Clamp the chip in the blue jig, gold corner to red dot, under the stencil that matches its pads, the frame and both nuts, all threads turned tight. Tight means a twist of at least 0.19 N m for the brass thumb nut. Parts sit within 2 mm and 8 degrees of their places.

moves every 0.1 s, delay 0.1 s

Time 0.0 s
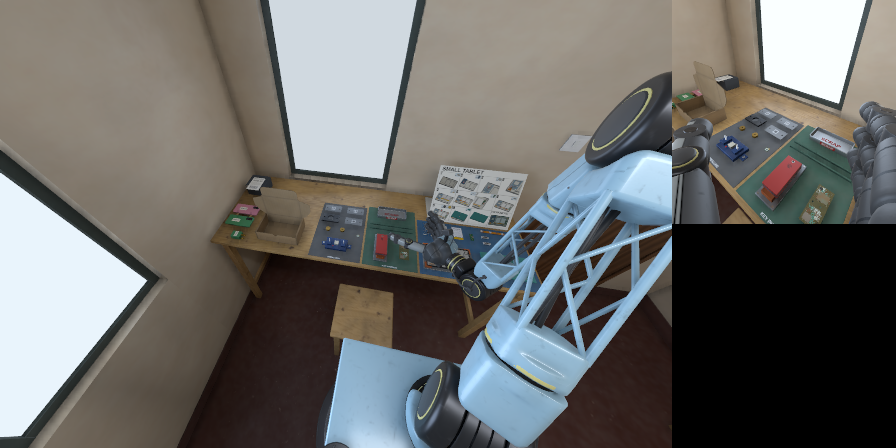C549 R575662381455517588589504545152t500408676i530590678m500590678r470590678e607534313

hold
B500500502
B500500508
B500500516
B500500524
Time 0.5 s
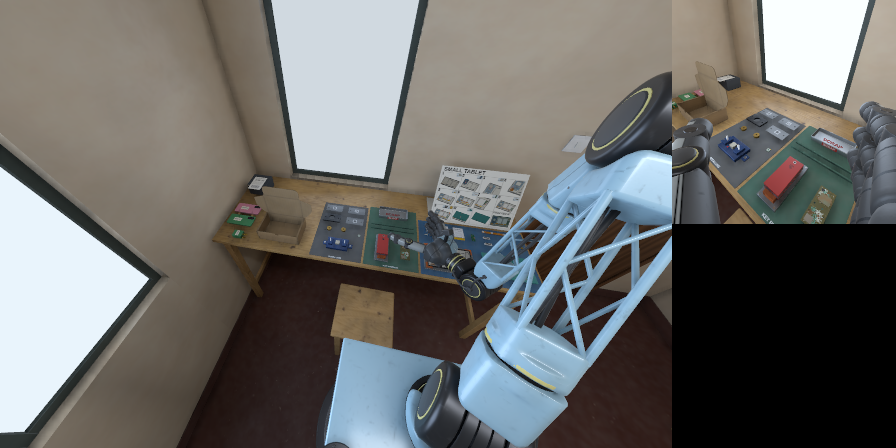C549 R575662381455517588589504545152t500408676i530590678m500590678r470590678e607534313

R499500500 B500500531
R499500500 B500500539
B500500546
R499500500 B500500553
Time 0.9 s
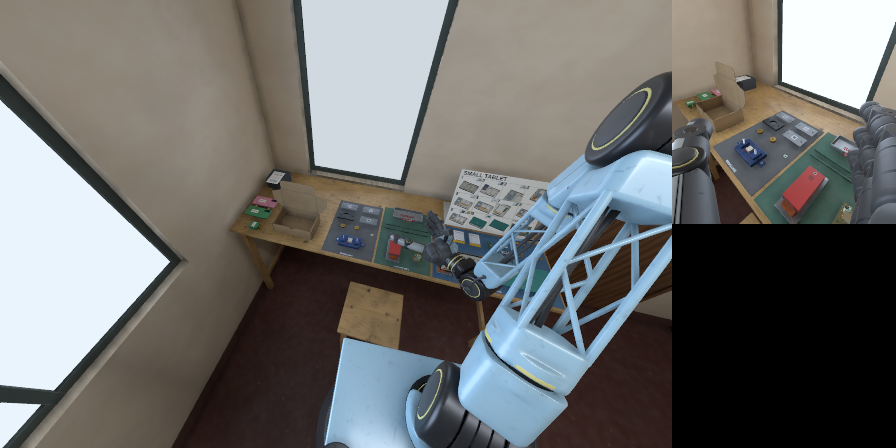C549 R575662381455517588589504545152t500408676i530590678m500590678r470590678e607534314

R499500500 B500500559
B500500564
B500500569
B500500573
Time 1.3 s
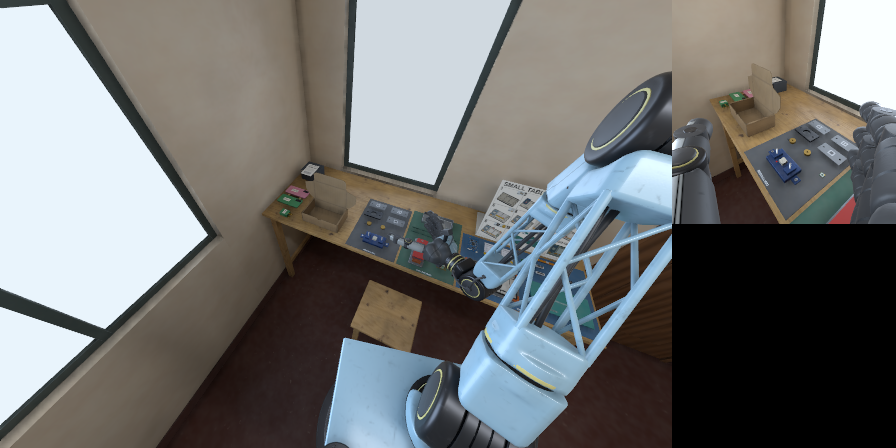C549 R575662381455517588589504545152t500408676i530590678m500590678r470590678e607534314

B500500576
R499500500 B500500579
B500500581
B500500582
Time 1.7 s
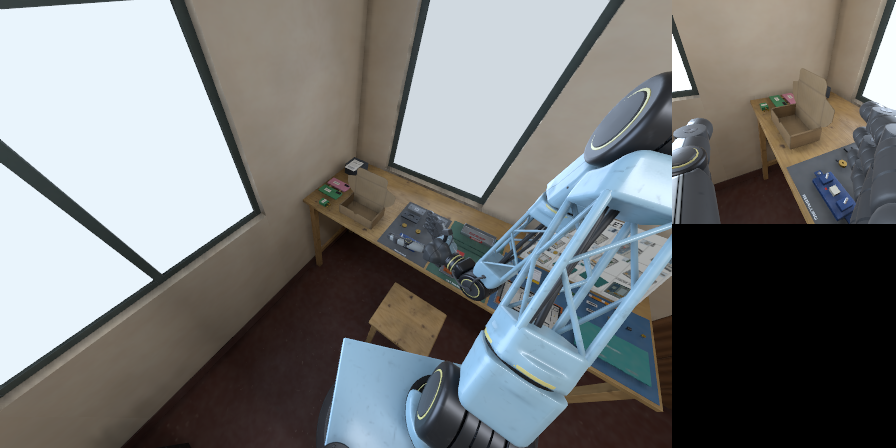C549 R575662381455517588589504545152t500408676i530590678m500590678r470590678e607534314

B500500582
B500500581
B500500580
B500500578
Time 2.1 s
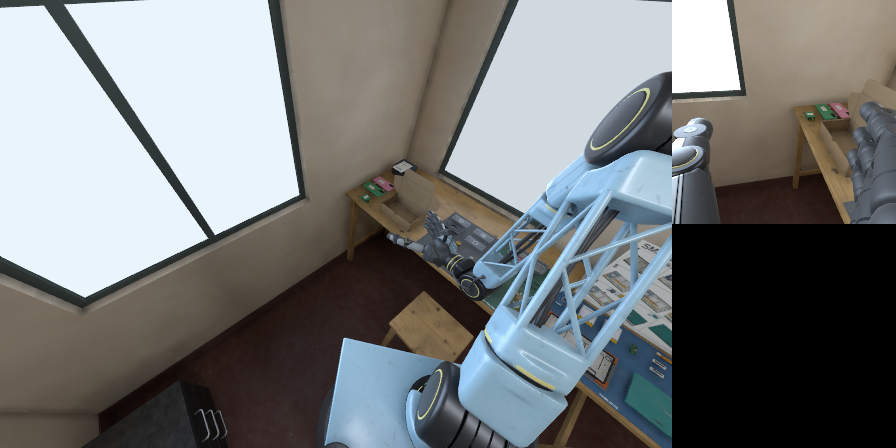C549 R575662381455517588589504545152t500408676i530590678m500590678r470590678e609534312

B500500575
B500500571
B500500566
B500500561
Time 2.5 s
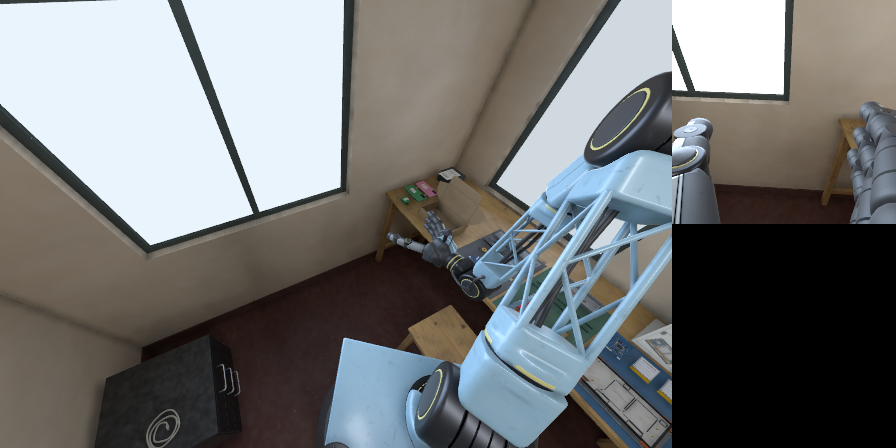C549 R575662381455517588589504545152t500408676i530590678m500590678r470590678e607534314

B500500556
R501499500 B500500550
B500500542
R501500499 B500500535
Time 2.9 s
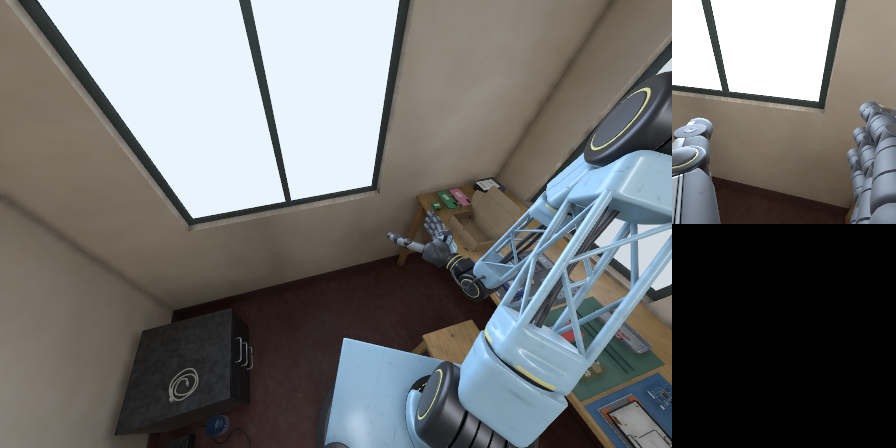C549 R575661381455517588589504545152t500408676i530590678m500590678r470590678e607534313

B500500528
R501500500 B500500520
B500500512
R502500500
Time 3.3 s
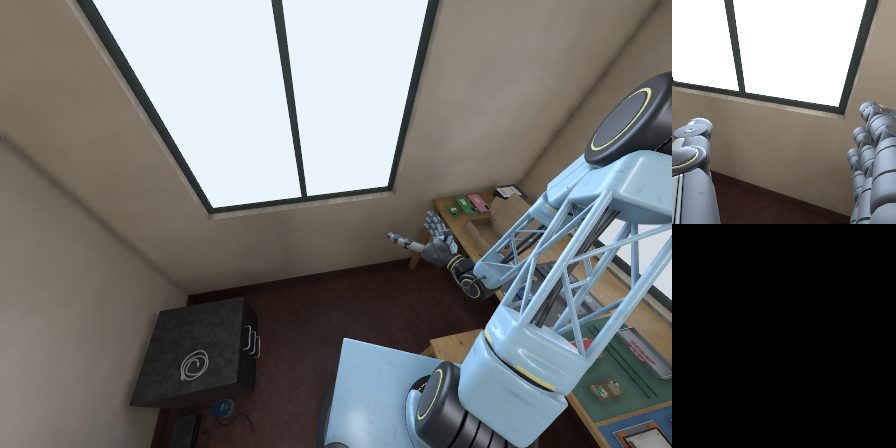C549 R575662381455517588589504545152t500408676i530590678m500590678r470590678e607534313

B500500501
B500500502
B500500504
B500500506
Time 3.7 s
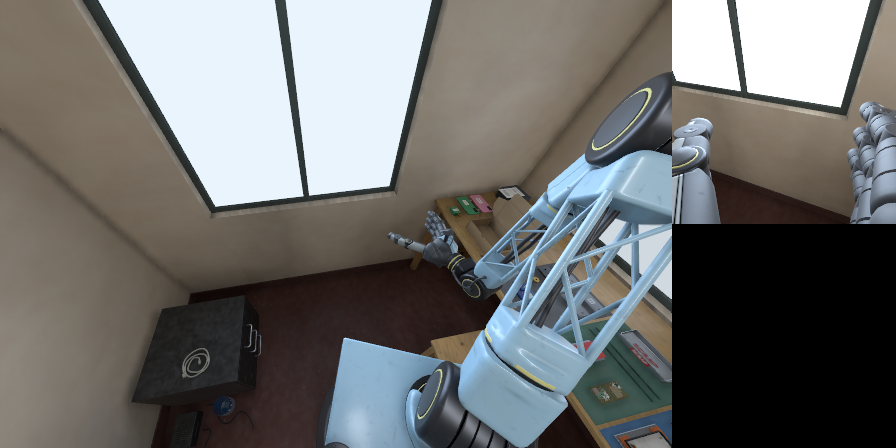C549 R576662381455517588589504545152t500408676i530590678m500590678r470590678e607534313

B500500508
B500500510
B500500511
B500500512
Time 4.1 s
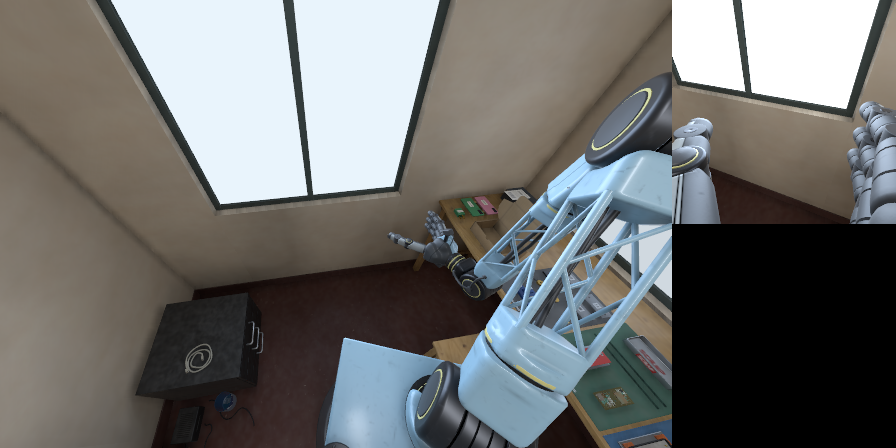C549 R576662381455517588589504545152t500408676i530590678m500590678r470590678e608534313

B500500514
B500500515
B500500516
B500500517
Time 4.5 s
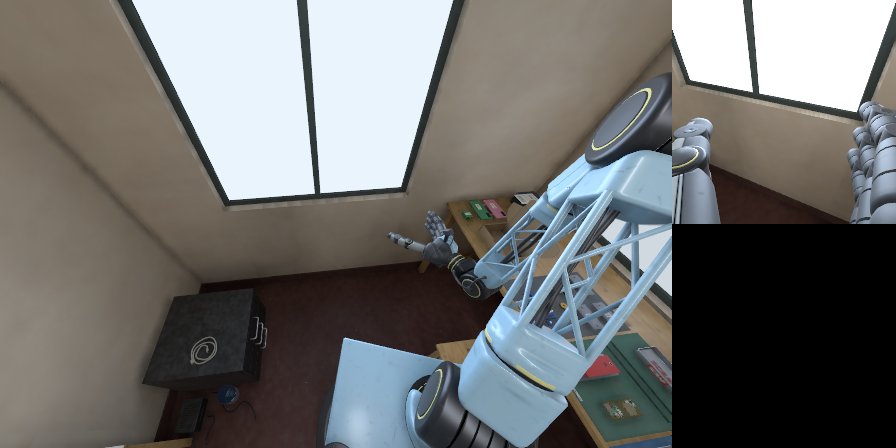C549 R576662381455517588589504545152t500408676i530590678m500590678r470590678e608534313

B500500518
B500500518
B500500518
B500500518
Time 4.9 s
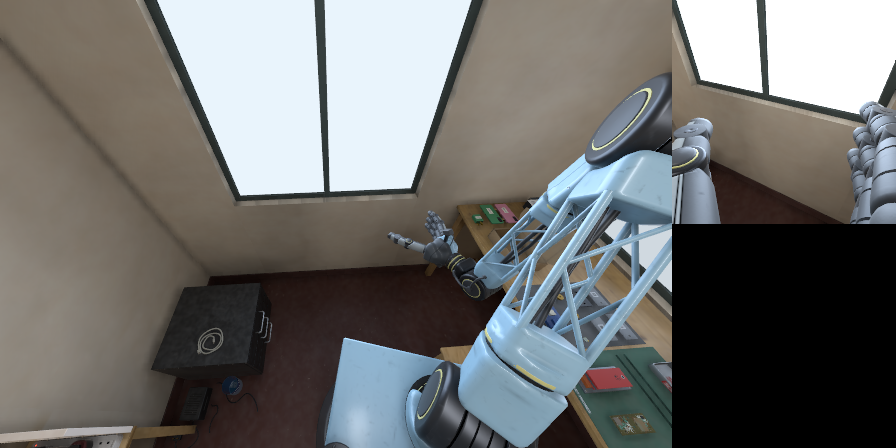C549 R576662381455517588589504545152t500408676i530590678m500590678r470590678e607534313

B500500518
B500500518
B500500518
B500500517
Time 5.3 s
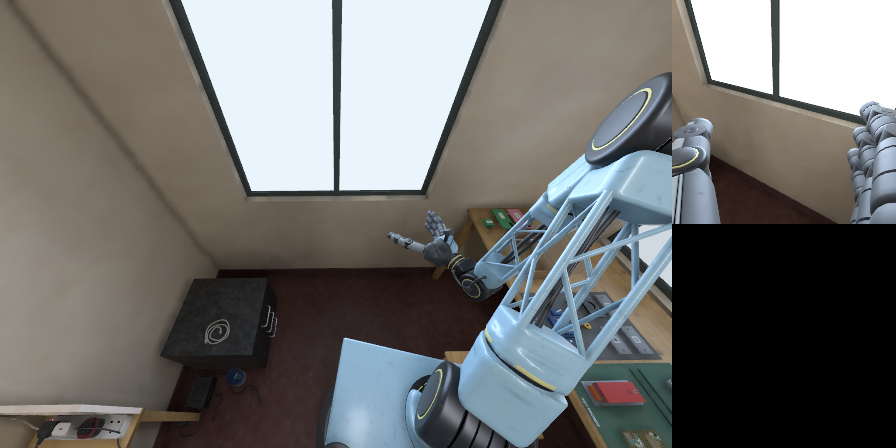C549 R576662381455517588589504545152t500408676i530590678m500590678r470590678e608534313

B500500516
B500500515
B500500515
B500500514
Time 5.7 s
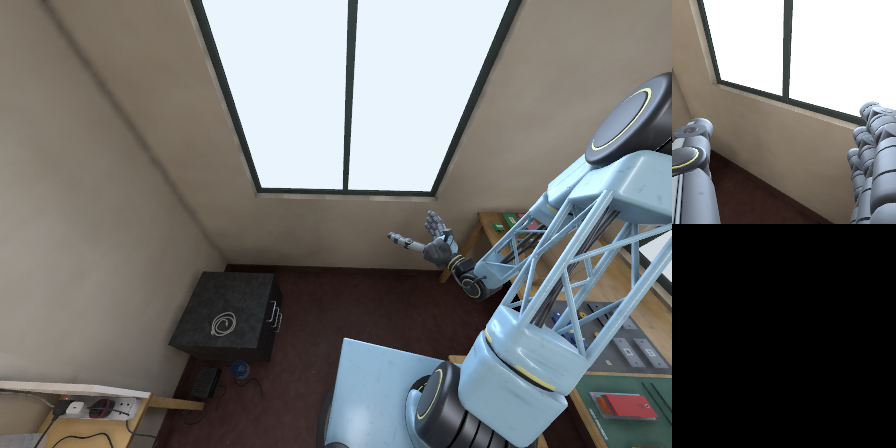C549 R576662381455517588589504545152t500408676i530590678m500590678r470590678e607534313

B500500512
B500500510
B500500509
B500500508
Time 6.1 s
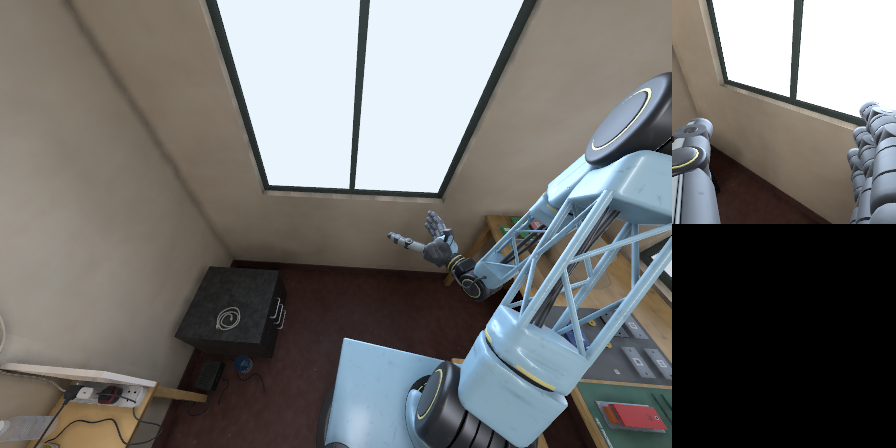C549 R576662381455517588589504545152t500408676i530590678m500590678r470590678e607534313

B500500506
B500500504
hold
hold
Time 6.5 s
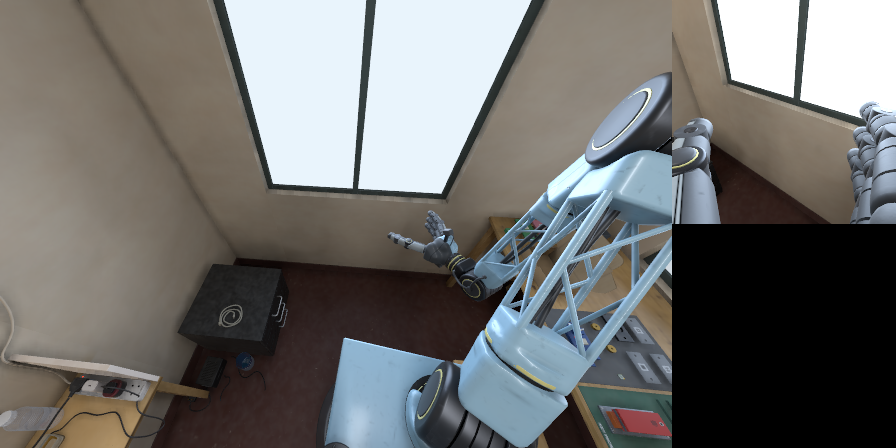C549 R576662381455517588589504545152t500408676i530590678m500590678r470590678e607534313

B500500501
hold
B500500503
B500500504
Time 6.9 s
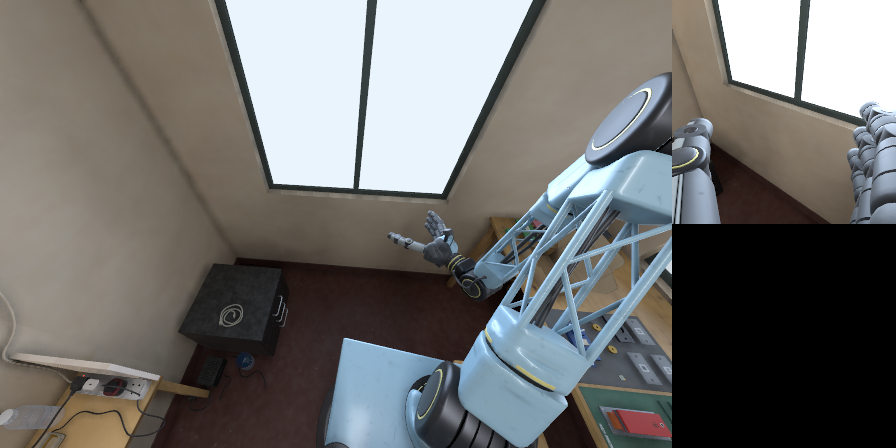C549 R576662381455517588589504545152t500408676i530590678m500590678r470590678e607534313

B500500505
B500500505
B500500505
B500500506
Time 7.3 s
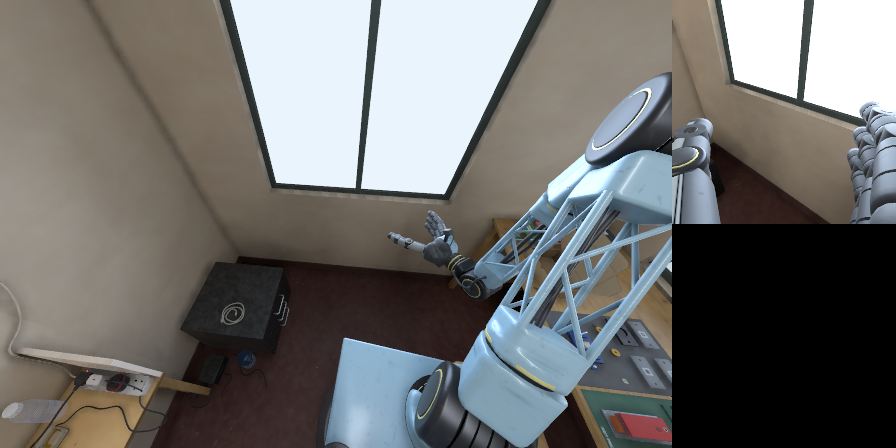C549 R576662381455517588589504545152t500408676i530590678m500590678r470590678e607534313

B500500507
B500500508
B500500508
B500500509
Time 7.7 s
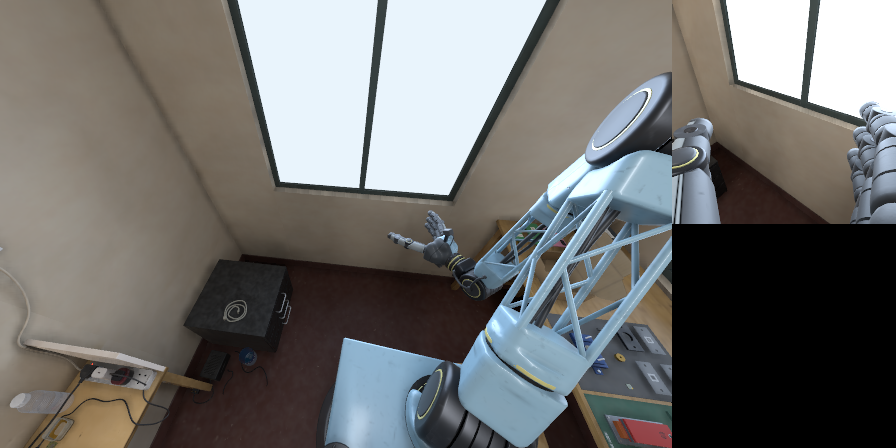C549 R576662381455517588589504545152t500408676i530590678m500590678r470590678e607534313

B500500509
B500500509
B500500509
B500500497
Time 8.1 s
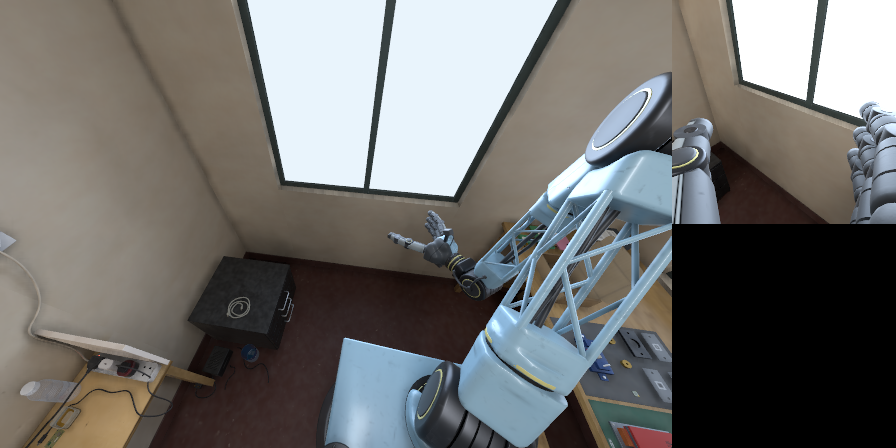C549 R576662381455517588589504545152t500408676i530590678m500590678r470590678e607534314

hold
hold
hold
hold
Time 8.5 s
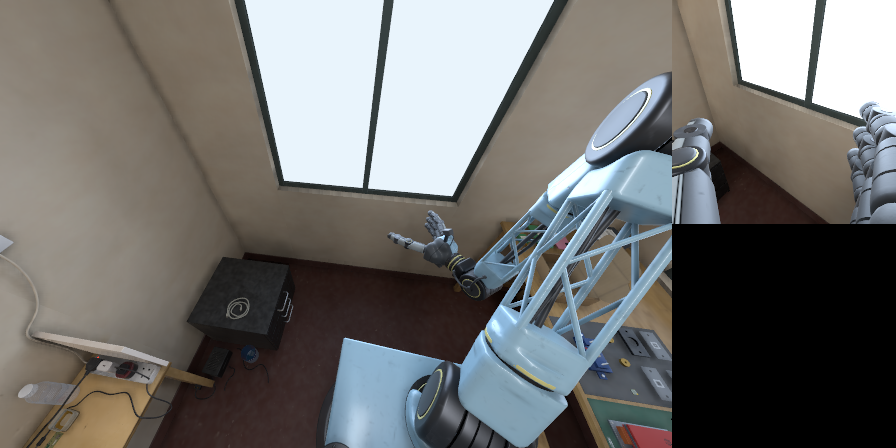C549 R576662381455517588589504545152t500408676i530590678m500590678r470590678e607534313

hold
hold
hold
hold
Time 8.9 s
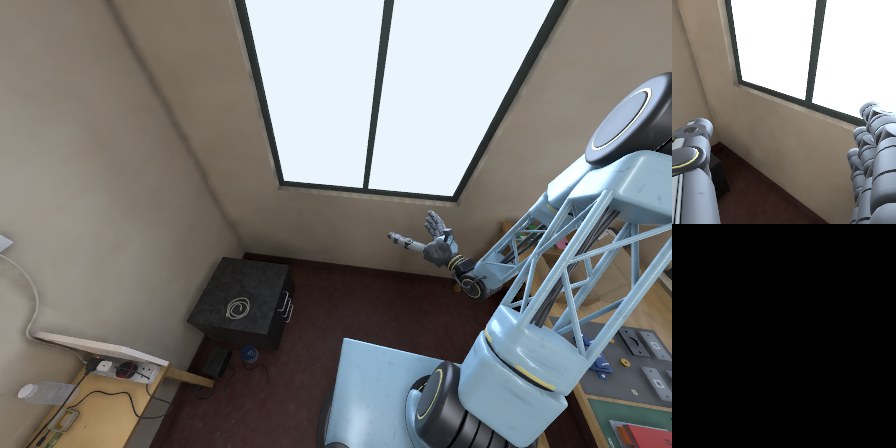C549 R576662381455517588589504545152t500408676i530590678m500590678r470590678e607534313

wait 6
B500500499
B500500496
B500500492
B500500490
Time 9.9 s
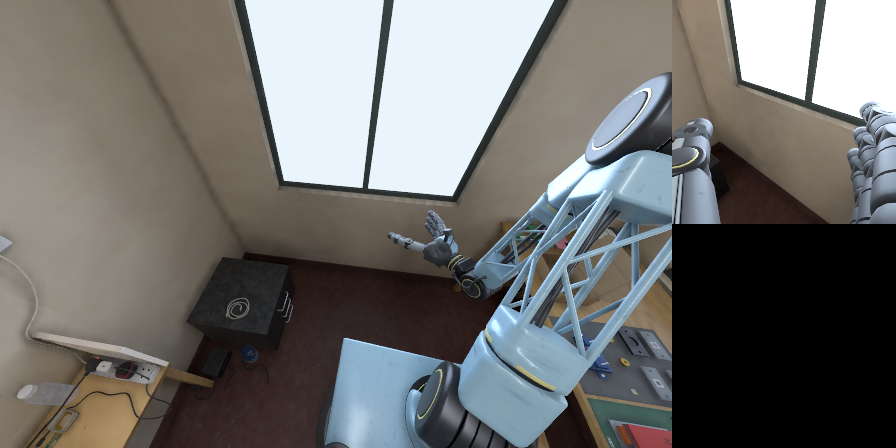C549 R576662381455517588589504545152t500408676i530590678m500590678r470590678e607534313

B500500493
B500500503
B500500503
B500500497
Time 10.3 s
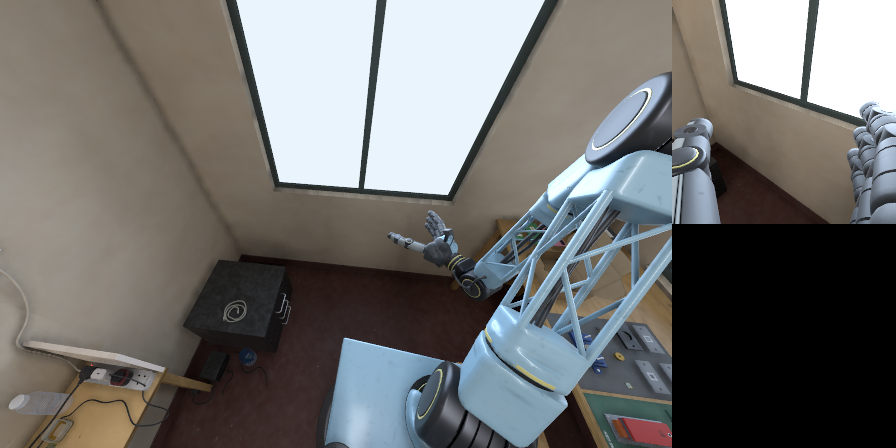C549 R575662381455517588589504545152t500408676i530590678m500590678r470590678e607534314

B500500488
B500500483
B500500478
B500500474
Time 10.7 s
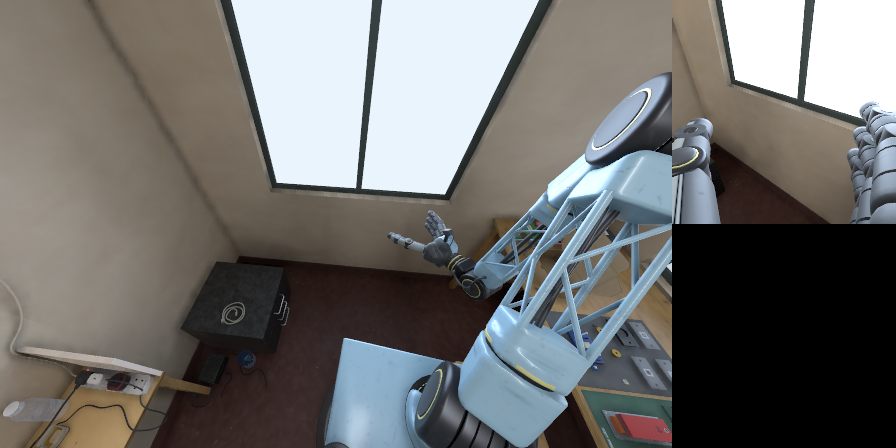C549 R576662381455517588589504545152t500408676i530590678m500590678r470590678e608534313

R501500500 B500500471
B500500467
B500500463
B500500459
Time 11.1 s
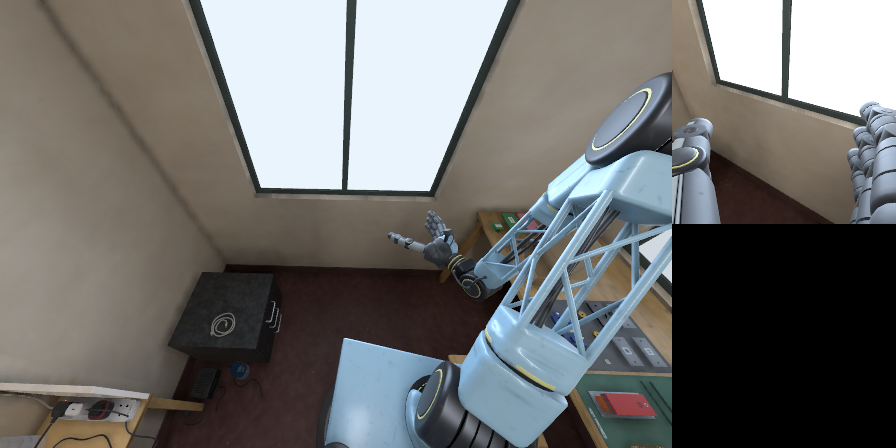C549 R576662381455517588589504545152t500408676i530590678m500590678r470590678e609534313

B500500455
B500500452
R501500500 B500500448
B500500445
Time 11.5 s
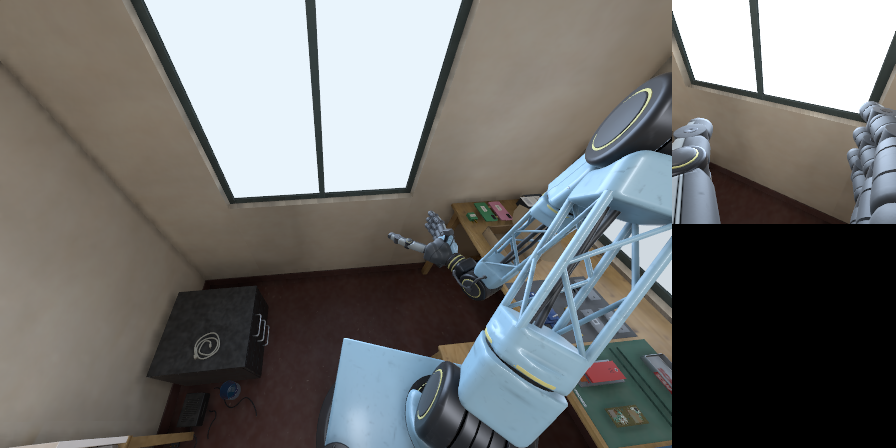C549 R576662381455517588589504545152t500408676i530590678m500590678r470590678e609534312

B500500441
B500500438
B500500435
B500500433
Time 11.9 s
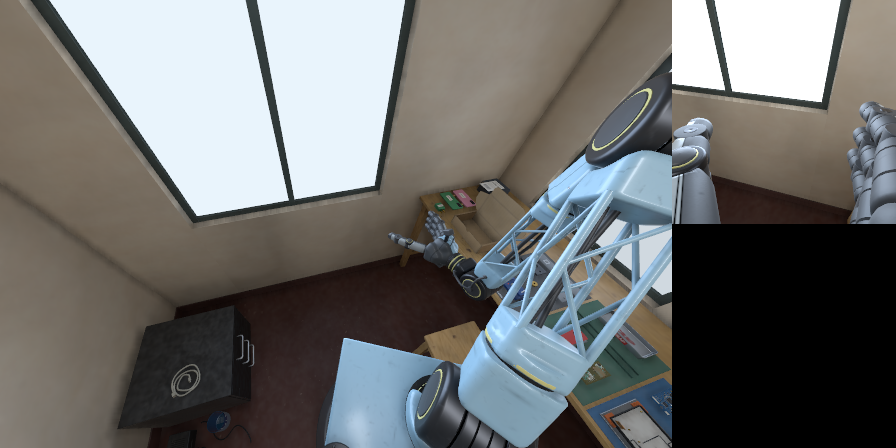C549 R576662381455517588589504545152t500408676i530590678m500590678r470590678e609535312

B500500430
B500500428
R501500499 B500500425
B500500423
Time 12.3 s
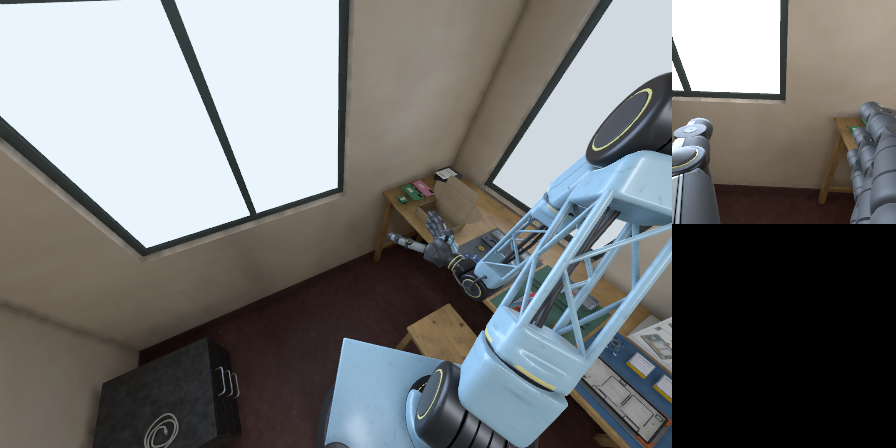C549 R576662381455517588589504545152t500408676i530590678m500590678r470590678e607535313

B500500421
B500500420
B500500418
R500499500 B500500417
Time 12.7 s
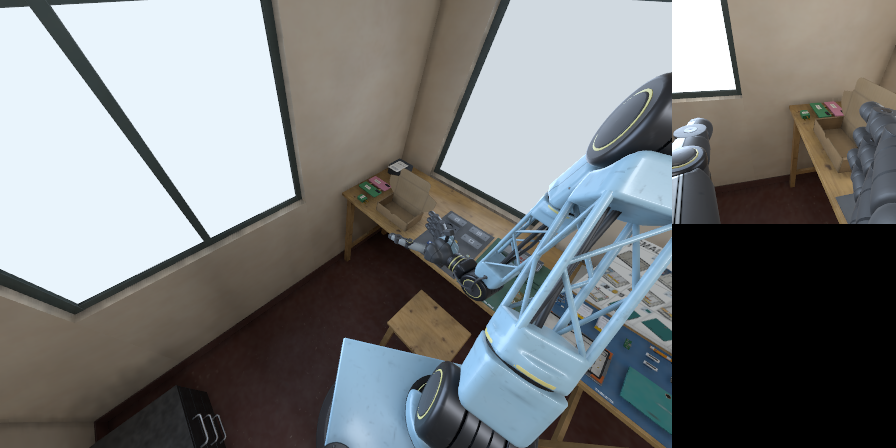C549 R576662380455517588589504545152t500408676i530590678m500590678r470590678e610535312

B500500416
B500500415
B500500414
B500500414
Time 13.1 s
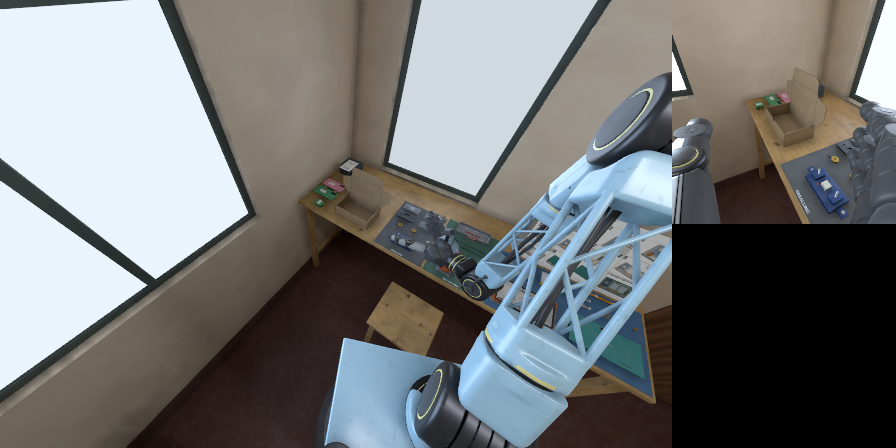C549 R576662381455517588589504545152t500408676i530590678m500590678r470590678e607534313

B500500414
B500500414
B500500414
B500500414
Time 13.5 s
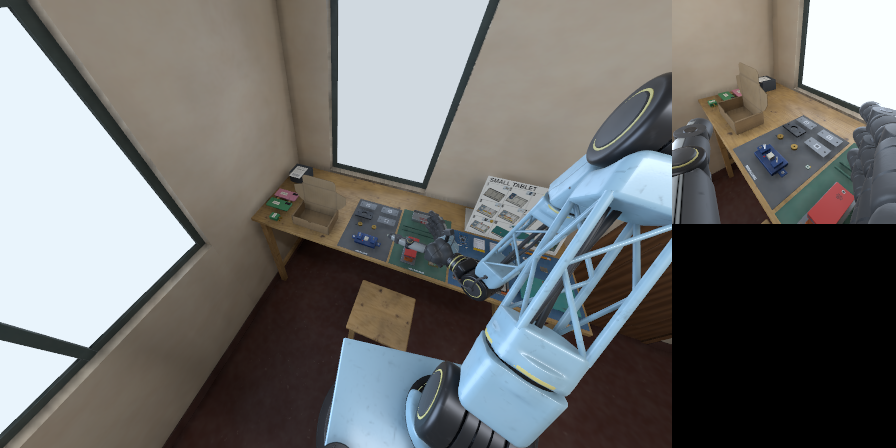C549 R576662381455517588589504545152t500408676i530590678m500590678r470590678e610534311

B500500415
B500500416
B500500417
B500500418
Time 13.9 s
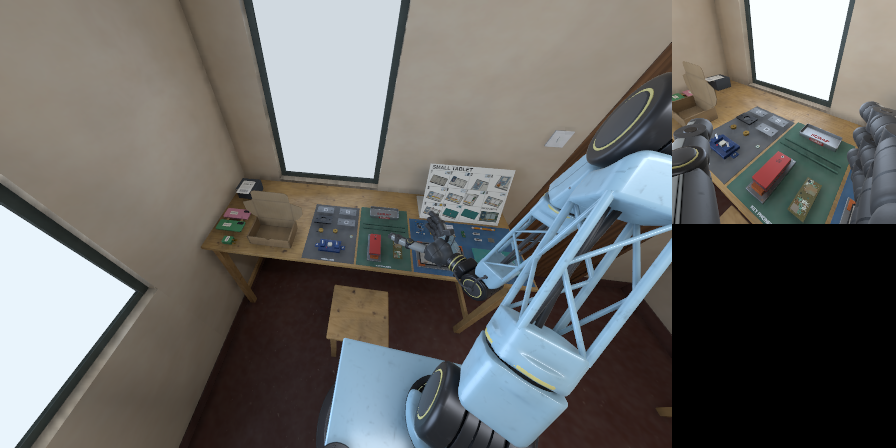C549 R576662381455517588589504545152t500408676i530590678m500590678r470590678e610534312

B500500420
B500500422
B500500424
B500500425
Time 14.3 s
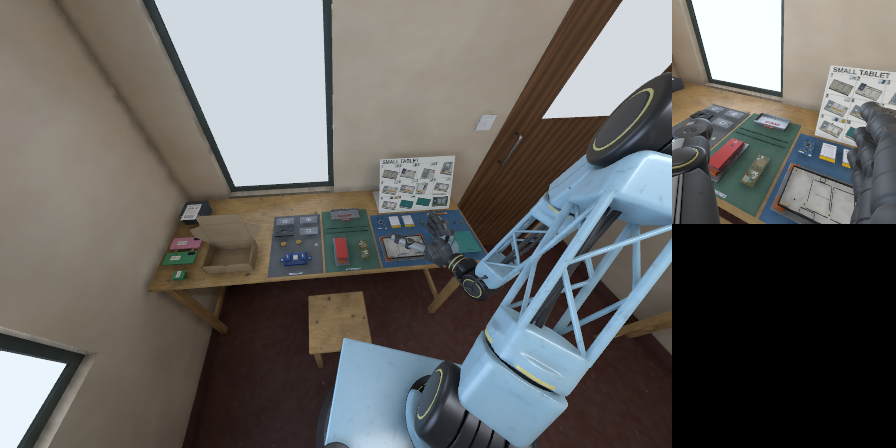C549 R576662381455517588589504545152t500408676i530590678m500590678r470590678e610534312

B500500428
B500500430
B500500433
B500500436
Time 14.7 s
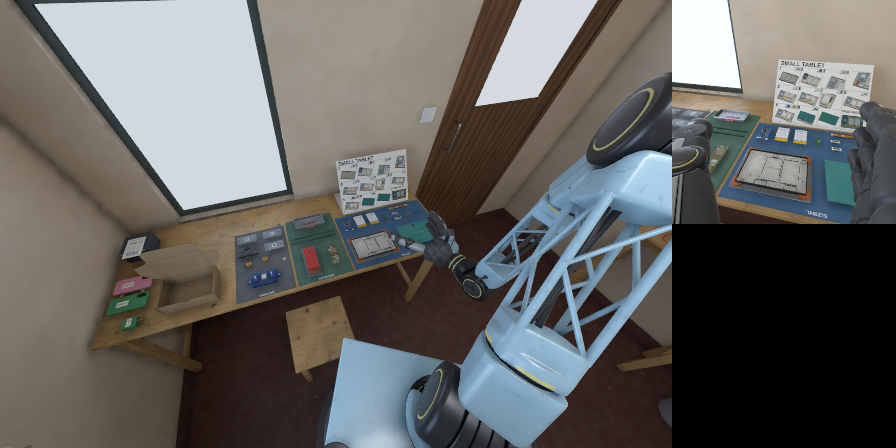C549 R576662381455517588589504545152t500408676i530590678m500590678r470590678e609534312

B500500439
R499500500 B500500442
B500500445
B500500448
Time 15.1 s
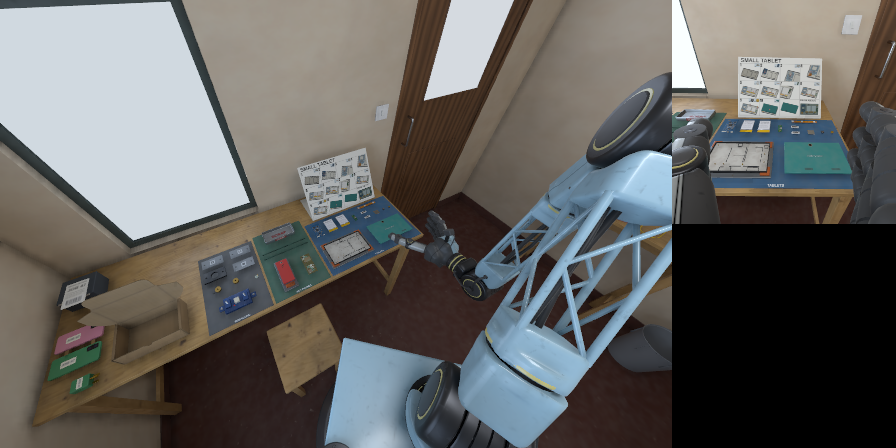C549 R576662381455517588589504545152t500408676i530590678m500590678r470590678e609534312

B500500452
B500500456
B500500460
B500500463
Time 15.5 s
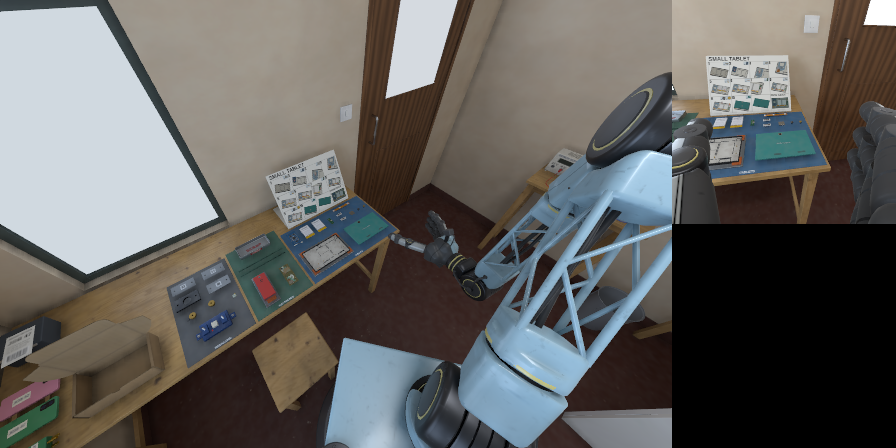C549 R576662381455517588589504545152t500408676i530590678m500590678r470590678e608534313

B500500467
R499500500 B500500471
B500500475
B500500480
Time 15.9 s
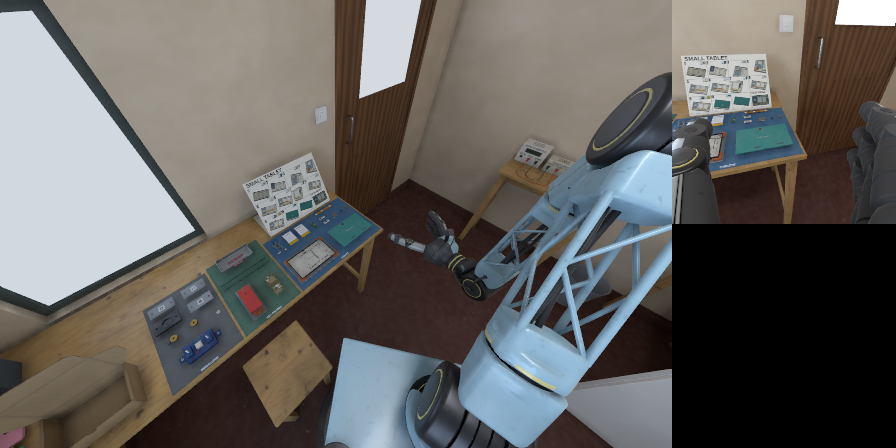C549 R576662381455517588589504545152t500408676i530590678m500590678r470590678e607534313

B500500484
R499500500 B500500488
B500500492
hold
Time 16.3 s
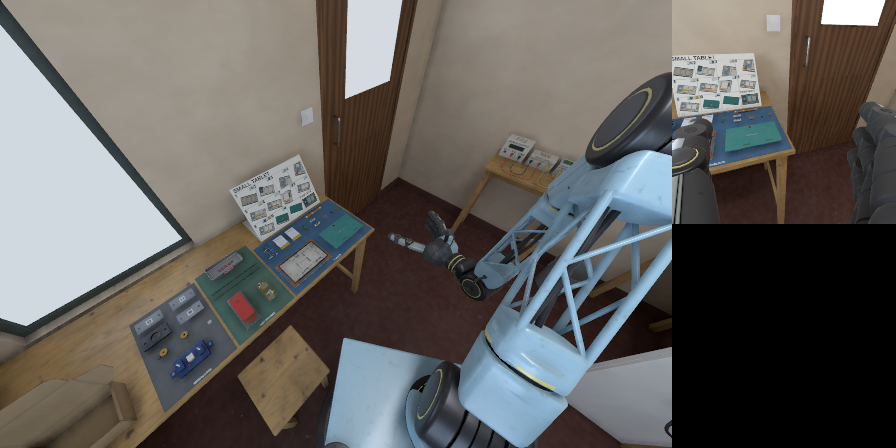C549 R576662381455517588589504545152t500408676i530590678m500590678r470590678e607534313

B496500504
B489500514
B480499526
R498499499 B471499537
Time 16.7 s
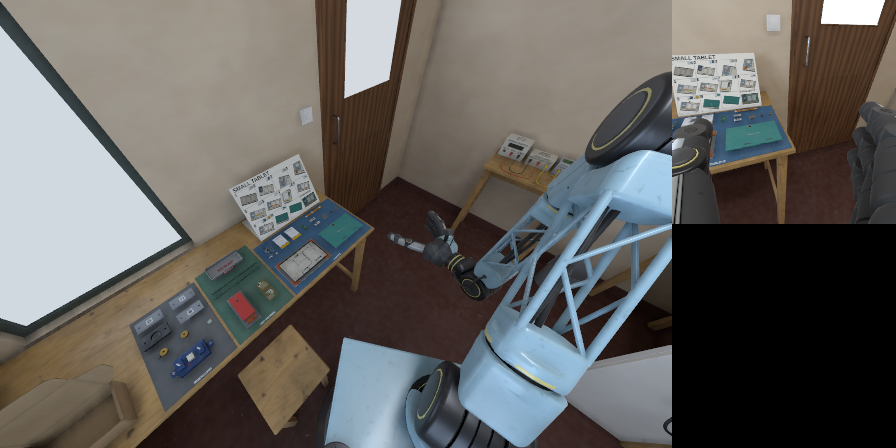C549 R575662380455517588589504545152t500408676i530590678m500590678r470590678e607534313

B463498546
B456498554
R499499499 B450497562
B444497568
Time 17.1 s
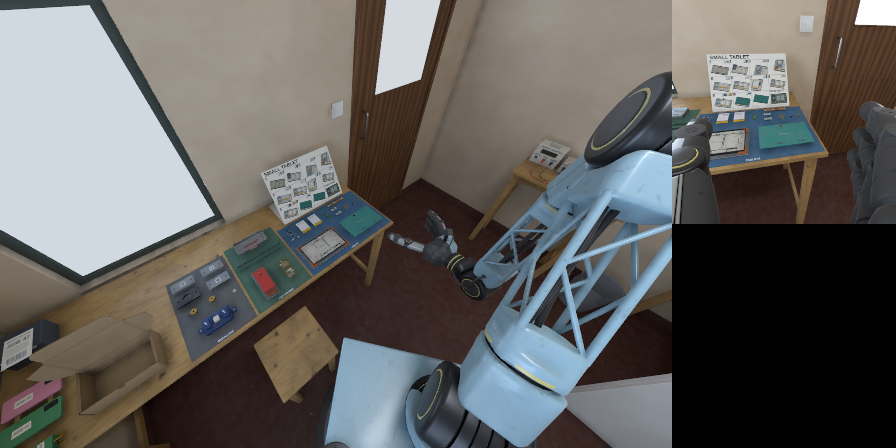C549 R575662381455517588589504545152t500408676i530590678m500590678r470590678e607534313

B441496573
B439496575
B438496576
R500500500 B438496576
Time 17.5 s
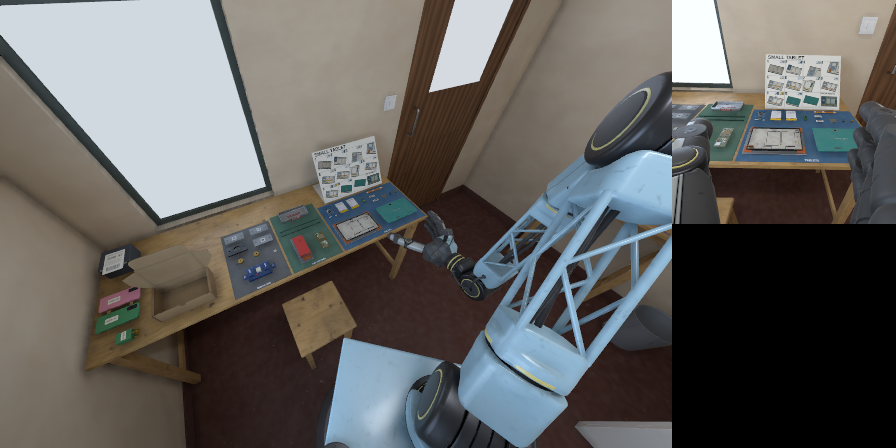C549 R575662381455517588589504545152t500408676i530590678m500590678r470590678e604534312

B439496575
B442496571
B447496565
B453497558
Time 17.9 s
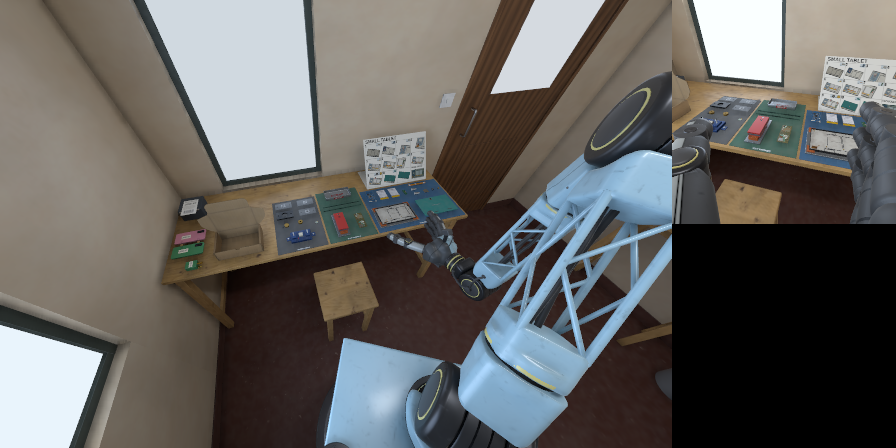C549 R575661381455517588589504545152t500408676i530590678m500590678r470590678e605534313

B459498548
R502500500 B467498539
B475499531
B484499520
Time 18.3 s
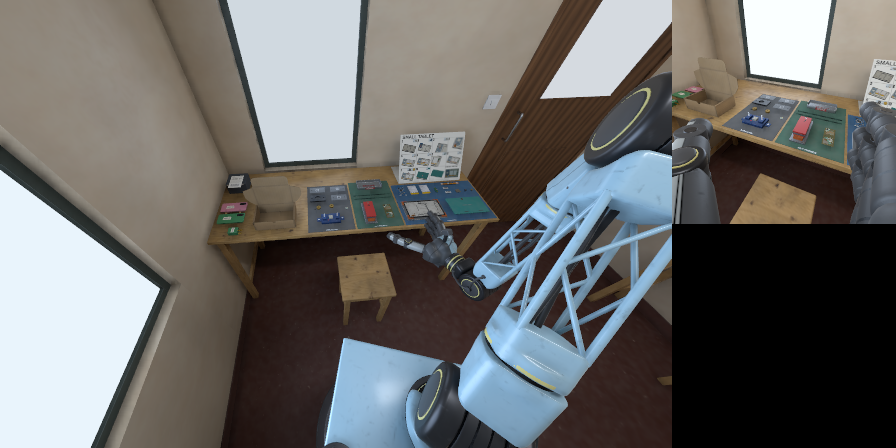C549 R575661381455517588589504545152t500408676i530590678m500590678r470590678e607534314

R501501501
R502501500 B504499506
B516499510
B529500519
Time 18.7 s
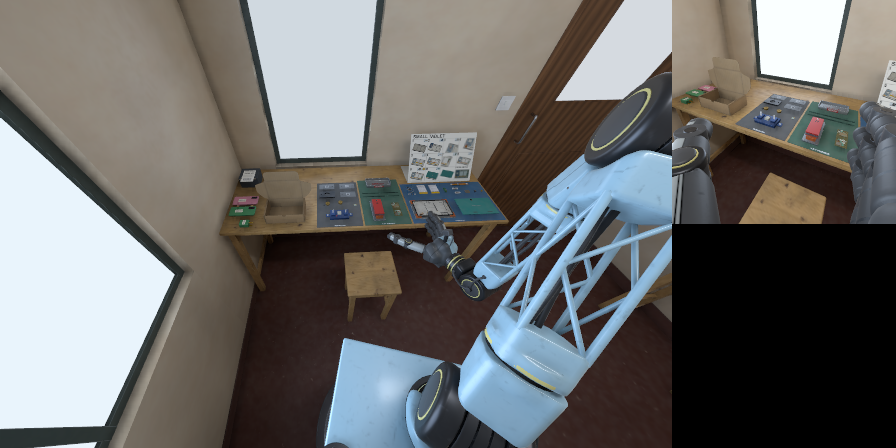C549 R576662381455517588589504545152t500408676i530590678m500590678r470590678e607535315

R499500502 B541500528
B550501533
B558502537
B564502540
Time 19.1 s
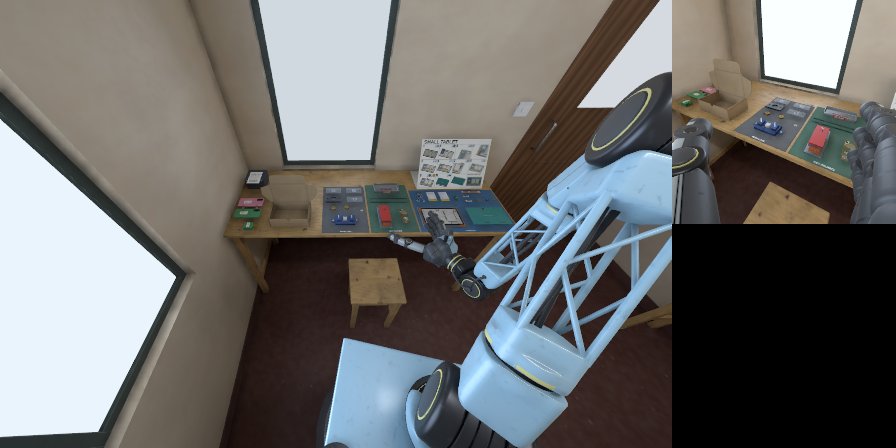C549 R575661381455517588589504545152t500408676i530590678m500590678r470590678e606534318

B567502539
B567503540
B565503540
B561502535
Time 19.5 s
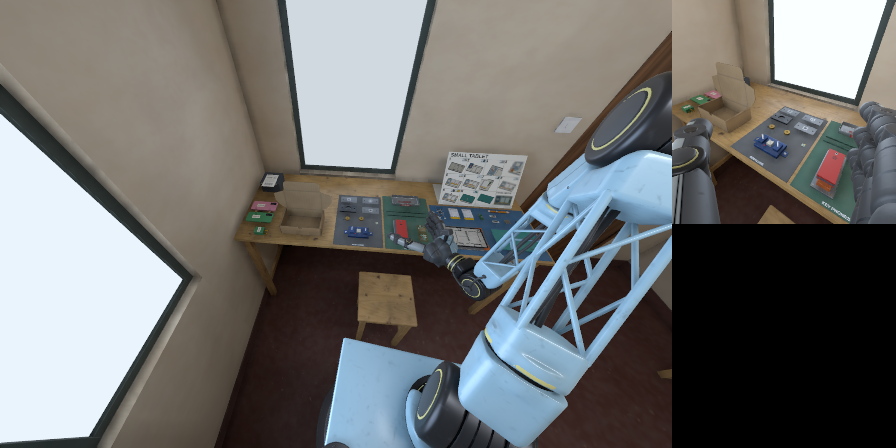C549 R575662381455517588589504545152t500408676i530590678m500590678r470590678e606534317

B554502529
B544502526
B533501519
R500499498 B521501510
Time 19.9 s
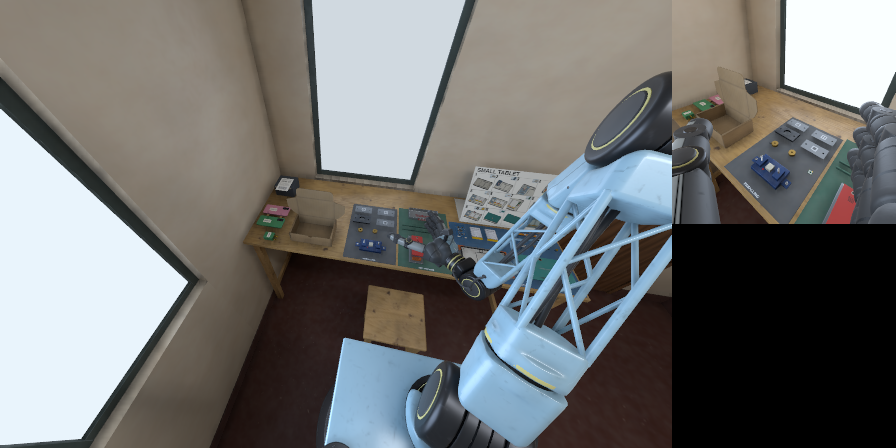C549 R575662381455517588589504545152t500408676i530590678m500590678r470590678e607534315

hold
hold
hold
hold
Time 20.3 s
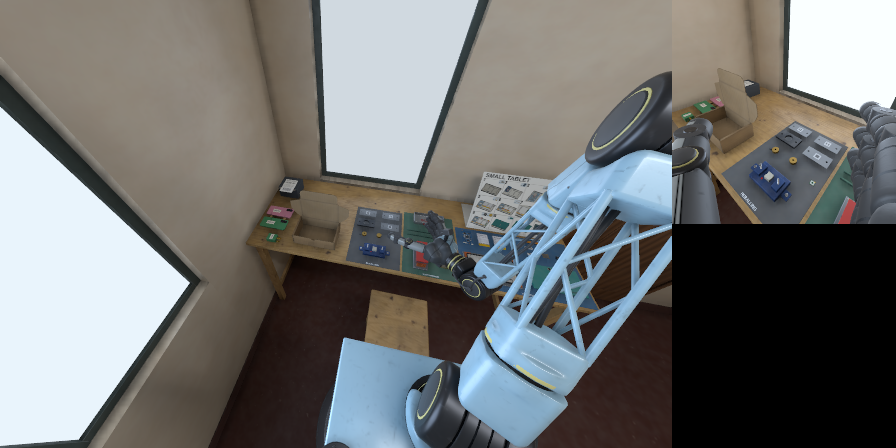C549 R576661381455517588589504545152t500408676i530590678m500590678r470590678e607534314

hold
R500500500
hold
hold
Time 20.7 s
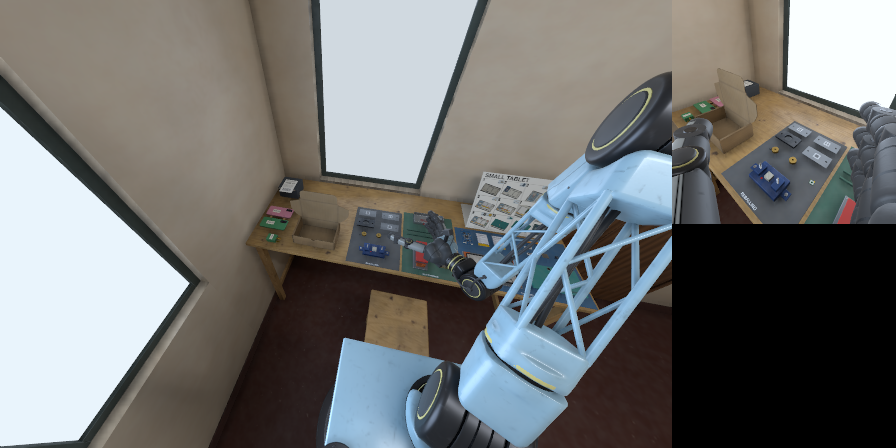C549 R576662381455517588589504545152t500408676i530590678m500590678r470590678e607534314

hold
B500500500
Ri500503499r500503499
Ri500512494r500512494
Ri500520490r500520490
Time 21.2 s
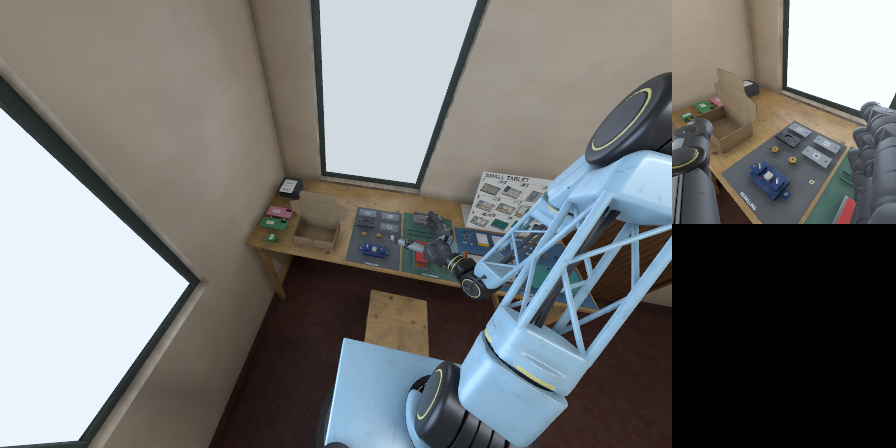C549 R576662381455517588589504545152t500408676i530594677m500590678r470594677e607534313

Ri500528483r500528483
Ri500522485r500522485
hold
Ri500506495r500506495
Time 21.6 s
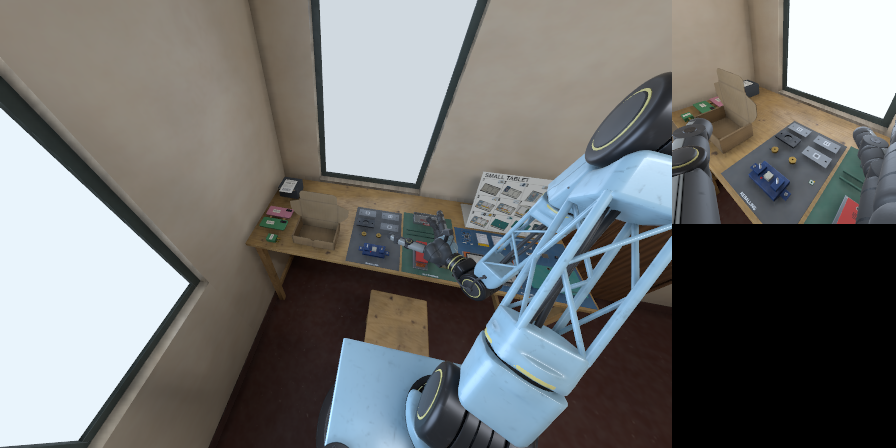C549 R576662381455517588589504545152t500407676i530620661m500590678r470620661e607534313

hold
hold
R498501500499499500500t500504500m500496500
R495502500498497501500t500507500m500493500
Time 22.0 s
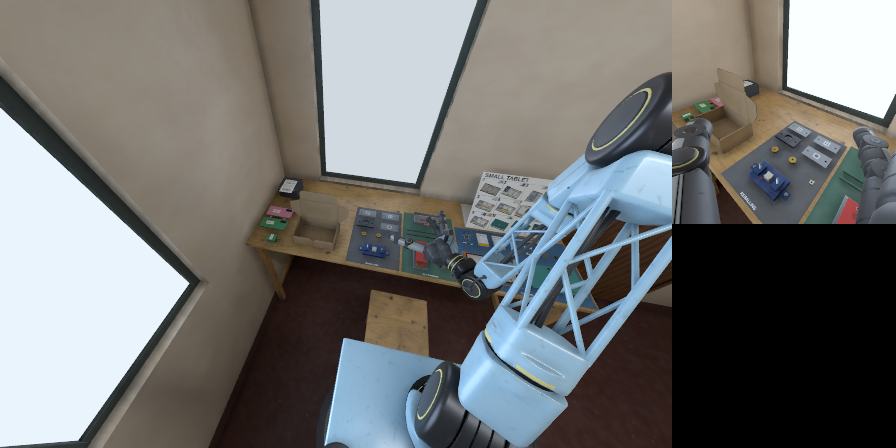C549 R575662381455517587589504545152t500408676i530624657m500589678r470624657e607534313

R490502501498495502500t500510500m500491500
R487503501497493503500t500510500m500490500
R483505501495491504500t500510499m500490499
R481507500493490504500t500508499m500490499
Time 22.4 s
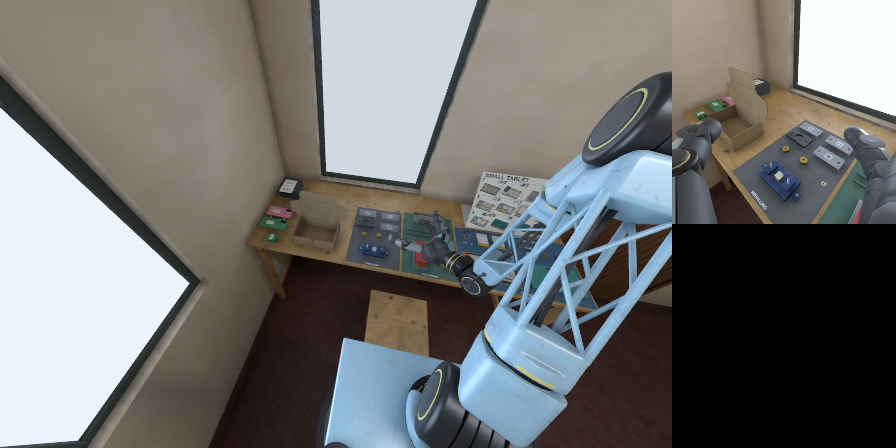C549 R570663381446519582584510553132t500421676i530625657m500576678r470625657e607535315

R478508499492488504500t500507500m500490500
R476510497491486504500t500506500m500490500
R476512496489485503500t500507500m500489500
R477514495488485501500t500507500m500488500
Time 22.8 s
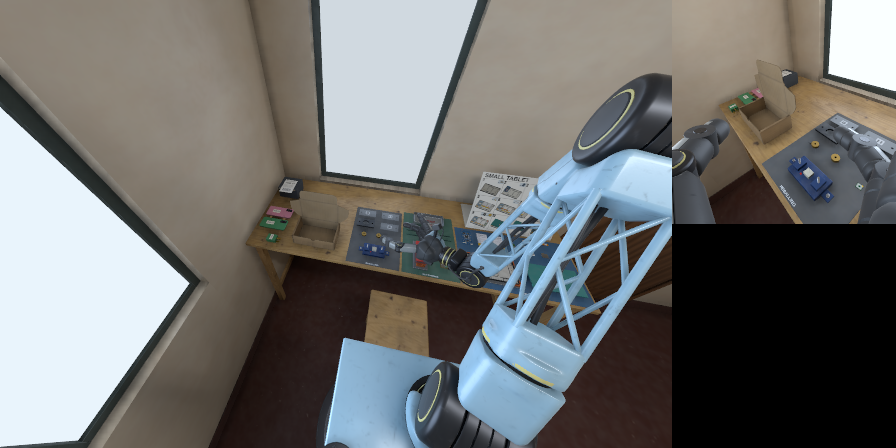C549 R560668380430525567572523566111t500429676i530625657m500563678r470625657e605536317

R479515494487485500500t500508499m500488500
R482516492486485499500t500508499m500489500
R485518492486485497500t500509500m500489497
R487519492486485495500t500509500m500489492
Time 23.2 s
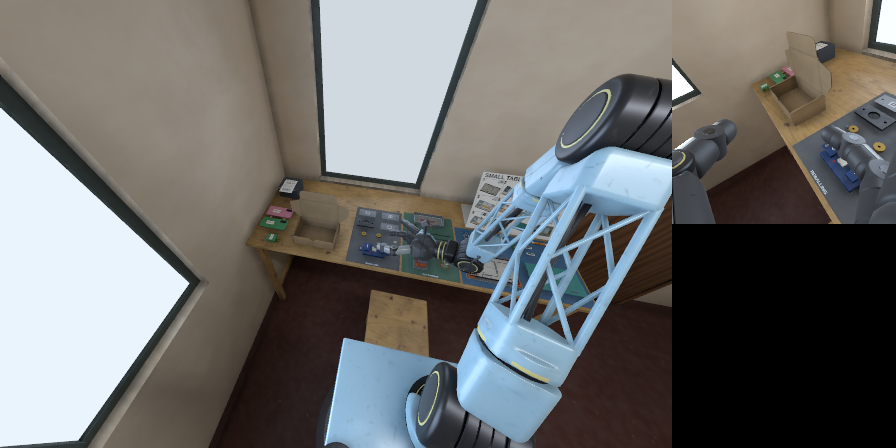C549 R552675376418536545557536574089t500437676i530625657m500549677r470625657e600537321

R490520492485486493500t500509500m500489487
R494522492485487491500t500509500m500490486
R499523494486487489500t500509499m500490490
R503523496486487487500t500510495m500490495
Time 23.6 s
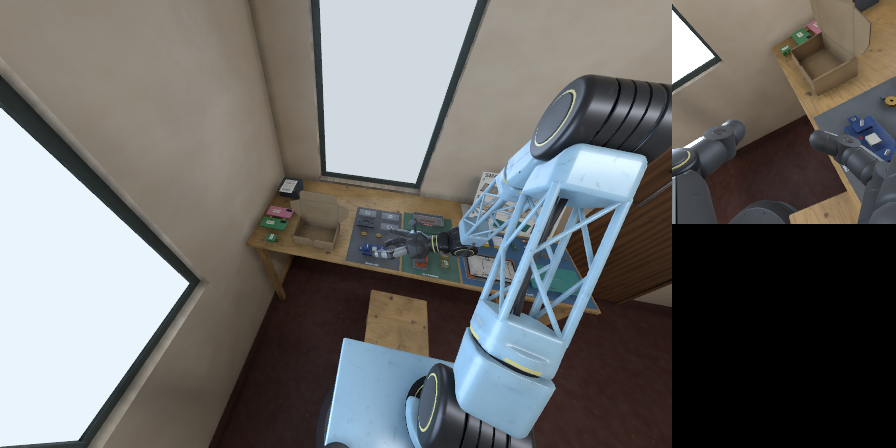C549 R549684372417552519547546575064t500447676i530625657m500534662r470625657e593538326

R509523499486489484500t500511489m500489498
R513523502488490482500t500511485m500490499e464502514
R516522507490491481500t500511487m500495500
R518520512492492480500t500510492m500495500
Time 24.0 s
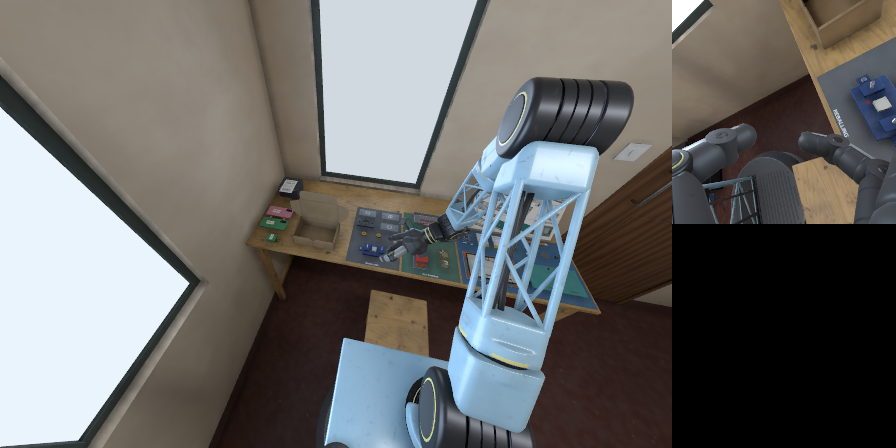C549 R555695373430572496547549573037t500462661i530625657m500523660r470625657e580540332

R519516516494494480500t500508496m500496500
R519513518497496481500t500506499
R519510520499497482500t500505500
R519508522500497483500t500506501
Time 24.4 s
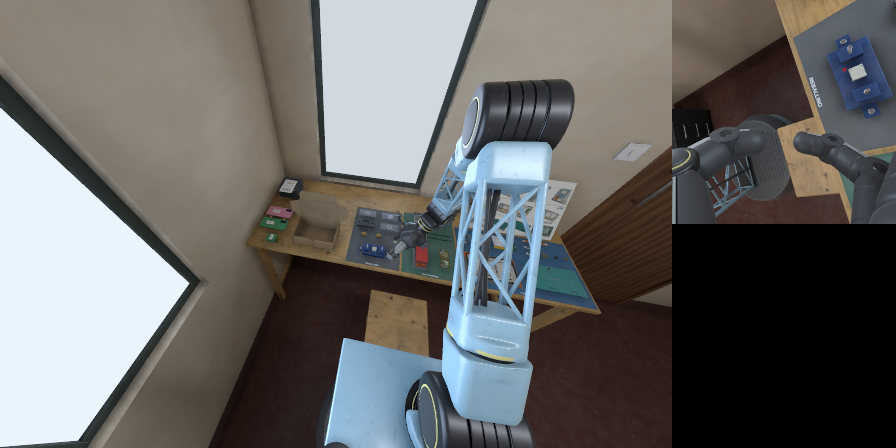C549 R564701379452587487554541574025t500471657i530625657m500519660r470625657e568541336

R518506525501498484500
R516504526502498485500t500505500
R514502526503498486500t500505500
R513500527504499487500t500501499i500499500m500497499r500499500
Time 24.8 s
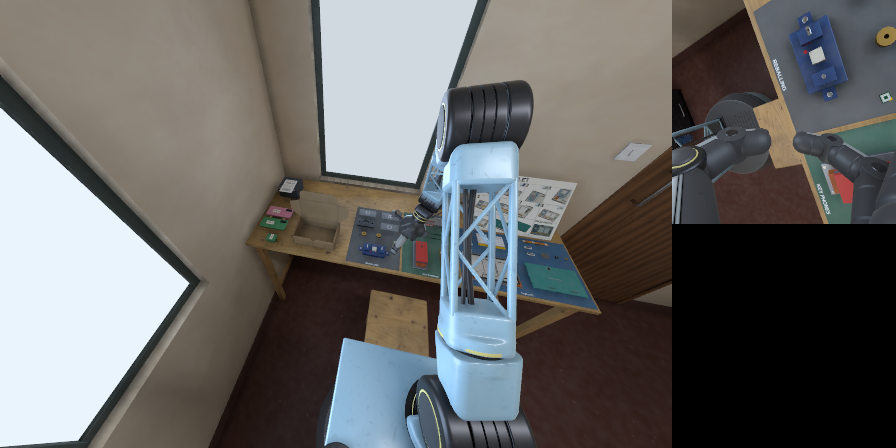C549 R571703390471595487559528576020t500476658i530625657m500519660r470625657e558544339

R512499528505500488500t500502499i500497503m500494498r500497503
R511498529505500488500t500502500i500501499m500500501r500501499e475505503
R509496529505499489500t500502500i500500501m500499500r500500501e475505503
R508495529506499490500i500501499m500503501r500501499e477505502
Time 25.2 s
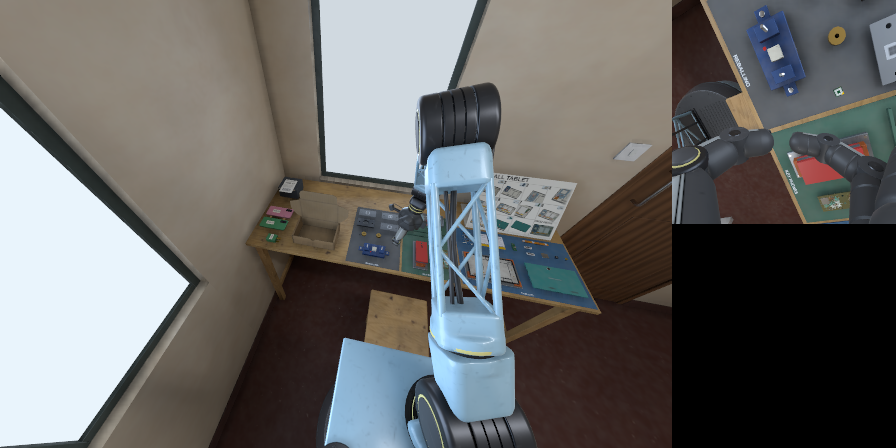C549 R577703402488599493562513577015t500478658i530623658m500517660r470623658e549546341

R507494529507499491500
R506493530507500491500
R504493530507500491500
R503495529507500492500
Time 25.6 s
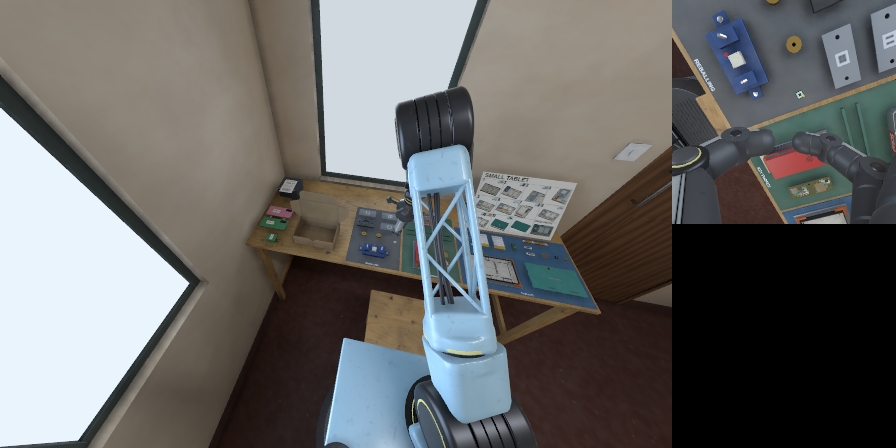C549 R580700415500600502562498578016t500479657i530625657m500518660r470625657e541548341

R502504523506499494500
R502517514504500496500
R501525506
R500524501
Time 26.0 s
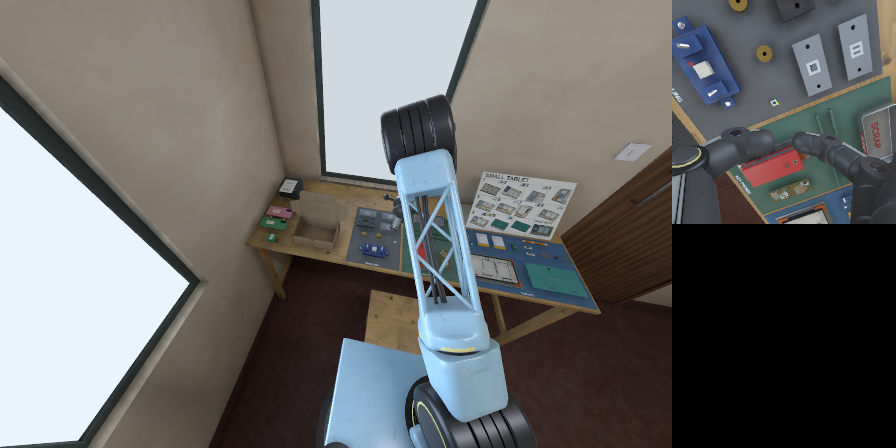C549 R581705422507600508562490578016t500479657i530625657m500518660r470625657e538553345

R500518499
R500513499
R500508500
hold
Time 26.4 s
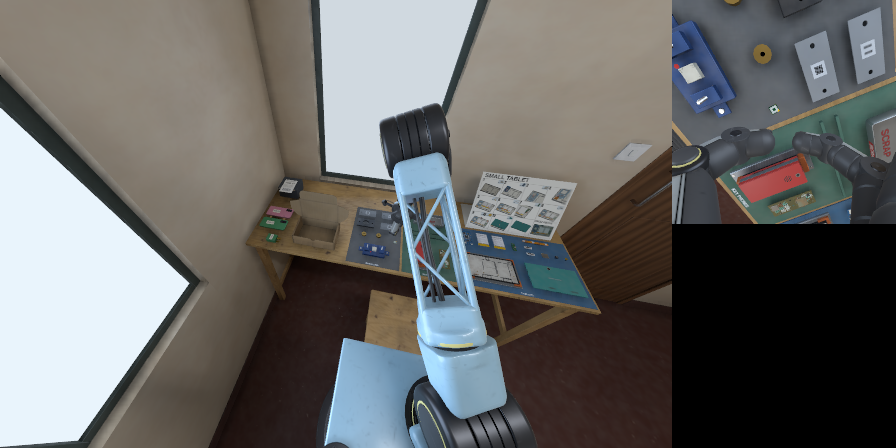C549 R581711422507599508562490578016t500479657i530625657m500518660r470625657e539556347

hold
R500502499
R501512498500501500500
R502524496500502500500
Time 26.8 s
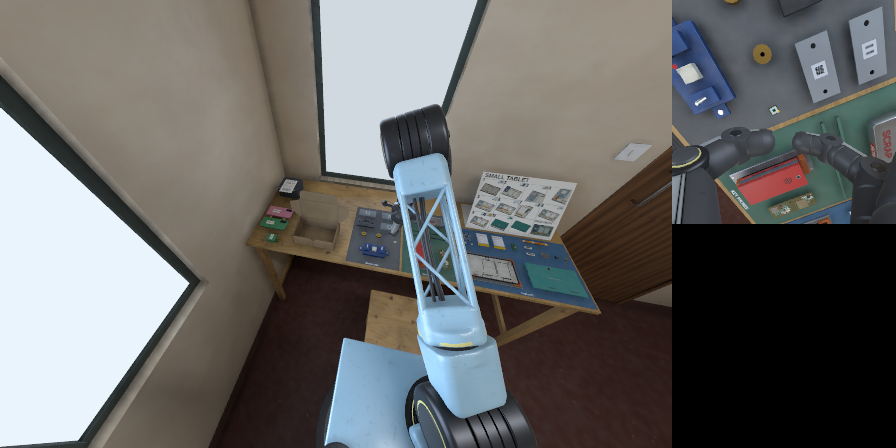C549 R581713422507599508562490578016t500479657i530625657m500518660r470625657e540557349

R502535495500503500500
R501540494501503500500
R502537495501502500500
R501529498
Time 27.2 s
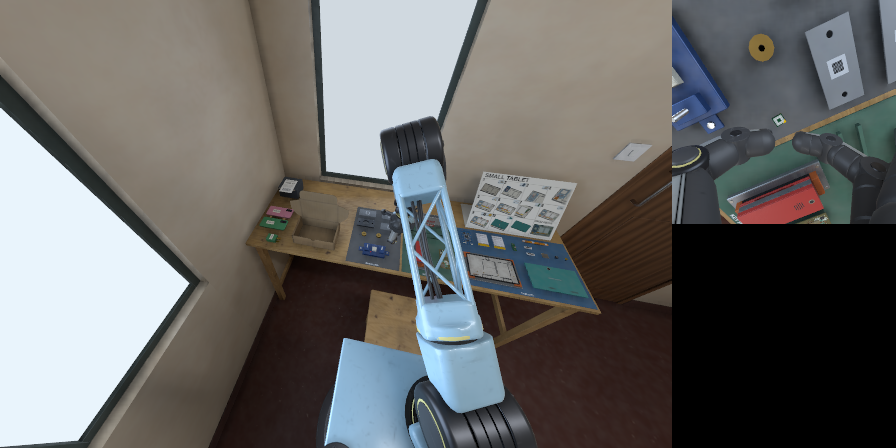C549 R582729419507599508565489575016t500479657i530625657m500518660r470625657e542566354

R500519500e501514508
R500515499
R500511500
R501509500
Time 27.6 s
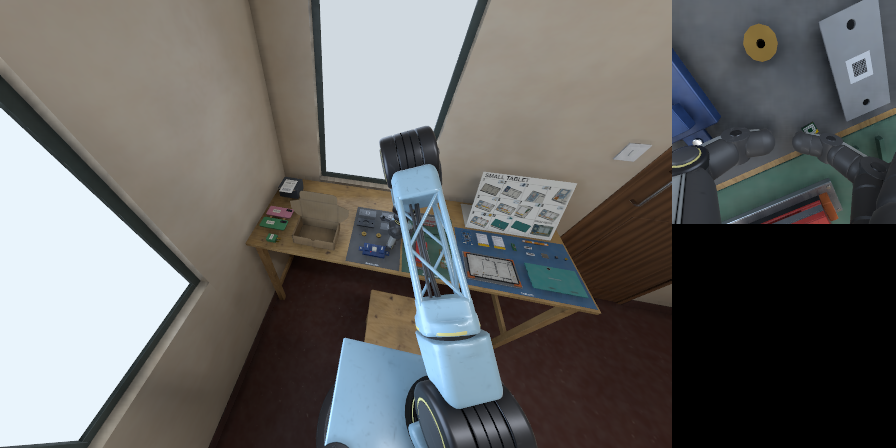C549 R582735419507599508565489575016t500479656i530625657m500518660r470625657e543571357

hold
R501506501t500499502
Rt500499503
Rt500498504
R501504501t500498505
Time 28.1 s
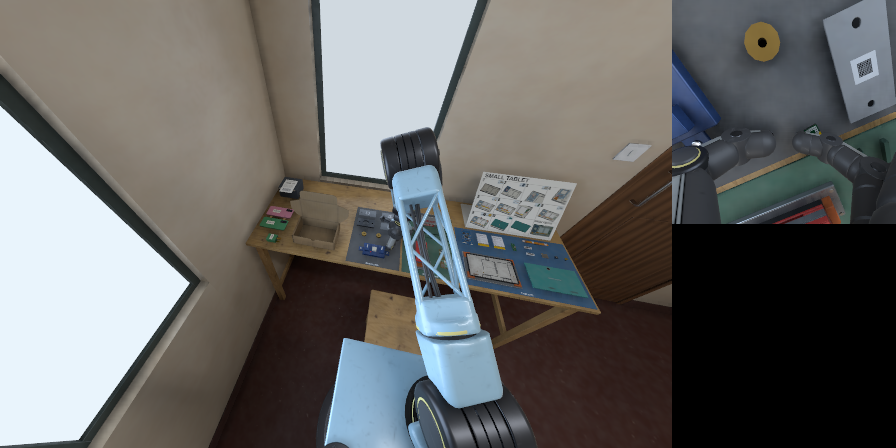C549 R581736419506599508565490575015t500480655i530625657m500518660r470625657e543571358

R501498501
R501491501t500498505
R501487500t500498504
R500485500t500500501
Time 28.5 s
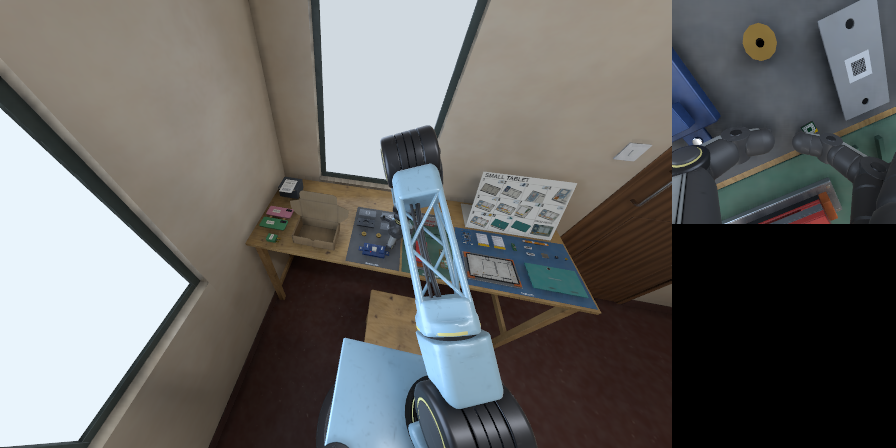C549 R582733419507599508565489575018t500478660i530625657m500518660r470625657e543569356

R500490500t500501498
hold
hold
hold
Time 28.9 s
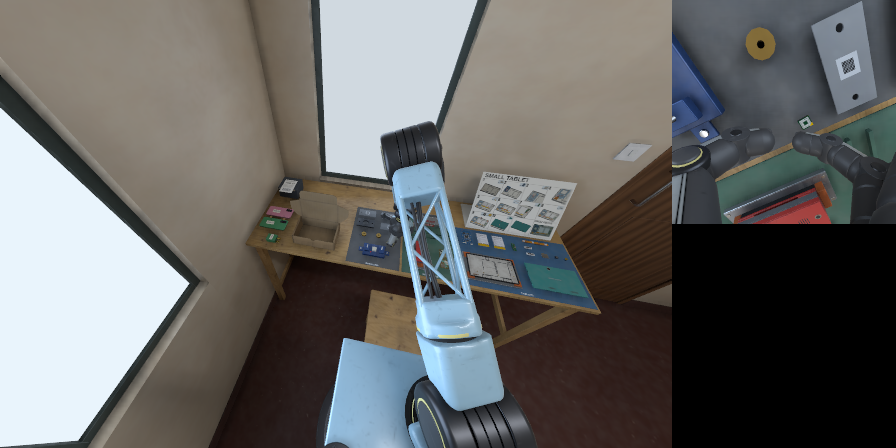C549 R582730419507599508565489575017t500479658i530625657m500518660r470625657e542567355

R505499508498501502500
R509500516496501503500
R511504518495500503500
R507509513496500503500
R504511507
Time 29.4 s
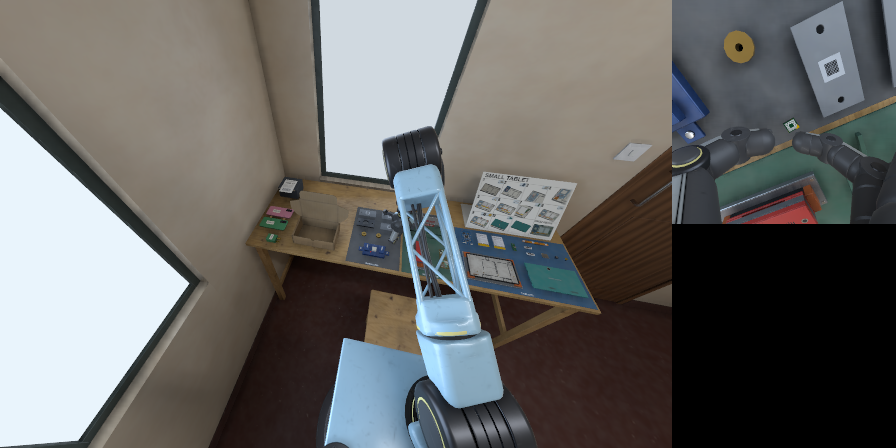C549 R584731424504600504566495575017t500479658i530625657m500518660r470625657e544572357

R502511503
R500510500
R499508500
R500505500
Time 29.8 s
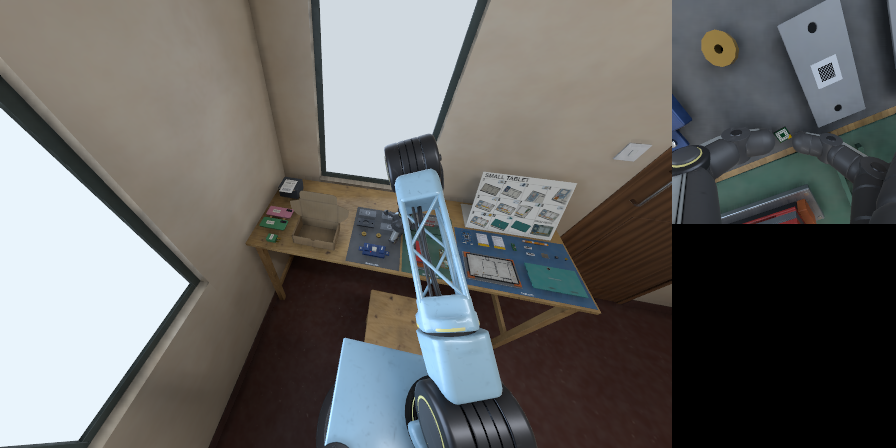C549 R586735426502600502566497575016t500479658i530625657m500518660r470625657e547577360

hold
hold
Rt500502501m500497500
Rt500504501m500495500
hold
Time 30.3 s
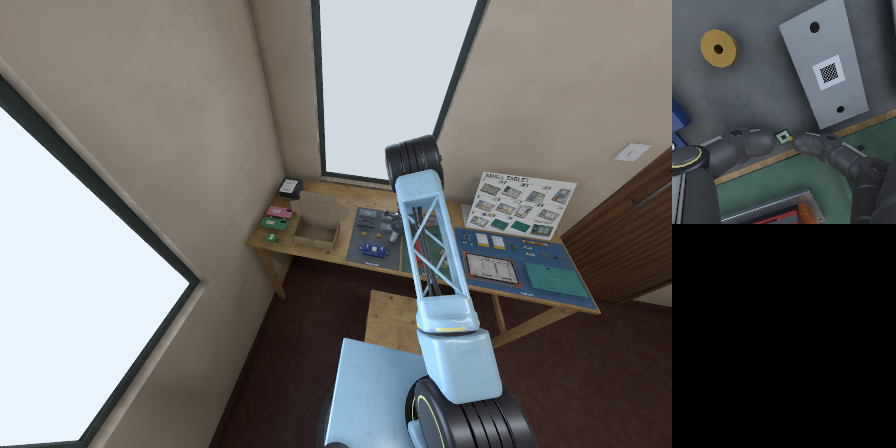C549 R585736426502600502566497575016t500479657i530625657m500518660r470625657e547577361

Rm500495500
Rt500503501m500495500
Rt500503501m500495500
Rt500504501m500495500
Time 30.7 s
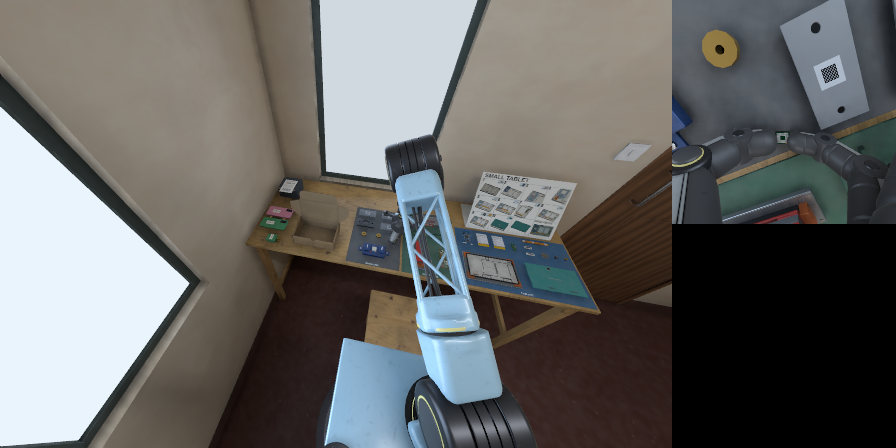C549 R585736426502600502566497575007t500481657i530625657m500512660r470625657e547577361

Rt500501500i500499501m500498499r500499501
Rt500502499i500495504m500496497r500495504
Ri500493506r500493506
R501502500t500504499i500493506m500494497r500493506
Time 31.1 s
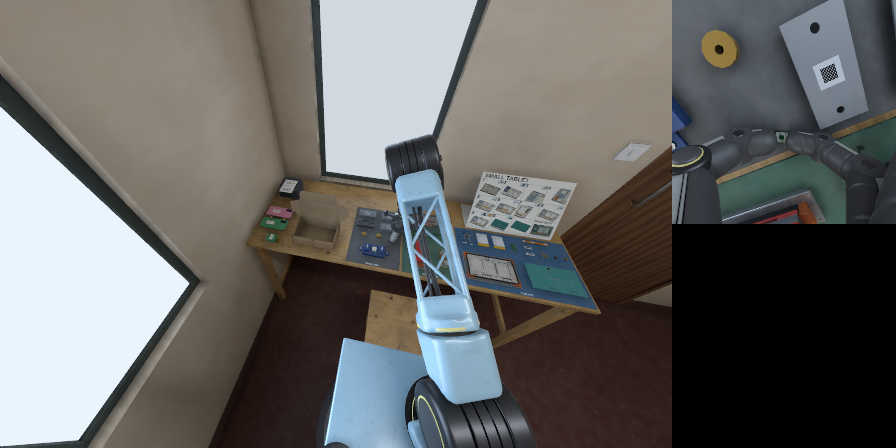C549 R585736426502600502566497575007t500481657i530621661m500511660r470621661e547577360

R501498500500499500500i500492506m500495498r500492506
R500493500500496499500i500492506r500492506
R498489499500493499500i500492505r500492505
R495485497500486500500i500492505r500492505
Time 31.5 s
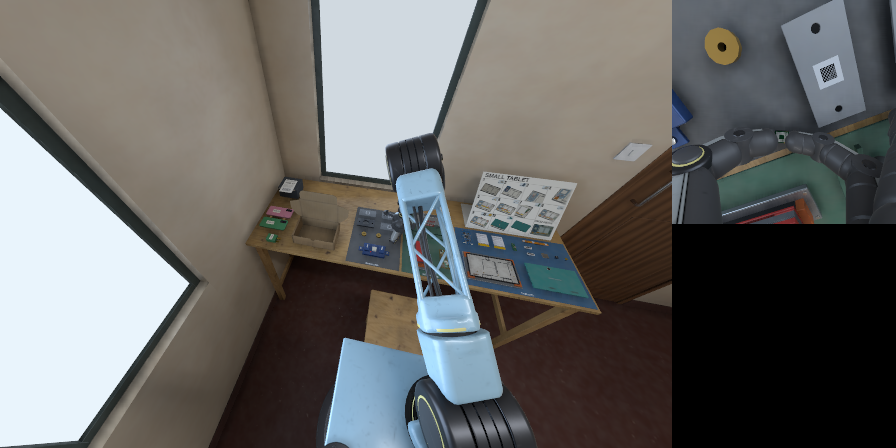C549 R585733426502600502562497578006t500482658i530611667m500511660r470611667e547575359

R493481494500477500500
R491478493499468499500i500493504r500493504e505476488
R487475492499461499500e505475487
R485477491498457499500
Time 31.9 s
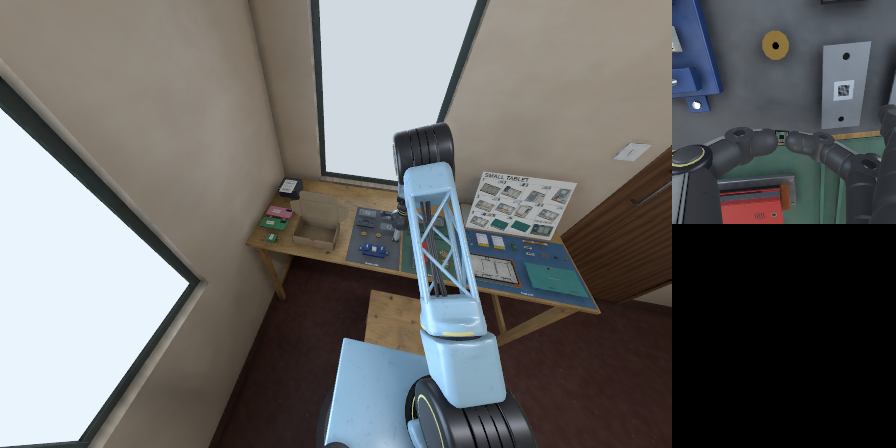C549 R582726424502600502530497595006t500482658i530604672m500511660r470604672e549568356

R487481490498456499500i500497502r500497502
R487486490498456499500
R486490491499456499500
R487493491499456500500
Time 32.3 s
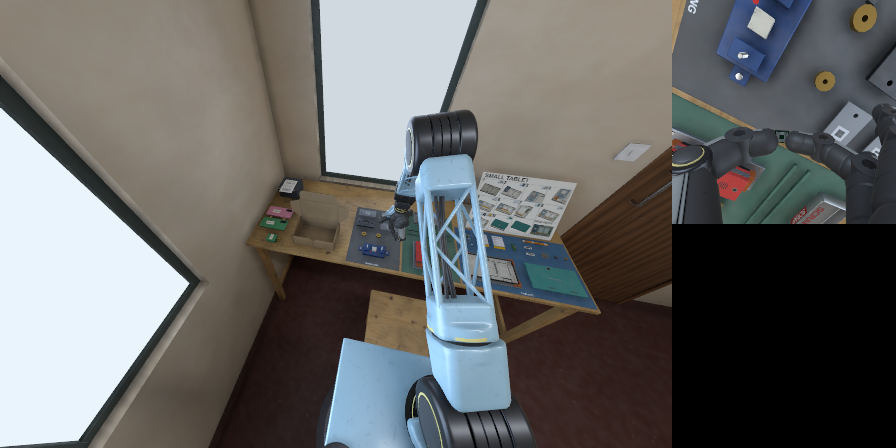C549 R575718419502600502459499591006t500482658i530601674m500511660r470601674e555557349

R487495490498456500500
R487497491498456499500
R486499491499456499500
R486500490499456500500
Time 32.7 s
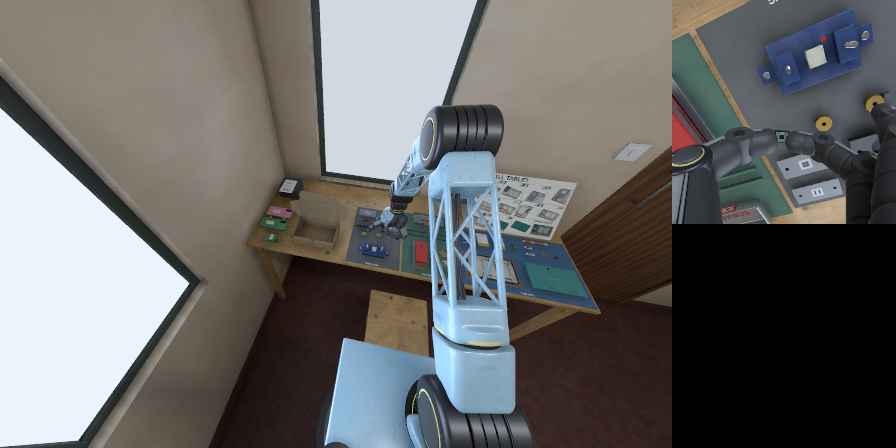C549 R569717415502600501412501548006t500482658i530600674m500511660r470600674e561554347

R487500491499457500500e514497497
R487501491499457500500e512498497
R485503491499456500500
R486504491499456500500
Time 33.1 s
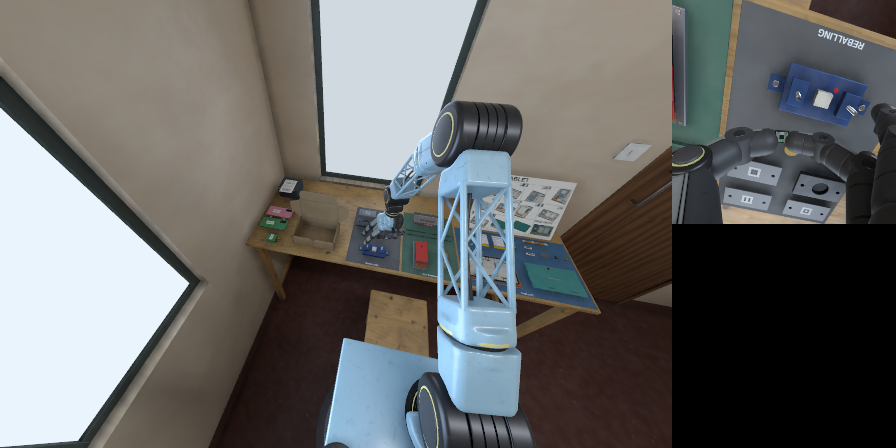C549 R564717412502600501401502486006t500482658i530600674m500511660r470600674e567552346

R486505490499456500500
R486507490499456501500
R486509491499457501500
R488511491500458500500
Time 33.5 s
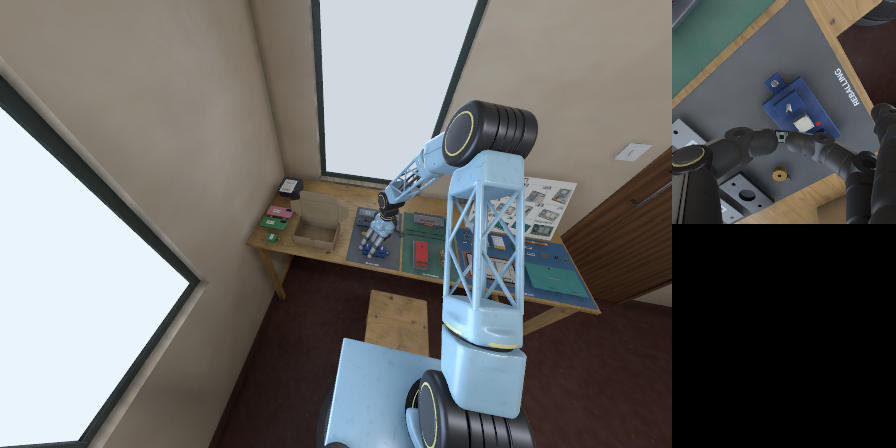C549 R557720408500600500429501429006t500482658i530600674m500511660r470600674e574554346

R487513491500458500500
R489512492500465500500e508509506
R493511495500476500500e504508505
R495509497500487500500e502507504
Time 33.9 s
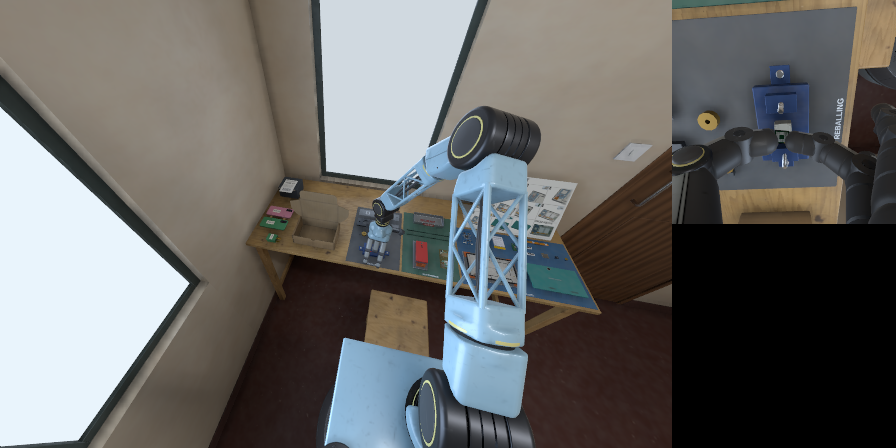C549 R553724405500600501470501405006t500482658i530600674m500511660r470600674e577557348

Re502504502
R500500500500499501500
hold
hold
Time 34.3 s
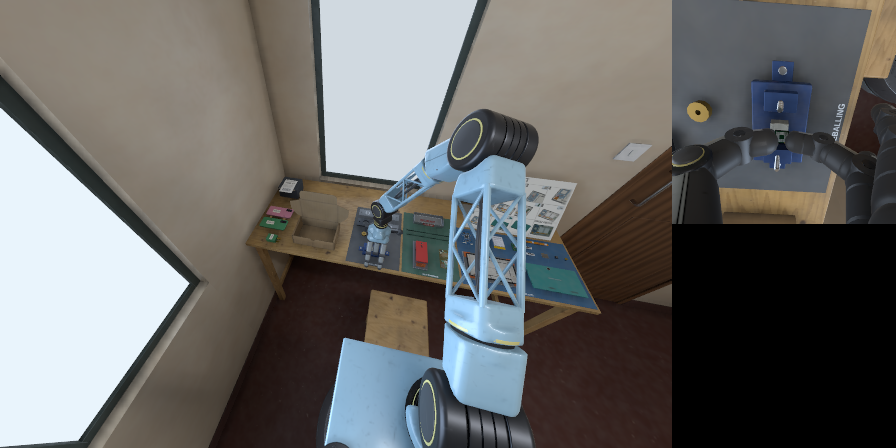C549 R552726405500600501477501403006t500482658i530600674m500511660r470600674e578559349

hold
R500504501502501499500
R499507502505502498500
R498507502504501498500
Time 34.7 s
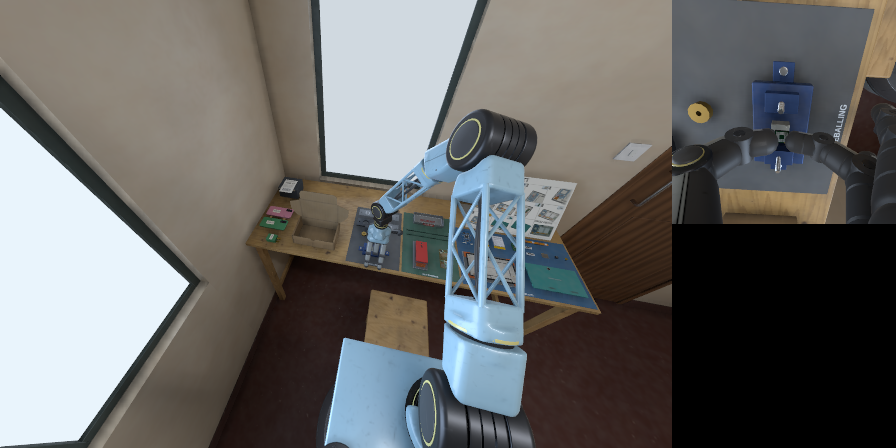C549 R552728405501600504476504403006t500482658i530600674m500511660r470600674e575559349

R499504501
R501503501501500500500
R501503500
R499502500
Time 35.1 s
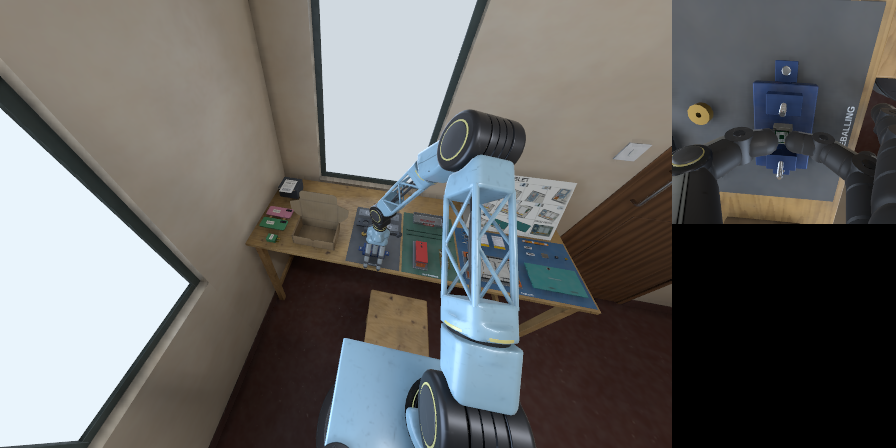C549 R552729406502600506476506403006t500482658i530600674m500511660r470600674e573559350

hold
R500501500
hold
Rt500503498m500497499
Rt500501500m500499500
R500500500t500499500m500501500
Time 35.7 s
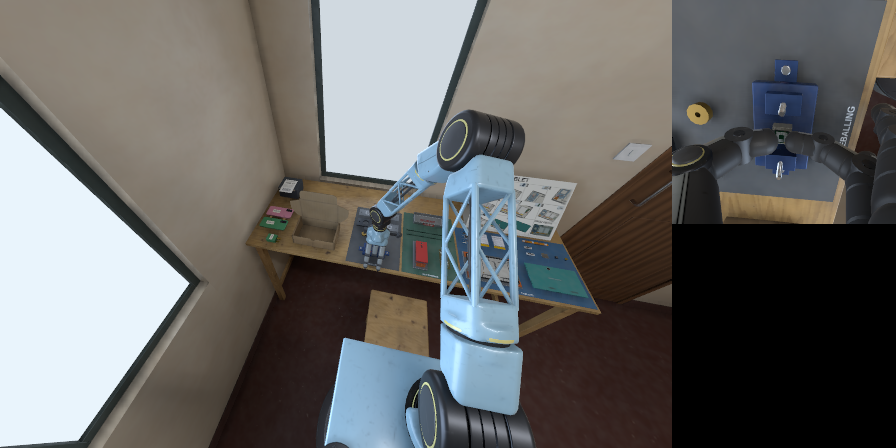C549 R552729406502600506476506403006t500481658i530600674m500511660r470600674e573559350

R500499500
R500498501t500498500m500502500
R500494506t500498500i500504498m500503500r500504498
R500489513t500495500i500514491m500507500r500514491
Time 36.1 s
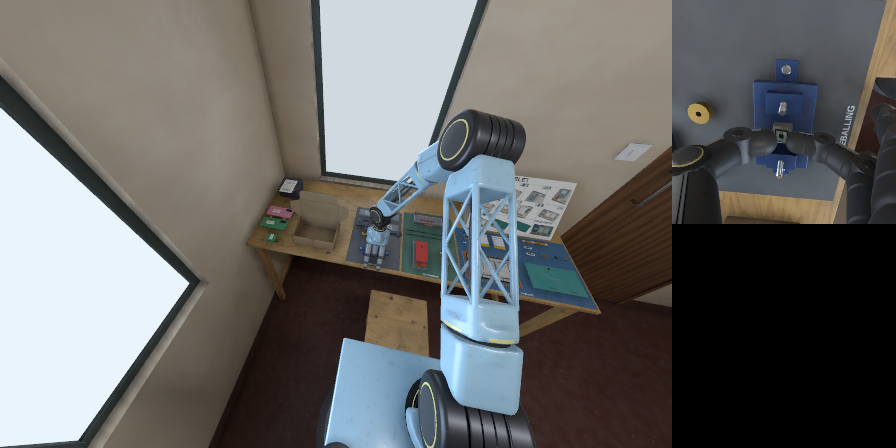C549 R552728406502600506476506403010t500480658i530601674m500513660r470601674e573559350

R499488525499500500500t500493500i500515490m500510500r500515490
R498490537498500500500t500490501i500514490m500513500r500514490e508513507
R498493546498500500500t500489500i500512491m500512500r500512491e507521512
R498495549498500501500t500488500i500509493m500511500r500509493e507526514
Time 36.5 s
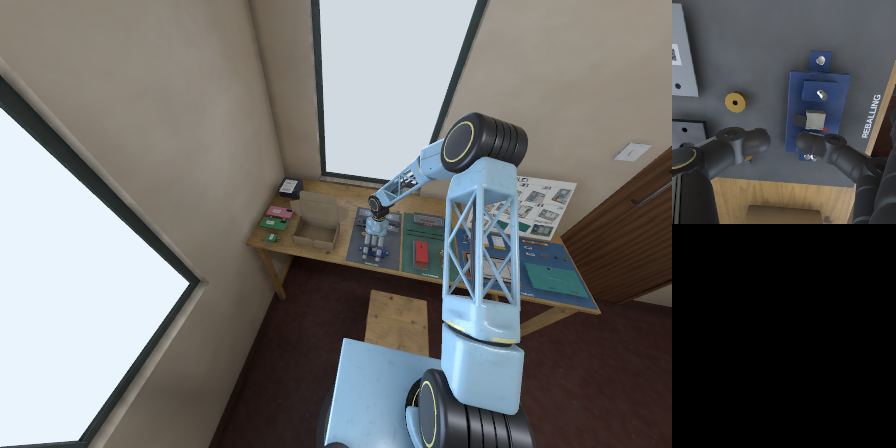C549 R552724420502600503476504403032t500471659i530619662m500526660r470619662e577564352

R498497550498500501500t500492499
R498499551t500497499i500502498r500502498
R498500551499500500500t500499500
R498499550499500501500i500501499m500501500
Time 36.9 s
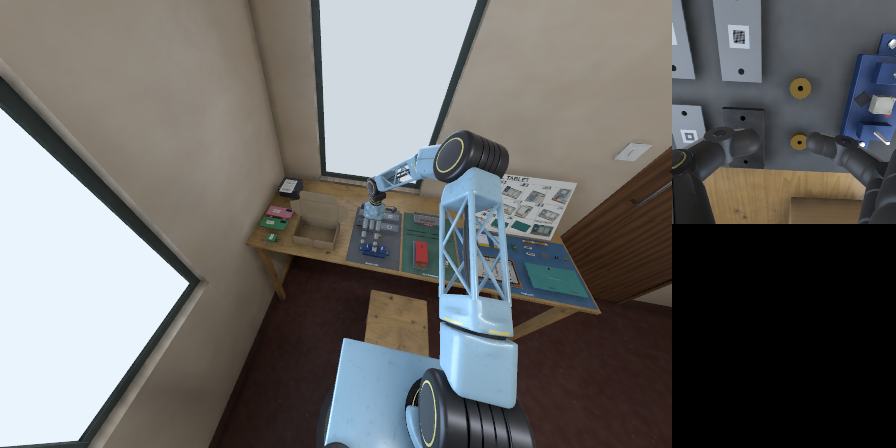C549 R551723442501600500476500403046t500464657i530624658m500533660r470624658e578578359

R498500550499500501500r500501499
R498501550499500500500
R497501545499500500500
R497500541
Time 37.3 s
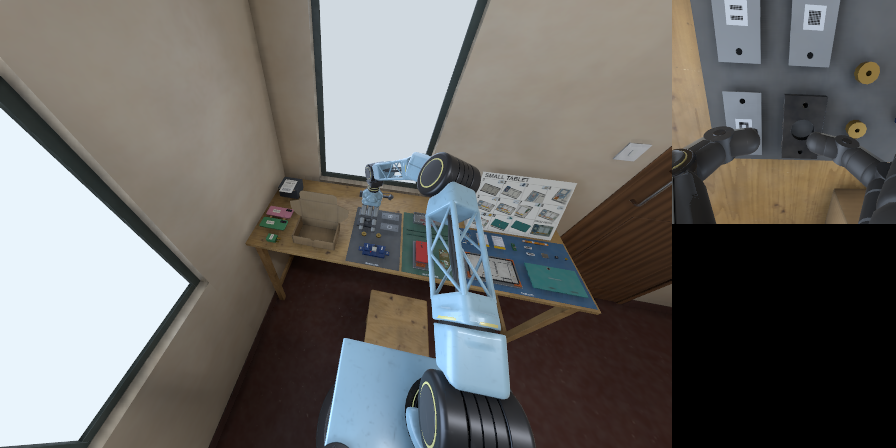C549 R551723462500600496476496403046t500464658i530625657m500533660r470624657e574597366

R500503531500500500500
R499509520
R500510510
R500505503
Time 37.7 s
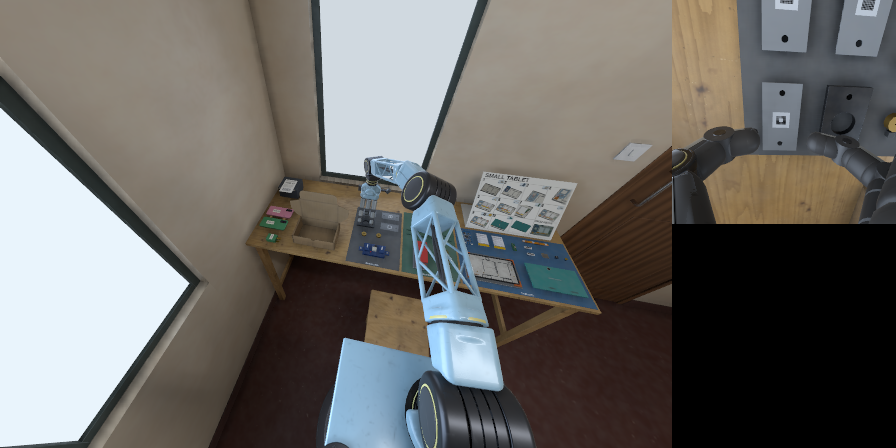C549 R551725471499600495476495403046t500464658i530625657m500533660r470625657e569611369

hold
hold
R500501500500500501500
R502507500500499504500
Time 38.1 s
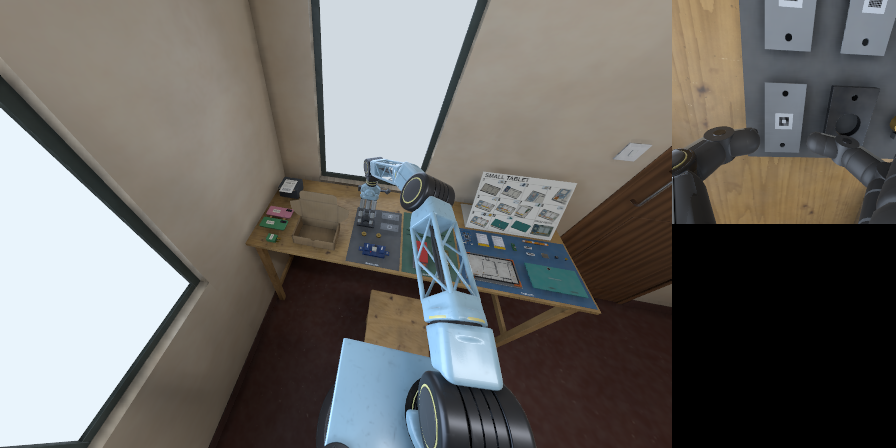C549 R551726471499600496476496403046t500464658i530625657m500533660r470625657e569611370

R503513499500499506500
R503516499500500506500
R502514500
R500511500500500502500
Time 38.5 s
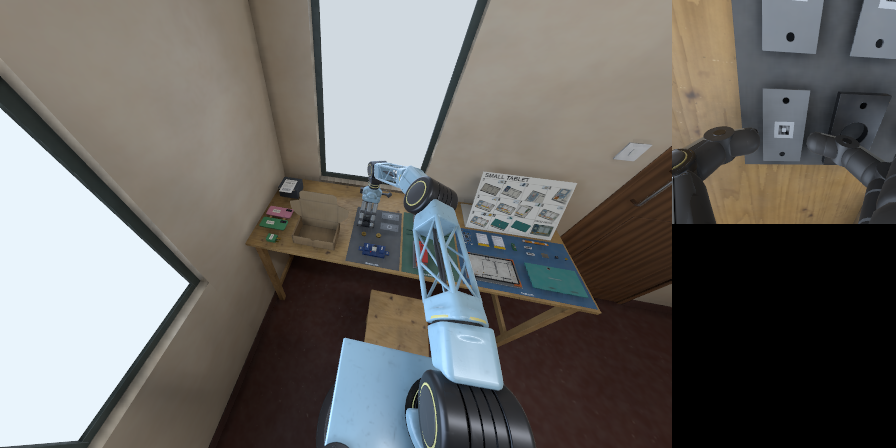C549 R552731471492600496477494403046t500464658i530625657m500533660r470625657e573616370

R499509500
R500504500
R500501500
hold
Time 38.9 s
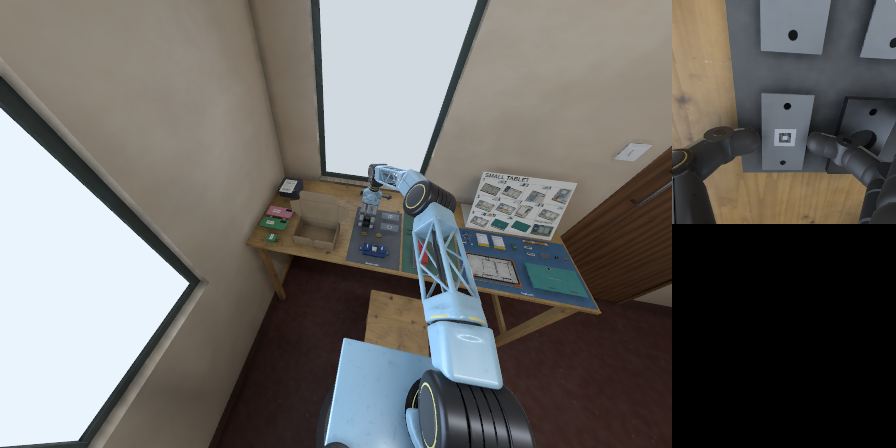C549 R551734471491600496477494403046t500464658i530625657m500533660r470625657e573618370

hold
Rt500502500m500496500
Rt500504500m500495500
Rm500495500
Rt500504500m500499500
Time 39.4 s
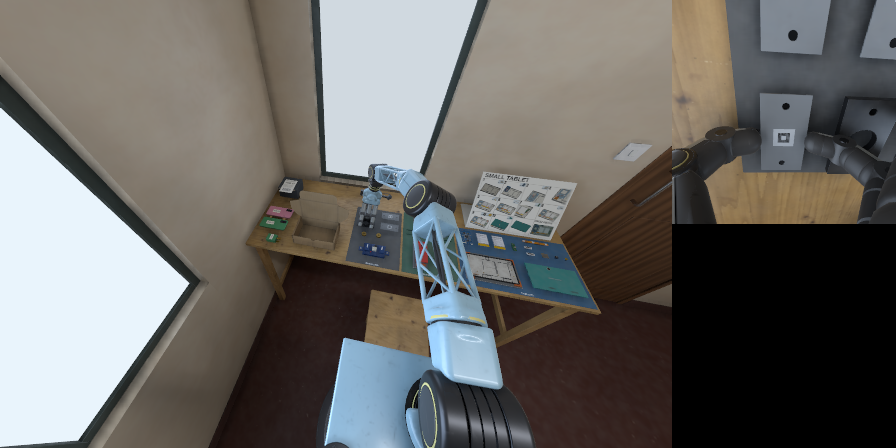C549 R551734471491600496477494403041t500466658i530625657m500530660r470625657e573618370

Rt500503499i500499501m500497499r500499501
Rt500504499i500494505m500495498r500493506
R500500499i500493506
R500499499i500492506m500494498r500492506
R500496500i500492506r500492506
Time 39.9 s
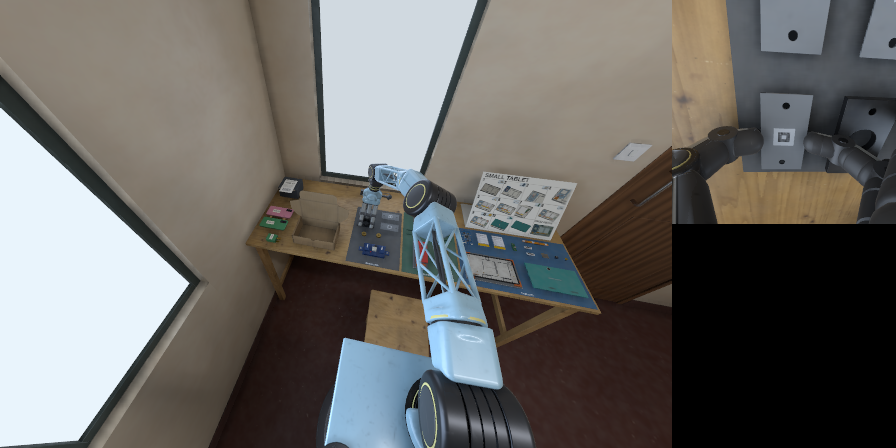C549 R551733471491600496477494403039t500468658i530618663m500530660r470618663e573617370

R500493500i500492506r500492506
R500491498i500492505r500492505
R500489494i500492505r500492505
R501486486500500499500i500493505r500493504
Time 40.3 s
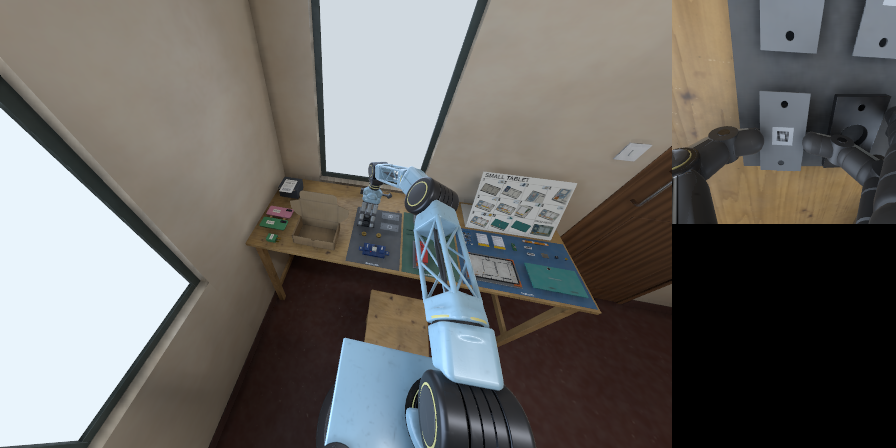C549 R551730470491600496477494403038t500468658i530608669m500529660r470608670e574613369

R501481476i500492504r500493504
R502477466501500499500i500495503
R502478459501500499500
R502482453500500498500i500498501r500498501
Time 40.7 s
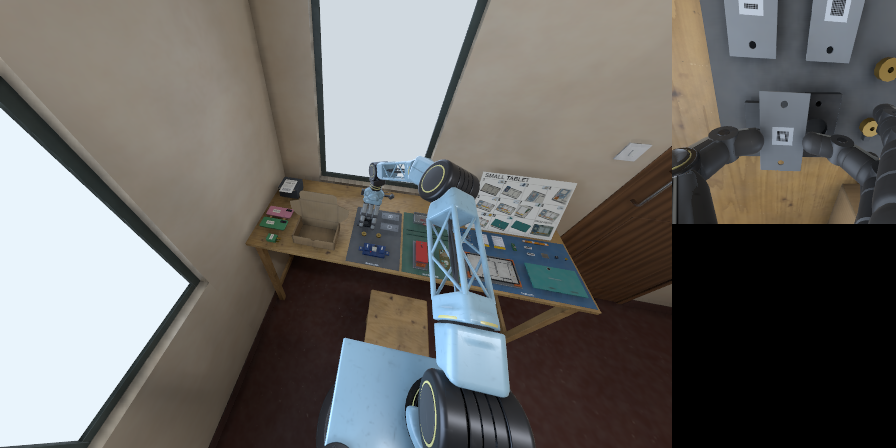C549 R551723460493600498477496403038t500468658i530602673m500529660r470602673e578598366

R501488450
R501493448500500498500
R502498448
R501500447500500498500
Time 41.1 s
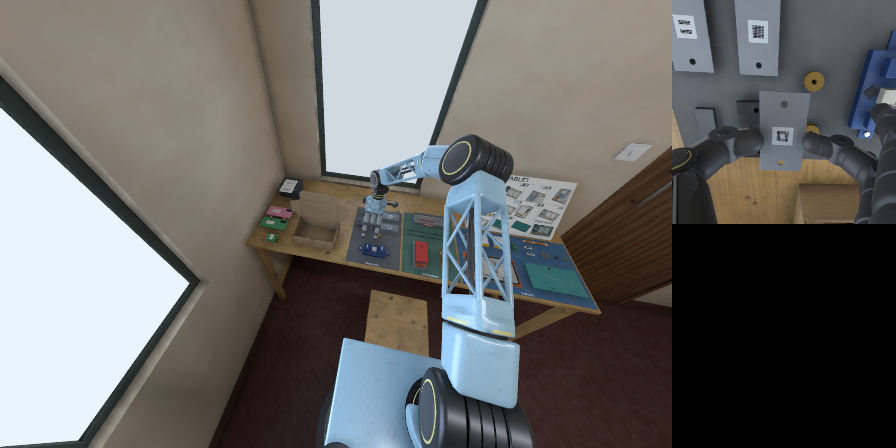C549 R551719439496600499477498403038t500468658i530600674m500529660r470600674e582577358

R502501447500500498500
R501502449500499498500
R501504452
R501506459499500499500
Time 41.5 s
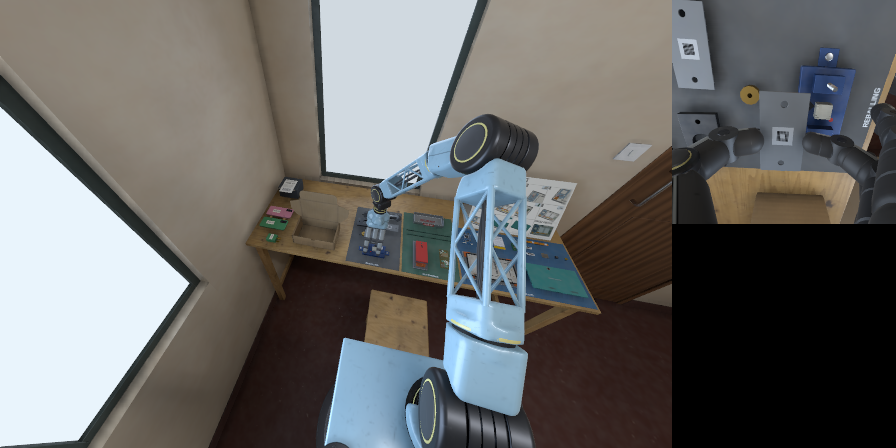C549 R552720415499600501477500403038t500468658i530600674m500529660r470600674e581560349

R501507471
R500506484500500499500
R500504494
hold
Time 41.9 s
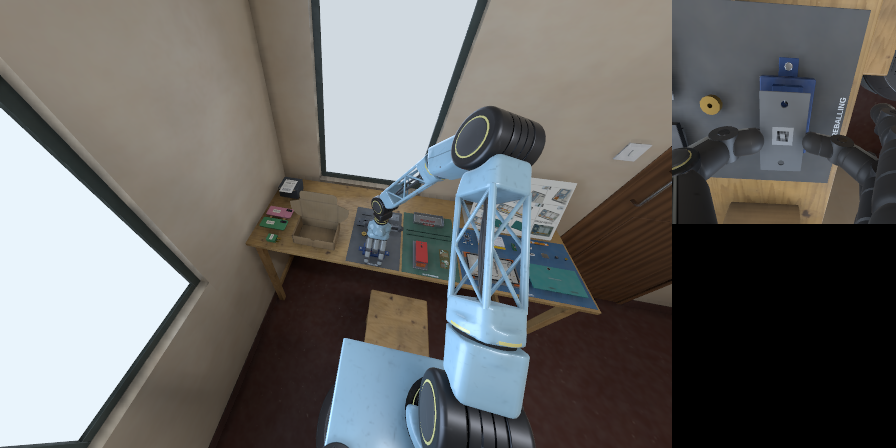C549 R552722406500600501477501403038t500468658i530600674m500529660r470600674e579557347

R501500500499500500500
hold
hold
R499502499
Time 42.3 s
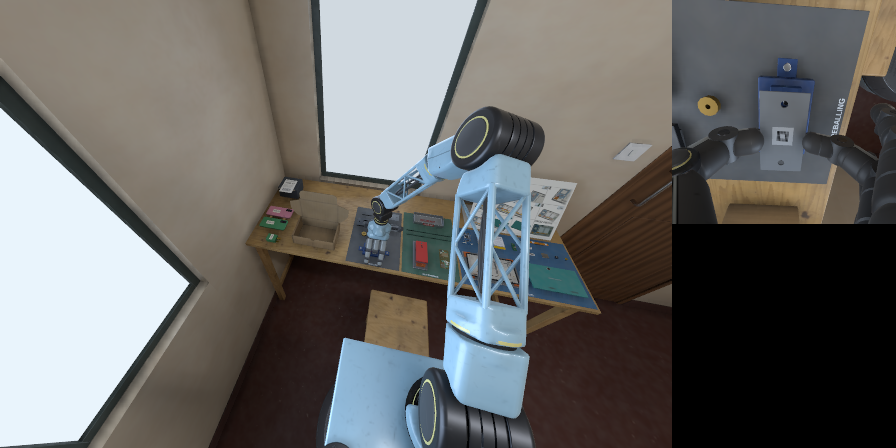C549 R552722406500600500477500403038t500468658i530600674m500529660r470600674e579557348

R499505499499500499500
R499508499
R499510500
R500513500
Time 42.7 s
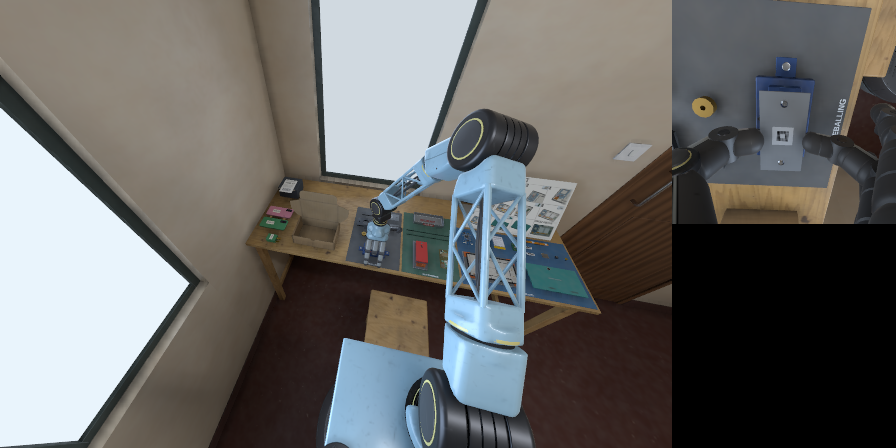C549 R552725406500600499477499403038t500468658i530600674m500529660r470600674e578560349

R500514500501501500500
R500510500
hold
Rt500503498m500497499
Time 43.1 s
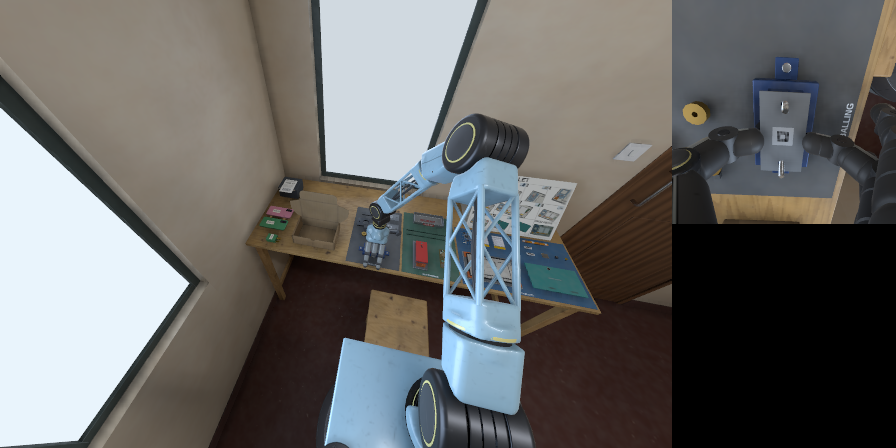C549 R552729406500600500476500403038t500468658i530600674m500529659r470600674e577562351

hold
Rt500502499
Rt500501500m500499500
Rt500500501m500500501
Rt500499500m500501500
Rt500498500m500502500
hold
Rt500496500m500504500
Rt500494503i500508495m500505503r500508495
Ri500516490m500505503r500515491
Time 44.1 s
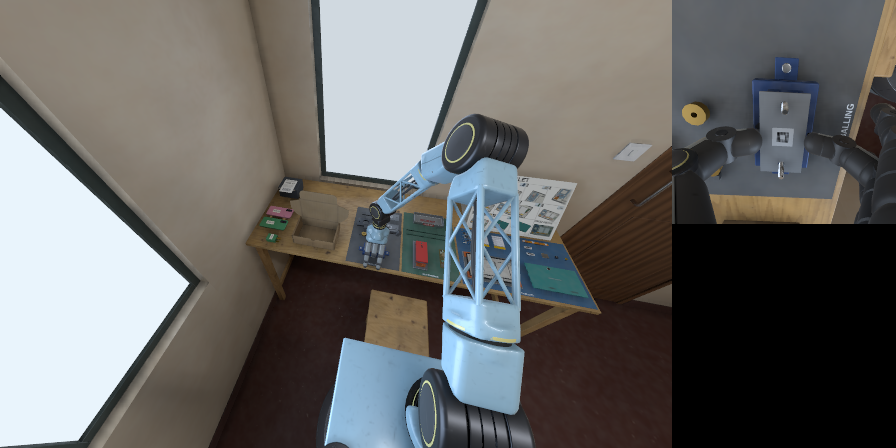C549 R552729406500600500476500403042t500466657i530600674m500531659r470600674e577562351

Rt500497502i500516490r500516490
R500499501t500500501i500514491r500514490
R499493505i500510492r500510492
R498487511i500507494r500507494
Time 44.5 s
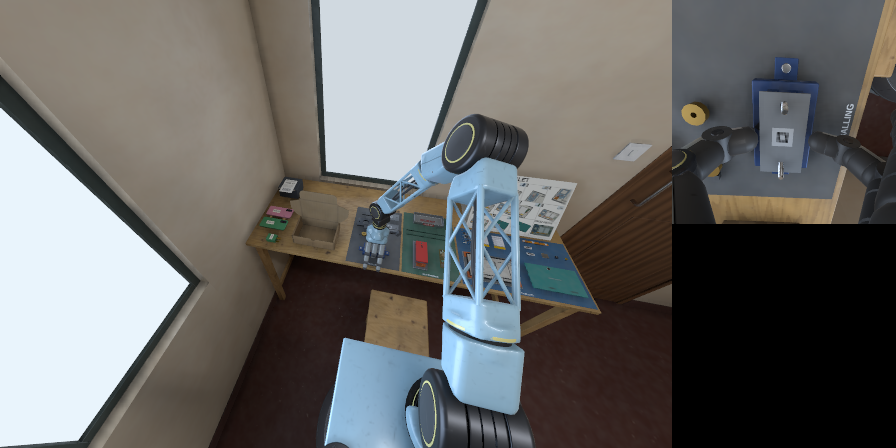C549 R552729406500600500476500403051t500461660i530619662m500536662r470618662e577562351

R497483524
R495484536i500503498r500502498e501507504
R494488546e499516510
R492492550r500501499e497523514
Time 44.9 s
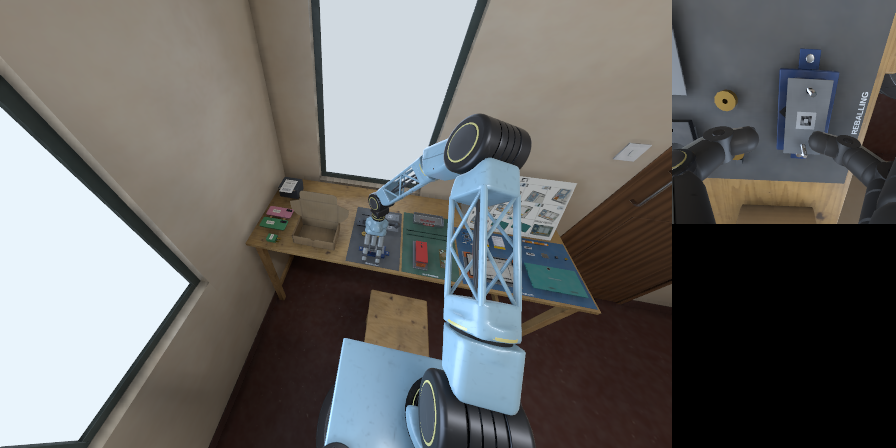C549 R550722418501600500476500403050t500462661i530624657m500536662r470624658e578564352

R492497551e496528516
R493499552e494531517
R492500550e493532516
R493501546e490532515
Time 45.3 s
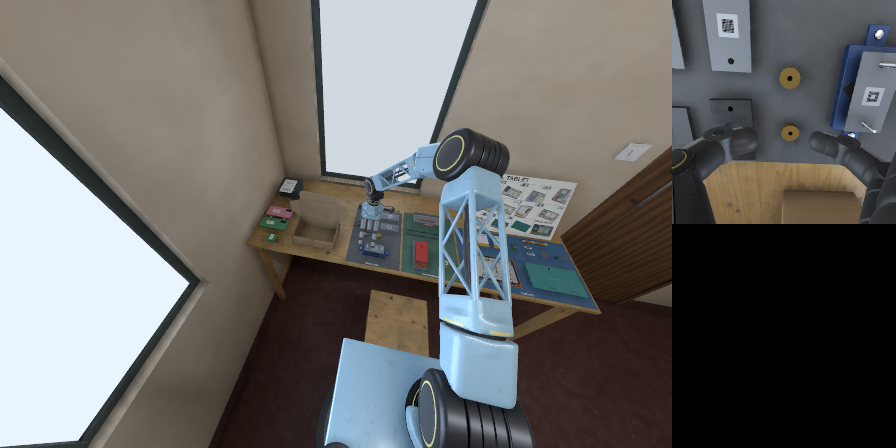C549 R547721440500600499476499403050t500462660i530625657m500536662r470624657e576578359

R496507533e491527512
R498510519
R499508507
hold
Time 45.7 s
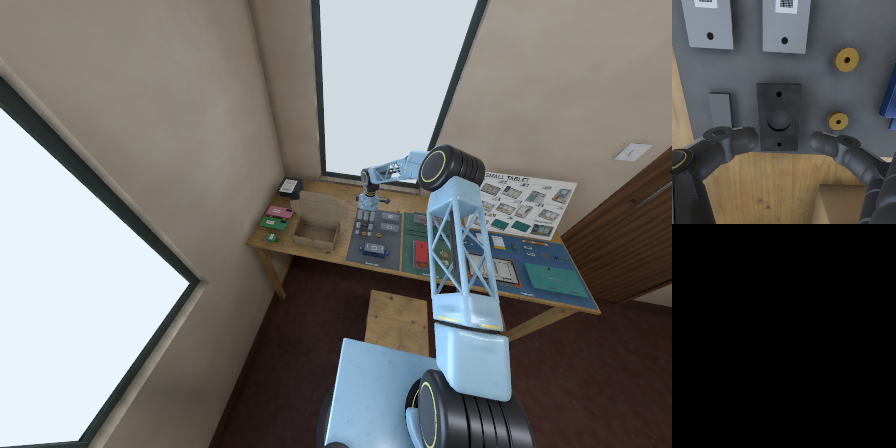C549 R546724452500600499476499403050t500462660i530625657m500536662r470624657e573587363

hold
hold
R502507500500497501500
R503513500500495501500
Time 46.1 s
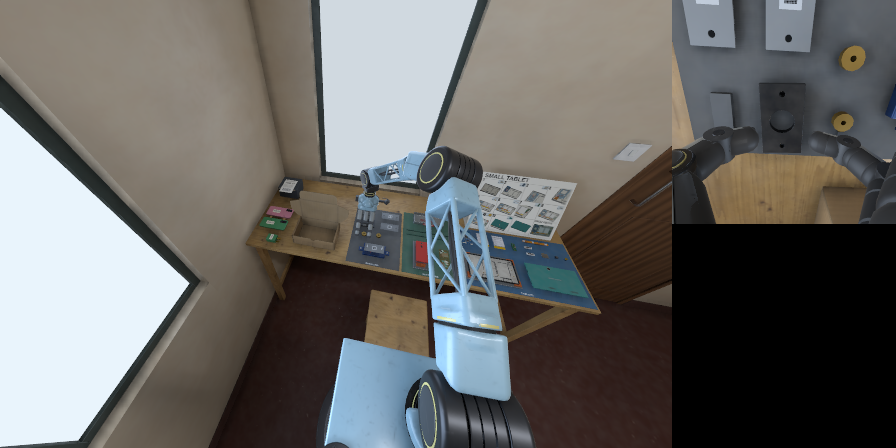C549 R546724452500600500477500403050t500462660i530625657m500536662r470624657e574587363

R503516500
R500514500501498500500
R500511500
R500508500
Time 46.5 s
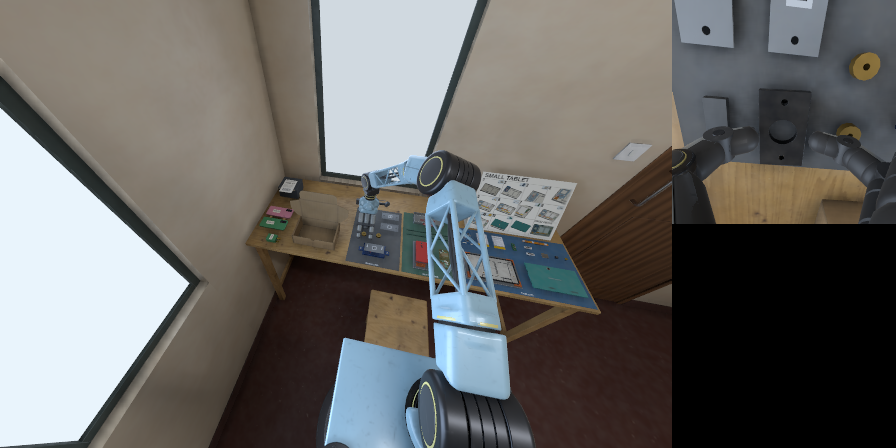C549 R547730452500600500481500402050t500462660i530625657m500536662r470624657e574591364

hold
hold
hold
hold
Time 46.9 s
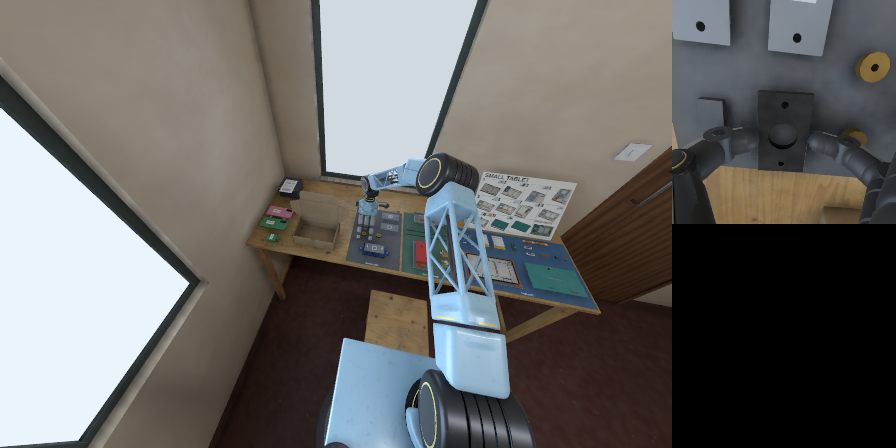C549 R546732452500600500482500402050t500462660i530625657m500536662r470624657e574592365

Rt500503497m500497498
Rt500505497m500495498
Rt500501499
Rt500498501m500499500
Rt500500501i500499501m500497499r500499501
Rt500502500i500495504m500495498r500495505
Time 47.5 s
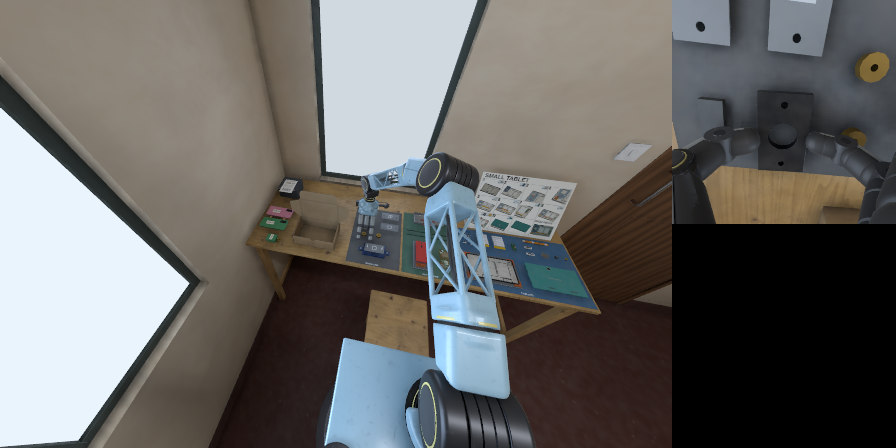C549 R547732452500600500482500402046t500463659i530625657m500532660r470624657e574592365

Ri500493506r500493506
R500499500t500503498i500493506m500495498r500492506
R500496499i500492506r500492506
R500493499i500493505r500492506
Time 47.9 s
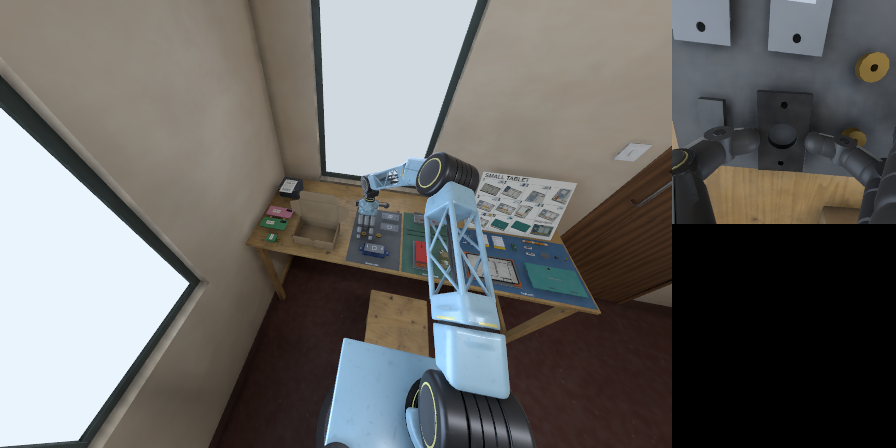C549 R546731452500600500482500402045t500463659i530616664m500531660r470615664e574591365

R501489497t500504498i500494505m500494498r500492505
R501488494i500492505r500492505
R502484485i500492505r500492505
R504479474500501500500r500492505
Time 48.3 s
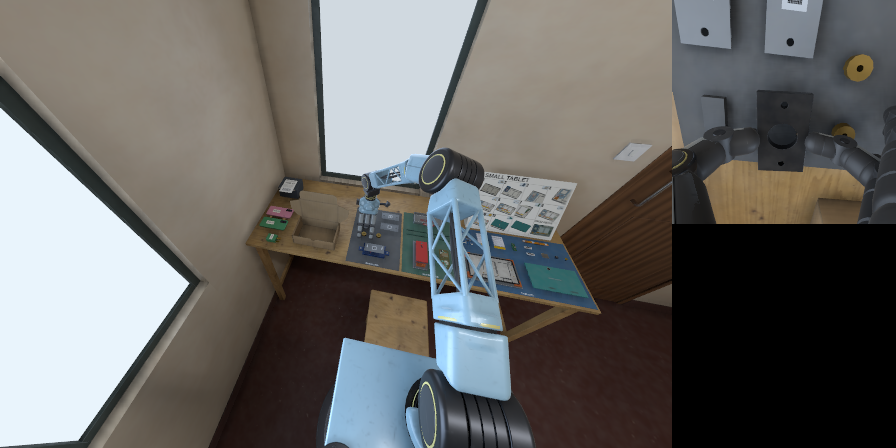C549 R547727448500600501482501402045t500463659i530607671m500531660r470606671e575586362

R506477463i500494503r500492504
R507482454499501500500
R507489449499502500500i500495503r500496502
R507495447i500495503r500496502
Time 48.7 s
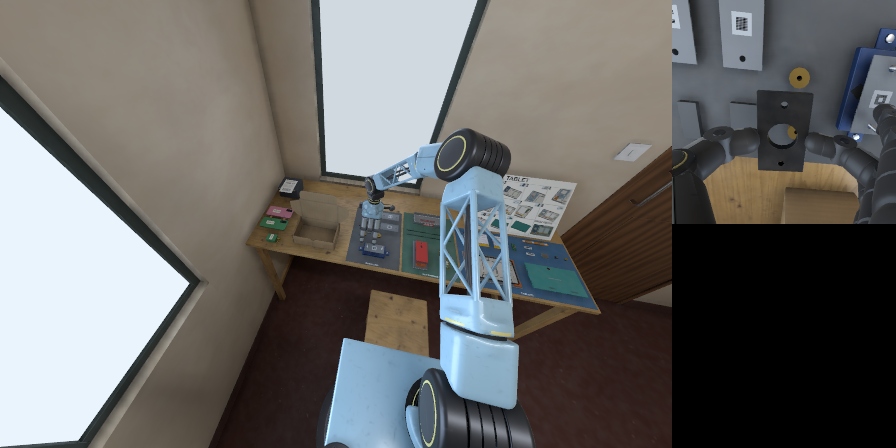C549 R549719431500600501479501402045t500463659i530601674m500531660r470598675e578568354

R508498447499501500500
R508499450499501500500
R506501458499502500500
R504504471
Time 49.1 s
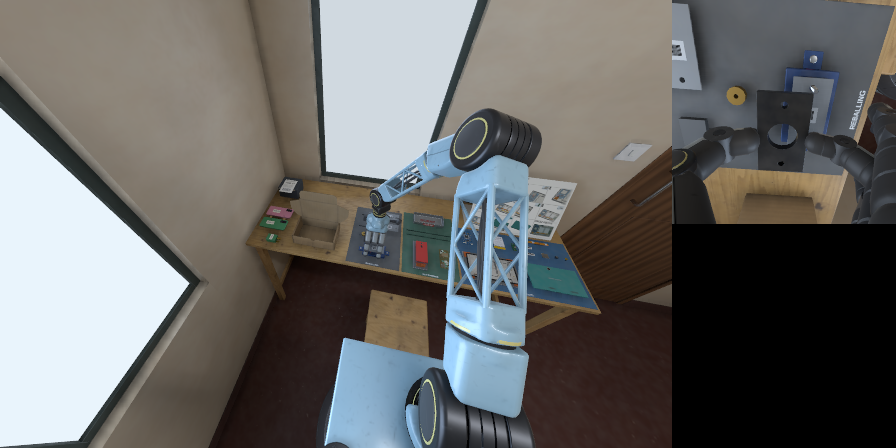C549 R552719410500600501477501403045t500463659i530597676m500531660r470595676e579557347

R502505484
R501503494
hold
hold
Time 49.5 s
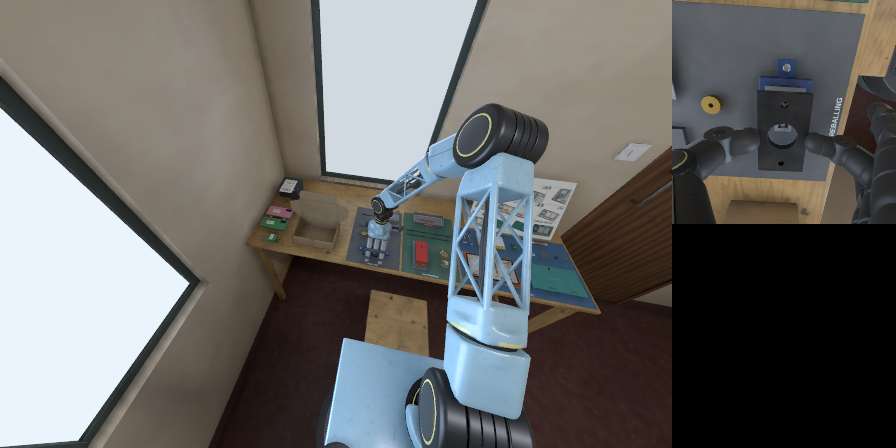C549 R552720406500600501477501403045t500463659i530597676m500531660r470595676e579556346

hold
R499502500498500500500
R499505500498500499500
R499508501
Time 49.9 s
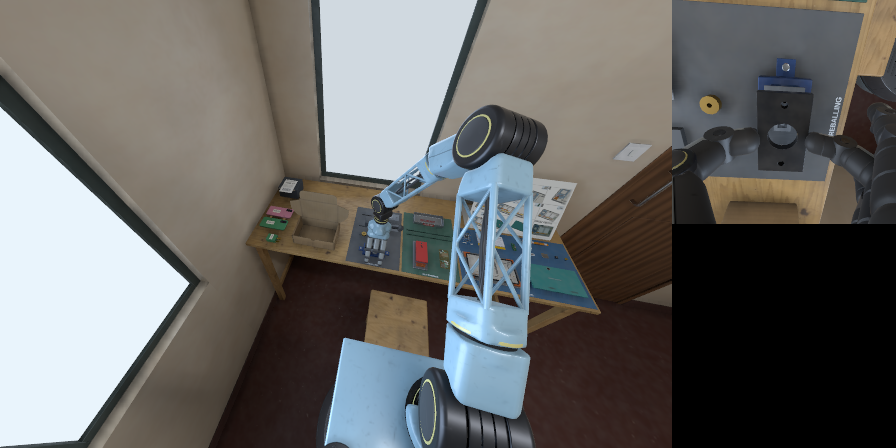C549 R552721406500600499477499403045t500463659i530597676m500531660r470595676e579557347

R499509500
R500512499
R501514500
R500510500
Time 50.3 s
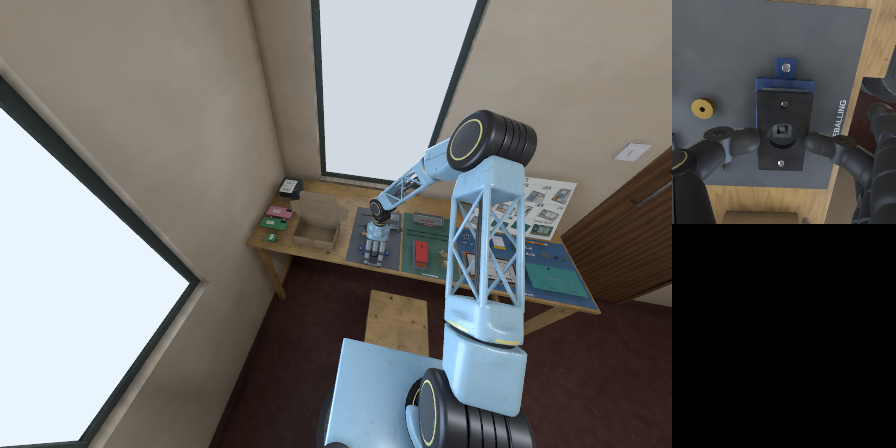C549 R552726406501600499477499403045t500464658i530597676m500532660r470595676e578561350

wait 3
Rt500502499m500497499
Rt500500501m500499500
Rm500501500
Rt500499501
Rt500499502m500502500
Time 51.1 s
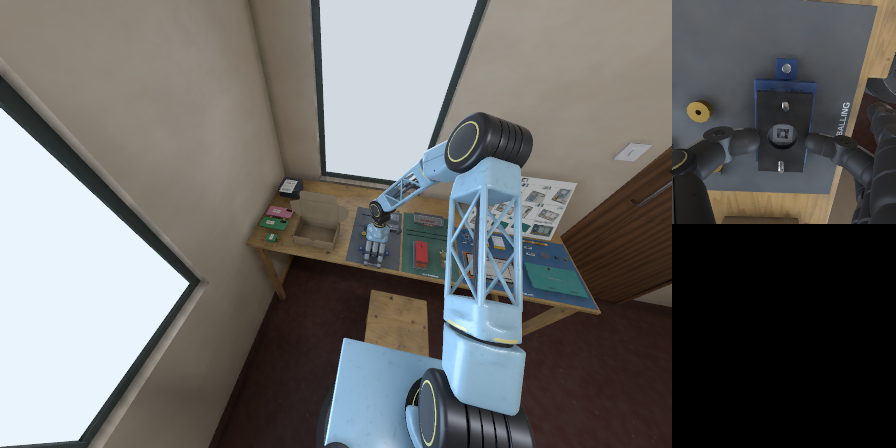C549 R552727406501600499477499403047t500462660i530597676m500533660r470595676e578561350

Rt500498503m500502500
Rt500498503
hold
R501496502500503500500e496498499
R502491506500510500500
R504488512500521500500t500501498i500509495m500502502r500510495
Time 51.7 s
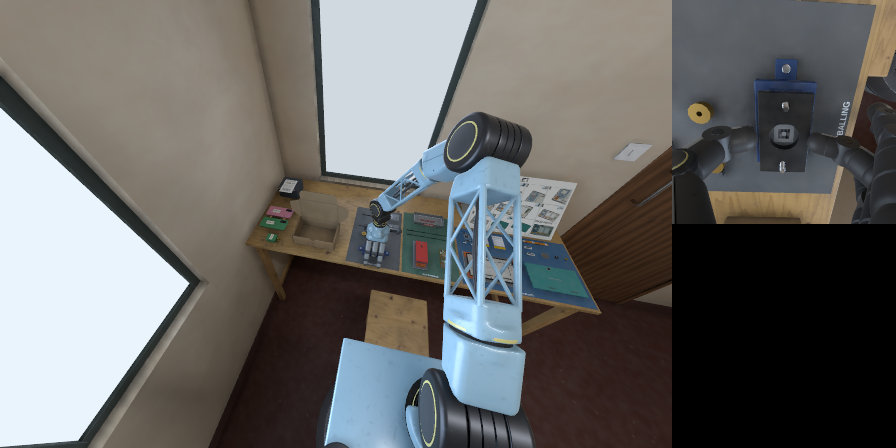C549 R552726407501600499474499403050t500461662i530597676m500534660r470595676e577561350

R507489519500532500500i500515491r500517491
R509492524501539500500i500520487r500519489
R509495526501543500500i500517488m500500501r500516489
R509497526501545500500i500512490m500500501r500512491
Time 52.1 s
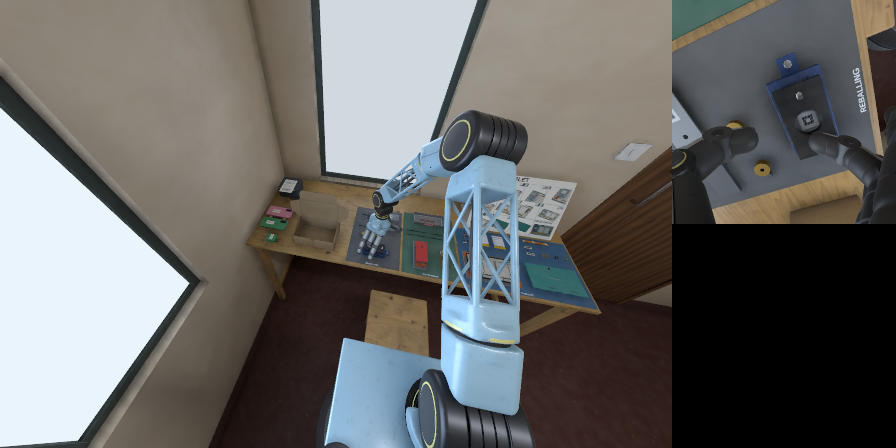C549 R555722416500600499426499432051t500462660i530617664m500536662r470614666e573560350

R510499526501545500500i500507494r500509492
R509500525501543500500i500504496r500506495
R508501524501541500500i500503498r500503497
R506503520500534500500r500505496e484510507
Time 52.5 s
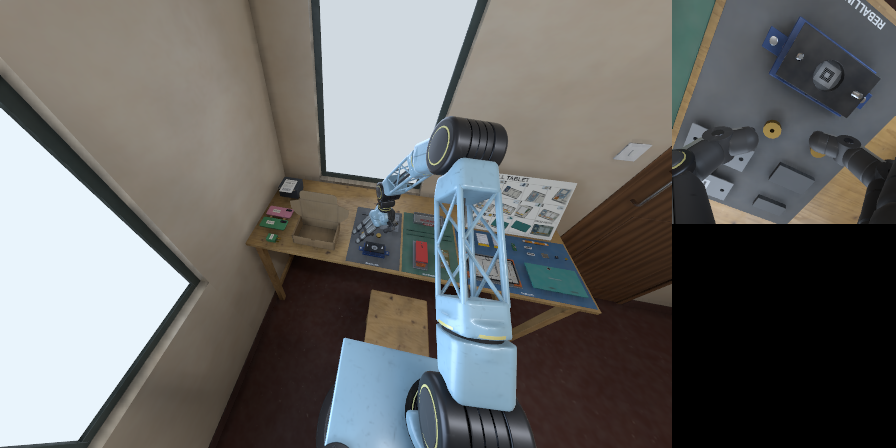C549 R559722427500600500401500490051t500462660i530624658m500536662r470622660e567564353

R505508513500522500500r500503497e488511507
R503509506501511500500
R501505502
hold
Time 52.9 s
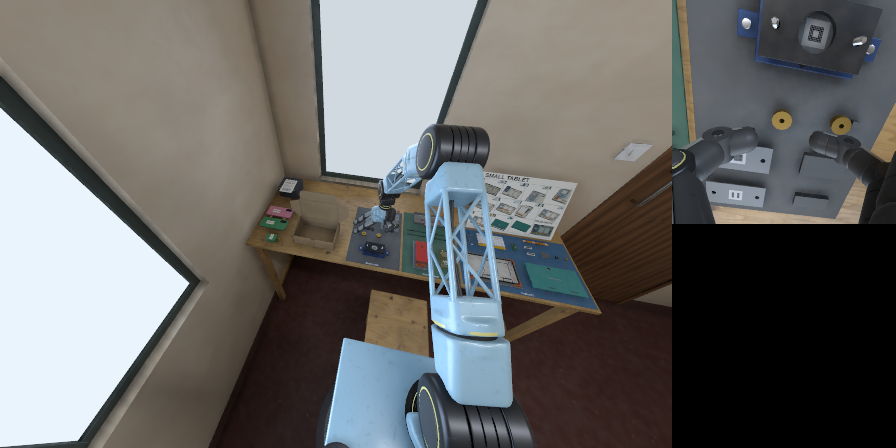C549 R561725430499600500401499512051t500462660i530625657m500536662r470625657e564567356

hold
hold
R500493497500495500500
R498487494500490500500
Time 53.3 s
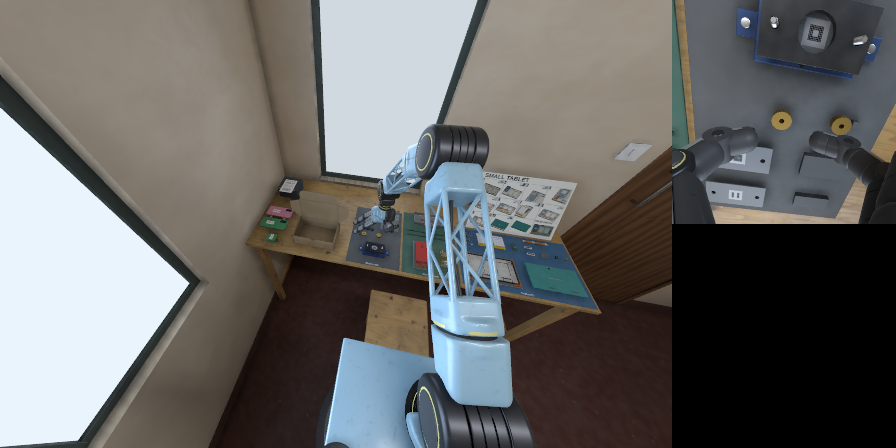C549 R560724430500600500400500509051t500462660i530625657m500536662r470625657e564566355

R497482489500481500500
R495484483500473500500
R494487479500466500500
R492491477499462499500
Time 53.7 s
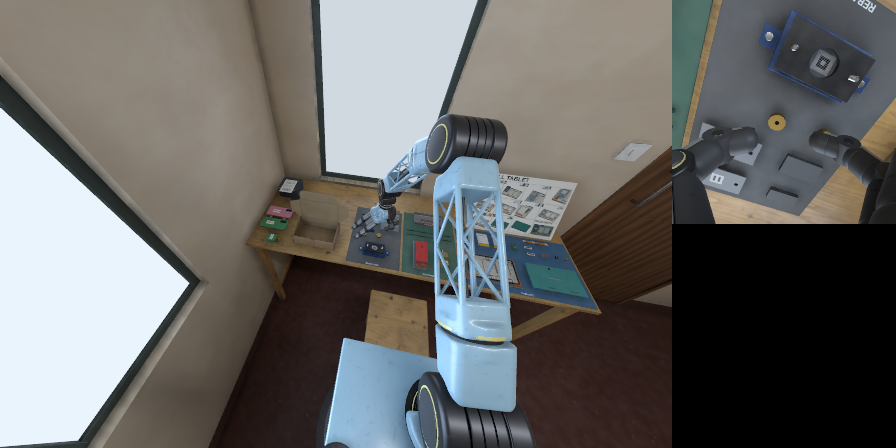C549 R558718424499600501404500473051t500462660i530625657m500536662r470625657e568559350

R493495477499461499500
R492498477499461500500
R493499477500462500500
R493499477500462500500
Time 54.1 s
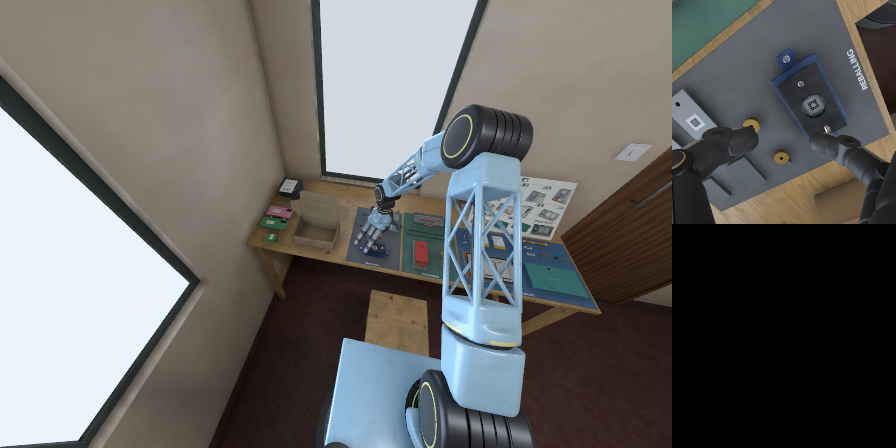C549 R555716414500600500434501425051t500462660i530625657m500536662r470625657e574555347

R492501479499464500500e510495495
R494503481499469500500e508498497
R496507487500479500500
R497509492500488500500
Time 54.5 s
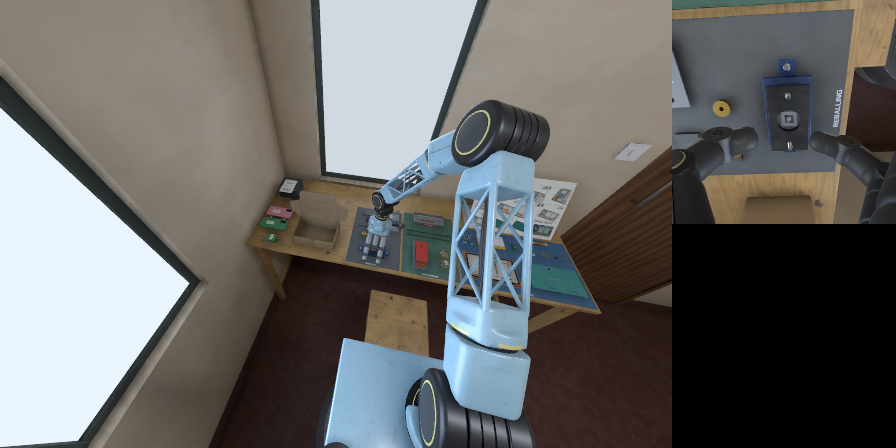C549 R552717407500600500473501404051t500462660i530625657m500536662r470625657e578554345

R499507497
hold
R501500500
hold
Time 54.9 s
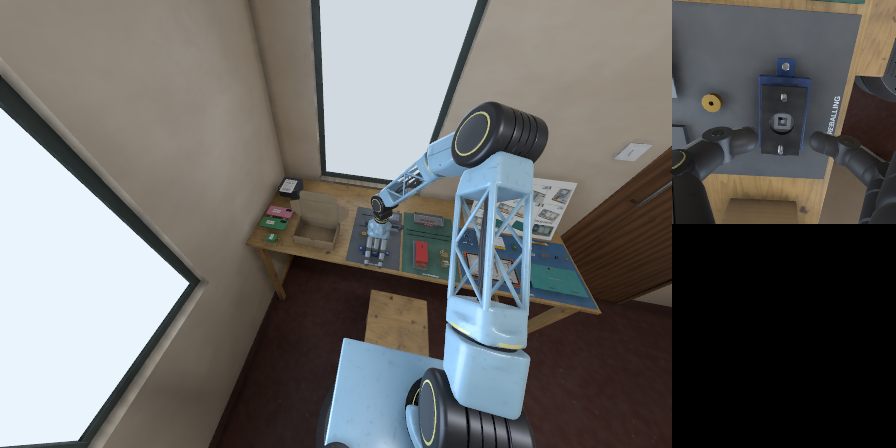C549 R552719406500600500477500403051t500462660i530625657m500536662r470625657e578555346

hold
hold
R500507500
R499514501
R499516501499501501500
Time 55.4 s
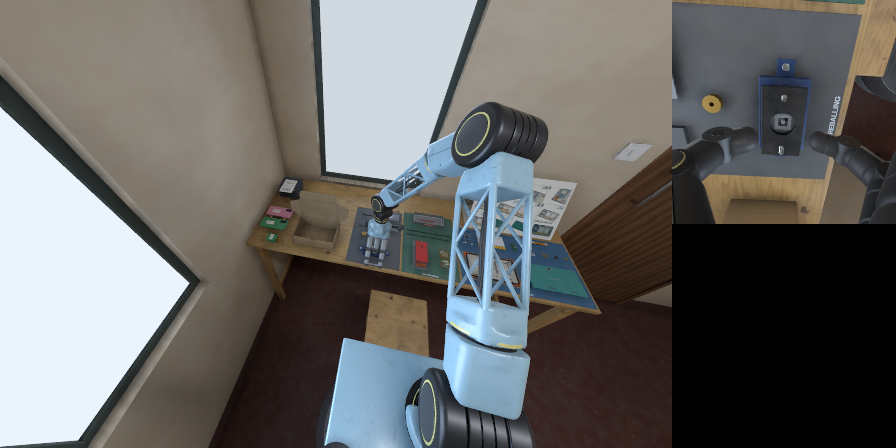C549 R552721406500600500477500403051t500462660i530625657m500536662r470625657e577557348

R499513501
R500511500500500500500
R500508500
R499504500
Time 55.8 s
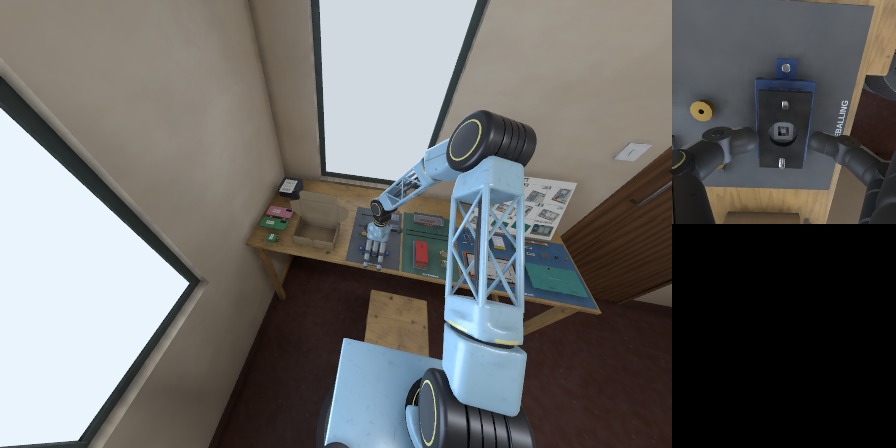C549 R552726406500600499476499403051t500462660i530625657m500536662r470625657e577560350

hold
hold
R500500499t500502498m500498498
Rt500505498m500495498
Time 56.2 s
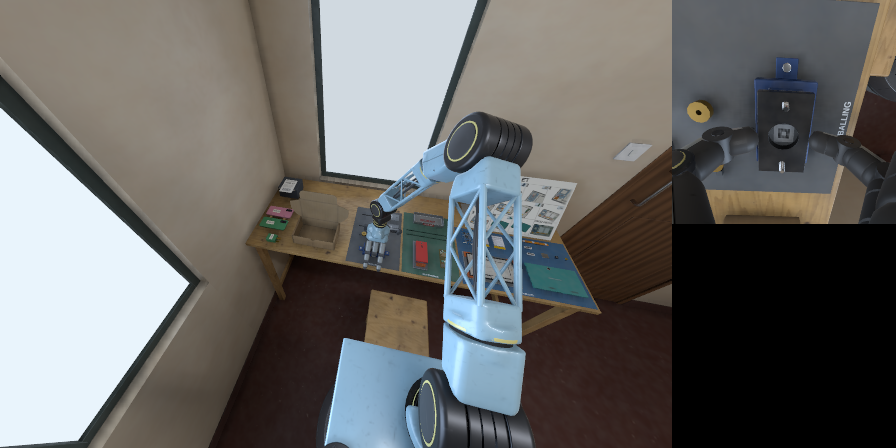C549 R552727406500600500476500403050t500462660i530625657m500536662r470625657e577561350

hold
Rt500499501m500501500
Rt500500501i500499501m500498499r500498502
Rt500501500i500496503m500496498r500493506
Rt500503499i500494505r500493506
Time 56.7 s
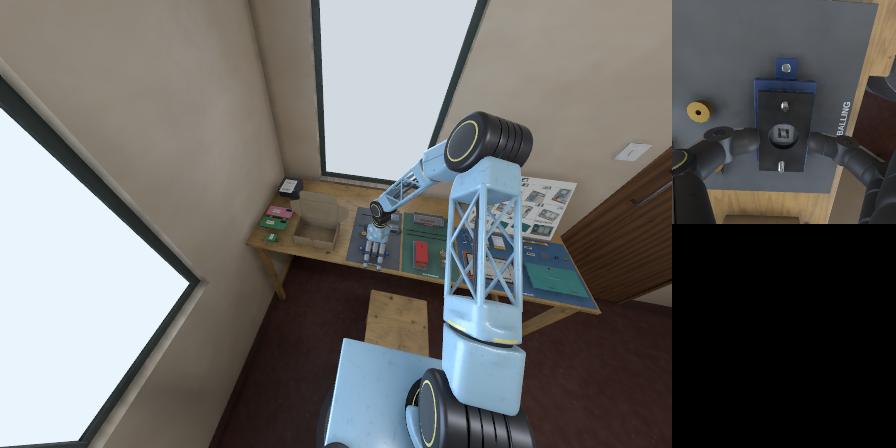C549 R552727406500600500476500403046t500464659i530623658m500533660r470623659e577560350

R500499500t500503498i500494505m500495499r500492506
R500498500i500492506m500496499r500493505
R500495500t500503498r500493505
R500492500t500504498i500494504m500495498r500493505
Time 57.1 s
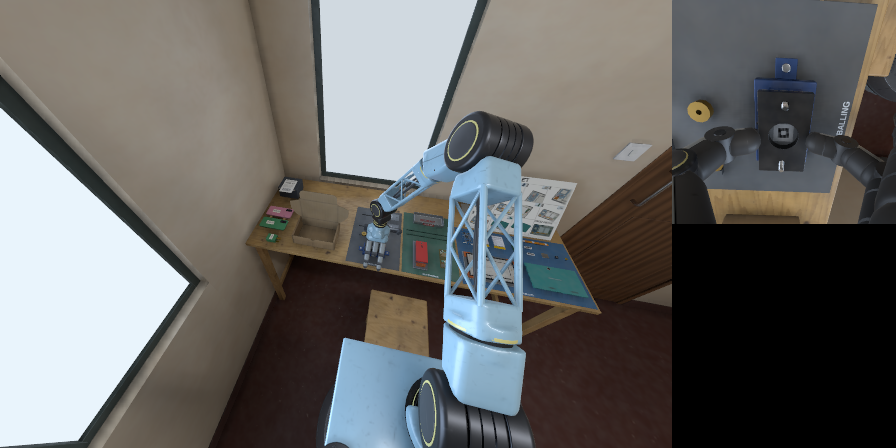C549 R552726406500600499476499403045t500464658i530614665m500532660r470614666e577560349

R500490500i500493505m500494498r500492505
R500489500t500505498i500492505m500493498r500493504
R500489500i500492505r500493504
R500490500i500493504m500492497r500492504
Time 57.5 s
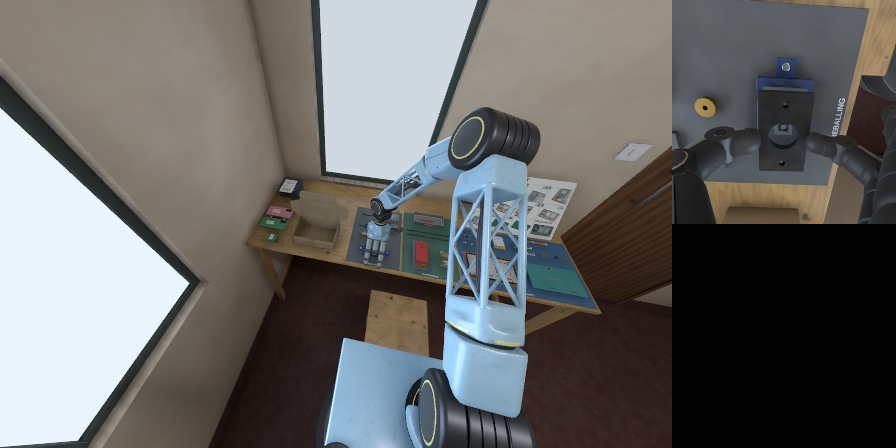C549 R552722406500600500476500403045t500464658i530606671m500533660r470605671e578557348

R500494500i500493504r500492504
hold
Ri500495502r500496502
hold
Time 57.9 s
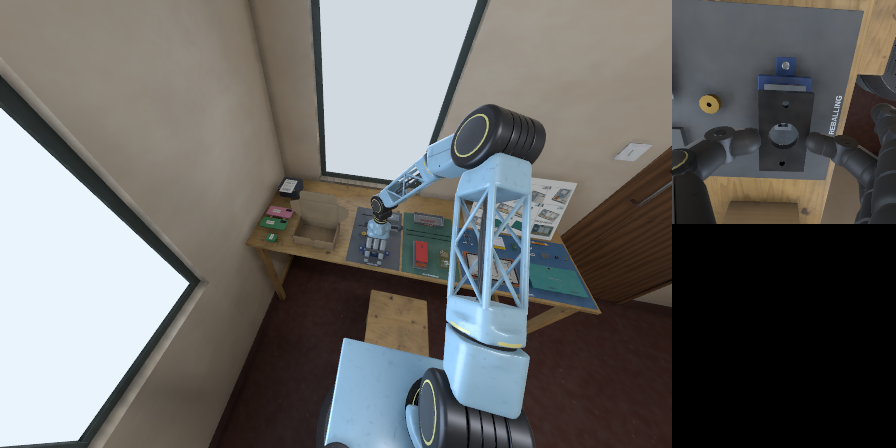C549 R552720406500600500476500403045t500464658i530599675m500533660r470597675e578556347

R501499501i500496501r500497501
R500497508
R498494517
R495493531
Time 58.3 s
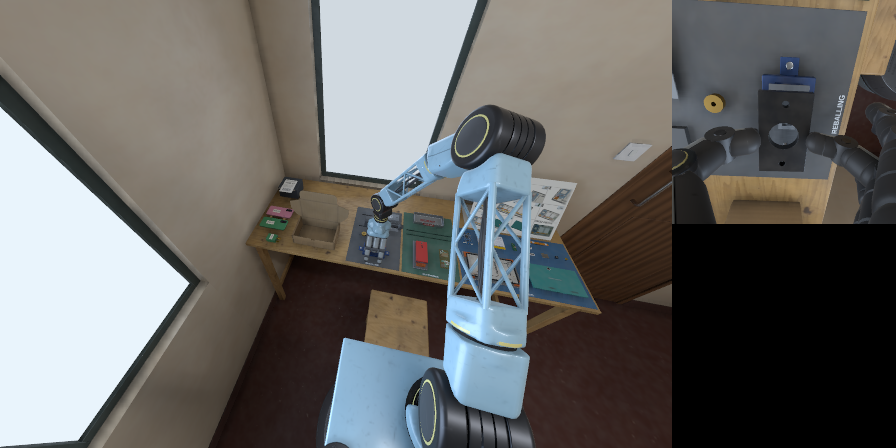C549 R552720408500600500476500403045t500464658i530595676m500533660r470594676e579556347

R493494543499500499500
R492497552
R491500555499500499500
R492506555
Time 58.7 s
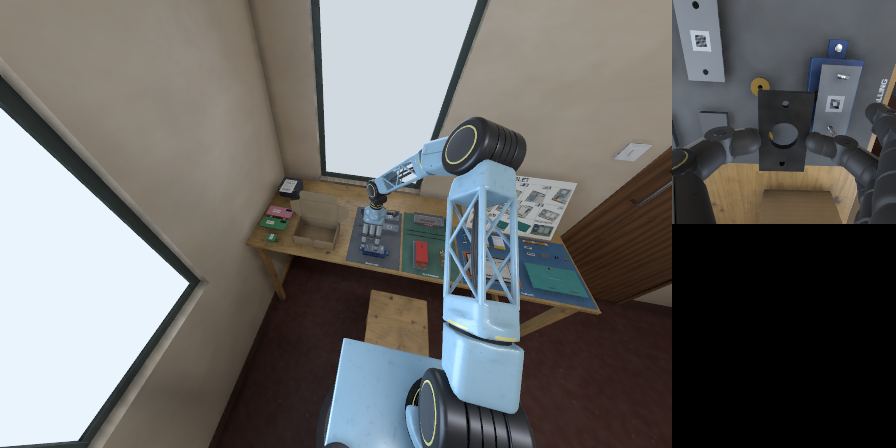C549 R549718430501600497476498403045t500464658i530595676m500533660r470594676e578568354

R492512553500500499500
R494520545
R495524536
R497523521501499499500
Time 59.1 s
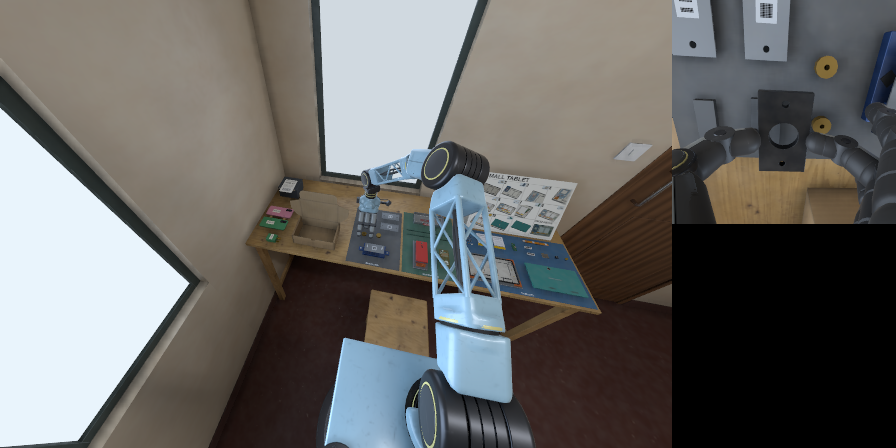C549 R547725449502600496476496403045t500464658i530595676m500533660r470594676e573587363

R499518510
R499513503
R500509501
hold
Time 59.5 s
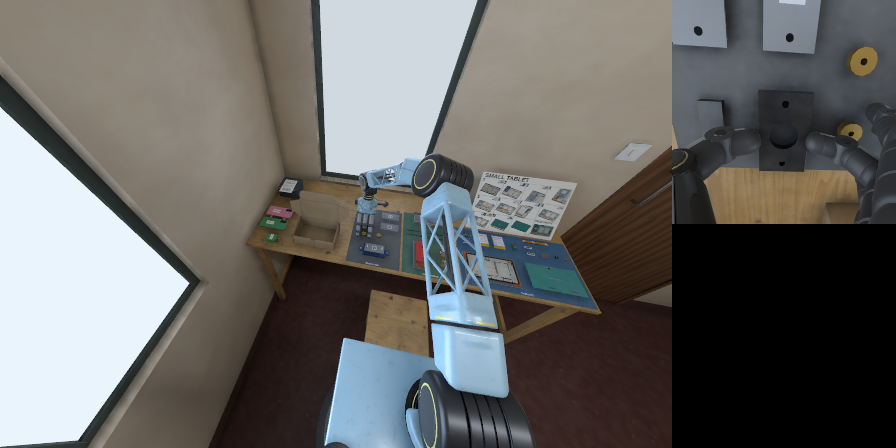C549 R546731452503600496477497403045t500464658i530595676m500533660r470594676e571594366

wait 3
R500500500t500504499m500494498
Rt500501499m500498499
Rt500500501m500501500
Rt500499501
Rt500499502m500502500
Rt500498503
R500499499t500499501i500504498m500502501r500504498
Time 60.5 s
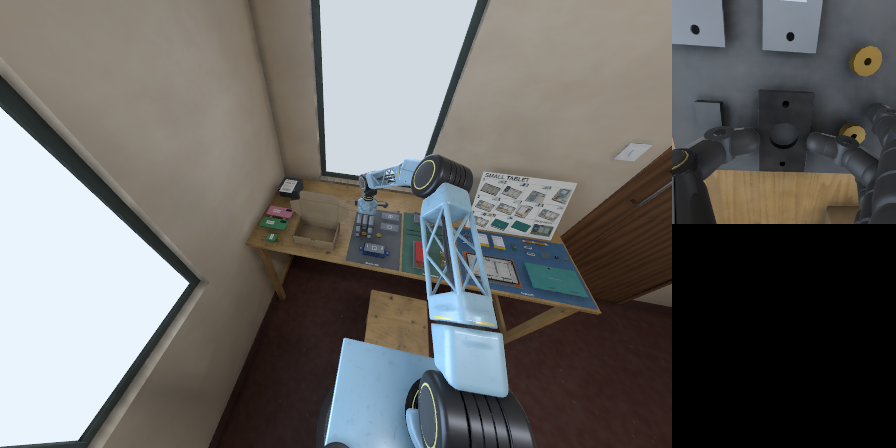C549 R546732452503600497477497403048t500463660i530595676m500534660r470594676e572593366

R501492495r500505498
R502483490
R503475480500500501500i500506497m500501502r500506497
R505471469i500512493r500513492
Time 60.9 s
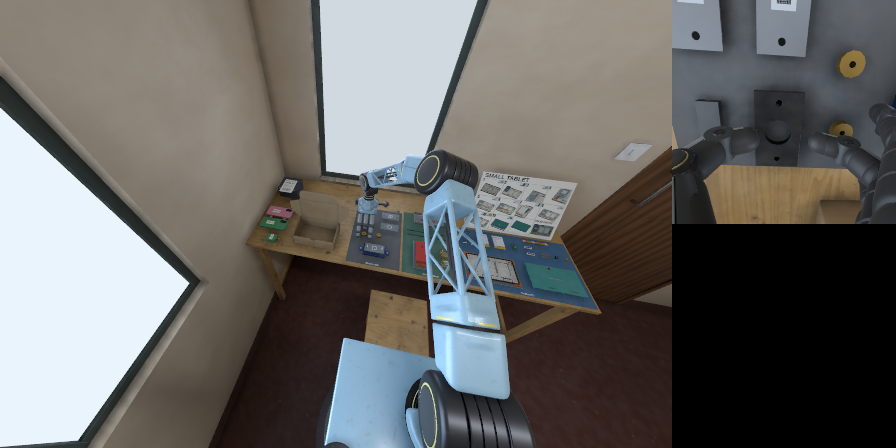C549 R547726447502600497477498403050t500463660i530599673m500536661r470600674e573586363

R507475457i500515491r500519489e510453479
R508483450499500501500t500499500i500518488r500517489e510455478
R508492447i500514491r500512491
R510496447499500501500i500510493r500506495
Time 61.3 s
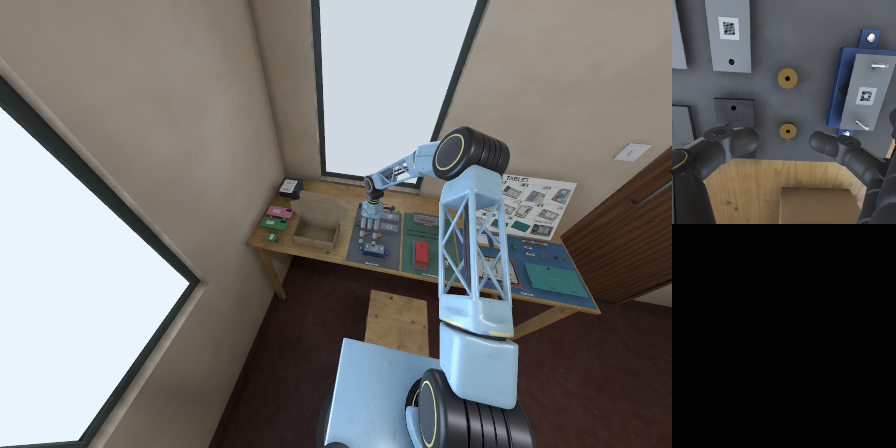C549 R549719428501600498477498403051t500462660i530619661m500536663r470618663e577567354

R509499447499500502500i500505496r500503497
R508500451r500505496
R506506464i500502498r500505496
R503510479r500505496
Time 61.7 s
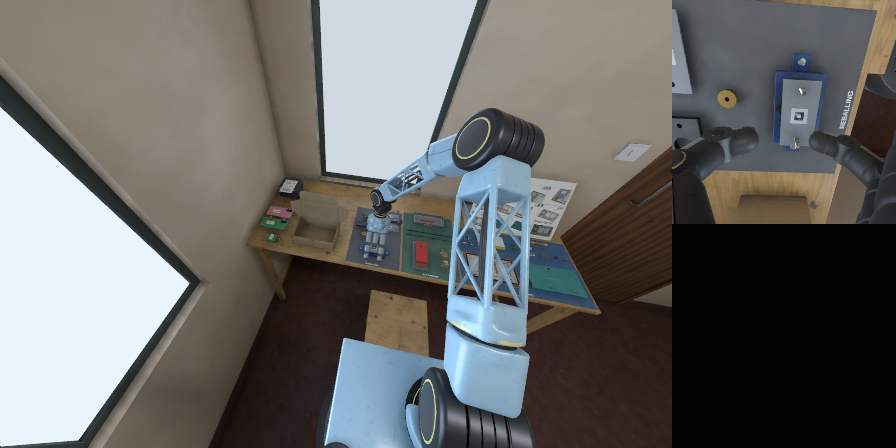C549 R552719409499600498477498403051t500462660i530622659m500536663r470621660e580557347

R501509492r500504497
hold
R500500500
hold
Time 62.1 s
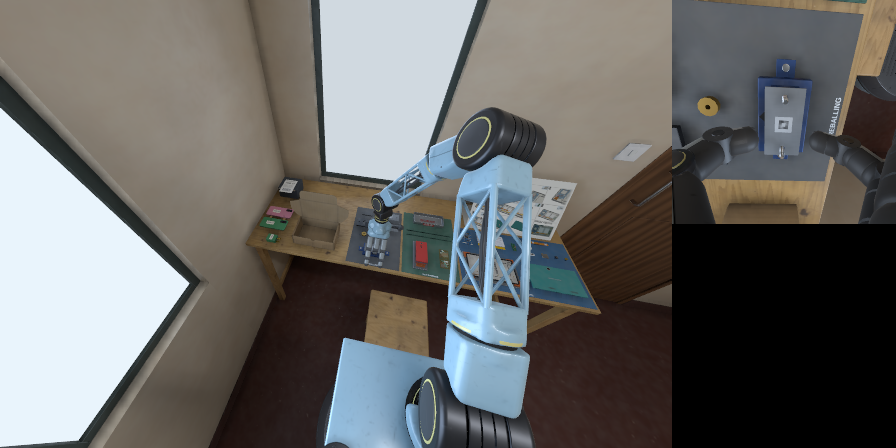C549 R552721406499600497477497403051t500462660i530622659m500536663r470624657e580558348

R500501500t500502498m500498498
R499507500t500501499i500502498m500498499
R498514500t500503499i500500499m500495499r500496503
R499516500500501500500t500501499i500502498m500501500r500501500
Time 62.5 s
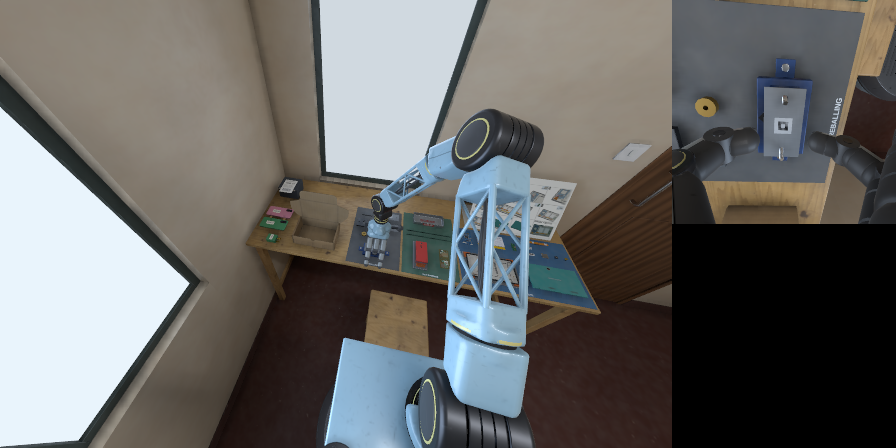C549 R552724406499600497477497403047t500463659i530621660m500534662r470623658e580560349

R499514499t500501500m500498499r500500501
R500510499t500503500i500501499m500495498r500495504
R500508500t500504500i500496504m500492497r500493506
Rt500499500i500505496m500501499r500502498
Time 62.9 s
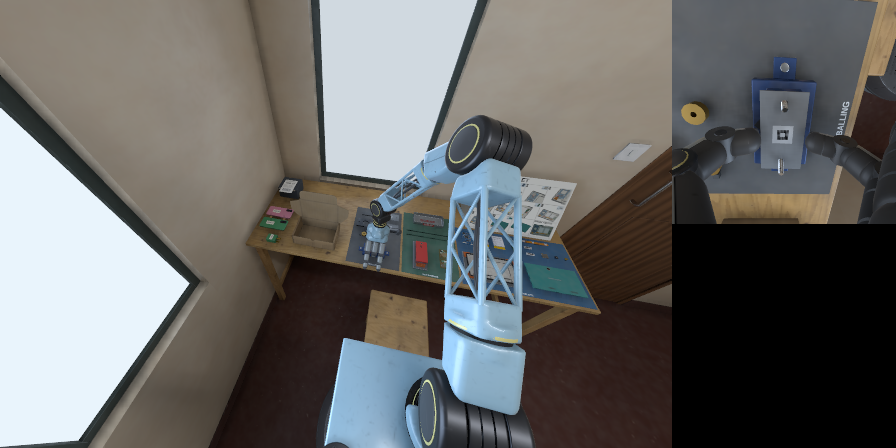C549 R552729406499600497476497403040t500466659i530618663m500529660r470617664e579563351

Rt500498500i500505496r500508493
R500501499i500507494m500505501r500510491
Rt500499499m500502500r500505496
Rm500498500
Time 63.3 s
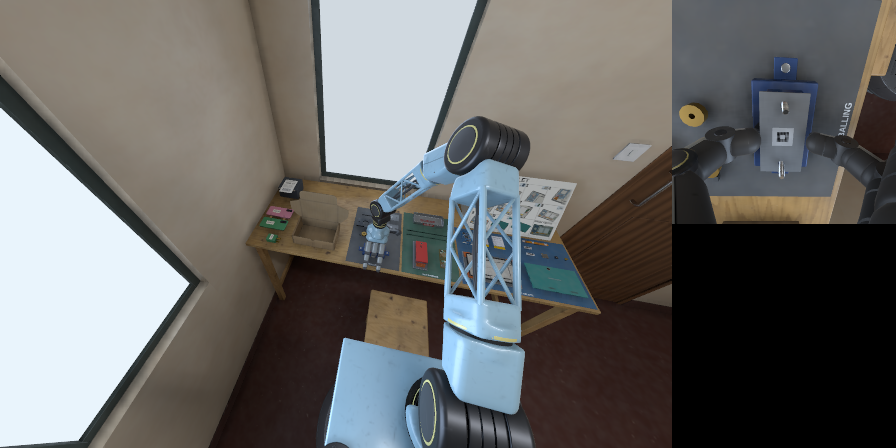C549 R552729406499600497476497403046t500464658i530624658m500533660r470622659e579564351

Rt500503500m500495500
Rt500503500
Rt500503500m500495500r500501499
Rm500499500
Rt500503499i500498502m500496498r500498502
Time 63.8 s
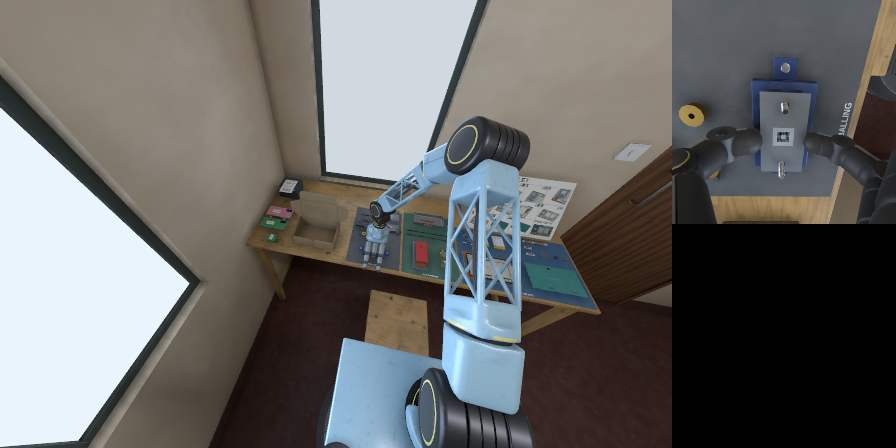C549 R552729406499600497476497403040t500466658i530625657m500529660r470624657e579563352

Rt500504499i500493506m500495498r500493506
R500499500i500491508
R500497500t500504499i500491507r500492506
R500494500i500493506r500492506
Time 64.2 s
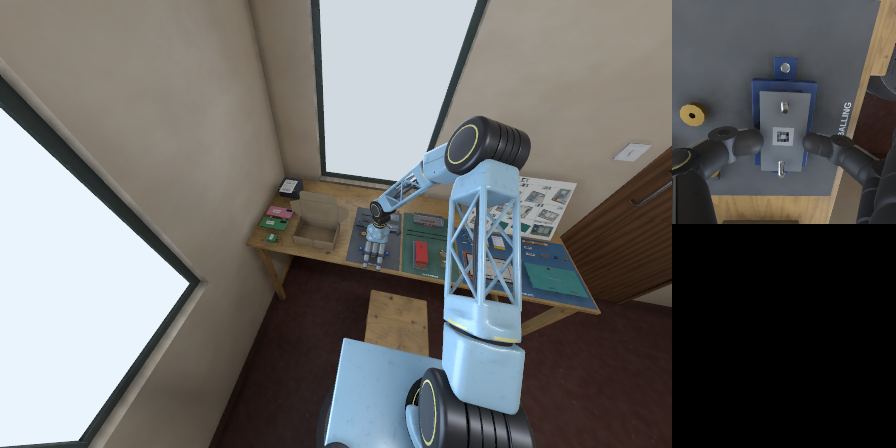C549 R552729406499600497476497403038t500468658i530617664m500529660r470617663e579563351

R500491500i500494504r500492506
R500489500i500494504r500492505
R500489500
R500489500i500494503r500496503
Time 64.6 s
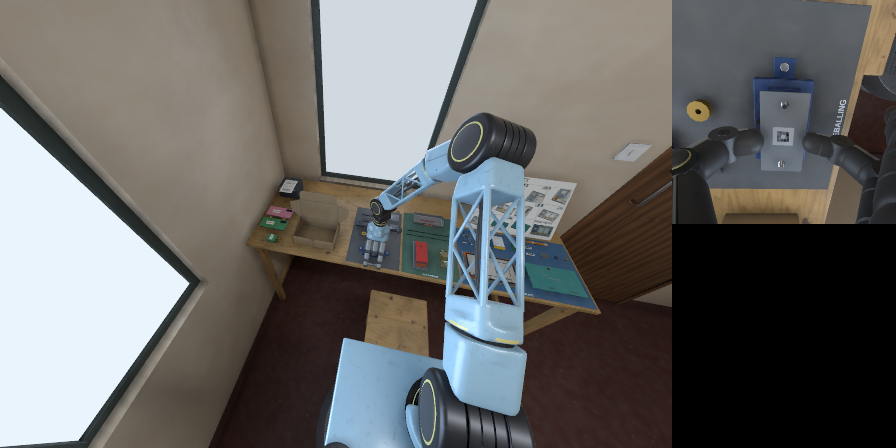C549 R552725406499600497476497403038t500468658i530609669m500529660r470607670e580560349

R500490500i500495503r500494503
R500494500i500495503r500496502
Ri500495503r500499500
Ri500497502r500497501
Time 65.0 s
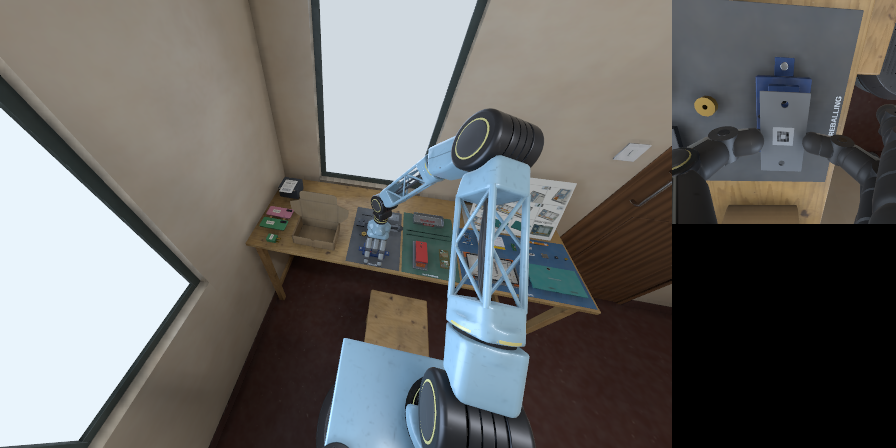C549 R552722406499600497476497403038t500468658i530603673m500529660r470603672e580559348

hold
R500499501
R500497507
R499495516
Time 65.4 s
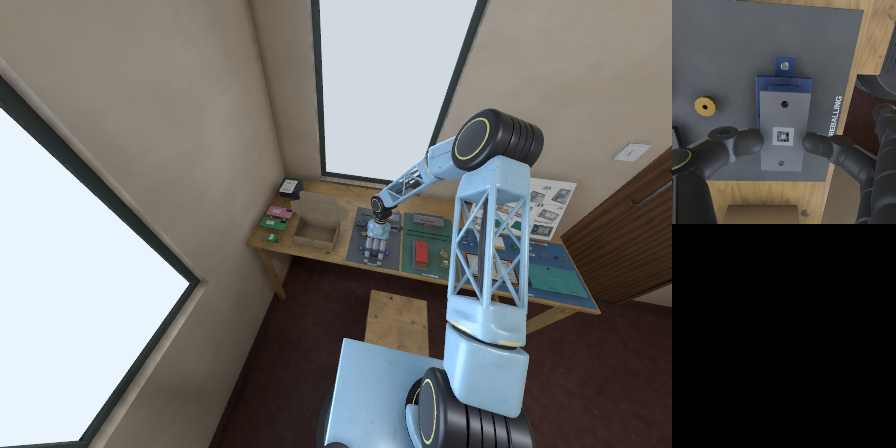C549 R552722407499600497476497403038t500468658i530602673m500529660r470600673e580559348

R499494529
R499495540
R498497548e496523514
R498498552501500500500
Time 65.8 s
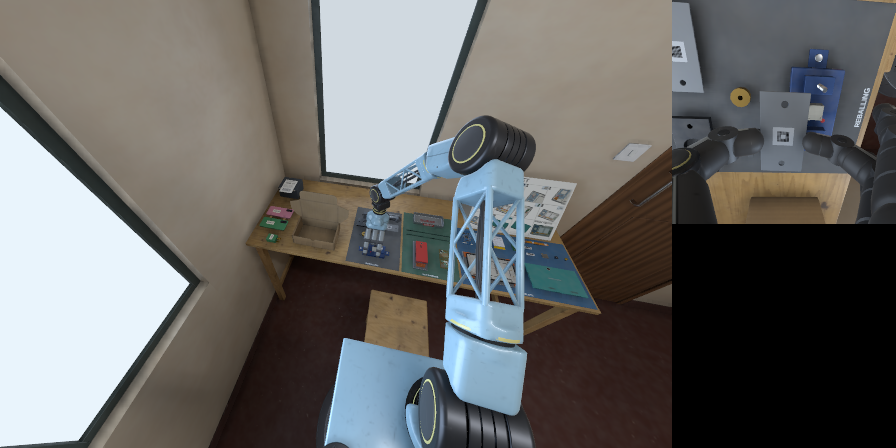C549 R551720420499600496476496403038t500468658i530602674m500529660r470600674e581563351

R497499553
R498500554
R499502554501500499500
R498506553
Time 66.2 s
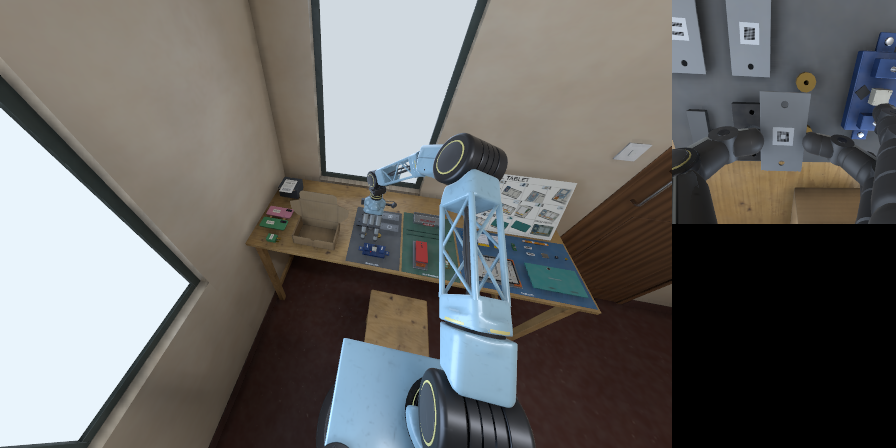C549 R551719445500600496476496403038t500468658i530602674m500529660r470600674e578580360

R497512551502500499500
R498517549
R498520542
R498520533
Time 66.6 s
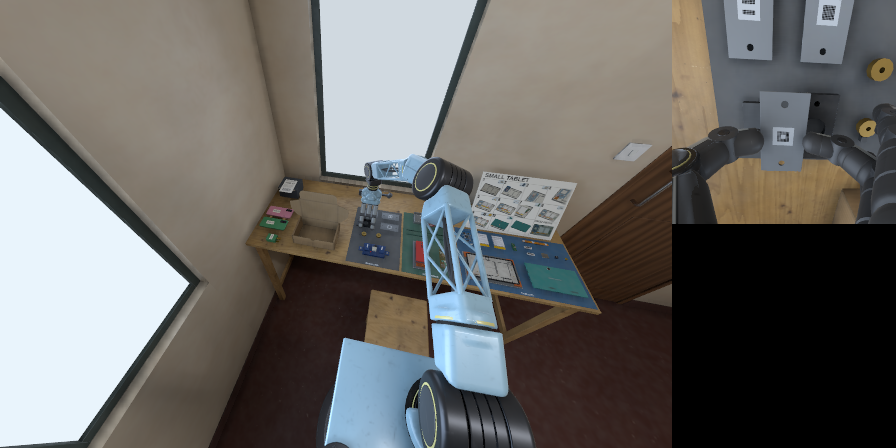C549 R551725465500600497476497403038t500468658i530602674m500529660r470600674e572602368

R498518520
R499515509
R500512503i500500499
R500512501
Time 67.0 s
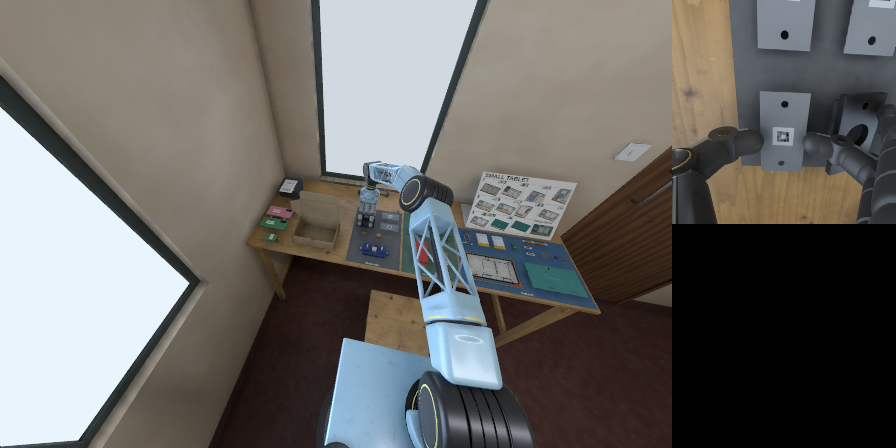C549 R550731471500600496476496403038t500468658i530606671m500529660r470605671e568614370

R500511501503500499500
Ri500493504
hold
hold
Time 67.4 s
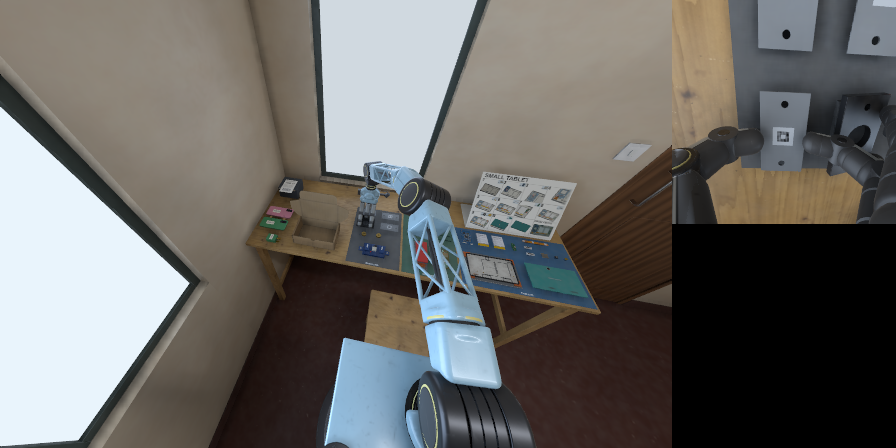C549 R551731471499600495476495403038t500468658i530607670m500529660r470606670e568616371

R499506500
R499503500
R500500500
R500498500
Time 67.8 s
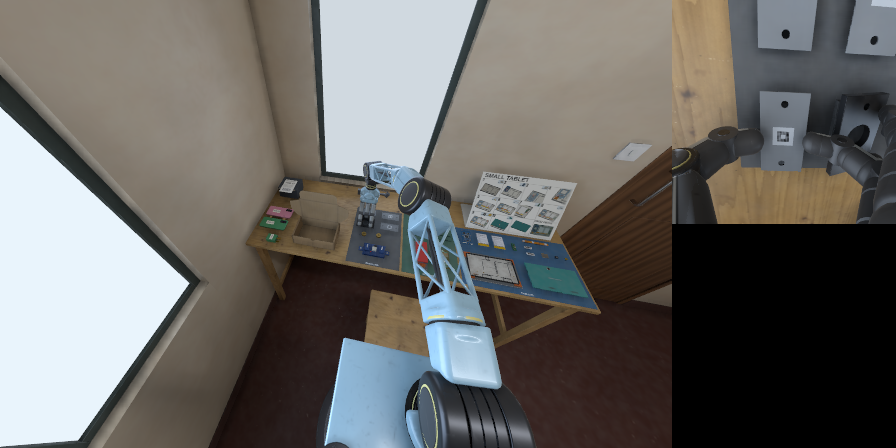C549 R550731470500600495476495403038t500468658i530605671m500529660r470605671e568614370

R500496501
R500495501
hold
hold
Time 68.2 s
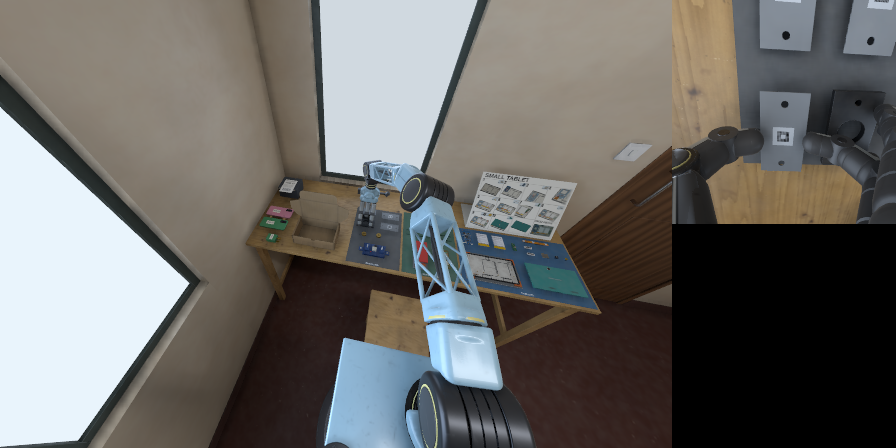C549 R550729471500600497476498403038t500468658i530602673m500529660r470602672e569611370

hold
Rt500502499i500504498m500496499r500504498
hold
Ri500504498r500504498
Ri500504498r500504498
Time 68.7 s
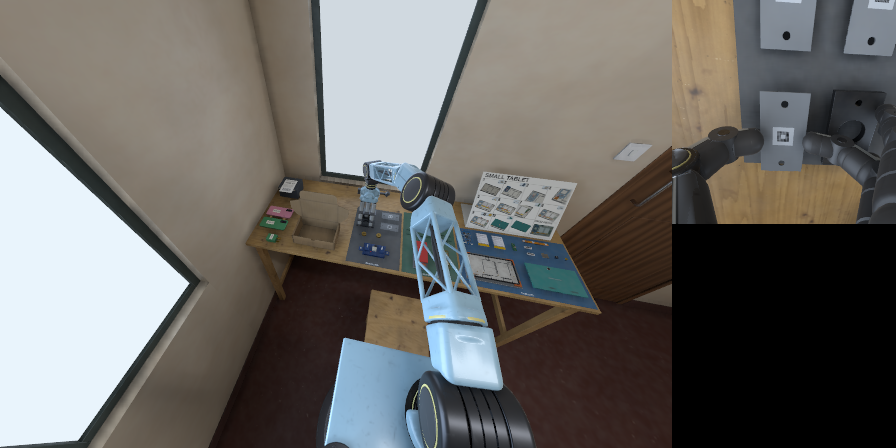C549 R551729471501600498476498403038t500468658i530605671m500529660r470605671e569610369

Ri500504498r500504498
Ri500504497r500504497
Ri500504497r500504497
hold
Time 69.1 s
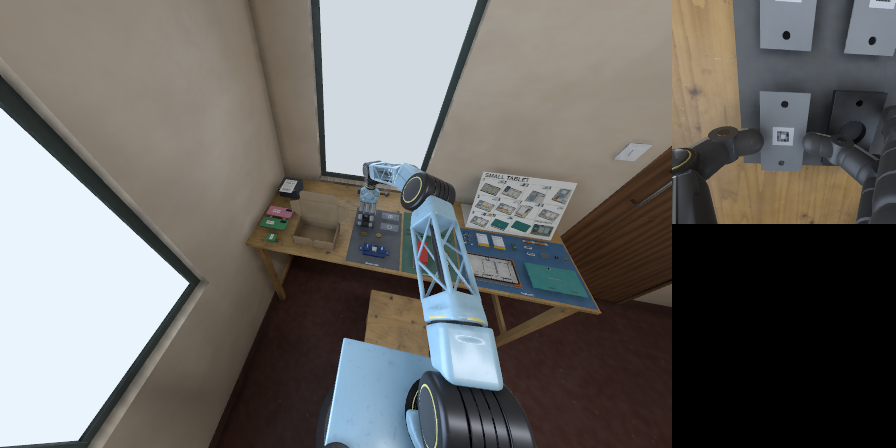C549 R550729471501600498476499403038t500468658i530610669m500529660r470610668e569610369

hold
R500502500
R500505500
R500507500
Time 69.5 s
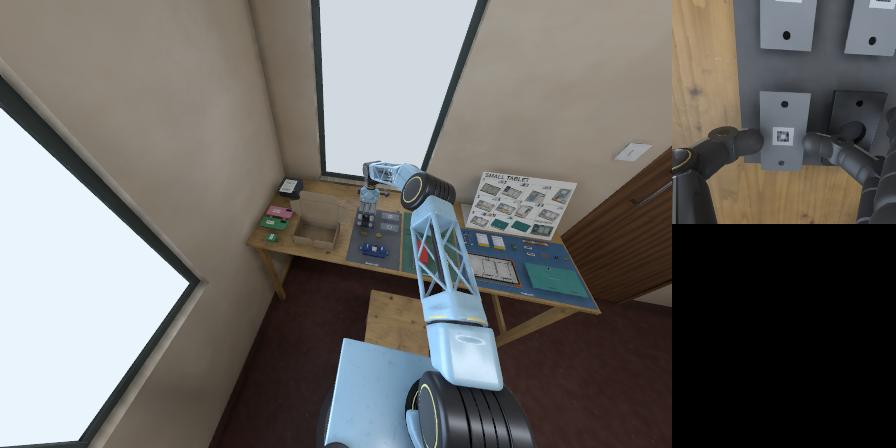C549 R550730471501600499476499403038t500468658i530612667m500529660r470612666e569610370

R500507500
R500507500
R500507500
R500505500500500500500i500504497r500504497
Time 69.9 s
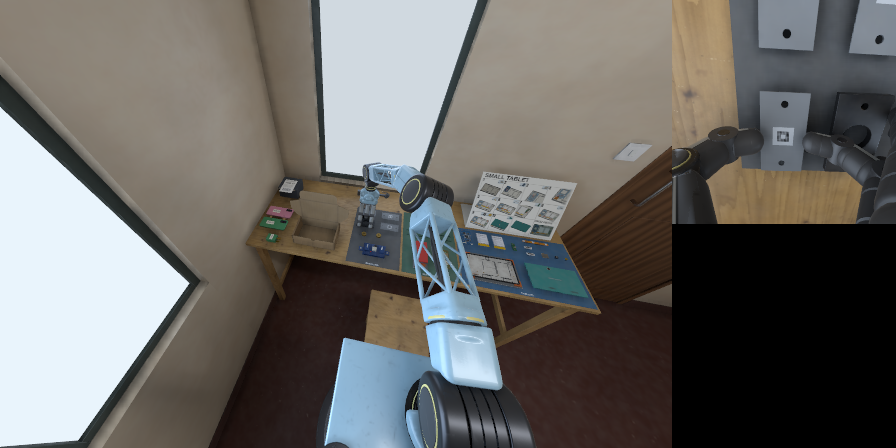C549 R550733471501600498476498403038t500468658i530614666m500529660r470614665e568613370

Ri500504497
Ri500504497r500504497
Rt500501499i500504497m500497499r500504497
Rt500501500i500502498m500498500r500502498
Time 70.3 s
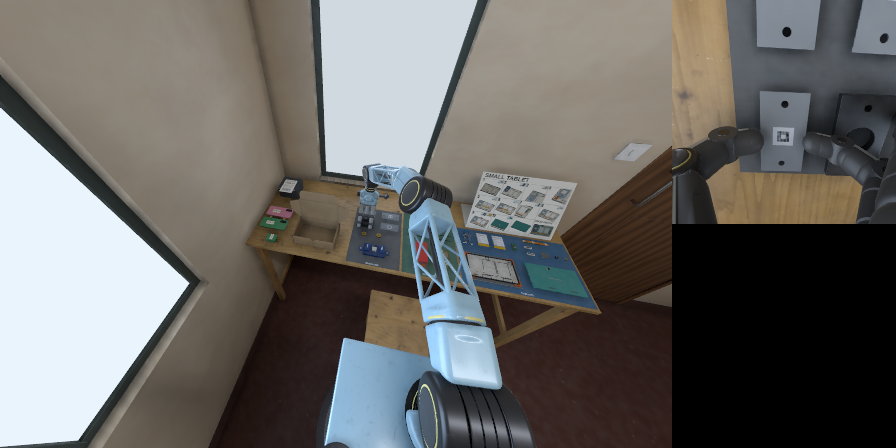C549 R550733471501600498476498403038t500468658i530619662m500529660r470619662e568613370

Ri500499500m500499500r500499501
Rt500499500i500498502m500501500r500498502
Rr500498502
Rt500498500m500502500
Rt500498500m500502500
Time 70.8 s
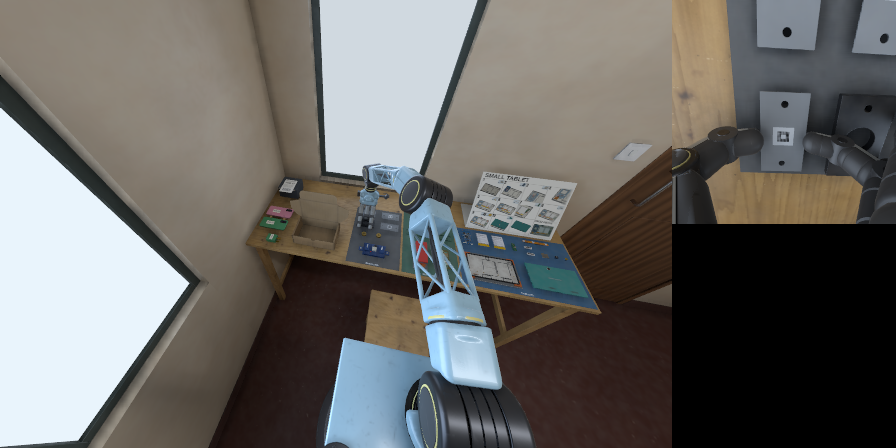C549 R550733471501600498476498403039t500467658i530619662m500529660r470618663e568613370

Rt500496500i500500499m500504500
Ri500499500m500505500
Rt500498500i500496503m500505500
Ri500501499
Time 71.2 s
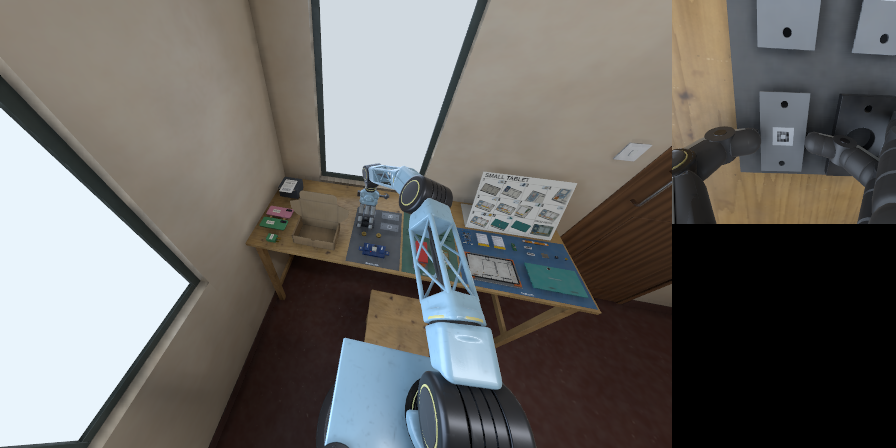C549 R550733471501600498476498403046t500464658i530616664m500533660r470618663e568613370

Ri500502498m500503500
Ri500503497m500502501
Ri500503497
Ri500503496
Ri500503496
R500500500i500503496
R500498500i500503495m500501501
R500494500500501500500
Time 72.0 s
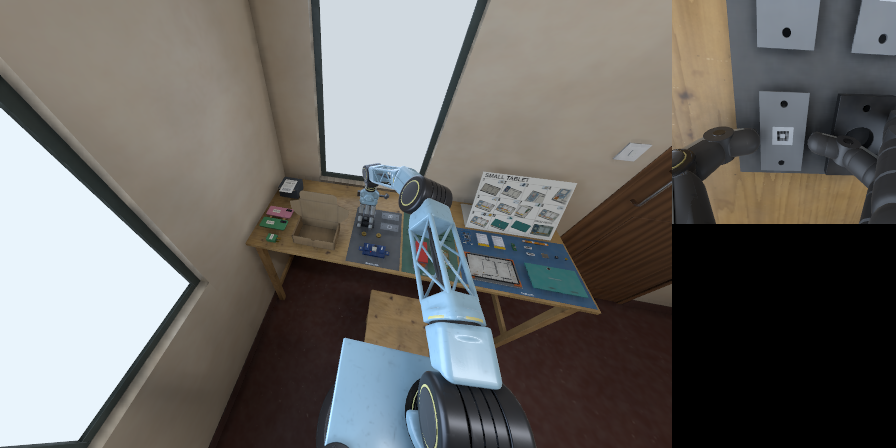C549 R550733471501600498476498403048t500464658i530616665m500535660r470618663e568613370

R500489499500503500500i500503496
R499483497500508500500m500499499r500503497
R499480495500512500500i500502500r500505496
R499481494500513500500r500506495
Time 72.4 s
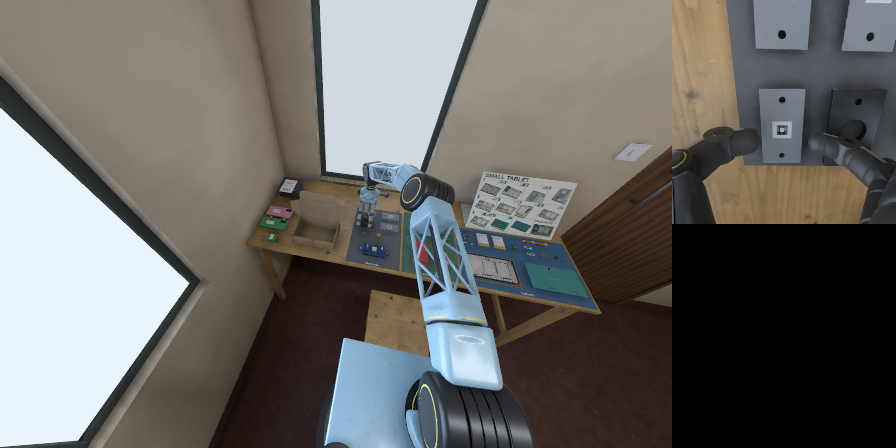C549 R550729470501600498471498404048t500464658i530619660m500535661r470618663e568609369

R499486495500511500500i500502499
R499492498500506500500i500504497r500502498
hold
Rr500501499
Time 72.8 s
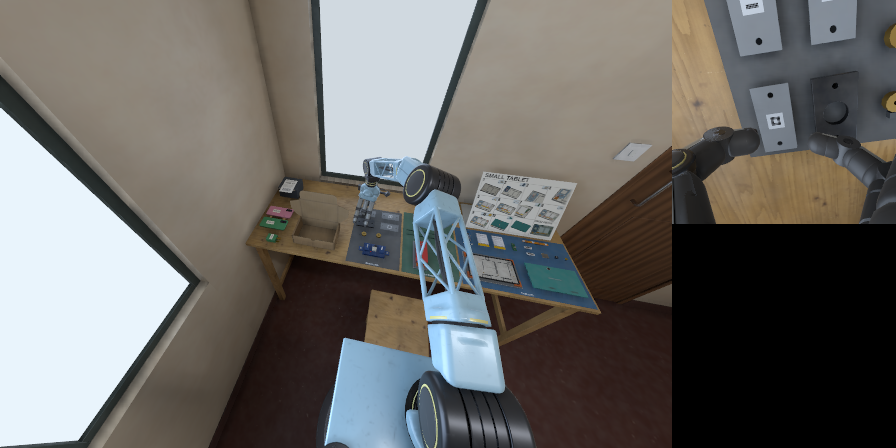C549 R550723468500600498457499410048t500464658i530622659m500534660r470624658e569602368

Ri500501499
Ri500498502
Ri500496503
hold
Ri500496503
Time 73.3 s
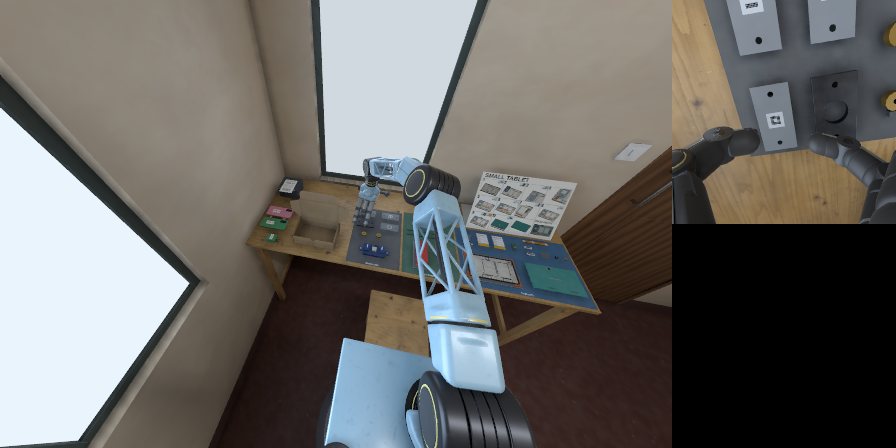C549 R550723468500600498457498410048t500464658i530621660m500534660r470624657e569602368

Ri500496503
hold
Ri500496503
Ri500496503
Ri500496503
Ri500496503
Ri500496503
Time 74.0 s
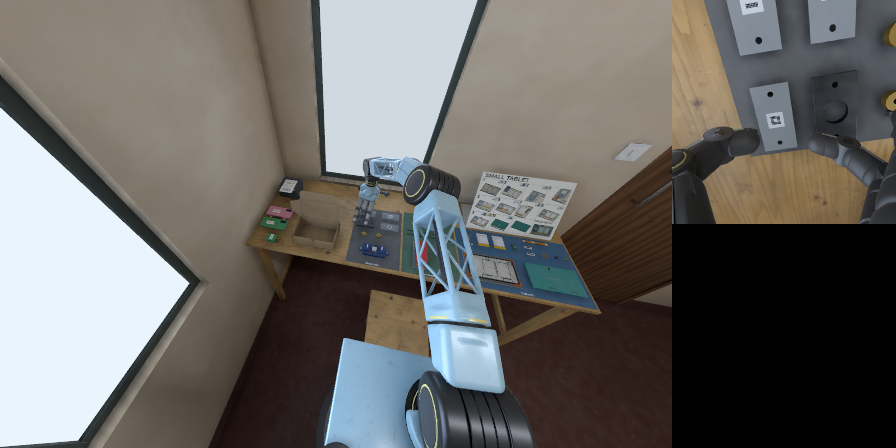C549 R550723468500600498457498410048t500464658i530614665m500534660r470624657e569603368

Ri500496503
Ri500496503
R501499498501501500500i500496503
R504497492502505500500i500496503
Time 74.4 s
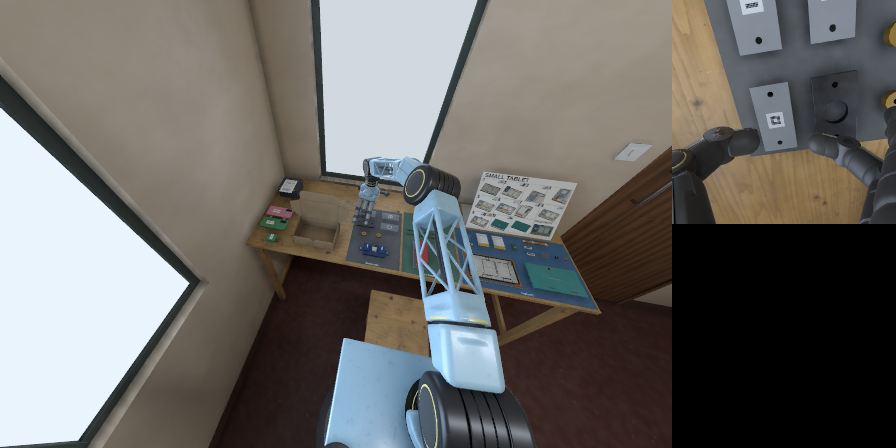C549 R550723468500600498457498410048t500464658i530610668m500534660r470624657e569603368

R507494486504510499500
R510491480506514499500
R511490476507517499500i500500499
R512490474507518500500i500501499
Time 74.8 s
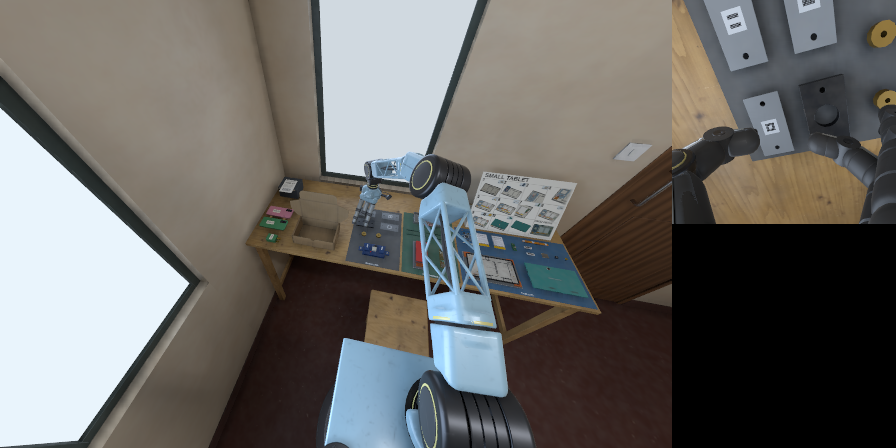C549 R552721463502600504446504416048t500464658i530606671m500534660r470624657e571591365

R512490474507517500500i500499500
R513490474508517501500i500497502
R512490474508517501500
R512491473507517502500i500497502
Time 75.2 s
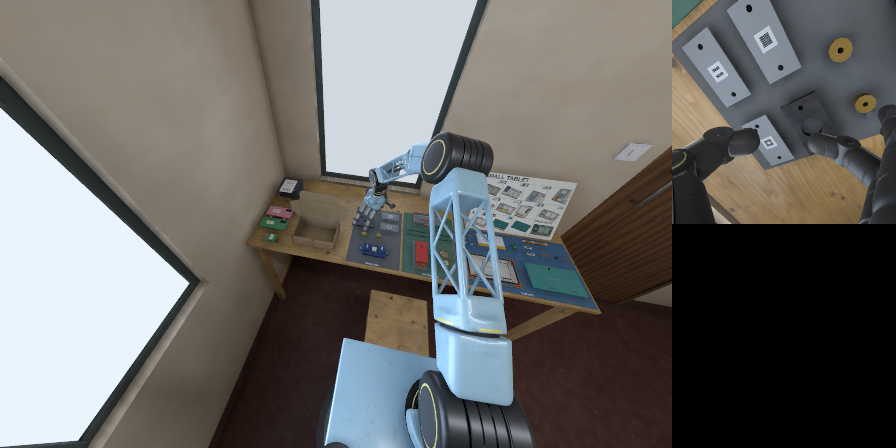C549 R557717451504599516424513436048t500464658i530604672m500534660r470624657e570568356

R512493474507517502500i500499500
R512494474508518502500
R512495474509518503500
R511497473509517503500i500498501
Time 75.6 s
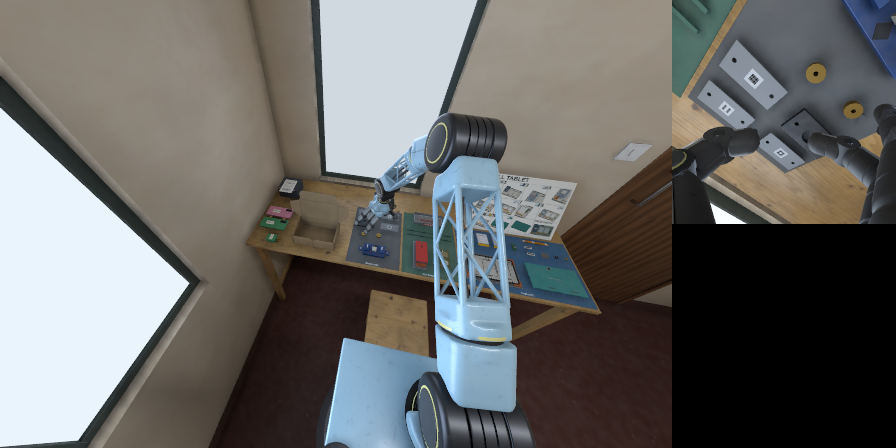C549 R562714441506596526410517460048t500464658i530602672m500534660r470624657e562556349

R513499473508517504500i500497502
R512501473508517504500
R512502474509517505500
R512505473509517505500i500500499
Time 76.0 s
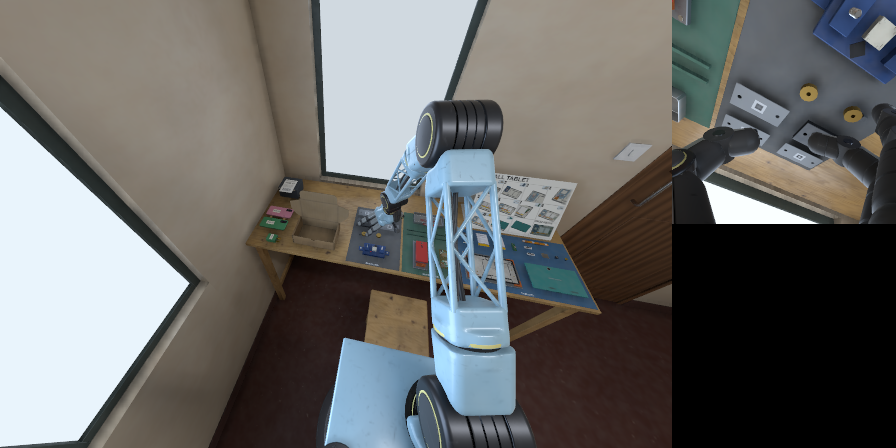C549 R567713429509593537402515486048t500464658i530600674m500534660r470624657e552550344

R513505474509516505500i500501499
R513506474509516506500i500500499
R512506475509515506500i500497501
R511505478508513505500
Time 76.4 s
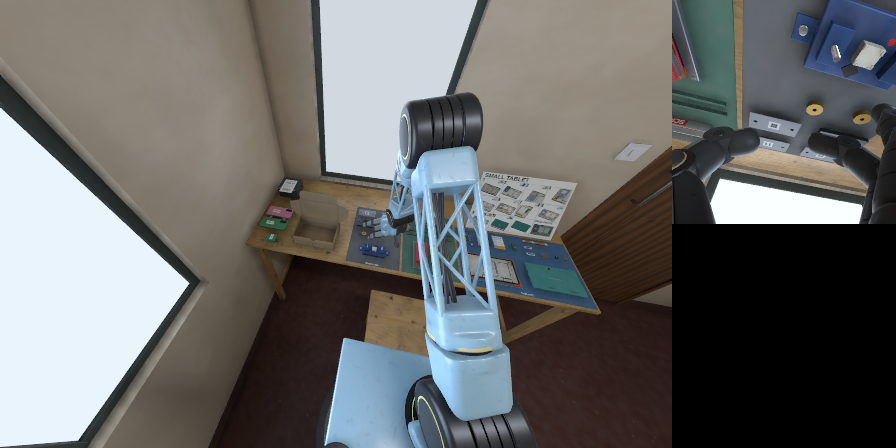C549 R571715420510588546401507508048t500464658i530600673m500534660r470624657e546549343

R508504483506510504500i500496502e500501501
R504502490e503500501
R502501496501502501500i500497501
R499500500500500500500
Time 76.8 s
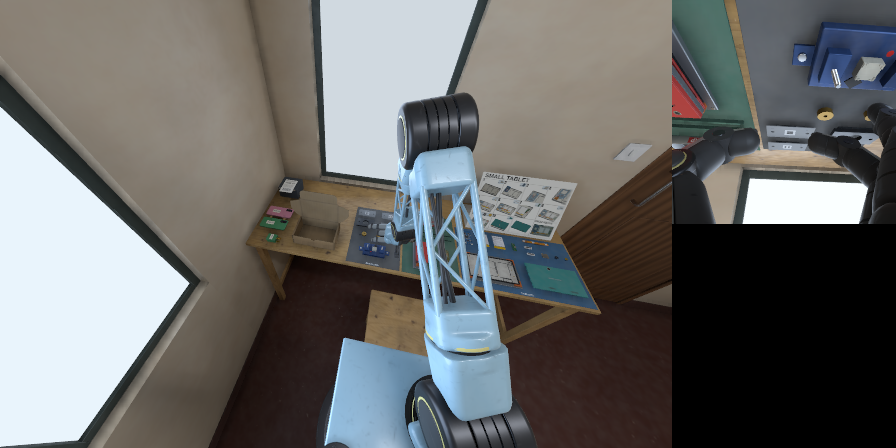C549 R575717413512585552403500523048t500464658i530596675m500534660r470624657e545549343

hold
Ri500498501
R500501500
R500502501
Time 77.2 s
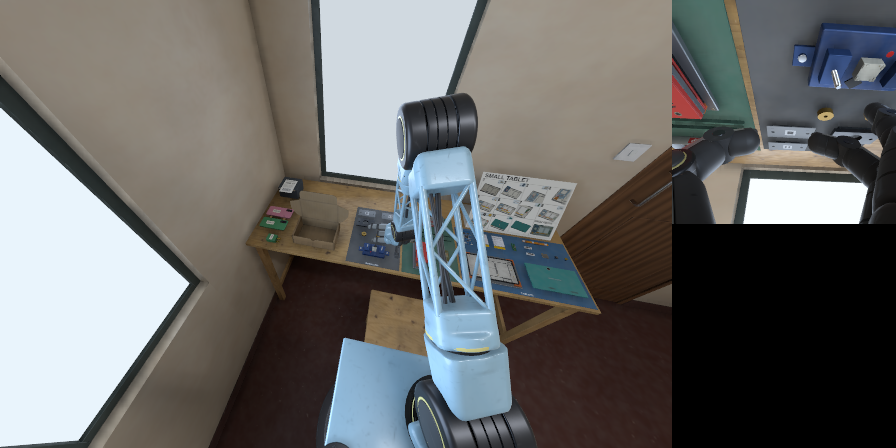C549 R575717413512585552403500523048t500464658i530593676m500534660r470624657e545549343

R500503501i500499500
R500503500
hold
R500502500i500499500
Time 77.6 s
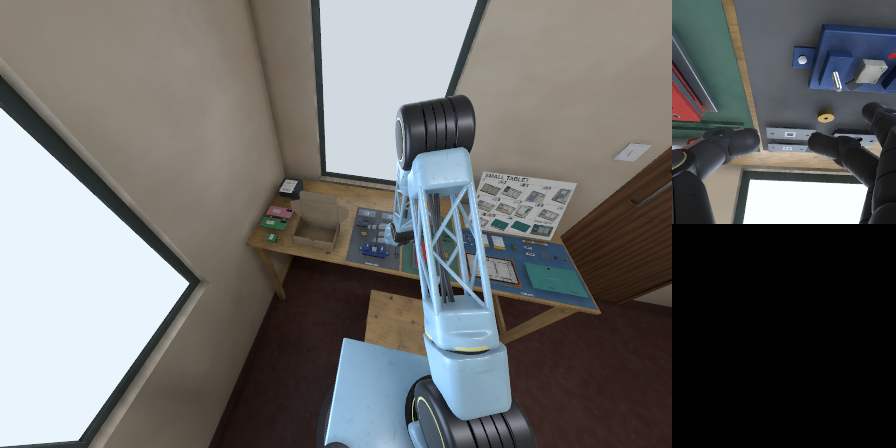C549 R575718413512585552403500523048t500464658i530592676m500534660r470624657e545550344

R500503500
R500503500i500498500
R500503500
R500502500i500498501
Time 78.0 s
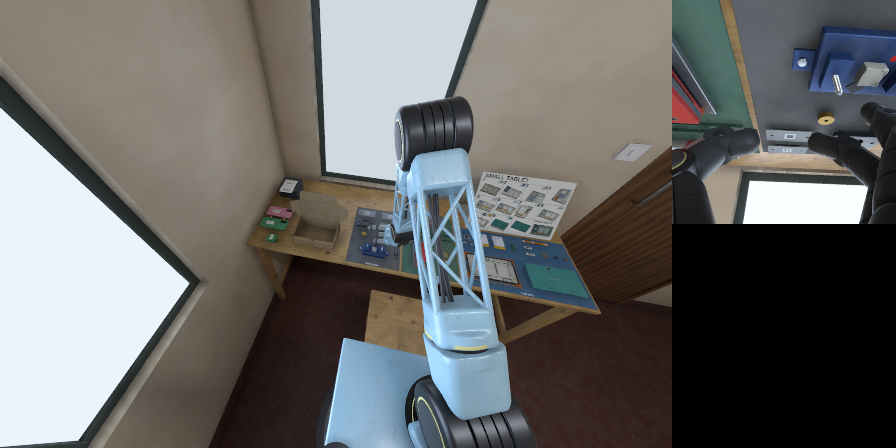C549 R575719413512585552403500523048t500464658i530590677m500534660r470624657e545551345

R500503500i500497501
hold
R500502500i500499500
R500502500i500499500
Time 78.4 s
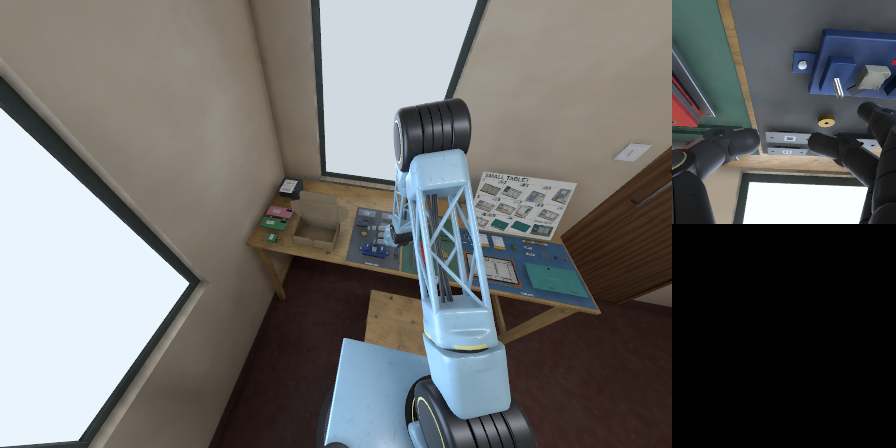C549 R575720413512585552403500523048t500464658i530587677m500534660r470624657e545552345

R500503500i500499500
R499503500
R499502500i500499500
R500502500i500499500
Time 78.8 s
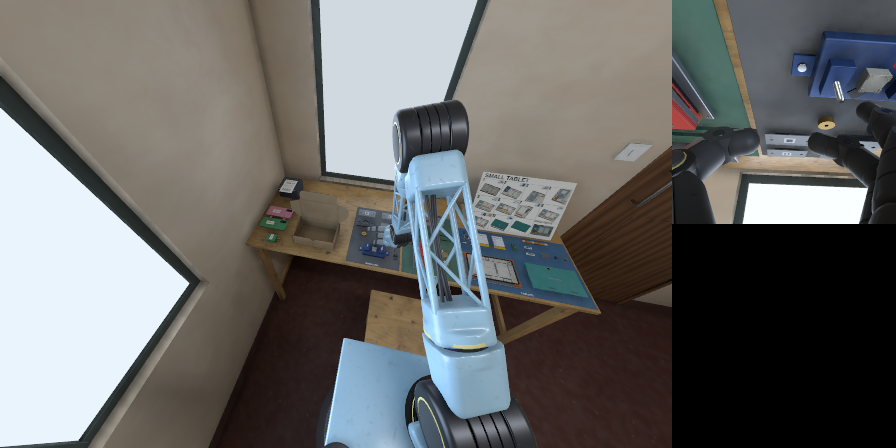C549 R574722413512585552403500523048t500464658i530586678m500534660r470624657e544553346

Ri500499500
Ri500498500
hold
Ri500498500
Ri500498500
hold
Ri500498500
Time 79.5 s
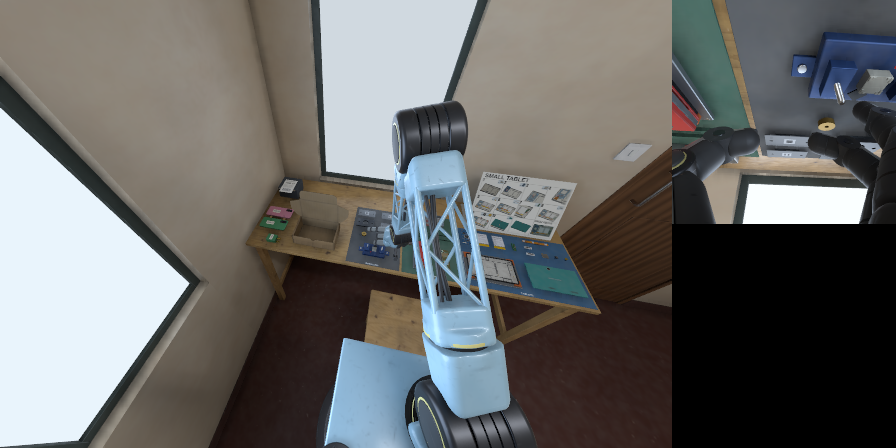C549 R574722413512585552403500523048t500464658i530582678m500534660r470624657e544554346

Ri500498500
Ri500498500
Ri500498500
R500501500i500498500
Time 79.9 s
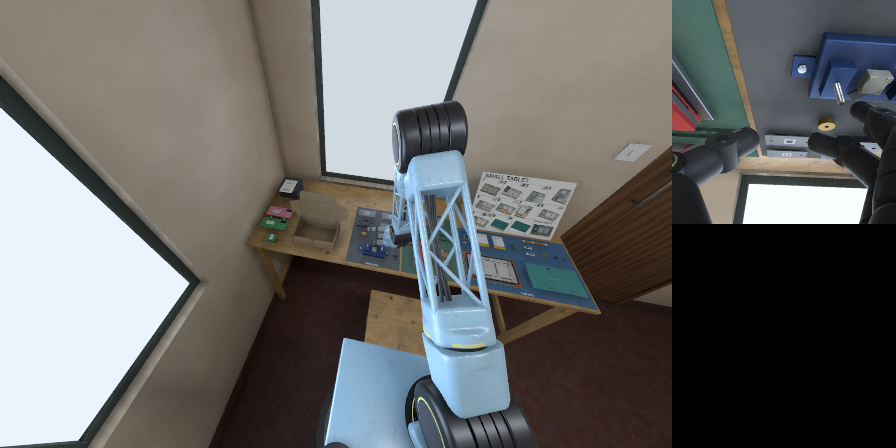C549 R574722413512585552403500523048t500463659i530579678m500534660r470624657e544554346

R500502501i500498500
R499502501
R499502500i500499500
R500502500
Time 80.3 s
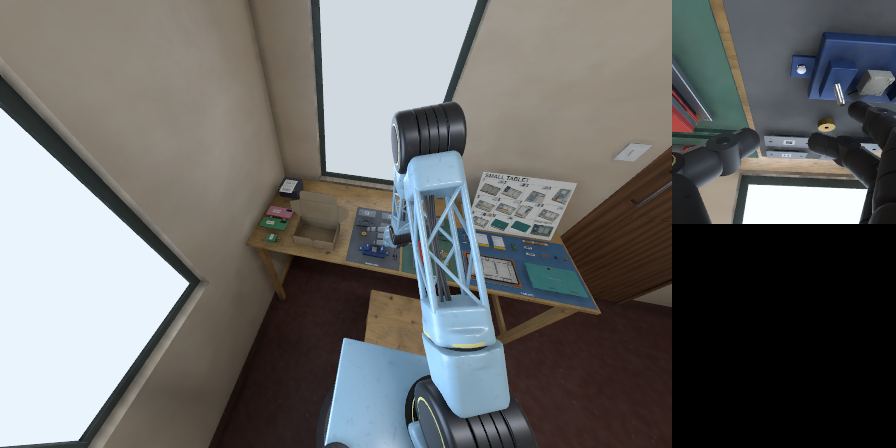C549 R574723413512585552403500523048t500464658i530577678m500534660r470624657e544554347

R500503500
hold
hold
hold
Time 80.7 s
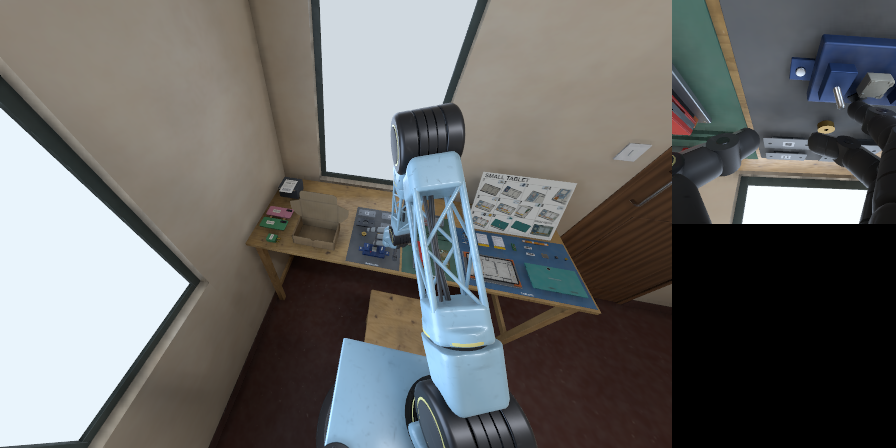C549 R574723413512585552403500523048t500464658i530577678m500534660r470624657e544555347

hold
R501502501500498502500
R502504502500496505500
R504505503501496506500
R504505503502496507500
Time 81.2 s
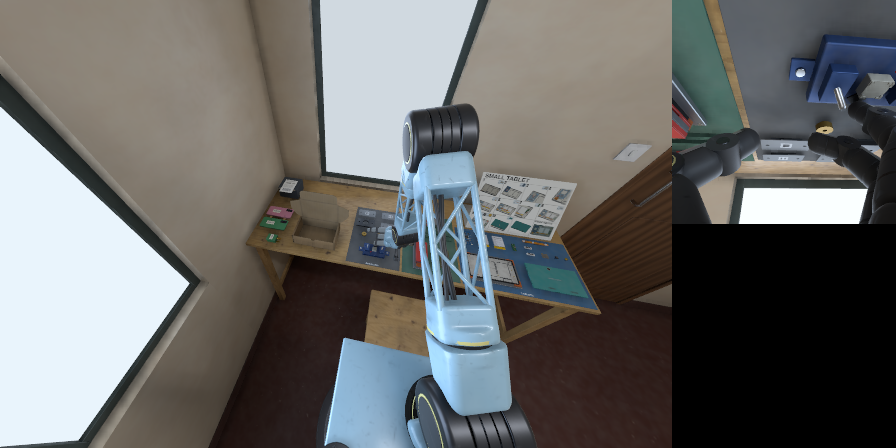C549 R574725414506585552402494519048t500464658i530578678m500534660r470624657e554555348

R502505503502495507500
R503505503501496506500
R502503502501497504500
R500502501
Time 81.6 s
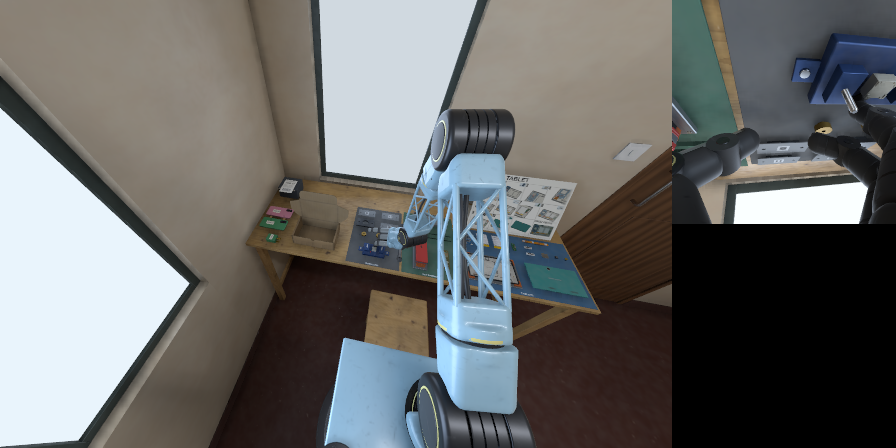C549 R575726415496584554402486514048t500464658i530578678m500534660r470624657e568557349

R499502500
hold
R501503500
hold
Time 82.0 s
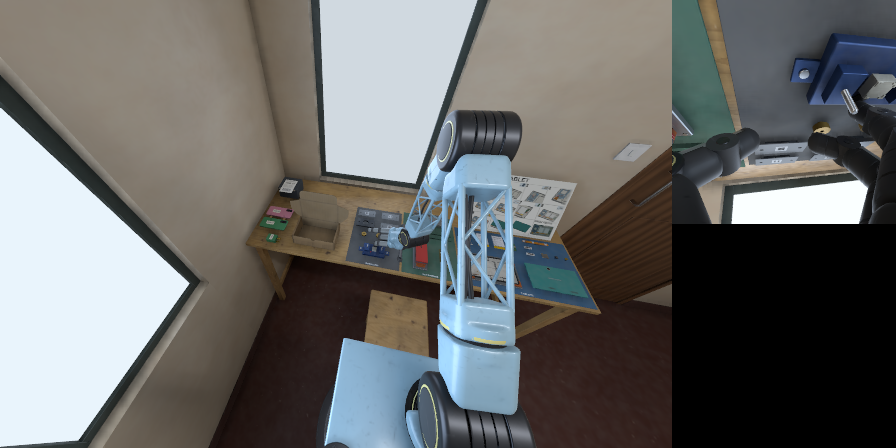C549 R575727415495584555402485513048t500464658i530578677m500534660r470624657e570557349

hold
hold
hold
R500502501i500499500
R500502502
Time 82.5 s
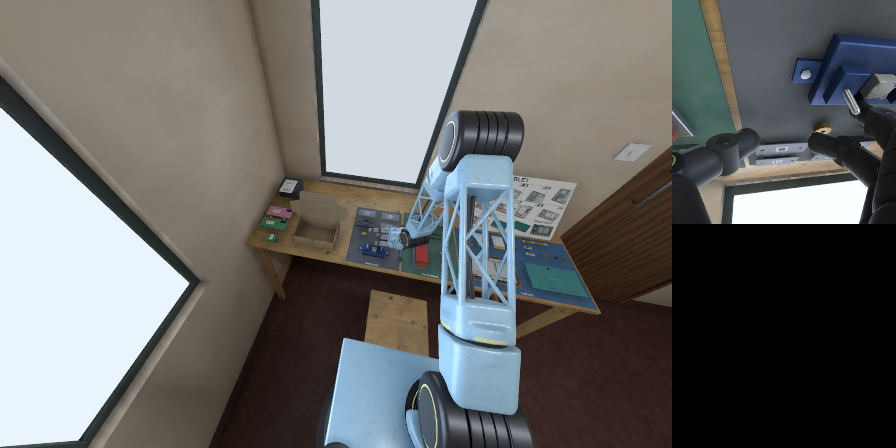C549 R575727415494584555402485513048t500464658i530578677m500534660r470624657e571557349

R500502502
R500502502
hold
R500501502i500499501
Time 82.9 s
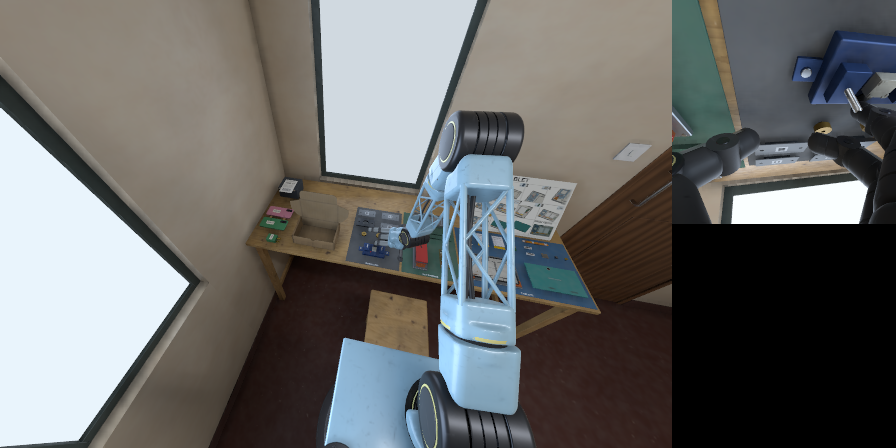C549 R575727416494584555402485513048t500464658i530580677m500534660r470624657e571557349

R500501502
hold
hold
hold
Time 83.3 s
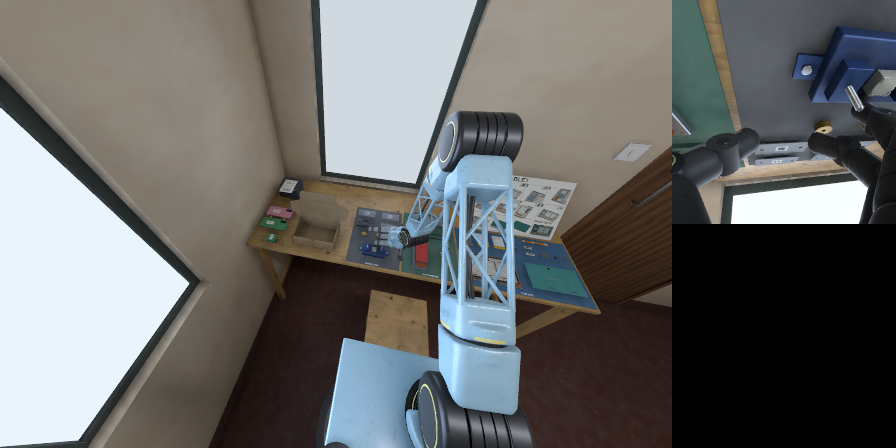C549 R575727417494584555402485513048t500464658i530580677m500534660r470624657e571558349

Ri500499500
hold
R500501501497501499500
R501500502495501499500
R501501503494501500500
R500501502494500500500
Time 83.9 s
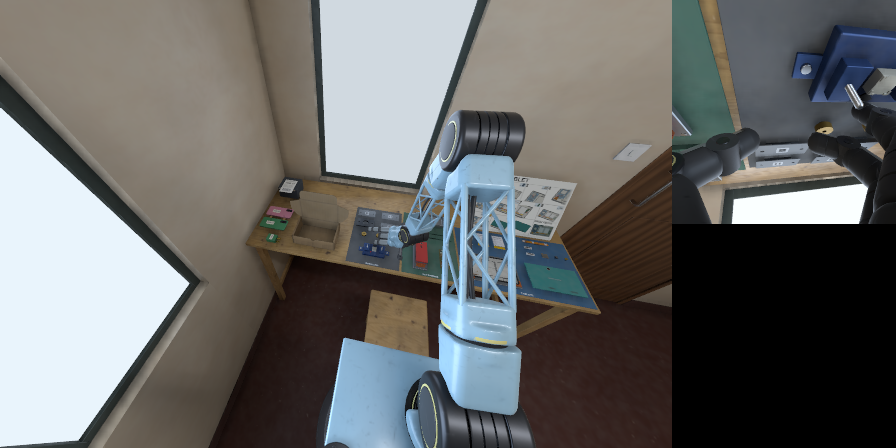C549 R575727417495586551402486515048t500464658i530580677m500534660r470624657e573557348

R501501502494500500500
R500501502494501500500
R501501502494501500500
R501501502494500500500
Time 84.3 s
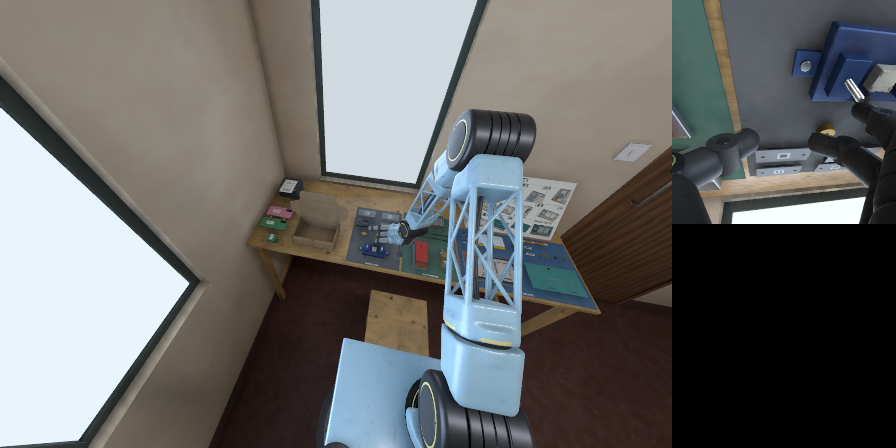C549 R575728418495590543402486517048t500464658i530580677m500534660r470624657e577557348

R501502502493500500500
R500502502493500500500
R500502501494500501500
R501501501494501501500
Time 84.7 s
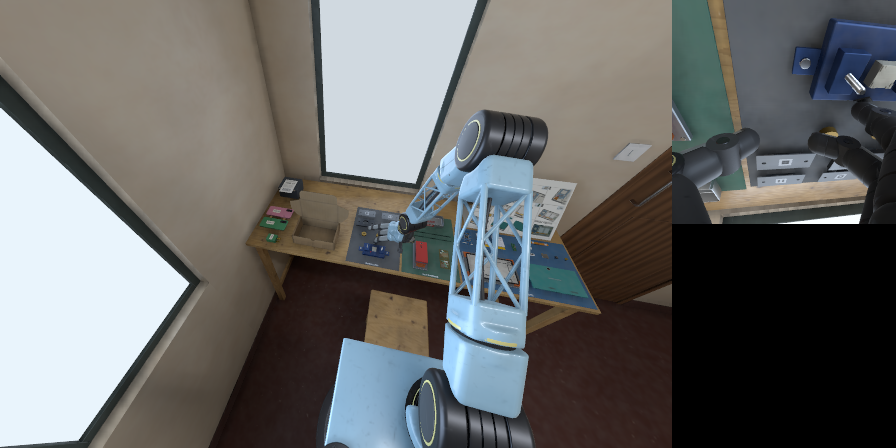C549 R575728418494594534402488518048t500464658i530580677m500534660r470624657e583558347

R501502501494500500500i500499500
R500502502494500500500
R500502502494500500500
R501501502494500500500
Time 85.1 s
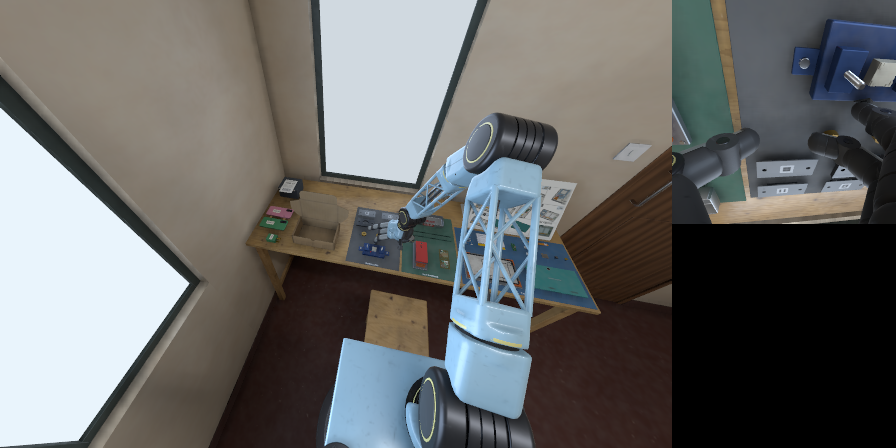C549 R576729419494596527403488520048t500464658i530580677m500534660r470624657e587560347

hold
hold
R500500499500500500500
hold
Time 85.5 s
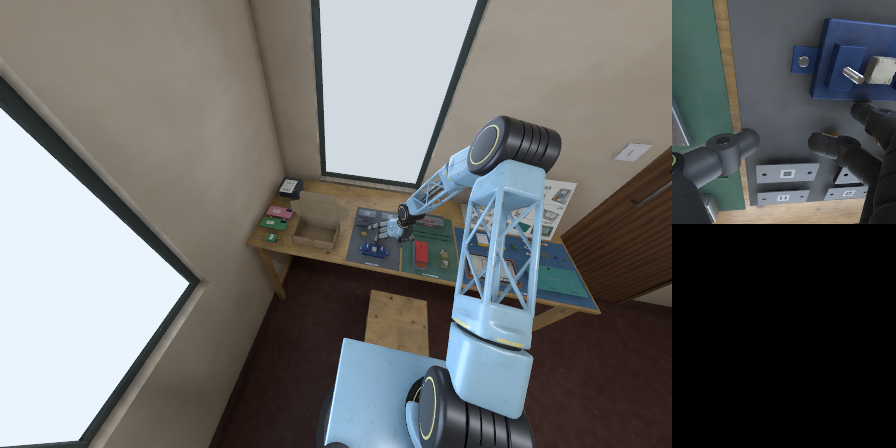C549 R576729419494597522403489520048t500464658i530579677m500534660r470624657e589561348

hold
R500500500
R500500500499500500500
R500501501497500500500
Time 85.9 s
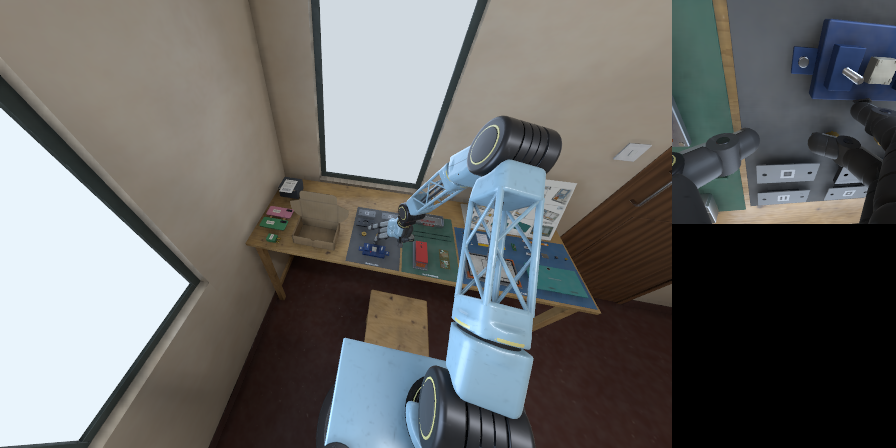C549 R576729419494597522403489520048t500464658i530579677m500534660r470624657e590562348

R500502501495500500500
R500502502494500500500
R500502502494500501500
R500502501494500501500
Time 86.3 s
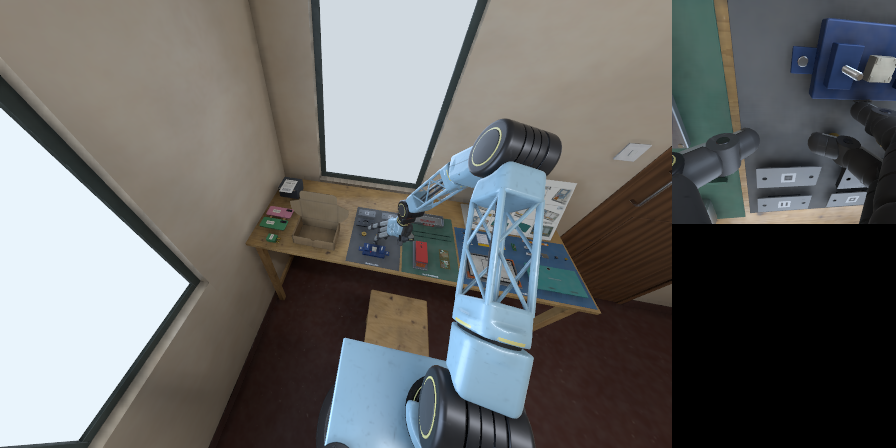C549 R576730419493599515403490522048t500464658i530579677m500534660r470624657e592565349

R500502501494500500500
R500502501494500500500
R499502501494500500500
R501502501494500501500
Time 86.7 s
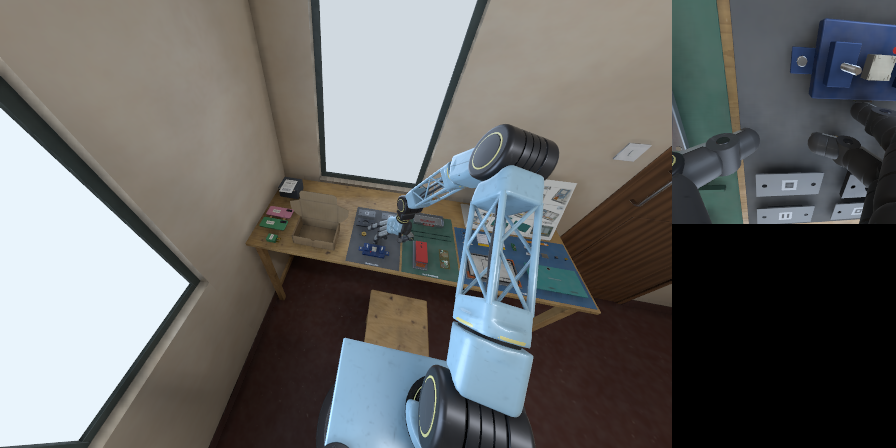C549 R576731420492600506403491523048t500464658i530579677m500534660r470624657e594568350

R500502501494499501500
R500502501494499500500
R499502501494500500500
R499503500494500500500
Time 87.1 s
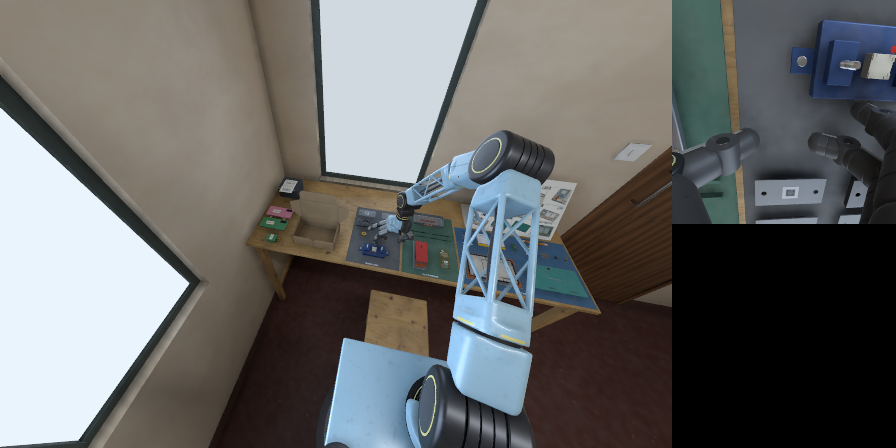C549 R576732420492600498403492523048t500464658i530579677m500534660r470624657e595573352

R500502500494500500500
R500501500i500499500
hold
hold
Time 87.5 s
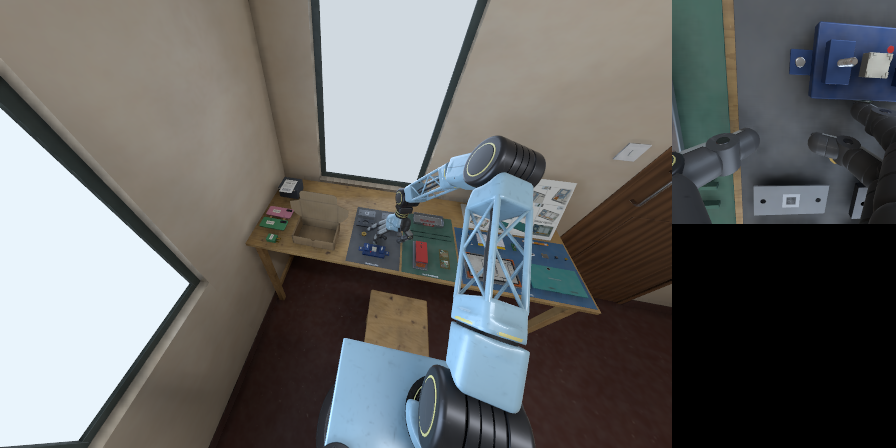C549 R576732420491599491403494524048t500464658i530579677m500534660r470624657e596575353

hold
hold
hold
hold
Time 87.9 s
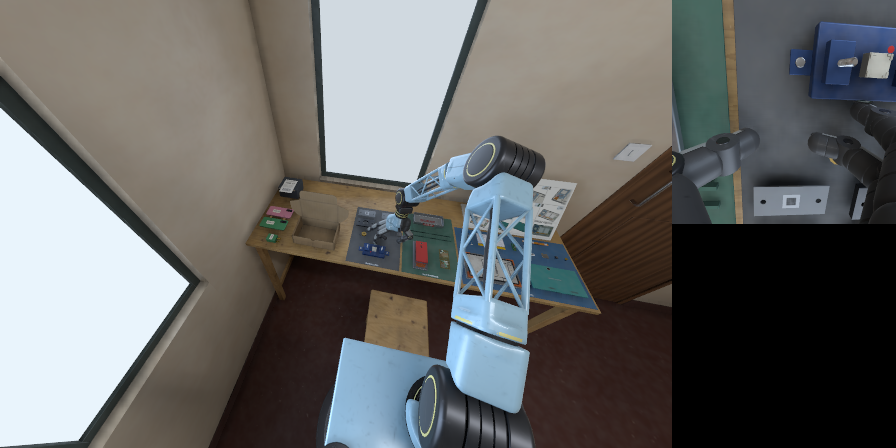C549 R576732420491599491403494524048t500464658i530579677m500534660r470624657e595575353

hold
hold
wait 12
Ri500499500
hold
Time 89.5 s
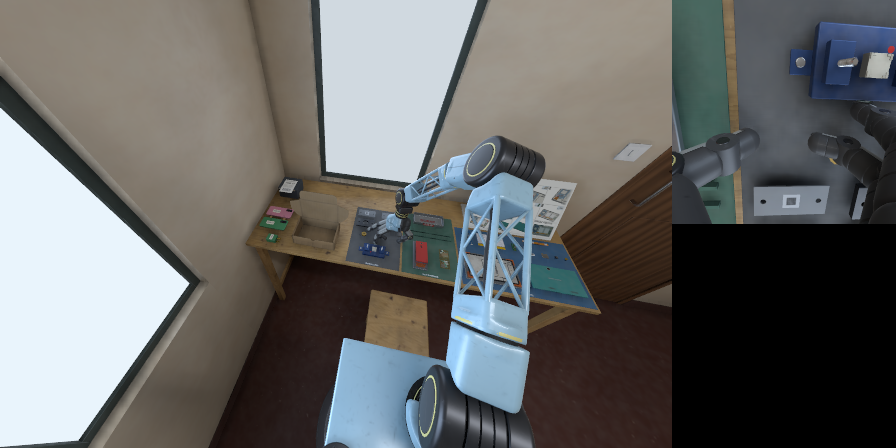C549 R576732420491599491403494524048t500464658i530579677m500534660r470624657e595575353

hold
hold
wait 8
Ri500499500
hold
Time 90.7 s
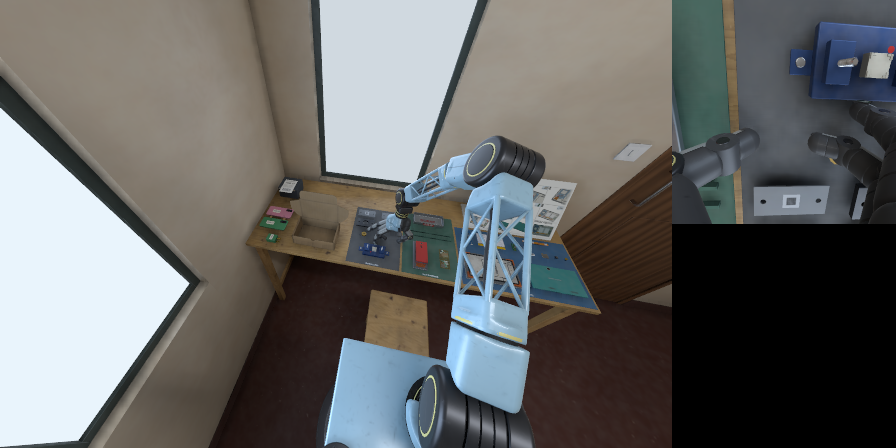C549 R576732420491599491403494524048t500464658i530578677m500534660r470624657e595575353

hold
hold
hold
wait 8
R500501500
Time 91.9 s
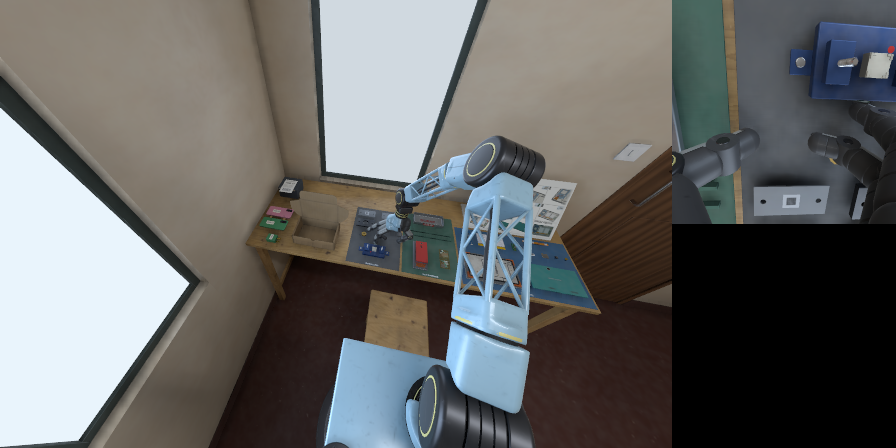C549 R576732420491599491403494524048t500464658i530577677m500534660r470624657e595575353

hold
R500501500
R500501500
hold
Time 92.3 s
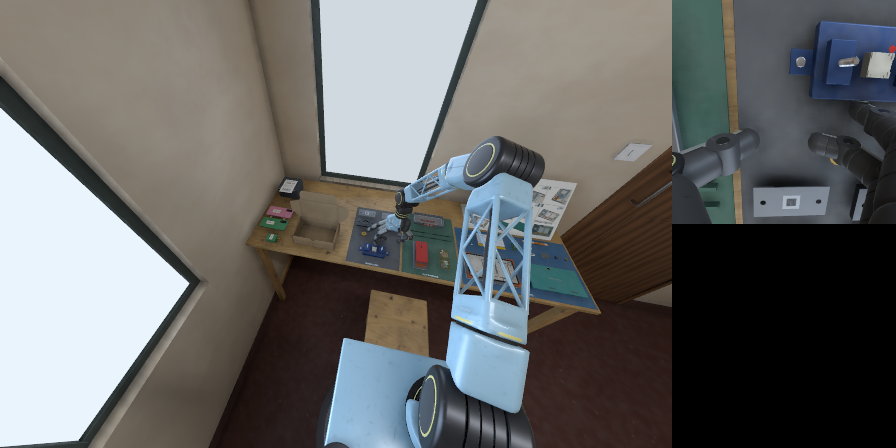C549 R576733420491599491403494524048t500464658i530577677m500534660r470624657e595576353

R500501500
Ri500499500
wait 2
R501500501
hold
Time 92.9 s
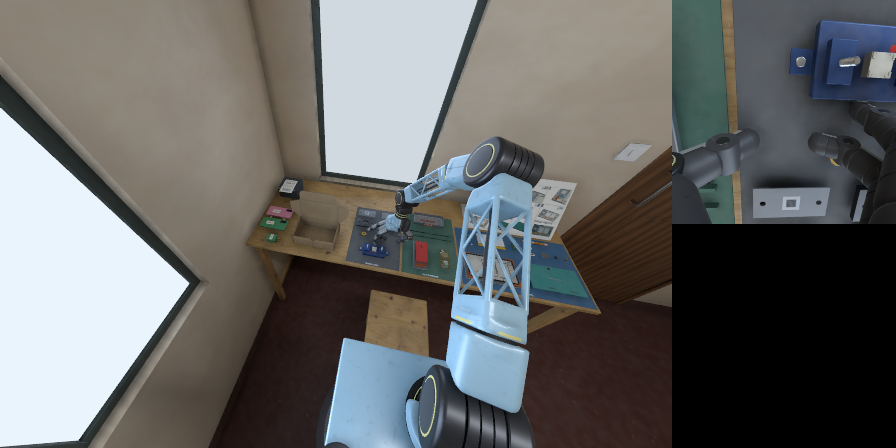C549 R576733420491599491403494524048t500464658i530577676m500534660r470624657e596576354

R501500501
R500500502
R500500502
R500500502
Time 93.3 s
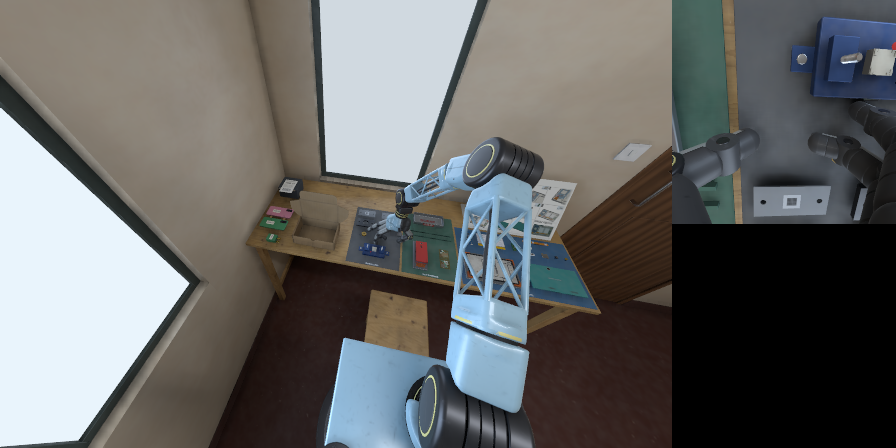C549 R576733421491599491403494523048t500464658i530577676m500534660r470624657e596576354

R501500502
R501500503
R501500504
R501500505
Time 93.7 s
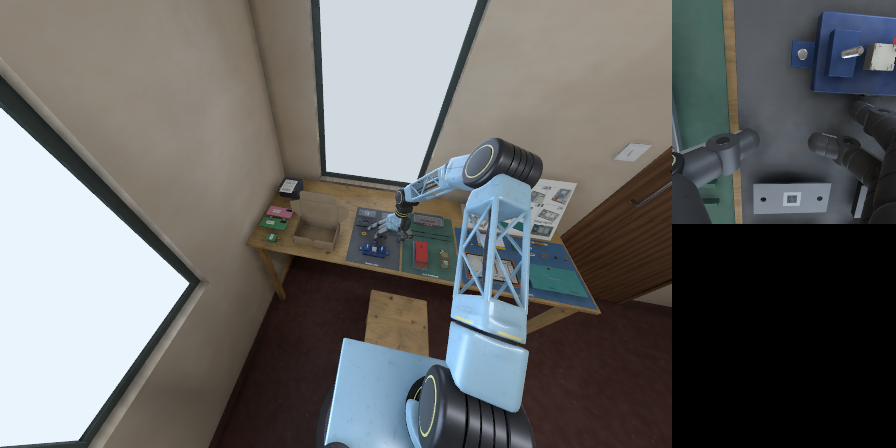C549 R577733422491599491403494523048t500464658i530577676m500534660r470624657e596577354

R501500506
R501500506
R501500505
R501500504
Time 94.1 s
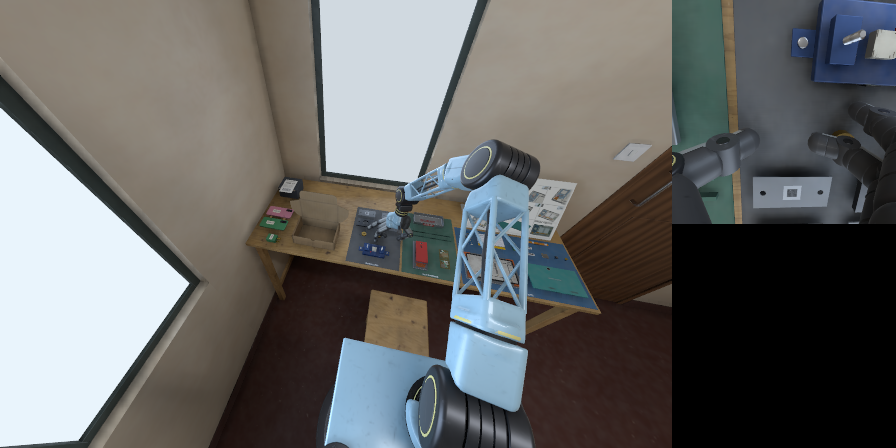C549 R577733425491599491403494523048t500464658i530577676m500534660r470624657e596578355

R501500504
hold
hold
R501500500500500500500
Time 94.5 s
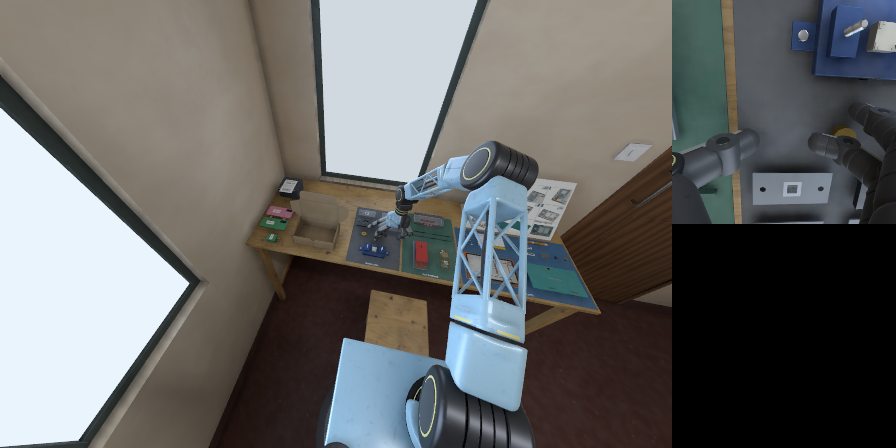C549 R577733426491599491403494523048t500464658i530577676m500534660r470624657e596579355

hold
R500499500
R499495499502500501500
R499492497504500503500
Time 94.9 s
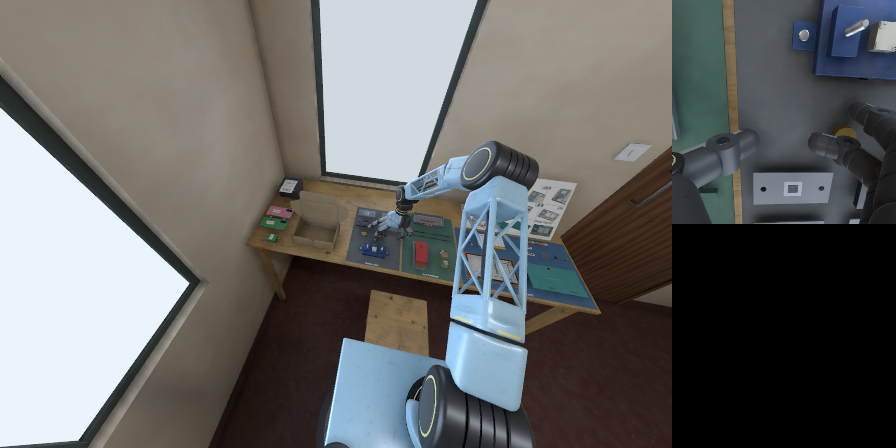C549 R577732425491599492403493523048t500464658i530577676m500534660r470624657e596578354

R498491492506500504500
R496493488506500504500
R493496486505500504500
R493500485504501503500
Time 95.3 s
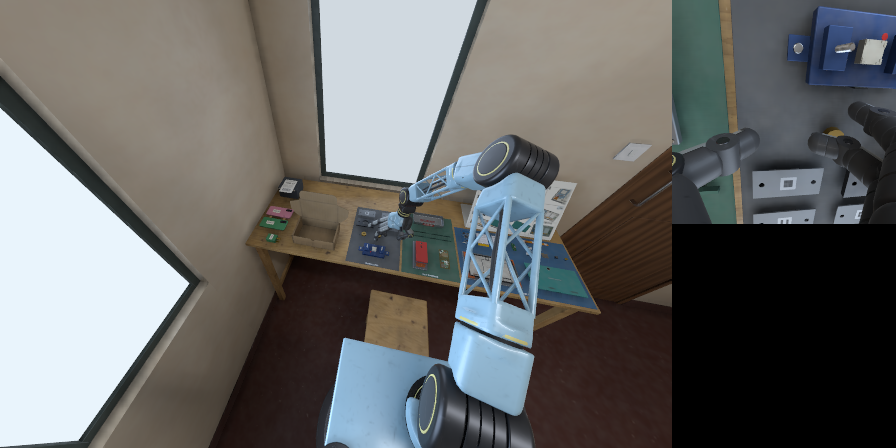C549 R576730422486599499403487522048t500464658i530577676m500534660r470624657e600574351

R496502488503501502500
R497501492502500501500
R498502496
R500503499
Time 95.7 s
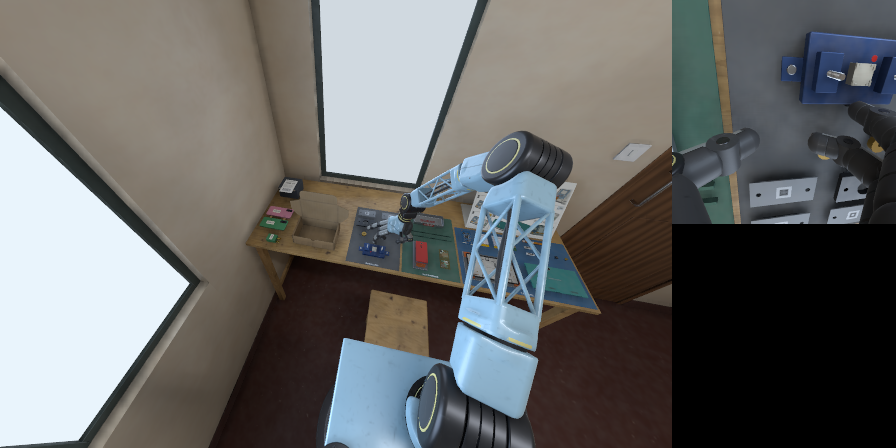C549 R574730418484599504404484522048t500464658i530577676m500534660r470624657e602570348

R500504499
R500503500
hold
R500502500500500500500
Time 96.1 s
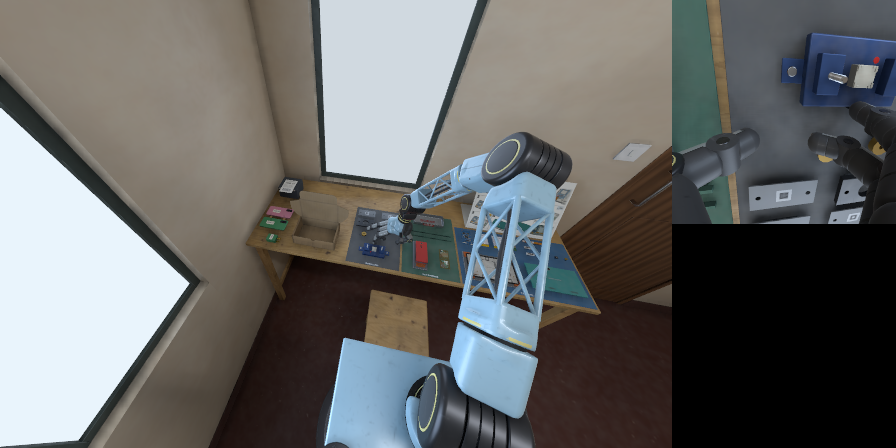C549 R574731418483599504404483522048t500464658i530578676m500534660r470624657e603571348

R500502500
R501502501
R501501503
R501501503
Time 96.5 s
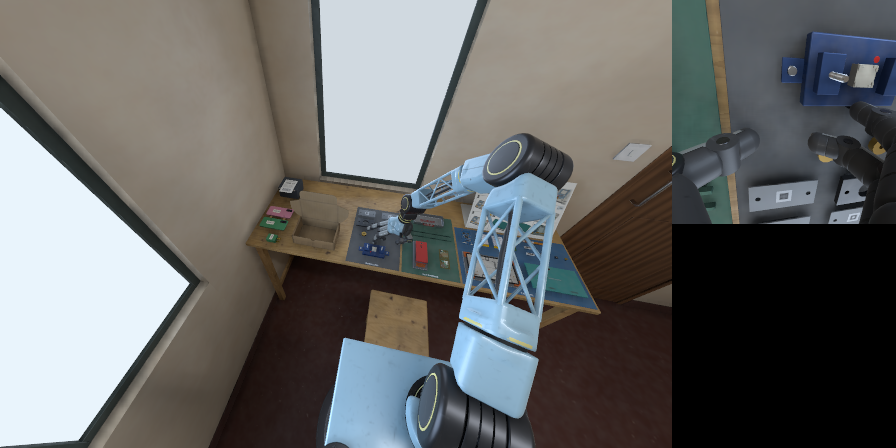C549 R574731418483598504404482522048t500464658i530578676m500534660r470624657e603572348

R500501502i500499500
R500501502
R500501502
R501501502
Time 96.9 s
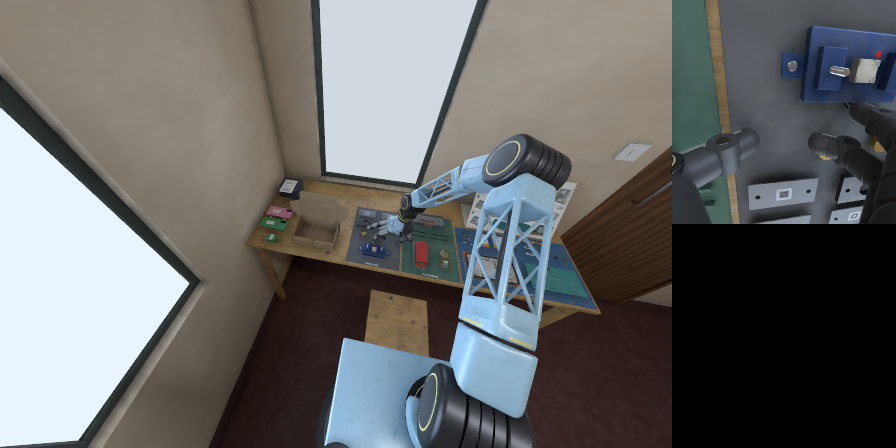C549 R574732419483598503404483522048t500464658i530578676m500534660r470624657e603572349

R501500502
R501500503
hold
R500499503
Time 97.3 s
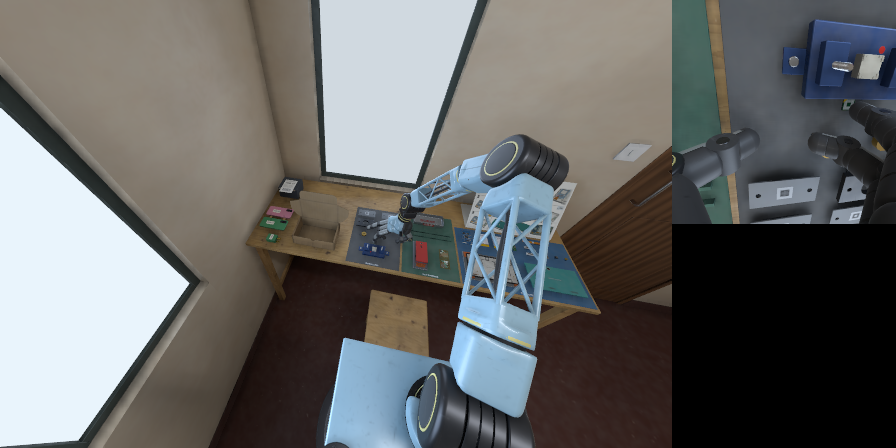C549 R574732420483599504404483522048t500464658i530577676m500534660r470624657e603573349

R501494505500500499500
R502490508500500498500
R502488509500500498500
R501489509499500498500
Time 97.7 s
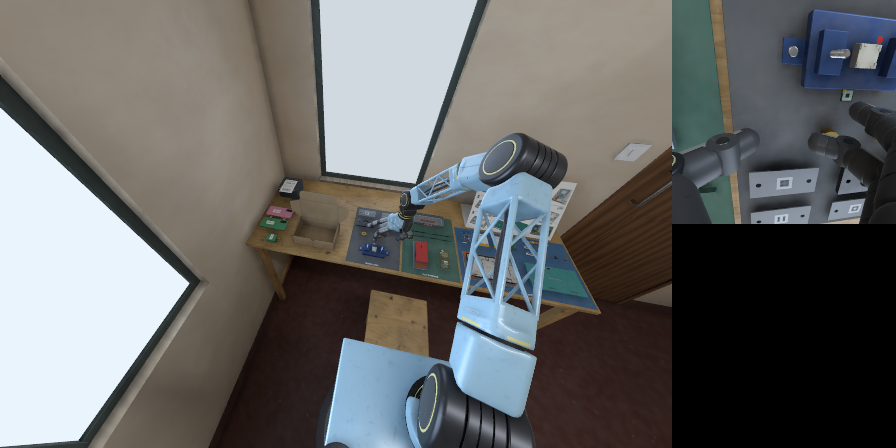C549 R575729423485599504404485522048t500464658i530577676m500534660r470624657e601571349

R501493505
R500497502500500499500
hold
hold
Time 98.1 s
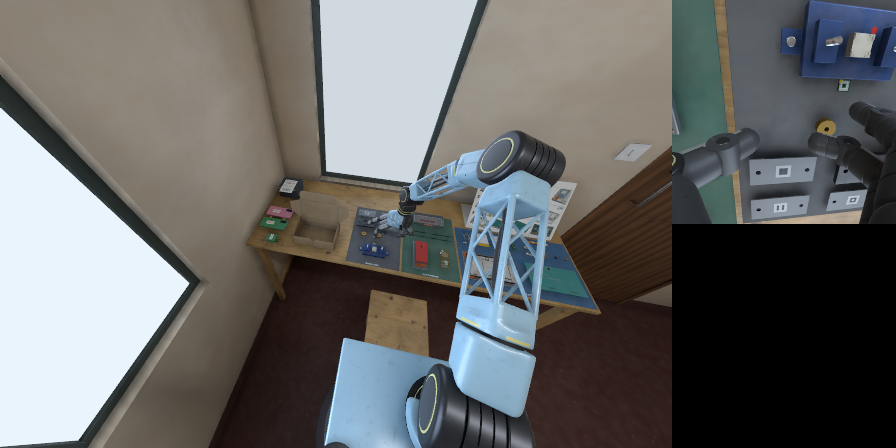C549 R575727425487599503403487522048t500464658i530577676m500534660r470624657e599570349

R499494499t500499504i500525495m500498500
R496488498t500497504i500547481m500495500
R491488497500500499500t500501499m500492500
R488493496499500498500t500505497i500523486m500490500
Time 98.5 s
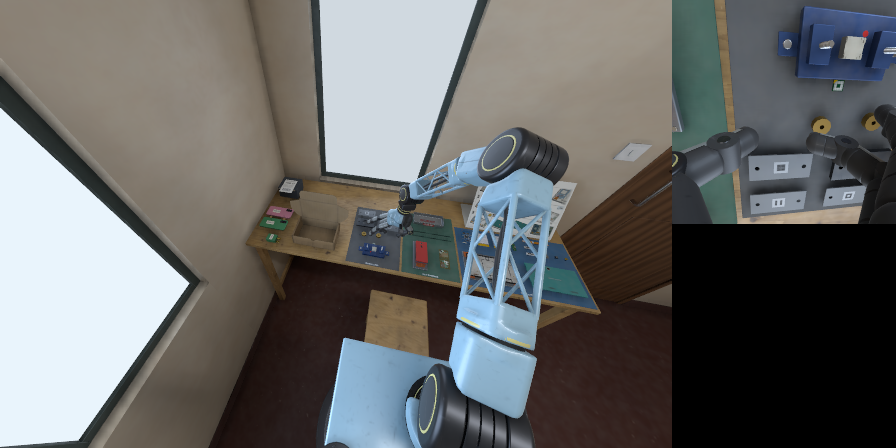C549 R573723424487599503403487522043t500464660i530618662m500530660r470624657e598567348

R485497495499500497500t500505498m500489500
R485498494499500497500t500506501m500495500
R485498495500500497500t500508501m500495500
R485499496500500497500t500508500
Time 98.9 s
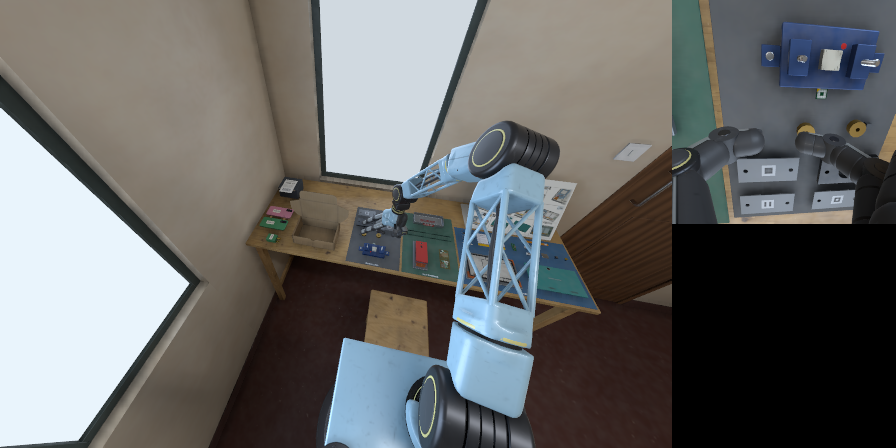C549 R568722422491600502403491523027t500471658i530625657m500521660r470624657e590564349

R485500495499500497500t500504500
R485499494499500497500t500503500
R485499494499500498500t500503500
R485499494499500498500t500499500
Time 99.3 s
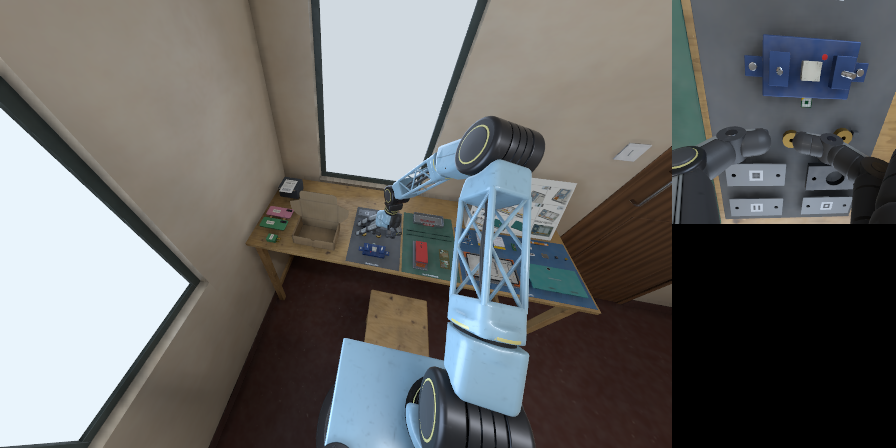C549 R561722420495600501403495523020t500475658i530625657m500519660r470624657e583562350

R485499495499500497500t500501499i500498502m500497499r500498502
R485498495500500497500t500501500i500499500m500500501r500501500
R486498495500500497500m500499500
R488499495t500503499i500499501m500497499r500496503
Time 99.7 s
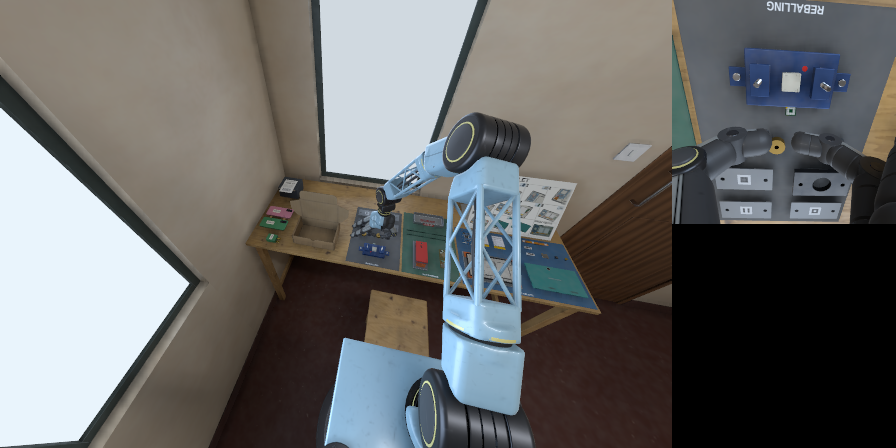C549 R555721418499600501403499523018t500476658i530621660m500518660r470625657e575560350

R492500497499500499500t500502500i500503497m500501500r500500499
Rt500502500i500505496r500503497
Ri500505496r500503497
Rr500503497
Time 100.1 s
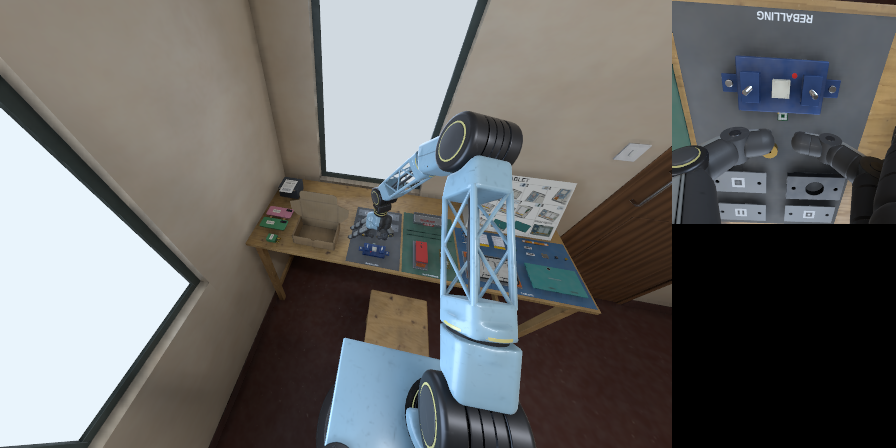C549 R553721417500600500403500523017t500478658i530623658m500518660r470620661e573560350

R500501500i500501499r500503497
R500508501500499500500i500501499r500506494
R501517502
R501522502501499500500i500502498
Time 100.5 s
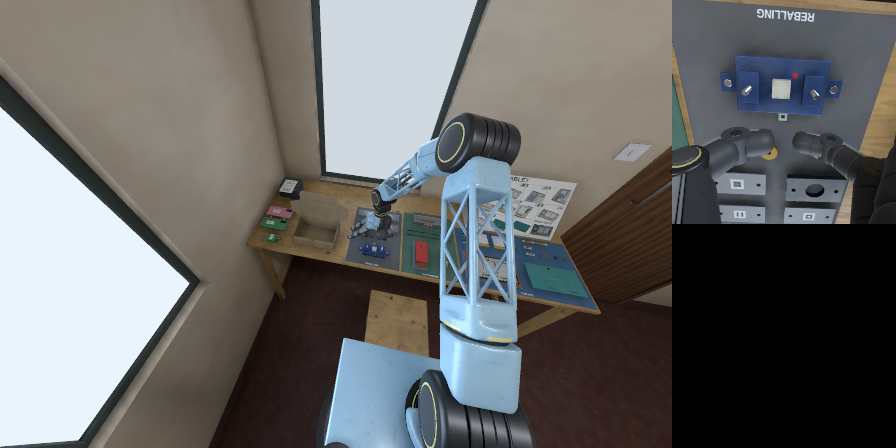C549 R553725418500600500402500522017t500479658i530623658m500519660r470619662e573563352

R501522502501498500500
R501518501
R500514501
R500510500
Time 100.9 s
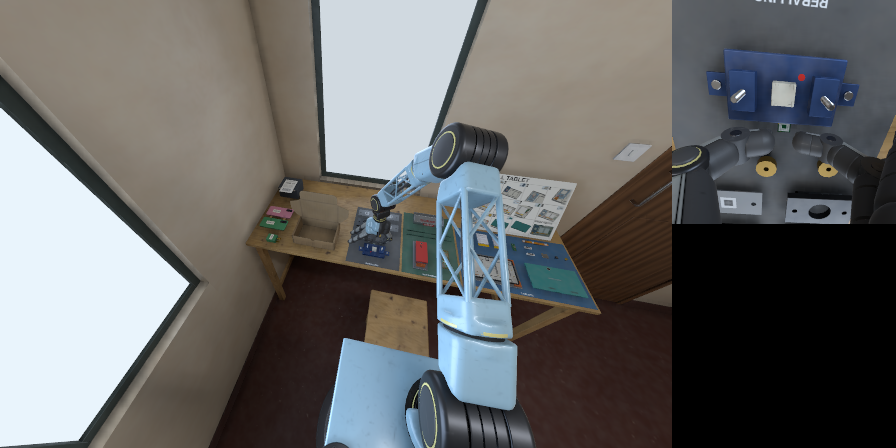C549 R554733418500600500402500520017t500479658i530623659m500519660r470619662e572568355

R500509500i500503497
R500508500
R500507500
Rr500506495
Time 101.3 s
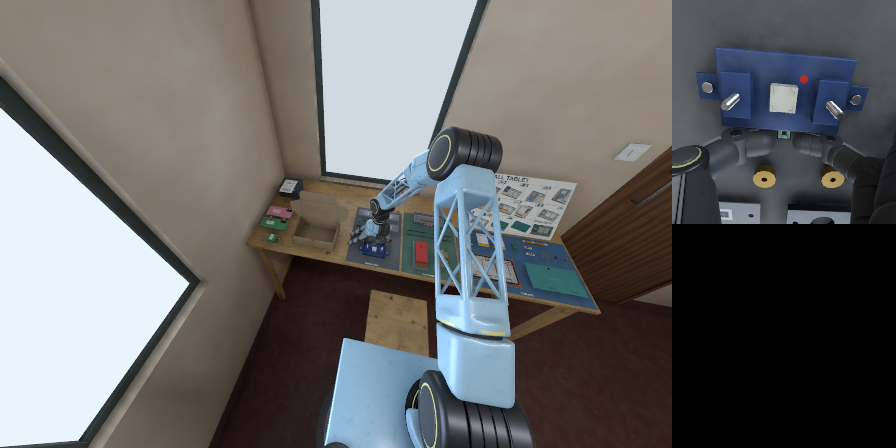C549 R554736418500600501402499520017t500479657i530622659m500519660r470619662e572570357

Rr500506494
Rt500500501r500506494
Rr500504496
Rt500501501i500502498m500499501r500503497
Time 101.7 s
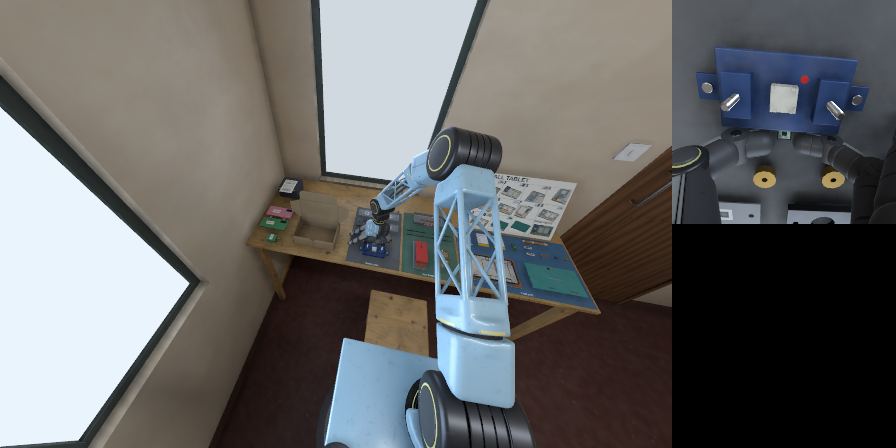C549 R554736418500600501402500520017t500479657i530622659m500519659r470622660e572570357

Rt500504501m500496501
hold
Rt500504500m500495500
Rt500504500m500495500
Rm500495500
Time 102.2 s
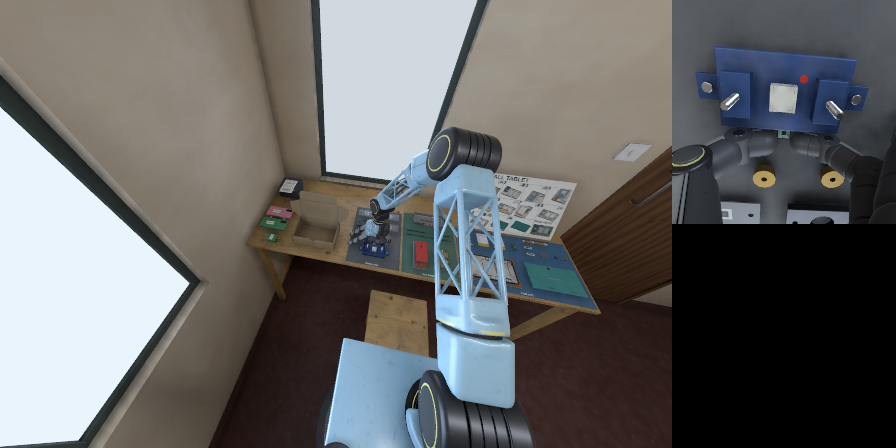C549 R554736418500600501402500520010t500482658i530622660m500515660r470621660e572570357

Rt500503500m500495500
Rt500499500m500499500
Rt500501499i500501499m500497498r500502498
Rt500502499i500497502m500496498r500498502
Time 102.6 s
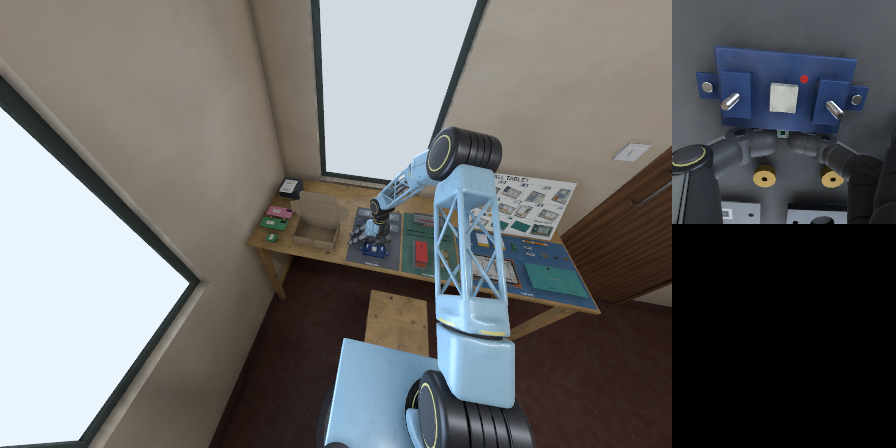C549 R554736418500600501402500520008t500482657i530621660m500513660r470620661e572570357

Ri500494505r500495504
R500501499i500493505r500494505
R500499500t500503499i500493505m500496498r500493505
R501499502
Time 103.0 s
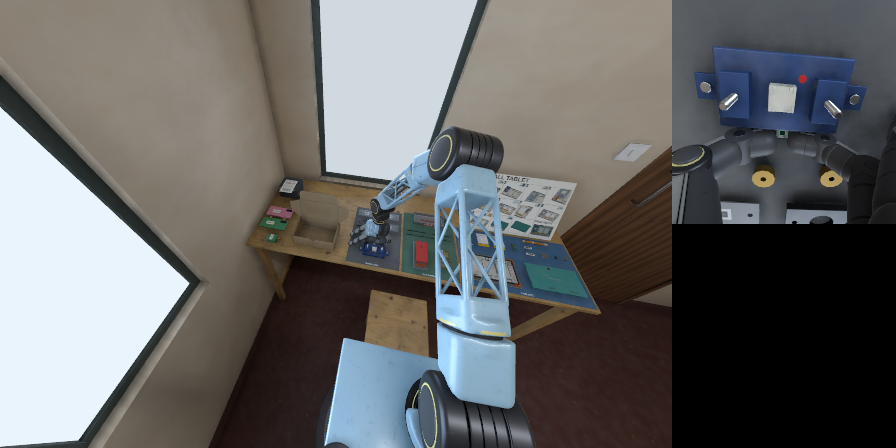C549 R553735418499600501402499520008t500482658i530616664m500513660r470617664e573570356

R503499504i500495504r500495504
R504501505r500493505
R503503505
R502505503r500497502
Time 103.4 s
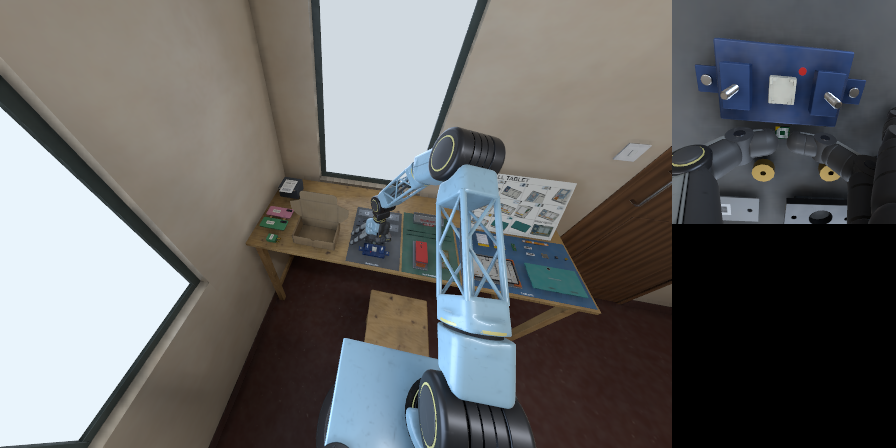C549 R554735420498600501402498520008t500482658i530613667m500513660r470613667e574571356

R502506502
hold
Rr500495503
hold
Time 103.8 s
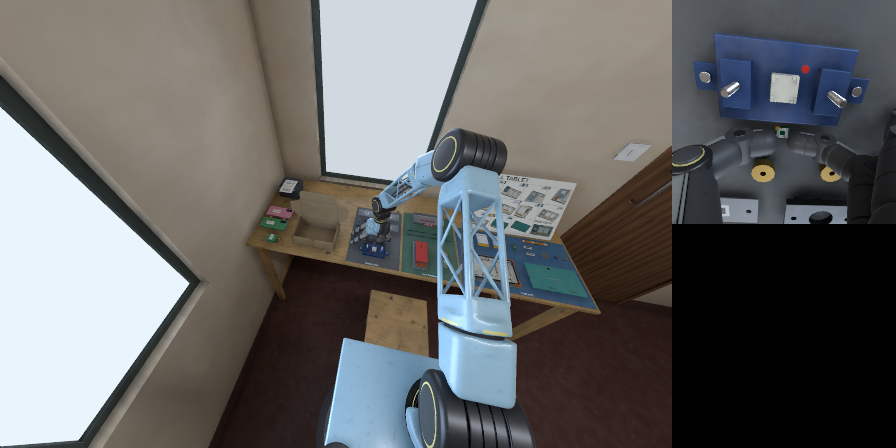C549 R554735421497600501402497519008t500482658i530614666m500513660r470614666e575572357

hold
Rt500502499i500499501m500498499r500497502
Rt500500501i500501500m500499500r500500501
Rt500499500i500499500m500501500
Ri500499500
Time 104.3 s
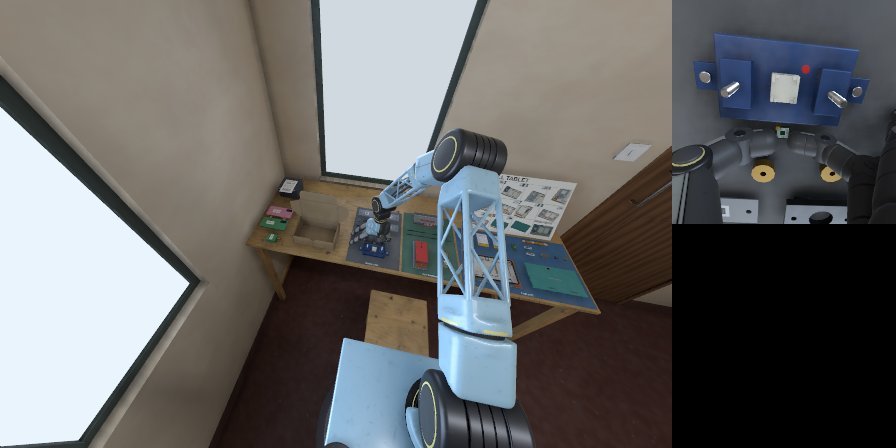C549 R554735421497600501402497519008t500482658i530615665m500513660r470615665e575572357

Rt500498500i500499501m500502499r500499501
Rt500497500m500502500
Rt500496500i500498502m500503500
Rt500496501i500499500m500502500
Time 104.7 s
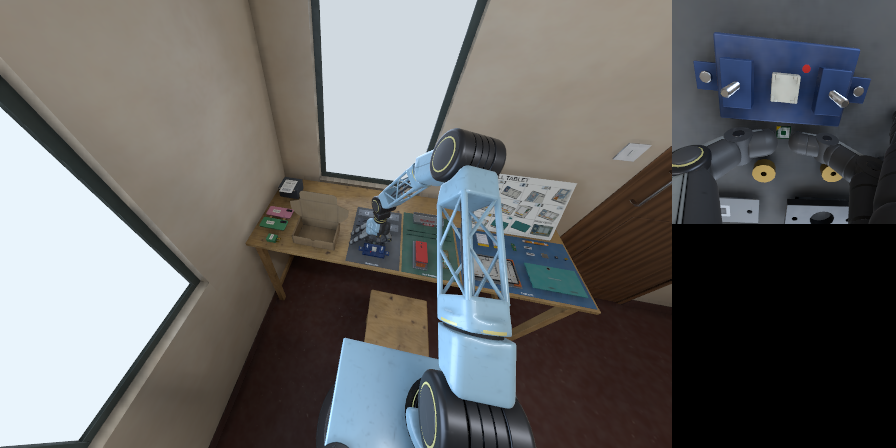C549 R554735421498600501402497519012t500480657i530616664m500515660r470616665e575572357

Rt500496501i500497502
Ri500497502
hold
hold
R501501500
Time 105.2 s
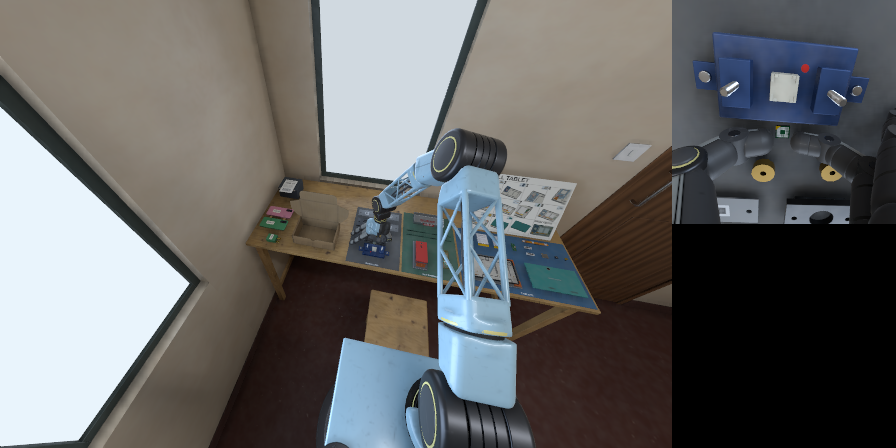C549 R554735421497600501402497519016t500477658i530614666m500517659r470615665e575572357

R501498499500501498500
R501499497500500500500t500501500
R500502496500499502500t500502500r500498501
R500505496500499502500i500501499r500499500
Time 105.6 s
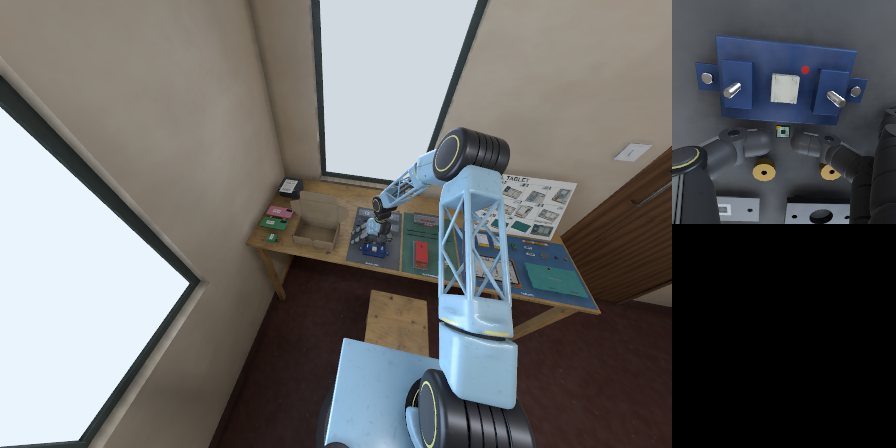C549 R554735420495600501402495519016t500477658i530611668m500517659r470613666e577571356

R500506498t500502500
hold
Ri500502499
Ri500503498r500501500
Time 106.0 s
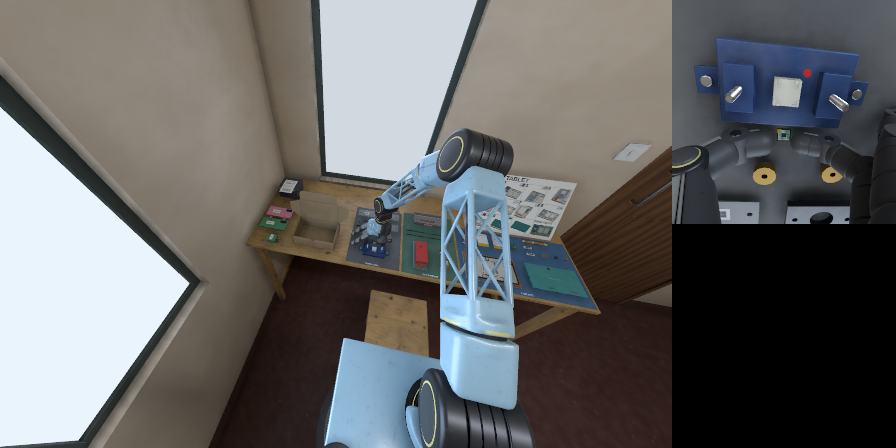C549 R554735420494600501402494519015t500479657i530611668m500517659r470613666e578572356

hold
Rt500501502i500513489m500499501r500511491
Rt500504502i500511490m500496501
Rt500504501
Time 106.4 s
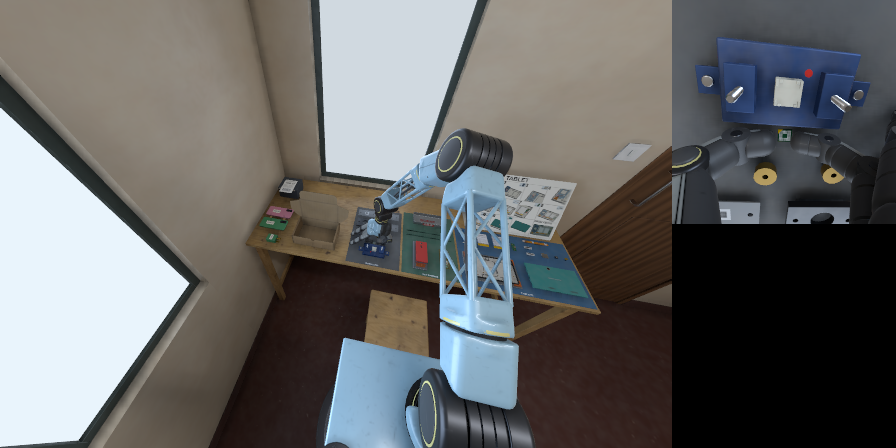C549 R554736420495600501402495519012t500480657i530620661m500516660r470621660e578572356

Rt500504501m500495500
R498505499t500504501m500495500
Rt500500501m500498500
Rt500501500i500504496m500497498r500498501
Rt500502499i500501500m500495497r500493506
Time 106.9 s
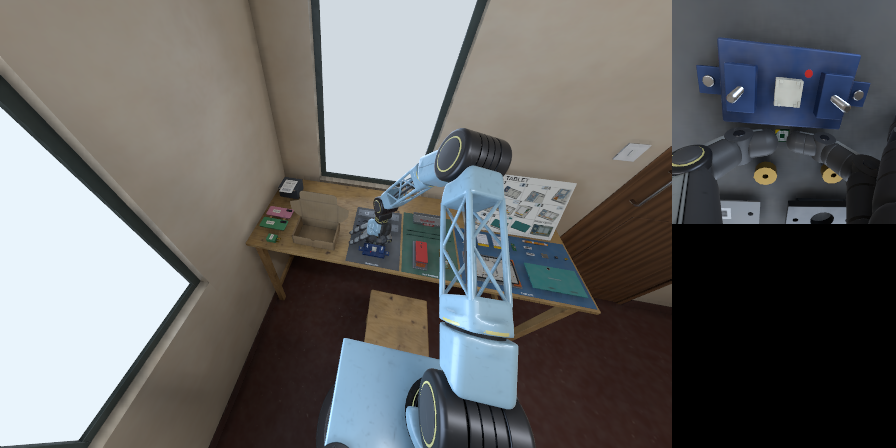C549 R554735420496600501402495518008t500482657i530619662m500513661r470625657e577571356

R499504499i500497502r500493506
R499500499i500495504r500492506
R499496499i500492506r500492506
R499492499500501501500i500492506r500492506
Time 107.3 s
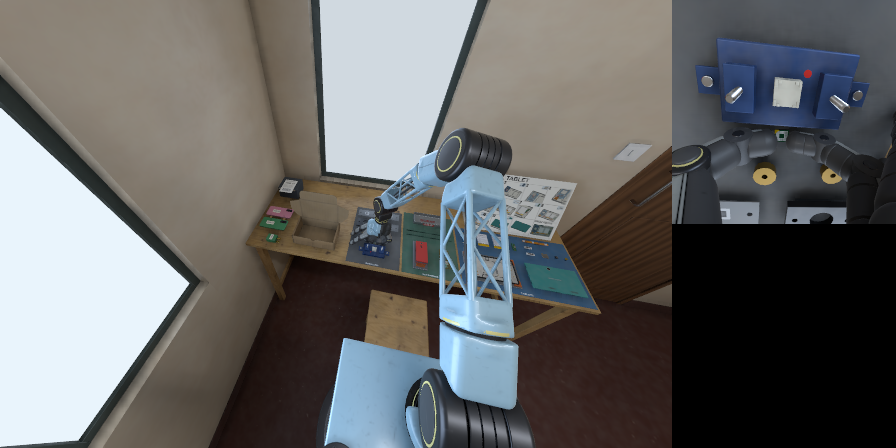C549 R554735419495600501402495518008t500481657i530615666m500512660r470615665e578571356

R500488499500502500500t500504499i500496503m500495498r500492505
R500481498500506500500i500498501r500492505
R500476497500512500500r500493504
R500477494499523500500r500493504
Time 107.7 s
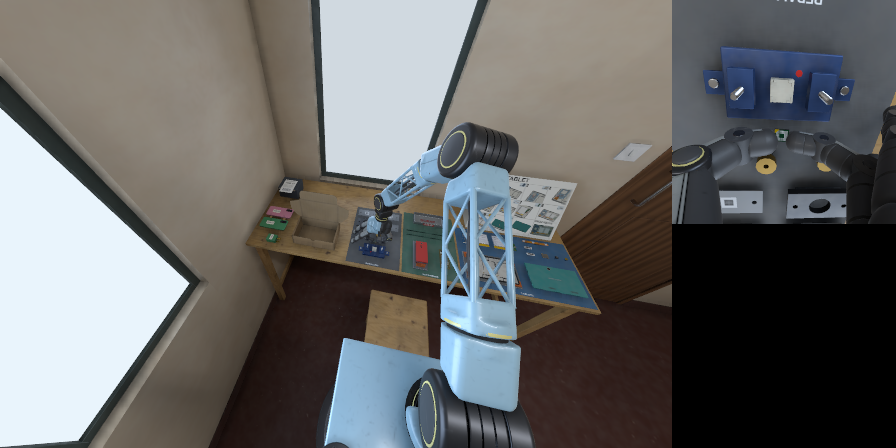C549 R554728418495600502404495527007t500482658i530609669m500512661r470605671e577565353

R499483491498533499500i500497502
R498490490498539499500i500495503
R498494489498540499500
R500498489498540499500
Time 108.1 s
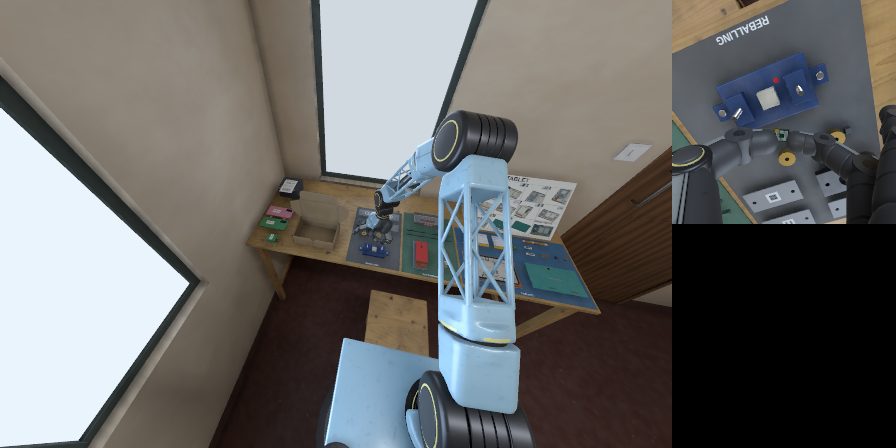C549 R554723415497600501426497567007t500482658i530606671m500512661r470601673e570559350

R499499489498540499500
R498501489499540499500t500503498i500498501
R499500489499540499500
R499501489499539499500
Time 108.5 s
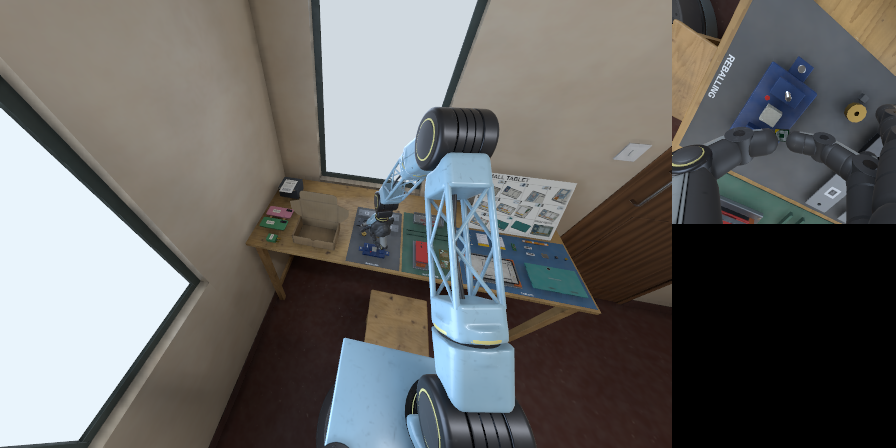C549 R553723410499600500483499599007t500482658i530603672m500512661r470601674e556555348

R499503491499535499500i500498501
R499507494500525499500
R500511496500515499500
R500508497500507499500
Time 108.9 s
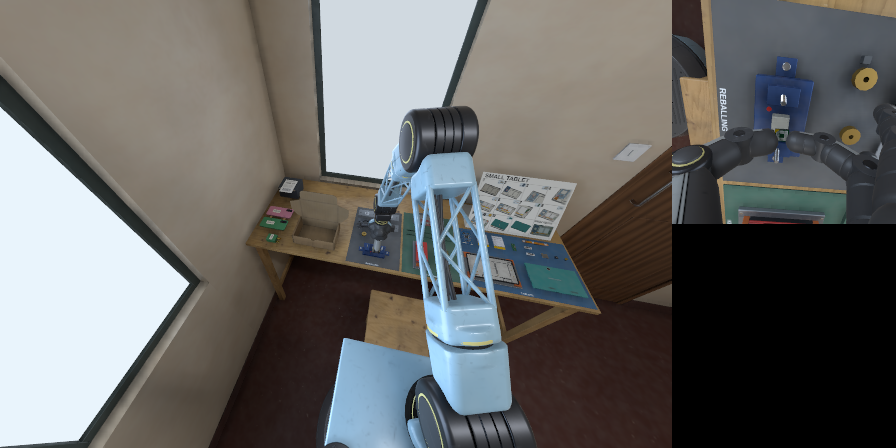C549 R553725407500600500522500598007t500482658i530602673m500512661r470601674e549556349

Ri500498501
hold
R501500500
hold
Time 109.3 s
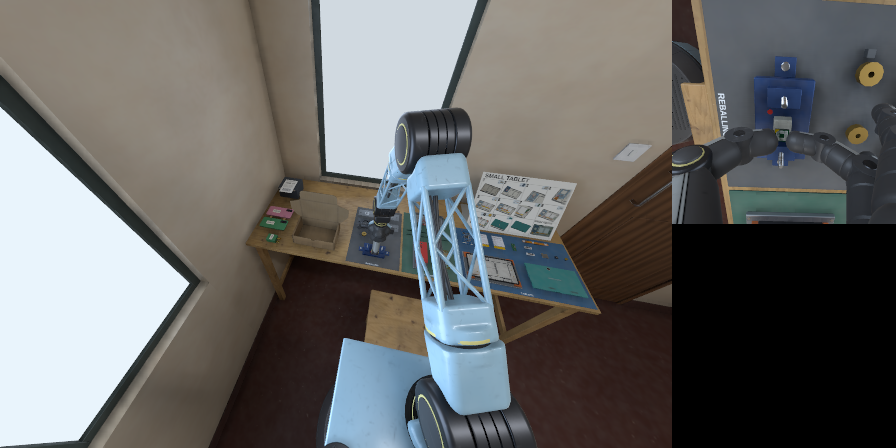C549 R553726406501600500524500597007t500482658i530600674m500512661r470601674e548557349

hold
R500503500501500501500
R499506500
R500507500501500501500
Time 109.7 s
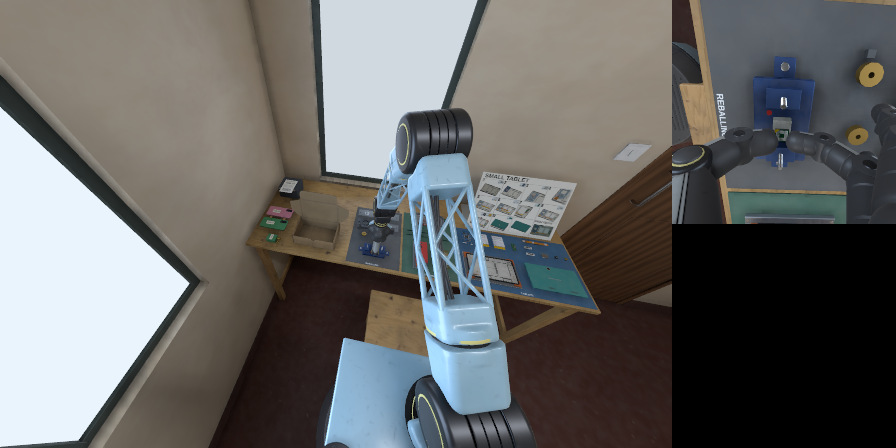C549 R553727407500600501524499597007t500482658i530600674m500512661r470601674e549557349

R499505500
R500504499
R500503500
R500502500
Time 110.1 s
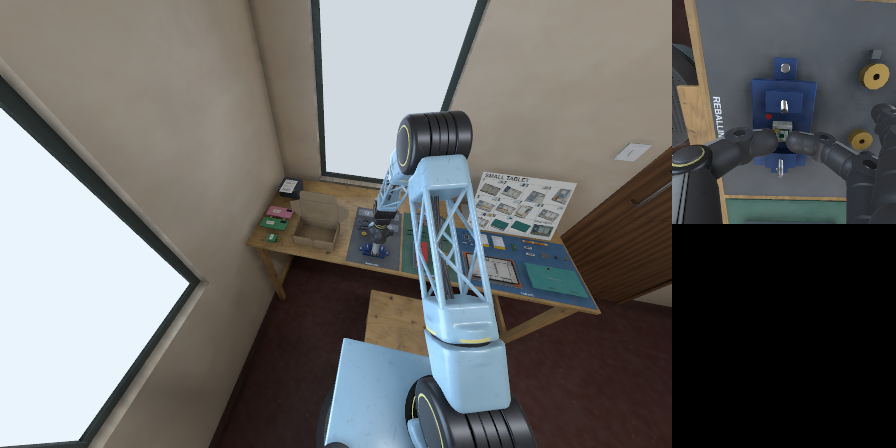C549 R553729407500600501524499597008t500482658i530600674m500512661r470601674e549558350

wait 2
Rt500502499m500498499
Rt500500501m500499500
Rt500499500m500501500
hold
Rt500498500m500502500
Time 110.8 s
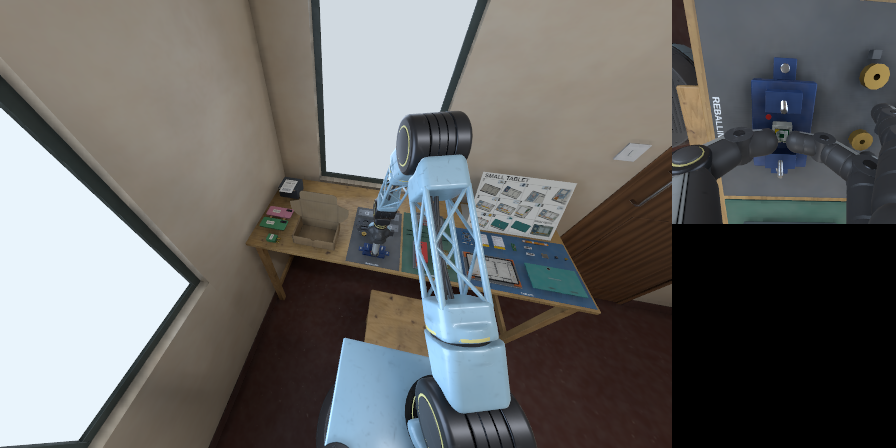C549 R553729407500600502524499597008t500481658i530600674m500512660r470601674e549558350

Rt500497500m500503500
Rt500495500m500505500
Rt500495501m500505501
Rt500495501m500504501
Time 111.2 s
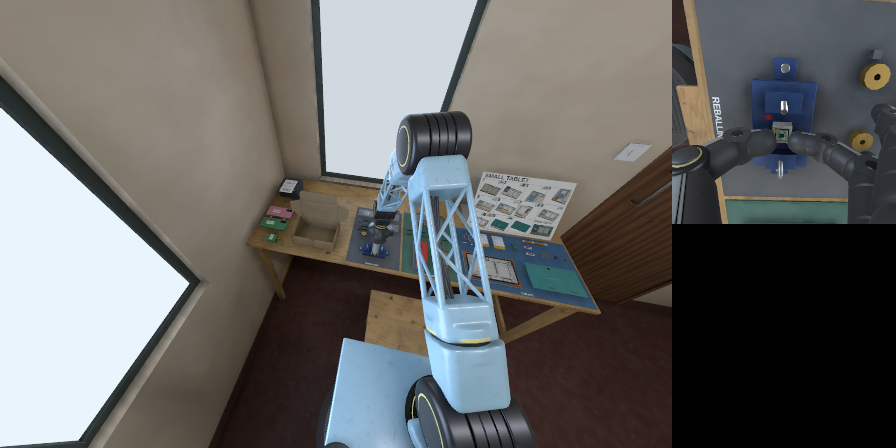C549 R553729407500600501524499597014t500478657i530600674m500516660r470601674e549559350

Rt500500501i500512493r500512493
Rt500503500i500516490m500501500r500516490
Ri500516489r500516489
Ri500513490r500513490
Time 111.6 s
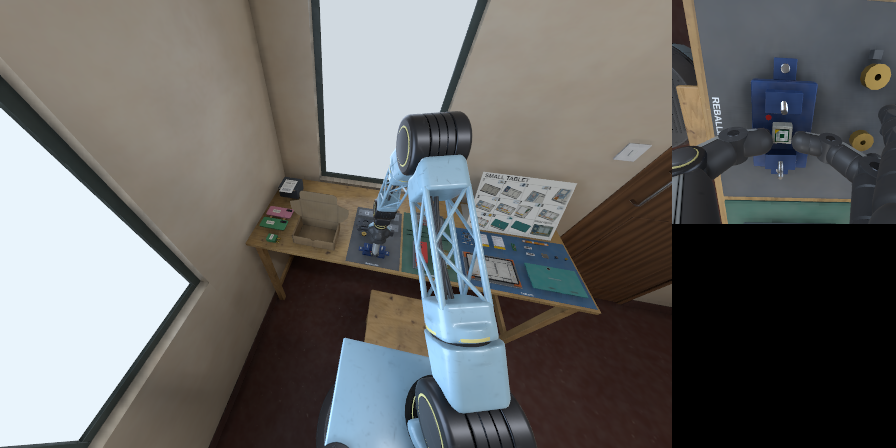C549 R553729407500600502524499597017t500478658i530612667m500518661r470613666e549559350

Ri500509492r500509493
Rt500501500i500506495
R500497503500498500500t500497500m500504500r500503498
R500492509500493500500t500492500m500507500
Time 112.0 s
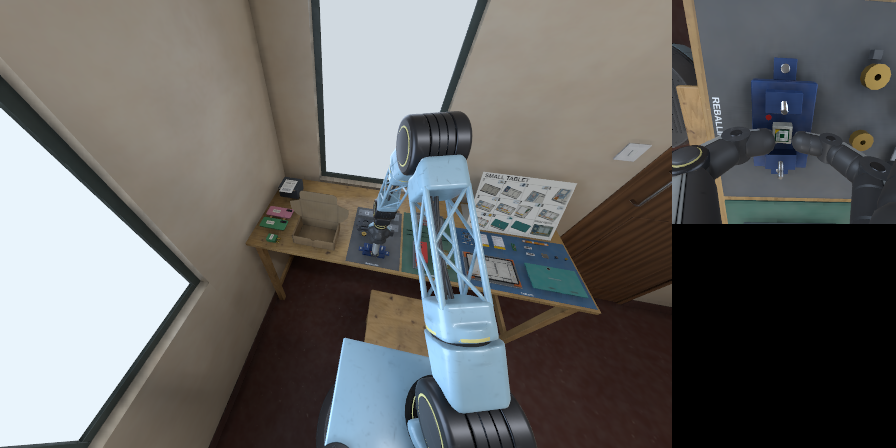C549 R553729407500600501523499597017t500479658i530623658m500519661r470624658e549558350

R499489519500486500500t500488501i500501499m500510500
R499490530499477500500t500488501m500511499r500501499
R499492541499470500500t500491500m500509500
R498492548500464501500t500495499
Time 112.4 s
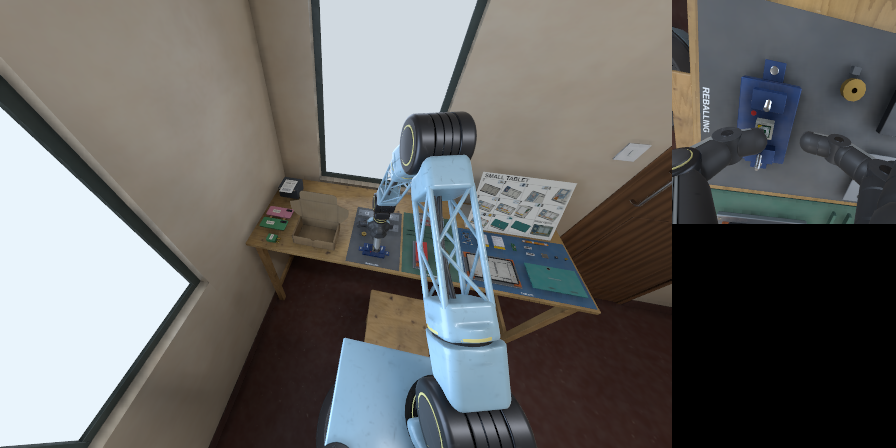C549 R552725416499600501498499600039t500467659i530624657m500530660r470623658e554561352

R498493551500461501500t500498499
R498495553500459501500m500501500
R498499549501458501500
R499500541501458502500
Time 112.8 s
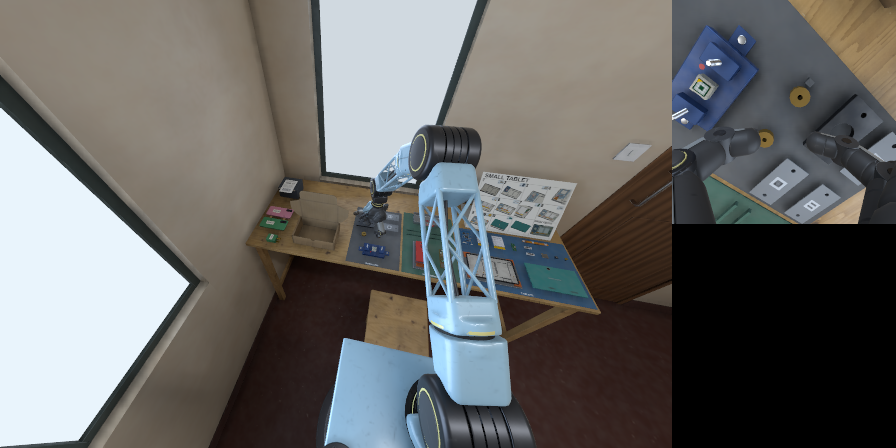C549 R552723438498600499444500583046t500464658i530625657m500533660r470623658e564573359

R499500532501458502500
R499500527501458502500
R499500523502457502500
R499500520502457502500
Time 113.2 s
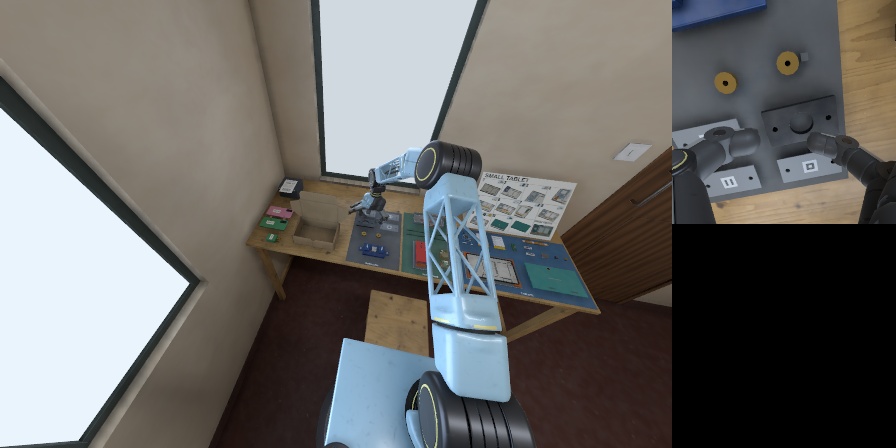C549 R551723451496600498406497534046t500464658i530625657m500533660r470623658e572585363

R500500519502458502500
R499501518502458502500
R499501517502457502500
R499500516502457502500
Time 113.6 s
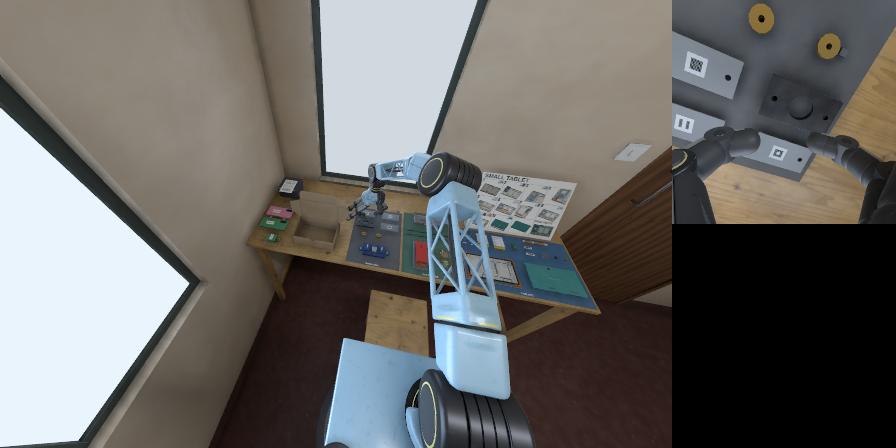C549 R551723459495600497404494473046t500464658i530625657m500533660r470623658e577595365

R499500516502458502500
R500500516502459503500
R499501515503460503500
R499501515503461502500
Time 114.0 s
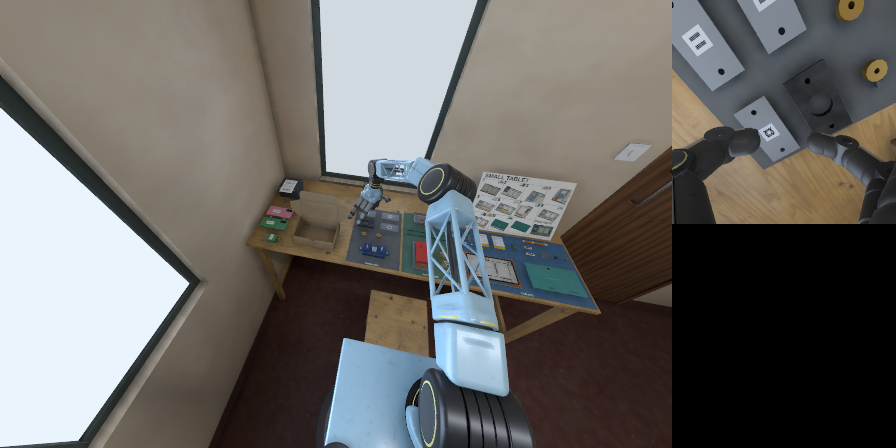C549 R551723466493600496437493422046t500464658i530625657m500533660r470623658e579605367

R499504513503466502500
R499508508502477502500
R500509504501488501500
R500505501
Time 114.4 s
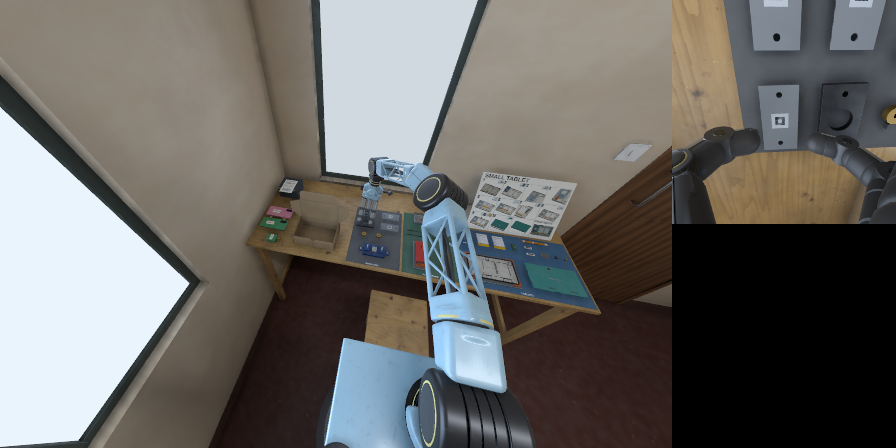C549 R551725470492600496475494403046t500464658i530625657m500533660r470623658e578613369

hold
R500500500
hold
R499503500
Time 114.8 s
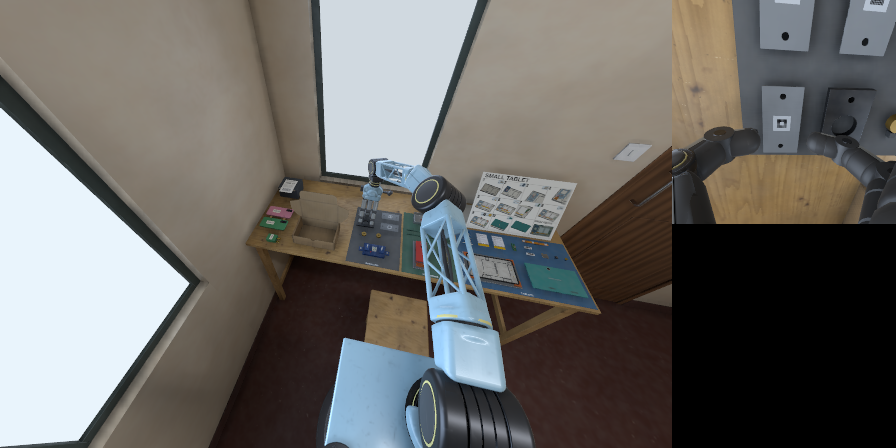C549 R551726471492600496477494403046t500464658i530625657m500533660r470623658e578614369

R499510500
R499515501500499500500
R499516501
R500512501
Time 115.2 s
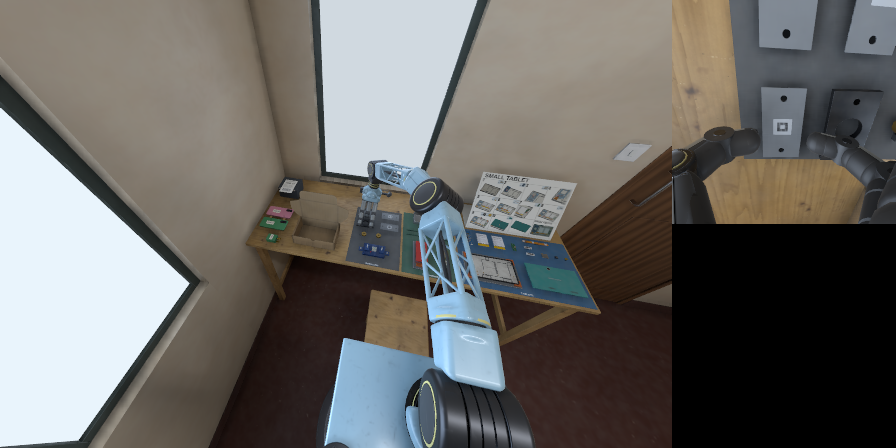C549 R550730471492600496478494403046t500464658i530625657m500533660r470623658e576618369

R501509500
R500507500
R500503500
hold
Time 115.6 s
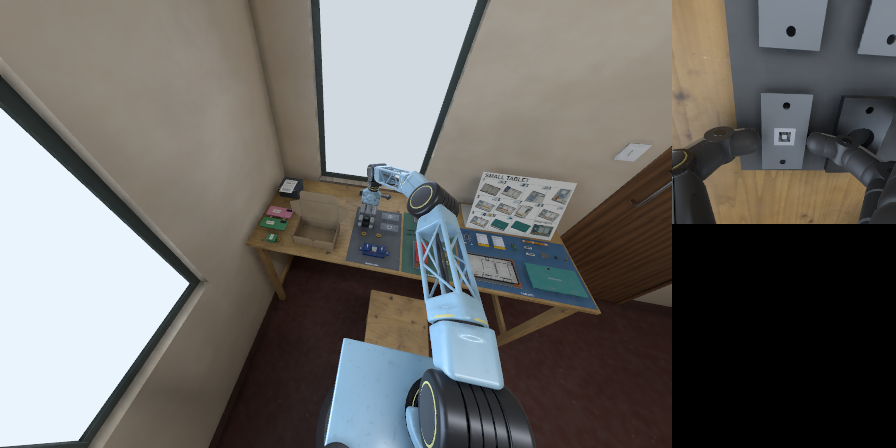C549 R550734471492600496478494403046t500464658i530625657m500533660r470623658e576620370

hold
Rm500498500
Rt500503500m500495500
Rm500495500
Rt500503500m500495500
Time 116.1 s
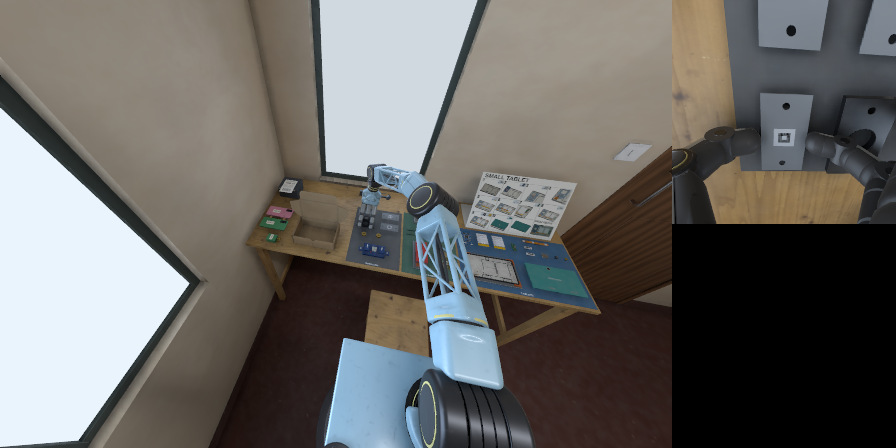C549 R550734471492600496477494403041t500466658i530625657m500530660r470623658e576620370

Rm500499499
Rt500503499i500496503m500496498r500499500
Rt500504499i500493506m500495498r500495504
R500499500i500492506r500493506
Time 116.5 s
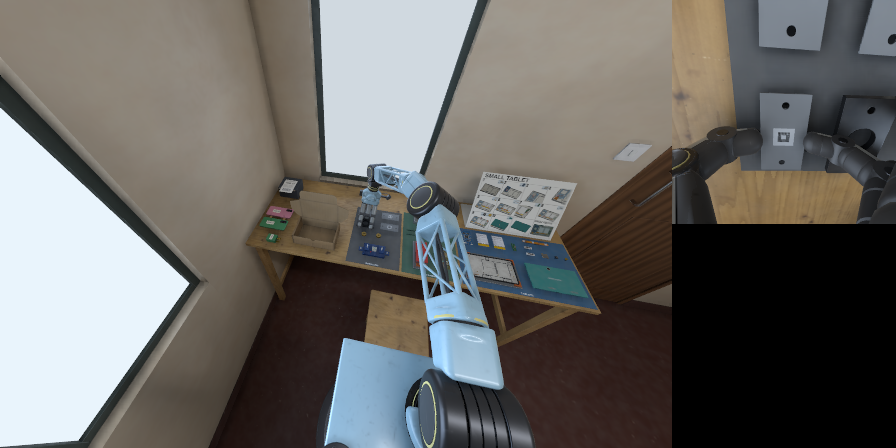C549 R550734471492600496477494403040t500467657i530621659m500530660r470619662e576620370

R500498500i500492506r500495504
R500495499i500492506r500496503
R500493499i500492505
R500490496t500503499i500492505m500495498
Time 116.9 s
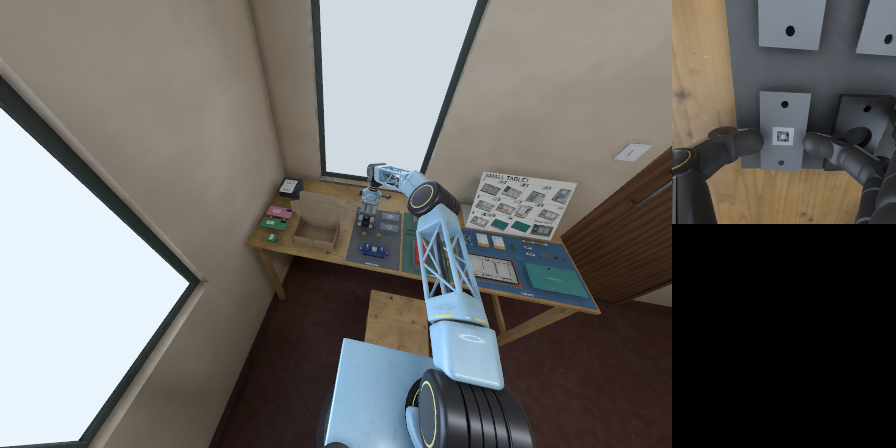C549 R550732471492600496478494403038t500468658i530612666m500529660r470613667e576618369

R501490492i500492505r500498501
R502486482
R501482472500500499500i500495503r500497502
R501481462501500498500i500495503r500495503
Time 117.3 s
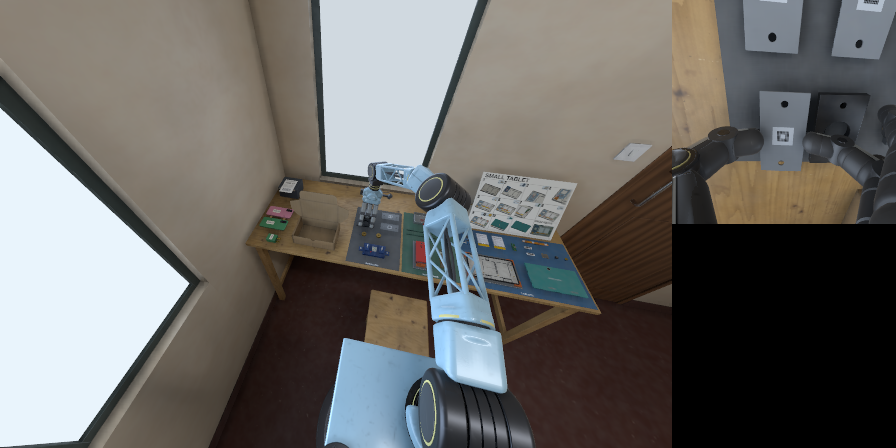C549 R551727464493600496477495403038t500468658i530604671m500529660r470610668e582606367

R502483456
R503487451500501499500
R503492449500501499500r500497502
R502496448500500498500
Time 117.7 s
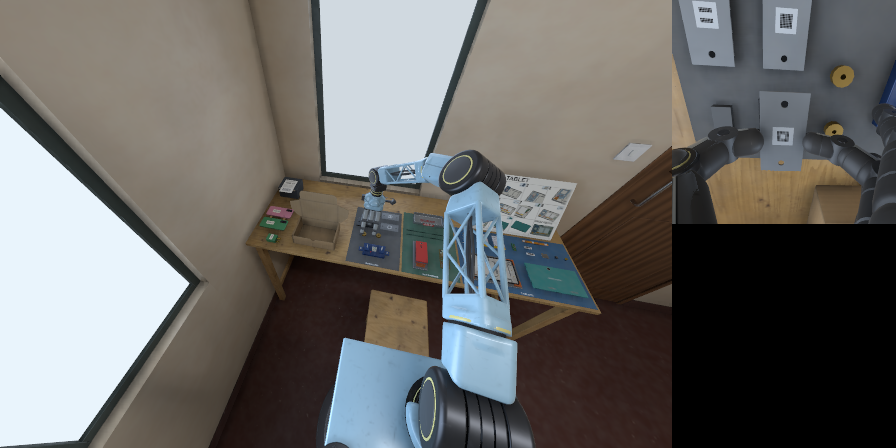C549 R551721444495600499476498403038t500468658i530601673m500529660r470606671e589584359

R501498448500500498500
R502499448500500498500
R502500448
R502500451499500498500
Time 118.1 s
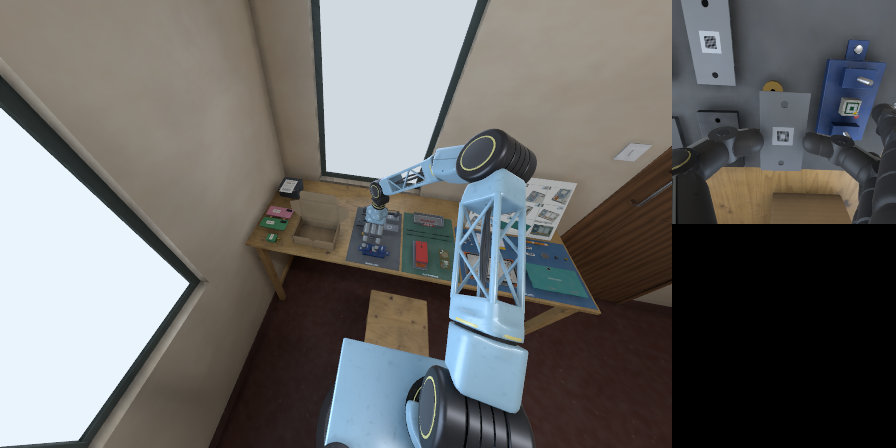C549 R552721422498600500476500403038t500468658i530600673m500529660r470604673e590569352

R502500454500500498500
R501502464
R501505476
R501505490
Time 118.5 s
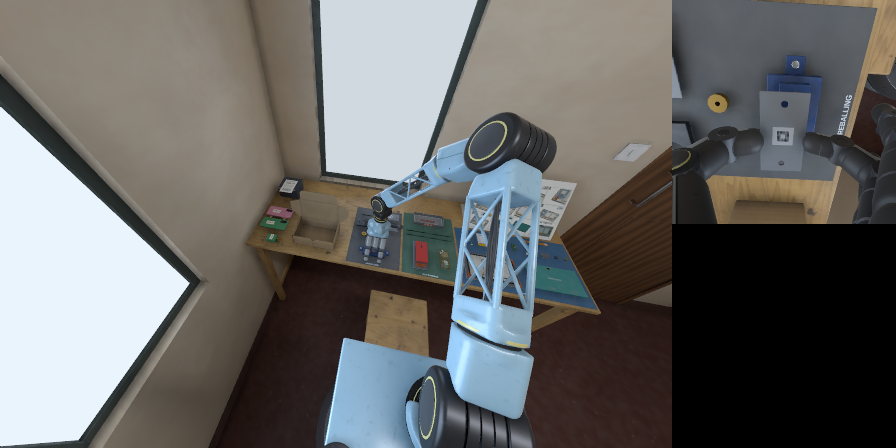C549 R552722407500600501477501403038t500468658i530600673m500529660r470604673e587560348

R500502496
hold
hold
R500503501498501499500
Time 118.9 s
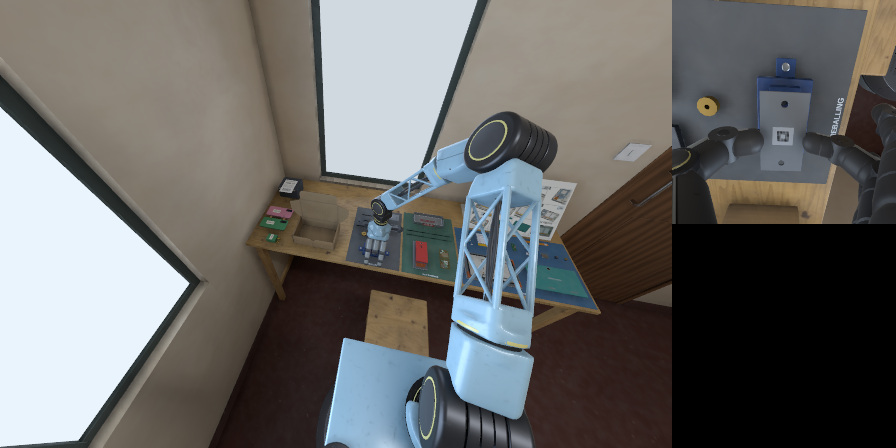C549 R552722406500600500477500403038t500468658i530600673m500529660r470604673e587560347

R499506501497501499500
R499508501
R500510500
R501512500
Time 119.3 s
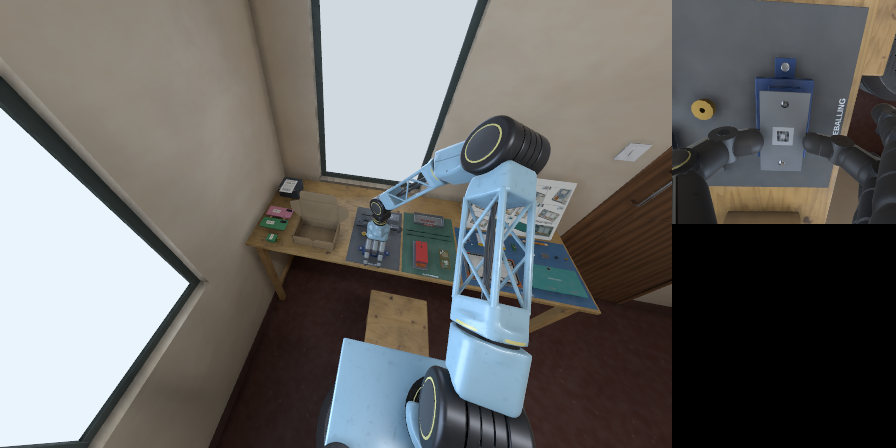C549 R552726406501600498476498403038t500468658i530600673m500529660r470604673e587564350

R500514500
R500509501
hold
R500501500
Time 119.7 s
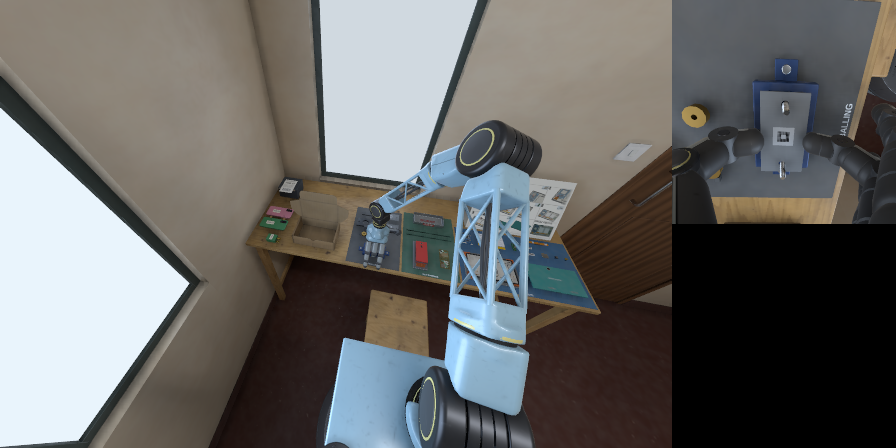C549 R552729406501600498476498403038t500468657i530600673m500529660r470604673e587566351

hold
Rm500496499
Rt500501500m500499500
Rt500499500m500501500
hold
Rt500498500m500501500
Rt500498500m500502500
Rt500496500m500504500
Rt500495503i500508496m500507503r500507496
Ri500515491m500505503r500513491
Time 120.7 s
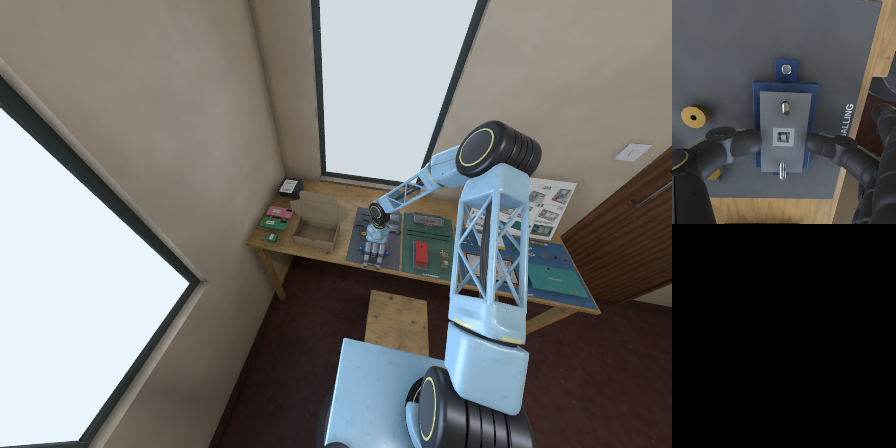C549 R552729406501600498476498403046t500464658i530602673m500534660r470606672e586566351

Ri500518488
R499499501i500515489
R499493505i500510492r500505496
R498487511r500506495
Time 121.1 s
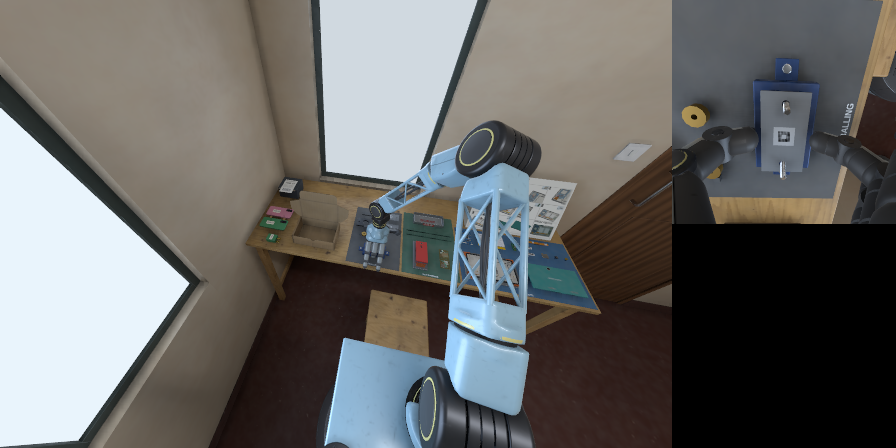C549 R552729407501600498476498403052t500462660i530620661m500536662r470613667e586566351

R497483523i500503497r500513489
R495484535
R494488545r500509492
R493493550501499500500
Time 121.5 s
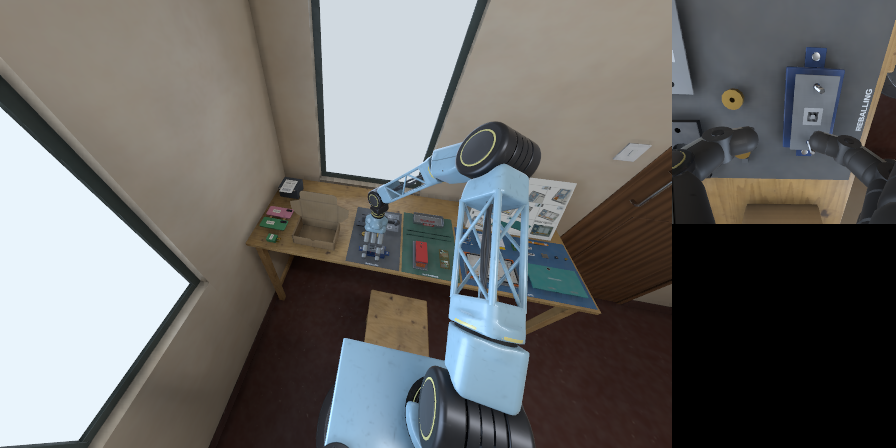C549 R550722421501600497476498403052t500462660i530624657m500536662r470621660e587569353

R493497552r500504496
R493499551502500500500
R493500549
R494501545
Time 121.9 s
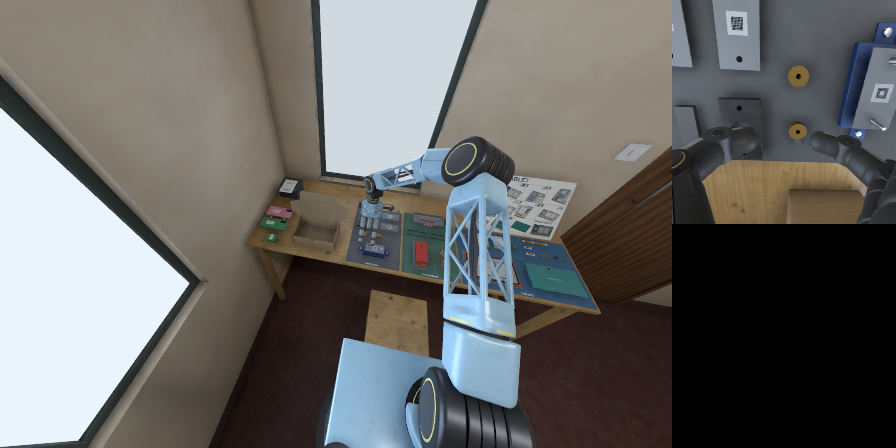C549 R548721439500600498476498403052t500462660i530624657m500536662r470621660e585578358

R495507532
R498511519
R499508507
hold
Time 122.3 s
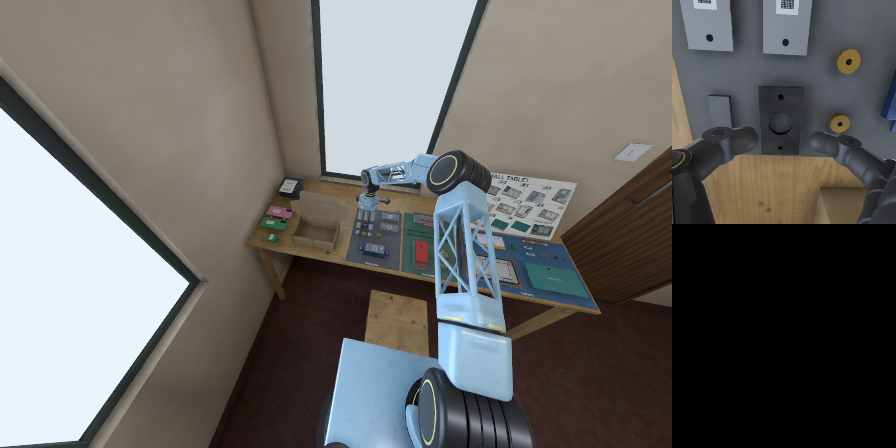C549 R546724451501600499476499403052t500462660i530624657m500536662r470621660e580591363

hold
hold
R500507500501498501500
R500514500501496501500
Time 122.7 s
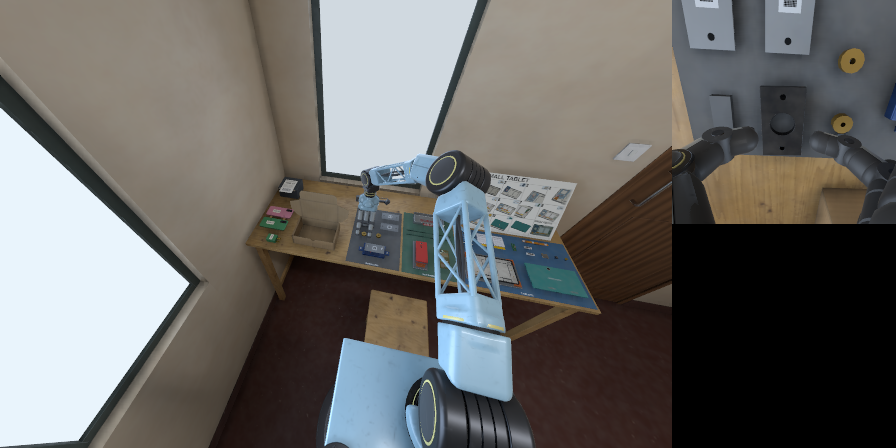C549 R546725452500600500477500403052t500462660i530624657m500536662r470621660e581591363

R500516500
R499514500501498500500
R499510500
R500508500
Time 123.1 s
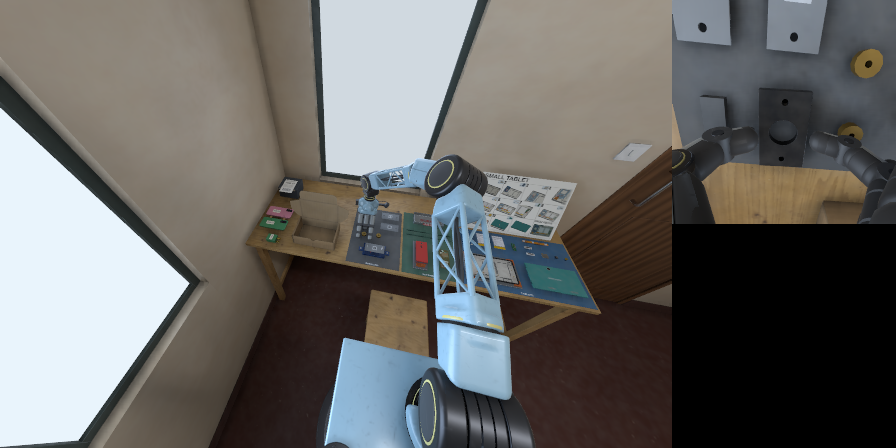C549 R546731452500600501480501402052t500462660i530624657m500536662r470621660e581594364

R501504500
hold
hold
hold
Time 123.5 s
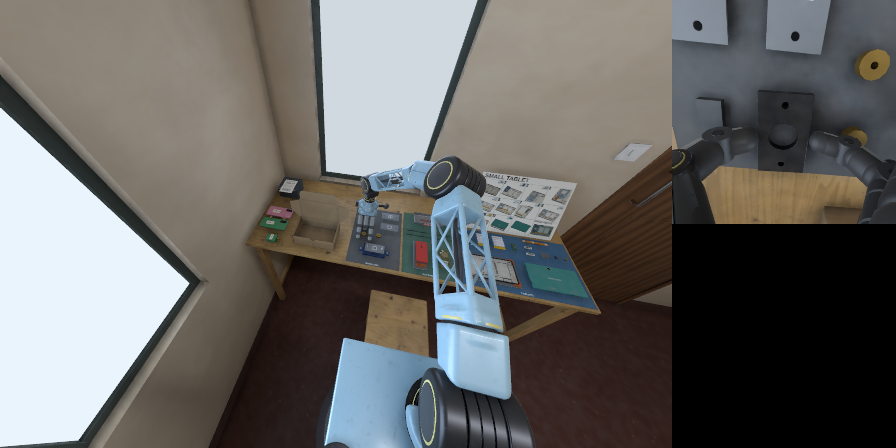C549 R546732452500600501480501402052t500462660i530624657m500536662r470621660e581595365

Rt500502498m500498498r500504496
R500500500t500505498m500495498
Rt500505498m500495498
Rt500499500m500496499r500504496
Rt500499501m500499500
Rt500501501i500496504m500497499r500501499
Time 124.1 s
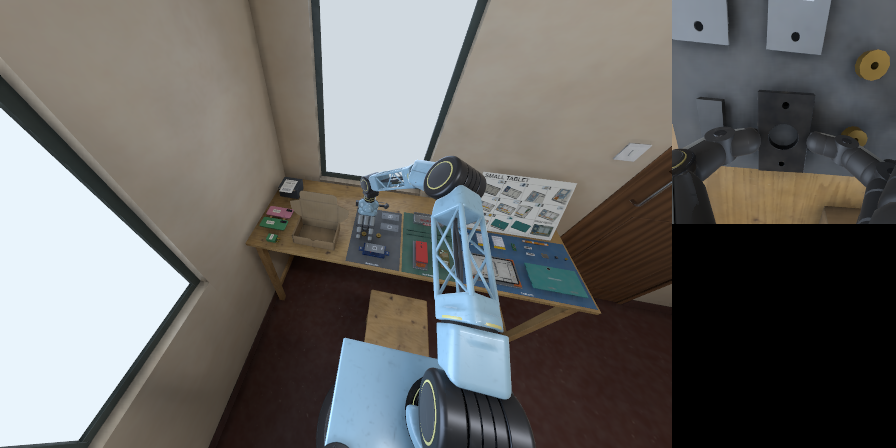C549 R546732452500600501480501402046t500463659i530624657m500533660r470620661e581595365

Ri500494505r500498502
R500499500t500504498i500493506m500495498r500496503
R500498500i500492506r500496503
R500495499i500492506
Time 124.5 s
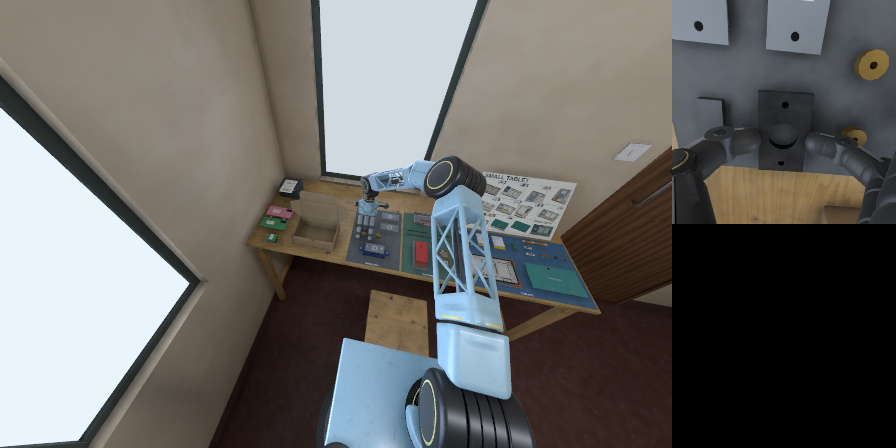C549 R546732452500600501480501402045t500464659i530617663m500532660r470615665e581595365

R500491499t500504498i500492506r500494504
R501488495i500492505m500495498r500493505
R502486490i500492505r500492505
R503481480500501500500i500492505r500493504
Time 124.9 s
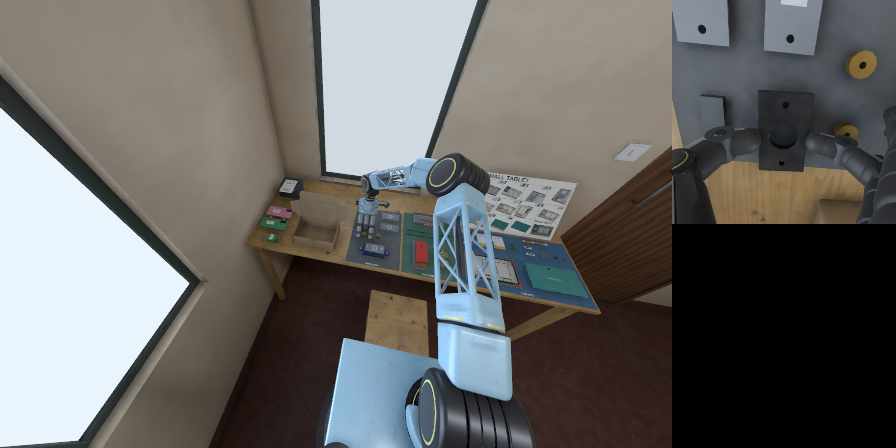C549 R547728449500600501480501402045t500464658i530607670m500532660r470609670e582590363

R504477470i500492505r500495503
R506479459499501500500i500493504r500494503
R508486451499501500500
R509493447499501500500
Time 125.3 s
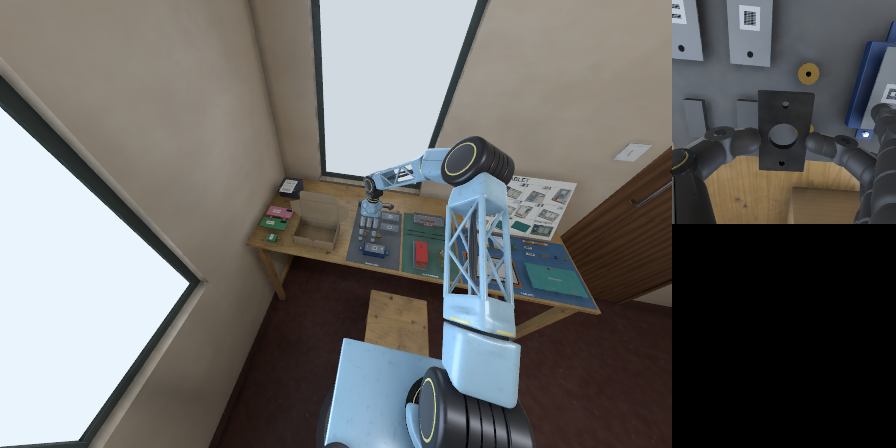C549 R548720434500600501479501402045t500464658i530599675m500532660r470601674e585574356

R508496447i500498501r500495502
R507498449499501500500
R507500453r500495502
R506503464499501500500
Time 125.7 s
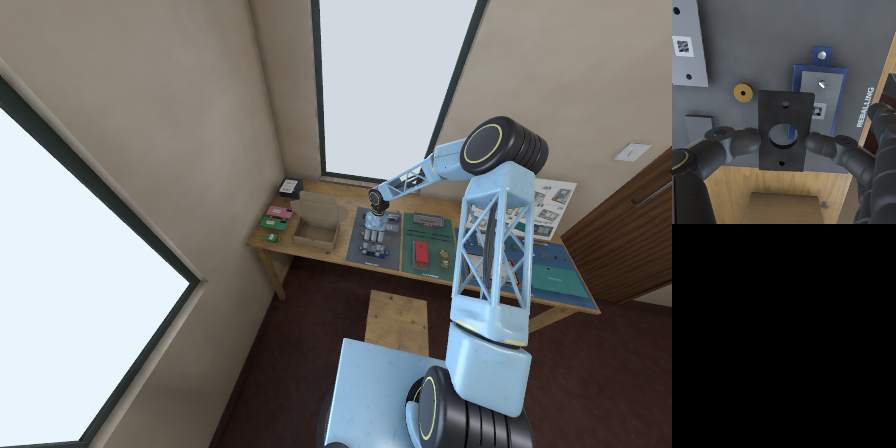C549 R551719412500600501478501403045t500464658i530597676m500532660r470596675e587561348

R504505477
R502504490
R500501497
hold
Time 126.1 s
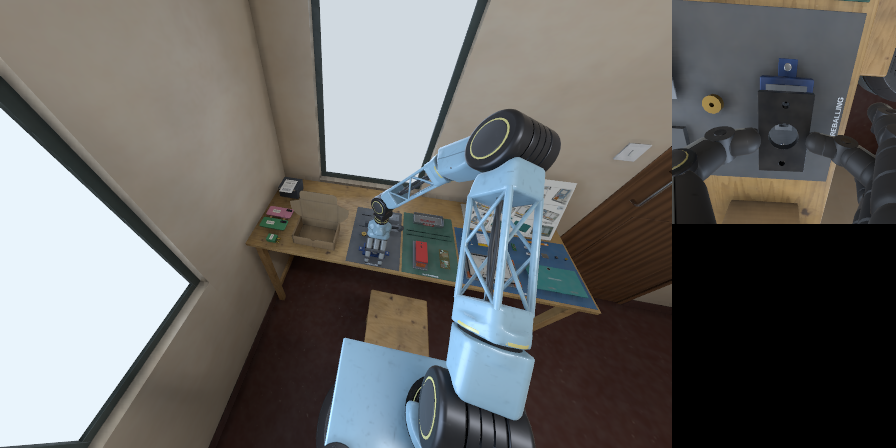C549 R552720406500600501477501403045t500464658i530597676m500532660r470595676e587559346

hold
R500503501498500500500
R500506501497500499500
R500508501
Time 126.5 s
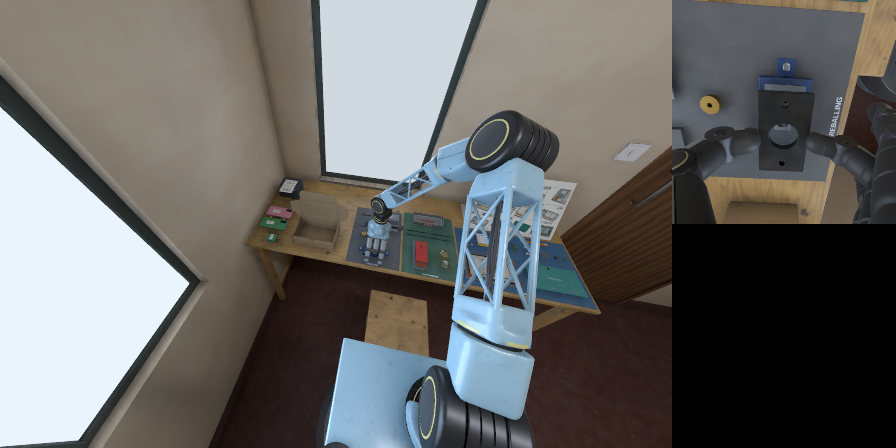C549 R552722406501600499477499403045t500464658i530597676m500532660r470595676e587561348

R499509500
R500511500
R500513500
R500509500
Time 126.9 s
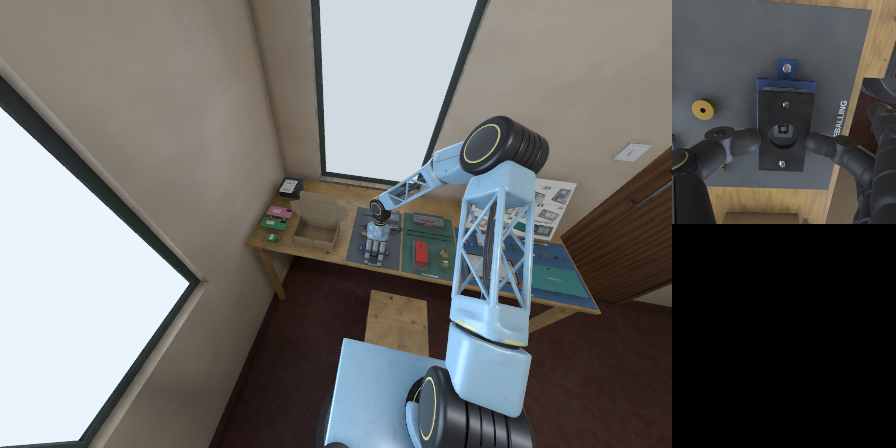C549 R552726406501600498477498403045t500464658i530597676m500532660r470595676e586564350

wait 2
R500501500t500503499m500496499
Rt500501500m500499500
Rt500500501m500501500
Rt500499501
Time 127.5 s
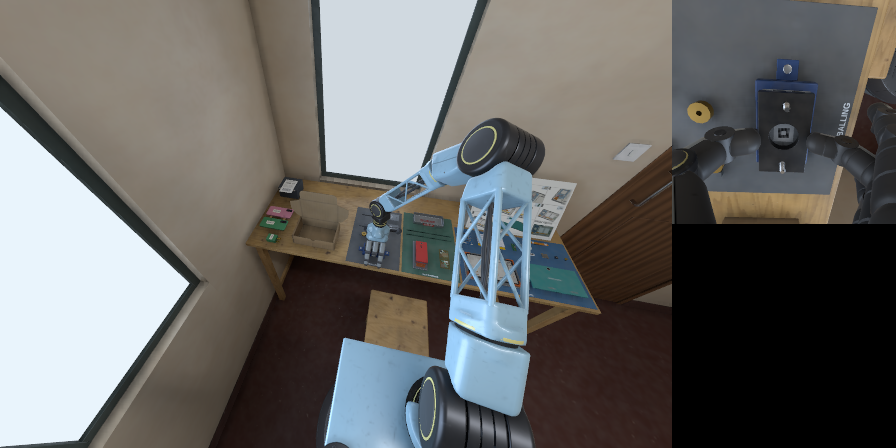C549 R552727407501600498477498403045t500464658i530597676m500533660r470595676e586565350

R500500500500501500500t500499502m500501500
R501494504500507500500t500499501m500501501
R503489509501514500500m500501501
R505488516501526500500t500499501i500503498m500501502r500504498
R507491520501536500500t500499500i500514492m500501502r500515492
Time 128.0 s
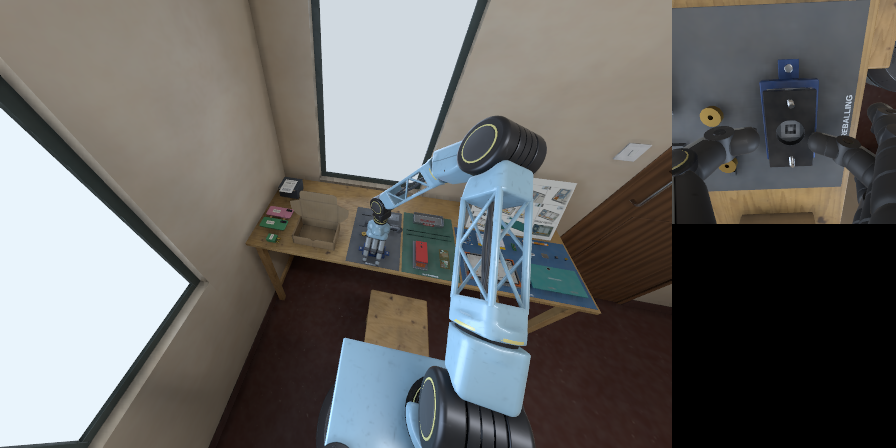C549 R553724410501600499457499409048t500463660i530598675m500535661r470595676e585563350

R509494524500543500500t500499500i500520488r500517491
R509496525501544500500t500499500r500516490
R509498526501545500500i500512491r500515490
R509499526501544500500i500507494r500513490
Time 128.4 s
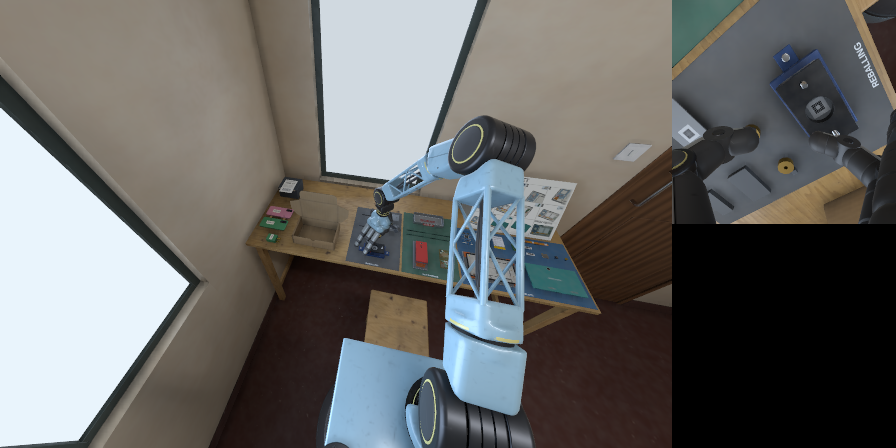C549 R557722420500600499412499453050t500462660i530618663m500536662r470616664e579563351

R509500525501542500500i500505495
R508501522501539500500i500505496r500503497
R506506516501528500500r500504496
R503509510500516500500i500503497
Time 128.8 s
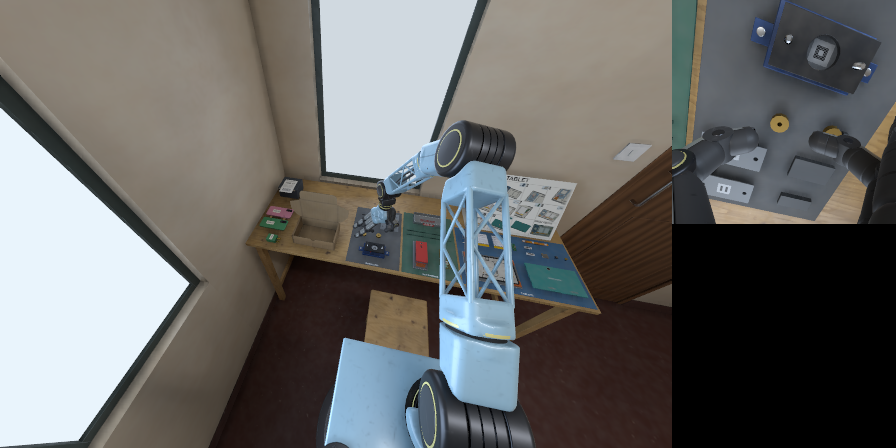C549 R560723429499600500400499505050t500462660i530621661m500536662r470621660e574567354

R502508504500507500500i500505496
Rr500503497
hold
hold
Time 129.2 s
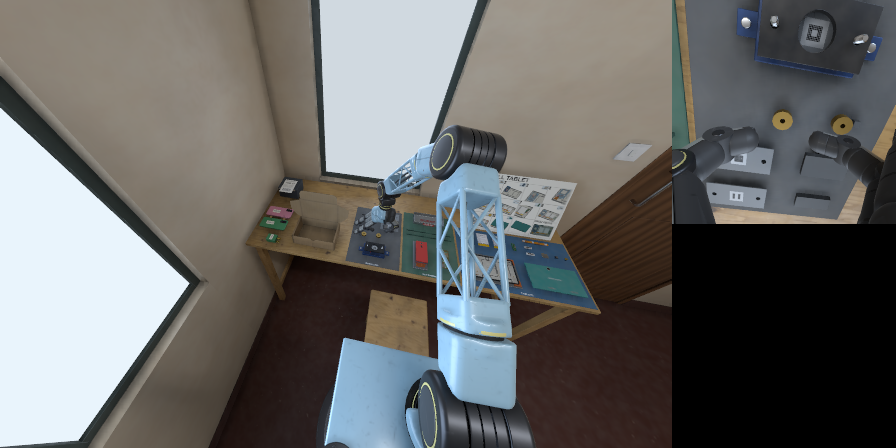C549 R561725431499600500401499512050t500462660i530623658m500536662r470620661e573569356

R500503499500494500500t500502498i500502498m500499498r500504496
R501506498500488499500t500505498i500501499m500495498
R501508498500485499500t500508498m500492498
R500508498500485500500t500510499m500490499
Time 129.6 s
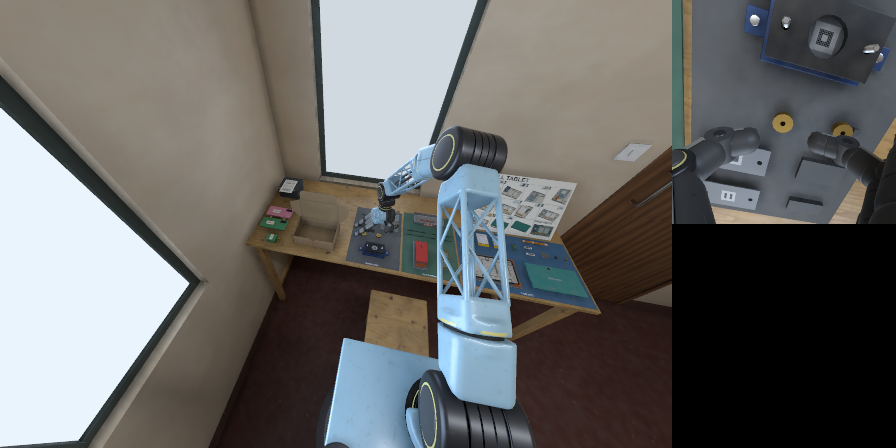C549 R561727430500600500400500498042t500466658i530623659m500532660r470620661e574570356

R501510498500487500500t500500499i500501499m500499499r500504496
R501512498500491500500t500504499i500498502m500494498r500501499
R500512499501495500500t500503500i500502498m500498500r500505495
R500510500m500496501
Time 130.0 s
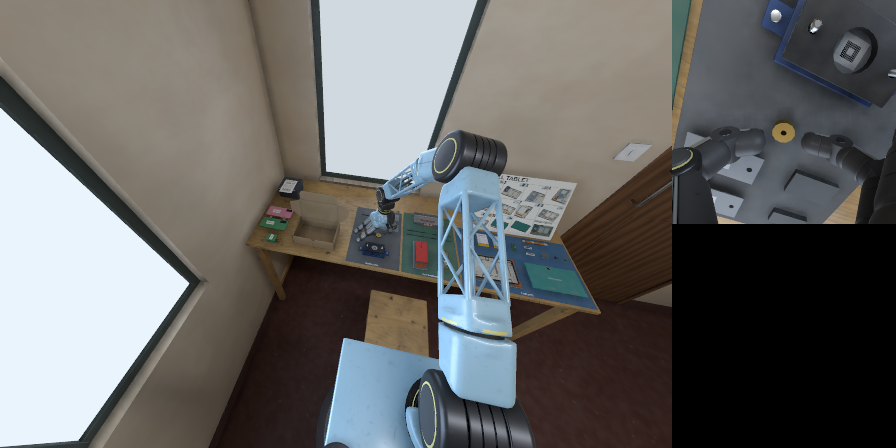C549 R561732429500600500401500484031t500471657i530621660m500525659r470618663e577573357

R500505500t500499501m500501501
R500502500t500501499i500502498m500497499r500505496
Rt500499500i500503497m500499500r500506495
hold
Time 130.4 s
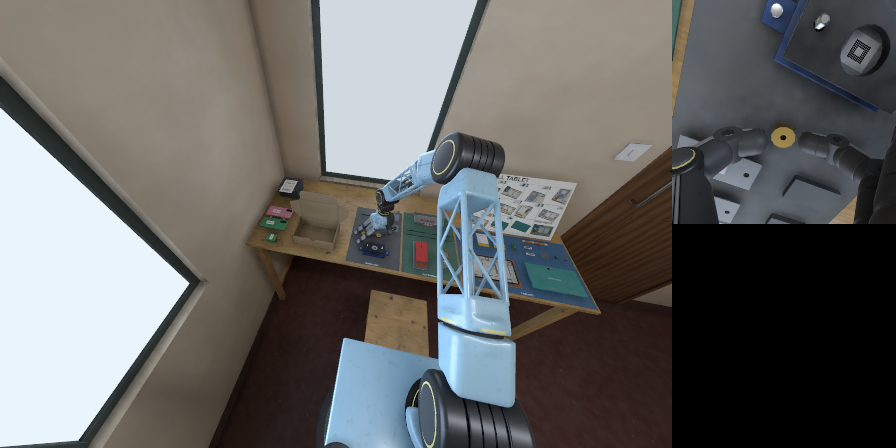C549 R561733429500600501401500484028t500472657i530621660m500523659r470621660e576574358

Rt500502499i500502498m500497499r500502498
Rt500503500i500503497m500497500r500501499
Rt500505500m500495500r500501499
Rm500496501
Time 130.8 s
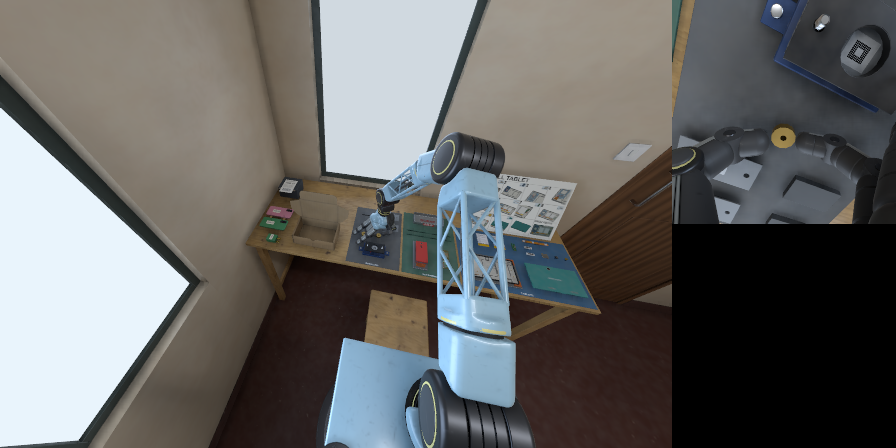C549 R561733429500600501401500484023t500474657i530620661m500521660r470624658e576574358

Rt500504500m500496500
Rt500504500m500501500
R500500500t500499500m500499500
Rt500501499i500503497m500495498r500498501
Rt500503498i500499500m500490496r500494505
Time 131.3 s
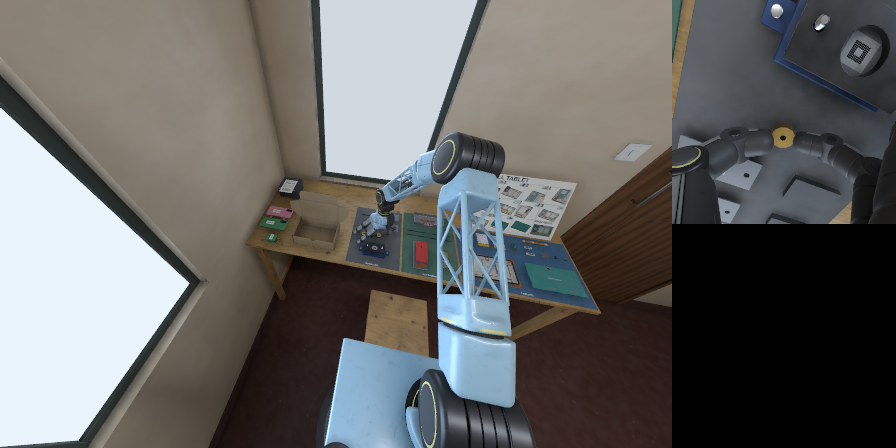C549 R561733429500600501401500484018t500477658i530620661m500518660r470624658e576574358

Rt500506497i500495504m500489495r500493506
R500499500i500494505r500492506
R500496500t500508496i500495503m500488495r500492506
R500491499i500496502r500492506
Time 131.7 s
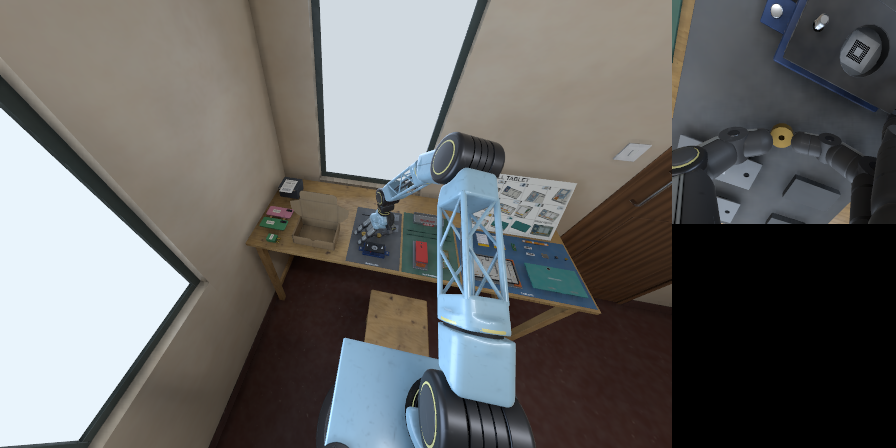C549 R561733429500600501401500484017t500477658i530612668m500517660r470615665e576574357

R500485499500498500500i500497502r500492505
R500479498500496500500i500492505r500492505
R501469495500490500500i500492505r500492505
R501463490499482500500i500495503r500492505
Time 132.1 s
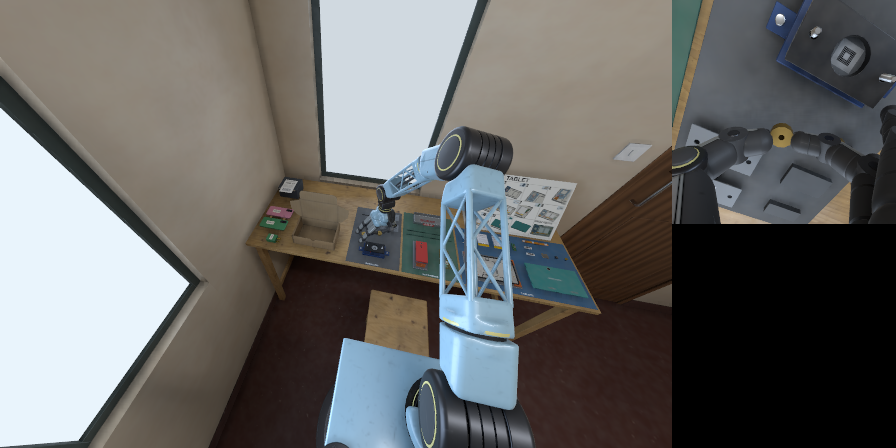C549 R561724428500600501403500477017t500477658i530604672m500517660r470605671e578567354

R501467482499471500500i500497501r500492504
R500479477500461500500
R500490474500456500500i500497501
R501496474499455500500i500496502r500497501
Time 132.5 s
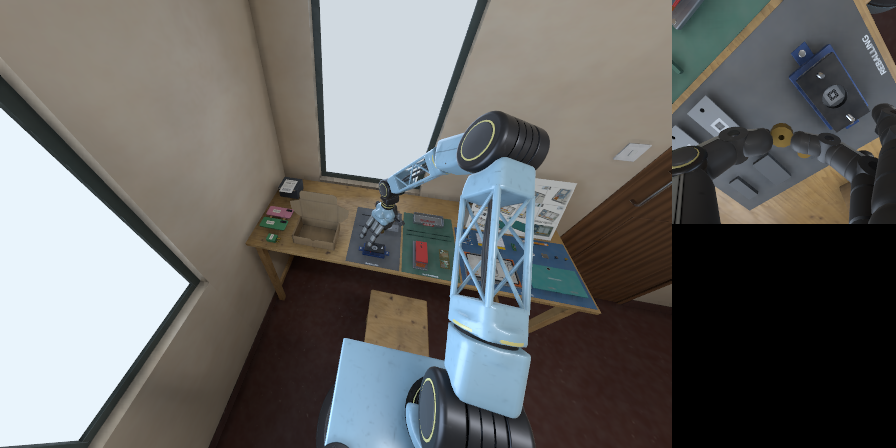C549 R561714420500600501427501431017t500477658i530600674m500517660r470597675e586559347

R501499474499455500500i500495502
R501500475499456500500
R500500475500458500500
R500500477500462500500
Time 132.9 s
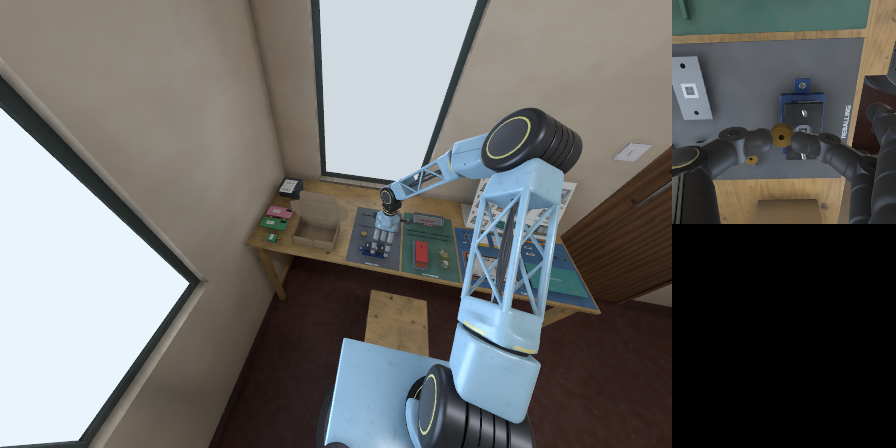C549 R561714409500600501483501401017t500477658i530595676m500517660r470595676e595557342

R500503483499471501500
R500505490499481501500
R501505495
R499501499500498500500
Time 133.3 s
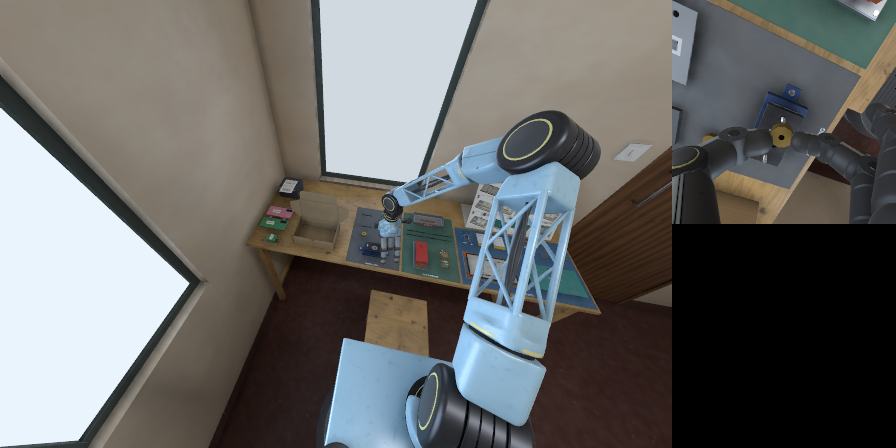C549 R561715404499600500514500401017t500477658i530595676m500517660r470595676e600558341

hold
hold
R501504499500492500500
R501509499501483500500
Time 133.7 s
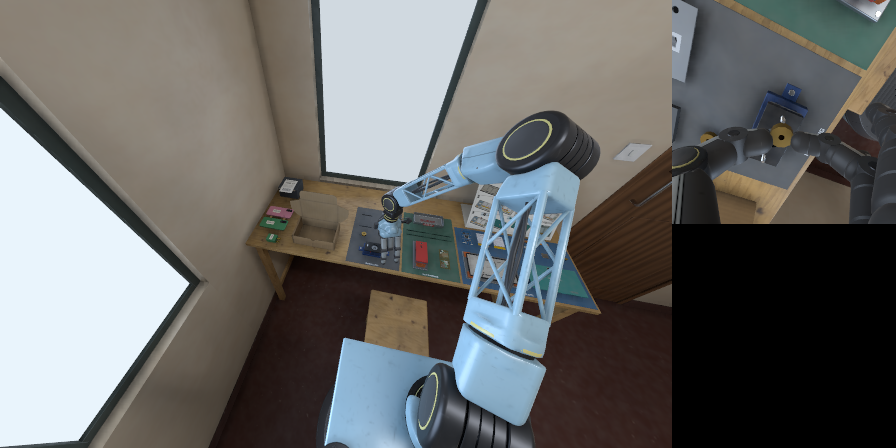C549 R561716404500600500518500402017t500477658i530595676m500517660r470595676e601558341

R501512499501478500500
R501511499501480500500
R500509500501487500500
R499508500
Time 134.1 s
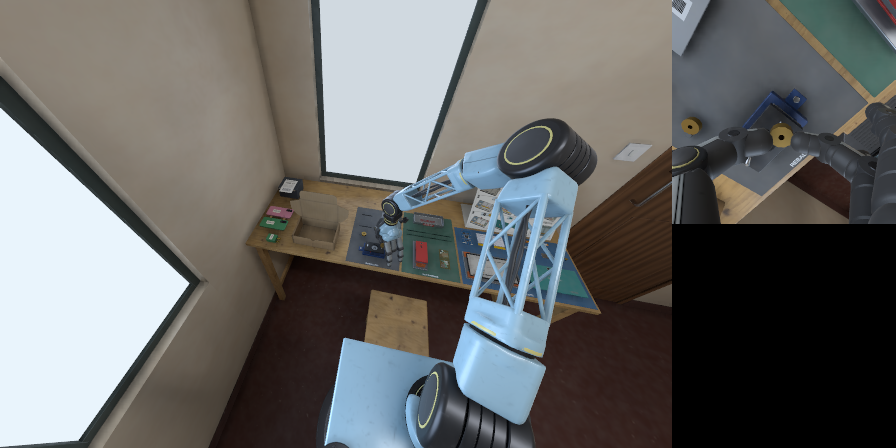C549 R561720404499600501543501410017t500477658i530595676m500517660r470595676e604563343

R500508500500499500500
R500508499
R500505500
hold
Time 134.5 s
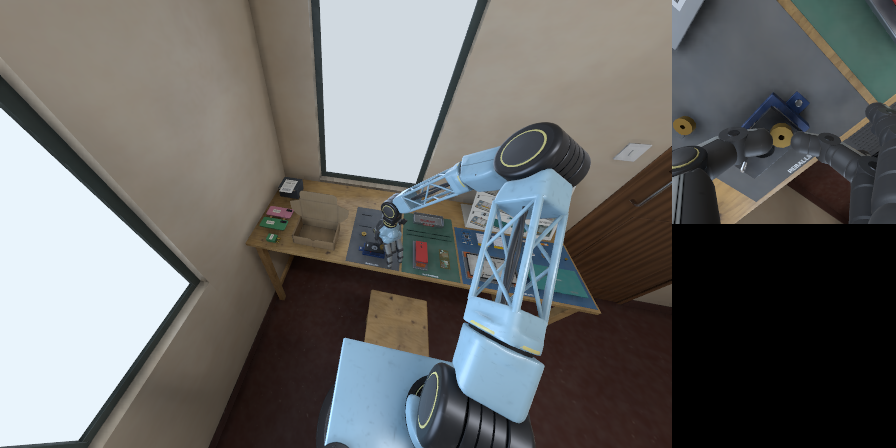C549 R561723404499600501544502410017t500476658i530595676m500517660r470595676e604565344

hold
R500502499500512500500t500511494m500484492
R500502499500525500500t500512494
R499502500500537500500i500499500m500483491
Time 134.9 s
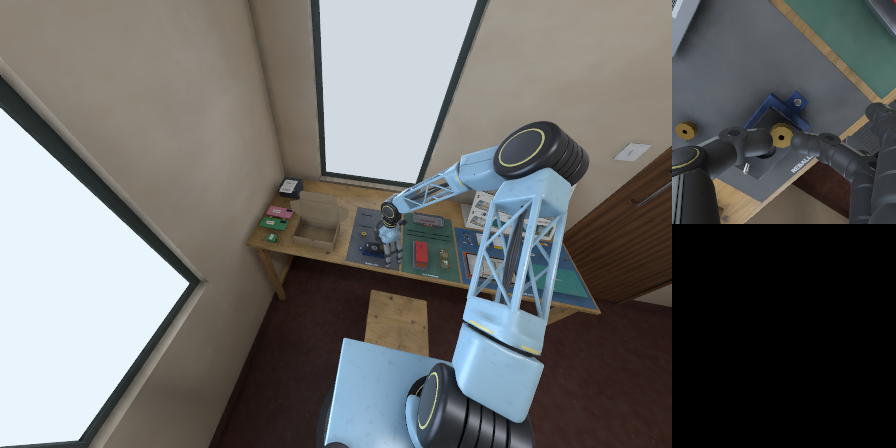C549 R561723404499600502529502404017t500477658i530595676m500517660r470595676e601563344

R499501500500546500500
R499501500500551500500
R499501500500552500500
R499501500500553500500
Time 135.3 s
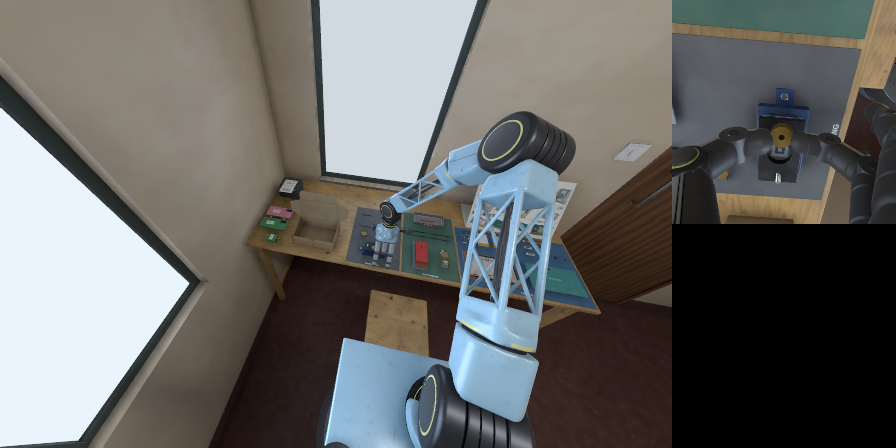C549 R561723404500600502461502408017t500477658i530594676m500517660r470595676e590558345

R499501501500555500500
R499501501499557500500
R500501501500558500500e466494503
R500501501500558500500
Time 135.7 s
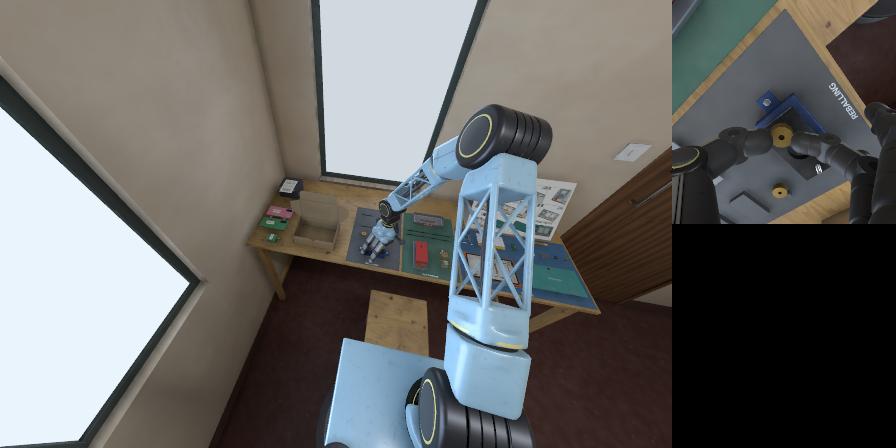C549 R560723404501600501406501465017t500477658i530594676m500517660r470595676e576555346

R500501501500559500500
R500501501500559500500
R500501501500558500500
R500501501500558500500e470500501
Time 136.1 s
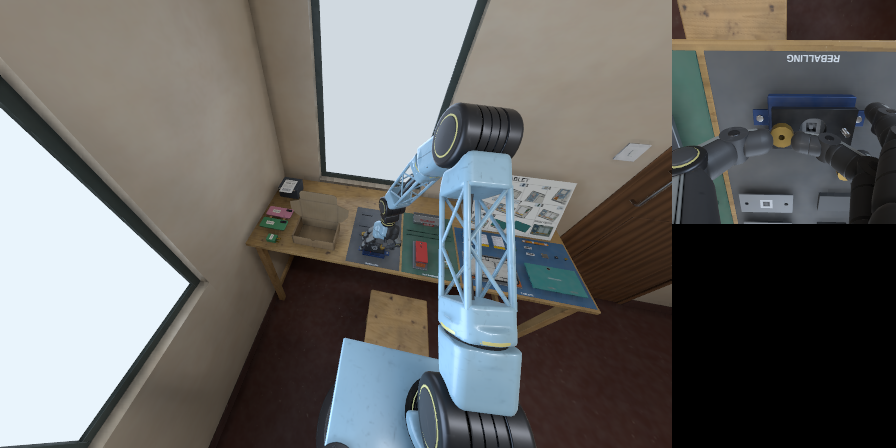C549 R560723404501600500408501538017t500477658i530594676m500517660r470595676e567554347

R501501501500558500500
R501501501500558500500
R501501500501558500500
R501501500501558500500
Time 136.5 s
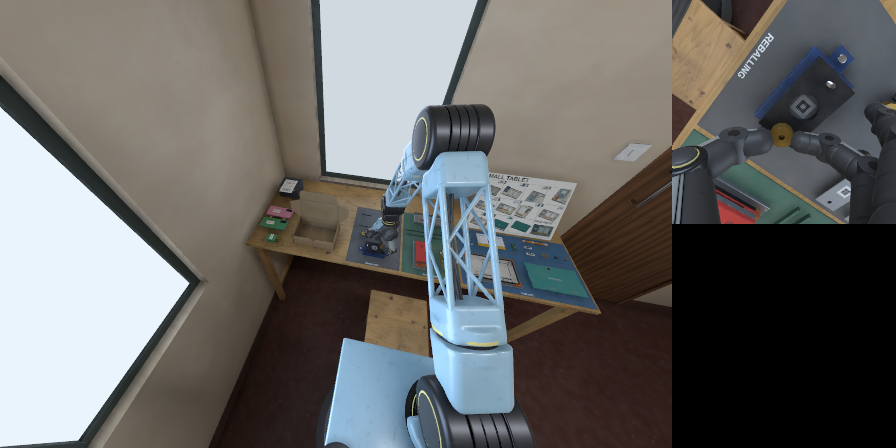C549 R561723405500600499478501597017t500477658i530594676m500517660r470595676e553554347

R501500500500558500500
R500500500500558500500e470505500
R500500500500558500500
R500500500500558500500
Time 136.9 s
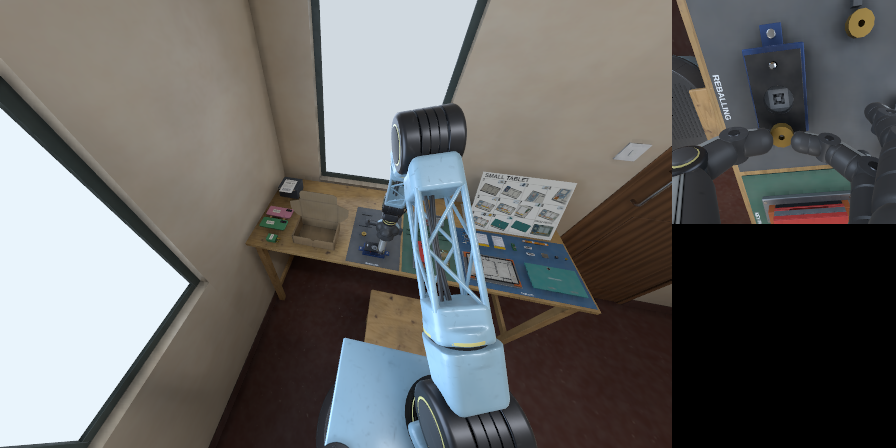C549 R561723404500600499550501587017t500477658i530594676m500517660r470595676e545555347

R500500500500558500500
R500500500501557500500e469508498
R499500500501556500500
R499500500500555500500
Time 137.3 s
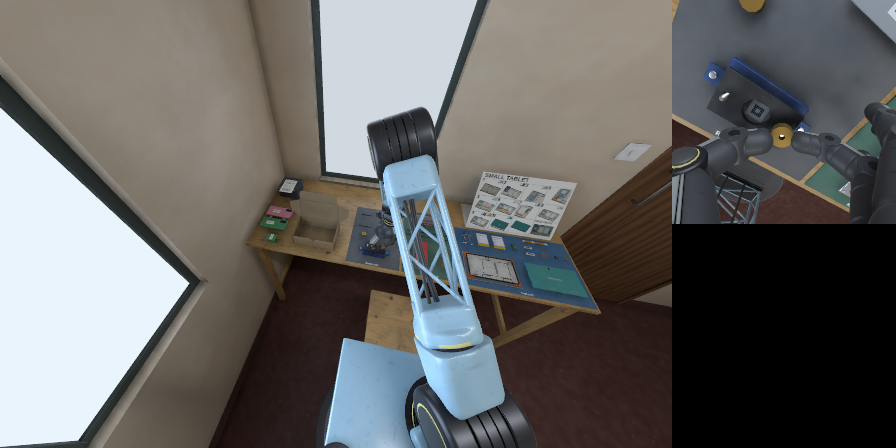C549 R561723404498600500599502511017t500477658i530594676m500517660r470595676e530558347

R499500500500553500500
R499500500500551500500
R498500500500549500500
R498500500500548500500
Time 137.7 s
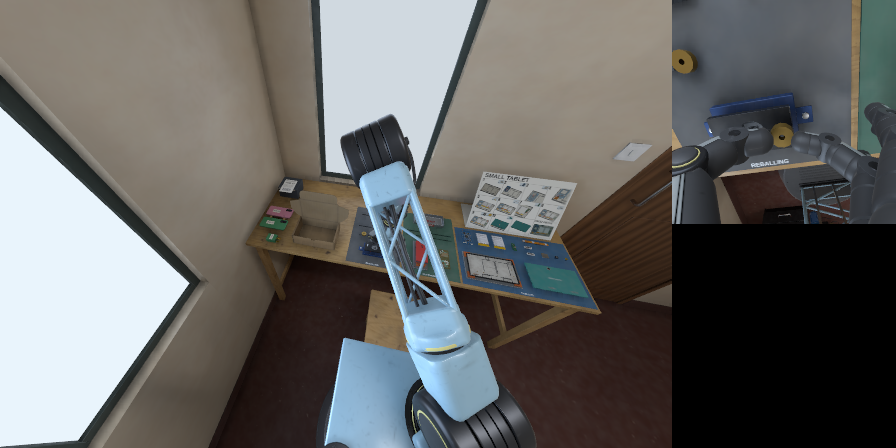C549 R561723404499600501580502440017t500477659i530594676m500518661r470595676e519562346

R498500500500547500500e473515498
R498500500500547501500
R498500501500546501500
R498500501500545500500
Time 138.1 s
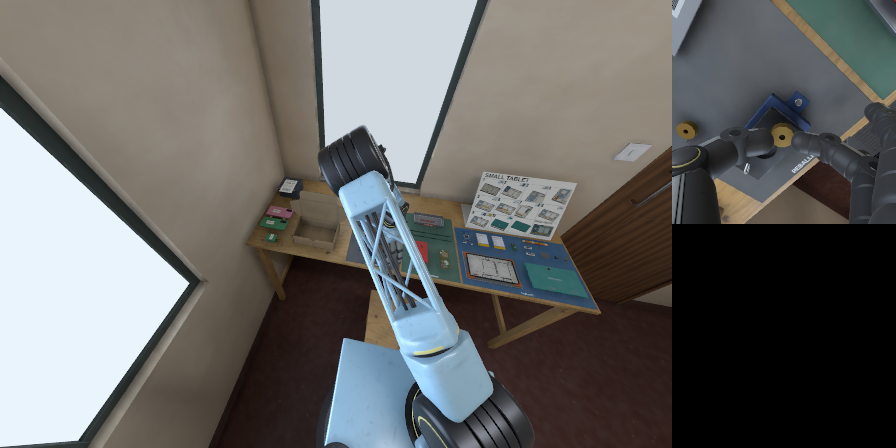C549 R561723403499600502531502405017t500477659i530594676m500518661r470595676e511566345

R498500501500545500500e476516497
R498500501500544500500
R498500501500544500500
R498500501500544501500e481515497
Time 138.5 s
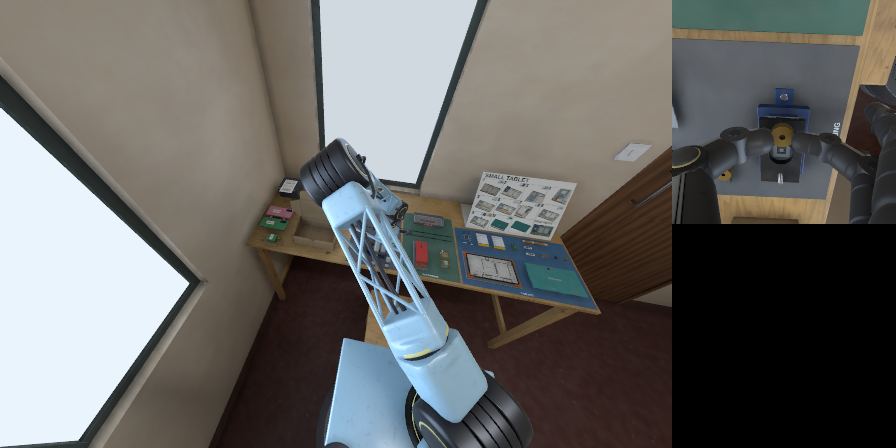C549 R561723403501600501459501409017t500478659i530594676m500518661r470595676e500574344

R498500501500538501500
R498500501500522500500
hold
hold
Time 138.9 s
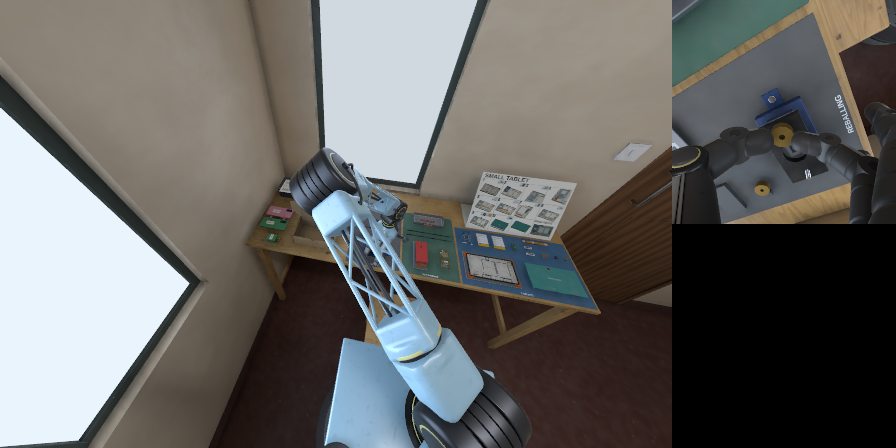C549 R561723403501600501429502429017t500477659i530594676m500518661r470595676e496577343

Rt500510494m500484492
R498501501499498500500t500505497m500493497
Rt500499500m500499500
R499501502499496501500m500501500
R499501502499493501500t500499500
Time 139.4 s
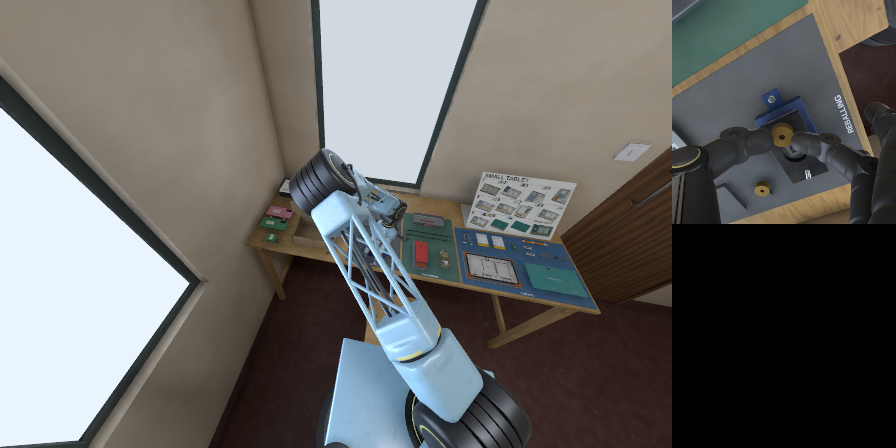C549 R560723404501600501430501429017t500477659i530594676m500517661r470595676e496578343

R501501500499489500500t500498500m500502500
R501501499500477500500t500497500i500502499m500503500r500502499
R501501499500464500500t500496500m500506500
R501500499500457500500m500505500e515488502
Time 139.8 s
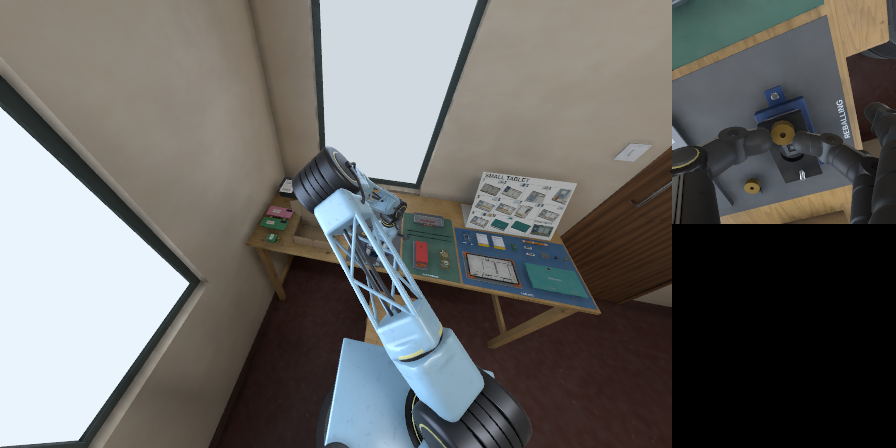C549 R561724404500600500450500413022t500475659i530595676m500520661r470596676e500575344

R501499499500455500500t500499500i500509496m500503500r500509496
R500499500500455500500i500518490r500516491
R501500500500455499500t500501500i500517490m500499500r500516490
R501500500500455500500i500515490r500516489
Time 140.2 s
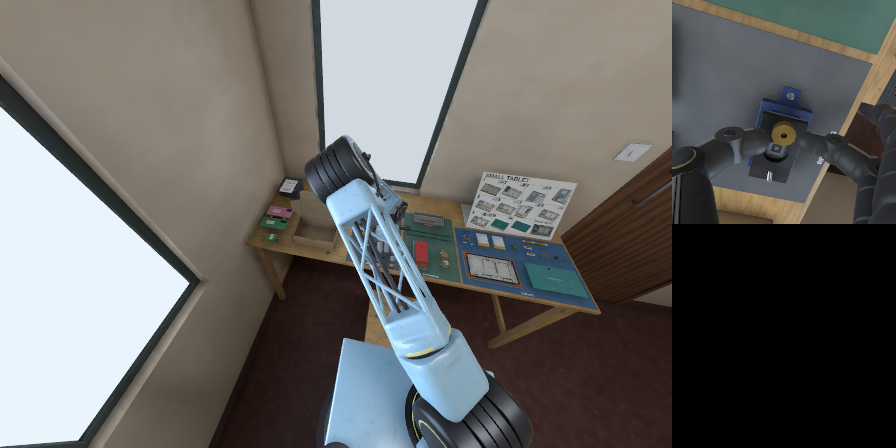C549 R561724404500600500513500401028t500473658i530608669m500524661r470607670e507569345

R500500500500454500500i500511492r500513491
R502499501500453500500i500509493r500510493e521488502
R501500500500453500500i500507495
R500500500500452500500t500501499r500502498
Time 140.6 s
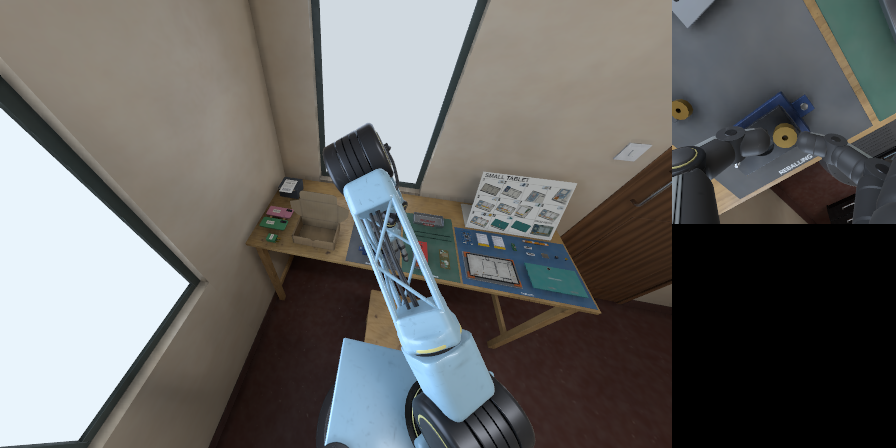C549 R561724404500600500573500431026t500474658i530621659m500523661r470623658e517564346

R501499500500451500500r500502498
R501499500500450500500r500503497
R500500500500448500500
R500500500500447500500
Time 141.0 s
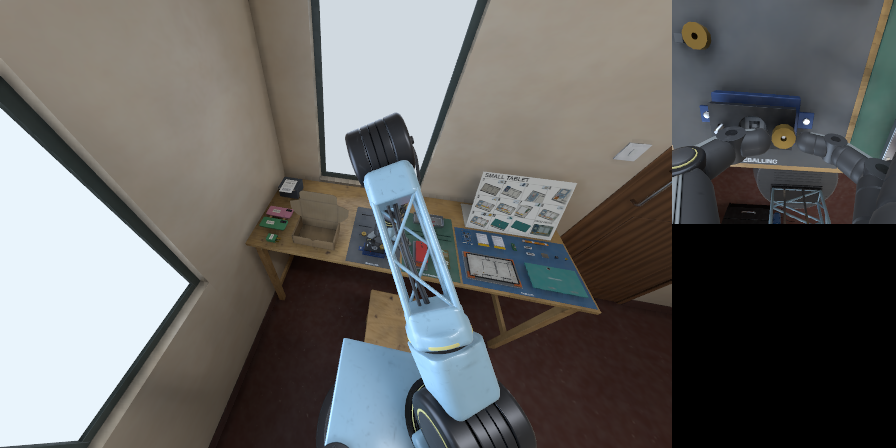C549 R561723404500600500600500497025t500475658i530625657m500523661r470622659e528559347

R500500500500446500500r500504496
R500499500500445500500
R500500500500444500500
R500500500500444500500
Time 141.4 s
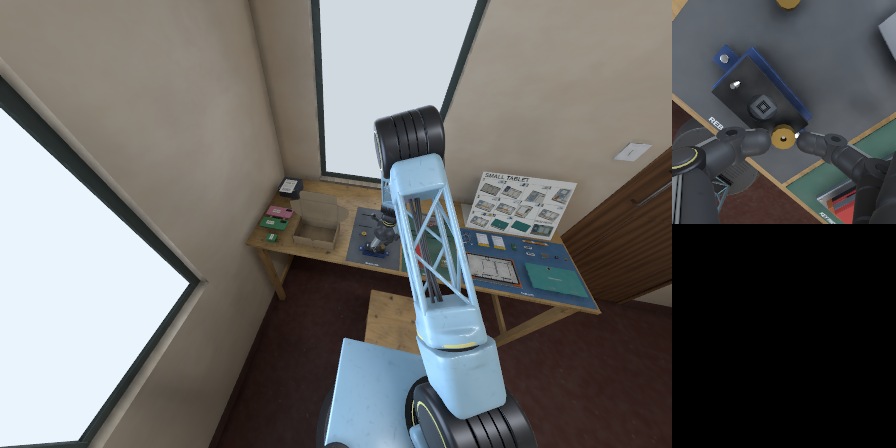C549 R561723404500600500572500570025t500475658i530625657m500523661r470622659e541555347

R500500500500443500500e526496501
R500500500500442500500
R500500500499442500500
R500500499499443500500
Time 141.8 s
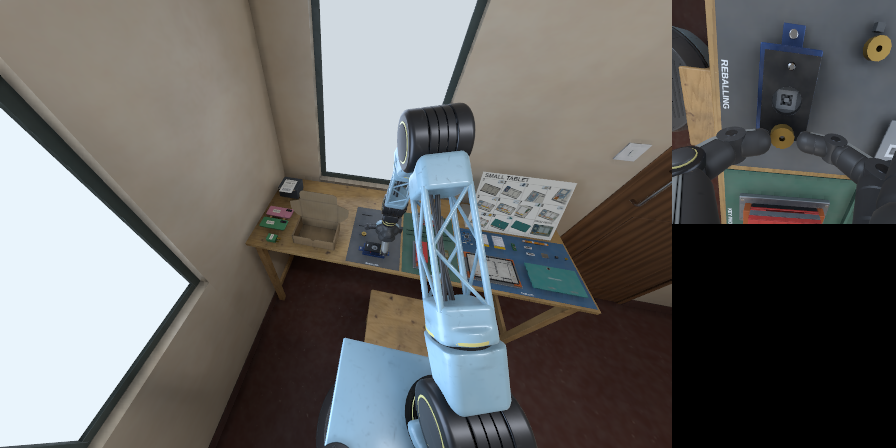C549 R561724404500600500506500600025t500475658i530625657m500523661r470622659e549554347

R500500499500443500500
R500500499500443500500
R500500499500442500500
R500500500500442500500
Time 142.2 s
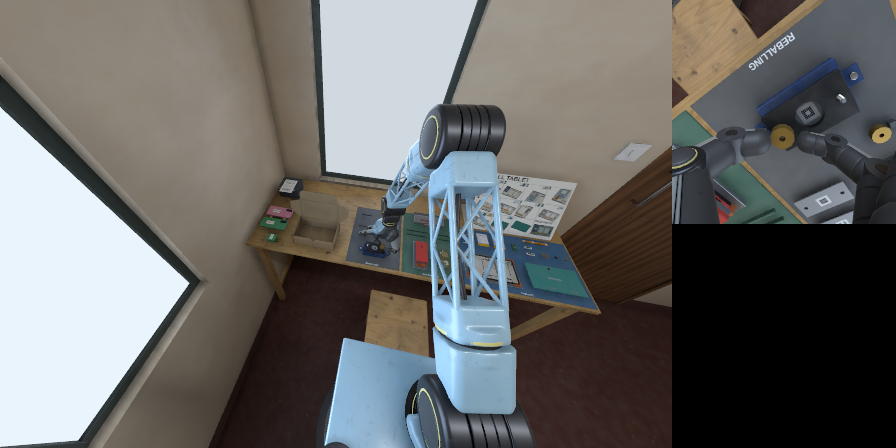C549 R560723404500600500422500563025t500475658i530625657m500523661r470622659e564554347

R500500499500443500500
R500500499500443500500
R500500499499443500500
R501500499500443500500
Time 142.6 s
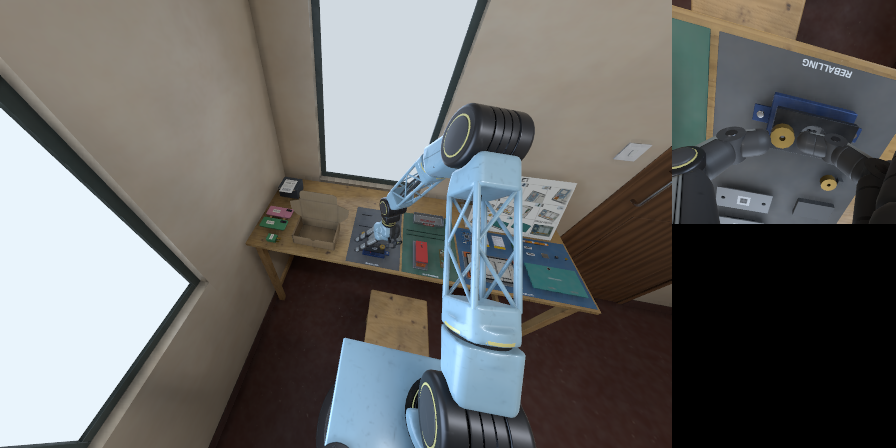C549 R560723404500600500401500483025t500475658i530625657m500523661r470622659e577556347

R501500499500443500500e529507499
R501500499500444500500
R500501500500446500500
R501501500500447501500
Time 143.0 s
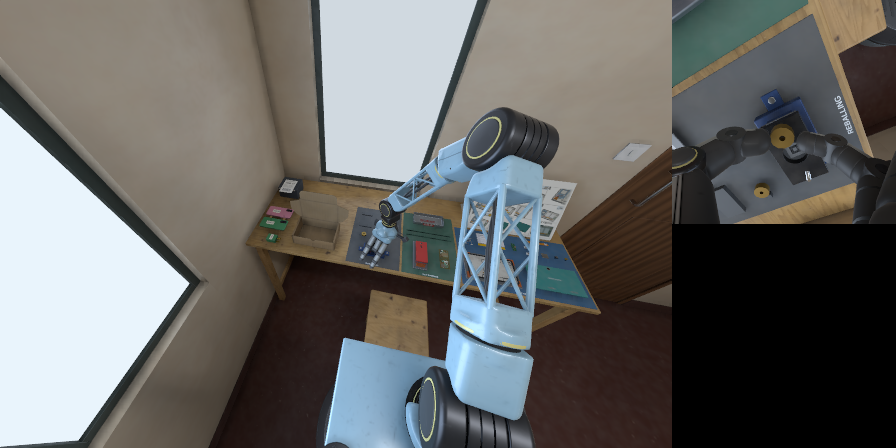C549 R561724404501600500446501416025t500475658i530625657m500523661r470622659e589559346

R501500500499449500500
R501500500500450500500
R500500500500455500500
R500500499500473500500
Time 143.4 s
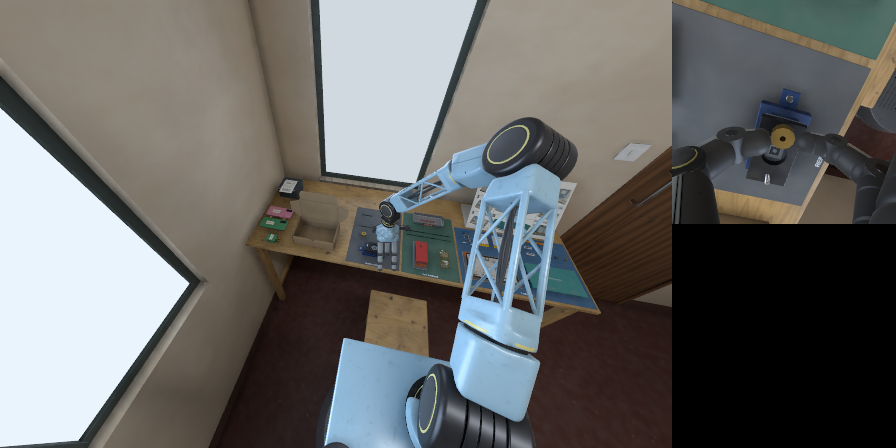C549 R561724404501600500517500402025t500475658i530625657m500523661r470622659e601564345

R500500500500491500500
R499500500
hold
Rt500502500m500497499r500503498
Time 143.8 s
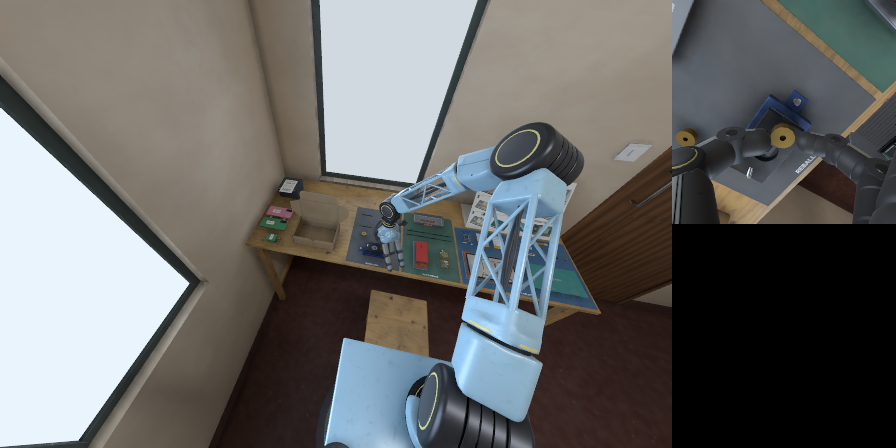C549 R561724404501600500533500405025t500475657i530625657m500523661r470622659e602565345

R500500500500501500500t500505500m500494499
R500500500500502500500
R500500500500503500500t500499500m500495500
R500500499500504500500t500501499i500499501m500497498r500500501
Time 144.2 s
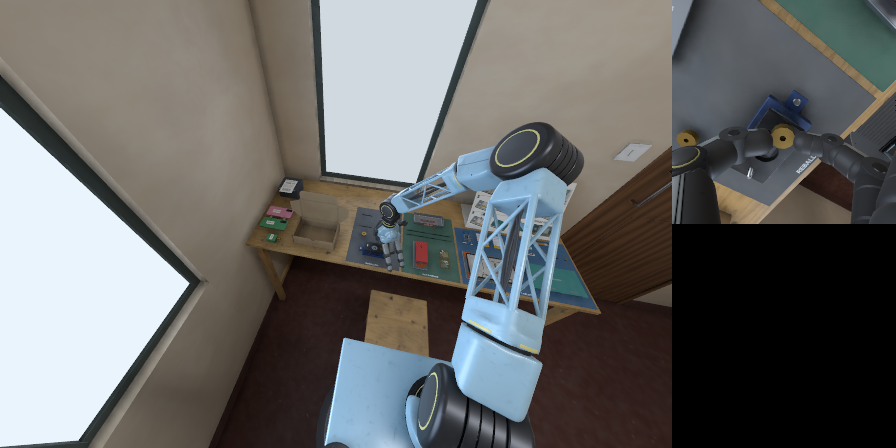C549 R561724404501600500531500405019t500477658i530625657m500519660r470624657e602565345

R500500499500507500500t500502498i500497502m500496497r500496504
R500500500500515500500t500504499i500496503m500496498r500494505
R500500500500530500500i500496503r500496503
R500500500500544500500i500495504r500498501
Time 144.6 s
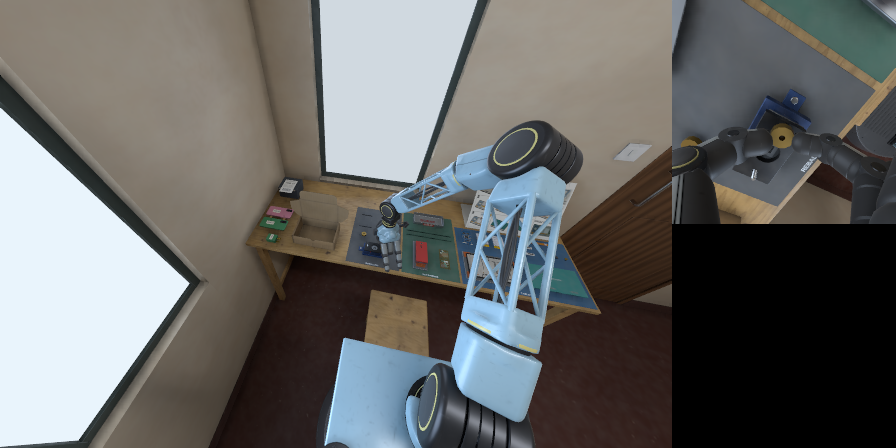C549 R561724404500600500514500401018t500477658i530621660m500518659r470620661e598563345

R499501500500551500500i500495504r500496503
R500501500500553500500
R500501500500554500500
R500501500500554500500e468491502
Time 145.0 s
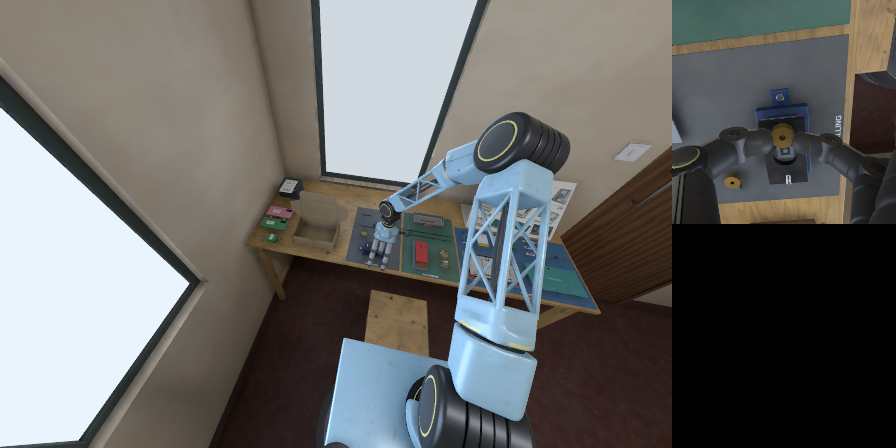C549 R560724404500600500452500412018t500477658i530617663m500518659r470617663e590559346

R500501500500555500500
R500501500500556500500
R500501500500557500500
R500500500500557500500
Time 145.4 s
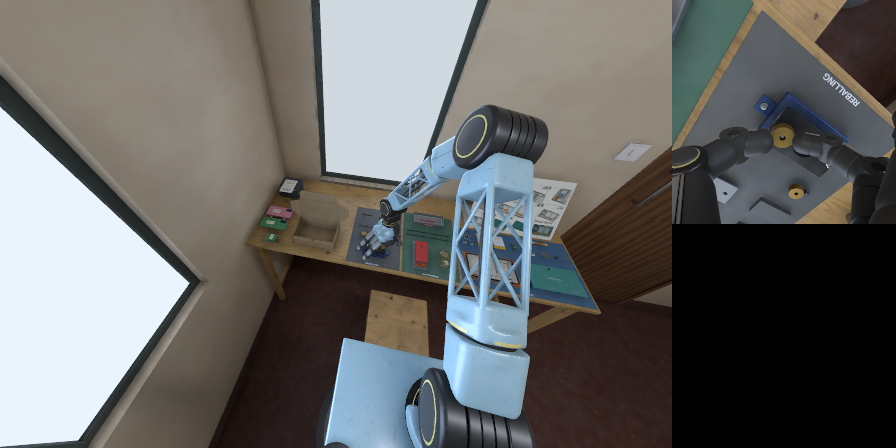C549 R560723404500600500401500484018t500477658i530616664m500518659r470615664e574555347

R500500501500557500500
R500501501500557500500
R500501501500557500500
R500501501500557500500
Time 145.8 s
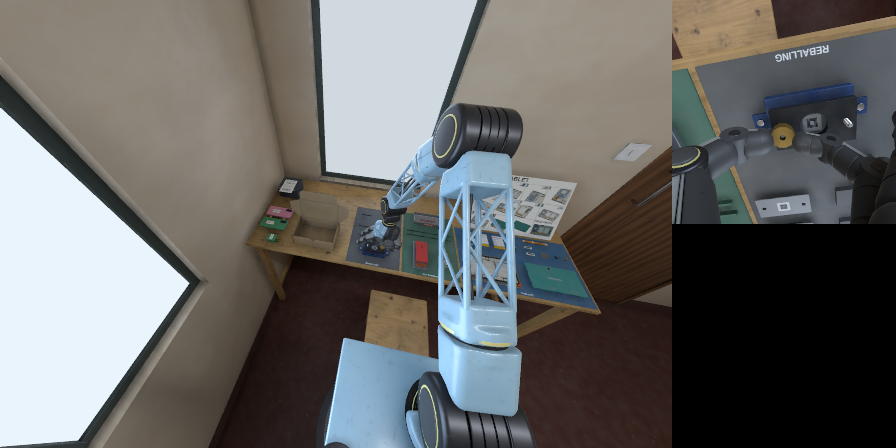C549 R560723404500600500416500554018t500477658i530616664m500519660r470615664e566554347

R500500500500557500500
R500500500500557500500
R500501500500557500500e468502500
R500501500500556500500t500504498i500498501m500495498r500499501
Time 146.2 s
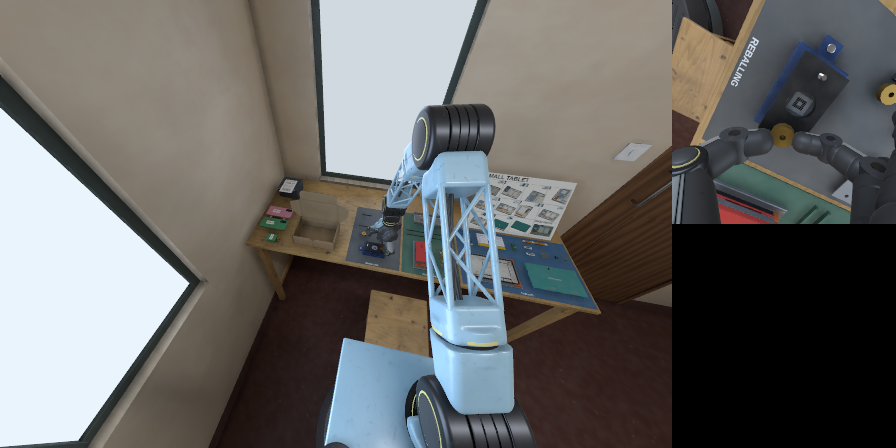C549 R561723404500600500495500600018t500477658i530616664m500518660r470615664e551554347

R500500500500556500500i500497502m500494498r500498501
R500500500500557500500t500505498i500497503m500493498r500497502
R500501500500557500500t500506497i500497503m500492497r500496502
R499501500500557500500i500496503r500496502
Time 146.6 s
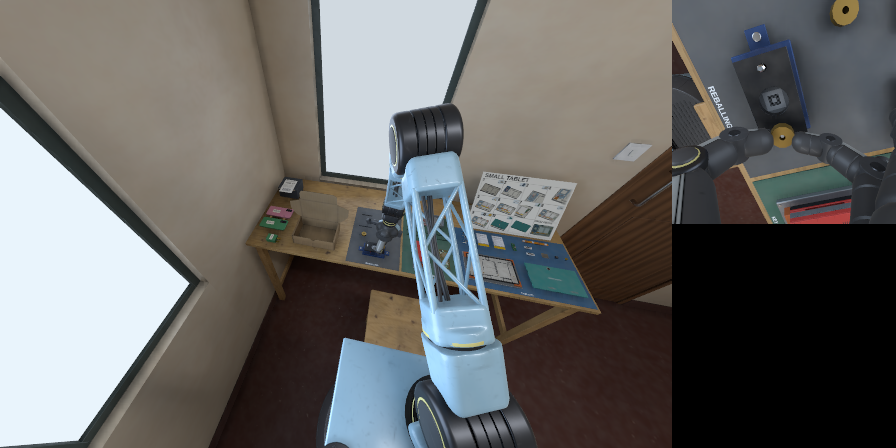C549 R561724404499600500570500571018t500477658i530614666m500518660r470613666e539556347

R499501500500556500500t500507496i500499500m500491496r500496503
R499501500500555500500i500499500m500490496r500497502
R499501500500553500500t500508496i500497501r500497502e466512498
R499500500500551500500i500494503m500489495r500496502
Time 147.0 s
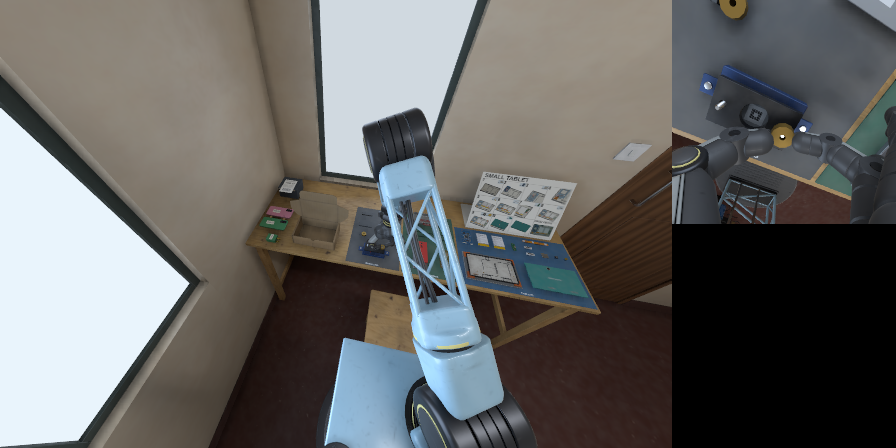C549 R561724404500600500600500497018t500477658i530611668m500518660r470608669e526560347

R498501500500549500500t500509495i500494504m500488494r500496502
R498501501500549500500i500495503m500487494r500496502
R498501501499548500500t500509495i500496503m500486493r500496502
R498501501499547500500i500496502m500485493r500496502
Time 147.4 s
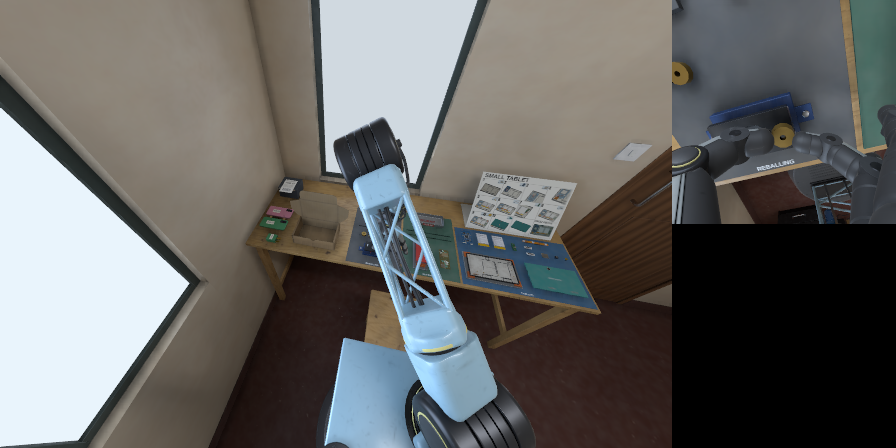C549 R561724404500600501572500431017t500478658i530604672m500519660r470604671e514565346

R498501500500546501500t500510494i500496502m500484492r500496503
R499501500501545500500e478514497
R498501500500545500500i500496502m500482491r500496502
R498501501500545500500
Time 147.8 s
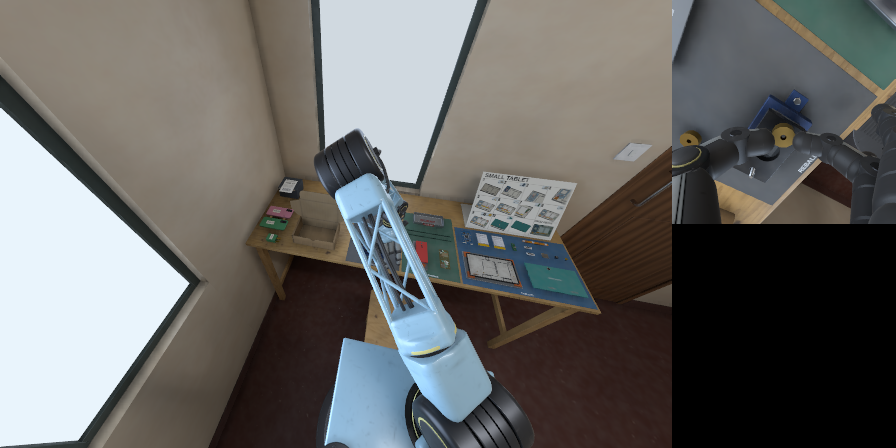C549 R561724404500600500521500402017t500478658i530600674m500519660r470600674e508569345

R498501501500545501500t500511493i500496502r500496502e479516498
R498501500500544501500e468528496
R498501501499543500500e459540494
R497501501500532500500e468532494
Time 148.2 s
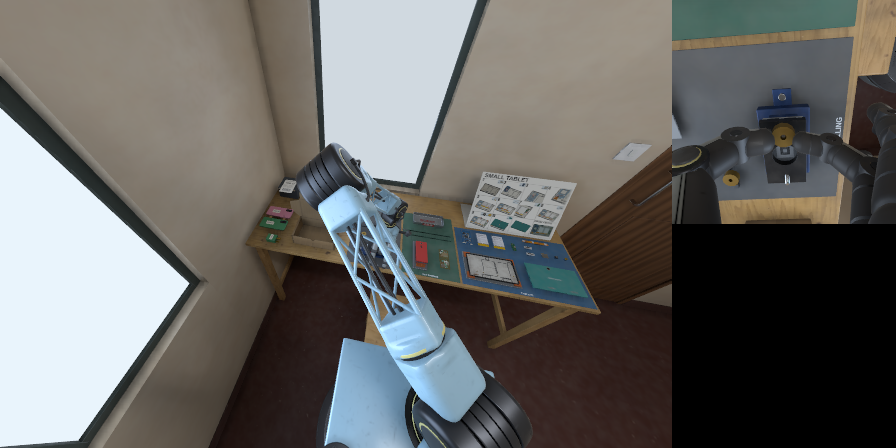C549 R561724404500600500450500413017t500478658i530596676m500519660r470596676e493581343

R498501501500515500500
R498501501
hold
Rt500510494i500499500m500483492r500499500
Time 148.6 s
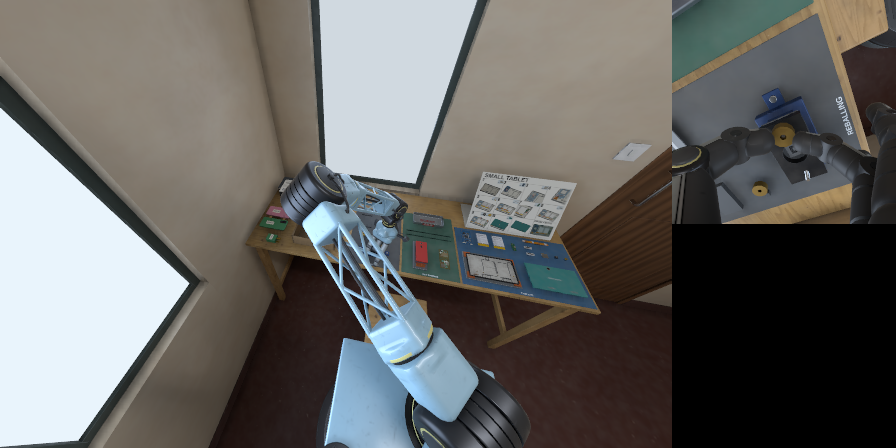C549 R561724404500600500432500427017t500478658i530596676m500519660r470595676e490585343

Rt500505497m500492496
Rt500499500i500501500m500499500r500501500
R498501501500498500500i500501500m500501500r500501500
R498501500500497500500
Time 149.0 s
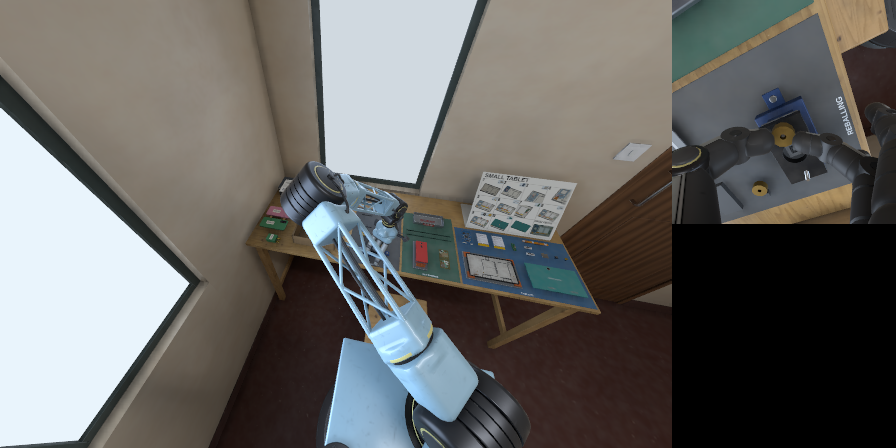C549 R561724404500600500432500426017t500478658i530595676m500519660r470595676e490585343

R500501499499495500500t500498500m500502500
R501501499499492500500t500498500m500503500
R501501499500482500500t500496500m500504500
R501500499500469500500t500497500i500509495r500509495e507492501
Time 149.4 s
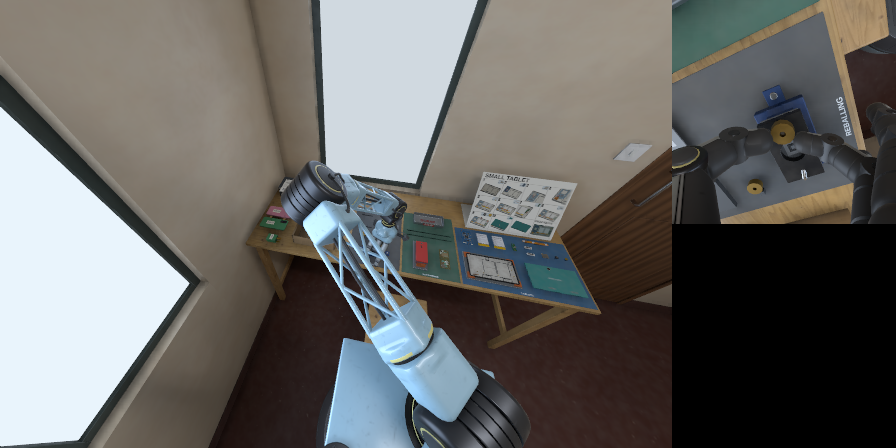C549 R560724404500600500440500420022t500476658i530596676m500521660r470596676e491584343

R501499499500460499500t500498500i500515492r500515492
R501500500500457499500t500500499i500518489r500517490
R501500500500457500500t500501500i500516489r500516489e512488502
R501500500500457500500i500513490r500513490
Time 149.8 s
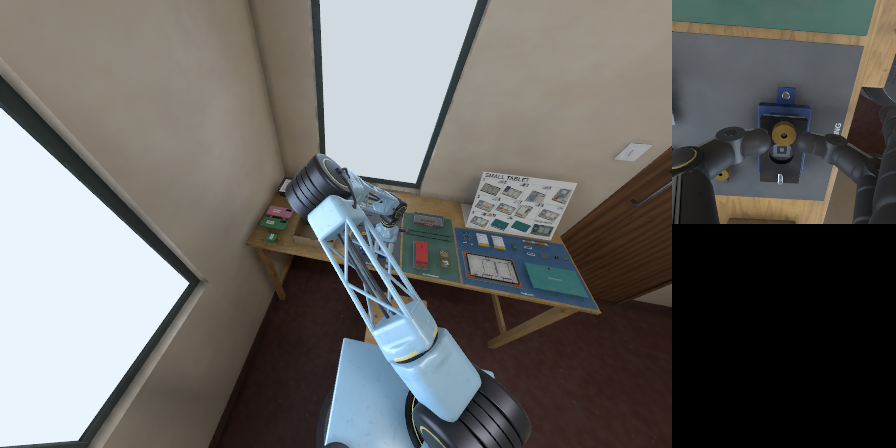C549 R561724404501600500485500401026t500474658i530609669m500523661r470609669e494580343

R501500500500457500500i500510493r500510492
R500500499500456500500i500506495r500507495e515487503
R501499500500456500500
R501500500500456499500i500501499
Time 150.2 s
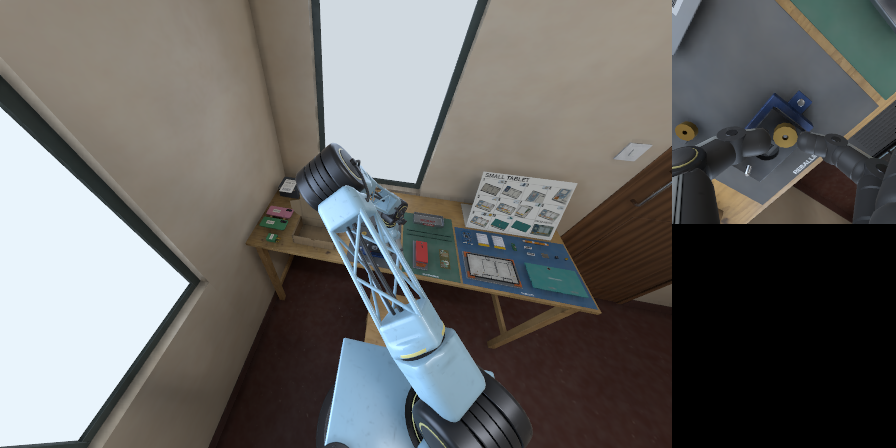C549 R561724404500600500554500416025t500475658i530623659m500523661r470624658e502574345

R500500500500456500500
R500500500500455500500i500505496r500501499e518487502
R500499500500454500500
R500499500500454500500i500501499r500502498
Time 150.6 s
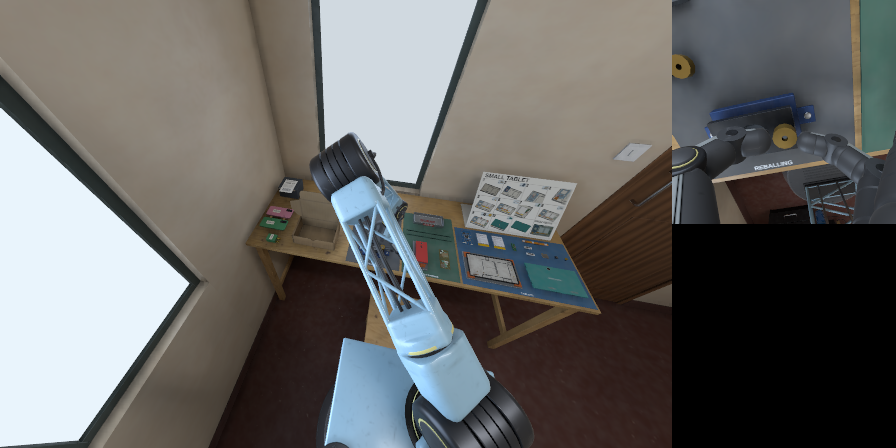C549 R561724404500600500594500466025t500475658i530624658m500523661r470623658e510568345

R501499501500454500500
R501500501500453500500e522489502
R500500500500452500500
R500500500500451500500
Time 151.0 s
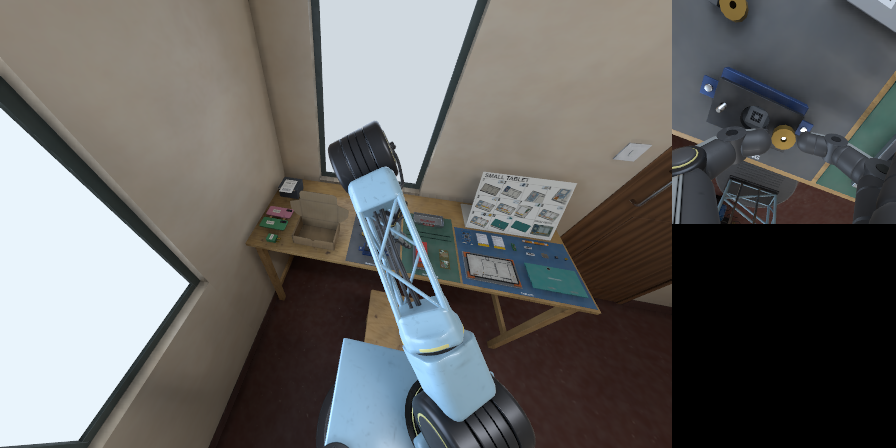C549 R561724404500600500594500533025t500475658i530624657m500523661r470623659e520563346

R501499500500450500500
R500500500500448500500
R500500500500446500500e525491502
R500500500500445500500
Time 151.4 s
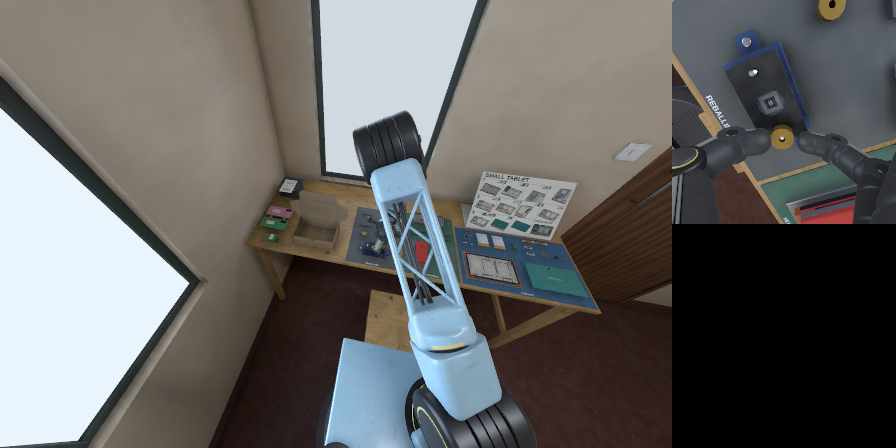C549 R561724404500600500546500589025t500475658i530624657m500523661r470623659e531558347

R500500500500445500500
R500500499500445500500
R500500499500445500500
R499499499500445500500
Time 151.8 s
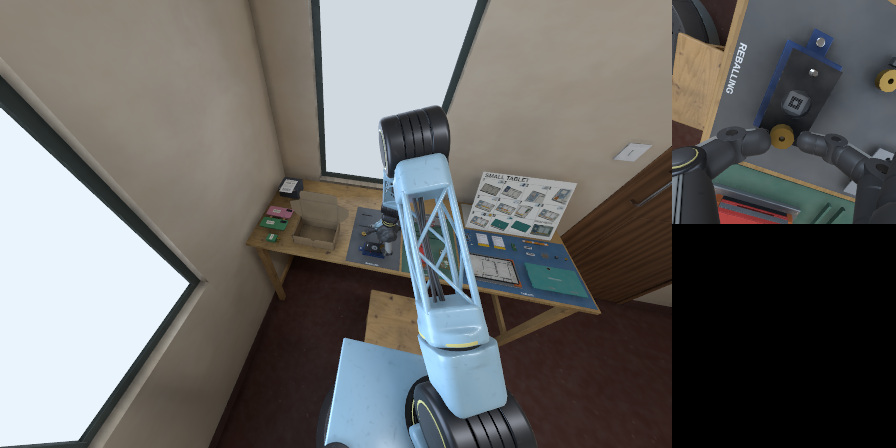C549 R561724404500600500467500595025t500475658i530624657m500523661r470623659e543555347

R500500500500445500500
R500500500500445500500
R500500499500445500500e524499500
R500500499500445500500
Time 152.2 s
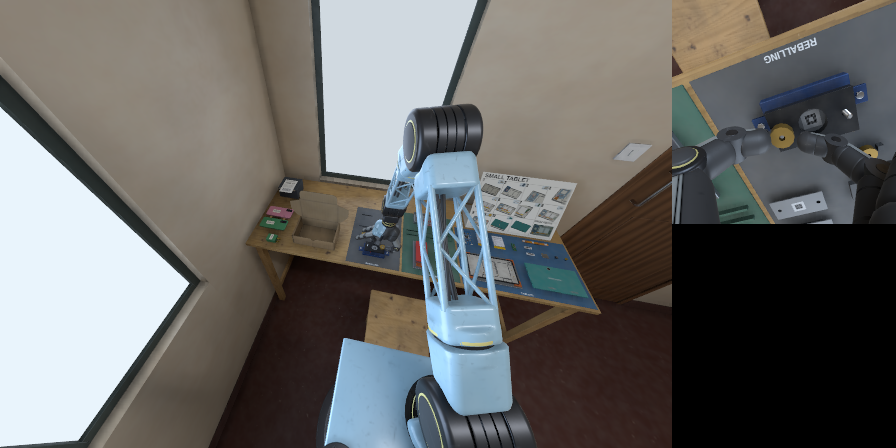C549 R560724404500600500409500541025t500475658i530624657m500523661r470623659e555554347

R500500499500445500500
R501500499500445500500
R501500499500445500500
R500500499500445500500
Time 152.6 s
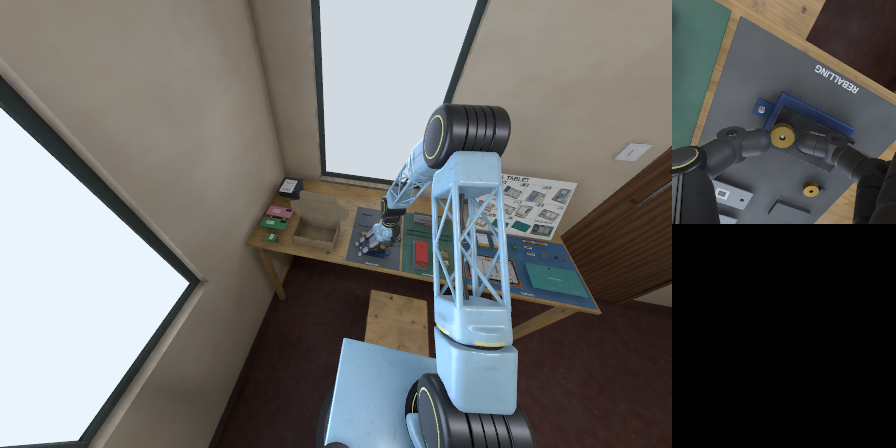C549 R560724404500600500407500462025t500475658i530624657m500523661r470623659e566554347

R501500499500445500500
R501500499500445500500e526504500
R501500500500446500500
R500500500500461500500
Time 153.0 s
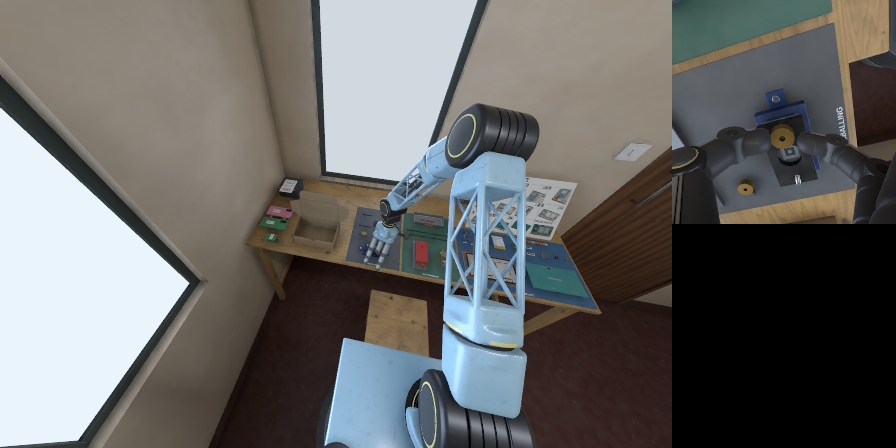C549 R560724404500600500464500407025t500475658i530624657m500523661r470623659e578556347

R501500500500483500500
R500500500r500503497
hold
Rm500499500r500502498
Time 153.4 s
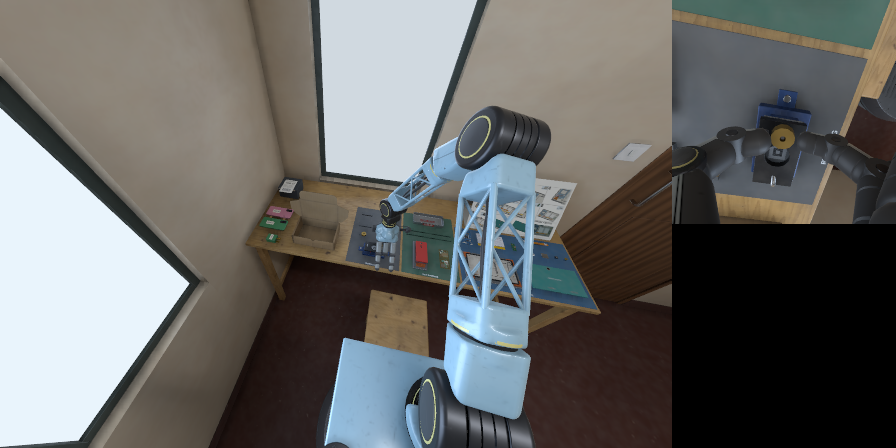C549 R561724404500600500488500401025t500475658i530624657m500523661r470623659e581557347

Rt500504500m500495500
R500500500500502500500t500505500m500494500
R500500500500503500500m500494500
R500500499500503500500t500500499m500498499
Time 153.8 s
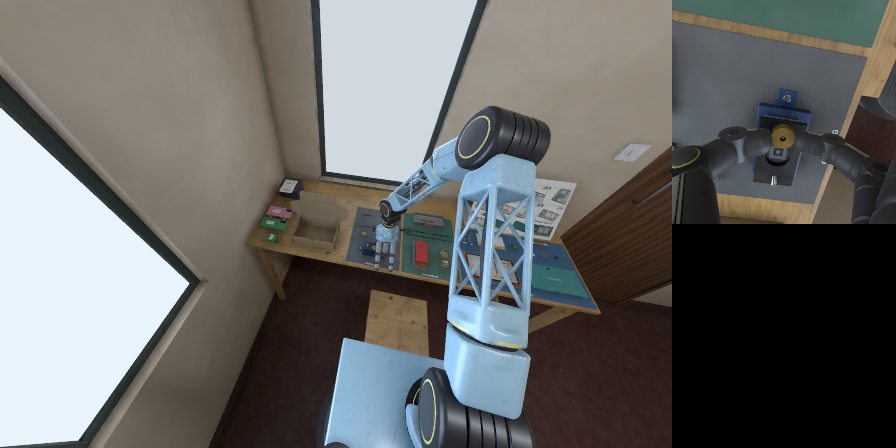C549 R561724404500600500487500401020t500477658i530624657m500520661r470622660e580557347

R500500499500506500500t500502498i500498502m500495497r500501499
R500501500500511500500i500496503r500499500
R500500500500525500500t500504499i500496503m500495498r500499501
R500500500500542500500t500503499i500497503
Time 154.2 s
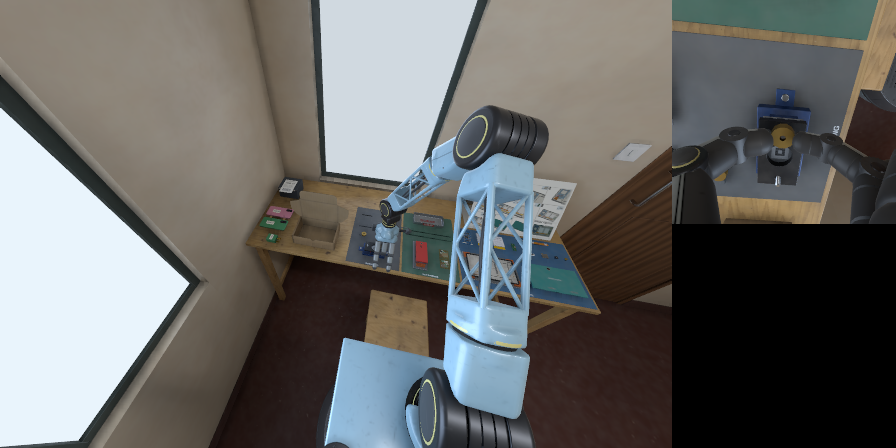C549 R561724404500600500474500404018t500477658i530621660m500519660r470619662e577556347

R499500500500553500500i500495504r500501499
R499501500500556500500e469497501
R500501501500556500500i500497502
R500501501500556500500i500498501r500498501
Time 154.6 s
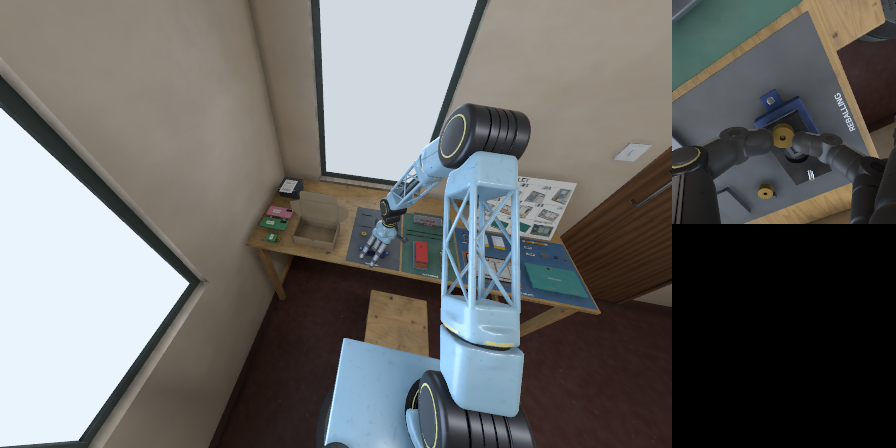C549 R560724404500600500415500448018t500477658i530616664m500518660r470619662e566554347

R500501501500556500500
R500500501500555500500r500497502e470500501
R500500501500555500500
R500501501500555500500
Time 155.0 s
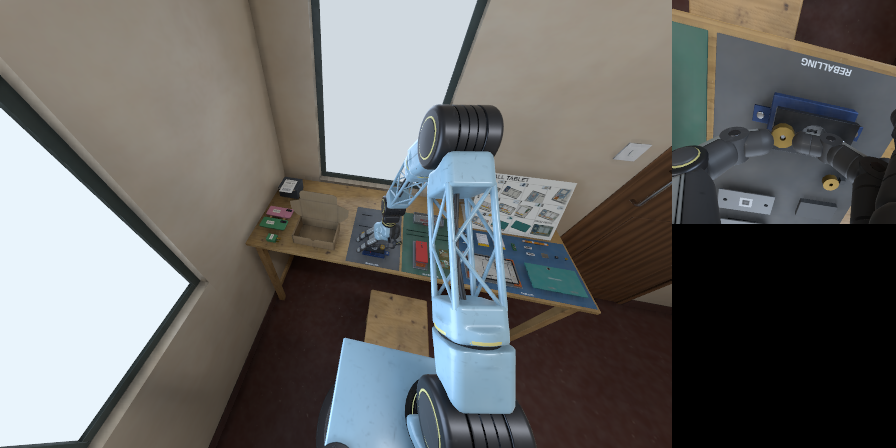C549 R560724404500600500404500527018t500477658i530615665m500518660r470616664e554554348

R500501501500555500500
R500501501500555500500t500504498i500498501m500494498r500497502e470504499
R500501500500555500500t500505498i500497502m500494497r500496503
R500501500500555500500i500497503m500493497r500496503
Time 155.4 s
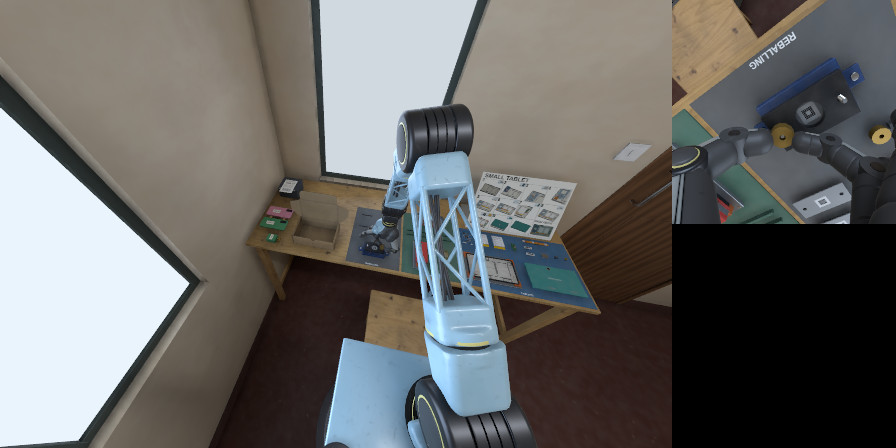C549 R561724404500600500453500588018t500477658i530614665m500518660r470614665e543555347

R500501500500556500500t500506497i500497503r500496503
R500501500500556500500i500496503m500492496r500496502e467508499
R500501500500554500500t500507497i500497502m500491496r500496502
R499501500500553500500i500498501m500490495r500496502
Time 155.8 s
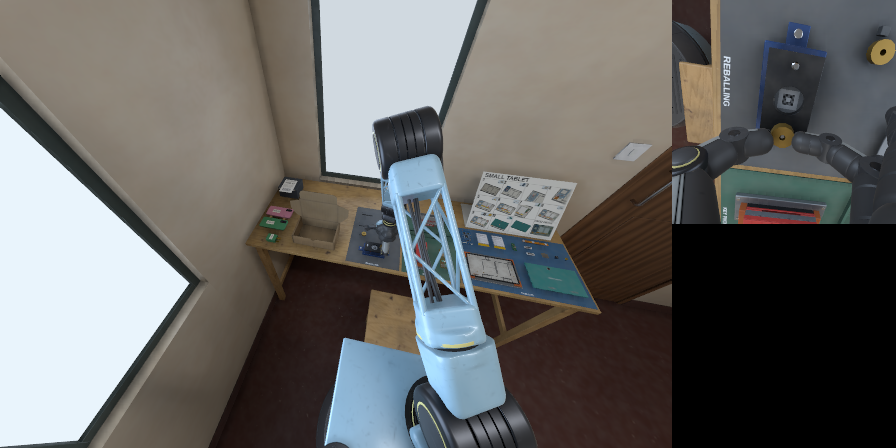C549 R561724404499600500532500595018t500477658i530610668m500518660r470609669e531559347

R499500500500552500500t500508496i500497502r500497502
R499501500500551500500i500496502m500489495r500497502e470512498
R499501500500550500500t500509496i500496502m500487494r500496502
R499500500500549500500t500510495i500496502m500486493r500496502
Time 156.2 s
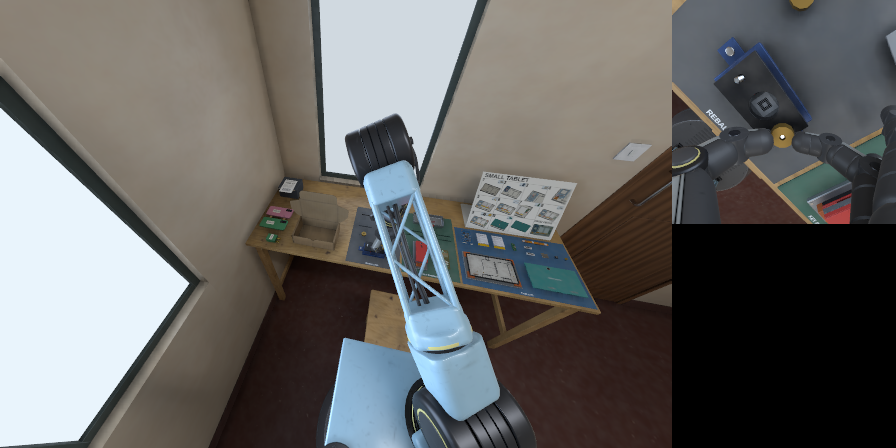C549 R561724404499600500584500554018t500477658i530607670m500518660r470606670e522562347

R499501500500548500500i500495502m500485493r500496502
R499501501500547500500t500511494i500495503m500484492r500496502e473516497
R498501501500547500500
R498501501499546500500t500511494i500496502m500483491r500496502
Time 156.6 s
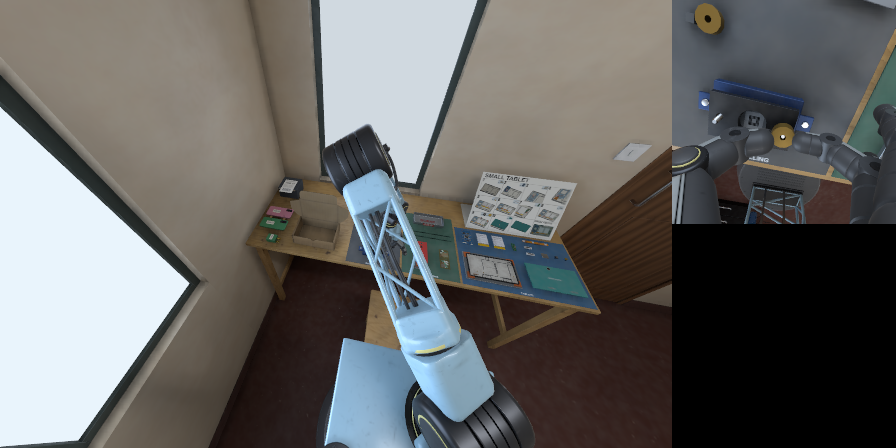C549 R561724404500600501599500486017t500478658i530601673m500518660r470601673e512567346

R499501501499545500500i500496502m500482491r500496502
R499501501500544500500e480515498
R499501501500544500500i500497501r500497502
R498501501500544501500e482515498
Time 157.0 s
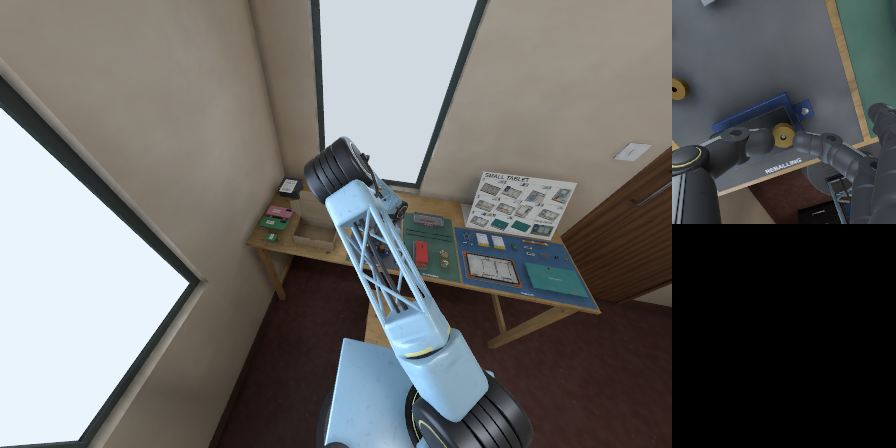C549 R561724404501600500563500423017t500478658i530597675m500519660r470597675e501574344

R498501501500544501500
R498501500500544500500
R498501500500543500500e485514497
R498501501500543500500
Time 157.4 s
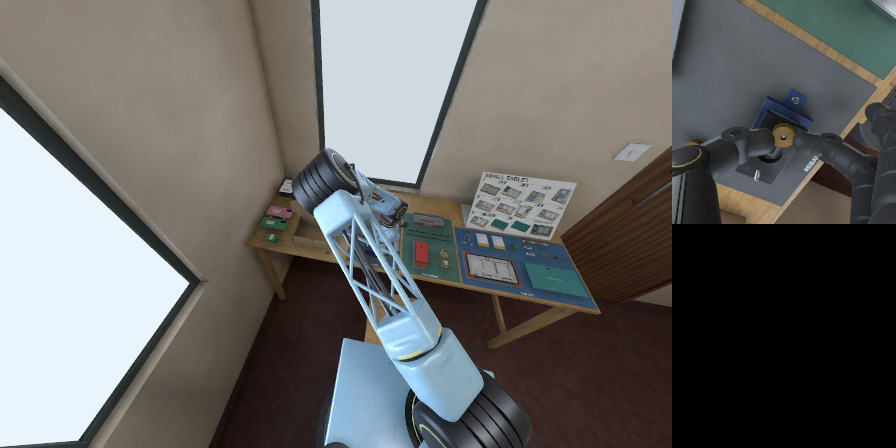C549 R561724404500600500504500400017t500479658i530595676m500519661r470595676e494580343

R498501501500542501500
R498501501500542501500e488513498
R498501501500542500500
R498501501500530500500
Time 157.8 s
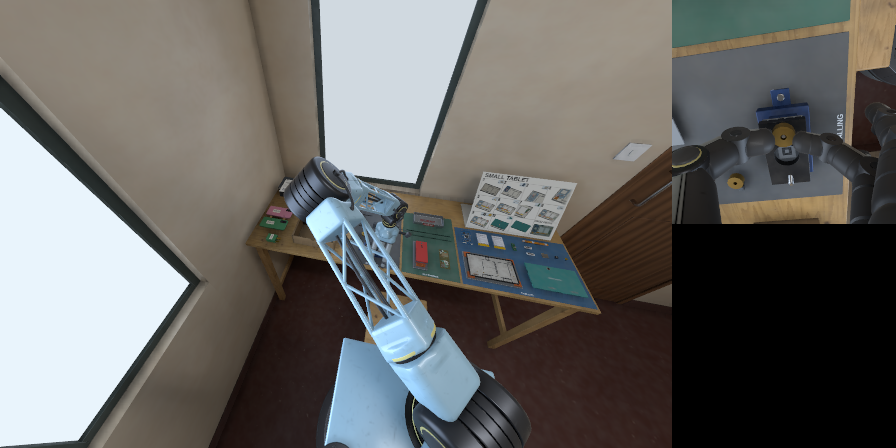C549 R561724404500600500445500417017t500478658i530595676m500519661r470595676e489585343

R498501501500513500500
hold
hold
Rt500510494m500483491
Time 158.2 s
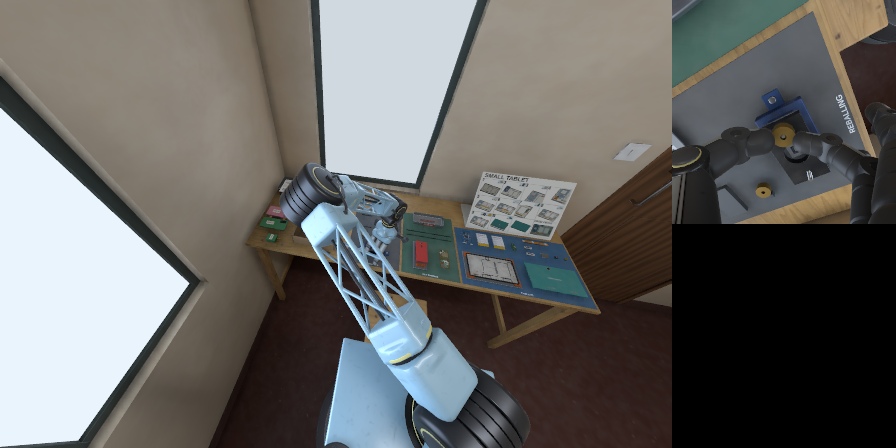C549 R561724404501600500429501430017t500478658i530595676m500519661r470595676e489586342

Rt500505498m500492497
R498501501499497500500t500499500m500499500
R498501501499496500500m500501500
R499502500500494500500t500499500
R500502499500489500500t500498500m500502500
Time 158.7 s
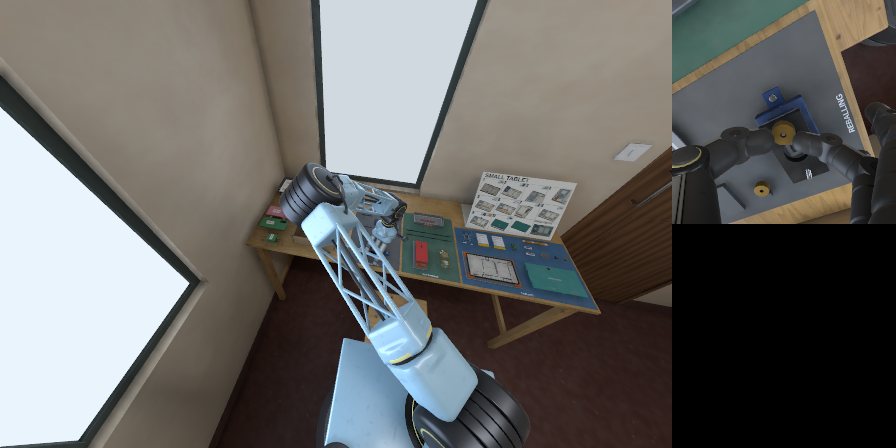C549 R561724404500600500431500427018t500478658i530595676m500519661r470595676e489585342

R501501498500477500500t500497500m500503500e506495502
R501501499499464500500t500495500m500504500
R501500499500458500500e518483504
R501500499500457500500t500498500i500512494r500512494e535467506
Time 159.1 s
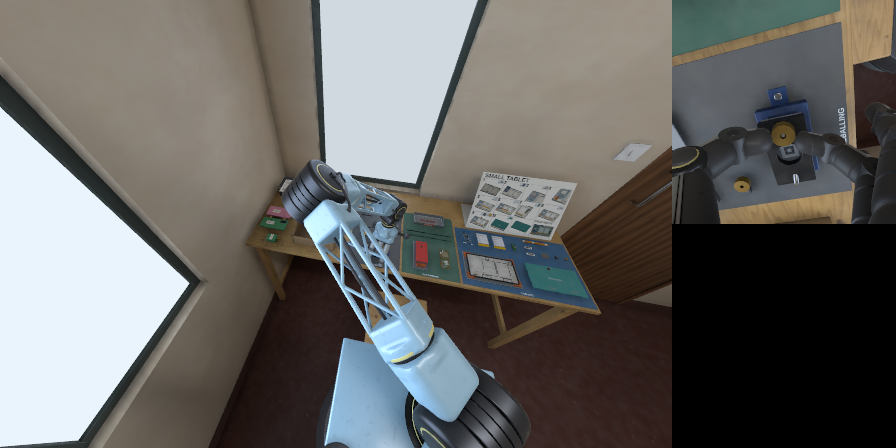C549 R561725404500600500464500407025t500474658i530595676m500522661r470595676e494581343

R502499499500457500500t500501500i500517491r500517491e540464506
R501498501500456500500i500517490r500517490
R500500500500455499500i500515489r500515489
R499500500500454499500i500513491r500512490
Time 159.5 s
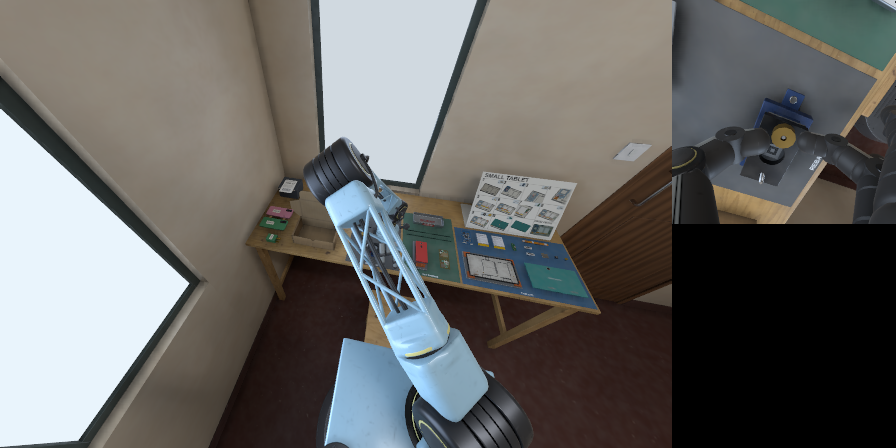C549 R561724404500600500527500404026t500474658i530612667m500524661r470612667e507570345

R501499500500454500500r500510492
R502500500500452500500i500506496
R501500500500451500500r500503497
R500500500500451500500r500501499
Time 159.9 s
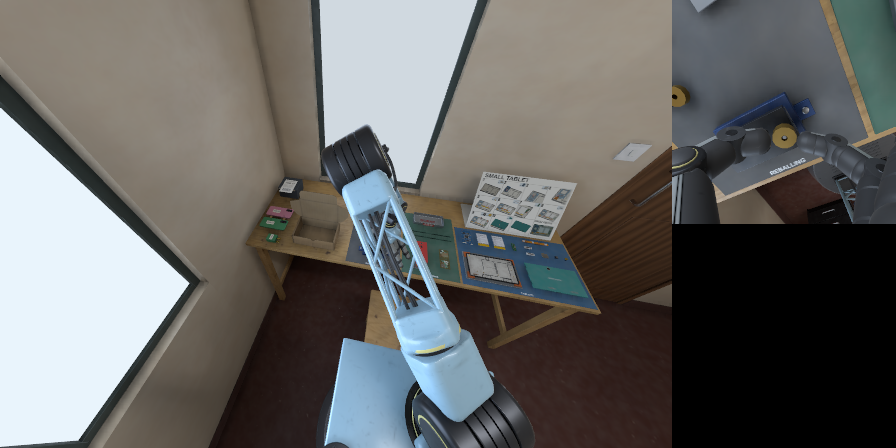C549 R561725404500600500582500443026t500475658i530623659m500524661r470624658e517564346

R500499501500450500500
R501500500500449500500i500501499e524491502
R501500500500448500500
R500500500500447500500
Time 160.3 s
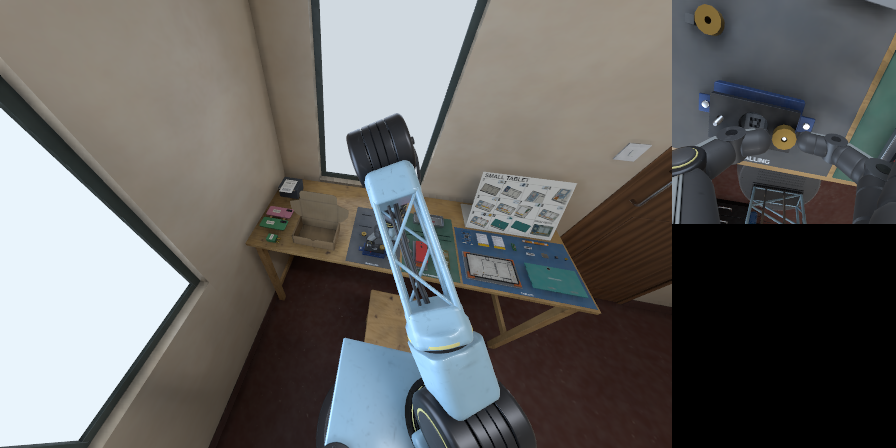C549 R561724404500600500599500514026t500475658i530624657m500524661r470625657e528559347

R500499500500446500500
R500499500500446500500
R500500500500445500500
R500500500500443500500
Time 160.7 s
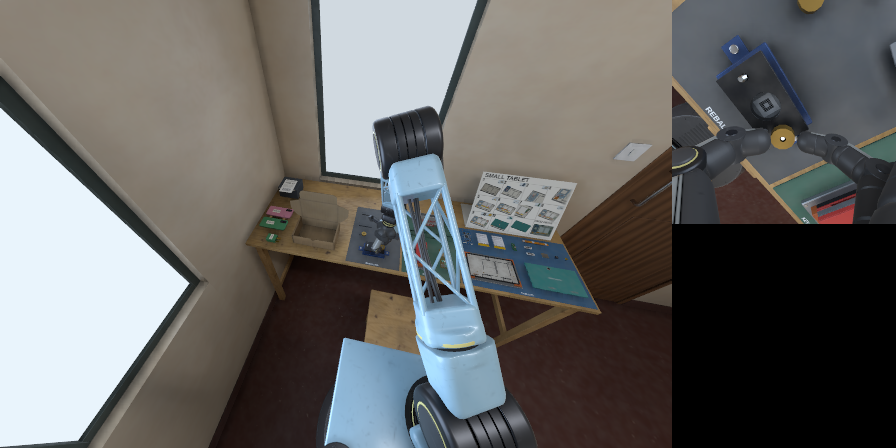C549 R561724404500600500560500580026t500475658i530625657m500524661r470625657e541556348

R500500500500442500500
R500500500500442500500
R500500500500443500500
R500500499500443500500
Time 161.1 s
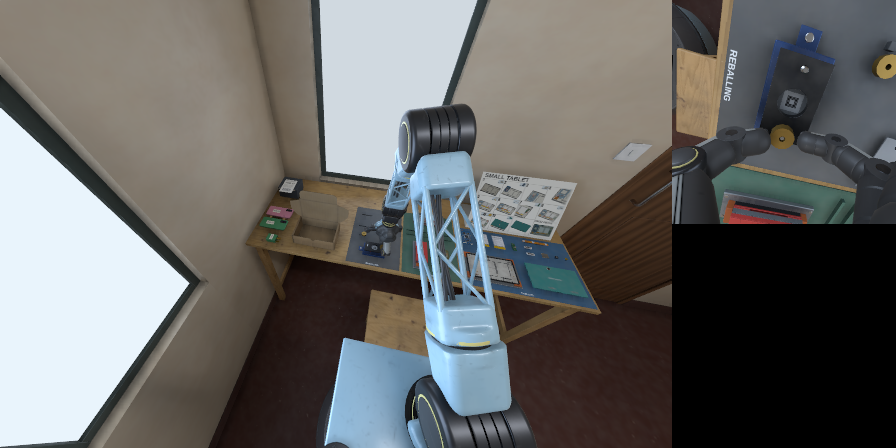C549 R561724404500600500479500598026t500475658i530625657m500524661r470625657e553554348

R500500499500442500500
R500500499500442500500
R500500499500443500500
R500500499500443500500e524502500
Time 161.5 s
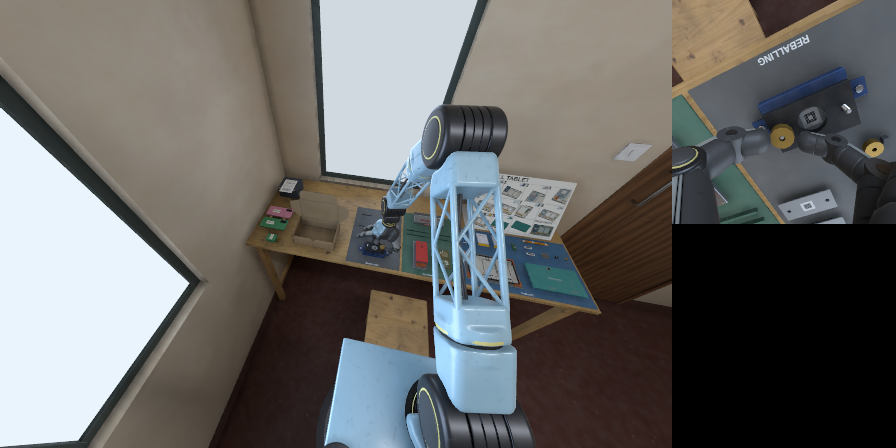C549 R560724404500600500413500549026t500475658i530625657m500524661r470625657e566554347

R500500499500442500500
R500501499500442500500
R501501499500442500500
R501500499500442500500
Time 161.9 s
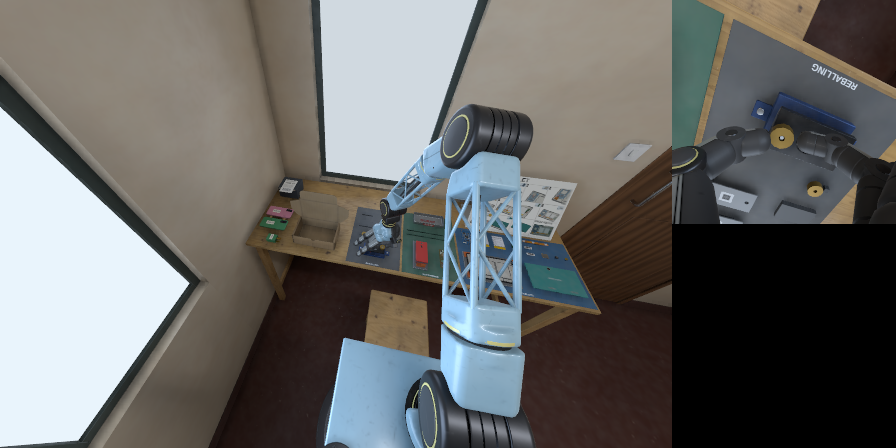C549 R560725404500600500406500467026t500475658i530625657m500524661r470625657e577556347

R500499500500453500500m500499499
R500500500500476500500
R500500500500494500500
R499500500500500500500
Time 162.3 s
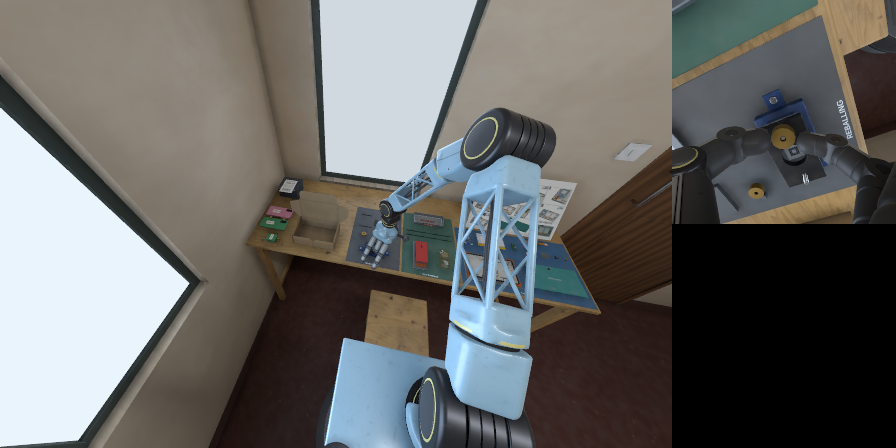C549 R560724404500600500436500423025t500475658i530625657m500523660r470625657e584558347

hold
R501500499500501500500t500503499m500497500
R500500499500502500500t500505499m500495500
R500500500500502500500
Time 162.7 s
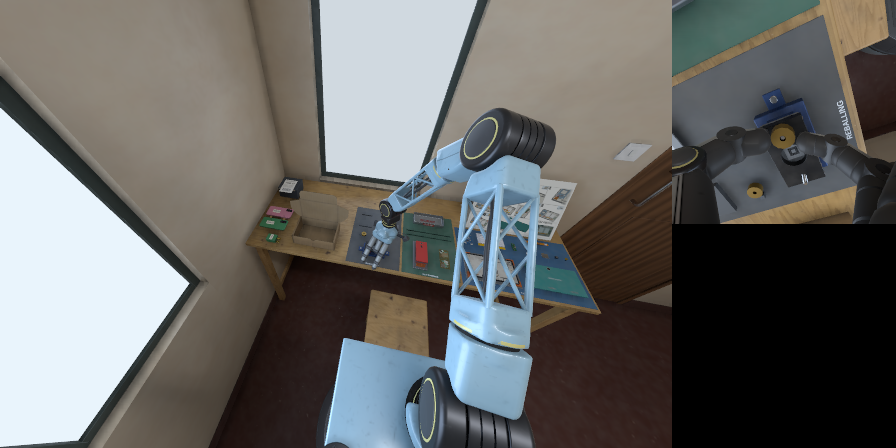C549 R561724404500600500436500423023t500476658i530625657m500521660r470625657e584558347

R500500500500503500500t500499500m500495500
R500500500500505500500t500501499m500497499
R499500500500509500500t500502499i500496503m500495498r500496503
R500500500500520500500t500504498i500494505r500494505
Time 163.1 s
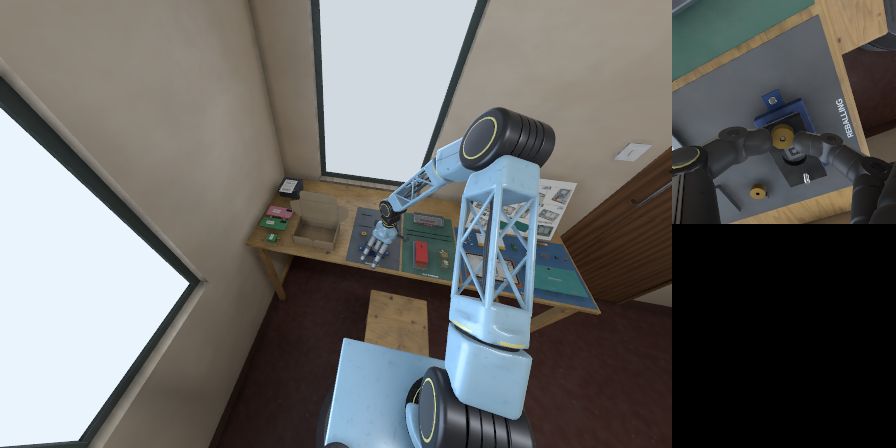C549 R561724404500600500431500427019t500476658i530624657m500519660r470624657e582557347

R500500500500537500500m500495498
R500501501500549500500i500496503r500496503
R500501501500554500500t500503499i500496503r500497503
R500500501500555500500r500497502
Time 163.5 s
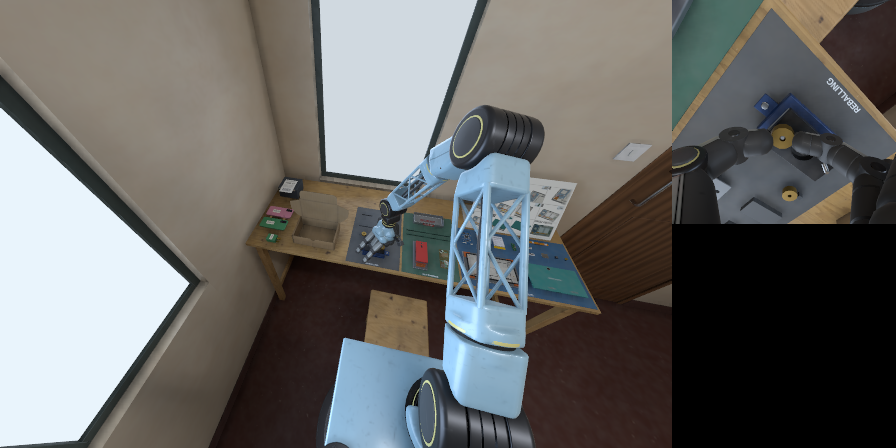C549 R560724404500600500403500475018t500477657i530618662m500519660r470618662e573555347

R500500501500555500500
R500501501500554500500
R500501501500554500500e469499501
R500501501500554500500
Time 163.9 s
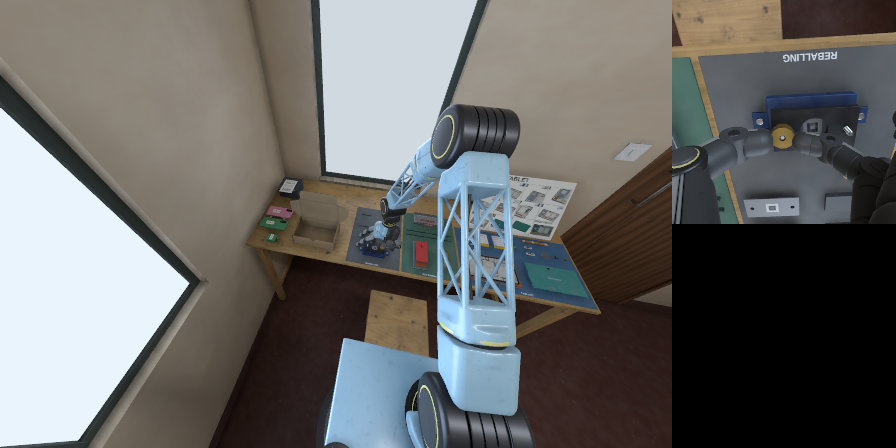C549 R560724404500600500415500552018t500477658i530616663m500518660r470616664e562554348

R500501501500554500500
R501501500500554500500
R501501500500554500500
R500501500500554500500
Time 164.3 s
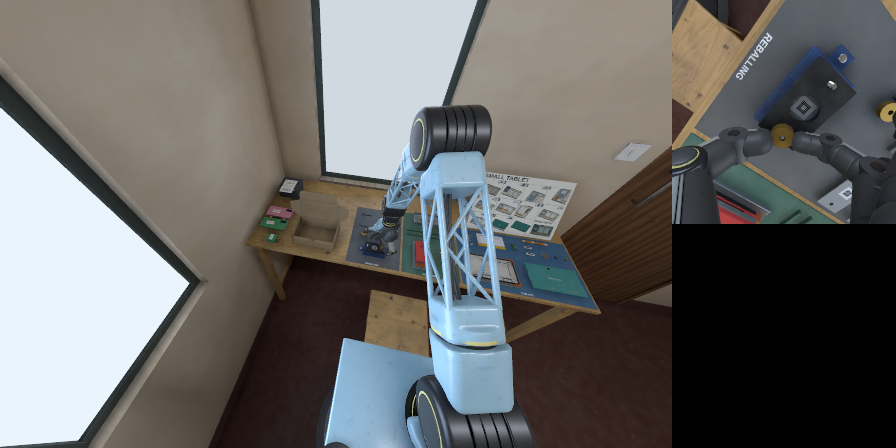C549 R561724404499600500477500597018t500477658i530616663m500518660r470616664e551555348

R500501500500554500500
R500501500500554500500
R500501500500554500500
R500500500500554500500e467508499
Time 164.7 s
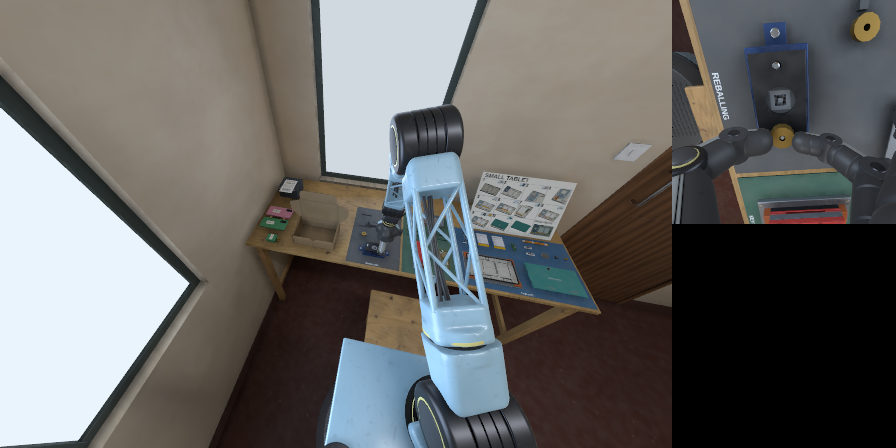C549 R561724404499600500554500584018t500477658i530616664m500518660r470616664e540556348

R500500500500554500500
R499501500500554500500
R499501499500553500500t500504499i500499501r500499501
R499501499500549500500t500504498i500498502m500494497r500498502
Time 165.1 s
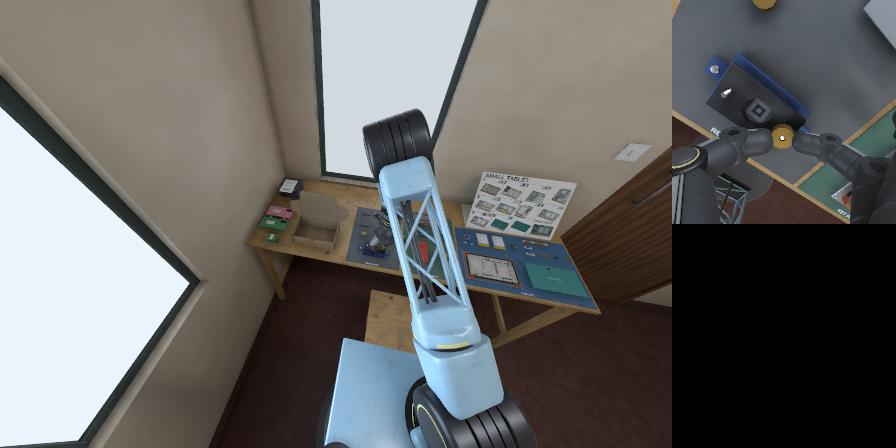C549 R561724404499600500595500530018t500477658i530616664m500518660r470616664e530559347

R499501500500544500500i500497503m500493496r500497502
R499501500500538500500t500505498i500496503m500491496r500497503
R499501500500533500500m500490496r500497503
R499501500499529500500t500506497m500489495r500497502e480510499
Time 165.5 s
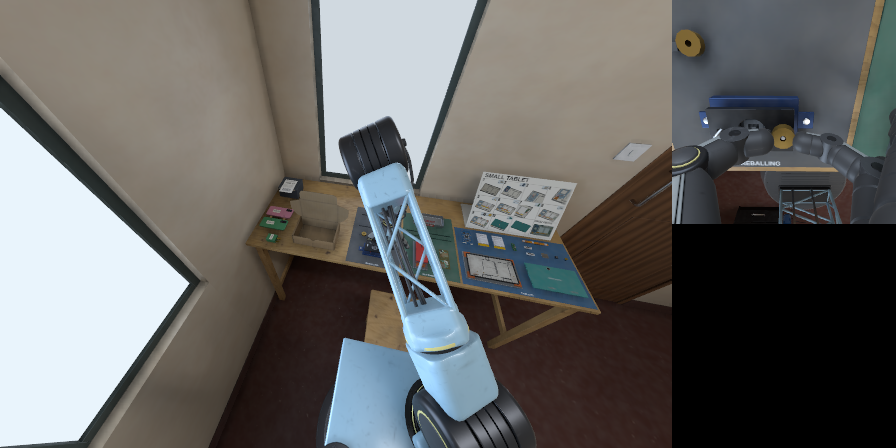C549 R561724404500600501592500460018t500478658i530613667m500519660r470613666e518563346

R499501500499526500500i500497502r500498501
R498501500500523500500t500507497i500497502m500487494
R498501500500522500500i500496502r500497502
R499501500500521500500t500507496i500496502m500486493r500495503
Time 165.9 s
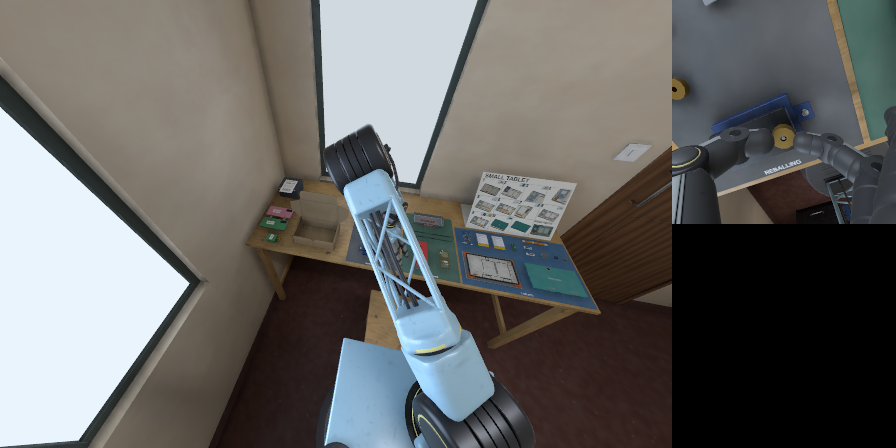C549 R561724404500600500570500429018t500478658i530609669m500519660r470611668e512567346

R498501500500521500500t500508496i500497502m500485492r500495503
R498501500500521500500i500497502m500484492r500496502
R498501500500521501500i500497502m500483491r500496502e488509499
R498501500500521501500
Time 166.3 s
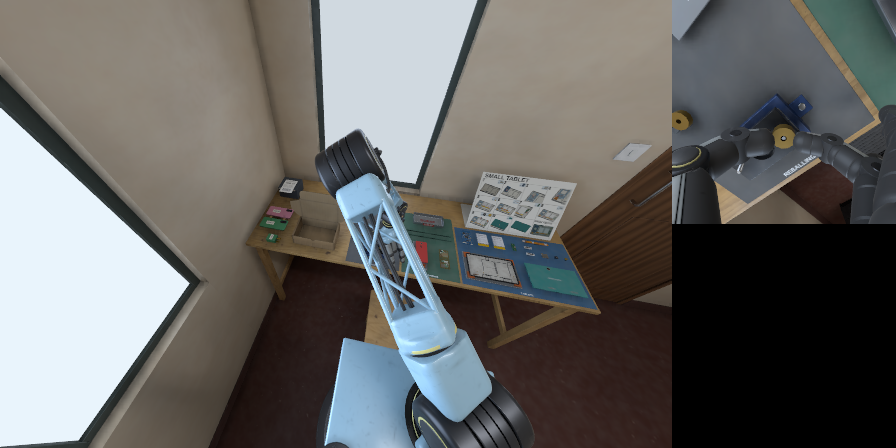C549 R561724404500600500545500411018t500478658i530605671m500519660r470605671e508569345

R498501500500522500500t500509495i500497502m500482490r500497502
R498501500499518500500t500510495i500496502m500481490r500497502
R498501500500510500500t500510494m500480489r500496502
R498501500500503500500
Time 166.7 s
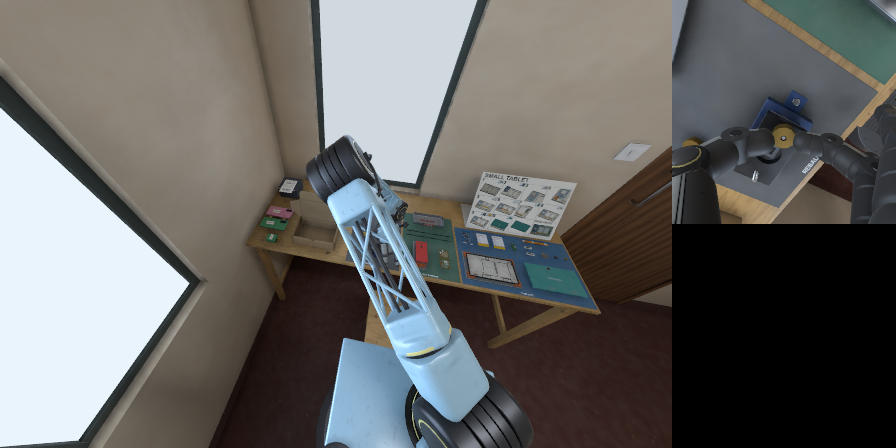C549 R561724404500600500521500402018t500478658i530602673m500519660r470602673e505571345

Rt500511493i500497501m500479488r500496502
Ri500496502m500478488
R498501500500503500500t500512493i500496502r500497502
R498501500500510500500
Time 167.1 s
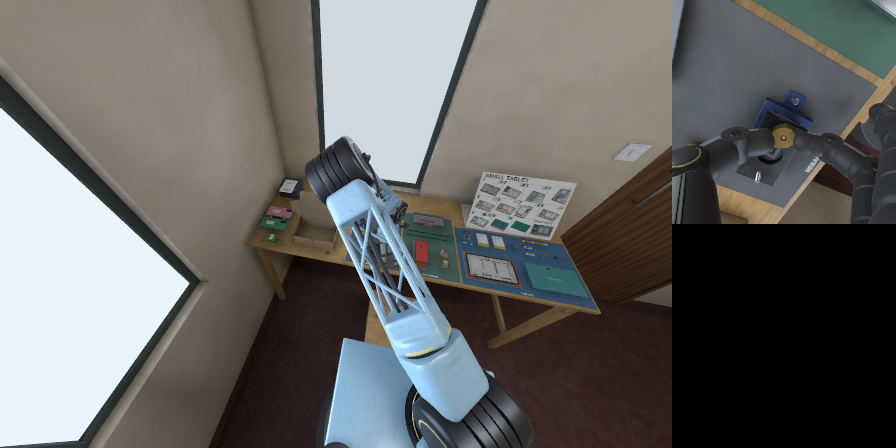C549 R561724404500600501516500401018t500478658i530597675m500519660r470597675e504572345

R498501500499516500500
R498501500499519501500
R498501500500516501500
R499501500500509500500
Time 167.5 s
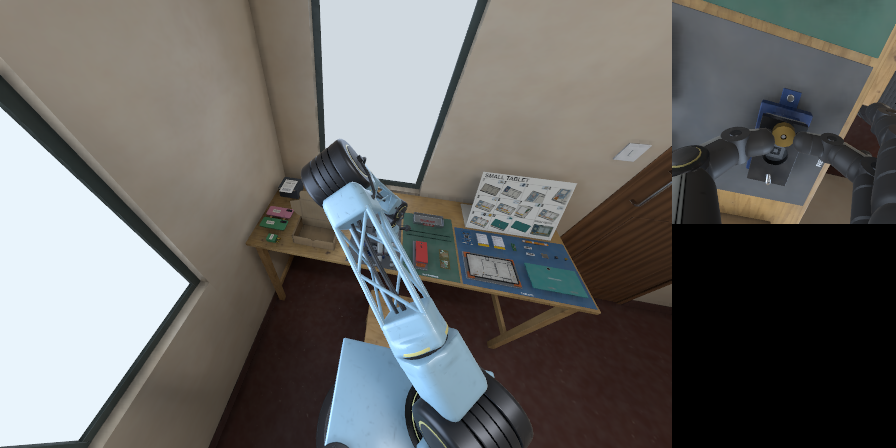C549 R561724404500600500493500400018t500478658i530596676m500519660r470596676e502573345

hold
hold
R500501500500508500500
R499501500500516500500
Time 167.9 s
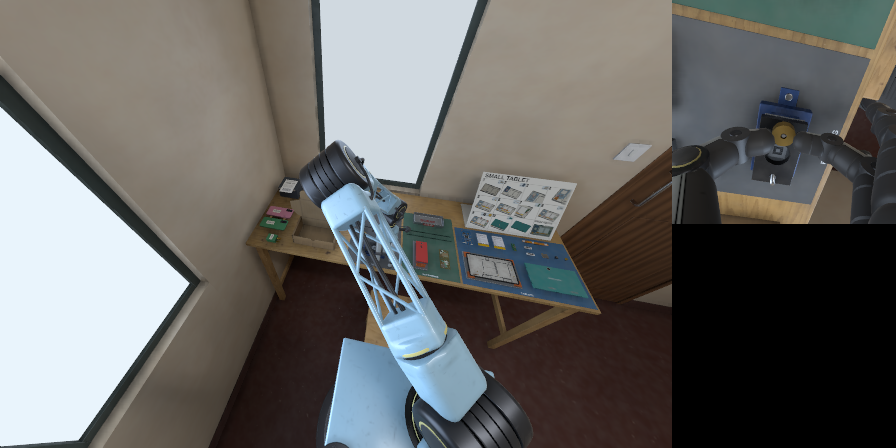C549 R561724404500600500486500401018t500478658i530596676m500519660r470596676e501574345

R499501500500519500500e492508499
R499501500500518500500
R500501500500511500500
hold
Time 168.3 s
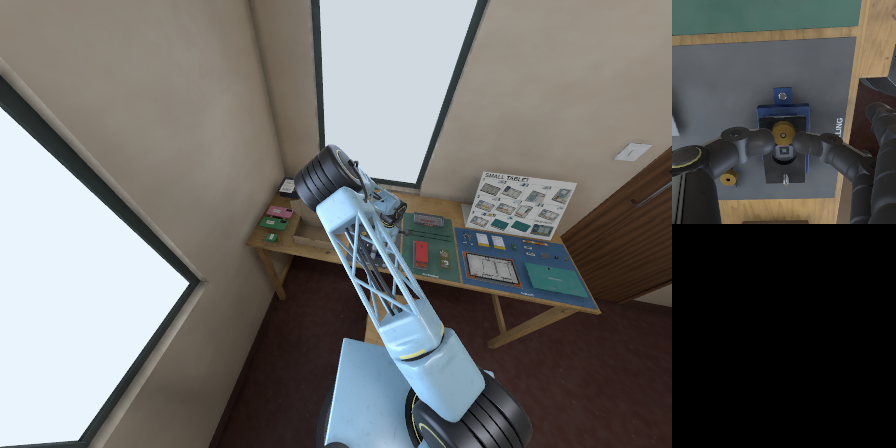C549 R561724404501600500464501407017t500478658i530596676m500519660r470596676e498576344

hold
Rt500509495i500499500m500484492r500499500
Rt500503499m500494498r500499500
Rt500499500i500501500m500500501r500501500
Ri500501500m500501500r500501500
Rt500498500
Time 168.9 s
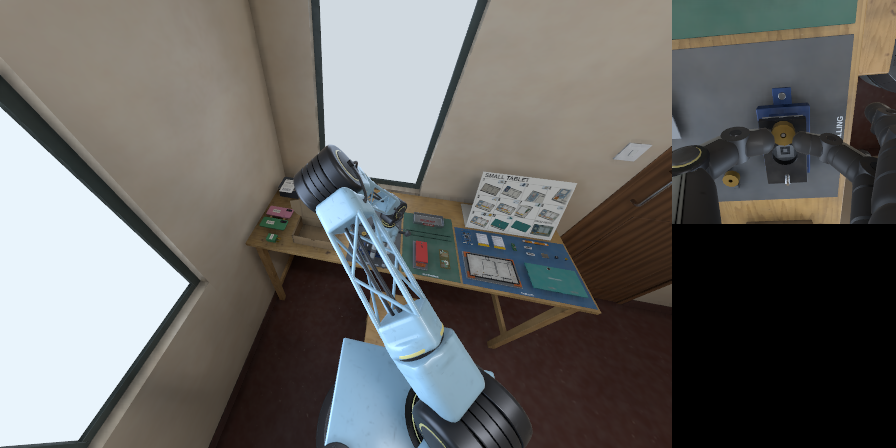C549 R561724404501600500463501407018t500478658i530596676m500519660r470596676e498576344

Rm500502500
Rt500496500m500504500
Rt500496500m500505500
Rt500497500i500509495m500503500r500509495
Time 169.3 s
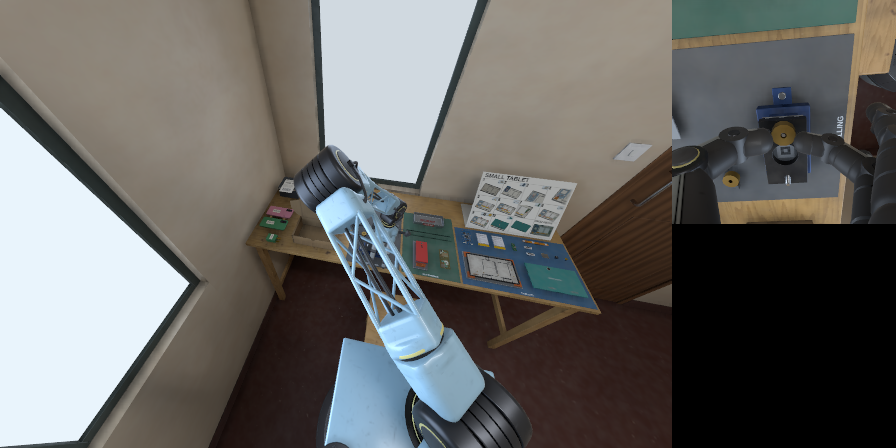C549 R561724404501600500463500407023t500475658i530596676m500522660r470596676e498576344

Rt500499500i500517490r500516491
Ri500520488r500520487
Ri500516489r500518487
Ri500512491
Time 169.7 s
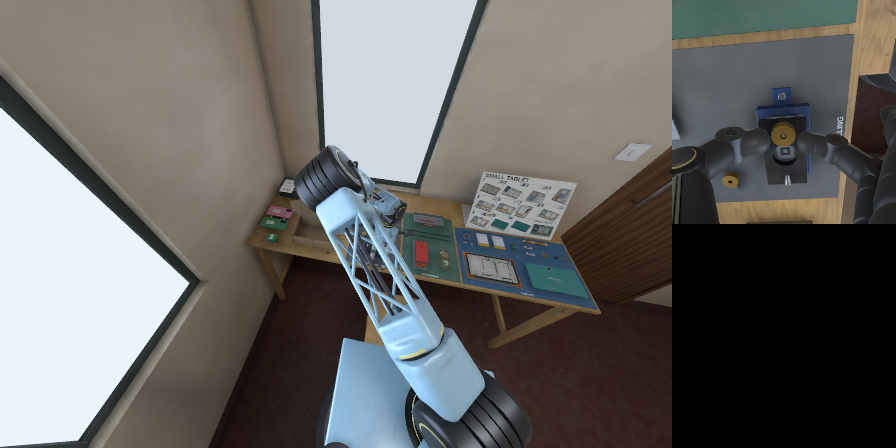C549 R561724404501600500463500407027t500474658i530614666m500524660r470613666e499576344

Ri500508493r500508493
hold
Ri500503498
Rr500502499
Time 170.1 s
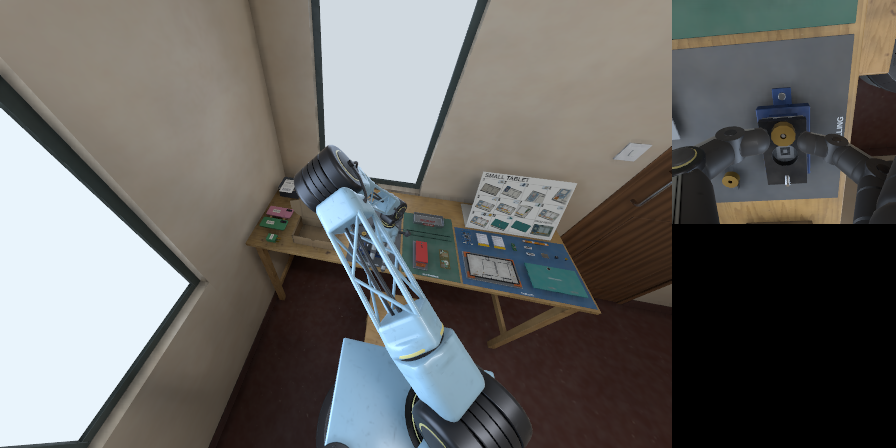C549 R561724404501600500463500407027t500474658i530624658m500524660r470623658e499576344

R500499500500498500500
R500499500500496500500
R500499500500492500500
R501499500500480500500
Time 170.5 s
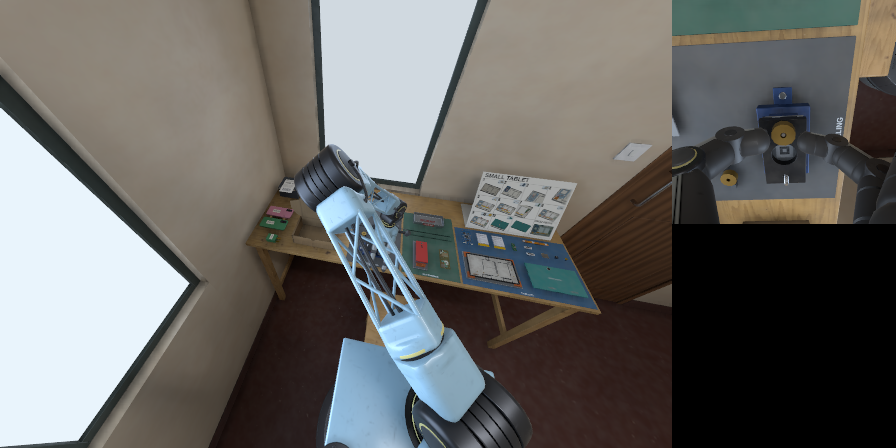C549 R560724404501600500467500406027t500474658i530625657m500524660r470625657e499576344

R501498500500468500500e511491502
R500498500500460500500
R499499500500456500500
R499497502500460500500
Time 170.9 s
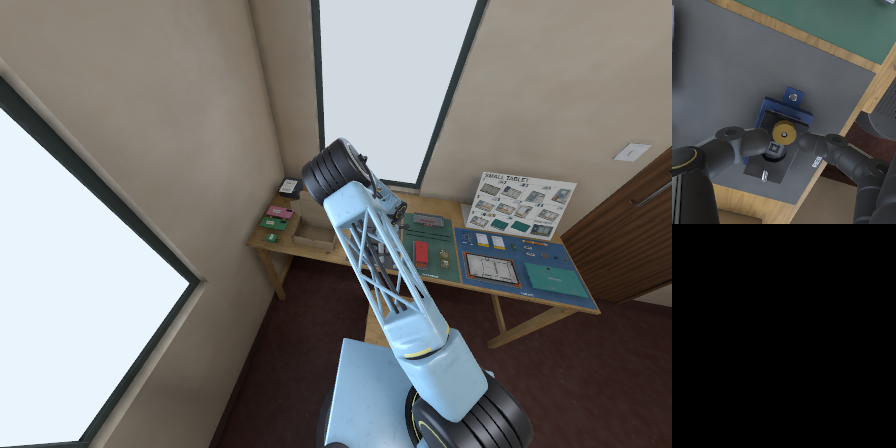C549 R561724404500600500523500403027t500474658i530624657m500524660r470625657e505571345

R497494505500472500500
R493493510500477499500
R488496516500473499500e499501500
R485498522500466499500
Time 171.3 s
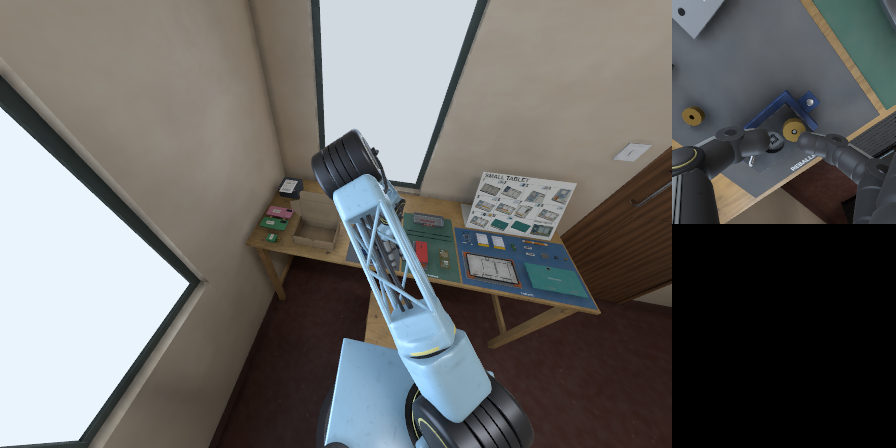C549 R558722408501600500560500420027t500474658i530624657m500524660r470625657e508568345

R483500525500461498500
R483500526500459498500
R483500526500459498500
R483500526500459499500
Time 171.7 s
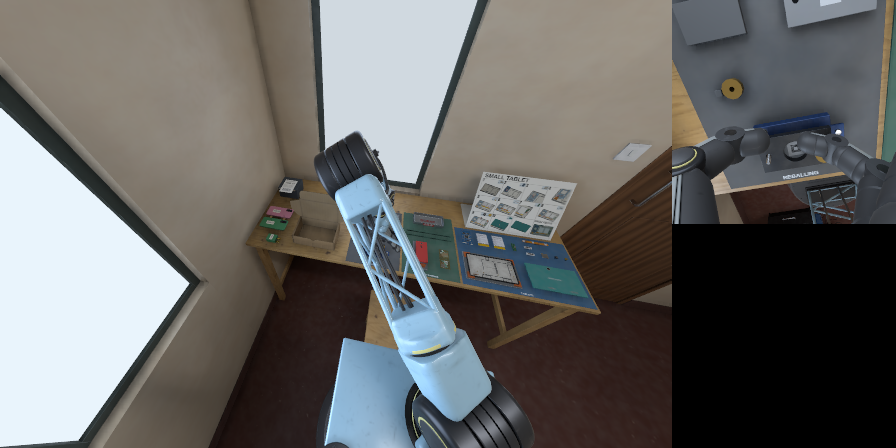C549 R551722419503600501594497467027t500474658i530624657m500524660r470625657e510570346

R482500526500459499500
R483501525500461498500
R484503523500463498500e505509507
R487505518500470499500e504510507
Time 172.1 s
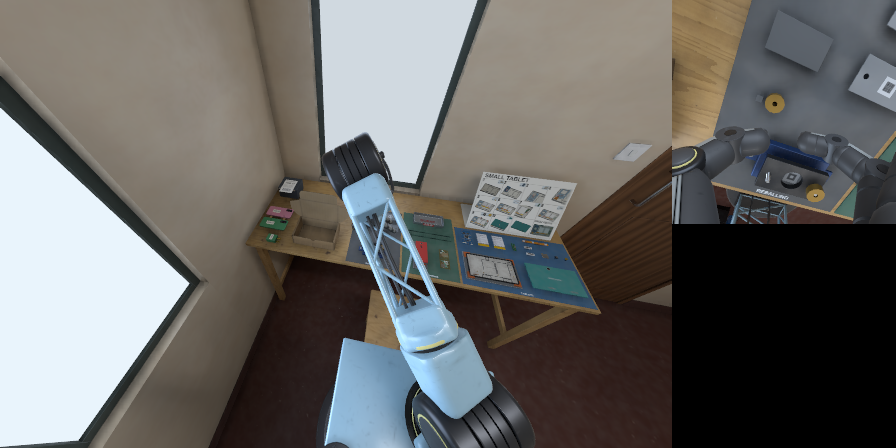C549 R544722430505600502597495525027t500474658i530624657m500524660r470625657e513572349

R493509512500481500500e504510507
R497510506500491500500e503508505
Re502504503
hold
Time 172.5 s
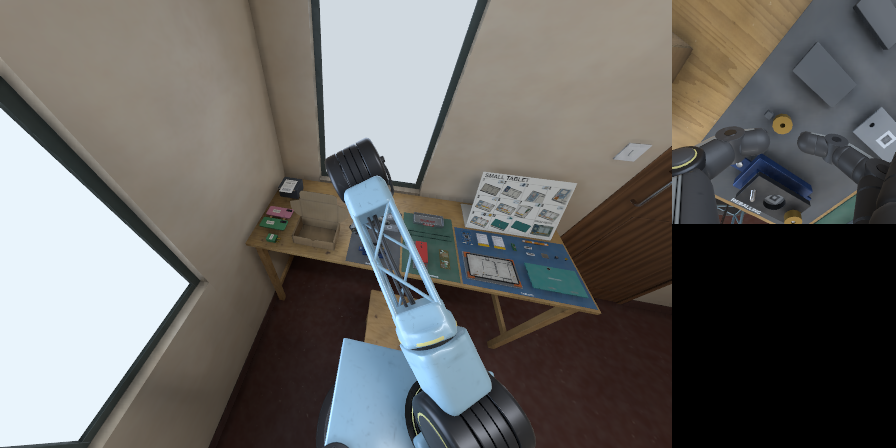C549 R542726433505600502591495542027t500474658i530624657m500524660r470625657e514576351

hold
hold
R501506499500505500500
R502512498500510500500
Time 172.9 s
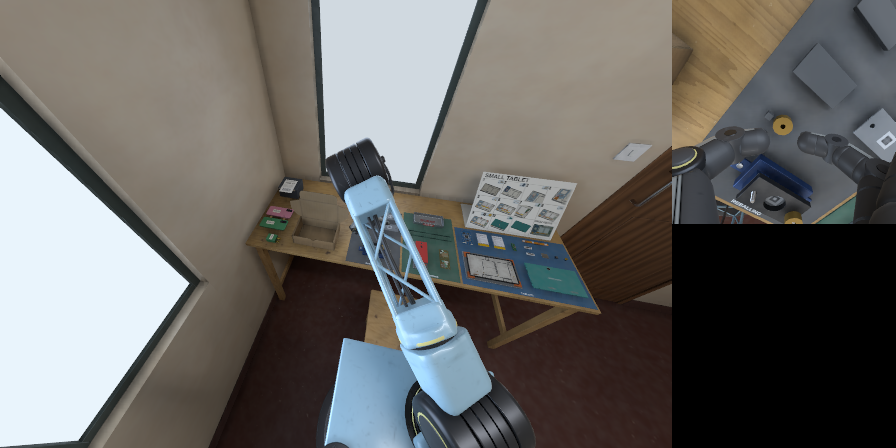C549 R542726433505600502592495539027t500474658i530624657m500524660r470625657e514576352

R502515498500509500500
R502514499500506500500
R501512499
R501509500
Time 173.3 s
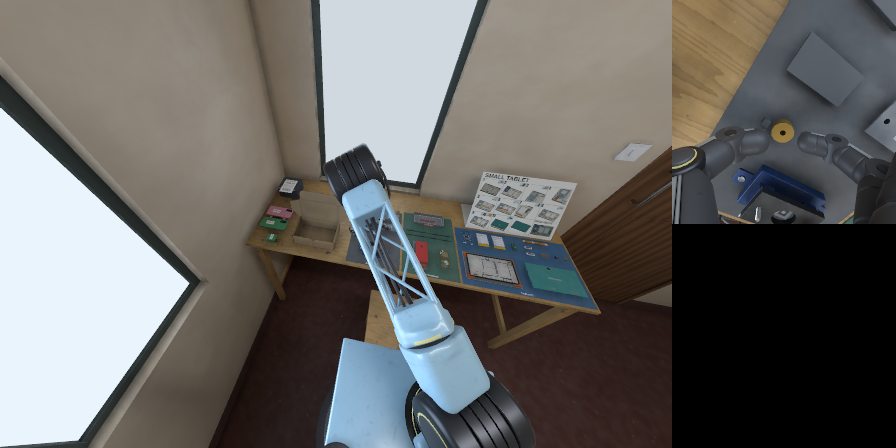C549 R543732432505600501595495530027t500474658i530624657m500524660r470625657e513581353

R500505500
hold
Rt500501500
hold
Rt500502500m500498500
Rt500505500m500495500
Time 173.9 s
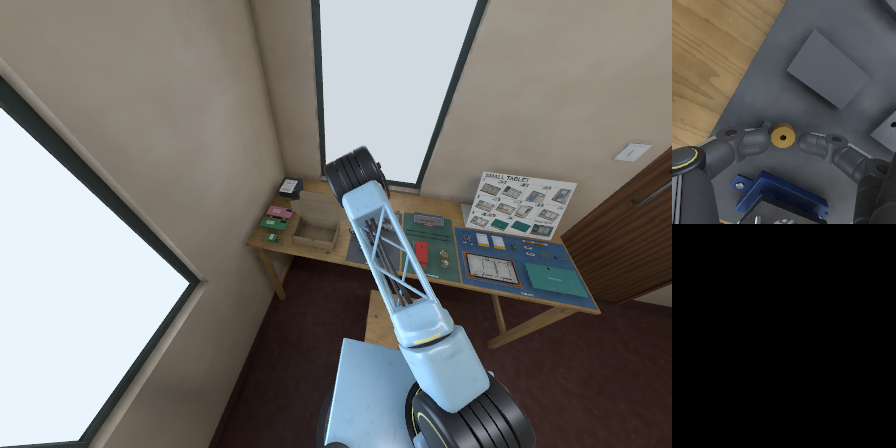C549 R543733432505600502595495530026t500475658i530624657m500523660r470625657e513581354

hold
Rt500504500m500495500
Rt500500499m500495500
Rt500501498i500499501m500496498r500499501
Ri500496503m500495497r500497503
R501497499500499500500t500504498i500495504m500495497r500495504
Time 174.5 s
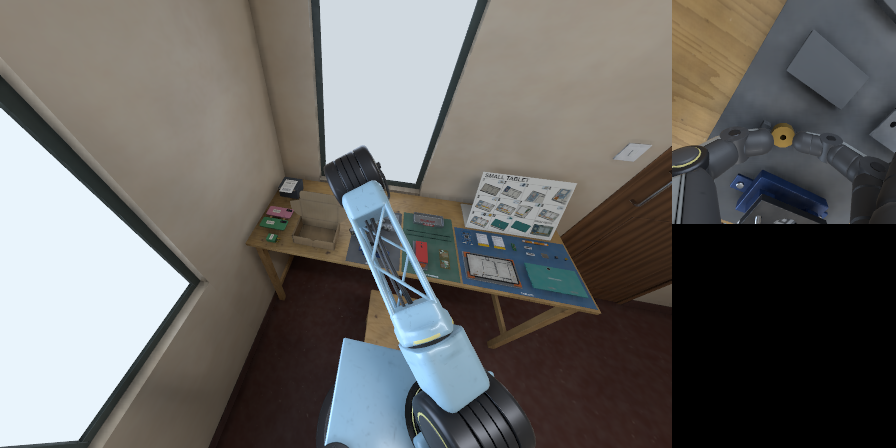C549 R543733432505600502595495530018t500477658i530624658m500518660r470624657e513581354

R501492499500497500500t500504499i500494505r500495504
R501487497500493500500i500493506r500496503
R502485495499487500500t500504498i500492506m500494497r500493505
R503481492499478500500t500505498i500495504m500493497r500492506
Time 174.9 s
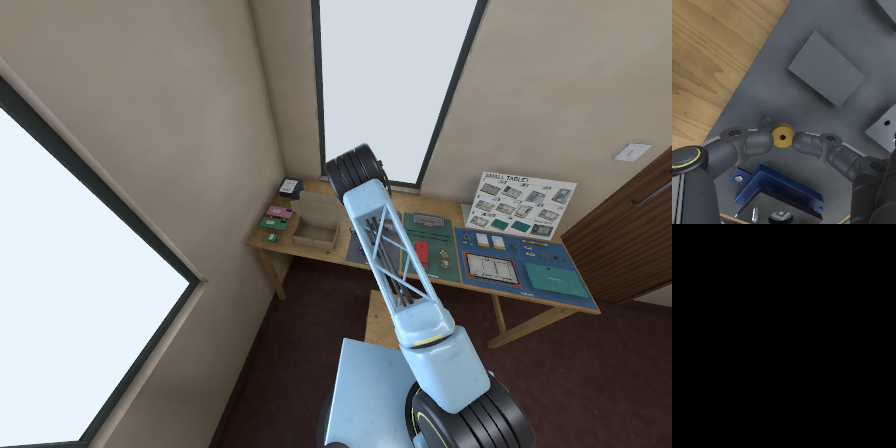C549 R543730431505600502593495537018t500478658i530616664m500518660r470618662e515577352

R505476489498469499500i500497502m500492497r500492506
R507473485498463499500t500506497i500496502m500491496r500492505
R506474484498459500500
R507479484498457500500t500507497i500494504m500489495r500494503
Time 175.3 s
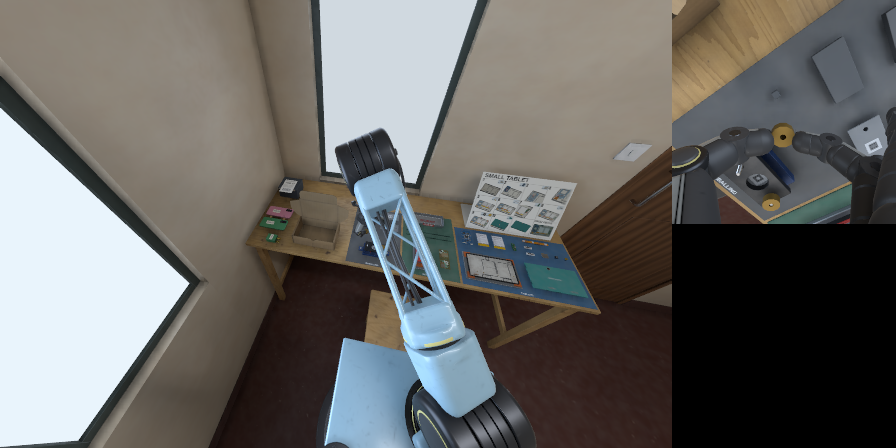C549 R545720427505600502566495575017t500478658i530610668m500518660r470608669e524564348

R507484484497457500500t500508496i500492505m500488494r500493504
R506490484497457499500i500492505r500492504
R505495485497457499500r500493504e523486496
R504499487498457500500i500496502r500494503e523490498
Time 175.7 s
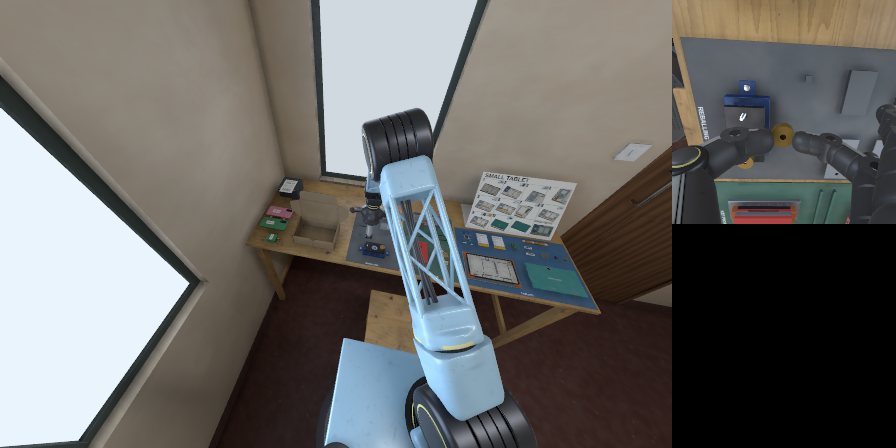C549 R547714420504600502508498600017t500478658i530602673m500518660r470600674e534555346

R503500489498458500500
R501500491498458500500i500497501
R499499493498457500500i500497501
R499499494498457500500i500497501m500487493r500499500
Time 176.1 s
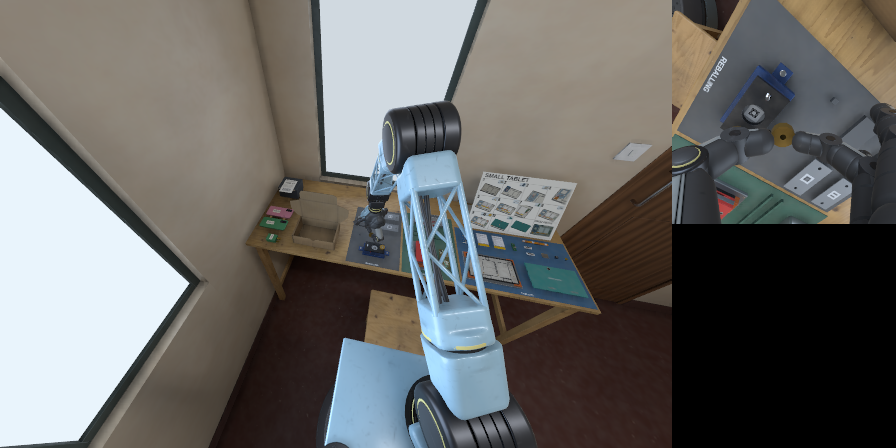C549 R548714415503600501448501585017t500478658i530598675m500518660r470596676e544552345

R499500494498457500500i500497501
R498501494498457500500
R498500495499458501500
R498500496499458501500
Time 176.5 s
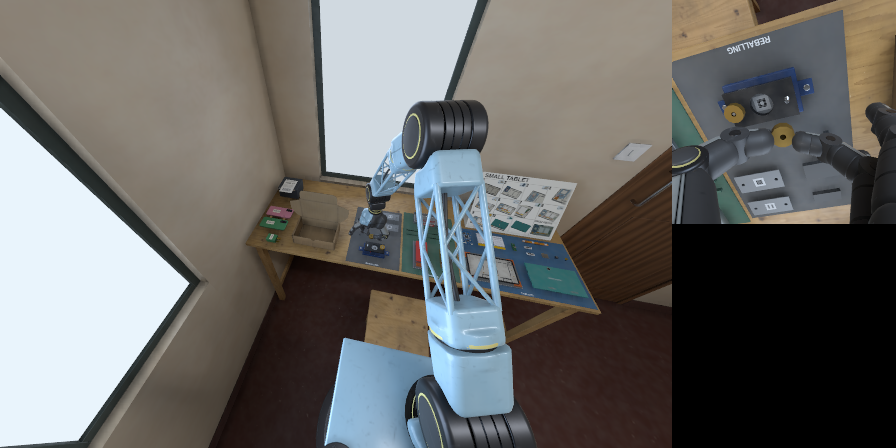C549 R547714413503600500411502545017t500478658i530595676m500518660r470595676e551551345

R499500496499457500500
R497500496499457500500
R497500496499458500500
R498500496499458501500e519502501
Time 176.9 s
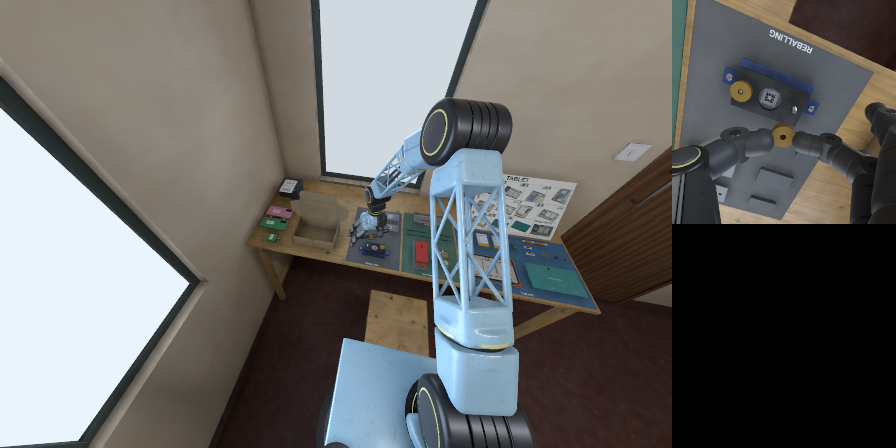C549 R546714412502600500403502476017t500478658i530595676m500518660r470595676e564552345

R498500496499457501500e520503501
R497500496499457500500e521504501
R497500496500457500500
R497500496500457501500
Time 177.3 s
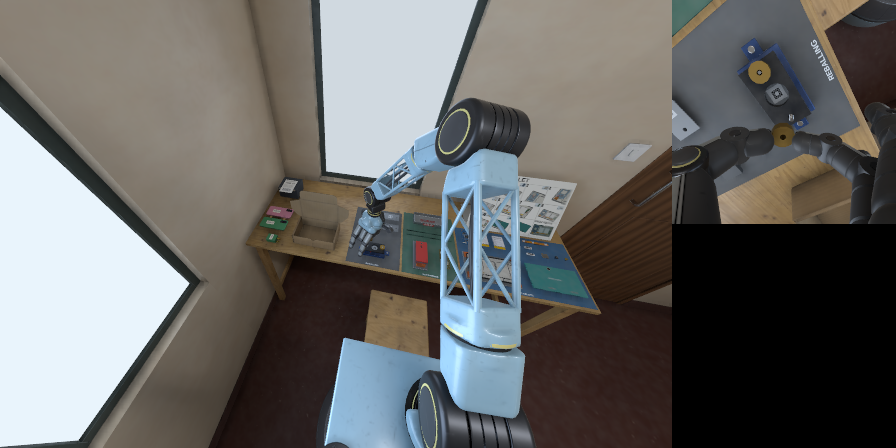C549 R545714410501600500430501429017t500478658i530595676m500518660r470595676e570553346

R497500496499458501500
R498501496499459500500
R497501497500462501500
R498502498500470501500
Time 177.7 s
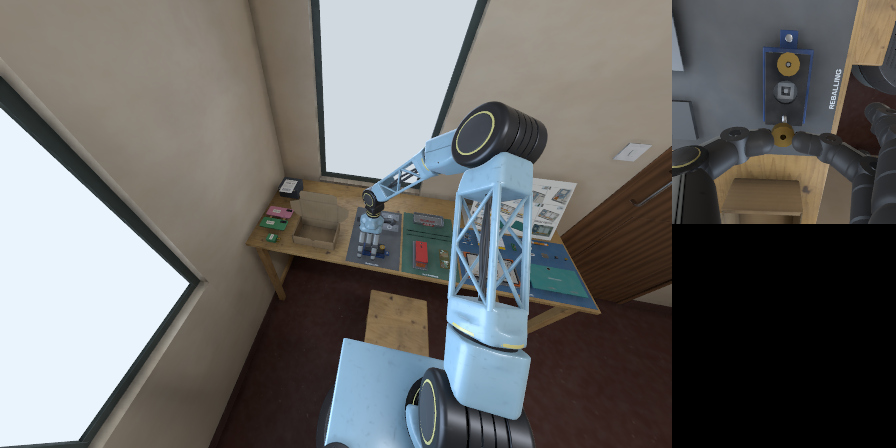C549 R543714408501600500491500400017t500478658i530595676m500518660r470595676e581556346

R500504498500480500500
R499504499500491500500
hold
R500499500500500500500
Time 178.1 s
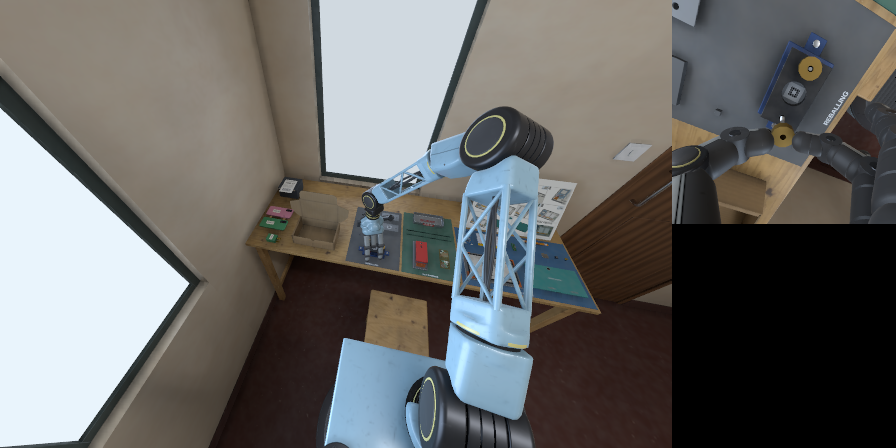C549 R543716408500600500516500401017t500478658i530595676m500518660r470595676e584558347

hold
R500501500500498500500
R501504500499491499500
R502507500498483498500
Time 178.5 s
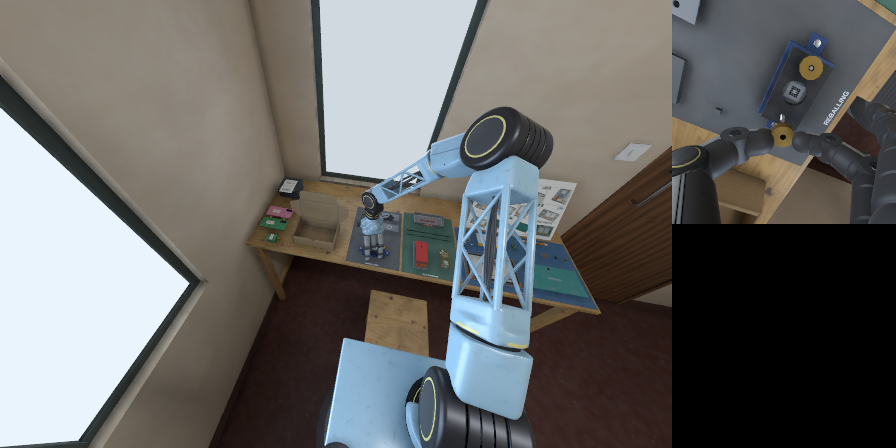C549 R543716408500600500519500402017t500478658i530595676m500518660r470595676e584559347

R501509501498478498500
R501509501498479499500
R501508500498486499500
R501508500499494499500
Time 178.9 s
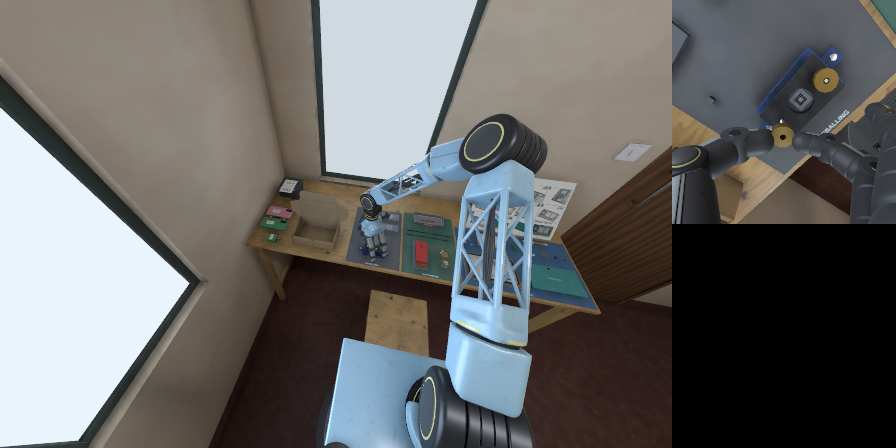C549 R543719408503600497546496411017t500478658i530595676m500518660r470595676e587564350

R500509500
R500508500
R501505500
R500502500
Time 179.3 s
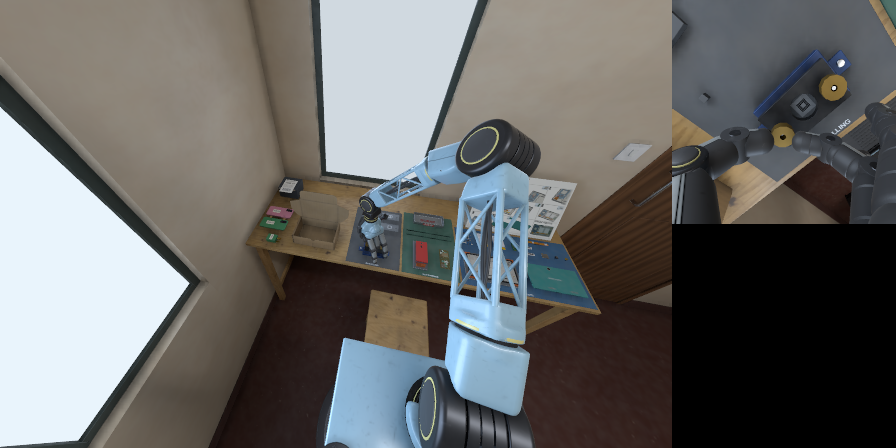C549 R543723408504600496548495413017t500478658i530595676m500518660r470595676e586566351

hold
hold
R500501500500512500500t500511495m500483491
R500501500500525500500m500482490
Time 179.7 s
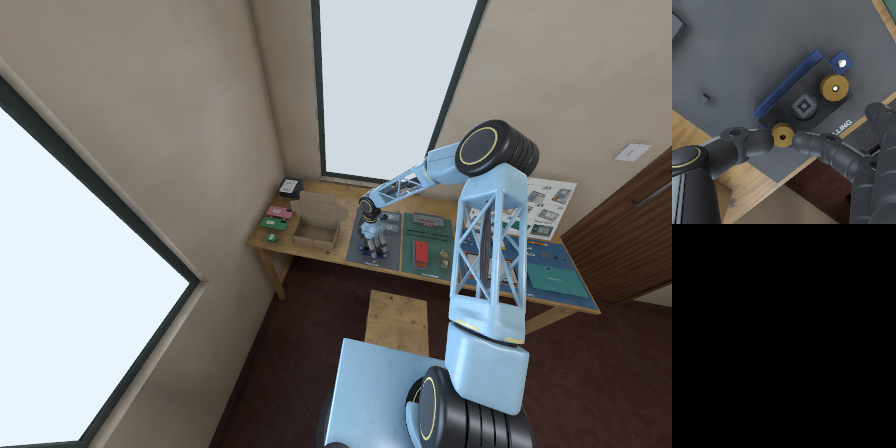C549 R543723408504600497548495413017t500478658i530595676m500518660r470595676e586566351

R500501500500539500500
R501501500500548501500
R501501500500554500500e479491499
R501501500500556500500
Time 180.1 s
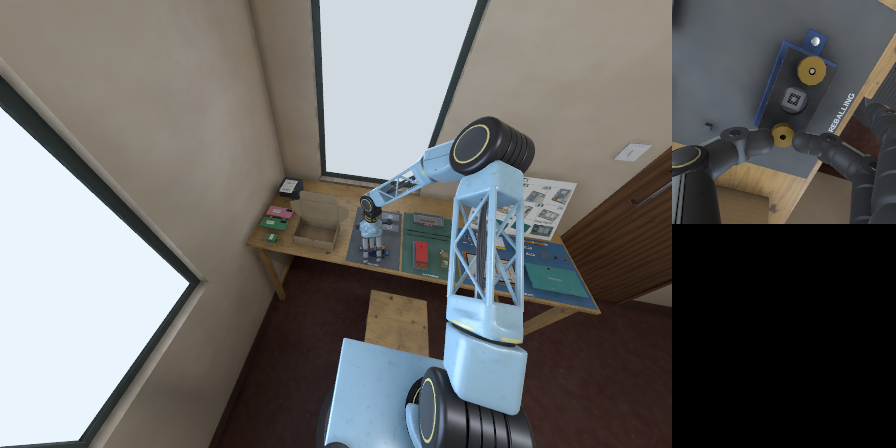C549 R543723408501600495491495401017t500478658i530595676m500518660r470595676e579563351

R501501500500557500500
R501501500500558500500
R501501500500558500500
R501501500500558500500
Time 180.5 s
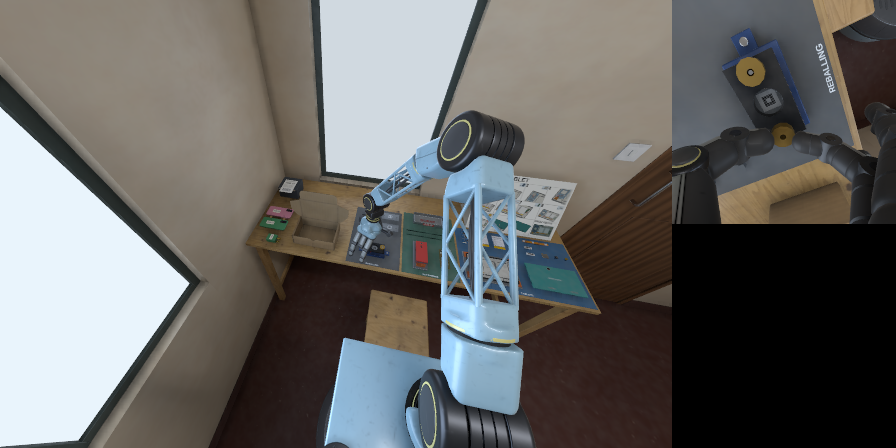C549 R543723408497600496428495431017t500478658i530595676m500518660r470595676e572560350

R501501500500558500500e472493497
R501501500500558500500
R501500500500558501500
R501500500500557501500
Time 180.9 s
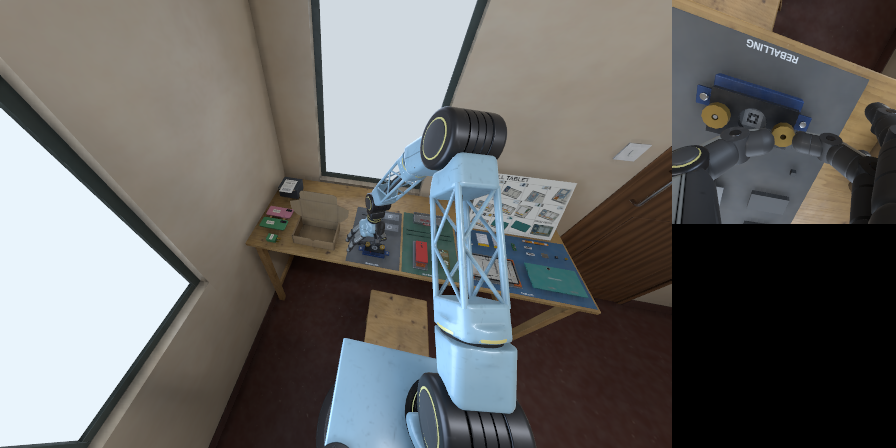C549 R543723409495600500402495518017t500478658i530595676m500518660r470595676e559556349

R501500500500557500500e465496496
R501500500500557500500
R500500500500557500500
R500500500500557500500
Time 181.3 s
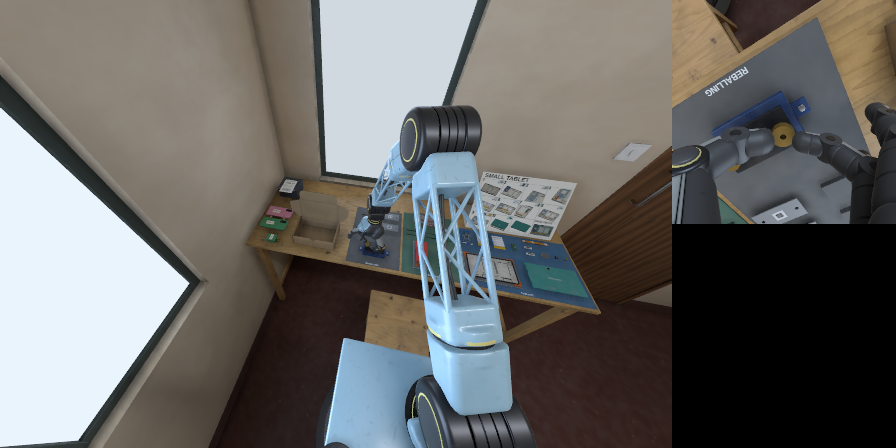C549 R544723408496600503447495585017t500478658i530595676m500518661r470595676e546554347

R500500500500557500500
R500500500500557500500
R500500500500556500500e457507494
R500500500500554500500
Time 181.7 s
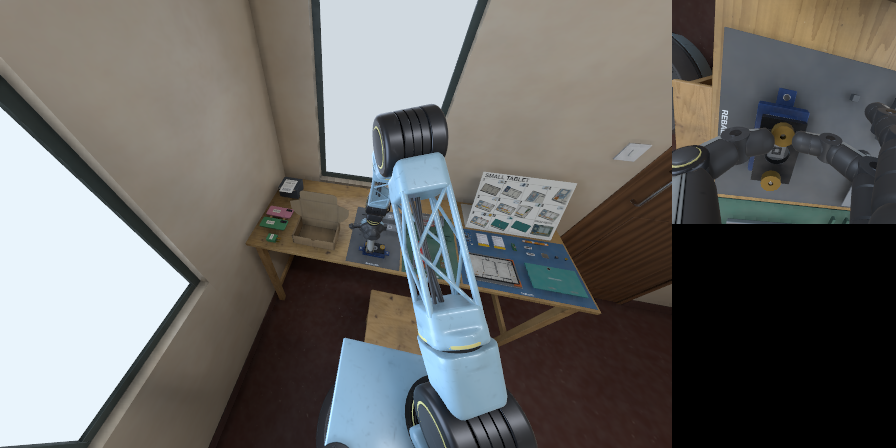C549 R543723408499600505528496596017t500478659i530595676m500518661r470595676e529556345

R499500500500553500500
R499500500500552500500
R499500500500550499500
R499500500500549499500e462517493
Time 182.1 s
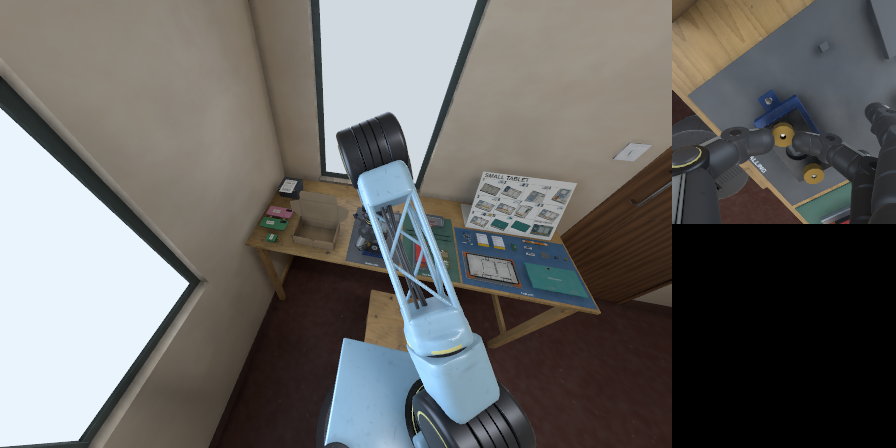C549 R544723408503600503587496549017t500478659i530595676m500518661r470595676e514561343

R499500500501548500500
R499500501501547500500
R499500501500546500500e469520495
R499500501499546500500
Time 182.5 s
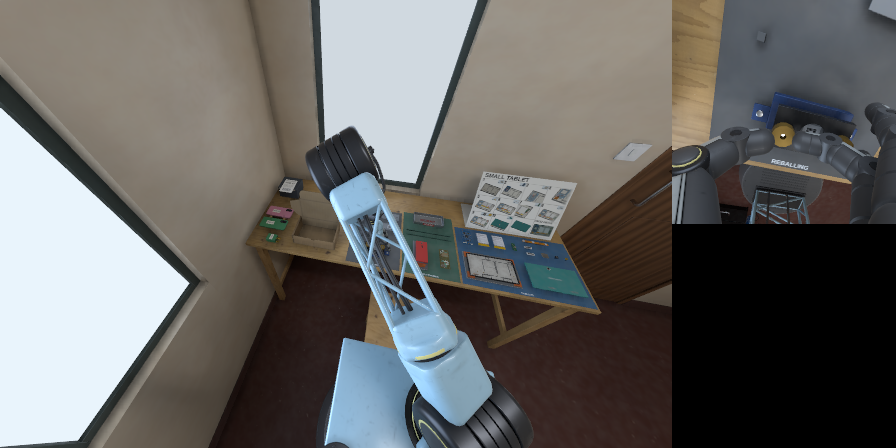C549 R544723408505600501598496482017t500478659i530595676m500518661r470595676e501568340

R498500501500547500500
R499500501500547500500t500511494m500481488
R499500501500546500500
R499500501500545500500e483518498
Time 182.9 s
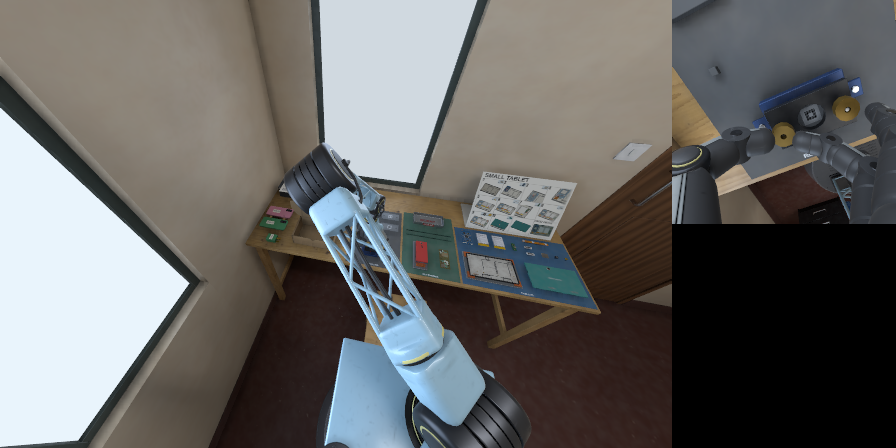C549 R544723408504600498564495424017t500479659i530595676m500519661r470595676e492575339

R499500501500546500500
R499500501500546500500
R499500501500546501500e490515500
R499500501500546501500
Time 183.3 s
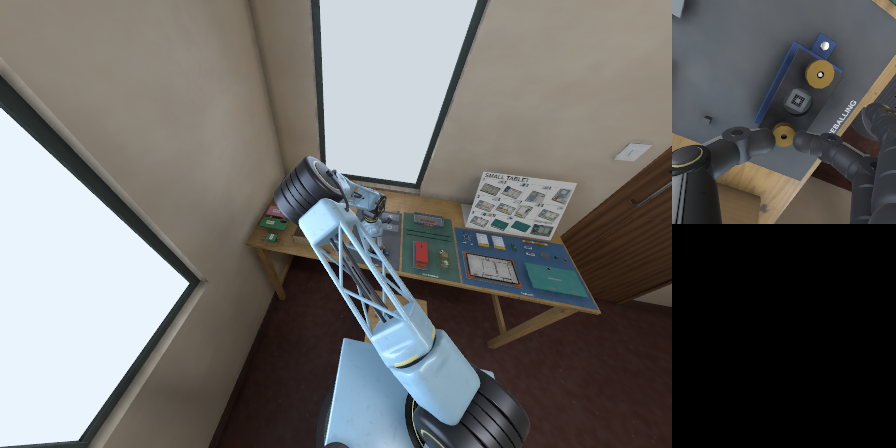C549 R544723408502600496503496400017t500479659i530595676m500519661r470595676e487582339

R499500501500546501500
R499500501500536500500
R499500501499518500500
R498500501499505500500
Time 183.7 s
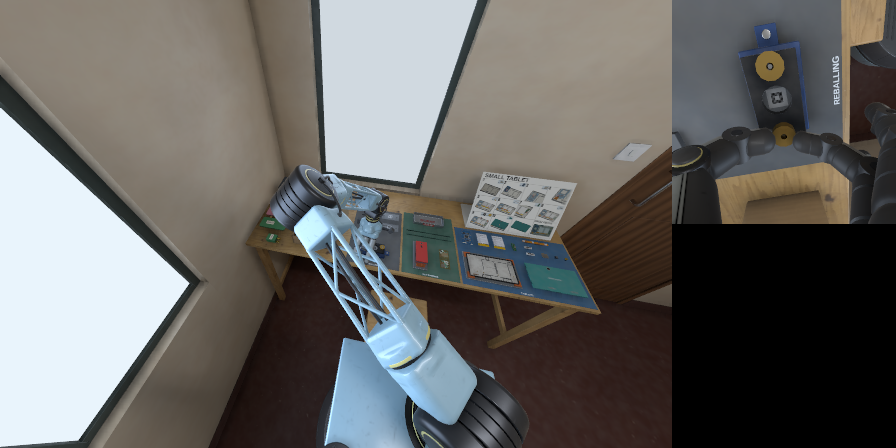C549 R544723408499600496448496415017t500479659i530595676m500519661r470595676e484585339

hold
hold
R498500500501498500500t500505497m500489495
R498501500502498500500t500501500m500499500e497499497
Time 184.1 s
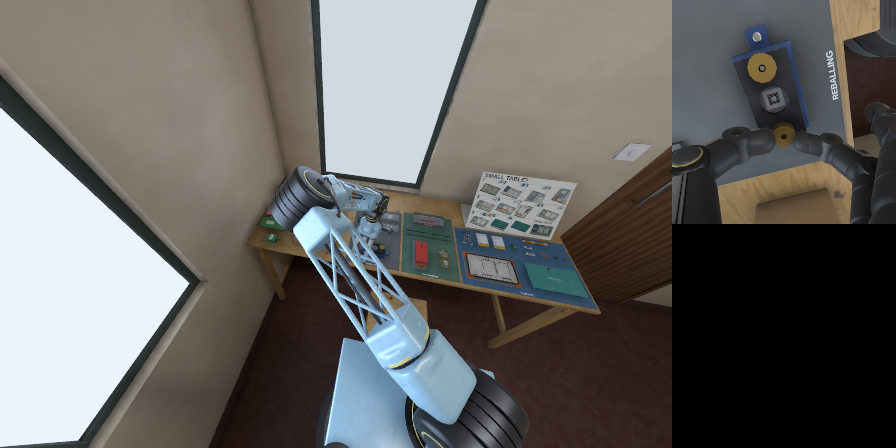C549 R544723408499600495446496416017t500479659i530595676m500519661r470595676e484585339

R498501500502498500500t500499500m500501500
R499501500502497500500
R500501498502494499500t500498500m500502500
R501501498502489499500t500498500m500502500
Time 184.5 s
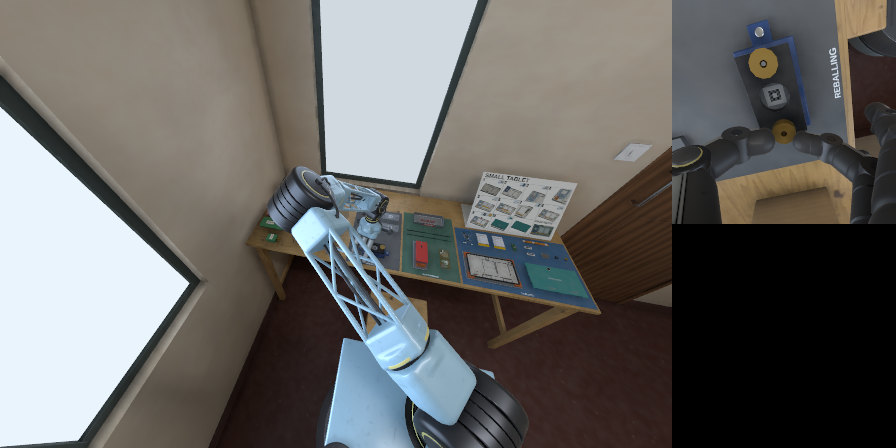C549 R543723408499600499449499414018t500478659i530595676m500520661r470595676e483584337

R501501498501476500500t500495500i500504498m500505500r500504498
R501501499500464500500t500495500m500504500e523477506
R501500500500457500500i500505498r500505498
R501499501500455500500t500499499i500514493m500500499r500513493
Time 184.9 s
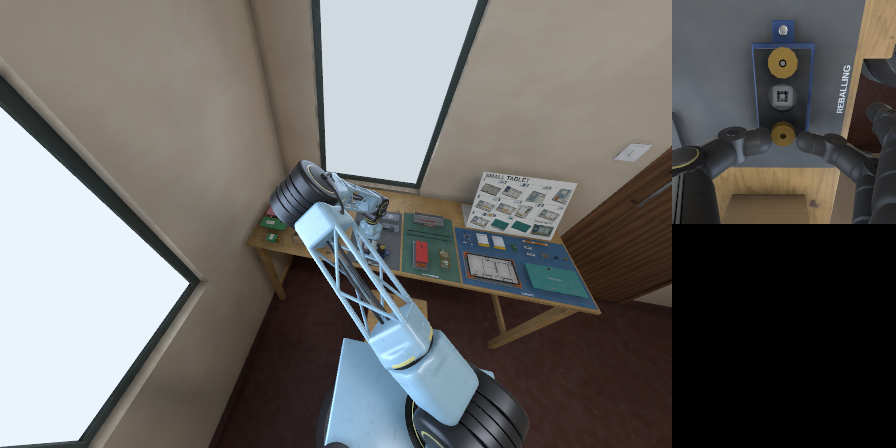C549 R543724408500600500486500401027t500474659i530598675m500524661r470598674e491577339

R501499500500454499500t500501499i500520488r500516491
R501500500500454499500r500516490
R501499500500453500500i500512490r500514490
R501500500500453500500i500508493r500510492e520487505
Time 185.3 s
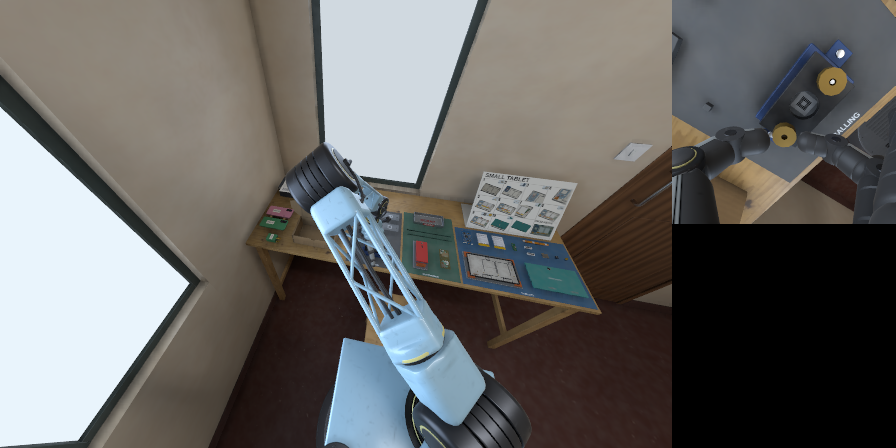C549 R544723408500600500551500414026t500474658i530617664m500523660r470615665e499570341

R500499500500453500500i500506495r500507494
R500500499500452500500i500504497
R501500501500451500500r500502498
R501500500500451500500
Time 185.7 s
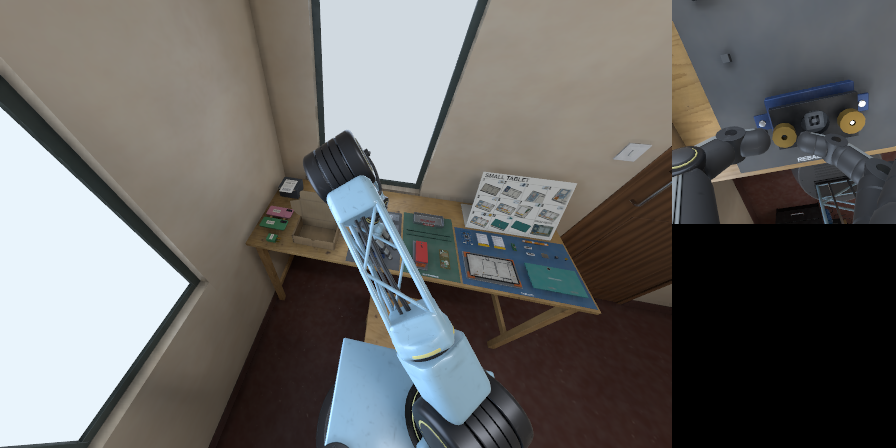C549 R544723408500600500591500459026t500474658i530624657m500523660r470623658e506566342

R500499500500451500500e523490504
R500499500500450500500
R500500500500448500500
R500500501500447500500
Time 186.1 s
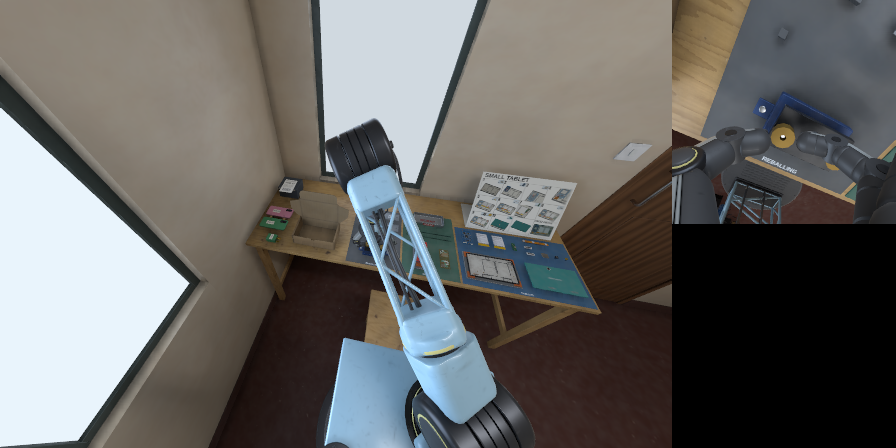C549 R544723408500600500595500530026t500474658i530625657m500523660r470624657e516561344

R501500500500445500500
R500500500500444500500
R500499500500443500500
R500499500500443500500
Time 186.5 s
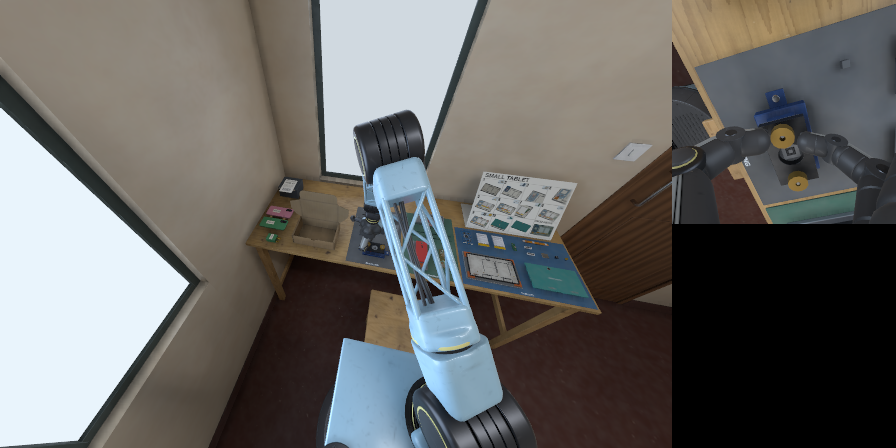C549 R544723409500600500535500594026t500474658i530625657m500523660r470624657e532557346

R500500500500443500500
R500500500500443500500e526497504
R500500499500442500500
R499500499500442500500
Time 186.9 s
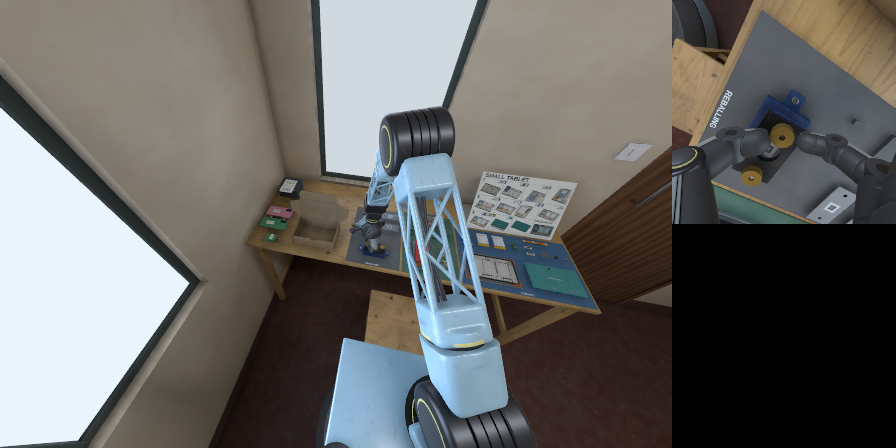C549 R543724409500600500453500589026t500474658i530625657m500523660r470624657e543556348

R500500499500443500500
R500500500500443500500
R500500499500443500500
R501500499500443500500
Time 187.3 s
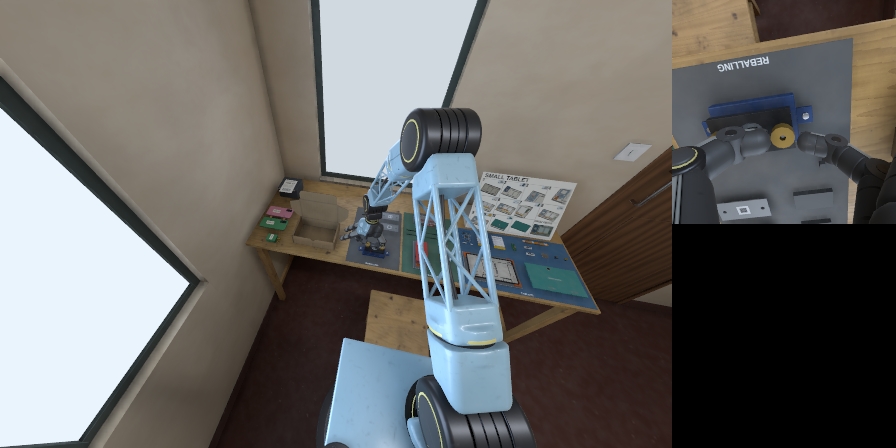C549 R543724408500600500406500534026t500474658i530625657m500523660r470624657e553556349

R501500499500443500500
R500500499500443500500
R500500499500443500500e527506502
R501500499500444500500
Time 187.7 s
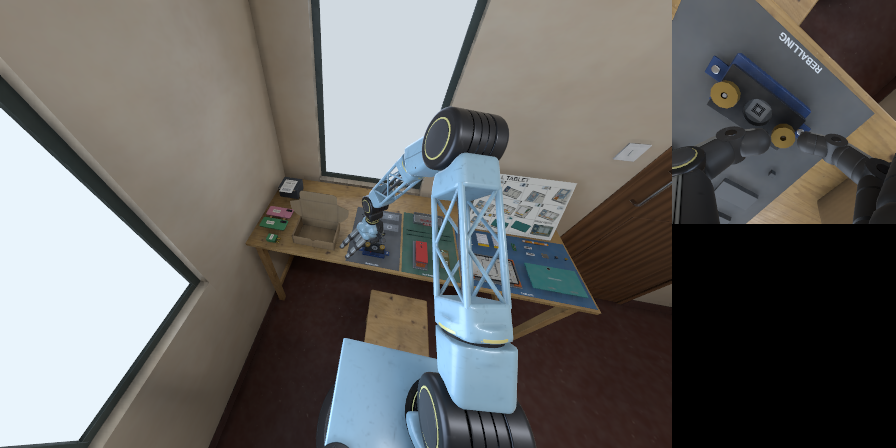C549 R543723408500600500418500443026t500474658i530625657m500523660r470624657e568558350

R501500499500445500500
R501501500500446500500
R501501500500450500500
R500500500500467500500
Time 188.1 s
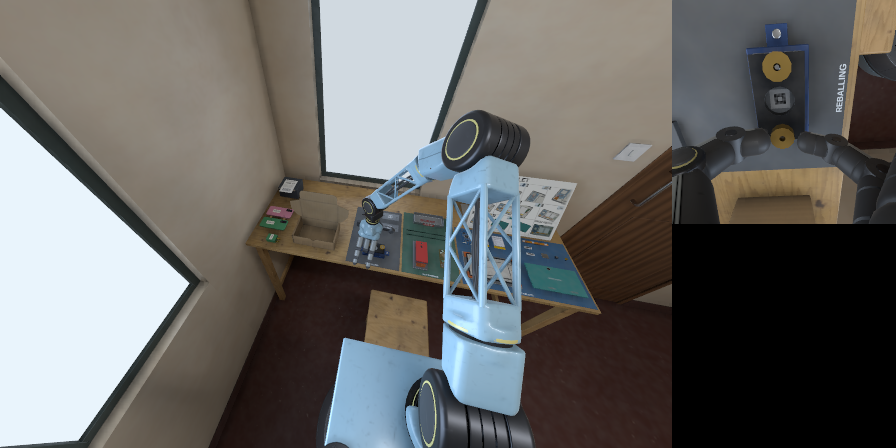C549 R543724408500600500484500401026t500474658i530625657m500523660r470624657e580562350

hold
hold
hold
Rt500501500m500498500
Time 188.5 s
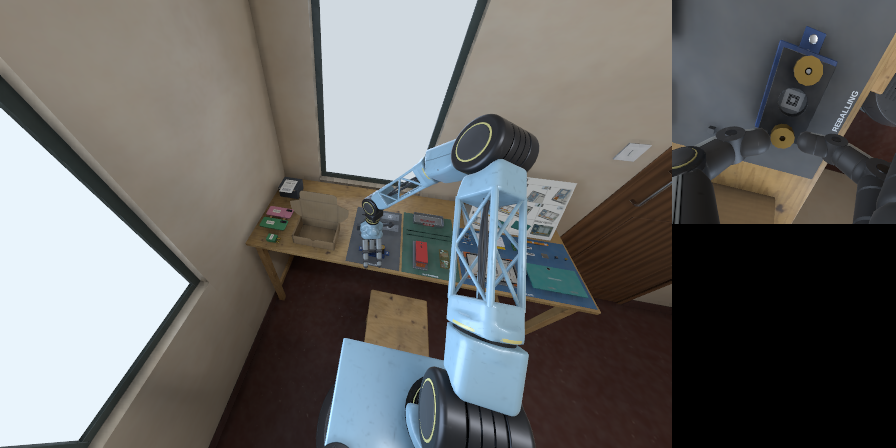C549 R543723408500600500504500400026t500474658i530625657m500523660r470624657e582562350

R500500500500502500500t500505500m500495500
R500500500500503500500m500495500
R500500500500504500500t500504500m500495500
R500500499500507500500t500499500m500495500
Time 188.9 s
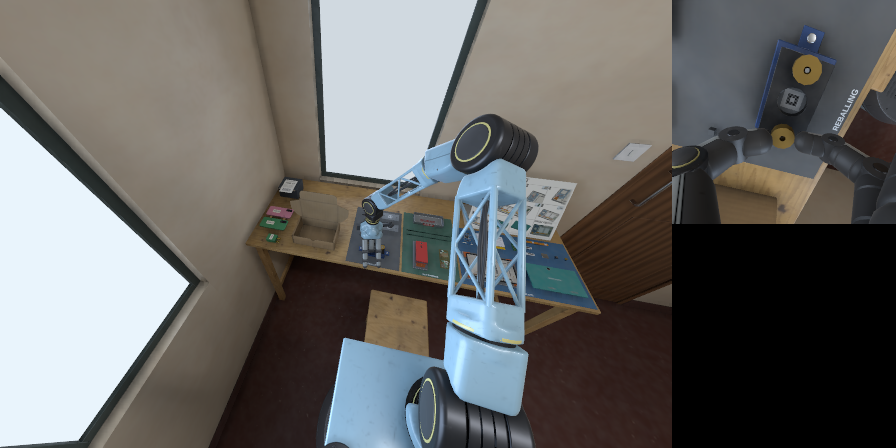C549 R543724408500600500501500400020t500477658i530625657m500520660r470624657e582562350

R500500499500514500500t500502498i500498502m500495497r500498502
R500500500500530500500i500496503r500496504
R500500500500545500500t500504498i500496504m500495497r500495505
R499500500500553500500i500496503r500493505
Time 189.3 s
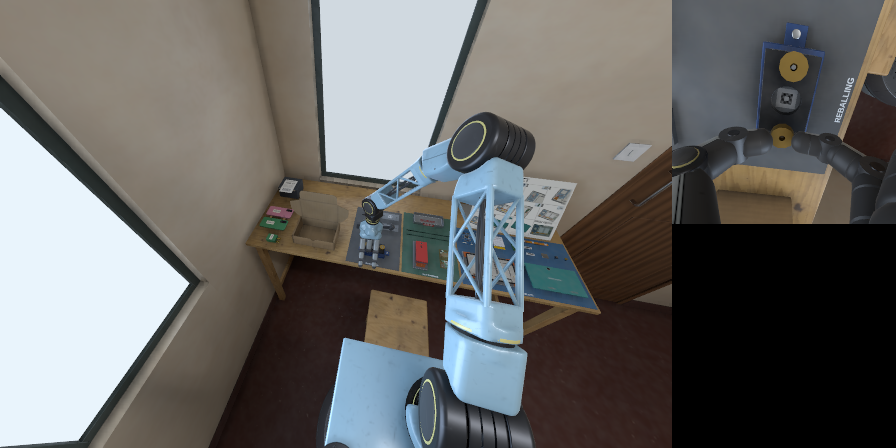C549 R543723408500600500469500405018t500477658i530621660m500518660r470622659e575560350

R499500501500555500500i500495504r500497502
R500500501500555500500t500504498m500494498r500498502e468493498
R500500501500556500500t500505498i500495504r500496503
R500500501500557500500i500495504m500492497r500494504
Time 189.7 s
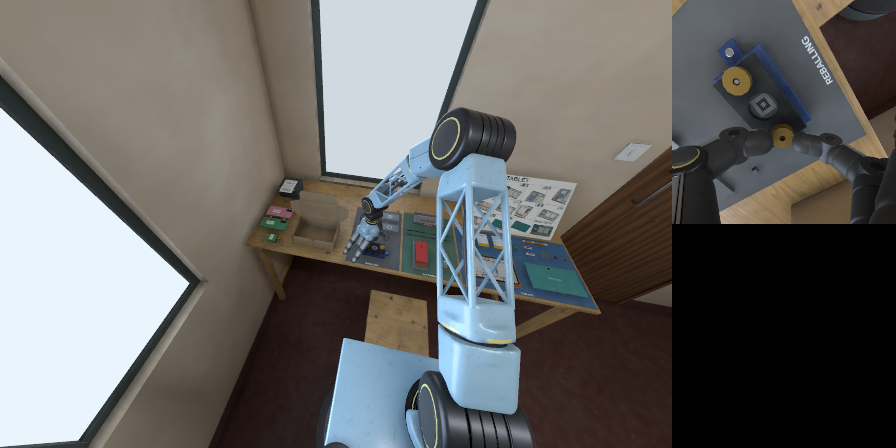C549 R543723408500600500410500456018t500477658i530617664m500518660r470618663e563557349

R500500501500557500500t500506498r500496503
R500500501500557500500i500497502m500491496r500495503
R500500501500557500500t500506497m500490495r500495503
R501500501500557500500t500507497i500498501m500489495r500495503
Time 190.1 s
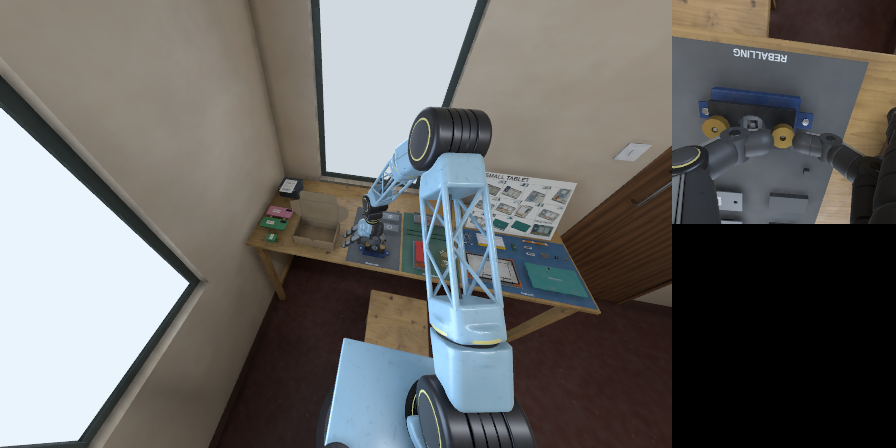C549 R543723408500600500407500537018t500478658i530612667m500518660r470611667e551556348

R501500501500557500500i500497502m500488494r500496502e468501497
R501500501500557500500t500508496i500496503m500487494r500496502
R501500501500557500500i500495503m500486493r500496503
R501501501500557500500
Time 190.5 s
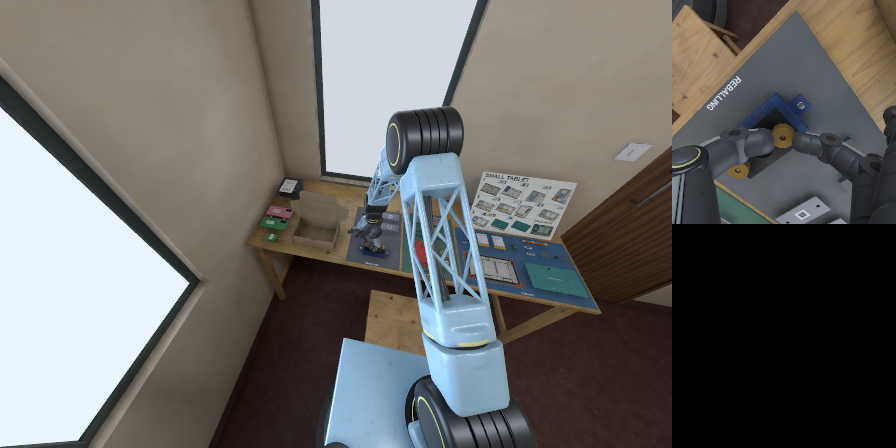C549 R543723409500600500456500590017t500478658i530609669m500518660r470606670e542556348

R501501500500557500500t500510495m500485492r500496502
R501500500500557500500i500496502m500484492r500496502
R501500500500556500500t500511494i500495502m500484491r500496502
R501501499500556499500i500494503m500483491r500496502
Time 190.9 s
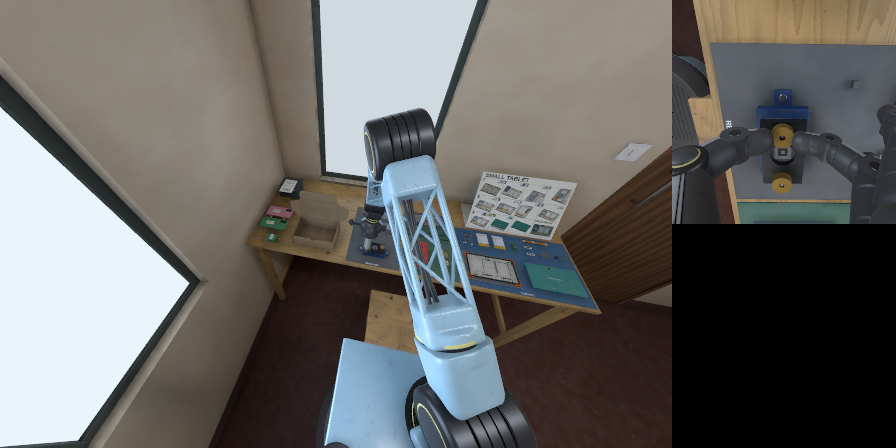C549 R544723409499600500547501588017t500477658i530604672m500518660r470601673e528558346

R500501499500555499500i500494503m500483490r500496502e465510495
R500501499500553500500
R500501499500551500500t500512494i500496502r500497501
R500500499500550500500
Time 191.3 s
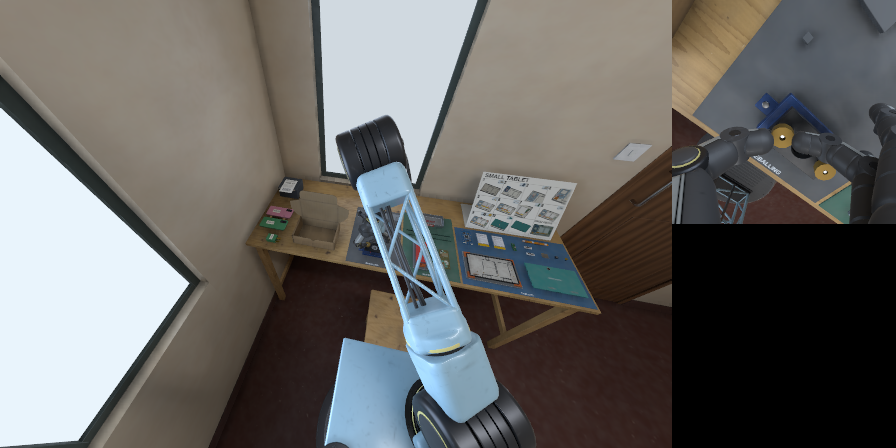C549 R544724408500600500593500537017t500477658i530598675m500518660r470598675e518561345

R499500499500549500500e470513494
R499500500500549500500
R499501500500549500500
R499501500500549500500
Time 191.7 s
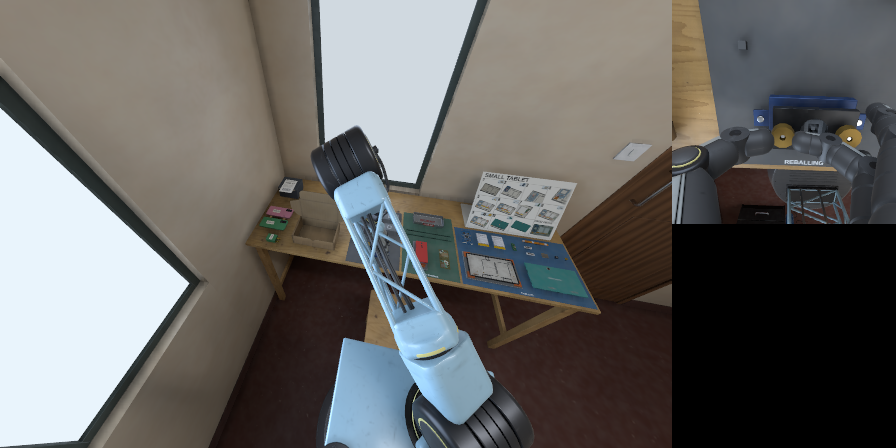C549 R544723408499600500594501466017t500478659i530596676m500518661r470595676e506566342

R499500500499548500500
R499500500499547500500
R498501500500547500500e477516495
R498501500500547500500
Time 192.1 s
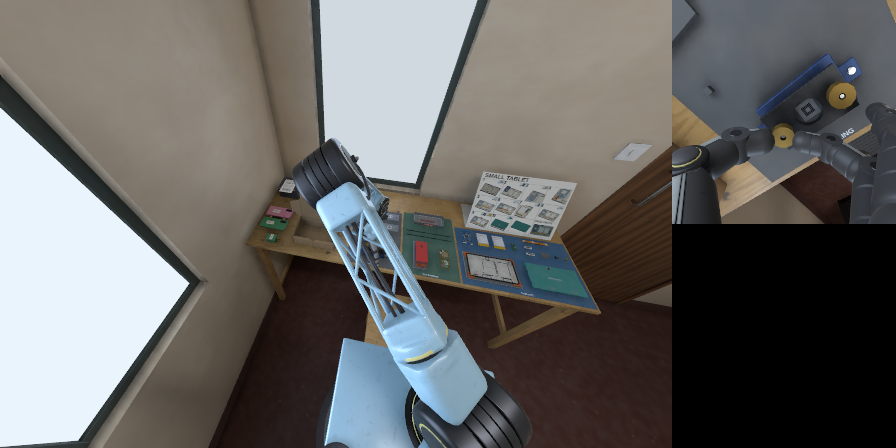C549 R544724408500600500541500409017t500478659i530596676m500519661r470595676e495573340

R498500500500546500500
R498501500500545500500e481517495
R498501500500544500500e470530492
R498501500500543500500e462541489
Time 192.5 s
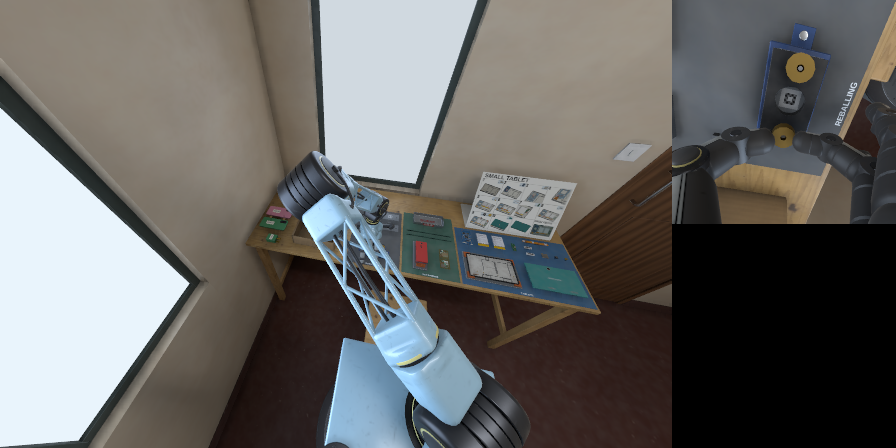C549 R544724408500600500475500403017t500478659i530596676m500519661r470595676e486581338

R497500501500530500500e473531492
R498501501500513500500
R498501501
hold
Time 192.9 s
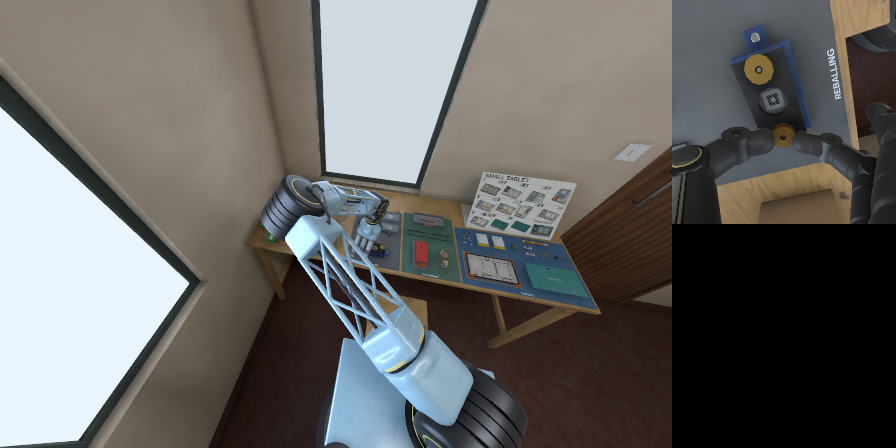C549 R544724408500600500443501418017t500478659i530596676m500519661r470595676e479589336

Rt500510494i500499500m500483491r500499501
Rt500504497m500492496
Rt500499500i500501500m500499500r500500499
R498501501499498500500i500501500m500501500r500500499
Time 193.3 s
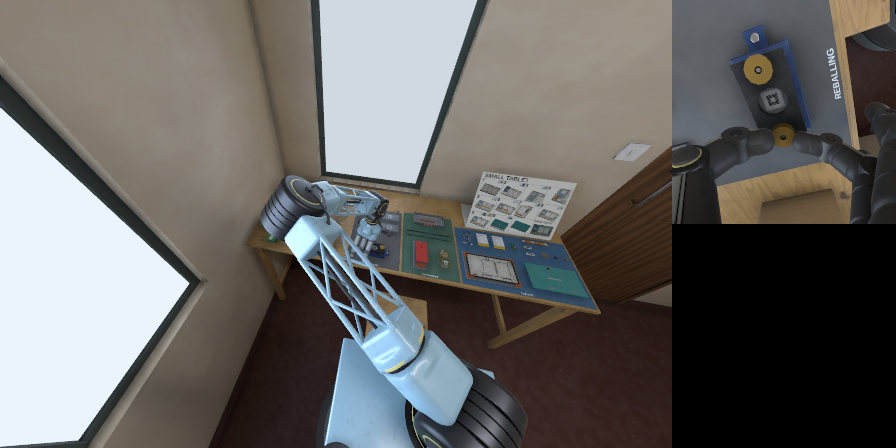C549 R544724408500600500443501418017t500478659i530594676m500519661r470595676e479589336

R499501500499497500500t500499500
R501501499500495500500t500499500m500502500r500501500
R501501499500492500500t500497500m500503500
R501501499500481500500t500495500m500504500e504497502
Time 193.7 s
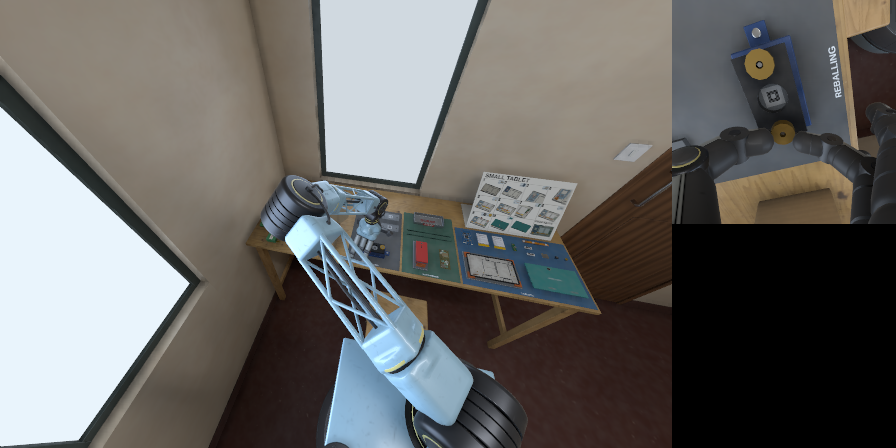C549 R543724408500600500447500415019t500477659i530596676m500520661r470595675e479588336

R501500500500467500500t500495500
R501500500500459500500t500498500i500509495r500509495e509489503
R501499500500457500500t500501500i500517490r500516491
R501500499500457500500i500522486r500517490e510489503
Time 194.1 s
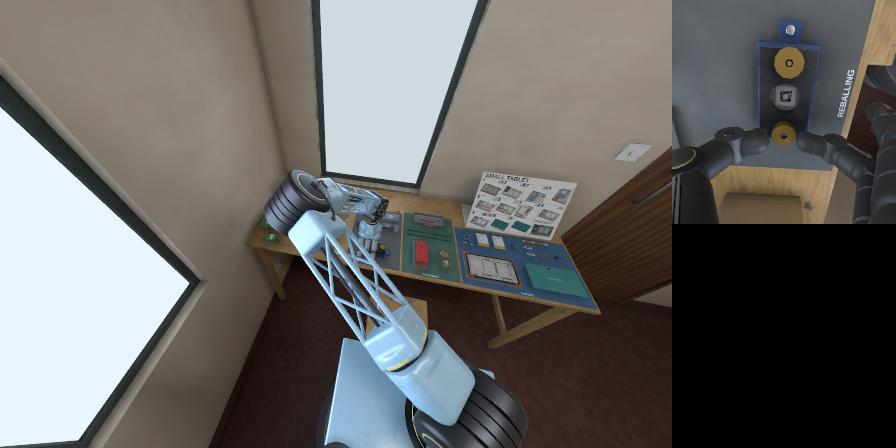C549 R543724408500600500492500400027t500473658i530600674m500523661r470600673e483585337

R501500500500457500500i500518488r500518488
R500499500500456500500i500512491r500514490
R500499500500456500500t500501499i500507494r500510493
R501500500500456500500r500505496e512488503
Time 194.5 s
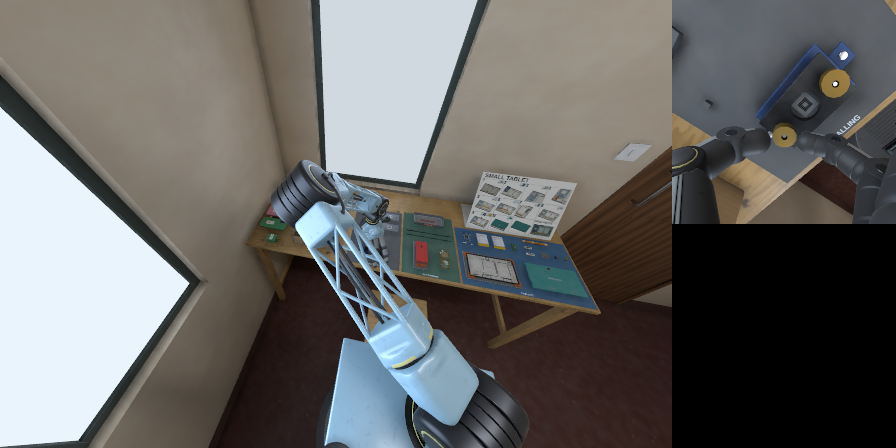C549 R544724408500600500553500415026t500474658i530621660m500523661r470621660e489579339

R501500500500456499500
R500500500500456499500r500501499
R501499501500455500500
R502499500500455500500e518487504
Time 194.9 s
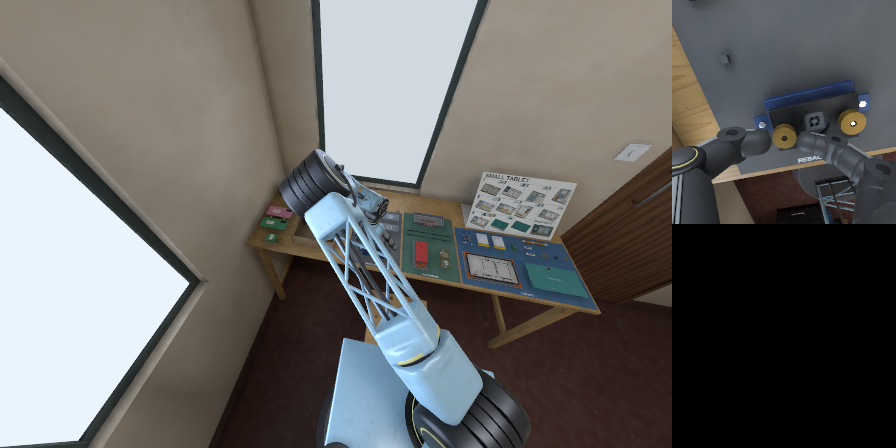C549 R544724408500600500594499465025t500475658i530624657m500523661r470624657e495574340

R500500501500454500500i500501500
R499500500500454500500
R500499500500453500500e521486505
R501499500500452500500
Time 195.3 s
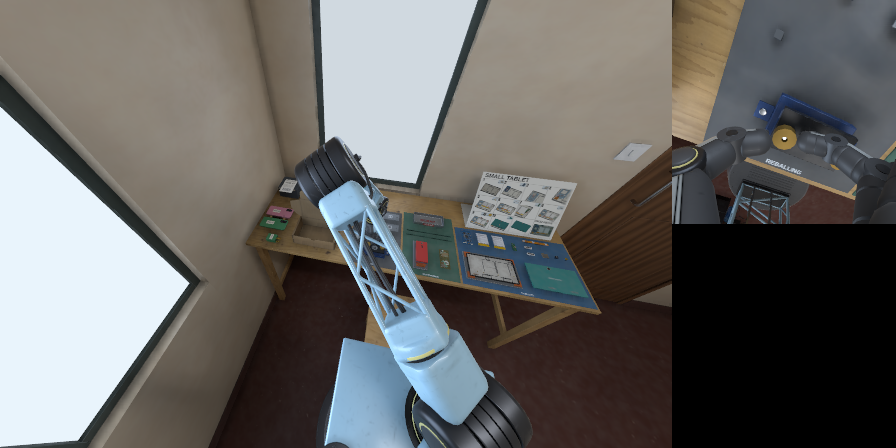C549 R544724409500600500595500531025t500475658i530625657m500523661r470625657e503568342

R500500500500452500500
R500500500500451500500e523489504
R500500500500450500500
R500499500500449500500
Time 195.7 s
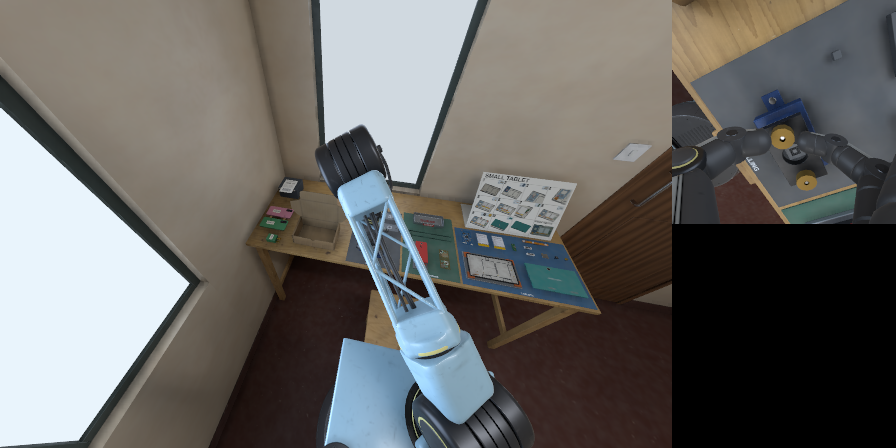C549 R544724409500600500551500586025t500475658i530625657m500523661r470625657e513563344

R500500500500449500500
R500500500500448500500e526491504
R500500499500446500500
R500500499500445500500
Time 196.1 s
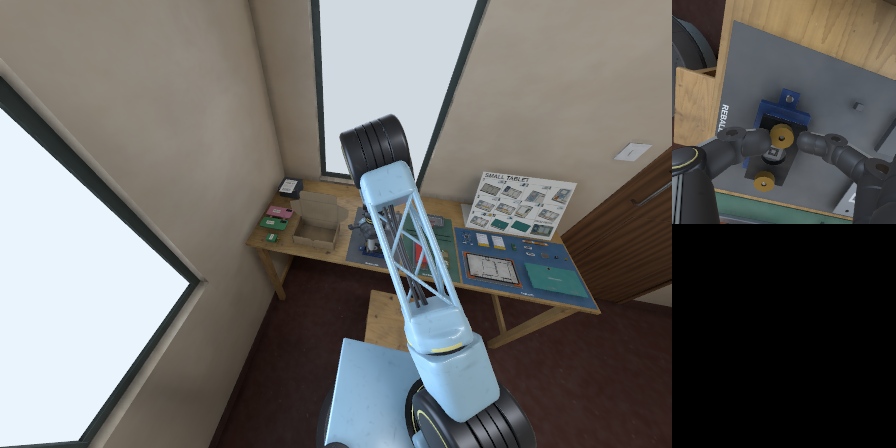C549 R543724409500600500478500598025t500475657i530625657m500523661r470625657e525559346

R501500500500445500500
R500499500500445500500
R500500499500444499500e525496503
R500500499500444500500
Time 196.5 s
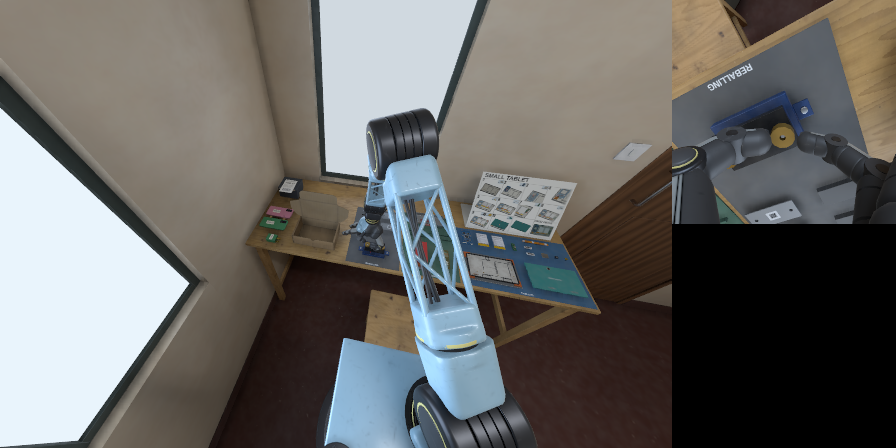C549 R543724409500600500414500551025t500475657i530625657m500523661r470625657e537556347

R500500499500445500500
R501499500500445500500e527498503
R501500499500444500500
R500500499500444500500
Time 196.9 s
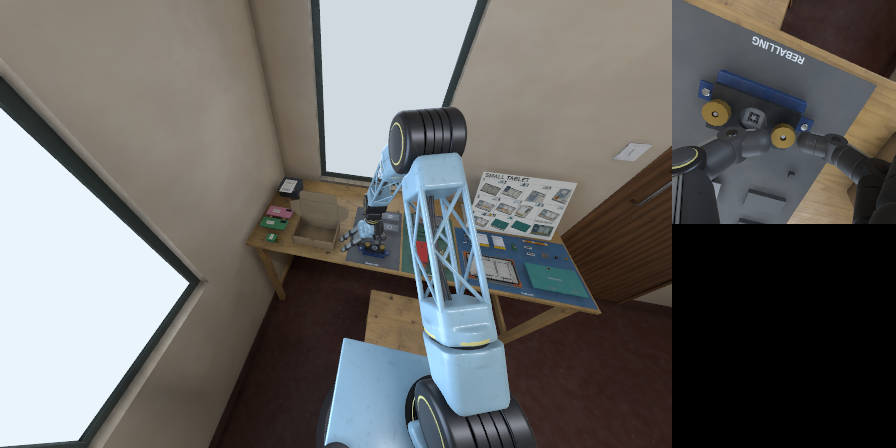C549 R543724408500600500404500471025t500475657i530625657m500523661r470625657e548556348

R501500499500445500500
R501500499500445500500e527502502
R500500500500445500500
R500500500500445500500
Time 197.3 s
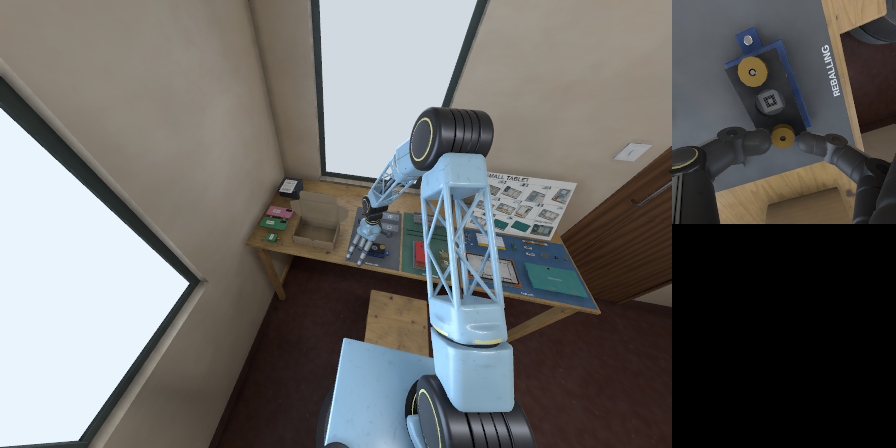C549 R543724408500600500455500411025t500475657i530625657m500523661r470625657e560557349

R501500500500458500500
R501500499500480500500
hold
R500500500
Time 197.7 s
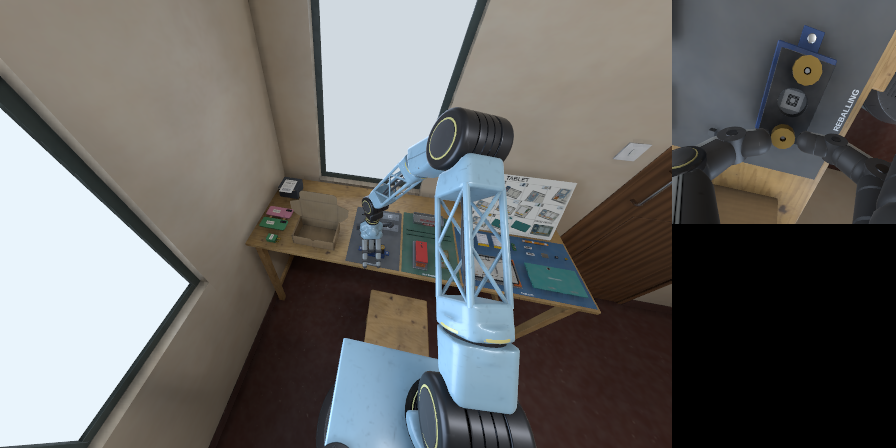C549 R543724408500600500502500400025t500475657i530625657m500523661r470625657e567558350

hold
hold
R500500500500501500500t500501500m500497499
R500500500500502500500t500504500m500494499
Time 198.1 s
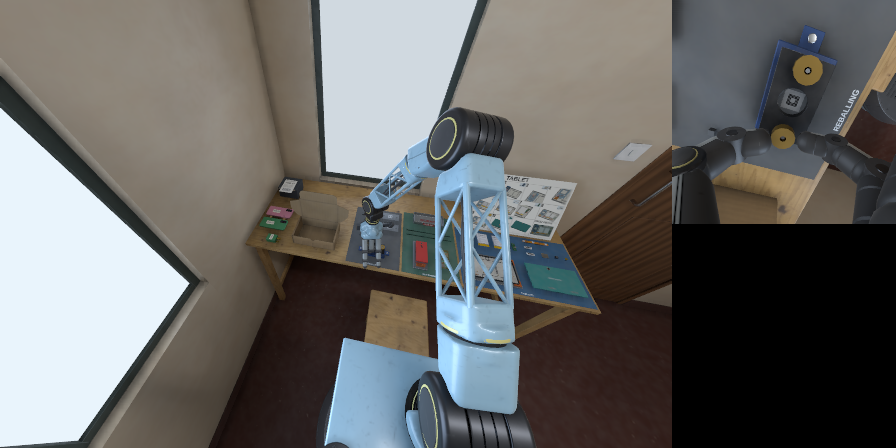C549 R543724408500600500502500400025t500475658i530625657m500523661r470625657e567558350

R500500500500503500500
R500500499500504500500t500504500m500495500
R500500499500507500500t500500499i500499501m500497499r500499501
R500500500500514500500t500502498i500496503m500496497r500496504
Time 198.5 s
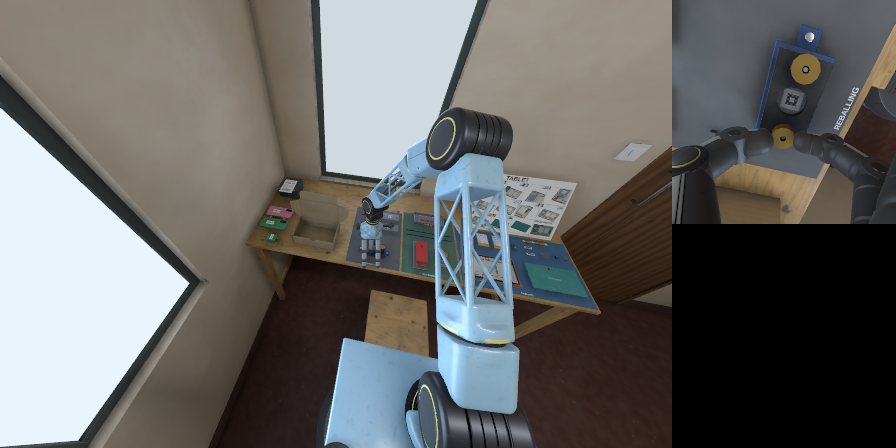C549 R543724408500600500498500400019t500477658i530625657m500519660r470625657e566558350

R500501500500531500500t500503498i500495504m500495497r500494505e482497499
R499500500500547500500i500495504
R499500500500555500500i500495504
R499500501500556500500t500504499i500495504r500496503e470498498
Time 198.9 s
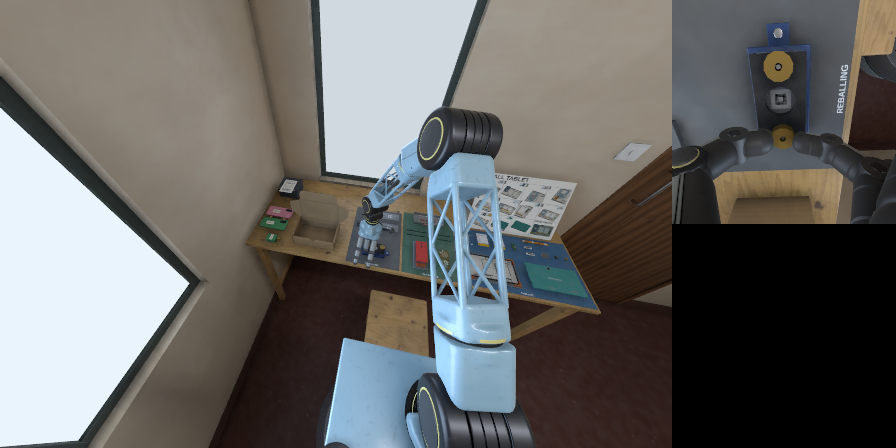C549 R543724408500600500448500414018t500477657i530620661m500519659r470619662e557556349

R499500501500556500500i500495504m500494498r500495504
R499500501500556500500i500495504m500493497r500494504e470500497
R500500501500556500500t500505498i500495503m500492497r500495504
R500500501500555500500i500496503m500491497r500495503e470502497
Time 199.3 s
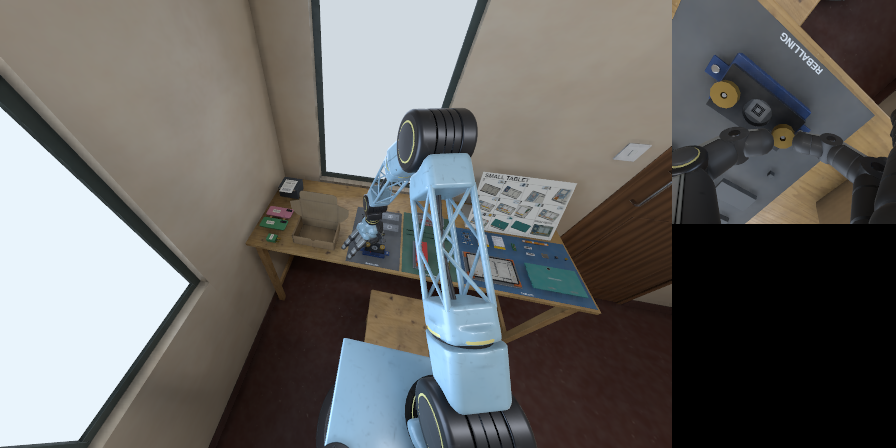C549 R543724408500600500402500480018t500477658i530614666m500519660r470613666e545556348

R500500501500555500500t500506497i500496502m500490496r500496503
R500500501500556500500t500507497i500496502
R500501501500556500500i500496502m500489495r500496502e470505497
R501501501501556500500t500508496i500497502m500488494
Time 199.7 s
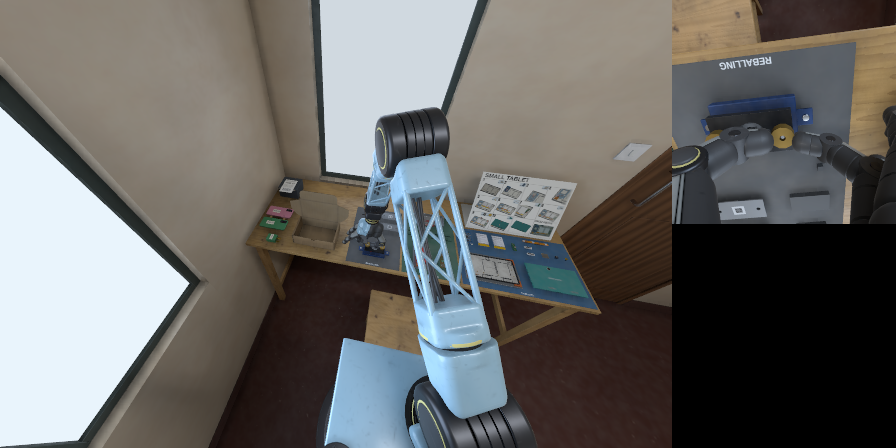C549 R543724408500600499419500558018t500477658i530608669m500518660r470609669e533557347

R501501501501556500500t500509496i500497502m500487494r500497502
R501501501500555500500i500496503r500497502e469509496
R501501501500554500500t500510495i500496502m500486493r500496502
R501501501500553500500i500496502m500485492r500496502
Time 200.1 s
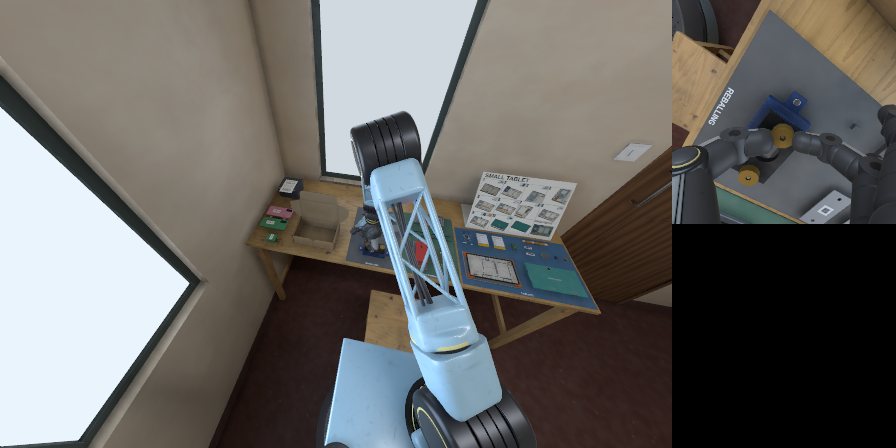C549 R543724409500600500486500599017t500477658i530604672m500518660r470605671e520560345

R501501500500553500500t500511494i500496502r500496502
R501501500500552500500i500496502m500484491r500496502e471513495
R500501500500551500500t500512494i500496502m500483491r500495502
R500501500500550500500i500496502r500496502
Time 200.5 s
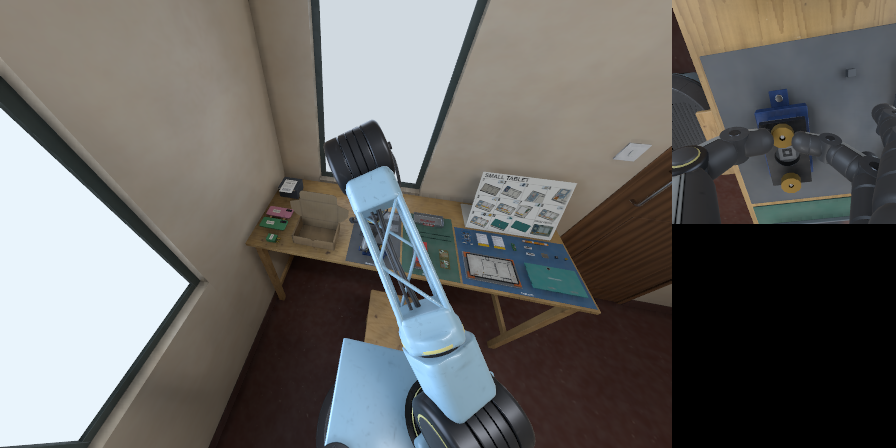C549 R544724409500600500559500581017t500477658i530599674m500518660r470600674e510565343

R500501500500548500500e474514495
R500501500500547500500i500497501r500498501
R500501499500547500500
R499501500499547500500
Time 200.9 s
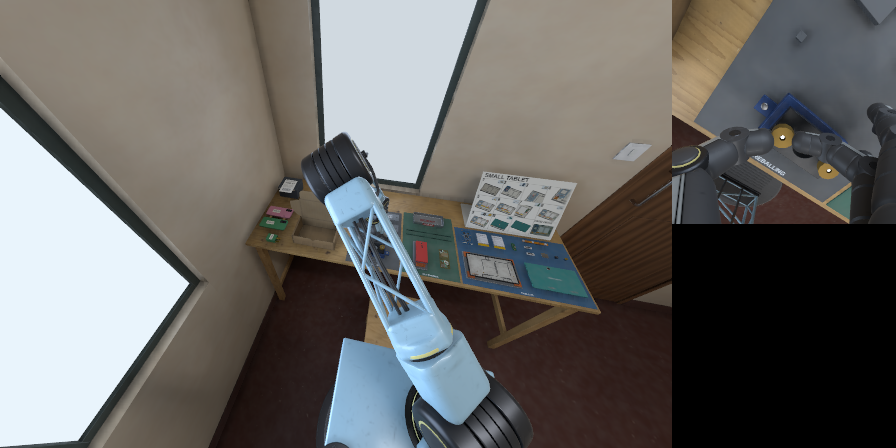C549 R544724408499600500597500522017t500478658i530595676m500518660r470596676e500570341

R499501500499546500500e477517495
R499501500500546500500
R499501500500545500500
R499501500499544500500e482515496
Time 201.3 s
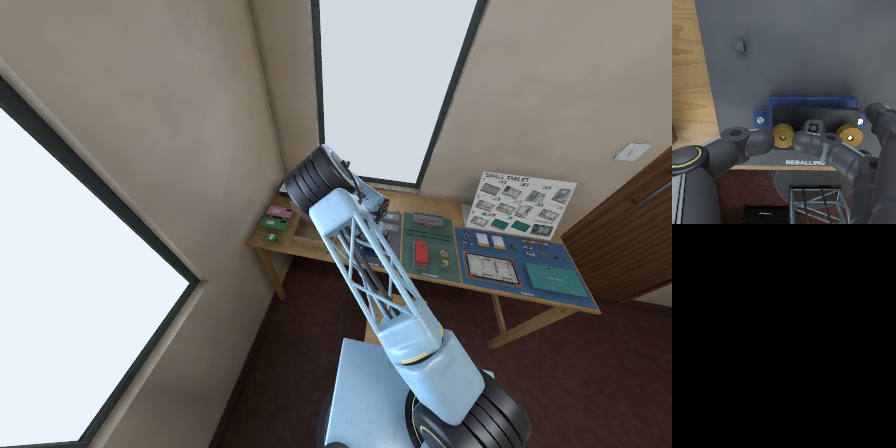C549 R544724408500600501590500456017t500478659i530595676m500519661r470596676e492575340

R499501500499544500500
R498501500500544500500e484515496
R498501499500544501500
R498501500500543500500e487514496
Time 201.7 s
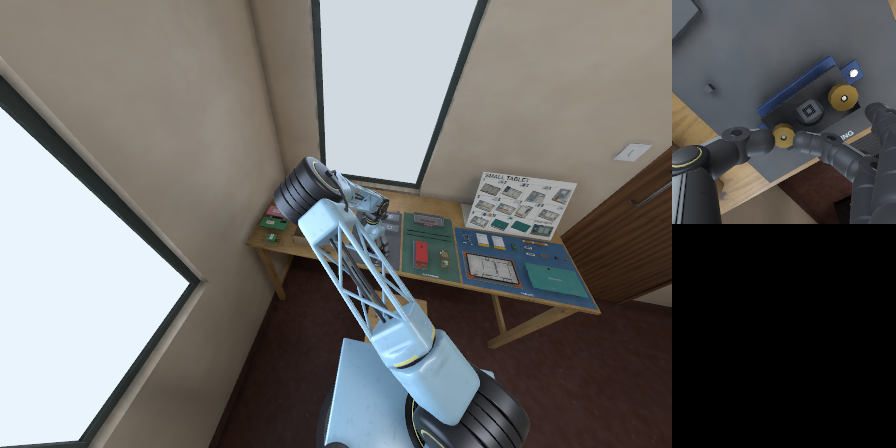C549 R544724408500600500545500411017t500479659i530595676m500519661r470596676e486582338

R498501500500543500500
R498501500500543500500e487514496
R498501500500543501500
R498501500500543501500e490513497
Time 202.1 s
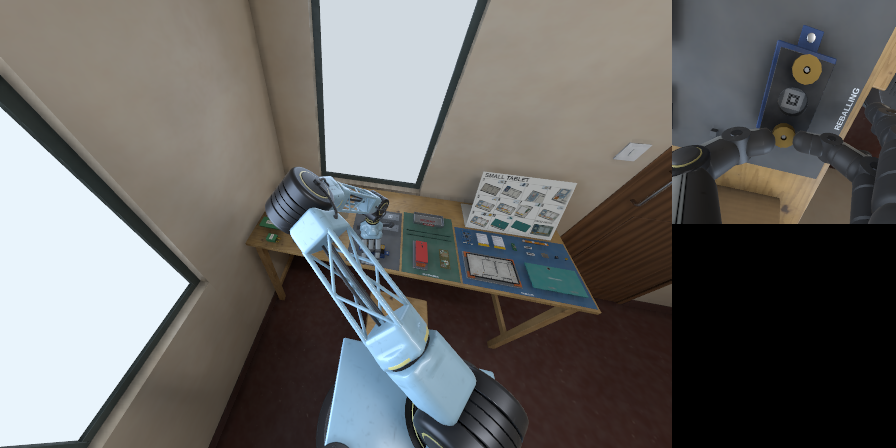C549 R544724408500600500483500401017t500479659i530595676m500519661r470596676e481587337

R497501500500540501500
R497501500499526500500
R497501501499511500500
hold
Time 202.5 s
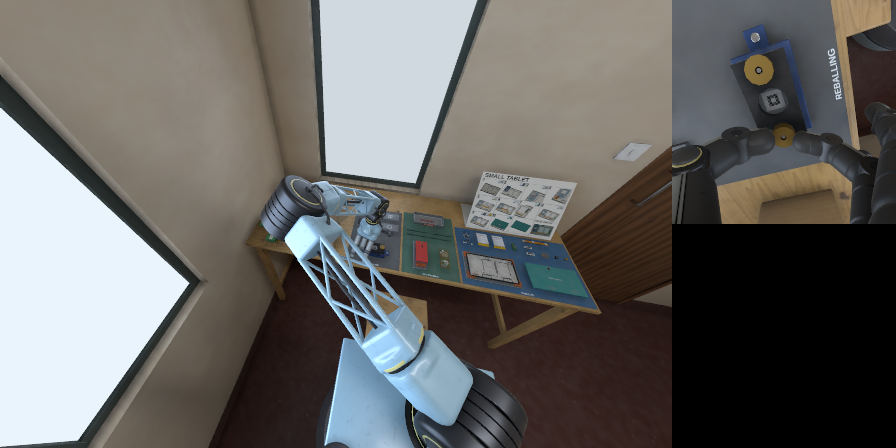C549 R544724408500600500440500420017t500479659i530595676m500519661r470596676e478590336

hold
R498501500500498500500t500509494m500485492r500499500
Rt500503498m500494497
R498502500499497500500t500499500m500500501r500501500
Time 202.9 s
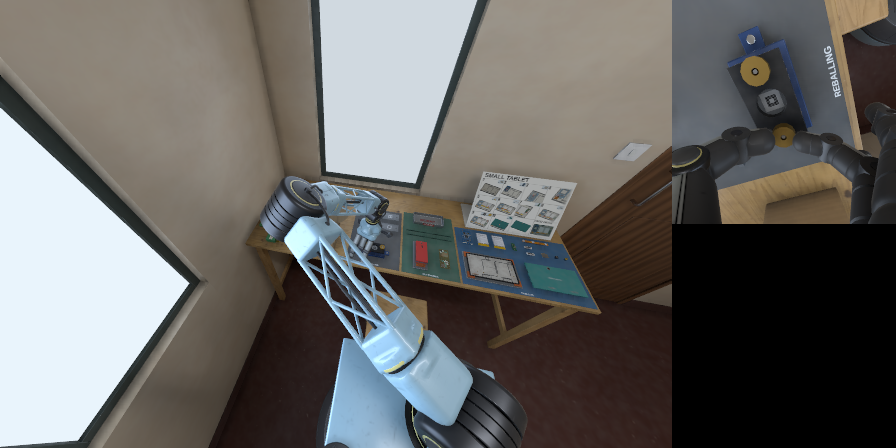C549 R544724408500600501440501420017t500479659i530595676m500519661r470595676e478589336

R498502501499496500500m500501500r500501500
R499502500500494500500t500499500m500502500
R500502499500489500500t500498500m500502500
R501501498500477500500t500496500i500502499m500504500r500502499e504496502
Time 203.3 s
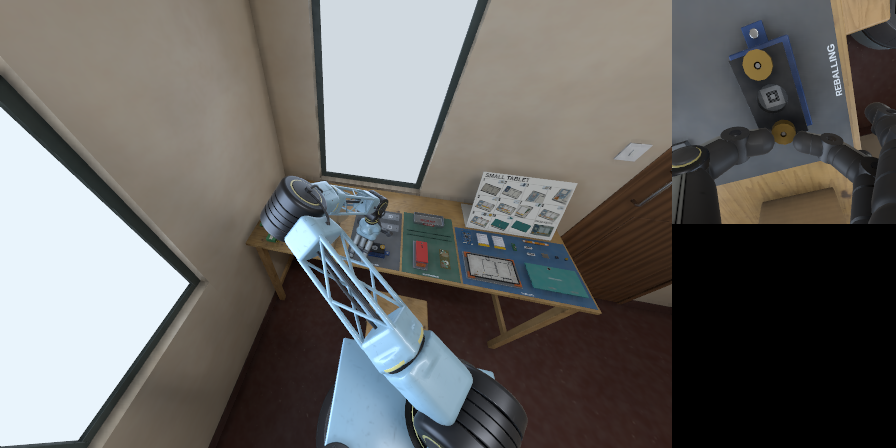C549 R543724408500600501445501417019t500478658i530595676m500520661r470596676e479589336

R501501499499465500500t500495500m500504500
R501500499500458500500i500505498r500505498e508491503
R501500500500456500500t500499500i500514493m500501500r500515492
R501499499500456499500i500517490r500516490
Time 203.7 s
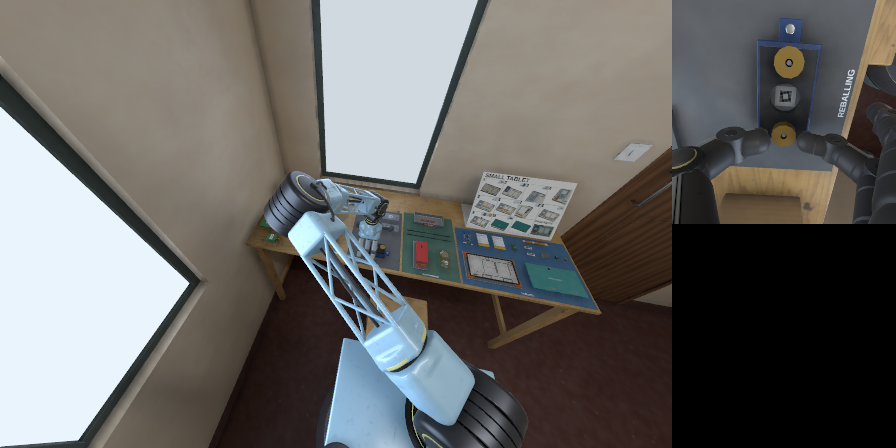C549 R543724408500600500493500400027t500473658i530598674m500524661r470600674e482585337

R501500500500457499500t500501500i500516490r500516489
R501500500500457500500i500514490m500499499r500514489e512488504
R501500500500456500500i500511492r500511492
R501499500500456500500i500508494
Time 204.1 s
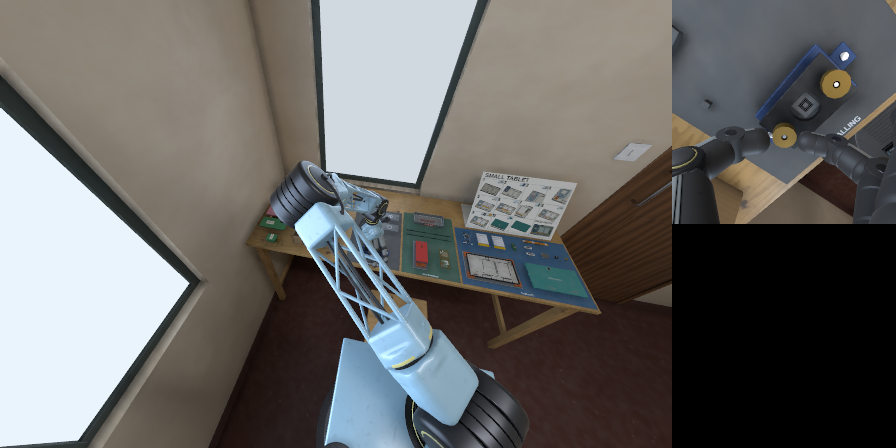C549 R544724408500600500547500412027t500474658i530616664m500524661r470617663e486581338

R500499500500456500500r500503498e514487503
R501500500500455500500
R500500501500455500500
R501499501500455500500i500501499e516487504
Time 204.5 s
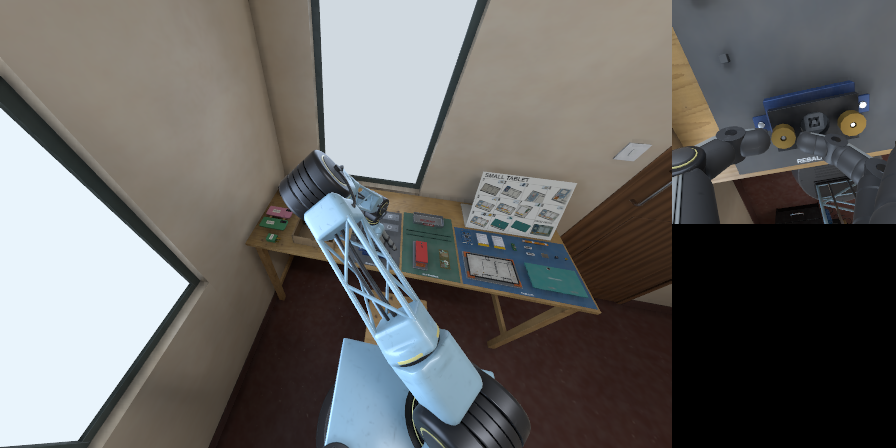C549 R544724408500600500594500466026t500474658i530624658m500523660r470624658e495574340

R500499500500454500500r500501499
R500500500500454500500
R500500500500453500500i500502498e520487504
R501500500500452500500
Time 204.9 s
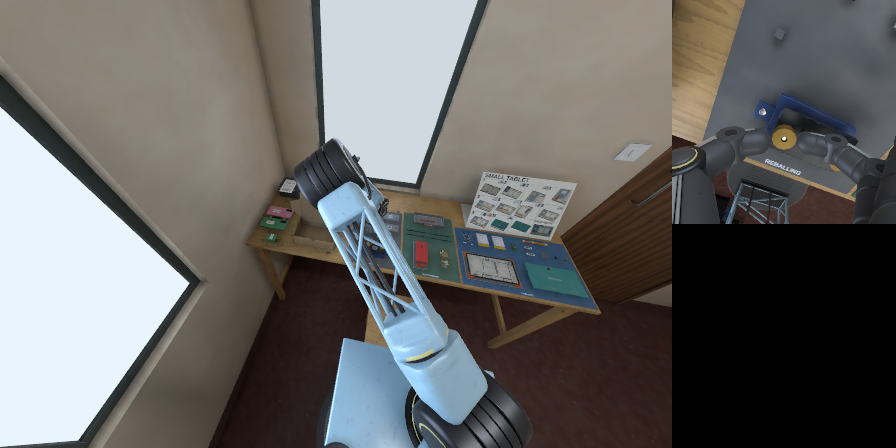C549 R544724409500600500595500532026t500474658i530623658m500523660r470623658e503569342

R500500500500452500500r500502498
R500499501500451500500
R501499500500450500500e522489504
R500500500500449500500
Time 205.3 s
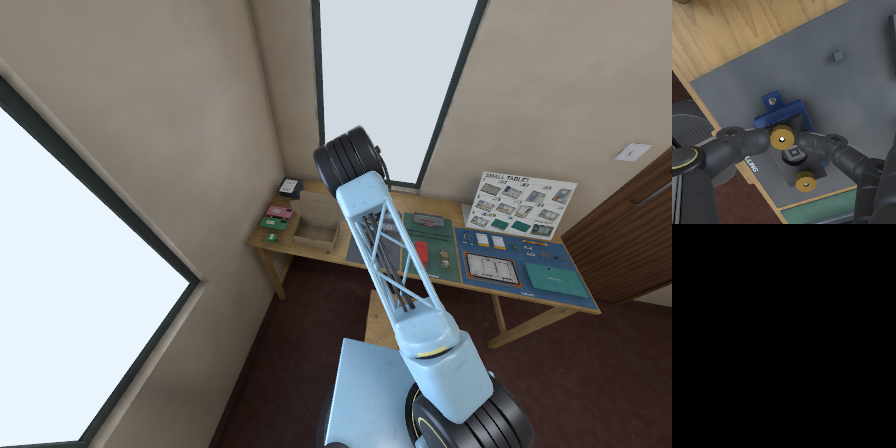C549 R543724409500600500550500586026t500474658i530623659m500523660r470623659e512564344

R499500499500449500500
R500500500500448500500
R500499499500446500500
R500500500500445500500e527492504
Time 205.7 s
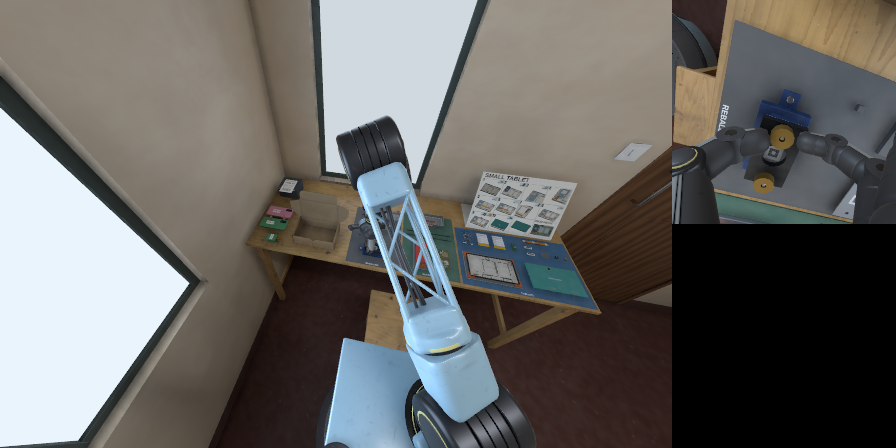C549 R543724409500600500477500597026t500474658i530623659m500523660r470623659e524559346

R500500499500444500500
R500500499500444500500
R500500499500444500500
R500500500500444500500
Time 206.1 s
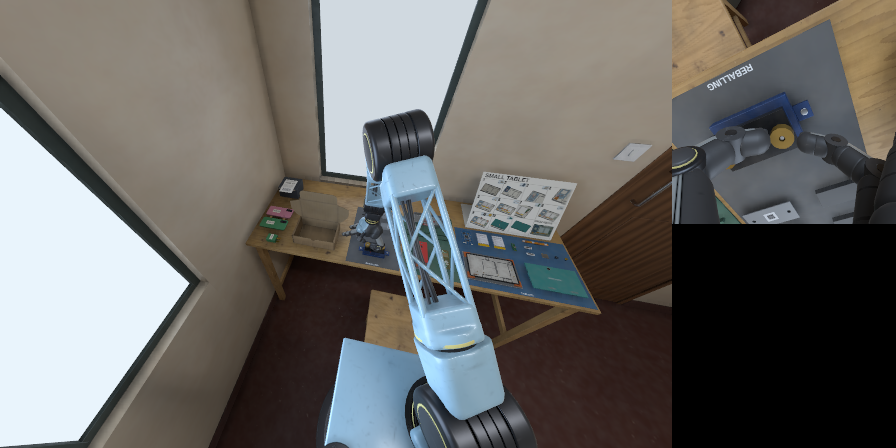C549 R543724408500600500413500549026t500474658i530623659m500523660r470623659e536557347

R500500499500444500500e526497503
R501500499500445500500
R501500499500445500500
R501500500500444500500
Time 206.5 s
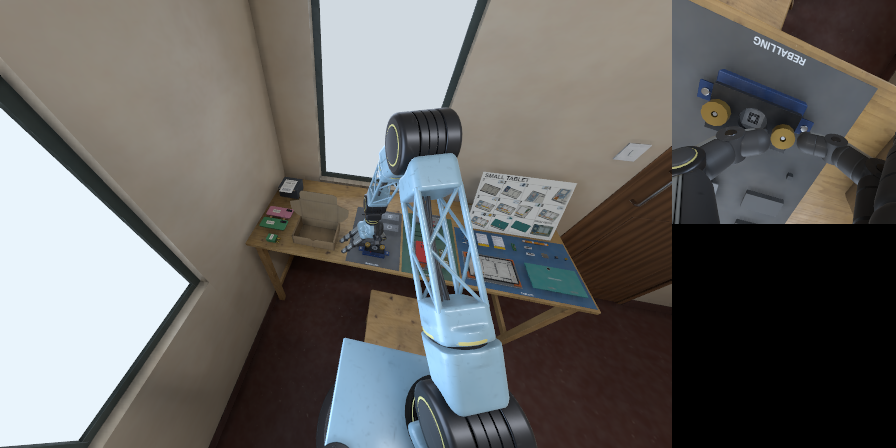C549 R543725408500600500405500470026t500474658i530623659m500523660r470623659e548556349

R501499500500444500500
R500499499500444500500e528502502
R501500499500444500500
R501501499500447500500
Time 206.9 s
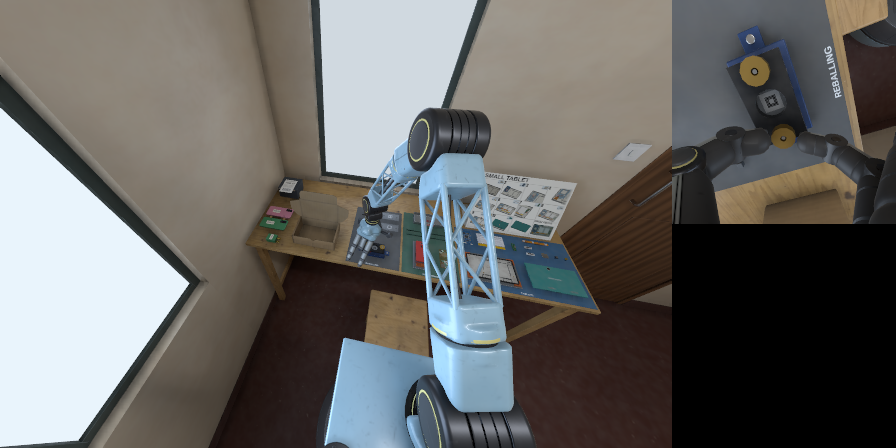C549 R543724408500600500458500409026t500474658i530623659m500523660r470623659e560557349

R501500500500465500500
hold
hold
hold
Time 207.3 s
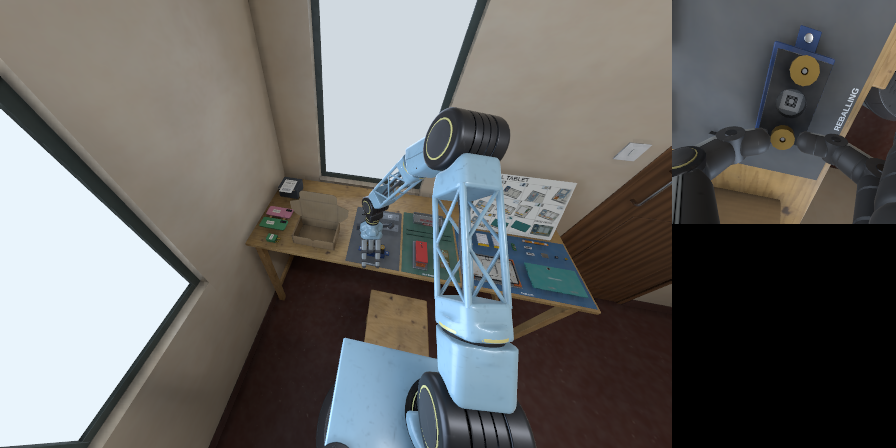C549 R544724408500600500498500400026t500474658i530623659m500523660r470623659e565558350

Rt500502499i500502498m500499500r500502498
R500500500500502500500t500505499m500495500
R500500500500503500500
R500500500500504500500t500504500m500495500
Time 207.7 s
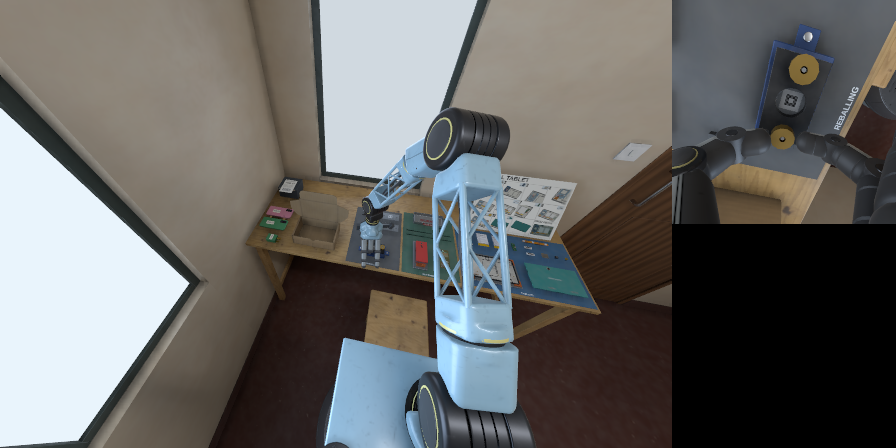C549 R543724408500600500496500400021t500476658i530622659m500521660r470622659e565558350

R500500500500507500500t500499500m500499500
R500500500500514500500t500502499i500501499m500495498r500501499e491499500
R500501500500530500500i500499500r500499500
R499500500500545501500t500503499i500499501m500495498e475497498
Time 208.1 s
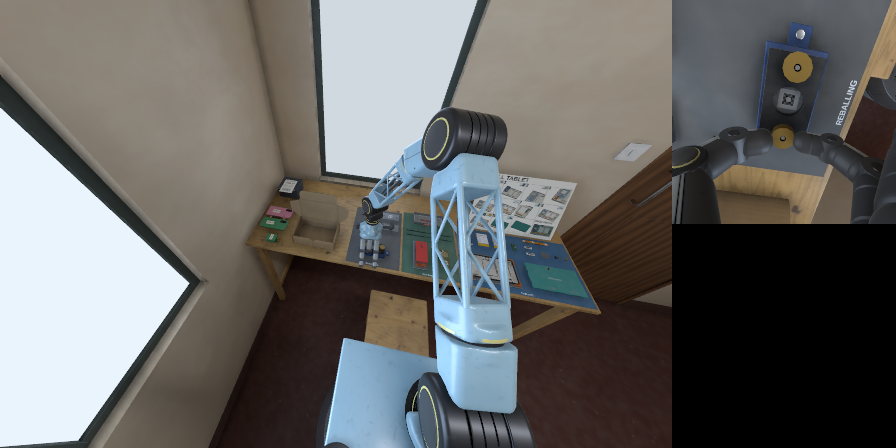C549 R543724408500600500480500402019t500477658i530621660m500519660r470621660e561557350

R499500500500552500500m500495498r500500499
R499500500500554500500i500501499r500502498
R500500501500554500500
R500500501500554500500
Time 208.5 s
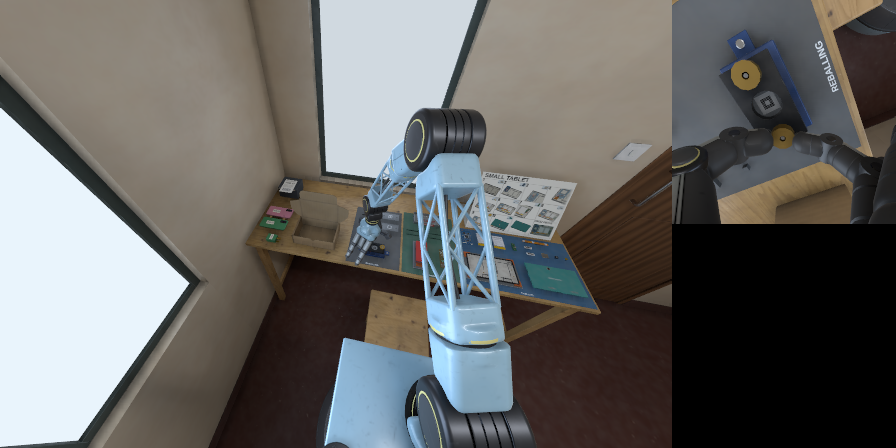C549 R543724408500600500418500443018t500477658i530619662m500519660r470615665e550556349

R500501501500554500500i500499501
R500501501500553500500i500498502e470502497
R500500501500553500500
R500500501500553500500i500501499
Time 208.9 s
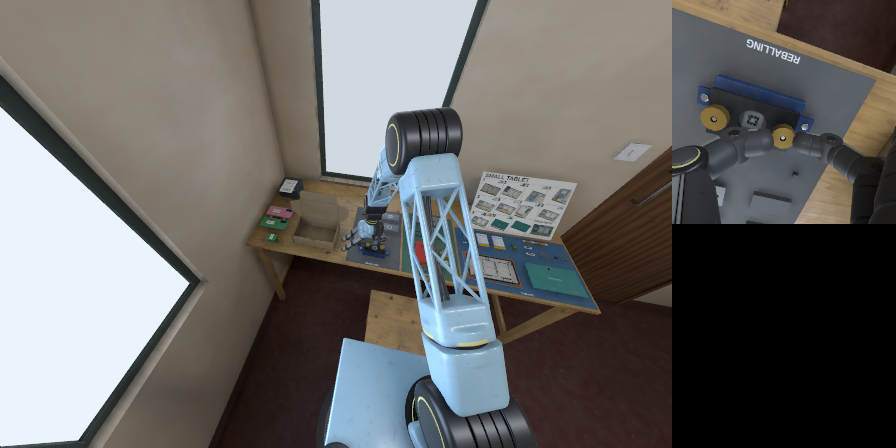C549 R543724408500600500401500517018t500477658i530618663m500519660r470615665e538557347

R500501501500554500500
R500501501500554500500e470507497
R500501501500553500500
R501501500500553500500
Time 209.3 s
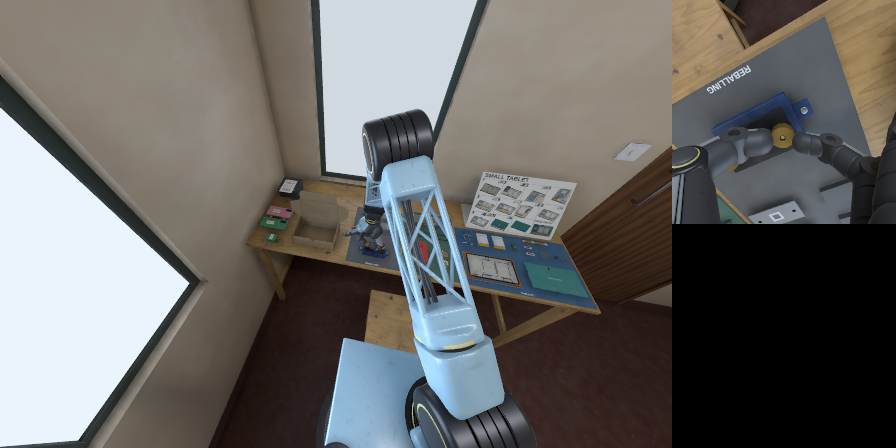C549 R543724409500600500443500582018t500477658i530617664m500518660r470615665e526559346

R501501500500553500500e471509496
R500501500500553500500
R500501500500553500500e471511495
R500501500500553500500
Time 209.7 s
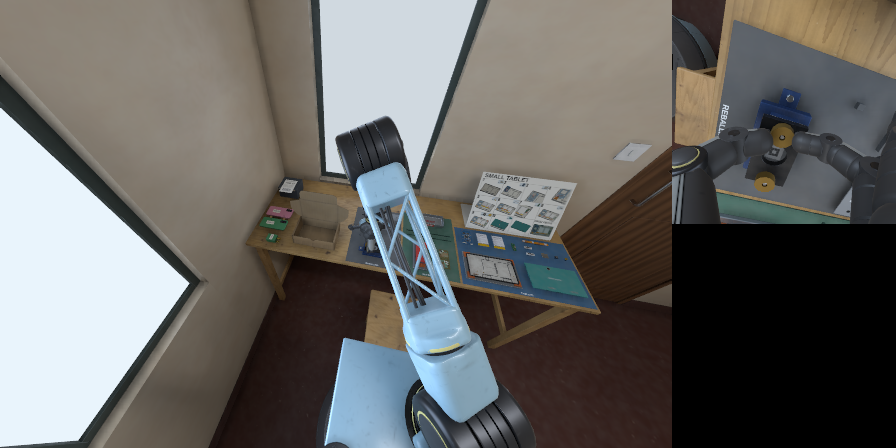C549 R544724409500600500517500599018t500477658i530617664m500518660r470615665e515563344

R500501500500551500500e472513495
R500501500500550500500
R500501500500549500500
R499501500500548500500e476514495
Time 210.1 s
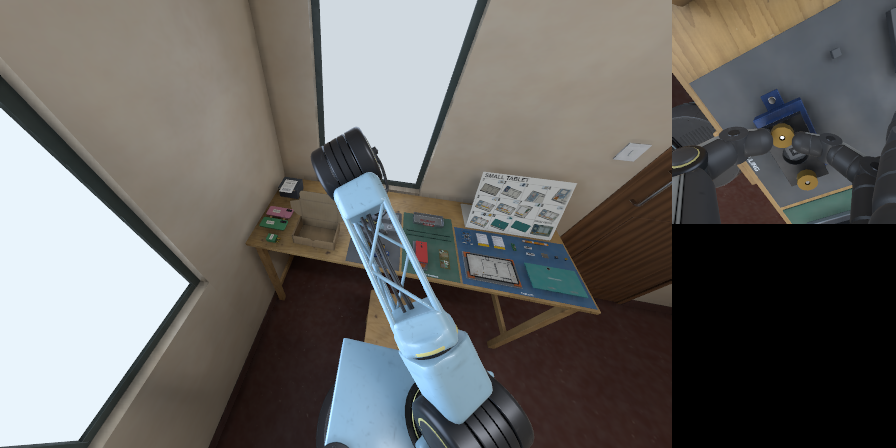C549 R544724409500600500580500560018t500477658i530617664m500518660r470615665e504568343

R499501500500548500500t500504498i500502498m500495498r500504497
R499501499500547500500t500505497i500501499m500493497e478515495
R500501499500543500500i500501499m500492497r500503498
R499501499500539500500t500506497i500502499m500491496
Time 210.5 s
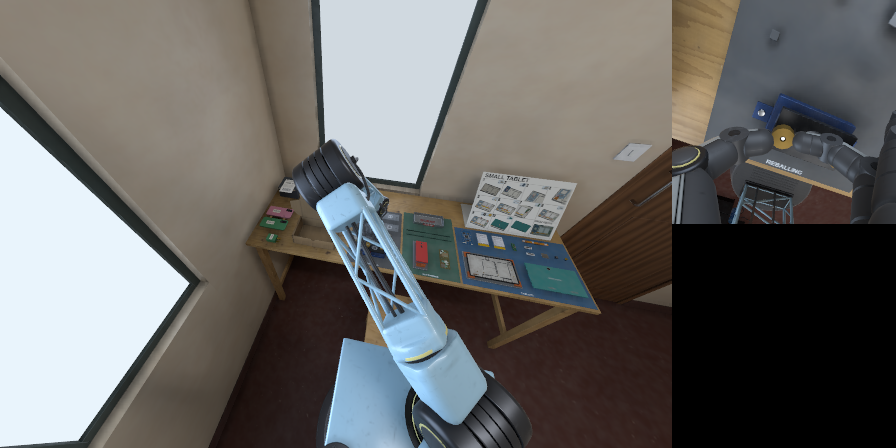C549 R544724408500600500600500495018t500477658i530615665m500519660r470617663e496573341

R499501499500534500500i500502499m500490496r500499501e485511496
R499501499500530500500i500501499
R499501499500527500500t500507497m500488495r500498501
R498501499500524501500
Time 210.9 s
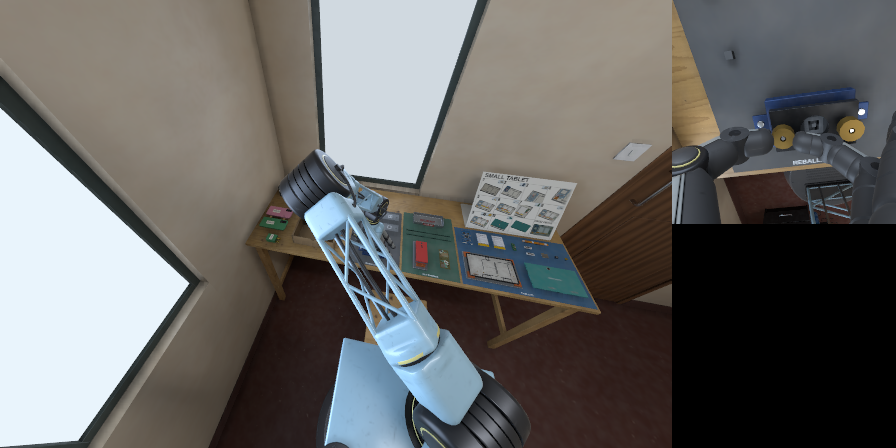C549 R544724408501600500586500449018t500478658i530615665m500519660r470617664e491577339

R498501499500522501500t500508496i500501499m500487494r500498501e492508498
R498501499500521500500
R498501499499521500500t500508495i500501499m500485493r500503498
R498501499499521501500
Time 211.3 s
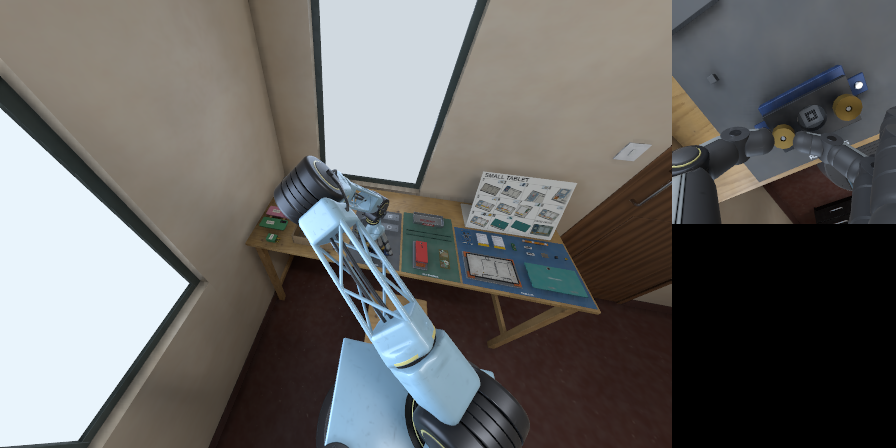C549 R544724408501600501565500424018t500478658i530611668m500519660r470609670e487580339

R498501499500521501500t500509495i500502499m500484492r500503498
R498501499500521500500t500510494i500502498m500483491e491508497
R497501499500521500500
R497501499500520500500i500499500m500481490r500498501
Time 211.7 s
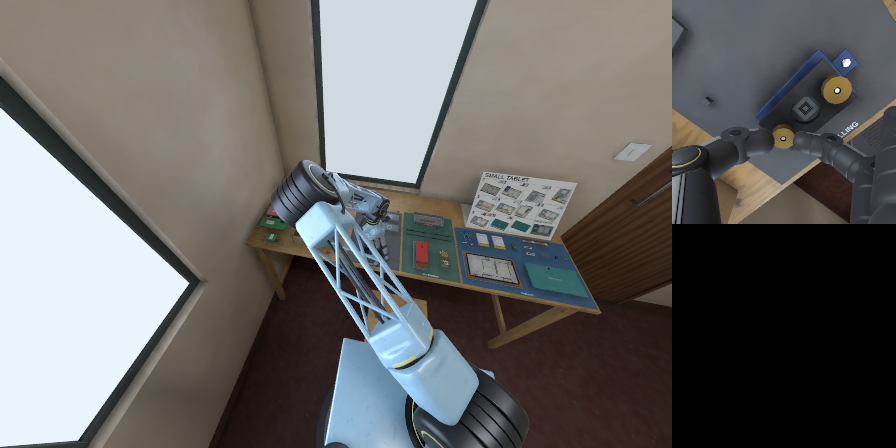C549 R544724408500600500538500407018t500478658i530611668m500519660r470612667e484583338

R497501499500513500500t500511494i500494504
Rt500512493i500492505m500480489r500498501
Ri500492505r500495503
Rm500479489r500494504
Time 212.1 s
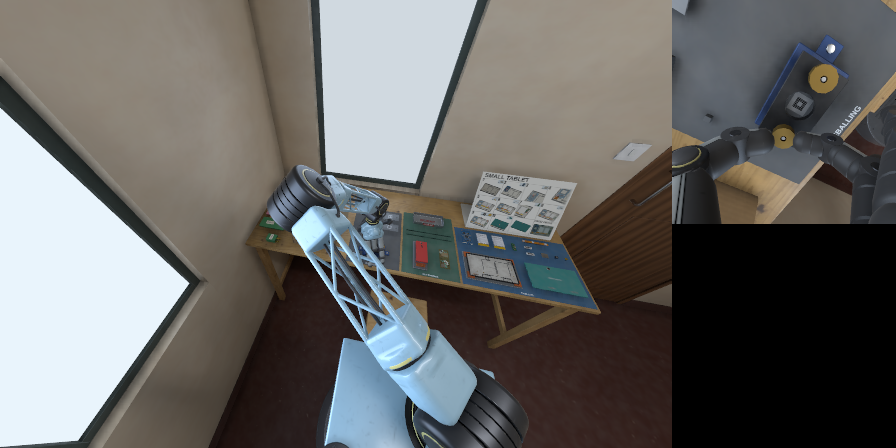C549 R544724408501600500523500403018t500478658i530605672m500519660r470609669e484584337

R497501500500501501500i500496502r500494504
R497501500500507501500
R497501500499514500500
R497501500499518500500i500497501e492507497
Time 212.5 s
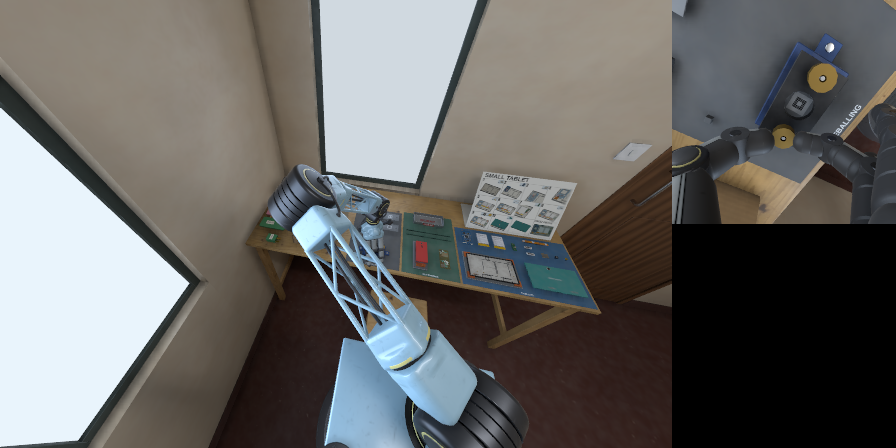C549 R544724408500600501516501401018t500478658i530600674m500519660r470603673e483584338

R497501500500518500500
R498501500500511500500
R499501500500504500500i500497501r500501499
hold
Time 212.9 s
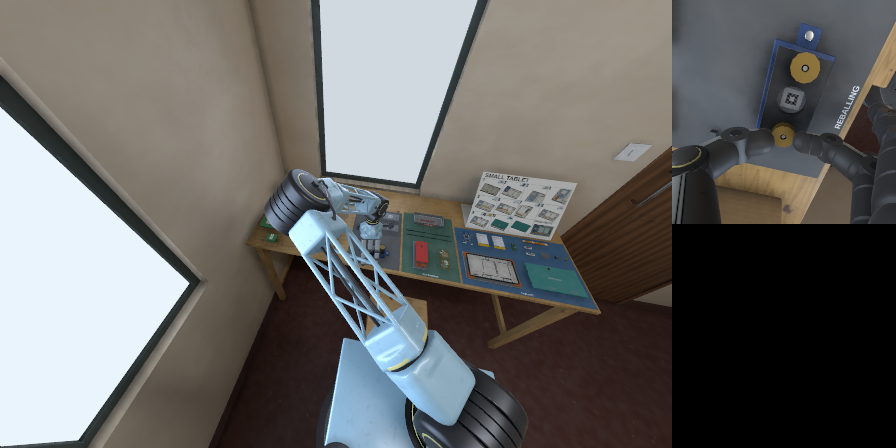C549 R544724408500600500496500400018t500478658i530597675m500519660r470603673e482586337

R499501500r500500499
R499501500500501500500r500498501
R499501500500507500500r500496502
R499501500500514500500r500495503
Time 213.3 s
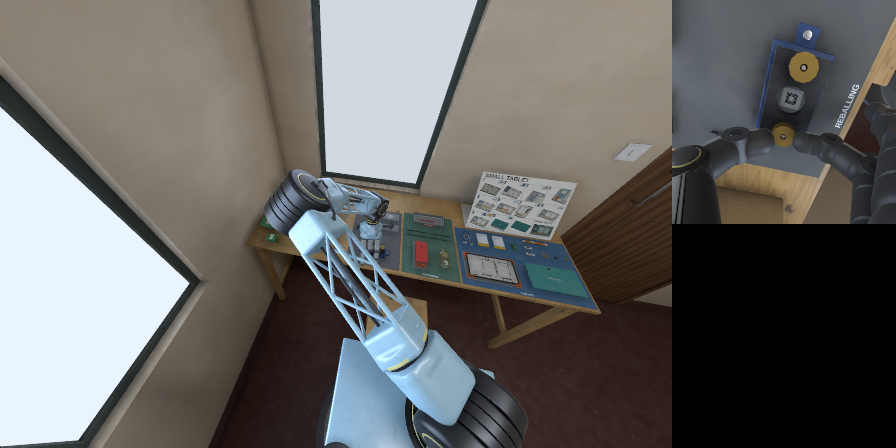C549 R544724408500600500495500400017t500478658i530595676m500519660r470602673e481586337

R499501500500518500500e495507499
R500501500499518500500
R500501500499512500500
hold
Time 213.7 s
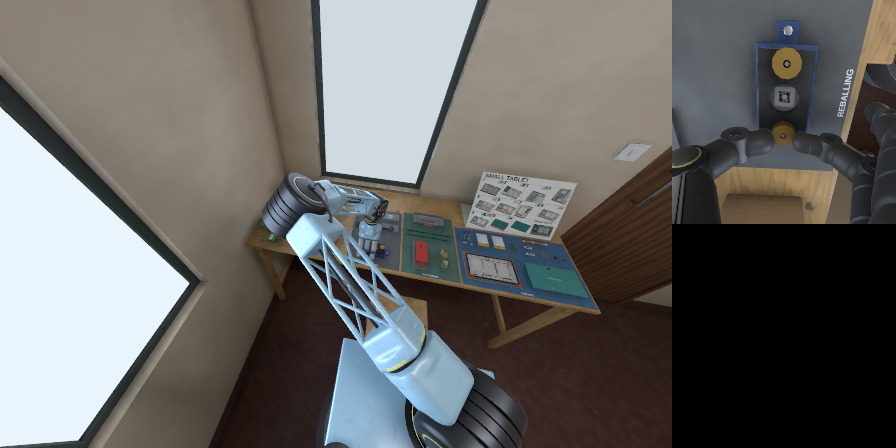C549 R544724408500600500470500405017t500478658i530595676m500519660r470598676e480588336

hold
R500501500500508500500
R500501500500516501500
R500501500500519500500e496507499
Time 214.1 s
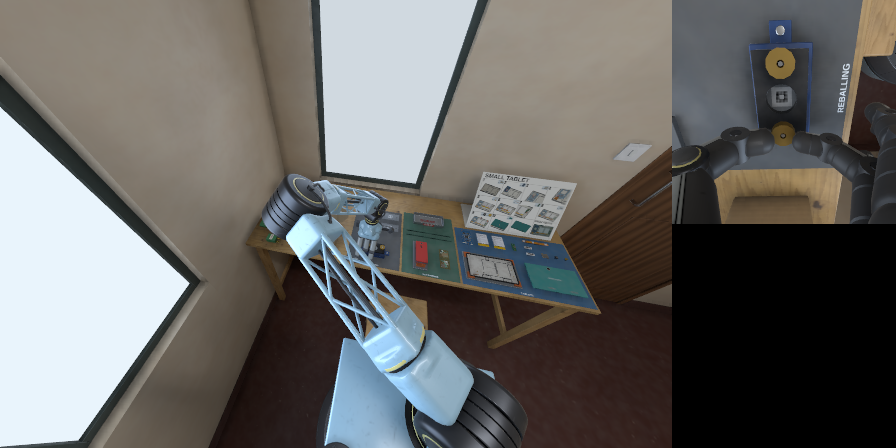C549 R543724408500600500462500408017t500478658i530595676m500519660r470598676e480589336

R500502500500518500500
R500501500500512500500
hold
hold
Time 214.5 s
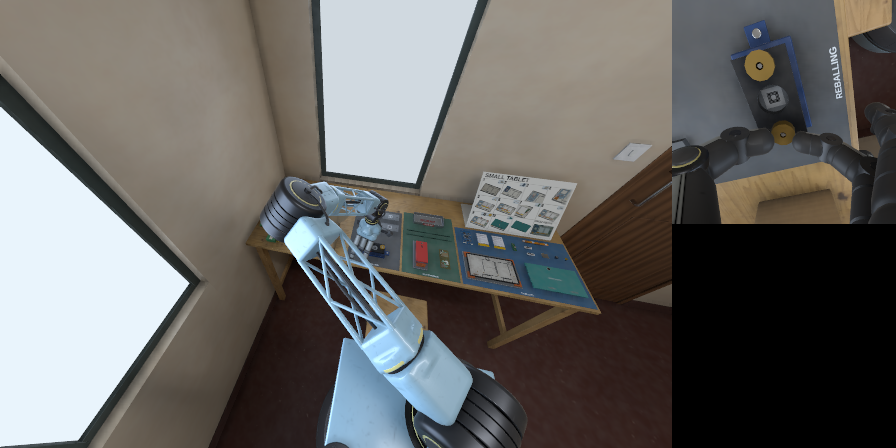C549 R543724408500600500444500417018t500478659i530595676m500519660r470598676e478590336

Rt500510494m500484492
Rt500503498m500494498
R500502499500499500500t500499500m500500501
R500502499500498500500m500501500
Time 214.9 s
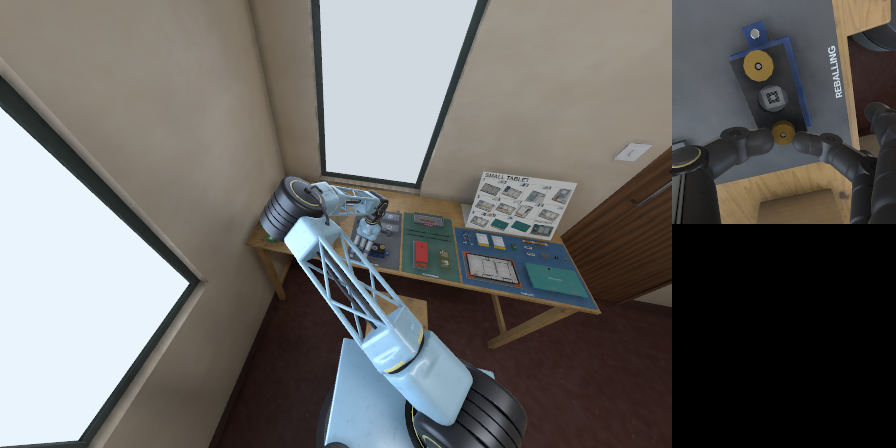C549 R543724408500600500444500417018t500477658i530595676m500518660r470598676e478590336

R501502500500495500500t500499500m500502500
R501501500499490500500t500498500
R501500499500478500500t500496500m500504500e503498502
R501500499500467500500m500505500
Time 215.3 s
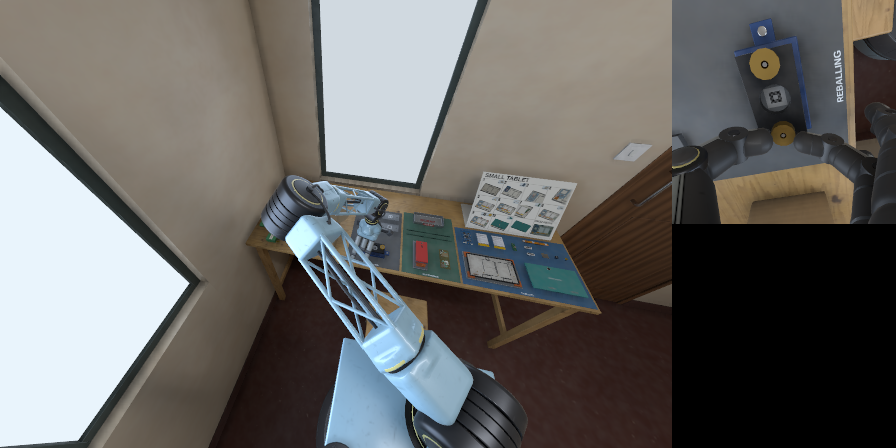C549 R543724408500600500459500409022t500476658i530595676m500521660r470598676e479589336

R501500499500461499500t500498500i500505497m500503500r500505497
R501500500500459499500i500516491m500501500r500515491
R500500500500459500500t500501500i500517491r500520487e510489503
R501499500500459500500i500521487r500519487
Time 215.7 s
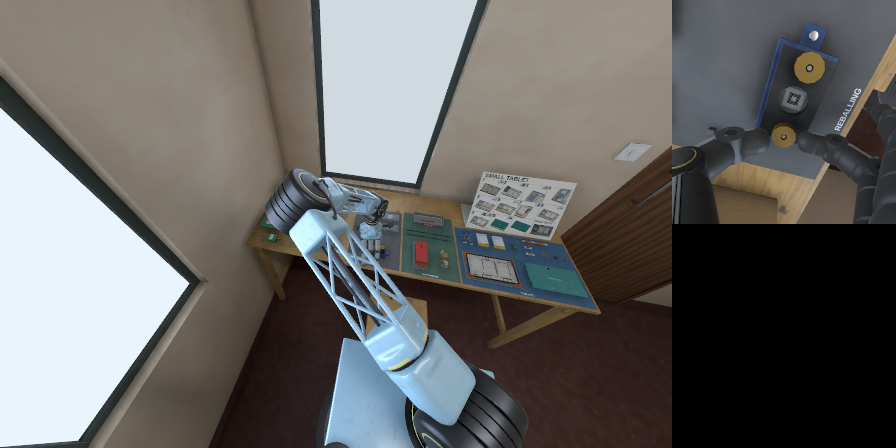C549 R544725408500600500516500401027t500474658i530608669m500524660r470610668e483585337

R501500500500459500500i500515489r500513490e510490503
R501499500500462500500i500510492r500507494
R500500500500476500500i500506495r500503497
Rr500503497
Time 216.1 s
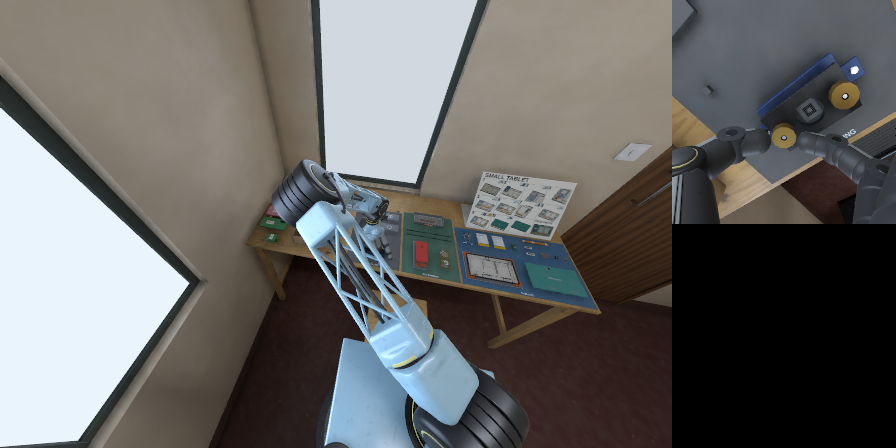C549 R544724408500600500562500422026t500475658i530623658m500524660r470621660e487580339

Rr500505496
hold
Rt500502500m500498500r500503497
Rt500505500m500495500
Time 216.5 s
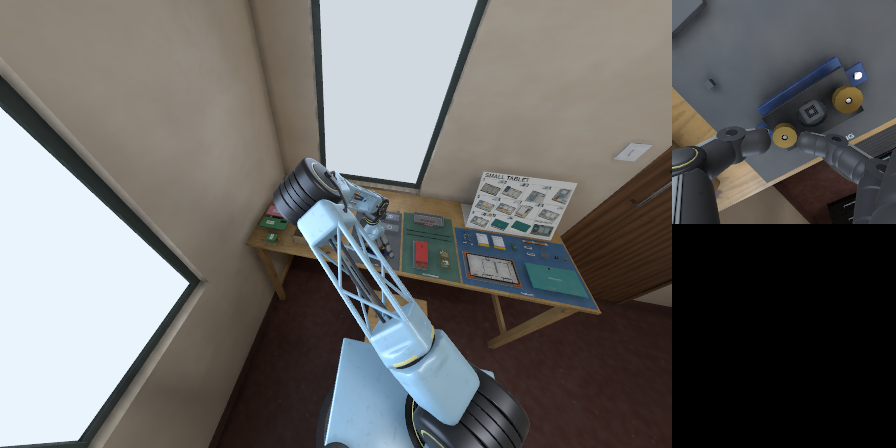C549 R544724408500600500563500422025t500475658i530625657m500523660r470625657e487580339

R501500500500501500500m500495500
Rt500504500m500495500
R500500500500501500500t500500499m500500499
R500500500500501500500t500501498i500499501m500495497r500498502
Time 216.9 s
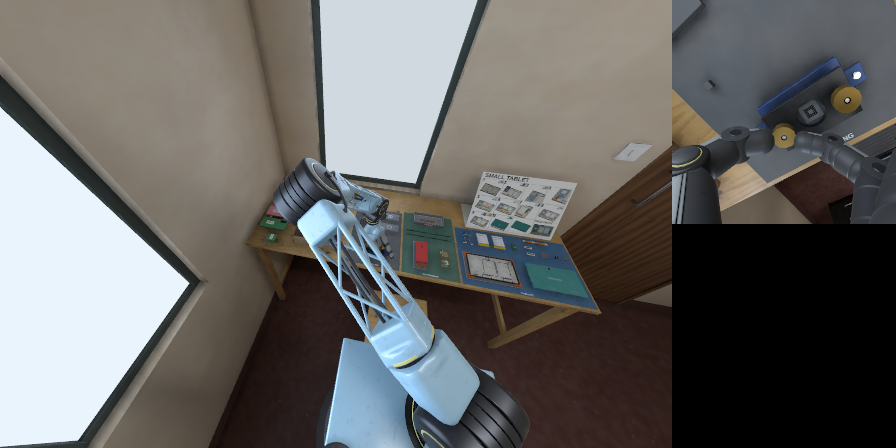C549 R544724408500600500562500421019t500478659i530625657m500520661r470625657e487580339

R500500500500502500500i500497502r500495504
R500500500500504500500t500502499i500496503m500494498r500494505
R500500500500507500500i500497503r500494505
R499500500500512500500i500495504r500495504
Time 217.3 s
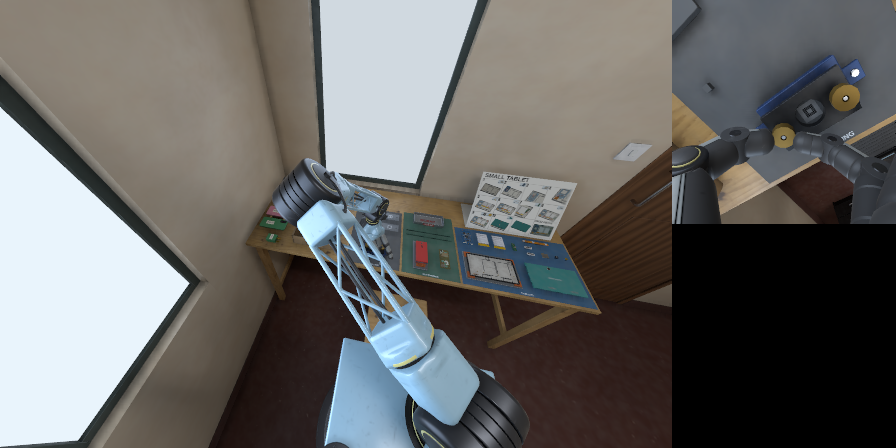C549 R544724408500600500557500418018t500478658i530621660m500519660r470619662e487581339

R499500500500516500500t500503499i500493505m500494498r500495503
R499501500500518500500t500504498i500495504m500493497r500496503e493507498
R499501500500517500500i500495503m500492497r500496503
R499501500500511500500t500505497i500496503m500491496
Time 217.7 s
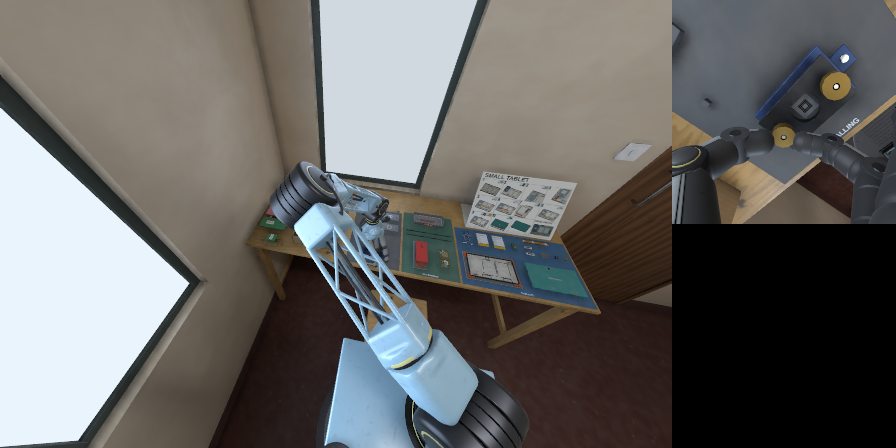C549 R544724408500600500536500407018t500478658i530615665m500520660r470614666e485583338

Ri500495503m500490496r500496503
Rt500506497r500497502
Ri500496502m500489495r500496502
R500501500500502500500
R500501500500508500500t500508496i500497502m500487494r500497502
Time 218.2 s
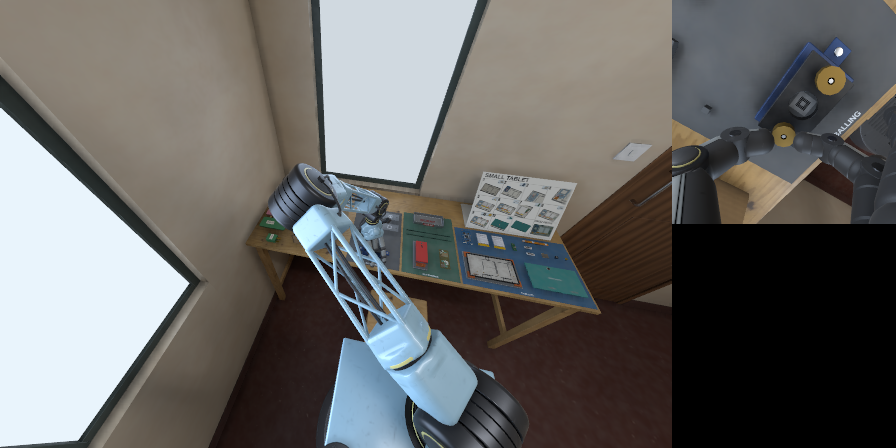C549 R544724408500600500533500405018t500478658i530609668m500520660r470609669e484583338

R500501500500515500500e495506499
R499501500500519500500i500497502m500486493r500497502
R499501500500518500500t500509495i500496502m500485493r500496502
R500501500500512500500
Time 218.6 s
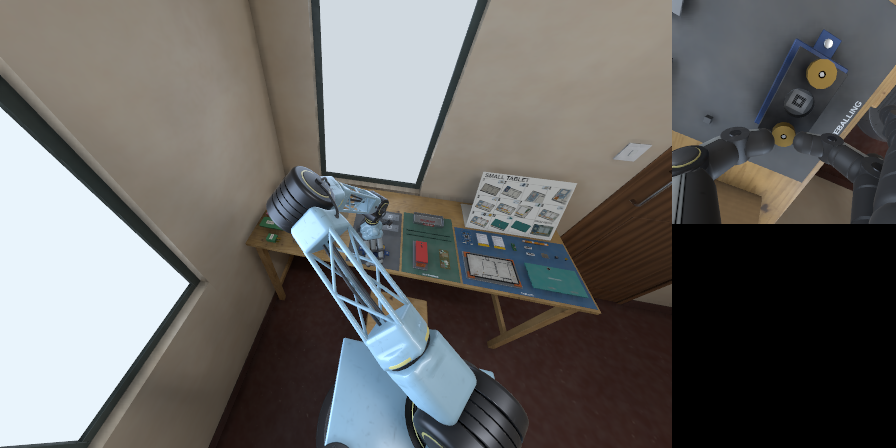C549 R543724408500600500512500401018t500478658i530606671m500519660r470606671e483585337

Rt500510495i500496502m500484492r500496502
hold
Rt500511494i500496502m500483491r500496502
Rt500508496i500498501m500486494r500498501
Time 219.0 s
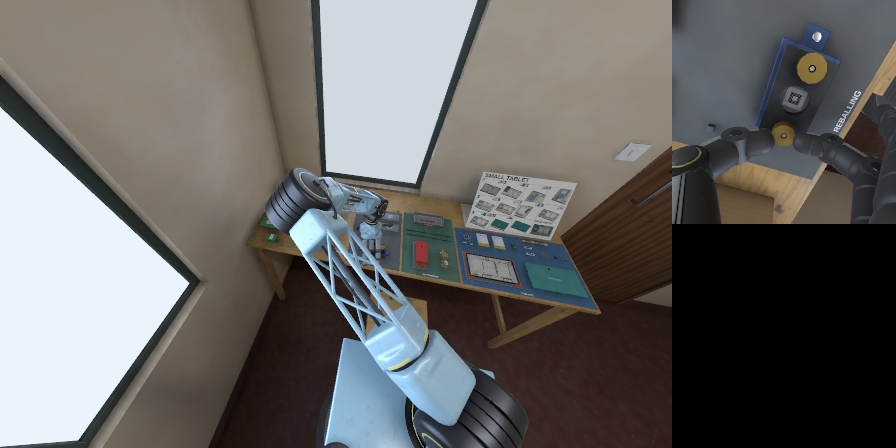C549 R543724408500600500505500400017t500478658i530600673m500519660r470600674e482585337

Rt500503499i500501500m500495498r500501500
Rt500499500i500502499m500501500r500502499
hold
Rt500498500
Rt500498500m500502500
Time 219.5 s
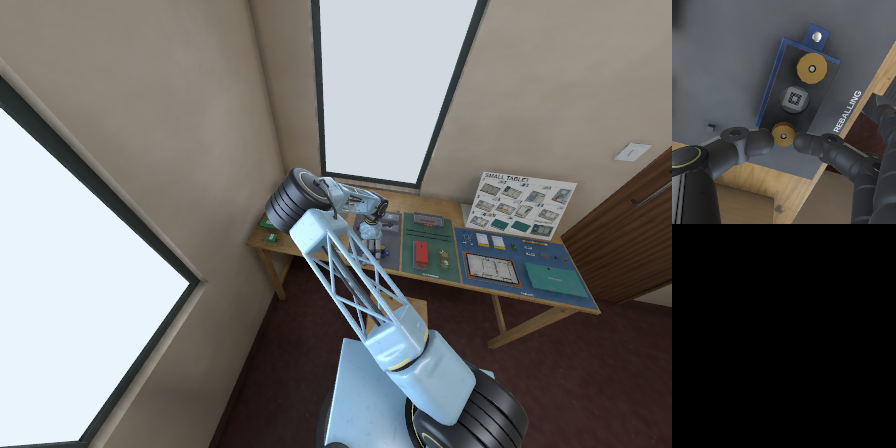C549 R543724408500600500505500400020t500477658i530602672m500520659r470602673e482585337

Rt500496500m500504501
Rt500497500
Ri500509495r500509495
Ri500513492m500501500r500514491
Ri500514491r500515490
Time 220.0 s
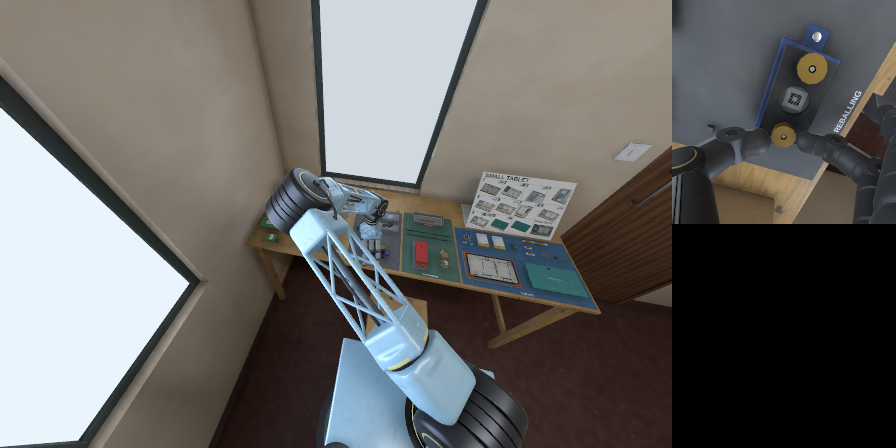C549 R543725408500600500505500400026t500474658i530609668m500523660r470609669e482585337

Ri500512491r500513490
Ri500510493r500510493
Ri500507494
Ri500504497r500503497
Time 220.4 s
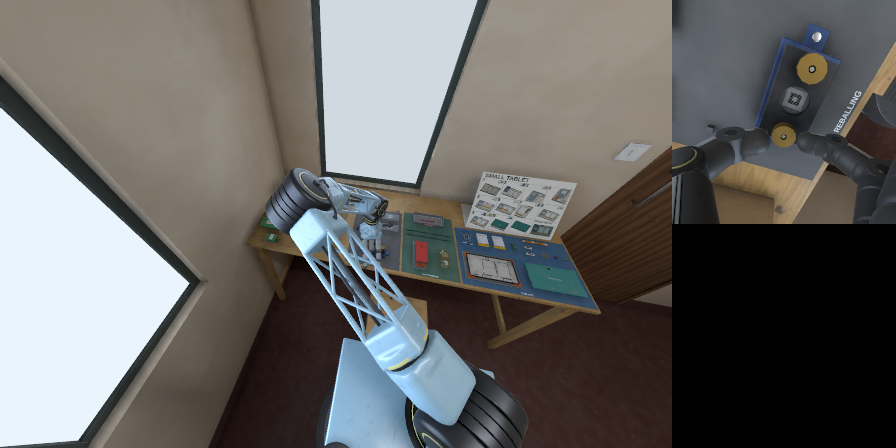C549 R543725408500600500505500400026t500474658i530623659m500523660r470623658e482585337

Rt500499500m500502500r500501499
R500499500500499500500t500495500i500501499m500505500r500501499
R500499500500497500500t500492500m500508500
R500499500500494500500t500492501m500508500e500500500
R501499500500492500500t500494500
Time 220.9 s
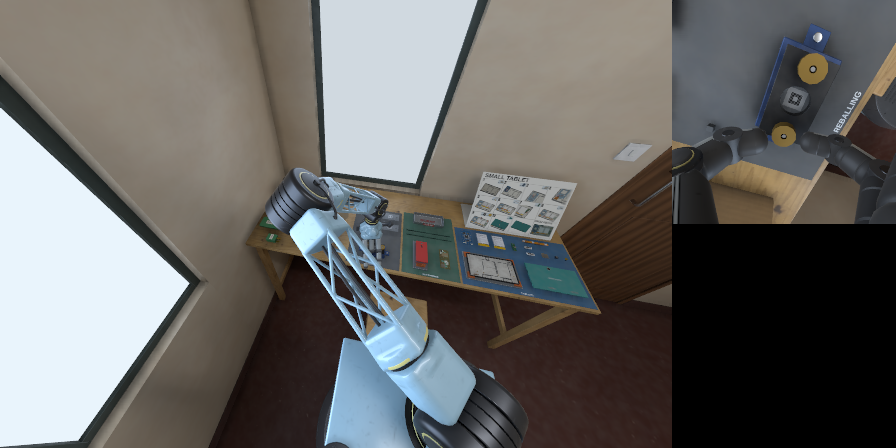C549 R543724408500600500508500400037t500469658i530624657m500529660r470624657e482585337

R500494500500489500500t500497500
R500487500501486500500
R500478499502480500500e504478492
R501471497504475500500e505470488
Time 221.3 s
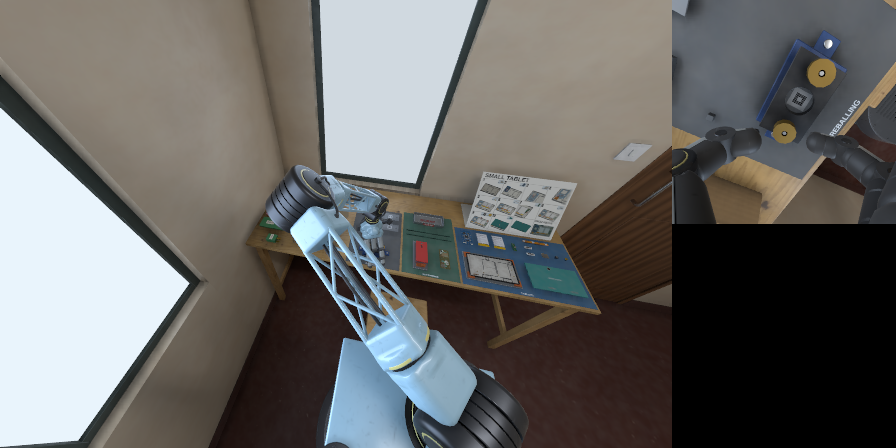C549 R543721408500600501526501403045t500465658i530624657m500533660r470624657e484580335

R501468495508474499500
R501467493512474499500
R501470492514477499500
R502474493514482498500
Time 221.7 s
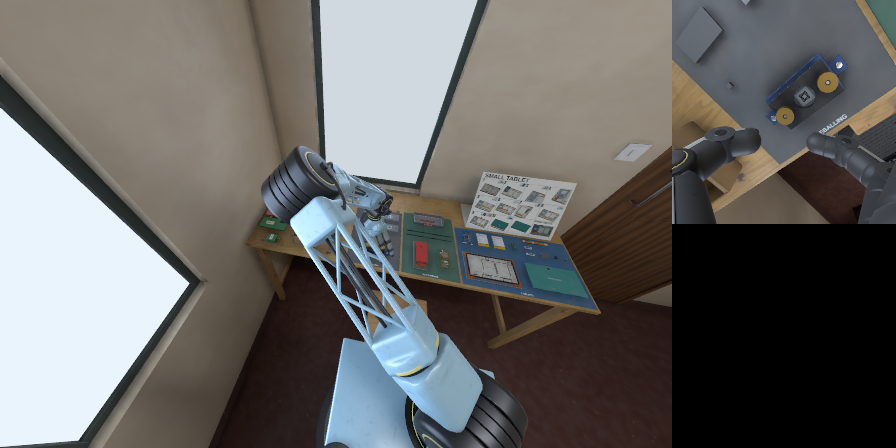C549 R544708406499599514560512421045t500465658i530624657m500533660r470624657e489561327

R501478493513485497500e516463479
R500479493513486497500e516467480
R501479493513486496500e511473481
R502479493512486496500e496485480
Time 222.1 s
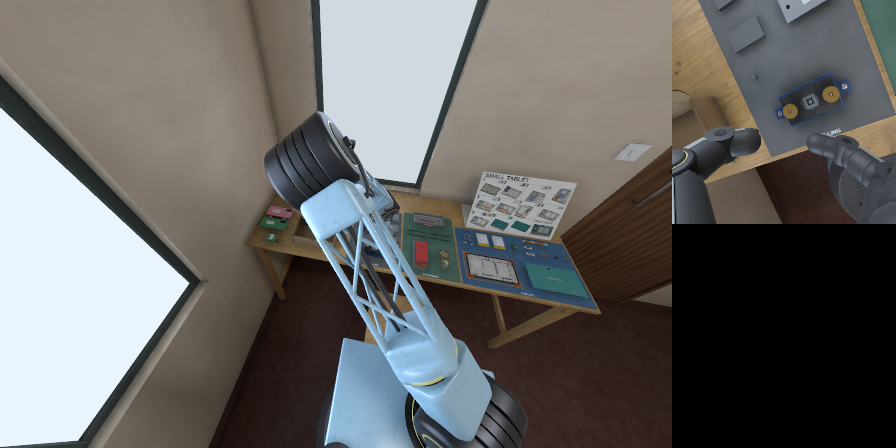C549 R544698404497594533576523440045t500465658i530624657m500533660r470624657e496546319

R501480494512486495500e480498479
R500480494513486495500e472506479
R500478493515486494500e470508478
R501478493515486493500
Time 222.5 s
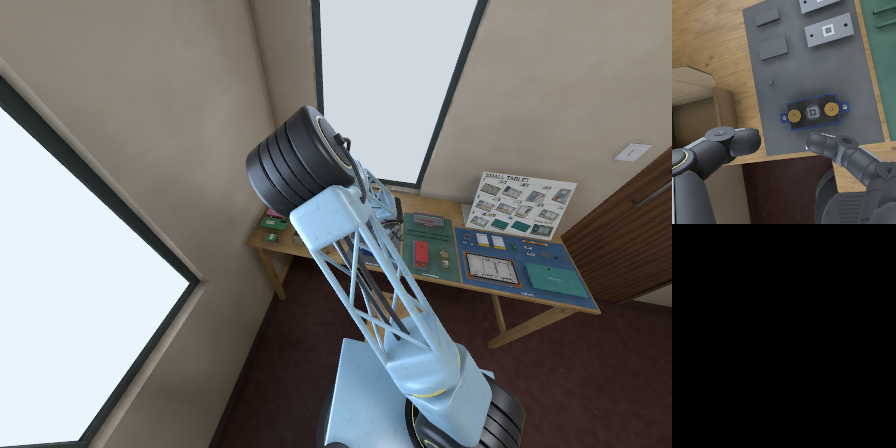C549 R544689401495587548588526461045t500465658i530624657m500533660r470624657e486547310

R501481495513489493500
R501487498509492495500
R500493499505496497500
hold
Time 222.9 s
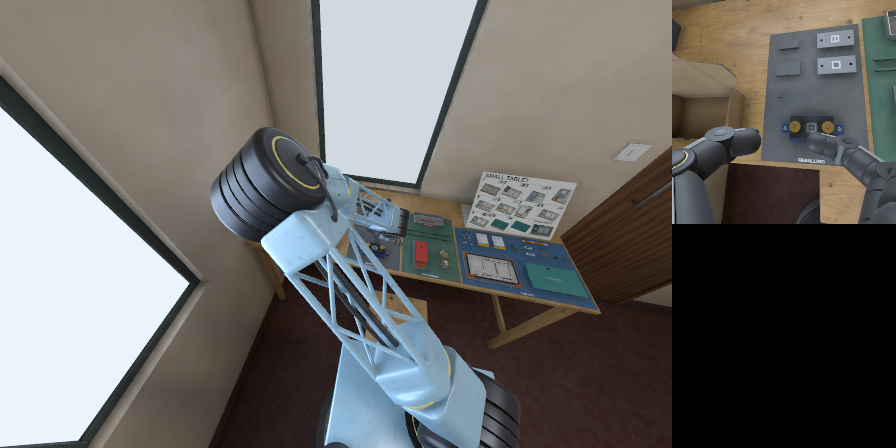C549 R544682400495579561595523479045t500465658i530624657m500533660r470624657e479549305

hold
hold
hold
hold
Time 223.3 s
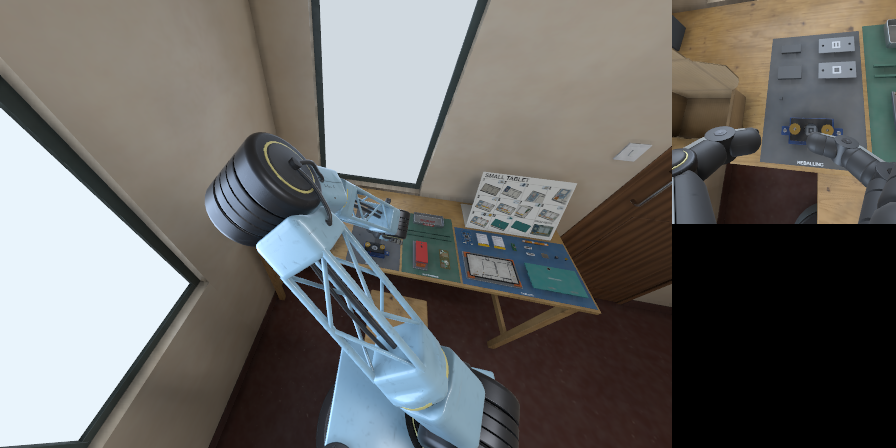C549 R544682400495579561595522479045t500465658i530624657m500533660r470624657e478550305

hold
hold
hold
hold
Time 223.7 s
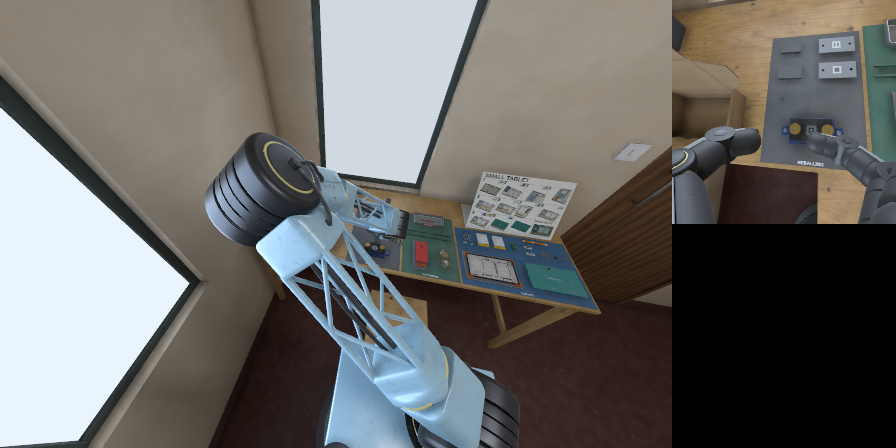C549 R544682400495579561595522479045t500465658i530624657m500533660r470624657e478550305

hold
hold
hold
hold
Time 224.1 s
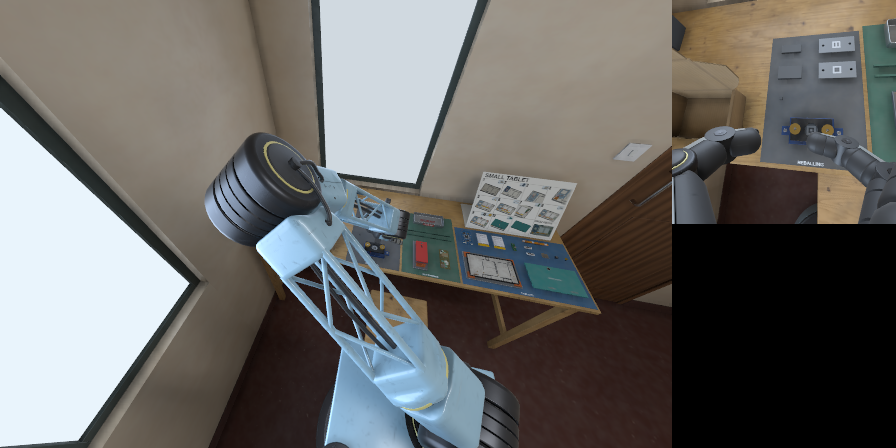C549 R544682400495579561595522479045t500465658i530624657m500533660r470624657e478550305

done
